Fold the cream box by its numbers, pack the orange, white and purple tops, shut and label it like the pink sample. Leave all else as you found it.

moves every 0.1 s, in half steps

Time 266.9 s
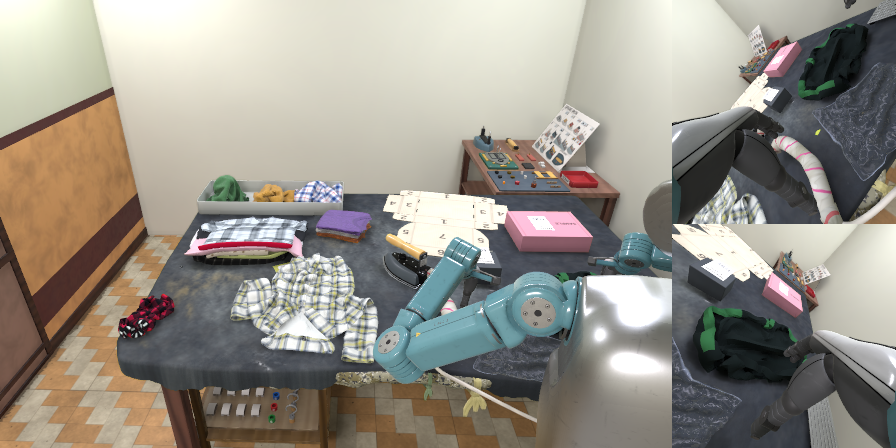C527 R686685513500600500541500591096t515488623i521606624m504606625e730628441 L589686507500600500459500409096t515512623i521394624m504394625e535670437

hold
R512500481502486502500t500506501i500494501m500494500 L524500495502514498500t500494501i500506501m500506500
R534500448509466502500t500511501i500489501m500488500 L560500486505534493500t500489501i500511501m500512500
R550502426513452502500t500511501i500488501m500488500 L585498478506548491500t500489501i500512501m500512500
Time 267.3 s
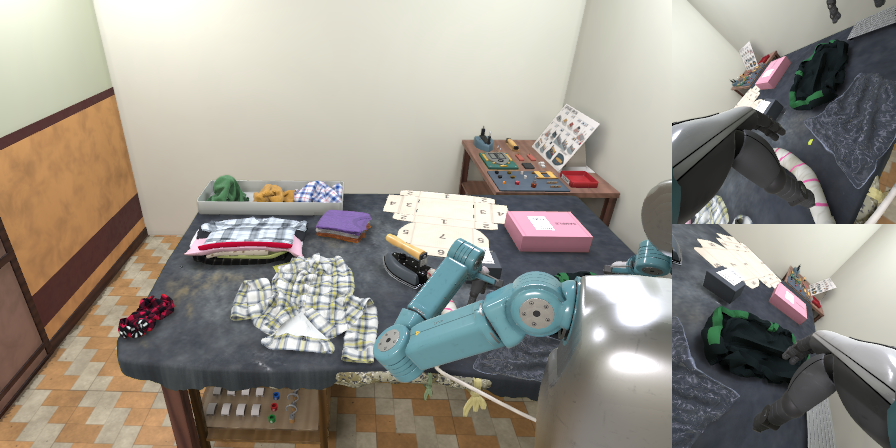C527 R690685506499600504525496597087t515496624i521597626m504598625e739628437 L598687506503600502445503416086t515504624i521403626m504402625e536670438

R553502418511446502500t500512500i500488500m500488500 L593498475506552491500t500488500i500512500m500512500
R549502419511446502500t500512500i500489500m500488500e603496407 L589498478506554489500t500488500i500511500m500512500
R547502421511446504500t500512500i500489500m500488500e594492399 L590500480506554489500t500488500i500511500m500512500
R549502421511446504500t500513500i500489500m500488500e584490391 L590500480508552488500t500487500i500511500m500512500
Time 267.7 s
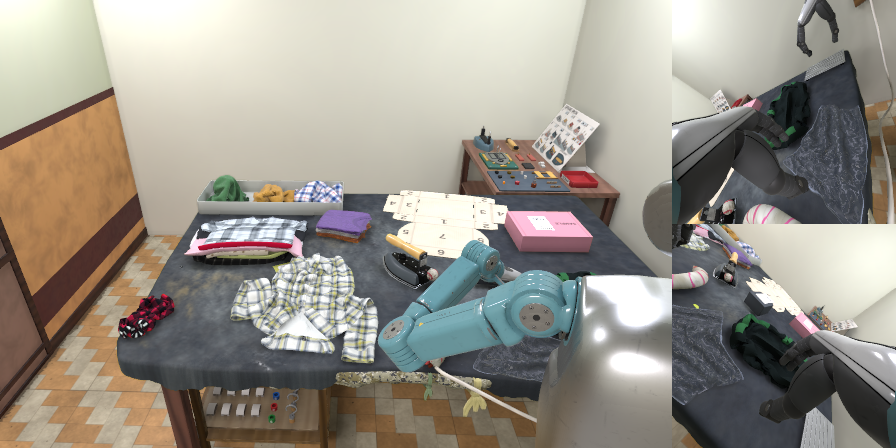C527 R701686489494599512486487598059t515510624i521583626m504584625e761627417 L617686501511599503418511445059t515490624i521417626m504416625e539670446

R553502420511448504500t500511500i500489500m500488500e569484390 L591500477508552488500t500489500i500511500m500512500
R551502420511446502500t500510500i500488500m500488500 L591498477506552489500t500490500i500512500m500512500
R549502421511446502500t500509500i500494500m500495500 L590498480506552489500t500491500i500506500m500505500e558522545
R544500434509454502500t500502500i500495500m500495500 L576500482504546489500t500498500i500505500m500505500
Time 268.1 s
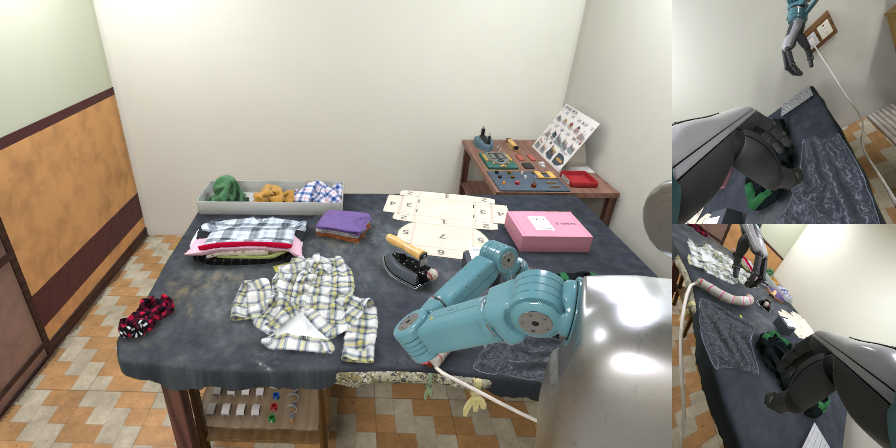C527 R711686472487598517450479584036t515522625i521572626m504572625e774622394 L637686496521598502404521480035t515478625i521428626m504428625e549673455

R535500452507466503500t500503500 L558500486504534491500t500497500
R527500464504474501500t500502499i500496499m500498499 L545500491503526493500t500497499i500504499
R526500468504476501500t501514497i500490498m500495499 L541500492503524495500t501486497i500510498m500505499
R521500473504480501500t500502500i500498500m500499500 L535500491503520495500t500498500i500502500m500501500
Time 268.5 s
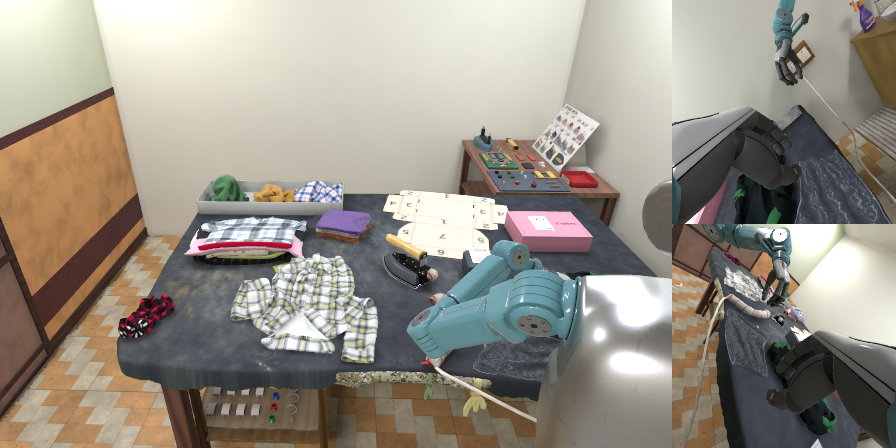C527 R717686464483597518435475572023t516528623i521565624m504568625e776616385 L647686494525597500403525500022t516471623i521435624m504432625e557675461

R511502483502488502500t501509498i500495499m500497499 L519500494502510498500i500498501m500499500
Rt499495502i500505501m500502501
R498500500 Li500497500m500499500
Rt499494501i500505501m500502501
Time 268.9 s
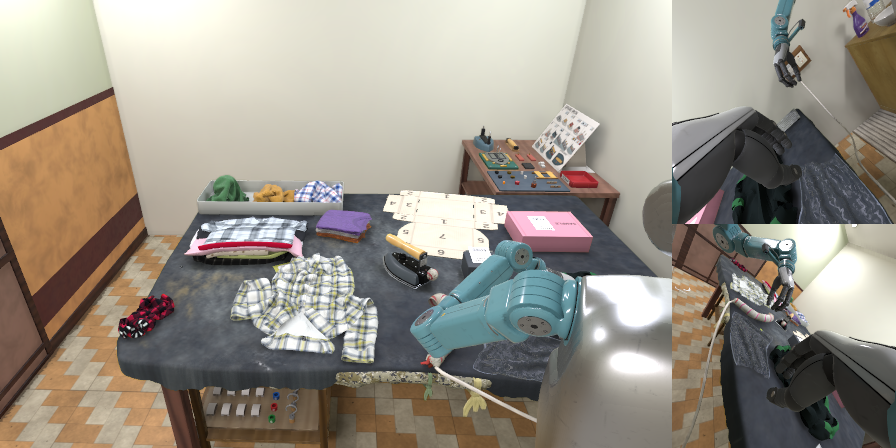C527 R717686463482597518433474569028t515526625i521568625m504569625e777619381 L648686493526597499403526503029t515475624i521431625m504431625e559676462

Lt500501500
B500503500
B499506501
B499510502
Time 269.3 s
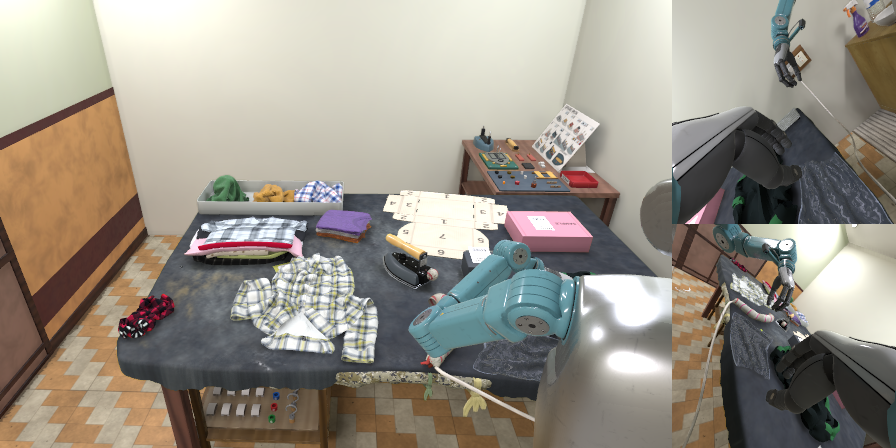C527 R716686464482597518433474569030t515524624i521569625m504569625e775619382 L647686494526597499403526503030t515476624i521431625m504431625e558676462

B499514502
B499517502
B498520503
B498524504
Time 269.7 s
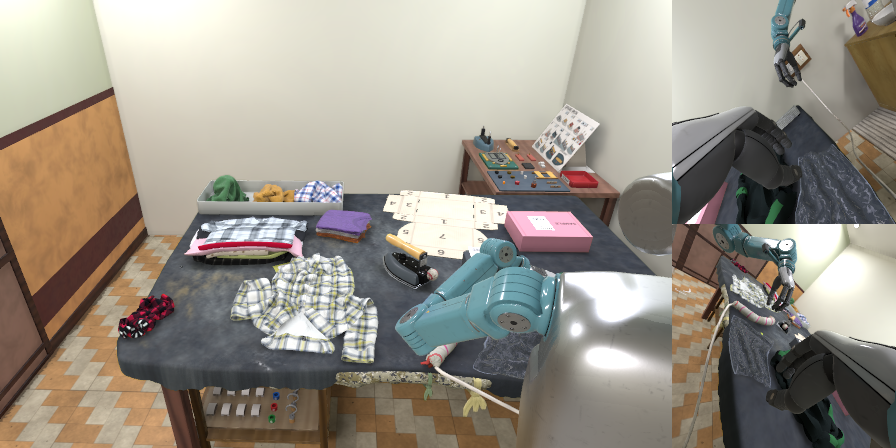C527 R707686467481597518432474569030t515524624i521569625m504569625e768619385 L638686497526597500403526502030t515476624i521431625m504431625e550676464

B498527505
B497530505
B497534505
B497537505
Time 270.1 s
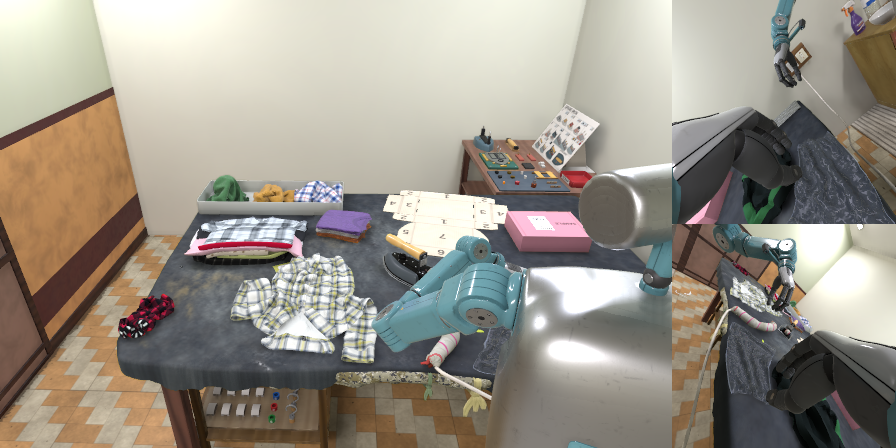C527 R693686473481597518431474568030t515524624i521569625m504569625e756619392 L623686501526597500403526500030t515476624i521431625m504431625e536676467

B497540506
B496543507
B496546507
B495548508
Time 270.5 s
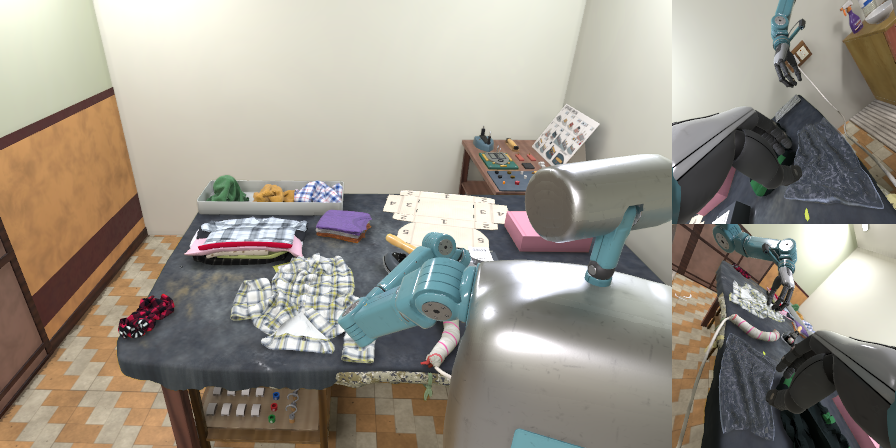C527 R672686480481597517430474566030t515524624i521569625m504569625e737619400 L602686507526597501403526498030t515476624i521431625m504431625e517676471

B495551508
B495554508
B495556509
B495558509
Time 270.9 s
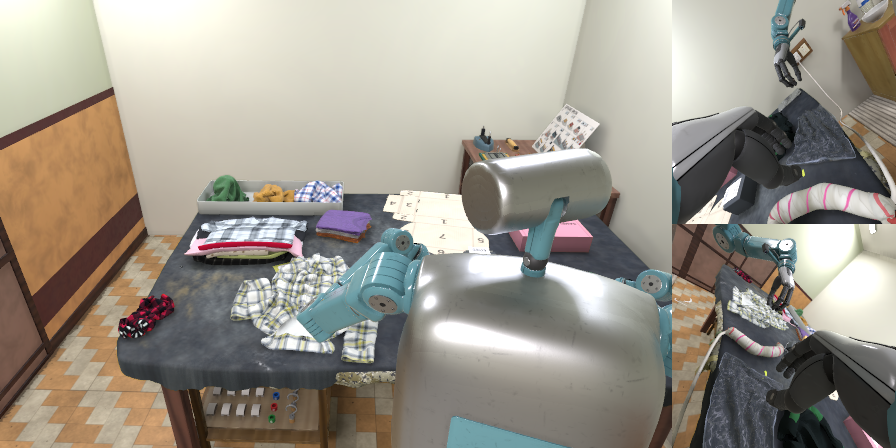C527 R646686489480597517428474564030t515524624i521569625m504569625e714619410 L575686514526597501403526496030t515476624i521431625m504431625e491676475

B495560509
B494563510
B494565511
B494566510
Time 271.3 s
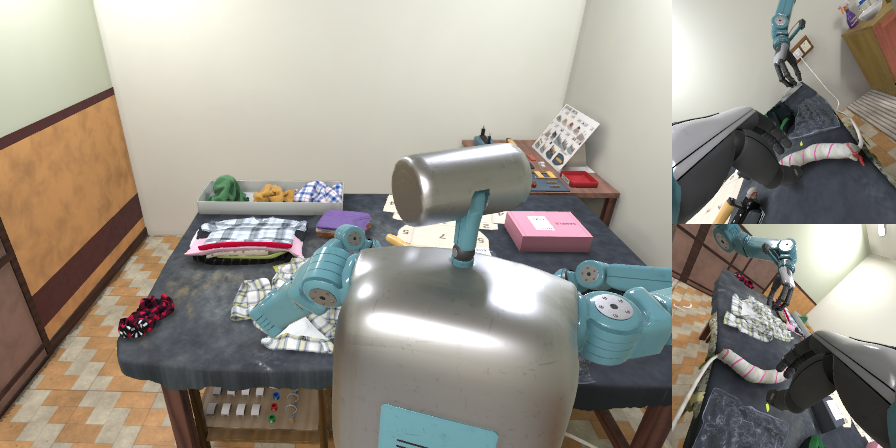C527 R615686498480597516426474562030t515524624i521569625m504569626e686619421 L544686521526597502404526493030t515476624i521431625m504431625e462676479

B494567510
B494568511
B493570511
B493571511
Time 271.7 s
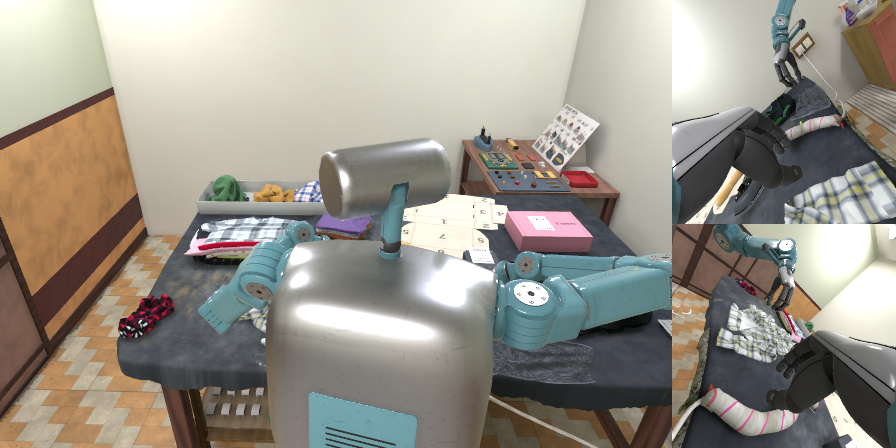C527 R582686506479597515424474559030t515524624i521569625m504569626e656619432 L510686527526597503404526489030t515476624i521431625m504431625e430676483

B493572511
B494573511
B494573511
B493573512
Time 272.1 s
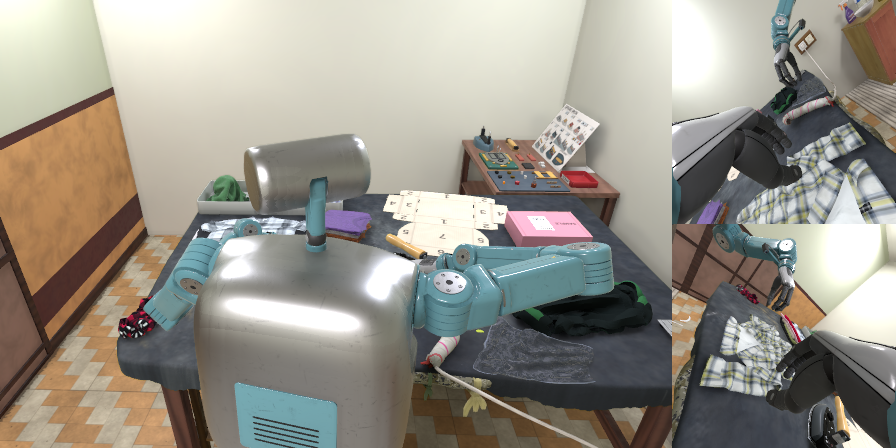C527 R547686515479597515422474557030t515524624i521569625m504569625e623619443 L473686533526597504404526486030t515476624i521431625m504431625e395676486

B493574512
B493574512
B493574511
B493573511
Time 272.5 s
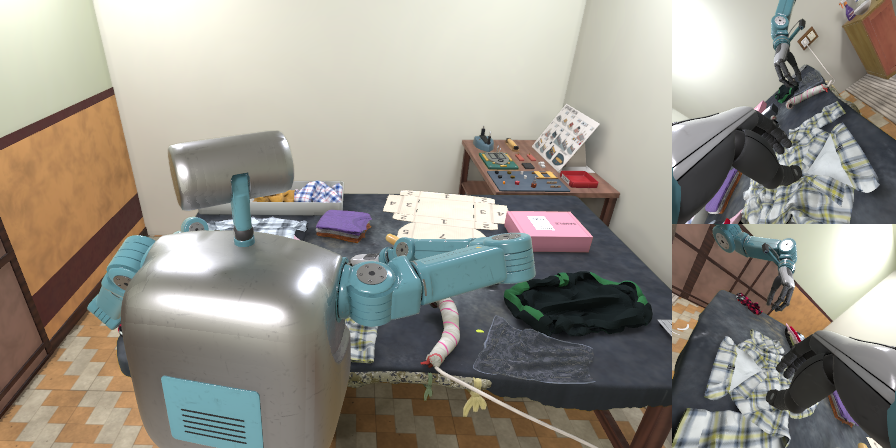C527 R510686521478597514420474554030t515524624i521569625m504569625e589619453 L436686537525597505405526483030t515476624i521431625m504431625e360676487

B493572511
B493572512
B493571511
B494570511
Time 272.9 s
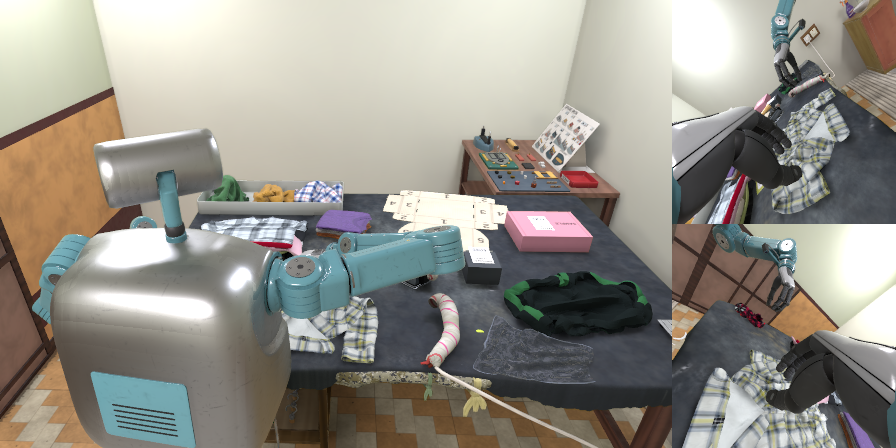C527 R475686527478597513418474551030t515524624i521569625m504569625e556619461 L400686539525597506406526479030t515476624i521431625m504431625e326676487

B494569511
B494568511
B494566510
B494564510
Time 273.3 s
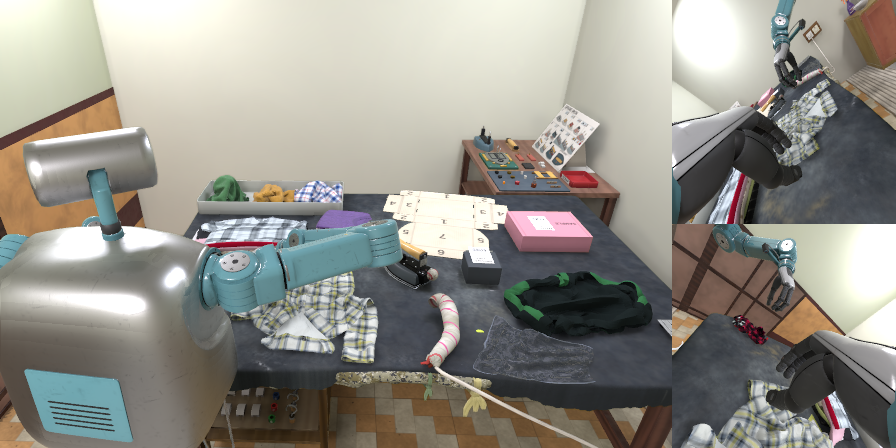C527 R441686531478597512416474548030t515524624i521569625m504569625e524619468 L366686541525597506406526476030t515476624i521431625m504431625e293676486

B494563510
B494561509
B495559509
B495556509
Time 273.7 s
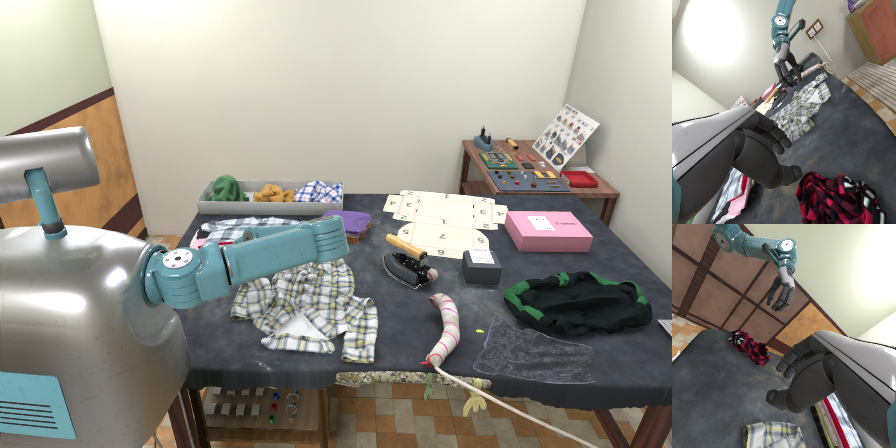C527 R411686533477597512415474546030t515524624i521569625m504569625e496619473 L336686541525597507407526473030t515476624i521431625m504431625e264676484

B495554508
B496551508
B496549508
B496546507
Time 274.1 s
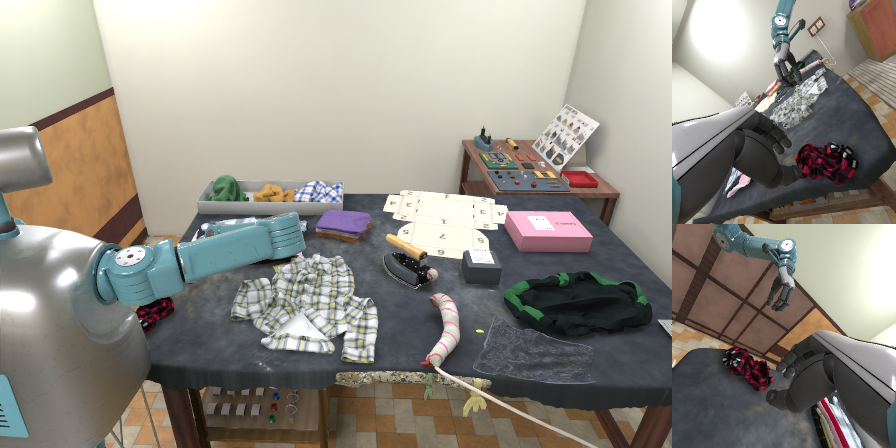C527 R386686535477597511414474544030t515524624i521569625m504569626e471619477 L311686541525597508408526471030t515476624i521431625m504431625e239676482

B496543506
L502498500 B496540506
B497537506
B497534506
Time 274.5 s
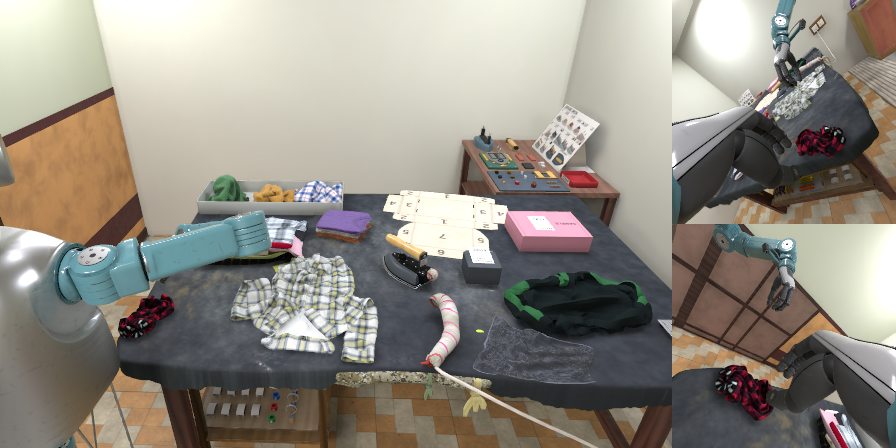C527 R366686535477597511413474542030t515524624i521569625m504569626e452619479 L291686540525597508408526469030t515476624i521431625m504431625e220676480

B497531505
B498528504
B498524504
B498520503
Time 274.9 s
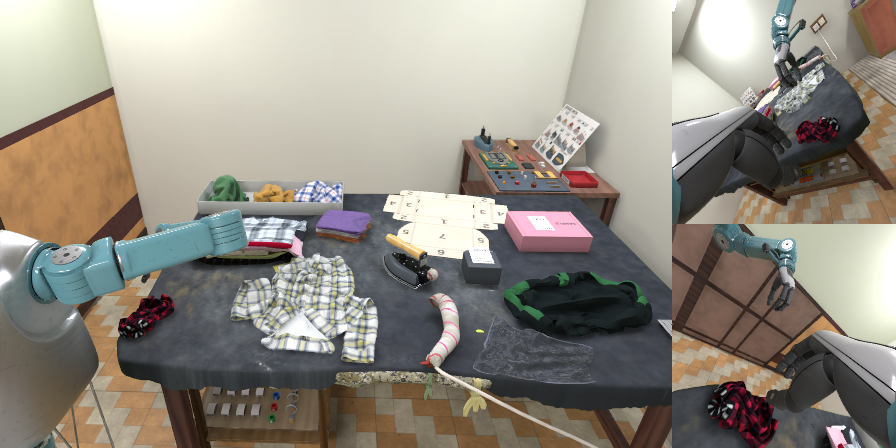C527 R353686536477597510412474541030t515524624i521569625m504569625e439619481 L278686540524597509409526468030t515476624i521431625m504431625e207676478

B498517503
B499514502
B499510502
B500507501
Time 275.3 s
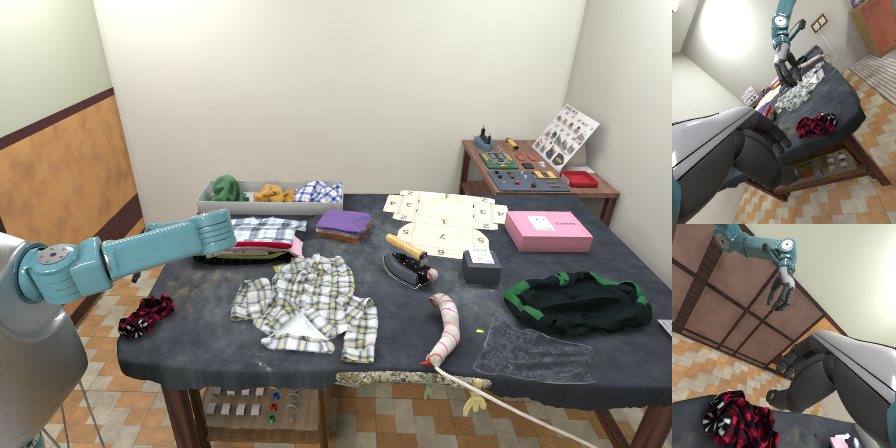C527 R347686536477597510412474540030t515524624i521569625m504569626e432619481 L272686539524597509409526467030t515476624i521431625m504431625e200676477

hold
B500502498
B500504493
B500508486
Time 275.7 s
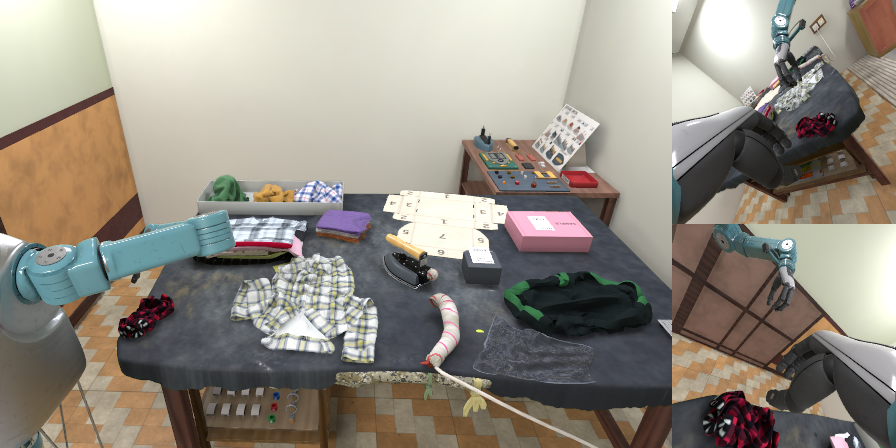C527 R347686535477597511413474541030t515524624i521569625m504569625e431619480 L272686540524597508409526469030t515476624i521431625m504431625e199676478

B500513479
B500517472
B500520466
B501523460
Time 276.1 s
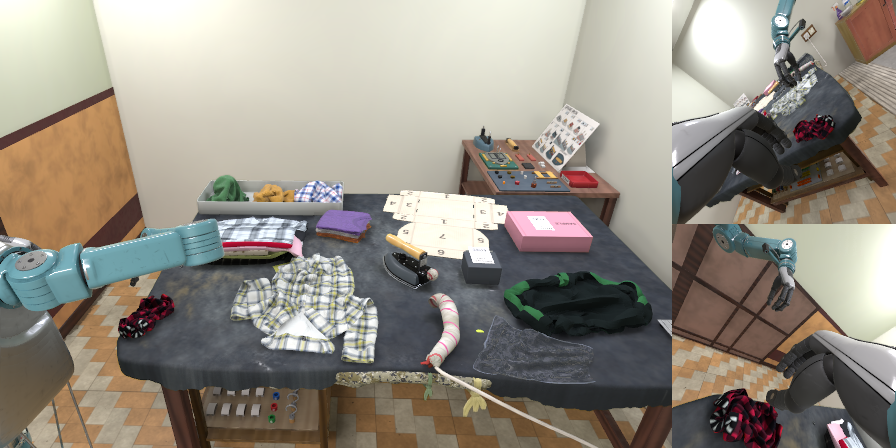C527 R348686531478597513417474549030t515524624i521569625m504569625e427619470 L274686543525597506406526477030t515476624i521431625m504431625e196676488

B501527455
B502530449
B502533444
B502536440
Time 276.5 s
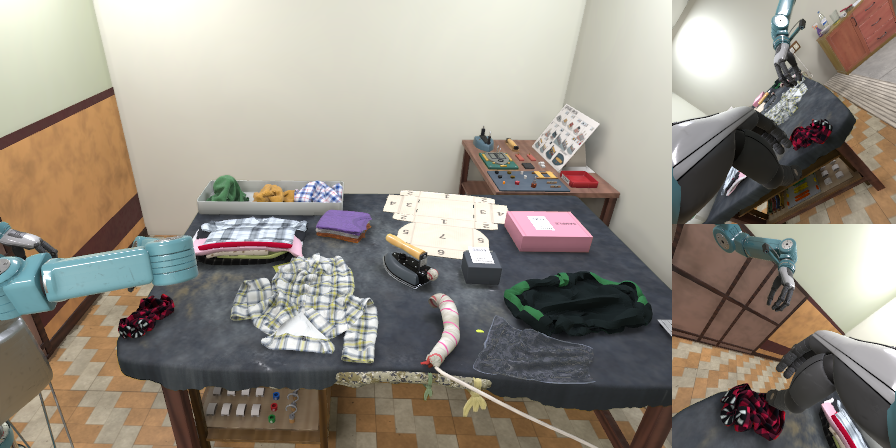C527 R350686525480597516426474562030t515524624i521569625m504569626e418619452 L278686548526597502404526493030t515476624i521431625m504431625e193676506

B502538435
B502541431
B503543428
B503544425
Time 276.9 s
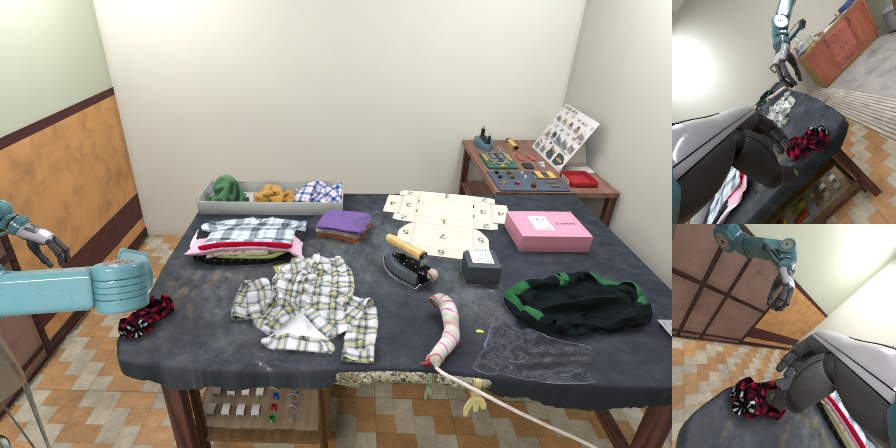C527 R349686516484597520442474577030t515524624i521569625m504569625e401619430 L285686554525597496404526514030t515476624i521431625m504431625e192676530

B503545422
B504547420
B504548419
B504548419
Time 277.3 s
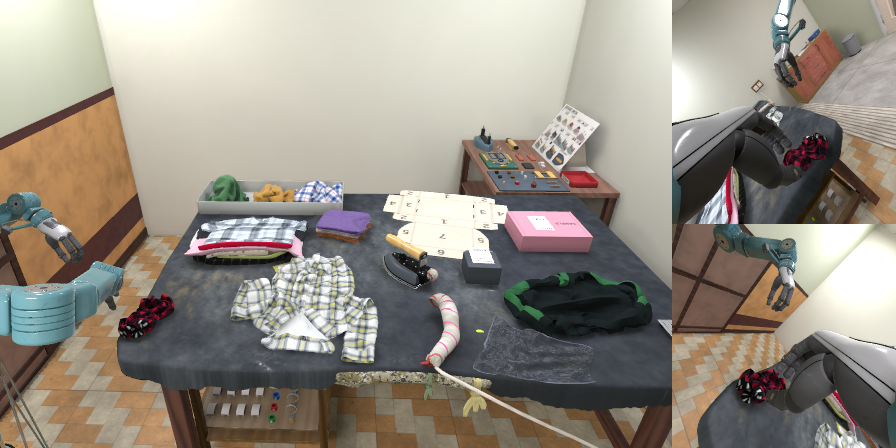C527 R347686506490597524463474589030t515524624i521569625m504569626e376619410 L294686559524597490411526538030t515476624i521431625m504431625e198676559

B504548418
B503548418
B503547419
B504547421
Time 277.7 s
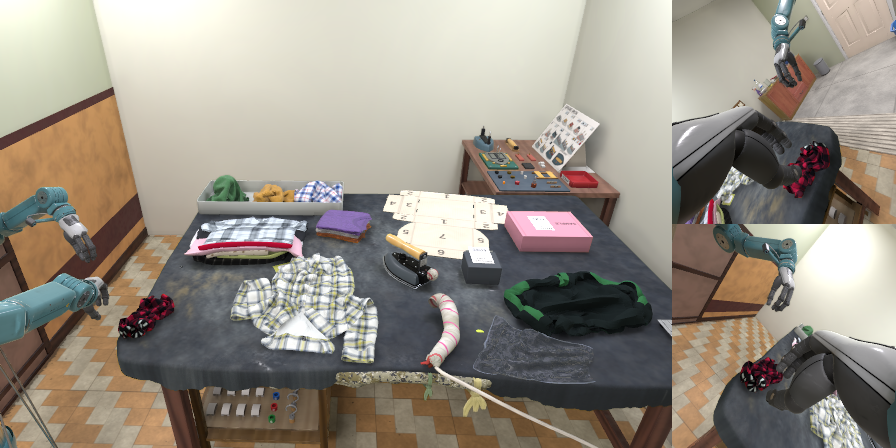C527 R342686496496597525486474596030t515524624i521569625m504569625e346619396 L304686561520597484423526559030t515476624i521431625m504431625e212676585

B504546423
B503544425
B503542427
B502540431
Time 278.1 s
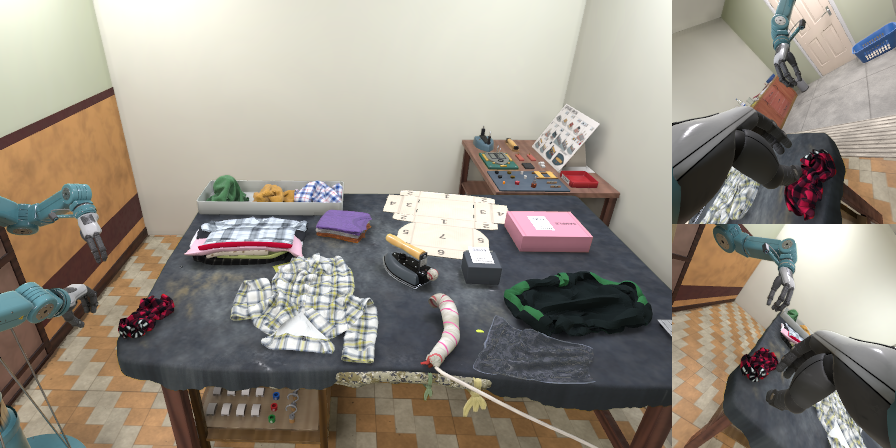C527 R336686489502597526509474596030t515524624i521569625m504569625e317619391 L314686561516597480439526575030t515476624i521431625m504431625e230676606

B502538435
B502536439
B502533444
B501530449
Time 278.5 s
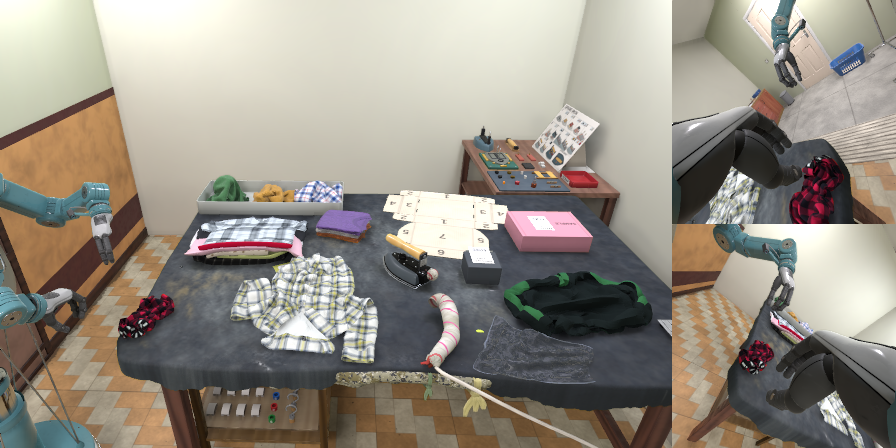C527 R330686484507597525526474593030t515524624i521569625m504569625e292619392 L322686559512597477454526585030t515476624i521431625m504431625e248676619

B501527455
B501523461
B501520466
B500516472
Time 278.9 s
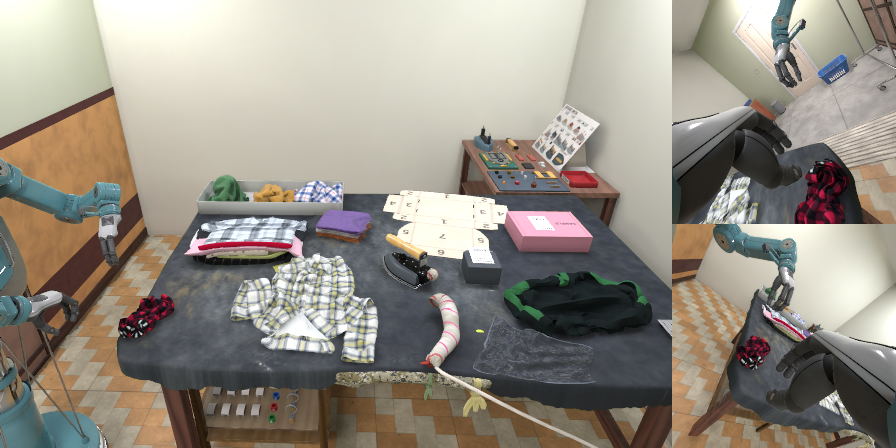C527 R326686482509597524537474589030t515524624i521569625m504569625e276619395 L327686557510597476464526590030t515476624i521431625m504431625e261676626

B500512479
B500508486
B500505492
hold
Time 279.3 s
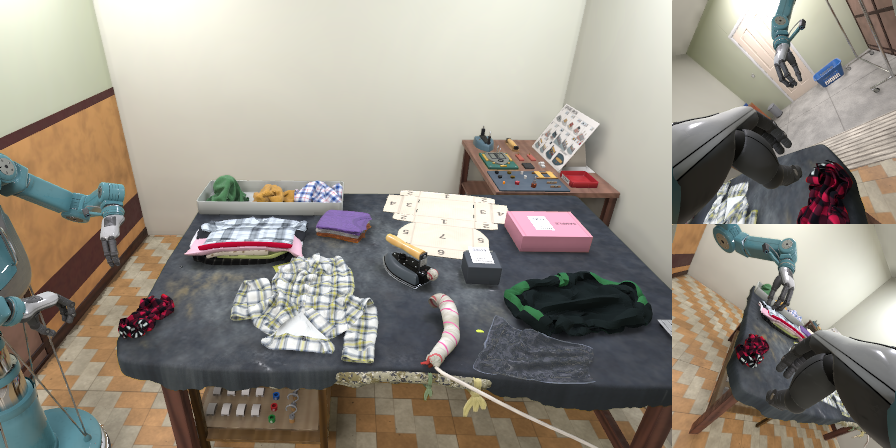C527 R325686481510597524541474588030t515524624i521569625m504569625e270619397 L328686557509597476468526591030t515476624i521431625m504431625e267676628

B500503500
B500508501
B500513500
B500517500
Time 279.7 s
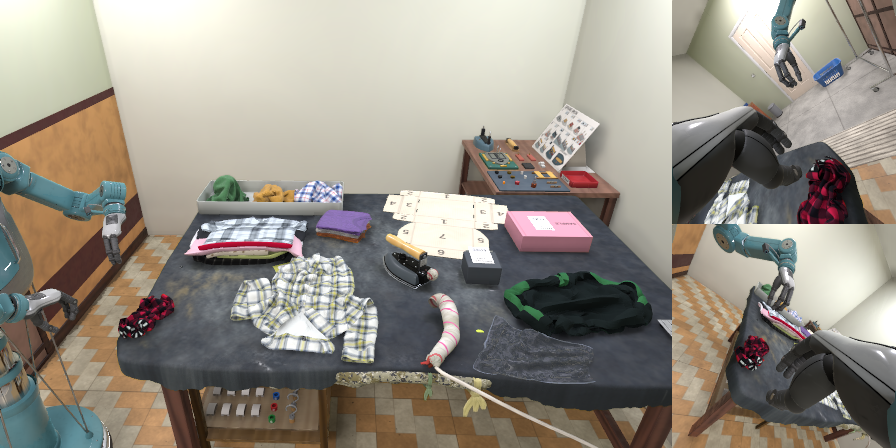C527 R325686485510597524540474588030t515524624i521569625m504569625e270619400 L328686561509597476468526591030t515476624i521431625m504431625e267676632

B500521500
B500524500
B500528500
B500532500
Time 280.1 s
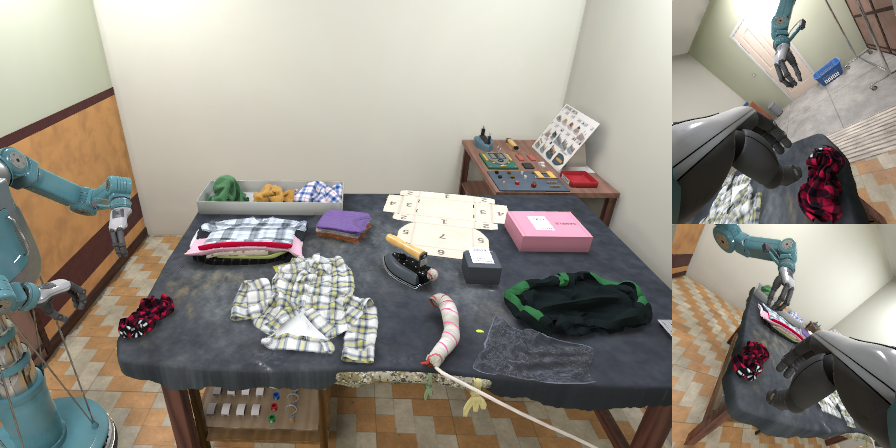C527 R325686497510597524540474588030t515524624i521569625m504569625e270619411 L329686572509597476468526591030t515476624i521431625m504431625e267676642

B500536500
B500540500
B500544500
B500547500
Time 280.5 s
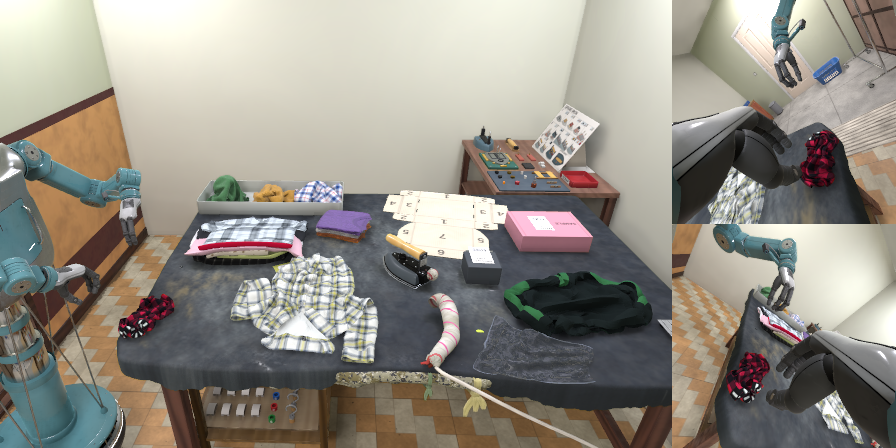C527 R326686515510597524540474588030t515524624i521569625m504569626e271619428 L330686591509597476468526591030t515476624i521431625m504431625e268676660

B500550500
B500552500
B500555500
B500558500
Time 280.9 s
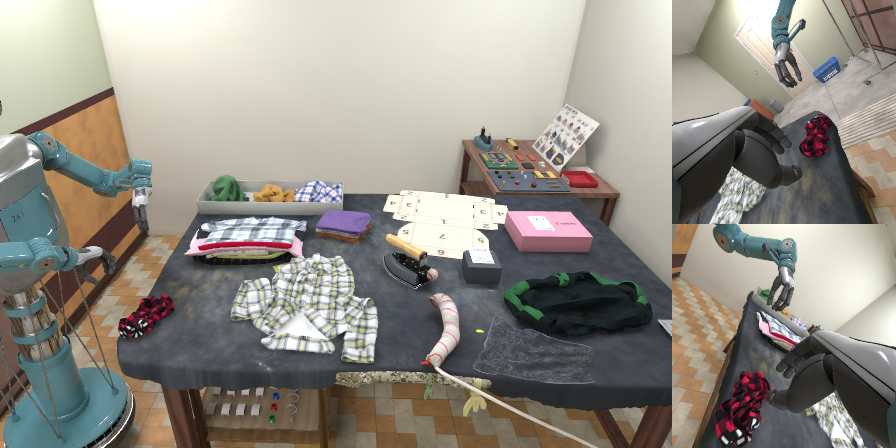C527 R327686539510597524540474588030t515524624i521569625m504569625e272619452 L331686614509597476468526591030t515476624i521431625m504431625e269676683

B500561500
B500564500
B500565500
B500567500
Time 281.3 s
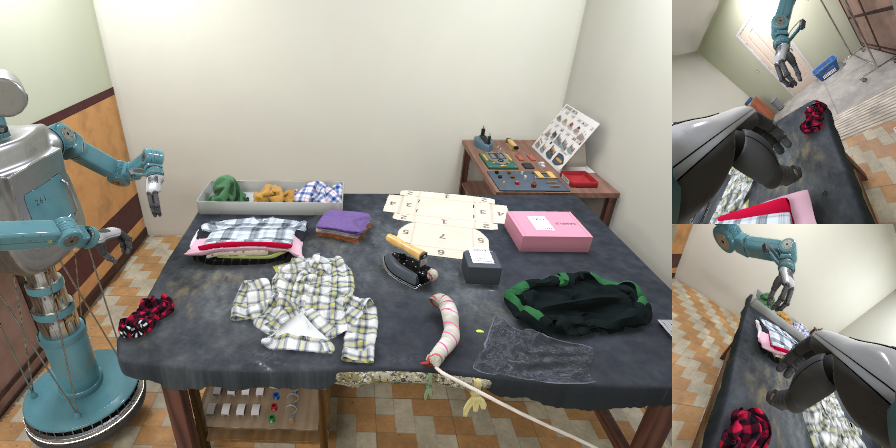C527 R329686568510597524540474588030t515524624i521569625m504569625e274619480 L332686643509597476468526591030t515476624i521431625m504431625e270676712

B500569500
B500570500
B500571500
B500572500
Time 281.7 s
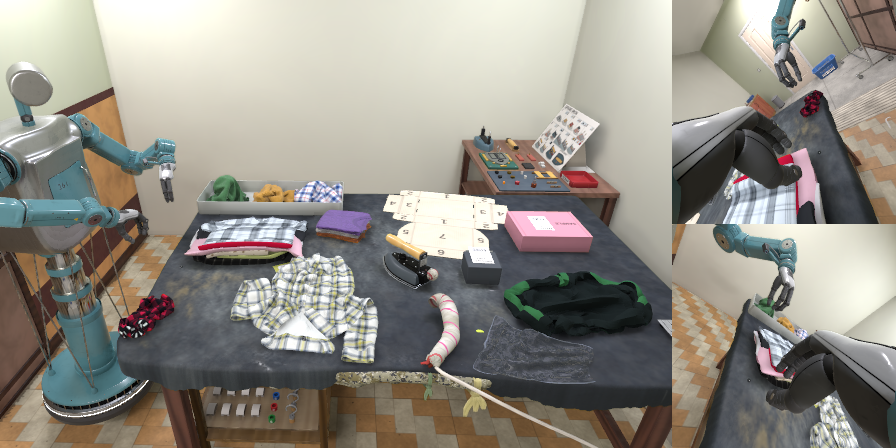C527 R330686600510597524540474588030t515524624i521569625m504569625e275619511 L333686675509597476468526591030t515476624i521431625m504431625e272676743

B500573500
B500573501
B500573501
B500573500
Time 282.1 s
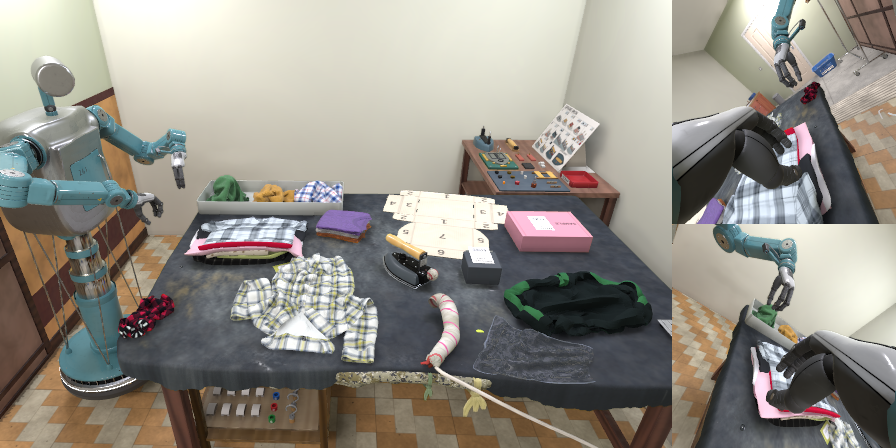C527 R332686633510597524540474588030t515524624i521569625m504569625e277619544 L335686708509597476467526591030t515476624i521431625m504431625e273676776

B500573500
B500573500
B500572500
B500571500
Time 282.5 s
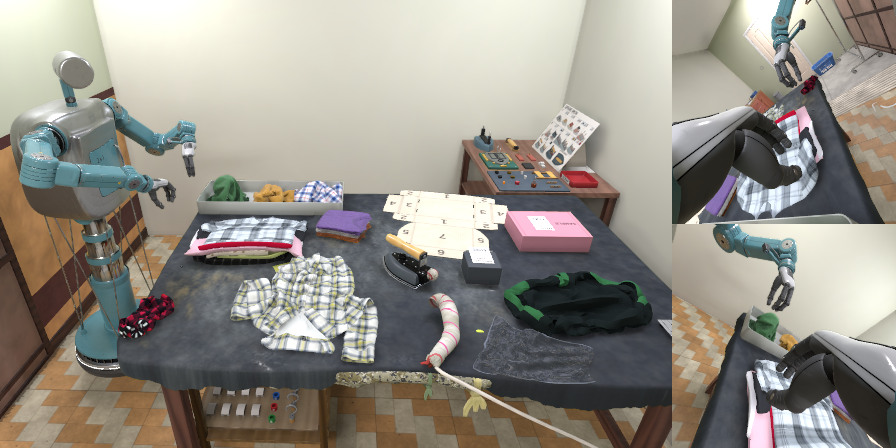C527 R333686666510597524540474588030t515524624i521569625m504569625e278619577 L336686741509597476468526591030t515476624i521431625m504431625e275676809

B500569500
B500568500
B500566500
B500564500
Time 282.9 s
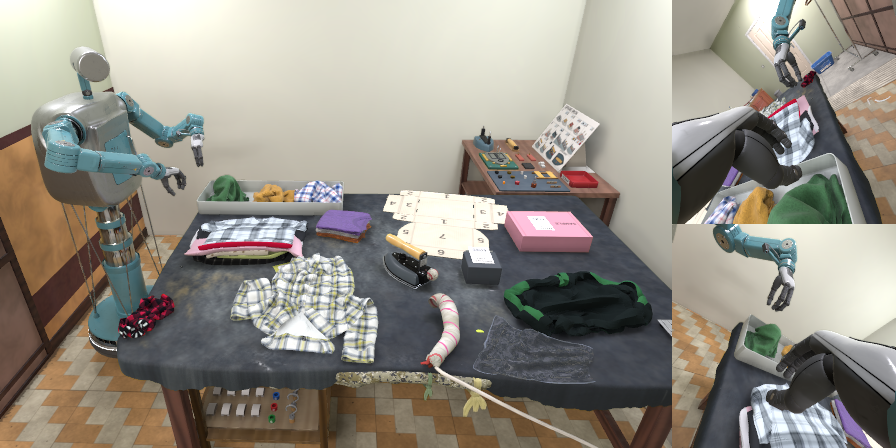C527 R335686696510597523540474588030t515524624i521569625m504569625e280619608 L338686771509597476468526591030t515476624i521431625m504431625e276676839

B500562500
B500560500
B500557500
B500554500
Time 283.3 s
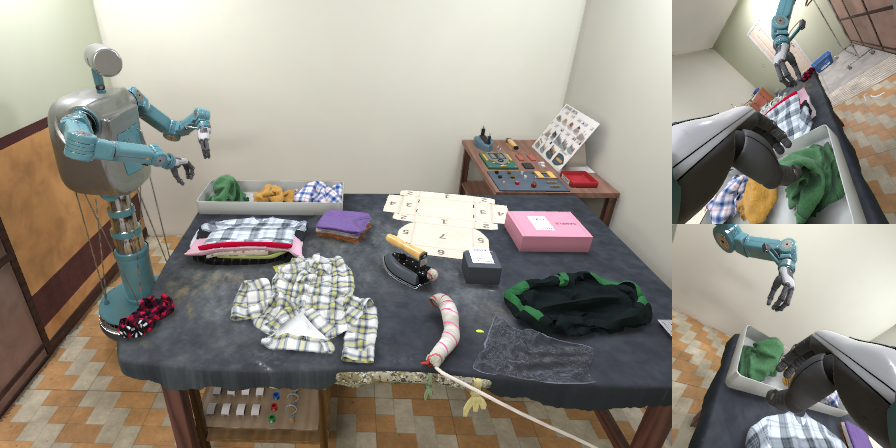C527 R336686722510597523540474588030t515524624i521569625m504569626e281619635 L339686798509597476468526591030t515476624i521431625m504431625e277676866

B500551500
B500548500
B500545500
B500542500
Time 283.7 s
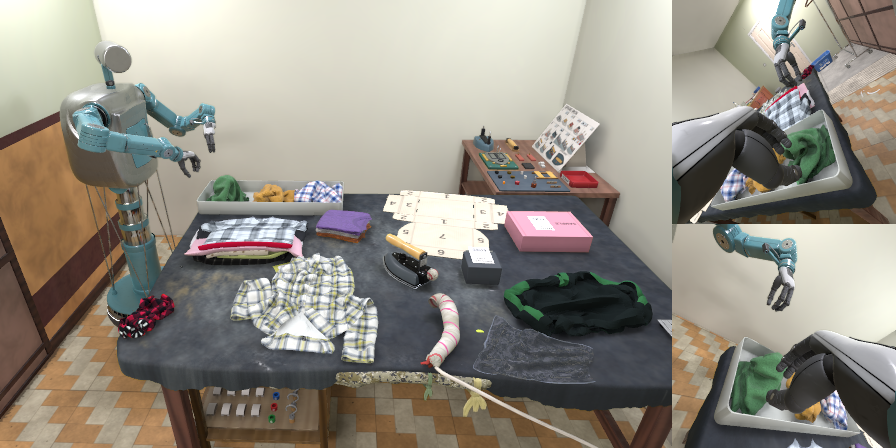C527 R337686744510597523540474588030t515524624i521569625m504569625e282619656 L340686819509597476468526591030t515476624i521431625m504431625e278676888

B500538500
B500534500
B500530500
B500526500
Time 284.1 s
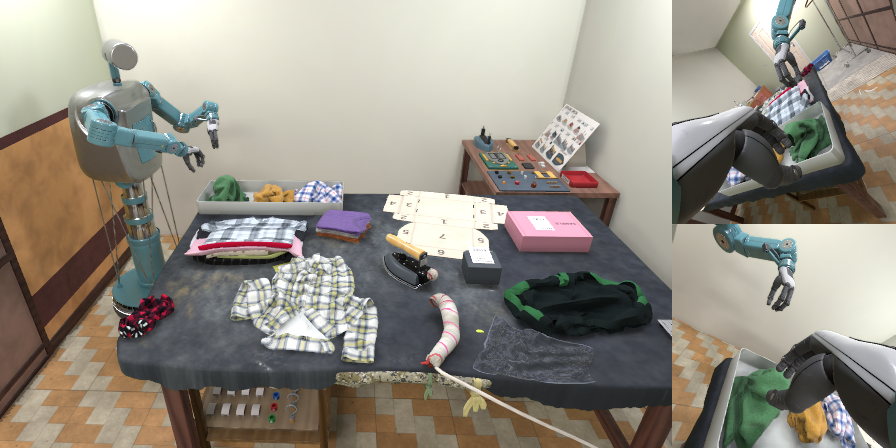C527 R337686758510597523540474588030t515524624i521569625m504569625e283619672 L341686833509597476468526591030t515476624i521431625m504431625e279676904

B500522500
B500519500
B500515500
B500510500
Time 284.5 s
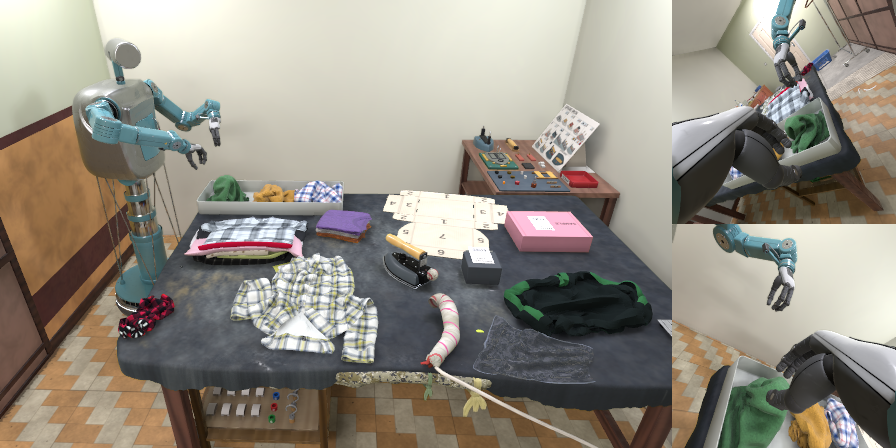C527 R338686766510597523540474588030t515524624i521569625m504569626e283619681 L341686841509597476468526591030t515476624i521431625m504431625e279676912

B500505500
B500502500
B500503496
B500506489
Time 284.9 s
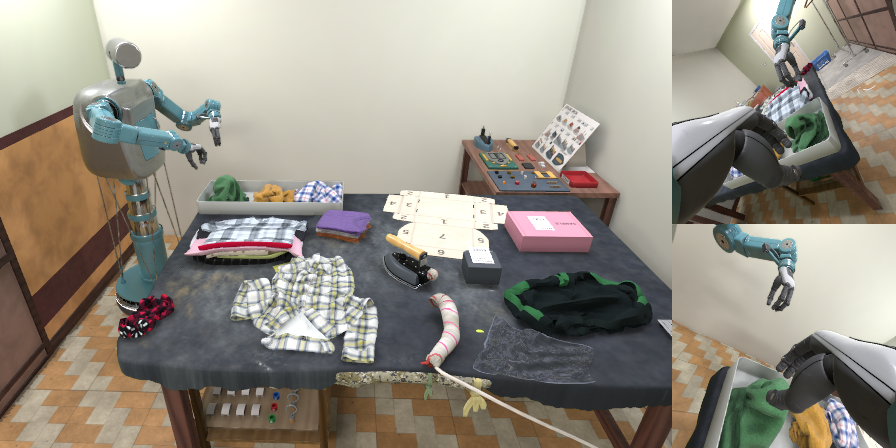C527 R337686766510597524541474588030t515524624i521569625m504569625e283619682 L341686841509597476468526591030t515476624i521431625m504431625e280676914

B500510482
B500514476
B500518470
B501522464
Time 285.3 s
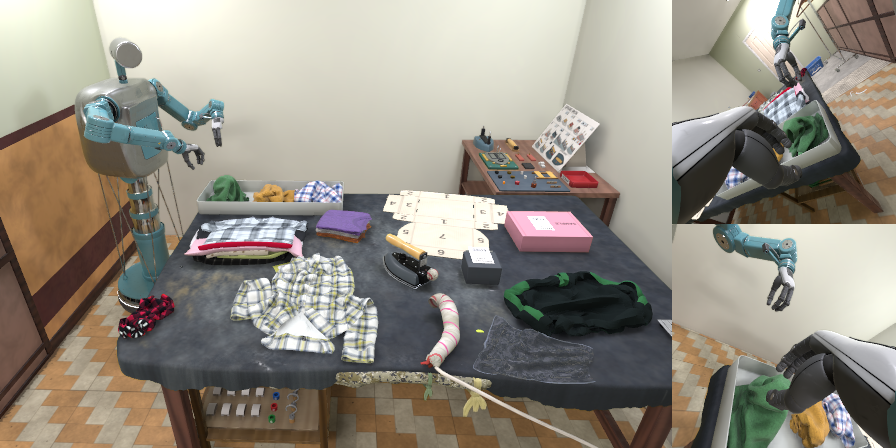C527 R334686765512597523548474584030t515524624i521569625m504569625e274619685 L344686840507597475476526594030t515476624i521431625m504431625e288676916

B501526458
B501529452
B502531446
B502534442
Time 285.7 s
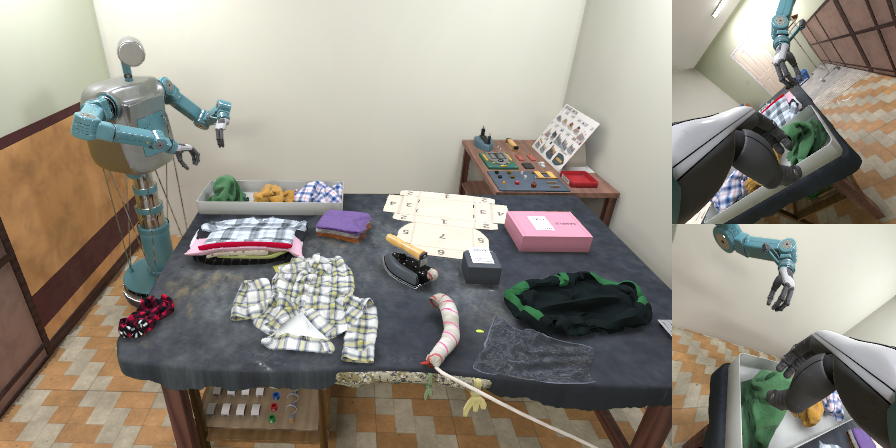C527 R328686764516597520560474575030t515524624i521569625m504569625e257619694 L349686836503597474491526596030t515476624i521431625m504431625e305676920

B502536438
B502539433
B503541429
B503543427
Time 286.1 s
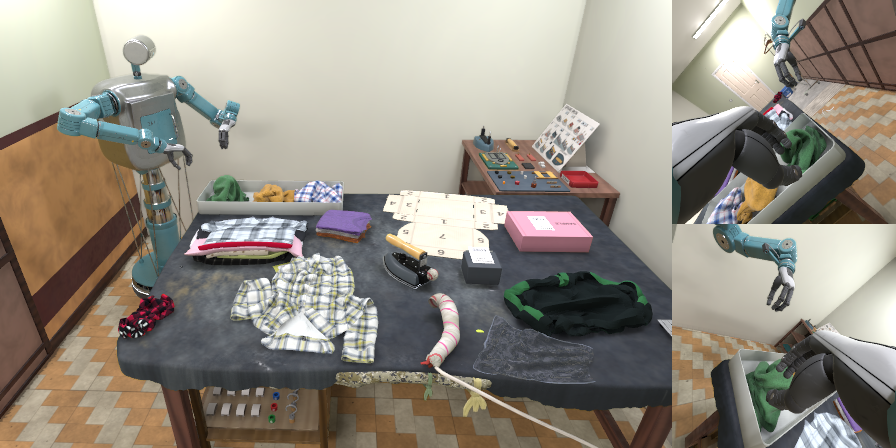C527 R319686763520597517575474561030t515524624i521569625m504569625e235619709 L355686829497597474511526596030t515476624i521431625m504431625e329676921

B503545424
B503546421
B504547420
B504548419
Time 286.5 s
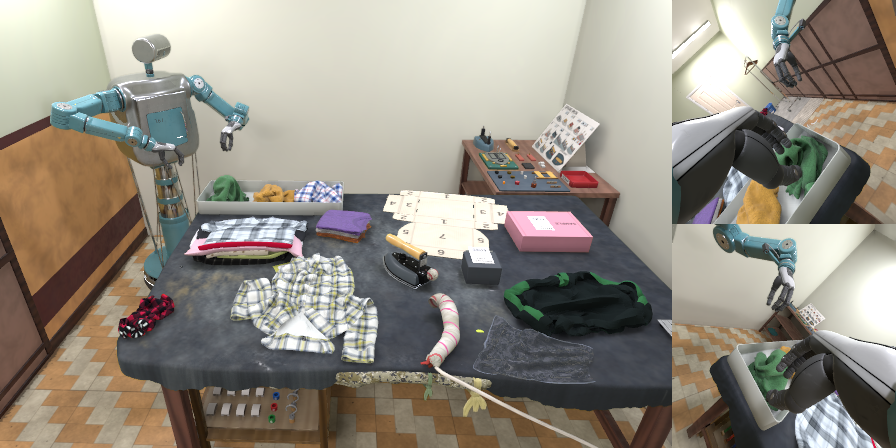C527 R309686765523597511588474541030t515524624i521569625m504569626e215619733 L360686820491597476534526590030t515476624i521431625m504431625e357676916

B504548418
B504548418
B503547418
B503547419
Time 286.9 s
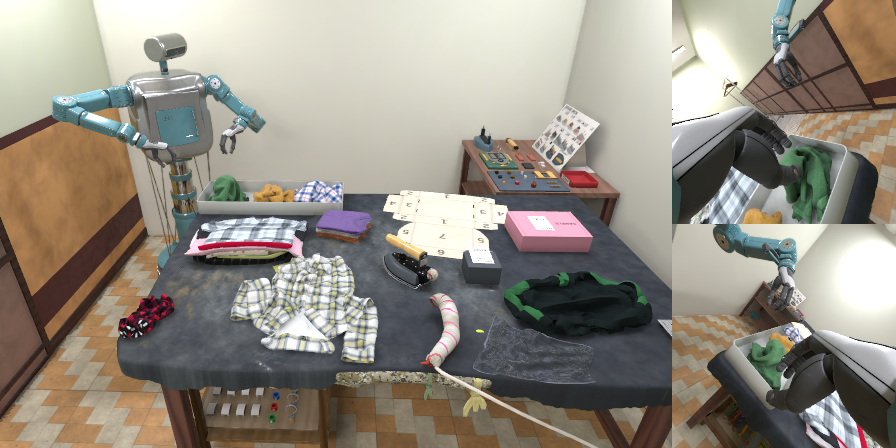C527 R299686770525597505595474517030t515524624i521569625m504569625e200619762 L363686810485597479556526578030t515476624i521431625m504431625e384676903

B503546421
B503545423
B503544426
B503542429
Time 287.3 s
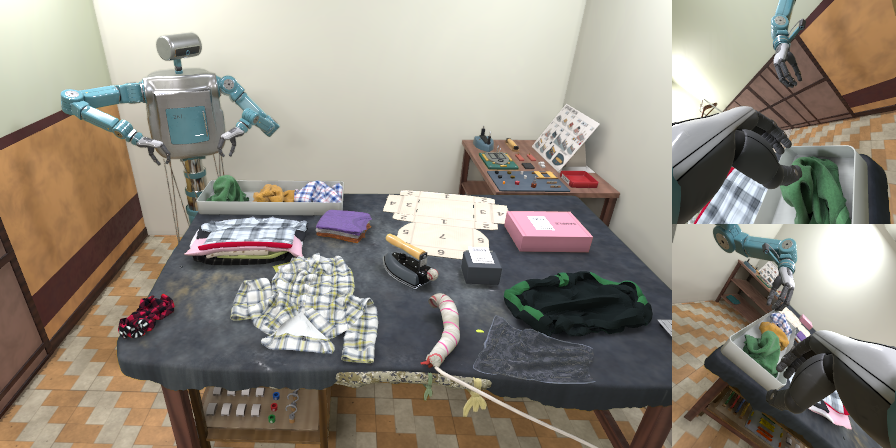C527 R292686776526597499596474494030t515524624i521569625m504569626e193619793 L363686800481597483573526563030t515476624i521431625m504431625e406676885

B503540432
B503537436
B502534440
B501532445
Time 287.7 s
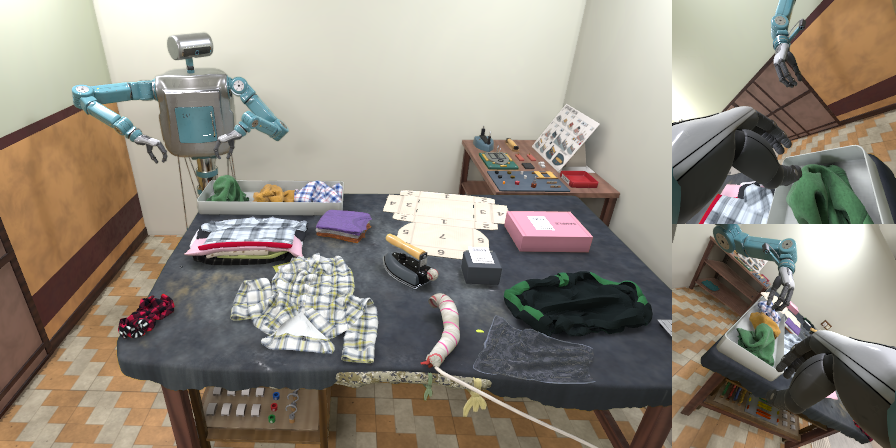C527 R286686782525597494593474475030t515524624i521569625m504569625e193619819 L361686791478597487584526547030t515476624i521431625m504431625e420676866

B501529451
B501526456
B501523462
B501519468
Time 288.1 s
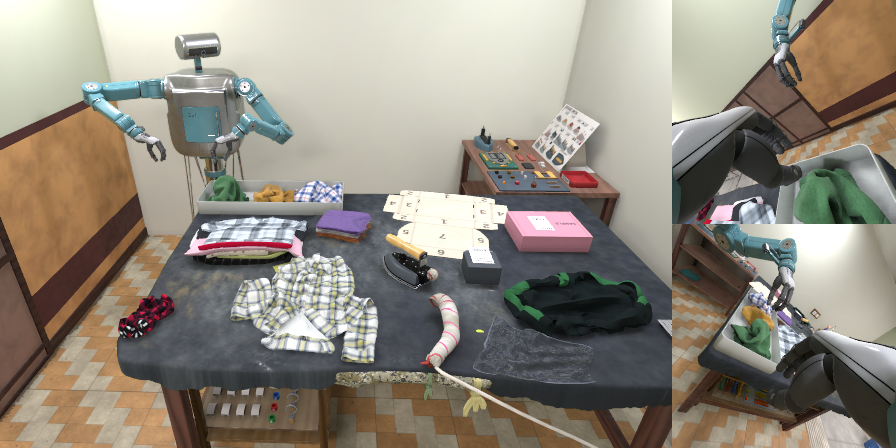C527 R284686787524597491589474463030t515524624i521569625m504569625e197619836 L359686786476597490590526536030t515476624i521431625m504431625e428676852

B500515474
B500511480
B500507487
B500504494
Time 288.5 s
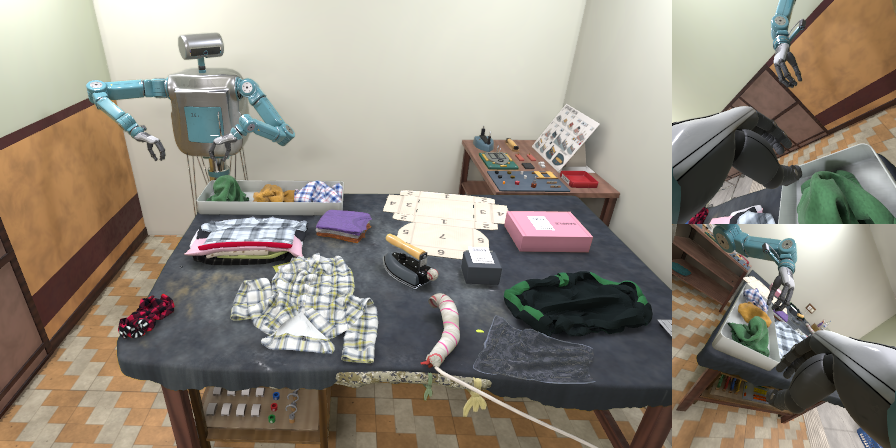C527 R283686789523597489587474458030t515524624i521569625m504569625e199619844 L358686784476597492591526531030t515476624i521431625m504431625e430676845

B500502498
B500504500
B499508500
B499513500
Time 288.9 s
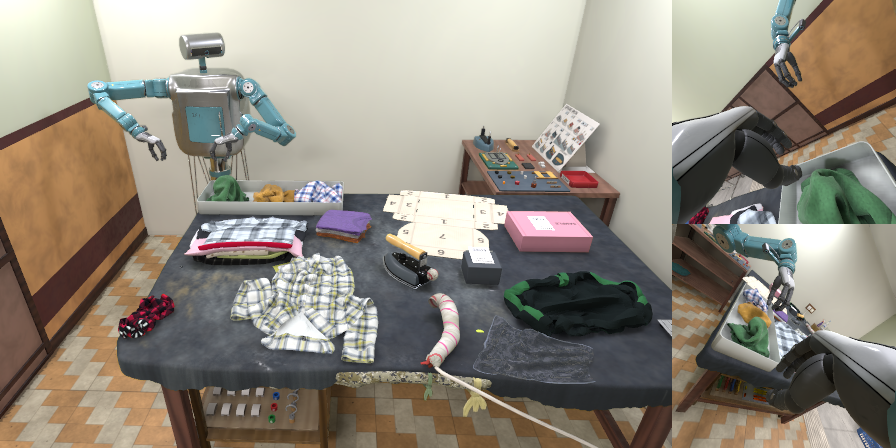C527 R285686789524597489587474458030t515524624i521569625m504569625e201619845 L360686784476597492592526531030t515476624i521431625m504431625e432676845

B499518499
B499522499
B498526499
B498529499
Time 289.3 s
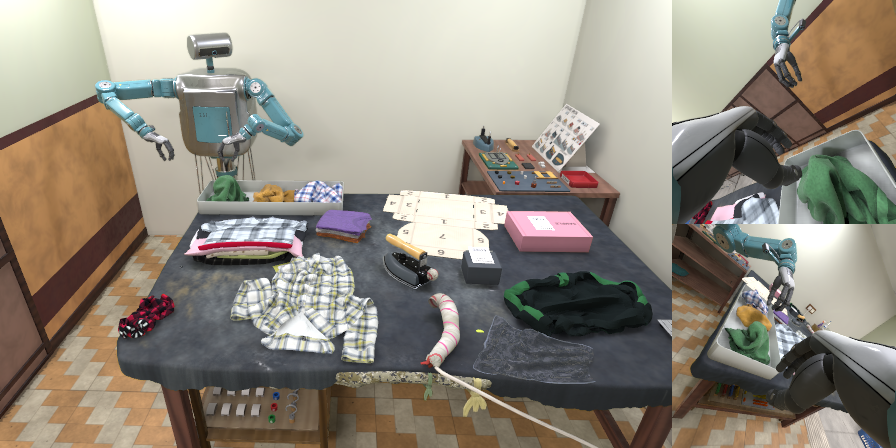C527 R295686789523597489587474458030t515524624i521569625m504569625e210619845 L370686784476597492592526531030t515476624i521431625m504431625e442676844

B498533498
B497537498
B497540499
B497544499
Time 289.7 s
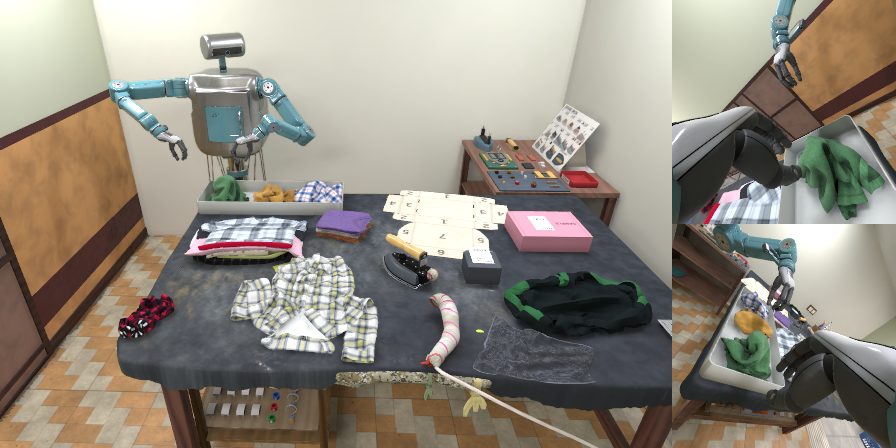C527 R312686789523597489587474458030t515524624i521569625m504569625e226619846 L387686784476597492592526530030t515476624i521431625m504431625e458676844

B497547498
B497550498
B496553498
B496557497
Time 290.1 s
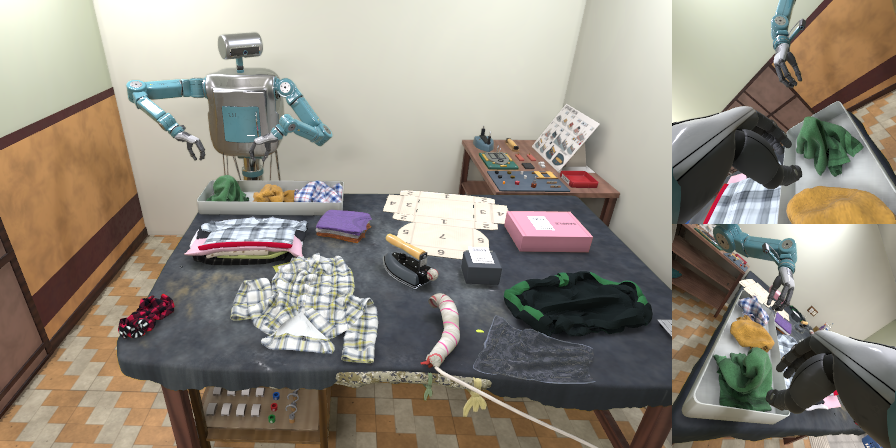C527 R334686789523597489587474457030t515524624i521569625m504569625e248619847 L409686784476597492592526530030t515476624i521431625m504431625e480676843

B496559497
B496561498
B496563498
B495566497
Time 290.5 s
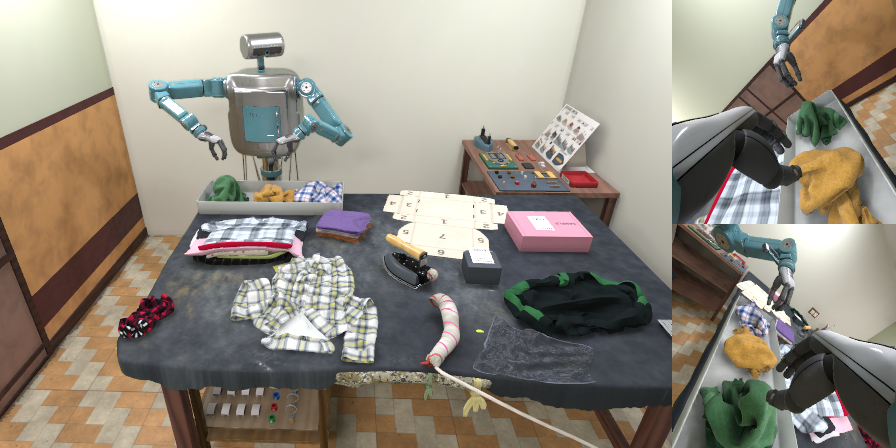C527 R361686789523597489586474456030t515524624i521569625m504569625e275619847 L436686783475597492592526529030t515476624i521431625m504431625e507676842

B495568497
B495569497
B495570497
B495571497
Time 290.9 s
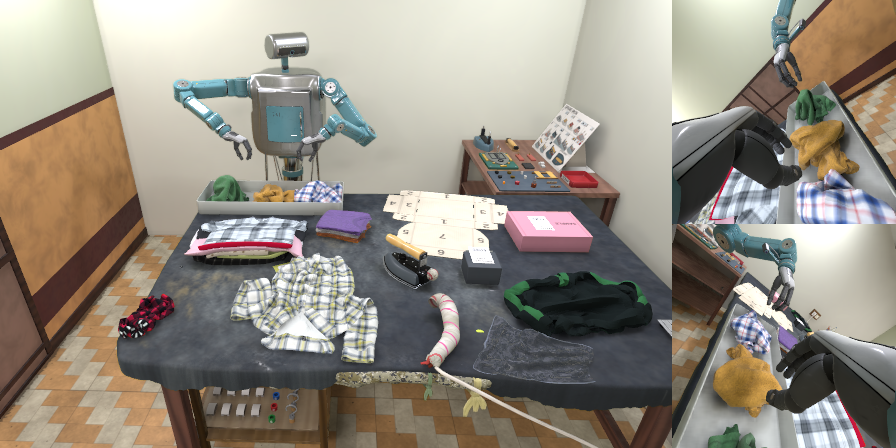C527 R392686790523597489586474456030t515524624i521569625m504569626e306619848 L467686783475597492592526528030t515476624i521431625m504431625e538676841

B496572498
B495572498
B495573497
B495573497
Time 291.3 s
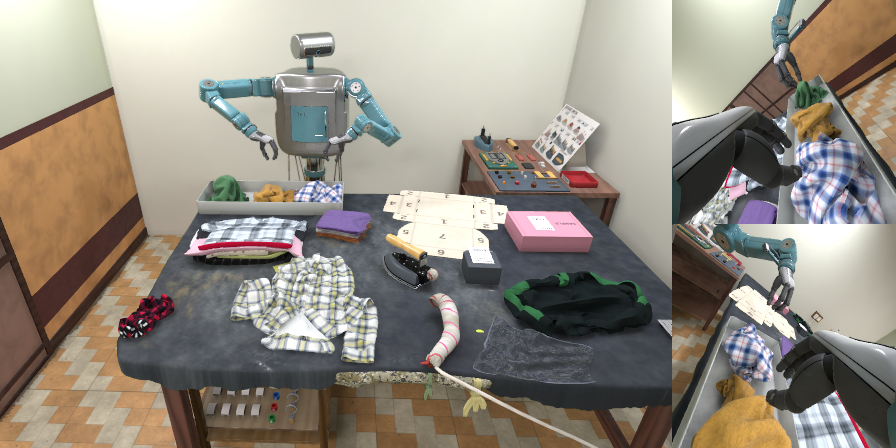C527 R424686789523597489585474455030t515524624i521569625m504569625e338619848 L499686782475597493593526527030t515476624i521431625m504431625e570676839

B495573497
B495573497
B495572497
B495571497
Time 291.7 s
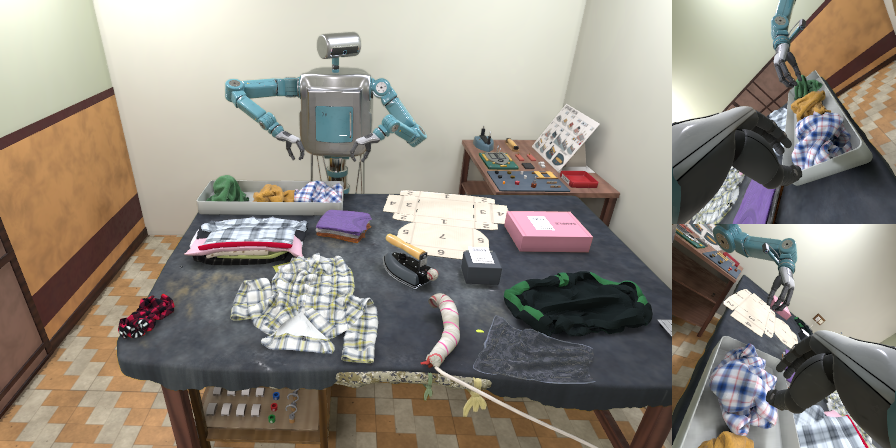C527 R456686788523597488585474454030t515524624i521569625m504569626e371619848 L530686780475597493593526526030t515476624i521431625m504431625e602676837

B496570497
B496569497
B495567497
B495565498
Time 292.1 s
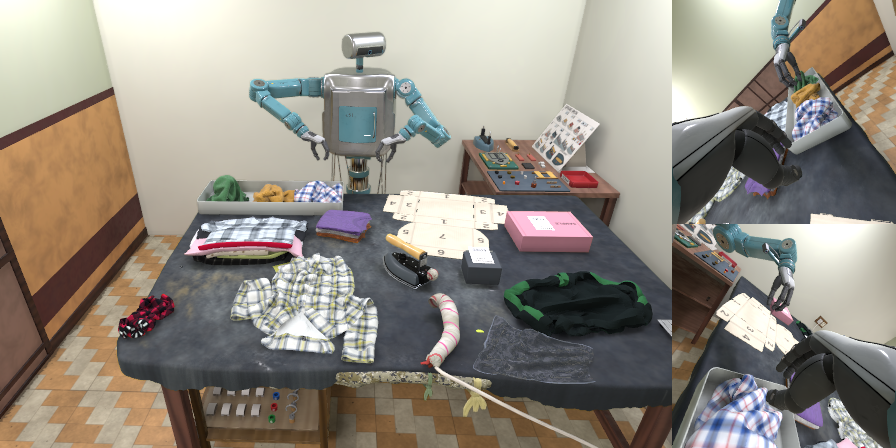C527 R486686787523597488585474453030t515524624i521569625m504569626e401619848 L560686778475597493593526526030t515476624i521431625m504431625e633676835

B496563498
B496561497
B496559497
B496556498
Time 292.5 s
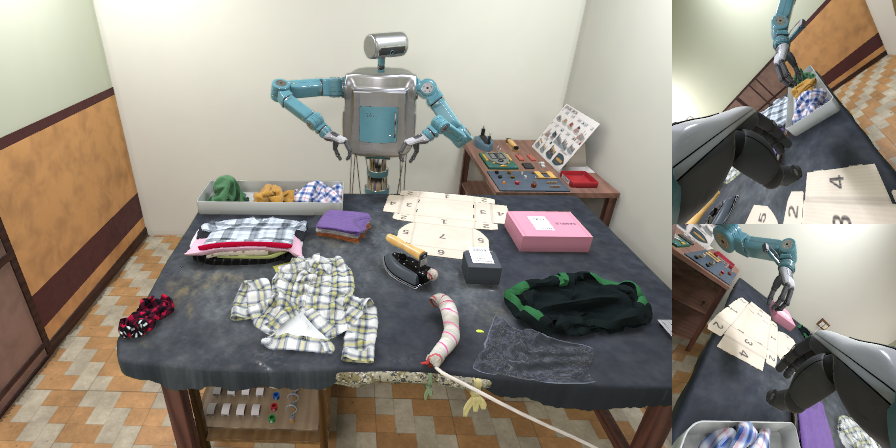C527 R512686786523597488584474453030t515524624i521569625m504569626e429619848 L587686777475597493593526525030t515476624i521431625m504431625e660676833

B496553498
B497550498
B497547498
B497543498
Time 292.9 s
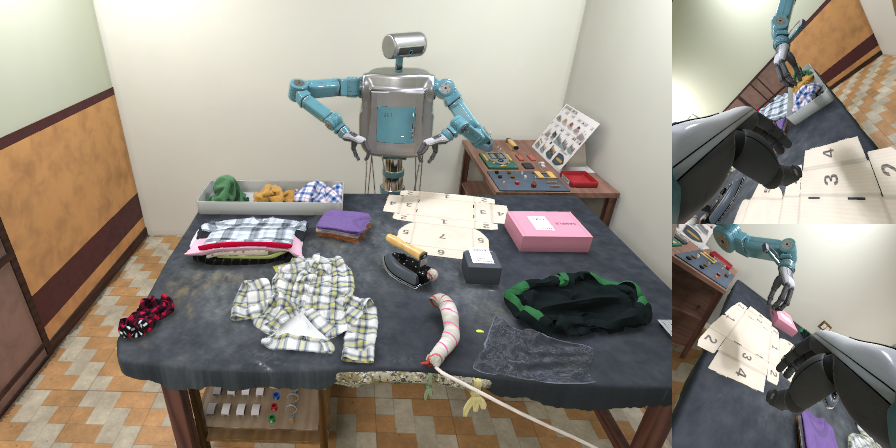C527 R533686785522597488584474452030t515524624i521569625m504569625e451619847 L608686775475597493593526524030t515476624i521431625m504431625e682676831

B497540499
B497537499
B498533499
B498529499
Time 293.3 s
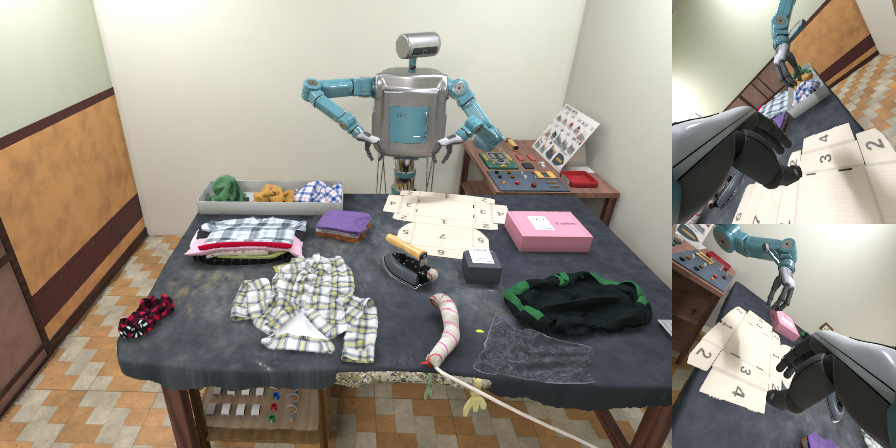C527 R549686784522597488584474452030t515524624i521569625m504569626e468619847 L624686774475597493594526524030t515476624i521431625m504431625e699676829

B498524499
B499520499
B499517499
B499513499
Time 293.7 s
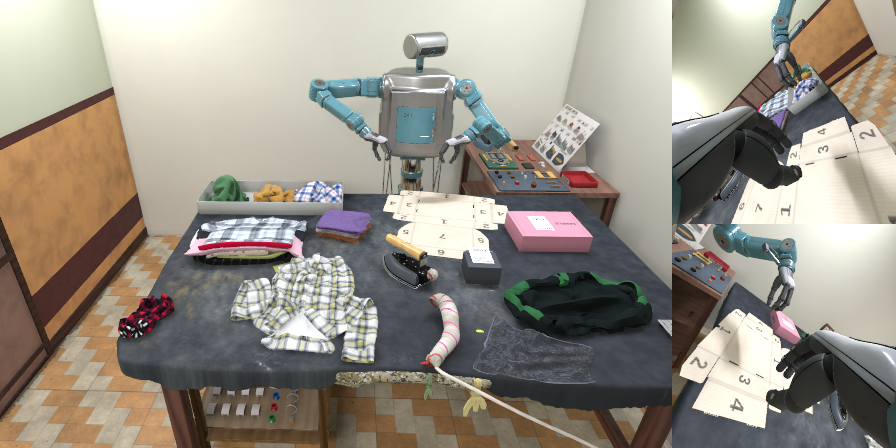C527 R557686784522597488584474452030t515524624i521569625m504569625e477619846 L632686773475597494594526524030t515476624i521431625m504431625e708676828

B499508500
B500504500
hold
hold
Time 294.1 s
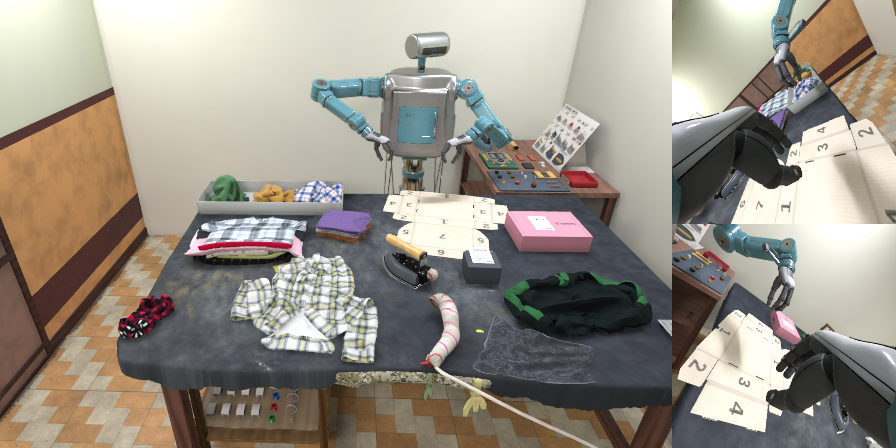C527 R559686784522597488584474452030t515524624i521569625m504569625e480619846 L633686773475597494594526524030t515476624i521431625m504431625e711676828

hold
hold
hold
Re499520504
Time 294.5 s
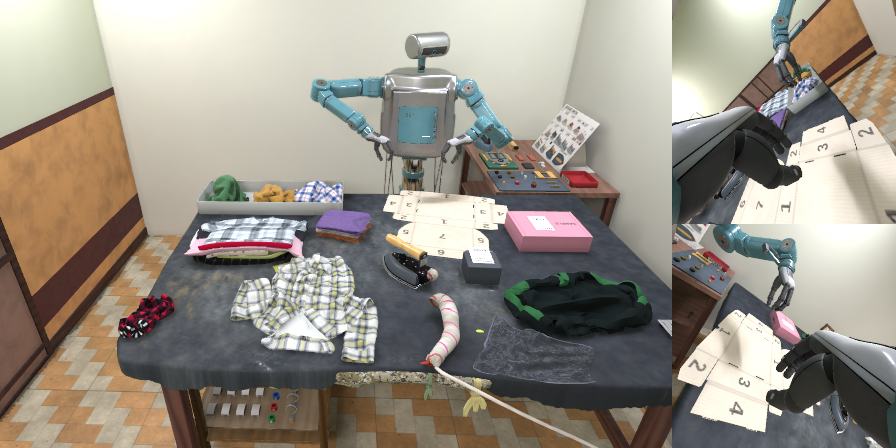C527 R559686784522597488584474452030t515524624i521569625m504569626e480619846 L633686773475597494594526524030t515476624i521431625m504431625e711676828

Re495538513
Re495544515
Re497540513
Re498540513
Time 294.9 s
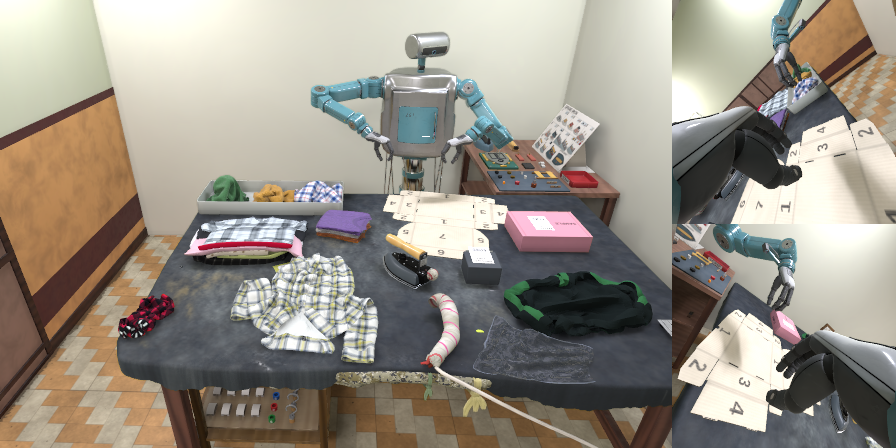C527 R559686784522597488584474452030t515524624i521569625m504569626e479627849 L633686773475597494594526524030t515476624i521431625m504431625e711676828

Re500540512
Re502542512
Re502540512
Re504540511
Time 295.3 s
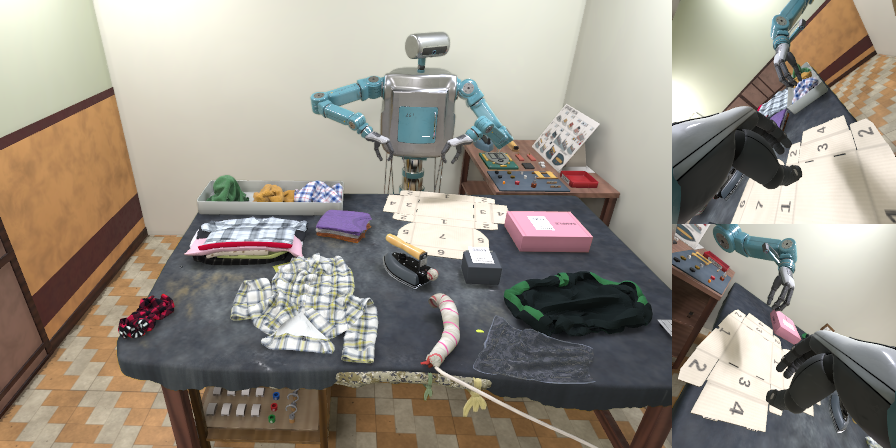C527 R559686784522597488584474452030t515524624i521569625m504569626e479636852 L633686773475597494594526524030t515476624i521431625m504431625e711676828

Re506542511
Re508544511
Re510546510
Re514548509
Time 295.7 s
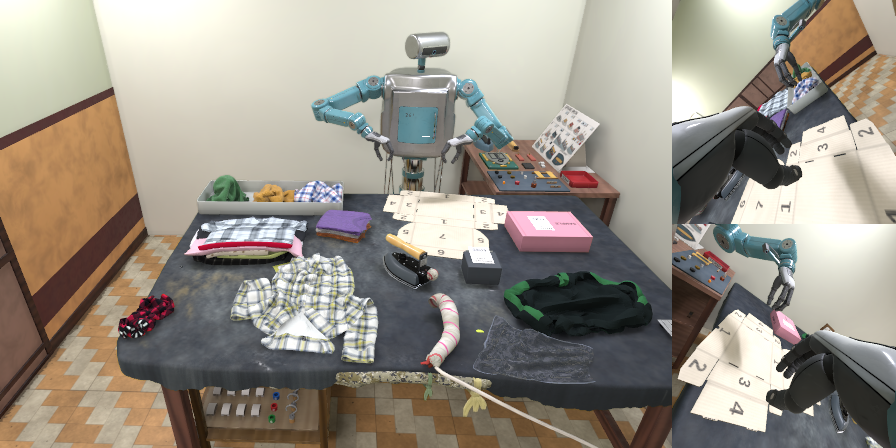C527 R559686784522597488584474452030t515524624i521569625m504569625e481645854 L633686773475597494594526524030t515476624i521431625m504431625e711676828

Re516550509
Re520554510
Re526558509
Re532560508
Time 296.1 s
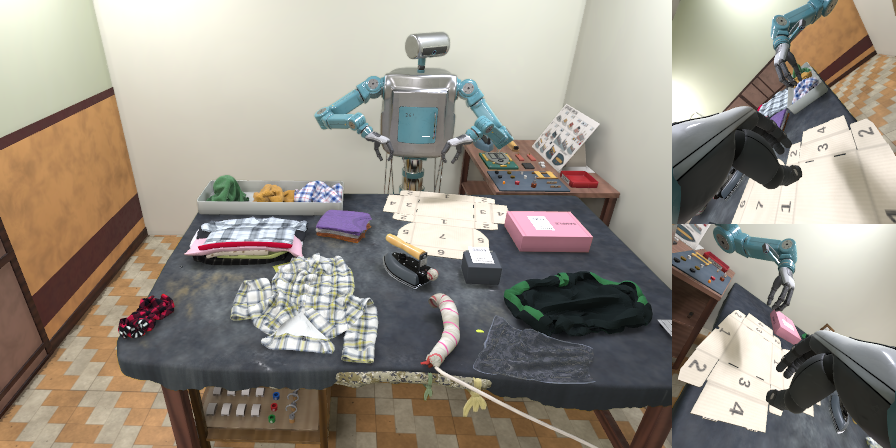C527 R559686784523597488584474452030t515524624i521569625m504569625e485657856 L633686773475597494594526524030t515476624i521431625m504431625e711676828

Re538564506
Re546566505
Re554566503
Re557562501
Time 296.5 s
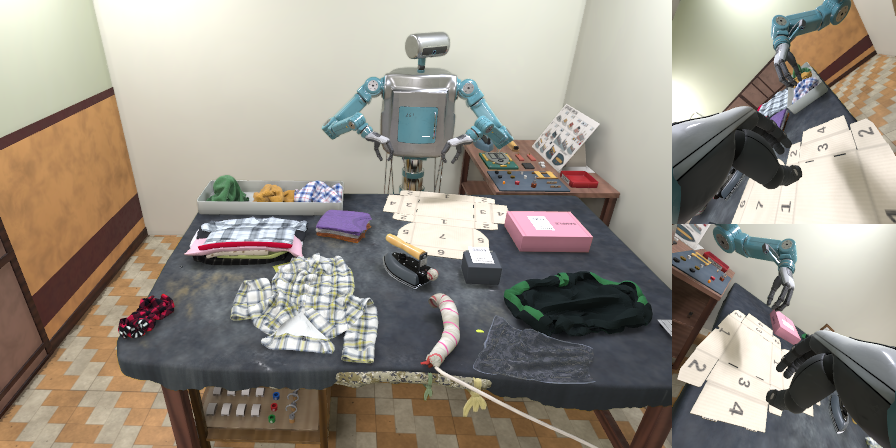C527 R559686784523597488584474452030t515524624i521569625m504569625e495671857 L633686773475597494594526524030t515476624i521431625m504431625e711676828

Re538540498
hold
hold
hold
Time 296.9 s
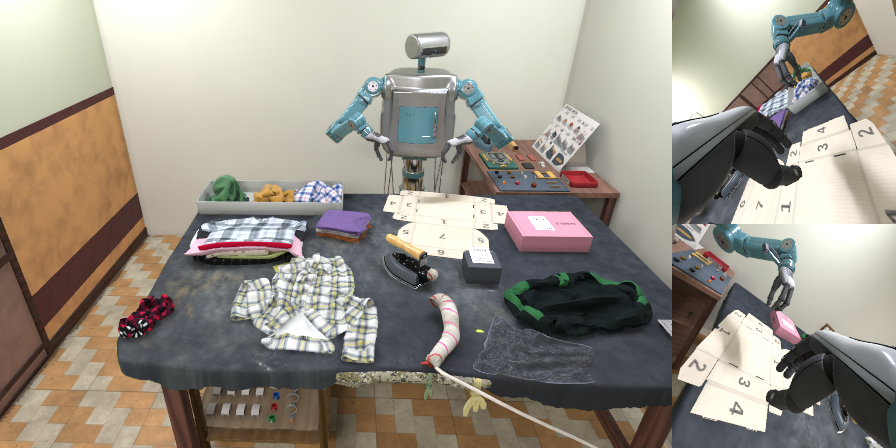C527 R559686784523597488584474452030t515524624i521569625m504569625e499676857 L633686773475597494594526524030t515476624i521431625m504431625e711676828

B504504500
B514514500
B525525501
B533533502
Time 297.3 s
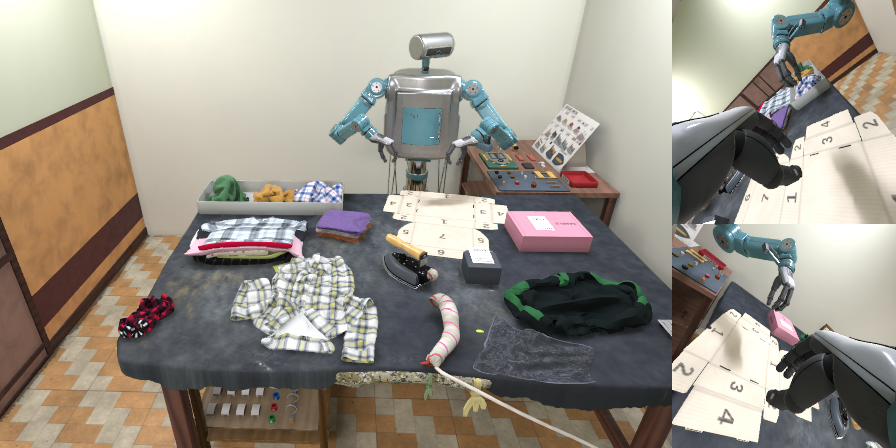C527 R565686775523597488584474452030t515524624i521569625m504569626e504676851 L640686765475597493594526524030t515476624i521431625m504431625e716676821

B536536502
B533534501
B527527500
B517517500
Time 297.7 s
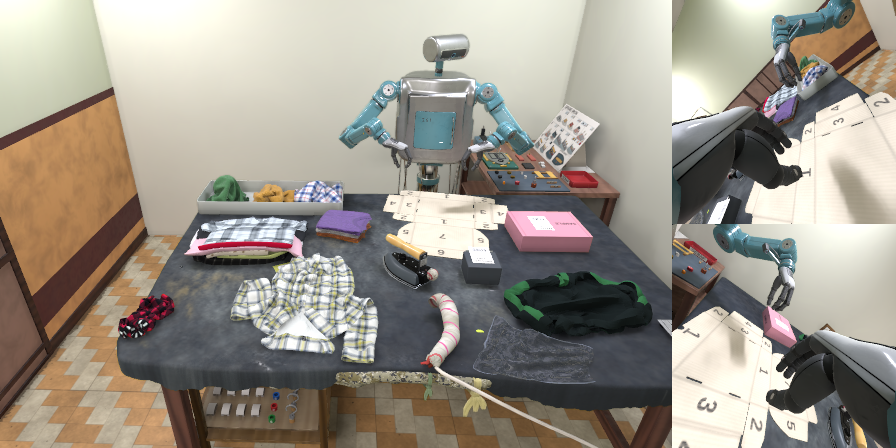C527 R578686759522597488584475452030t515524624i521569625m504569625e517676834 L652686749475597494593526524030t515476624i521431625m504431625e728676805

hold
hold
R487524497503500505500 L530522496500508492500 B500500500
R480550482507500513500 L568550482501514485500
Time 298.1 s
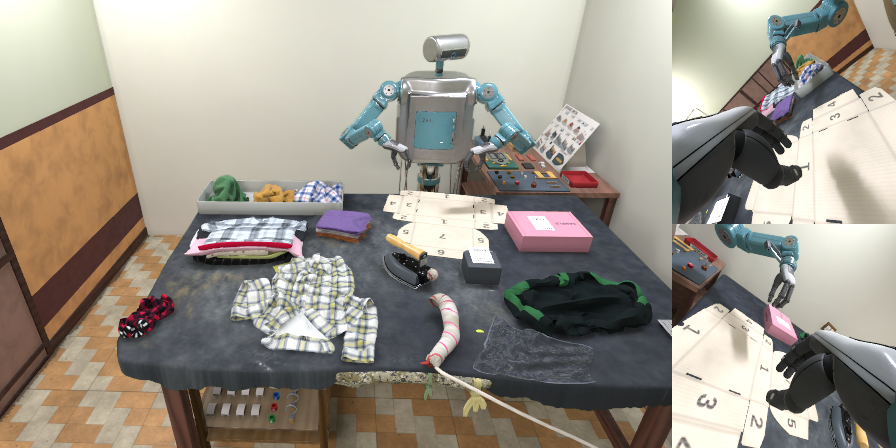C527 R576690758520597489585478452030t515524624i521569625m504569625e518676832 L657689748479598494595522521030t515476624i521431625m504431625e731675804

R480562471509500514500 L586564472501516484500
R475560477507498515500 L581562477501518484500
R472560483507498515500 L578558482500518482500
R473560479508500517500 L580560480500516482500
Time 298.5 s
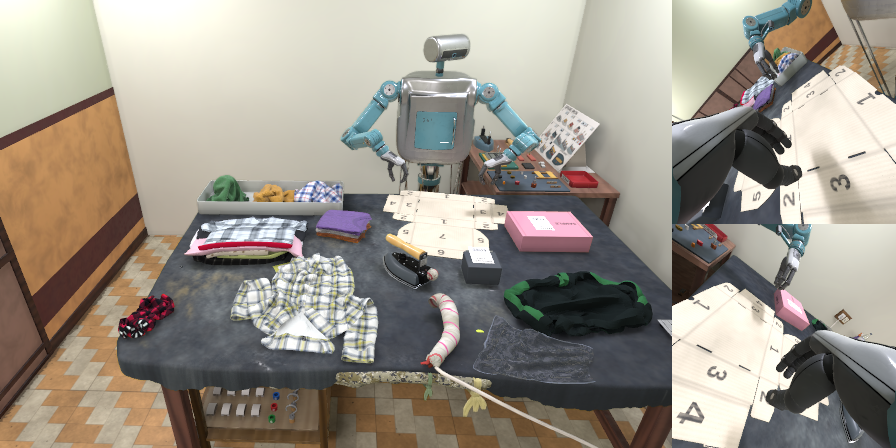C527 R571703753509600496587490451030t515524624i521569625m504569625e520676828 L675703743490599497599510508030t515476624i521431625m504431625e736671804

R477560476508500517500 L581562477500516482500
R477560478507500515500 L581560477500518482500
R475560479507500515500 L580560480500518482500
R475560479507500515500 L580560480500516482500
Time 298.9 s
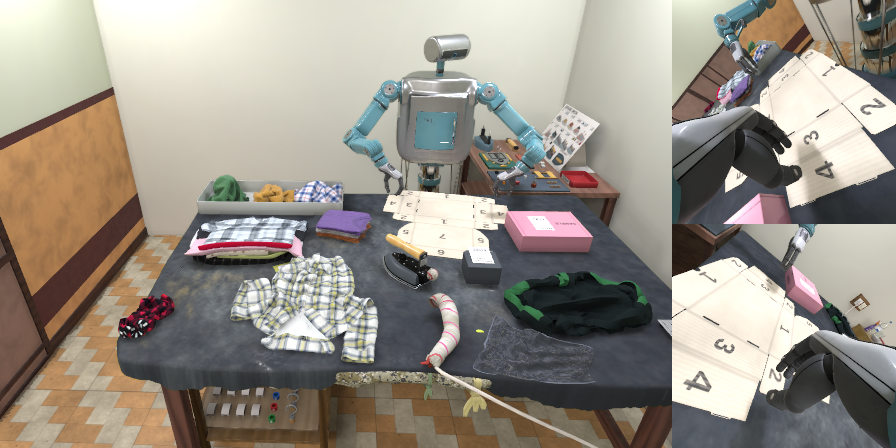C527 R565716748498600502587503451030t515524624i521569625m504569625e522676824 L693716738503600498600497495030t515476624i521431625m504431625e737669802

R477560478507500515500 L575560478500516482500
R480560482507498513500 L570560482501516484500
R485556487504498509500 L550558486500512488500
R490556492502500508500 L533556491500508490500
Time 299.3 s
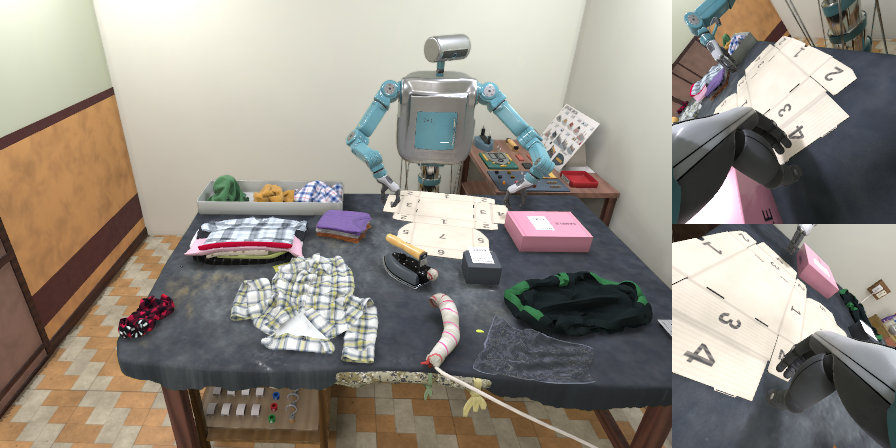C527 R561729745489599506587512453030t515524624i521569625m504569625e526677820 L707729735512599498598488485030t515476624i521431625m504431625e734668797

R497554495 L514554497
R500548498 L502548500
R502530500 L498530500
R502510500500500500500
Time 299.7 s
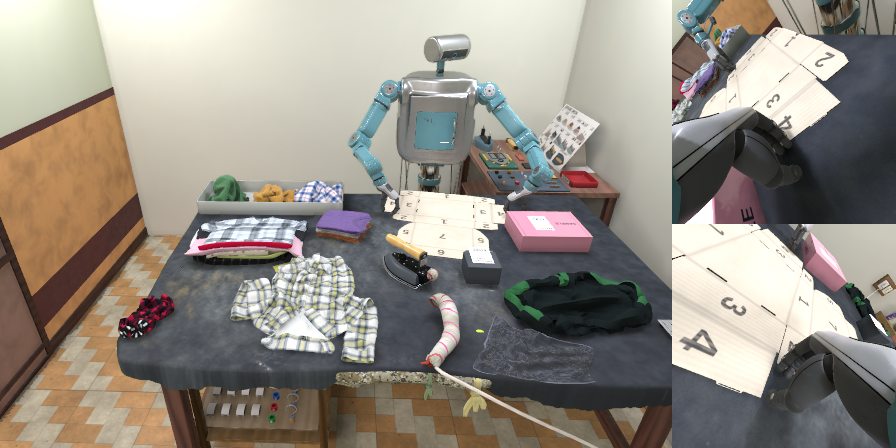C527 R561737744488599506587513452030t515524624i521569625m504569626e529679819 L708737734514599498598486484030t515476624i521431625m504431625e731670796

hold
L500500500
R500500502
R501500504 L491500506
R501500504500498500500 L482500512500498500500
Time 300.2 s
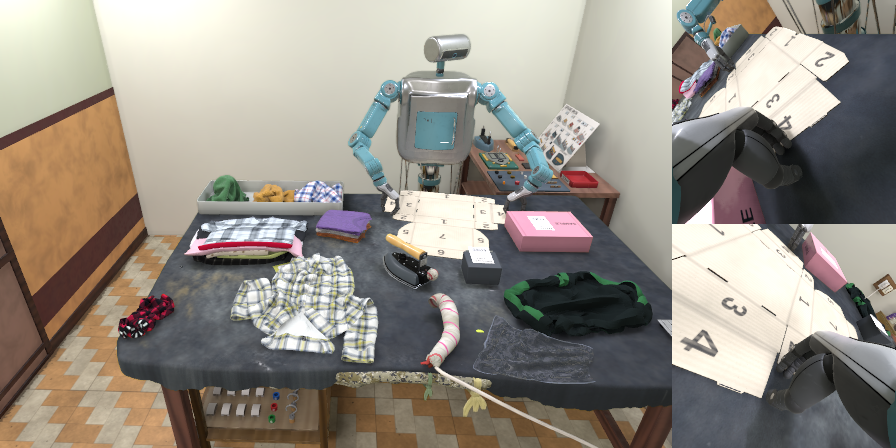C527 R561737745488599506587513452030t515524624i521569625m504569625e529679819 L707737735514599498598486484030t515476624i521431625m504431625e731670796

R492500502500496500500 L479500517500496500500
R484500499500496500500 L477500519500494500500
R479500496500496500500 L476500521500494500500
R478500494500494500500 L476500521
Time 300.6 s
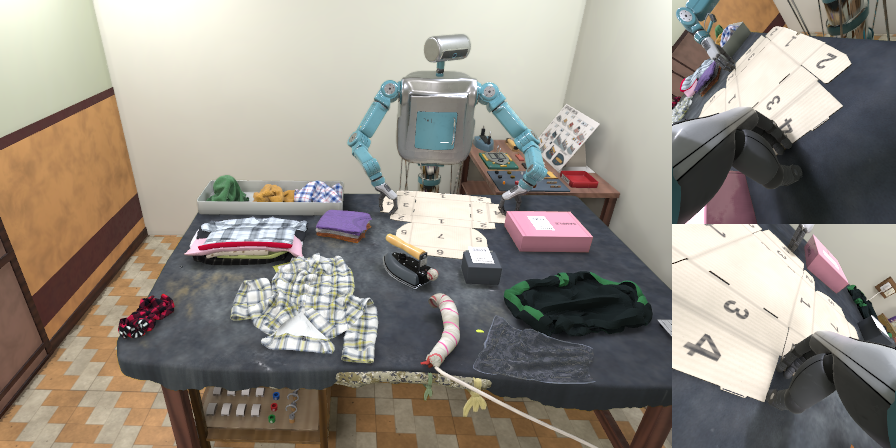C527 R558737745488599506588513455030t515524624i521569625m504569625e528678819 L702737739515599498598485488029t515476624i521432625m504431625e732672800

R476500495500494500500 L478500521500496502500i500498501
R477500497500494500500 L480500520500494502500
R477500497500496500500 L478502521500494500500i500497501
R479500496500496500500 L478502521500494500500
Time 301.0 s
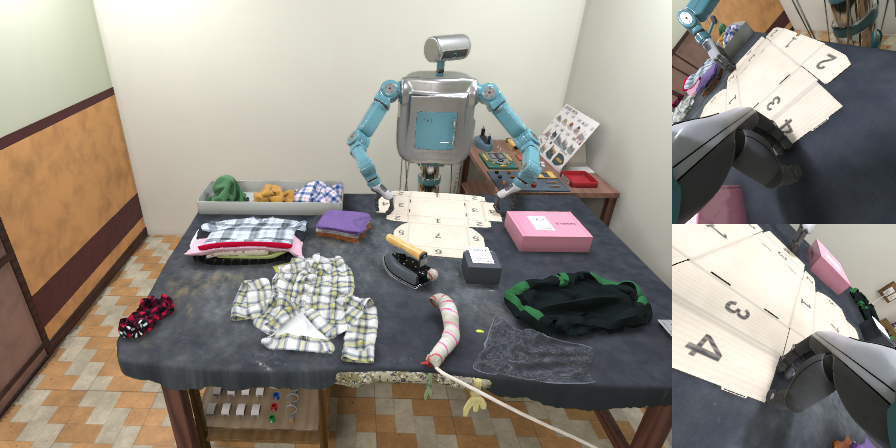C527 R553737744488599505590513459030t515524624i521569625m504569625e527676818 L698737743514599499599486492029t515476624i521432625m504431625e734673804

R479500496500494500500 L478502521500494500500
R478496494 L480500520500496500500
R482484493500498500500 L490488512i500496500
R487470495 L503470504
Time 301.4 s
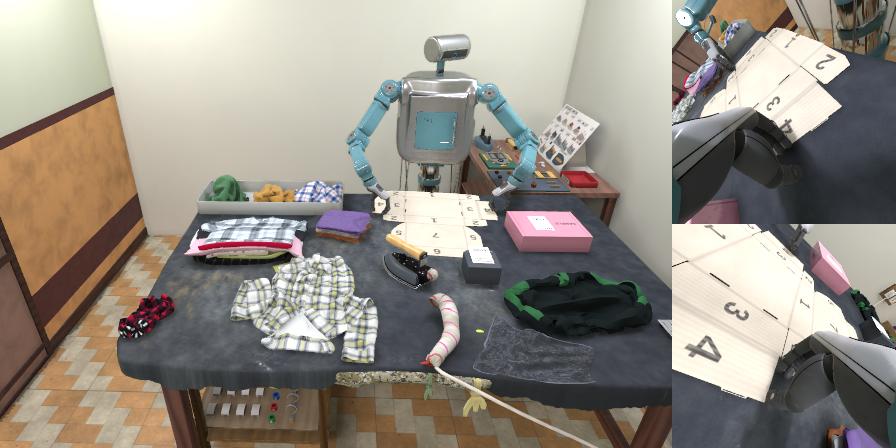C527 R549736743488599505591513461030t515524624i521569625m504569625e526675816 L694736747514599499599486495030t515476624i521430626m504431625e735674808

R492448500 L508446498i500499500
R497434505 L506434499i500502500
R499454506 L502454500
R500484502 L500484500
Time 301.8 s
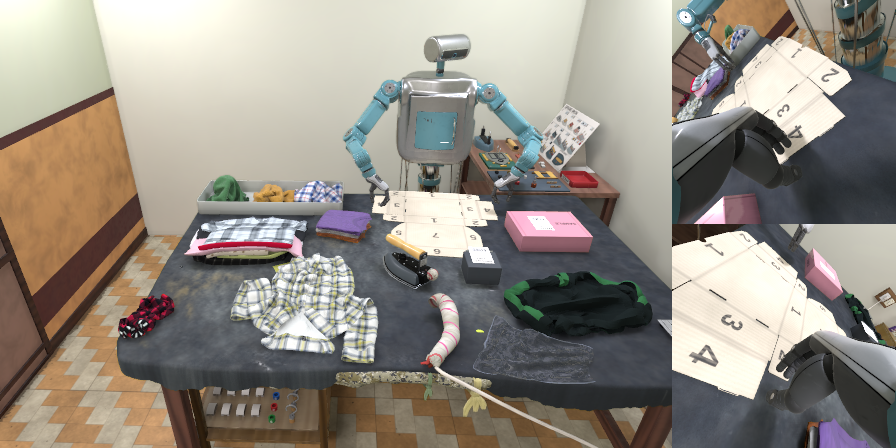C527 R548725743488599505591513462030t515524624i521569625m504569625e522672817 L695725747514599499599486495030t515476624i521430626m504431625e739670807

hold
R500500500 L500500500
hold
R503500505500500498500t500497500i500503500m500503500 L492500502
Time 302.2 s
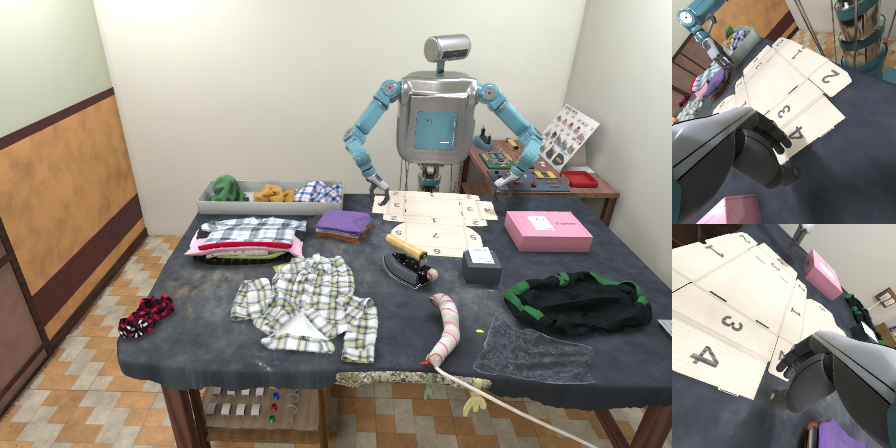C527 R548725743488599505591513462030t515524624i521569625m504569625e522672817 L695724747514599499599486495030t515476624i521431626m504431625e739670807

R525500532494502489500t500495500i500505500m500505500 L456504503500498502500
R550502563487504476500 L415506505501496504500
R560502582484504471500 L393506508499496506500
R560502582483506469500 L391506508
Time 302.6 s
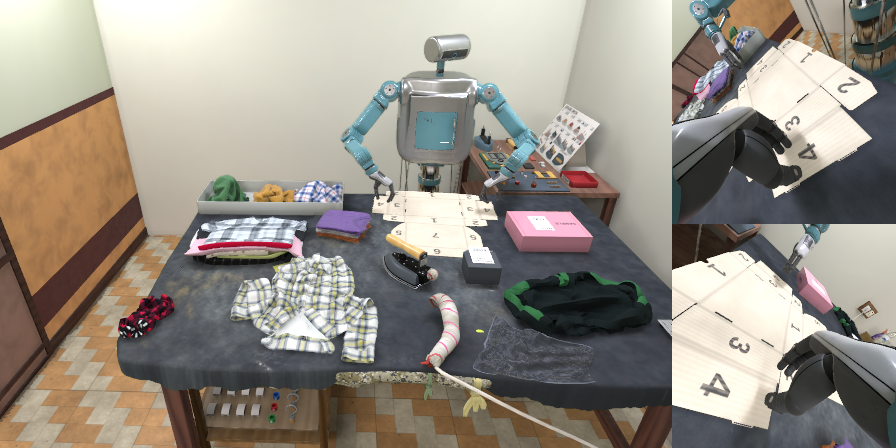C527 R557725754502600497591497459039t515520624i521574625m504574625e519677832 L680726748512599500599488497030t515476624i521431626m504431625e733674805

R561502579485506468500 L393506508499498506500
R561504579486504470500 L393506506499496506500
R561504579486504470500 L391506508499496506500
R561504579485506468500e523514601 L391506508499496506500
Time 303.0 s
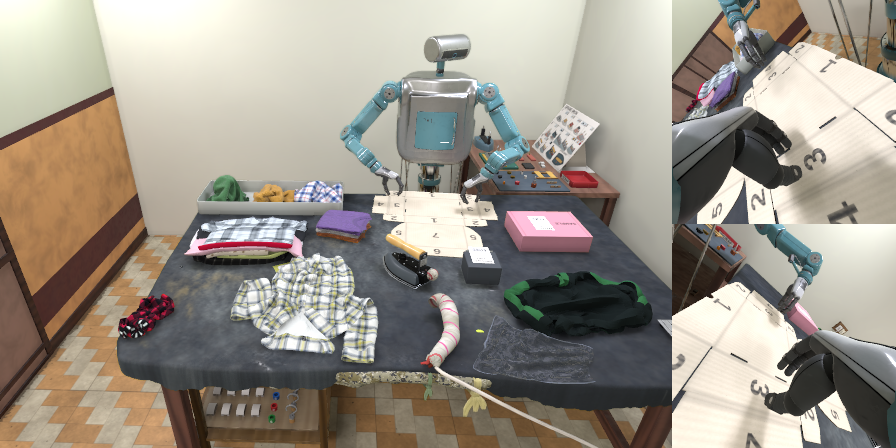C527 R571725771523596485586473457040t515519624i521574626m504574625e519680854 L656727750508600499600492499030t515476624i521431626m504431625e721681801

R561504579483506469500e533512601 L393508508499496506500
R564506581484504471500e540508598 L393508508501498506500
R562506581486504470500e550504594 L393506508499498506500
R561506579485504468500 L393506508499496506500
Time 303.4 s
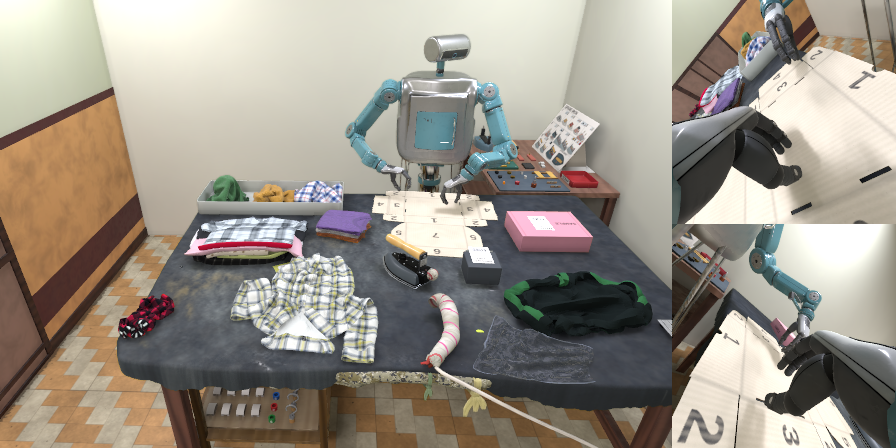C527 R585726788543586473576449459040t515519624i521574626m504574625e528682875 L633729751504600500600496501030t515476624i521431626m504431625e705685798

R563506579483506469500 L393506508499496506500
R563506579484506471500 L402506508
R564506581484504471500 L438504505498498502500
R558506574484504473500
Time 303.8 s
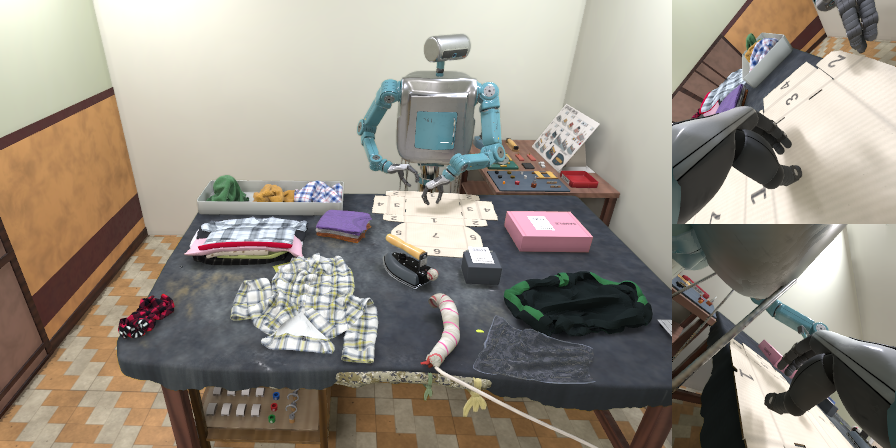C527 R599726804560570462560429463040t515519624i521574625m504574625e545681893 L613730753501600500600499503030t515476624i521431626m504431625e691687796

R538502545491502484500
R513500516497500495500
hold
hold
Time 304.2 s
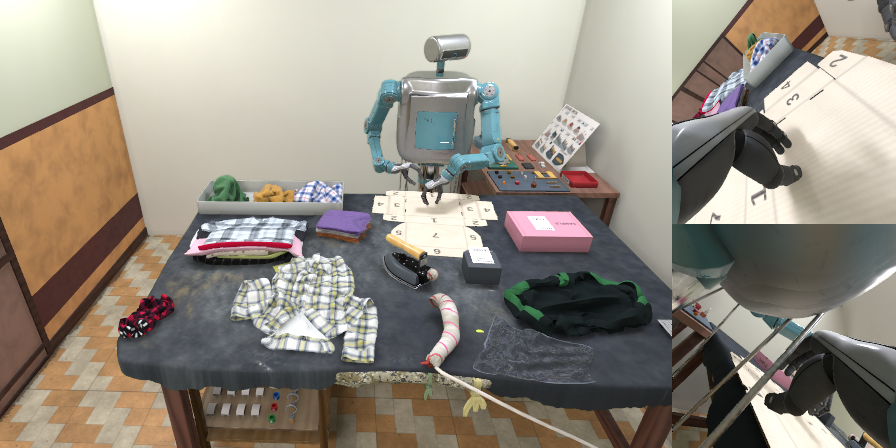C527 R604726810564564458553423465040t515519624i521574625m504574625e551680897 L613730753501600499600499504030t515476624i521431626m504431625e691687796

R500520500 L500512502
R500538500 L500524502
R500544500 L498530500
R498542500 L498528500
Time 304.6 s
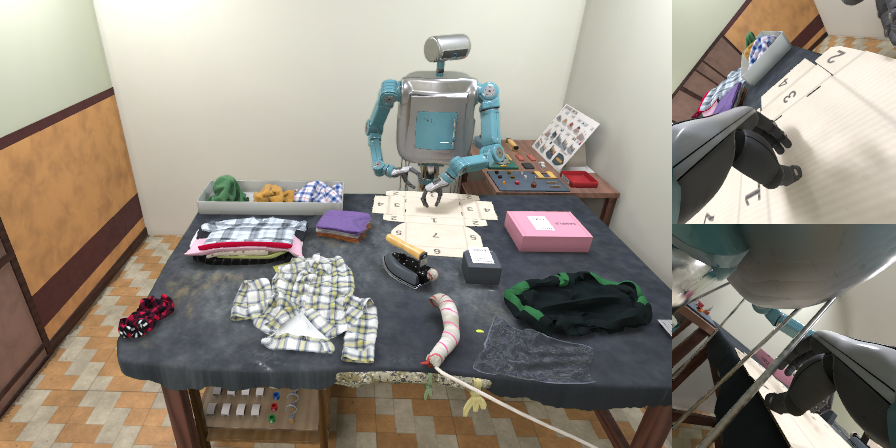C527 R604732810565564458553423466040t515519624i521574626m504574625e553682895 L613734753501600500600499504030t515476624i521431626m504431625e691687797

R497536495 L498528500
R497528486 L500526500
R497516476 L500516500
R496502470
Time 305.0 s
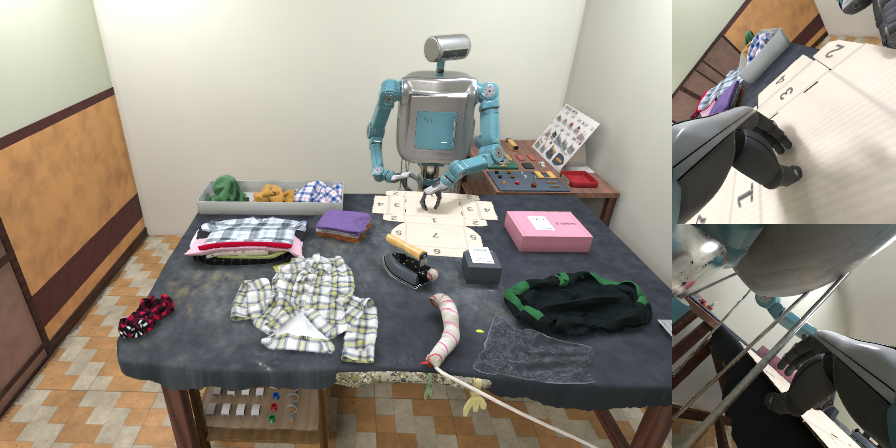C527 R604738808565564458554423466040t515519624i521574625m504574625e554686890 L613737753500600499600500504029t515476624i521432625m504431625e690688798

R496488472502500502500 Li500498500
R498478478503500504500
R499470484503500505500
R499462484504500507500e471490506
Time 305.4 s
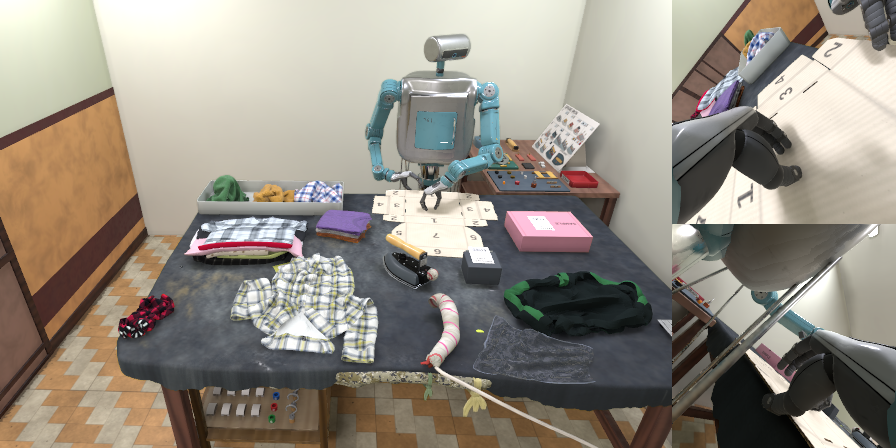C527 R603735803563566459555425464043t517516624i521574625m504574625e552686889 L613738753500600499600500504029t515476624i521432625m504431625e690688797

R500460480504500507500t498504500 Li500498501
R501460477506498507500t497506500
R500462471506498509500t496508500 Lt501500501i501498501
R499464467504496511500t495510500 Li501497501
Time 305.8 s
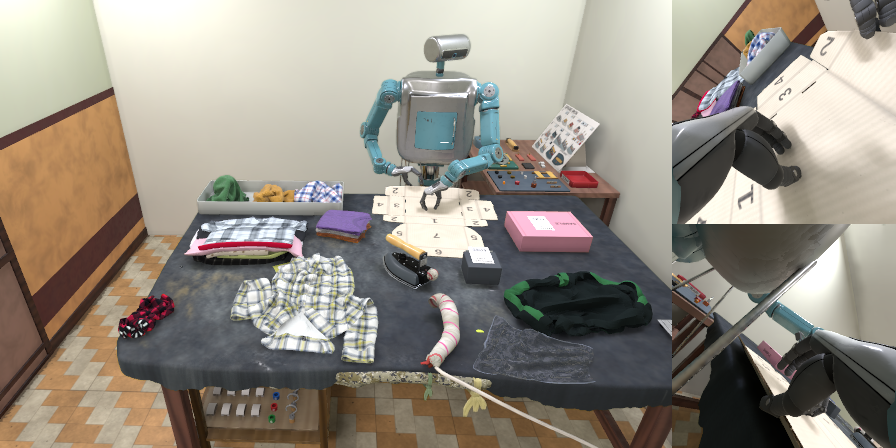C527 R603727800559572463560430461045t518514625i521574625m504574625e545684888 L612737752500600499600500504029t514476624i520432625m504431625e690688797

R501468463504494511500t495510499 Lt502500501
R500472459506494511500t495510499
R499480457506492511500t495510499 Lt503500500
R499486455504492511500t496509499
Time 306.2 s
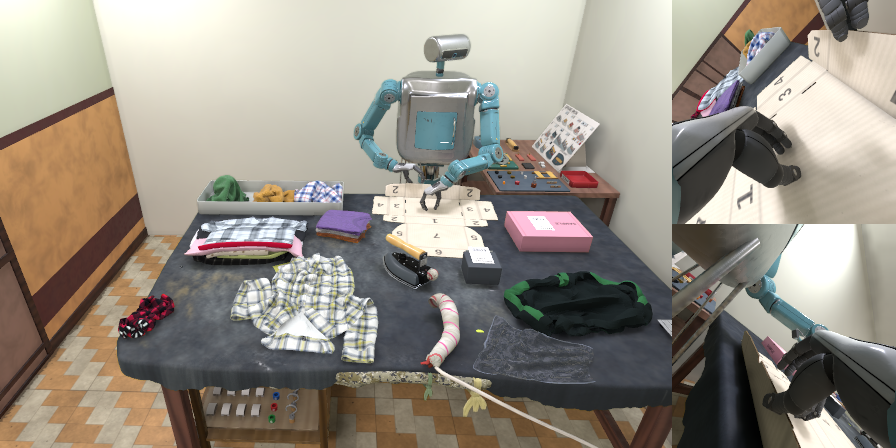C527 R602722793554578469568438461041t516518625i521574626m504574625e537685880 L613737752500600499600500504029t513475625i521431626m504431625e690688797

R499490453504494511500
R499496453504494511500t496507498 Lt504500500
R499502455506492511500
R499506455504492511500
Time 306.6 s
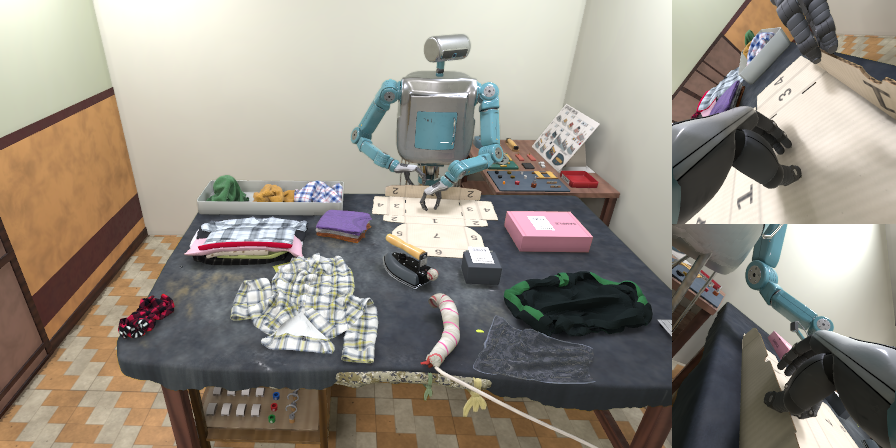C527 R602722784549584476575445462038t516521624i521574625m504574625e533687868 L613737752500600499600500504029t515475624i521431625m504431625e690688797

R499512457504494511500t495505499 Lt504501500i501497500
R499518457504494511500
R498522462504494511500t495502499
R499524465502494510500
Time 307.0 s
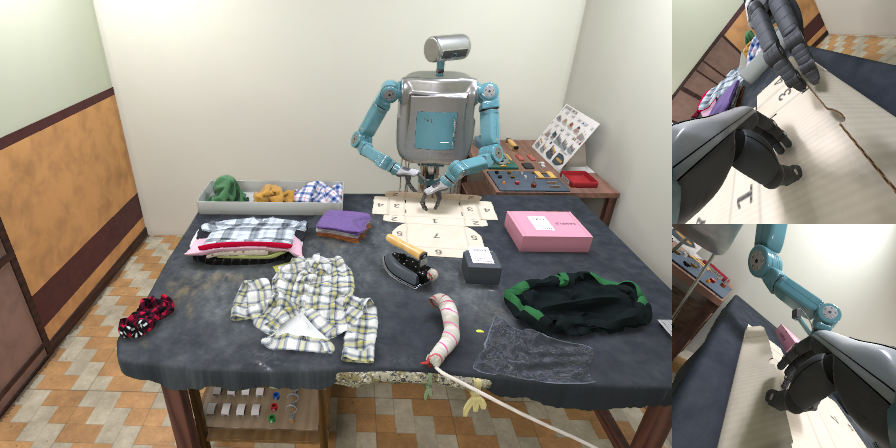C527 R601725777543588481581453463035t516524624i521574626m504574625e533689857 L613738752500600499600500504030t516475624i522430625m504431625e690688797

R499520476502496508500t494499500 Li500498501
Rt494497501
R500498508497502496500t494495501 L503514504t501500500
R500482529494506489500t494493501 Lt500495499i500502499m500502499
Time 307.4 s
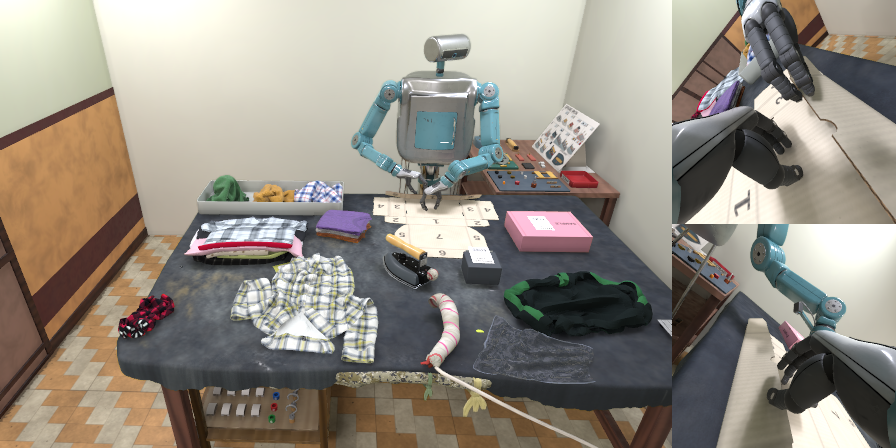C527 R601726775541589482582455464033t515526623i521574625m504574625e534690855 L613737752500600499600500504030t516476624i521431625m504431625e690688797

R501476543492508483500t495492501 Lt499490498i500505499m500503499
R500476549492508483500t498492501 Lt499489498
R502478551491508484500t499493501 Lt500488498i499506499m500502500
R501472547491508486500 Lt500494499
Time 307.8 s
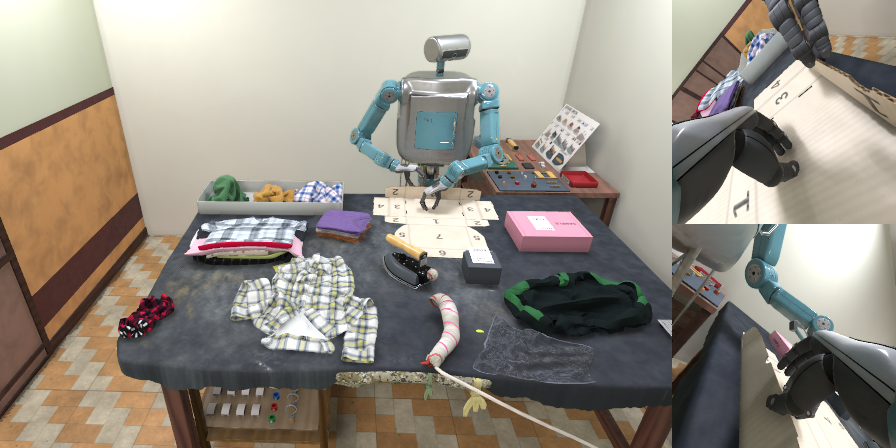C527 R602721785550583474574444462041t511518624i521574625m504574625e532687869 L612738753500600499600500504018t516467622i521434624m504434624e690688797

R503450532496506491500t501498500 Lt500501500i500502500m500499500
R502434518499502494500t502500500 Lt499511502i500495501m500496501
R502454508t503502500 Li501494502
Rt503503500
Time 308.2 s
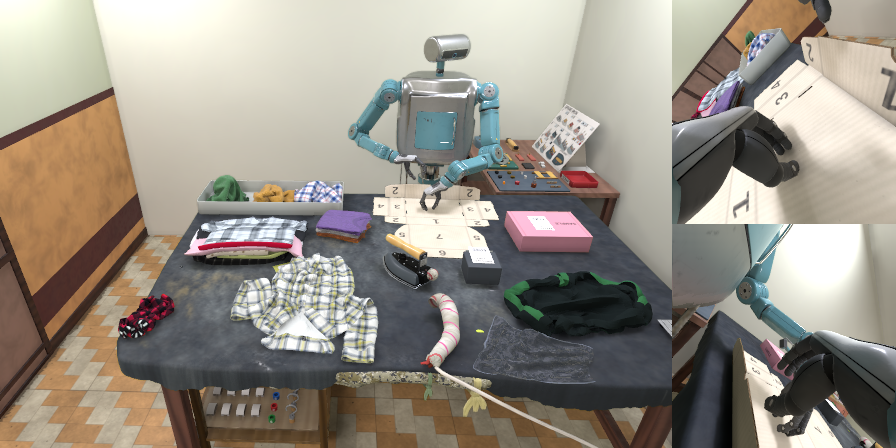C527 R602710790553580471570440462043t513516625i521574625m504574625e530683875 L612738753499600499600501504021t515469623i521434624m504432625e690688798

Lt500509502i501494502
Lt500508502i500493502
R500500498
Lt499508501i500492501
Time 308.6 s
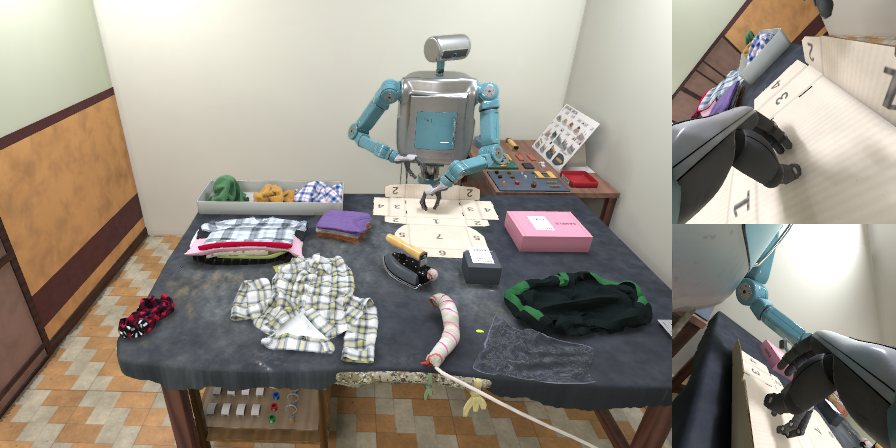C527 R602710790553580471570440462041t515519625i521574625m504574625e530683875 L612737753500600499600500504026t515474624i521433625m504430625e690688798

R479506506500500502500t500506500i500495500m500495500 Lt499508501
R439518521503498505500t501511498i500493499m500496499 Li500492501
R413528532504496509500t500502500i500498500m500498500e460456533 Lt499507501i500493501
R405530536504496511500t501507498i500495499m500497499e464454534 Lt499508501i500493501
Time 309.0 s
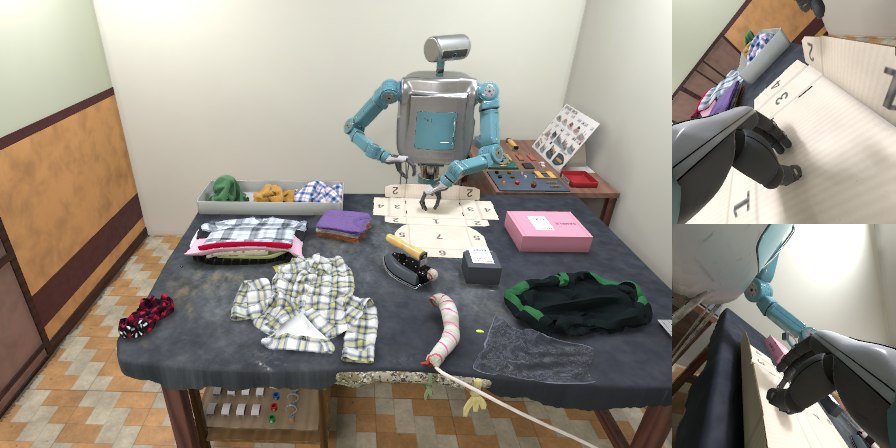C527 R589714795550583473573444462030t515525624i521569625m504571625e524677879 L612737753500600499600500504029t515475624i521431625m504430625e690688797

R405528536506496511500t501517495i500489497m500494498e470456531
R403528534506496511500t500503500i500498500m500499500
R411532533506496509500t499494502i500504501 Lt500507501
R426540527506496507500
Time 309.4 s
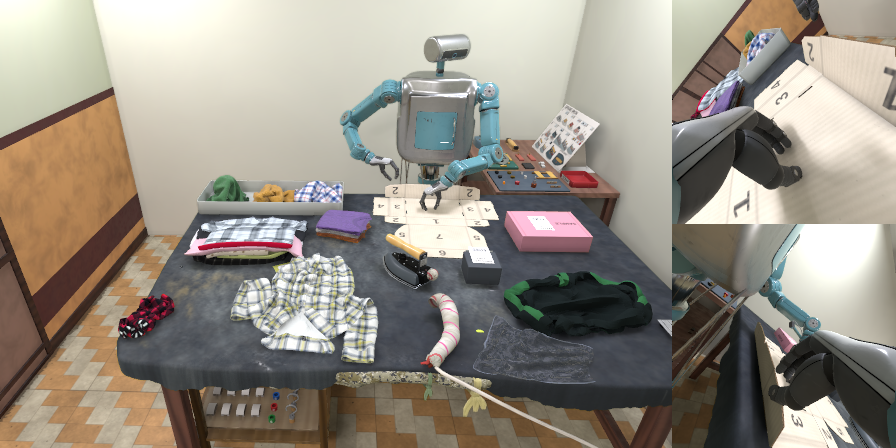C527 R569720803545587478578450462024t515528624i521567625m504569625e519669885 L612737753500600499600500504031t515476624i521430625m504430625e690688797

R449550519503496505500
R473560510 Li501495501
R489560498500498502500 Lt500506501
R495550485500498502500
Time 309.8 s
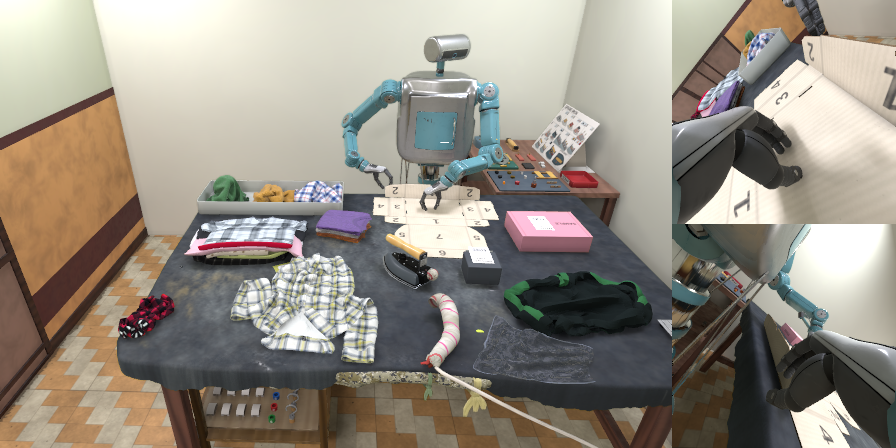C527 R564732804544588479580452463030t515525625i521569625m504569625e521672884 L612737753500600499600500504031t515476624i521430625m504430625e690688797

R494530471500494500500 Lt500505501
R491504455499490496500 Li500496501
R491488445499486496500
R496482440499484494500
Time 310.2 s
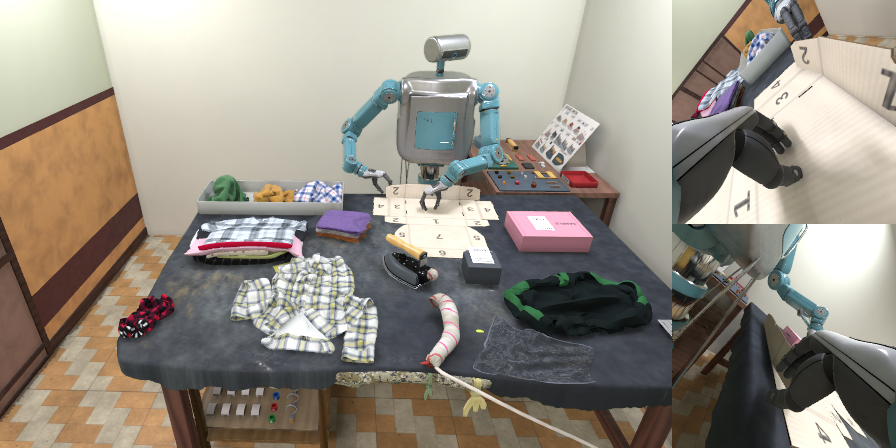C527 R562733794547586483581450471030t515524625i521569625m504569625e520677874 L612737753500600499600500504031t515476624i521430626m504430625e690688797

R504482440499484494500
R512482440499482494500 Li500496501
R521484443499482494500 Li500497501
R530486447499484494500 Lt499504501
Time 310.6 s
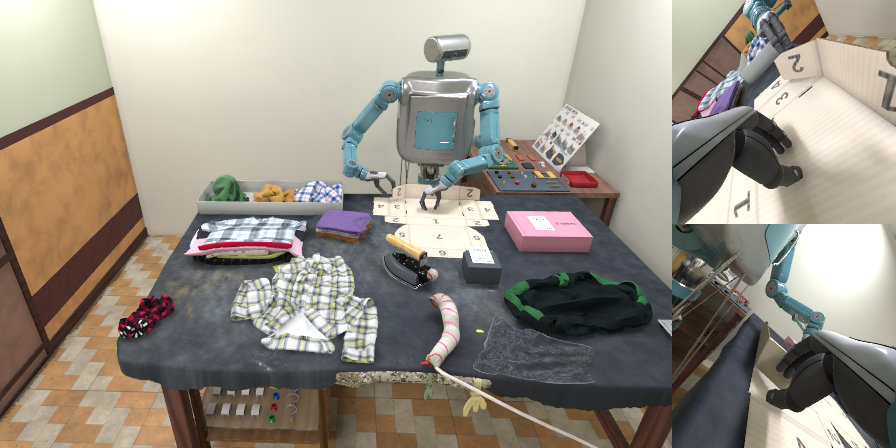C527 R566729782553584488582445482030t515524625i521569625m504569625e521681857 L612737753500600499600500504031t515477625i521430626m504430625e690688797

R539488453499484496500
R547490462500486498500m500501501
R553492469500486498500
R556496476500488498500
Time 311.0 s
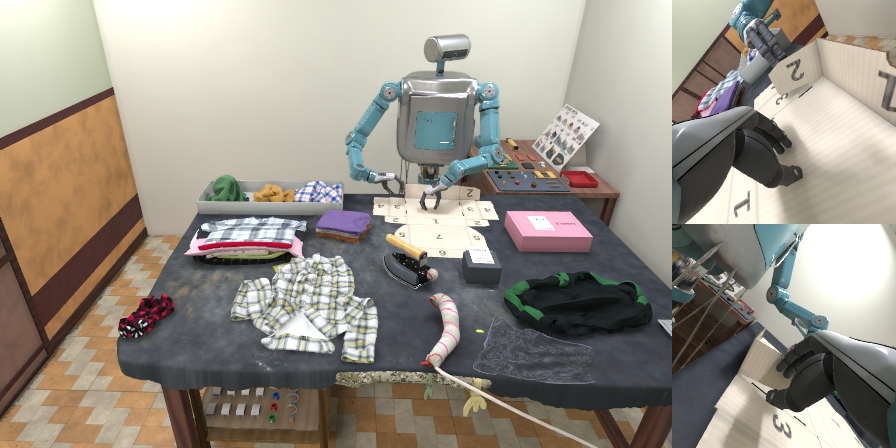C527 R576727775556583494582444491030t515524625i521569625m504569626e525684845 L612737753500600499600500504031t515476625i521430626m504430625e690688797

R558500486500488500500m499501500 Lt500503501
R560502496500488500500e518506476 Li500497500
R560506506500488500500
R559508517500492500500 Li500498500
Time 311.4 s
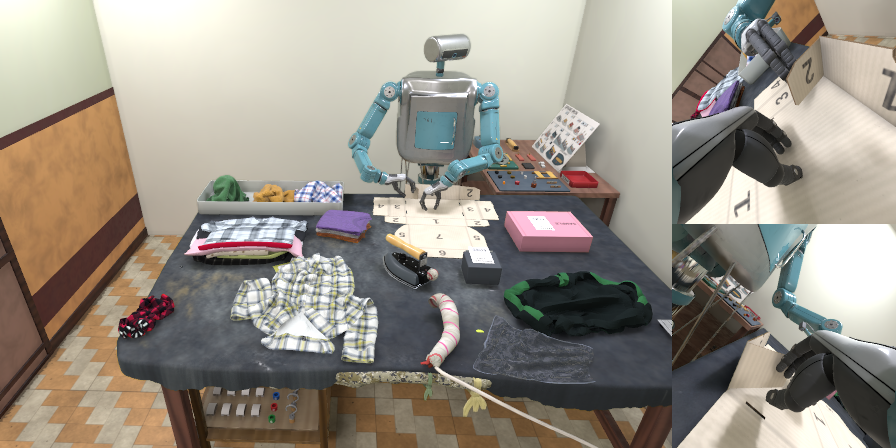C527 R589728775556583499583444499030t515524625i521569625m503570626e529686840 L612737753500600499600500504031t515476625i521429626m504430625e690688797

R531502512m501499500 Lt499503500
R485488497500502500500
R452478485500506500500 Li500501500
R442472487500508500500
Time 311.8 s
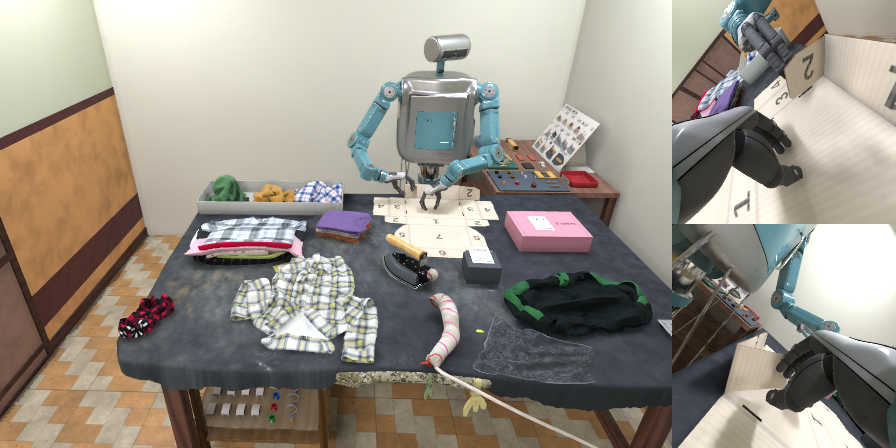C527 R585725775556583498583444497030t515524625i521569625m504569626e528686841 L612737753500600499600500504032t515477625i521429626m504430625e690688797

R442468494500510500500
R445464501500512500500 Lt500502500
R458452503500510500500 Li500501500
R474436503
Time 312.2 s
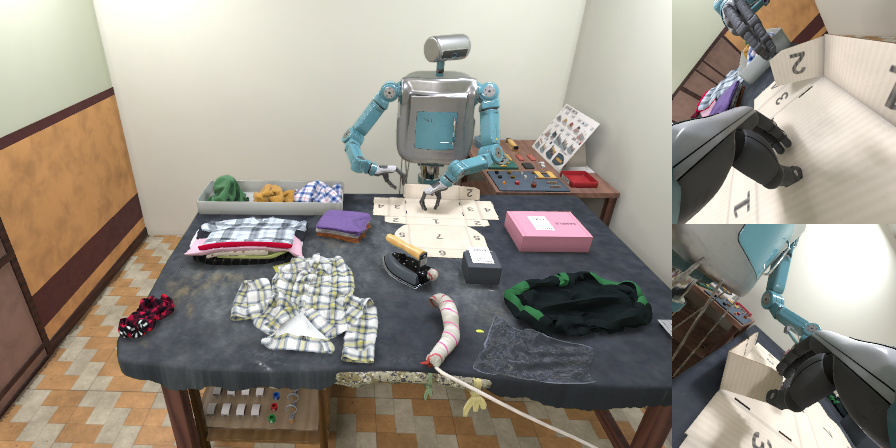C527 R575715775556583493582444491030t515524625i521569625m504569626e522682845 L612737753500600499600500504032t515477625i521429626m504430625e690688797

R488442500 Li500501500
R498472500 Lt500501500i500502500
hold
hold
R500500498 Li500502500
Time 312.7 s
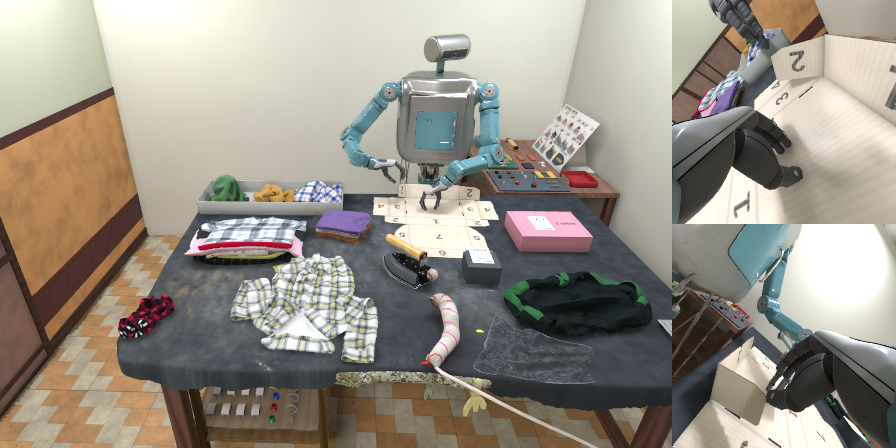C527 R574709775556583494582444491030t515524625i521569625m504569626e519679846 L612737753499600499600501504032t515477624i521430626m504430625e690688797

Lt500499500
Li500503500
R499500496
hold
Li500503499
Lt500498500
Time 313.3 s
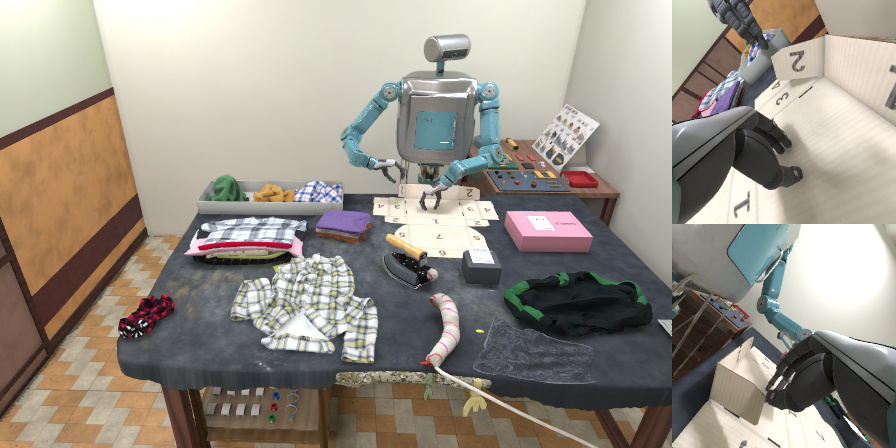C527 R574709774556583494582444491030t515524625i521569625m504569626e519679846 L612737753499600499600501504032t515477624i521430626m504430625e690688798

hold
R503502493501502504500 L504512501i500502500
R520508469505506524500 L504502501
R539512443509510543500 L509490502m500501500
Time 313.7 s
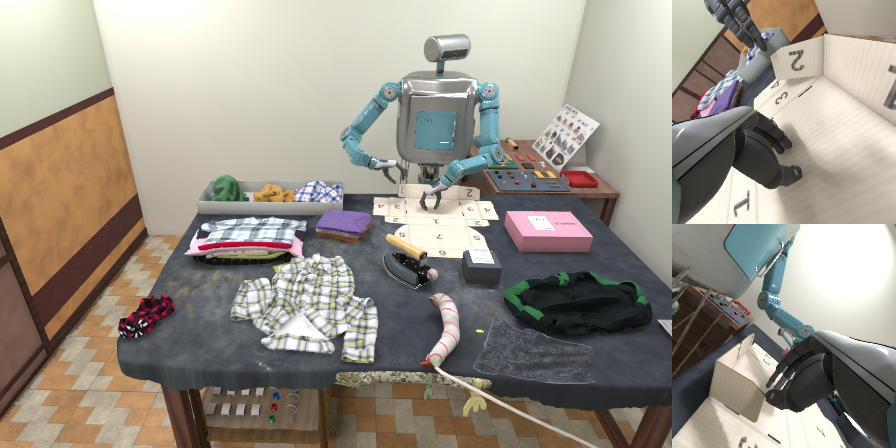C527 R575710772550587494586450489030t515524625i521569625m504569626e519679843 L613737753501600499600499504029t515476624i521432625m504430625e690688797

R549514429511514553500 L524476505501498504500e523506514
R549516429509514555500 L541464510500496508500i500499500
R554524436508512547500 L565458517500494510500i500498500
R559534447506512538500 L584454520498492513500
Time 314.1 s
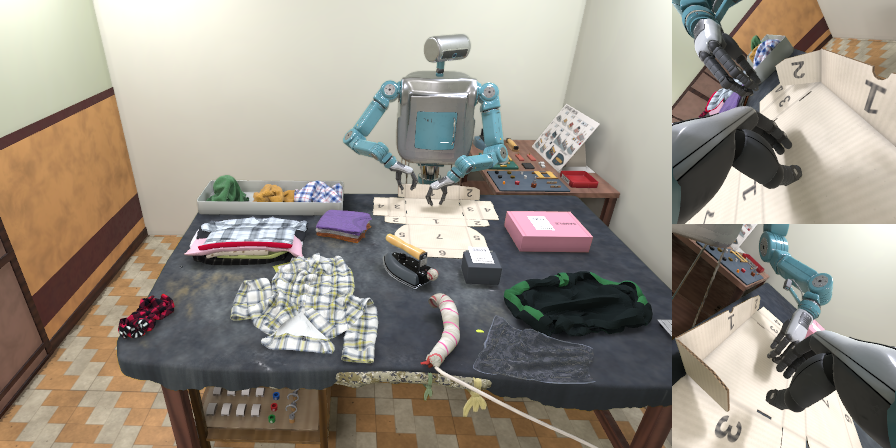C527 R585715757514599498597486478030t515524625i521569625m504569626e524678824 L621731755496600499600504506029t515475624i521432625m504431625e699689802

R568546464503508526500 L594454522499490515500
R573556477501504514500 L595454525499490515500
R567560488 L593456528499492515500
R556560495500500502500 L590460531499492515500
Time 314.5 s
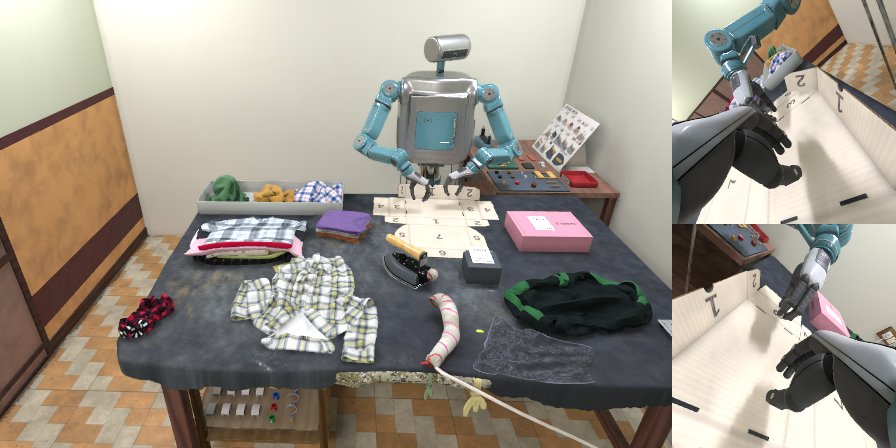C527 R599726751501600500597499474030t515524625i521569625m504569626e537681815 L641721760485599497598515513029t515475624i521431625m504431625e720686813

R535552499 L586470540499492516500e583470575
R516544499 L582484553498492519500
R504540501 L579496566498494519500
R500534502 L574506575498494519500
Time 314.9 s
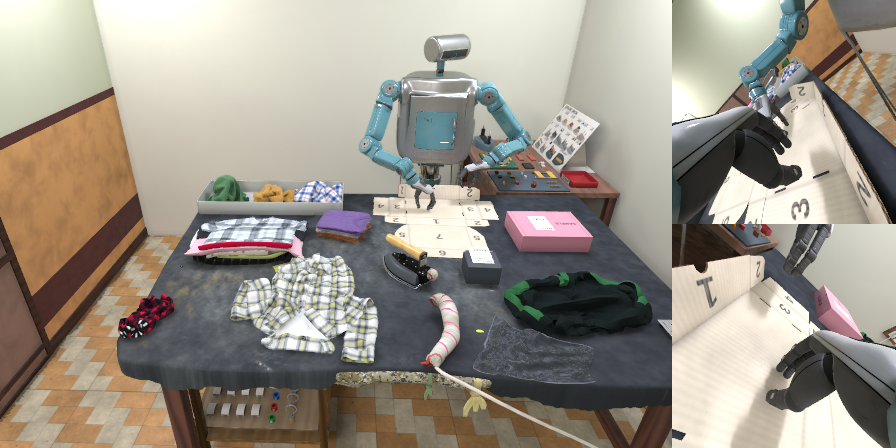C527 R604736751500600500597500474030t515524625i521569625m504569626e543683815 L658716771473596494594528518029t515475624i521431625m504431625e738678831

R500522500 L571510579496494519500e550442614
L572512581496494519500e526446619
L571514579496494519500e506454619
Rt500502499 L568514574498494519500e488464609
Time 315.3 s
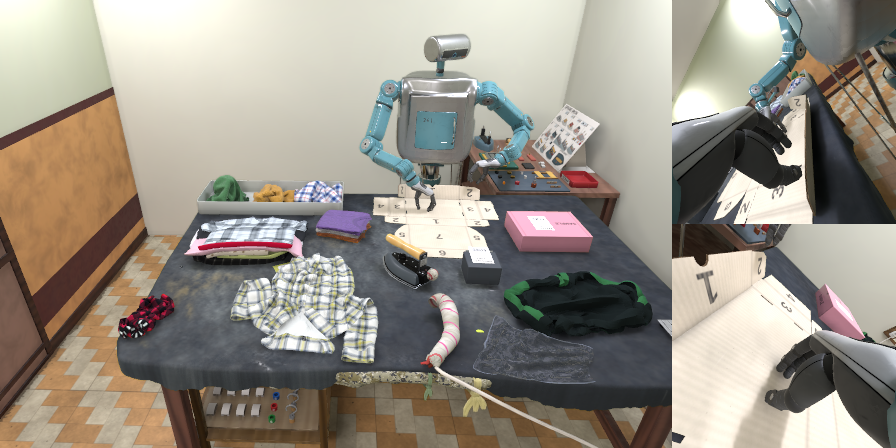C527 R604737751500600500597500474031t516523625i521569625m504569626e544684815 L673717788459591489588542521029t515475624i521431625m504431625e745666856

L542508546498496511500
L515504515
Rt499503500
Rt499502500
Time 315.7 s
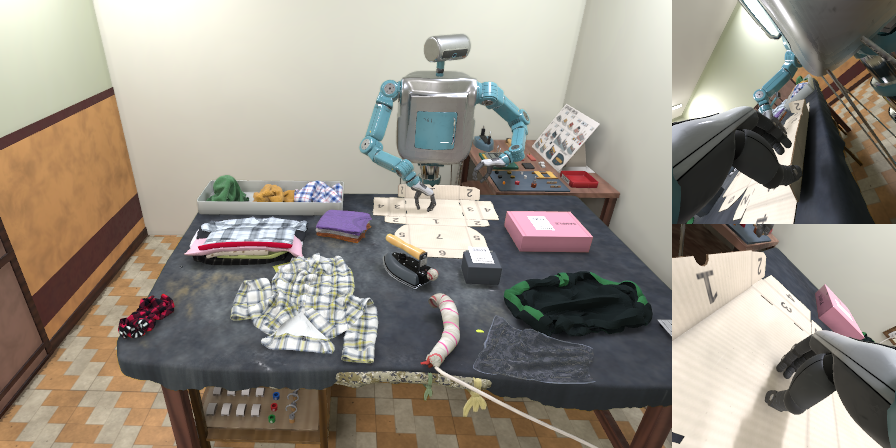C527 R604737751500600500597500474032t516522624i521569625m504569625e544684815 L678718794455588487586547522029t515475624i521431625m504431625e743664865

Rt500506499i500497499m500498499
Rt500511498i500493499m500497499
Rt501513498i500492499m500496499 L498502498
hold
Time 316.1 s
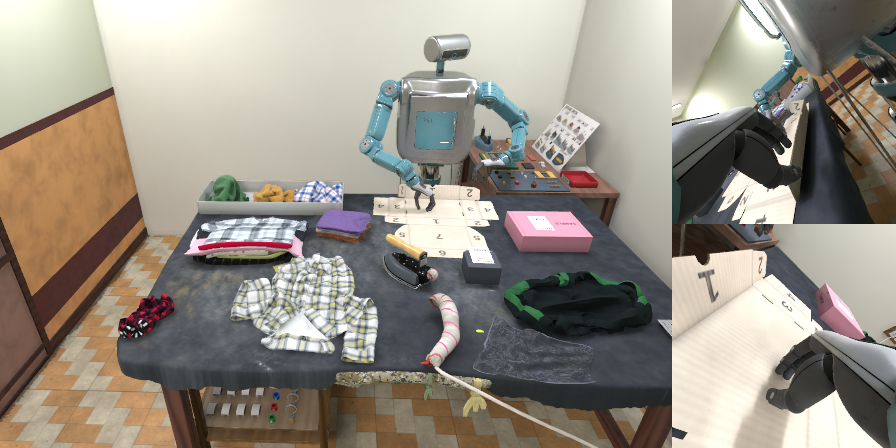C527 R604737751499600500597500474022t516527624i521563624m504566624e543684815 L678719794455589487586547522029t515475624i521431625m504431625e743664865

R500510502500500498500t500509499i500499500m500499500
Rt500504499i500502500m500502500
R500510502t499501500i500504500
Rt499499501i500505501
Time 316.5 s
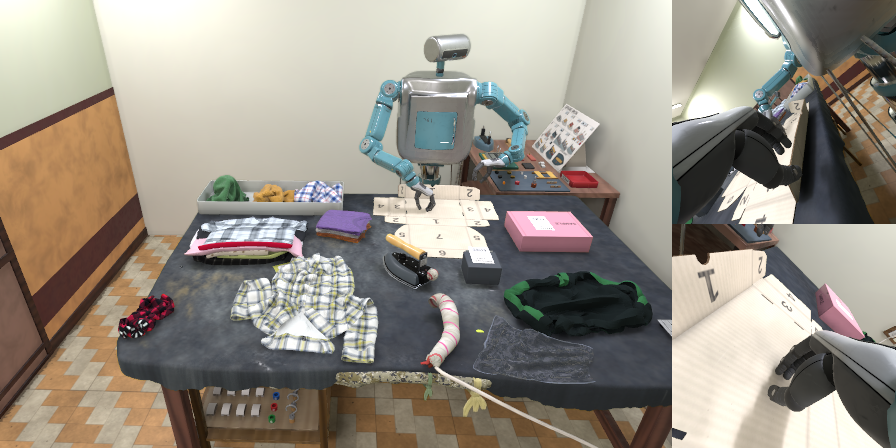C527 R604738751500600500597500474020t516530623i521564624m504567624e543684815 L678719794455589487586547522029t515475624i521431625m504431625e743664865

Rt499497501m500502501 L500516500
Ri500503501 L500544500
Rt499497501 L500564498
L500568498
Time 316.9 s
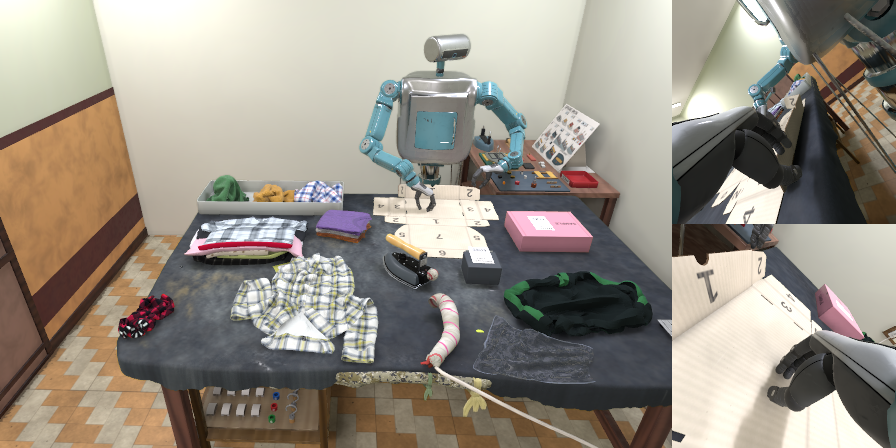C527 R604737751500600500597500474023t516529624i521566625m504568625e543684815 L678728794455588487586547522029t515475624i521431625m504431625e740668864

Ri500503500 L500556490500502502500
Rt499497500 L501534475500506502500
L502510459500508502500
Rm500501500 L500492449501512504500m500499500
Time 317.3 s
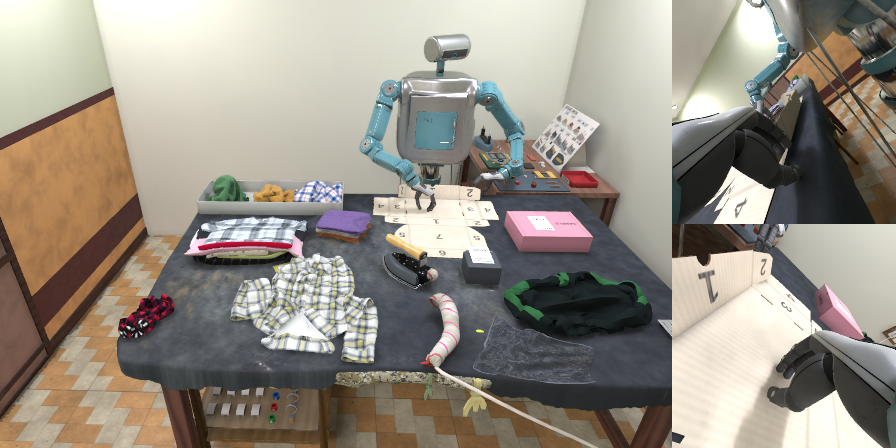C527 R604737751500600499597500474025t516528623i521568624m504568625e544684815 L678734788453587490586549518029t515475624i521431625m504431625e737674858

Ri500501501 L495484444499514504500
L490482441499516506500
L482484444499516506500
L475484448499518506500
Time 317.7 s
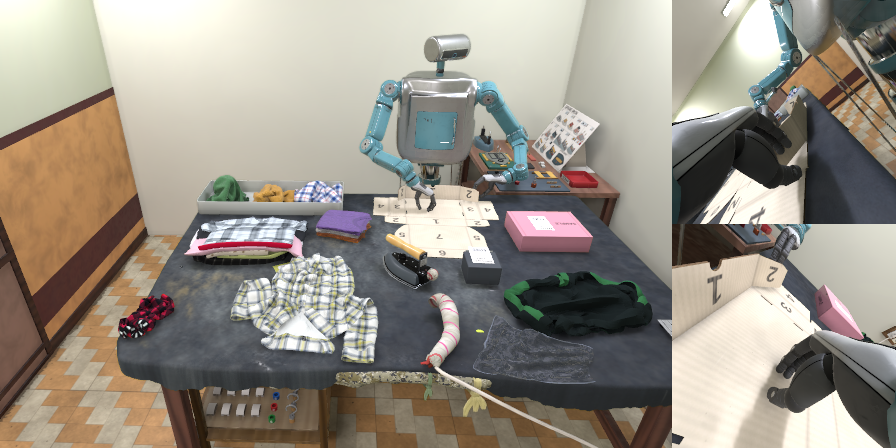C527 R604737751501600499597499474025t516528623i521567625m504569625e543684815 L675731776448585495585553507029t515475624i521431625m504431625e737679843

L466484452499518506500
L459486457501516506500m499499500
L452488465501514504500
L448490474500512502500
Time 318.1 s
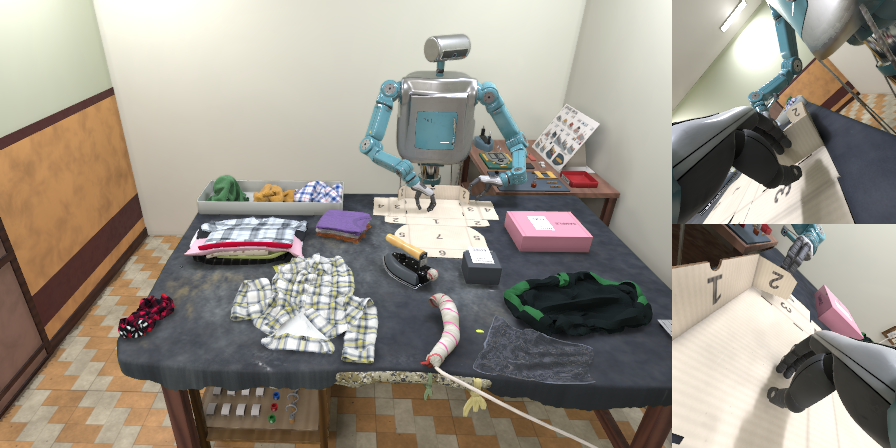C527 R604737751501600499597499474025t516528623i521567625m504569625e543684815 L666728768444583502583556497029t515475624i521431625m504431625e732683829

L443494483500512500500
L441498490500512500500m500499501
L441500500500512500500
L443502510500512500500
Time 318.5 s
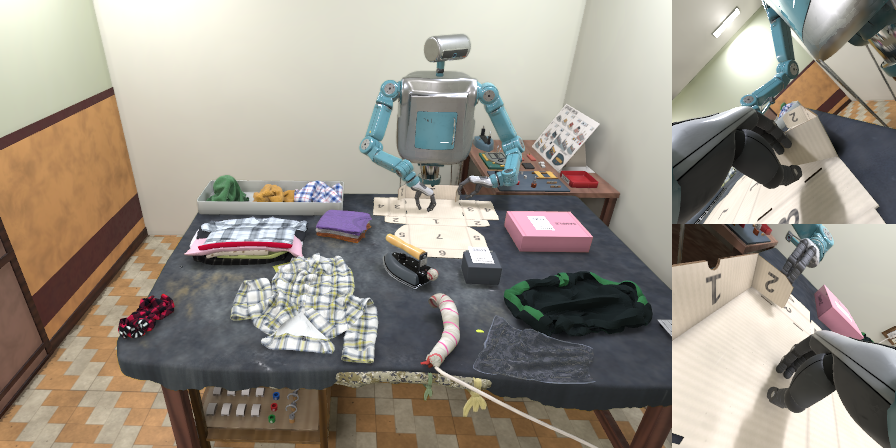C527 R604737751501600499597499474025t516528623i521567625m504569625e543684815 L653727767445583507582556490029t515475624i521431625m504430626e725686822

L444506518500512500500
L448510525500508500500e483510497
L473502516m501501499
L515488493500498500500
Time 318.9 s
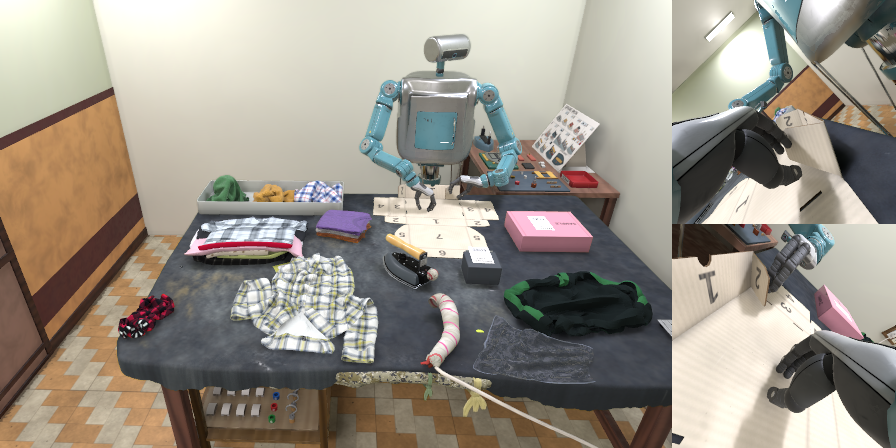C527 R604737751501600499596499474025t516528623i521567625m504569625e543684815 L646728771445583509582556486029t515475624i521431625m504430625e722688821

L546476476500492500500i500499501
L556472476500490500500
L554468485500490500500i500499500
L554464493500490500500
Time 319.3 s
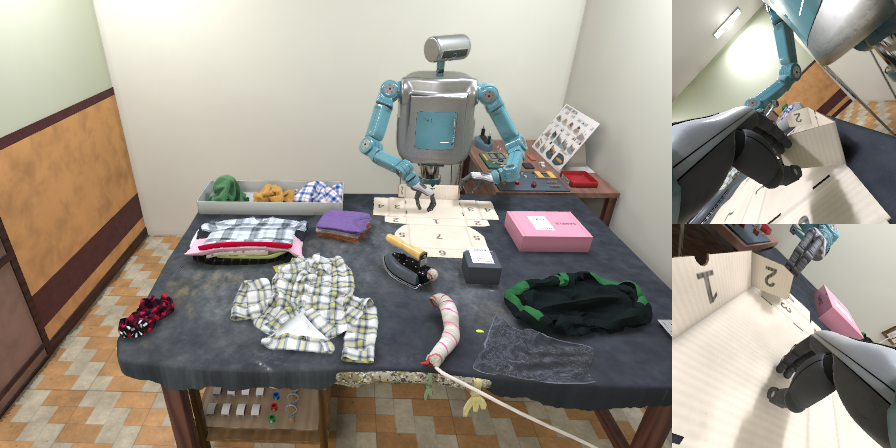C527 R604737751501600499597499474025t516528623i521567625m504569625e543684815 L657721767445583505583555492029t515475624i521431626m505431625e728684822

L544452497500492500500
L526436499
L510442498500498500500
L502470498i500501500
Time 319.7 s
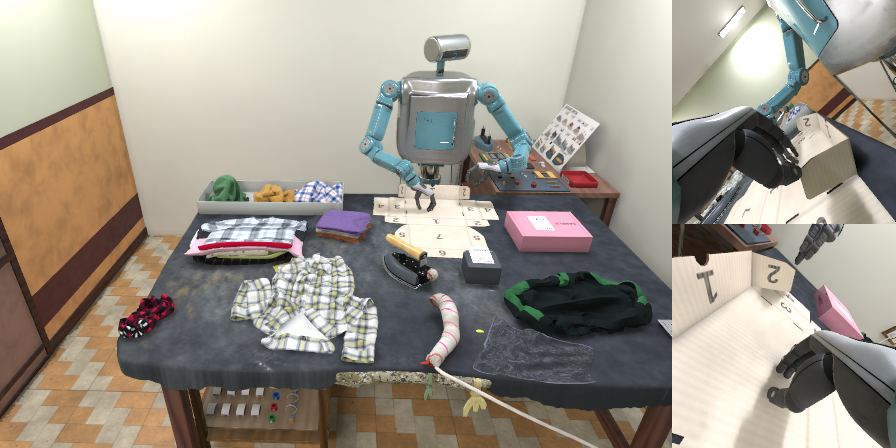C527 R604737751501600499597499474025t516528623i521567625m504569625e543684815 L662710767445583503583555494030t515475624i521430625m505431625e735680825

hold
hold
hold
R496502503 L536516488500498488500
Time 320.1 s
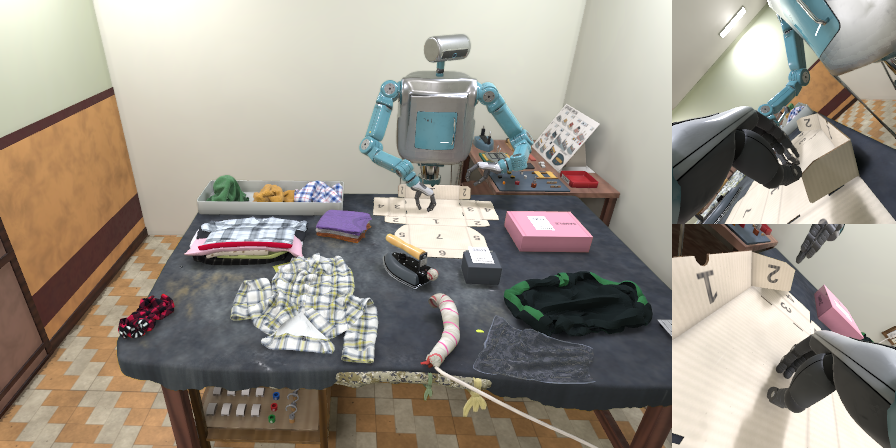C527 R604737751501600499597499474025t515528623i521567625m504569625e543684815 L663710766445584503583555494029t515475624i521431625m505431625e736679824

R495492503 L573530479499496476500
R495484503t500498501 L585534476498494472500
R488478502500500498500t500498501i500501500 L575534478499494474500
R461482508499498494500 L557532478500496480500
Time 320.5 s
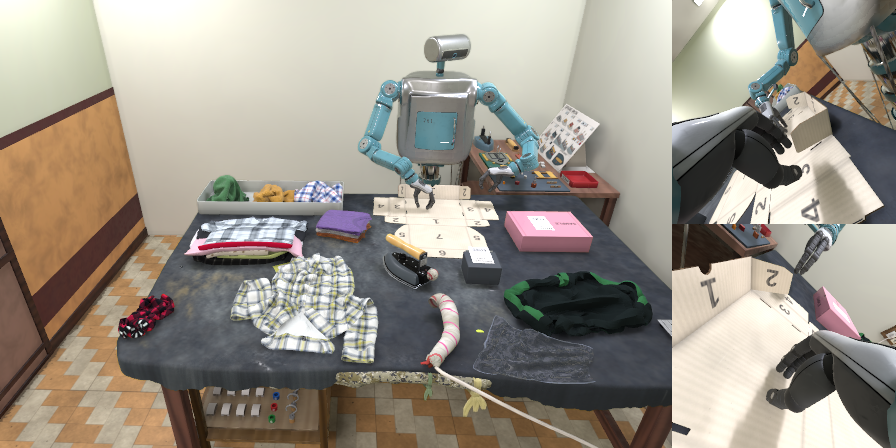C527 R602734752502600499597498474029t515525624i521569625m504569625e541683815 L680717761462593501593538497029t515475624i521431625m505431625e741674823

R431488514498496488500 L536526478500498488500
R412492518497496484500 L520524480
R402494520496496482500 L511524482500500498500
R398496521496494482500 L507522482
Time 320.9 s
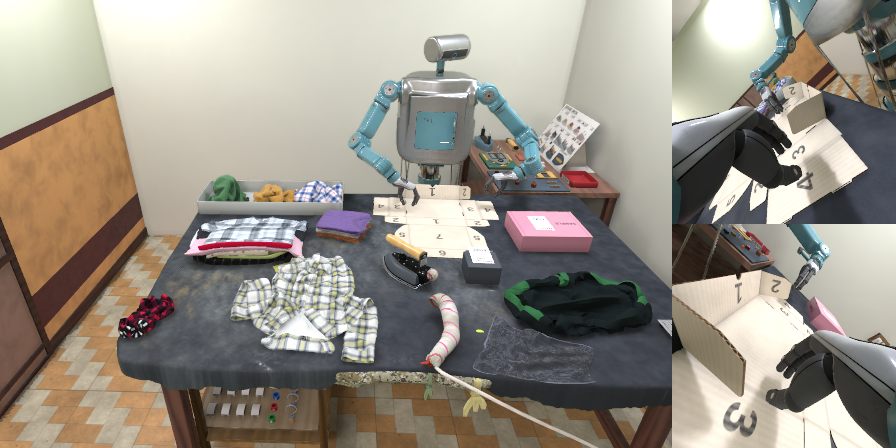C527 R583732756513599497596487477030t515524625i521569625m504569625e529681824 L685723757466594500594534498029t515475624i521431625m505431625e740674820

R398496521497494484500 L507522482
R398496521497494484500 L507522482
R398496521496494482500 L509522482
R398496521496494482500 L509522482
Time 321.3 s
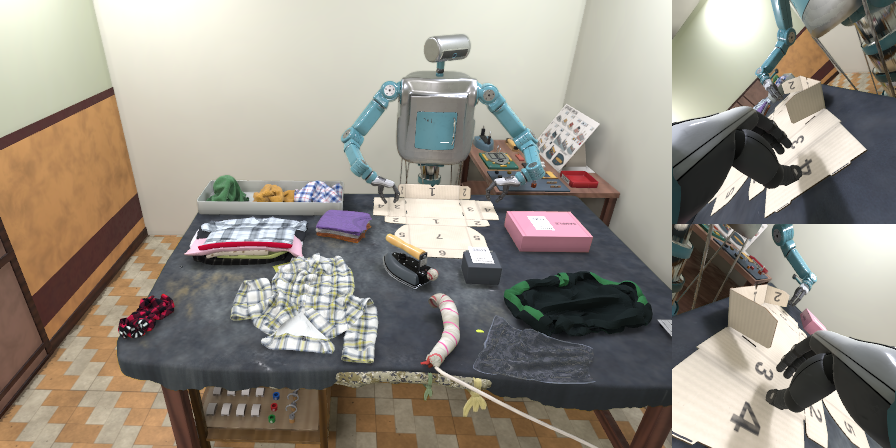C527 R562731760526596495595474482030t515524625i521569625m504569625e520678831 L686727753466594500594534498029t515475624i521431625m505431625e737676817

R402496520497496484500 L507522482
R424506516500496488500 L505524487
R447514511500496492500 L504528491
R475524505499498496500 L503530493
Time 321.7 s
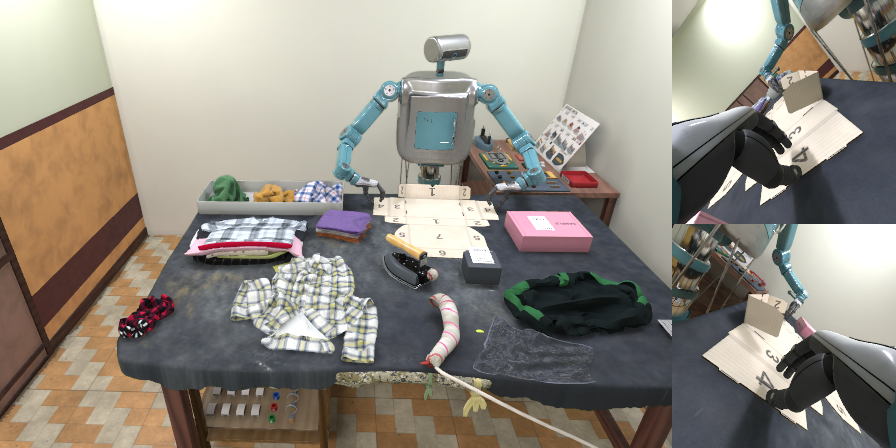C527 R547733763534594494593465485030t515524625i521569625m504569625e517675832 L687733750466594500594534498029t515475624i521431625m505431625e734677813

R494528501 L500530498
R510520498 L490520502
R518508498 L484508501
R520502498 L480500502
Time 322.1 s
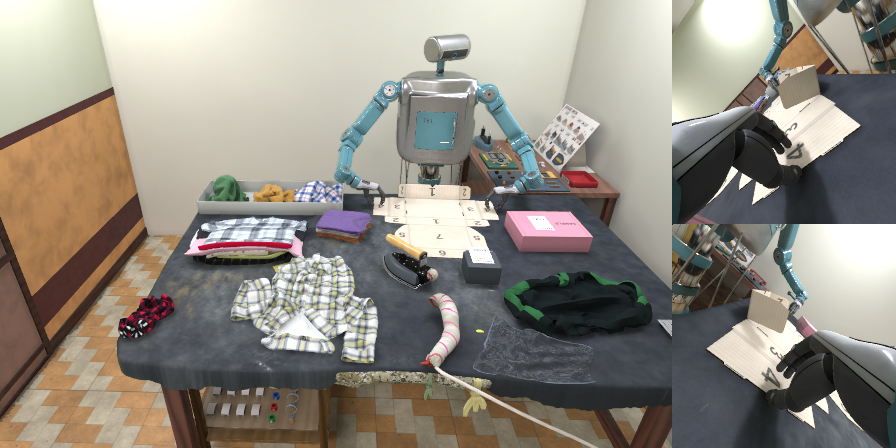C527 R549736763534594494593465485030t515524625i521569625m504569625e519677831 L685736750466594500594534498029t515475624i521431625m505431625e732679812

R520498498 L480498502t500501500
R512488500 L486488503
R506478501 L494478501t501498500
R504470499t501505499 L496470501t501495499
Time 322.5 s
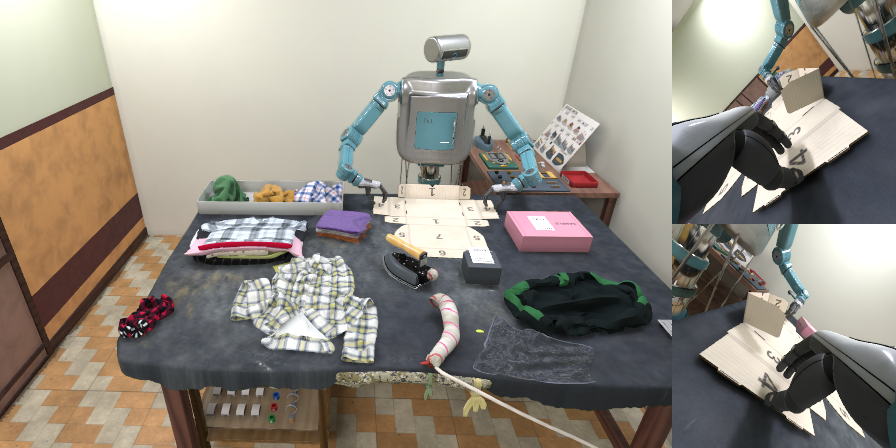C527 R551733763534594494593466485034t515520625i521569625m504569625e519677832 L683733751466594500594534498034t515480625i521431625m505431625e732679813

R506468501 L494468501t501494499
R510468500t501506499 L490468502t501493499e514488499
R514470499t501507499 L486470501t501492499
R518472498t501508498 L482472502t501491499
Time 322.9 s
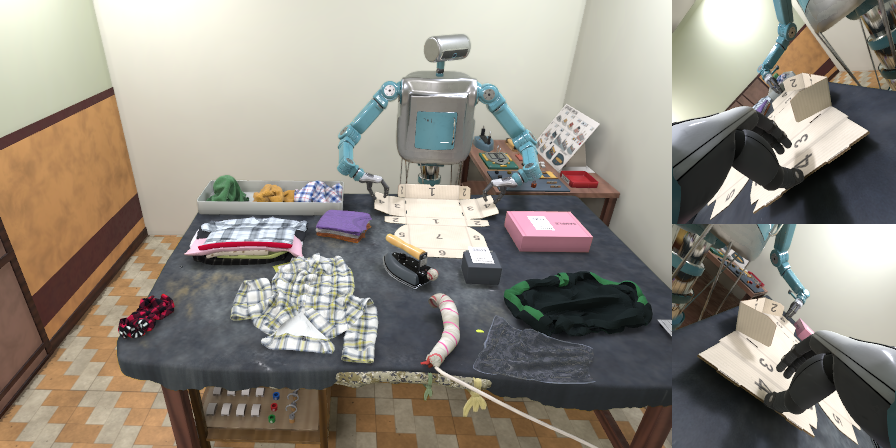C527 R553726763533594494593466485035t515519625i521569625m504569625e517675834 L682726751467594500594533498035t515481625i521431625m505431625e735677814

R522476498t501510498 L478474502t501490499
R526478497t501511498 L474478501t501488498
R530480498t501513498 L470480502t501487498
R532482497t501515498 L468482503t501485498
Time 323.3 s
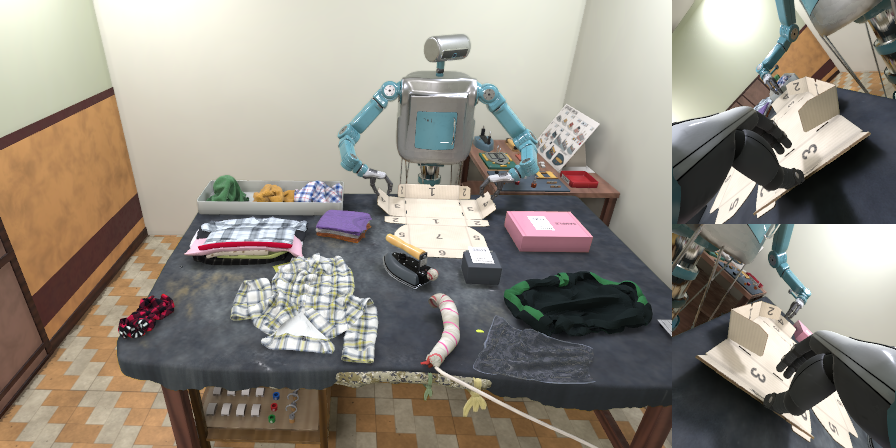C527 R557721762533594494593467485035t515519625i521569625m504569625e516674835 L677721751467594500594533498034t515480625i521431625m505431625e736676814

R528488498t501516498 L474486503t501485497
R506504499t501506499 L498504500t501495499
R480520502t500496501 L522520498t500505501
R466528503t499493501 L534528497
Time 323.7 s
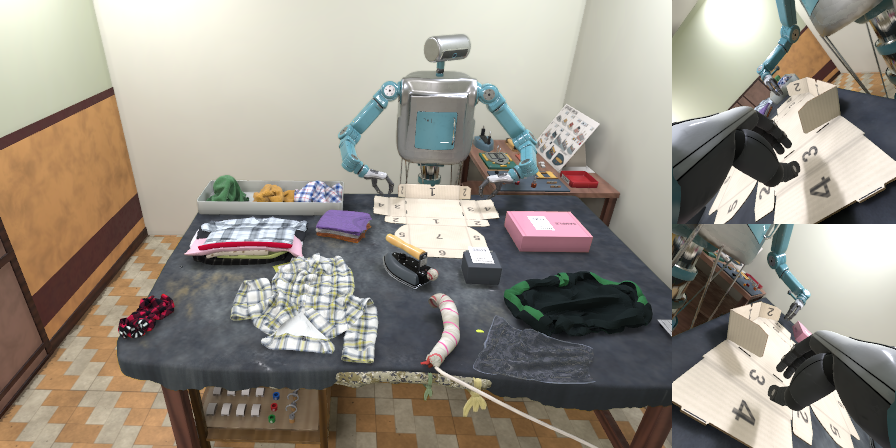C527 R557723762534594494593465485025t516529624i521569625m504569625e516675834 L678723751466594500594534498025t516471624i521431625m505431625e735676814

R462528504t499494501 L536528497t499506501
R460526504 L538524496
R460522504 L540522496
R466522503500500498500 L536524495500500502500
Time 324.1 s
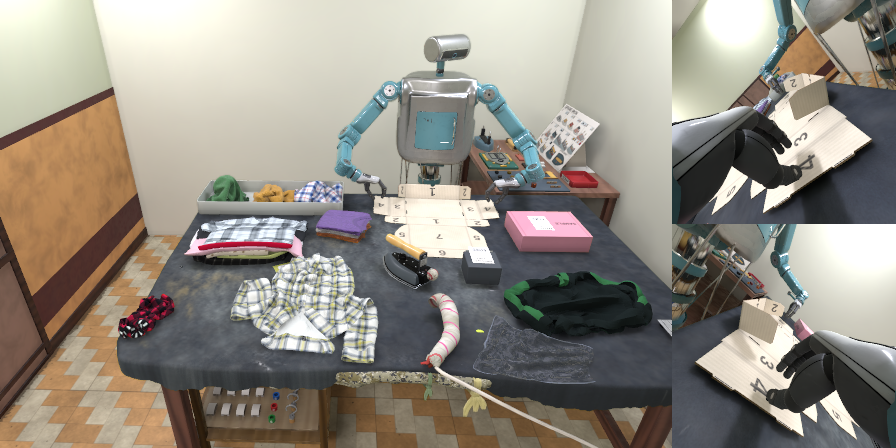C527 R549728763535594494592465485029t515525624i521569625m504569625e516675834 L686728750465594500594535498029t515476624i521431625m505431625e736676814

R472526502499500494500 L528526496501500506500
R482534500498500490500 L516532499500500510500
R492536500498500488500 L508534500500500512500
R498522500498500492500 L504524499500500508500
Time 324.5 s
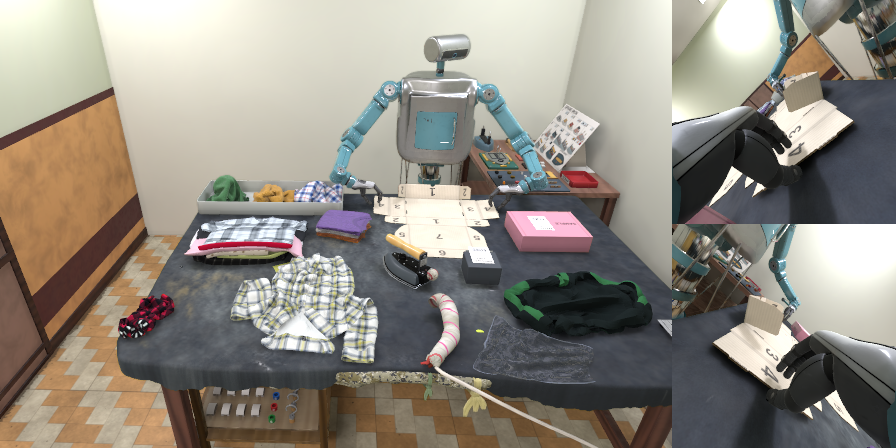C527 R546735763542591493589458486029t515525624i521569625m504569625e520676830 L689735750458591501591542498029t515476624i521431625m505431625e732678812

hold
hold
hold
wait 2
R500502502
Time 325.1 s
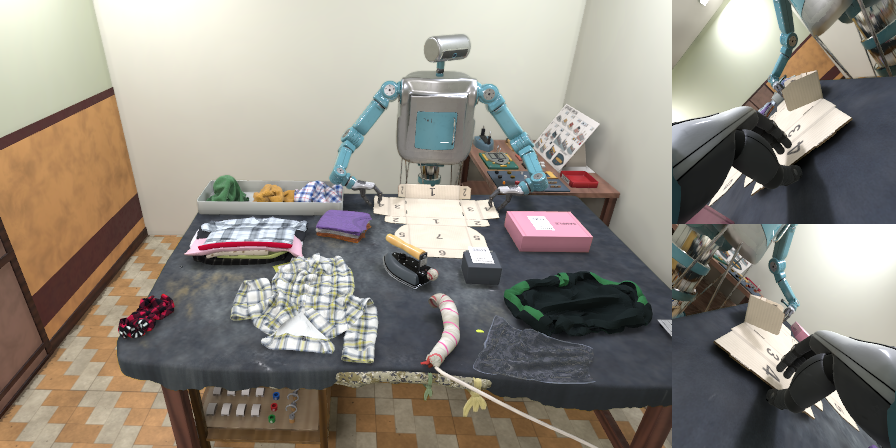C527 R546735763542591493589458486029t515525624i521569625m504569625e520677829 L689735750458591500591542498029t515476624i521431625m505431625e732679811

hold
hold
hold
R507500503 L494500501
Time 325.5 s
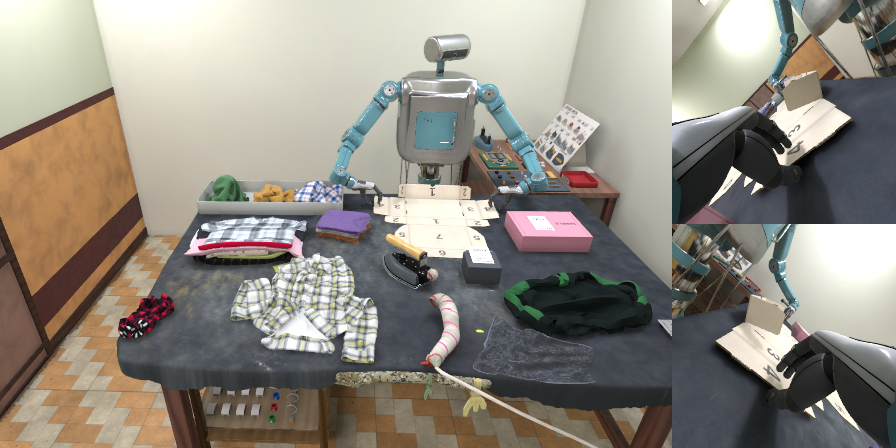C527 R546735764542591493589458486029t515525624i521569625m504569625e520677830 L689735750458591501591542498029t515476624i521431625m505431625e732679811

R513500503 L488500502
R517502503 L484502503
R518500500 L482500502500502500500
R518490498500502502500 L480490502500502498500
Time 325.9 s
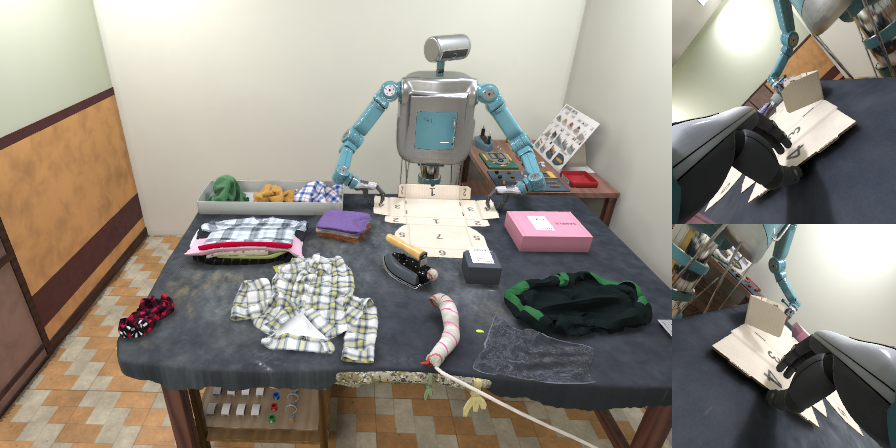C527 R549735764541591493590458485032t515523624i521569625m504569625e520678831 L686735751458591501591542497032t515478625i521431625m505431625e731679812

R522478498501502506500 L478478501501500494500
R528470498503500516500e481488516 L472470502501500484500t501496500
R536466497505498524500t501507499e476482511 L464464503499500476500t501493499
R540462496505498525500t502510499 L460462504499500474500t501489499
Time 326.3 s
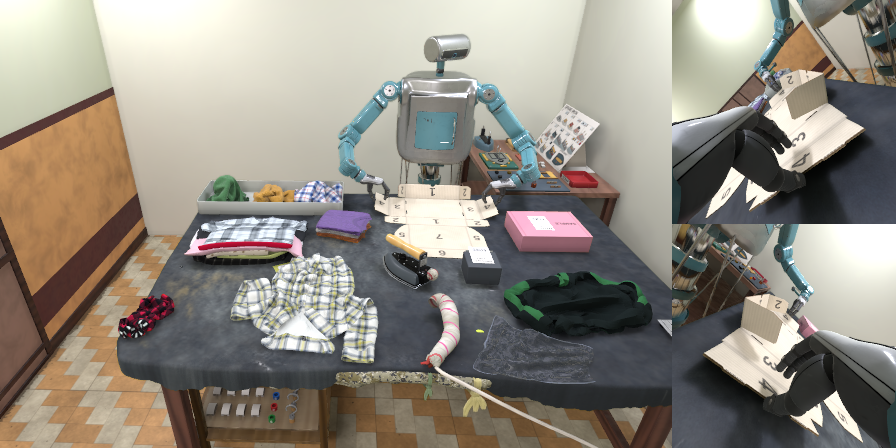C527 R554728763528596495595472484040t514515625i521569625m504569625e517675834 L681728751472596500596528497040t514486625i521431625m505431625e734677813

R542462495504500522500t502513499 L458462505499500478500t501486498
R542462495503500516500t502516499 L458462505501500484500t502483498
R540462498502500510500t502517498 L460462504500500490500t502482498
R538464498501500506500t502517498 L462464504501500494500t502484498
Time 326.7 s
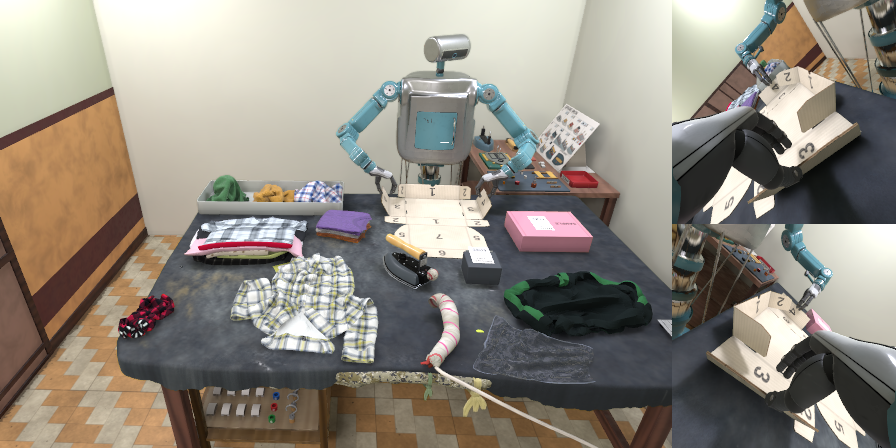C527 R561720763516599497597484484031t514523625i521569625m504569625e514672834 L674720752484599500599516497029t515475624i521431625m505431625e736675811

R538464496501500504500 L464464505501500496500t502488498
R540466496500500502500t502510498 L462466506
R540468496 L460468504500500500500t501495499
R542470495t502504499 L460470504t501497499
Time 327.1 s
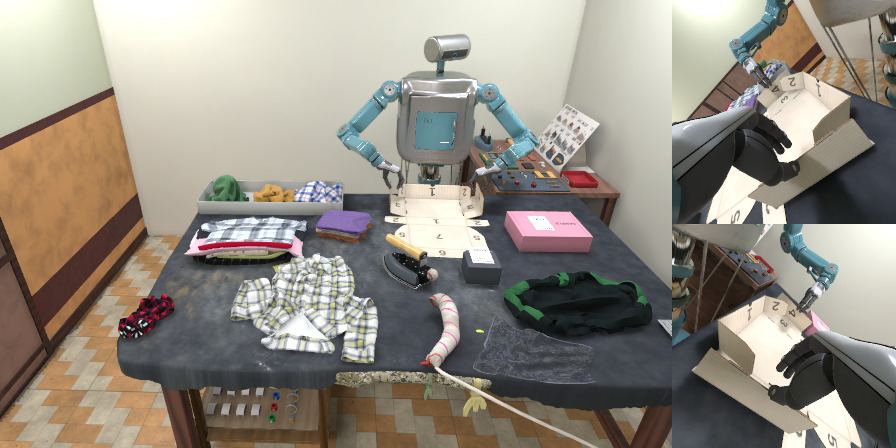C527 R569713762514599497598486484023t516531623i521569625m504569625e514672831 L666713753486599500599514498023t516469623i521431625m505431625e735674808

R542472495t501502499 L458472505500500500500t500499500
R544478497t501500500 L456478505t500501500
R544482497t500499500 L454482503t500502500
R546484497t500499500 L454486503t500502500
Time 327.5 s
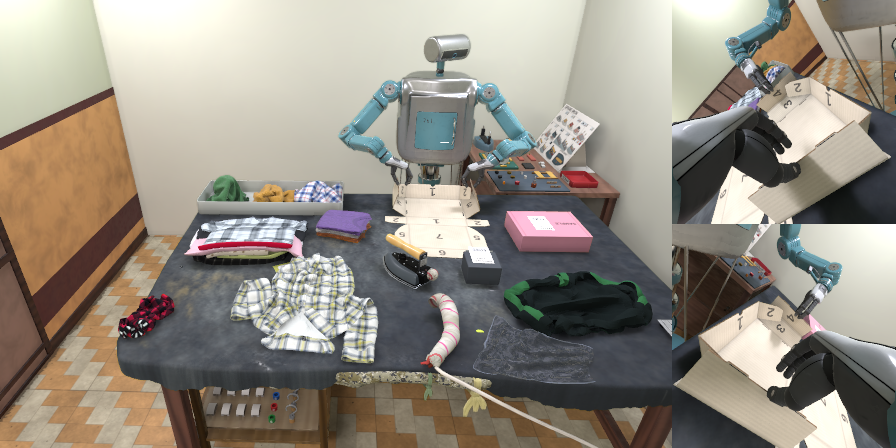C527 R578708761514599497598486484026t516528624i521569625m504569625e517673827 L656708753487599500599513497026t516472624i521431625m505431625e731676804

R548486494t500499500 L454486503t500501500
R548492494t500499500 L454492505t500501500
R548498494 L452496504
R548502494500500500500 L450500504
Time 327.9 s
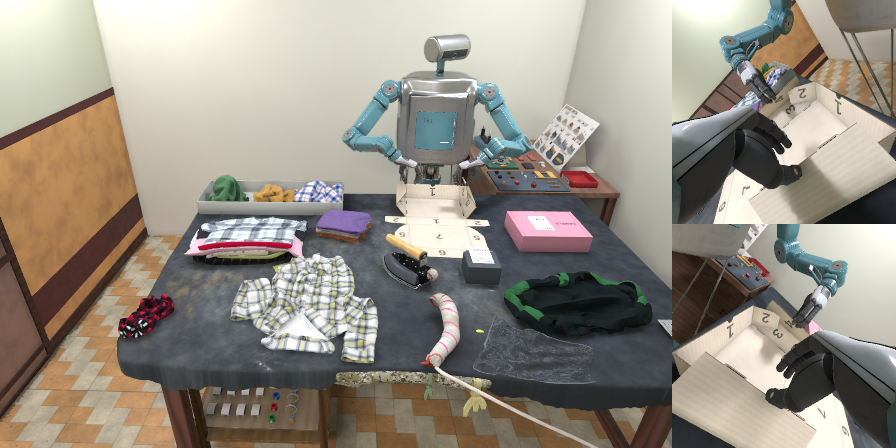C527 R589707760514599497598486484029t516525624i521569625m504569625e522675823 L646707754487599500599513497029t516475624i521431625m505431625e725678800

R548504496t499501500 L452504504t500500501
R548508496 L452508506
R548512494t499500500 L454512505t499499500
R546516495 L454516503
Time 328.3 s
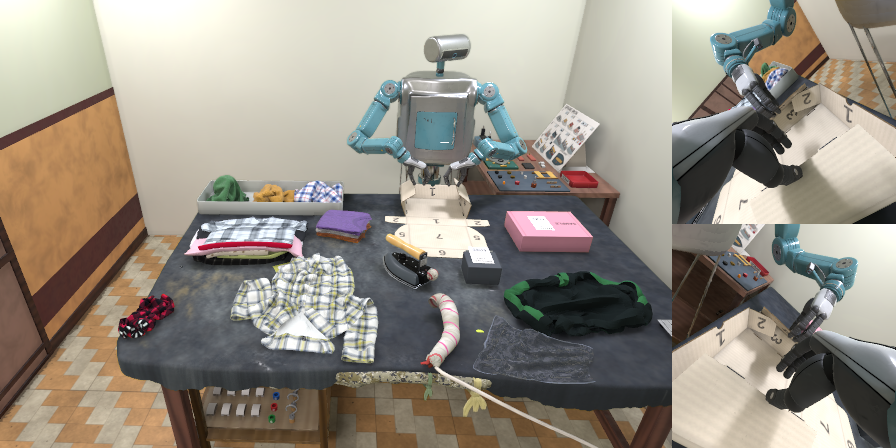C527 R599708759514599498598486484030t515525624i521569625m504569625e528677819 L636708756487599500599513497029t515476625i521431625m505431625e718681798

R542518495 L458518505
R526512497 L474512503
R508506498
hold
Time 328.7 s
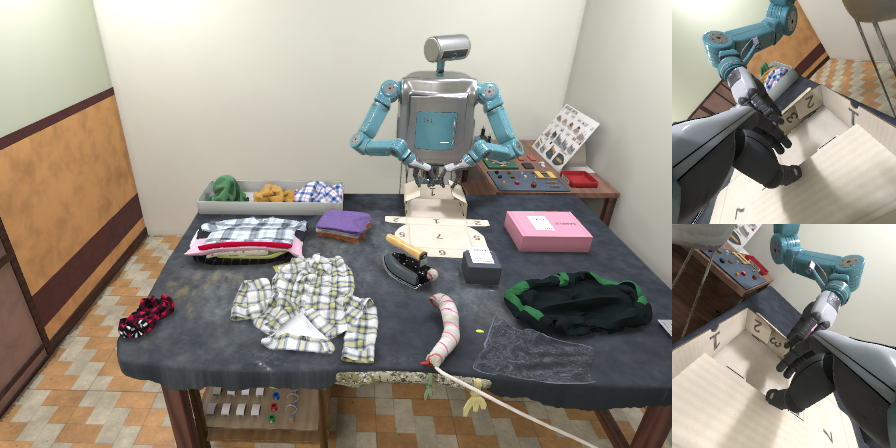C527 R603710759514599497598486484030t515525624i521569625m504569625e531679817 L631710756486599500599514497029t515475624i521431625m505431625e714682797

R500502500
R494500499 L506500499
R468496503 L532496496t500501500
R438492507 L562492493t500501500
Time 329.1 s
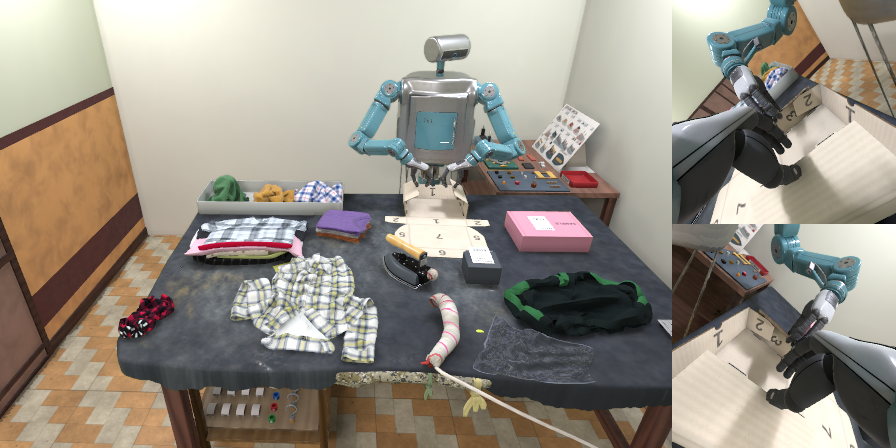C527 R599710759514599497598486484029t515525624i521569625m504569625e530678818 L636709755486599500599514498028t515475624i521431625m505431625e716681798

R422490508 L578490492
R420490508t500499500 L580490492
R420498506 L580498492t500502501
R420506508t500498500 L578506492t500503501
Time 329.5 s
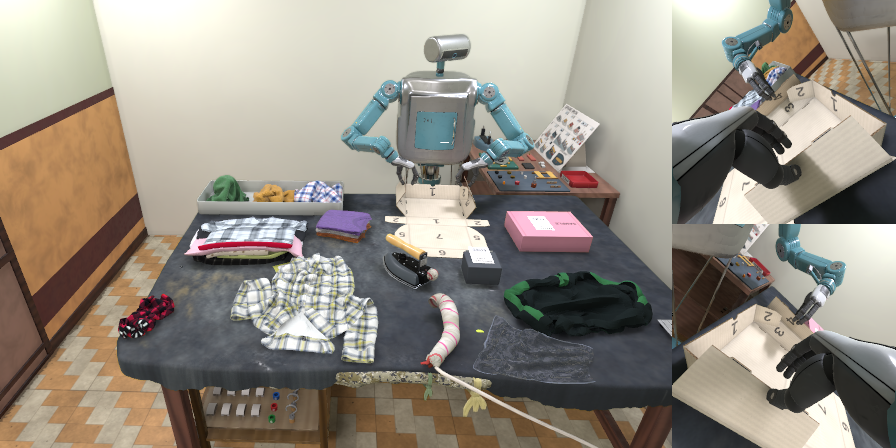C527 R582708761514599497598486484029t515525624i521569625m504569625e520674824 L653708754486599500599514498029t515475624i521431625m505431625e728677802

R422514508 L578514492
R424518507 L576518493t501501500
R425512505 L574512493
R429502502 L571502489500500500500t500499500
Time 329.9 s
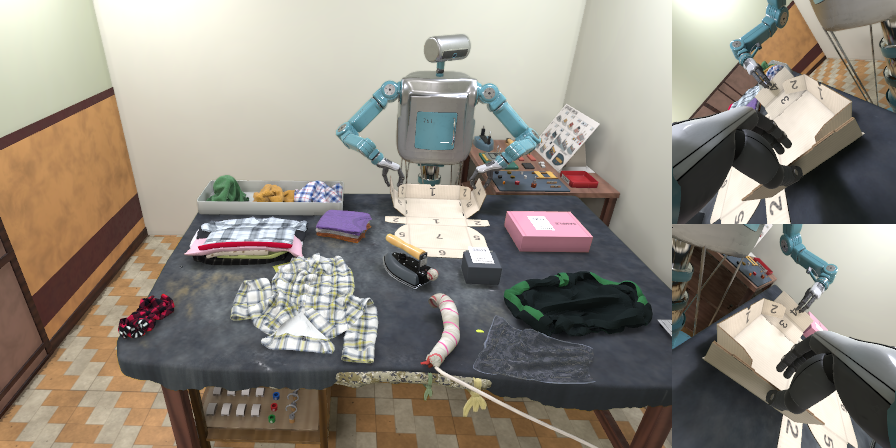C527 R566711762514599497598485484030t515524624i521569625m504569625e513671831 L669710752486599500599514498030t515477625i521431625m505431625e736672807

R438496488499506496500 L558496476499496504500
R452496465498512492500 L540496455499490506500
R470498433496522489500 L514498430498484511500
R485500407495528487500 L495500407499478515500
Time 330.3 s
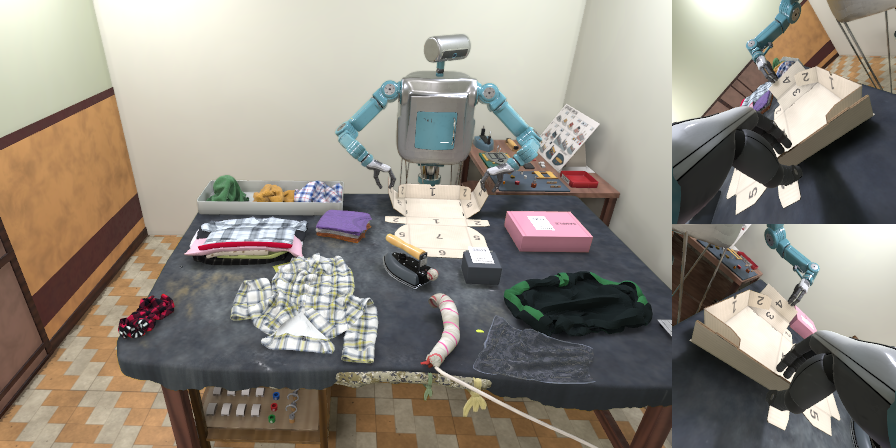C527 R557710752521598493594478473030t515524624i521569625m504569625e513669829 L675710741479598498598521506030t515476625i521431625m505431625e737671806

R493502397495532485500 L487502397499474516500
R495506397493532485500 L485506399497474517500
R496518411494528489500 L486518413497476513500
R498534429494524491500 L487534429498480511500
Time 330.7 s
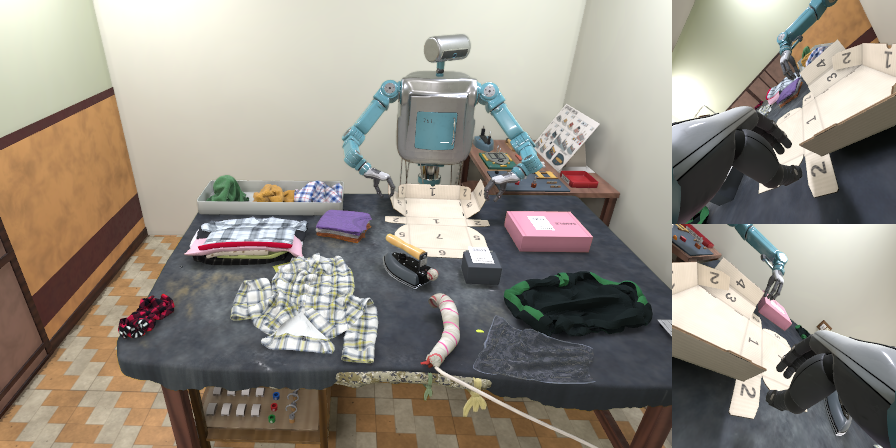C527 R556713731528595485583468455030t515524624i521569625m504569625e521672818 L672712720469595492592532523030t515476625i521431625m505431625e726674796

R501562455497516495500 L489562455497488507500
R505584476 L490584482498494502500
R507586493498502500500 L493586495
R506574499 L496574499
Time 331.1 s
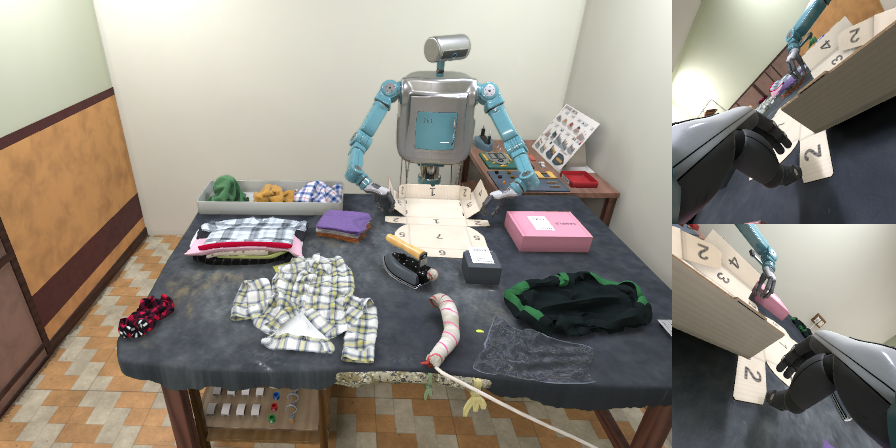C527 R557729727530594482580465451030t515524624i521569625m504569625e530675812 L670729716467594491590534527029t515476625i521431625m505431625e717677792

R502556500 L496554501
R502538500 L496538501
R508520498 L492522502
R514508499 L486508501
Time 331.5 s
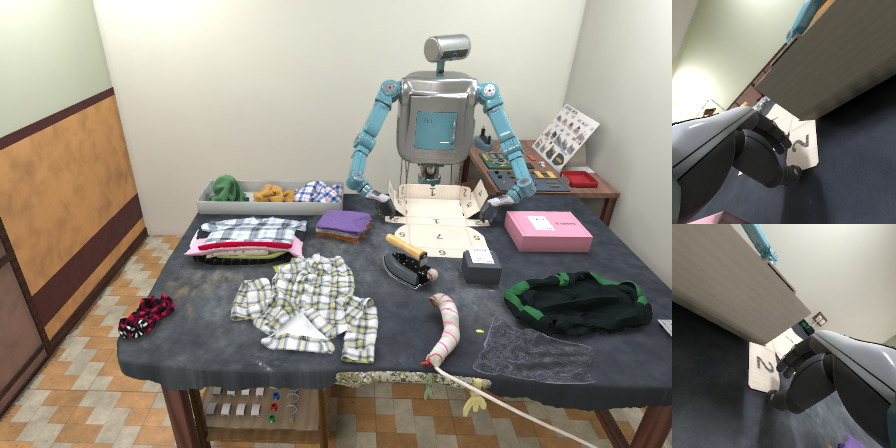C527 R558736726529594481580465451030t515524624i521569625m504569625e535676810 L669736716467594491590534526029t515476625i521431625m505431625e712678791

R520502498 L482500502
R520498500t501501500 L480498502
R514488499 L486488503
R508476500 L492474502t502496499
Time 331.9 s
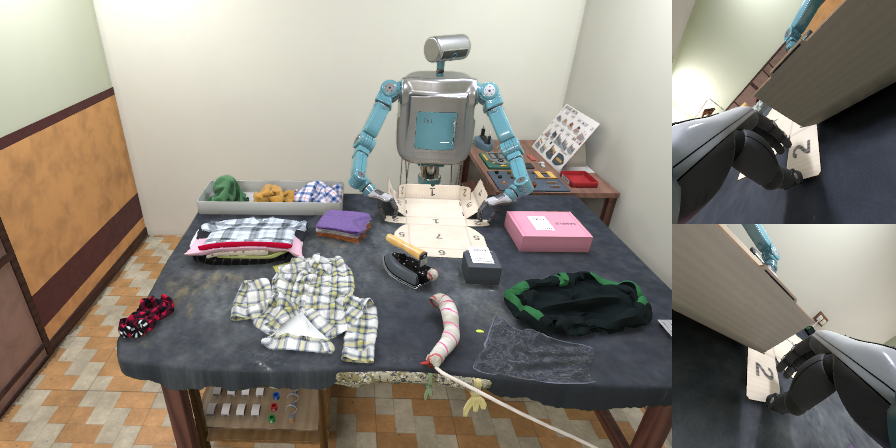C527 R561734726528594482580466451035t513519625i521569625m504569625e535677811 L666734716468594490591533527035t513482625i521431625m505431625e712679791

R508464500t504507500 L492464502t504493498
R512464500t504508500 L490464502t504491498
R514466499t505509500 L486466503t504490498
R518466498t505511499 L482466502t505489499
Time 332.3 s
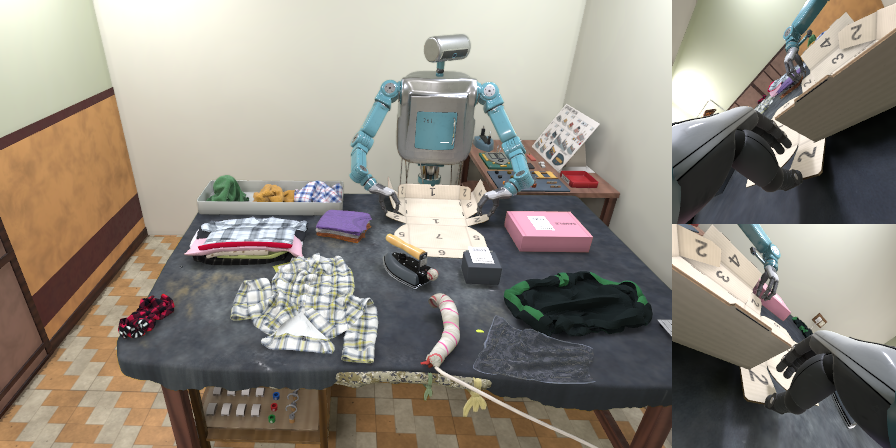C527 R562727726528594482580466451036t513519625i521569625m504569625e532677813 L665727716468594490591533526035t513481624i521431625m505431625e715678793

R522468498t506512499 L478468502
R526470499t506513498e490496502 L476470503t505488498
R528472498t506514498 L472474504t505487498
R530474498t507515497 L470476504t506486498
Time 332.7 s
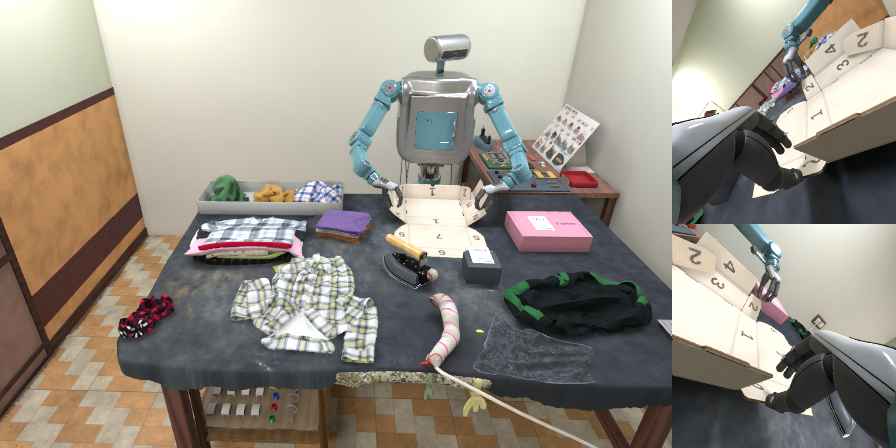C527 R566720726528594481581467451034t513520625i521569625m504569625e529675814 L661720717469594490591533527033t514480624i521431625m505431625e716678793

R534480497t507515497 L466480505t506486498
R538484496t507515497 L464484505t506486498
R540488496 L462488504
R536496497 L466494503
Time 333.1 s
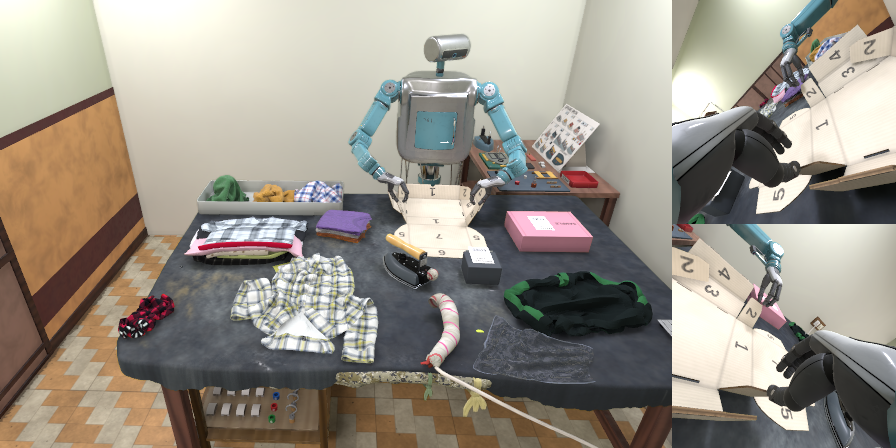C527 R572714725528594481580466451022t518532622i521569625m504569625e529675813 L655714718468594490591533526021t518468622i521431625m505431625e716677792

R510514500 L492512500t503495500
R482530502t500499501 L520528498t501501501
R464538503t498493503 L536538495t499506502
R461542500t496489504 L537542492t498510503
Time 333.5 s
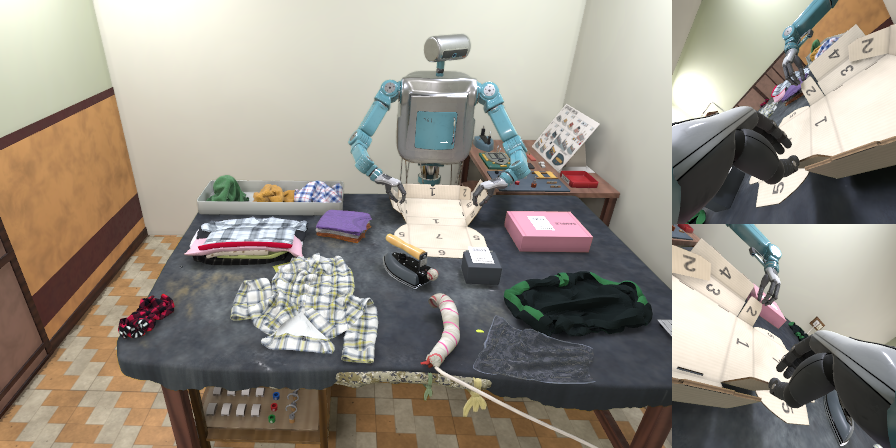C527 R567717726529594481580466451019t520535622i521569625m504569625e529675813 L660717717468594490590534527020t519466622i521431625m505431625e716677792

R465544497t496487504 L535542491t497511503
R471538496502500498500t497492502 L531536490500500502500t498507502
R481518496t498497501 L519518492t498503501
Rt498498500
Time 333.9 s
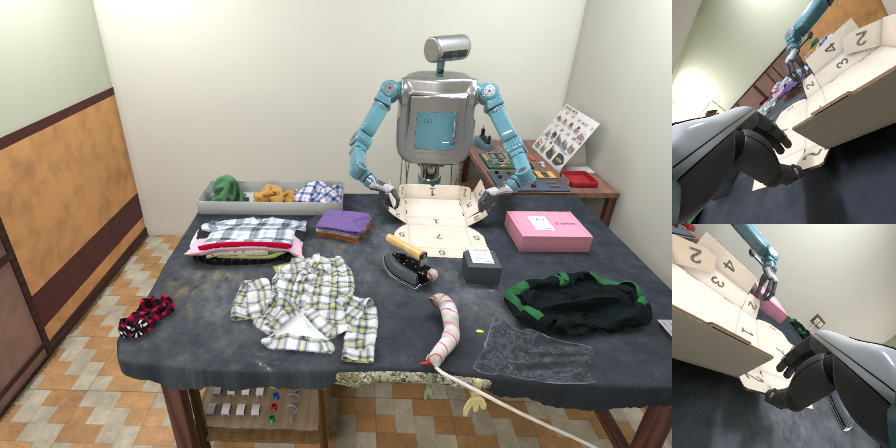C527 R562723725530594482580465451031t516523625i521569625m504569625e530675812 L665723715467594491590534526030t516476625i521431625m505431625e716677792

Rt499500499 L502500500t499500499
hold
hold
R487514507505500495500 L513512503505500505500
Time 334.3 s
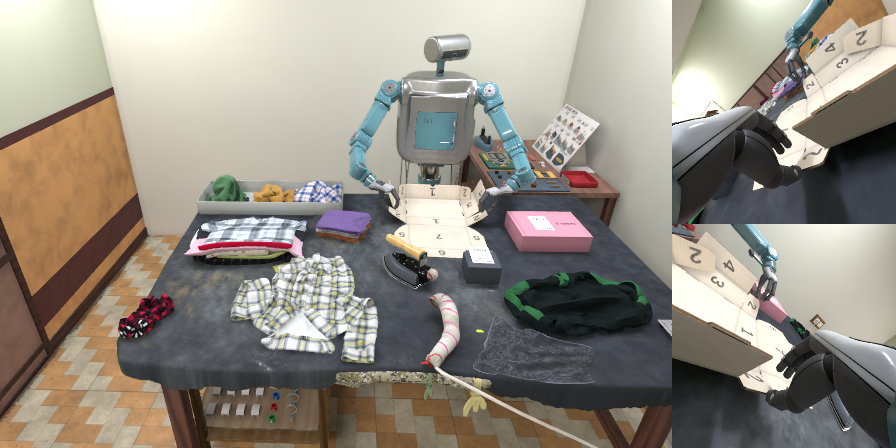C527 R562723725530594482580465451030t515524624i521569625m504569625e530675812 L666723715467594491590535527030t515476624i521431625m505431625e716677792

R474528513510500488500 L526526507512498510500
R473534516513502483500 L531534512517498515500
R477532519512502481500 L528534515520500516500
R489522515508500488500 L517520511512500510500
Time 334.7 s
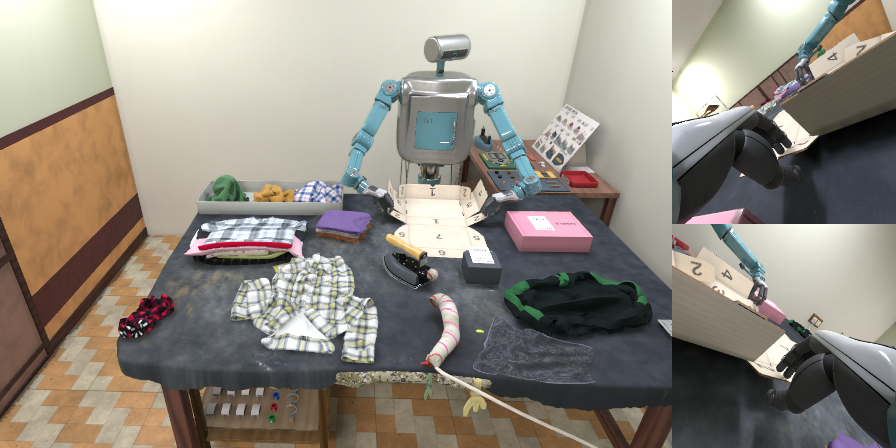C527 R557729729541591490575460447030t515524624i521569625m504569625e532674809 L671729718457590502586540532030t515476624i521431625m505431625e714676789

R495508505503500495500
L500502502
hold
hold
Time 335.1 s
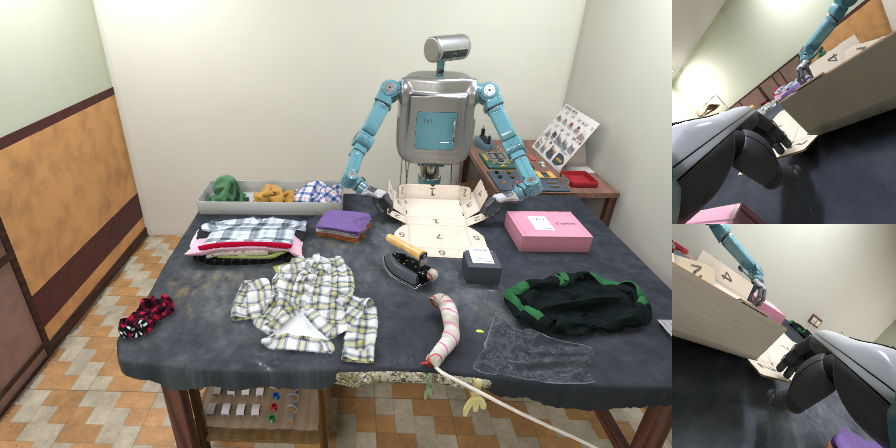C527 R556730729542590491574460447030t515524624i521569625m504569625e533673808 L672730718457590502586540532030t515476624i521431625m505431625e714676789

hold
R516504499 L484504501
R532508497 L465506501
R538508496 L460506502
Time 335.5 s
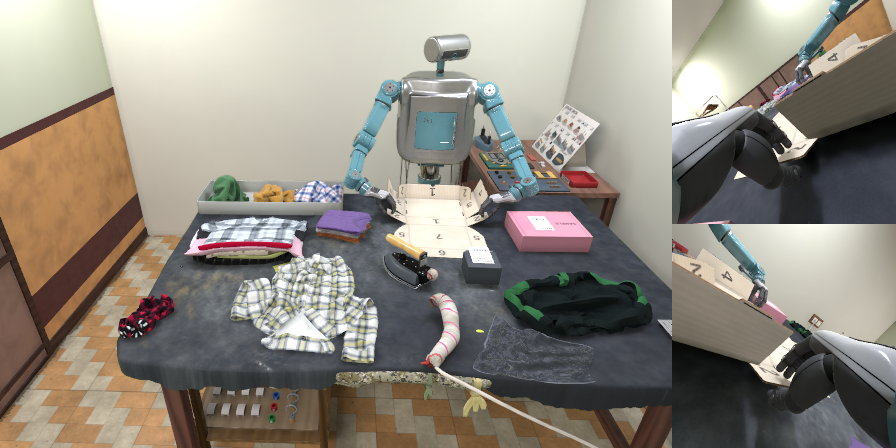C527 R561731729542590491574460447030t515524624i521569625m504569625e534674808 L667731719457590502586540532030t515476624i521431625m505431625e712677789

R534504495500502502500 L464502501
R532490496503500505500 L466490503501500496500
R530478496506498507500 L470478502502502491500
R530470498504498511500t500501500 L472470502502502487500
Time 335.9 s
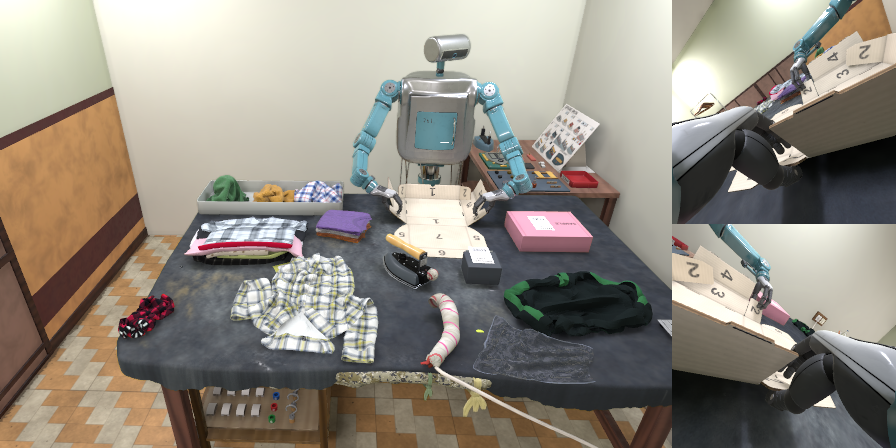C527 R567728728538592493576465446031t515524624i521569625m504569625e535676810 L660728719461592504588536532030t515476624i521431625m505431625e711678790

R532468497505498515500 L470470502501502484500e513490495
R536470497505496524500 L464472503499504478500
R538474494503496526500 L464476503497504474500
R524486497501498516500 L476486503498502482500
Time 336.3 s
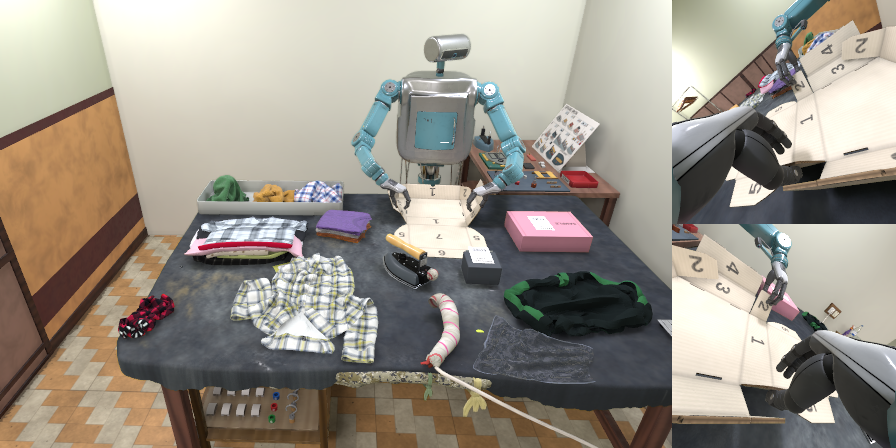C527 R574722727523597497582479447030t515524624i521569625m504569625e533674809 L654723720477597503593521529030t515476624i521431625m505431625e713676789

L490494502
R500500500 L498498500t500499501
hold
Rt500501501
R502500502500498500500t500499500i500497500m500498500 L500500500500502500500i500503500m500502500
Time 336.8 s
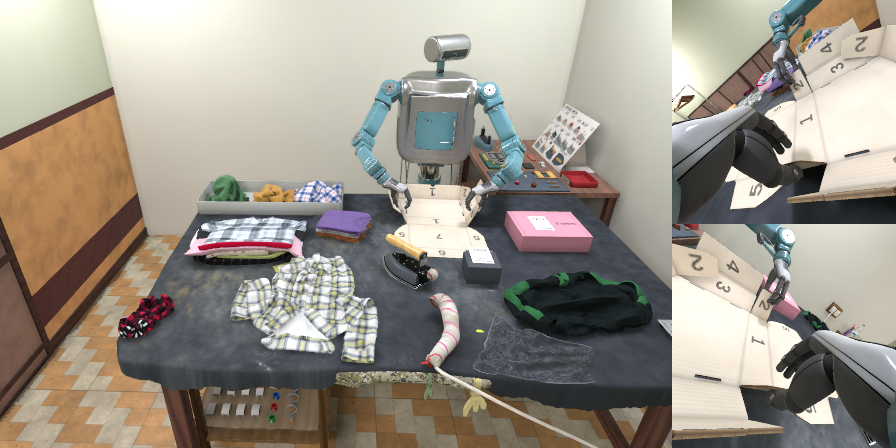C527 R574722727522598497582480447030t515524624i521569625m504569625e533674809 L653722720478598503593520530030t515476625i521431625m505431625e713676788

R504498501499492504500i500495500m500496500 L496500503497508496500t500499499i500505500m500504500
R507498503498484509500i500495500m500495500 L493498504494514493500
R509498502498480509500i500494500m500495500 L491498506494516493500i500505500m500504500
R511496504498480509500i500494500m500495500 L493496504494516493500i500505500m500504500
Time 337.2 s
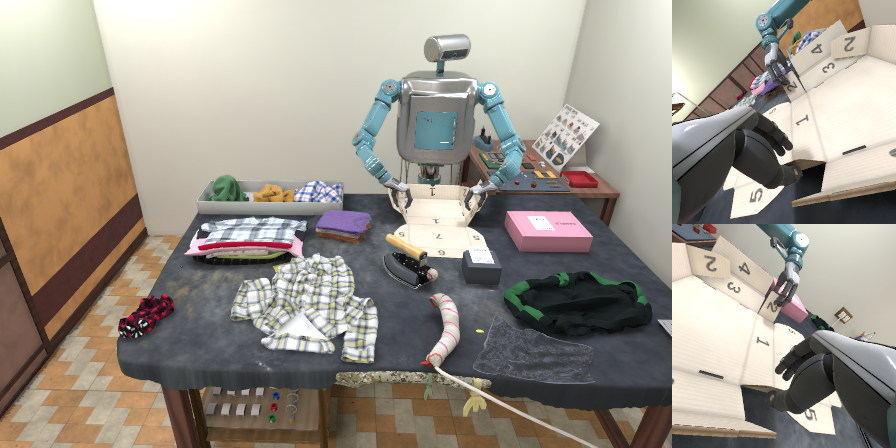C527 R576722728518598497588483456027t515522624i521564626m504564625e534673807 L652722721482598502596517521025t515476624i521436625m505435625e712675787

R511496504498480509500i500494500m500495500 L493496506496518491500i500505500m500504500
R509496504498480509500i500494500m500495500 L491498506496518491500i500505500m500504500
R509498504498480509500i500494500m500495500 L491498504494518493500i500505500m500504500
R509498502498480509500i500494500m500495500 L491498506494516493500i500505500m500504500
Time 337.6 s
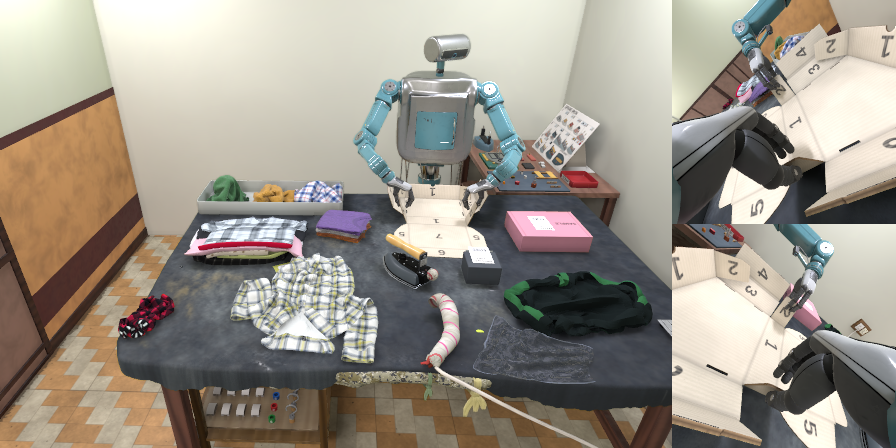C527 R577721729512599498595488470020t515522624i521557626m504558625e536671803 L651722722488599500599512507020t515476624i521442626m505440625e710673784

R511498502498480509500i500494499m500495500 L493496506494516491500i500506500m500504500
R511498504496480509500m500495500 L491496504494518491500i500506500m499504500
R509496504496480509500t500502500i500498500m500498500 L491496506496518493500m499504500
R509498504498480509500t501510499i500495499m500499499 L493496506496516493500m500505500
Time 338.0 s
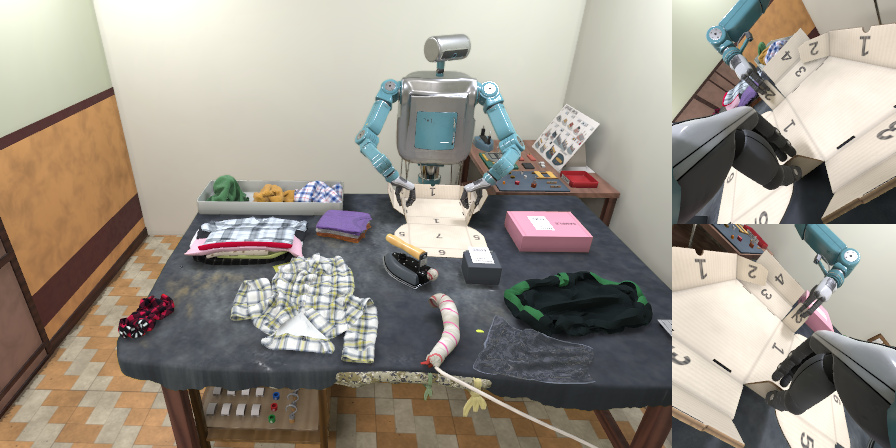C527 R579721729505600496599494485015t515522624i521551625m504553625e537669800 L649721723494600498600506494015t515476624i521448626m504445625e708671782

R507498503499488504500t502521495i499489495m500497497 L496498503497510495500m500505500
Rt503530490i498482491m500493496 L498500500t500494499i500504498m500500499
Rt503527489i498485491m500493496 Lt501484497i499510496m500502498
R498500500500500500500t503525490i498482491m500492497 Lt502474492i498516492m501505496
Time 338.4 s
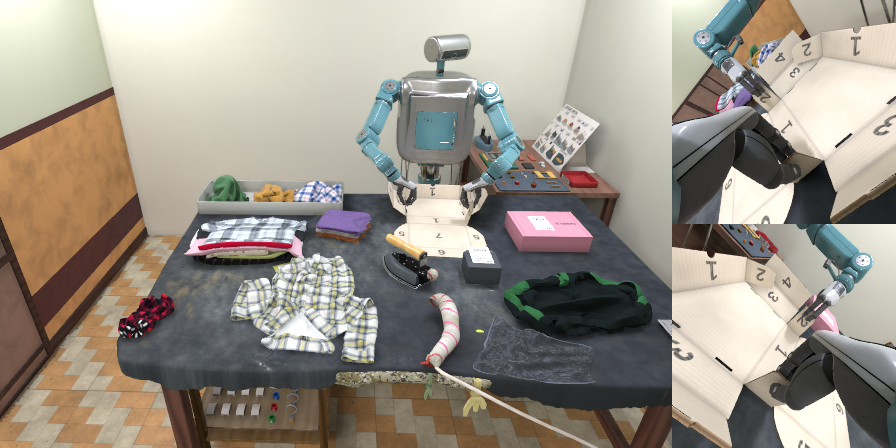C527 R580721730504600496599496490000t516534622i521546624m504548622e538668799 L649721723497600496599503490006t515472624i521454624m504448624e707671781

Ri498481490 Lt503471489i498517491m501507496
Rt503525490i497480490m501493498 Li498517491
Rt503527489i497479488m501493497 Lt503474489i497520489m500505498
Ri497480489 Li497521488
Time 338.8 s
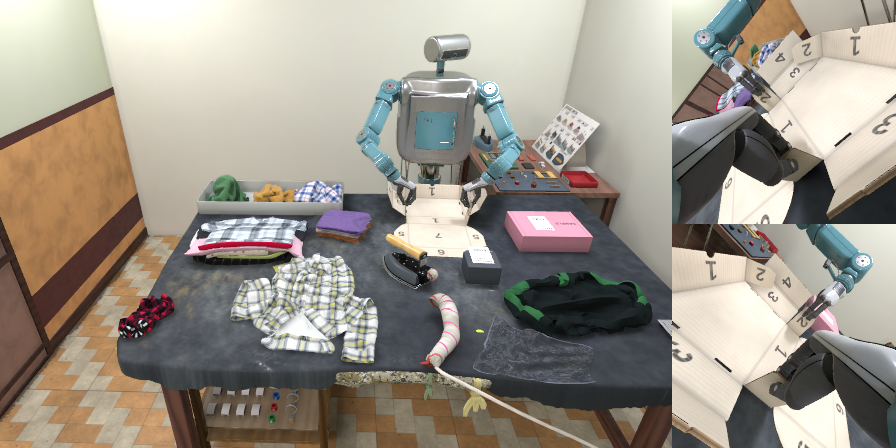C527 R580721730504600496599496490000t516534623i521545624m505546623e538668799 L648721723496600497599503490000t516466623i521454624m505453621e707671781

R500500500498500500500 L500500500498500500500t503474489m500506498
R503502505484500503500e478508521 L499502506485500499500t503473489
R504502511471500508500 L498502513471500500500
R506502517465500509500 L498502519463500499500
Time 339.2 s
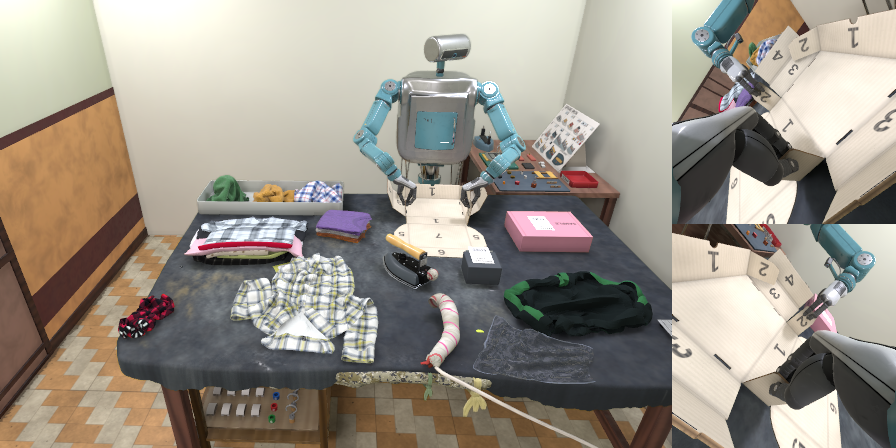C527 R580721730501599485599498490000t516533623i521545624m503546623e534670804 L648721724497599486599502490000t515467623i521455624m504454622e711673785

R506502517465500507500 L499502516463500499500
R504506518464500505500 L500504518464500501500
R502508520464500505500 L502506520464500501500
R501510524464500505500 L502508522464500501500
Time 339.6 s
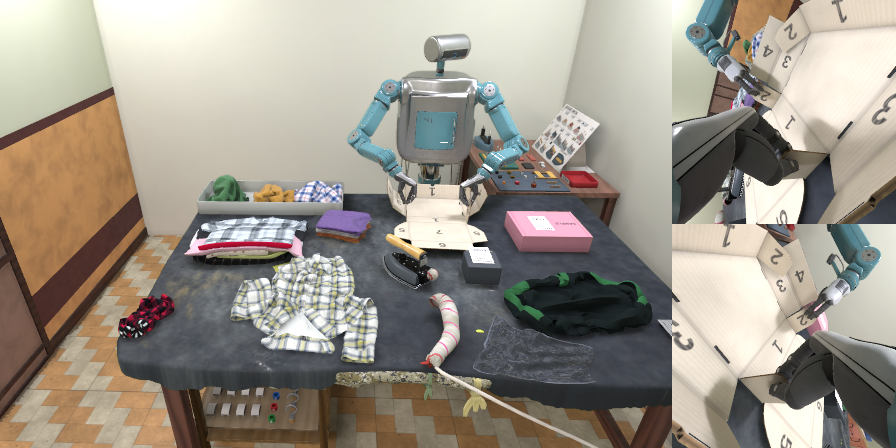C527 R581720733496591460599500490000t515533623i521545624m503546623e527675815 L648721727496591460600500490000t515467623i521455624m504454622e719677795

R501512524464500505500 L503510524466500503500
R503514526470500504500t503528488m502493496 L501512526472500502500
R506516527478500504500 L499516527477500499500
R504518528483502508500 L500516529481498496500
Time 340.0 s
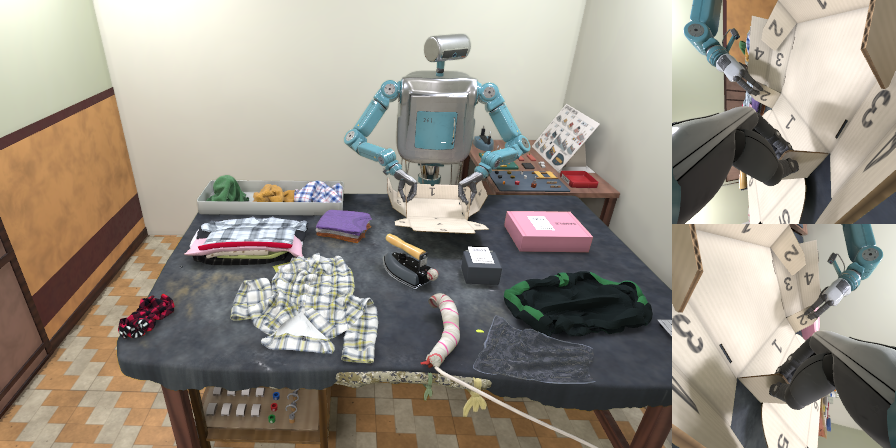C527 R582720738494580440599500490000t515533623i521545624m504546623e524678827 L648721731495580440600499491000t515467623i521455624m504454622e724681805

R506518527485502507500 L501516526483498497500
R504516518 L501516516
R499514506498500502500 L501512506498500498500
hold
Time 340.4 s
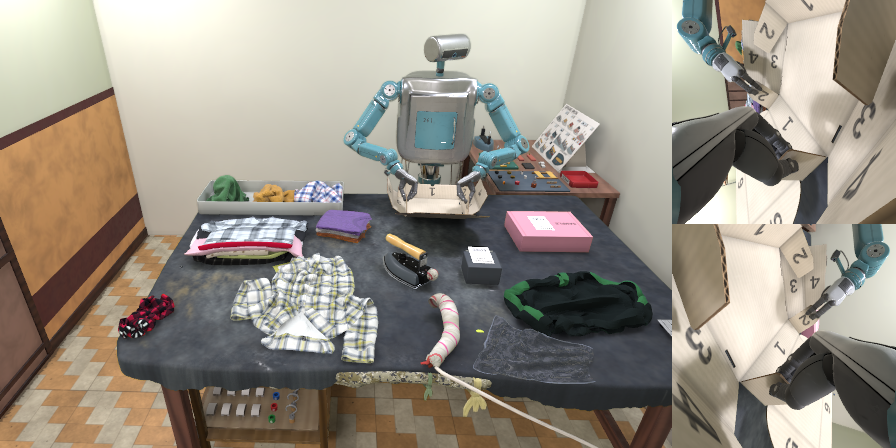C527 R583721741491575434599502489000t515533623i521545624m505545623e524680832 L648721735496575434600498492000t515467623i521455624m504454622e726682811

hold
R501518514504504501500 L501516514504496497500
R504522528507506503500 L498520529505494495500
R505528536511508502500 L497526535509492494500
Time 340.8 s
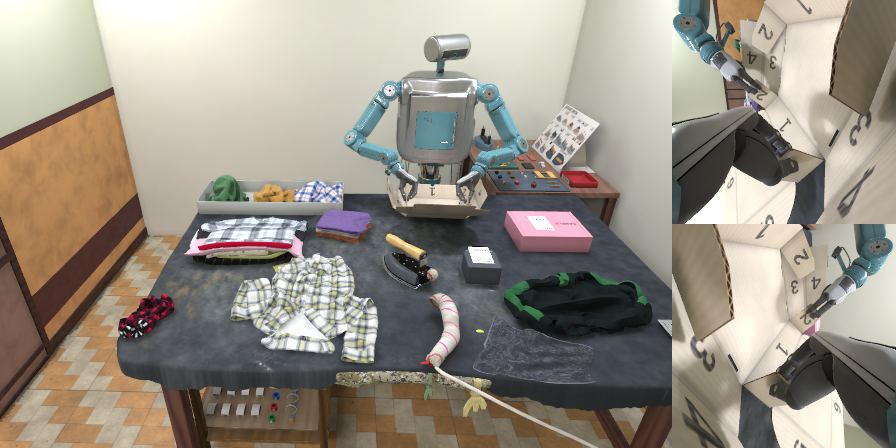C527 R583722744489576435599503487000t515533623i521545624m505545623e524681834 L648722738499575434600496494000t515467623i521455624m504455622e725684813

R504530532515508501500 L497528533514492497500
R506534529520510500500 L498530529520490498500
R507536525526512497500 L495534526526488499500
R508538521531516492500 L492536522531484502500
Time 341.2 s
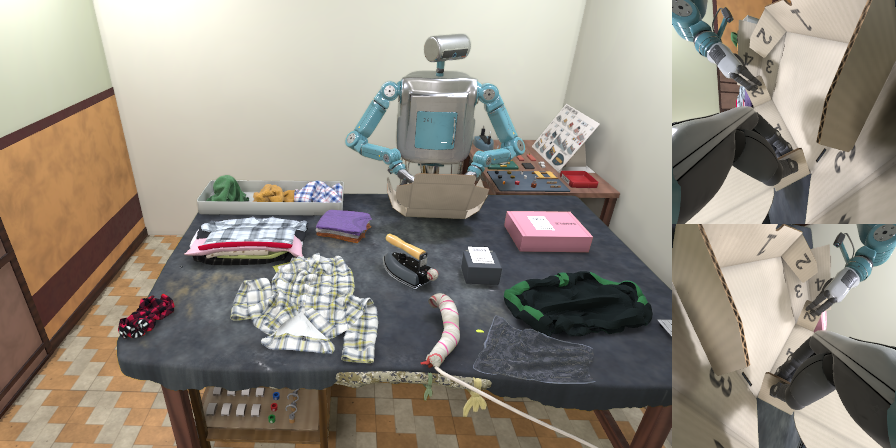C527 R585726750486582444598504481000t514533623i521544624m505545621e526684837 L647726744504582443600495500000t514467623i521455624m504455621e722686816

R509540514533520491500 L491538518533480503500
R512542510529524490500 L490540512530476506500
R511542506522526487500t507529488i497482490m500495498 L487538509524472507500
R509534502516522489500 L484532501516468507500
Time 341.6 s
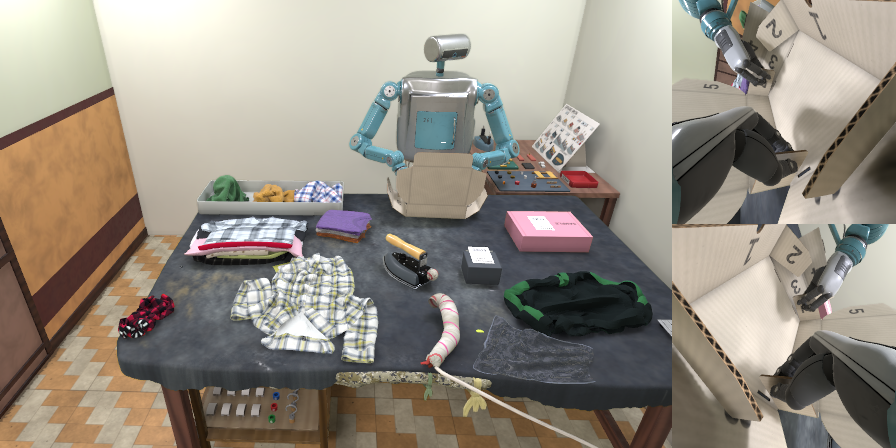C527 R588732754485591461594501466000t513533623i521544623m505545621e532687837 L645732748508591458599499516000t513467623i521455624m504454621e716690818

R506526499511518494500 L479526496511464506500t507472488
R505520495509516494500 L478520492507462505500
R505518495507516494500 L480516492505464503500
L487514497505476503500
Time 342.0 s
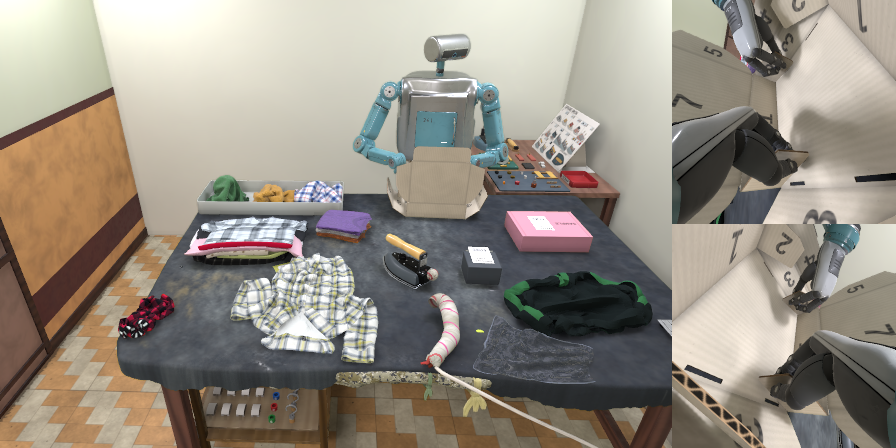C527 R590734753485593466589498455000t513533623i521544623m504546621e536690838 L640735747514592464591502540000t513467623i521456624m504454621e705695824

L496512499
hold
hold
Rt504515495i499491495m500497499
Rt500499500i500501500m500499500
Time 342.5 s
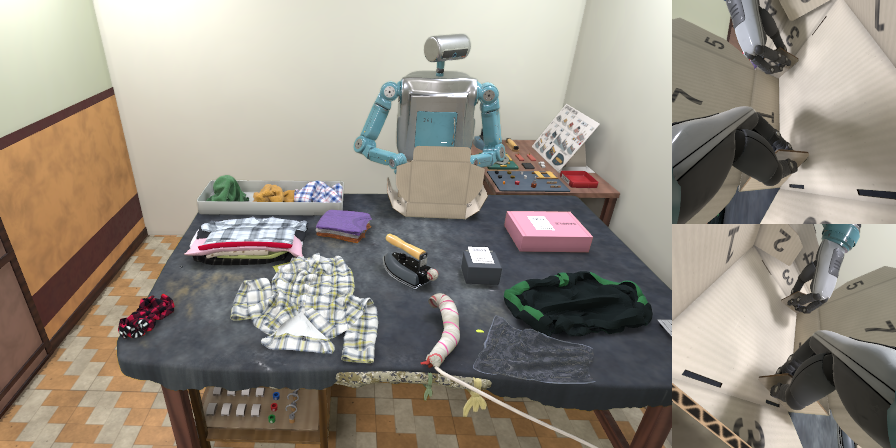C527 R590735753485593466589498454000t513533623i520544623m504546621e537690839 L640735747515592464590503544000t513467623i521456624m504454621e703695825

Rm500501500
Rt500499500i501501501m500502500
Rt501499500i501502501m500503501
Rt501498500i500503501m500503501
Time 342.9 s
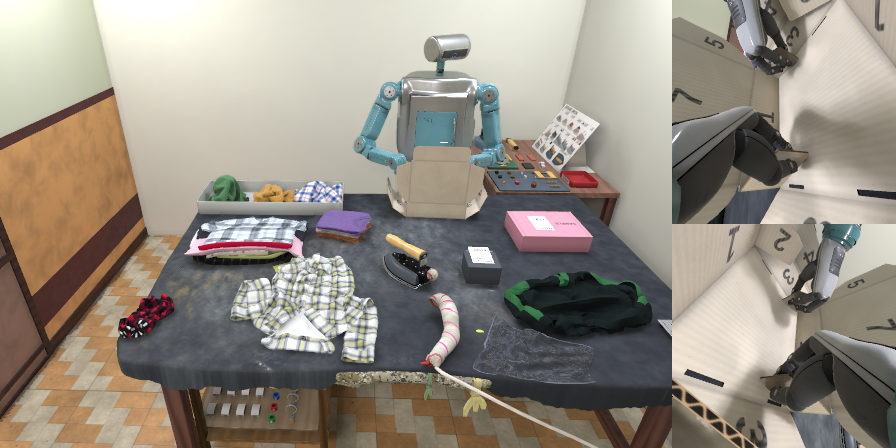C527 R590735754485593467589498454002t512530623i520546624m504548621e537690838 L639735747515592464590503544000t513467623i521456624m504454621e703695825

Rt502493500i501513501m499513502 Lt508472488m500504499
Rt503486501i500521502m500520503
Rt503481500i500523501m500518502
Rt503483500i500518500m501515502
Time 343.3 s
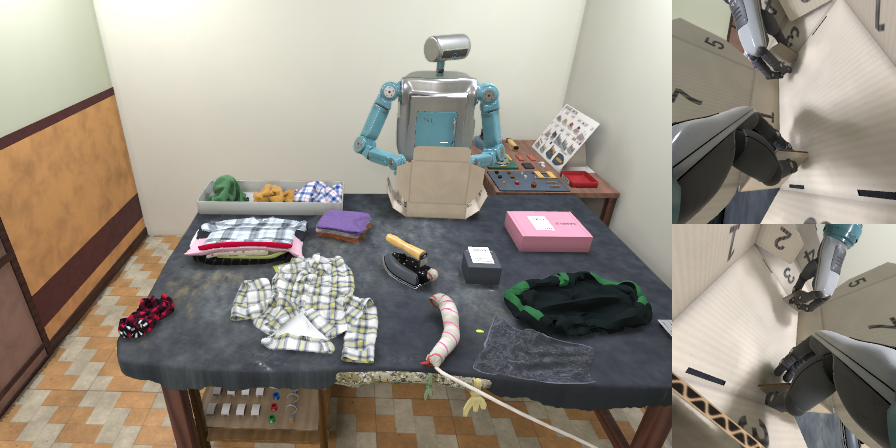C527 R590736753485593468589498454033t515517624i521565626m504565624e537690838 L639735747515592464590503544000t513467623i521456624m504454621e703695825

Rt502488499
Rt501498500m500505501
Rt500502500
Rt500504501m500501500
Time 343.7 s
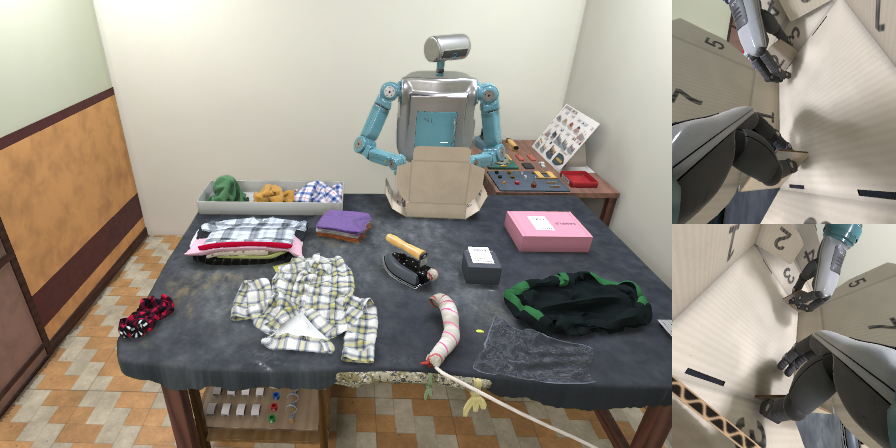C527 R590736753485594468589498454050t516509624i521574625m504573625e537690838 L639735747515592464590503544000t513467623i521456624m504454621e703695825

Rt500504501m500501500
Rt500504501 Lt509472488i497521488m501504499
Rt500504500
hold
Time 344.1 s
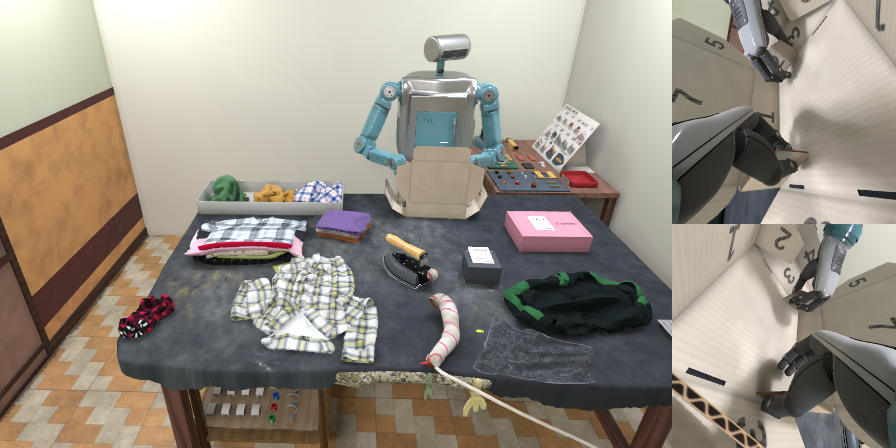C527 R590736753485594468589498454046t516513625i521574625m504574625e537690838 L639735747515592464590503544000t514467623i521456624m504454621e703695825

Rt499503500
hold
hold
R500468498501504496500
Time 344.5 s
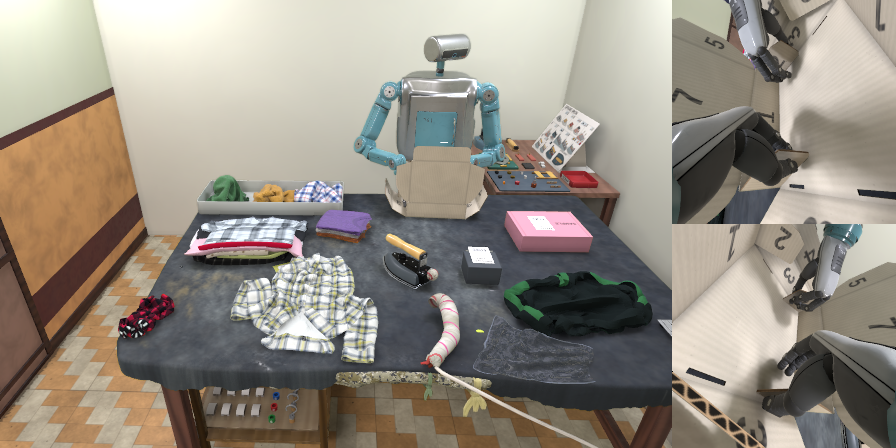C527 R590735754485594468589498454044t515515625i521574625m504574625e537690838 L640735747515592464590503544000t514467623i521456624m504454621e703695825

R500436498502508489500
R492424502505512485500
R483426506507514482500
R464430514507520474500t500500499e473492526 Lt510472488m500504500
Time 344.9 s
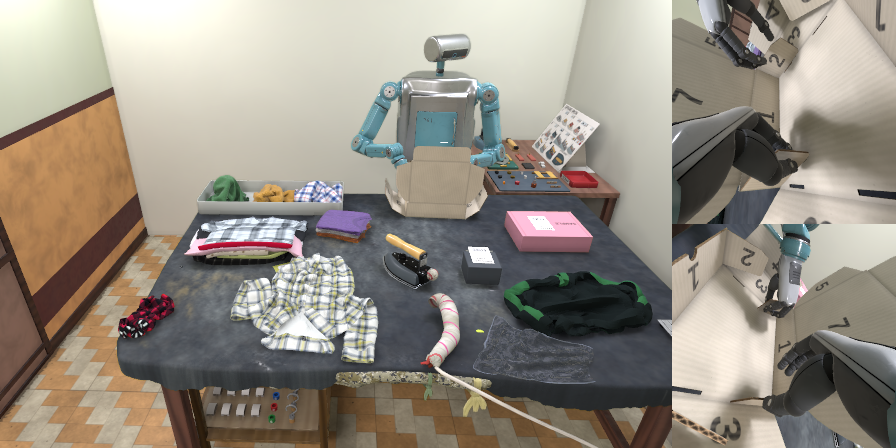C527 R587719754494596472583489445044t515516625i521574625m504574625e533688838 L640735747515592464590503544000t514467623i521456624m504454621e703695825

R448432523508526468500
R435434530509530463500t500501500
R427438531510532459500t500502500
R424450530510532457500t500503500
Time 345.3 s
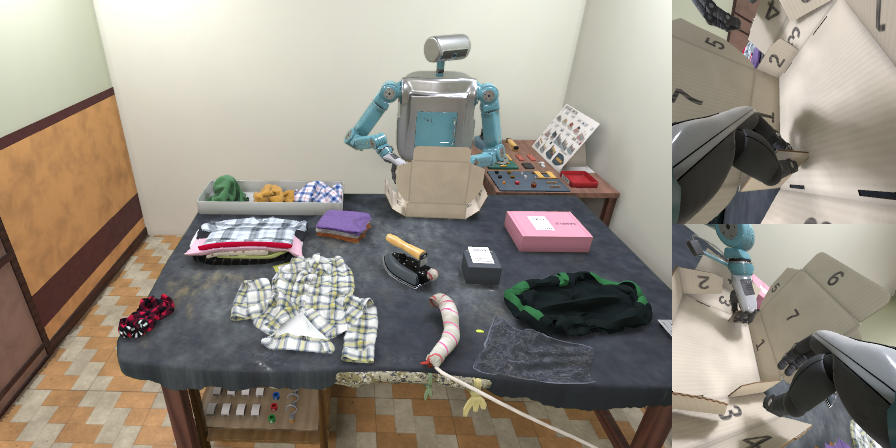C527 R574705761516596477563472427043t515517624i521574625m504574625e524684850 L639735747515592464590503544000t514467623i521456623m504454622e703695825

R423464524510532459500t500503500
R422486516510532459500e487482566
R420506510510532459500e502492561
R426522509509530463500
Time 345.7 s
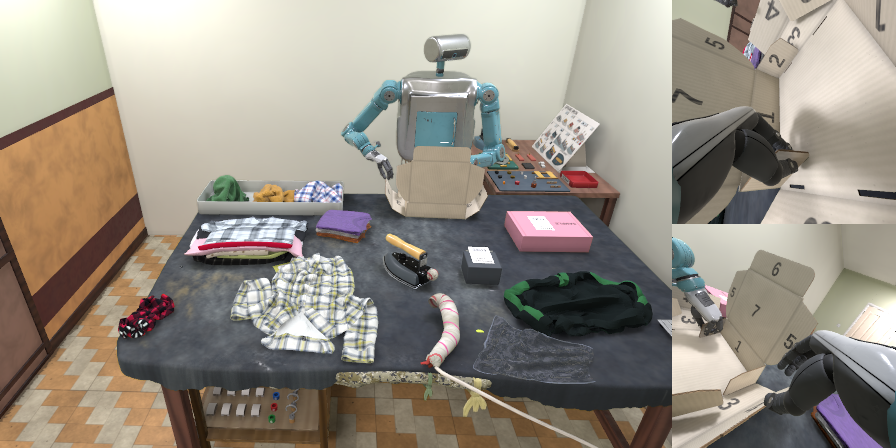C527 R558703765540589477534463413040t515519624i521574625m504574625e520680864 L639735747515592464590503544000t514467623i521456623m504454622e703695825

R438532507508526470500
R462544502506518480500
R482556500504508489500
R496564501
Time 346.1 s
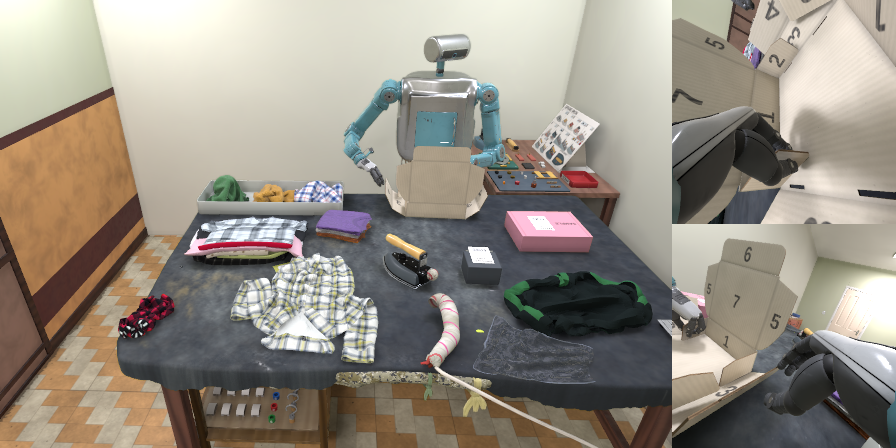C527 R551713766549584476519463409040t515519624i521574625m504574625e524681869 L639735747515592464590503544000t514467623i521456623m504454622e703695825

R502564500500502500500
R504540499
R502514500 Lt511471488
hold
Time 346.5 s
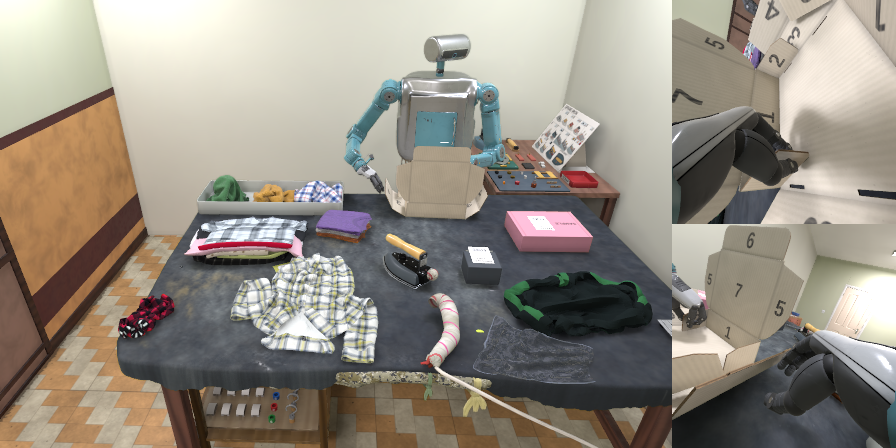C527 R552720766549584475519463409040t515519624i521574625m504574625e527684869 L639735747515592464590503544000t514467623i521456623m504454622e703695825

hold
R511500494500494500500
R523500491498488500500
R527500490498484500500
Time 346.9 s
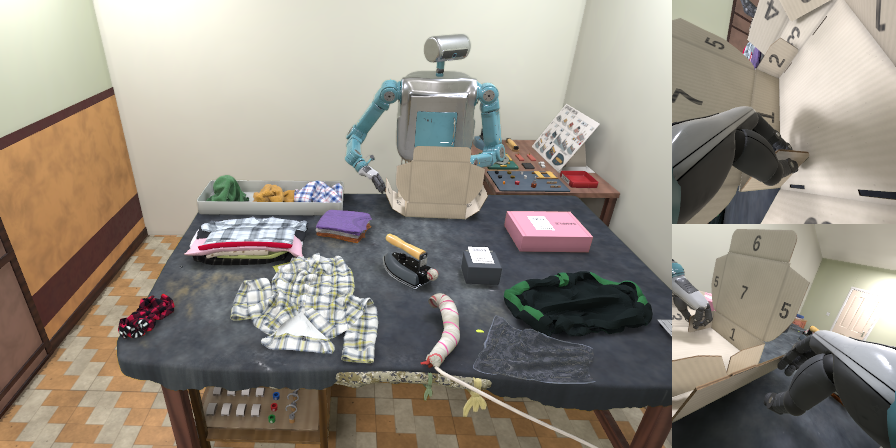C527 R555720765550584478524462411040t515519624i521574625m504574625e527684867 L639735747515592464590503544000t514467623i521456623m504454622e703695825

R527500490498484500500
R527496490496482501500
R525492491494480501500
R525488491494476501500
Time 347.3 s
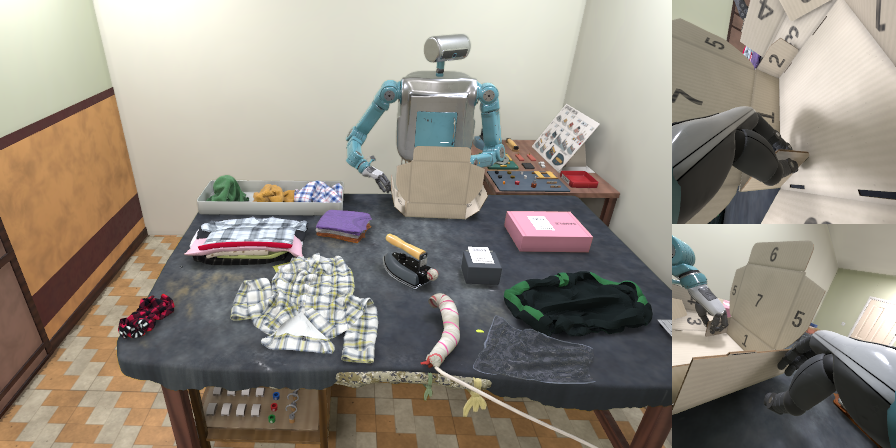C527 R560719763552583482536459416040t515519624i521574625m504574625e527685862 L639735747515592464590503544000t514467623i521456623m504454622e703695825

R521486492495476503500
R513490495
R506496499498496500500
R502500500
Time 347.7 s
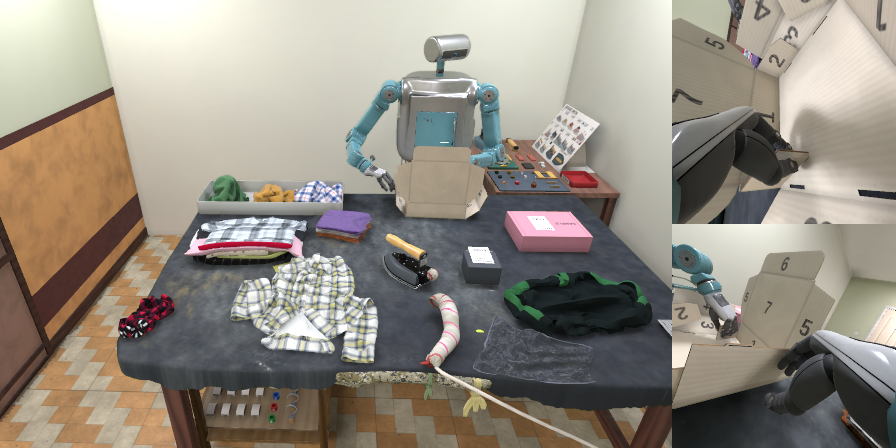C527 R563717762553584485544458421040t515519624i521574625m504574625e526685858 L639735747515592464590503544000t514467623i521456623m504454622e703695825

hold
R502500500500498500500
R511496496496488501500
R523494491493476504500
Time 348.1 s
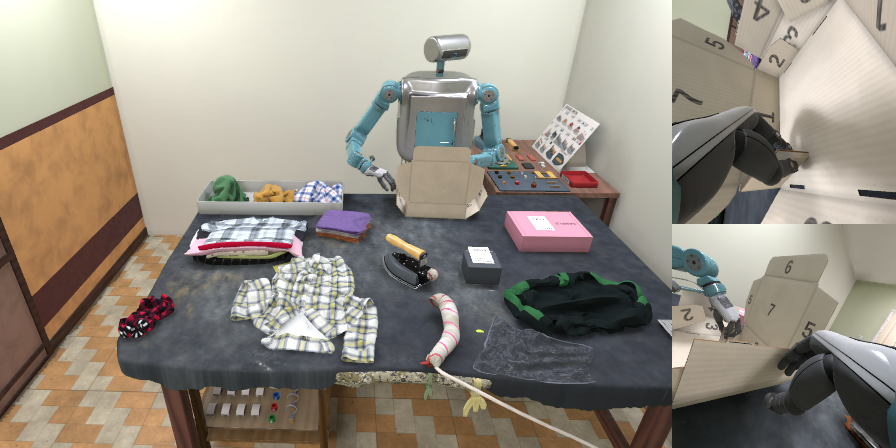C527 R564716762553584486549456425040t515519624i521574625m504574625e526685856 L639735747515592464590503544000t514467623i521456623m504454622e703695825

R526494488491470504500
R526494488489466504500
R526496488488466502500
R526496488488466502500i501501501
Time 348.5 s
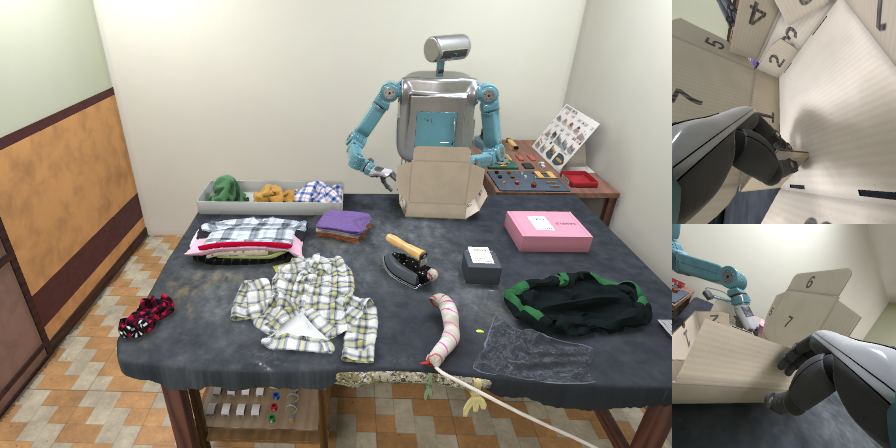C527 R570715760554584492567452443040t515519624i521574625m504574625e526685846 L639735747515592464590503544000t514467623i521456623m504454622e703695825

R533498489486468501500
R538502488484470499500
R545506489483470495500 Lt512471487m501504499
R544510487480472494500i500501500
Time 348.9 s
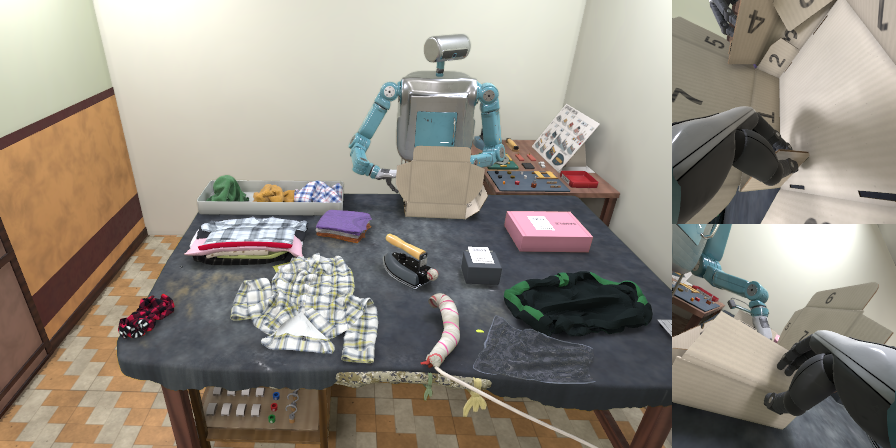C527 R578716757557582494576445466040t515519624i522574626m504574625e530686836 L639735747515592464590503544000t514467623i521456623m504454622e703695825

R538516486478476492500
R529520484478480492500
R522518485484486501500
R516514489490492512500
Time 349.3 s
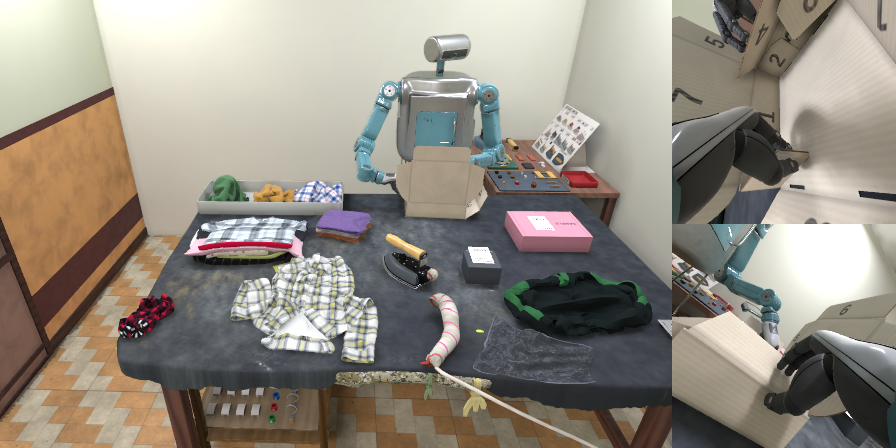C527 R584719755559580491578440485040t515519624i522574626m504574625e535687829 L639735747515592464590503544000t515467623i521456623m505454622e703695825

R513512493497496525500
R513510495503500534500i499502499
R513510495506502538500
R512510498507502535500
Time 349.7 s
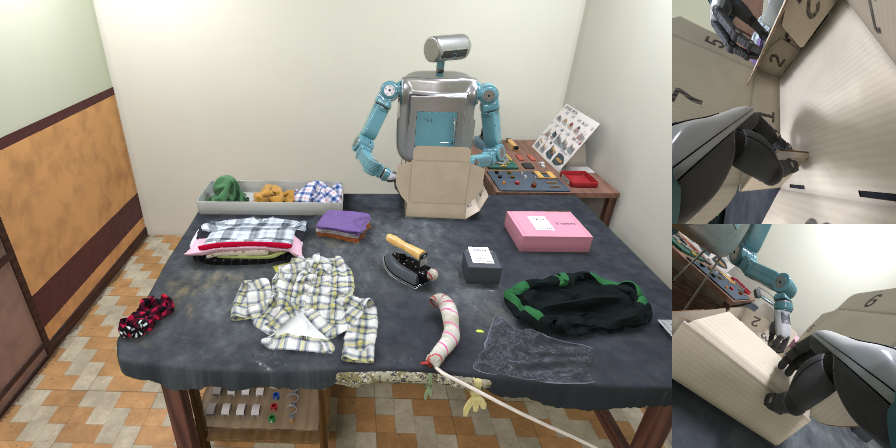C527 R586720754540591493590459485040t515519624i521575625m504573624e534685827 L640735747515592464590503544000t515467623i521456623m505454622e703695825

R506510499504502522500
Rt500501500
R500508498503500504500t500506499i500497500m500501501
Rt501511499i500494500m500499501
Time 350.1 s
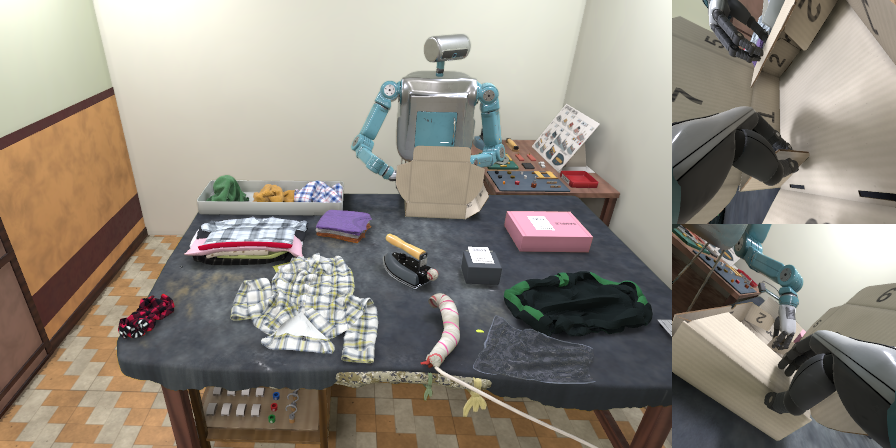C527 R586721754534594494593465485038t515521624i521574625m504573624e533684826 L640735747515592464590503544000t515467623i521456623m505454622e703695825

Rt501512498i500493500m500498501
Rt501510499i500495500
R502506500t500508498
Rt500506499i500498499
Rt500503500i501500500m500499500 Lt511474490i497519489
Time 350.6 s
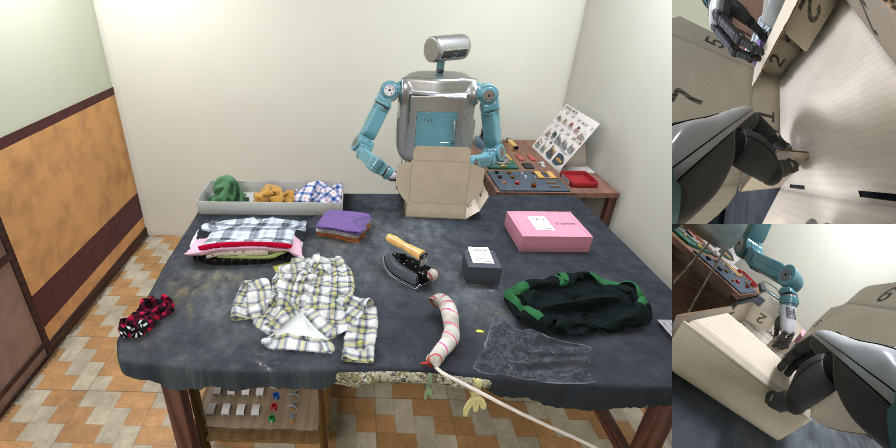C527 R586721754534594494593465485035t515522624i521571625m504573625e533684825 L639735747515592464590503544000t515467623i521456623m505454622e703695825

R502508500501502506500t500502500i500501500 Lt505488497i499509496m500502500
R504508501502502512500t500502500m500500501 Lt500501500i500499500m500499500
R507510503504502518500t500501500i500502501
R507512503504502518500 Lt501501499i501498501m500498500
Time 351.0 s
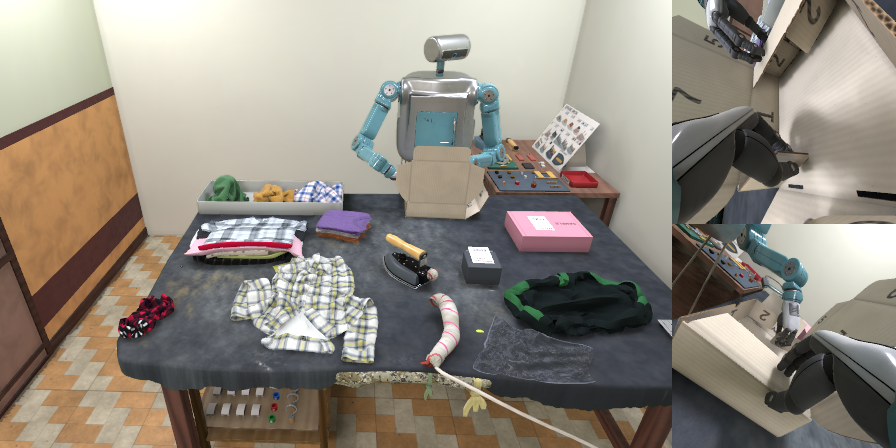C527 R587721754526596495595473484037t515520624i521573625m504572624e533684825 L640735747515592465590502544000t513470624i520456623m505453621e703695825

R505512503503502514500i500502500 Lt501501499i501497501m500497500
Rt500501500 Lt501502499i500494501m500496500
R501510504 Lt502508501i501481501m500486503
Lt502510501i501475501m500484503
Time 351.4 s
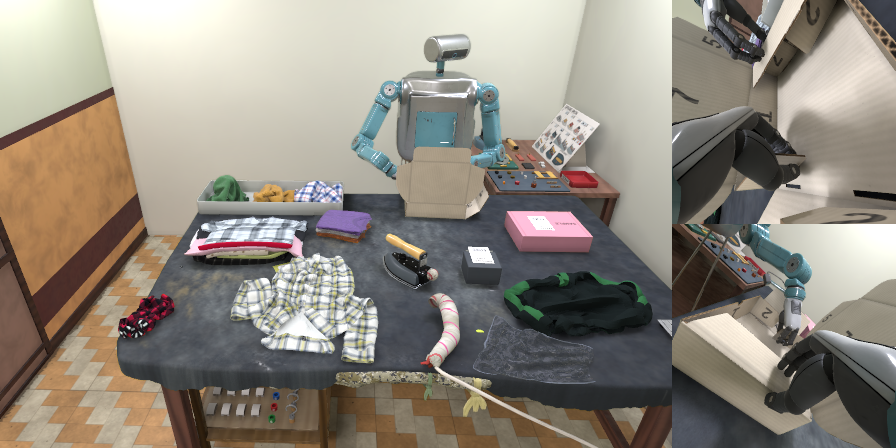C527 R587721754523597495596477484038t515520625i521574625m504572624e533683824 L640736747515593466590502544014t514475623i521447626m505444623e703695825

Rm500502501 Lt502509501i501481501m500486503
Lt501503501i500491500
Lt500499501
hold
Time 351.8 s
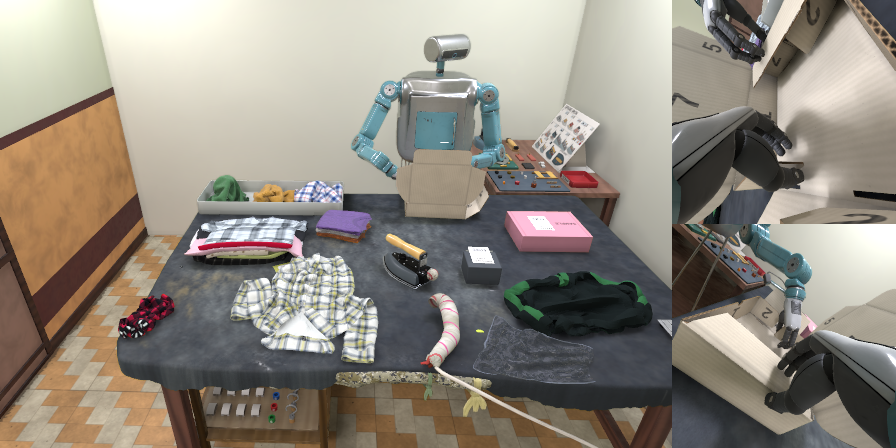C527 R587721754522597495596477484038t515520625i521574625m504572624e533684824 L640736747515593466590502544032t515480625i521433625m505434625e703695825

Lt500497500m500499500
hold
Lt500498499
L498500498t500498499
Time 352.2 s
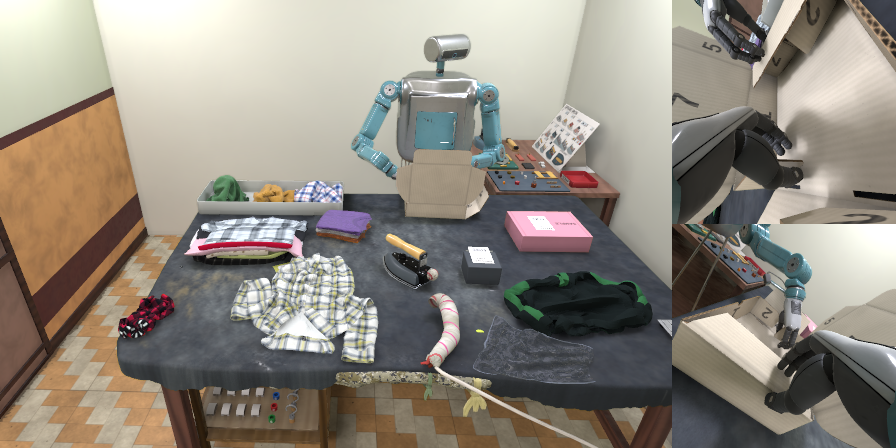C527 R587721754522597495596477484038t514520625i521574625m504572624e533683824 L640736747515593466590502544030t515478624i521433625m505433625e703695825

L491490494500504498500
L482480489500508498500
L475478487498510498500t500499500
L473484489498514498500
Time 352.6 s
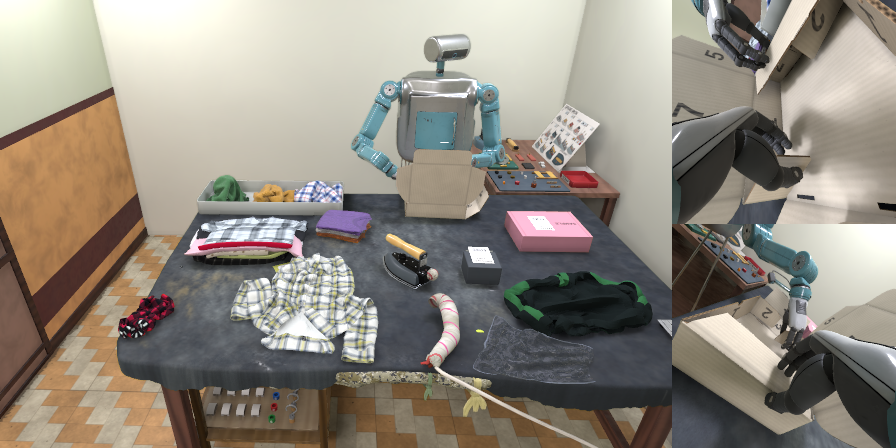C527 R587721754522597495596477484038t514520625i521574625m504572624e533683824 L635733745514592464592501539029t515478624i521433625m505433625e701695821

L471486488498518498500
L472488483498520498500
L474490483498522498500
L481492486498518500500
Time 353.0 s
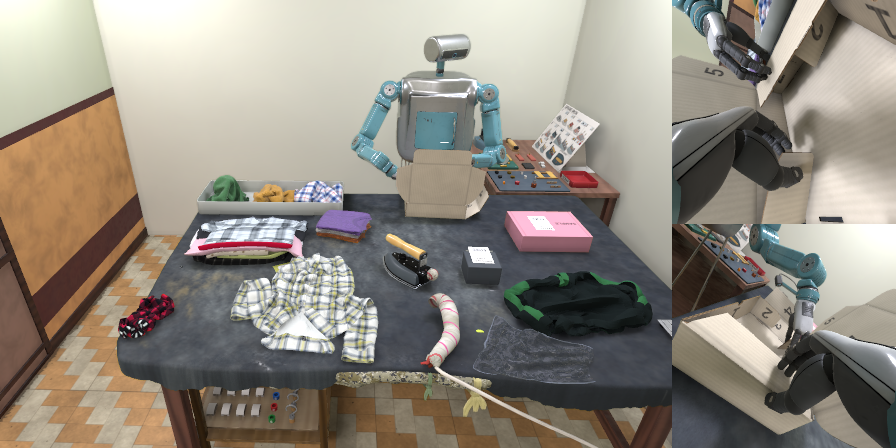C527 R587721754522597495596477484038t514520625i521574625m504572624e533683824 L630730742509592461597501525029t515478624i521433625m505433625e700694813

L507492503500498502500
L533490520502482502500
L548484527502488500500e530504539
L552476524500504500500
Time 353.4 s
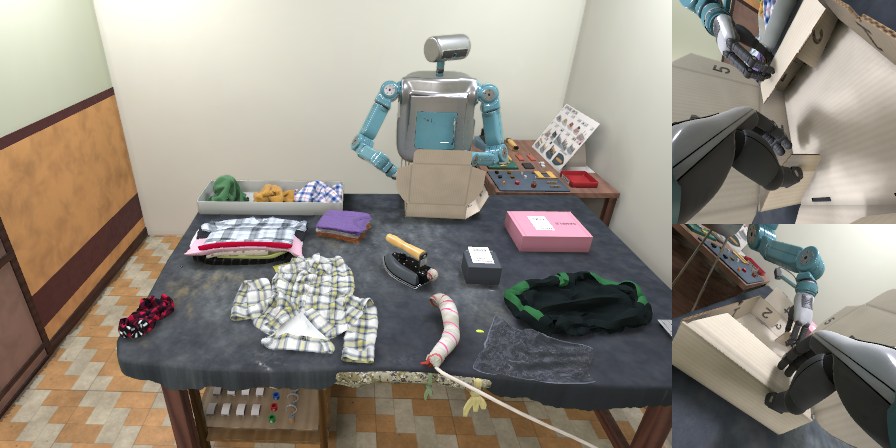C527 R587721754523597495596477484038t514520625i521574625m504572624e533683824 L636727746511592462595501530029t515478624i521433625m505433625e704694817

L543462520498516498500t500501500
L534450517500522498500
L530450525509524502500
L530462539520526508500t500499500
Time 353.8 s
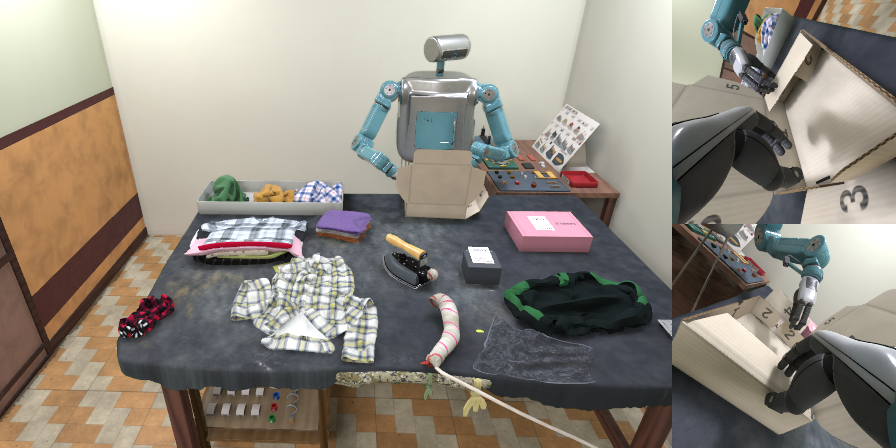C527 R587721754523597495596477484038t514520625i521574625m504572624e533683824 L644717751504593464599502514030t515478624i521433625m505433625e716689816

L536476556531526512500t500498500
L539488570540526514500t500497500
L540496574544526515500t500496500e547474511
L538498568542524514500e537480511
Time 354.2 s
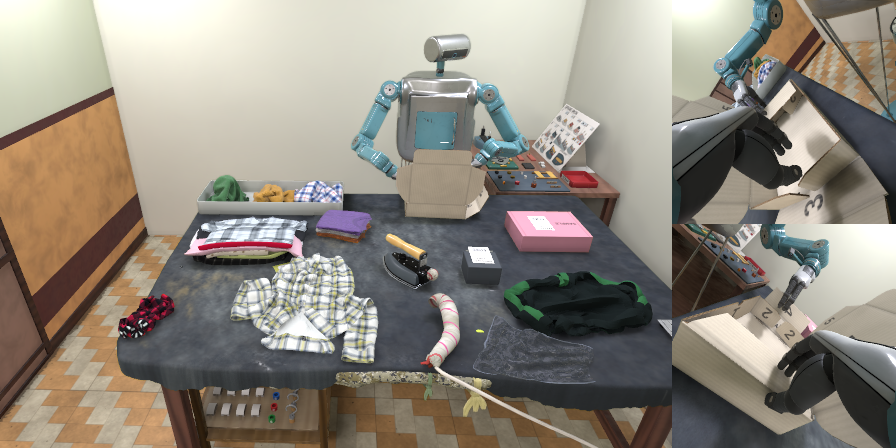C527 R587721754523597495596477484038t514520625i521574625m504572624e533683824 L651715767489599491599511496027t516475624i521433625m505433625e728683816

L525500544528516508500e522488506
hold
hold
hold
hold
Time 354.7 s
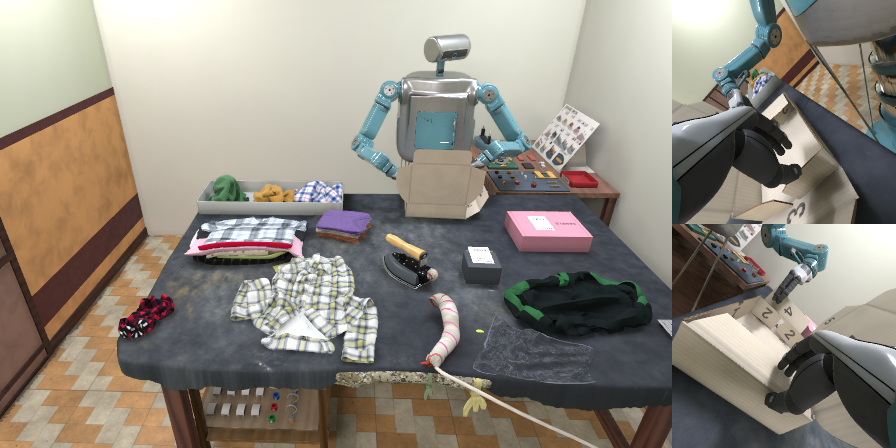C527 R587721754522597495596477484038t514520625i521574625m504572624e533684824 L653715771487599500599513493025t516474624i521433625m505433625e731681817

L500500500
Lt504498501i500496501m500499501
Lt527485497i502477501m499486504
Lt546466485i504448491m499460504
Lt546449469i505440480m500431489
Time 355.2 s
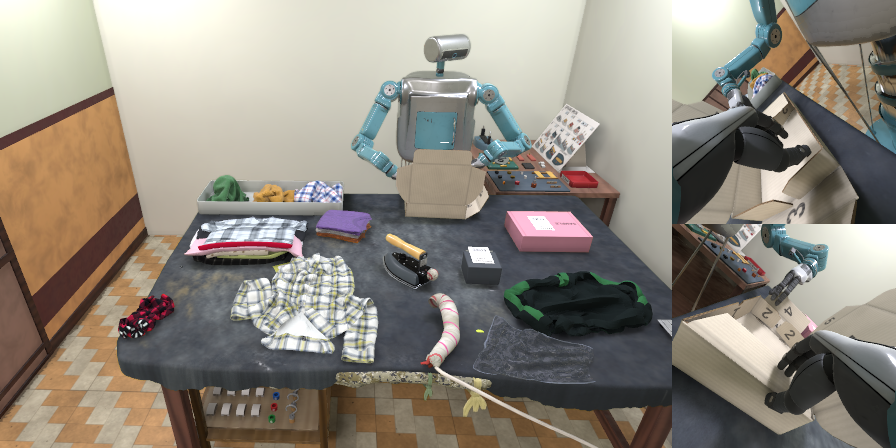C527 R587721754522597495596477484038t514520625i521574625m504572624e533684824 L653715771487599500599513493036t551454618i523398624m504408631e731681817

Lt522441457i504448472m500435479
Lt498452462i502472480m501459479
Lt487470476i501488489m500484488
Lt494490491i500504503m500497497
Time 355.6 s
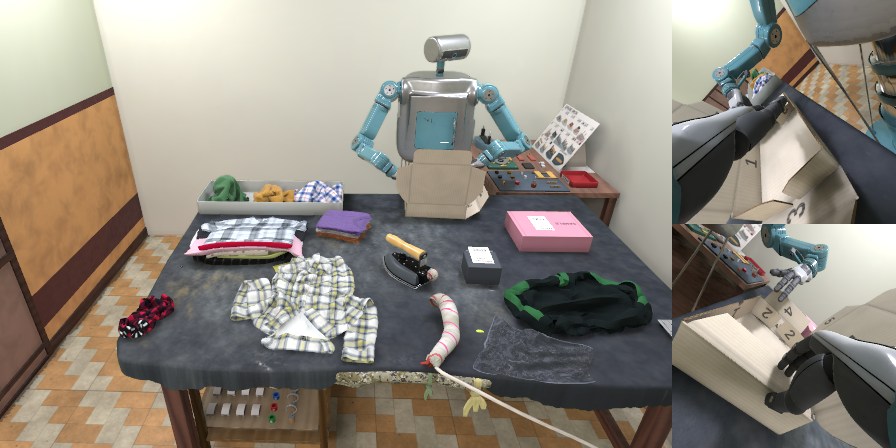C527 R587721754522597495596477484038t514520625i521574625m504572624e533684824 L653715771487599500599513493027t561399575i526359600m504354609e731681817

Lt499503505i498545520m500525514
Lt497517516i495587502m501574514
Lt487527523i495588465m501601477
Lt475530520i496555448m501579443
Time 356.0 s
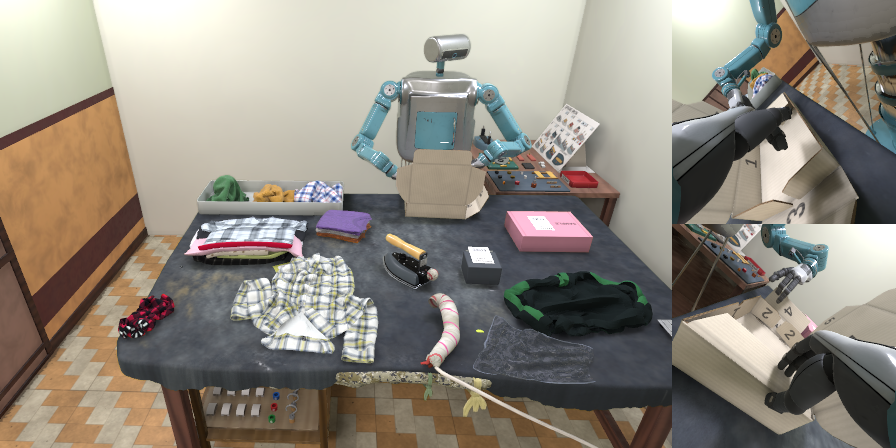C527 R587721754522597495596477484038t514520625i521574625m504572624e533684824 L653715771487599500599513493000t553417594i521453591m505444611e731681817

Lt480521512m501535442
Lt486512505
Lt496504501i500500494
Lt498503501i500499496m500500497
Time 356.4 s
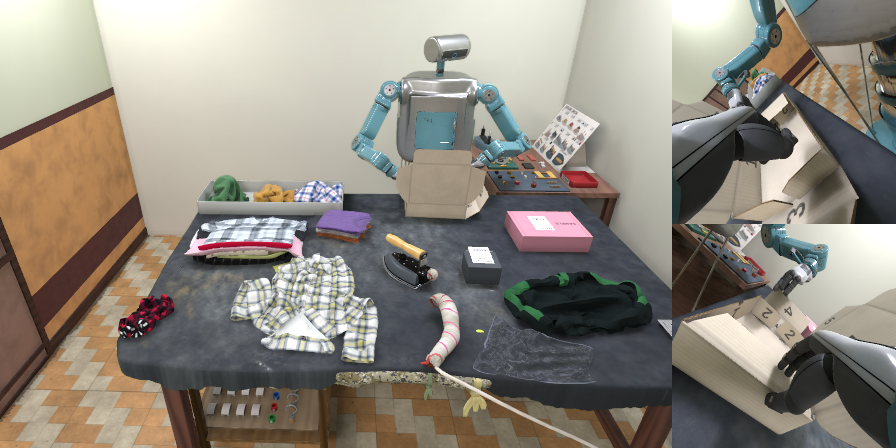C527 R587721754522597495596477484038t514520625i521574625m504572624e533684824 L653715771487599500599513493000t535433602i520459566m506460565e731681817

L502516498
L503542493t499502500
L502554491502500502500
L501550494
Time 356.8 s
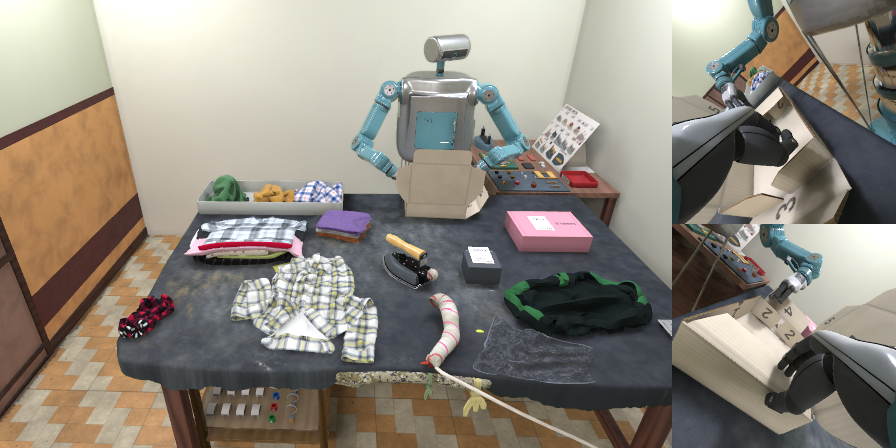C527 R587721754522597495596477484038t514520625i521574625m504572624e533684824 L654723770486599502599514493000t535435602i520458564m506460564e729683818

L500540498
L500534500
R498508502501502496500 L502524500
R496502503499502486500 L502516502
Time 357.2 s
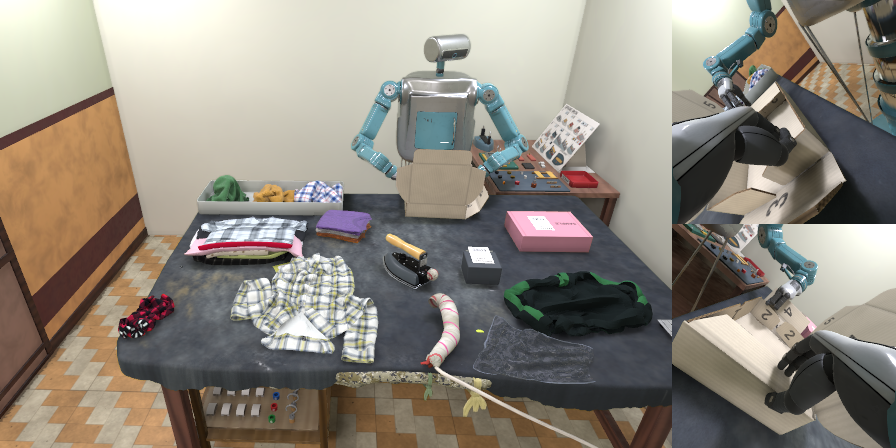C527 R587722754525597495595474484039t514520625i521574625m504573625e533684825 L654728769485599501599515493000t534432599i520458564m506460564e728684819

R496500501498502478500
R494500501497500474500
R496498501498500480500 Lt501503504
R498500500500502490500
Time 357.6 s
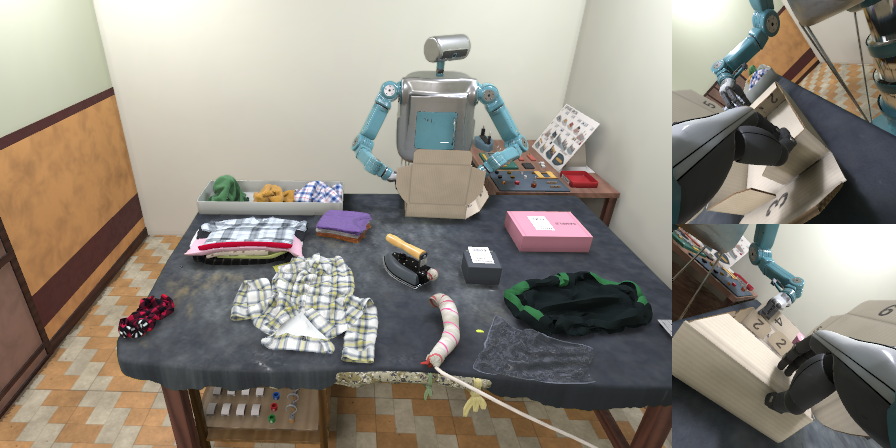C527 R586721754540592493590460485039t514520625i521574625m504574625e533685827 L653728769485599502599515493000t534432599i520458564m506460564e728684818

Lt501504505
Lt500505505
Lt500505506
R502504500502500510500 Lt500506506
R506508499505500524500
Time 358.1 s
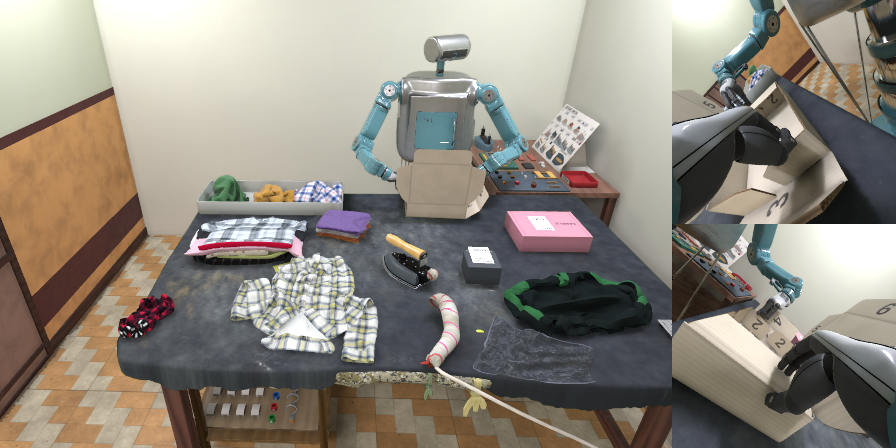C527 R586721754538592493591461484039t514520625i521574625m504574625e533685827 L653728769485599502599515493000t534433600i520458564m506460564e728684818

R508512498507498535500 Lt501506506
R510516498508498539500
R510520498506500540500 Lt501507506
R508522498506500538500 Lt501507506
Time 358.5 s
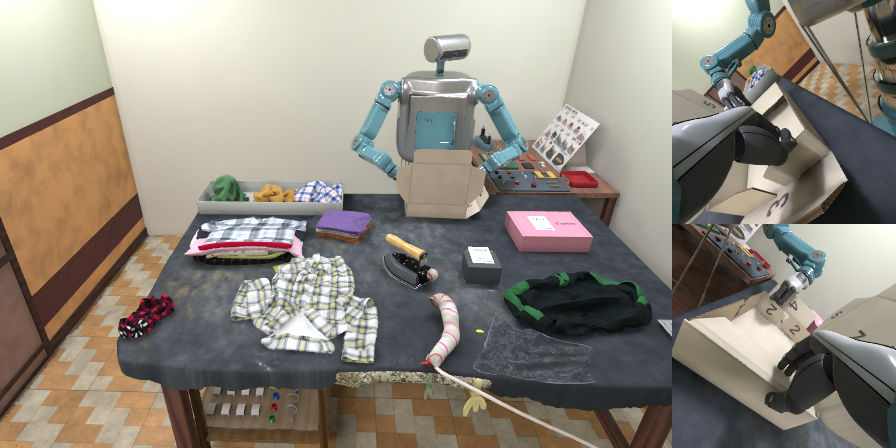C527 R587724754512599498598487483038t515521625i521574625m504573625e533683822 L653728769485599502599515493000t534433601i520458564m506460564e728684818

R506528499506500531500 Lt501507507
R504536499505500524500 Lt501508507
R502540500503500514500m500499500
R500540500
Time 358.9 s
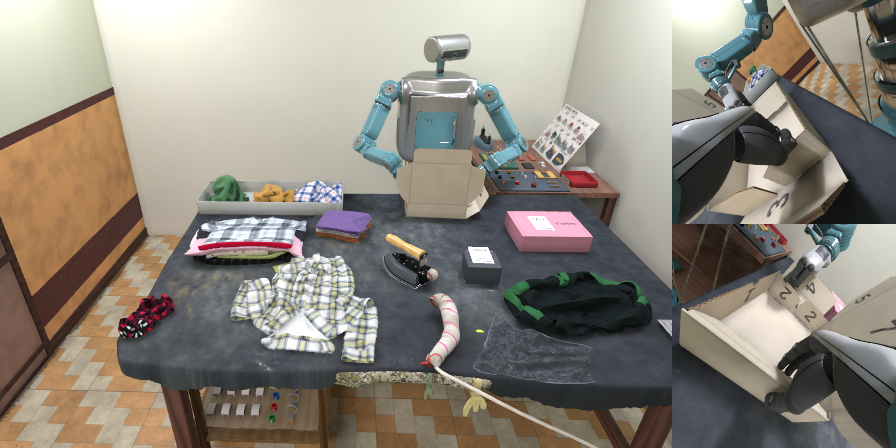C527 R587730754495600500599505484039t515520625i521574625m504574625e536682819 L653728769485599502599515493000t534433601i520458564m506460564e728684818

R498532500 Lt501508507
Lt501509507
hold
hold
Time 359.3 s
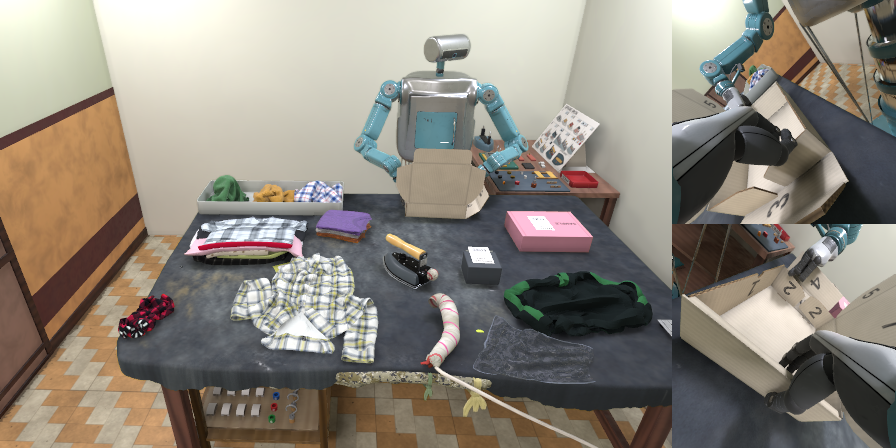C527 R587734754495600500599505484039t515520625i521574625m504574625e536683819 L653727769485599502599515493000t534434601i520458564m506460564e728684818

R498506500502500500500t501507499i500496500m500497500
R496506503502498498500 Lt501509507
R496506503500496498500t501507499
R496508503500496498500t501508499i500496500m500496500 Lt501510507
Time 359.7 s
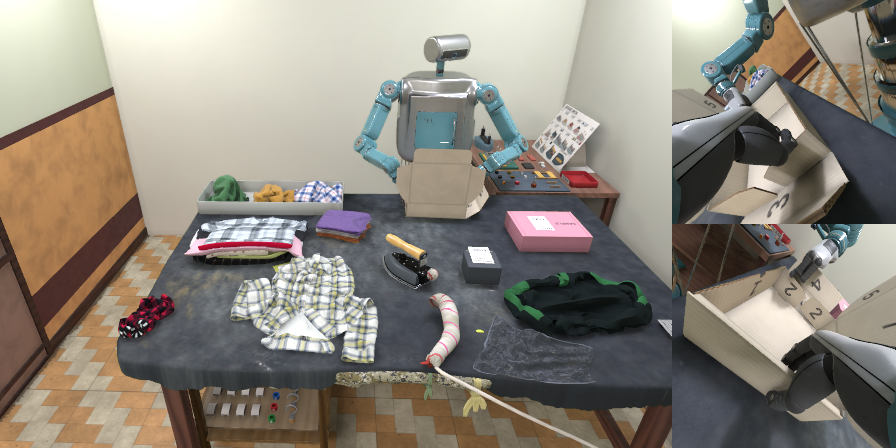C527 R587734754496600500599504486034t515523624i521572625m504572625e536683819 L653727769485599502599515493000t534434601i520458564m506460564e728684818

R495508503501498496500t501508499i500495499
R495508503501498496500t501509498i500494498m500496499
R496506503501498494500t501509498i500493498m500495499
R496506503498500492500t501509499m500495499
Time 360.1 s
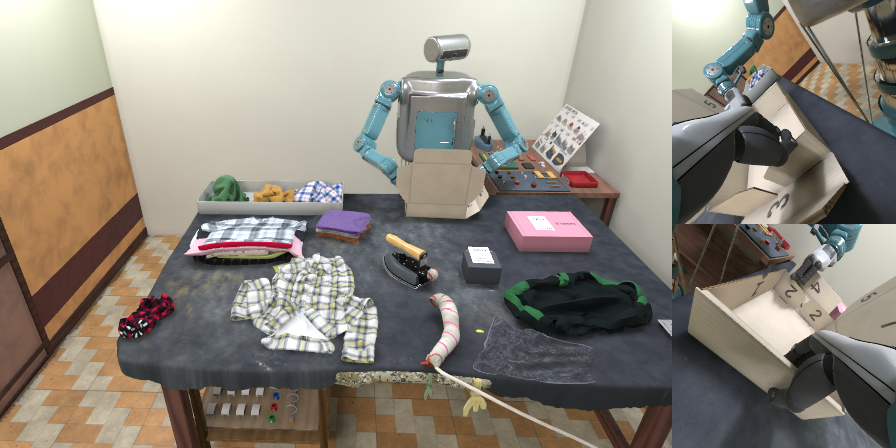C527 R586735754500600500599500487027t515528623i521569625m504570625e536683819 L653727769485599502599515493000t534434601i520458564m506460564e728684818

R496504503498500492500t500509498i500494499m500495499
R496504503500500492500t501509498i500494499m500495498
R496504503500500490500t501510498i500492499m500493498
R496504503500500490500t501510498i500491498
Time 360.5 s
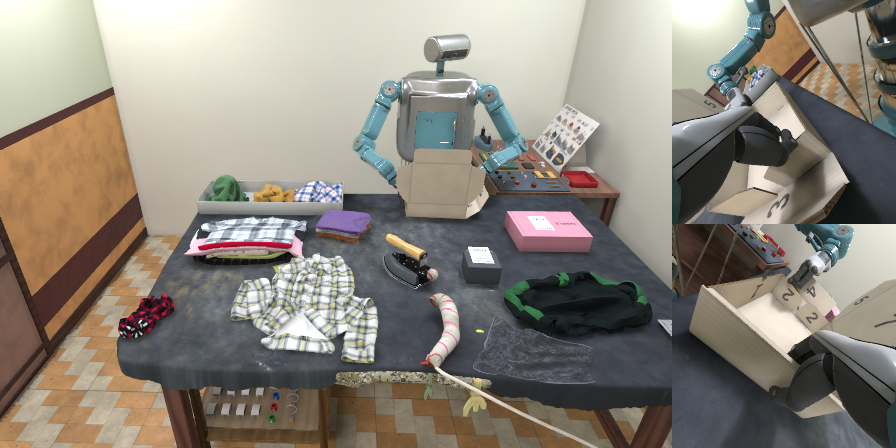C527 R585735754506600499599494487022t515530623i521567625m504568625e535683821 L653727769485599502599515493000t534434601i520458564m506460564e728684818

R496502503500500490500t501511498i500490498m501492498 Lt500510508
R496502503498500490500t501512497i499490497m501492498
R496504501498500488500t501513496i499489497m501491497
R494504501500500488500t501514496i499487496m500490496
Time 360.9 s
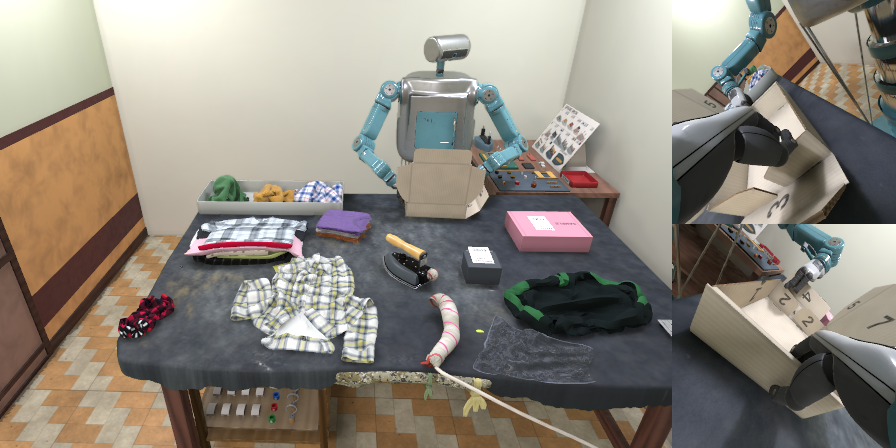C527 R584735755514599498598486487020t515532623i521567625m504568625e534684823 L653727769485599502599515493000t534435601i520458564m506460564e728684818

R494504501500500490500t501515496
R494504501498500490500i500486496m500489496
R494502501498500488500t502515496i500485496 Lt501510508
R494502499500500488500t502515495i500485495m501489495
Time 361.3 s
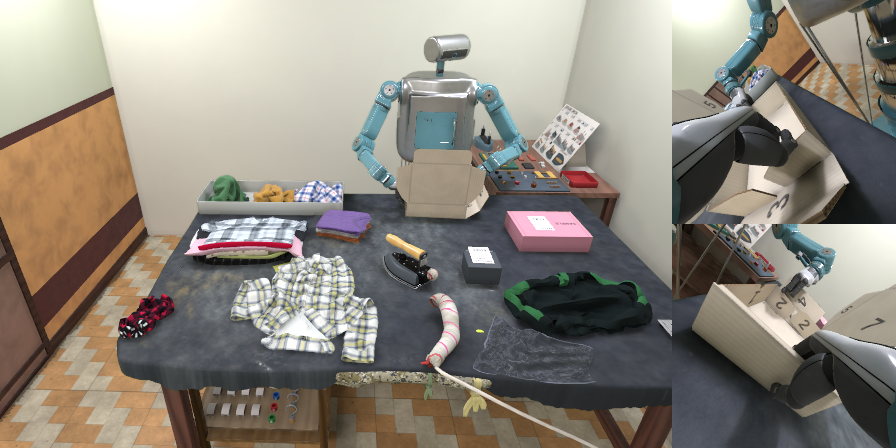C527 R583735755521598497597479487014t515536622i521564625m504565625e534684824 L653727769485599502599515493000t534435602i520458564m506460564e728684818

R496502499500500488500t502516495i499485495m501489496
R496502501498500488500t501515495i499485495m501489496
R496500501497500486500t501515495i499485495m500490496
R498500500497500484500t502516495i500485495m500490496
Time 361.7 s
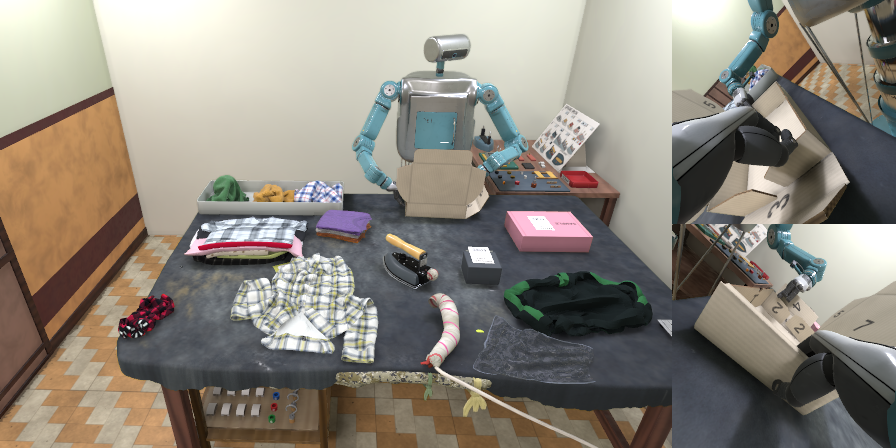C527 R583735755530595496595470488005t515540621i520559624m504560624e534685825 L653727769485599502599515493000t534435602i520458564m506460564e728684818

R498500500498500482500t502516494i500486495m500491496
R498500500499500484500t502518493i500485494m500490496
R498500500498500490500t502519492
R498500500499500494500t502521491i499484493
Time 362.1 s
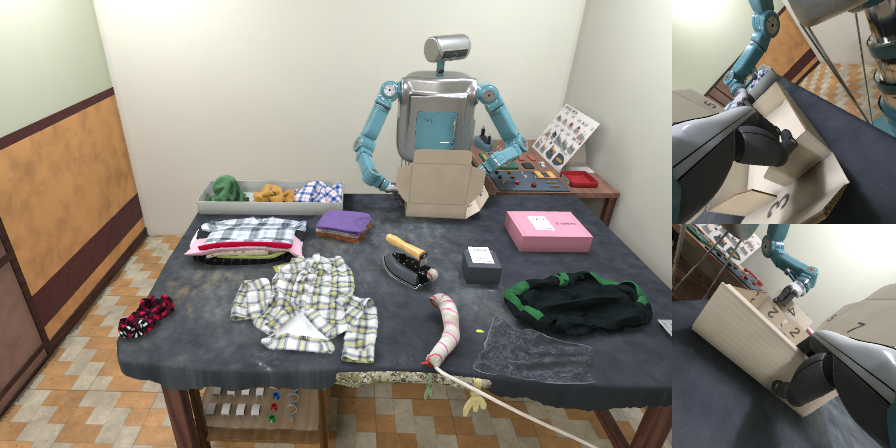C527 R583735755536593495592463488004t515539622i522558624m504559624e535685825 L653727769485599502599515493000t534435602i520458564m506460564e728684818

Rt503522490m501491495
hold
R500500500500498498500t503523489i498483492m501490494
R504500499503498516500 L505504503
R508498500505498534500t503525489i498482492m500489494 L505490503
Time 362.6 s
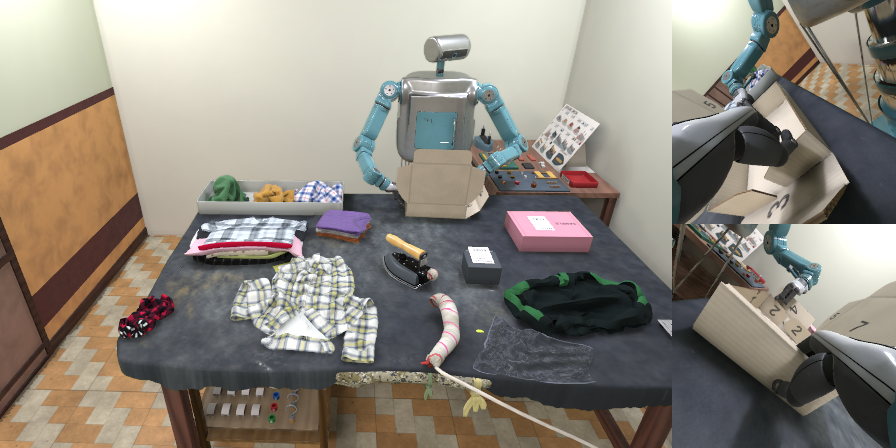C527 R583735755530595496594470487004t515540621i521558624m504559624e535685825 L653727769486599502599515493000t534436603i520458564m506460564e728684818

R508498498503500526500i499481491m500488493 L502468502
Rt503527487i499479490m501486493 L492452502
R500500500500500500500t503529486i497479490 L460458502499500506500t500495496
L425476505500500510500t499492493
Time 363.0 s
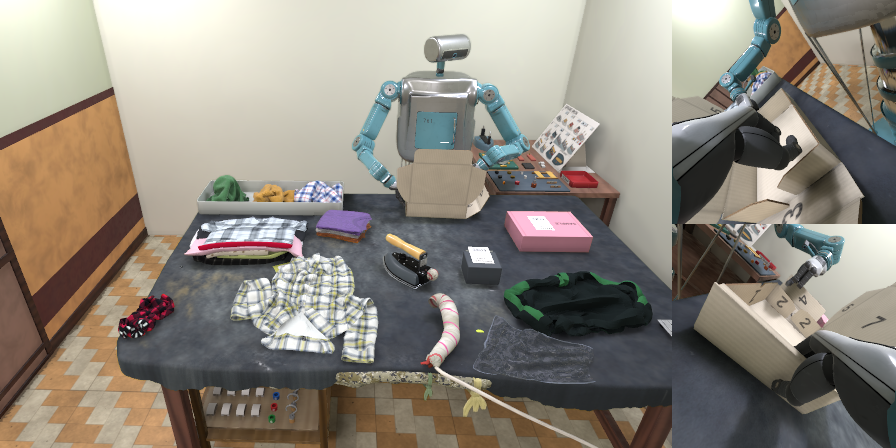C527 R583735755518598498597482487003t515540622i521557623m505558623e534684824 L650720770485599501599516493000t535443609i520458564m506460564e728683816

Rt504530484i499478489 L405486505500500512500t499492493e436532489
L397494507501500514500
L393496508501500514500
L393498508501500514500t500498499
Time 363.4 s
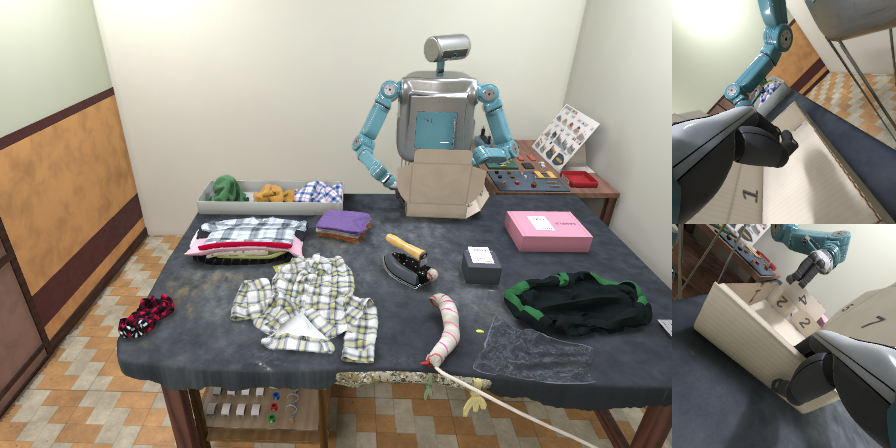C527 R583735755518598498597481487003t516540622i522557624m506558624e534684824 L628718771475597502597525493000t534436602i520458564m506460564e713690813

L395496505499498516500
L395496507501498516500t500499500
L395496507501500514500
L395498507501500514500e439502480
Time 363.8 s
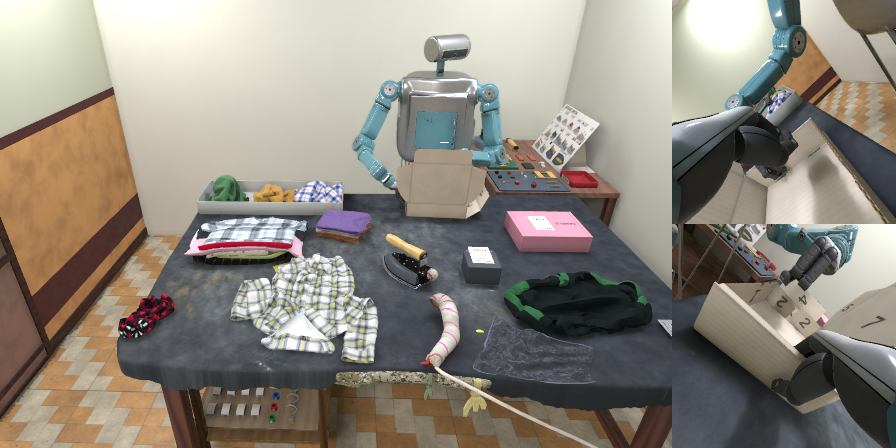C527 R583735755518598498597481487003t516540622i522558624m506558624e534684824 L605717773465594503593535494000t534435602i520458564m506460564e697693811

L397500507499500515500e456492464
L409506506500498512500e467486458
L442526504500498508500e477492476
L474544501
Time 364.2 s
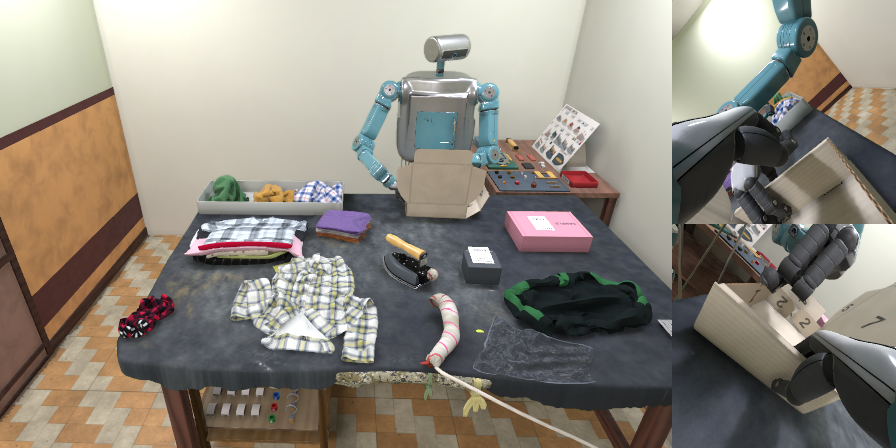C527 R583735755519598498597481487003t516540622i522558624m506558624e534684824 L586719774457590503590543494000t534435602i520458564m506460564e689691804

Rt503529485m499485493 L496544501501500504500
L504532499500500502500
L508526498
L508524498
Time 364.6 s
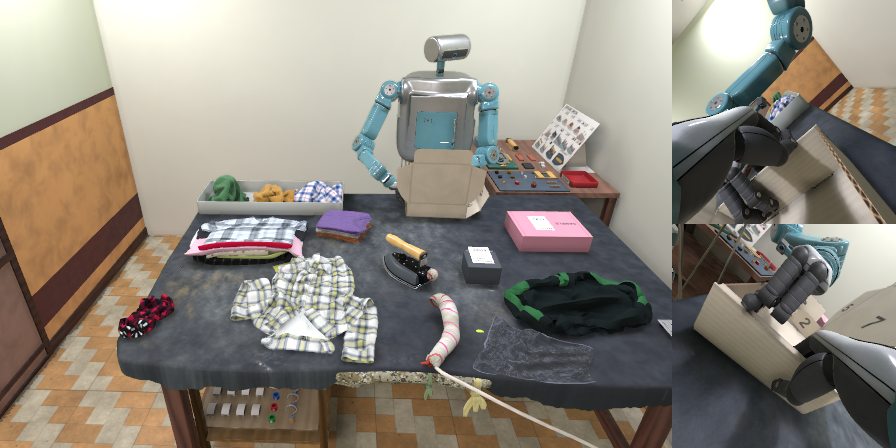C527 R583735755518598498597481487003t516540622i522557624m505558624e534684824 L585725774456590503589544494000t535433601i520458564m506460564e688692805

L508530498
L508534500
L506532501t499505505
L504530501t499506507
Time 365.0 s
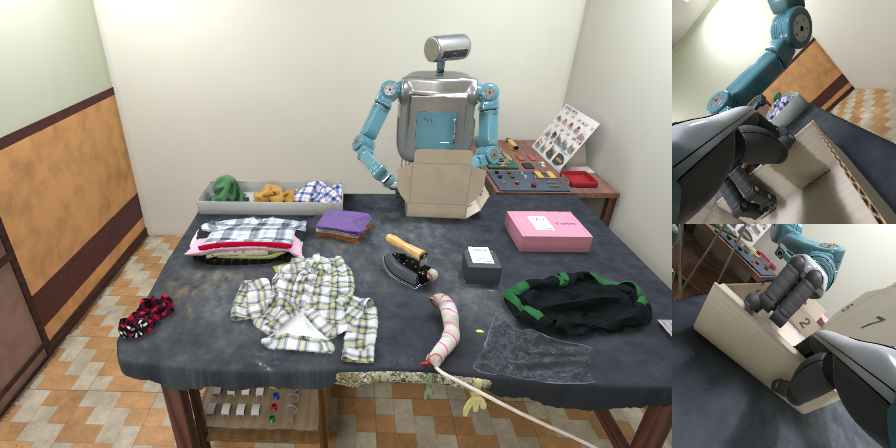C527 R583735755518598498597481487003t515540622i522557624m505558624e534684824 L586727773455589504589546495000t535429596i520457564m506460564e689692806

Lt498507508i500501500
Lt498508509
Rt503523490i498483493m500489494 Lt498509510
Rt501508497i499494498m500496498 Lt497510511
Rt500499500i500501500m500501500 Lt497512511
Rt500499500 Lt497512512
Rt500499500i500502500m500502500 L504530501t497514512i499500500
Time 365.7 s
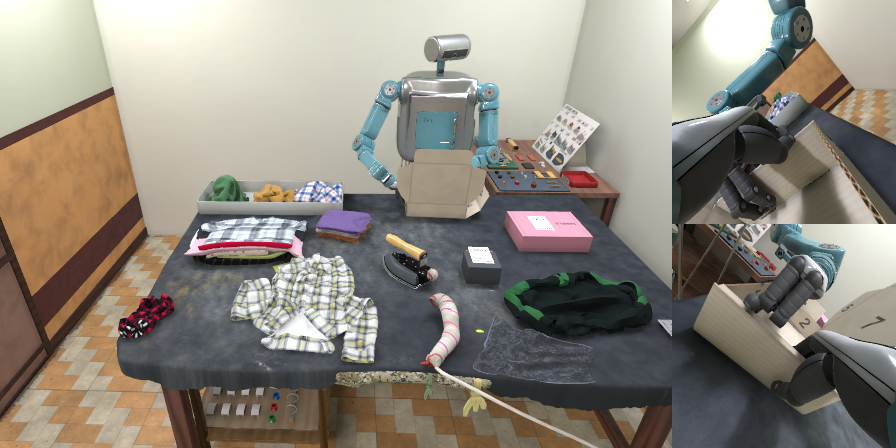C527 R583735755519598498597481487007t515537623i522559624m505560624e534684824 L586727774455589504589546495000t535429596i521457564m506460564e689692806

Rt500499500i500502500m500502500 Lt497515513
Rt500493500i500506500m500506500
Rt500484501i500513501m500511501 Lt496517514
Ri499511501m499509501 Lt496518515
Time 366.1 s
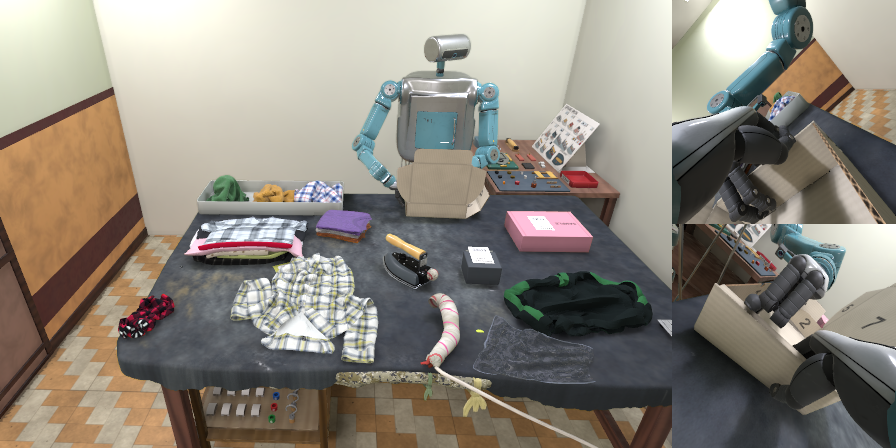C527 R583735755519598498597481487020t515531623i522565625m505566625e534684824 L586726774455589504589546495000t535430597i520457564m506460564e689692806

Rt500491501i499506501 Lt496519516
Rm499502500 Lt495520516
hold
Lt495520516
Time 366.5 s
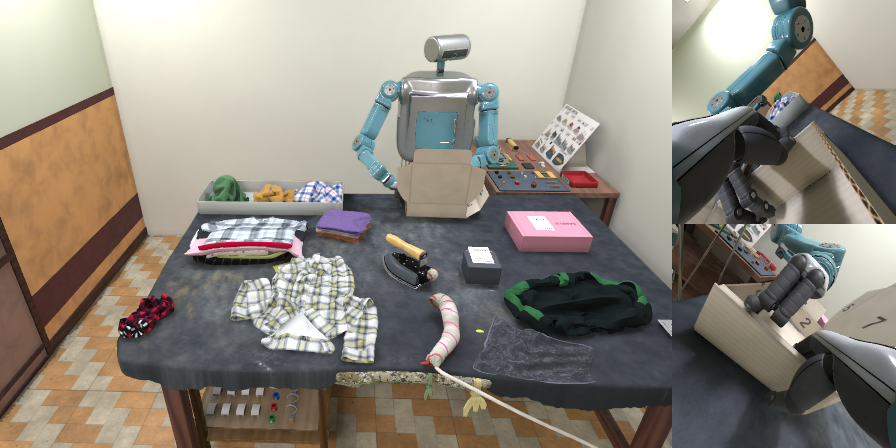C527 R583735755519598498597481487035t515522624i521572626m504571625e534684824 L586726774455589504589546495000t534431598i520457563m506460564e689692806

Lt495520516
L504534501t496521516
L506536501t496522516
L506540499t496522517
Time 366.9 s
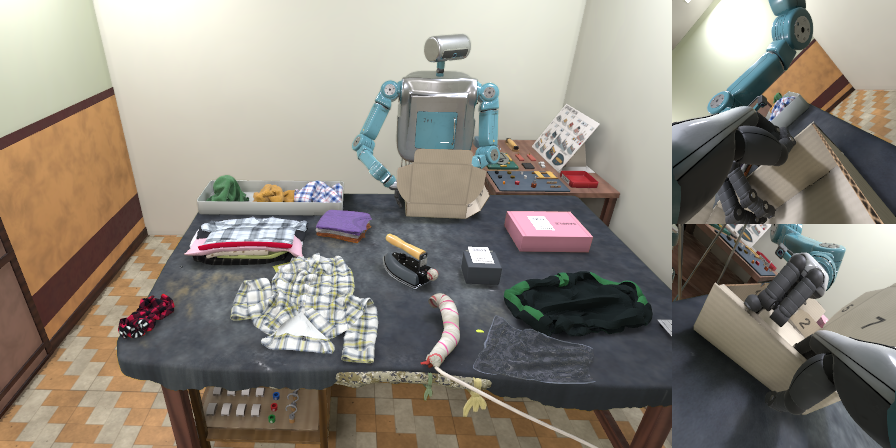C527 R583735755519598498597481487035t515522624i521572626m504572625e534684824 L586726774454589504589546495000t534431598i520457563m506460564e689692806

L508542498t496523517
L508544500
Lt496524518
Lt496525518
hold
Lt496526518
hold
Lt496527519
R497502496
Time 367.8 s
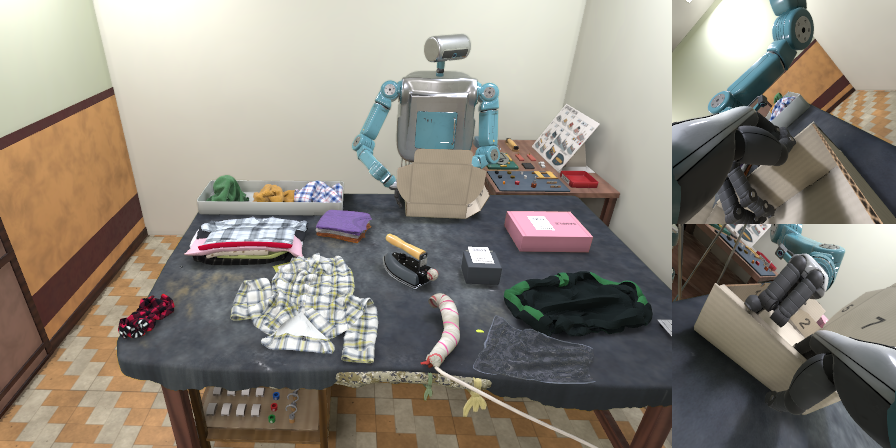C527 R583735755519598498597481487035t515522624i521572626m504572625e534684824 L586726774454589504589546495000t534431598i520457563m506460564e689692806

R497504495
Lt496528519
hold
Lt496529519
hold
R500498498 L508532500
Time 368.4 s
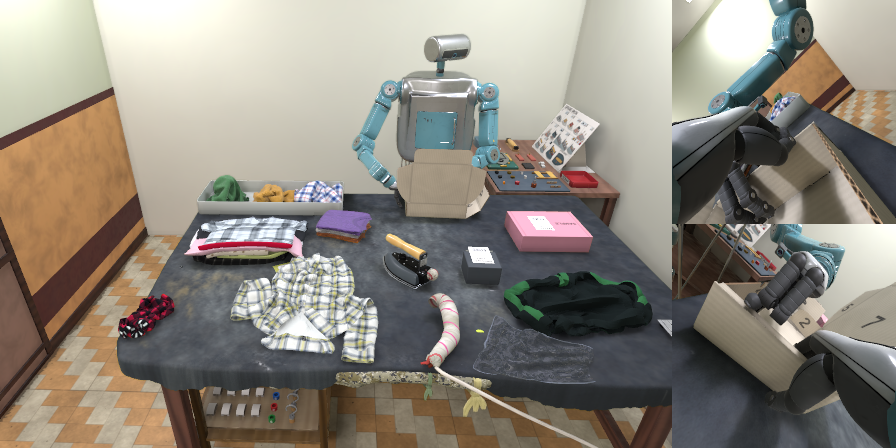C527 R583735755519598498597481487035t515522624i521572626m504572625e534684823 L586726774454589504589546495000t534431598i520457563m506460564e689692806

R500490498 L508512500t496530519
R498486498 L506492501
R498484498 L504476499t497525515
R500480498 L510466498t498520511
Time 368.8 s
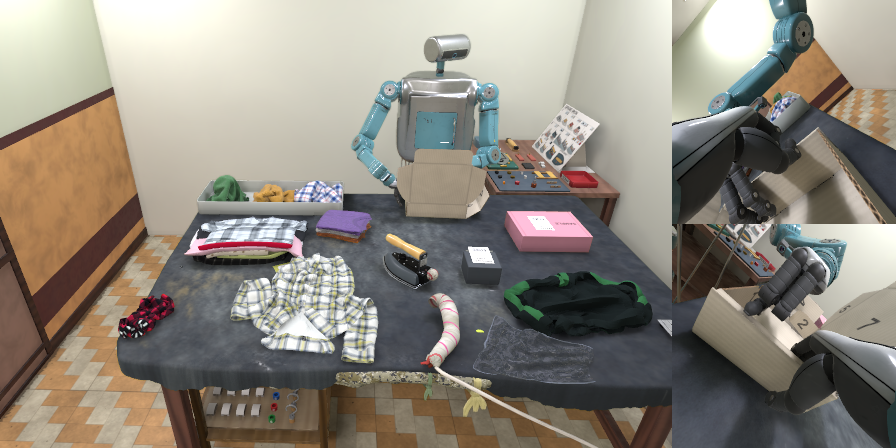C527 R583733755519598498597481487035t515522624i521572626m504572625e533683823 L587722774456590504590544495000t531450612i520457564m506460564e690692805

R502476500 L519458494498496498500t499513507
R500466500 L540454486500492498500t503497499
R500456500 L563456479501488496500t504481490
R500448500 L580460473501484494500t504479488
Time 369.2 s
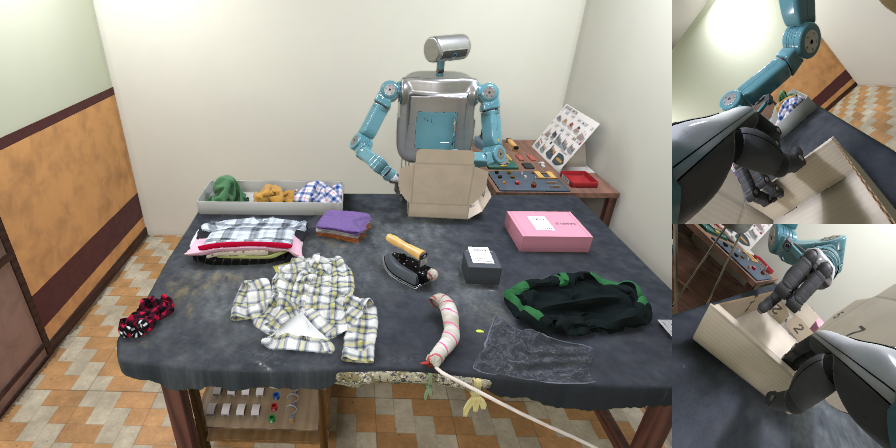C527 R583725754519598498597481487035t515522624i521572626m504572625e531682823 L595713771458591501591542500000t533455615i520457564m506460564e697691804

R500446500 L588462472501482494500t502484490
R500444500 L588462472499482494500t501489492
R500444500 L588460472499482494500t500492494e562484512
R500458500 L567470478501486496500
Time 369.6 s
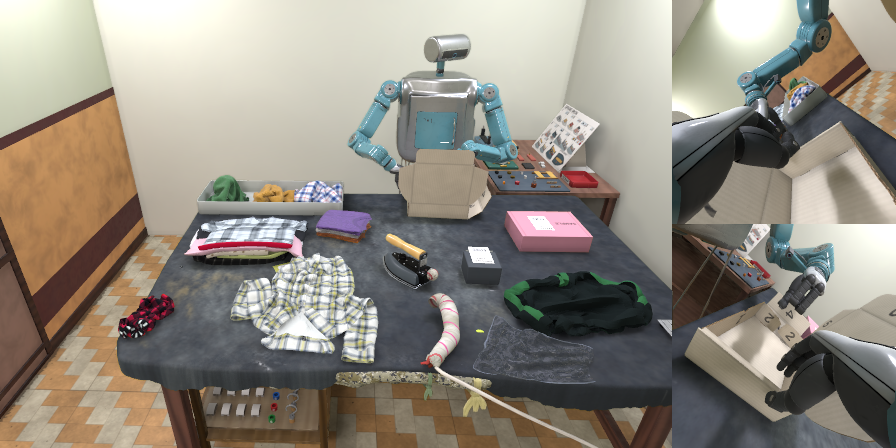C527 R583713755518598498597481487035t515522624i521572626m504572625e528679822 L615704764462592495592538512000t535437604i520457564m506460564e712688806

R500480500 L533486489502492498500
hold
L498502500500500500500
hold
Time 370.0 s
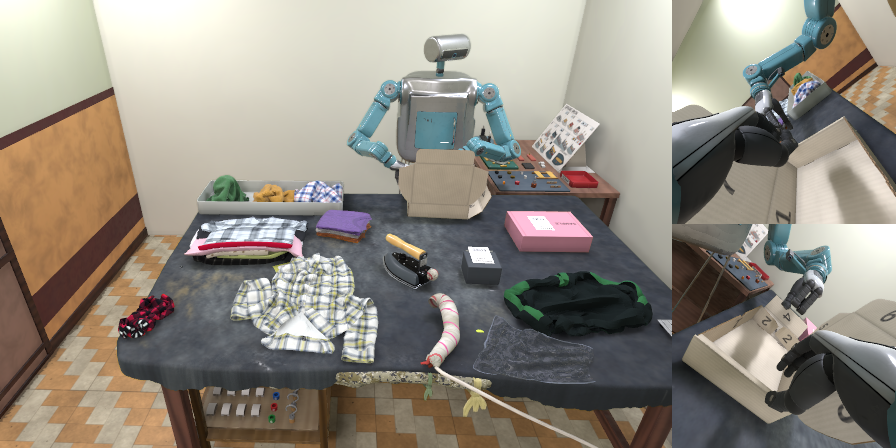C527 R583710755519598498597481487035t515522624i521572626m504572625e528679821 L619702763463593494591538515000t534435602i520457564m506460564e715687807

L500502500
hold
hold
R502500502 L500502498
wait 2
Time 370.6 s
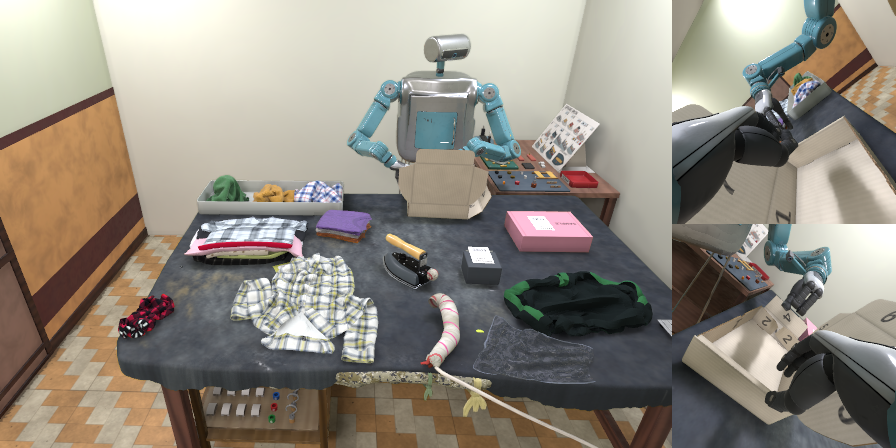C527 R583710755519598498597481487035t515522624i521572626m504572625e528679821 L619703763463593494591538515000t534435602i520457564m506460564e715687807

hold
Lt500501502i500503504m500500501
Lt499512511i500506525m500502510
Lt497538523i501488552m499490540
Lt485559522i503449558m499459558
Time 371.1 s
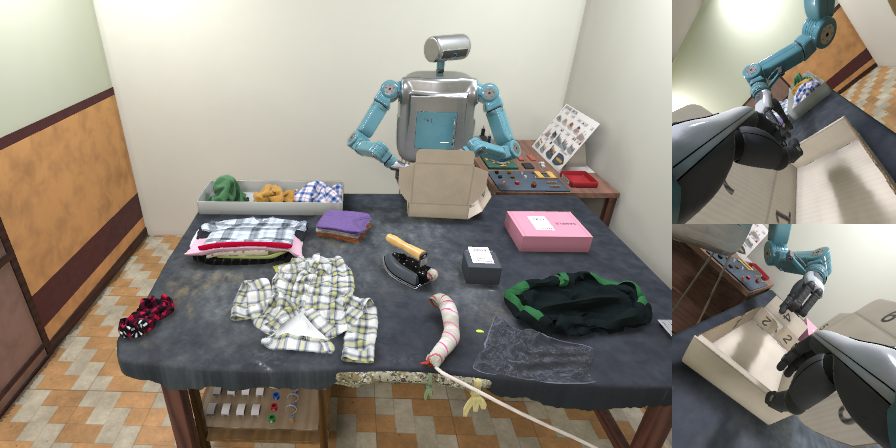C527 R583710755519598498597481487035t515522624i521572626m504572625e528679821 L619703763463593494591538515000t534456619i520459602m506460589e715687807

Lt484560511i503438538m498435548
Lt486545499i500446508m499442523
Lt491524496i499475497m500469504
Lt495511497i499489497m500488499
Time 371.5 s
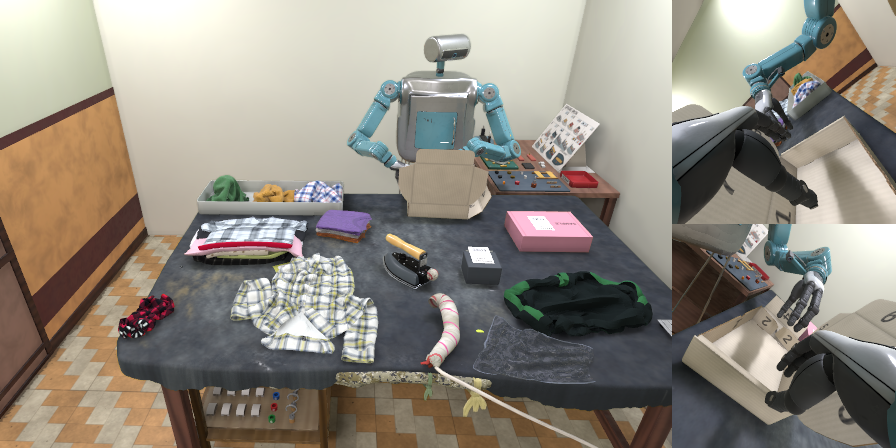C527 R583710755519598498597481487035t515522624i521572626m504572625e528679821 L619703763463593494591538515096t517510624i521396625m504397626e715687807

hold
hold
Rt506503501i500506500m500502500
Rt531518497i501525499m500512502
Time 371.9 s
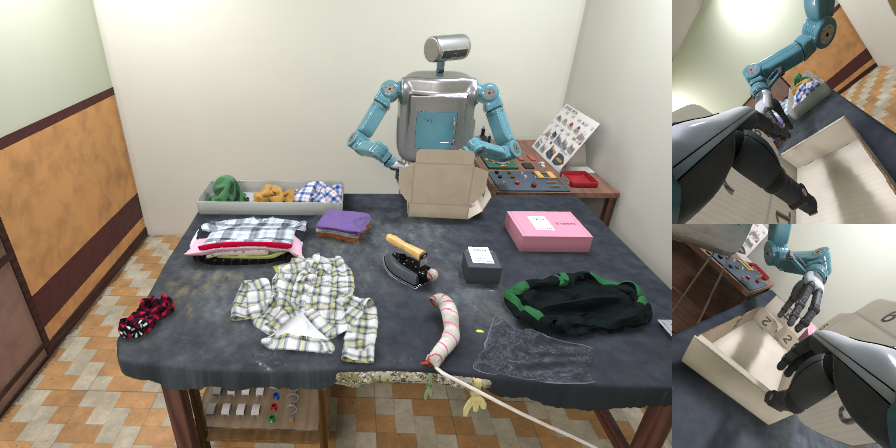C527 R583710755519598498597481487036t518523625i521575626m504573625e528679821 L619703763463593494591538515096t515512623i521399626m504394625e715687807

Rt549538484i503549490m500545500
Rt546556467i505557479m500564489
Rt518563456i504543477m500565476
Rt491551462i503525480m500539477
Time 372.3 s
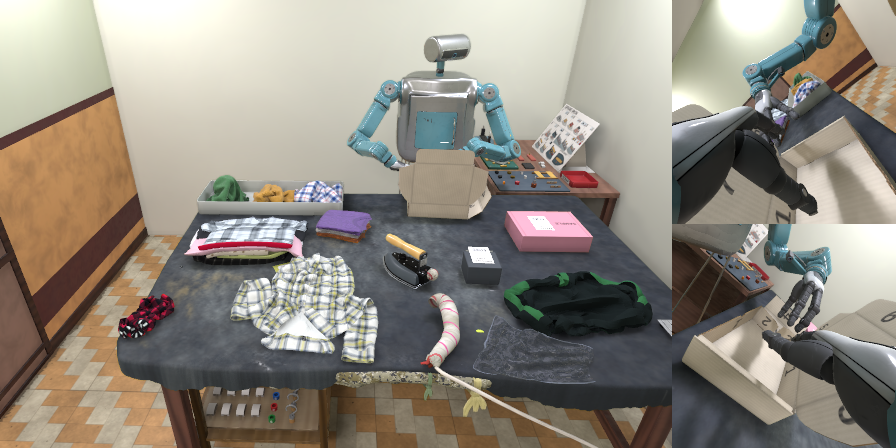C527 R583710755519598498597481487039t572585587i526635606m504643613e528679821 L619703763463593494591538515096t515512623i521399626m504394625e715687807

Rt487527480i501507493m500511492
Rt492508495i500494504m500497502
Rt500494507i498454519m500472517
Rt497482517i495414500m501418510
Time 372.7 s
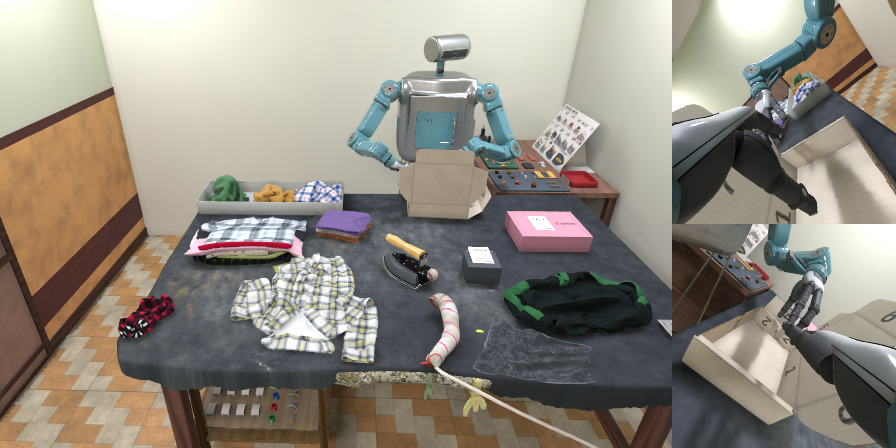C527 R583710755519598498597481487009t559598580i525613616m504632619e528679821 L619703763463593494591538515096t515512623i521399626m504394625e715687807

Rt486472522i495414459m501398470
Rt477471519i497447448m501423444
Rt480479512
Rt488490505
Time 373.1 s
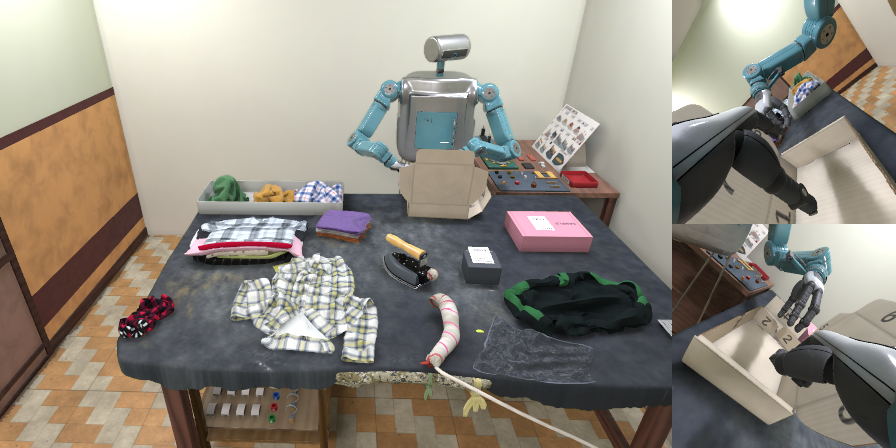C527 R583710755519598498597481487000t537568602i521541568m505539571e528679821 L619703763463593494591538515096t515512623i521399626m504394625e715687807

Rt496496501i500500494m500500493
Rt499498499i500501496m500501494
Rt499498499
hold
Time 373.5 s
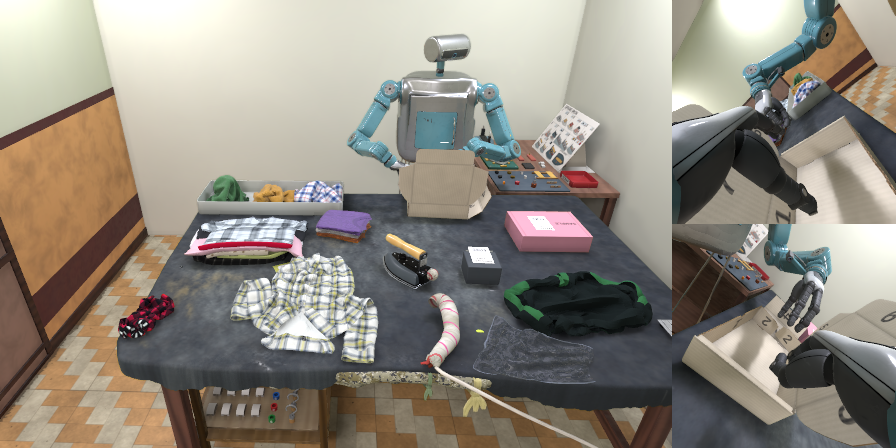C527 R583710755519598498597481487000t535566602i521542564m505540564e528679821 L619703763463593494591538515096t515512623i521399626m504394625e715687807

hold
hold
R507502503500502500500 L520500496502494502500t500493502i500499500m500503501
R513504503500504502500 L539500492505490503500t500487502i500505500m500509501
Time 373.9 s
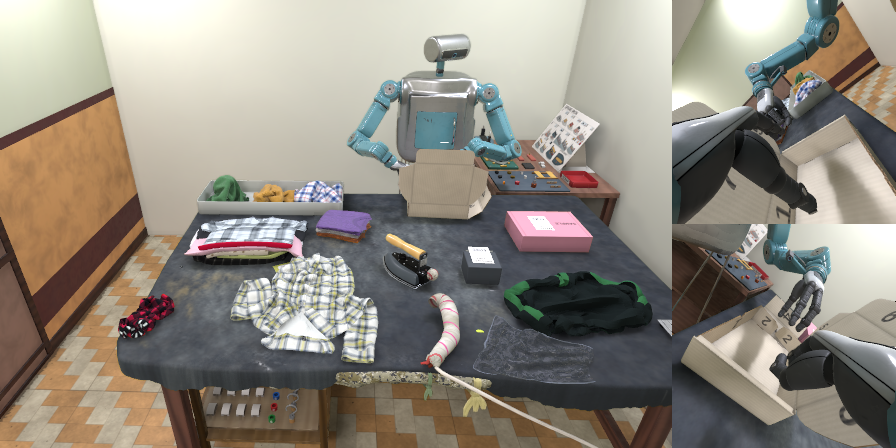C527 R584711755519598498597481486000t535565602i521542564m505540564e528679822 L621703762463593494591538518096t515509624i521399626m504396625e716686807

R515504503501504504500 L549500492505488505500t500484501i500509500m500513500
R515502503501504504500 L549498490505488505500t500488500i500510500m500511500
R515502503500504502500 L547498490505488503500t500491499i500509499m500511499
R513504503500504502500 L547500490505486503500t500489500i500510500m500512500
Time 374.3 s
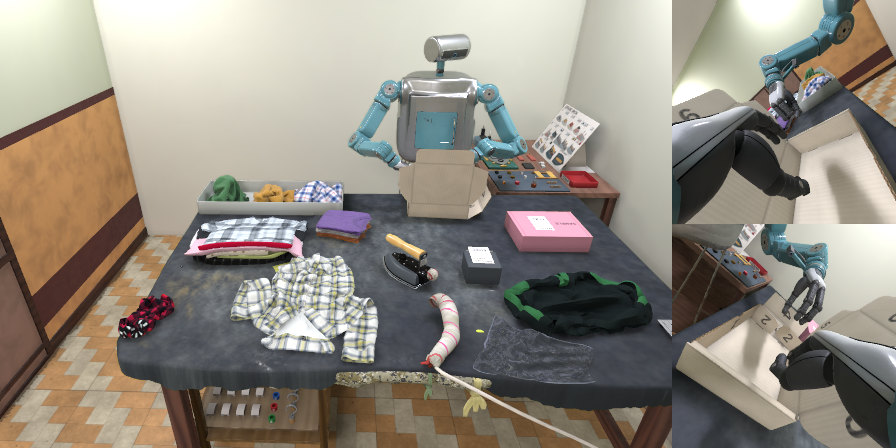C527 R587711756516599498597484483000t535565602i521542564m505540564e529680822 L632702760460591494587540528068t515494624i521411626m504410625e724684812

R515504503500504502500 L547500490505486503500t500486500i500510500m500512500
R515502503500504502500 L547500488507488505500i500512500m500512500
R515502503501504504500 L547500488507488505500t500497500i500510500m500505500
R513504502501504504500 L549500490505488503500t500498500i500505500m500505500
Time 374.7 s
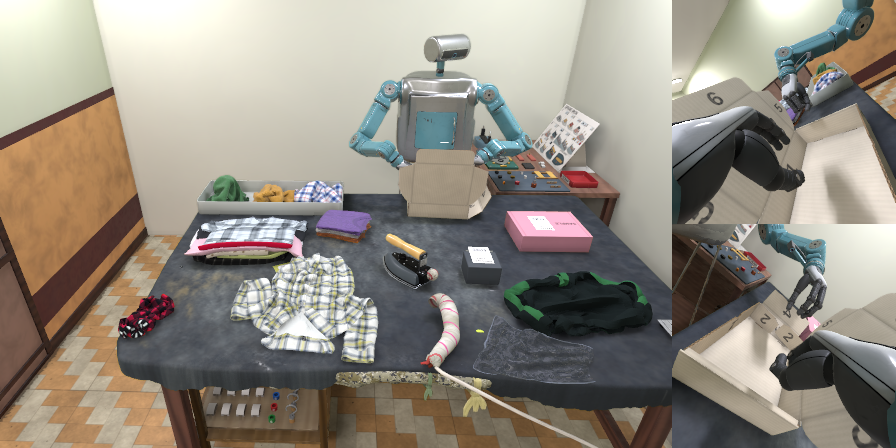C527 R590712756514599498597486480000t535565602i521542564m505540564e530681822 L642702758458590494583541538044t515483625i521424626m504422625e732681817

R513504503500504502500 L547500490505488503500t500498500i500502500m500502500
R515502503500504502500 L547500490505488503500t501484497i500509498m500506499
R515502503500504502500 L547500490505486505500t500500499i500502500m500501500e524486526
R515504503500504502500 L547500490505488505500t500502500i500499500m500501500e522486526
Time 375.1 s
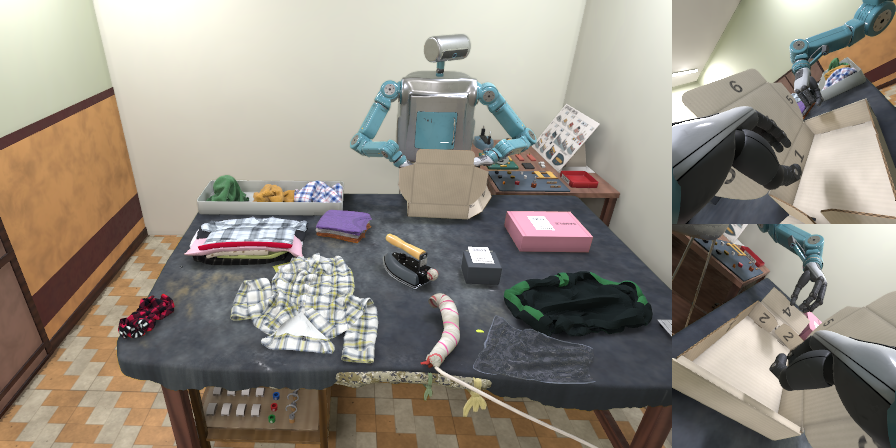C527 R593713757512599498597488477000t535565602i521542564m505540564e531682822 L652702756455589493578542547033t516476623i521429625m504426625e738677822

R515504503501504504500 L547500490505488503500
R515502503501504504500 L549500490507488503500
R515502503500504502500 L547500490507486505500
R515504503500504502500 L547500490505486503500
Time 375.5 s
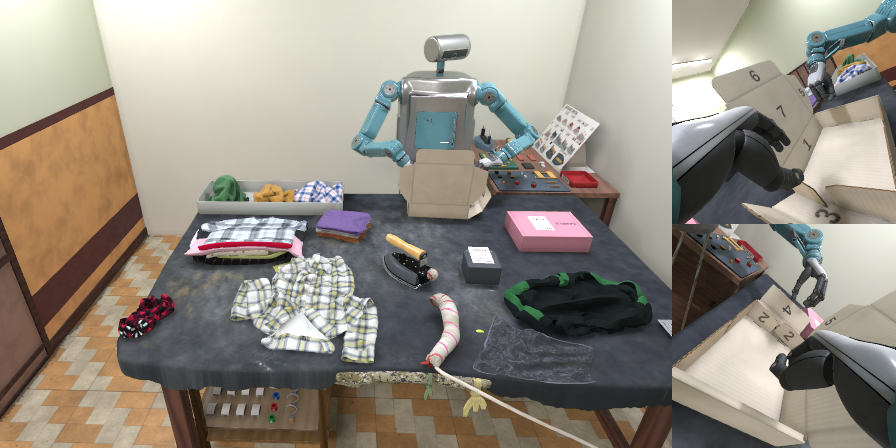C527 R596713758510599498596490474000t535565602i521542564m505540564e533682822 L662702754453588493571542556040t515481624i521426625m504426625e743673827

R515506503500504502500 L547500490505486503500
R518510500500504502500 L547502490507486505500
R524516499500502502500 L545506493507484507500
R530524498 L545506493507480507500
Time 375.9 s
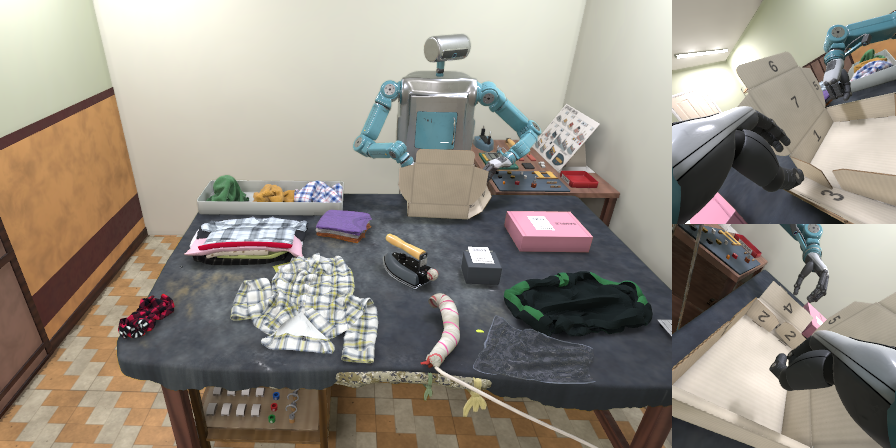C527 R601716758508600498596491472000t535565602i521542564m505540564e536684822 L672703752451587492563542566040t515481624i521426625m504426625e746670832

R534528497 L546508495509478506500
R536530497 L546510495509478506500
R538530496 L544512497509478506500
R536530497 L542512497509478506500
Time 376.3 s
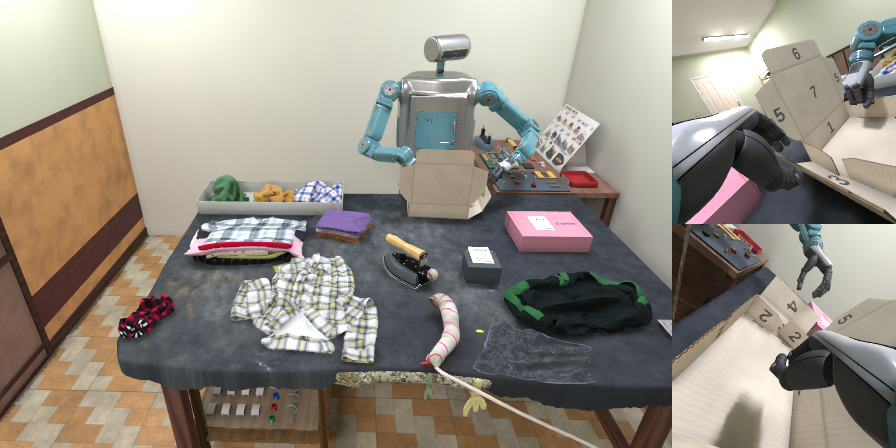C527 R609723757508600498596492472000t535565602i521542564m505540564e541686821 L682705751448585490549539578040t515481624i521426625m504426625e747668838

R530534496 L538516496507482505500
R524538497 L530520496507486505500
R514546499 L516530497505490503500
R506550499 L506538499
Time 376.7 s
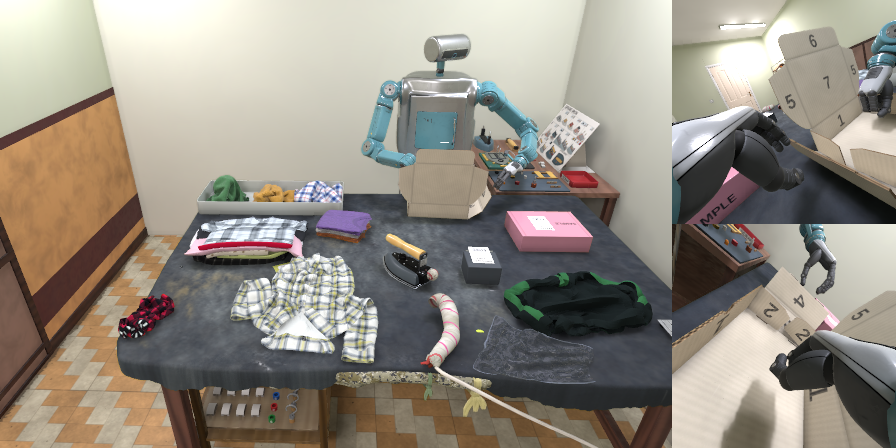C527 R613732756508600498596492472000t535565602i521542564m505540564e546688820 L687710750447584488540537584040t515481624i521426625m504426625e746669842

R502552500 L500542500
R500554500 L498544500
R500554500 L496544501
R500550500 L498540500
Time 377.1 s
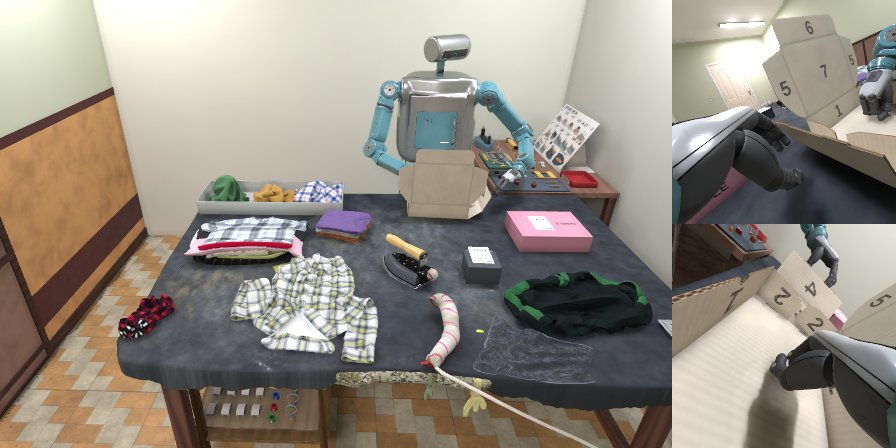C527 R613743756508600498596491472000t535565602i521542564m505540564e549689822 L687719750447584488540537584040t515481624i521426625m504426625e742674842

R500530500 L498524500
R498514502
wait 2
Rt499498503
Rt498498503
L502500500
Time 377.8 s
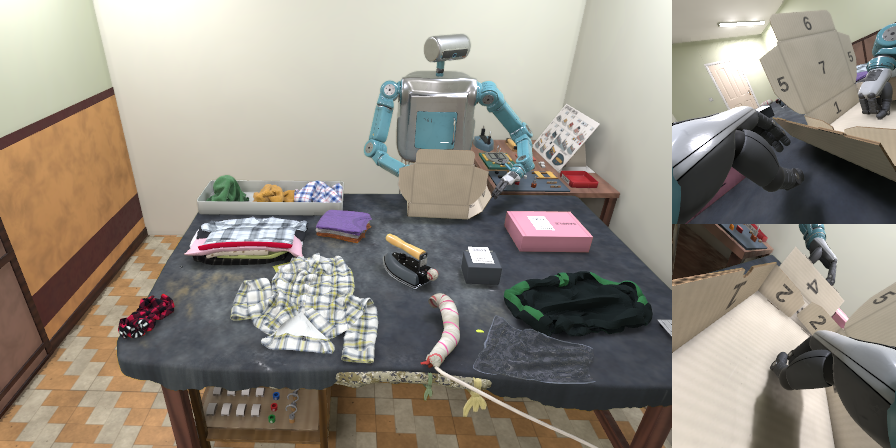C527 R613744756509600498596491472000t535566600i521542564m505540564e550689821 L687721750447584488540537584040t515481624i521426625m504426625e740675842

Rt498498504
Rt498497504 L502500498
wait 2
L482498500498506500500
L463496499496514501500
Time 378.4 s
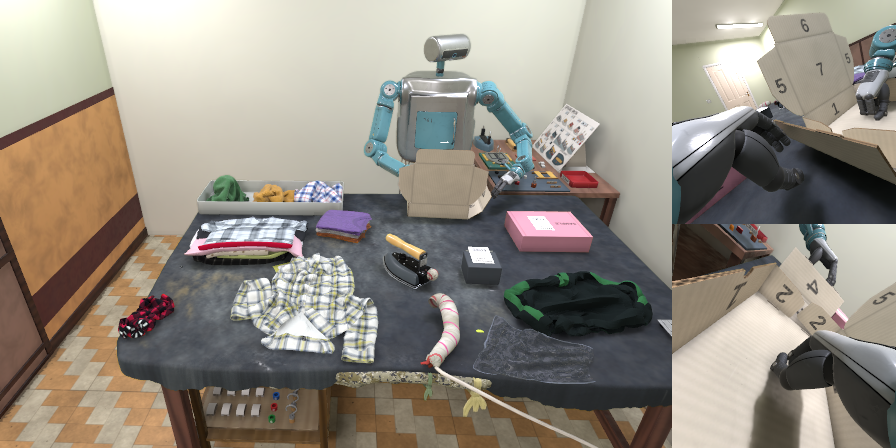C527 R613744756509600498596491472000t535566601i521542564m505540564e549689822 L684721751446584489543538582040t515481624i521426625m504426625e740676842

Rt498496504 L457490499496524501500
Rt498496505 L458484496494530499500
L460480496491532498500
L460480496489534498500
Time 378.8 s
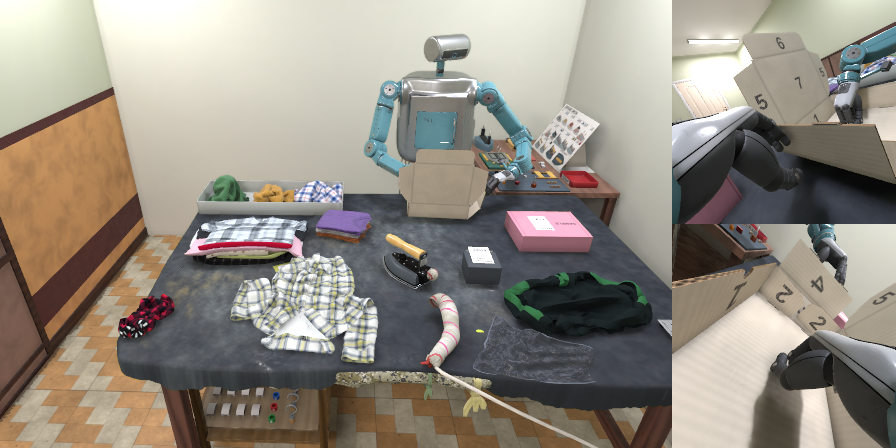C527 R613744756509600498596491472000t535566601i521542564m505540564e550689822 L675717750446584496560542569040t515481624i521426625m504426625e739677835

L465484497489536498500
Rt498496505 L471490496489536498500i501500500
L472494493487536498500
Rt498495505 L472496493488536500500
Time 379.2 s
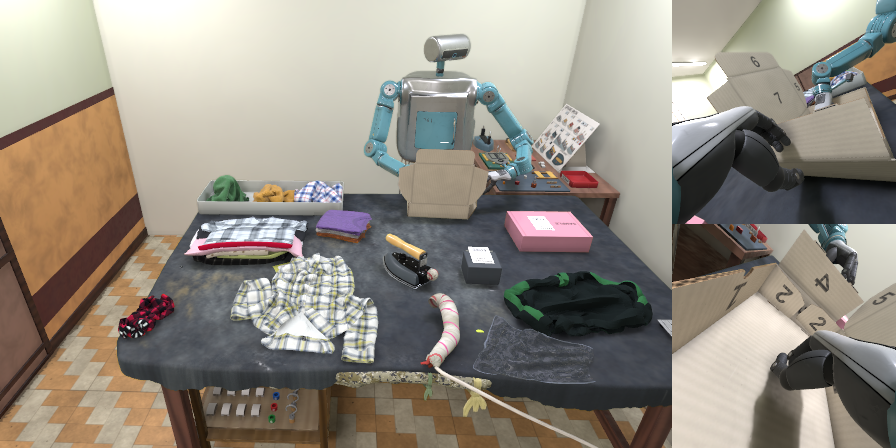C527 R613744756509600498596490472000t534566601i521542564m505540564e549689822 L669715750447584503576546546039t515481624i521426625m504426625e736679825

L468498494486534503500
L462502495485532505500
Rt497495506 L456506495483532508500i500499500
L454510495482532510500
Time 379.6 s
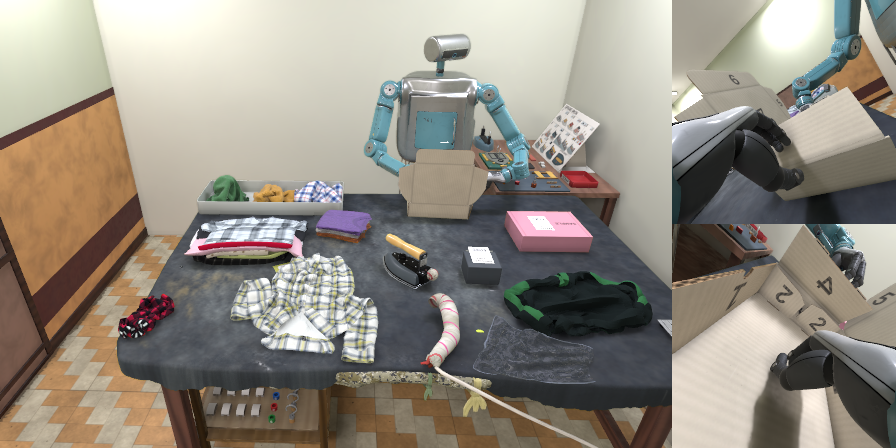C527 R613744756509600498596490472000t534566601i521542564m505540564e550689822 L660715749444582506582554520039t515481624i521426625m504426625e729682816

L460516494480528512500
L465520491480524512500
Rt498495506 L473520489480518504500
L480516490485512495500
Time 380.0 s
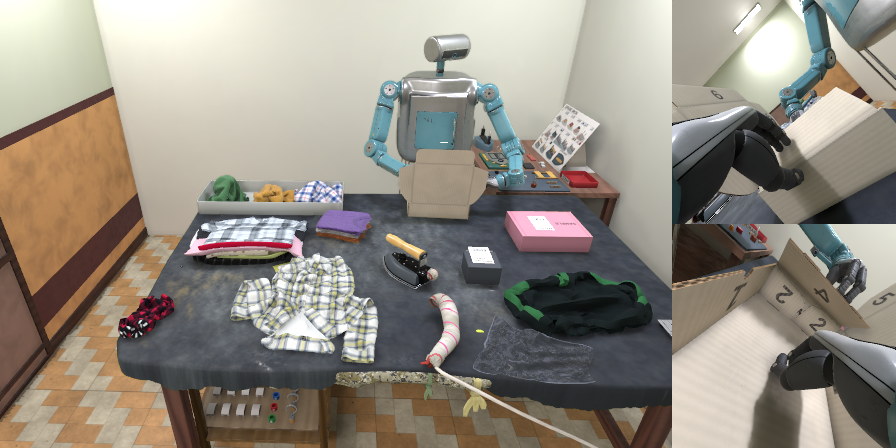C527 R613744756509600498596490472000t534566601i521542564m505540564e550689822 L653719748440580504580560498039t515481624i522426625m504426625e721685809

L484512493492504479500
L485510497496500468500i499498501
L487510498498500462500m500499501
L487510498499500464500
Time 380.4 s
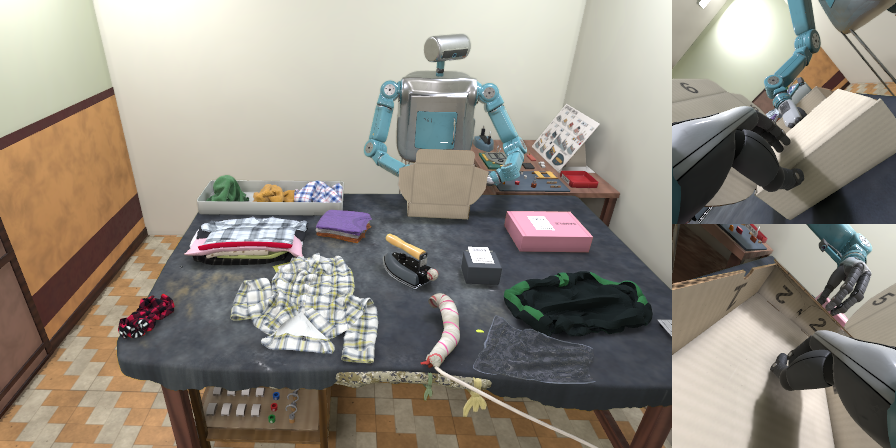C527 R613744756510600498596490472000t534566601i521542564m505540564e550689822 L651721747459591502591541495040t515481624i521424626m504427625e721683806

L493508497499498476500i500501500m500498501
hold
Rt499494506 Lm499497501
hold
L500504498502500498500
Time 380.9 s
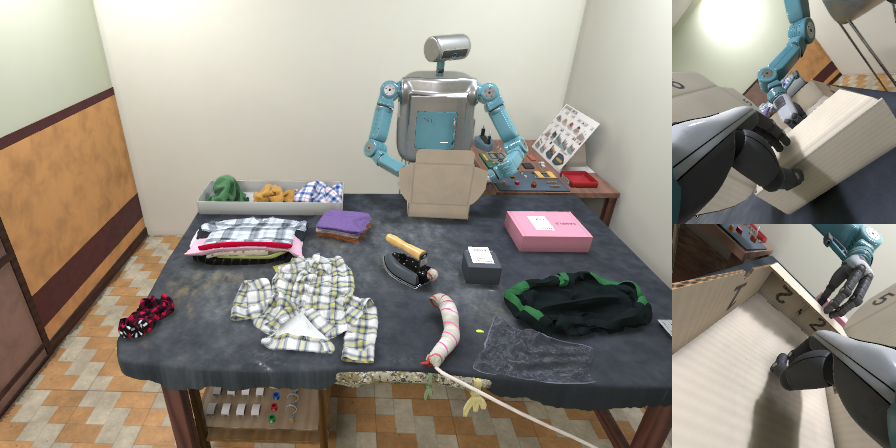C527 R613744756510600498596490472000t534566601i521542564m505540564e550689822 L651721747466594501594534495040t515481624i521425626m504426625e722682804

L496508499501500485500m500498501
L494514499500498471500
L494518499499498465500
L494520499499500464500
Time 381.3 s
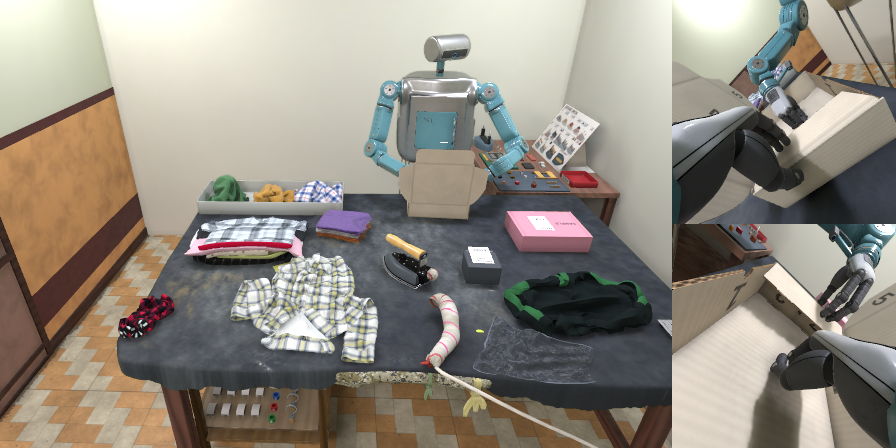C527 R613744756510600498596490472000t534566601i521542564m505540564e550689822 L650723747481598501598519495040t515481624i521425626m504425625e722680801

L494524499499500465500
L496528499499498467500
L498534498501498477500m500500501
Rt499494507 L500536498502498487500
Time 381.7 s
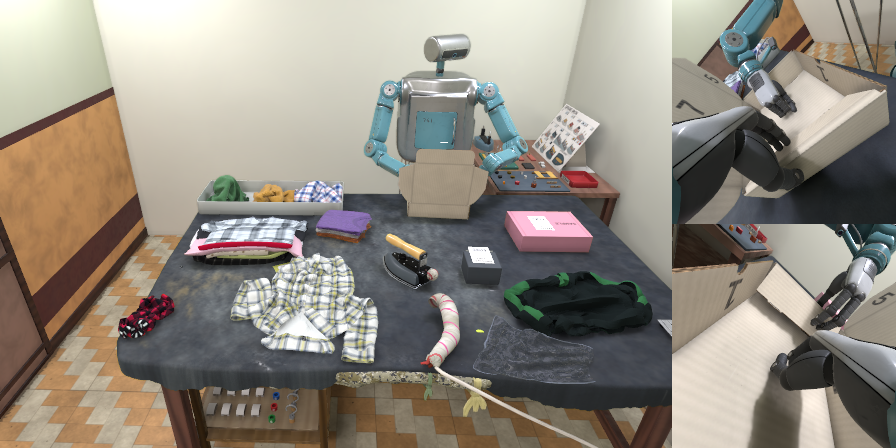C527 R613744756510600498596490472000t534566601i521542564m505540564e550689822 L650728747503600500600497495041t515481624i521426626m504423626e718680797

L502536500m500501501
L502532500500500498500i500500499m500502500
L502522500
hold
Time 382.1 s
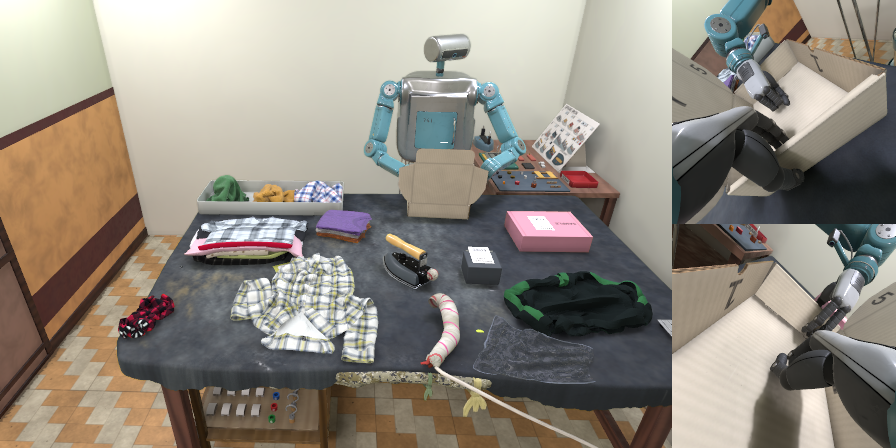C527 R613744756510599498596490472000t534566602i521542564m505540564e550689822 L650734747505600500600495495040t515481624i521426625m504425626e716681797

Rt499493507 Lm500501500
hold
Lt500498500i500501501
L502504500t500495500i500503501m500501500
L504506499500502502500i500504500
L506506501501504504500t500496500i501500500
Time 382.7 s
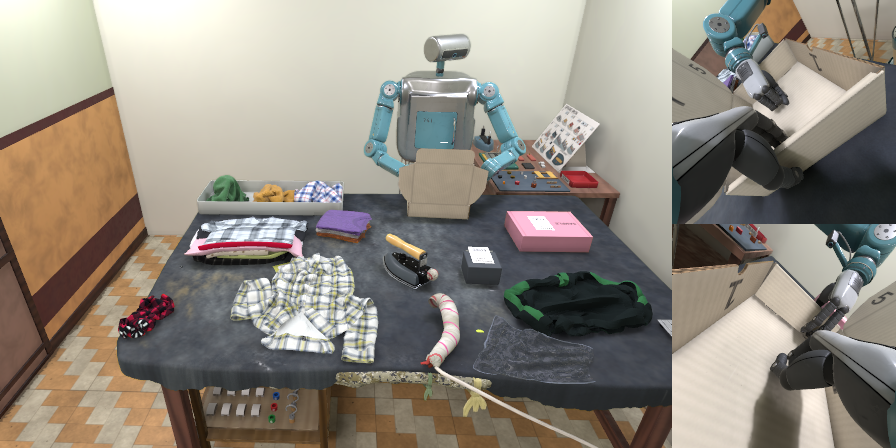C527 R613744756510599498596490472000t534566602i521542564m505540564e550689822 L650734747504600499600496495036t515478624i521427626m504426625e717681797

L506506501t500495499i500505499m500503499
L506506501501502504500t501480494i500516496m500508497
L506506501501502504500t503466487i499526492m501513496
L504504501501502506500t504464485i499526491m501513496
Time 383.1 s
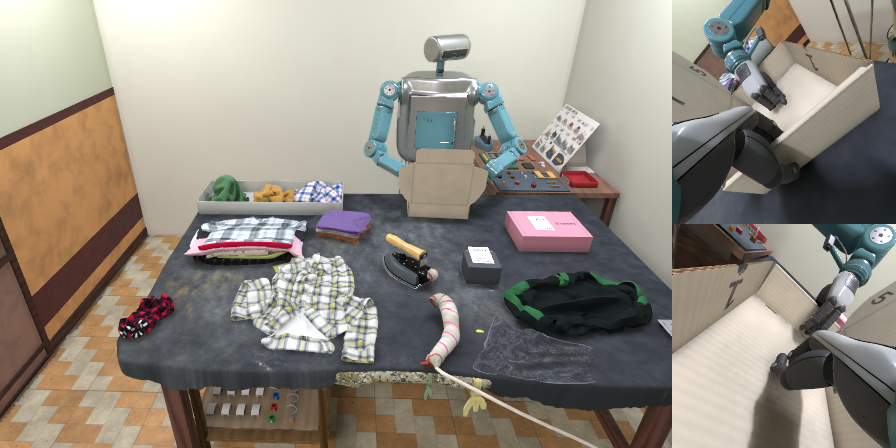C527 R613744756510599498596490472000t534566602i521542564m505540564e549689822 L652735747502600499600498493021t515470622i521434624m504432623e717681798

L500500500502502508500t505466485i499523491m500511497
L500500500502502510500t505467485i499523491m500510497
L498500500502500512500t505468485i499521492m500508498
Rt498493506 L494498501500500512500t504471486i500518493m500507499
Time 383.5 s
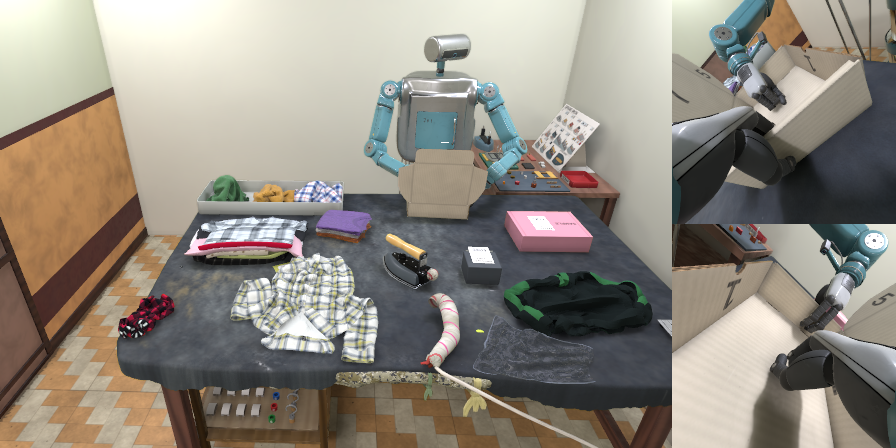C527 R613744756510599498596490472000t534565602i521542564m505540564e549689822 L653736747496600500600504492004t515461621i519443622m504441621e719681799

L496498501500500512500i501519492m500507498
L498498500502500512500t505471486i500521491m500509497
Rt499494506 L500500502502500510500t504470485m501510496
L503500504502500510500t503469484
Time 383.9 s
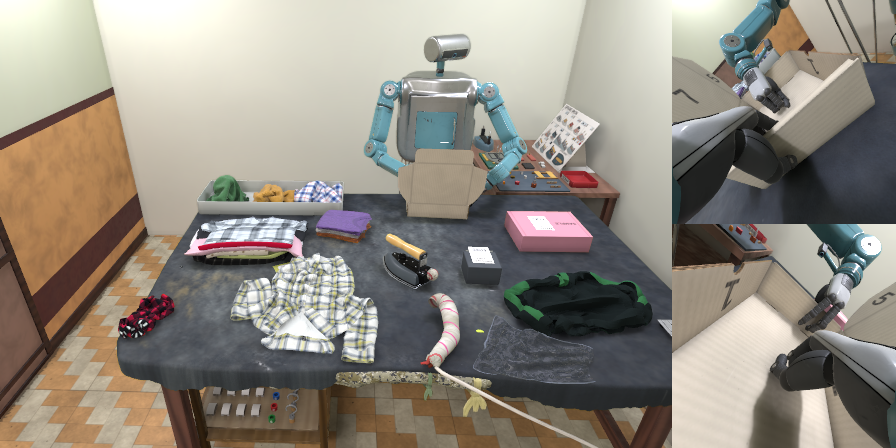C527 R613744756510600498596490472000t534565602i521542564m505540564e549689822 L653735747489599500599511492003t517461622i526444624m504442623e719681800

L503500504502500512500
L503500504502502512500
L505500503502502512500t503471484i494521489m500511494
L504500501502500512500
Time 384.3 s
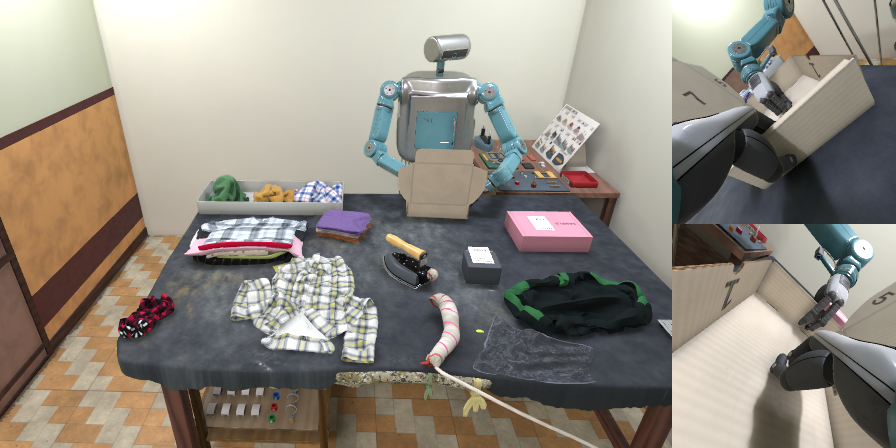C527 R613744756510600498596490472000t534565602i521542564m505540564e550689822 L653735747481598501598519492003t517459621i524442624m505441624e720682802

L504500501500500512500
L505500497500500512500t504473486i500523489
Rt500494507 L505500497500500512500
L507500496500500512500m500513493
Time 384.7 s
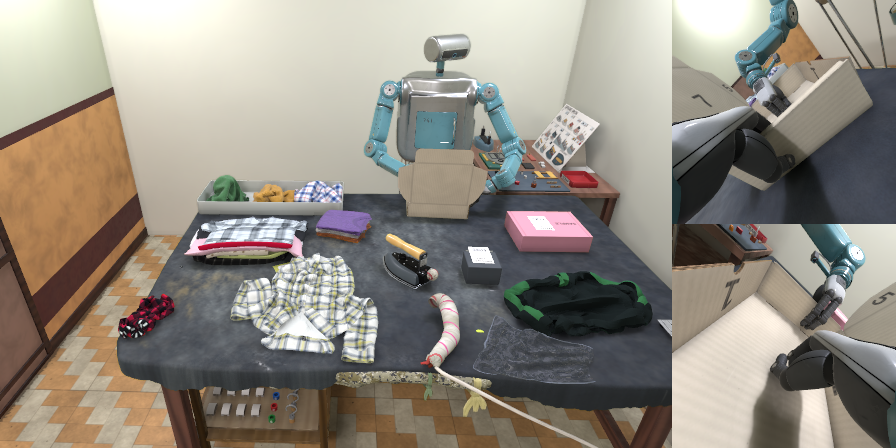C527 R613744756510600498596490472000t534565602i521542564m505540564e550689822 L654735748473596502596527492003t515458621i520441625m505440624e720683803

Rt500494507 L507500496501500514500
L507500496501500516500
L507500496502500518500
Lm501514492
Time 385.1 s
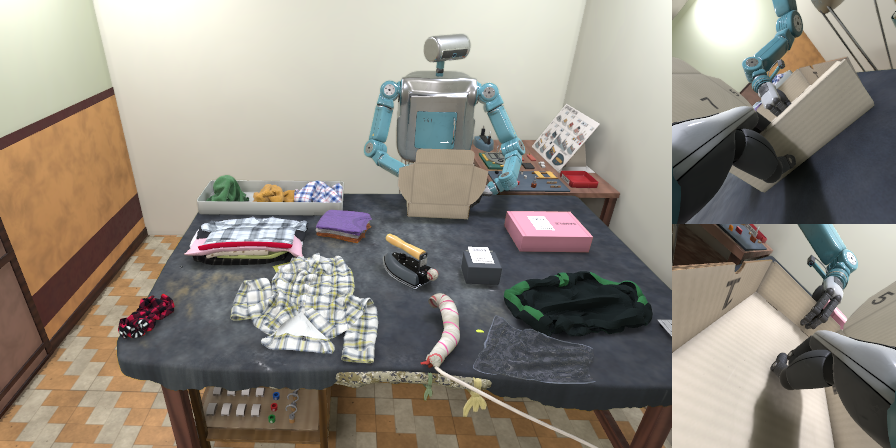C527 R614744756510599498596490472000t534566601i521542564m505540564e550689822 L654735747465594503593535492003t515460621i520442624m504441624e719683804

hold
hold
R496502503t499492507 L500500498501500485500
R496488503 L496498499499500467500
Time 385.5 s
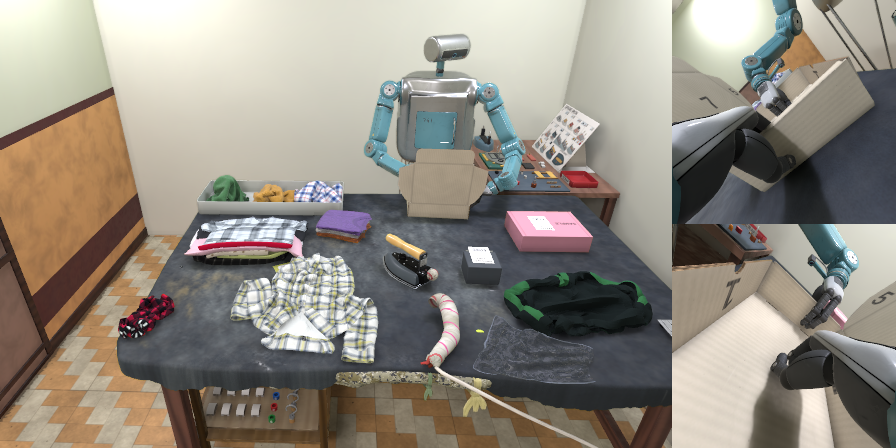C527 R614743756509600498596491472000t534566602i521542564m505540564e550689822 L654735747471596502595529492003t515459621i520442624m505441624e719683803

R496468501 L496498499497500476500t504474487m500514491
R496446499t500495504
R498430500t501504496 L500500500500500502500
R502424500t501506494
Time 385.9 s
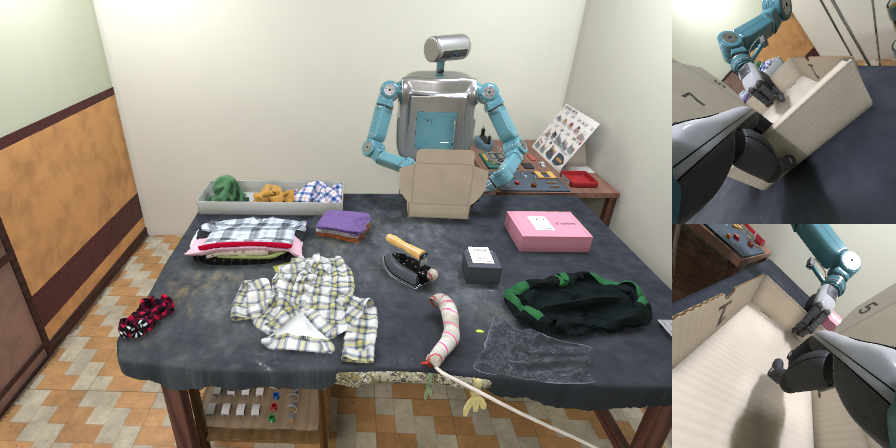C527 R613733756508600498596491472000t534559608i521542564m505540564e547688821 L654735747481598502598519492003t515460621i520442624m505441623e720682802

R508426500500500498500
R517434505499498496500
R543452510498496490500
R568470515496494482500
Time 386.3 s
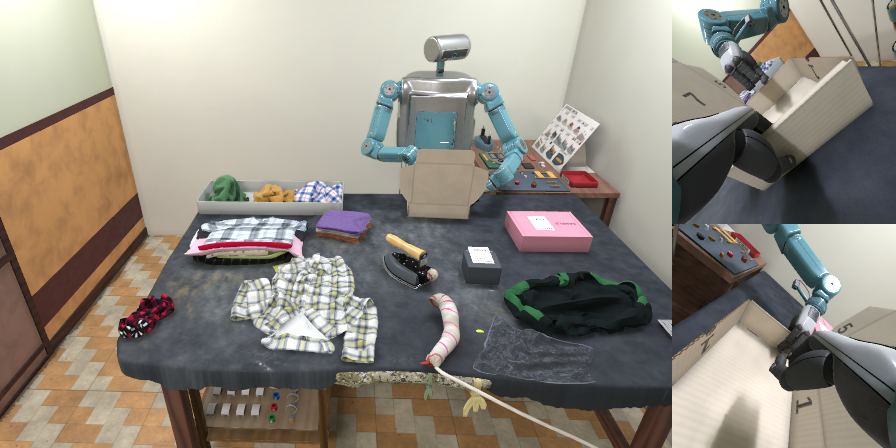C527 R618719757512599497596488473000t535564603i521542564m505540564e546687818 L654735747481598502598519492003t515460621i520442624m505441623e720682802

R586486521496492478500t500501499 Lt504474487i500522489m500515491
R597494523495490476500e537510501
R601496522495490475500e538508498
R599496523495490475500
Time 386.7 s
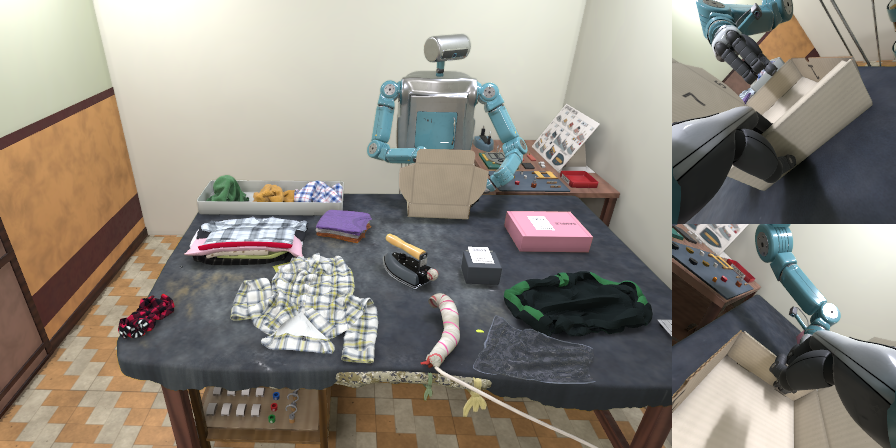C527 R638717762529596495594471481000t535564602i521542564m505540564e555689819 L654735747481598502598519492003t516460621i520442624m505441623e720682802

R592500522495492476500
R582508520496492478500
R553528512497496486500
R522544506499498494500
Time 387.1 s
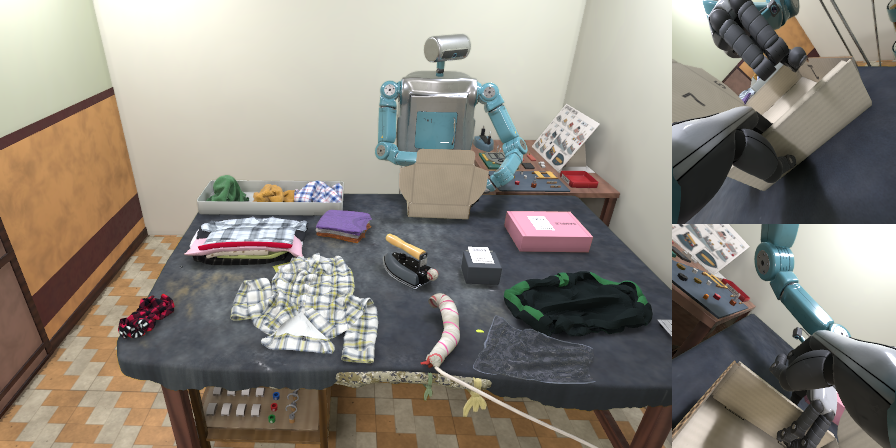C527 R656719765542590494589457487000t535564602i521542564m505540564e564691820 L654735747481598502598519492003t516460621i520442624m505441623e720682802

R503542504
R496530501 Lt504475488m500516490
R494524499
R492524500
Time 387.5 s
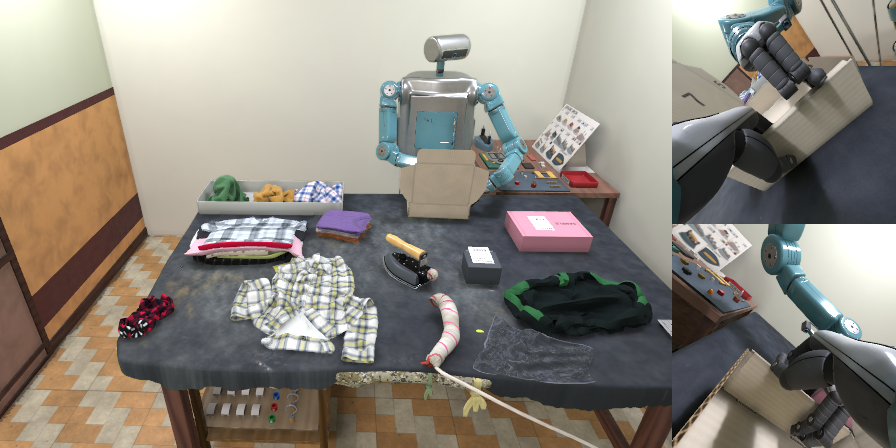C527 R656725766544590494589456487000t535567600i521542564m505540564e565692821 L654735747481598502598519492003t517460622i521443624m510442622e720682802

R492530502 Lt503474487i499520490m495516489
R492534502
R494532501t499495505
Rt498495506 Li497519491
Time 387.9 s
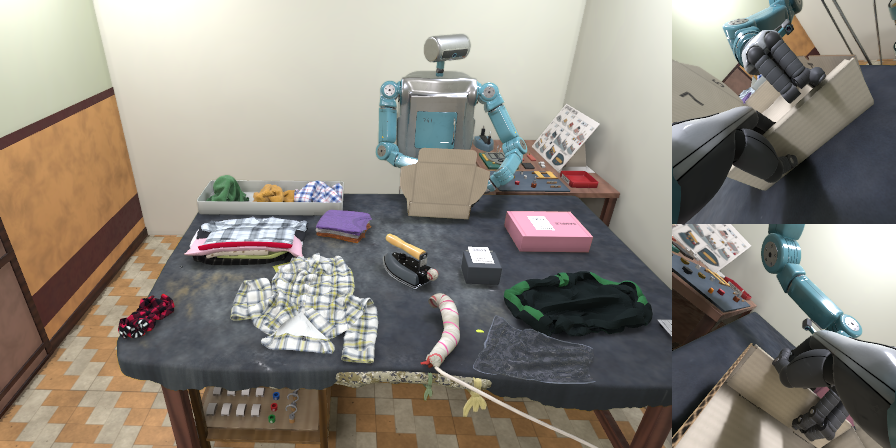C527 R655727766545589494588455487000t536572595i521543564m505540564e565692822 L654735747481598501598519492003t517461622i524443624m510442622e720681802

Rt497494508
Rt497493509
Rt497492510
Rt497490510i499500500 Lt502480491i499515493m496513492
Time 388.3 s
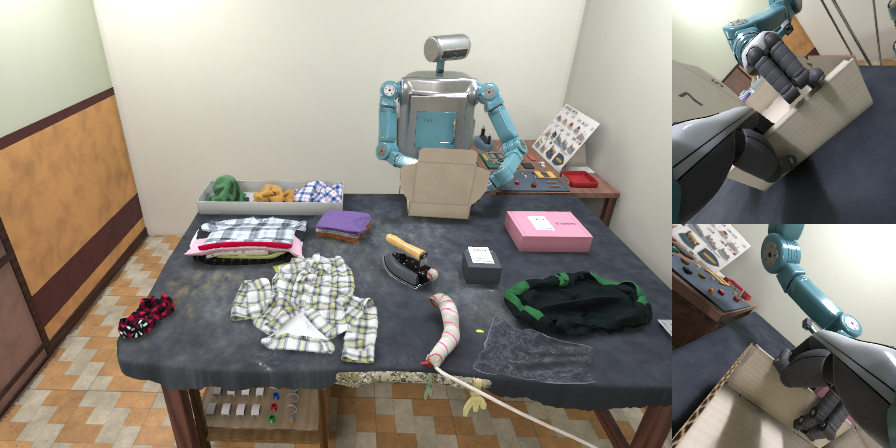C527 R655727766545589495588455487000t535572595i521543564m505540564e565692822 L654735747481598501598519492003t517461622i521443624m509442622e720682802

Rt496489511 Lt501493498i500505498m498504498
R496528503t496488512 Lt500501500i500499500m501500500
Rt496487513 Lt500501500i500499500m501499500
Rt496486513 Lt500502500i500499500m501499500
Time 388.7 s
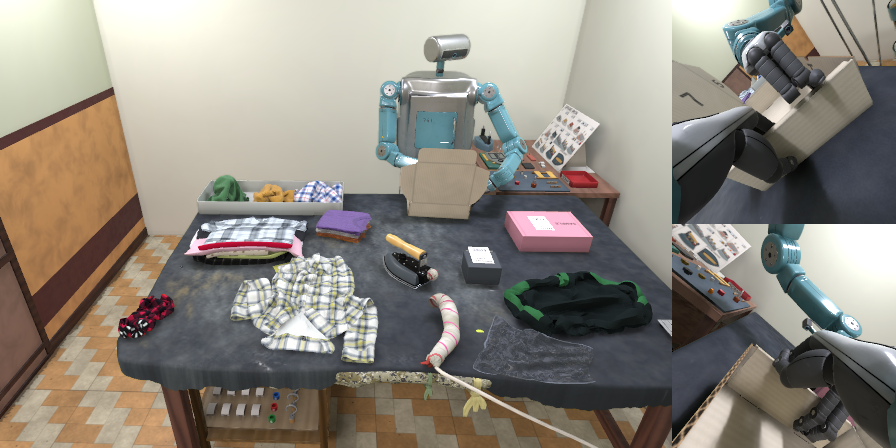C527 R655727766545589495588455487000t535571596i520543563m505540564e565692822 L654735747481598502598519492007t516463622i522441625m509440623e720682802

R496528501t495485514 Lt501502500i500498500m501498500
Rt495484515 Lt500508501i500493500m501493501
Rt495483515 Lt500515501i500489500m499488501
Rt495482515 Lt499514502i499490501m498490502
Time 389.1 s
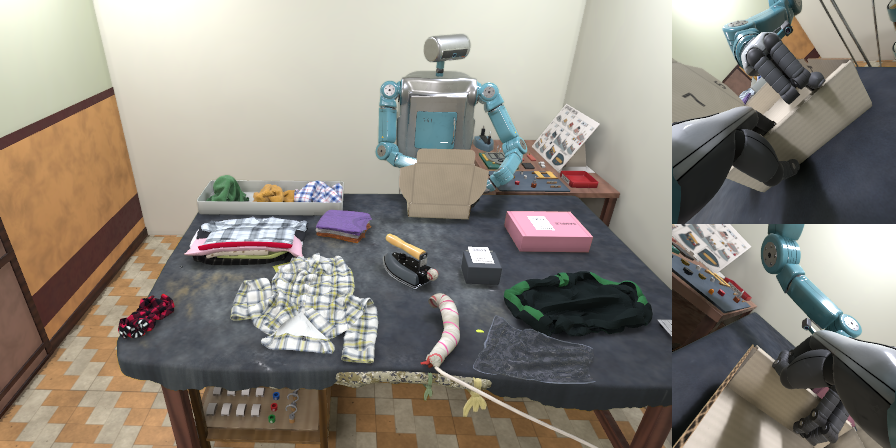C527 R655727766545589495588455487000t534570598i520543563m505540564e565692822 L654735747481598502598519492020t516470623i522435625m509434624e720682802

Rt495480516 Lt499508501m497495501
Rt495480516 Li499497500m498499501
Rt495479516 Lm497500501
Rt495478516 Li500499500
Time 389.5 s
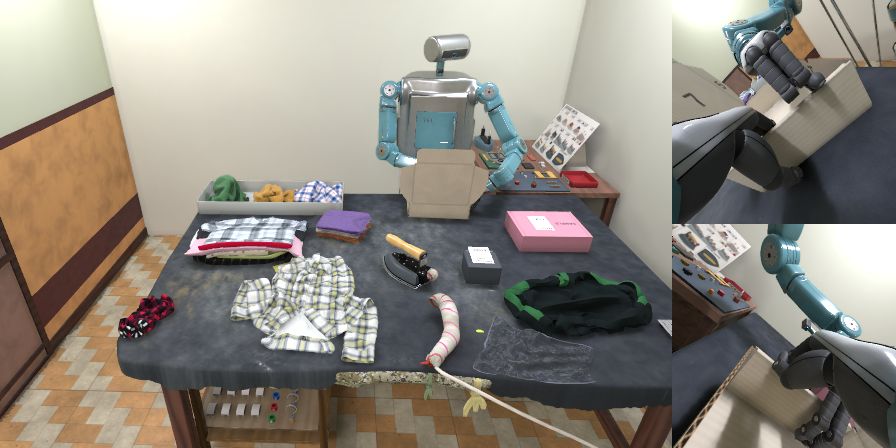C527 R655726766545589495588455487000t534569599i520543564m505540564e565692822 L654735747481598502598519492034t515478624i521429625m506429625e720682802

Rt495477516
R494534499t495477516
R492536500t495476516
R492538500
R492540500t496476517
R490542500t496475517
hold
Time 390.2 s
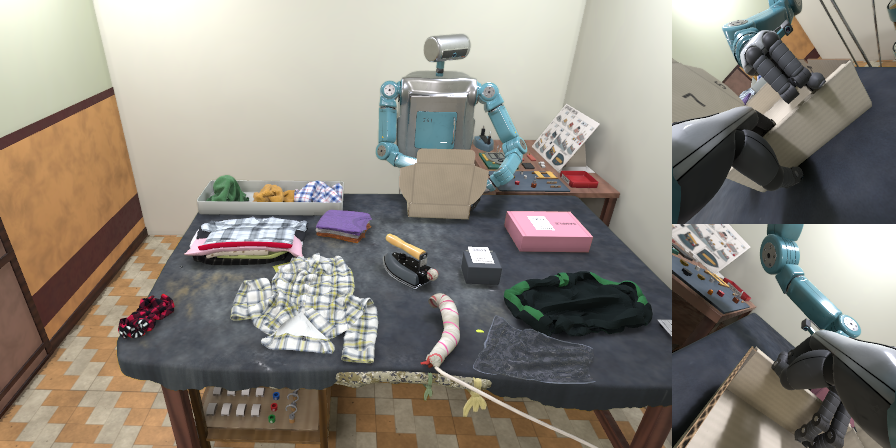C527 R655726766545589495588454486000t534568600i520543564m505540564e565692822 L654735747481598502598519492034t515478624i521428625m504428626e720682802

hold
hold
Rt496474517
hold
L499502496
Rt496473517
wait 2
R492522500 L502496498
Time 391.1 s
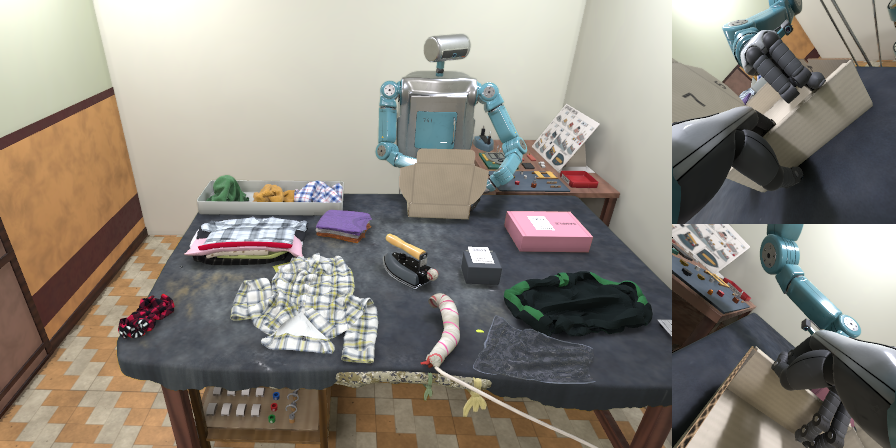C527 R655726766545589495588455486000t534567600i520543563m505540564e565692822 L654735747481598502598519492034t515478624i521428625m504428626e720682802

R492500500 L502488498
R494480501 L500484498
R494468501t498479512 L500482498
R485460499498502502500t498486507i501499500 L500478500
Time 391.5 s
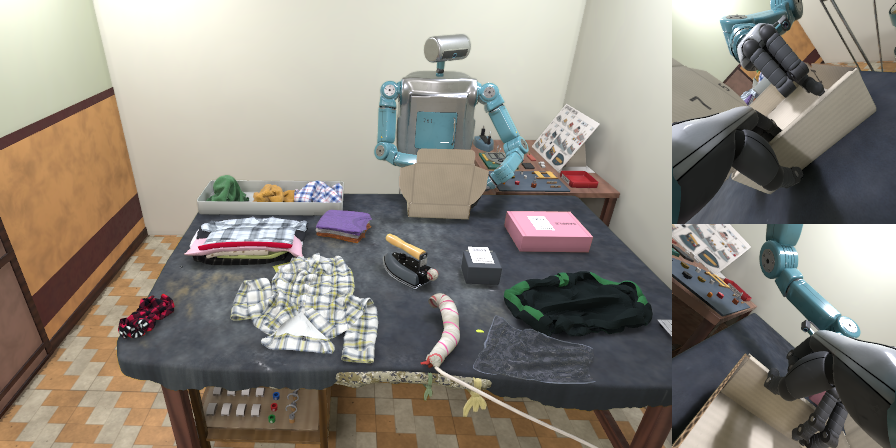C527 R654721766543590494589457487000t530542616i520543564m505540564e563692821 L654731747481598502598519492034t515478624i521428625m504428626e721681801

R473452495498506500500t502505498 L500472500
R446454495498510502500t504517491e447494503 L500462500
R421458492501516504500t504520488e425488503 L500452500
R410460490503518505500t502514490 L500446500
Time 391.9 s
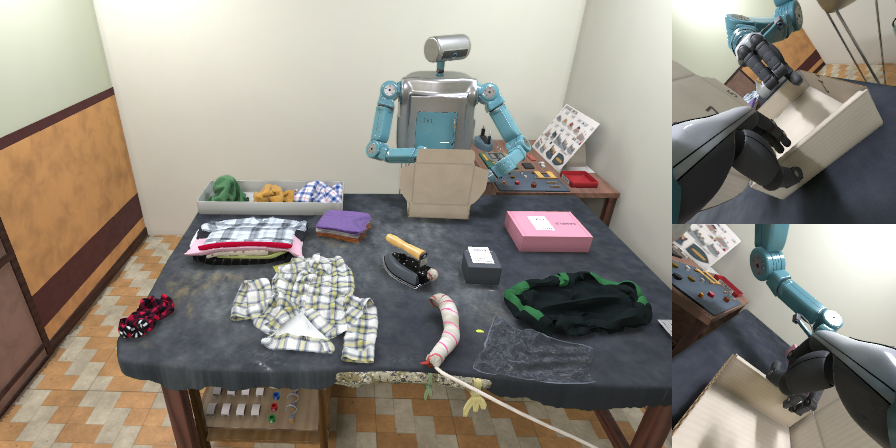C527 R640711764540591490588459478000t534557607i521542564m505540564e552690822 L654722747481598502598519492034t515478624i521428625m504428626e723679801

R408460490503518505500t501510493 L500444500
R409462492501518506500t500506496 L500444500
R414464491501516506500 L500448500
R448478494501510504500 L500470500
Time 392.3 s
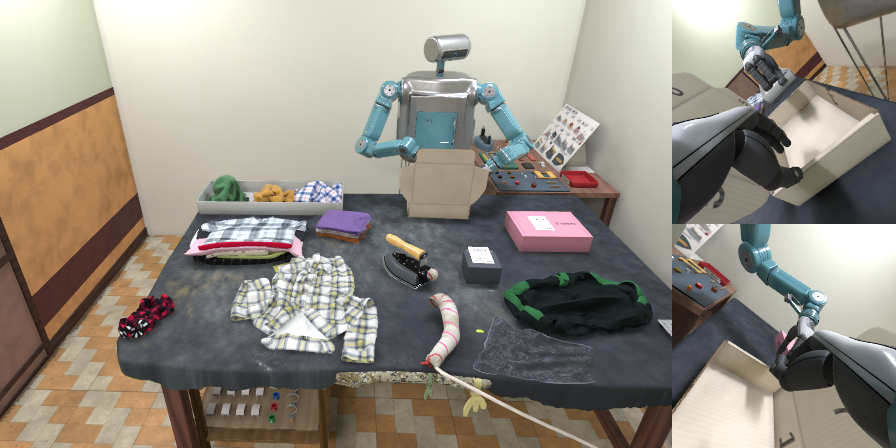C527 R622703762535593486587462467000t534564603i521542564m505540564e538687825 L654711747481598501598519492034t515478624i521428625m504428626e726676799

R483494497 L500490500
hold
hold
R500500500
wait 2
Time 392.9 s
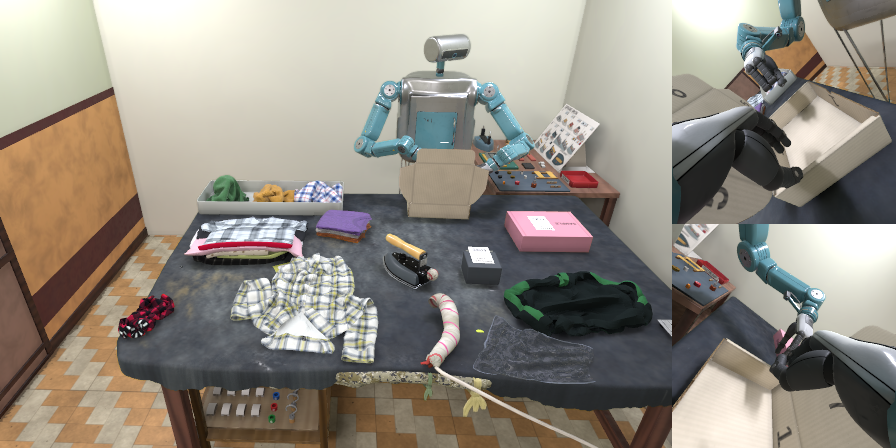C527 R621703762535593486587463466000t534564603i521542564m505540564e537686826 L654710747481598502598519492034t515478624i521428625m504428626e726676799

L498500502e506494499
hold
L500500500
hold
hold
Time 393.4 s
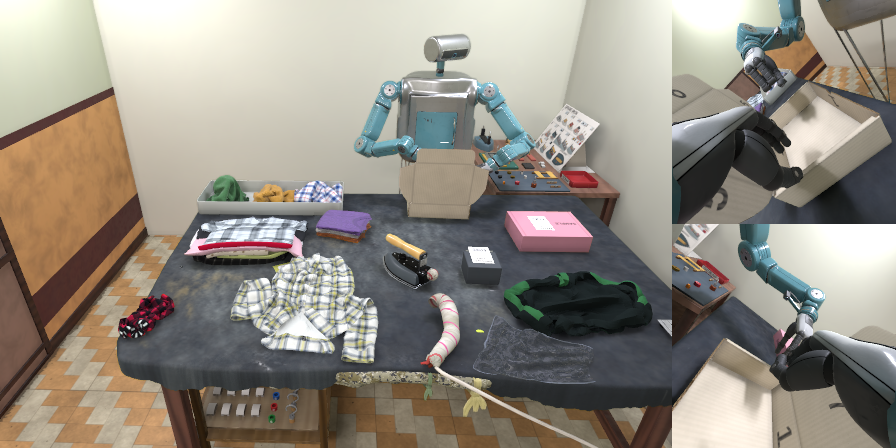C527 R621703762535593486587463467000t534564603i521542564m505540564e537686826 L654710747481598502598519492034t515478624i521428625m504428626e727675798

R467514497503494505500
R431526492504486511500
R416532489503484514500
R418532490503484514500
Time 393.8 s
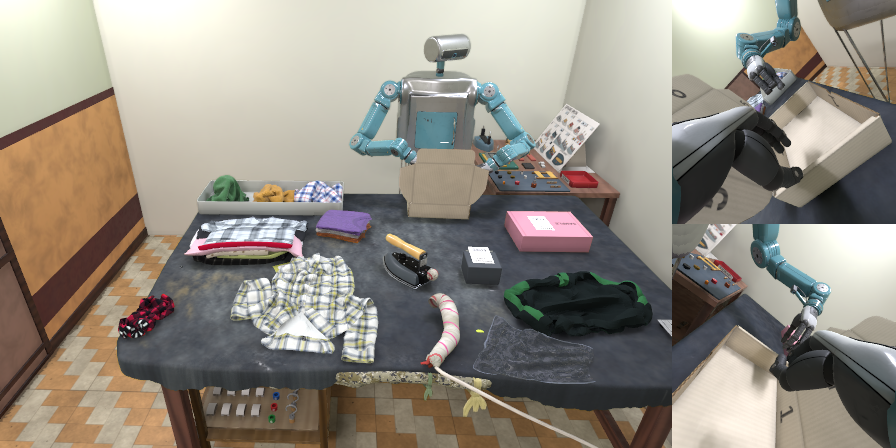C527 R609707761529595491591469473000t534564603i521542564m505540564e530682825 L654710747481598502598519492034t515478624i521428625m504428626e727675798

R419532492505484513500
R418532490505484513500
R423534491503484514500
R433536493502486512500
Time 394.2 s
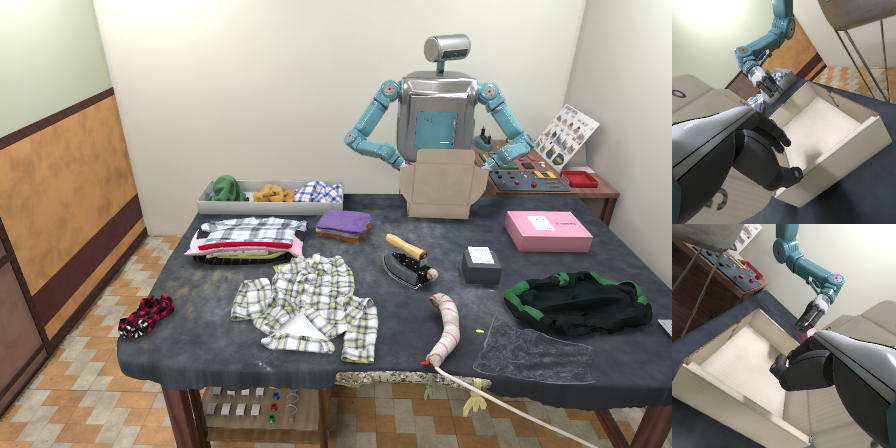C527 R592714759521598496596479483000t534564603i521542564m505540564e524677824 L654710747481598502598519492034t515478624i521428625m504428626e727675798

R453542497502492508500
R471544500501496504500
R488528500
R498510500500500502500
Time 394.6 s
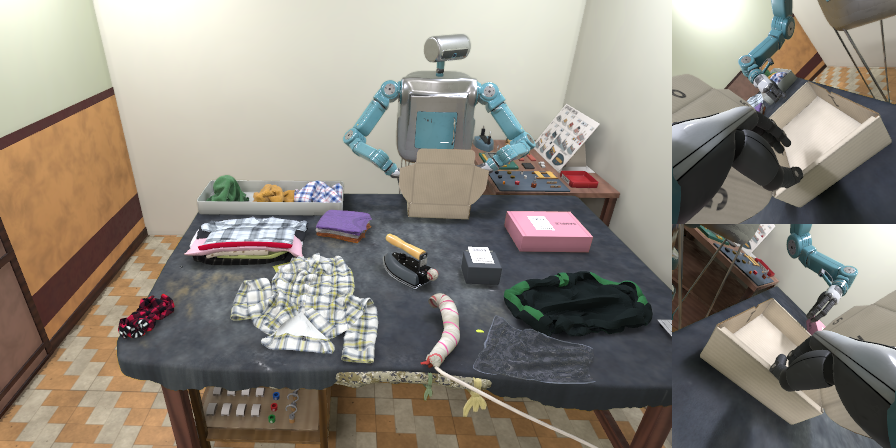C527 R584722759518598498598482487000t534564603i521542564m505540564e523677824 L654710747481598502598519492034t515478624i521428625m504428626e727675798

hold
hold
hold
hold
R498508500
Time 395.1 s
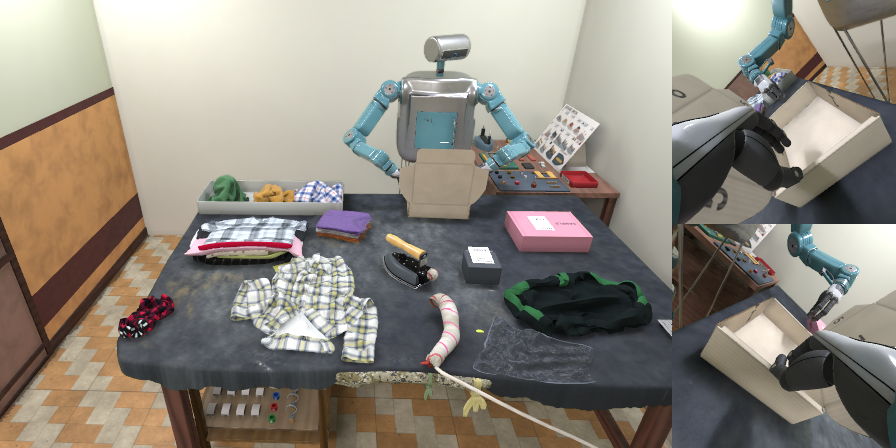C527 R584722759517599498598483487000t534564603i521542564m505540564e523677824 L654710747481598502598519492034t515478624i521428625m504428626e727675798

R498518500
R498522500
R498520500
R496518501
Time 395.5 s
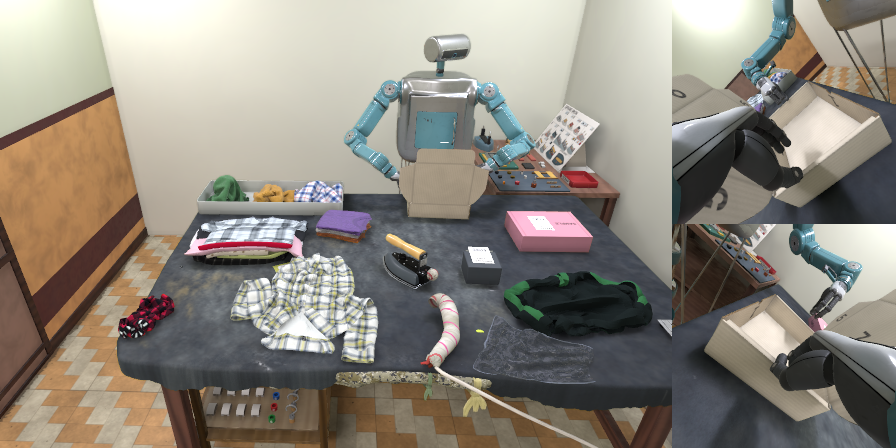C527 R584726759517598498598483487000t534566601i521542563m505540564e524678825 L654710747481598502598519492034t515478624i521428625m504428626e727675798

R496522501t500500501
R496526501
R498530500
hold
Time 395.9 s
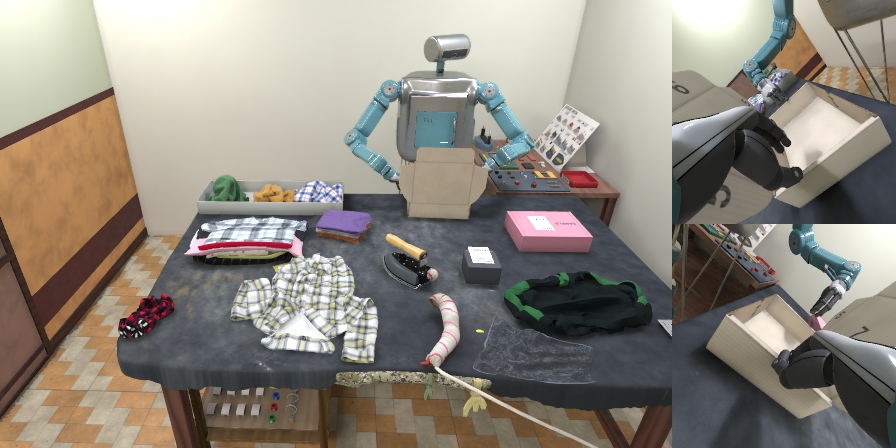C527 R583727759519598498597481487000t535569595i521542563m505540564e524678825 L654710748481598502598519492034t515478624i521428625m504428626e727675798

Rt499496507
Rt498494508
Rt498494509
R500524502t497493510
R500528502t497492511
R500530502t497491512
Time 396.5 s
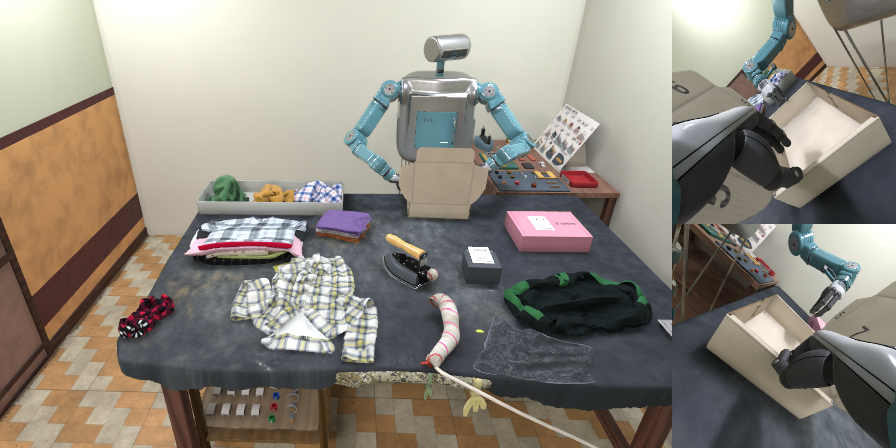C527 R583727759519598498597481488000t535570595i521542563m505540564e524678825 L654710748481598502598519492034t515478624i521428625m504428626e727675798

R502520502t496490513
R504508501t496489514
R504496501t496488514
R504486501499500504500t496488514
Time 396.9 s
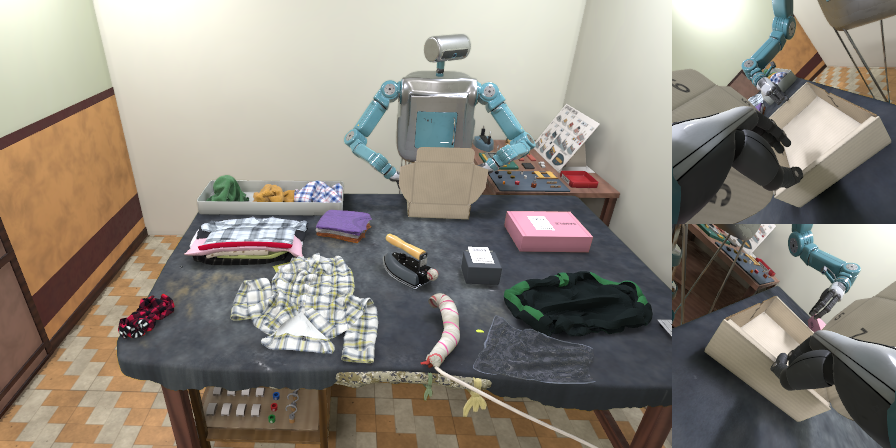C527 R584725759518598498597482487000t534565603i521542564m505540564e524678825 L654710747481598502598519492034t515478624i521428625m504428626e727675798

R498470500t496489511
R490454500t498491508
R482438500t501500499
R476434501t503507492
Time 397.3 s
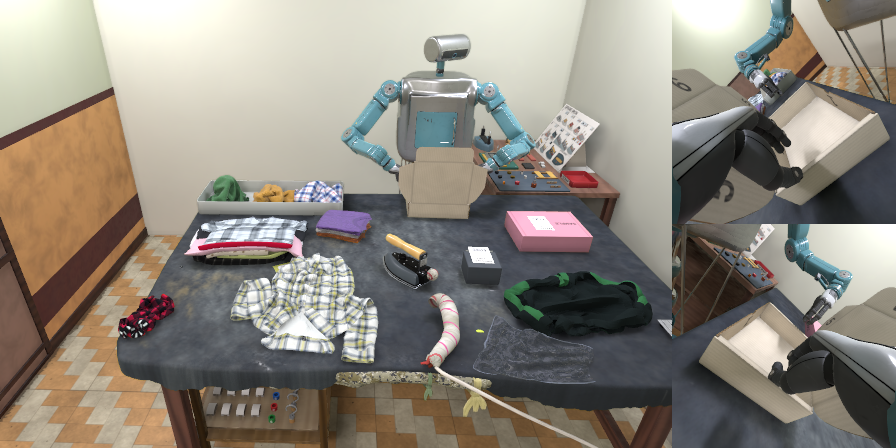C527 R581715759517599498598483487000t532557611i521542564m505540564e520675824 L654710747481598502598519492034t515478624i521428625m504428626e727675798

R464430503t503509491
R458434505t502507493
R470460504
R488486502
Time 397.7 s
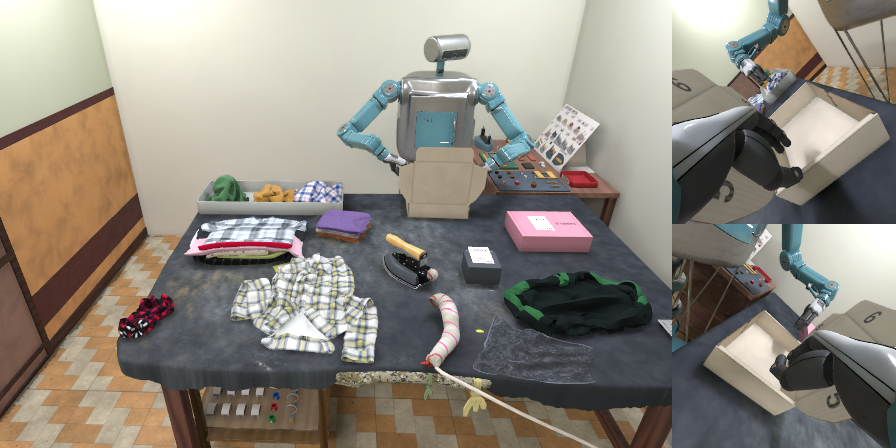C527 R574704760517599498598483488000t534564603i521542563m505540564e515669825 L654710747481598502598519492034t515478624i521428625m504428626e727675798

hold
hold
hold
Rt500495505i499495512m500499504
Rt496476518i500500540m500501524
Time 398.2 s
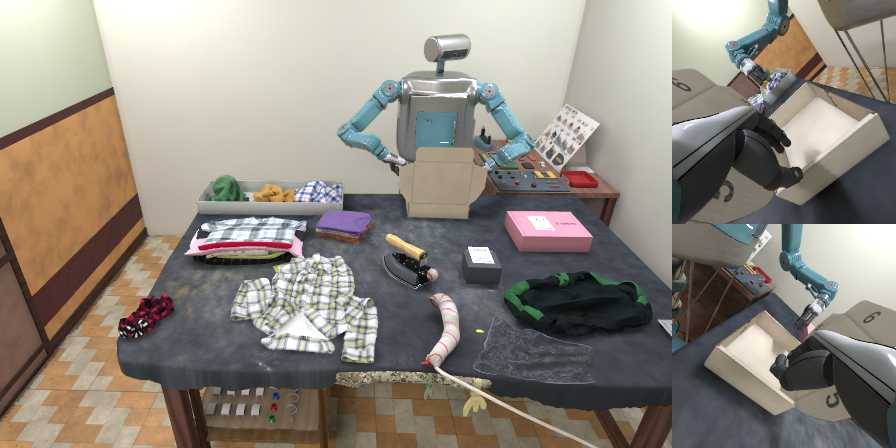C527 R574704760517599498598483488000t534564604i521540565m505540565e514669825 L654710747481598502598519492034t515478624i521428625m504428626e727675798

Rt494448523i501529560m499526553
Rt487439516i502561551m499559555
Rt486447504i500563525m499558537
Rt486469497i501541500m500540510
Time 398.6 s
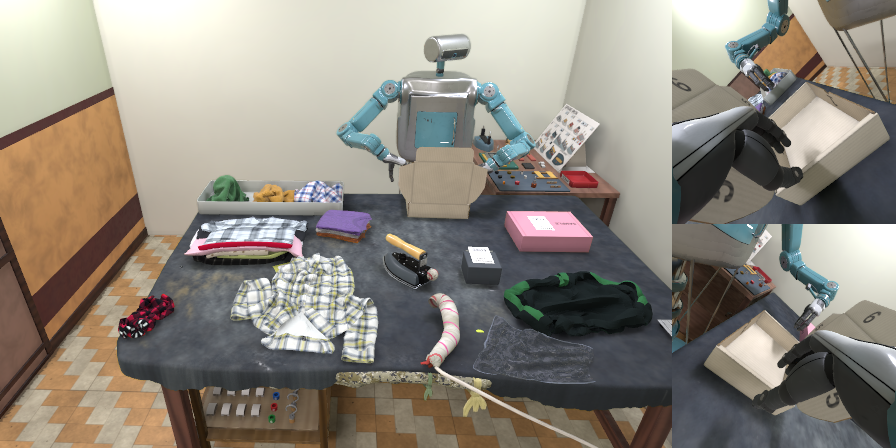C527 R574704760517599498598483488070t524503627i522590628m504586625e515669825 L654710747481598502598519492034t515478624i521428625m504428626e727675798

Rt491485496m500521500
Rt495494498i500506498
hold
hold
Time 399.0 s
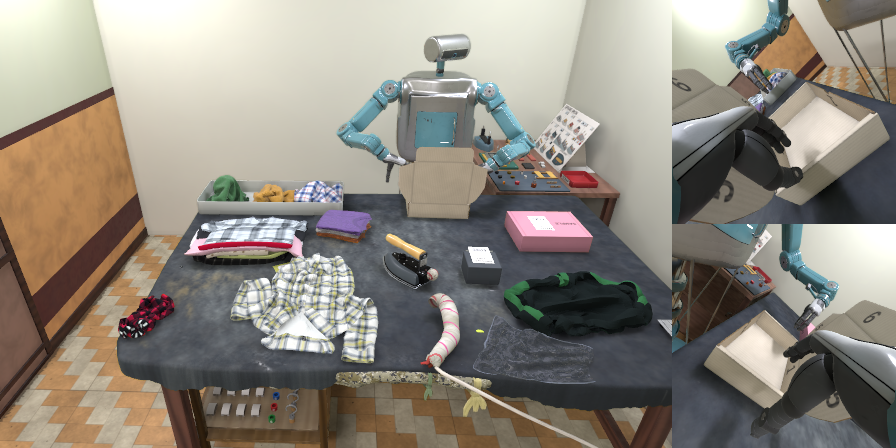C527 R574704760517599498598483488096t515488623i521604625m504606625e515669825 L654710747481598502598519492034t515478624i521428625m504428626e727675798

hold
R485492507500524500500 L537488511498480502500t500498501i500503500m500502500
R468482515500546500500 L575474519499460504500t500497500
R464476522500554500500 L591468526499454506500t501488497i500509498m500505498
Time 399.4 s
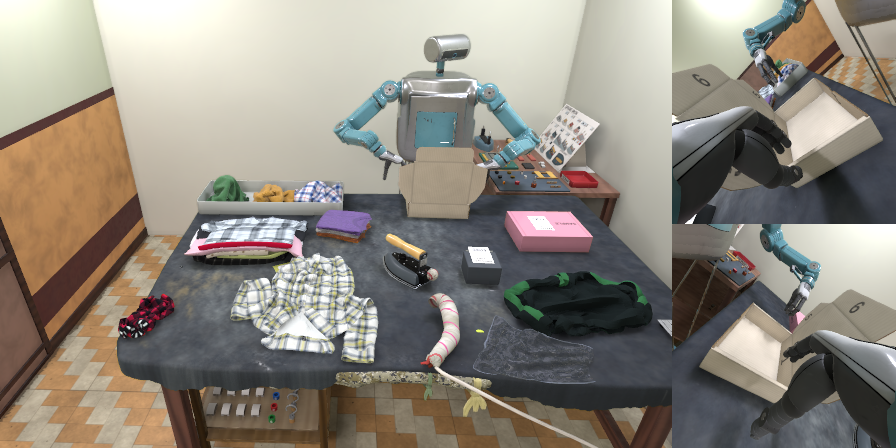C527 R570701762516599494593483467096t515488623i521604625m504606625e510667832 L664707750479598497597521510030t515476624i521431625m504430626e736673806

R463478520500556500500 L589468527500454508500t500499500i500501500m500501500
R462480514500556500500 L589470525499454506500
R461482510500554500500 L582472522499458506500e561438588
R457490499500550500500e485480544 L550482514499474504500i500498500
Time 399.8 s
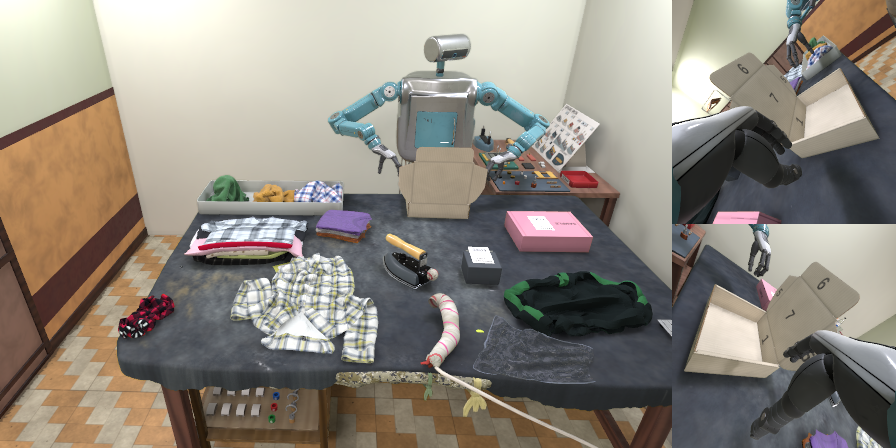C527 R562697765512599488572483433096t515488623i521604625m504606625e503660846 L682700754476596489588526540028t515475624i521432625m504431625e752660826

R451500481500548500500 L517496505500490500500
R443514459500546500500
R435522444500544500500
R432528436500542500500
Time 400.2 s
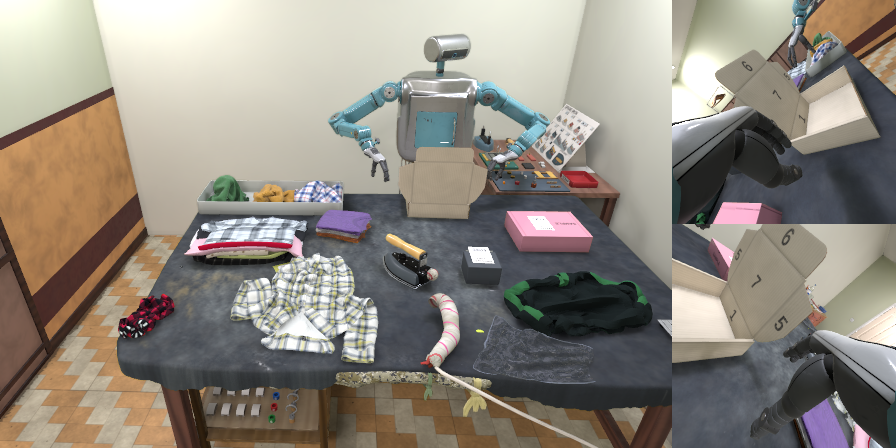C527 R549700755508599485545483413096t515488623i521604625m504606625e503662849 L682700754477597489587526541029t515475625i521431625m504431625e753659828

R431530431500542500500 L500500502
R430532429500542500500
R430532429500542502500
R431532431500542502500
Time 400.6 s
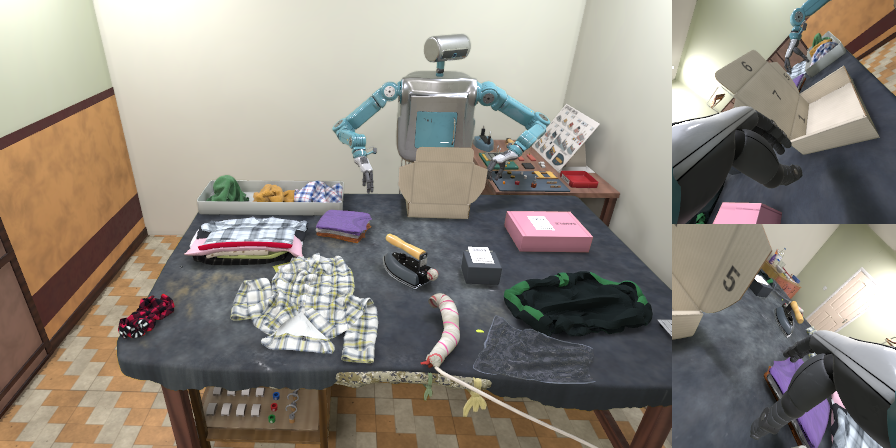C527 R533707740503599484516483403096t515488623i521604625m504606625e509669842 L682700755477597489587526541029t515475625i521431625m504431625e753658828

R431530431498542500500
R430530429498542500500
R430532429500540502500
R432532428500540502500
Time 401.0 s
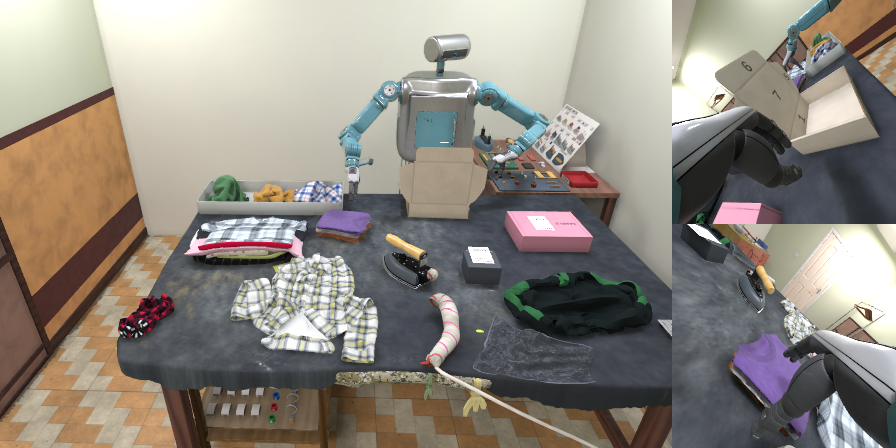C527 R518713725499599483486483402096t515488623i521604625m504606625e517674831 L682700755477597489587526541029t515475625i521431625m504431625e753658828

R437530431498538502500
R461518457498524502500
R487506484500510502500
hold
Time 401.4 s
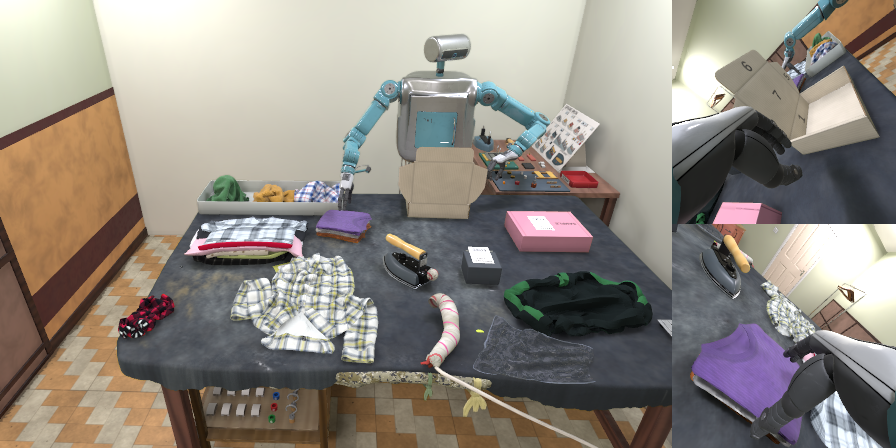C527 R511716718496599484471483406096t515488623i521604625m504606625e523675821 L682700755477597489587526541029t515475625i521431625m504431625e753658828

hold
hold
hold
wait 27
R501540494502500500500
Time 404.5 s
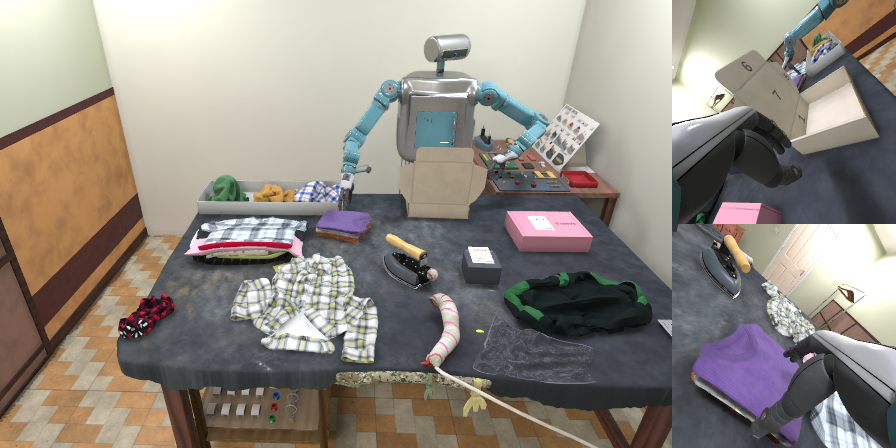C527 R511717718495599484472483406096t515488623i521604625m504606625e523675821 L682700755477597489587526541029t515475625i521431625m504431625e753659828

R504576489504500499500
R504582489506500499500
R502568489
R501552496
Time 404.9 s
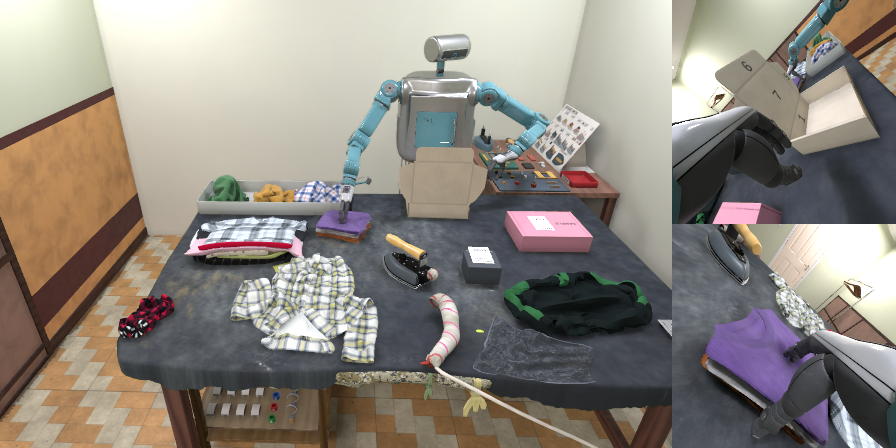C527 R511732715496599487472486405096t515488623i521604625m504607625e528676816 L682700755477597489587526541029t515475625i521431625m504431625e753659828

R500538500i500502499
R500526502m500499500
Ri500502499
Ri501502499m499498501
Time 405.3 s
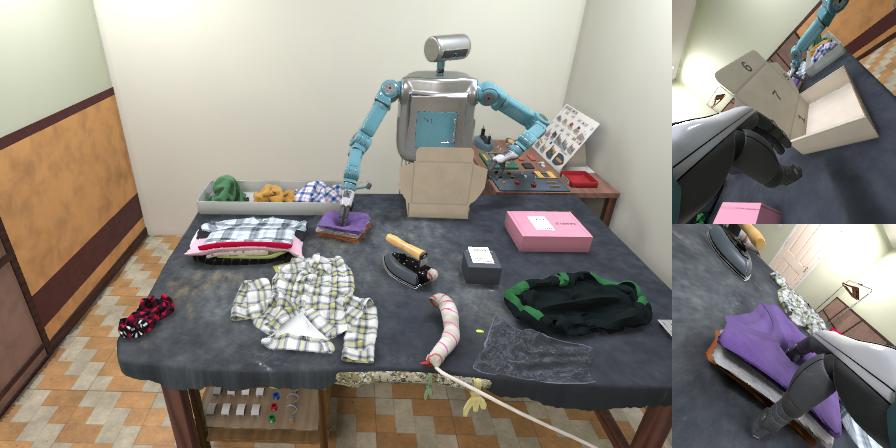C527 R511736715495599485472484405096t515488623i520605624m505608625e530677815 L683700755477597489587526541029t515475625i521431625m504431625e753659828

Rm499498501
Rm499497501
Ri501503499
Rm500497501
hold
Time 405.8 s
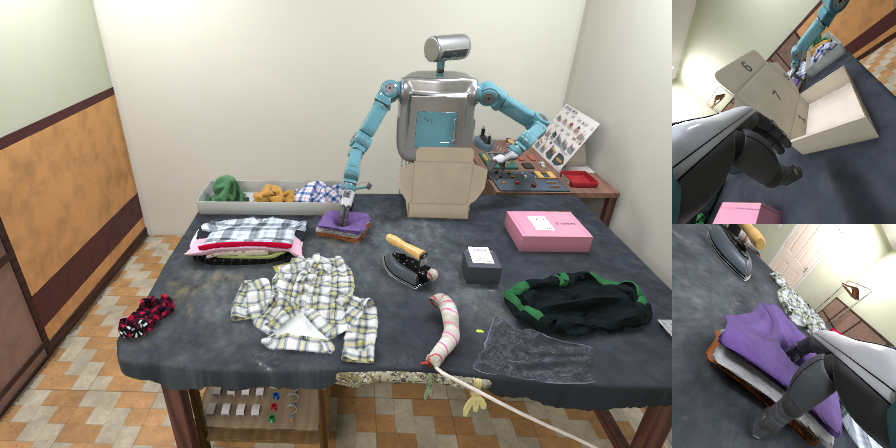C527 R511736715495599484472484405096t515488623i521607624m504607625e530677815 L682700755477597489587526541029t515475625i521431625m504431625e753659828

Rt500510501i501495501m500493500
R500510500m500494501
R500510498504500497500t500509501i500495501m500494500
R498512498502500498500t500507500i500497500m500493501
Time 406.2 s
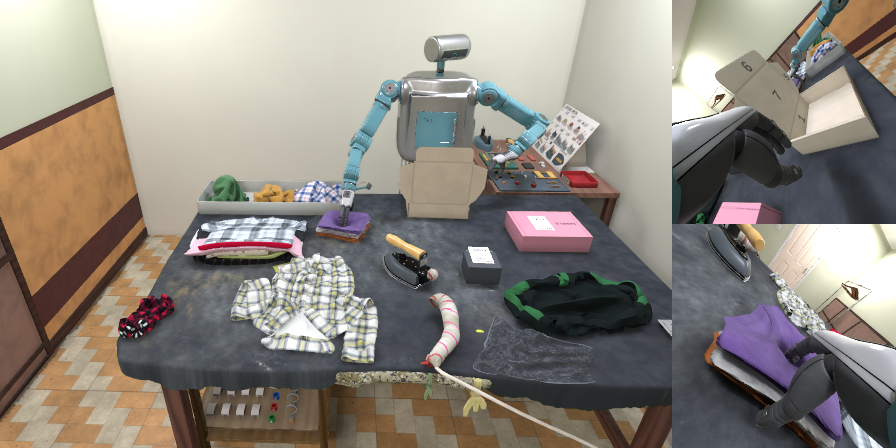C527 R511736714496599483472483406089t515498624i521600626m504603625e530676815 L682700755477597489587526541029t515475625i521431625m504431625e753659828

R498512498502500500500t500507500
R498512498t500507500i501500499m500493500
R500512498504500499500t500507500i501501499m500494500
R500512498502500500500t500508500m500494500
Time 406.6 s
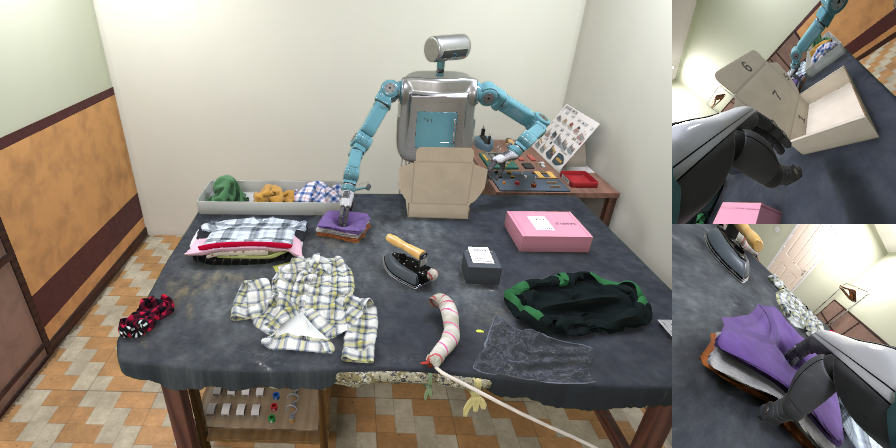C527 R511736713495598482472481406078t515505624i520597627m504598624e531676814 L683700755477597489587526541029t515475625i521431625m504431625e753659828

Rt500508501i501505499m500494501
R498512500502500500500t500507500i501507498m500494501
R498512498t500505500
R497512496
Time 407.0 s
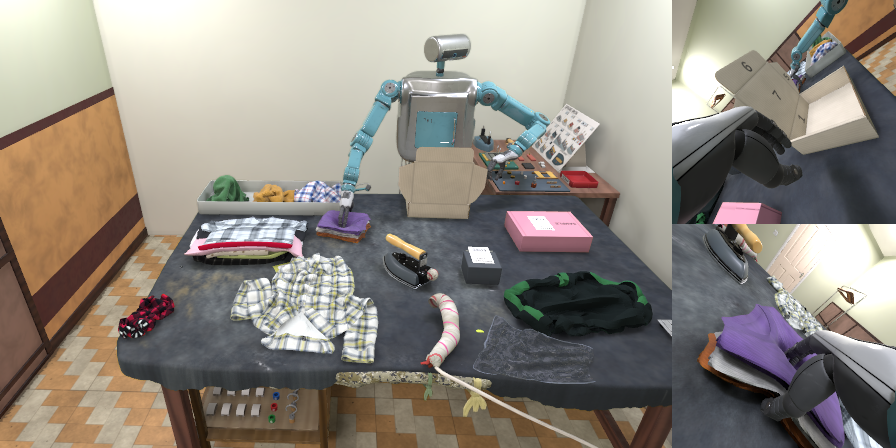C527 R510736712494598480473479406072t515512624i521601626m504597625e531676813 L682700755477597489587526541029t515475625i521431625m504431625e753659828

R499512496502500500500t500503500m500499500
R499512496
R498512498502500500500t500503500
R497510496
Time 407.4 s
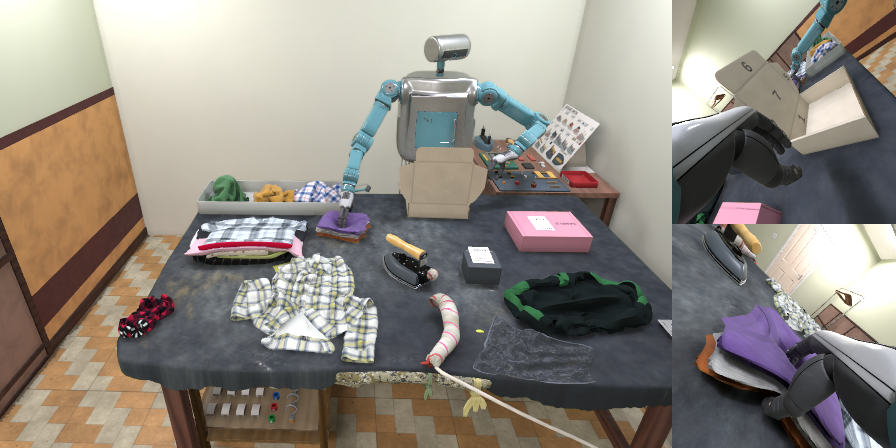C527 R510736711494597478473477406072t516513624i521602626m505598625e532676812 L682700755477597489587526541029t515475625i521431625m504431625e753659828

R497510496502502500500m500499501
R499510496
R499512496502500500500t500498500i500502499
R497512496t500510499i500494501m500494500
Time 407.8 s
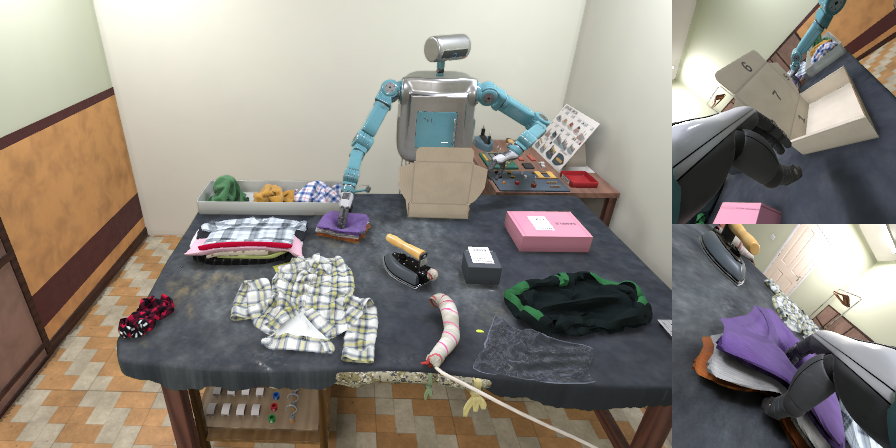C527 R510736710493597477473476407072t516512624i521600626m505598625e532675811 L683700755477597489587526541029t515475625i521431625m504431625e753659828

R497512496502500500500t501523496i500486503m500489500
R497512496t502533493i500481503m500487500
R499512496502500500500t502528492i500483501m500487500
R499514496502500500500t502521493i500484498m500488499
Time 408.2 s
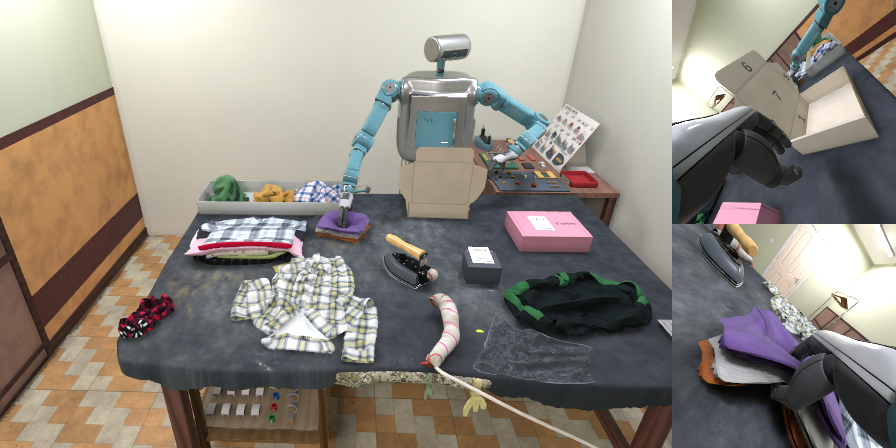C527 R509735708493596474473473407032t517537620i520584629m505585625e532675811 L683700755477597489587526541029t515475625i521431625m504431625e753659828

R499516496502500500500t501515495i500486497m500489499
R497516496i500487496
R498516498502500500500t501514495i500487496m500491498
R500516498t499497503i501507499m499496500
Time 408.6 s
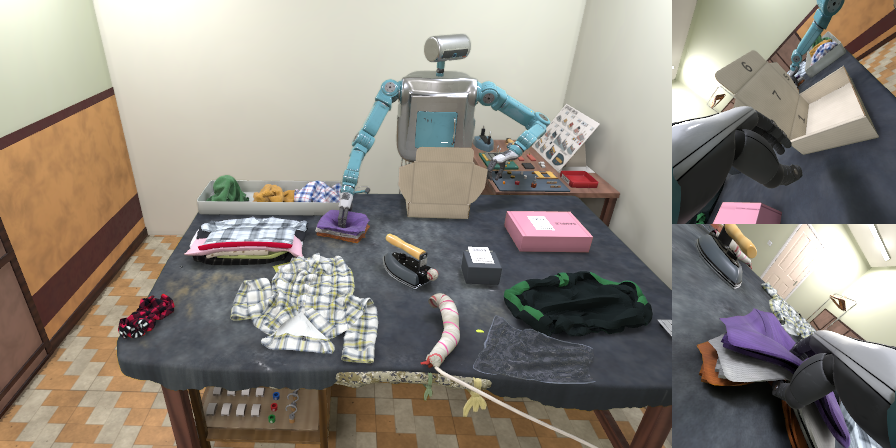C527 R509736707492596473473472408025t516540620i520580626m505579624e533675810 L683700755477597489587526541029t515475625i521431625m504431625e753659828

Rt499488505i501506500m499500501
Rt500499501i501489499m500497500
Rt502517494i500477497m500490499
R500502498500500500500t503530488i500472495m500487498
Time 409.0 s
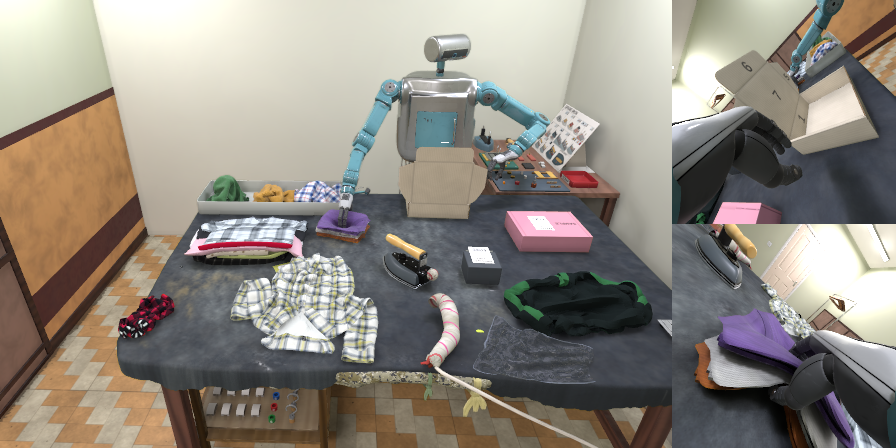C527 R509736707492596472473471408028t516534623i521577625m504577624e533674809 L683700755477597489587526541029t515475625i521431625m504431625e753659828

hold
Rt502523490i499480495m500491498
Rt502518492i499481495m500492498
hold
Rt499488504i501501501m500502502
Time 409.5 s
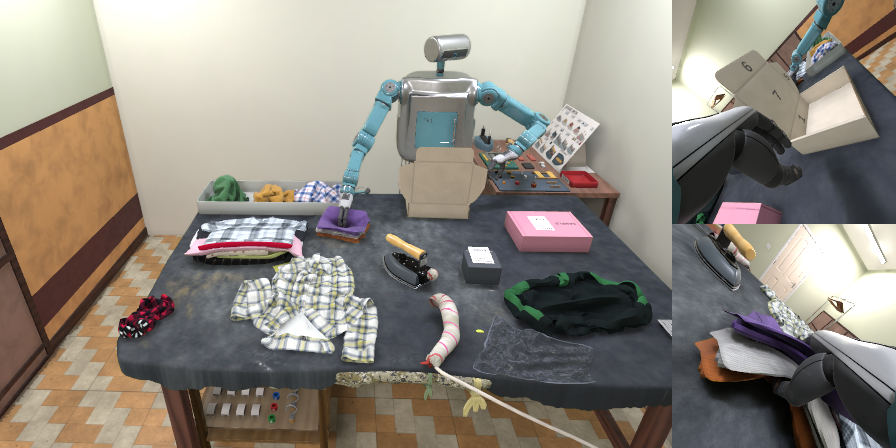C527 R509735706492595471474470408017t517542621i521573625m504574624e533675809 L682700755477597489587526541029t515475625i521431625m504431625e753659828

Rt500500501i500492499m500498501
R499514506506502499500t499492503i501500500m500501501
R498524509508502498500t501512497i500490498m500495499
R497524507t502524491i500482496m501491498
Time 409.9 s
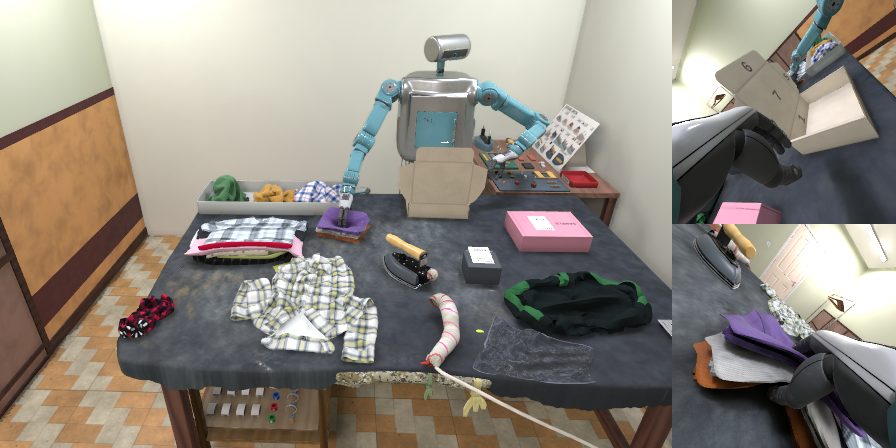C527 R509736706492596472473471408032t515529625i521576625m504577625e534674809 L683700755477597489587526541029t515475625i521431625m504431625e753658828

R499520504t503533486i499476494m501488497
R498520502504502499500
R498520502t502521490
R498520502504500499500
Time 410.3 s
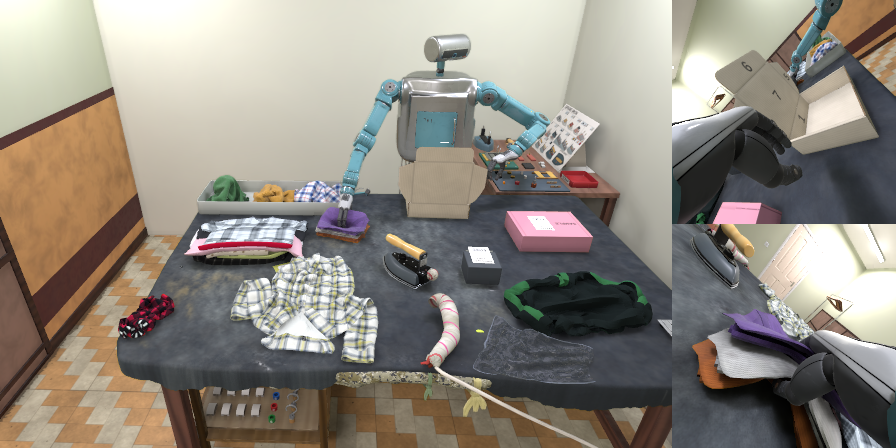C527 R508736705491595471472470409016t516542621i521572625m505573624e534674807 L683700755477597489587526541029t515475625i521431625m504431625e753659828

R498520502504500499500
R499518504504500499500t499490503i500501500m499502501
Rt500502500i500493499m500498500
Rt502515494i500485497m500493499
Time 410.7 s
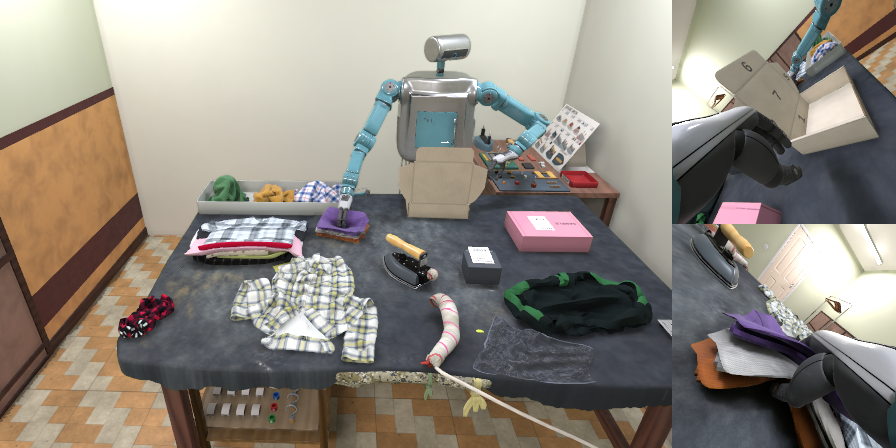C527 R508736705491595470473468409027t515533624i521574625m504575624e534673807 L683700755477597489587526541029t515475625i521431625m504431625e753659828

Rt503529487i500478495m500489498
hold
R501518506t503522489
Rt503521490i499481495
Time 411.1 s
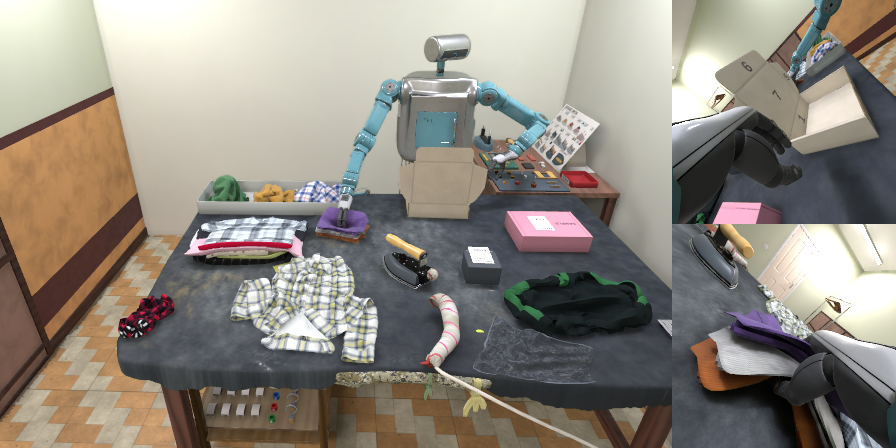C527 R508736705491595469473468409015t516542621i521571625m504572624e534673807 L683700755477597489587526541029t515475625i521431625m504431625e753659828

hold
Rt499496502i500497500m500500501
Rt501508497i500489498m500496500
Rt502520490i500481495m500491498
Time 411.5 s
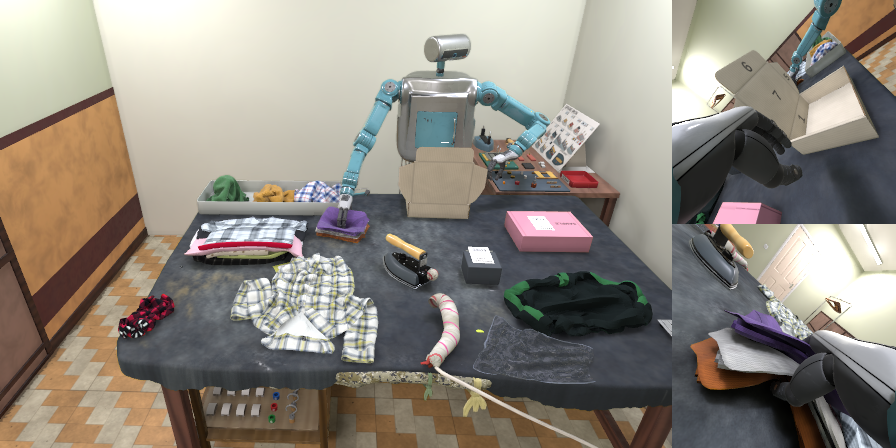C527 R508736705491595469473468409022t515536623i521572625m504574624e534673807 L683700755477597489587526541029t515475625i521431625m504431625e753659828

Rt503527487i499479494m500489497
Rt503524489
R502514508
R502502510502500500500i500481495
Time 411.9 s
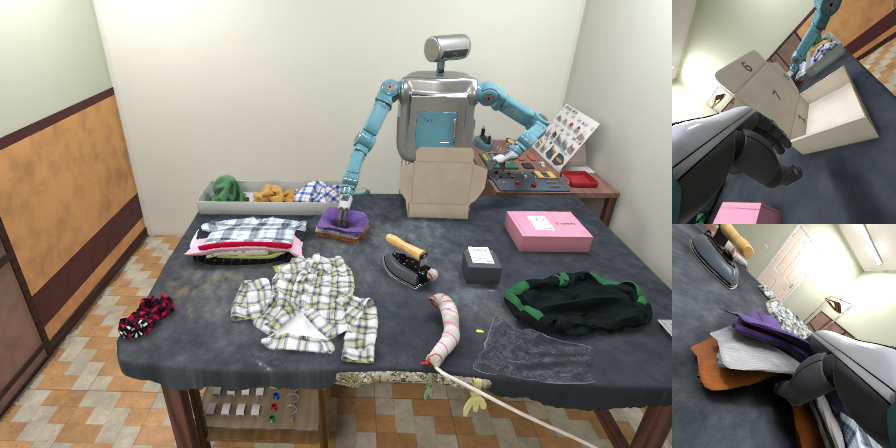C527 R508736705491595470473468409015t516541621i520570624m504571624e534673807 L683700755477597489587526541029t515475625i521431625m504431625e753659828

R500490510500500500500
R500478510498500500500t499491503i501502501m500502502
R502468508496502501500t500504499i500494499m500498500
R502456508492502502500t499494502i500501500m500501501
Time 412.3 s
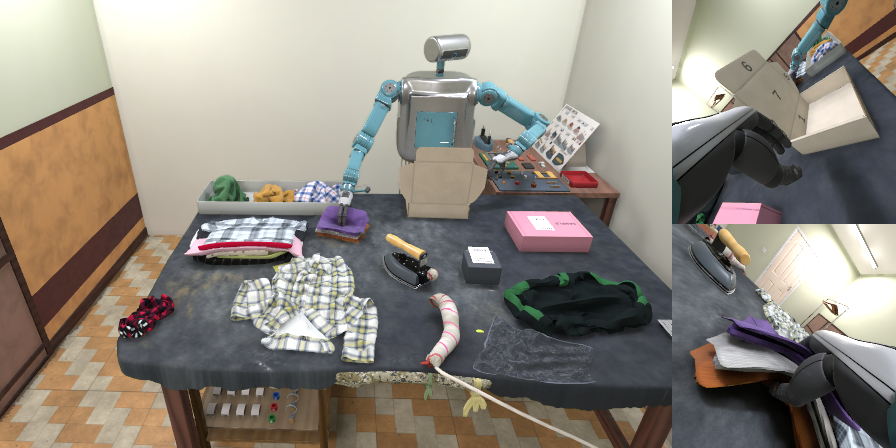C527 R509732706490594467473466410026t515533624i521574626m504574625e533677813 L682700755477597489587526541029t515475625i521431625m504431625e753659828

R502444508491500504500t501512496i500490498m500495499
R502436510491500504500t502524491i500483496m500491498
R502430510490500502500t504534485i499477493m500488496
R502426512490500502500t503529487i499480494
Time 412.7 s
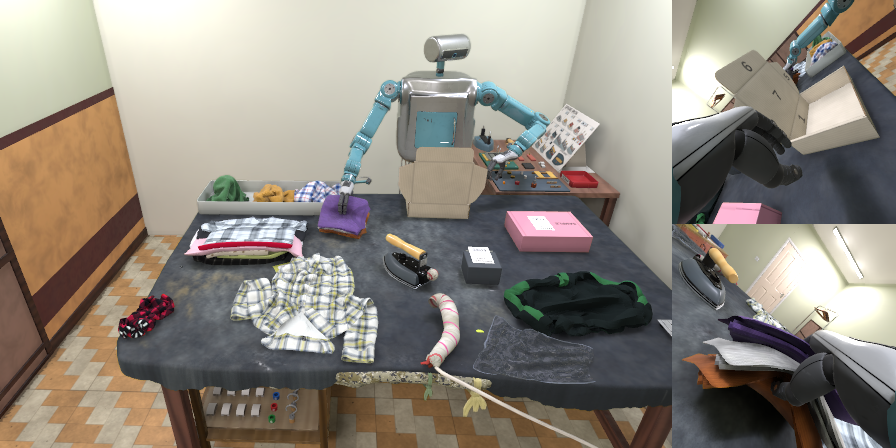C527 R509718708488591460474459413016t516540622i521569625m504571625e530680820 L682700755477597489587526541029t515475625i521431625m504431625e753659828

R504426511490500502500m500491497
R504426509489500504500t503523489
R504428509489500504500
R502426510488500502500t499492502i501502501m500501501
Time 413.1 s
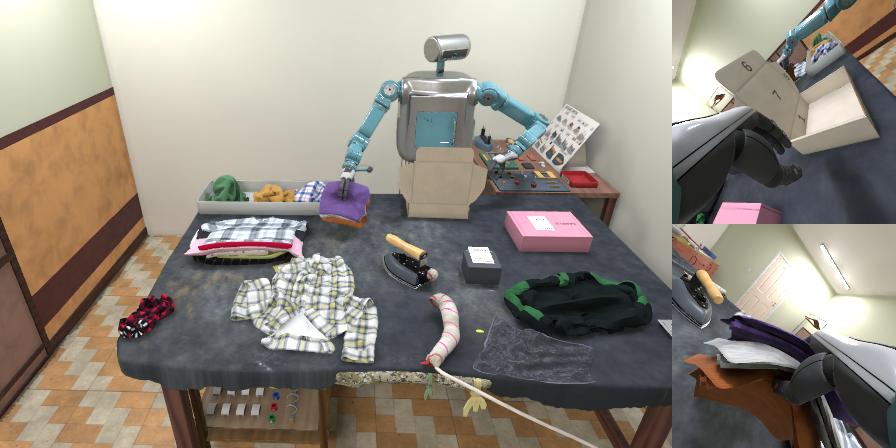C527 R510702710486587453475451417014t516541622i520569624m504570624e528680825 L682700755477597489587526541029t515475625i521431625m504431625e753659828

R502428512490498502500t500504499i500494499m501497500
R502426512491500504500t502518493i500485496m501492498
R504438507491500504500t504531486i499478493m501488496
R503466504t500498501i501500500m500499500
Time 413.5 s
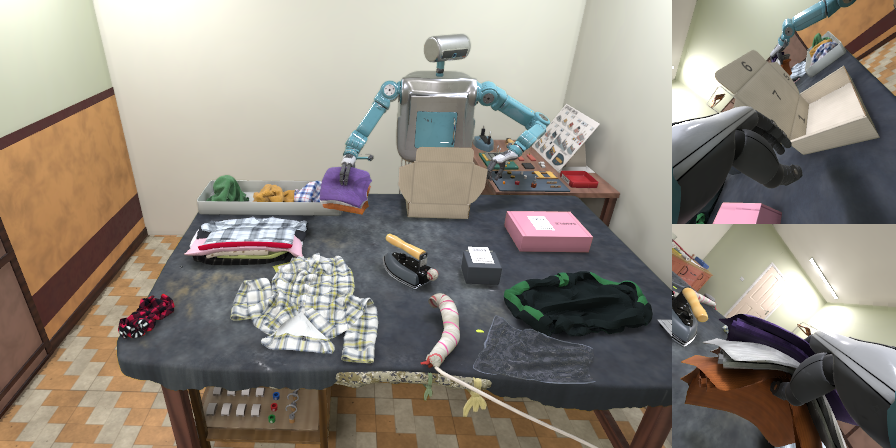C527 R510687712484583447476445420015t516539623i521568625m505570625e525680827 L682700755477597489587526541029t515475625i521431625m504431625e753659828

Rt501507498i500494499m500496499
Rt502519492i500485496m500492497
Rt503531486i499478493m500488496
Rt499499500i500499500m500499500
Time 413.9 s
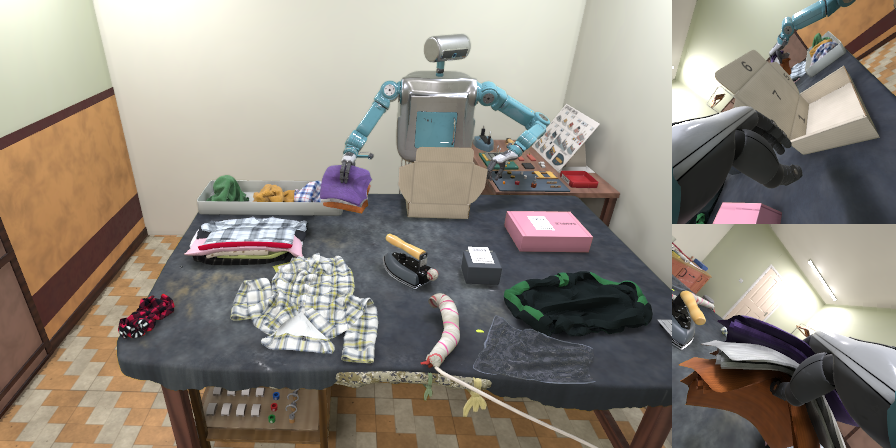C527 R510686712484583447476444420015t516538623i521567625m505569625e525679827 L682700755477597489587526541029t515475625i521431625m504431625e753659828

Rt501509497i499493498m500496499
Rt502520492i499485496m500492498
Rt504531486i499479493m500489496
hold
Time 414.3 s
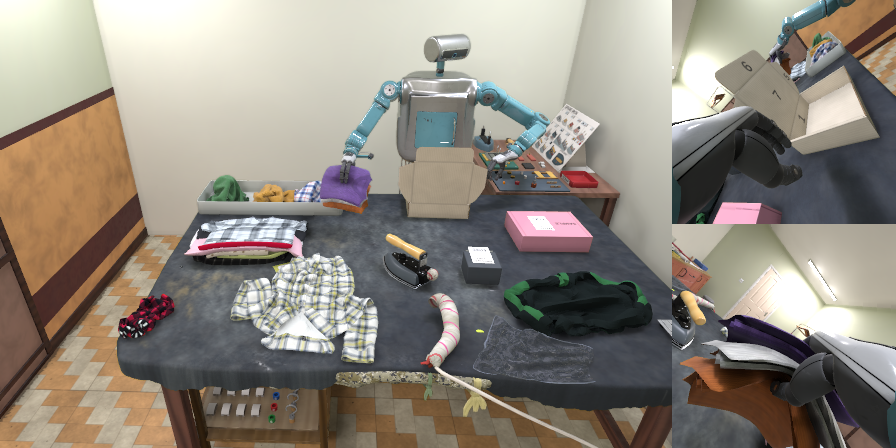C527 R510686712484583447476444420015t516538623i521567625m504569625e525679827 L682700755477597489587526541029t515475625i521431625m504431625e753659828

Rt503526488
Rm500490497
hold
hold
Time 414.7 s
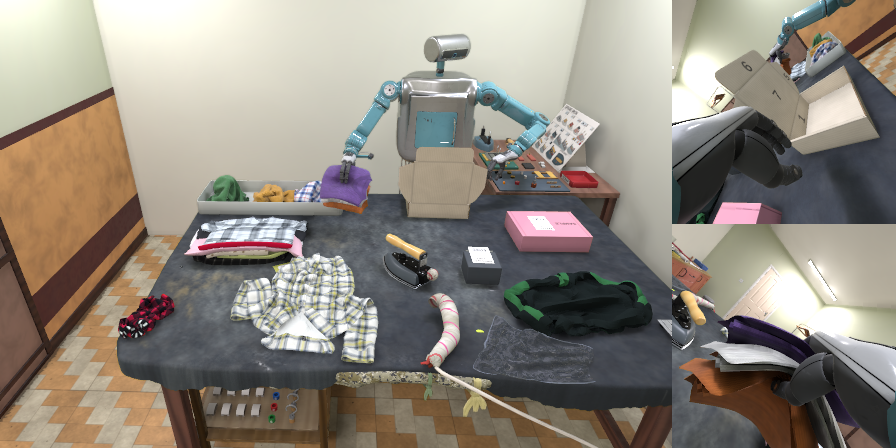C527 R510686712484583447476444420014t516539623i521567625m504568625e525679827 L682700755477597489587526541029t515475625i521431625m504431625e753659828

Rt500505499i500495499m500497499
Rt501516494i500487497m500493498
Rt503526487i500480493m501489496 B496500501
Rt499500500i500499500m500499500 B485498505
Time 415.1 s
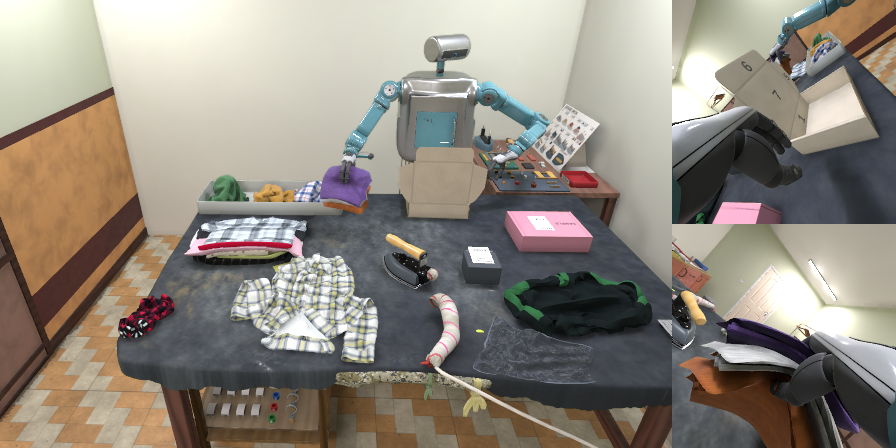C527 R510687712484583447476444420015t516537623i521566625m504568625e525679828 L682700755477597489587526542029t515475625i521431625m504431625e753659829

Rt501511497i499492498m500496499 B470496511
Rt502522491i499485495m500491497 B458495515
Rt504532486i499478493m500488496 B455494516
B462495513
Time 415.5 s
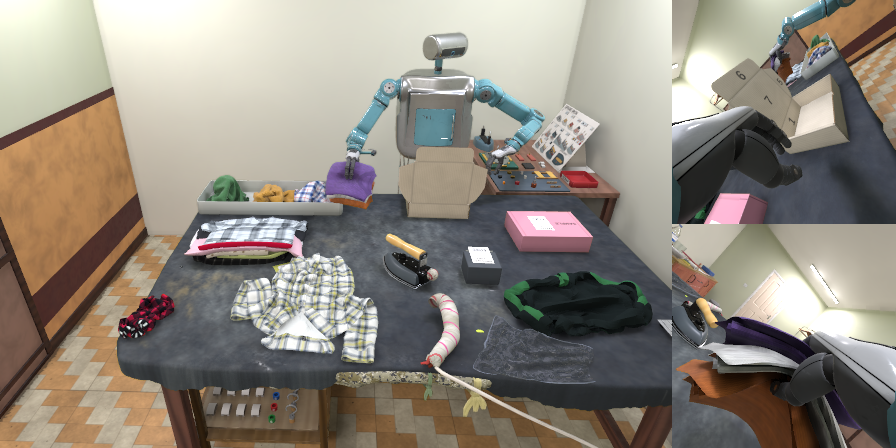C527 R516686725486583446480444420015t516537623i521566625m504568625e526679840 L687700774477597488585526545029t515475625i521431625m504431625e754659850

B477497508
Ri499481493m501490496
hold
Rt499496501i500500501m500499500
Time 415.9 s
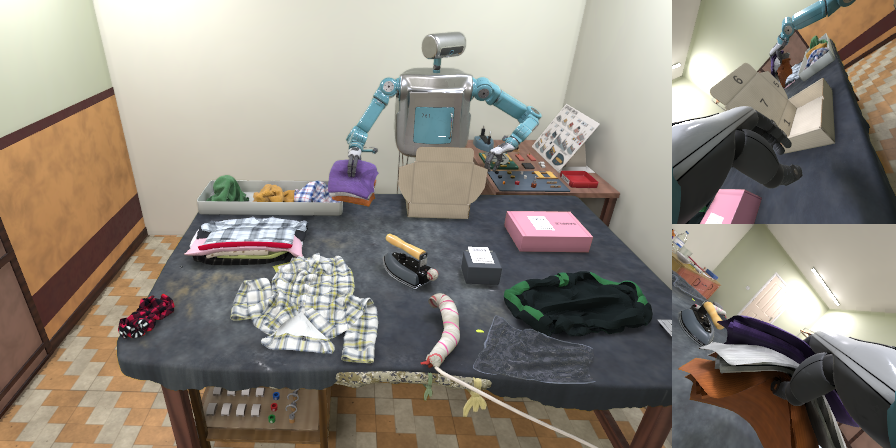C527 R518686729487583446481444419013t516538623i521566625m504567625e526679844 L688700781477597487585526546029t515475625i521431625m504431625e754659858

Rt501507498i500492498m500495499
Rt502521492i499484495m500491497
Rt504533486i499477492m500487495
Ri499479492
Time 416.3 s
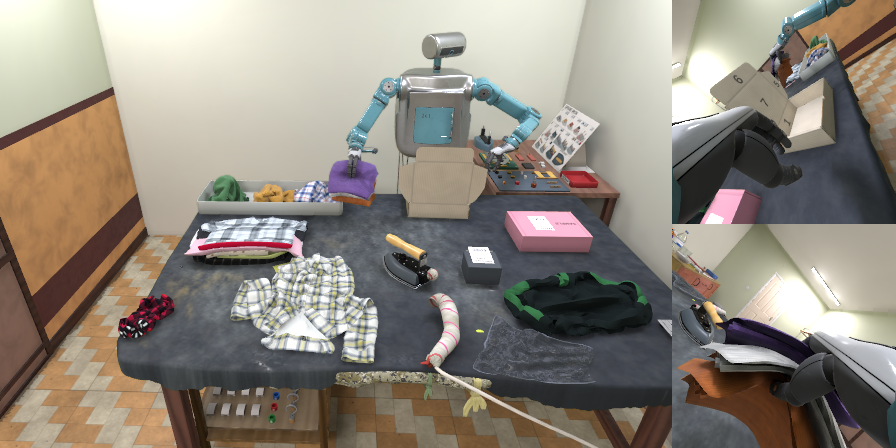C527 R518686728487583446481444419015t516536624i521565625m504567625e526679844 L688700780477597487585526546029t515475625i521431625m504431625e754659858

Rt500498501i500499500m500499500
Rt501509497i500492498m501496499
Rt502522491i499484495m501491497
R500500500t503534485i499477492m501487495
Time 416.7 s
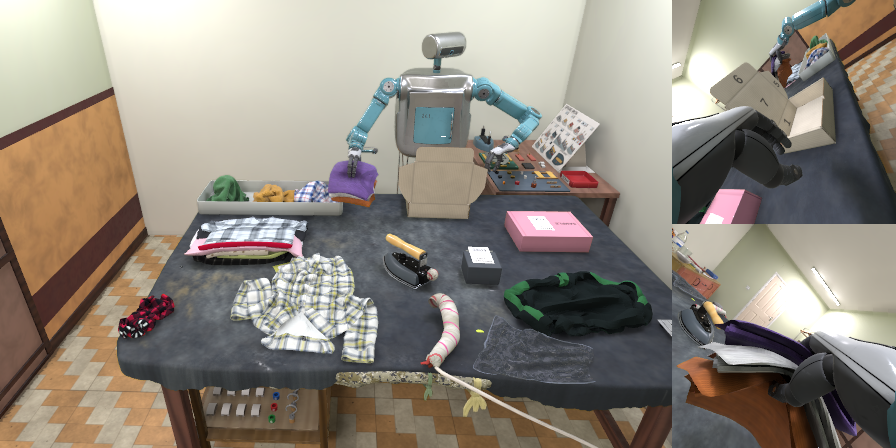C527 R518686728487583446481444419018t516534624i521566626m504567626e526679844 L688700780477597487585526546029t515475625i521431625m504431625e754659858

Rt503531486
hold
hold
hold
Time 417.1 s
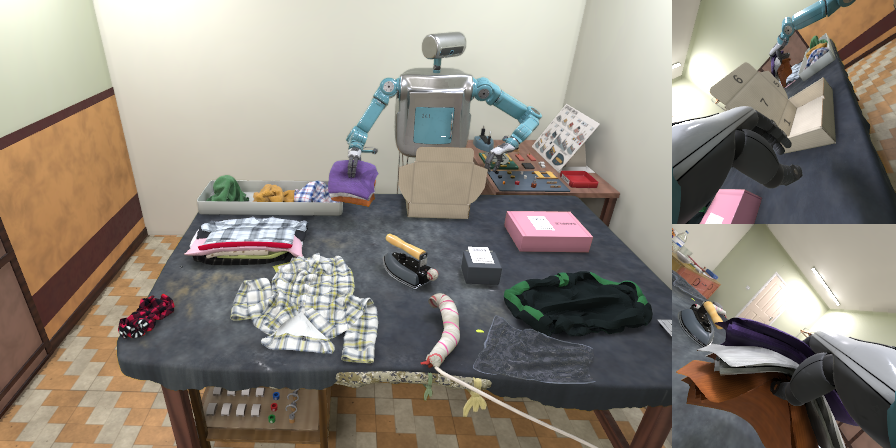C527 R518686728487583446481444419013t515537623i521565625m505566625e526679844 L688700780477597487585526546029t515475625i521431625m504431625e754659858

R517484533502492500500
R534470567504486499500t500505498i499494498m499496499
R543466579504484499500t502517493i499486495m500492497
R544470577504484499500t503529487i499478492m500488496
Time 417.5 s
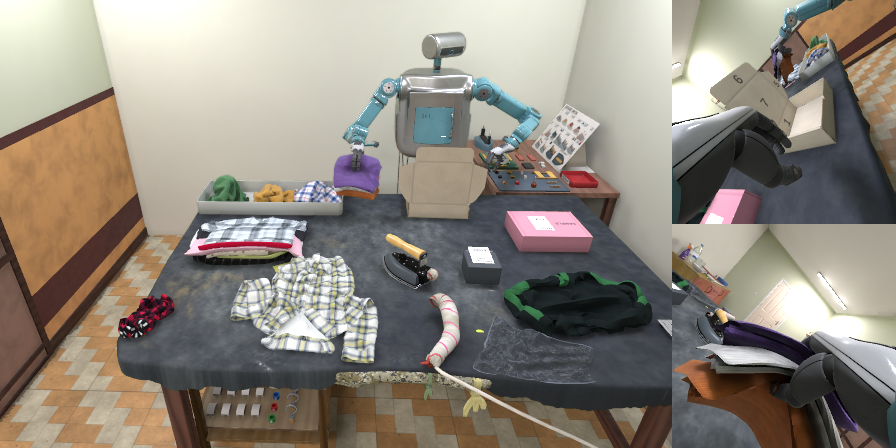C527 R524682739491584446487446417017t515534624i521565625m504567626e521679853 L688700781477597487585526546029t515475625i521431625m504431625e754659858

R550476573504486499500t504531486i499478492m500488495
R556482572504490499500
R563490569504494499500
R568494564504498499500
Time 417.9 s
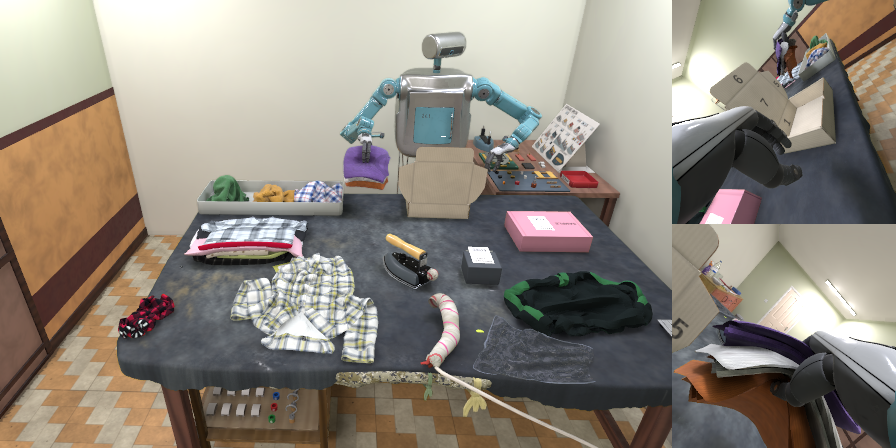C527 R536678755495585448493448415013t515537623i520564625m504565625e519680864 L688700781477597487585526546029t515475625i521431625m504431625e754659858

R574498552t503528487
R578498541502500500500
R581500526
R587500515
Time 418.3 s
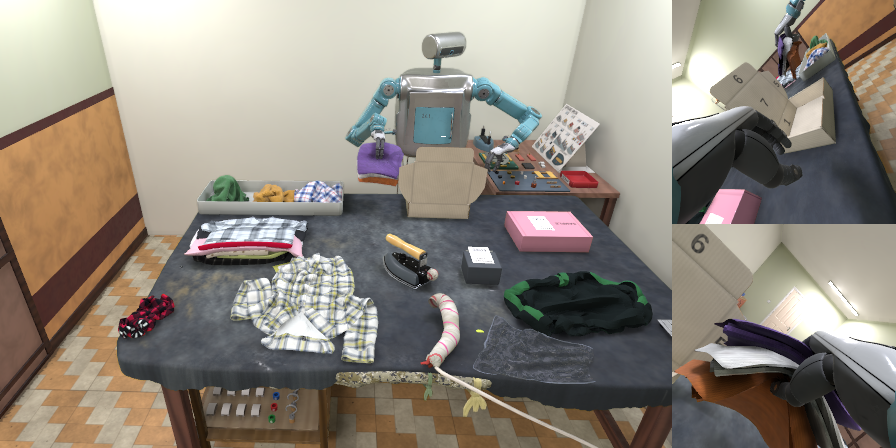C527 R553678764496586449493449414013t515537623i520564625m504565625e527686866 L688700781477597487585526546029t515475625i521431625m504431625e754659858

R591500504
R593498495498500498500
R594498493
R594500493498500500500e571520467
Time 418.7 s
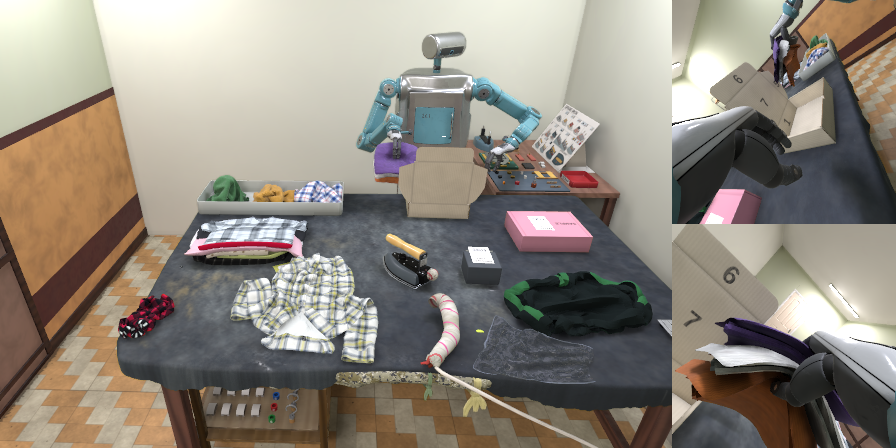C527 R572678764496586448493448415013t515537623i520564625m504565625e543692858 L688700780477597487585526546029t515475625i521431625m504431625e754659858

R594504493494498501500e567516478
R595508495490498500500e563514489
R593512495488500500500e538506486
R591518496484500501500e511496475
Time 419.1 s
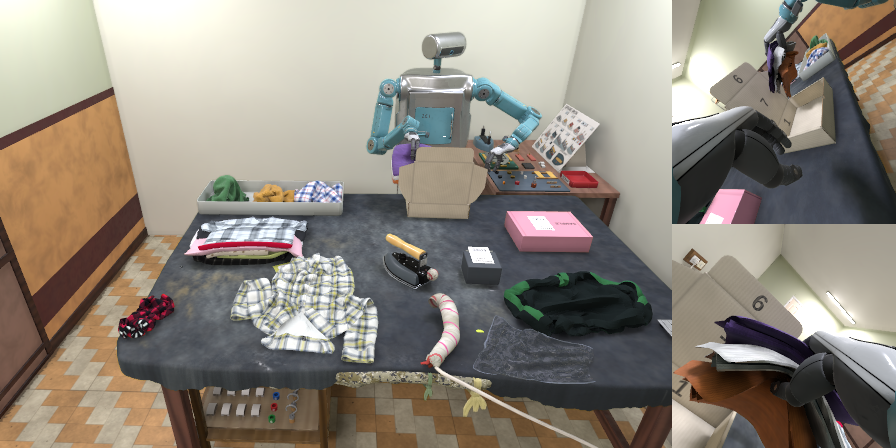C527 R593679762495582443493443418013t515537623i520564625m504565625e555695854 L688700781477597487585526546029t515475625i521431625m504431625e754659858

R591524494480500502500e503494473
R589528494478500501500e522500485
R589528494476498501500e543506501
R585528497476498503500e550506506
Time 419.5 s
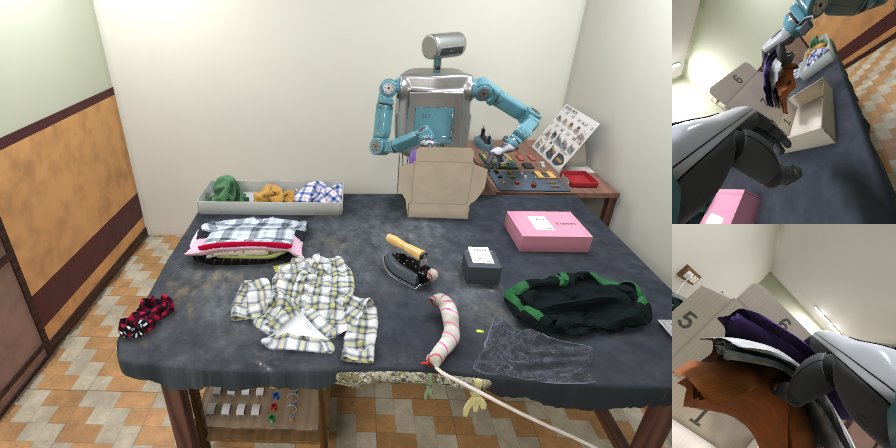C527 R612685760494572431494430428013t515537623i520564625m504565625e560695851 L688700780477597488585526546029t515475625i521431625m504431625e754659858

R555518499484498501500
hold
hold
hold
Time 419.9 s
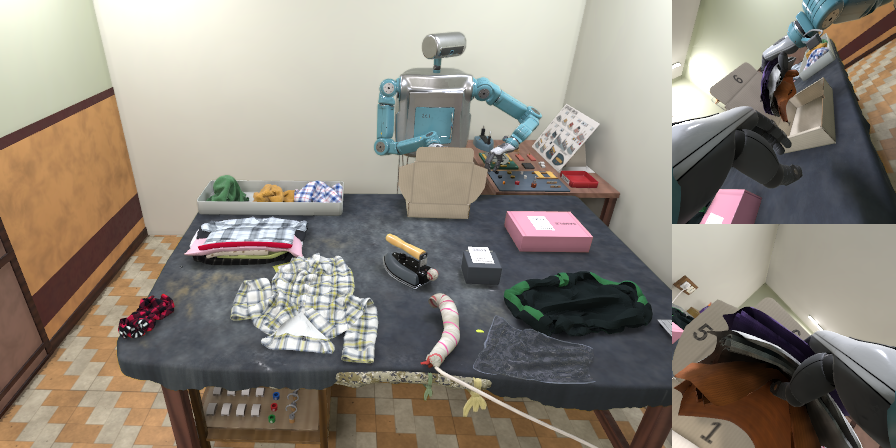C527 R619687760494567426495425434013t515537623i520564625m504565625e564695851 L688700780477597487585526546029t515475625i521431625m504431625e754658858

hold
hold
hold
hold
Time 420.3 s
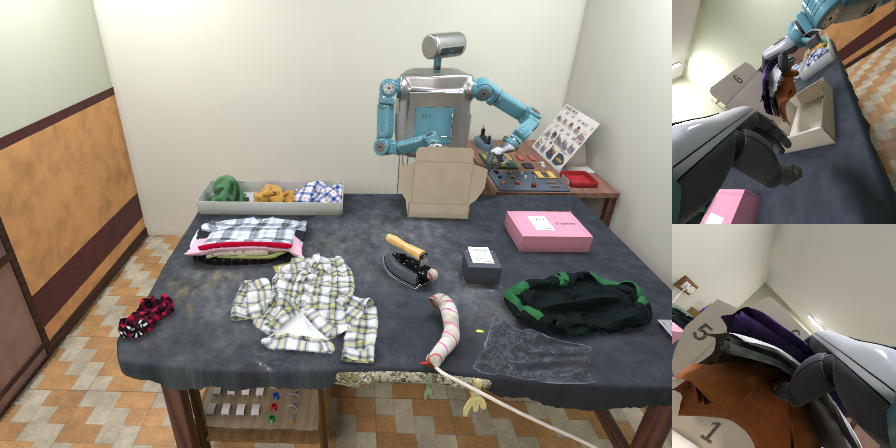C527 R619687760495567426495426433013t515537623i520564625m504565625e564695851 L688700780477597487585526546029t515475625i521431625m504431625e754659858

hold
hold
hold
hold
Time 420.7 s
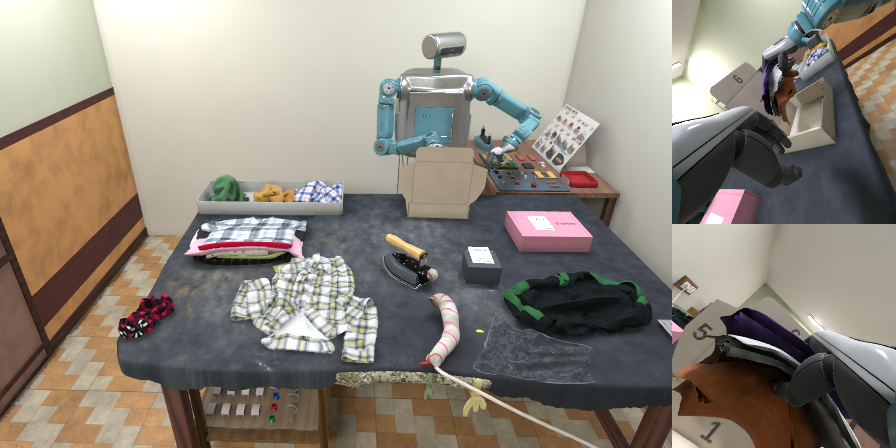C527 R619687760494567426495426433013t515537623i520564625m504565625e564695851 L688700780477597487585526546029t515475625i521431625m504431625e754659858

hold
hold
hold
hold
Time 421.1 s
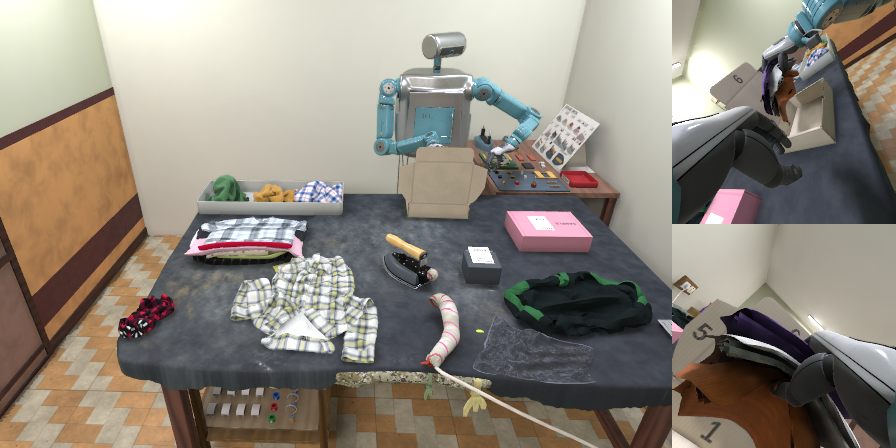C527 R619687760494567426495426433013t515537623i520564625m504565625e564695851 L688700780477597487585526546029t515475625i521431625m504431625e754659858

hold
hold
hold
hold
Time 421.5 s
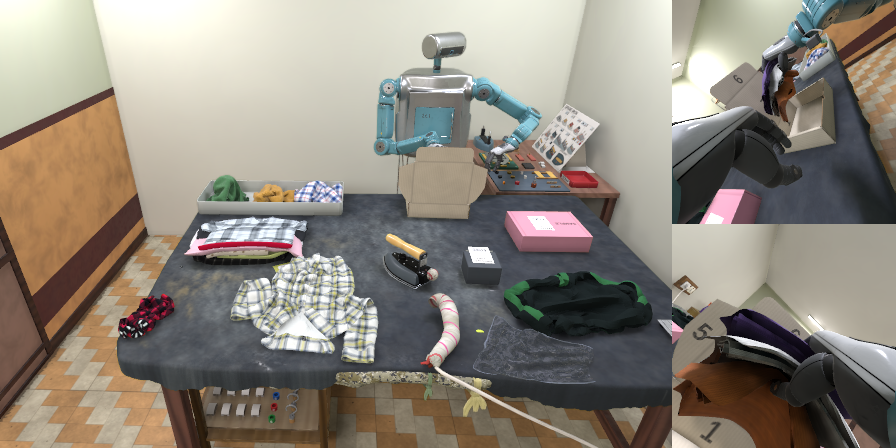C527 R619687760494567426495426433013t515537623i520564625m504565625e564695851 L688700780477597487585526546029t515475625i521431625m504431625e754658858

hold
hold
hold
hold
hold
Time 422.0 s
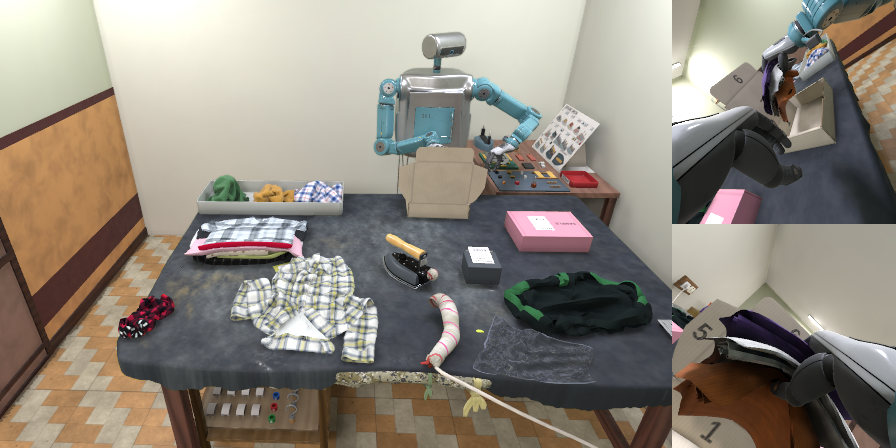C527 R619687760494567426495426433013t515537623i520564625m504565625e564695851 L688700780477597487585526546029t515475625i521431625m504431625e754658858

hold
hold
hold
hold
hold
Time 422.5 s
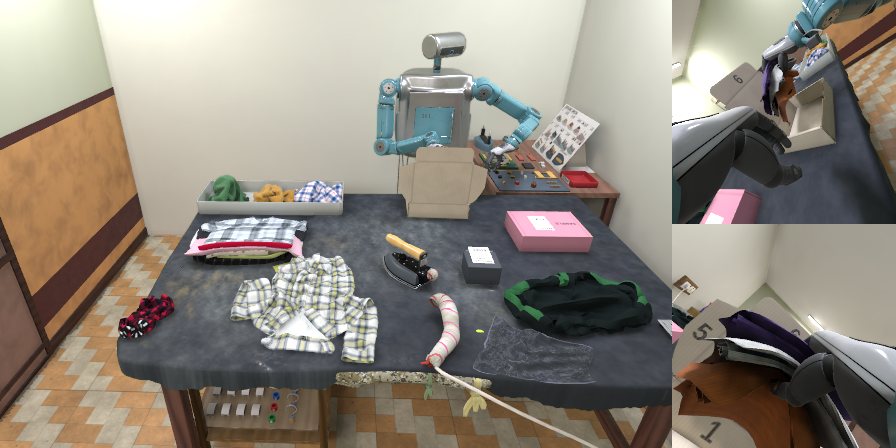C527 R619687760494567426495426433013t515537623i520564625m504565625e564695851 L688700780477597487585526546029t515475625i521431625m504431625e754658858

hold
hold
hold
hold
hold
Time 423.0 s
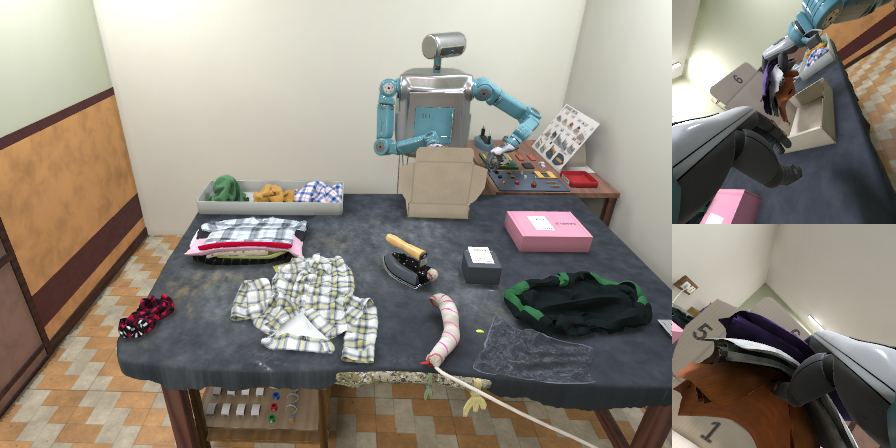C527 R619687760494567426495426433013t515537623i520564625m504565625e564695851 L688700780477597487585526546029t515475625i521431625m504431625e754659858

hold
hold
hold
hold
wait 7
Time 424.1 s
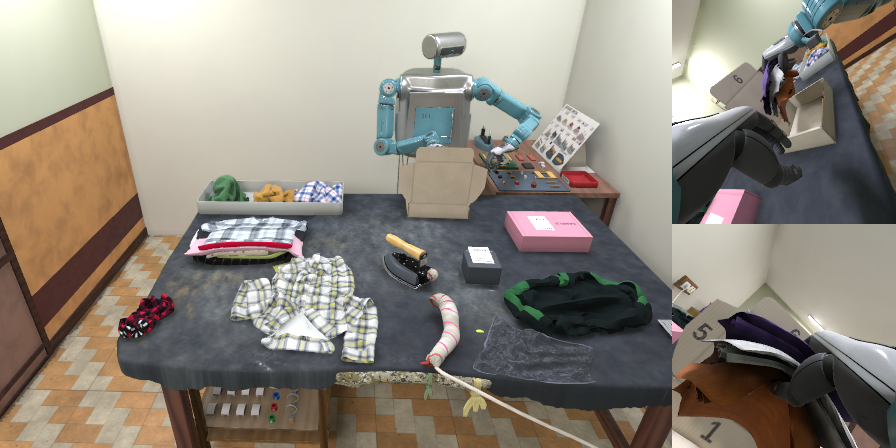C527 R619687760494567426495426433013t515537623i520564625m504565625e564695851 L688700780477597487585526546029t515475625i521431625m504431625e754659858

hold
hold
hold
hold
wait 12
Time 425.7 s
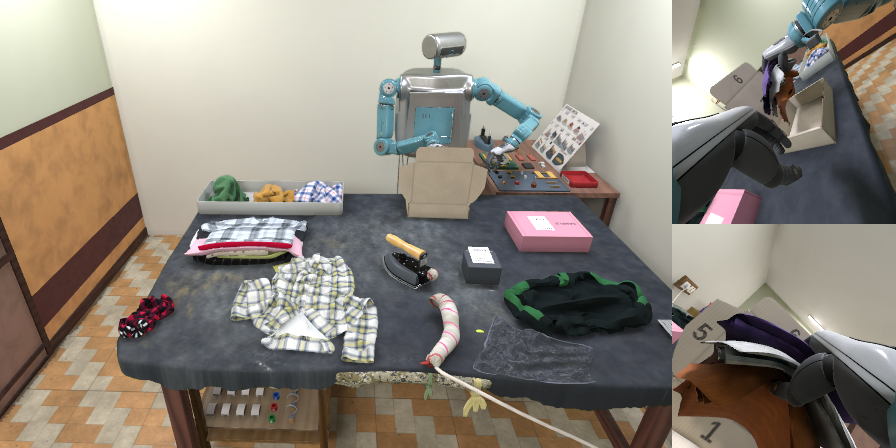C527 R619687760494567426495426433013t515537623i520564625m504565625e564695851 L688700780477597487585526546029t515475625i521431625m504431625e754658858

R504526499494500501500
R506552499486500501500
R508564498484500501500
R510562498484500501500
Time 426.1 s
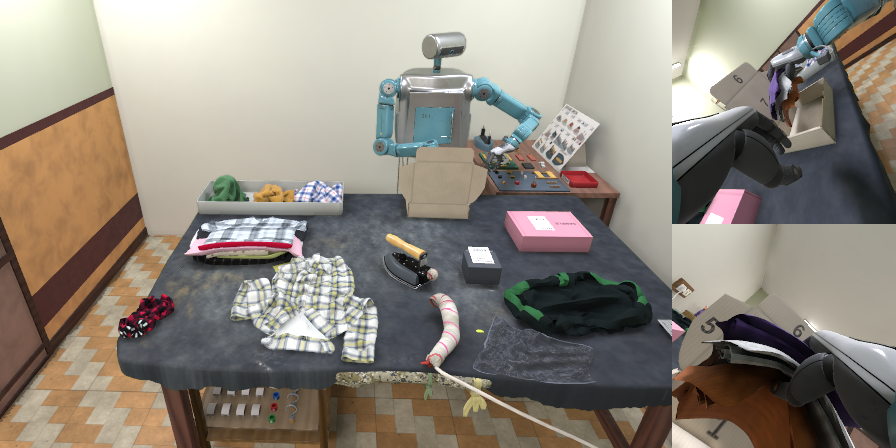C527 R620696759494561421495421439013t515537623i520564625m504565625e564696854 L688700781477597487585526546029t515475625i521431625m504431625e754659858

R508560498488500500500
R504558499494500499500
R500552500504500499500e499500496
R496546501512500500500
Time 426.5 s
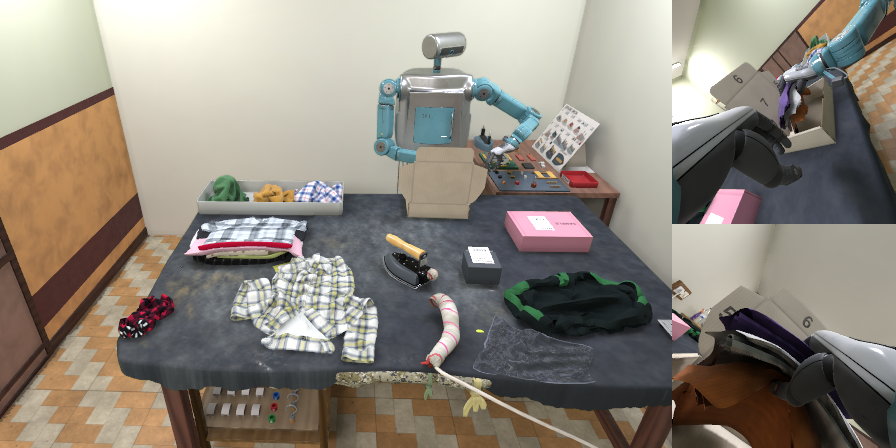C527 R621708759494557418495418443013t515537623i520564625m504565625e564696854 L688700781477597487585526546029t515475625i521431625m504431625e754659858

R492540502520500498500
R493538504526500497500
R493534506530500498500
R493532507532500497500
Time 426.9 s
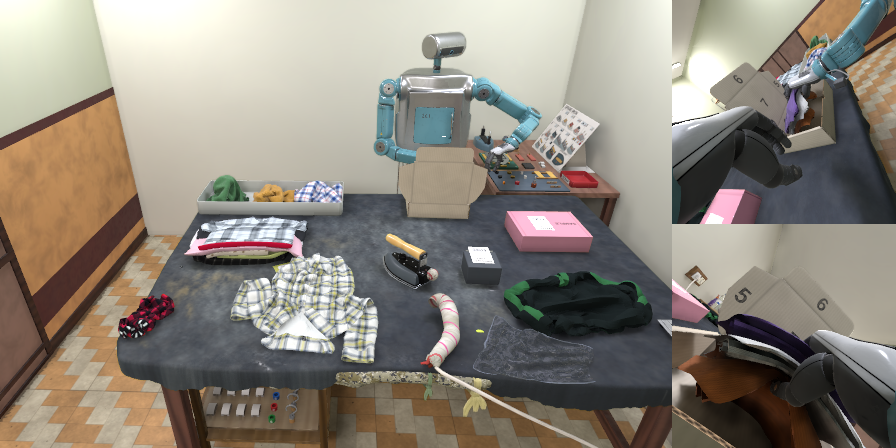C527 R620717760495571430494430429013t515537623i520564625m504565625e564696855 L688700781477597487585526546029t515475625i521431625m504431625e754659858

R493534506532500497500
R495536503532500497500
R498536498532500497500
R499534496532500497500
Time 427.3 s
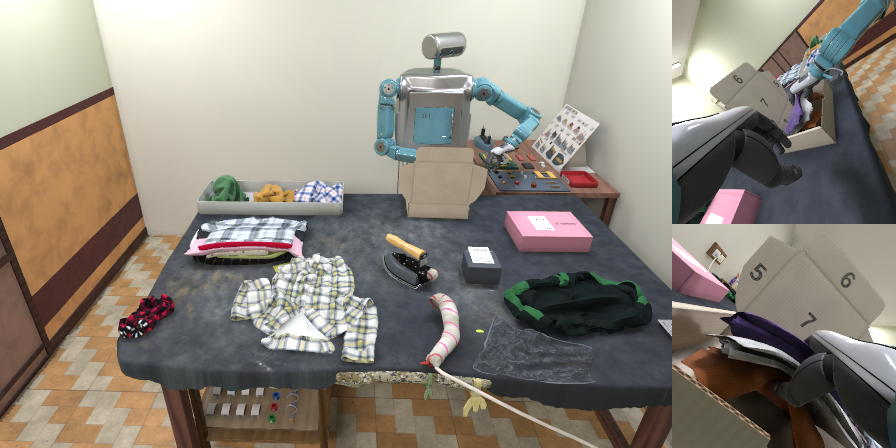C527 R618725761496586449493449415013t515537623i520564625m504565625e566696855 L688700781477597487585526546029t515475625i521431625m504431625e754659858

R501534494528500498500m501490496
R498530490524500499500
R498520492514500499500
R499508496
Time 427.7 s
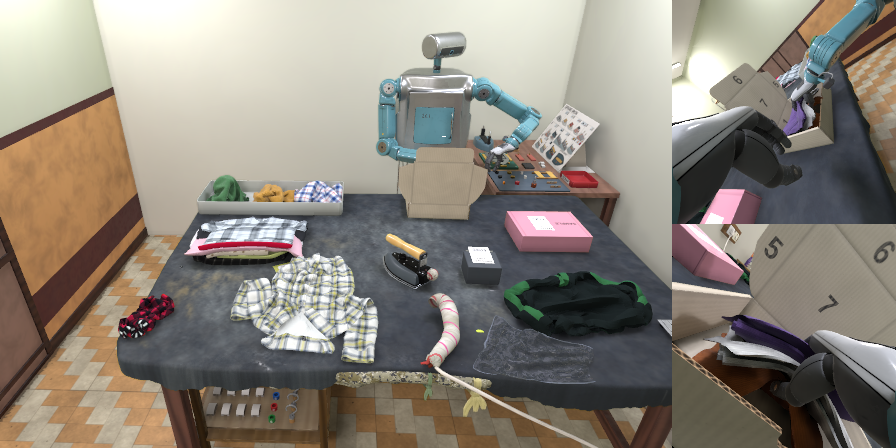C527 R618731761497593464493464407013t515537623i520564625m504565625e568695852 L688700781477597487585526546029t515475625i521431625m504431625e754659858

hold
hold
hold
hold
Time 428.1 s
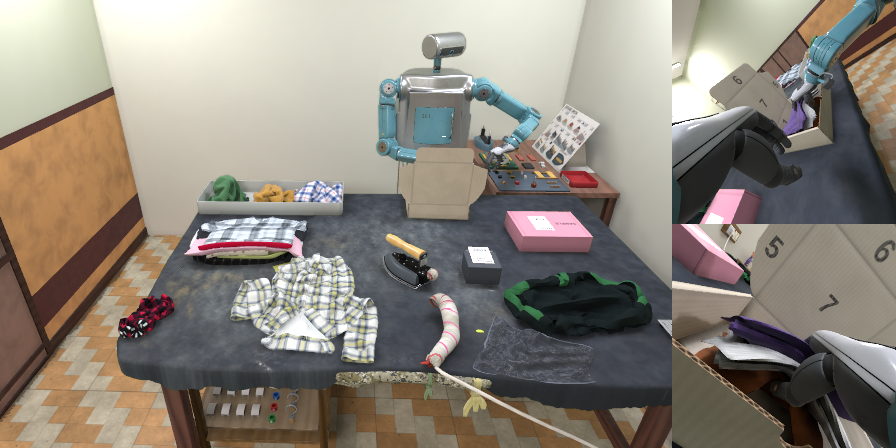C527 R618732761497593464493464407013t515537623i520564625m504565625e568695852 L688700781477597487585526546029t515475625i521431625m504431625e754659858

hold
hold
hold
hold
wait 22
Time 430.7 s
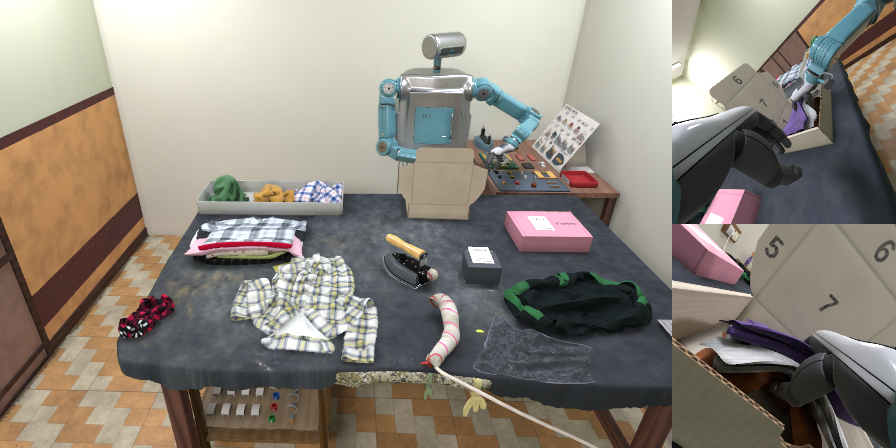C527 R618732761497593464493464407013t515537623i520564625m504565625e568695852 L688700781477597487585526546029t515475625i521431625m504431625e754659858

hold
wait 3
R500500502504500499500t503527488i500481493e494498493
R501498504t502514495i500491497m500498499
R500498502506500499500t500489501i500508500m500511500
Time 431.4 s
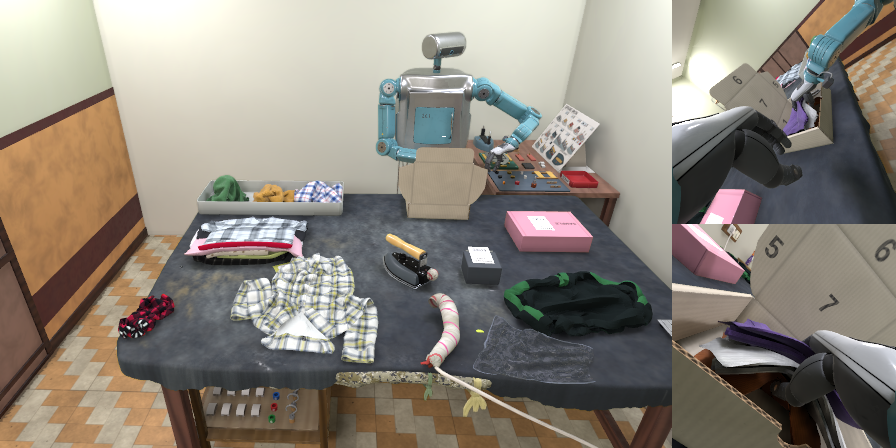C527 R618731761498594465492465407016t516535623i521565625m504567625e567695851 L688700781477597487585526546029t515475625i521431625m504431625e754659858

R501498504506500501500t500474501i500519500m500518500
R501496504506500501500t499474500i500518500m500517500
R501496504506500499500t500480499i500514499m500513500
R501496504506500499500t500487499m500505500
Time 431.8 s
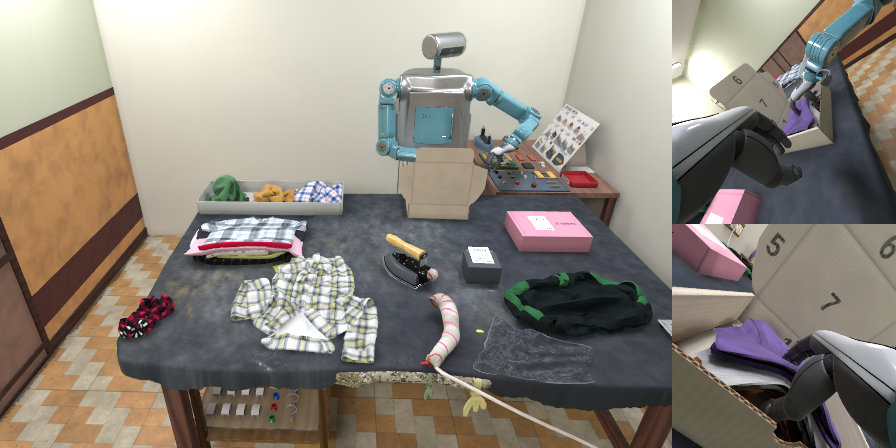C527 R619731762498595470492470405065t515506624i521586625m504586625e567695850 L688700781477597487585526546029t515475625i521431625m504431625e754659858

R501492506510500500500i500501500m500499500
R500480512522500498500t500497499i500497500
R502468518530500498500t500501500
R502456520526500499500t500506500
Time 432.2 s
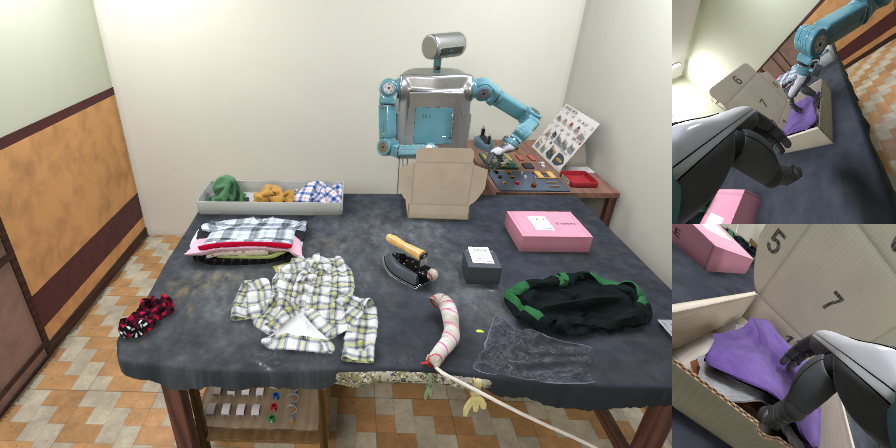C527 R619726766499599485492485401068t515502623i521585625m504584625e569694848 L688700781477597487585526546029t515475625i521431625m504431625e754659858

R502446518516498499500t500507501e504494481
R495440515506496499500t500506501e480490473
R483440516502492500500e462490475
R465440517498484500500e439490482
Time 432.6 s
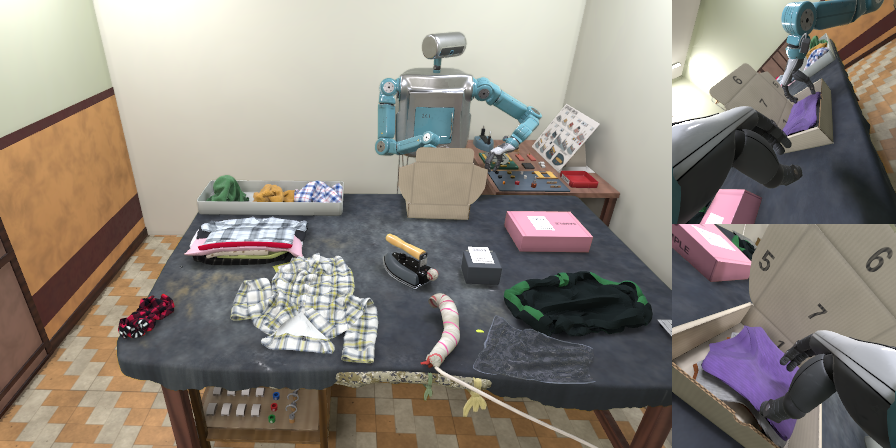C527 R617713770500599490497490401061t515509624i521584625m504584625e565693844 L688700780477597487585526546029t515475625i521431625m504431625e754659858

R446440517496474501500e417488493
R428442515494464499500e395482505
R415446513491458498500e379474517
R407456513491454498500e365460528
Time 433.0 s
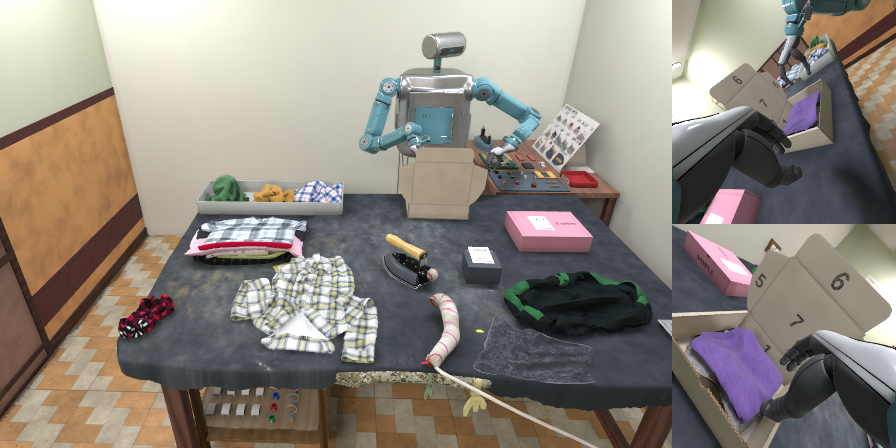C527 R601701773504599484524484404061t515509625i521584625m504584625e544689844 L688700781477597487585526546029t515475625i521431625m504431625e754659858

R402466512491452498500e359442537
R400478508491450496500
R397486507493450495500
R397490505495452495500
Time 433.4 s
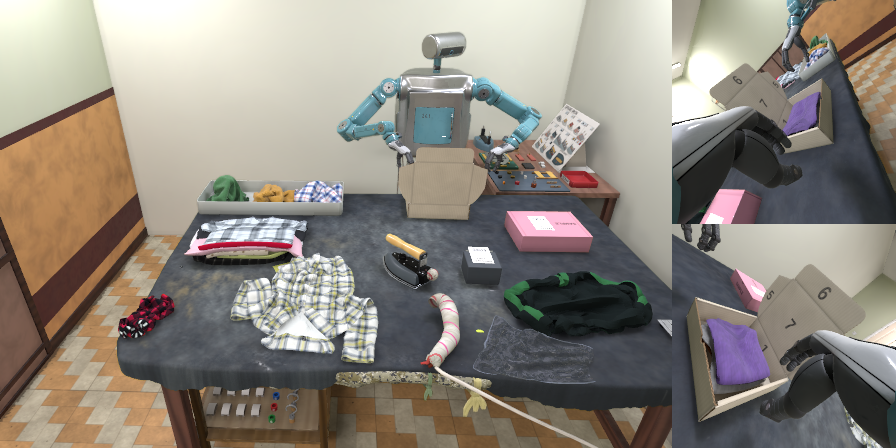C527 R579696775513597481557477421061t515509625i521584625m504584625e515673854 L688700781477597487585526546029t515475625i521431625m504431625e754659858

R402490502495454495500
R434492499497470495500
R473494499
R498500500500498500500
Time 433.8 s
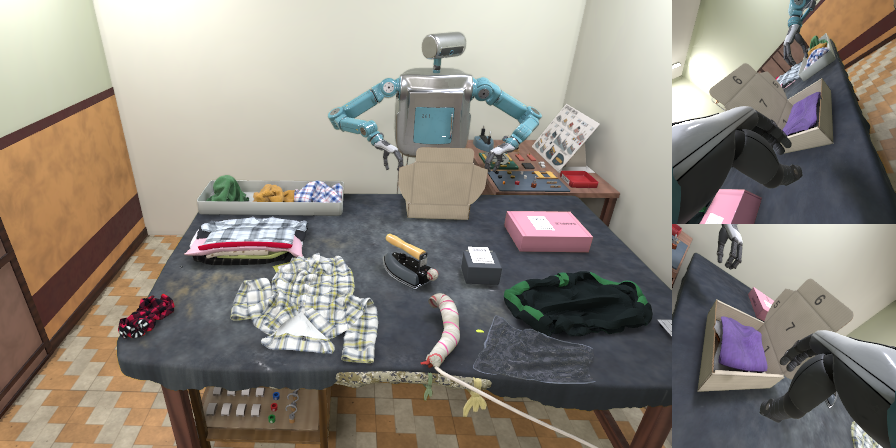C527 R568695775519597482569474432061t515509625i521584625m504584625e503658858 L688700781477597487585526546029t515475625i521431625m504431625e754659858

hold
R500500500502502500500t500501500i500498500m500498500 L500498498
R492492483510510488500t500507500i500492500m500493500 L497488474510488510500
R484482462519522472500t500511500i500487500m500488500 L493478444525474523500
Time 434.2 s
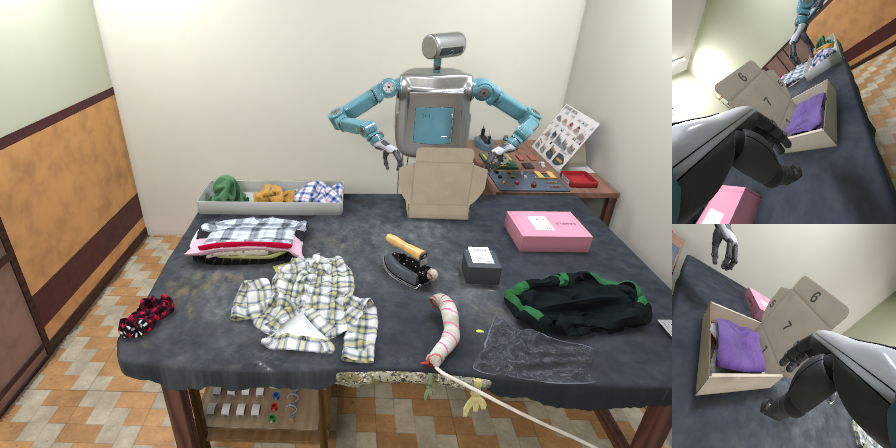C527 R567694772524596485564473428053t515512625i521580625m504580625e503658858 L687698777473596491580528553029t515475625i521431625m504431625e754659856

R480478451523530465500t500511500i500488500m500488500 L491470426533466530500
R477478450525532464500t500510500i500496500m500495500 L491468424533464530500
R478478451525530464500t500503500i500496500m500496500 L491468426533464530500
R478478451525530464500t500503500 L489470427533464530500
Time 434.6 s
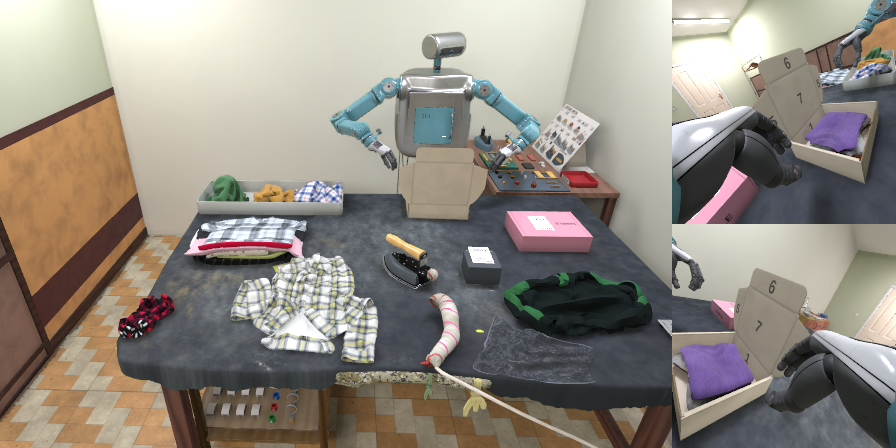C527 R564688762547588495538475411034t515522625i521571625m504571625e506661853 L684691761452588505557527578029t515475625i521431625m504431625e748664844

R477478450525532464500t500502499i500499500 L489470427533464530500
R480478451525532464500t501512498i500493499m500495499 L491470426533464530500
R480478453525532462500t500502500i501500500m500499500 L491470426533464530500
R478478453525532464500t500508498i500495499m500497499 L489472429531464530500
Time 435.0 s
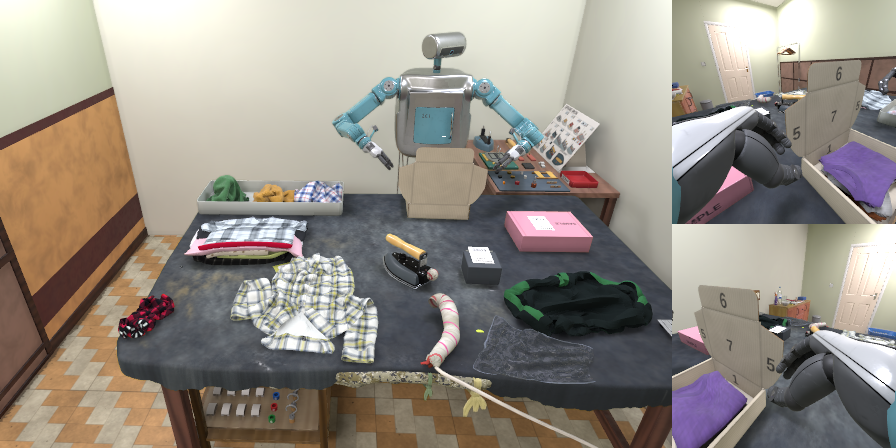C527 R560683752569573497510487401024t516528624i521567625m504568625e509663847 L681684746432573510529514595029t515475625i521431625m504431625e742667833

R483482455522532467500t499495501i500503501m500502501 L486474433528462529500
R490484459519536472500 L486476440526458525500
R505488464512542479500m500502500 L478482453518454517500
R521492471506550489500 L469490468508448509500
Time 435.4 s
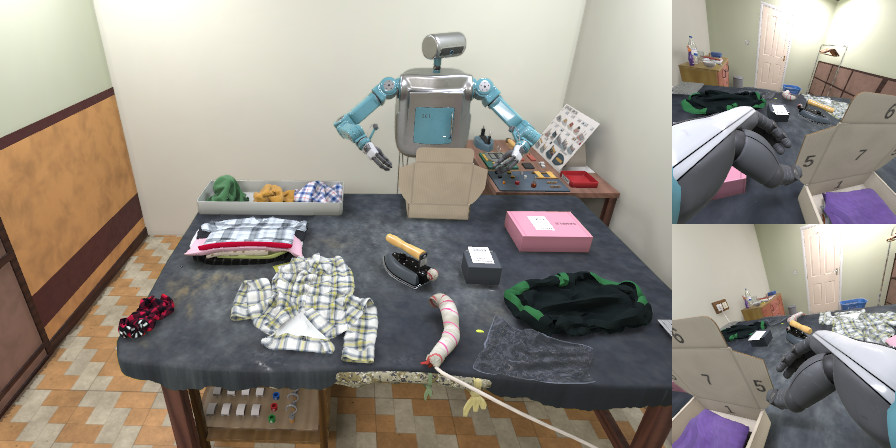C527 R559680742578560484480499402030t515525624i521569626m504569625e511664844 L677680733420560497496501600029t515475625i521431625m504431626e737668826

R532496477503550495500 L461496479503450504500
R536498478500546498500 L458500484500454502500
R538510478498532498500 L460508484498466502500
R538520476498518498500 L460520484498482500500
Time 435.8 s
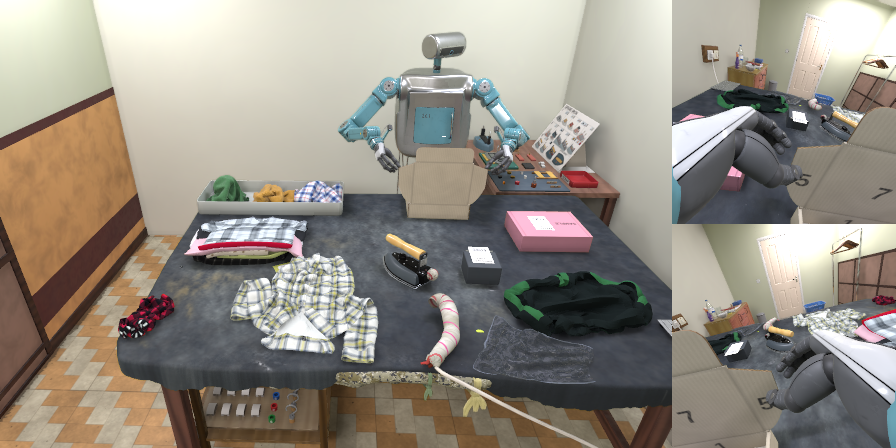C527 R567680737572558462454500411030t515524624i521569626m504569625e516670843 L668680729423559474468500595029t515475625i521431625m504431626e731674827

R538528478 L460528486500494500500
R537532480 L460532486
R526522487 L474522491
L489508496
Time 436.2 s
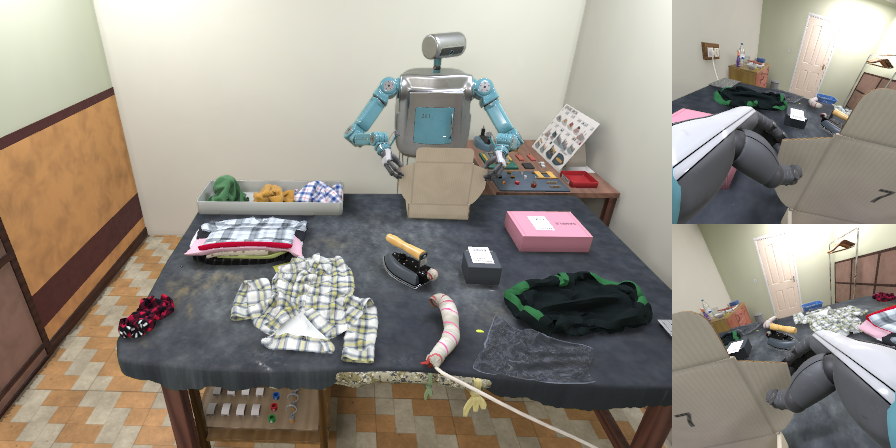C527 R574686733571558461452500412030t515524624i521569626m504569625e524675840 L661686726424559473467500594029t515475625i521431625m504431626e723678825

hold
hold
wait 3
R498500500 L502500500
hold
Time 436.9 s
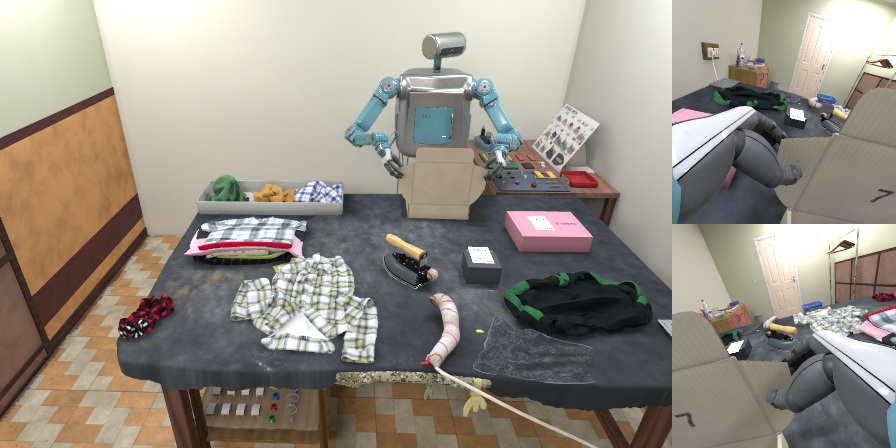C527 R573685733571558461452500412030t515524624i521569626m504569625e524675840 L661686726424559473467500594029t515475625i521431625m504431626e723678824

L502500500
hold
hold
R500500500500502500500t500506500i500495500m500496501 L500500502500498500500t500495500i500504500m500505500
R500500502500504500500i500494500 L498500502500494500500t500494500
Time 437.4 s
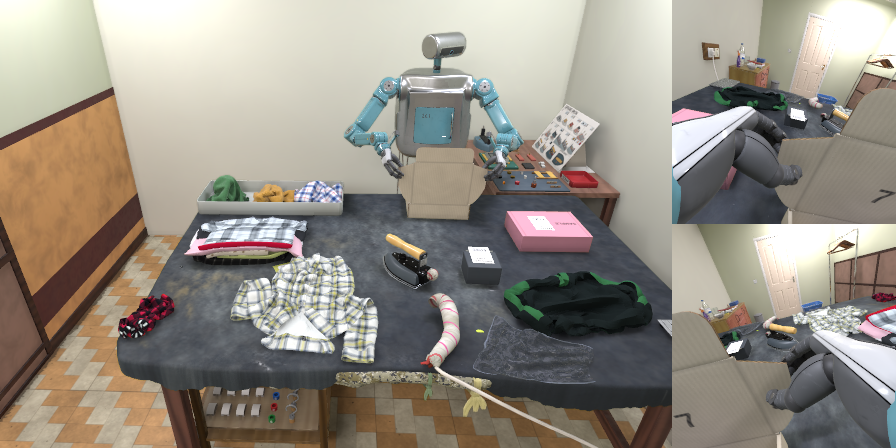C527 R573685733571558461452500412029t515525625i521569626m504569625e524675840 L662686726424559473466500594028t515475625i521431625m504432626e723678825

R501500504500506500500t500506500i500494500m500495500 L498500502500494500500i500504500m500506500
R501500504500506500500t500505500i500494500m500494500 L499500504500494500500t500495500i500504500m500506500
R501500504500506500500t500504500i500494500m500494500 L501500504500494500500t500496500i500504500m500506500
R500500502500506500500t500505500i500494500m500495500 L500500502500496500500t500495500i500504500m500506500
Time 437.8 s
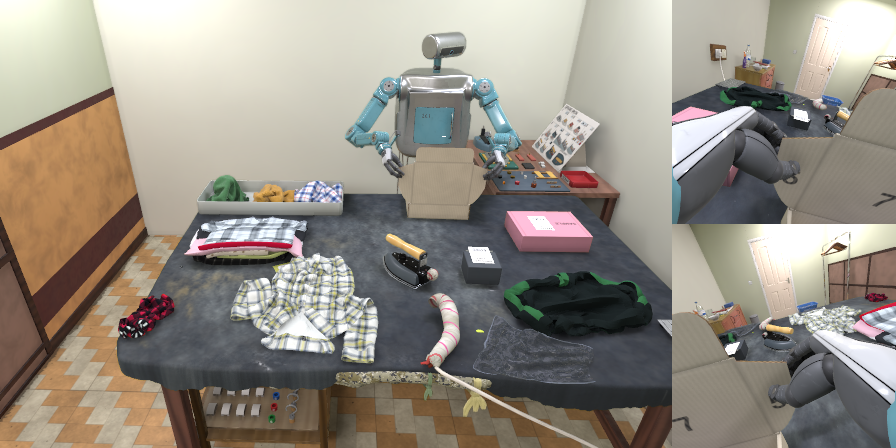C527 R573685734569558458448500415014t515532625i521561626m504562626e525677841 L662686727425559469462500593015t515468625i521437625m504439626e722680826

R500500502500506500500t500505500i500494500m500494500 L498500502500496500500t500495500i500504500m500506500
R501500504t500505500i500494500m500494500 L499500504500494500500t500495500i500504500m500506499
R501500504500504500500t500505500i500493500m500494500 L499500504500494500500t500495500i500505500m500506499
R501500504500506500500t500502499i500496499m500498499 L499500504500496500500t500500499i500505500m500501499
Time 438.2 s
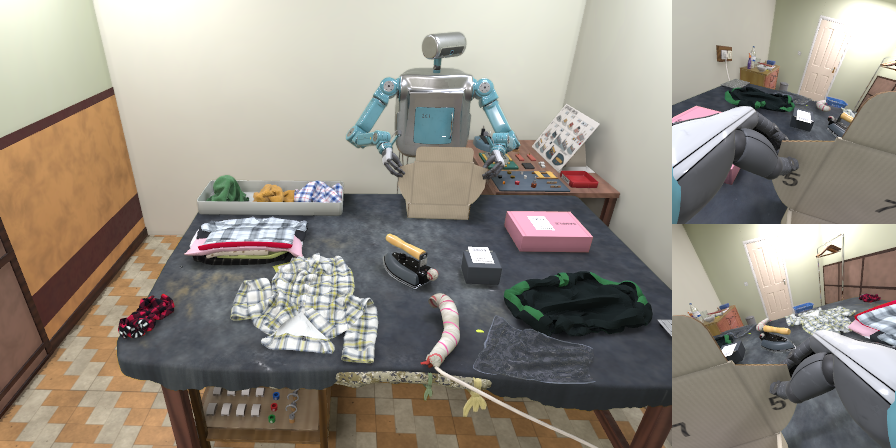C527 R573685735568558455445500416004t515536625i521554626m504557627e527678842 L661686728426559466459500591006t515464625i521441625m504444626e720681827

R503500504500506500500t501506498i500496498m500497498 L498500502500496500500i500505500
R503502504502506500500t502512495i499494496m500496497 L498500502500494500500t500501499i500505500
R500500502500506500500t502516494i499492496m500494497 L498500502500494500500i500505500
R501500504500506500500i499493497 L499500506500494500500t500495499i500502499m500503499
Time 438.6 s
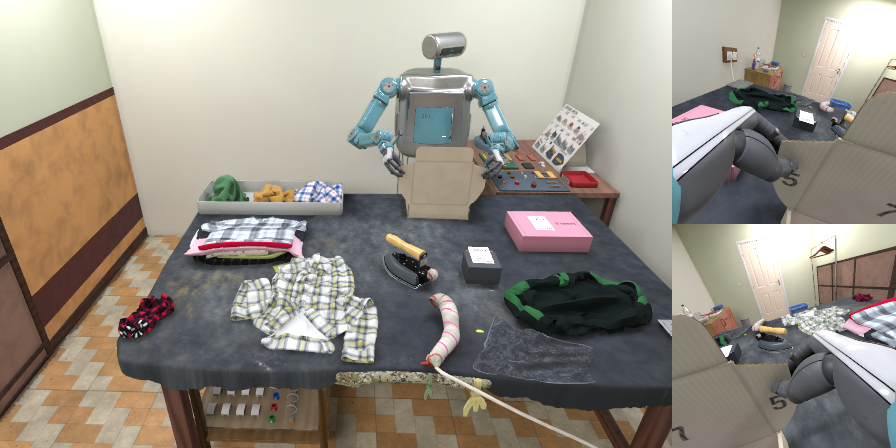C527 R574685735566558452441500419000t515538624i521551624m504557626e528680842 L661686728428559464455500589005t515465624i521447626m504443626e719683828

R507500513500514500500m500493497 L495500515500486500500t501489497i500505497m500505498
R515500523500522500500 L491500524500478500500t501488497
R518500527500526500500 L488500529500474500500m500506498
R522500526500528500500 L483500528500472500500t502490497i499505498m500507497
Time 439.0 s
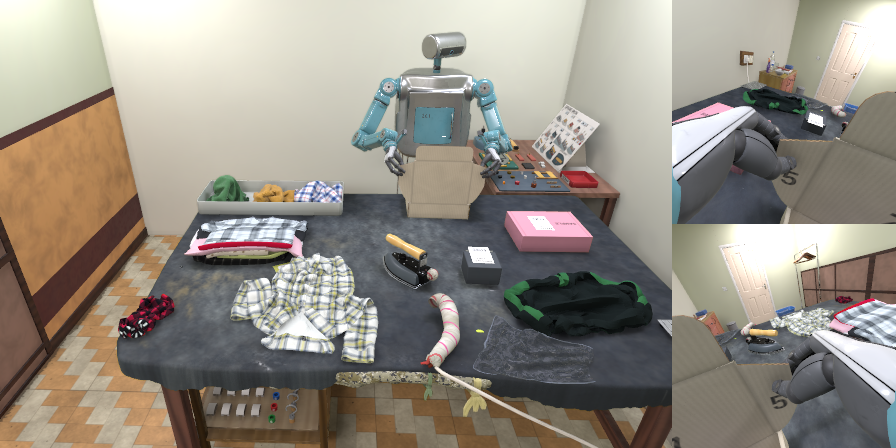C527 R575685739558559444431499428000t514540623i520552625m503557626e535685845 L661686732434559454443500582001t514461623i521448624m504442626e713688832

R527502521500530500500 L477500525500470500500t503490497i499508497m500509496
R532502518500530498500e566526501 L472500522500470502500t503490496
R536500515500532498500t504511497i500491497m501491496 L468500521500468502500t503491497i499509496m501510495e440516508
R537502513502532498500t503510497i500489496 L465502519500468502500i499510496e450506496
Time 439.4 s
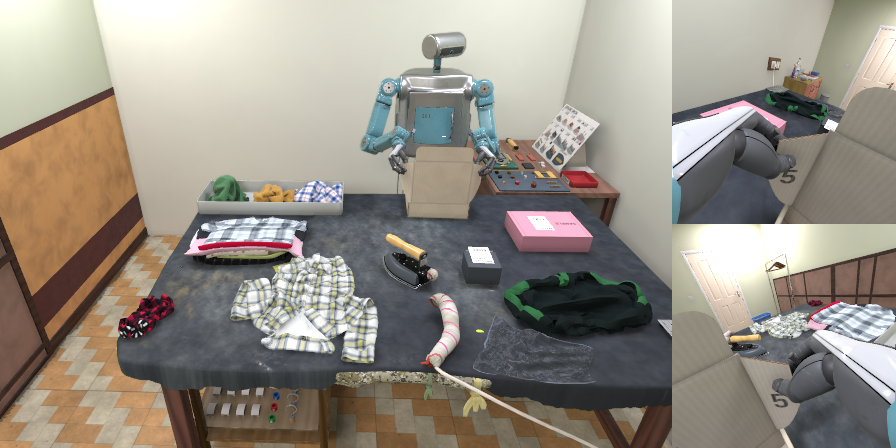C527 R578685743543559431416499446000t515541623i521554625m503556625e548691847 L658686736447559440425500566000t515459623i521447625m504445625e700692836

R537502511502532500500e564510485 L466502515500468500500m501506498e455502489
R534502507500530500500m501496498e547500478 L470502512500470500500e458498484
R523502503500520500500e527498482 L477502507500480500500t501490496m500503499e473498487
hold
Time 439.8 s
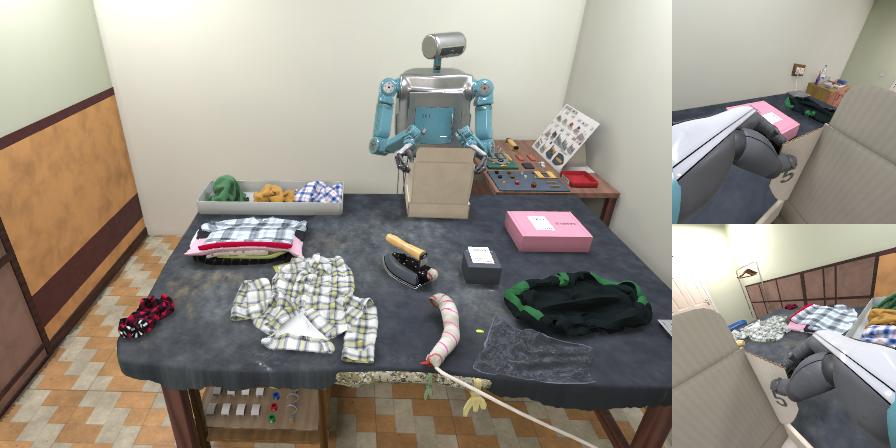C527 R583685744528559424406500465000t517540624i522553626m504553624e557692844 L654685739460559429413501549000t516460623i520447625m504447624e693692834

Rt499512495m500498499 L494502499
hold
R508502498t499509497i499491497m500499500 L494502499t500492497i500508497m500501500
R513500502500494500500t500503499i499497499e491498498 L488500502500506500500t500497499i500503499
R519500504500490500500t500499500i500501500m500501500e483496497 L483500506500510500500t500501500i500499500m500499500e517496494
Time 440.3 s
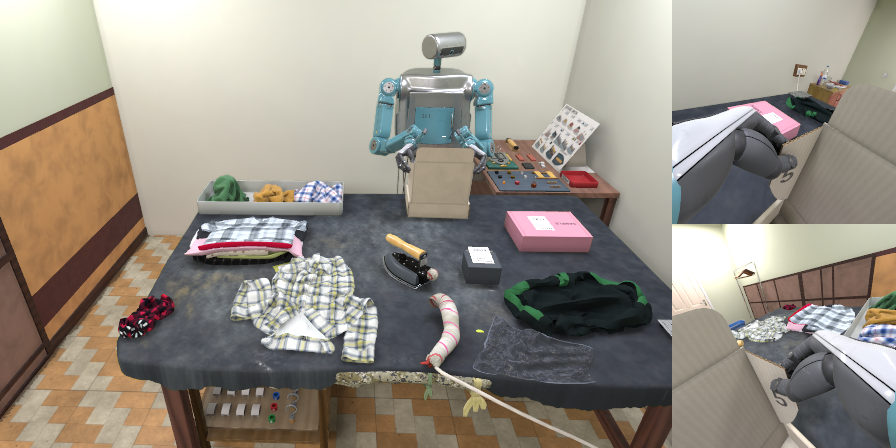C527 R583685745528559424406500465000t516540624i522554626m504553624e557692843 L653685739460559430413501550000t516461623i521446625m504447624e692693834

R522500506500488500500t500499500e481494496 L481500508500512500500t500501500i500499500e524494489
R524498505500488500500t500498500i500501500m500502500e483494495 L479498508500512500500t500502500i500499500m500498500e520494490
R523500503500490500500t500497500i500500499m500503500e491496496 L479500508500510502500t500503500i500500499m500497500e514494489
R523500501500492500500t500494500i500504498m500506500e499498496 L479500506t500506500i500496499m500493500e510494488
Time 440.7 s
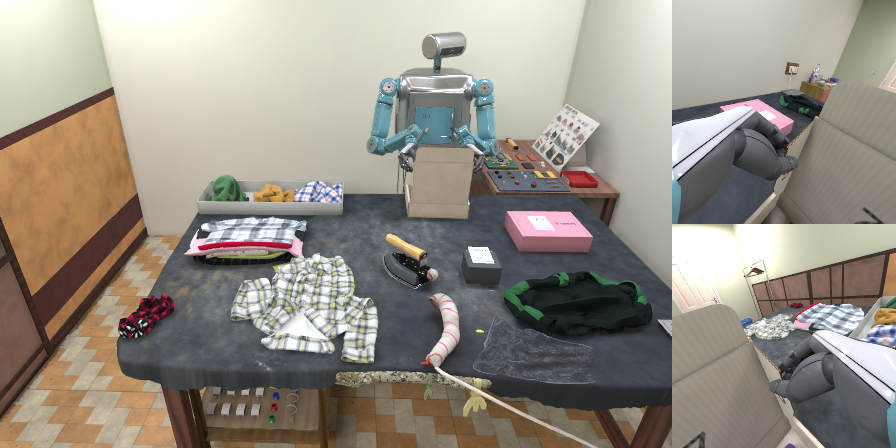C527 R587685746533559426409499459006t517537624i522560627m504555624e554691842 L649685741455558432417500555005t516463624i521440626m504445624e697691832

R523500501t499487500i500509498m500512501e500496492 L478500504500504500500t499512501i500490499m500487501e503494487
R523498501t499486500i499511497m500512501e502494489 L478500504i500489498m500488501e501492485
R522500499t499491500i499508497e506496491 L478500502i500492498e499492484
R522500499t499497500i499503498 L480500502t500504500i501497498e497494484
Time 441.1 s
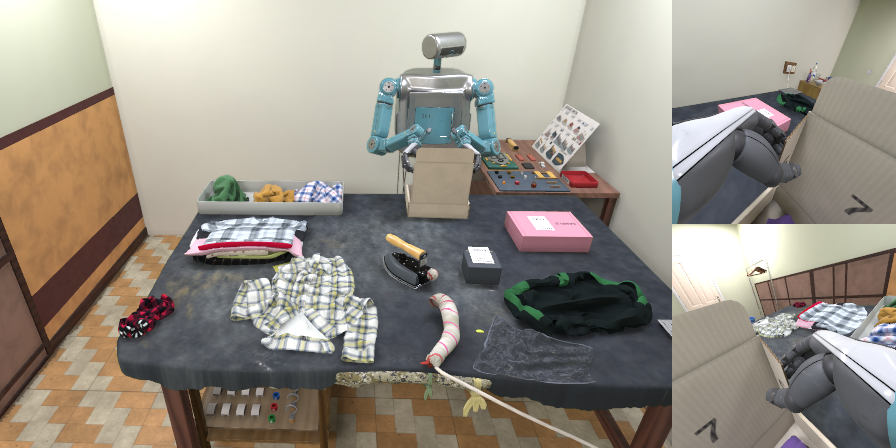C527 R591685746534559426409499458032t516524624i521574624m504568625e555690841 L646685742455559433417500556029t515474624i520426625m504432625e697690829

R524500497i499499499m500501500 L478500501i501501499m500499500e491496487
R522500496i499496500 L477500499i501503500
R515500495i500494500 Li501505500
R506500499i500492500 L494500499i501508500
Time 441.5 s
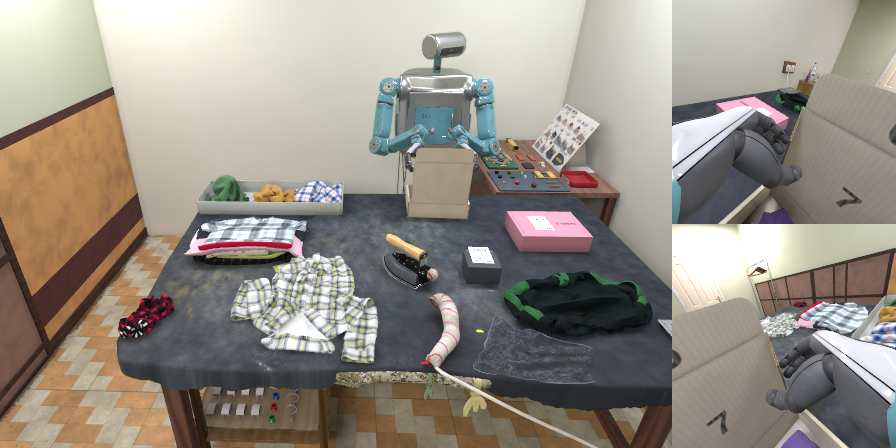C527 R594685745534558426409499458035t515524624i520577624m504570625e557690840 L642685742455559433417500556034t515475624i521422625m504430625e695690828

R486500503i501490500 L514500499i500510500
R468502504502496500500i501489500 L533500499500504500500i500511500
R459502500502492500500i501491500 L542502494502508500500i500510500
R458502492500488500500i500493500 L542502485500512500500
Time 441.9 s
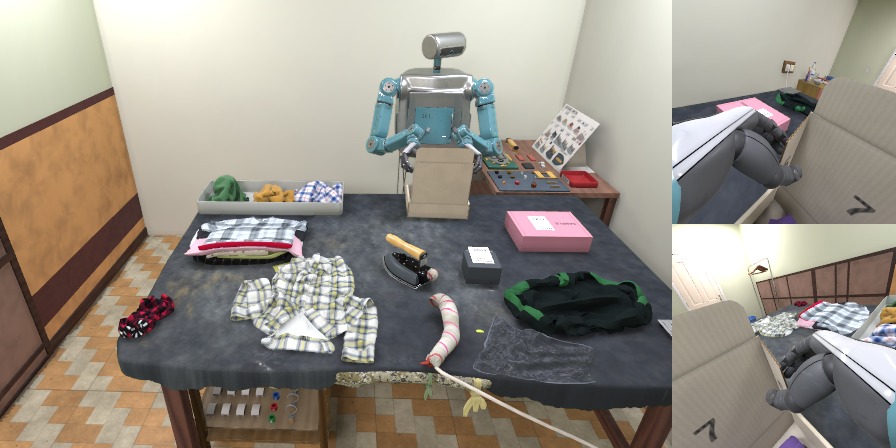C527 R589685746536559428410500456030t515524624i521568625m504570625e552690842 L648685741453559434419500558029t515476624i521431625m504431625e701689829

R456504486500486500500e440486508 L541502479500514500500
R454502485500482500500i500499500 L543502479500518500500
R454494495500476500500i500501501 L544496487500524500500i500499500e578472502
R457486509500470500500i500504501 L545488501500530498500i500496500
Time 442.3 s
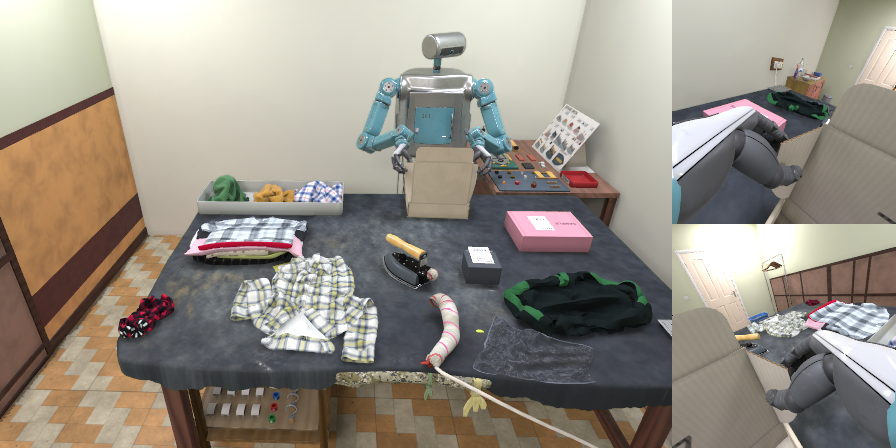C527 R580685744545559433417500444028t515524624i521565625m504570625e539686844 L657685738444559441427500569027t515476624i521435625m504431625e714686830

R459480521500466500500i500504500 L546478513500534500500
R459476527500462500500 L545476521500538500500i500497500
R459474529500460500500i500502500 L544476524500538500500
R463476528500464500500 L541476520500536500500
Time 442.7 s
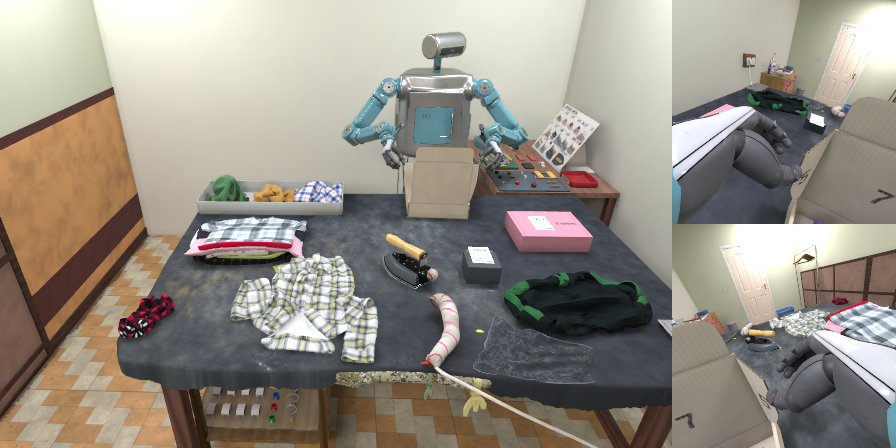C527 R571680750562559448436500423030t515524624i521568625m504570625e519676851 L666680742431559458448500586030t515476624i522431625m504431625e735675834

R477484517500478498500 L525484513500522500500
hold
L500500500
hold
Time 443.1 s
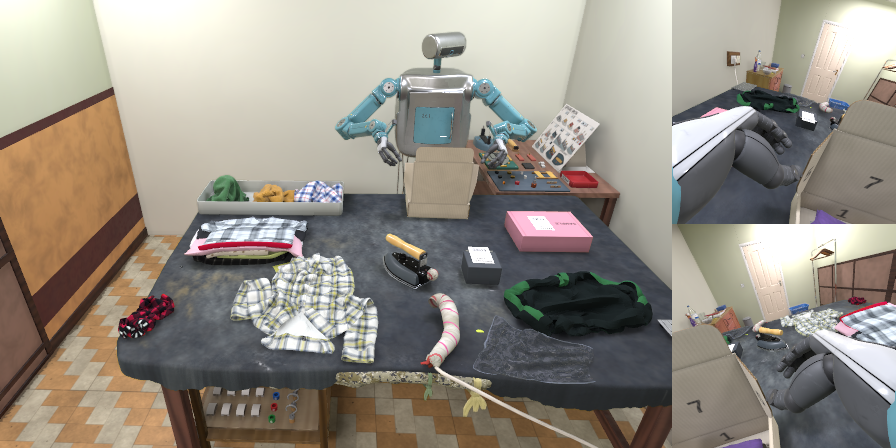C527 R569678752567558454443500418030t515524624i521569625m504570625e512671854 L669678744427559465457501590030t515476624i522431625m504431625e741669835

hold
Re515518503
Re538542506
Re553554508
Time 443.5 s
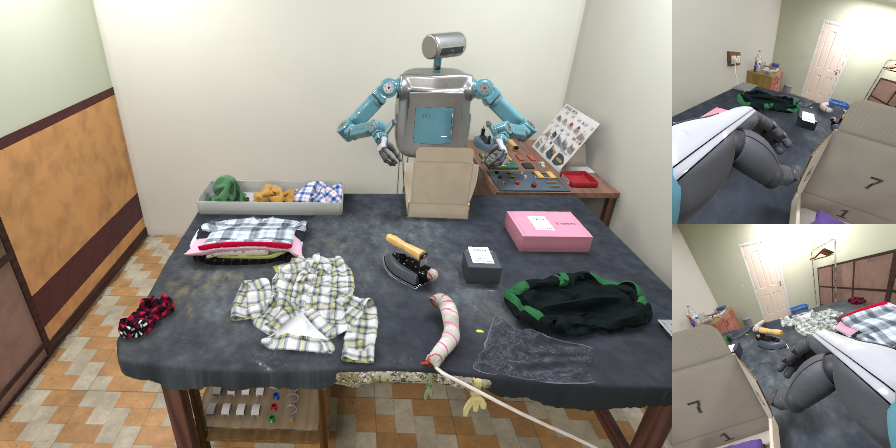C527 R569678752567558454443500418030t515524624i521569625m504570625e516675855 L669678744427559465457500590030t515476624i522431625m504431625e741669835

Re560554506
Re568552504 L500500500500502500500
Re574548501
Re577544498
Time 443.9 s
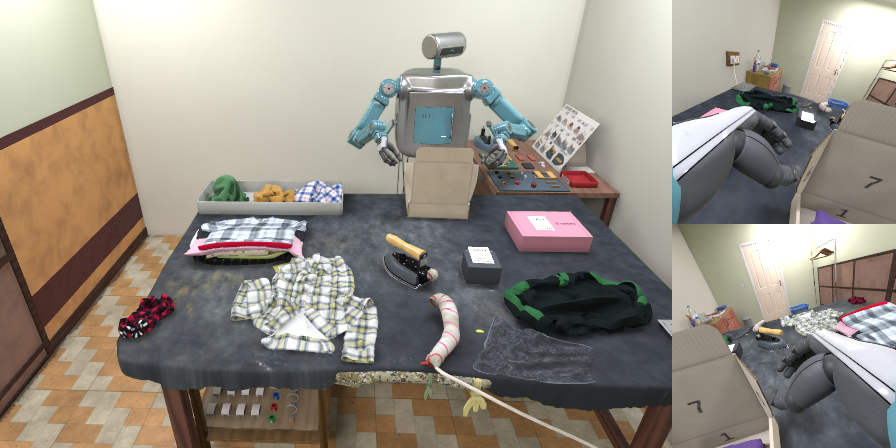C527 R569678752567558454443500418030t515524624i521569625m504570625e530686856 L669678744427559465458501591030t515476624i522431625m504431625e742669835

Re581540496
Re572530493
R500500500
hold
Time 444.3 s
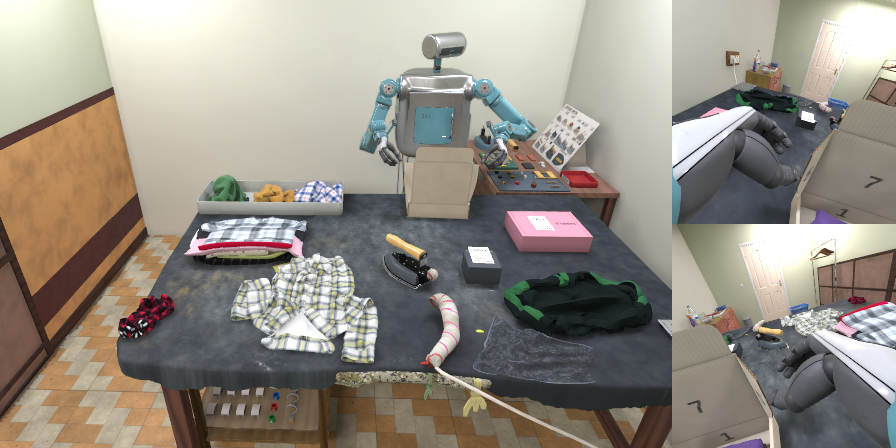C527 R569678752567558454443500418030t515524624i521569625m504570625e543692855 L669678744427559465458500591030t515476624i522431625m504431625e742669835

hold
hold
hold
R522478489498496519500t500499500i500501500m500501500 L502506510496514482500t500506500i500494500m500494500
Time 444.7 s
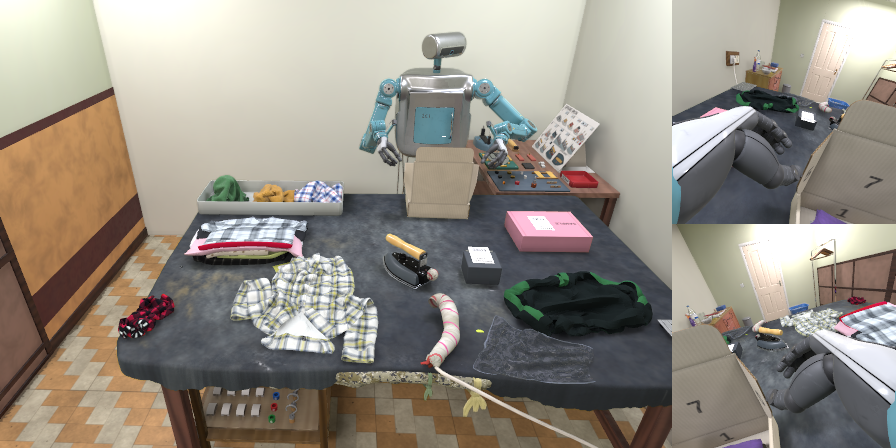C527 R569678752566560454443499418030t515524624i521569625m504570625e543692855 L669678744427560466459501591030t515476624i522431625m504430625e742669835

R543456479497490537500 L504512518491528465500t500510500i500489500m500490500
R550446475497488546500 L504514522490534459500
R550448475497490546500 L504514522492536459500
R550448475497490544500 L502514522489536457500
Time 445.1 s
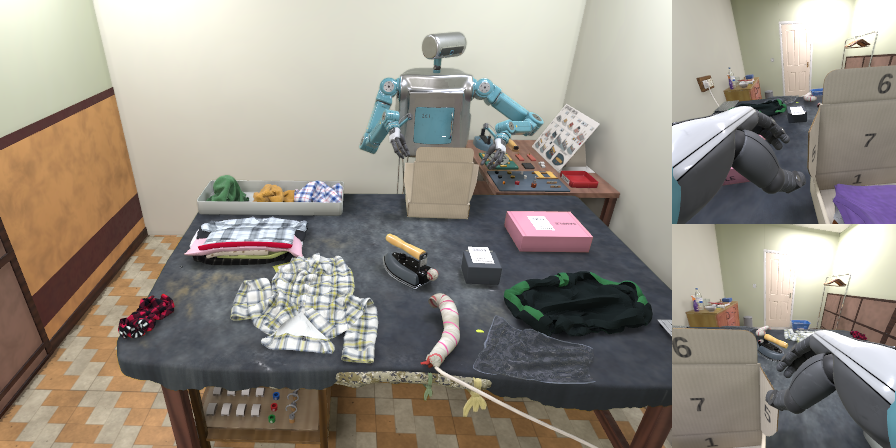C527 R579667747547577457454480414032t515524624i521570625m504570625e543686839 L670682749442578478486517597049t515485624i522421625m504421625e747660834

R552448475497488544500 L502514522489534457500
R552448475497488544500 L503514524490534459500
R552448477497488544500 L501516524492536459500
R552450477497488544500 L501516524491536457500
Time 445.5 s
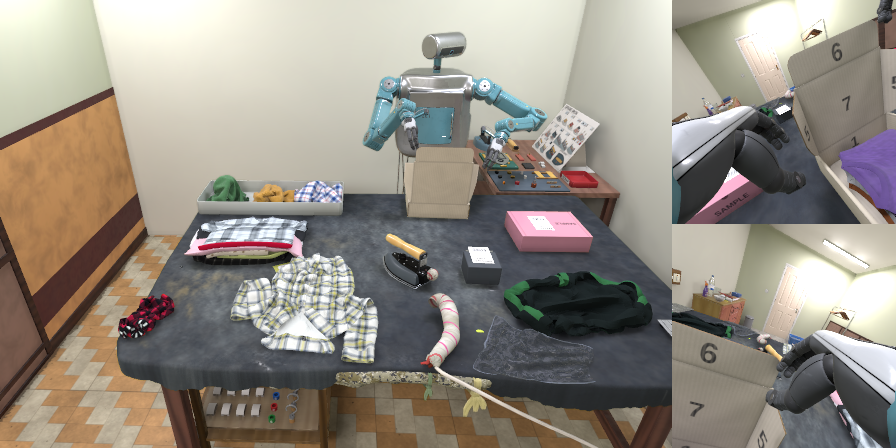C527 R589657742523588458471465411032t515524624i521570625m504570625e547676822 L671686755464592484518524595050t515486624i522420625m504421625e750654832

R552452477497488544500 L501516524490534459500
R554456477496488540500e518432439 L497522525490534463500
R559462478497490535500e509424443 L492532528491534467500
R561476479497494525500e517432452 L482546532493536475500
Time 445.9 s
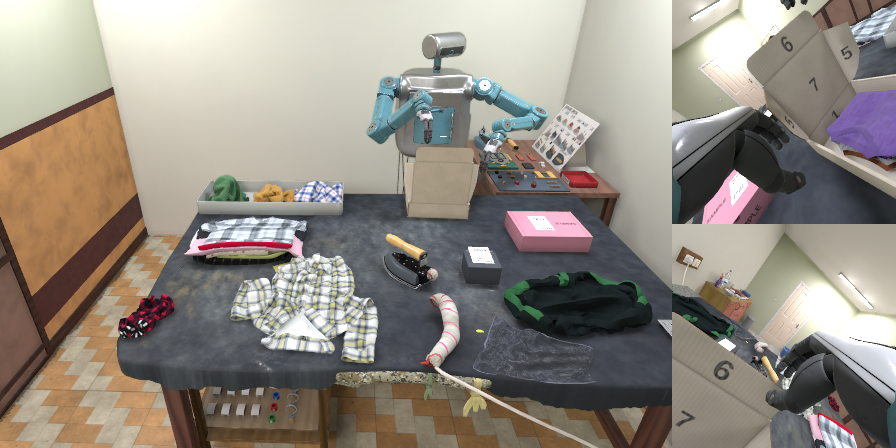C527 R601648737500590457489457410032t515524624i521570625m504570625e552662808 L671692760485597483547522585050t515486624i522420625m504421625e751651830

R565488479499496515500e536456466 L475562536495534485500
R569498480499498506500e550476477 L469576537498534492500
R572504481498498502500 L465582538500534498500
R566512482 L464582536500530500500
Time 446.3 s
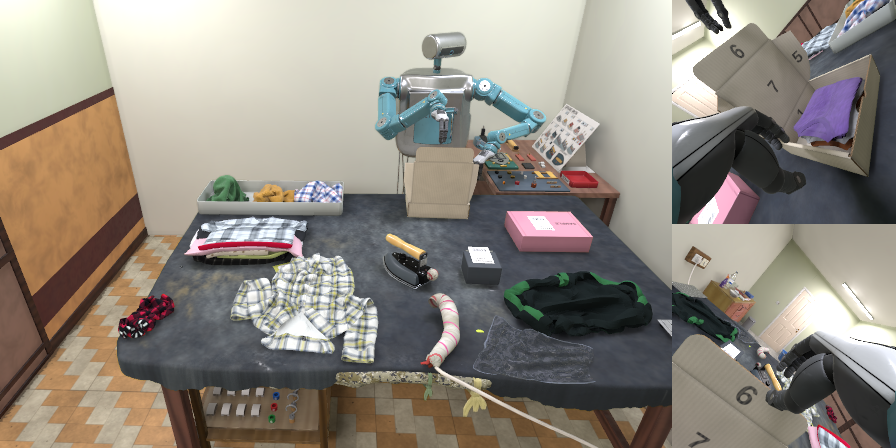C527 R615648732496590456492456410032t515524624i521570625m504570625e561655803 L664708769486598485568521570050t515486624i522420625m504421625e749656831

R556516484 L470574531500524500500
R536526488 L481556518500516500500
R517536492 L489540508500508500500e491508496
R503542495 L496530503
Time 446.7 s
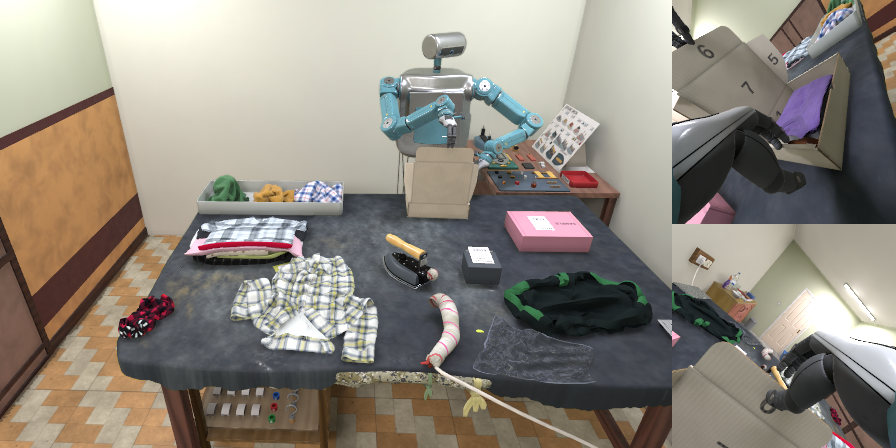C527 R622654730496590456492456411032t515524624i521570625m504570625e568655803 L660720772484598486575521562050t515486624i522420625m504421625e746660831

R499540496 L498524500
R499526496 L500516502
R500510498
L502506502502500500500
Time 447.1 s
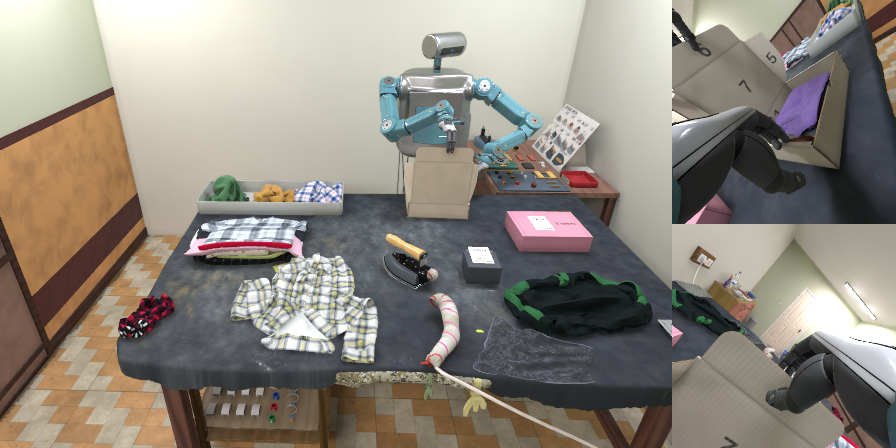C527 R622659729496590456492456411032t515524624i521570625m504570625e567658804 L660722772484598485575522562050t515486624i522420625m504421624e745661831

hold
Lm501499501
Rt500502500i500497500m500497500
R500500502t500505500i500495500m500495500 Lm501499502
R501500504498500500500i500495500
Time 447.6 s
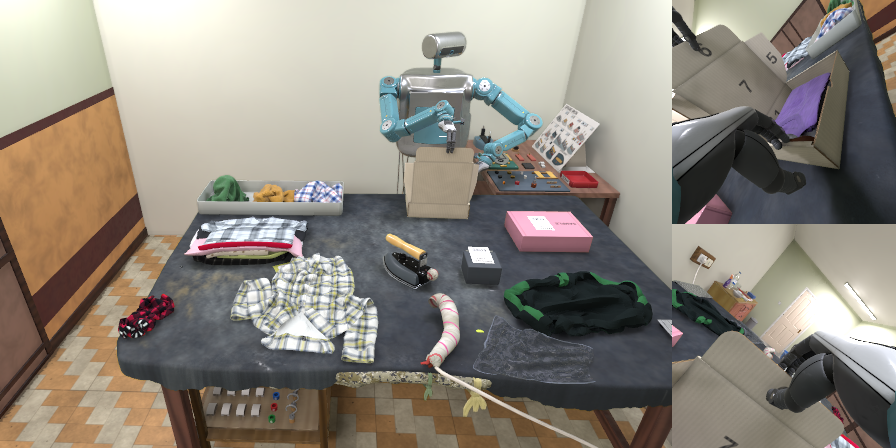C527 R622659730496590456492456411026t515526624i521567625m504567625e567658804 L660722772483598485575522562050t515486624i522420625m504421625e745661831

R501500504496500501500t500504500i500495500m500495500
R499500504496500501500t500504500i500495500m500495500
R499502504496500499500i500495500m500495500
R501502504496500499500t500503500i500495500m500495500
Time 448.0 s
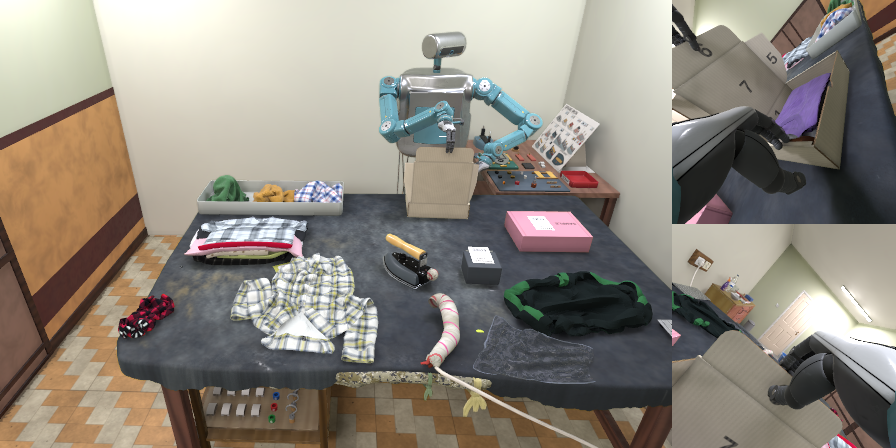C527 R622659731496588453492453412016t515531624i521561626m504561625e566660805 L660721772483598485575522562050t515486624i522420625m504421625e745661831

R501502504496500501500t500503500i500494500m500495500 Lm500499501
R501500504496500501500t500504500i500494500m500495500
R501502504496500501500t500504500i500494500m500495500
R501502504496500501500t500504500i500494500m500495500
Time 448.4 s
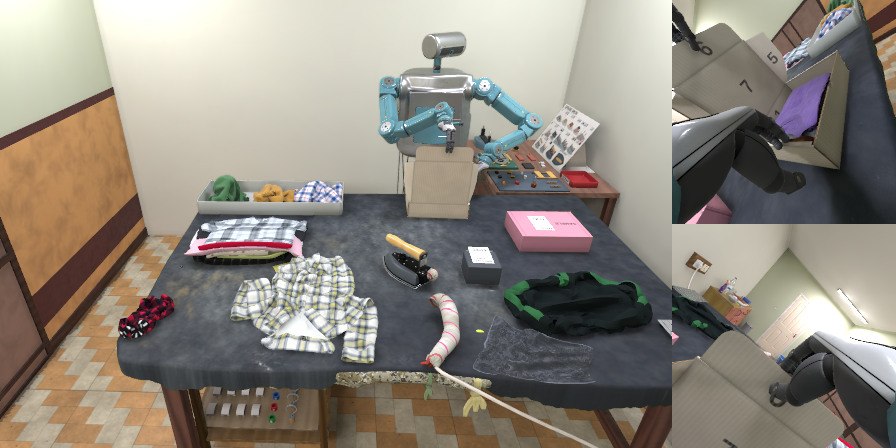C527 R622659732496587450492450414006t515535624i521555626m504555625e566661806 L660721772483598485575522562050t515486624i522420625m504421625e745661831

R501502504496500501500t500504500i500495500m500495500
R498502502496500501500t500503499i500496498m500499499
R498502502496500501500t501510496i499491496m500498498
R499504504494500501500t502518493i499487494m500497497
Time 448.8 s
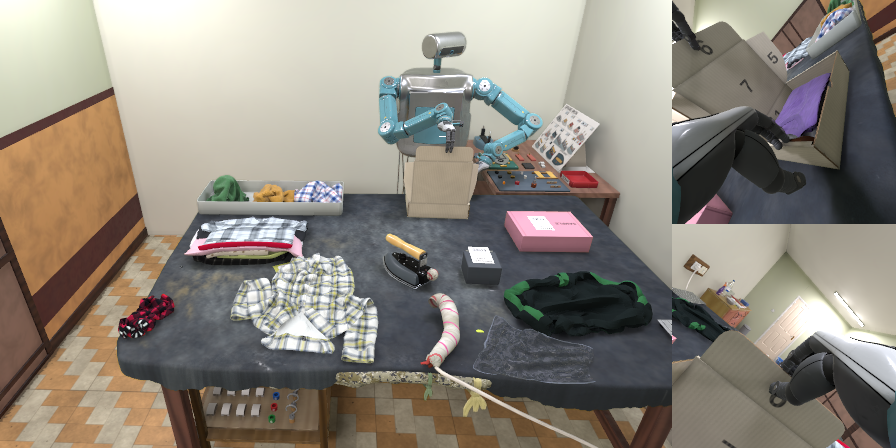C527 R622659732495585448493447415002t516536624i521552625m504553624e565662806 L660721772483597485575522562050t515486624i522420625m504421625e745661831

R501510514482500502500t502519493m500496498
R501516524470500502500i499489495m500496498e477528519 Lm500498501
R502520528466500503500t501517494
R503526524466500503500
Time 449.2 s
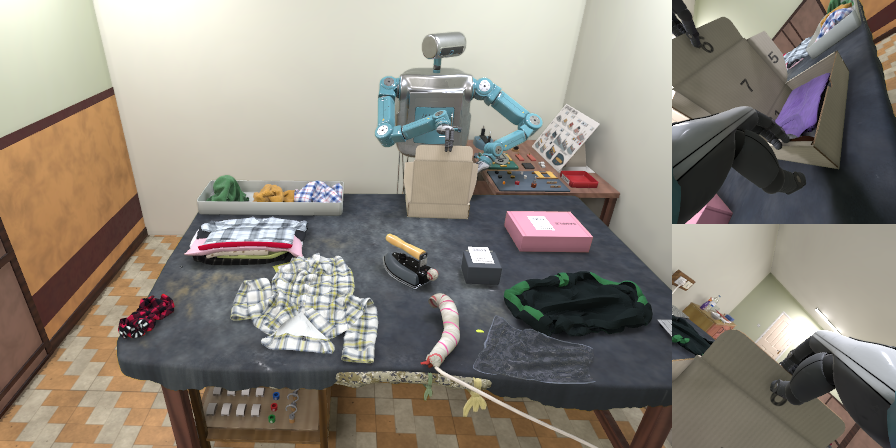C527 R622660737494572431493430428000t516538623i521552625m504553624e561666810 L661721772483598485575522562050t515486624i522420625m504420625e746661831

R502530518464500503500m501495498 Lm500499501
R501534514464500505500
R500538510466500505500t502514494i499486494
R500538508466500505500e488520519
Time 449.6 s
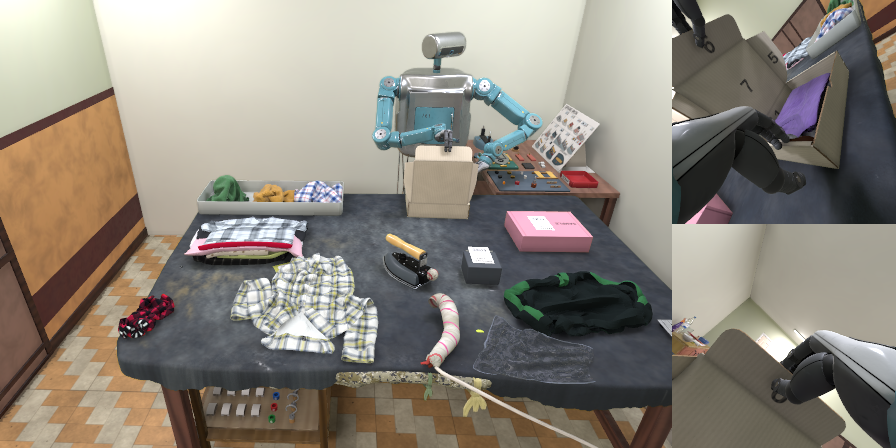C527 R623662741493550414495414450000t516540623i522553625m505554625e558672815 L660721772483598485575522562050t515486624i522420625m504420625e746661831

R501538506466500505500t501512495i498486494m500493496e493516516
R501538504466500505500e499514515
R500538502466500503500e505512513 Lm501499501
R500538500466500503500e510512510
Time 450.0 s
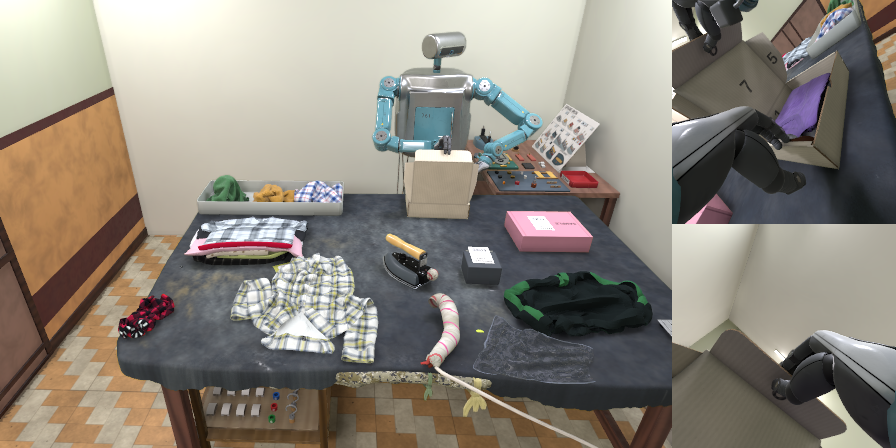C527 R623667742492526404497403475000t516540622i521553625m505553624e558675818 L661721772483598485575522562050t515486624i522420625m504420625e745661831

R500536500466500505500e516510507
R500534500468500504500e519508504
R500522500480500502500
R500512498
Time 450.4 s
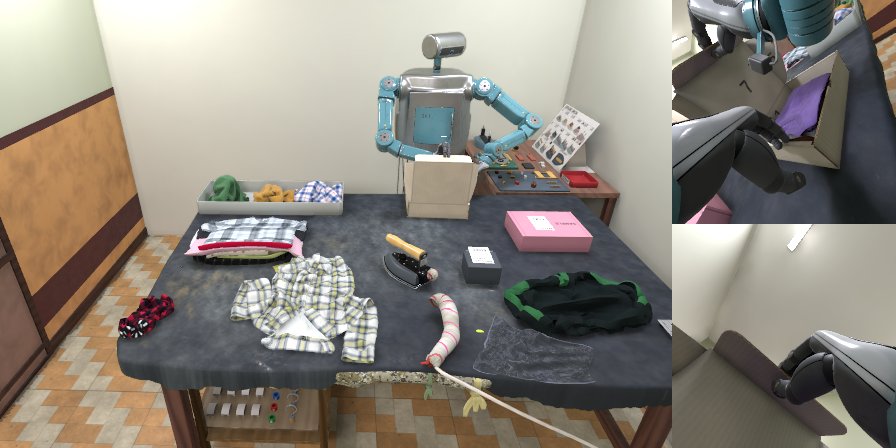C527 R623670742491506401499400494000t515540623i521552625m505553624e561677819 L660721772483598485575522562050t515486624i522420625m504420625e746661831

hold
hold
R500514498506500501500t501507498i500493498m500497499
R502522500510500500500t500501500i500499500m500499500
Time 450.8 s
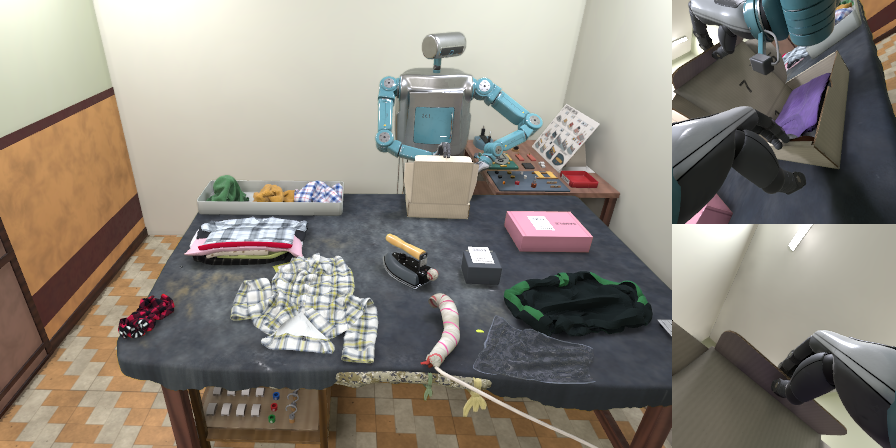C527 R623672743492508401499400492000t515539623i521553625m505553624e561677819 L660721772483598485575522562050t515486624i522420625m504420625e746661831

R502526500510500500500t500499500i500501500m500501500
R504526499510500500500t500499500i499501500m500502500
R504526497t500498499i500501499m500502499 Lm500499501
R503528495504500499500t500497500i500500499m500501499
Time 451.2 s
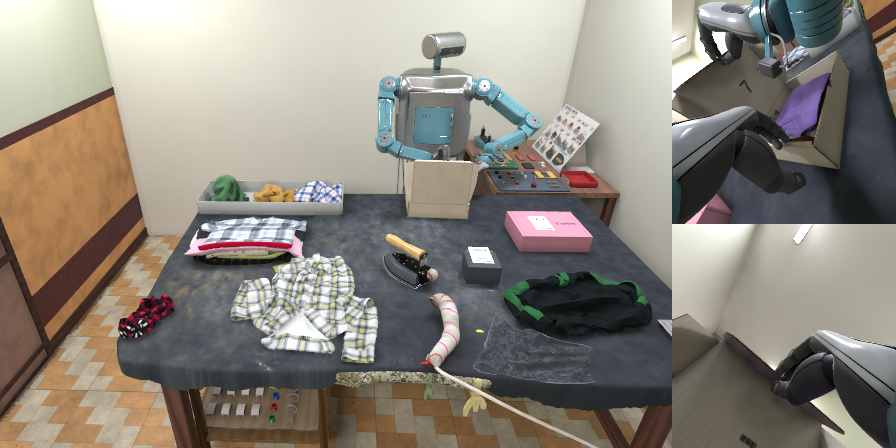C527 R623676743491513401499401487006t515537623i521558626m505558625e561678820 L660721772484598485575522562050t515486624i522420625m504421625e746661831

R503528495t500490500i500510498m500508499
R503528495t500484501i500516498m500515499
R503528493t500480501i500522497m500518499
R500526492t500484501i500520497m500520499
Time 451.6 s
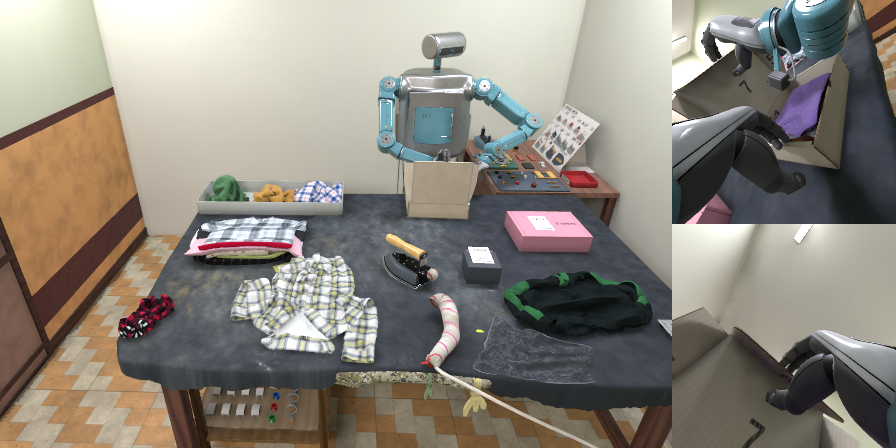C527 R623681742491513401499401487043t515520624i521579624m504578624e563679821 L660721772483598485575522562050t515486624i522420625m504421625e746661831

R500526492t500491501i500514498m500514499
R500524492
R501518494t500499500i500501500
Ri500496501m500495501
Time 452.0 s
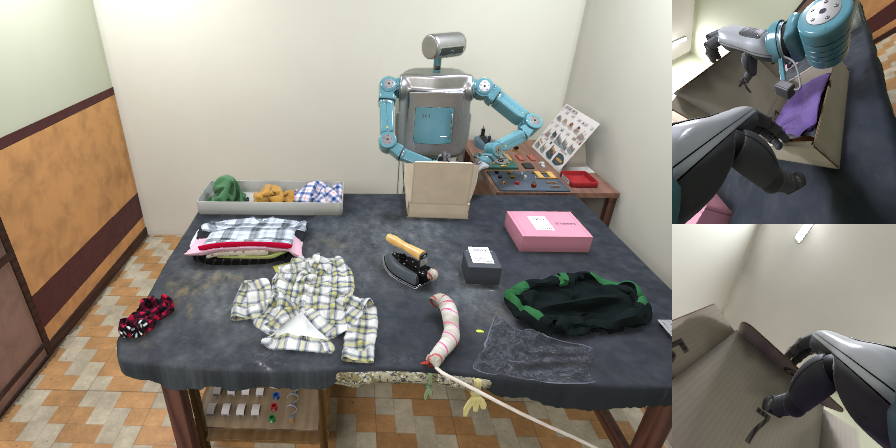C527 R623684741492513401499401487062t515514624i521591622m504591623e565680822 L660721772483598485575522562050t515486624i522420625m504421625e746661831

R501492504i500493502m500492501 L500506500
R502472510i501491502m500490501 L500502500
R501458506506500501500i501490502m500490501 L500498500
R500452500512500500500i501491501m500491500e477486488 L502492500m500499500
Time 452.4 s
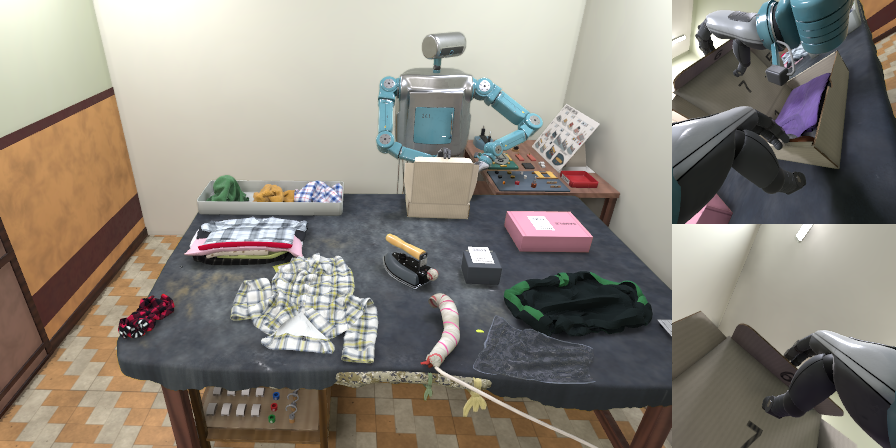C527 R623678743491516402499401484053t515515624i521582625m504582625e562679822 L661721772484598486575521562050t515486624i522420625m504420626e746661831

R499448494516500499500i500493501m501493500e478482484 L504484499
R496444493520500498500i500495500m501495500 L510474498
R496444503524500497500i500498500 L522464498m500501499
R498444521526500499500i500501500m500501500 L532456497m500501500
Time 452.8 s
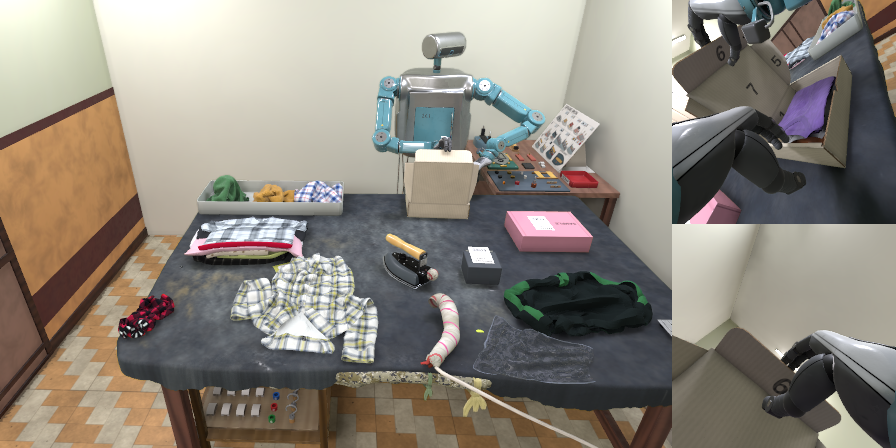C527 R623667743492532406497405468047t515514624i521577625m505576625e558676819 L664715772484598486575521562050t515486624i522420625m504420625e748657831

R496448548533498499500i500502500m499503500 L534458497
R487456564538494498500i500502500e478498502 L530466498
R457472552543486501500e442486504 L526472499
R429486531544476507500e402472508 L522476498
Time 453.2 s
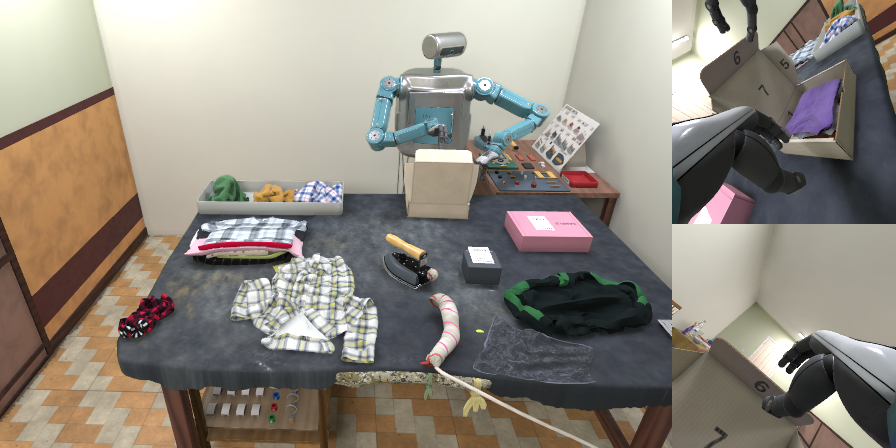C527 R617660754498558419502419442050t515514624i521579625m504579625e551675820 L670707771484598486575521562050t515486624i522420625m504421626e753649833

R409498517543468510500e371452518 L522478498
R402502510542464508500e357432529 L522478496
R400504508544464507500e357412541 L520472488504498501500
R402506508547464509500 L516468476508494500500
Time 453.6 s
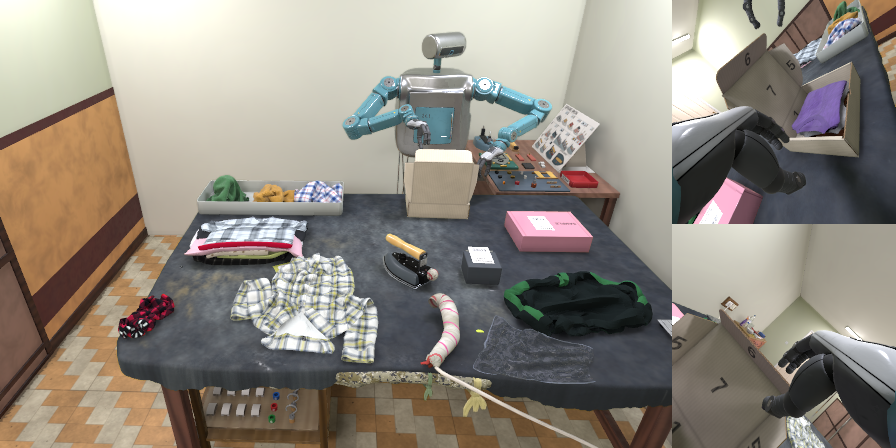C527 R596661758511581442525442423050t515514624i521579625m504579625e521661826 L675702769484598488574520564050t515486624i522420625m504421626e755644834

R407508503546468507500 L511462455513488502500
R415510495546474503500 L503454434519484504500
R428512486544482497500 L495448417524480505500
R440514478542490494500 L491444408527478505500
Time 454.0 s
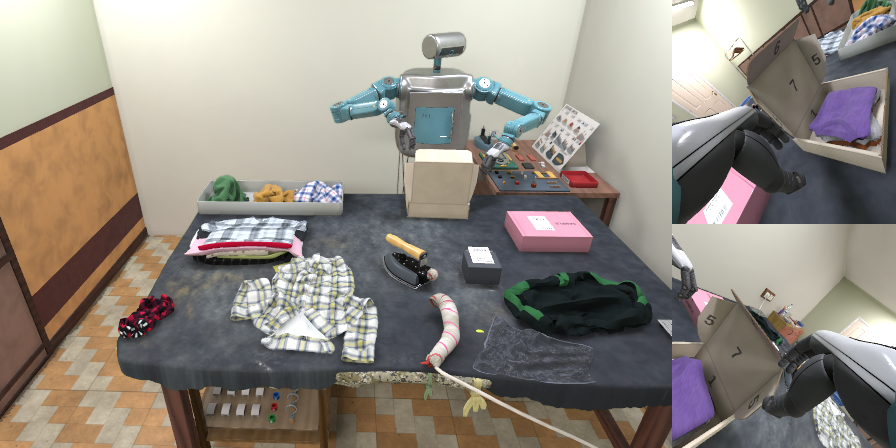C527 R579664757518595473539468414050t515514624i521579625m504579625e505643834 L675692755482598501565512575050t515486624i522420625m504421626e751644826

R451518471539498492500 L491442404527478505500
R460520465539502492500 L487444407526478505500
R464522464539504492500 L472456414521482504500
R468524462537504492500 L457470419515488503500
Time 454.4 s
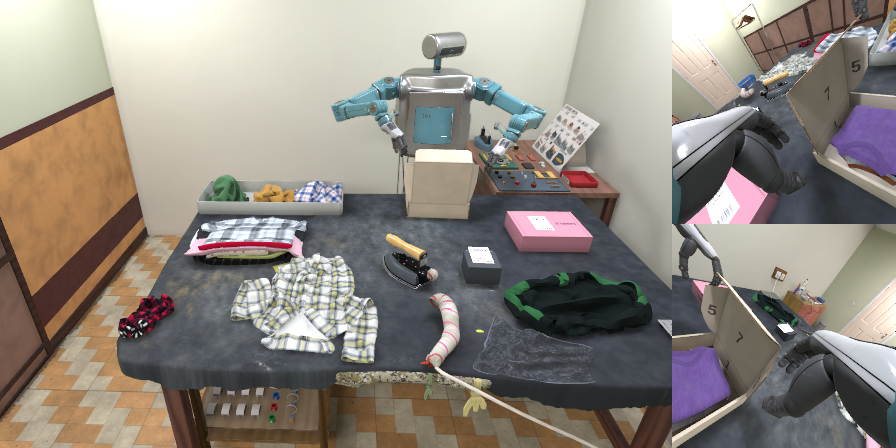C527 R571668751524597501537492407050t515514624i521579625m504579625e507640830 L670681736477596516554499584050t515486624i522420625m504421626e738644809

R484530454529504494500 L440484425506492501500e421488433
R505538446520502496500 L434494436
R528548435 L455500462
R539552433502502502500 L485504487
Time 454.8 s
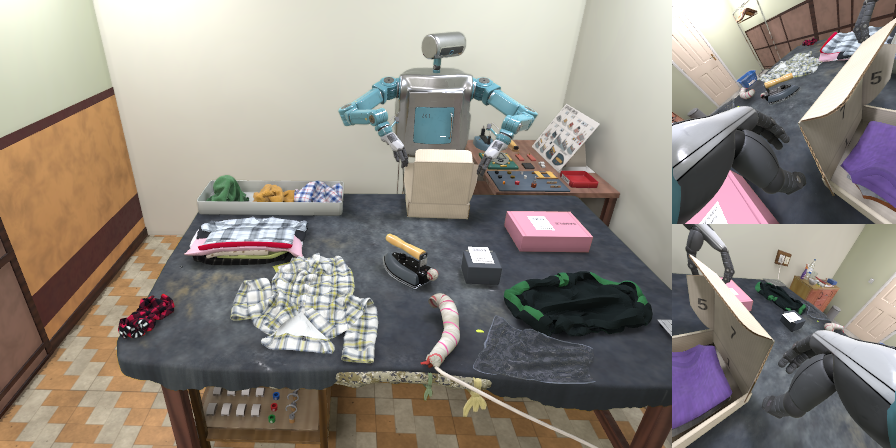C527 R573677739527595513536503407050t515514624i521579625m504579625e516642819 L659680726477596518552497585050t515486624i522420625m504421626e723642797

R532534457
R513512485 L502500500500500500500
R500502498498500500500
hold
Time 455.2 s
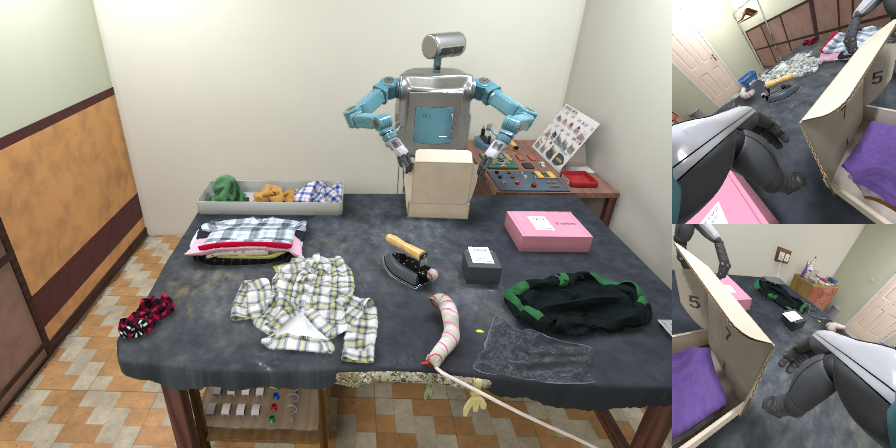C527 R576680735526596513536503407050t515514624i521579625m504579625e522644815 L659679725477596517552497585050t515486624i522420625m504421626e723642797

R500500500
hold
L500500502
R506500499 L493500506498500500500
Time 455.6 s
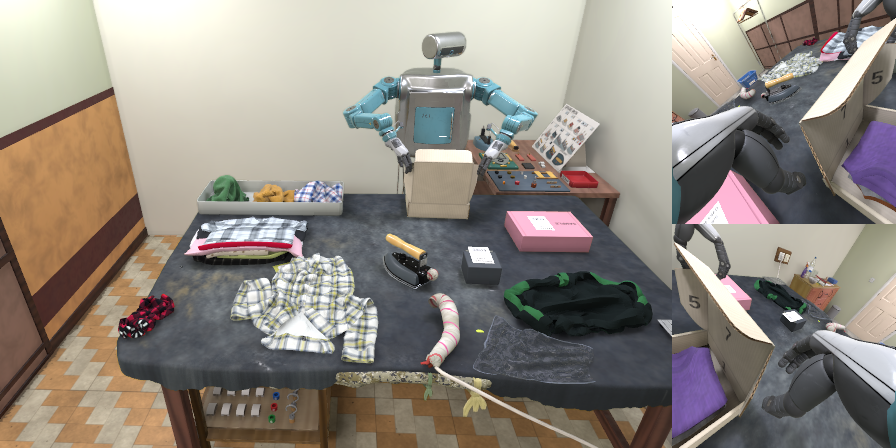C527 R576679735526596513536503407050t515514624i521579625m504579625e522644815 L659679726477596517552497586050t515486624i522420625m504421626e723642797

R518500498498500498500 L480500514
R524502505493498497500 L479502525495500503500
R517504525487498497500e475508526 L486504533487500507500
R510504539480500494500 L494504542482500510500
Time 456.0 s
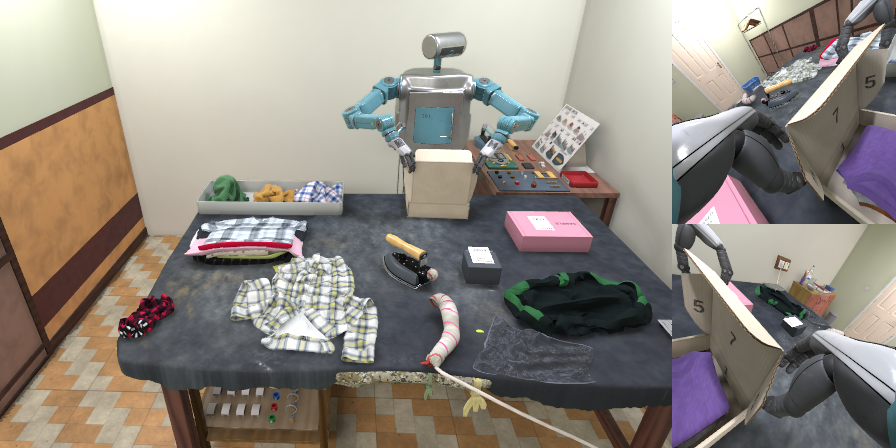C527 R580680738528596506537495407050t515514624i521579625m504579625e521645817 L655680731474596510552505585050t515486624i522420625m504421626e726644800

R509504543480500492500 L497504546482500510500
R510506541480498494500 L497506544482500510500
R512508538482498493500 L494510540484502509500
R514512538482498493500 L494512538486502509500
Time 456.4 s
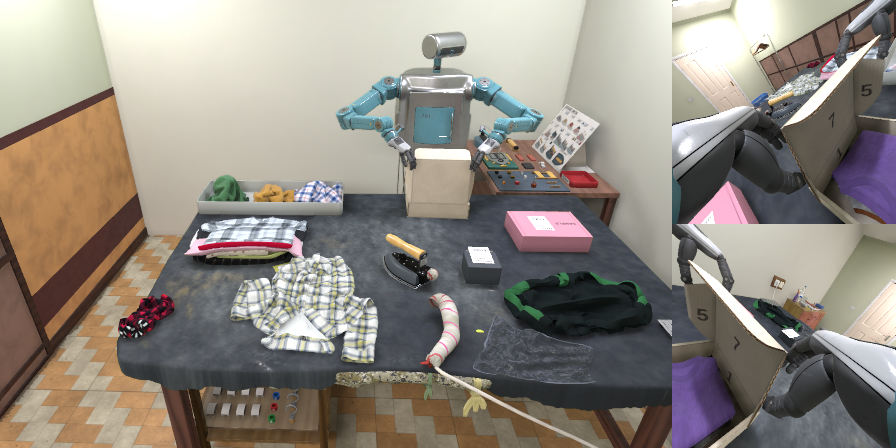C527 R582681746533594492537480409050t515514624i521579625m504579625e513649826 L654681740467594498551520583050t515486624i522420625m504421626e736648808

R514514536482498493500 L494514538486502511500
R515512532486498493500 L491512535486502509500
R517510523489498494500 L485510528489502506500
R522508516 L480508520493502506500
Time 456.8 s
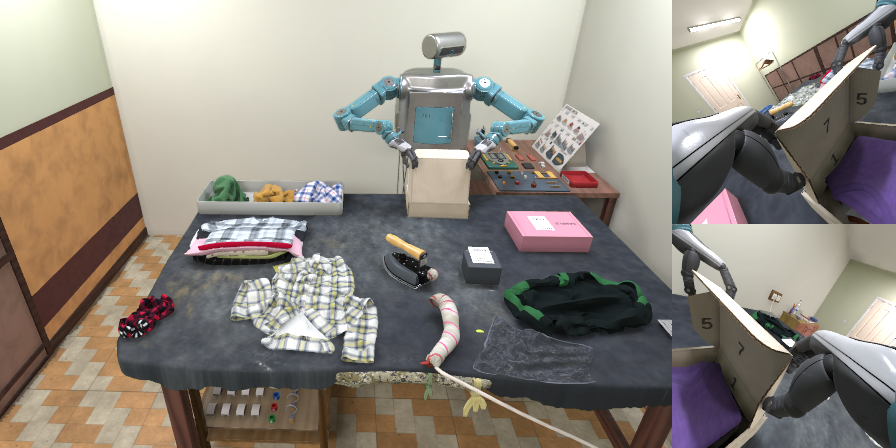C527 R586683751537592483537469412051t515514624i521579625m504579625e510652833 L652683746462592489551531580050t515486624i521420625m504421626e740651815

R527506511496500499500 L475506515i500501500
R524504505498500498500 L477504509498500502500
R513502502t501501500
R506502501t502502500 L494502501i500501501
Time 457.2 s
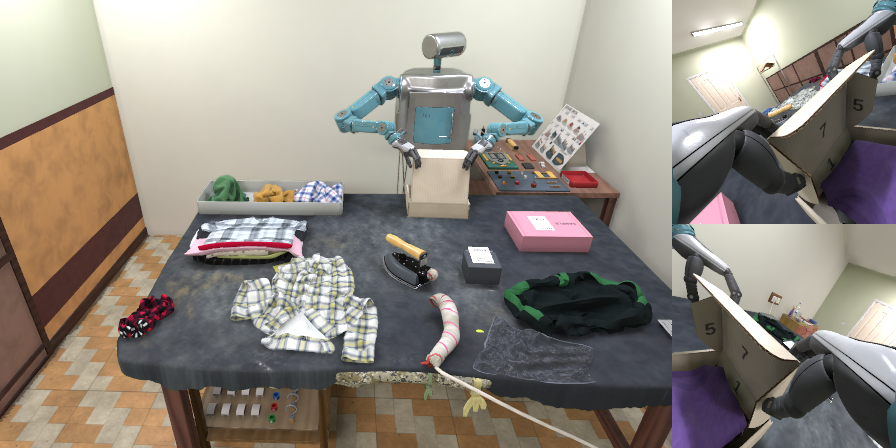C527 R589684752537591482536468413052t514513624i521579625m504579625e511655834 L649684748460591488550532580051t514487624i521420625m504421626e739654815

Lt502498501
hold
Lt502497500i500501500
Rt502503500
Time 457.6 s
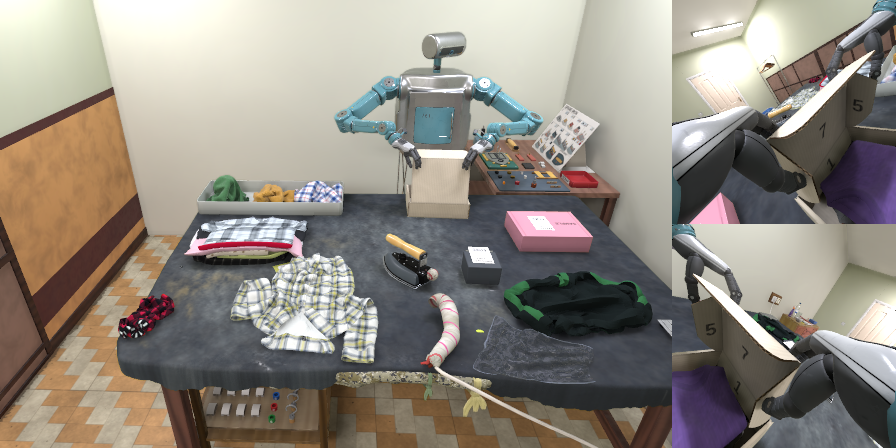C527 R589684753537591482536468413051t515513624i521579625m504579625e511655834 L648684748460591488550532580051t515486625i521421626m504421626e739654815

R502500500
hold
Le491522504
Rt502503500 L498500500e480548512
Lt501497500e471560516
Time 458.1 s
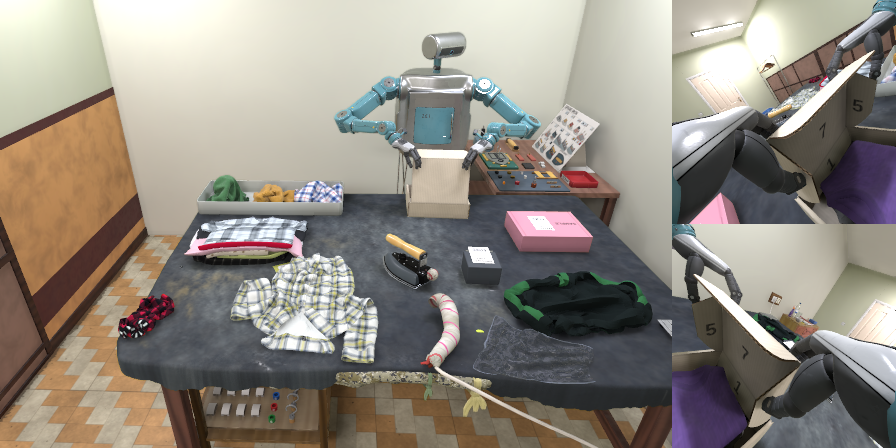C527 R589684752537591482536468413051t515514624i521580625m504579625e511655833 L648684748460591488550532580051t515486624i521420626m504421626e737658816

Rt502504500 Le463562520
Li501501499e457562519
Le451562520
Le443562520
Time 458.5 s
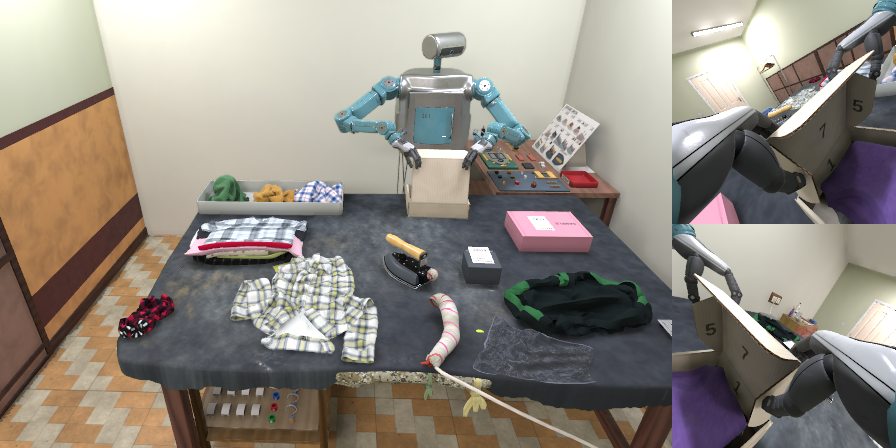C527 R589684753537591482536468413050t516514624i521580625m504579625e511655833 L648684748460591488550532580050t515486625i521420625m504421626e729671821

Li501502500e435560520
Rt500503500 Le428556519
Le422550518
Lt501497500e415544515
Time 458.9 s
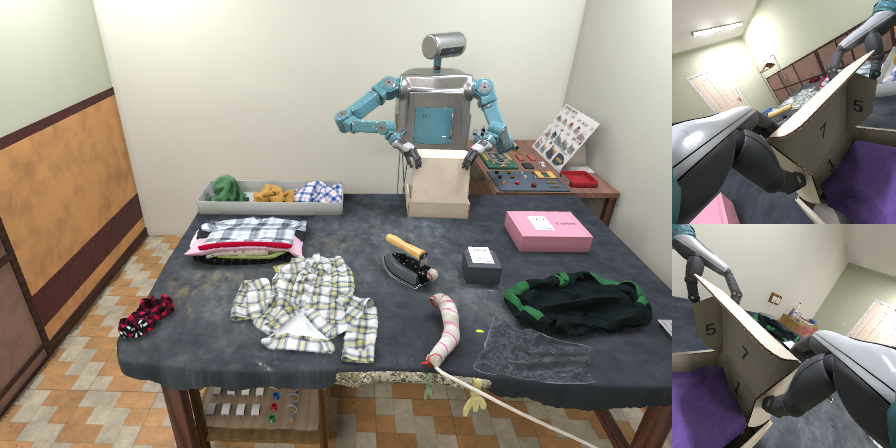C527 R589684753537591482536468413050t515515624i521580625m504579625e511655833 L648684748460591488550533580050t515486625i521420625m504421626e714683825

Le421534512
Li500502500e450518506
Lt501497499
hold
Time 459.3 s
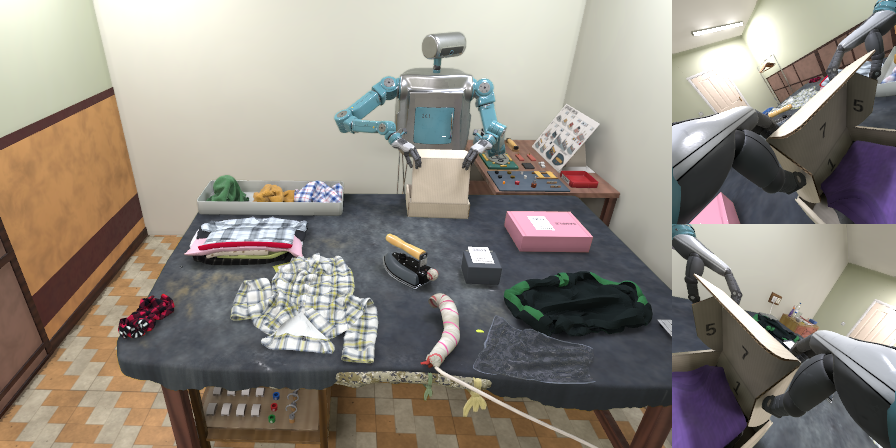C527 R589684753537591482536468413050t515515624i521580625m504579625e511655833 L648684748460591488550532580050t515486624i521420625m504421626e704688827

Ri500498501
Lt501497500
L498502500500502500500
Rt500502500e514530507
Re527554513
R502502500i501498499e535562513
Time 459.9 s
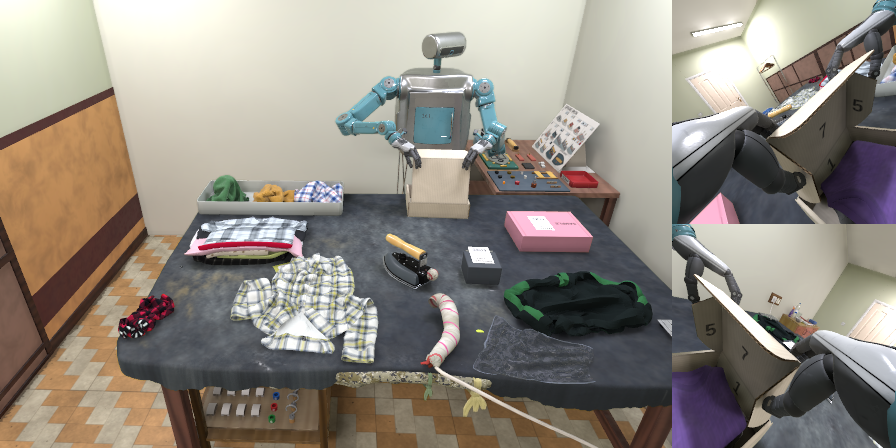C527 R589684752538591482536468413050t515514624i521579626m504579625e513660835 L648684748460591488551533580050t516486624i521420625m504421626e704687827

Re542562514
Re549564512
Re556562513
Re564560511 Lt500497501i500502501
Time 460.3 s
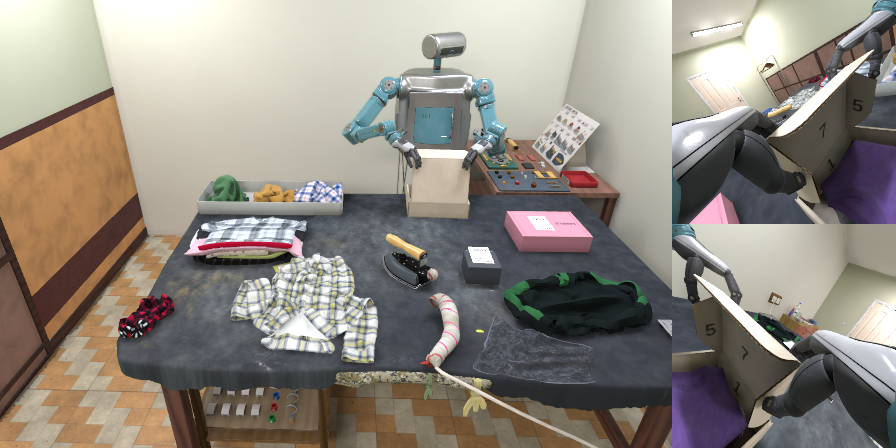C527 R589684752538591482536468413050t515514625i521579625m504579625e523673838 L648684748460591488551532580050t516486624i521421625m504421626e704687827

Re569558508
Re575554507
Re583548505 Lt500496500
Ri500499500e588540502 L498502500
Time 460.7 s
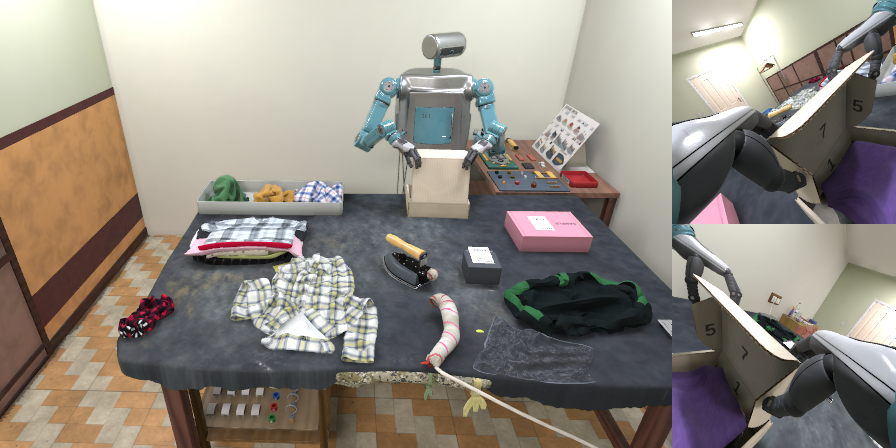C527 R589684752538591482536468413050t515514625i521579625m504579625e539684839 L648684748460591488550533580050t515486625i521421626m504421626e704687827

R502502500e578530500 Lt500496499i500502499
Rt501503500e545516499
Lt500497499
hold
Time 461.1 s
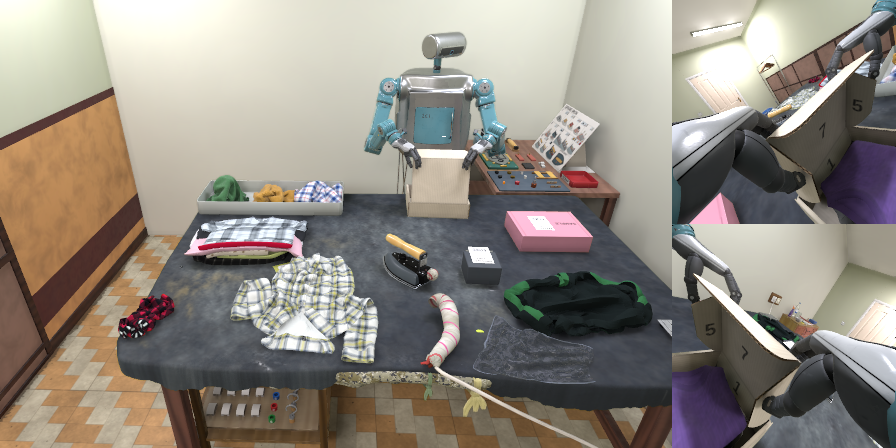C527 R589684752537591482536468412050t515514625i521579625m504579625e549688839 L648684748460591488551532580050t515485624i521421625m504421626e704688827

hold
R503516524487496495500 L501516524487504507500
R504530548474492491500 L504530548476508513500i501503500
R504538560467492488500 L506538560471508516500
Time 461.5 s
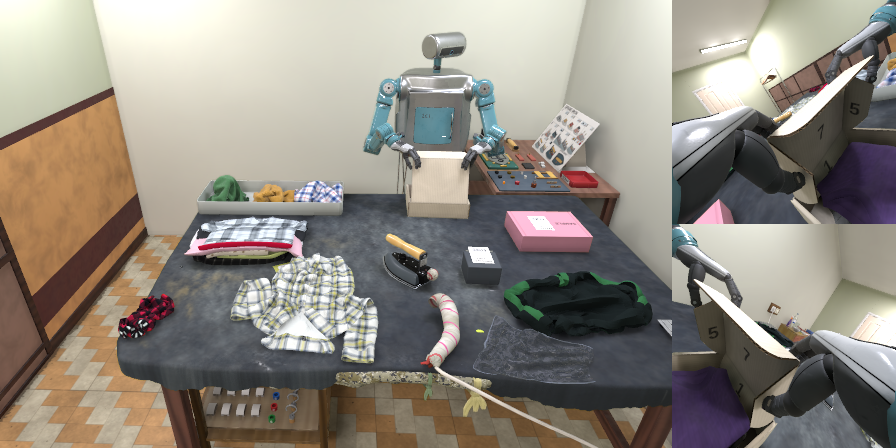C527 R590687759542587472538456419050t515515625i521579625m504579625e548692848 L649687754454587480551544574049t515485624i521421625m504421626e706691835

R503542555465490489500 L505542554469510517500
R504548548465488489500t501502500 L504548548467512517500e520514600
R503552546465488491500 L505552546467512517500e520504590
R503556542465488491500e493498577 L505556542468512515500e519498574
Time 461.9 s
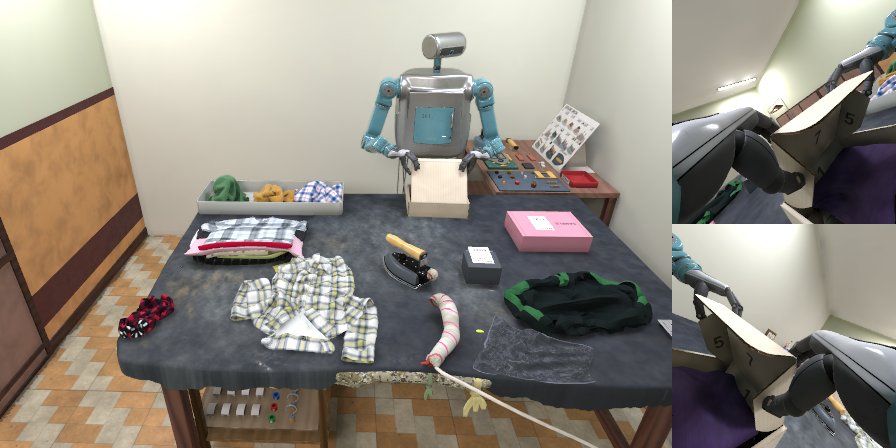C527 R591697768551574456540434436050t515515625i521579625m504579625e546695870 L650697764442573465549566556049t515485624i521421625m504421626e711694856

R501558536465488491500e503498556 L505560536468512513500i500502500e505498554
R500556529470488492500e520504537 L504558528470512512500t501498500i500501500
R499552523473488495500e533508520 L502552522473512510500
R499546516475488497500e534508505 L501548516475512507500
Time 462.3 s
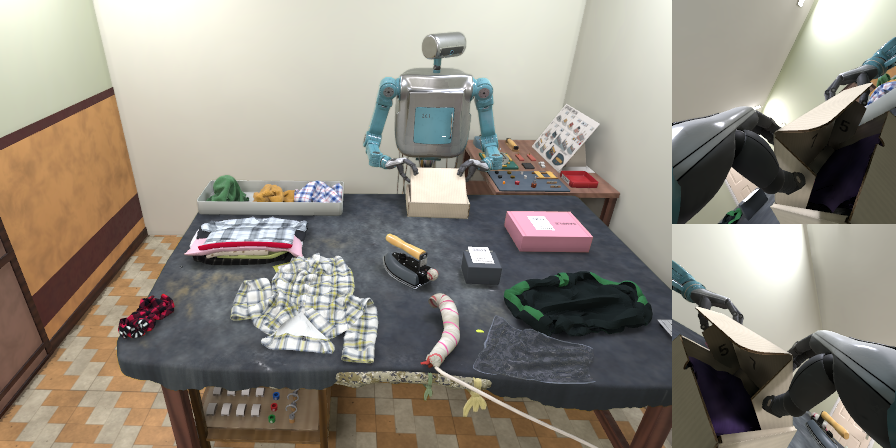C527 R591707774559560445541420456050t515515625i521579625m504579625e550695879 L650707769433560456548580537049t515486624i521421625m504421626e709695866

R500540512479490496500e520504498 L502540512479510506500
R502524508487496498500t501501499e507502496 L501524506487504505500
Re502500500 Lt501498501i500501500
R500502500500500500500
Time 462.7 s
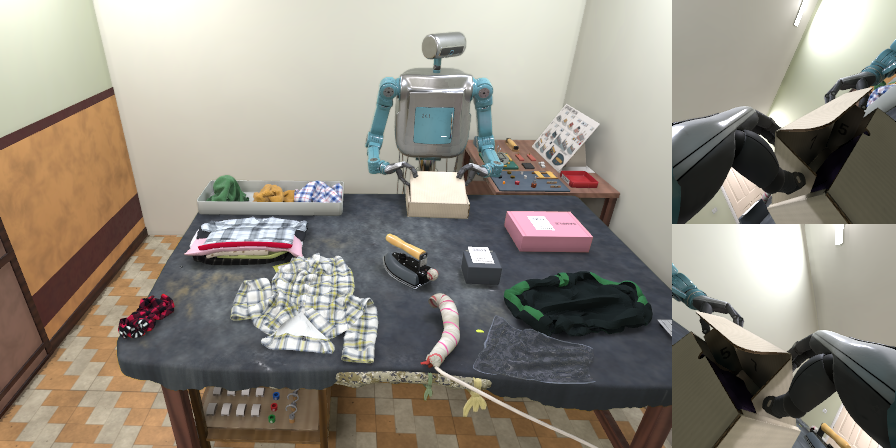C527 R591711775561555443541416464050t515515624i521579625m504579625e552696879 L651711770430554453546584528049t515486625i521421625m504421626e704696866

Rt501501500
Lt501498500
R500498498t501498501i500502500m500503500 L500498498502500500500t501501500i500499500m500497500
R493484493509504502500t501491500i500509500m500508500 L507484493509498496500t501507500i500492500m500492500
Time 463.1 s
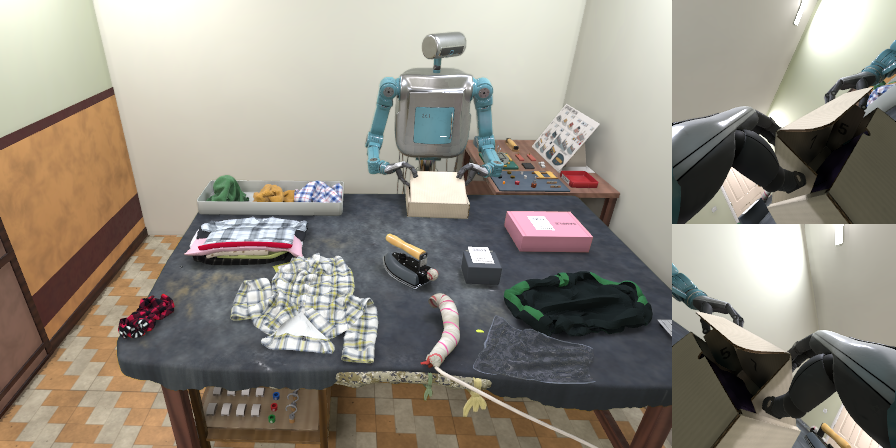C527 R591711775561555443541417463052t515513624i521580625m504581625e552696879 L651711770431555454547583530051t515486625i521420625m504420626e704696866

R485468489519508502500t501484500i500516499m500514500 L513468485517492494500t501514500i500485500m500488500
R476458484525510503500t501482499i500513499 L518458480523490493500t501515499i500488500
R469452480527510505500t500489500i500507500 L524454477525488491500i500494500
R465448477528512507500t499498500 L530452469526488488500t499503500
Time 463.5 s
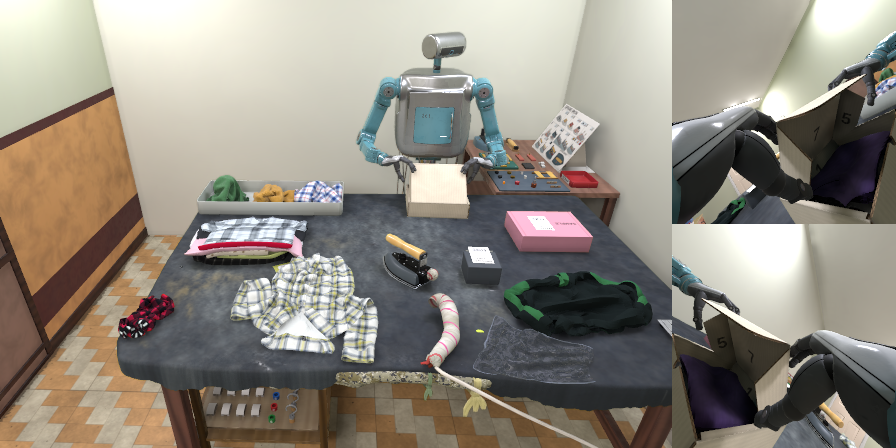C527 R585702772555567450541427445083t516496624i521595625m504593625e541692878 L656702766438567459549573547078t516501624i521407625m504409626e715693864

R465446477531510510500 L533456461528490488500t499499500i500501500
R469446486531502520500t500503500 L525482444523496483500t499497500
R474448495529492531500 L516512427516504476500
R478450504528486539500t500501500 L509534414512510471500
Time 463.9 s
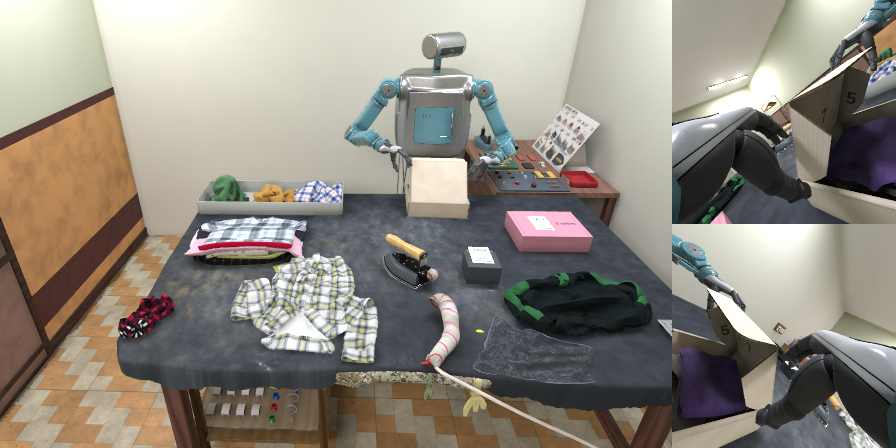C527 R578691770541585467553449433080t515499624i521595625m504594625e524684868 L661701753450581470559558557075t515498624i521408625m504409626e724687848

R484450509529482543500 L506544411510514467500
R494452509529482543500 L504548411508514468500
R504456507526486538500 L501546416506514470500
R524462505521496530500 L495540434505510476500
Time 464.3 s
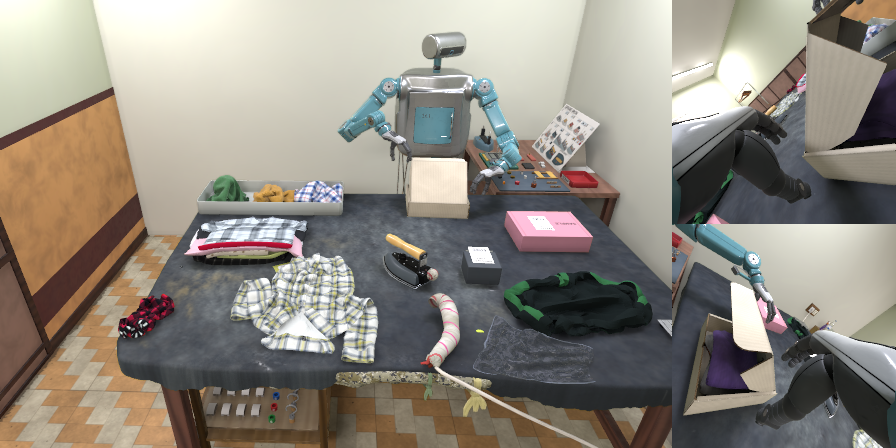C527 R577682773515598488571481432080t515499624i521595625m504594625e516672849 L662711735467592480576539552074t515498624i521408625m504409626e719681825

R547466503515504523500 L487532456503506483500
R573472499511512512500 L479524478
R593476495505518505500 L476520491
R603478493502524502500e587514427 L474518495500500500500
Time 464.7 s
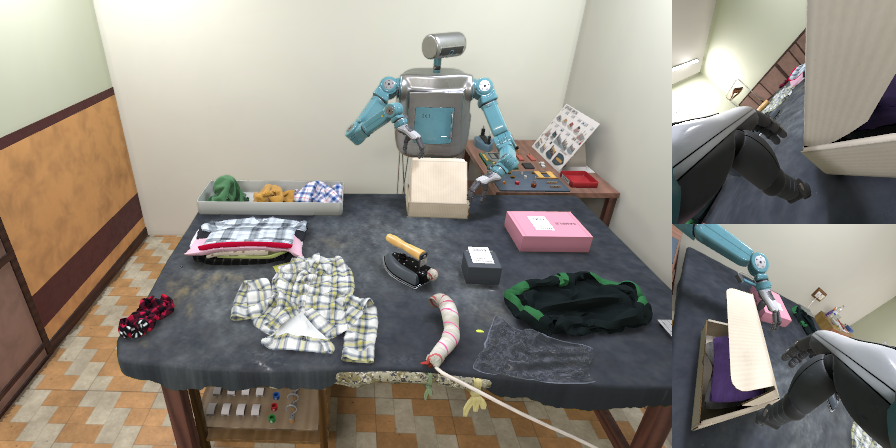C527 R593676772505600494564492424080t515499624i521595625m504594625e525671832 L658717730471594481579534551074t515498624i521408625m504409626e712679818

R609478492500526500500 L473516495
R611480492500526500500 L473518497
R609480492500528500500 L473516497
R609478492500528500500e598476441 L473516497
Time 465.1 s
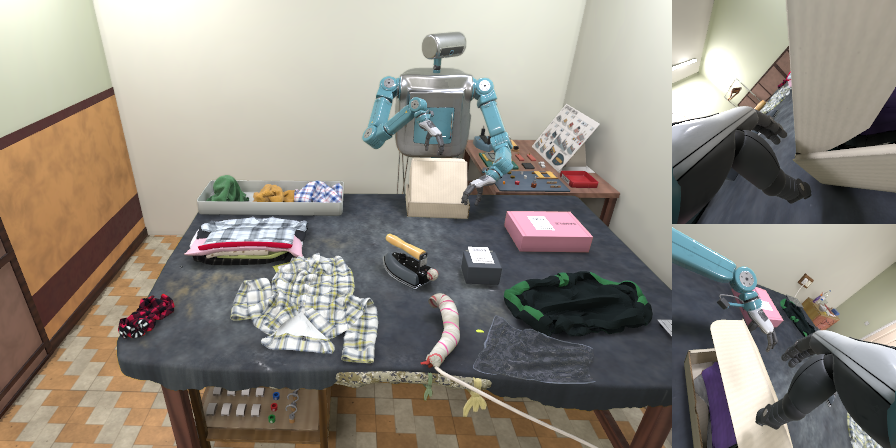C527 R616672771504600494547493412080t515499624i521595625m504594625e547671817 L652720729471594481579534551074t515498624i521408625m504409626e708680816

R601480494500524500500e578456443 L475516497
R562488495500514500500e544464464 L483512497
Re514486487
R500500500
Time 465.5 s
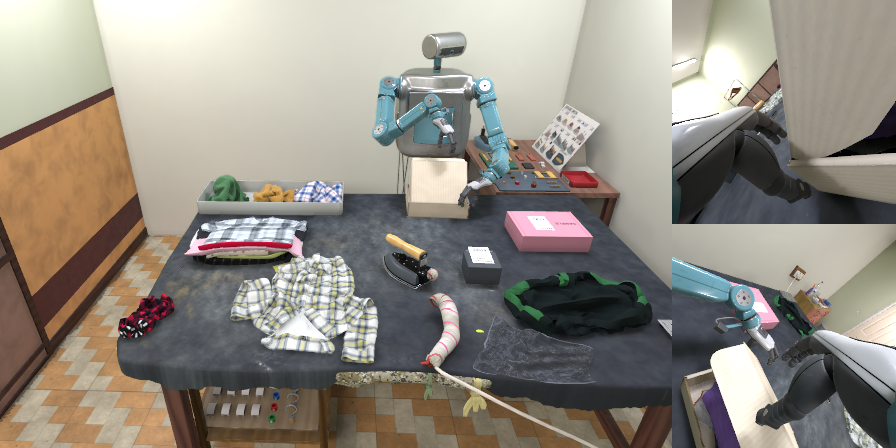C527 R627670770502600494539493408080t515499624i521595625m504594625e558665809 L649722729471594481579535551074t515498624i521408625m504409626e705680815

R498500500500500498500
hold
R504506499
R521532502e493492497
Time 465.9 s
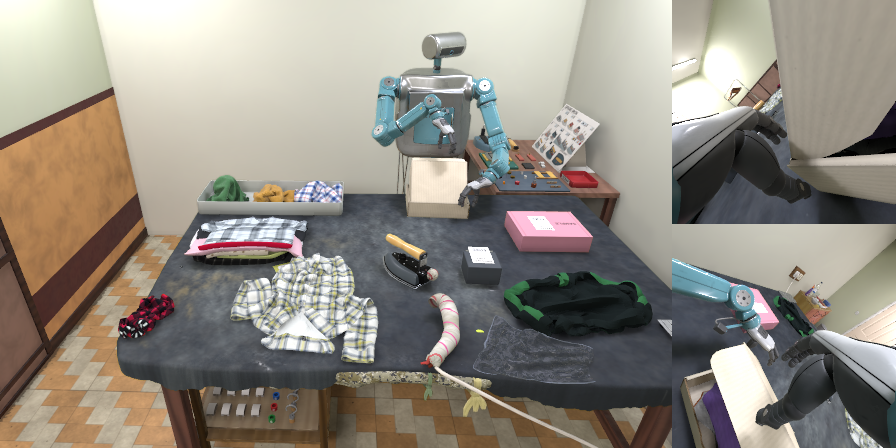C527 R628671770503600493539493408080t515499624i521595625m504594625e558665809 L649722729471594481579535551074t515498624i521408625m504409626e705680815

R536558505e489486494
R527558503e489494498
R511546502
R502540508498500498500
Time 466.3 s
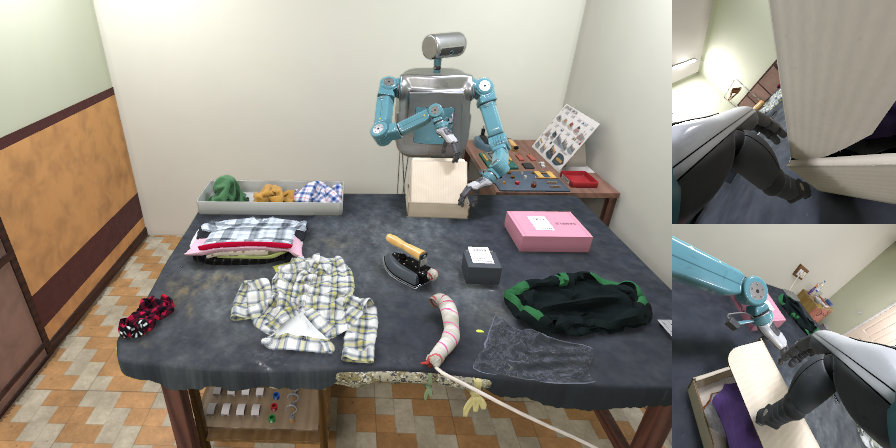C527 R633682770503600493539493408080t515499624i521595625m504594625e556665809 L649722729471594481579535551074t515498624i521408625m504409626e705680815

R502542518495500497500
R501544526493500497500
R502546528491500496500e487540537 L500504502
R500548529486500493500 L501510504
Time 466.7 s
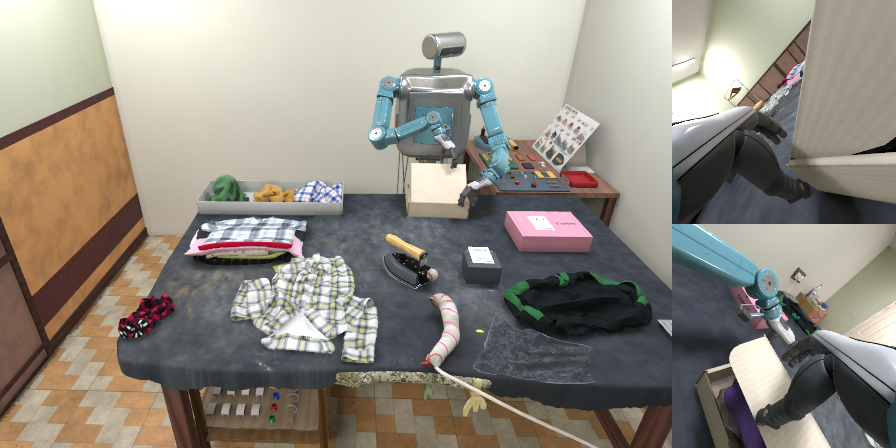C527 R633692775506599487539486409080t515499624i521595625m504594625e553671815 L649723729471594481579534551074t515498624i521408625m504409626e705680815

R500546529480500492500 L499518506
R499542523478500490500 L498522509
R499534515478500490500 L498522511
R497528507478500490500 L496522511
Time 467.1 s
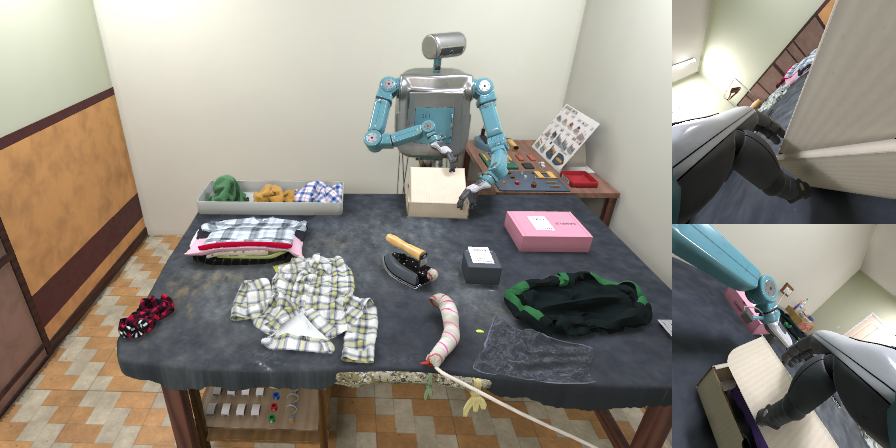C527 R633700779512595472537469413080t515499624i521595625m504594625e548679825 L649727731471594481579535551074t515498624i521408625m504409626e704681817

R496524499478500490500t500500501 L496522511
R496524489480500492500 L498514509
R496524478482500491500t500501501
R494522473487500495500t500502500
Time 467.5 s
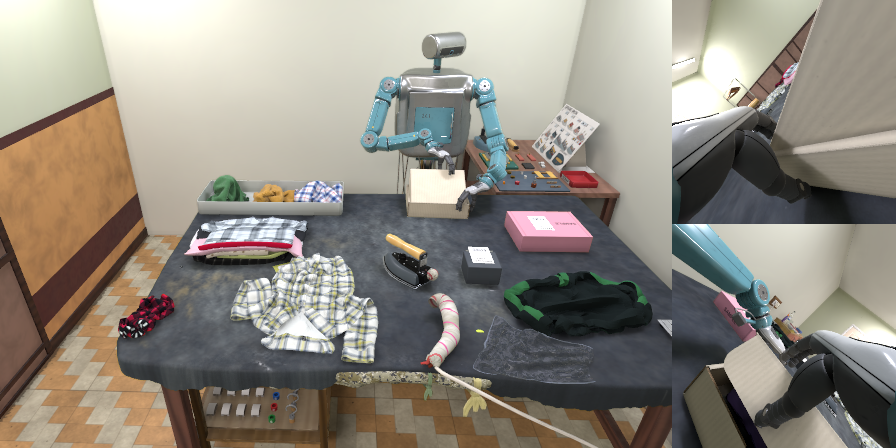C527 R632704776518589459535455418082t516497625i521595625m504594625e544682831 L648730733471594481579535551075t515498624i521408625m504409626e704683818

R496520470496500499500t500503500
R497514468502500502500
R500510469507500503500t499504500 Li500501500
R500506480e503490483
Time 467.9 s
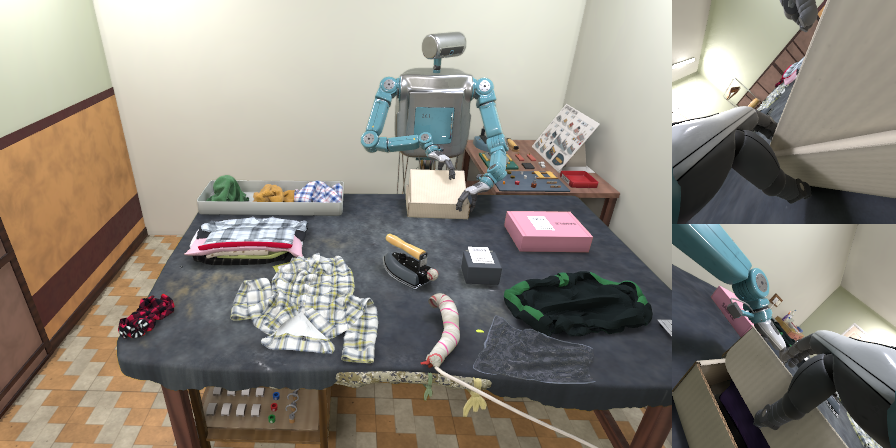C527 R632707770517590461535457417082t516497624i521595625m504594625e544681830 L648730733471594481578534552075t515498624i521408625m504409626e704683818

hold
Rt498506501
hold
R500504498500500500500t498506501
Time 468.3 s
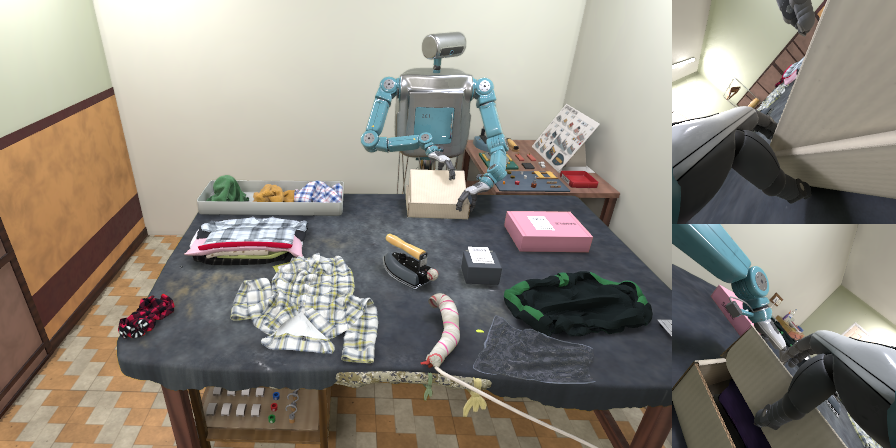C527 R632707770517590461535457417082t516498624i521595625m504594625e544680829 L648730733471594481578534552074t515498624i521408625m504409626e704683818

R501514494507500503500
R502524491516500507500t498506500
R503528493518500509500 Li501502500
R501526496518498509500
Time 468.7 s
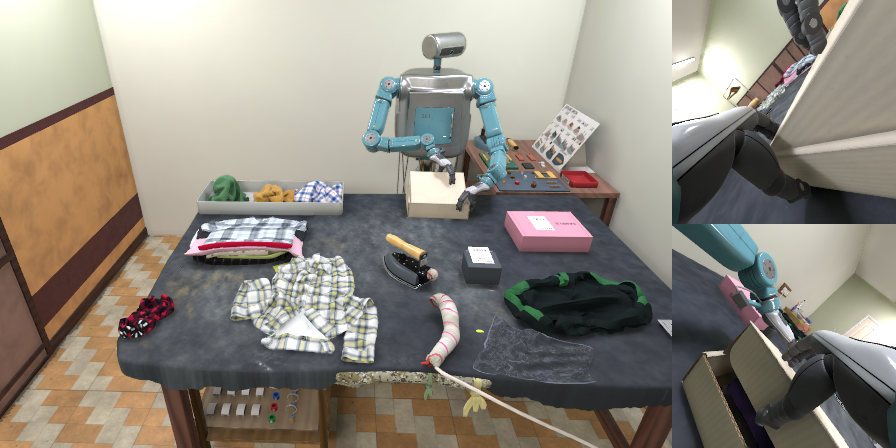C527 R632712769513595471537468413081t515499624i521595625m504594625e546680826 L648730733471594481578534552074t515498624i521408625m504409626e704683818

R502520500522500510500
R501516504527500513500
R500512502531500514500t498506501
R500510500536500515500i500498500m501499501 Li502501501
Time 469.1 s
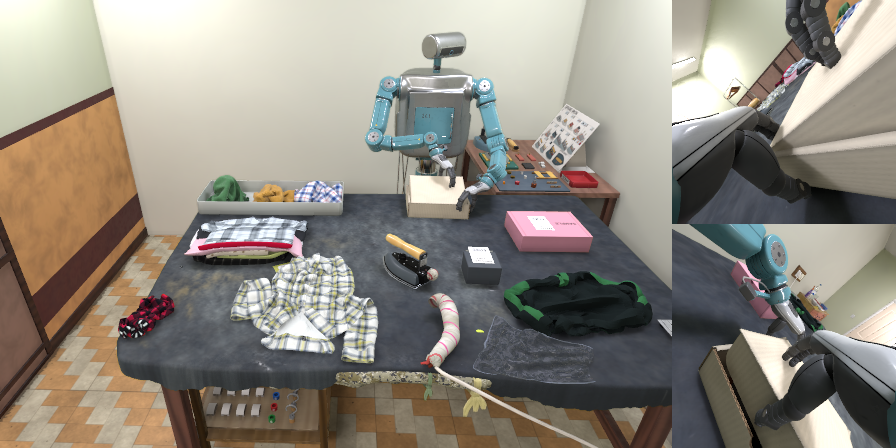C527 R632713771506599487539486409084t516497624i521596625m503596624e549677822 L648730733471594481578534552074t515498624i520408625m504409626e704683818

R502512500539500519500e532470459
R504516499540498518500t497509501
R504524497542498518500t496510501i500497501
R502526498540498518500t495511501i500496501m501497502 Li502502500
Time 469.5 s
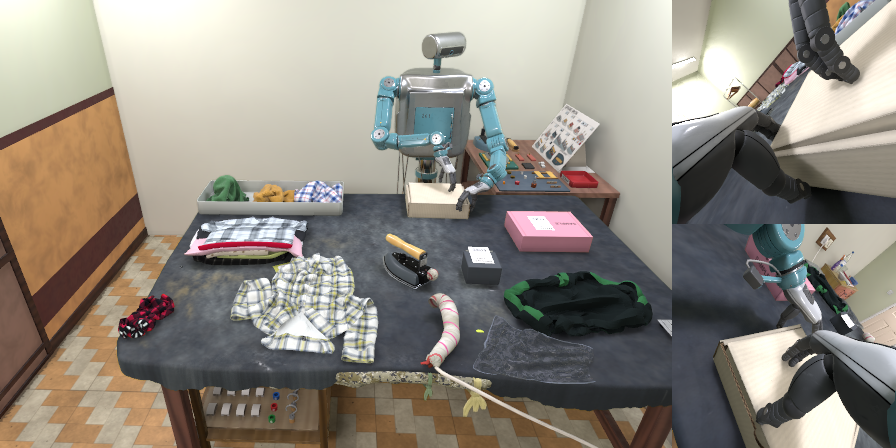C527 R632717771495599513538514409077t514503625i521594625m504595625e556672815 L648730733471594481578534552074t515498624i522408626m504409626e704683818

R502514498527498511500t498504500i500499500
Rt501496500
Ri500502500 Li500501500
R501504504502500502500t502495499
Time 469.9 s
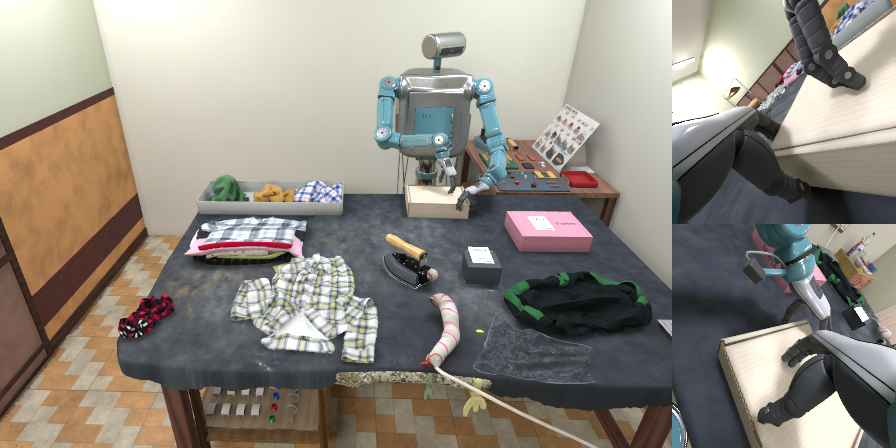C527 R633717771492598520539521410078t514501625i521594625m504594626e560670813 L648730733471594481578535551074t515498624i522409626m504409626e704683818

hold
R499500504t501500500i500497500m500497500 L500498498t500497500i499500500m500503500
R499476504t500506500i500491500m500493499 L505488493t500491500m500508500
R496448501500498500500t500512500i500489500m500489499 L511472485t500488500m500512500
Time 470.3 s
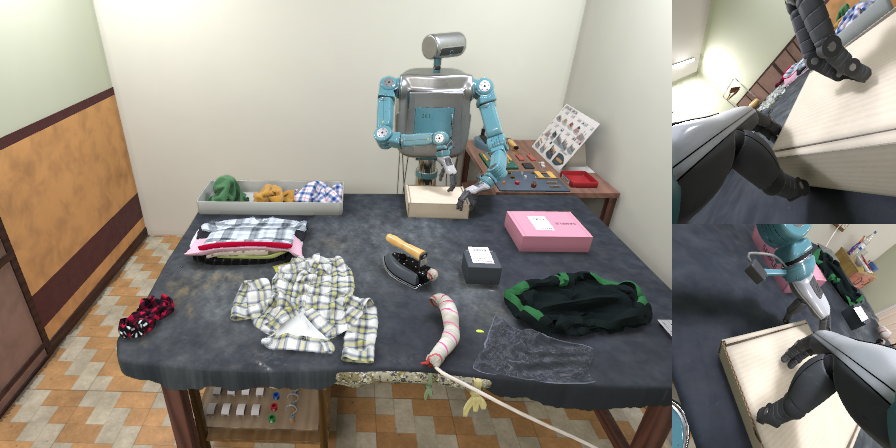C527 R632714771492598520538522410072t515503624i521589625m504589625e560670813 L649728732471594481579534551067t515493624i521409626m504414626e704682818

R484436499497492496500t500511500i500488500m500488500 L516448487t500488500m500512500
R463444499493486493500t500511500i500488500m500488500 L514430491t500489500m500512500
R437456501488476490500t500511500i500488500m500488500 L515422493500496500500t500490500m500511500
R414466499485468485500t500510500i500489500m500489500 L518422490498490500500t500491500m500506500
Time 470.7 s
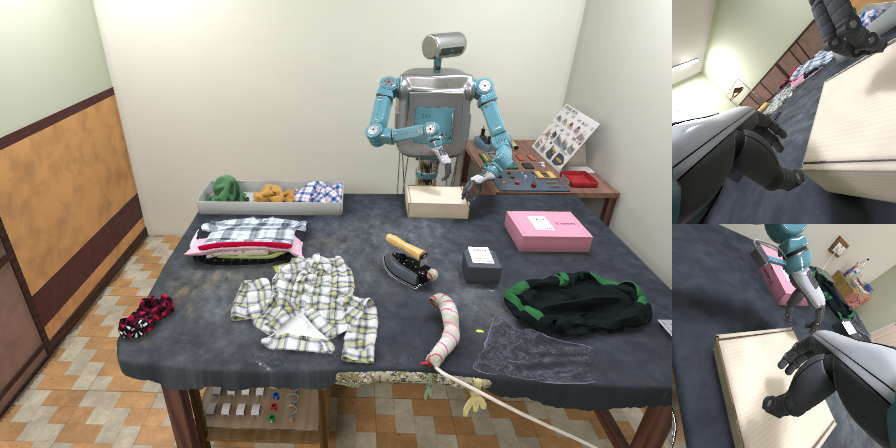C527 R623703771495599513552513415043t515517624i521574626m504574625e549667812 L652713729472594480578535553046t515480624i521409626m504428626e709679816

R402470500482464483500t500509500i500494500m500495500 L527426484496480503500t500499500i500503500m500502499
R398472499480462482500t500501500e373472559 L534432479493470506500t501487497i500514500m500505498
R398474499480460482500t501515497i500488497m500494498 L539440474491458508500t500499500i500504500m500502500
R398474499482460481500t500502500i500499500m500498500 L543444469491452508500i500506500
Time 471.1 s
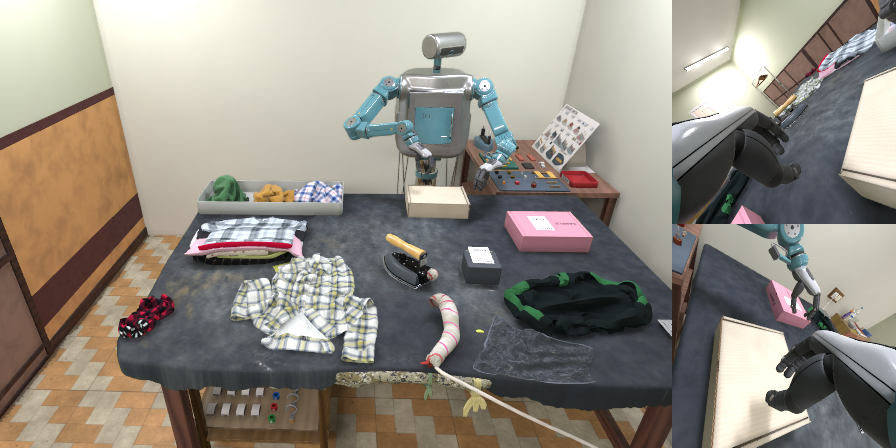C527 R601696770507600498574493433025t515527624i521565624m504568625e523661825 L660699724474591469560540569033t516473624i521417626m504432625e714679819

R396476499482460481500t501510498i500494499m500496499 L544446466491448508500t499504501i500507500m500499501
R403476497482464483500t500496501i500506501m500502501 L540448467489450508500i500512499
R438484496488478490500 L527468480493468506500i500512500
R479494498495492497500 Lt501487497i500506499m500504499
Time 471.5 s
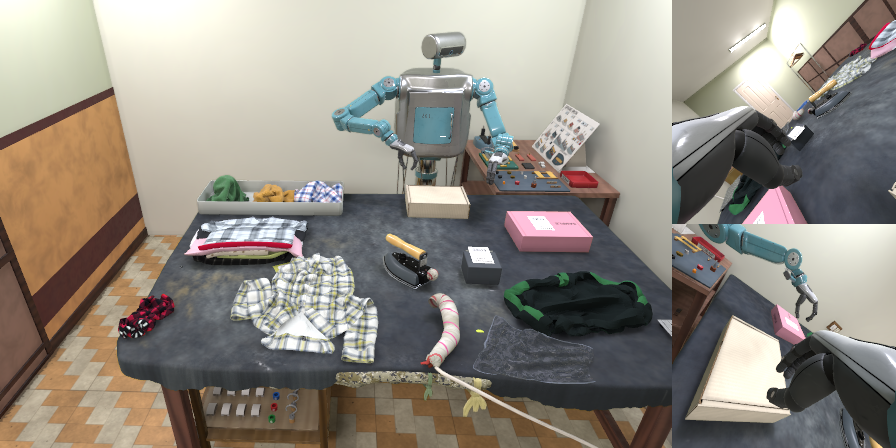C527 R585692770518598490585479451028t515526624i521569625m504569625e508653837 L667690718481588457537547580030t515476624i521429625m504431625e711682821

Lt500500501i500501500m500499500
Lt500502500i500501500m500499500
R500502502 L498500500
Lt500503500
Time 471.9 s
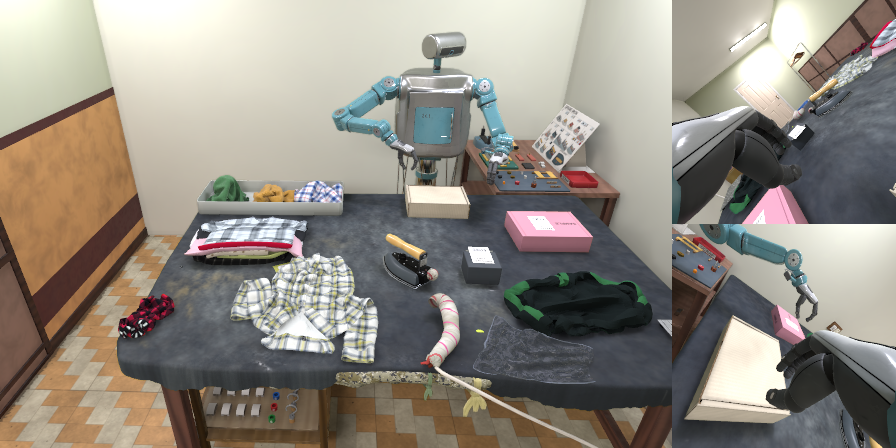C527 R585692770518598490585479451030t515525624i521570625m504569625e508653837 L667690718481588457537547580029t515475624i521430625m504431625e711682821

L498500500i500501500
R500502502 L498500500
R500502502
L498500500
hold
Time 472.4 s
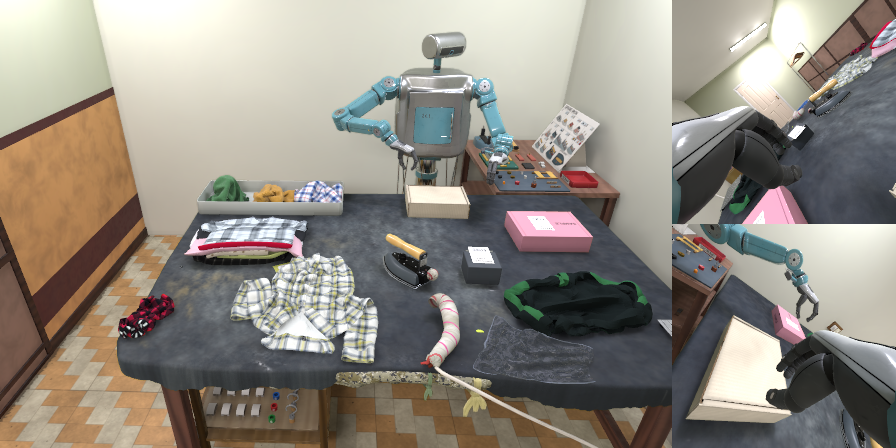C527 R585693770518598490585479451030t515525624i521570625m504569625e508653838 L667690718481588457537547580030t515476624i521431625m504431625e710682821

hold
B501500497
B503501490
B507502479
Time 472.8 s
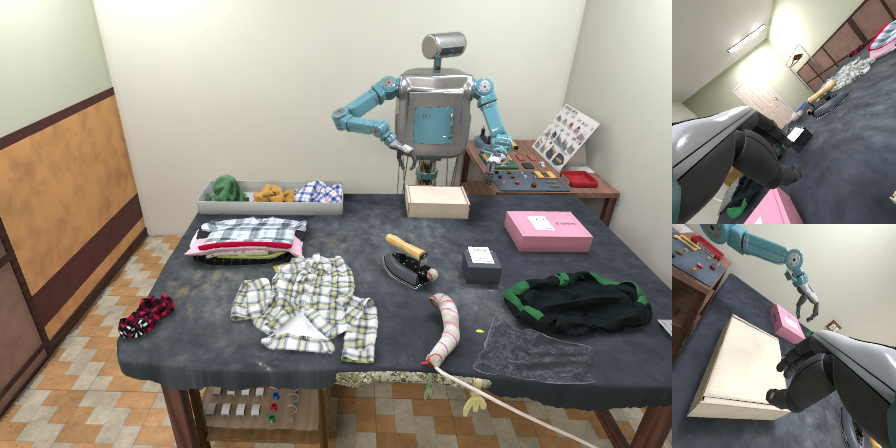C527 R583693770518598489584479449030t515525624i521570625m504569625e507653839 L664690717480588458539547579030t515476624i521431625m504431625e710682819

B510503467
B513504457
B516504449
B519505441
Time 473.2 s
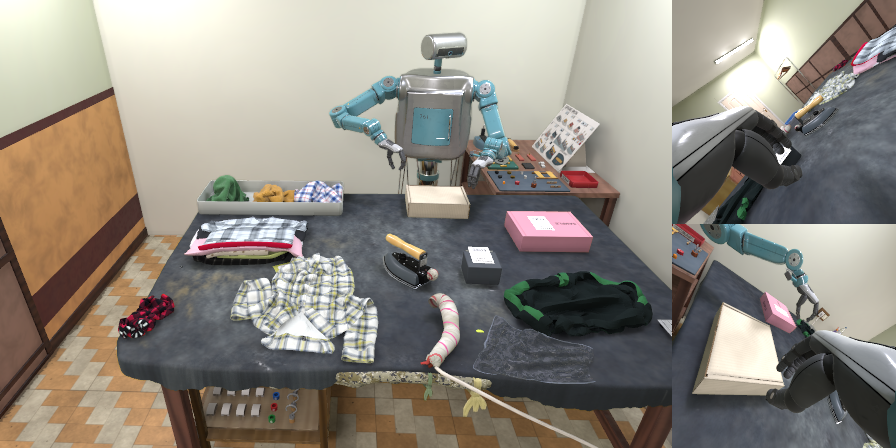C527 R570692771516598487576479438030t515525624i521570625m504569625e504653849 L642690707474588461550547573030t515476624i521431625m504431625e703682804

B520505434
B522506429
B523506426
B524506424
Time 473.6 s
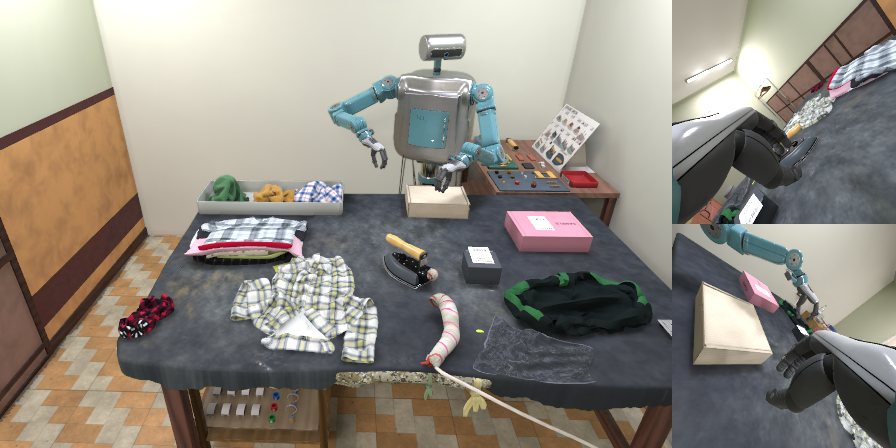C527 R549693777513598484560479423030t515525624i521570625m504569625e502653866 L604690698466588468565547560030t515476624i521431625m504431625e686682779

B523505424
B523505426
B522505429
B520505434
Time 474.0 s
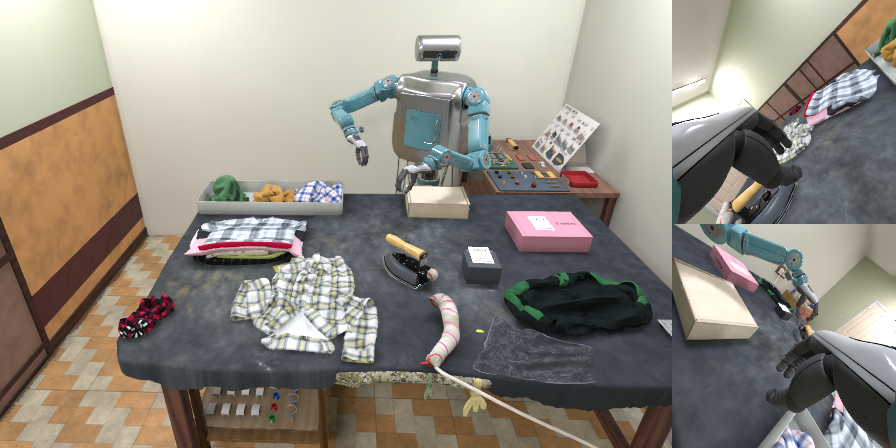C527 R529693787509598481541479411030t515525624i521570625m504569625e504653885 L565690698460588477577547544030t515476624i521431625m504431625e663682758

B518505440
B516505448
B513504458
B510503468
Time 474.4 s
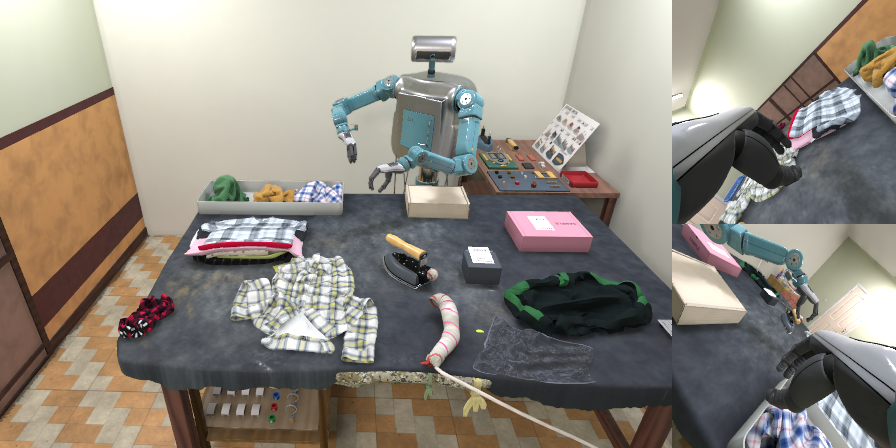C527 R517693796506598480527479406030t515525624i521570625m504569625e508653898 L540690703457588483583547532030t515476624i521431625m504431625e644682747

B507502478
B503501489
hold
hold
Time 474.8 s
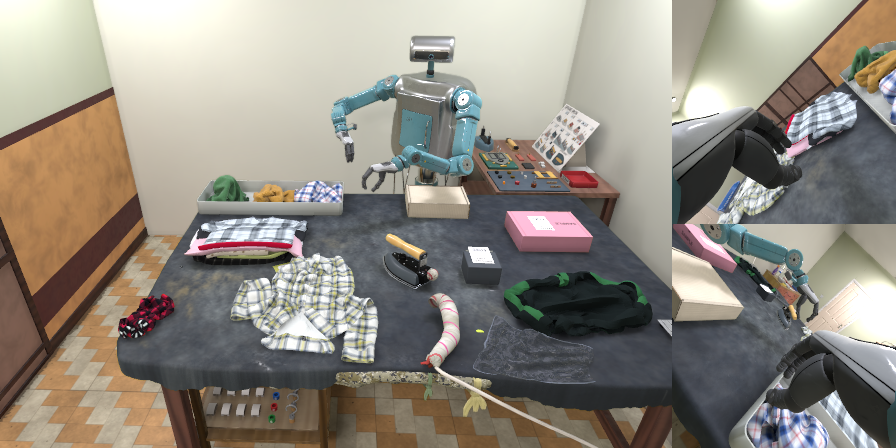C527 R515693799505598480524479405030t515525624i521570625m504569625e510653902 L535690704456588484583547529030t515476624i521431625m504431625e639682745

hold
hold
hold
Lt500502501i500498501
Lt500510502i501488502m500493501
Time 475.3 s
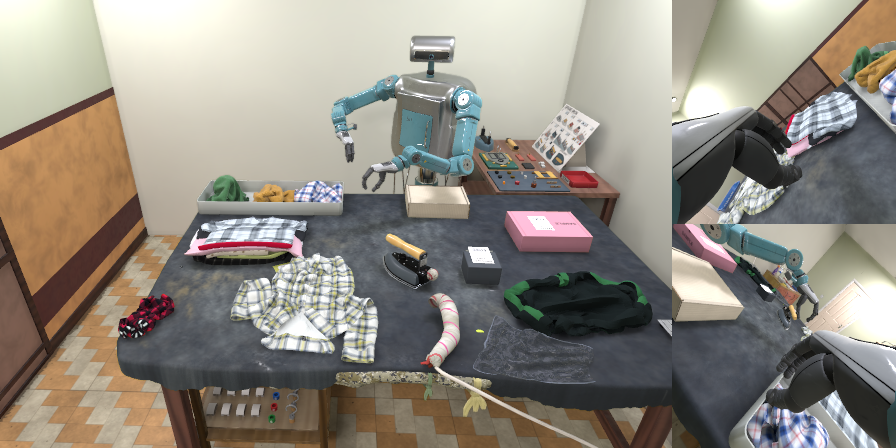C527 R515693798505598480524479405030t515525624i521570625m504569625e510653901 L535690704456588484583547529030t515476624i521430625m504431625e639682745

Lt500522502i502477502m501481502
Lt500531499i502469499m502470501
Lt500527497m502470499
Li501486497
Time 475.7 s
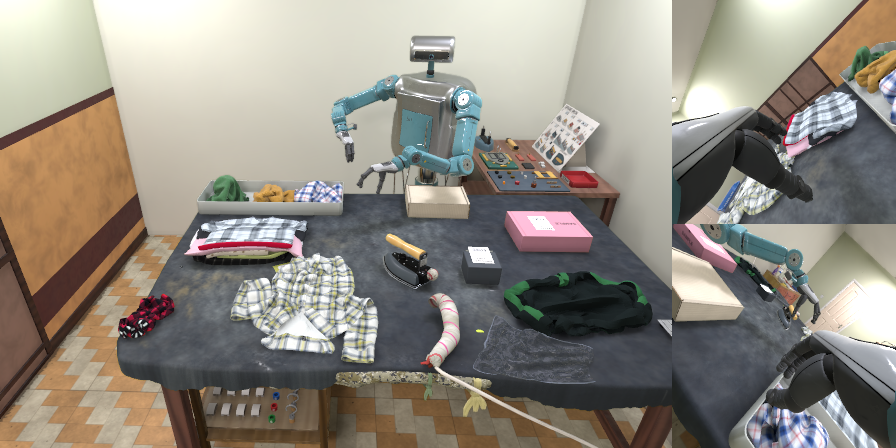C527 R515693798505598480524479405030t515525624i521570625m504569625e510653901 L535690704456588484583547529089t515505625i523399626m506403627e639682745

hold
Lt500503499
Lt500501500i500501501
L524502487500494500500t500494501i500508501m500506500
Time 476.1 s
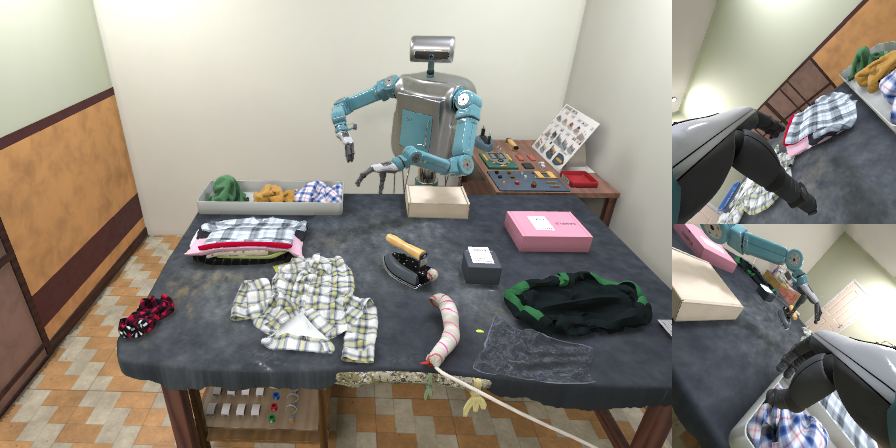C527 R515693798505598480524479405030t515525624i521570625m504569625e510653901 L535690704456588484583547529096t515512623i524395624m506394625e639682745

L559508468500486500500t500489501i500514501m500512500
L583512454498480502500t500487501i500510500m500512500
L588512449498478502500t500489501m500512500
L588512449498478500500i500505499m500512500
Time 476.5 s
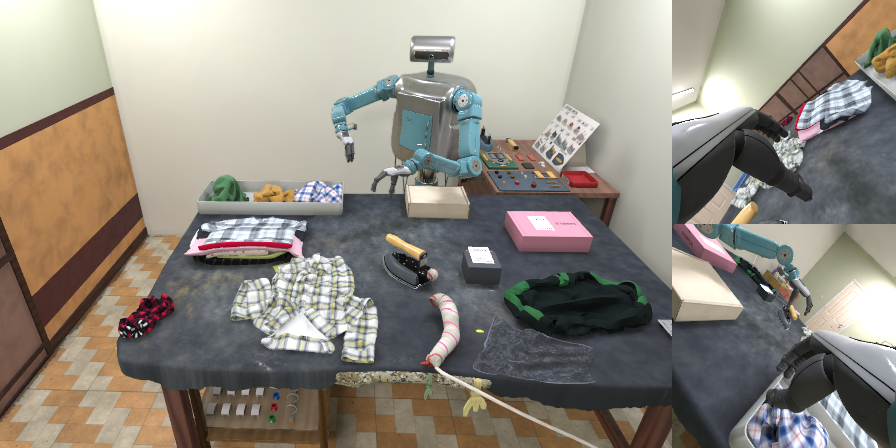C527 R515693798505598480524479405030t515525624i521570625m504569625e510653902 L551692695457588478578548539076t515498626i523408626m506407625e651684746

L588512449498478500500t500496499i500510500m500512500
L588512449498478500500t500493499i500511500m500512500
L588512449500478500500t500491500i500511500m500512500
L586512452500478502500t500491500i500511500m500512500
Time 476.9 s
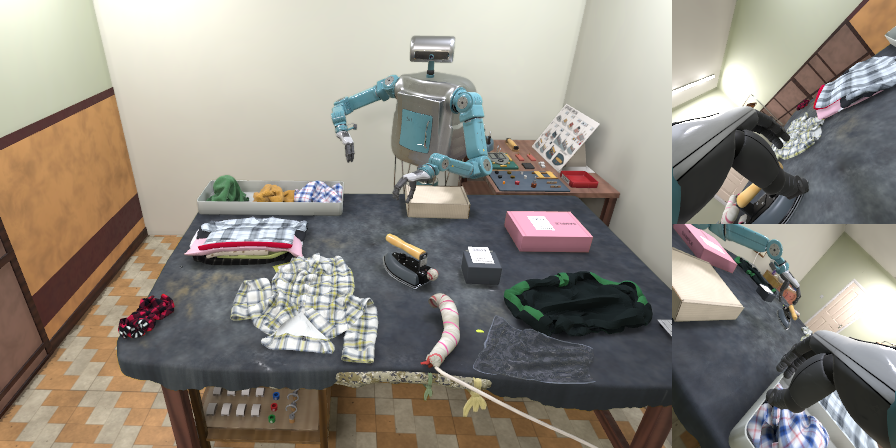C527 R515693798505598480524479405030t515525624i521570625m504569625e510653902 L570694684461587471571549551055t515491625i523420626m506422626e663685748

L586514450498478502500t500490500i500511500m500505500
L586514450498478500500t500491500i500506500m500505500
L588512449498478500500t500490500i500504500
L588512449498476500500t501496499i500504499m500505499
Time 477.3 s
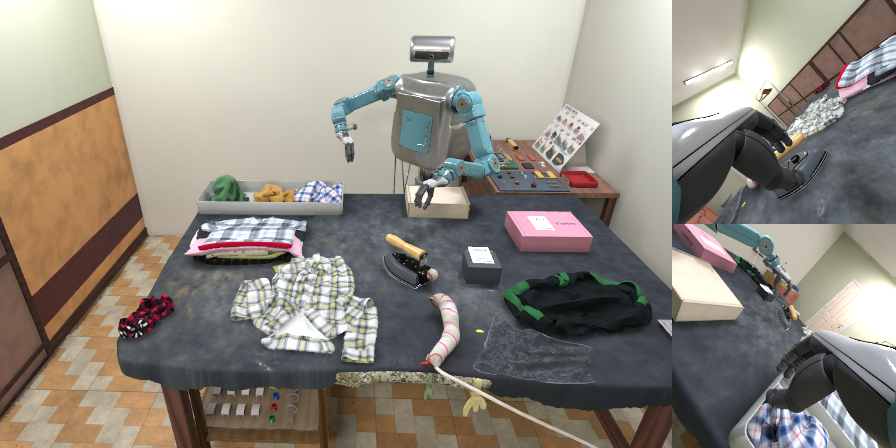C527 R515693798505598480524479405030t515525624i521570625m504569625e510653902 L589697673465586464561550561036t515480625i523429626m506430626e673685752

L588512451498476500500t502483496i499511498m500510497e522502518
L586512452500478500500t500497499i500502499m500501499e520502516
L586512450500478500500t501488498i500504499m500504499e520498510
L586514450498478500500t499505502i501494501m500494502
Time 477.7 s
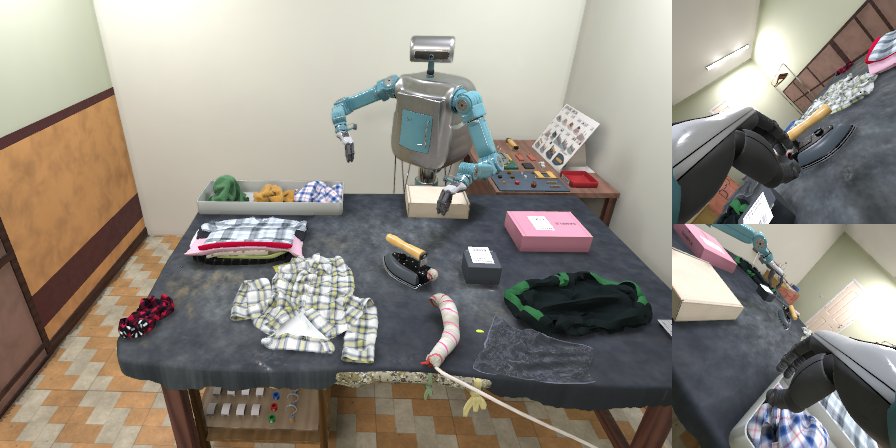C527 R515693798505598480524479405030t515525624i521570625m504569625e510654902 L608699662471586458549551571021t516471623i523435624m506435624e678685754

L586514450498478500500
L586512450498478500500
L586512450498478500500
L588512451498478500500
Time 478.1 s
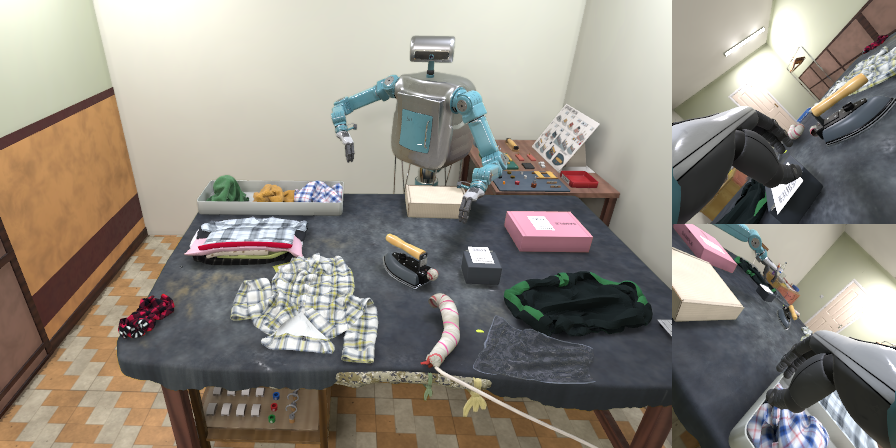C527 R515693798505598480524479405030t515525624i521570625m504569625e510653902 L627702651478585453537552577029t515475625i524431625m506431626e681683755

L586510452498478502500t500501500
L564508462500482500500
L529504482
hold
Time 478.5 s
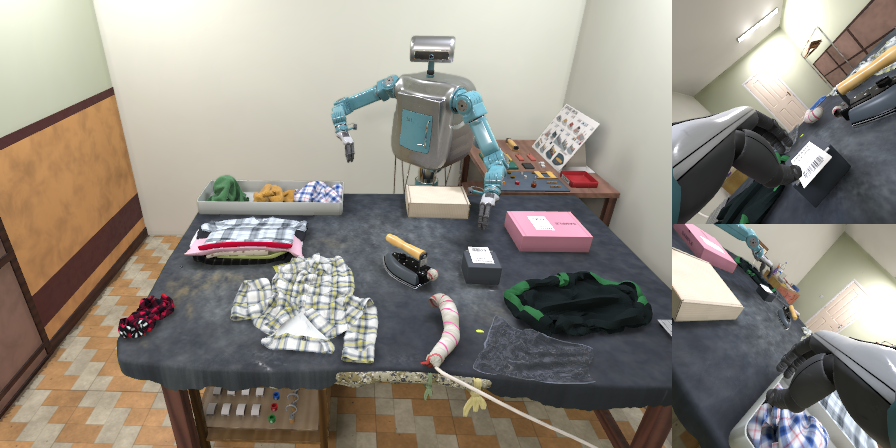C527 R515693798505598480524479405030t515525624i521570625m504569625e510653902 L640704643483585450528552581030t515475625i524431625m506430626e682682753

L498500500498500500500
hold
hold
L500504500498500500500
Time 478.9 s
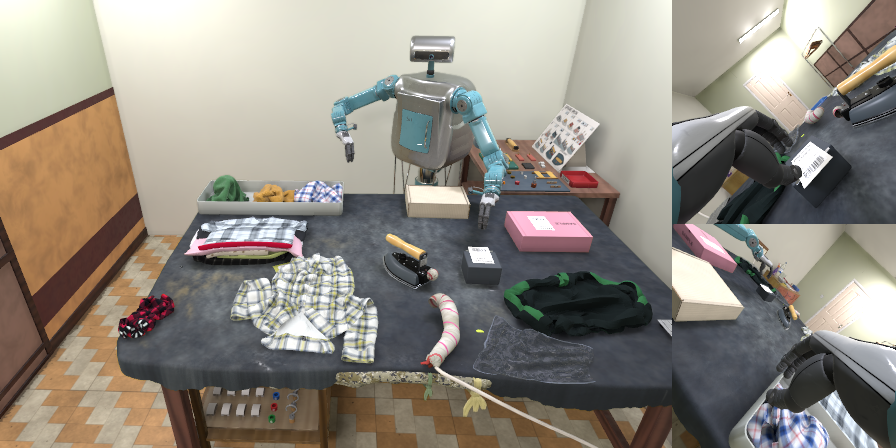C527 R515693798505598480524479405030t515525624i521570625m504569625e510653902 L640704643483585450527553580030t515475625i524431625m506430626e682682753

L500526500487500505500
L502552500473500510500
L502566498466500511500
L501564496466500511500
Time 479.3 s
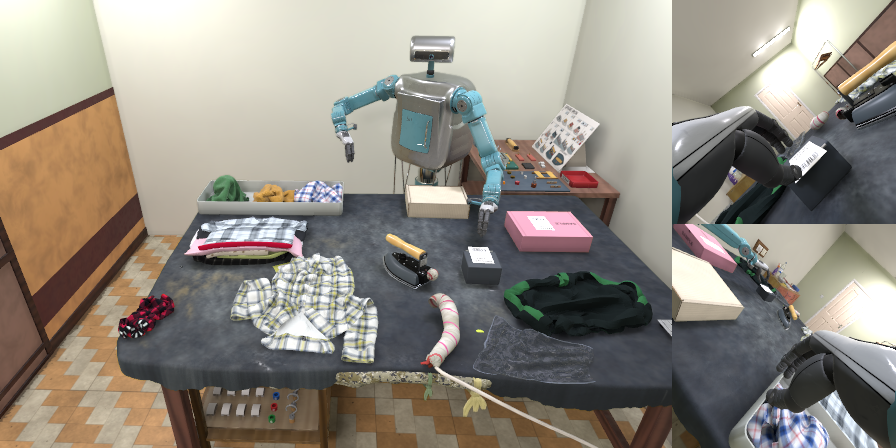C527 R515693798505598480524479405030t515525624i521570625m504569625e510653901 L640713643478574437524567570030t515475625i524431625m506430626e680685757

L498552492471500510500
L497538486477500509500
L494522479485500505500
L491510475492500502500
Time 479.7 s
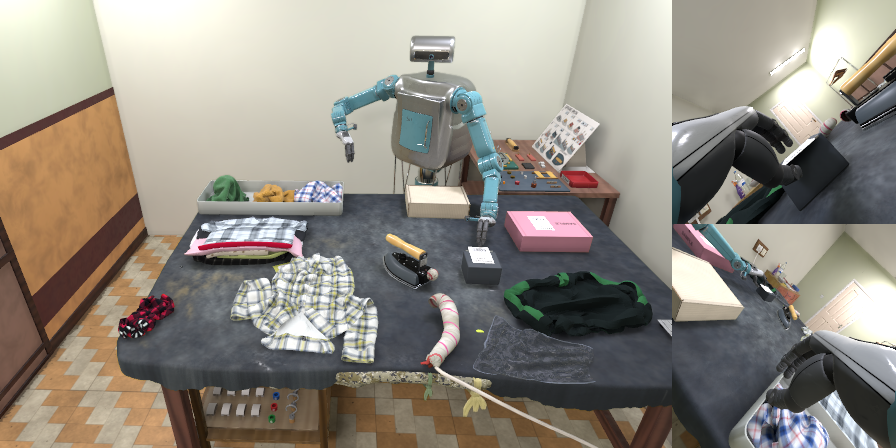C527 R515693798505598480524479405030t515525624i521570625m504569625e510653901 L639721639474561425520579558030t515475625i524431625m506430626e675684752

L490502471496500501500
L492500473
L494502483498500500500
hold
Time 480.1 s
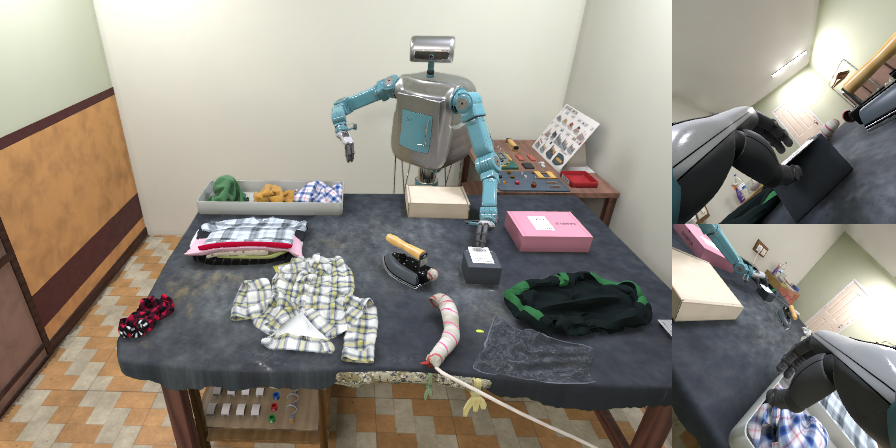C527 R515693798505598480524479405030t515525624i521570625m504569625e510653901 L638721634474559424519581556030t515475625i524431625m506430626e671681745

hold
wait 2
L500500500
L502500500
hold
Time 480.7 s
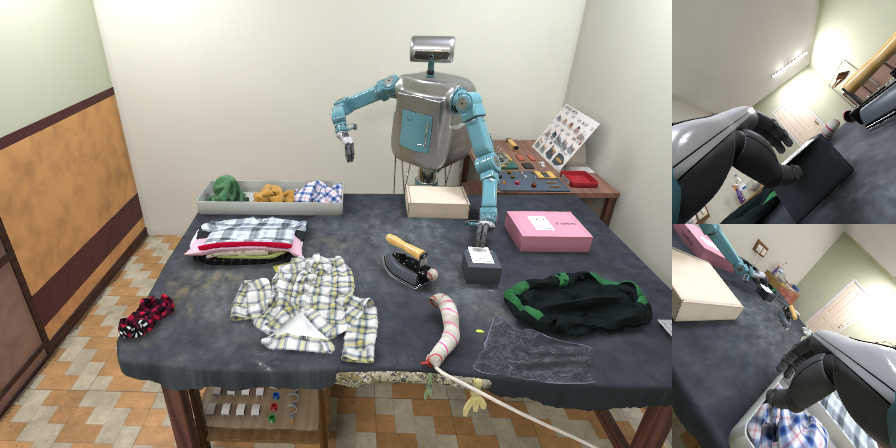C527 R515693798505598480524479405030t515525624i521570625m504569625e510653901 L638721634474559423519581555030t515475625i524431625m506430626e671681745

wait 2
Lt500494500i500505500m500505500
L500500500498500500500
L500502500t500494500i500505500m500506500
L498502498498500502500t500495500i500505500m500506500
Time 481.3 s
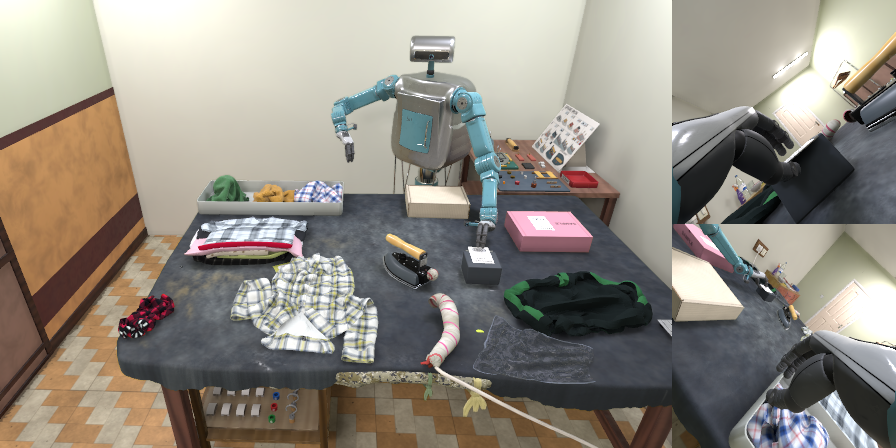C527 R515693798505598480524479405030t515525624i521570625m504569625e510653901 L638722634474558423519581555020t515470625i524435625m506435626e670681745

Lt500495500i500505500m500506500
L500500498498500500500t500495500i500505500m500506500
L500500500496500501500t500495500i500505500m500506500
Lt500495500i500505500m500506500
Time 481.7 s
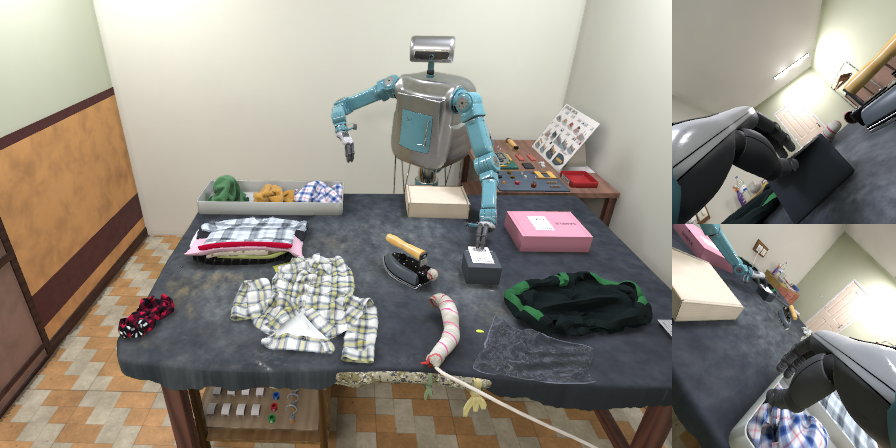C527 R515693798505598480524479405030t515525624i521570625m504569625e510653901 L638722634473556422518583553008t515465625i524441625m506442626e669681744

L500502500t500495500i500505500m500506500
Lt500495500i500505500m500503500
Lt500499499i500506500m500501499
Lt500494498i499501499m500503498
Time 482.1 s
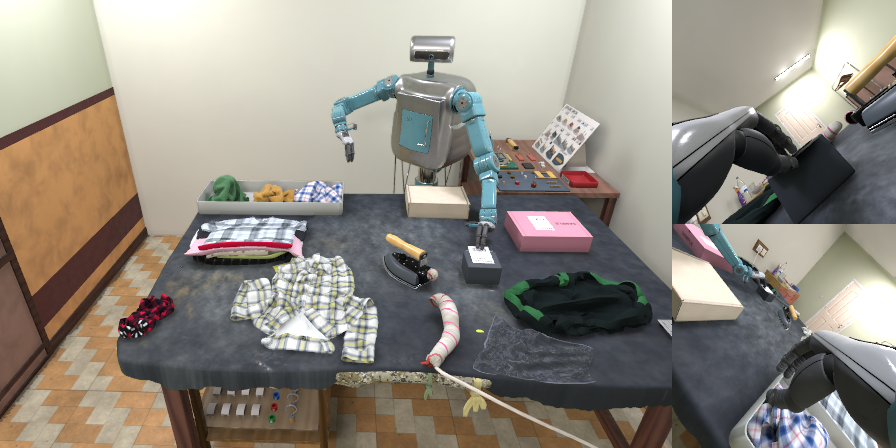C527 R515693799505598480524479405030t515525624i521570625m504569625e510653902 L638722634473556422518583553002t515462625i524446626m506445627e669681744

Lt501490497i499503498m500506497
Lt501486495i498503497m500507497
Lt501487496i499504498
Lt500490497i499506498m499508496
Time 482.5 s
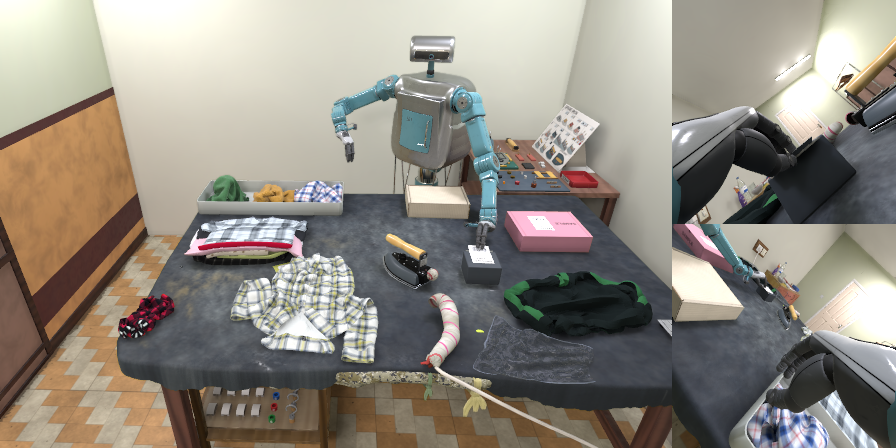C527 R515693799505598480524479405030t515525624i521570625m504569625e510653901 L638721634473556421518583553000t516459624i524445625m507445626e669681744

Lt500492497m499507497
Lm499508496
hold
hold
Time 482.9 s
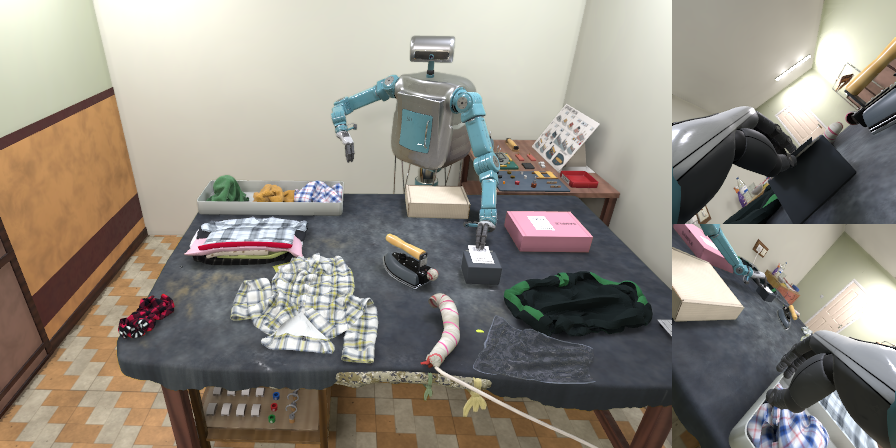C527 R515693799505598480524479405030t515525624i521570625m504569625e510653901 L638721634473556421518583553000t515459624i524446625m507445626e669681744

hold
L500496500
L500484502
L501478504
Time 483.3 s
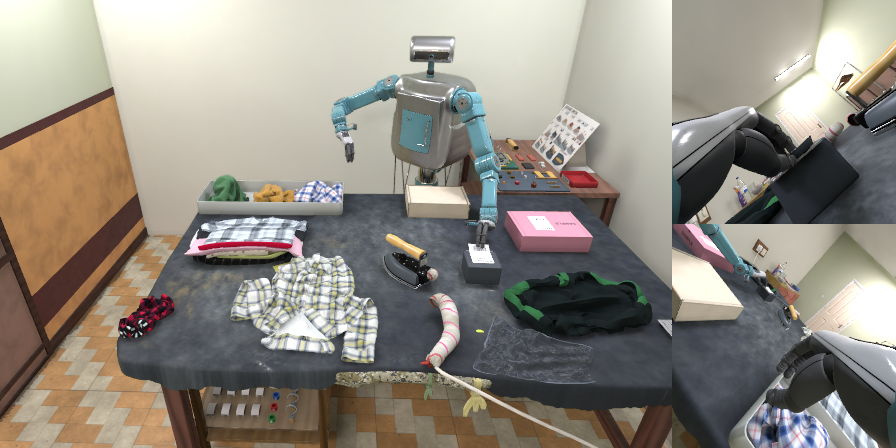C527 R515693798505598480524479405030t515525624i521570625m504569625e510654901 L638719634473556422518583553000t515459624i524446625m506447625e670681745

L502474508502500500500
L504466509504500499500
L504460507
L504452509502500500500
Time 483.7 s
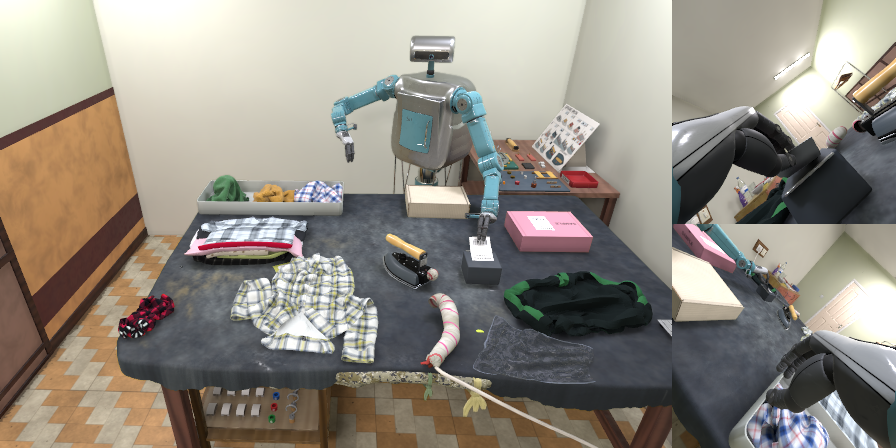C527 R515693798505598480524479405030t515525624i521570625m504569625e510653902 L638712635473558423519581555000t515458623i524446625m506447625e675683750

L505444513504500497500
L506438517
L506436517504500499500
L505436515504500499500
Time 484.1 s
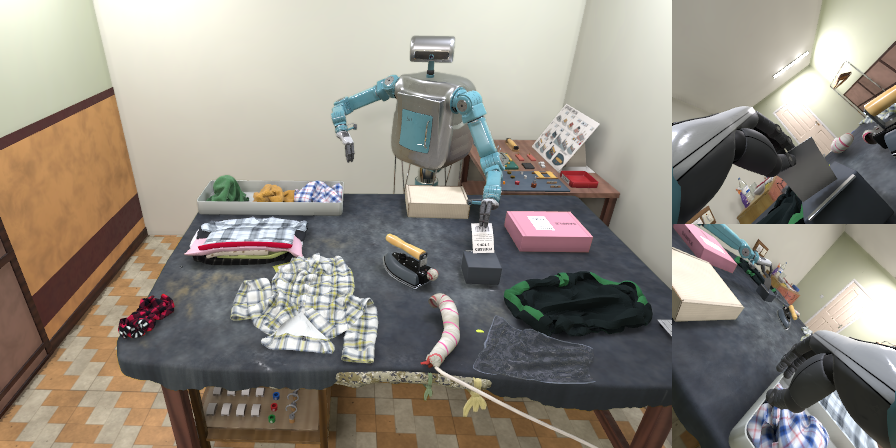C527 R515693798505598480524479405030t515525624i521570625m504569625e510653902 L639698639474561425519579557000t515458623i524446625m506447625e679685756

L505438515
L504462509502500500500
hold
L500500500
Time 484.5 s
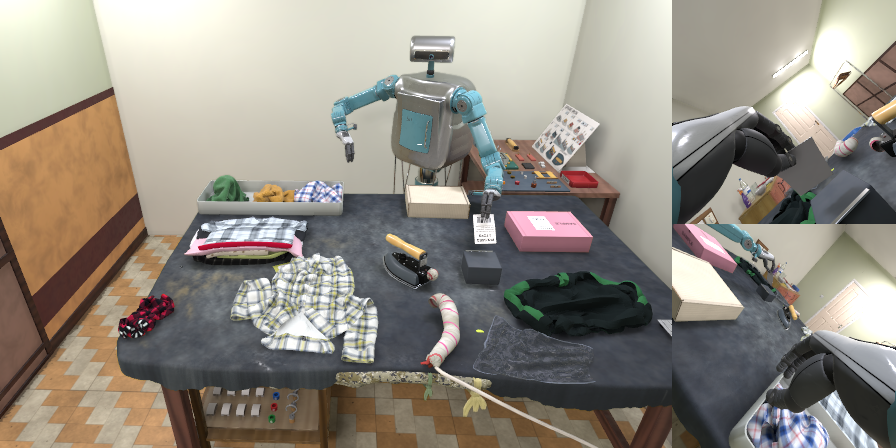C527 R515693798505598480524479405030t515525624i521570625m504569625e510653902 L640692641475562426520579558000t515458623i524446625m506447625e681685758

hold
L497500507
L484498542504500499500
L473494579509498496500
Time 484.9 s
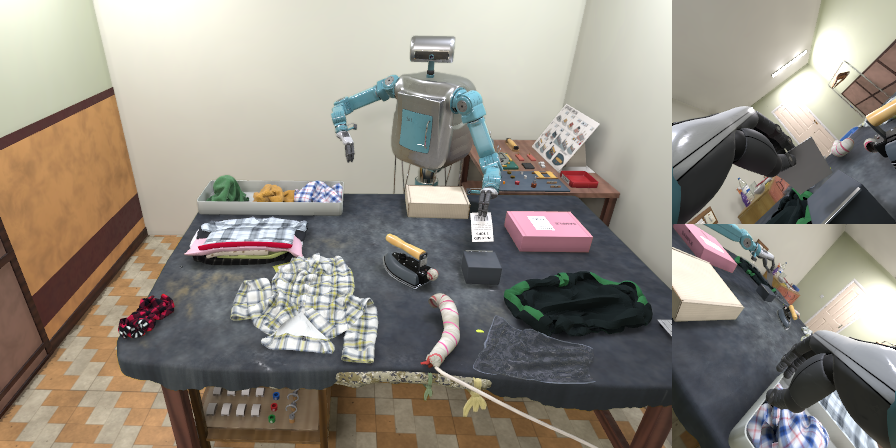C527 R515693798505598480524480405030t515525624i521570625m504569625e510653901 L638692647475564427520577560000t515458623i524446625m506447625e680687761

L469490598509496496500
L470490600510496498500
L470492600512498498500
L467492599511498496500t501493498i498505498m499505498
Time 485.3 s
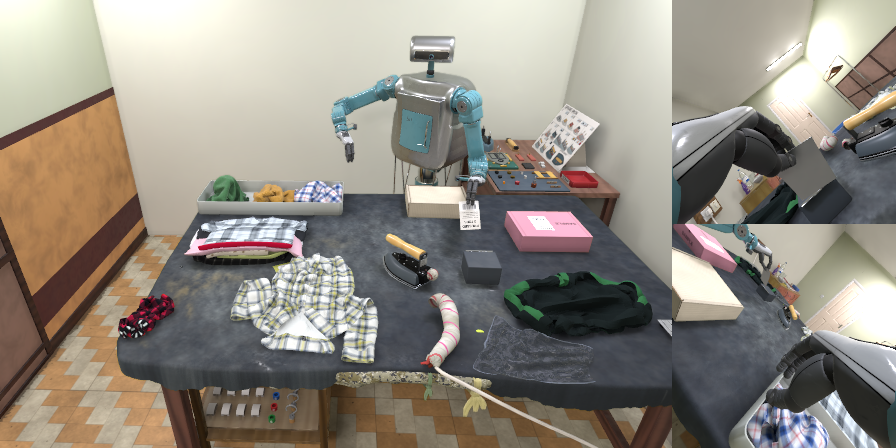C527 R515693798505598480524479405030t515525624i521570625m504569625e510653901 L632690669478570432521572567000t515458623i524446625m506447625e671695780

L467492599511498496500
L466492601512498498500e479504578
L466492601510498498500e503494573
L470494592509498496500e515490562
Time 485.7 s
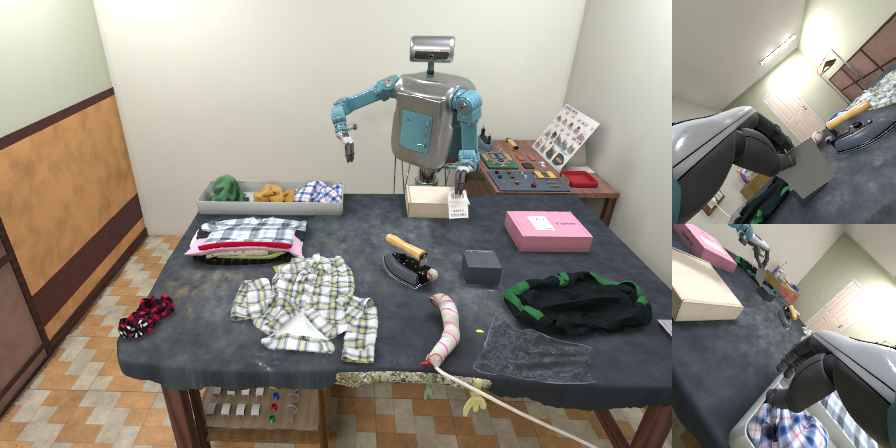C527 R515693798505598480524479405030t515525624i521570625m504569625e510654901 L625688690482575437521566572000t515458624i523446625m506447625e666696797

L481496557e512492536
hold
L498502500
hold
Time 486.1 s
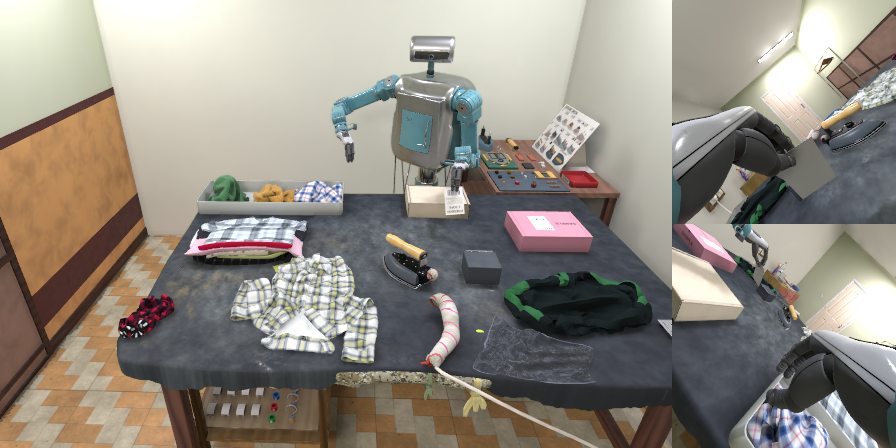C527 R515693798505598480524479405030t515525624i521570625m504569625e510653901 L623688695483576438521565573000t515458624i523446625m506447625e667695802

hold
L496500501 B500500501
L494500499502502500500 B499500502
L491500498 B499500503
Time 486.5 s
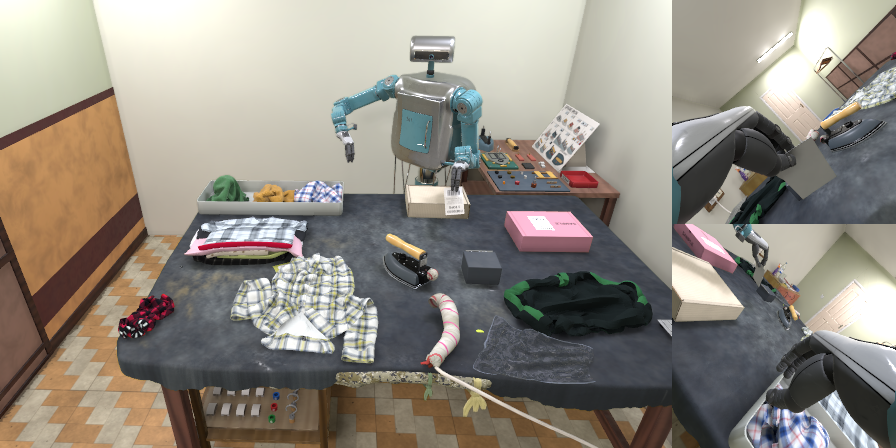C527 R516693798505598480525479405030t515525624i521570625m504569625e510653901 L623688695483577438522564574000t515458624i523446625m506447625e668695802

L491500498 B499499504
L487500497500502500500 B499499505
L483500497500504500500 B498499507
L481500496 B498499508
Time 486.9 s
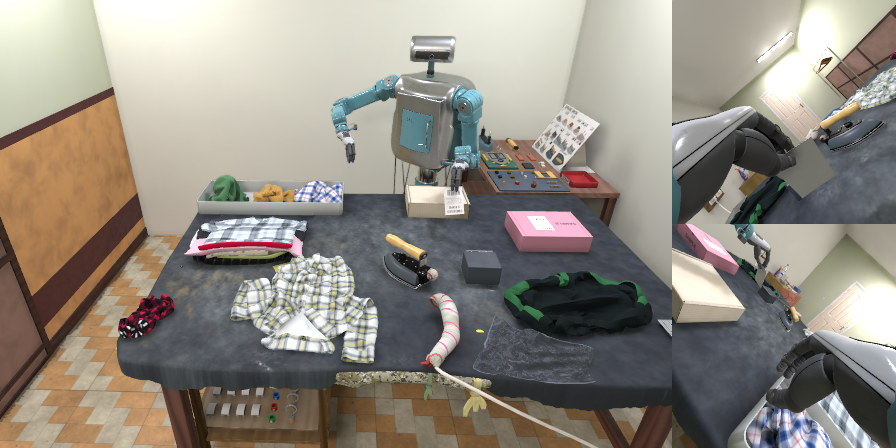C527 R517693797506598480526479406030t515525624i521570625m504569625e509653900 L623688695483577439522564574000t515458624i523446625m506447625e667696801

L481500496500504500500 B498499509
L476500495500504500500 B498499510
L473500495500504500500 B498499511
L471500496500506502500 B497499512
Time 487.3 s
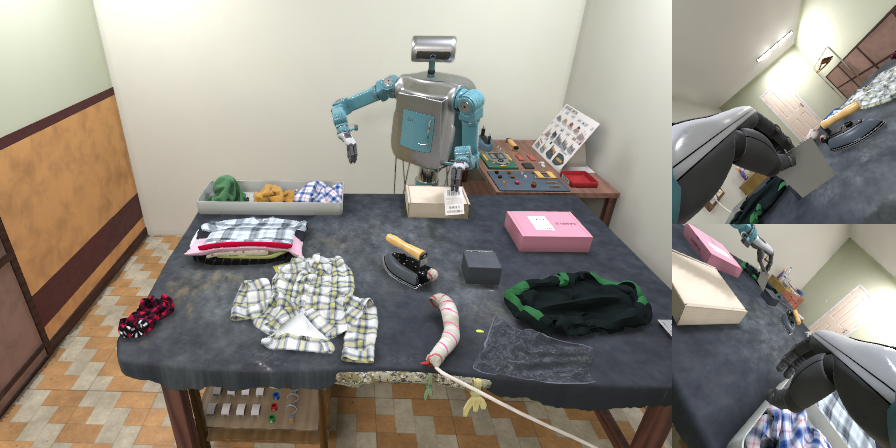C527 R519693794506598480530479407030t515525624i521570625m504569625e508653897 L623688695483577439521564574000t515458624i523446625m506447625e666696801

L470500494500506502500 B497499513
L468500492498506500500 B496498514
L464500493500506500500 B496498515
L462498494500508500500 B496498516
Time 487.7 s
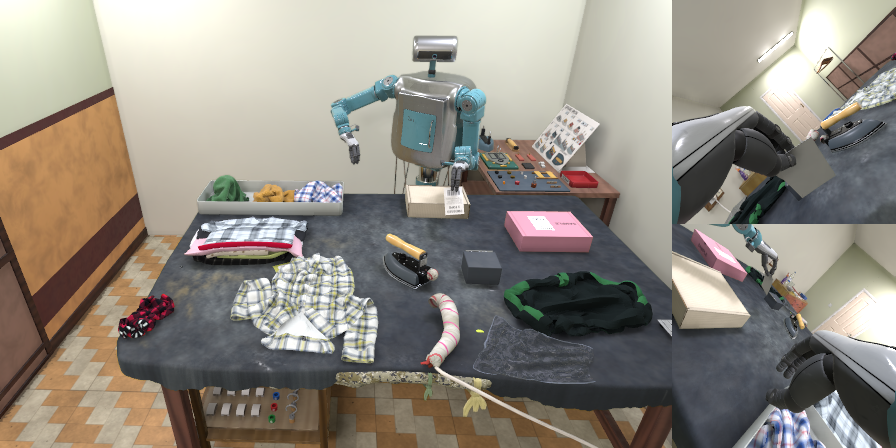C527 R522693792507598481534479408030t515525624i521570625m504569625e506653894 L623688695482577438521564574000t515458624i523446625m506447625e666697801

L460500492500508500500 B496498517
L457500490500508500500 B496498518
L456500493500508500500 B496498519
L456500493500508500500 B496498520
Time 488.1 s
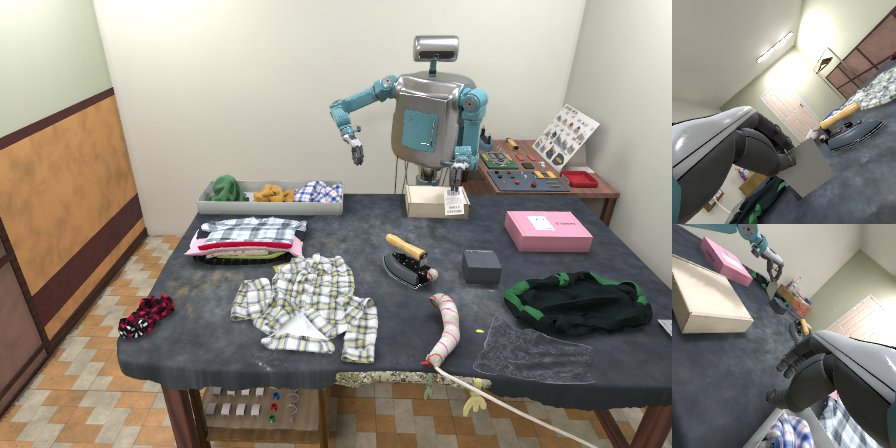C527 R526693788508598481539479410030t515525624i521570625m504569625e504653889 L623688695482577438521564574000t515458624i523446625m506447625e666698801

L453500491500508500500t501494498i499506497 B495498520
L451500490500508500500 B495498521
L449498490500510500500 B495498521
L449500490500510500500 B495498522
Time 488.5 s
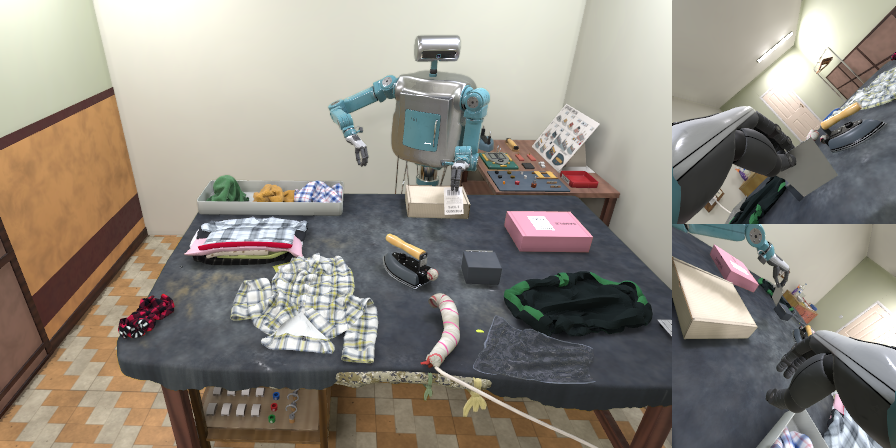C527 R531693783510598482545479413030t515525624i521570625m504569625e503653883 L623688695482577439522564574000t515458624i523447624m506447626e665698801

L447502490500510500500 B495497523
L445500491500510500500 B494497523
L445498491500510500500 B494497523
L445498491500510502500 B495498523
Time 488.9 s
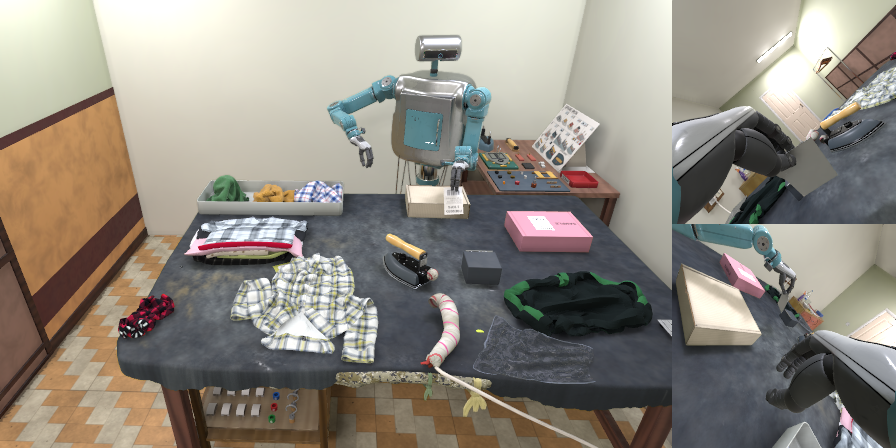C527 R536693780511598483551479416030t515525624i521570625m504569625e501653877 L623688695482577439521564574000t515458624i523447624m506447626e664697802

L445500489500510502500 B495498524
L442500487500510500500 B494497524
L445500489500510500500 B494497524
L443498491498510500500 B494497524
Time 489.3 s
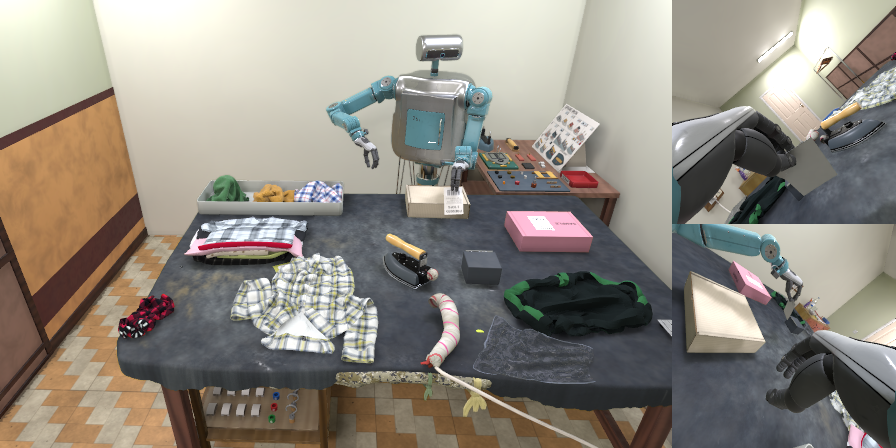C527 R542693776512598483557479420030t515525624i521570625m504569625e500653870 L623688695482577438521564574000t515458624i523447624m506447626e664696803

L443500489500510500500 B494497524
L443500489500510500500 B495497524
L443500491500512500500 B495498524
L445500491500512500500 B494498524
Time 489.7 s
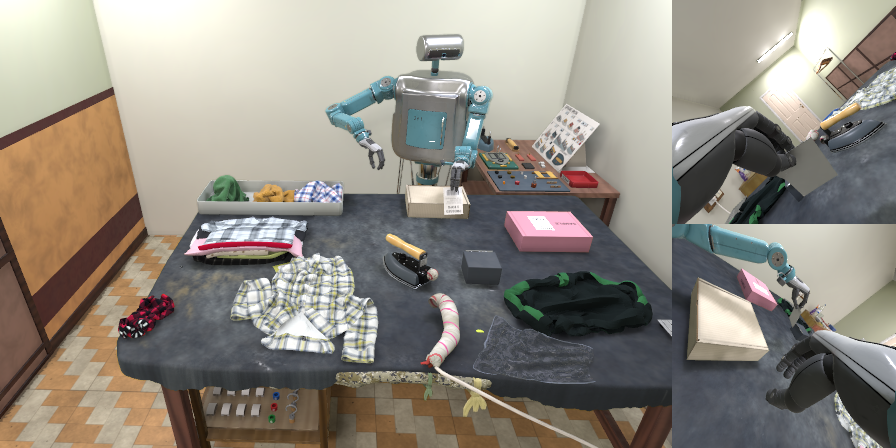C527 R549693772513598484563479425030t515525624i521570625m504569625e499653864 L623688695482577438522564574000t515458624i523447624m506447626e663694804

L447500488500510500500t500494498i499504499 B494497524
L445500491500510500500 B495497524
L443498491500510500500 B495498523
L447500488500510500500 B495498522
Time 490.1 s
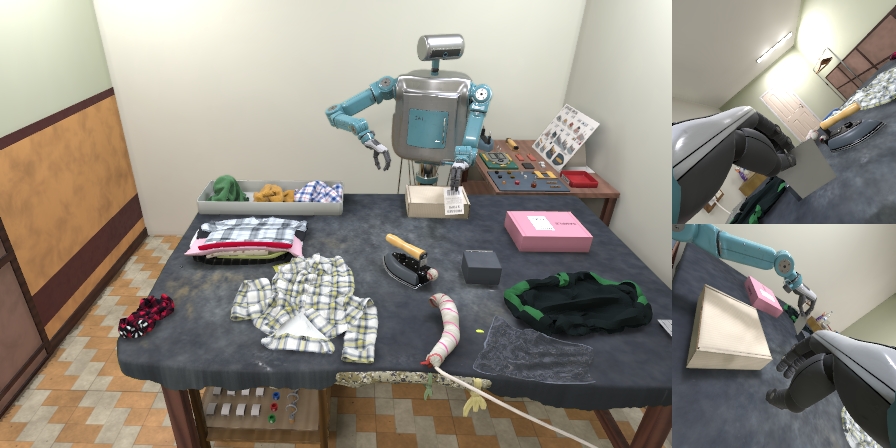C527 R555693769514598485568479430030t515525624i521570625m504569625e499653857 L623688695482577439522564574000t515458624i523447625m506447625e663692805

L451500490500508502500 B495497522
L449498492500508502500 B495497522
L449500492500510500500 B495498521
L453500491500510500500 B495498520
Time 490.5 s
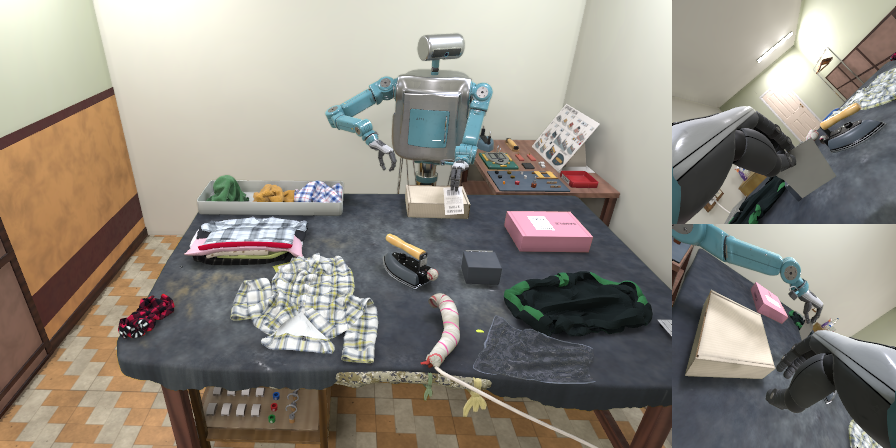C527 R561693767515598486573479435030t515525624i521570625m504569625e499653851 L623688695482577439521564574000t515458624i523447625m506447625e663690806

L457500490498508500500 B495498520
L455500491498508500500 B495498519
L456500493500508500500 B496498518
L460500492500508500500 B496498517
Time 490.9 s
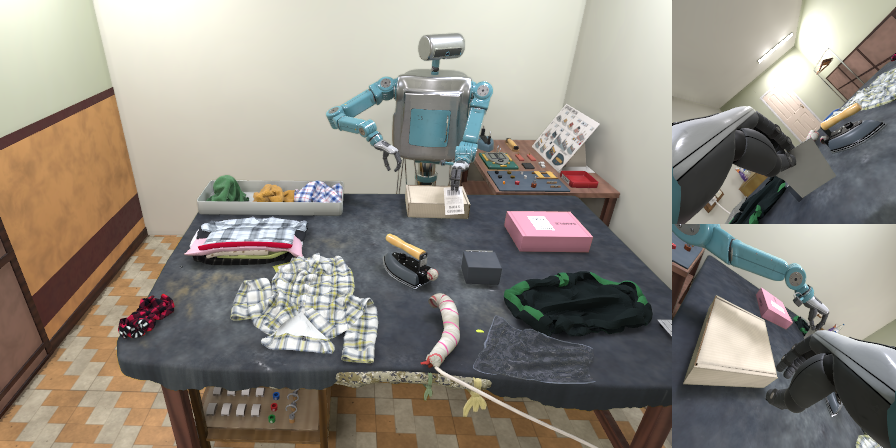C527 R567693766516598487577479439030t515525624i521570625m504569625e500653845 L623688695482577438521564574000t515458624i523447625m506447625e663687807

L463500491500506500500 B496498517
L464500493500506500500 B496498516
L464498495500506500500 B497498514
L468500494500506500500 B497499513
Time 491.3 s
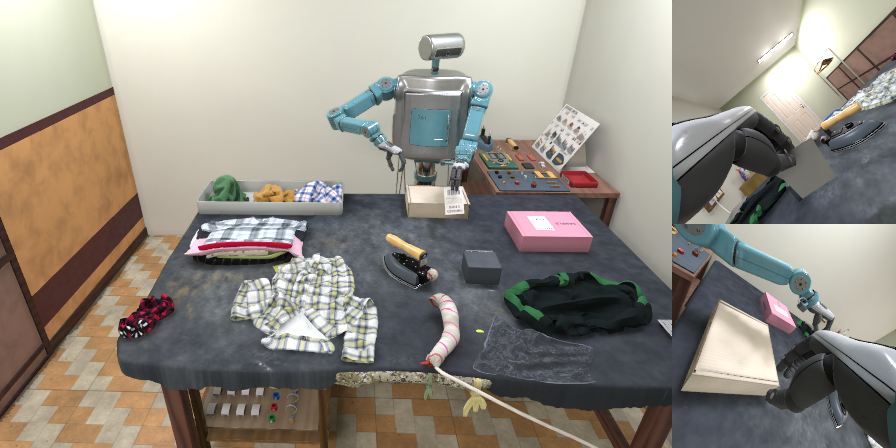C527 R571693765517598488579479443030t515525624i521570625m504569625e501653841 L623688695482577438521564574000t515458624i523447625m506447625e663685807

L472500493500506500500 B497499513
L474500495500504500500 B497499512
L474500495500504500500 B497499510
L476500495500504500500 B498499509
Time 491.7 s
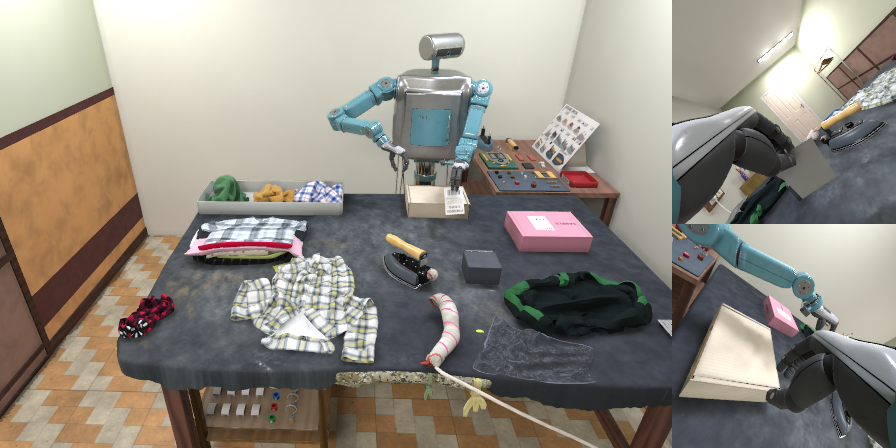C527 R575693765517598489581479445030t515525624i521570625m504569625e502653838 L623688695482577438521564574000t515458624i523447625m506447625e663683808

L483500495500504500500 B498499508
L485500497 B498499507
L487500498500502500500 B499499506
L487498498500502500500 B499500505
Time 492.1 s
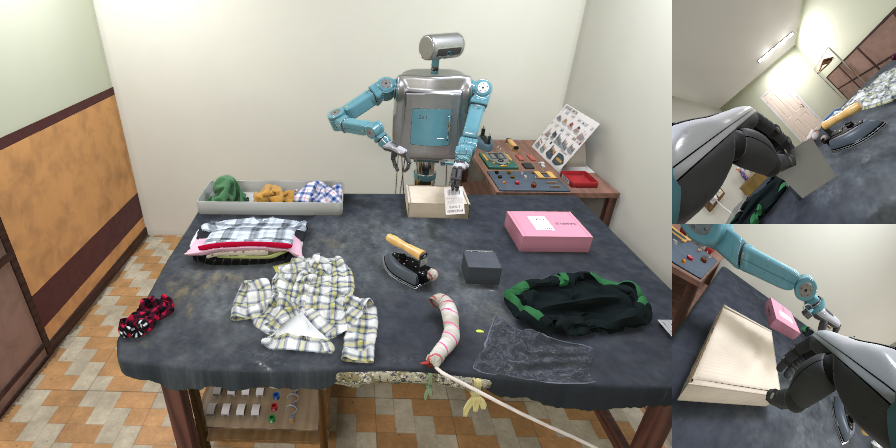C527 R577693764517598489582479447030t515525624i521570625m504569625e502653836 L623688695482577438521564574000t515458624i523447625m506447625e663682808

L491500498 B499500503
L496500499 B500500502
hold
hold
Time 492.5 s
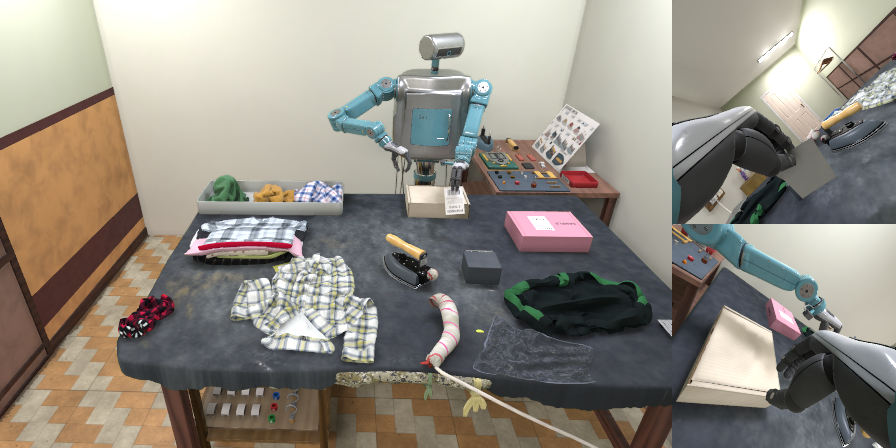C527 R577693764517598489583479448030t515525624i521570625m504569625e502653835 L623688695483577438521564574000t515458624i523447625m506447625e663681808

hold
hold
R509508492501494504500t500503500i500496500m500496500 L498500541e516524529
R517516482503488505500t500505499i500497499m500498499 L496502582e536546556
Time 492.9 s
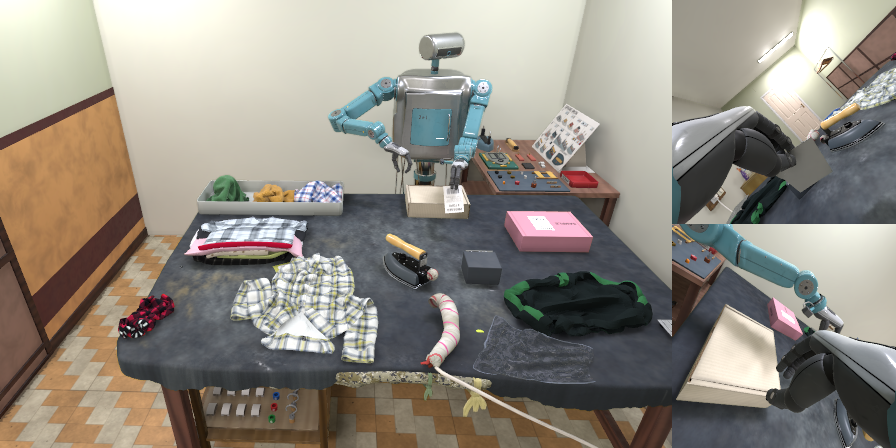C527 R578694763516598490585481450027t515526624i521568625m504568625e503654834 L623688701483577438521564574000t515458624i523447625m506447625e664683811

R523518481503486505500t501518495i500489497m500494498 L496504601e548550564
R523518481502486508500t499500500i500500501m500499500 L496504599e553540559
R522520479502486508500t501510497i500494499m500496499 L494504599e556532554
R522518479504486507500t499493502i500504501m500501501 L494504599e559526547
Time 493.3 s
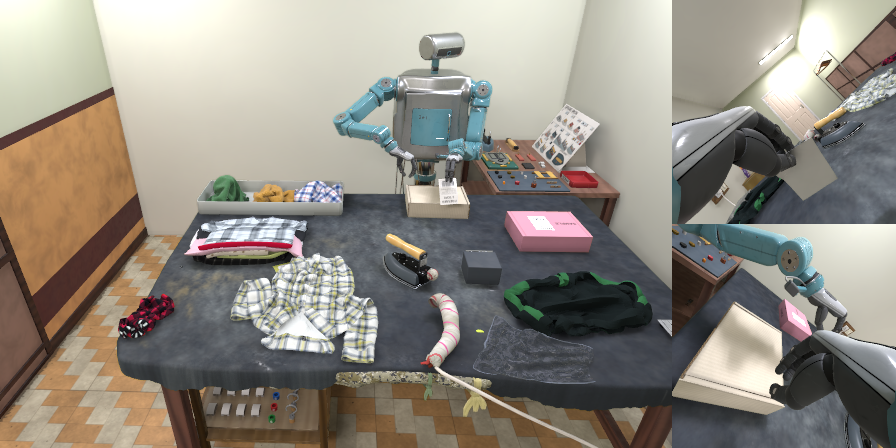C527 R583698758512599494590486459013t516535622i521562624m504564624e509656826 L622688722483576438521564574000t515458624i523447625m506447625e674692823

R521520481504486507500t501504500i500497499m500498500 L494504601e562520542
R520520480502486508500t499493502i500503501m500502501 L494504599e561514539
R520518480502486508500i500502501 L489508596496502501500e556508535
R522518479504486507500 L486512591492500502500e553506532
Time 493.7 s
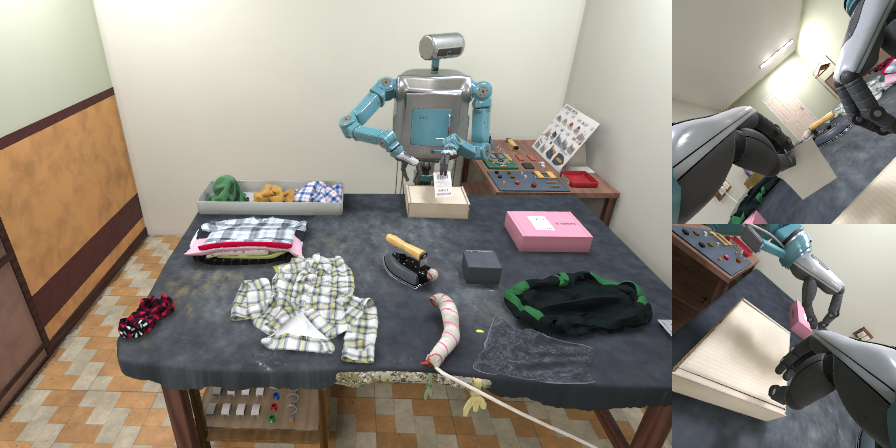C527 R587702754507600497595493469020t515530624i521565625m504565625e517657818 L620689743482575436521566572000t515458624i523447625m506447625e687695832

R522518479504486507500t500497501 L483516585489500504500e542504534
R519518482501488506500 L478520580485500505500i499505498m500506497e524508548
R512512489501492504500 L476524572485500505500
L478530564485500505500
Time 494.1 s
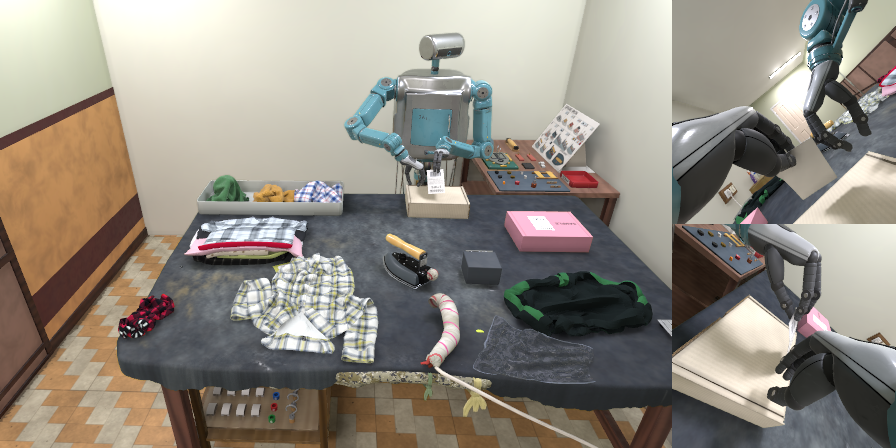C527 R591705751503600500597497476022t515528625i521565625m504566625e523658813 L616693759480567429518574565000t515458624i523447625m506448625e692697843

L484540550486502503500
L491550537490502502500
L497556527494500501500
L499556523496500501500e509498514
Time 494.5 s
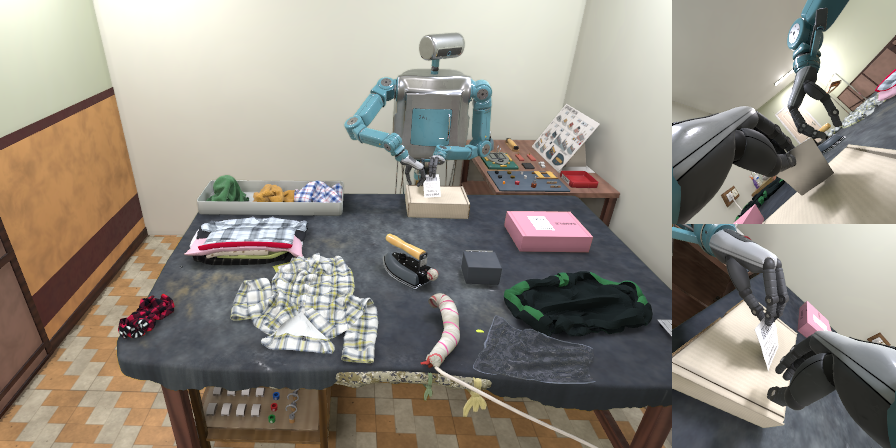C527 R591705751503600499597497476022t515528625i521565625m504566625e524658812 L614704767478562424517579559000t515459624i523447625m506448625e693697853

L498552519
L499548516502500500500
L501544516506500499500
L503538514506500499500
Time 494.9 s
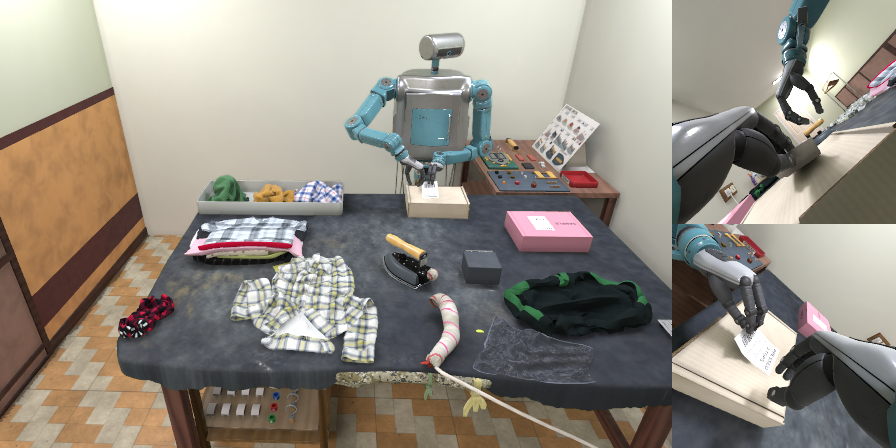C527 R591705751503600499597496476022t515528625i521565625m504566625e524658812 L614714771478563426518578561000t515459624i523447625m506448625e694697854

L502524508504500499500
hold
hold
L500500500
hold
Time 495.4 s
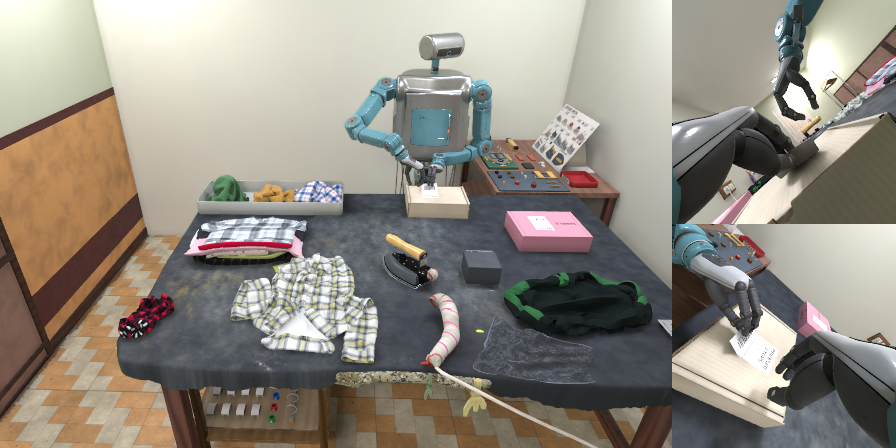C527 R591705751503600499597496476022t515528625i521565625m504566625e524658812 L614716771478564426518577561000t515459624i523447625m506448625e694697855

hold
R500498498
hold
hold
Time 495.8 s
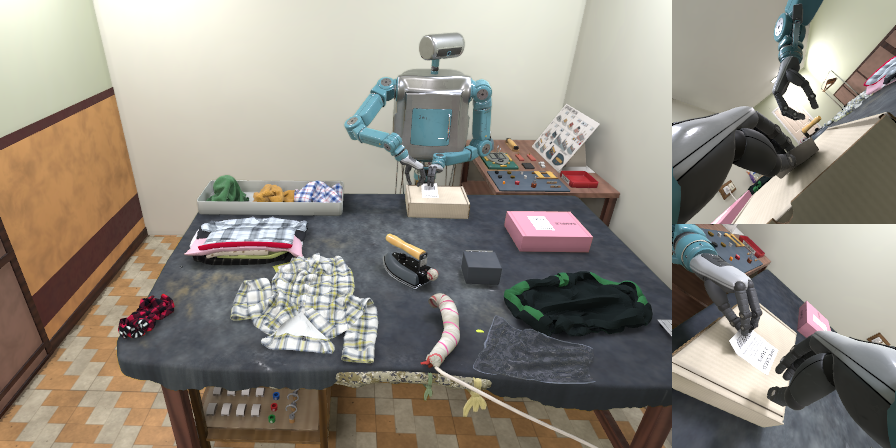C527 R590705751503600499597497476022t515528625i521565625m504566625e524657812 L614716771478564426518577561000t515459624i523447625m506448625e694697855

hold
L499500496500496500500
L500500490500494500500
L500500488500494500500
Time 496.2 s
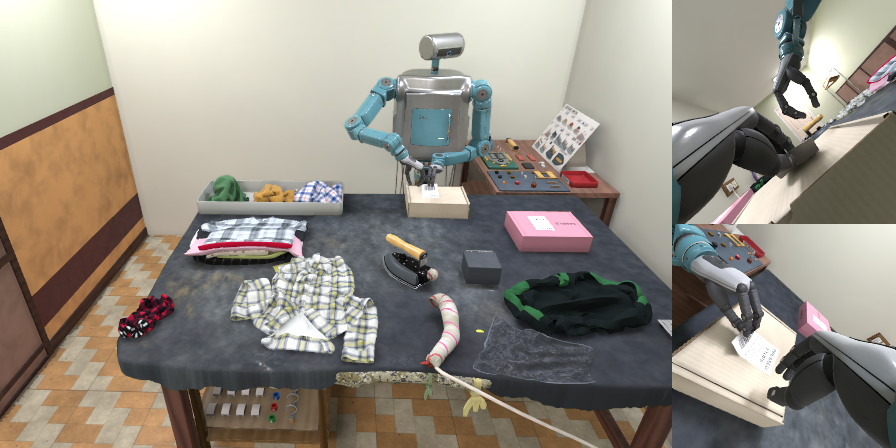C527 R590705751503600499597496476022t515528625i521565625m504566625e524657812 L614716770480564426516577562000t515459624i523447625m506448625e693697855

L498500490500494500500
L499500494
hold
hold
hold
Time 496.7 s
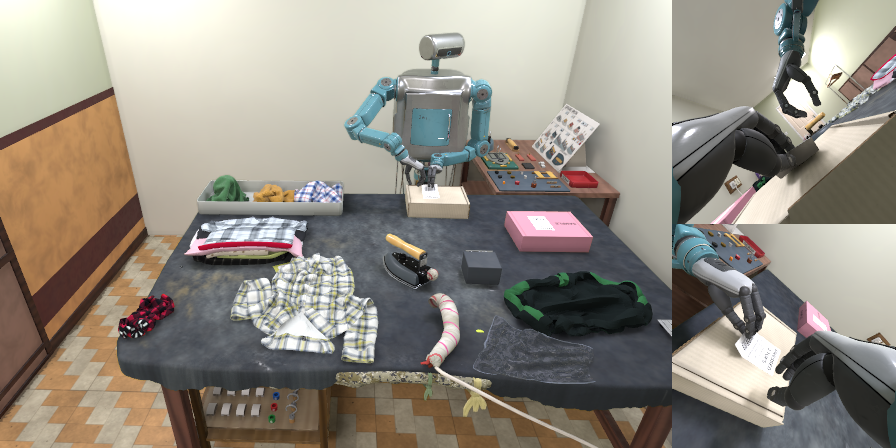C527 R591705751503600499597496476022t515528625i521565625m504566625e524657812 L614716769482564425515577562000t515459624i523447625m506448625e691697854

R528514496 L500496498t500497499i500502499m500503498
R554526493 L499494496t501500500i500501500m500501500
R568532492 L499494494t500501500i500499500m500499500
R566532495 L499496494t500502500i500498500m500498500
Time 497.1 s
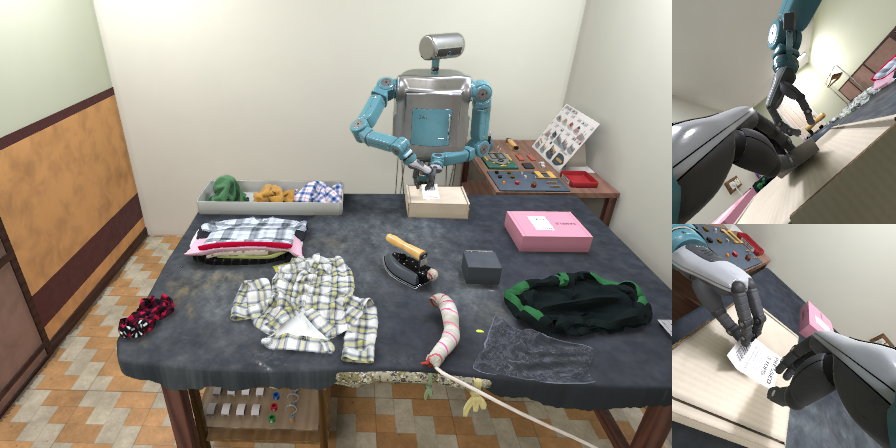C527 R602710750503600500597497476022t515528625i521565625m504566625e530660809 L614715768482564425515577562000t515460624i523446625m506447626e691697854

R560532496 L499494496t500502500i500497500m500497500
R552530495 L499494496t500503500i500497500m500497500
R536528497 L499496496t500510500i500491500m500490500
R518524496 L499496496t500517500i500488500m500487500
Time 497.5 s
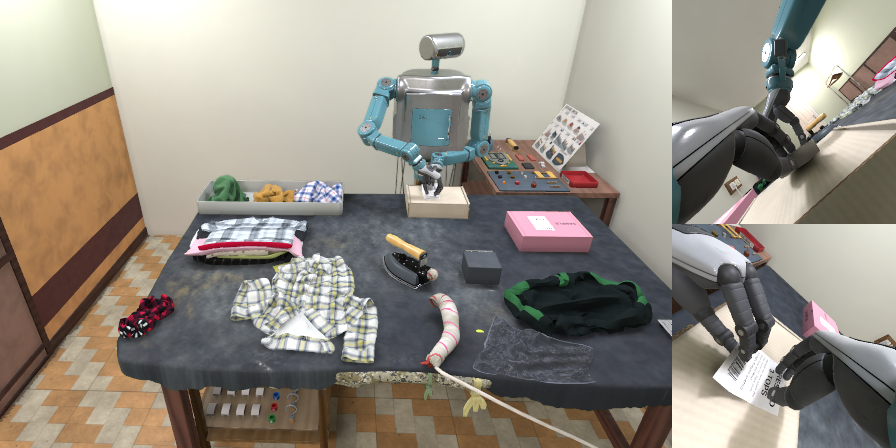C527 R611717749503600500597497476022t515528625i521565625m504566625e540663807 L614714767482564425515577562010t515466624i523440625m506440625e690697854

R504524499 Lt500518500
R500522500 Lt500514500
R500514500 Lt500509500
Lt500504500
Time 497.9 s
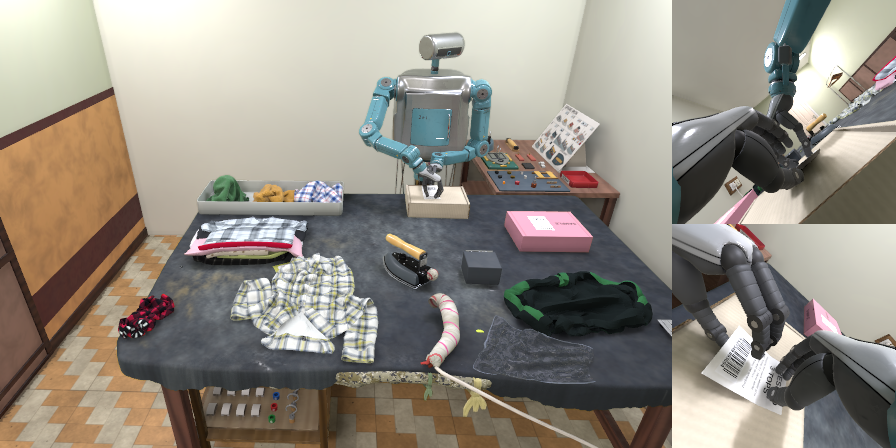C527 R611719749503600499597497476023t515528625i521565625m504566625e541664807 L613714767482564425515577562034t515482624i523432625m506432626e690697853

Lt500501500
Lt500499500
Rt499501500 L500500500t500497500
Lt500496500
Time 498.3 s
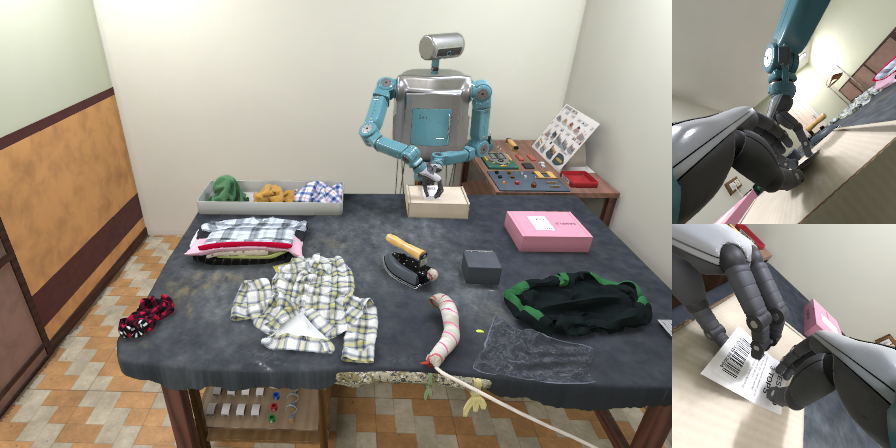C527 R611719749503600499597497476023t516528625i521565625m504566625e541664807 L613714767482564425515577562033t515481624i523432625m506432626e690697853

L500500500t500496500
L502500508t500496500
L501500516t501496500
L503500524
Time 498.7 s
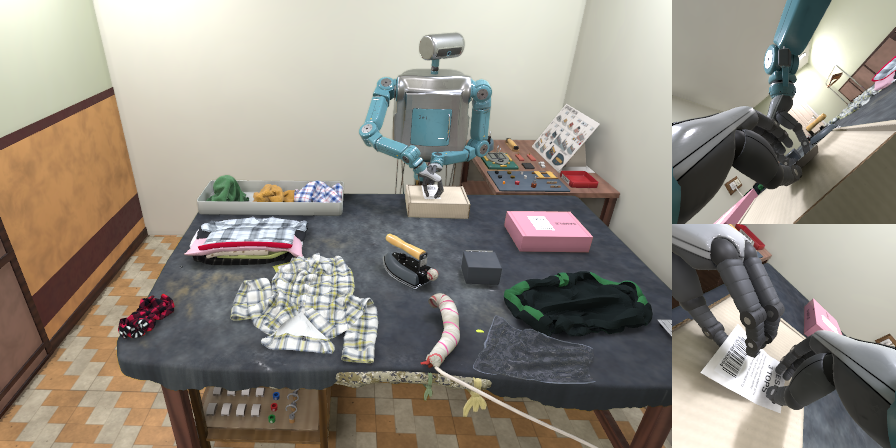C527 R612719749503600499597497476021t517529624i521565625m504566625e541664807 L614714769482564425515577562028t516475624i523432625m506432626e691697854

L503498526
Rt497499500 L505498525
R496508501t496498500 L505500524t499500500
L503500516
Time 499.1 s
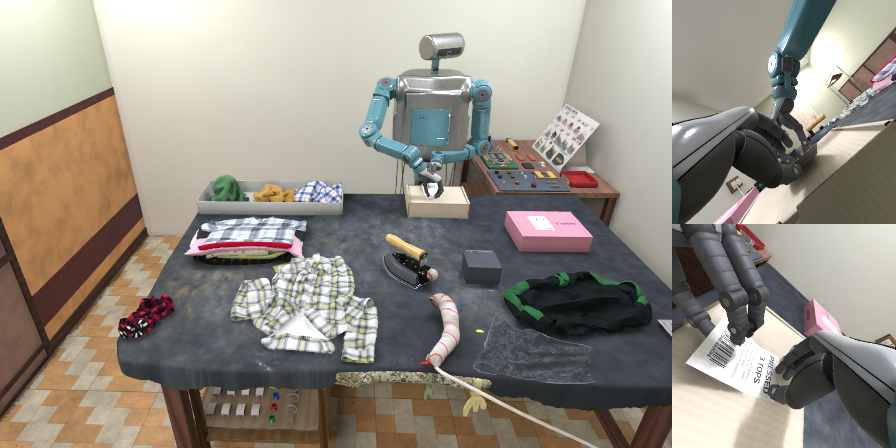C527 R612719749503600499597497476019t516531624i521565625m504566625e541664807 L615714774482564425515577562027t516474624i523432625m506432626e692697858

Rt496496500
hold
Rt498495501 L500500500
Rt498495501
hold
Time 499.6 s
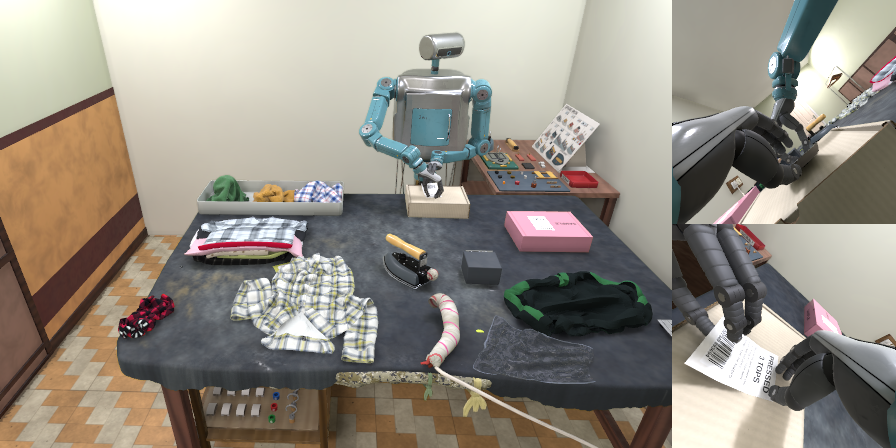C527 R612719749503600499597497476020t515531623i521565625m504566625e541664807 L615714775482564425515577562027t515474624i523432625m506432626e693697858

Rt498494501 L500500498
Rt498494502 L499500496
Rt498493502
hold
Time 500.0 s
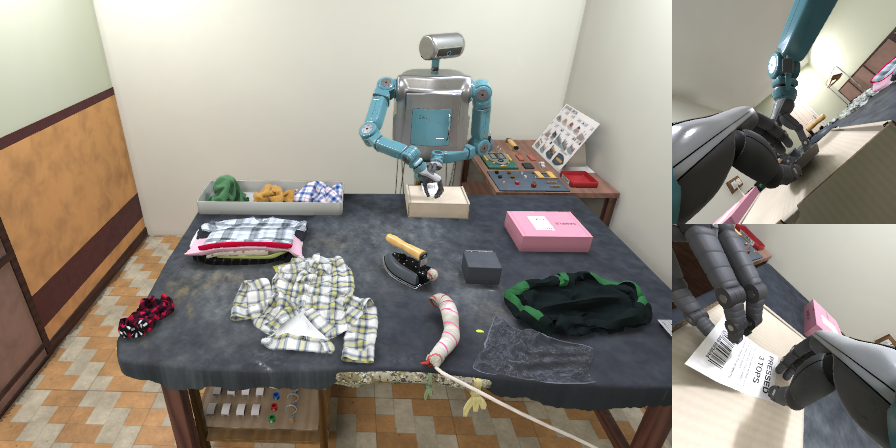C527 R612719749504600499597496476020t515530624i521565625m504566625e541664807 L615714774482564425515577562027t515474624i523432625m506432626e692697858

hold
R494490499t498492501
R490472500
R476458501t500498500
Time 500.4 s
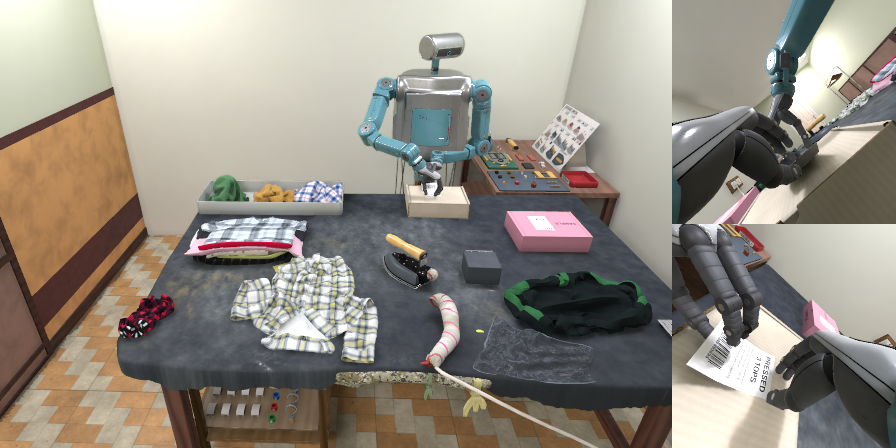C527 R610715749503600499597497476027t513523625i521565625m504566625e540663807 L614714774482564425515577562027t515474624i523432625m506432626e692697858

R456458503t501503500 L500500500
R435462503t502505499e447478511 L499500494500502500500
R429468502 L496500489500504500500
R453480501 L495500487500506500500
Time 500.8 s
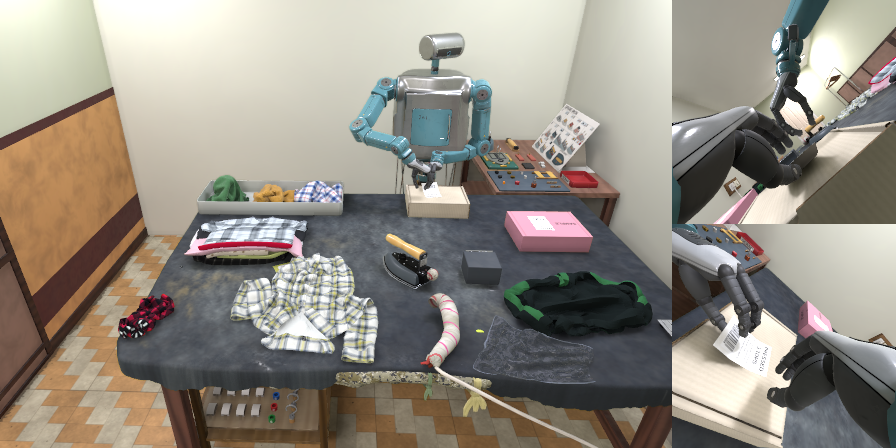C527 R597708749504600499597496476023t515528624i521565625m504566625e530659809 L614714773480564426516577562027t515474624i523432625m506432626e693697857

R484492501 L497500486502506500500
L499500486500506500500
L497500486500506500500
L495502487500506500500
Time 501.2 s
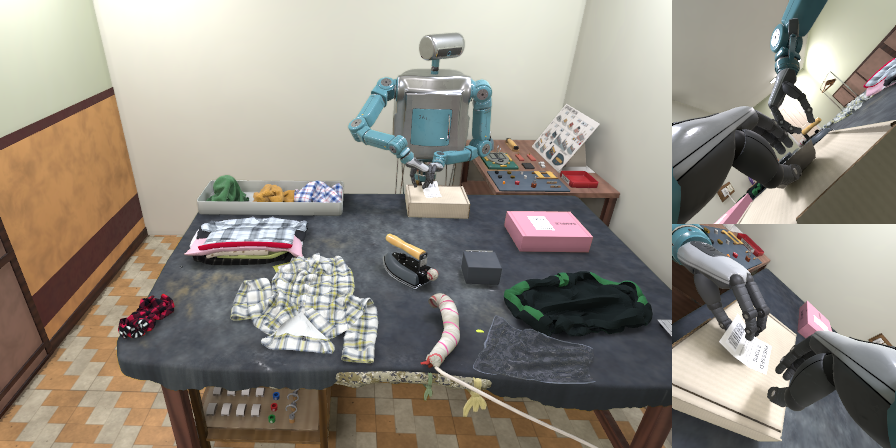C527 R597707750503600499597496476022t515528624i521565625m504566625e528659810 L613714770477564427519577561027t515474624i523432625m506432626e694697854

L497500486500506500500
hold
hold
hold
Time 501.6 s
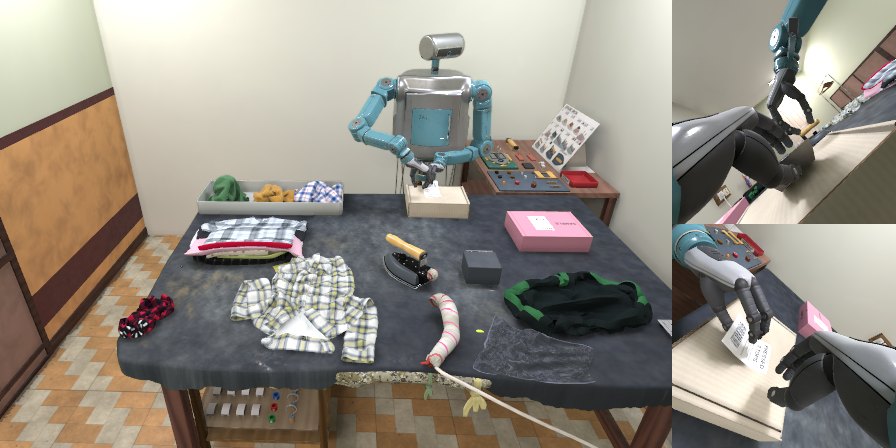C527 R597707750503600499597497476022t515528624i521565625m504566625e528659810 L613714768476564427520577561027t515474624i523432625m506432626e694697853

hold
hold
R495522497 L499500504500490500500t500496500i500504500m500506499
R489544496 L498500509500480500500
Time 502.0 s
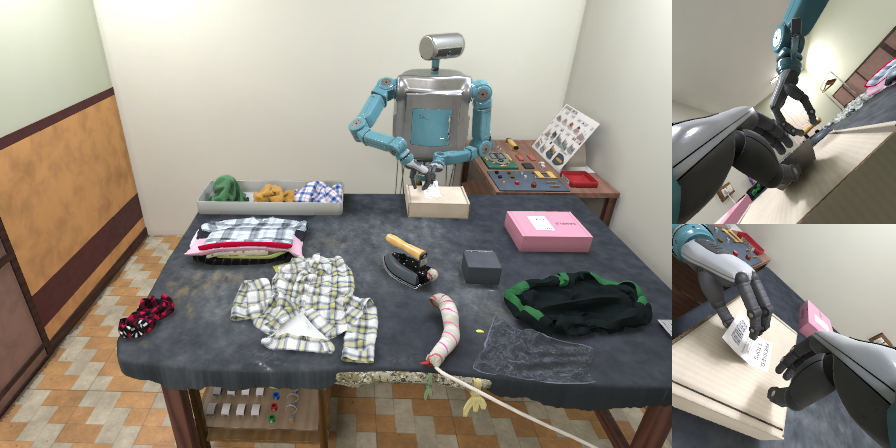C527 R596711749503600499597497476022t515528624i521565625m504566625e529659810 L613714769479564426517577562023t515473624i523434625m506434625e693697854

R489548496 L496502509500476500500t500496500m500505500
R493540497 L498502509500476500500t500496500i500504500m500504500
R498532498 L500500508500476500500m500504500
R498526500 L498500509500476500500t500497500i500504500m500505500
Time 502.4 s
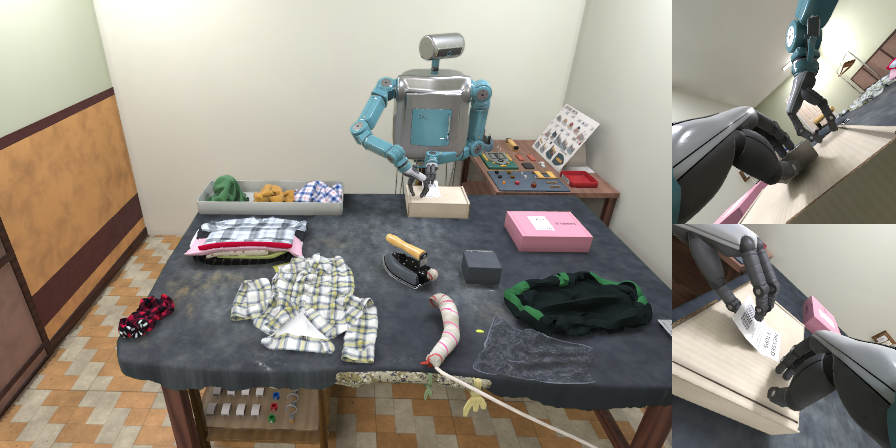C527 R595719749504600499597496476022t515528624i521565625m504566625e531663811 L613714771493564424506577564014t515468624i523438625m506440625e684698858

R498514500 L498502509500476500500t500496500i500504500m500504500e460498506
L498502509500478500500i500504500m500504500e469498496
L499500504500486498500t500496500i500504500m500505500e480498494
Rt500499501 Lt500496500i500504500m500505500
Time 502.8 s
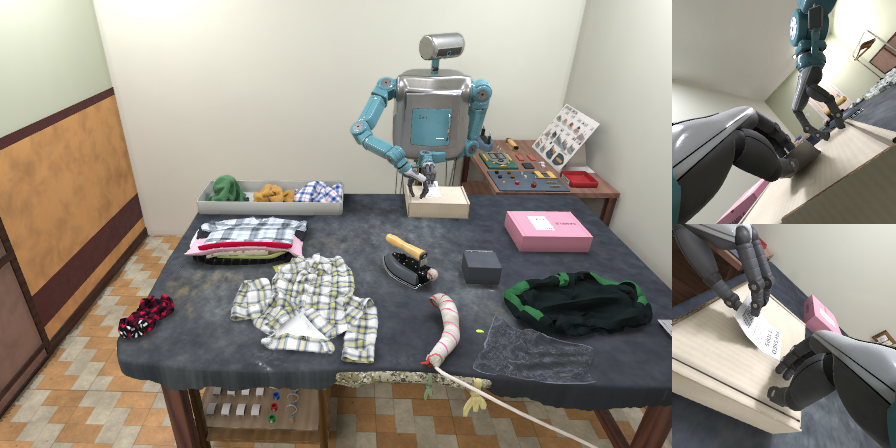C527 R594719749503600499597497476022t515529624i521565625m504566625e531663811 L613714772503564423498577564005t516464624i523443625m506445625e677697858

Lt500496500i500504500m500505500
Lt500496500i500504500
Rt499499501 Lt499496500i500505500
Lt499495500m500500499
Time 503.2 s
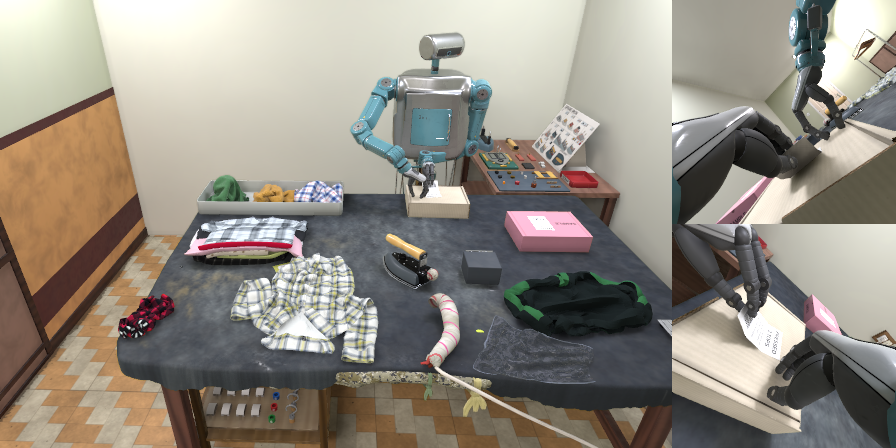C527 R594719749503600499597497476022t515529625i521565625m504566625e531663811 L613714772503564423498577564000t515462625i524447626m506448626e677697858

Lt500498499i500500499m500502499
Lt500495498i499502499m500504498
Lt501491496i499504498m500506497
Rt499498500 Lt501490496
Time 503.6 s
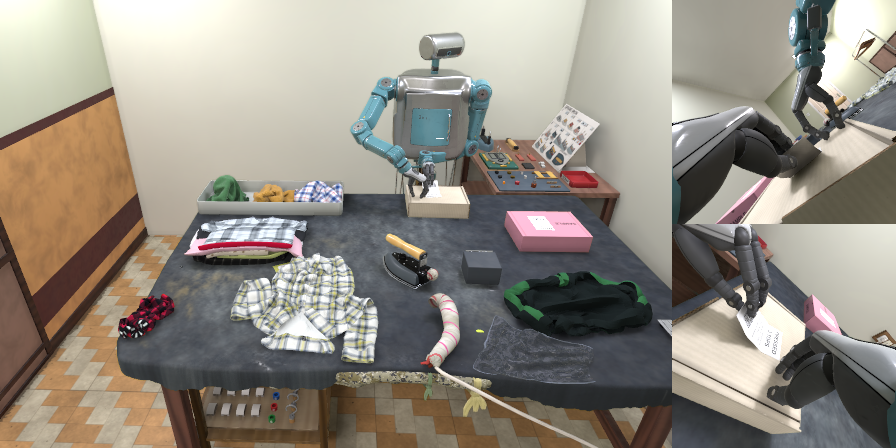C527 R595719749503600499597497476022t515529625i521565625m504566625e531663811 L613714772503564423498577564000t515461624i524448625m507449625e677697858

L500498498i499504498m499506497
L500490492502500502500e505502487
L501480484506500501500e507502474
Rt499498500 L502476479506500501500e504502479
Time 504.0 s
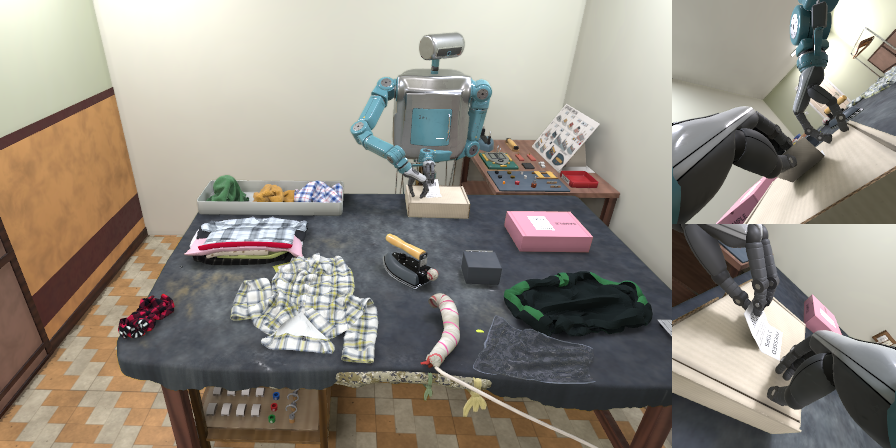C527 R595719749503600499597497476022t515529625i521565625m504566625e531663811 L613711770502566425498575566000t515460624i523448625m506449625e678697855

L502476479506500501500
L500476482
Rt499498500 L501478484504500499500
L502482487
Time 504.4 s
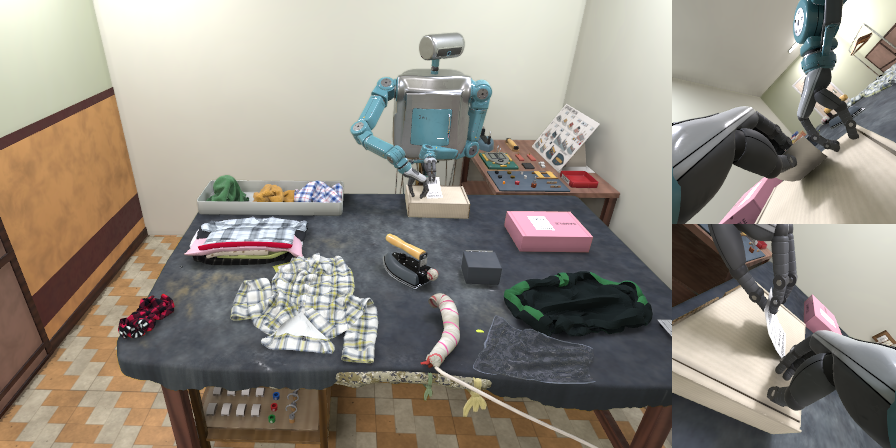C527 R595719749503600499597497476022t515528624i521565625m504566625e531663811 L614707766503569427498573569000t515460624i523448625m506449625e677697853

L500482490
L500484490502500502500e500500488
L500486492e503500483
L501490496
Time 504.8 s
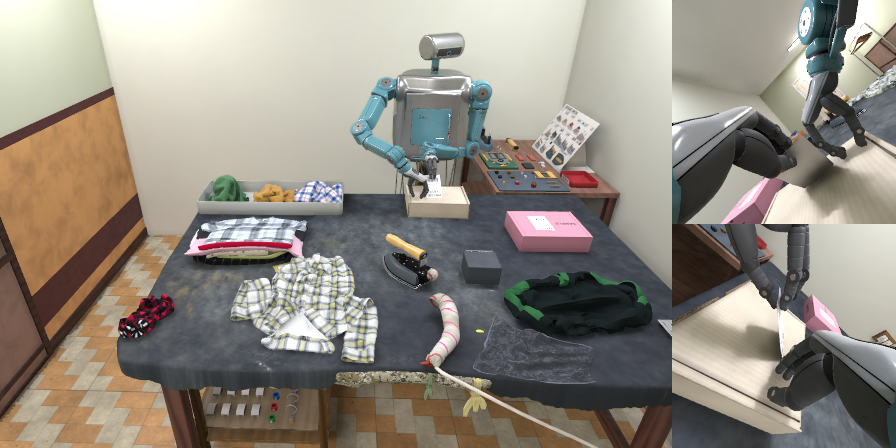C527 R595719749503600499597497476022t515528624i521565625m504566625e531663811 L614703765502569428497572569000t515460624i523448625m506449625e676697851

hold
hold
hold
L499492496498500498500
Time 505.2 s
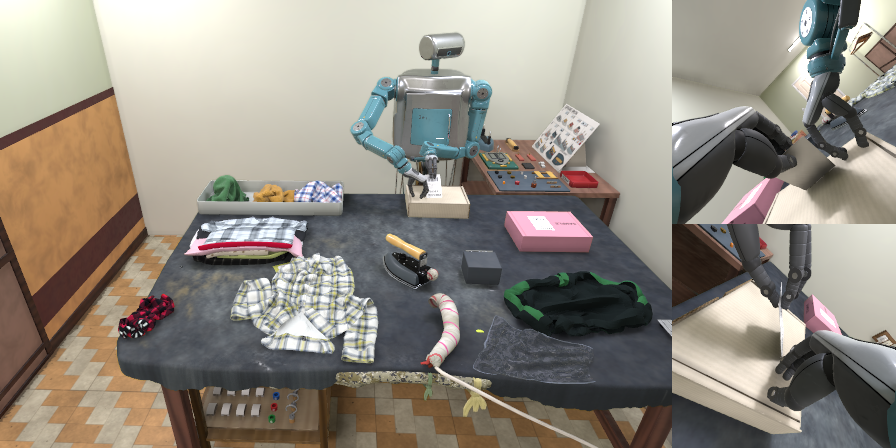C527 R595719749503600499597497476022t515528624i521565625m504566625e531663811 L614703765502569428498572569000t515460624i523448625m506449625e677697851

L499480494496502499500
L499474494496504501500
R498502500t499498501 L498478492496504501500
R496486503 L496488482496510499500
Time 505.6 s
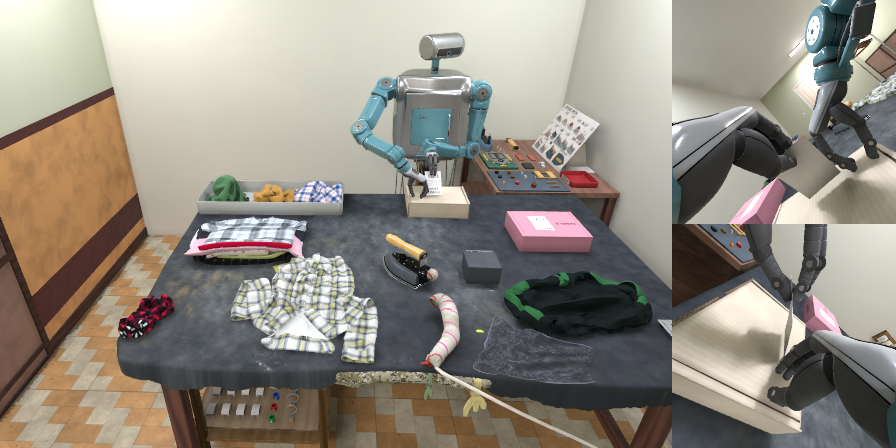C527 R594719749503600499597497476023t515528624i521565625m504566625e531663811 L613698763500567426500574567000t515460624i523448625m506449625e677697850

R493466504 L495498476494514499500
R493454504t500501500 L496510478494516501500
R493456504 L497522486496514501500
R496474503 L498532502498510500500
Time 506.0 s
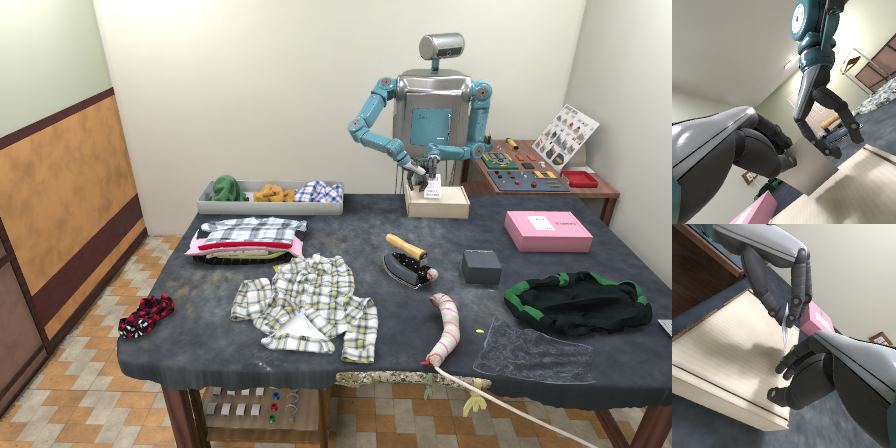C527 R593710750503600499597497476023t515527625i521565625m504566625e528660812 L612701759492564424506577564000t515460624i523448625m506449625e682698846

R498490500 L501538514
R500498500 L500540520
L502540520
L502538518
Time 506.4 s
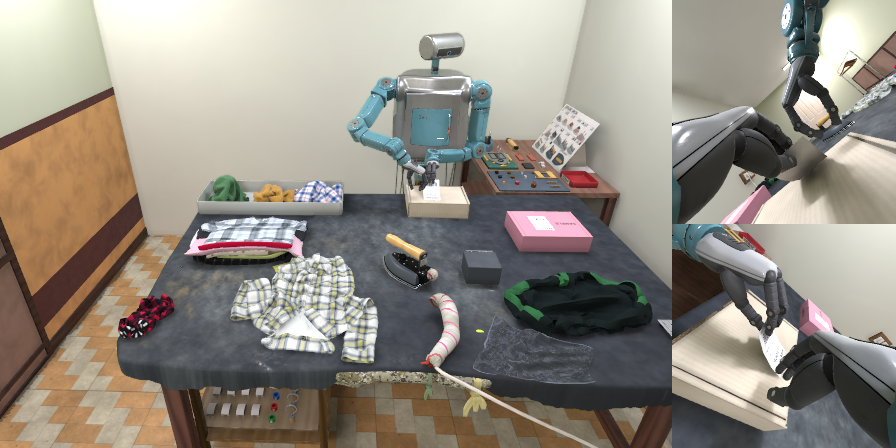C527 R593710750503600499597497476023t515528625i521565625m504566625e527660812 L612709763491564424507577564000t515460624i523448625m506449625e684698848

L501534516
L501532516
L501530514
L500520510
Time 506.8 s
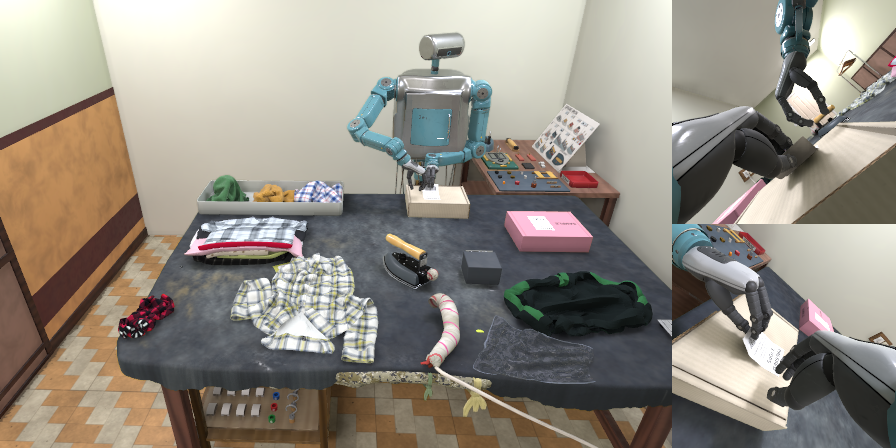C527 R593710750503600499597497476023t515528625i521565625m504566625e527660812 L613716766491564424507577564000t515460624i523448625m506449625e685698849

hold
hold
hold
hold
hold
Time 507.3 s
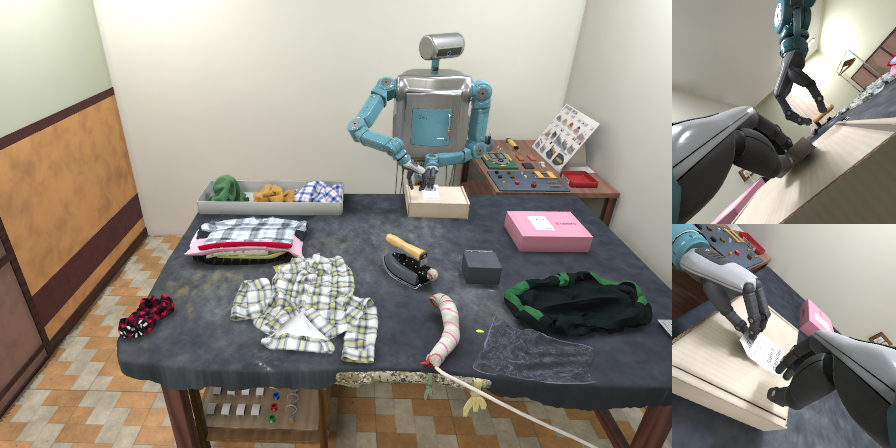C527 R593710750503600499597496476023t515528625i521565625m504566625e527660812 L613716766491564424507577564000t515460624i523448625m506449625e685698850

L500498500
hold
hold
hold
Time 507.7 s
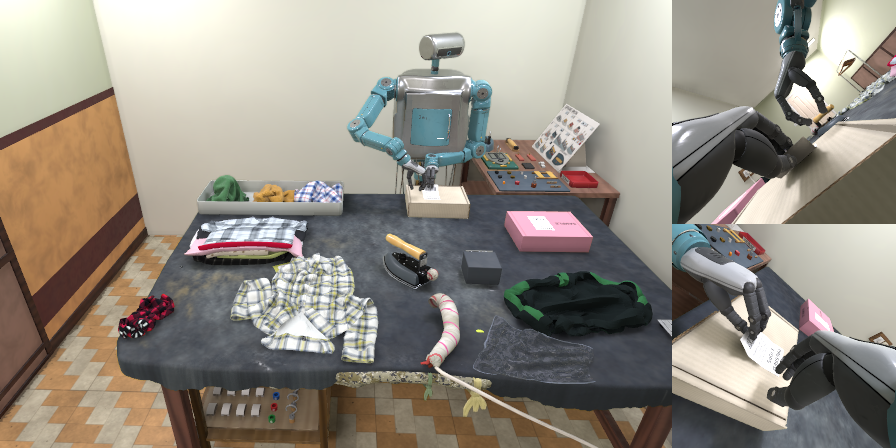C527 R593710750503600499597496476023t515528625i521565625m504566625e527660812 L613716766491564424507577564000t515460624i523448625m506449625e685698850

R534508495 L500500502502500500500
R565514491 L500502502504500499500
R580518490 L500504500504500499500
R572518491e550504477 L500504498504500499500t500491497
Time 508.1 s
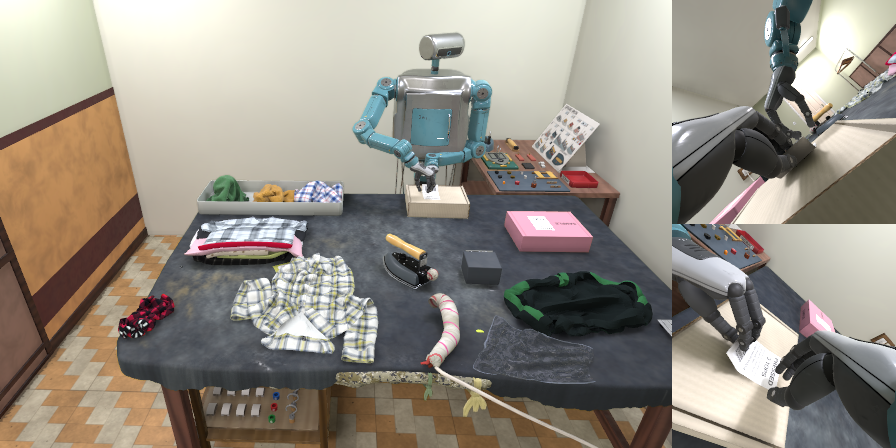C527 R604712748503600500597497476023t515528625i521565625m504566625e535662808 L613717767492566425507575565000t515460624i523448625m506449625e685698850

R550522496e536504486
R526526499
R510532500
R502530502
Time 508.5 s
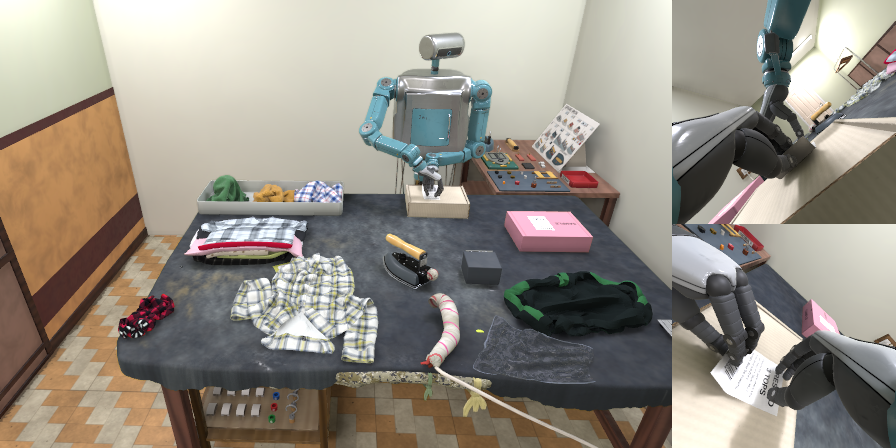C527 R611718748503600500597497476023t515528625i521565625m504566625e542663806 L612717767492567426508575566000t515460624i523448625m506449625e685698850

R500518500
R498510502
R499492506t500501500
R501476514
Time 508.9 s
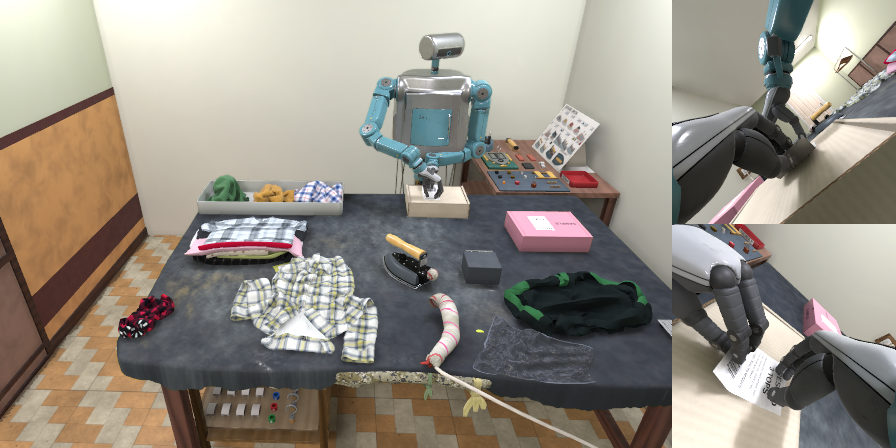C527 R611719748503600499597497476022t515528625i521565625m504566625e541664806 L612717766492567426508575566000t515460624i523448625m506449625e685698850

R503472532
R501486545
R501508535
R501520514
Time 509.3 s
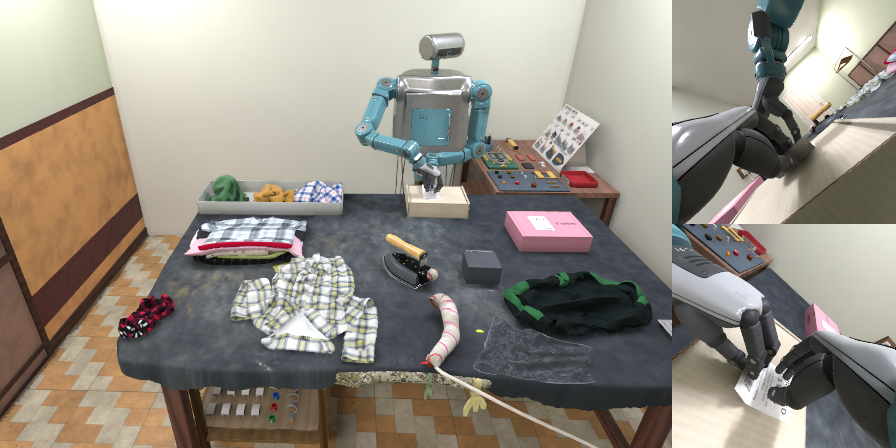C527 R612716755503600499597497476022t515529625i521565625m504566625e536664809 L612717766492567426508575566000t515460624i523448625m506449625e685698850

R501524504
R500524502
R500516500
hold
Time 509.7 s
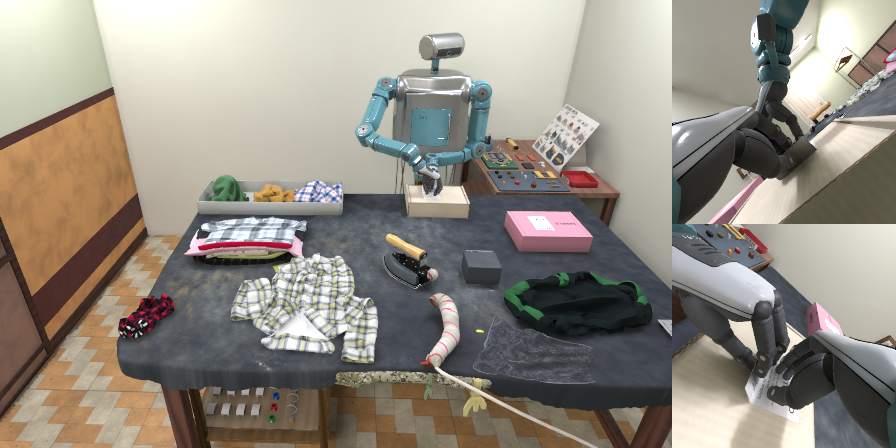C527 R612719756503600499597496476022t516529625i521565625m504566625e537666810 L613718766492567426508574566000t515460624i523448625m506450625e685698850

Rt499499500
hold
Rt498499500 Lt500493498i500502500m500504499
L500494500t500498500i500501500m500501500
L500492500t500501500i500499500m500499500
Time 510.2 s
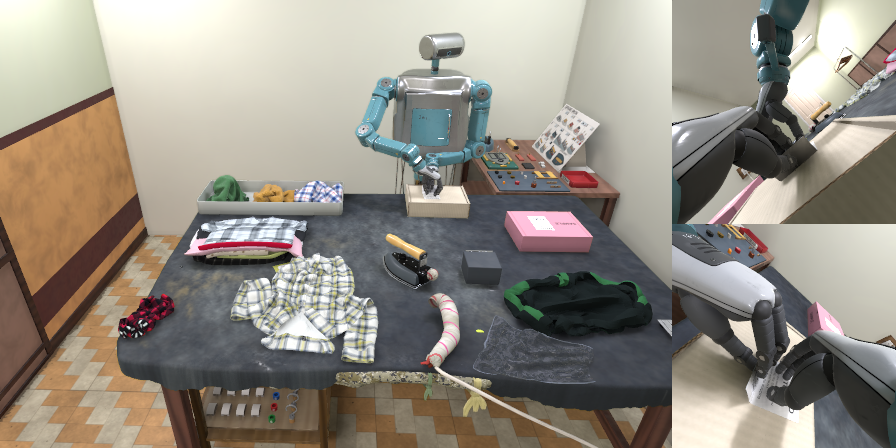C527 R612719755503600499597497476022t516528624i521565625m504566625e537666810 L613717766492567426508575566000t515461624i524448625m506450626e685698850

L500492498m500498499
Rt497500500 L500494498t500501499i500497499m500497499
L499494496t500501499i500497500m500497500
Lt500504499i500493500m500492500
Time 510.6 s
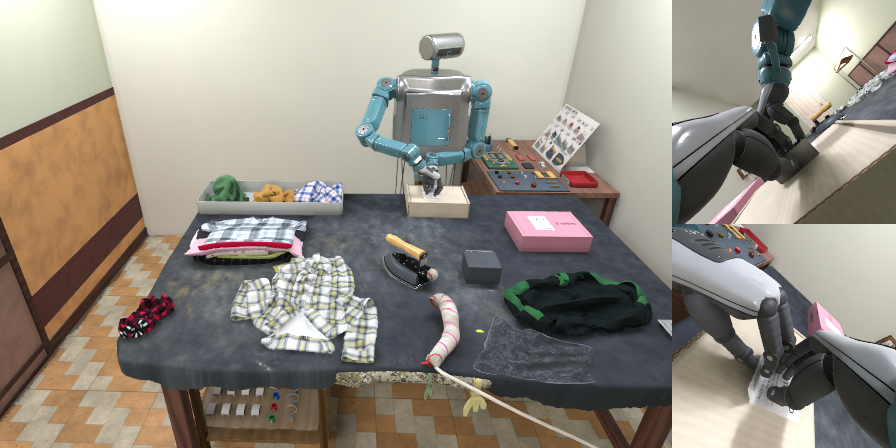C527 R612719756503600499597497476022t516528624i521565625m504566625e537666810 L613716766492567426508575566004t515466625i523446624m506447625e684698850

R498510500 L500496498t500505499i500492501m500491501
Lt500505500
Rt497499500 Lt500503500m500496501
Li500498500m500498500
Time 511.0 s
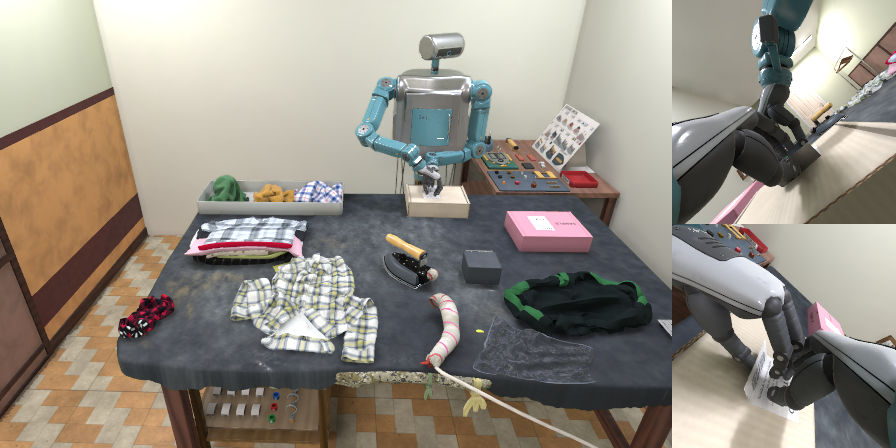C527 R612719756503600499597497476022t516528624i521565625m504566625e537666810 L612715765492566426508575566018t515472624i523438625m506438625e684698849

hold
Rt497499500
Lt501499499
L502502500
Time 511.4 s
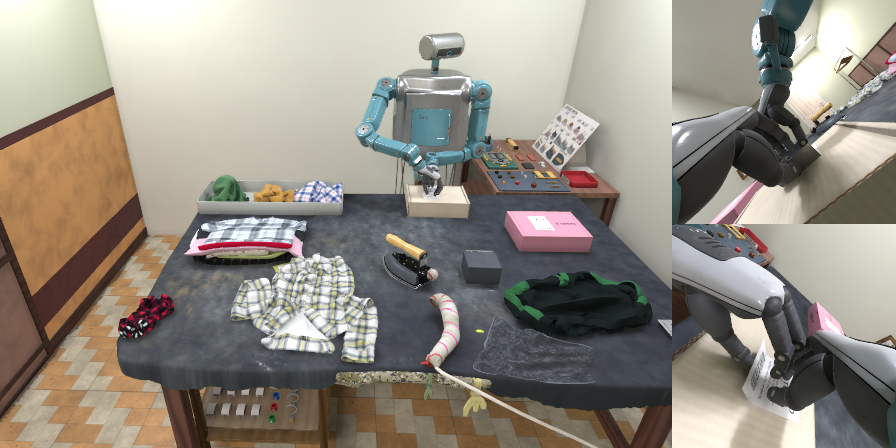C527 R612719756503600499597497476022t515528624i521565625m504566625e537666810 L612716765492566426508575566020t515473624i523437625m506437625e684698850

Lt501498499
Lt500498500
Rt496499500
Lt499498500
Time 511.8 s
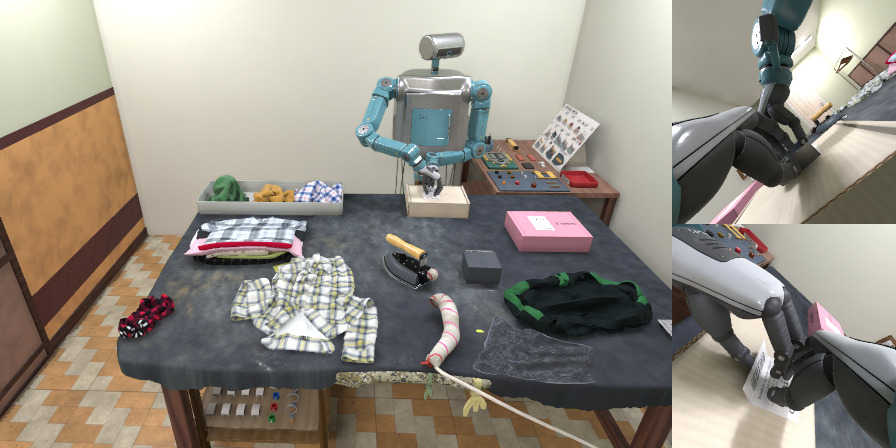C527 R612719756503600499597497476022t515528624i521565625m504566625e537666810 L613716765492566426508575566019t516471624i523437625m506437625e685698850

L498500502t499498500
Rt496499501 L500500510
L501498516
L502496518
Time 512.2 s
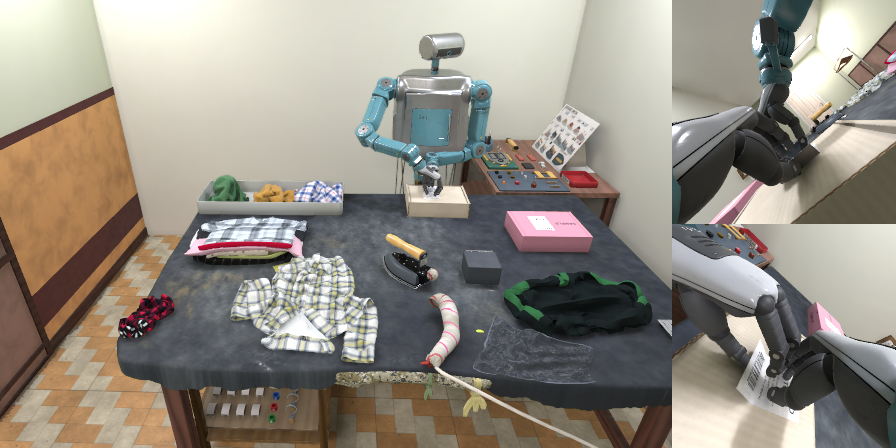C527 R612719756503600500597497476022t515528624i521565625m504566625e537666810 L613716767492567426508575566020t516472625i523437625m506437625e685698851

L499494516t499496499
hold
L499496506
hold
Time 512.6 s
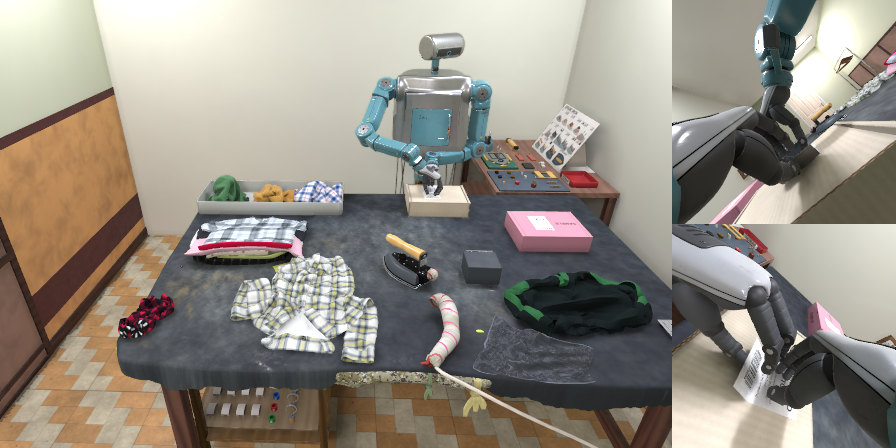C527 R612719756503600500597497476021t516529625i521565625m504566625e537666810 L613716769492566426508575566019t515471625i523437625m506437625e685698852

hold
R498498498 L500500498502500500500t500499500e503500493
R496488499t496497500 L500502490
R488480500
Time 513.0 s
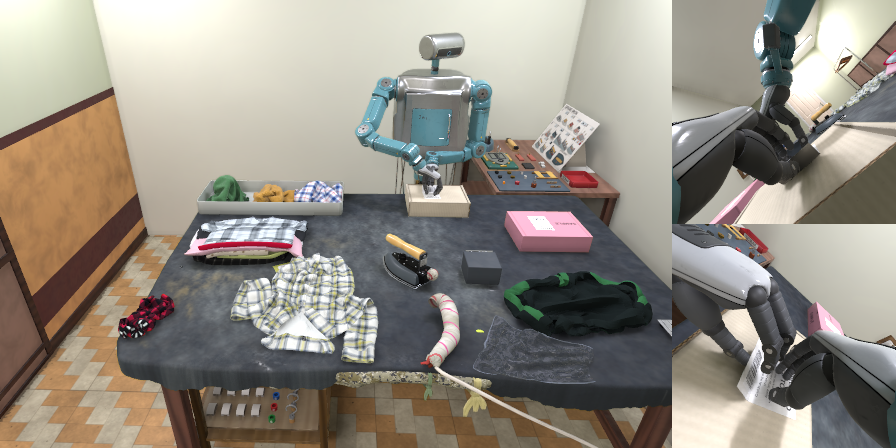C527 R612718756503600499597497476023t512528625i521565625m504566625e537665810 L613716768492567426508574567016t515469624i523437625m506437625e686698851

R478482504t502500499
R467490509t503501500
R457500511
R467510509t502501500
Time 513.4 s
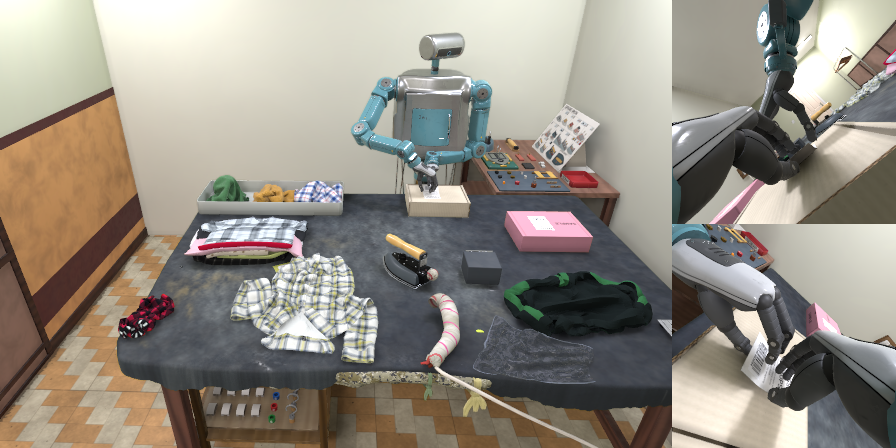C527 R605716757503600499597497476023t514528625i521565625m504566625e531664812 L613716768492567426508574567017t515469624i523437625m506437625e686698851

R483518506
R494522501
R500522500
R502514500
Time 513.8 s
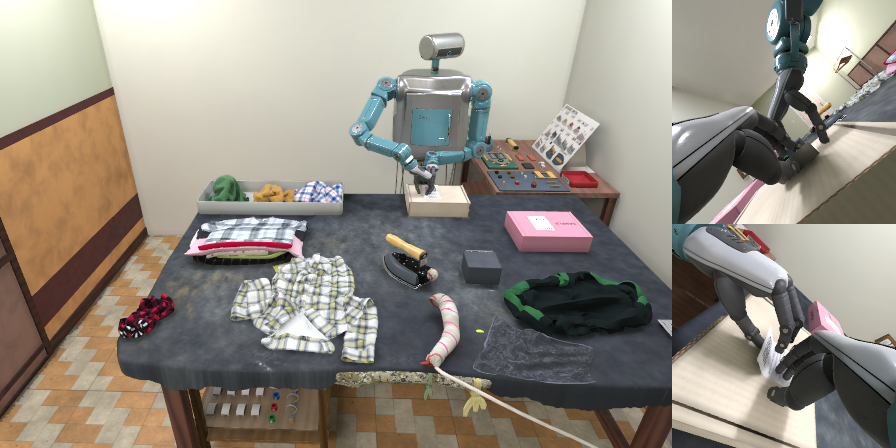C527 R603719758504600499597496476023t515528624i521565625m504566625e530666814 L613715768492567426508574567017t515469624i523437625m506437625e686698851

hold
L501500506
L500500512
L501500516
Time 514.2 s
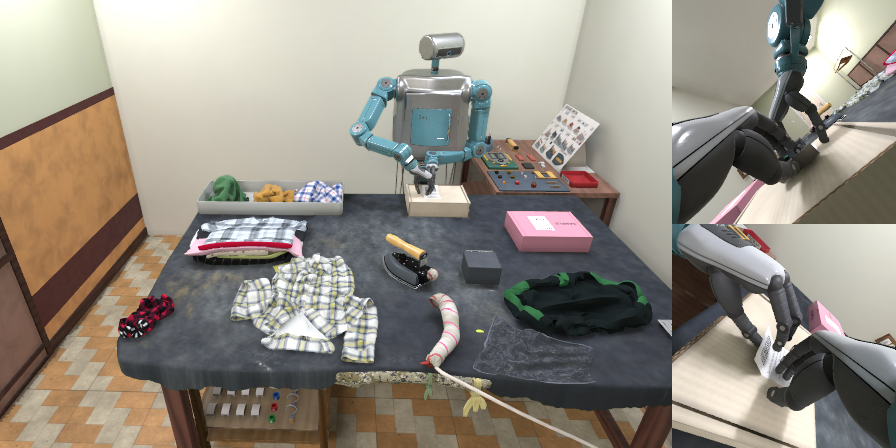C527 R603719758503600499597497476023t516528624i521565625m504566625e530666814 L613715769492567426508574566017t515469624i523437625m506437625e686698852

L501500516
L501500516
Rt499501500 L501500514
hold
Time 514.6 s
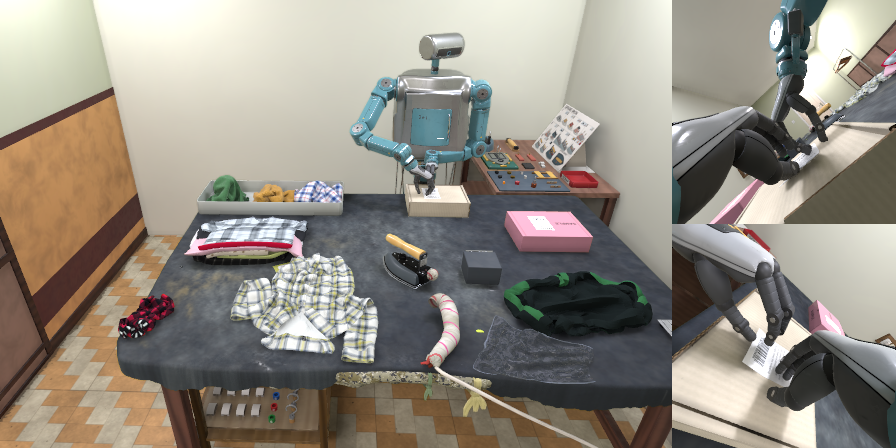C527 R603719758503600499597497476023t515528624i521565625m504566625e530666814 L613715773492567426508574567017t515469624i523437625m506437625e687698854

L500500502
hold
hold
R500492502e493492497 L522488498t500503500i500497500m500497500
R503476504 L544474497t500509500i500491500m500491500
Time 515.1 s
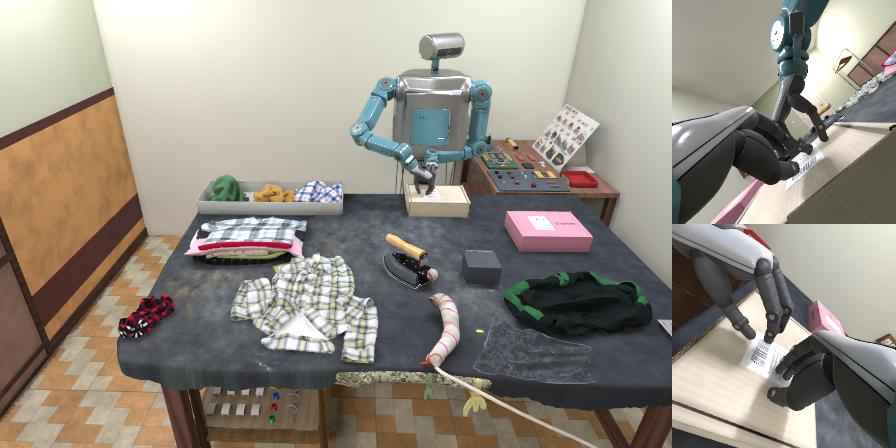C527 R603719758503600500597497476022t515528624i521565625m504566625e530665814 L615714773492567426508574567017t515469624i523437625m506437625e688698854

R513472512 L562464495t500514500i500486500m500486500
R523482524 L573462495t501517500i500483500m500483500
R529492531500498500500 L583460495t501519500i500482500m500482500
R533496532t500499500 L587460496i500487500m500487500e582478504
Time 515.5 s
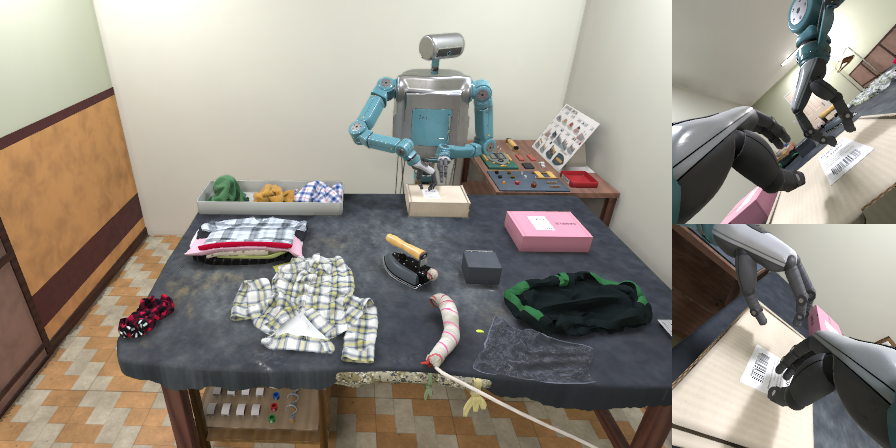C527 R607715762503600499597497476022t515529624i521565625m504566625e529664814 L630706772492567426508574567053t515487624i523418625m506418625e702695857

R534498534500498500500 L587458496t500509500e584472501
R531502532 L589458494m500497500e584466501
R521512522 L589458494e584458501
R510520510 L583462495e579454498
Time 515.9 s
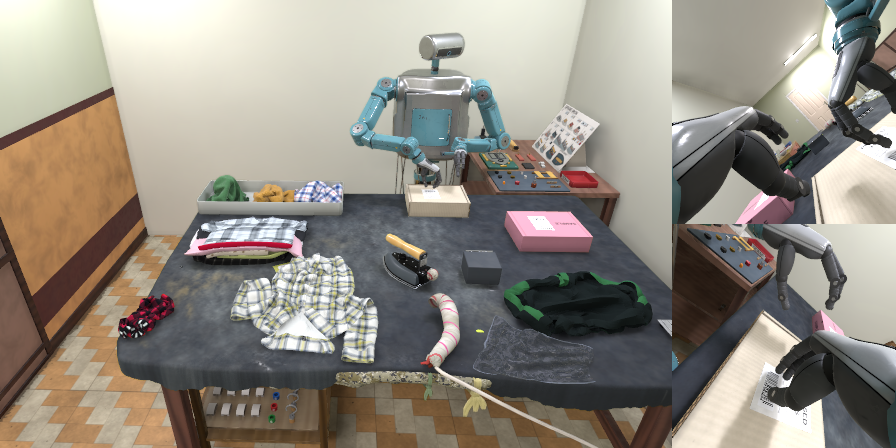C527 R613716769503600499597497477023t515528624i521565625m504566625e530666814 L649697771491567426508574567070t515496624i523411625m506411625e721688857

R502526502 L551476498
R500526500
R498516500
R498502500
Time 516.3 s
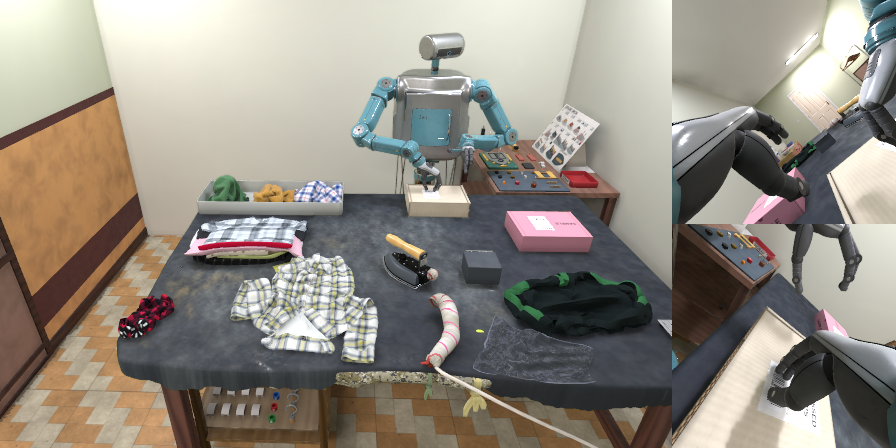C527 R614720769503600499597497477022t515528624i521565625m504566625e531668815 L655694771491567426508574567070t515496624i523411625m506411625e727684857

R499486496
R499468486t501500500
R498470460 L500500500
R497484435
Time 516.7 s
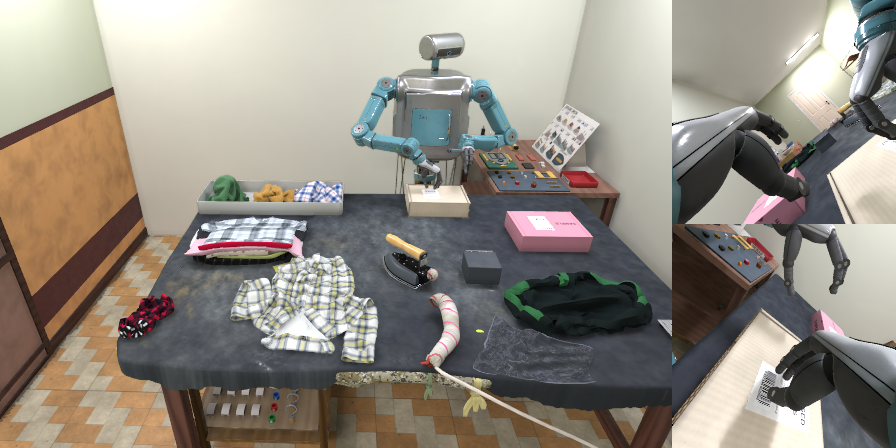C527 R613715765503600499597497477022t515528624i521565625m504566625e532666813 L655694771492567426508574566070t515496624i523411625m506411625e727684857

R496496423
R497502427
R498510449 L500500500
R499520476
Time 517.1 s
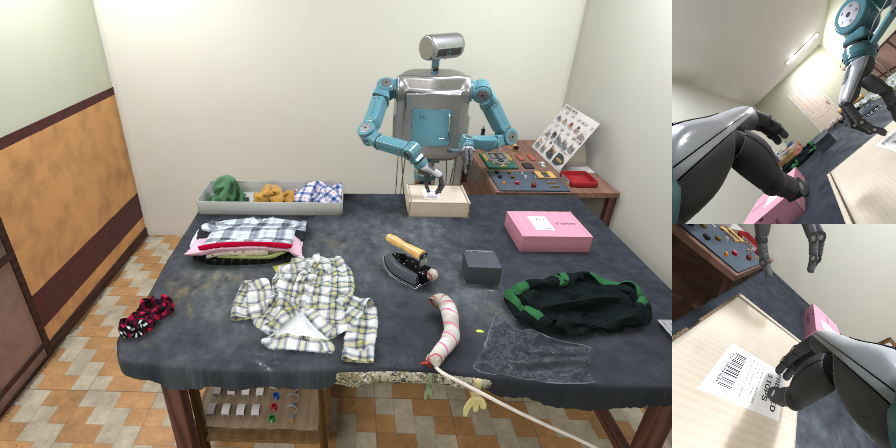C527 R613716751503600500597497477022t515528624i521565625m504566625e540663807 L656694771492567426508574567070t515496624i523411625m506411625e727684857

R498526492
R500526498
R500516500
hold
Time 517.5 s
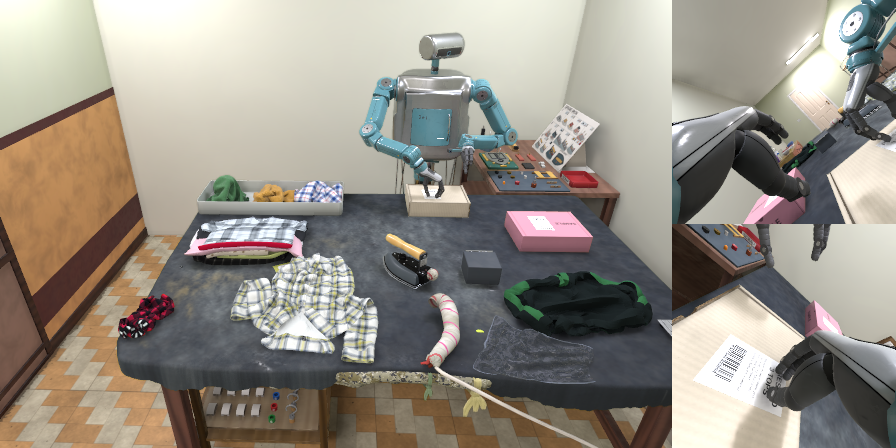C527 R613719749503600499597497477022t516528624i521565625m504566625e542664807 L655694771492567426508574566070t515496624i523411625m506411625e727684857

hold
R498484502t499496500i500504500m500504500
R495458505t499489500i500509500m500509500
R478440511t499485500i500514500m500514500
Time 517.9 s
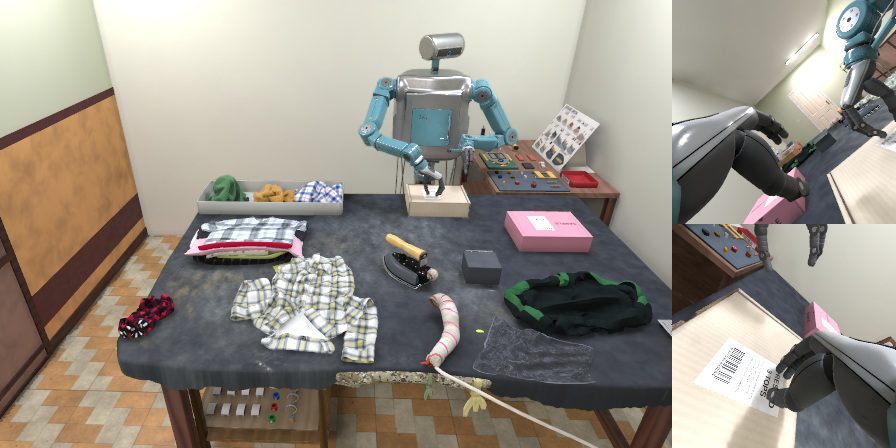C527 R612715750503600499597497477030t515525624i521569625m504569625e540663807 L656694771492567426508574567070t515496624i523411625m506411625e727684857

R457440521t500484500i500515500m500515500e443474510
R437444531t500490500i500511500
R426446538
R420446539
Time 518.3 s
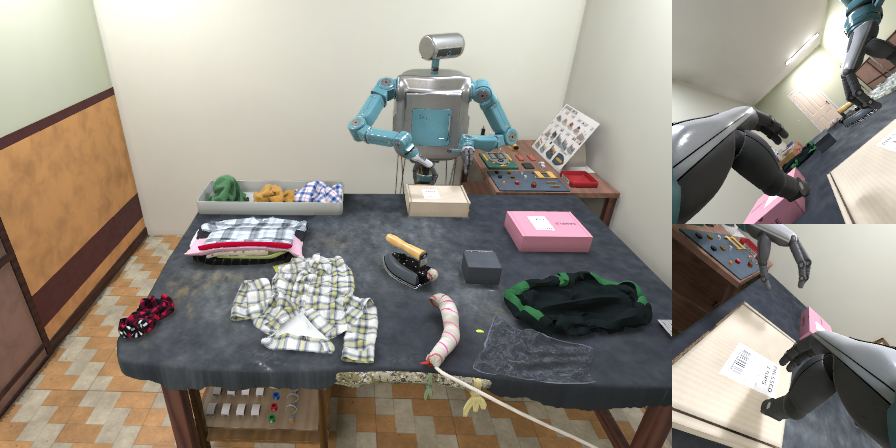C527 R600703756503600499597497477059t515510624i521584625m504584625e526658811 L656694771492567426508574567070t515496624i523411625m506411625e727684857

R418446539
R419446541502498500500
R426450538
R454470524
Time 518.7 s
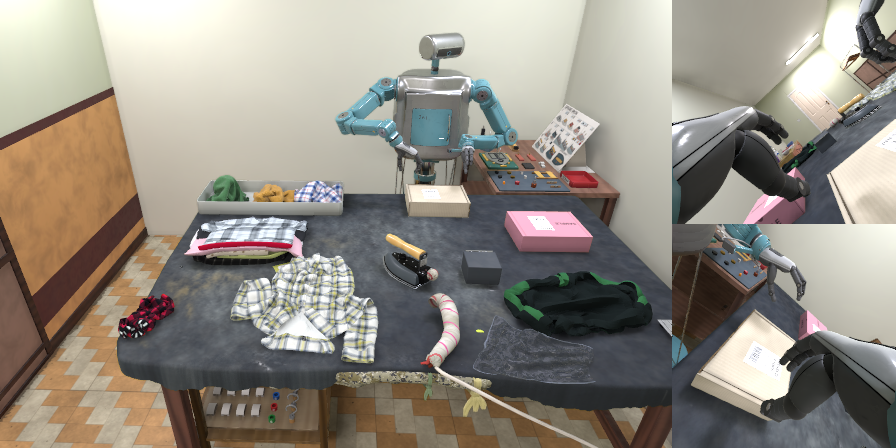C527 R583691764504600499597496478060t515509624i521584625m504584625e511652821 L655694771492567426508574566070t515496624i523411625m506411625e727684857

R483490508
hold
hold
hold
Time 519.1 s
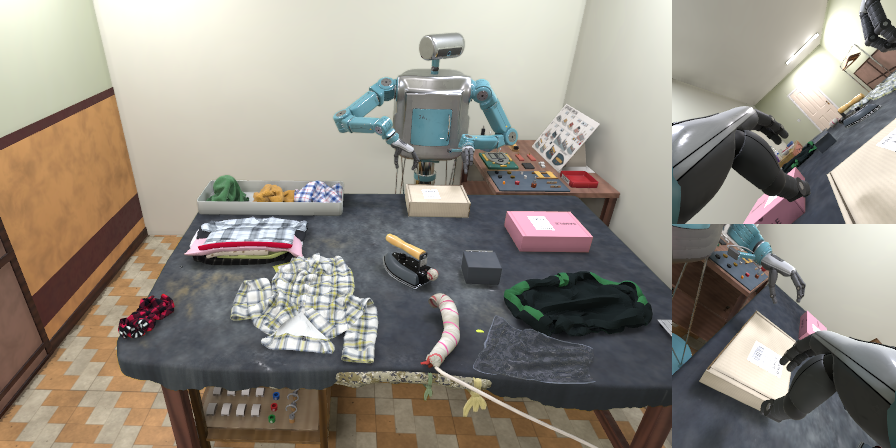C527 R581690765503600499597496478060t515509624i521584625m504584625e510651822 L656694771492567426508574567070t515496624i523411625m506411625e727684857

hold
hold
hold
hold
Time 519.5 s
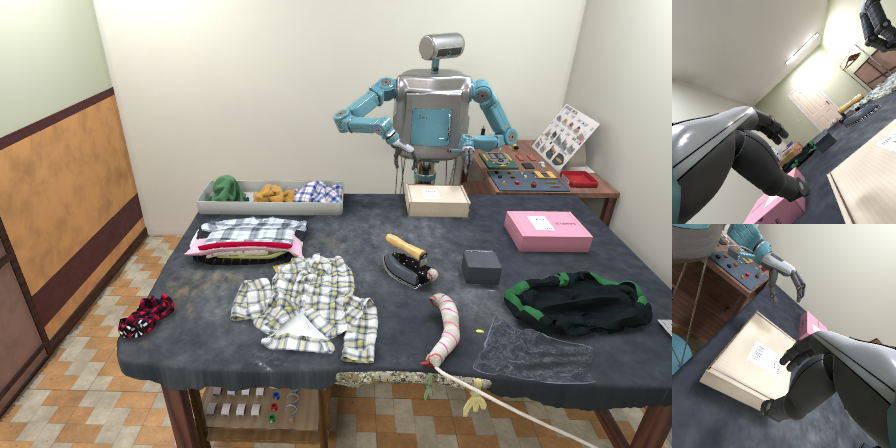C527 R581690765503600499597497478060t515509624i521584625m504584625e510651822 L656694771492567426508574567070t515496624i523411625m506411625e727684857

hold
hold
hold
hold
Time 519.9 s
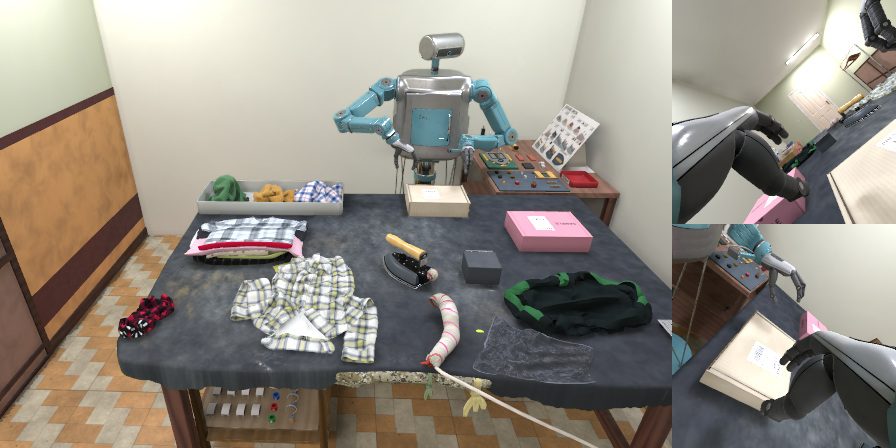C527 R581690765503600499597497478060t515509624i521584625m504584625e510651822 L656694771492567426508574567070t515496624i523411625m506411625e727684857

done
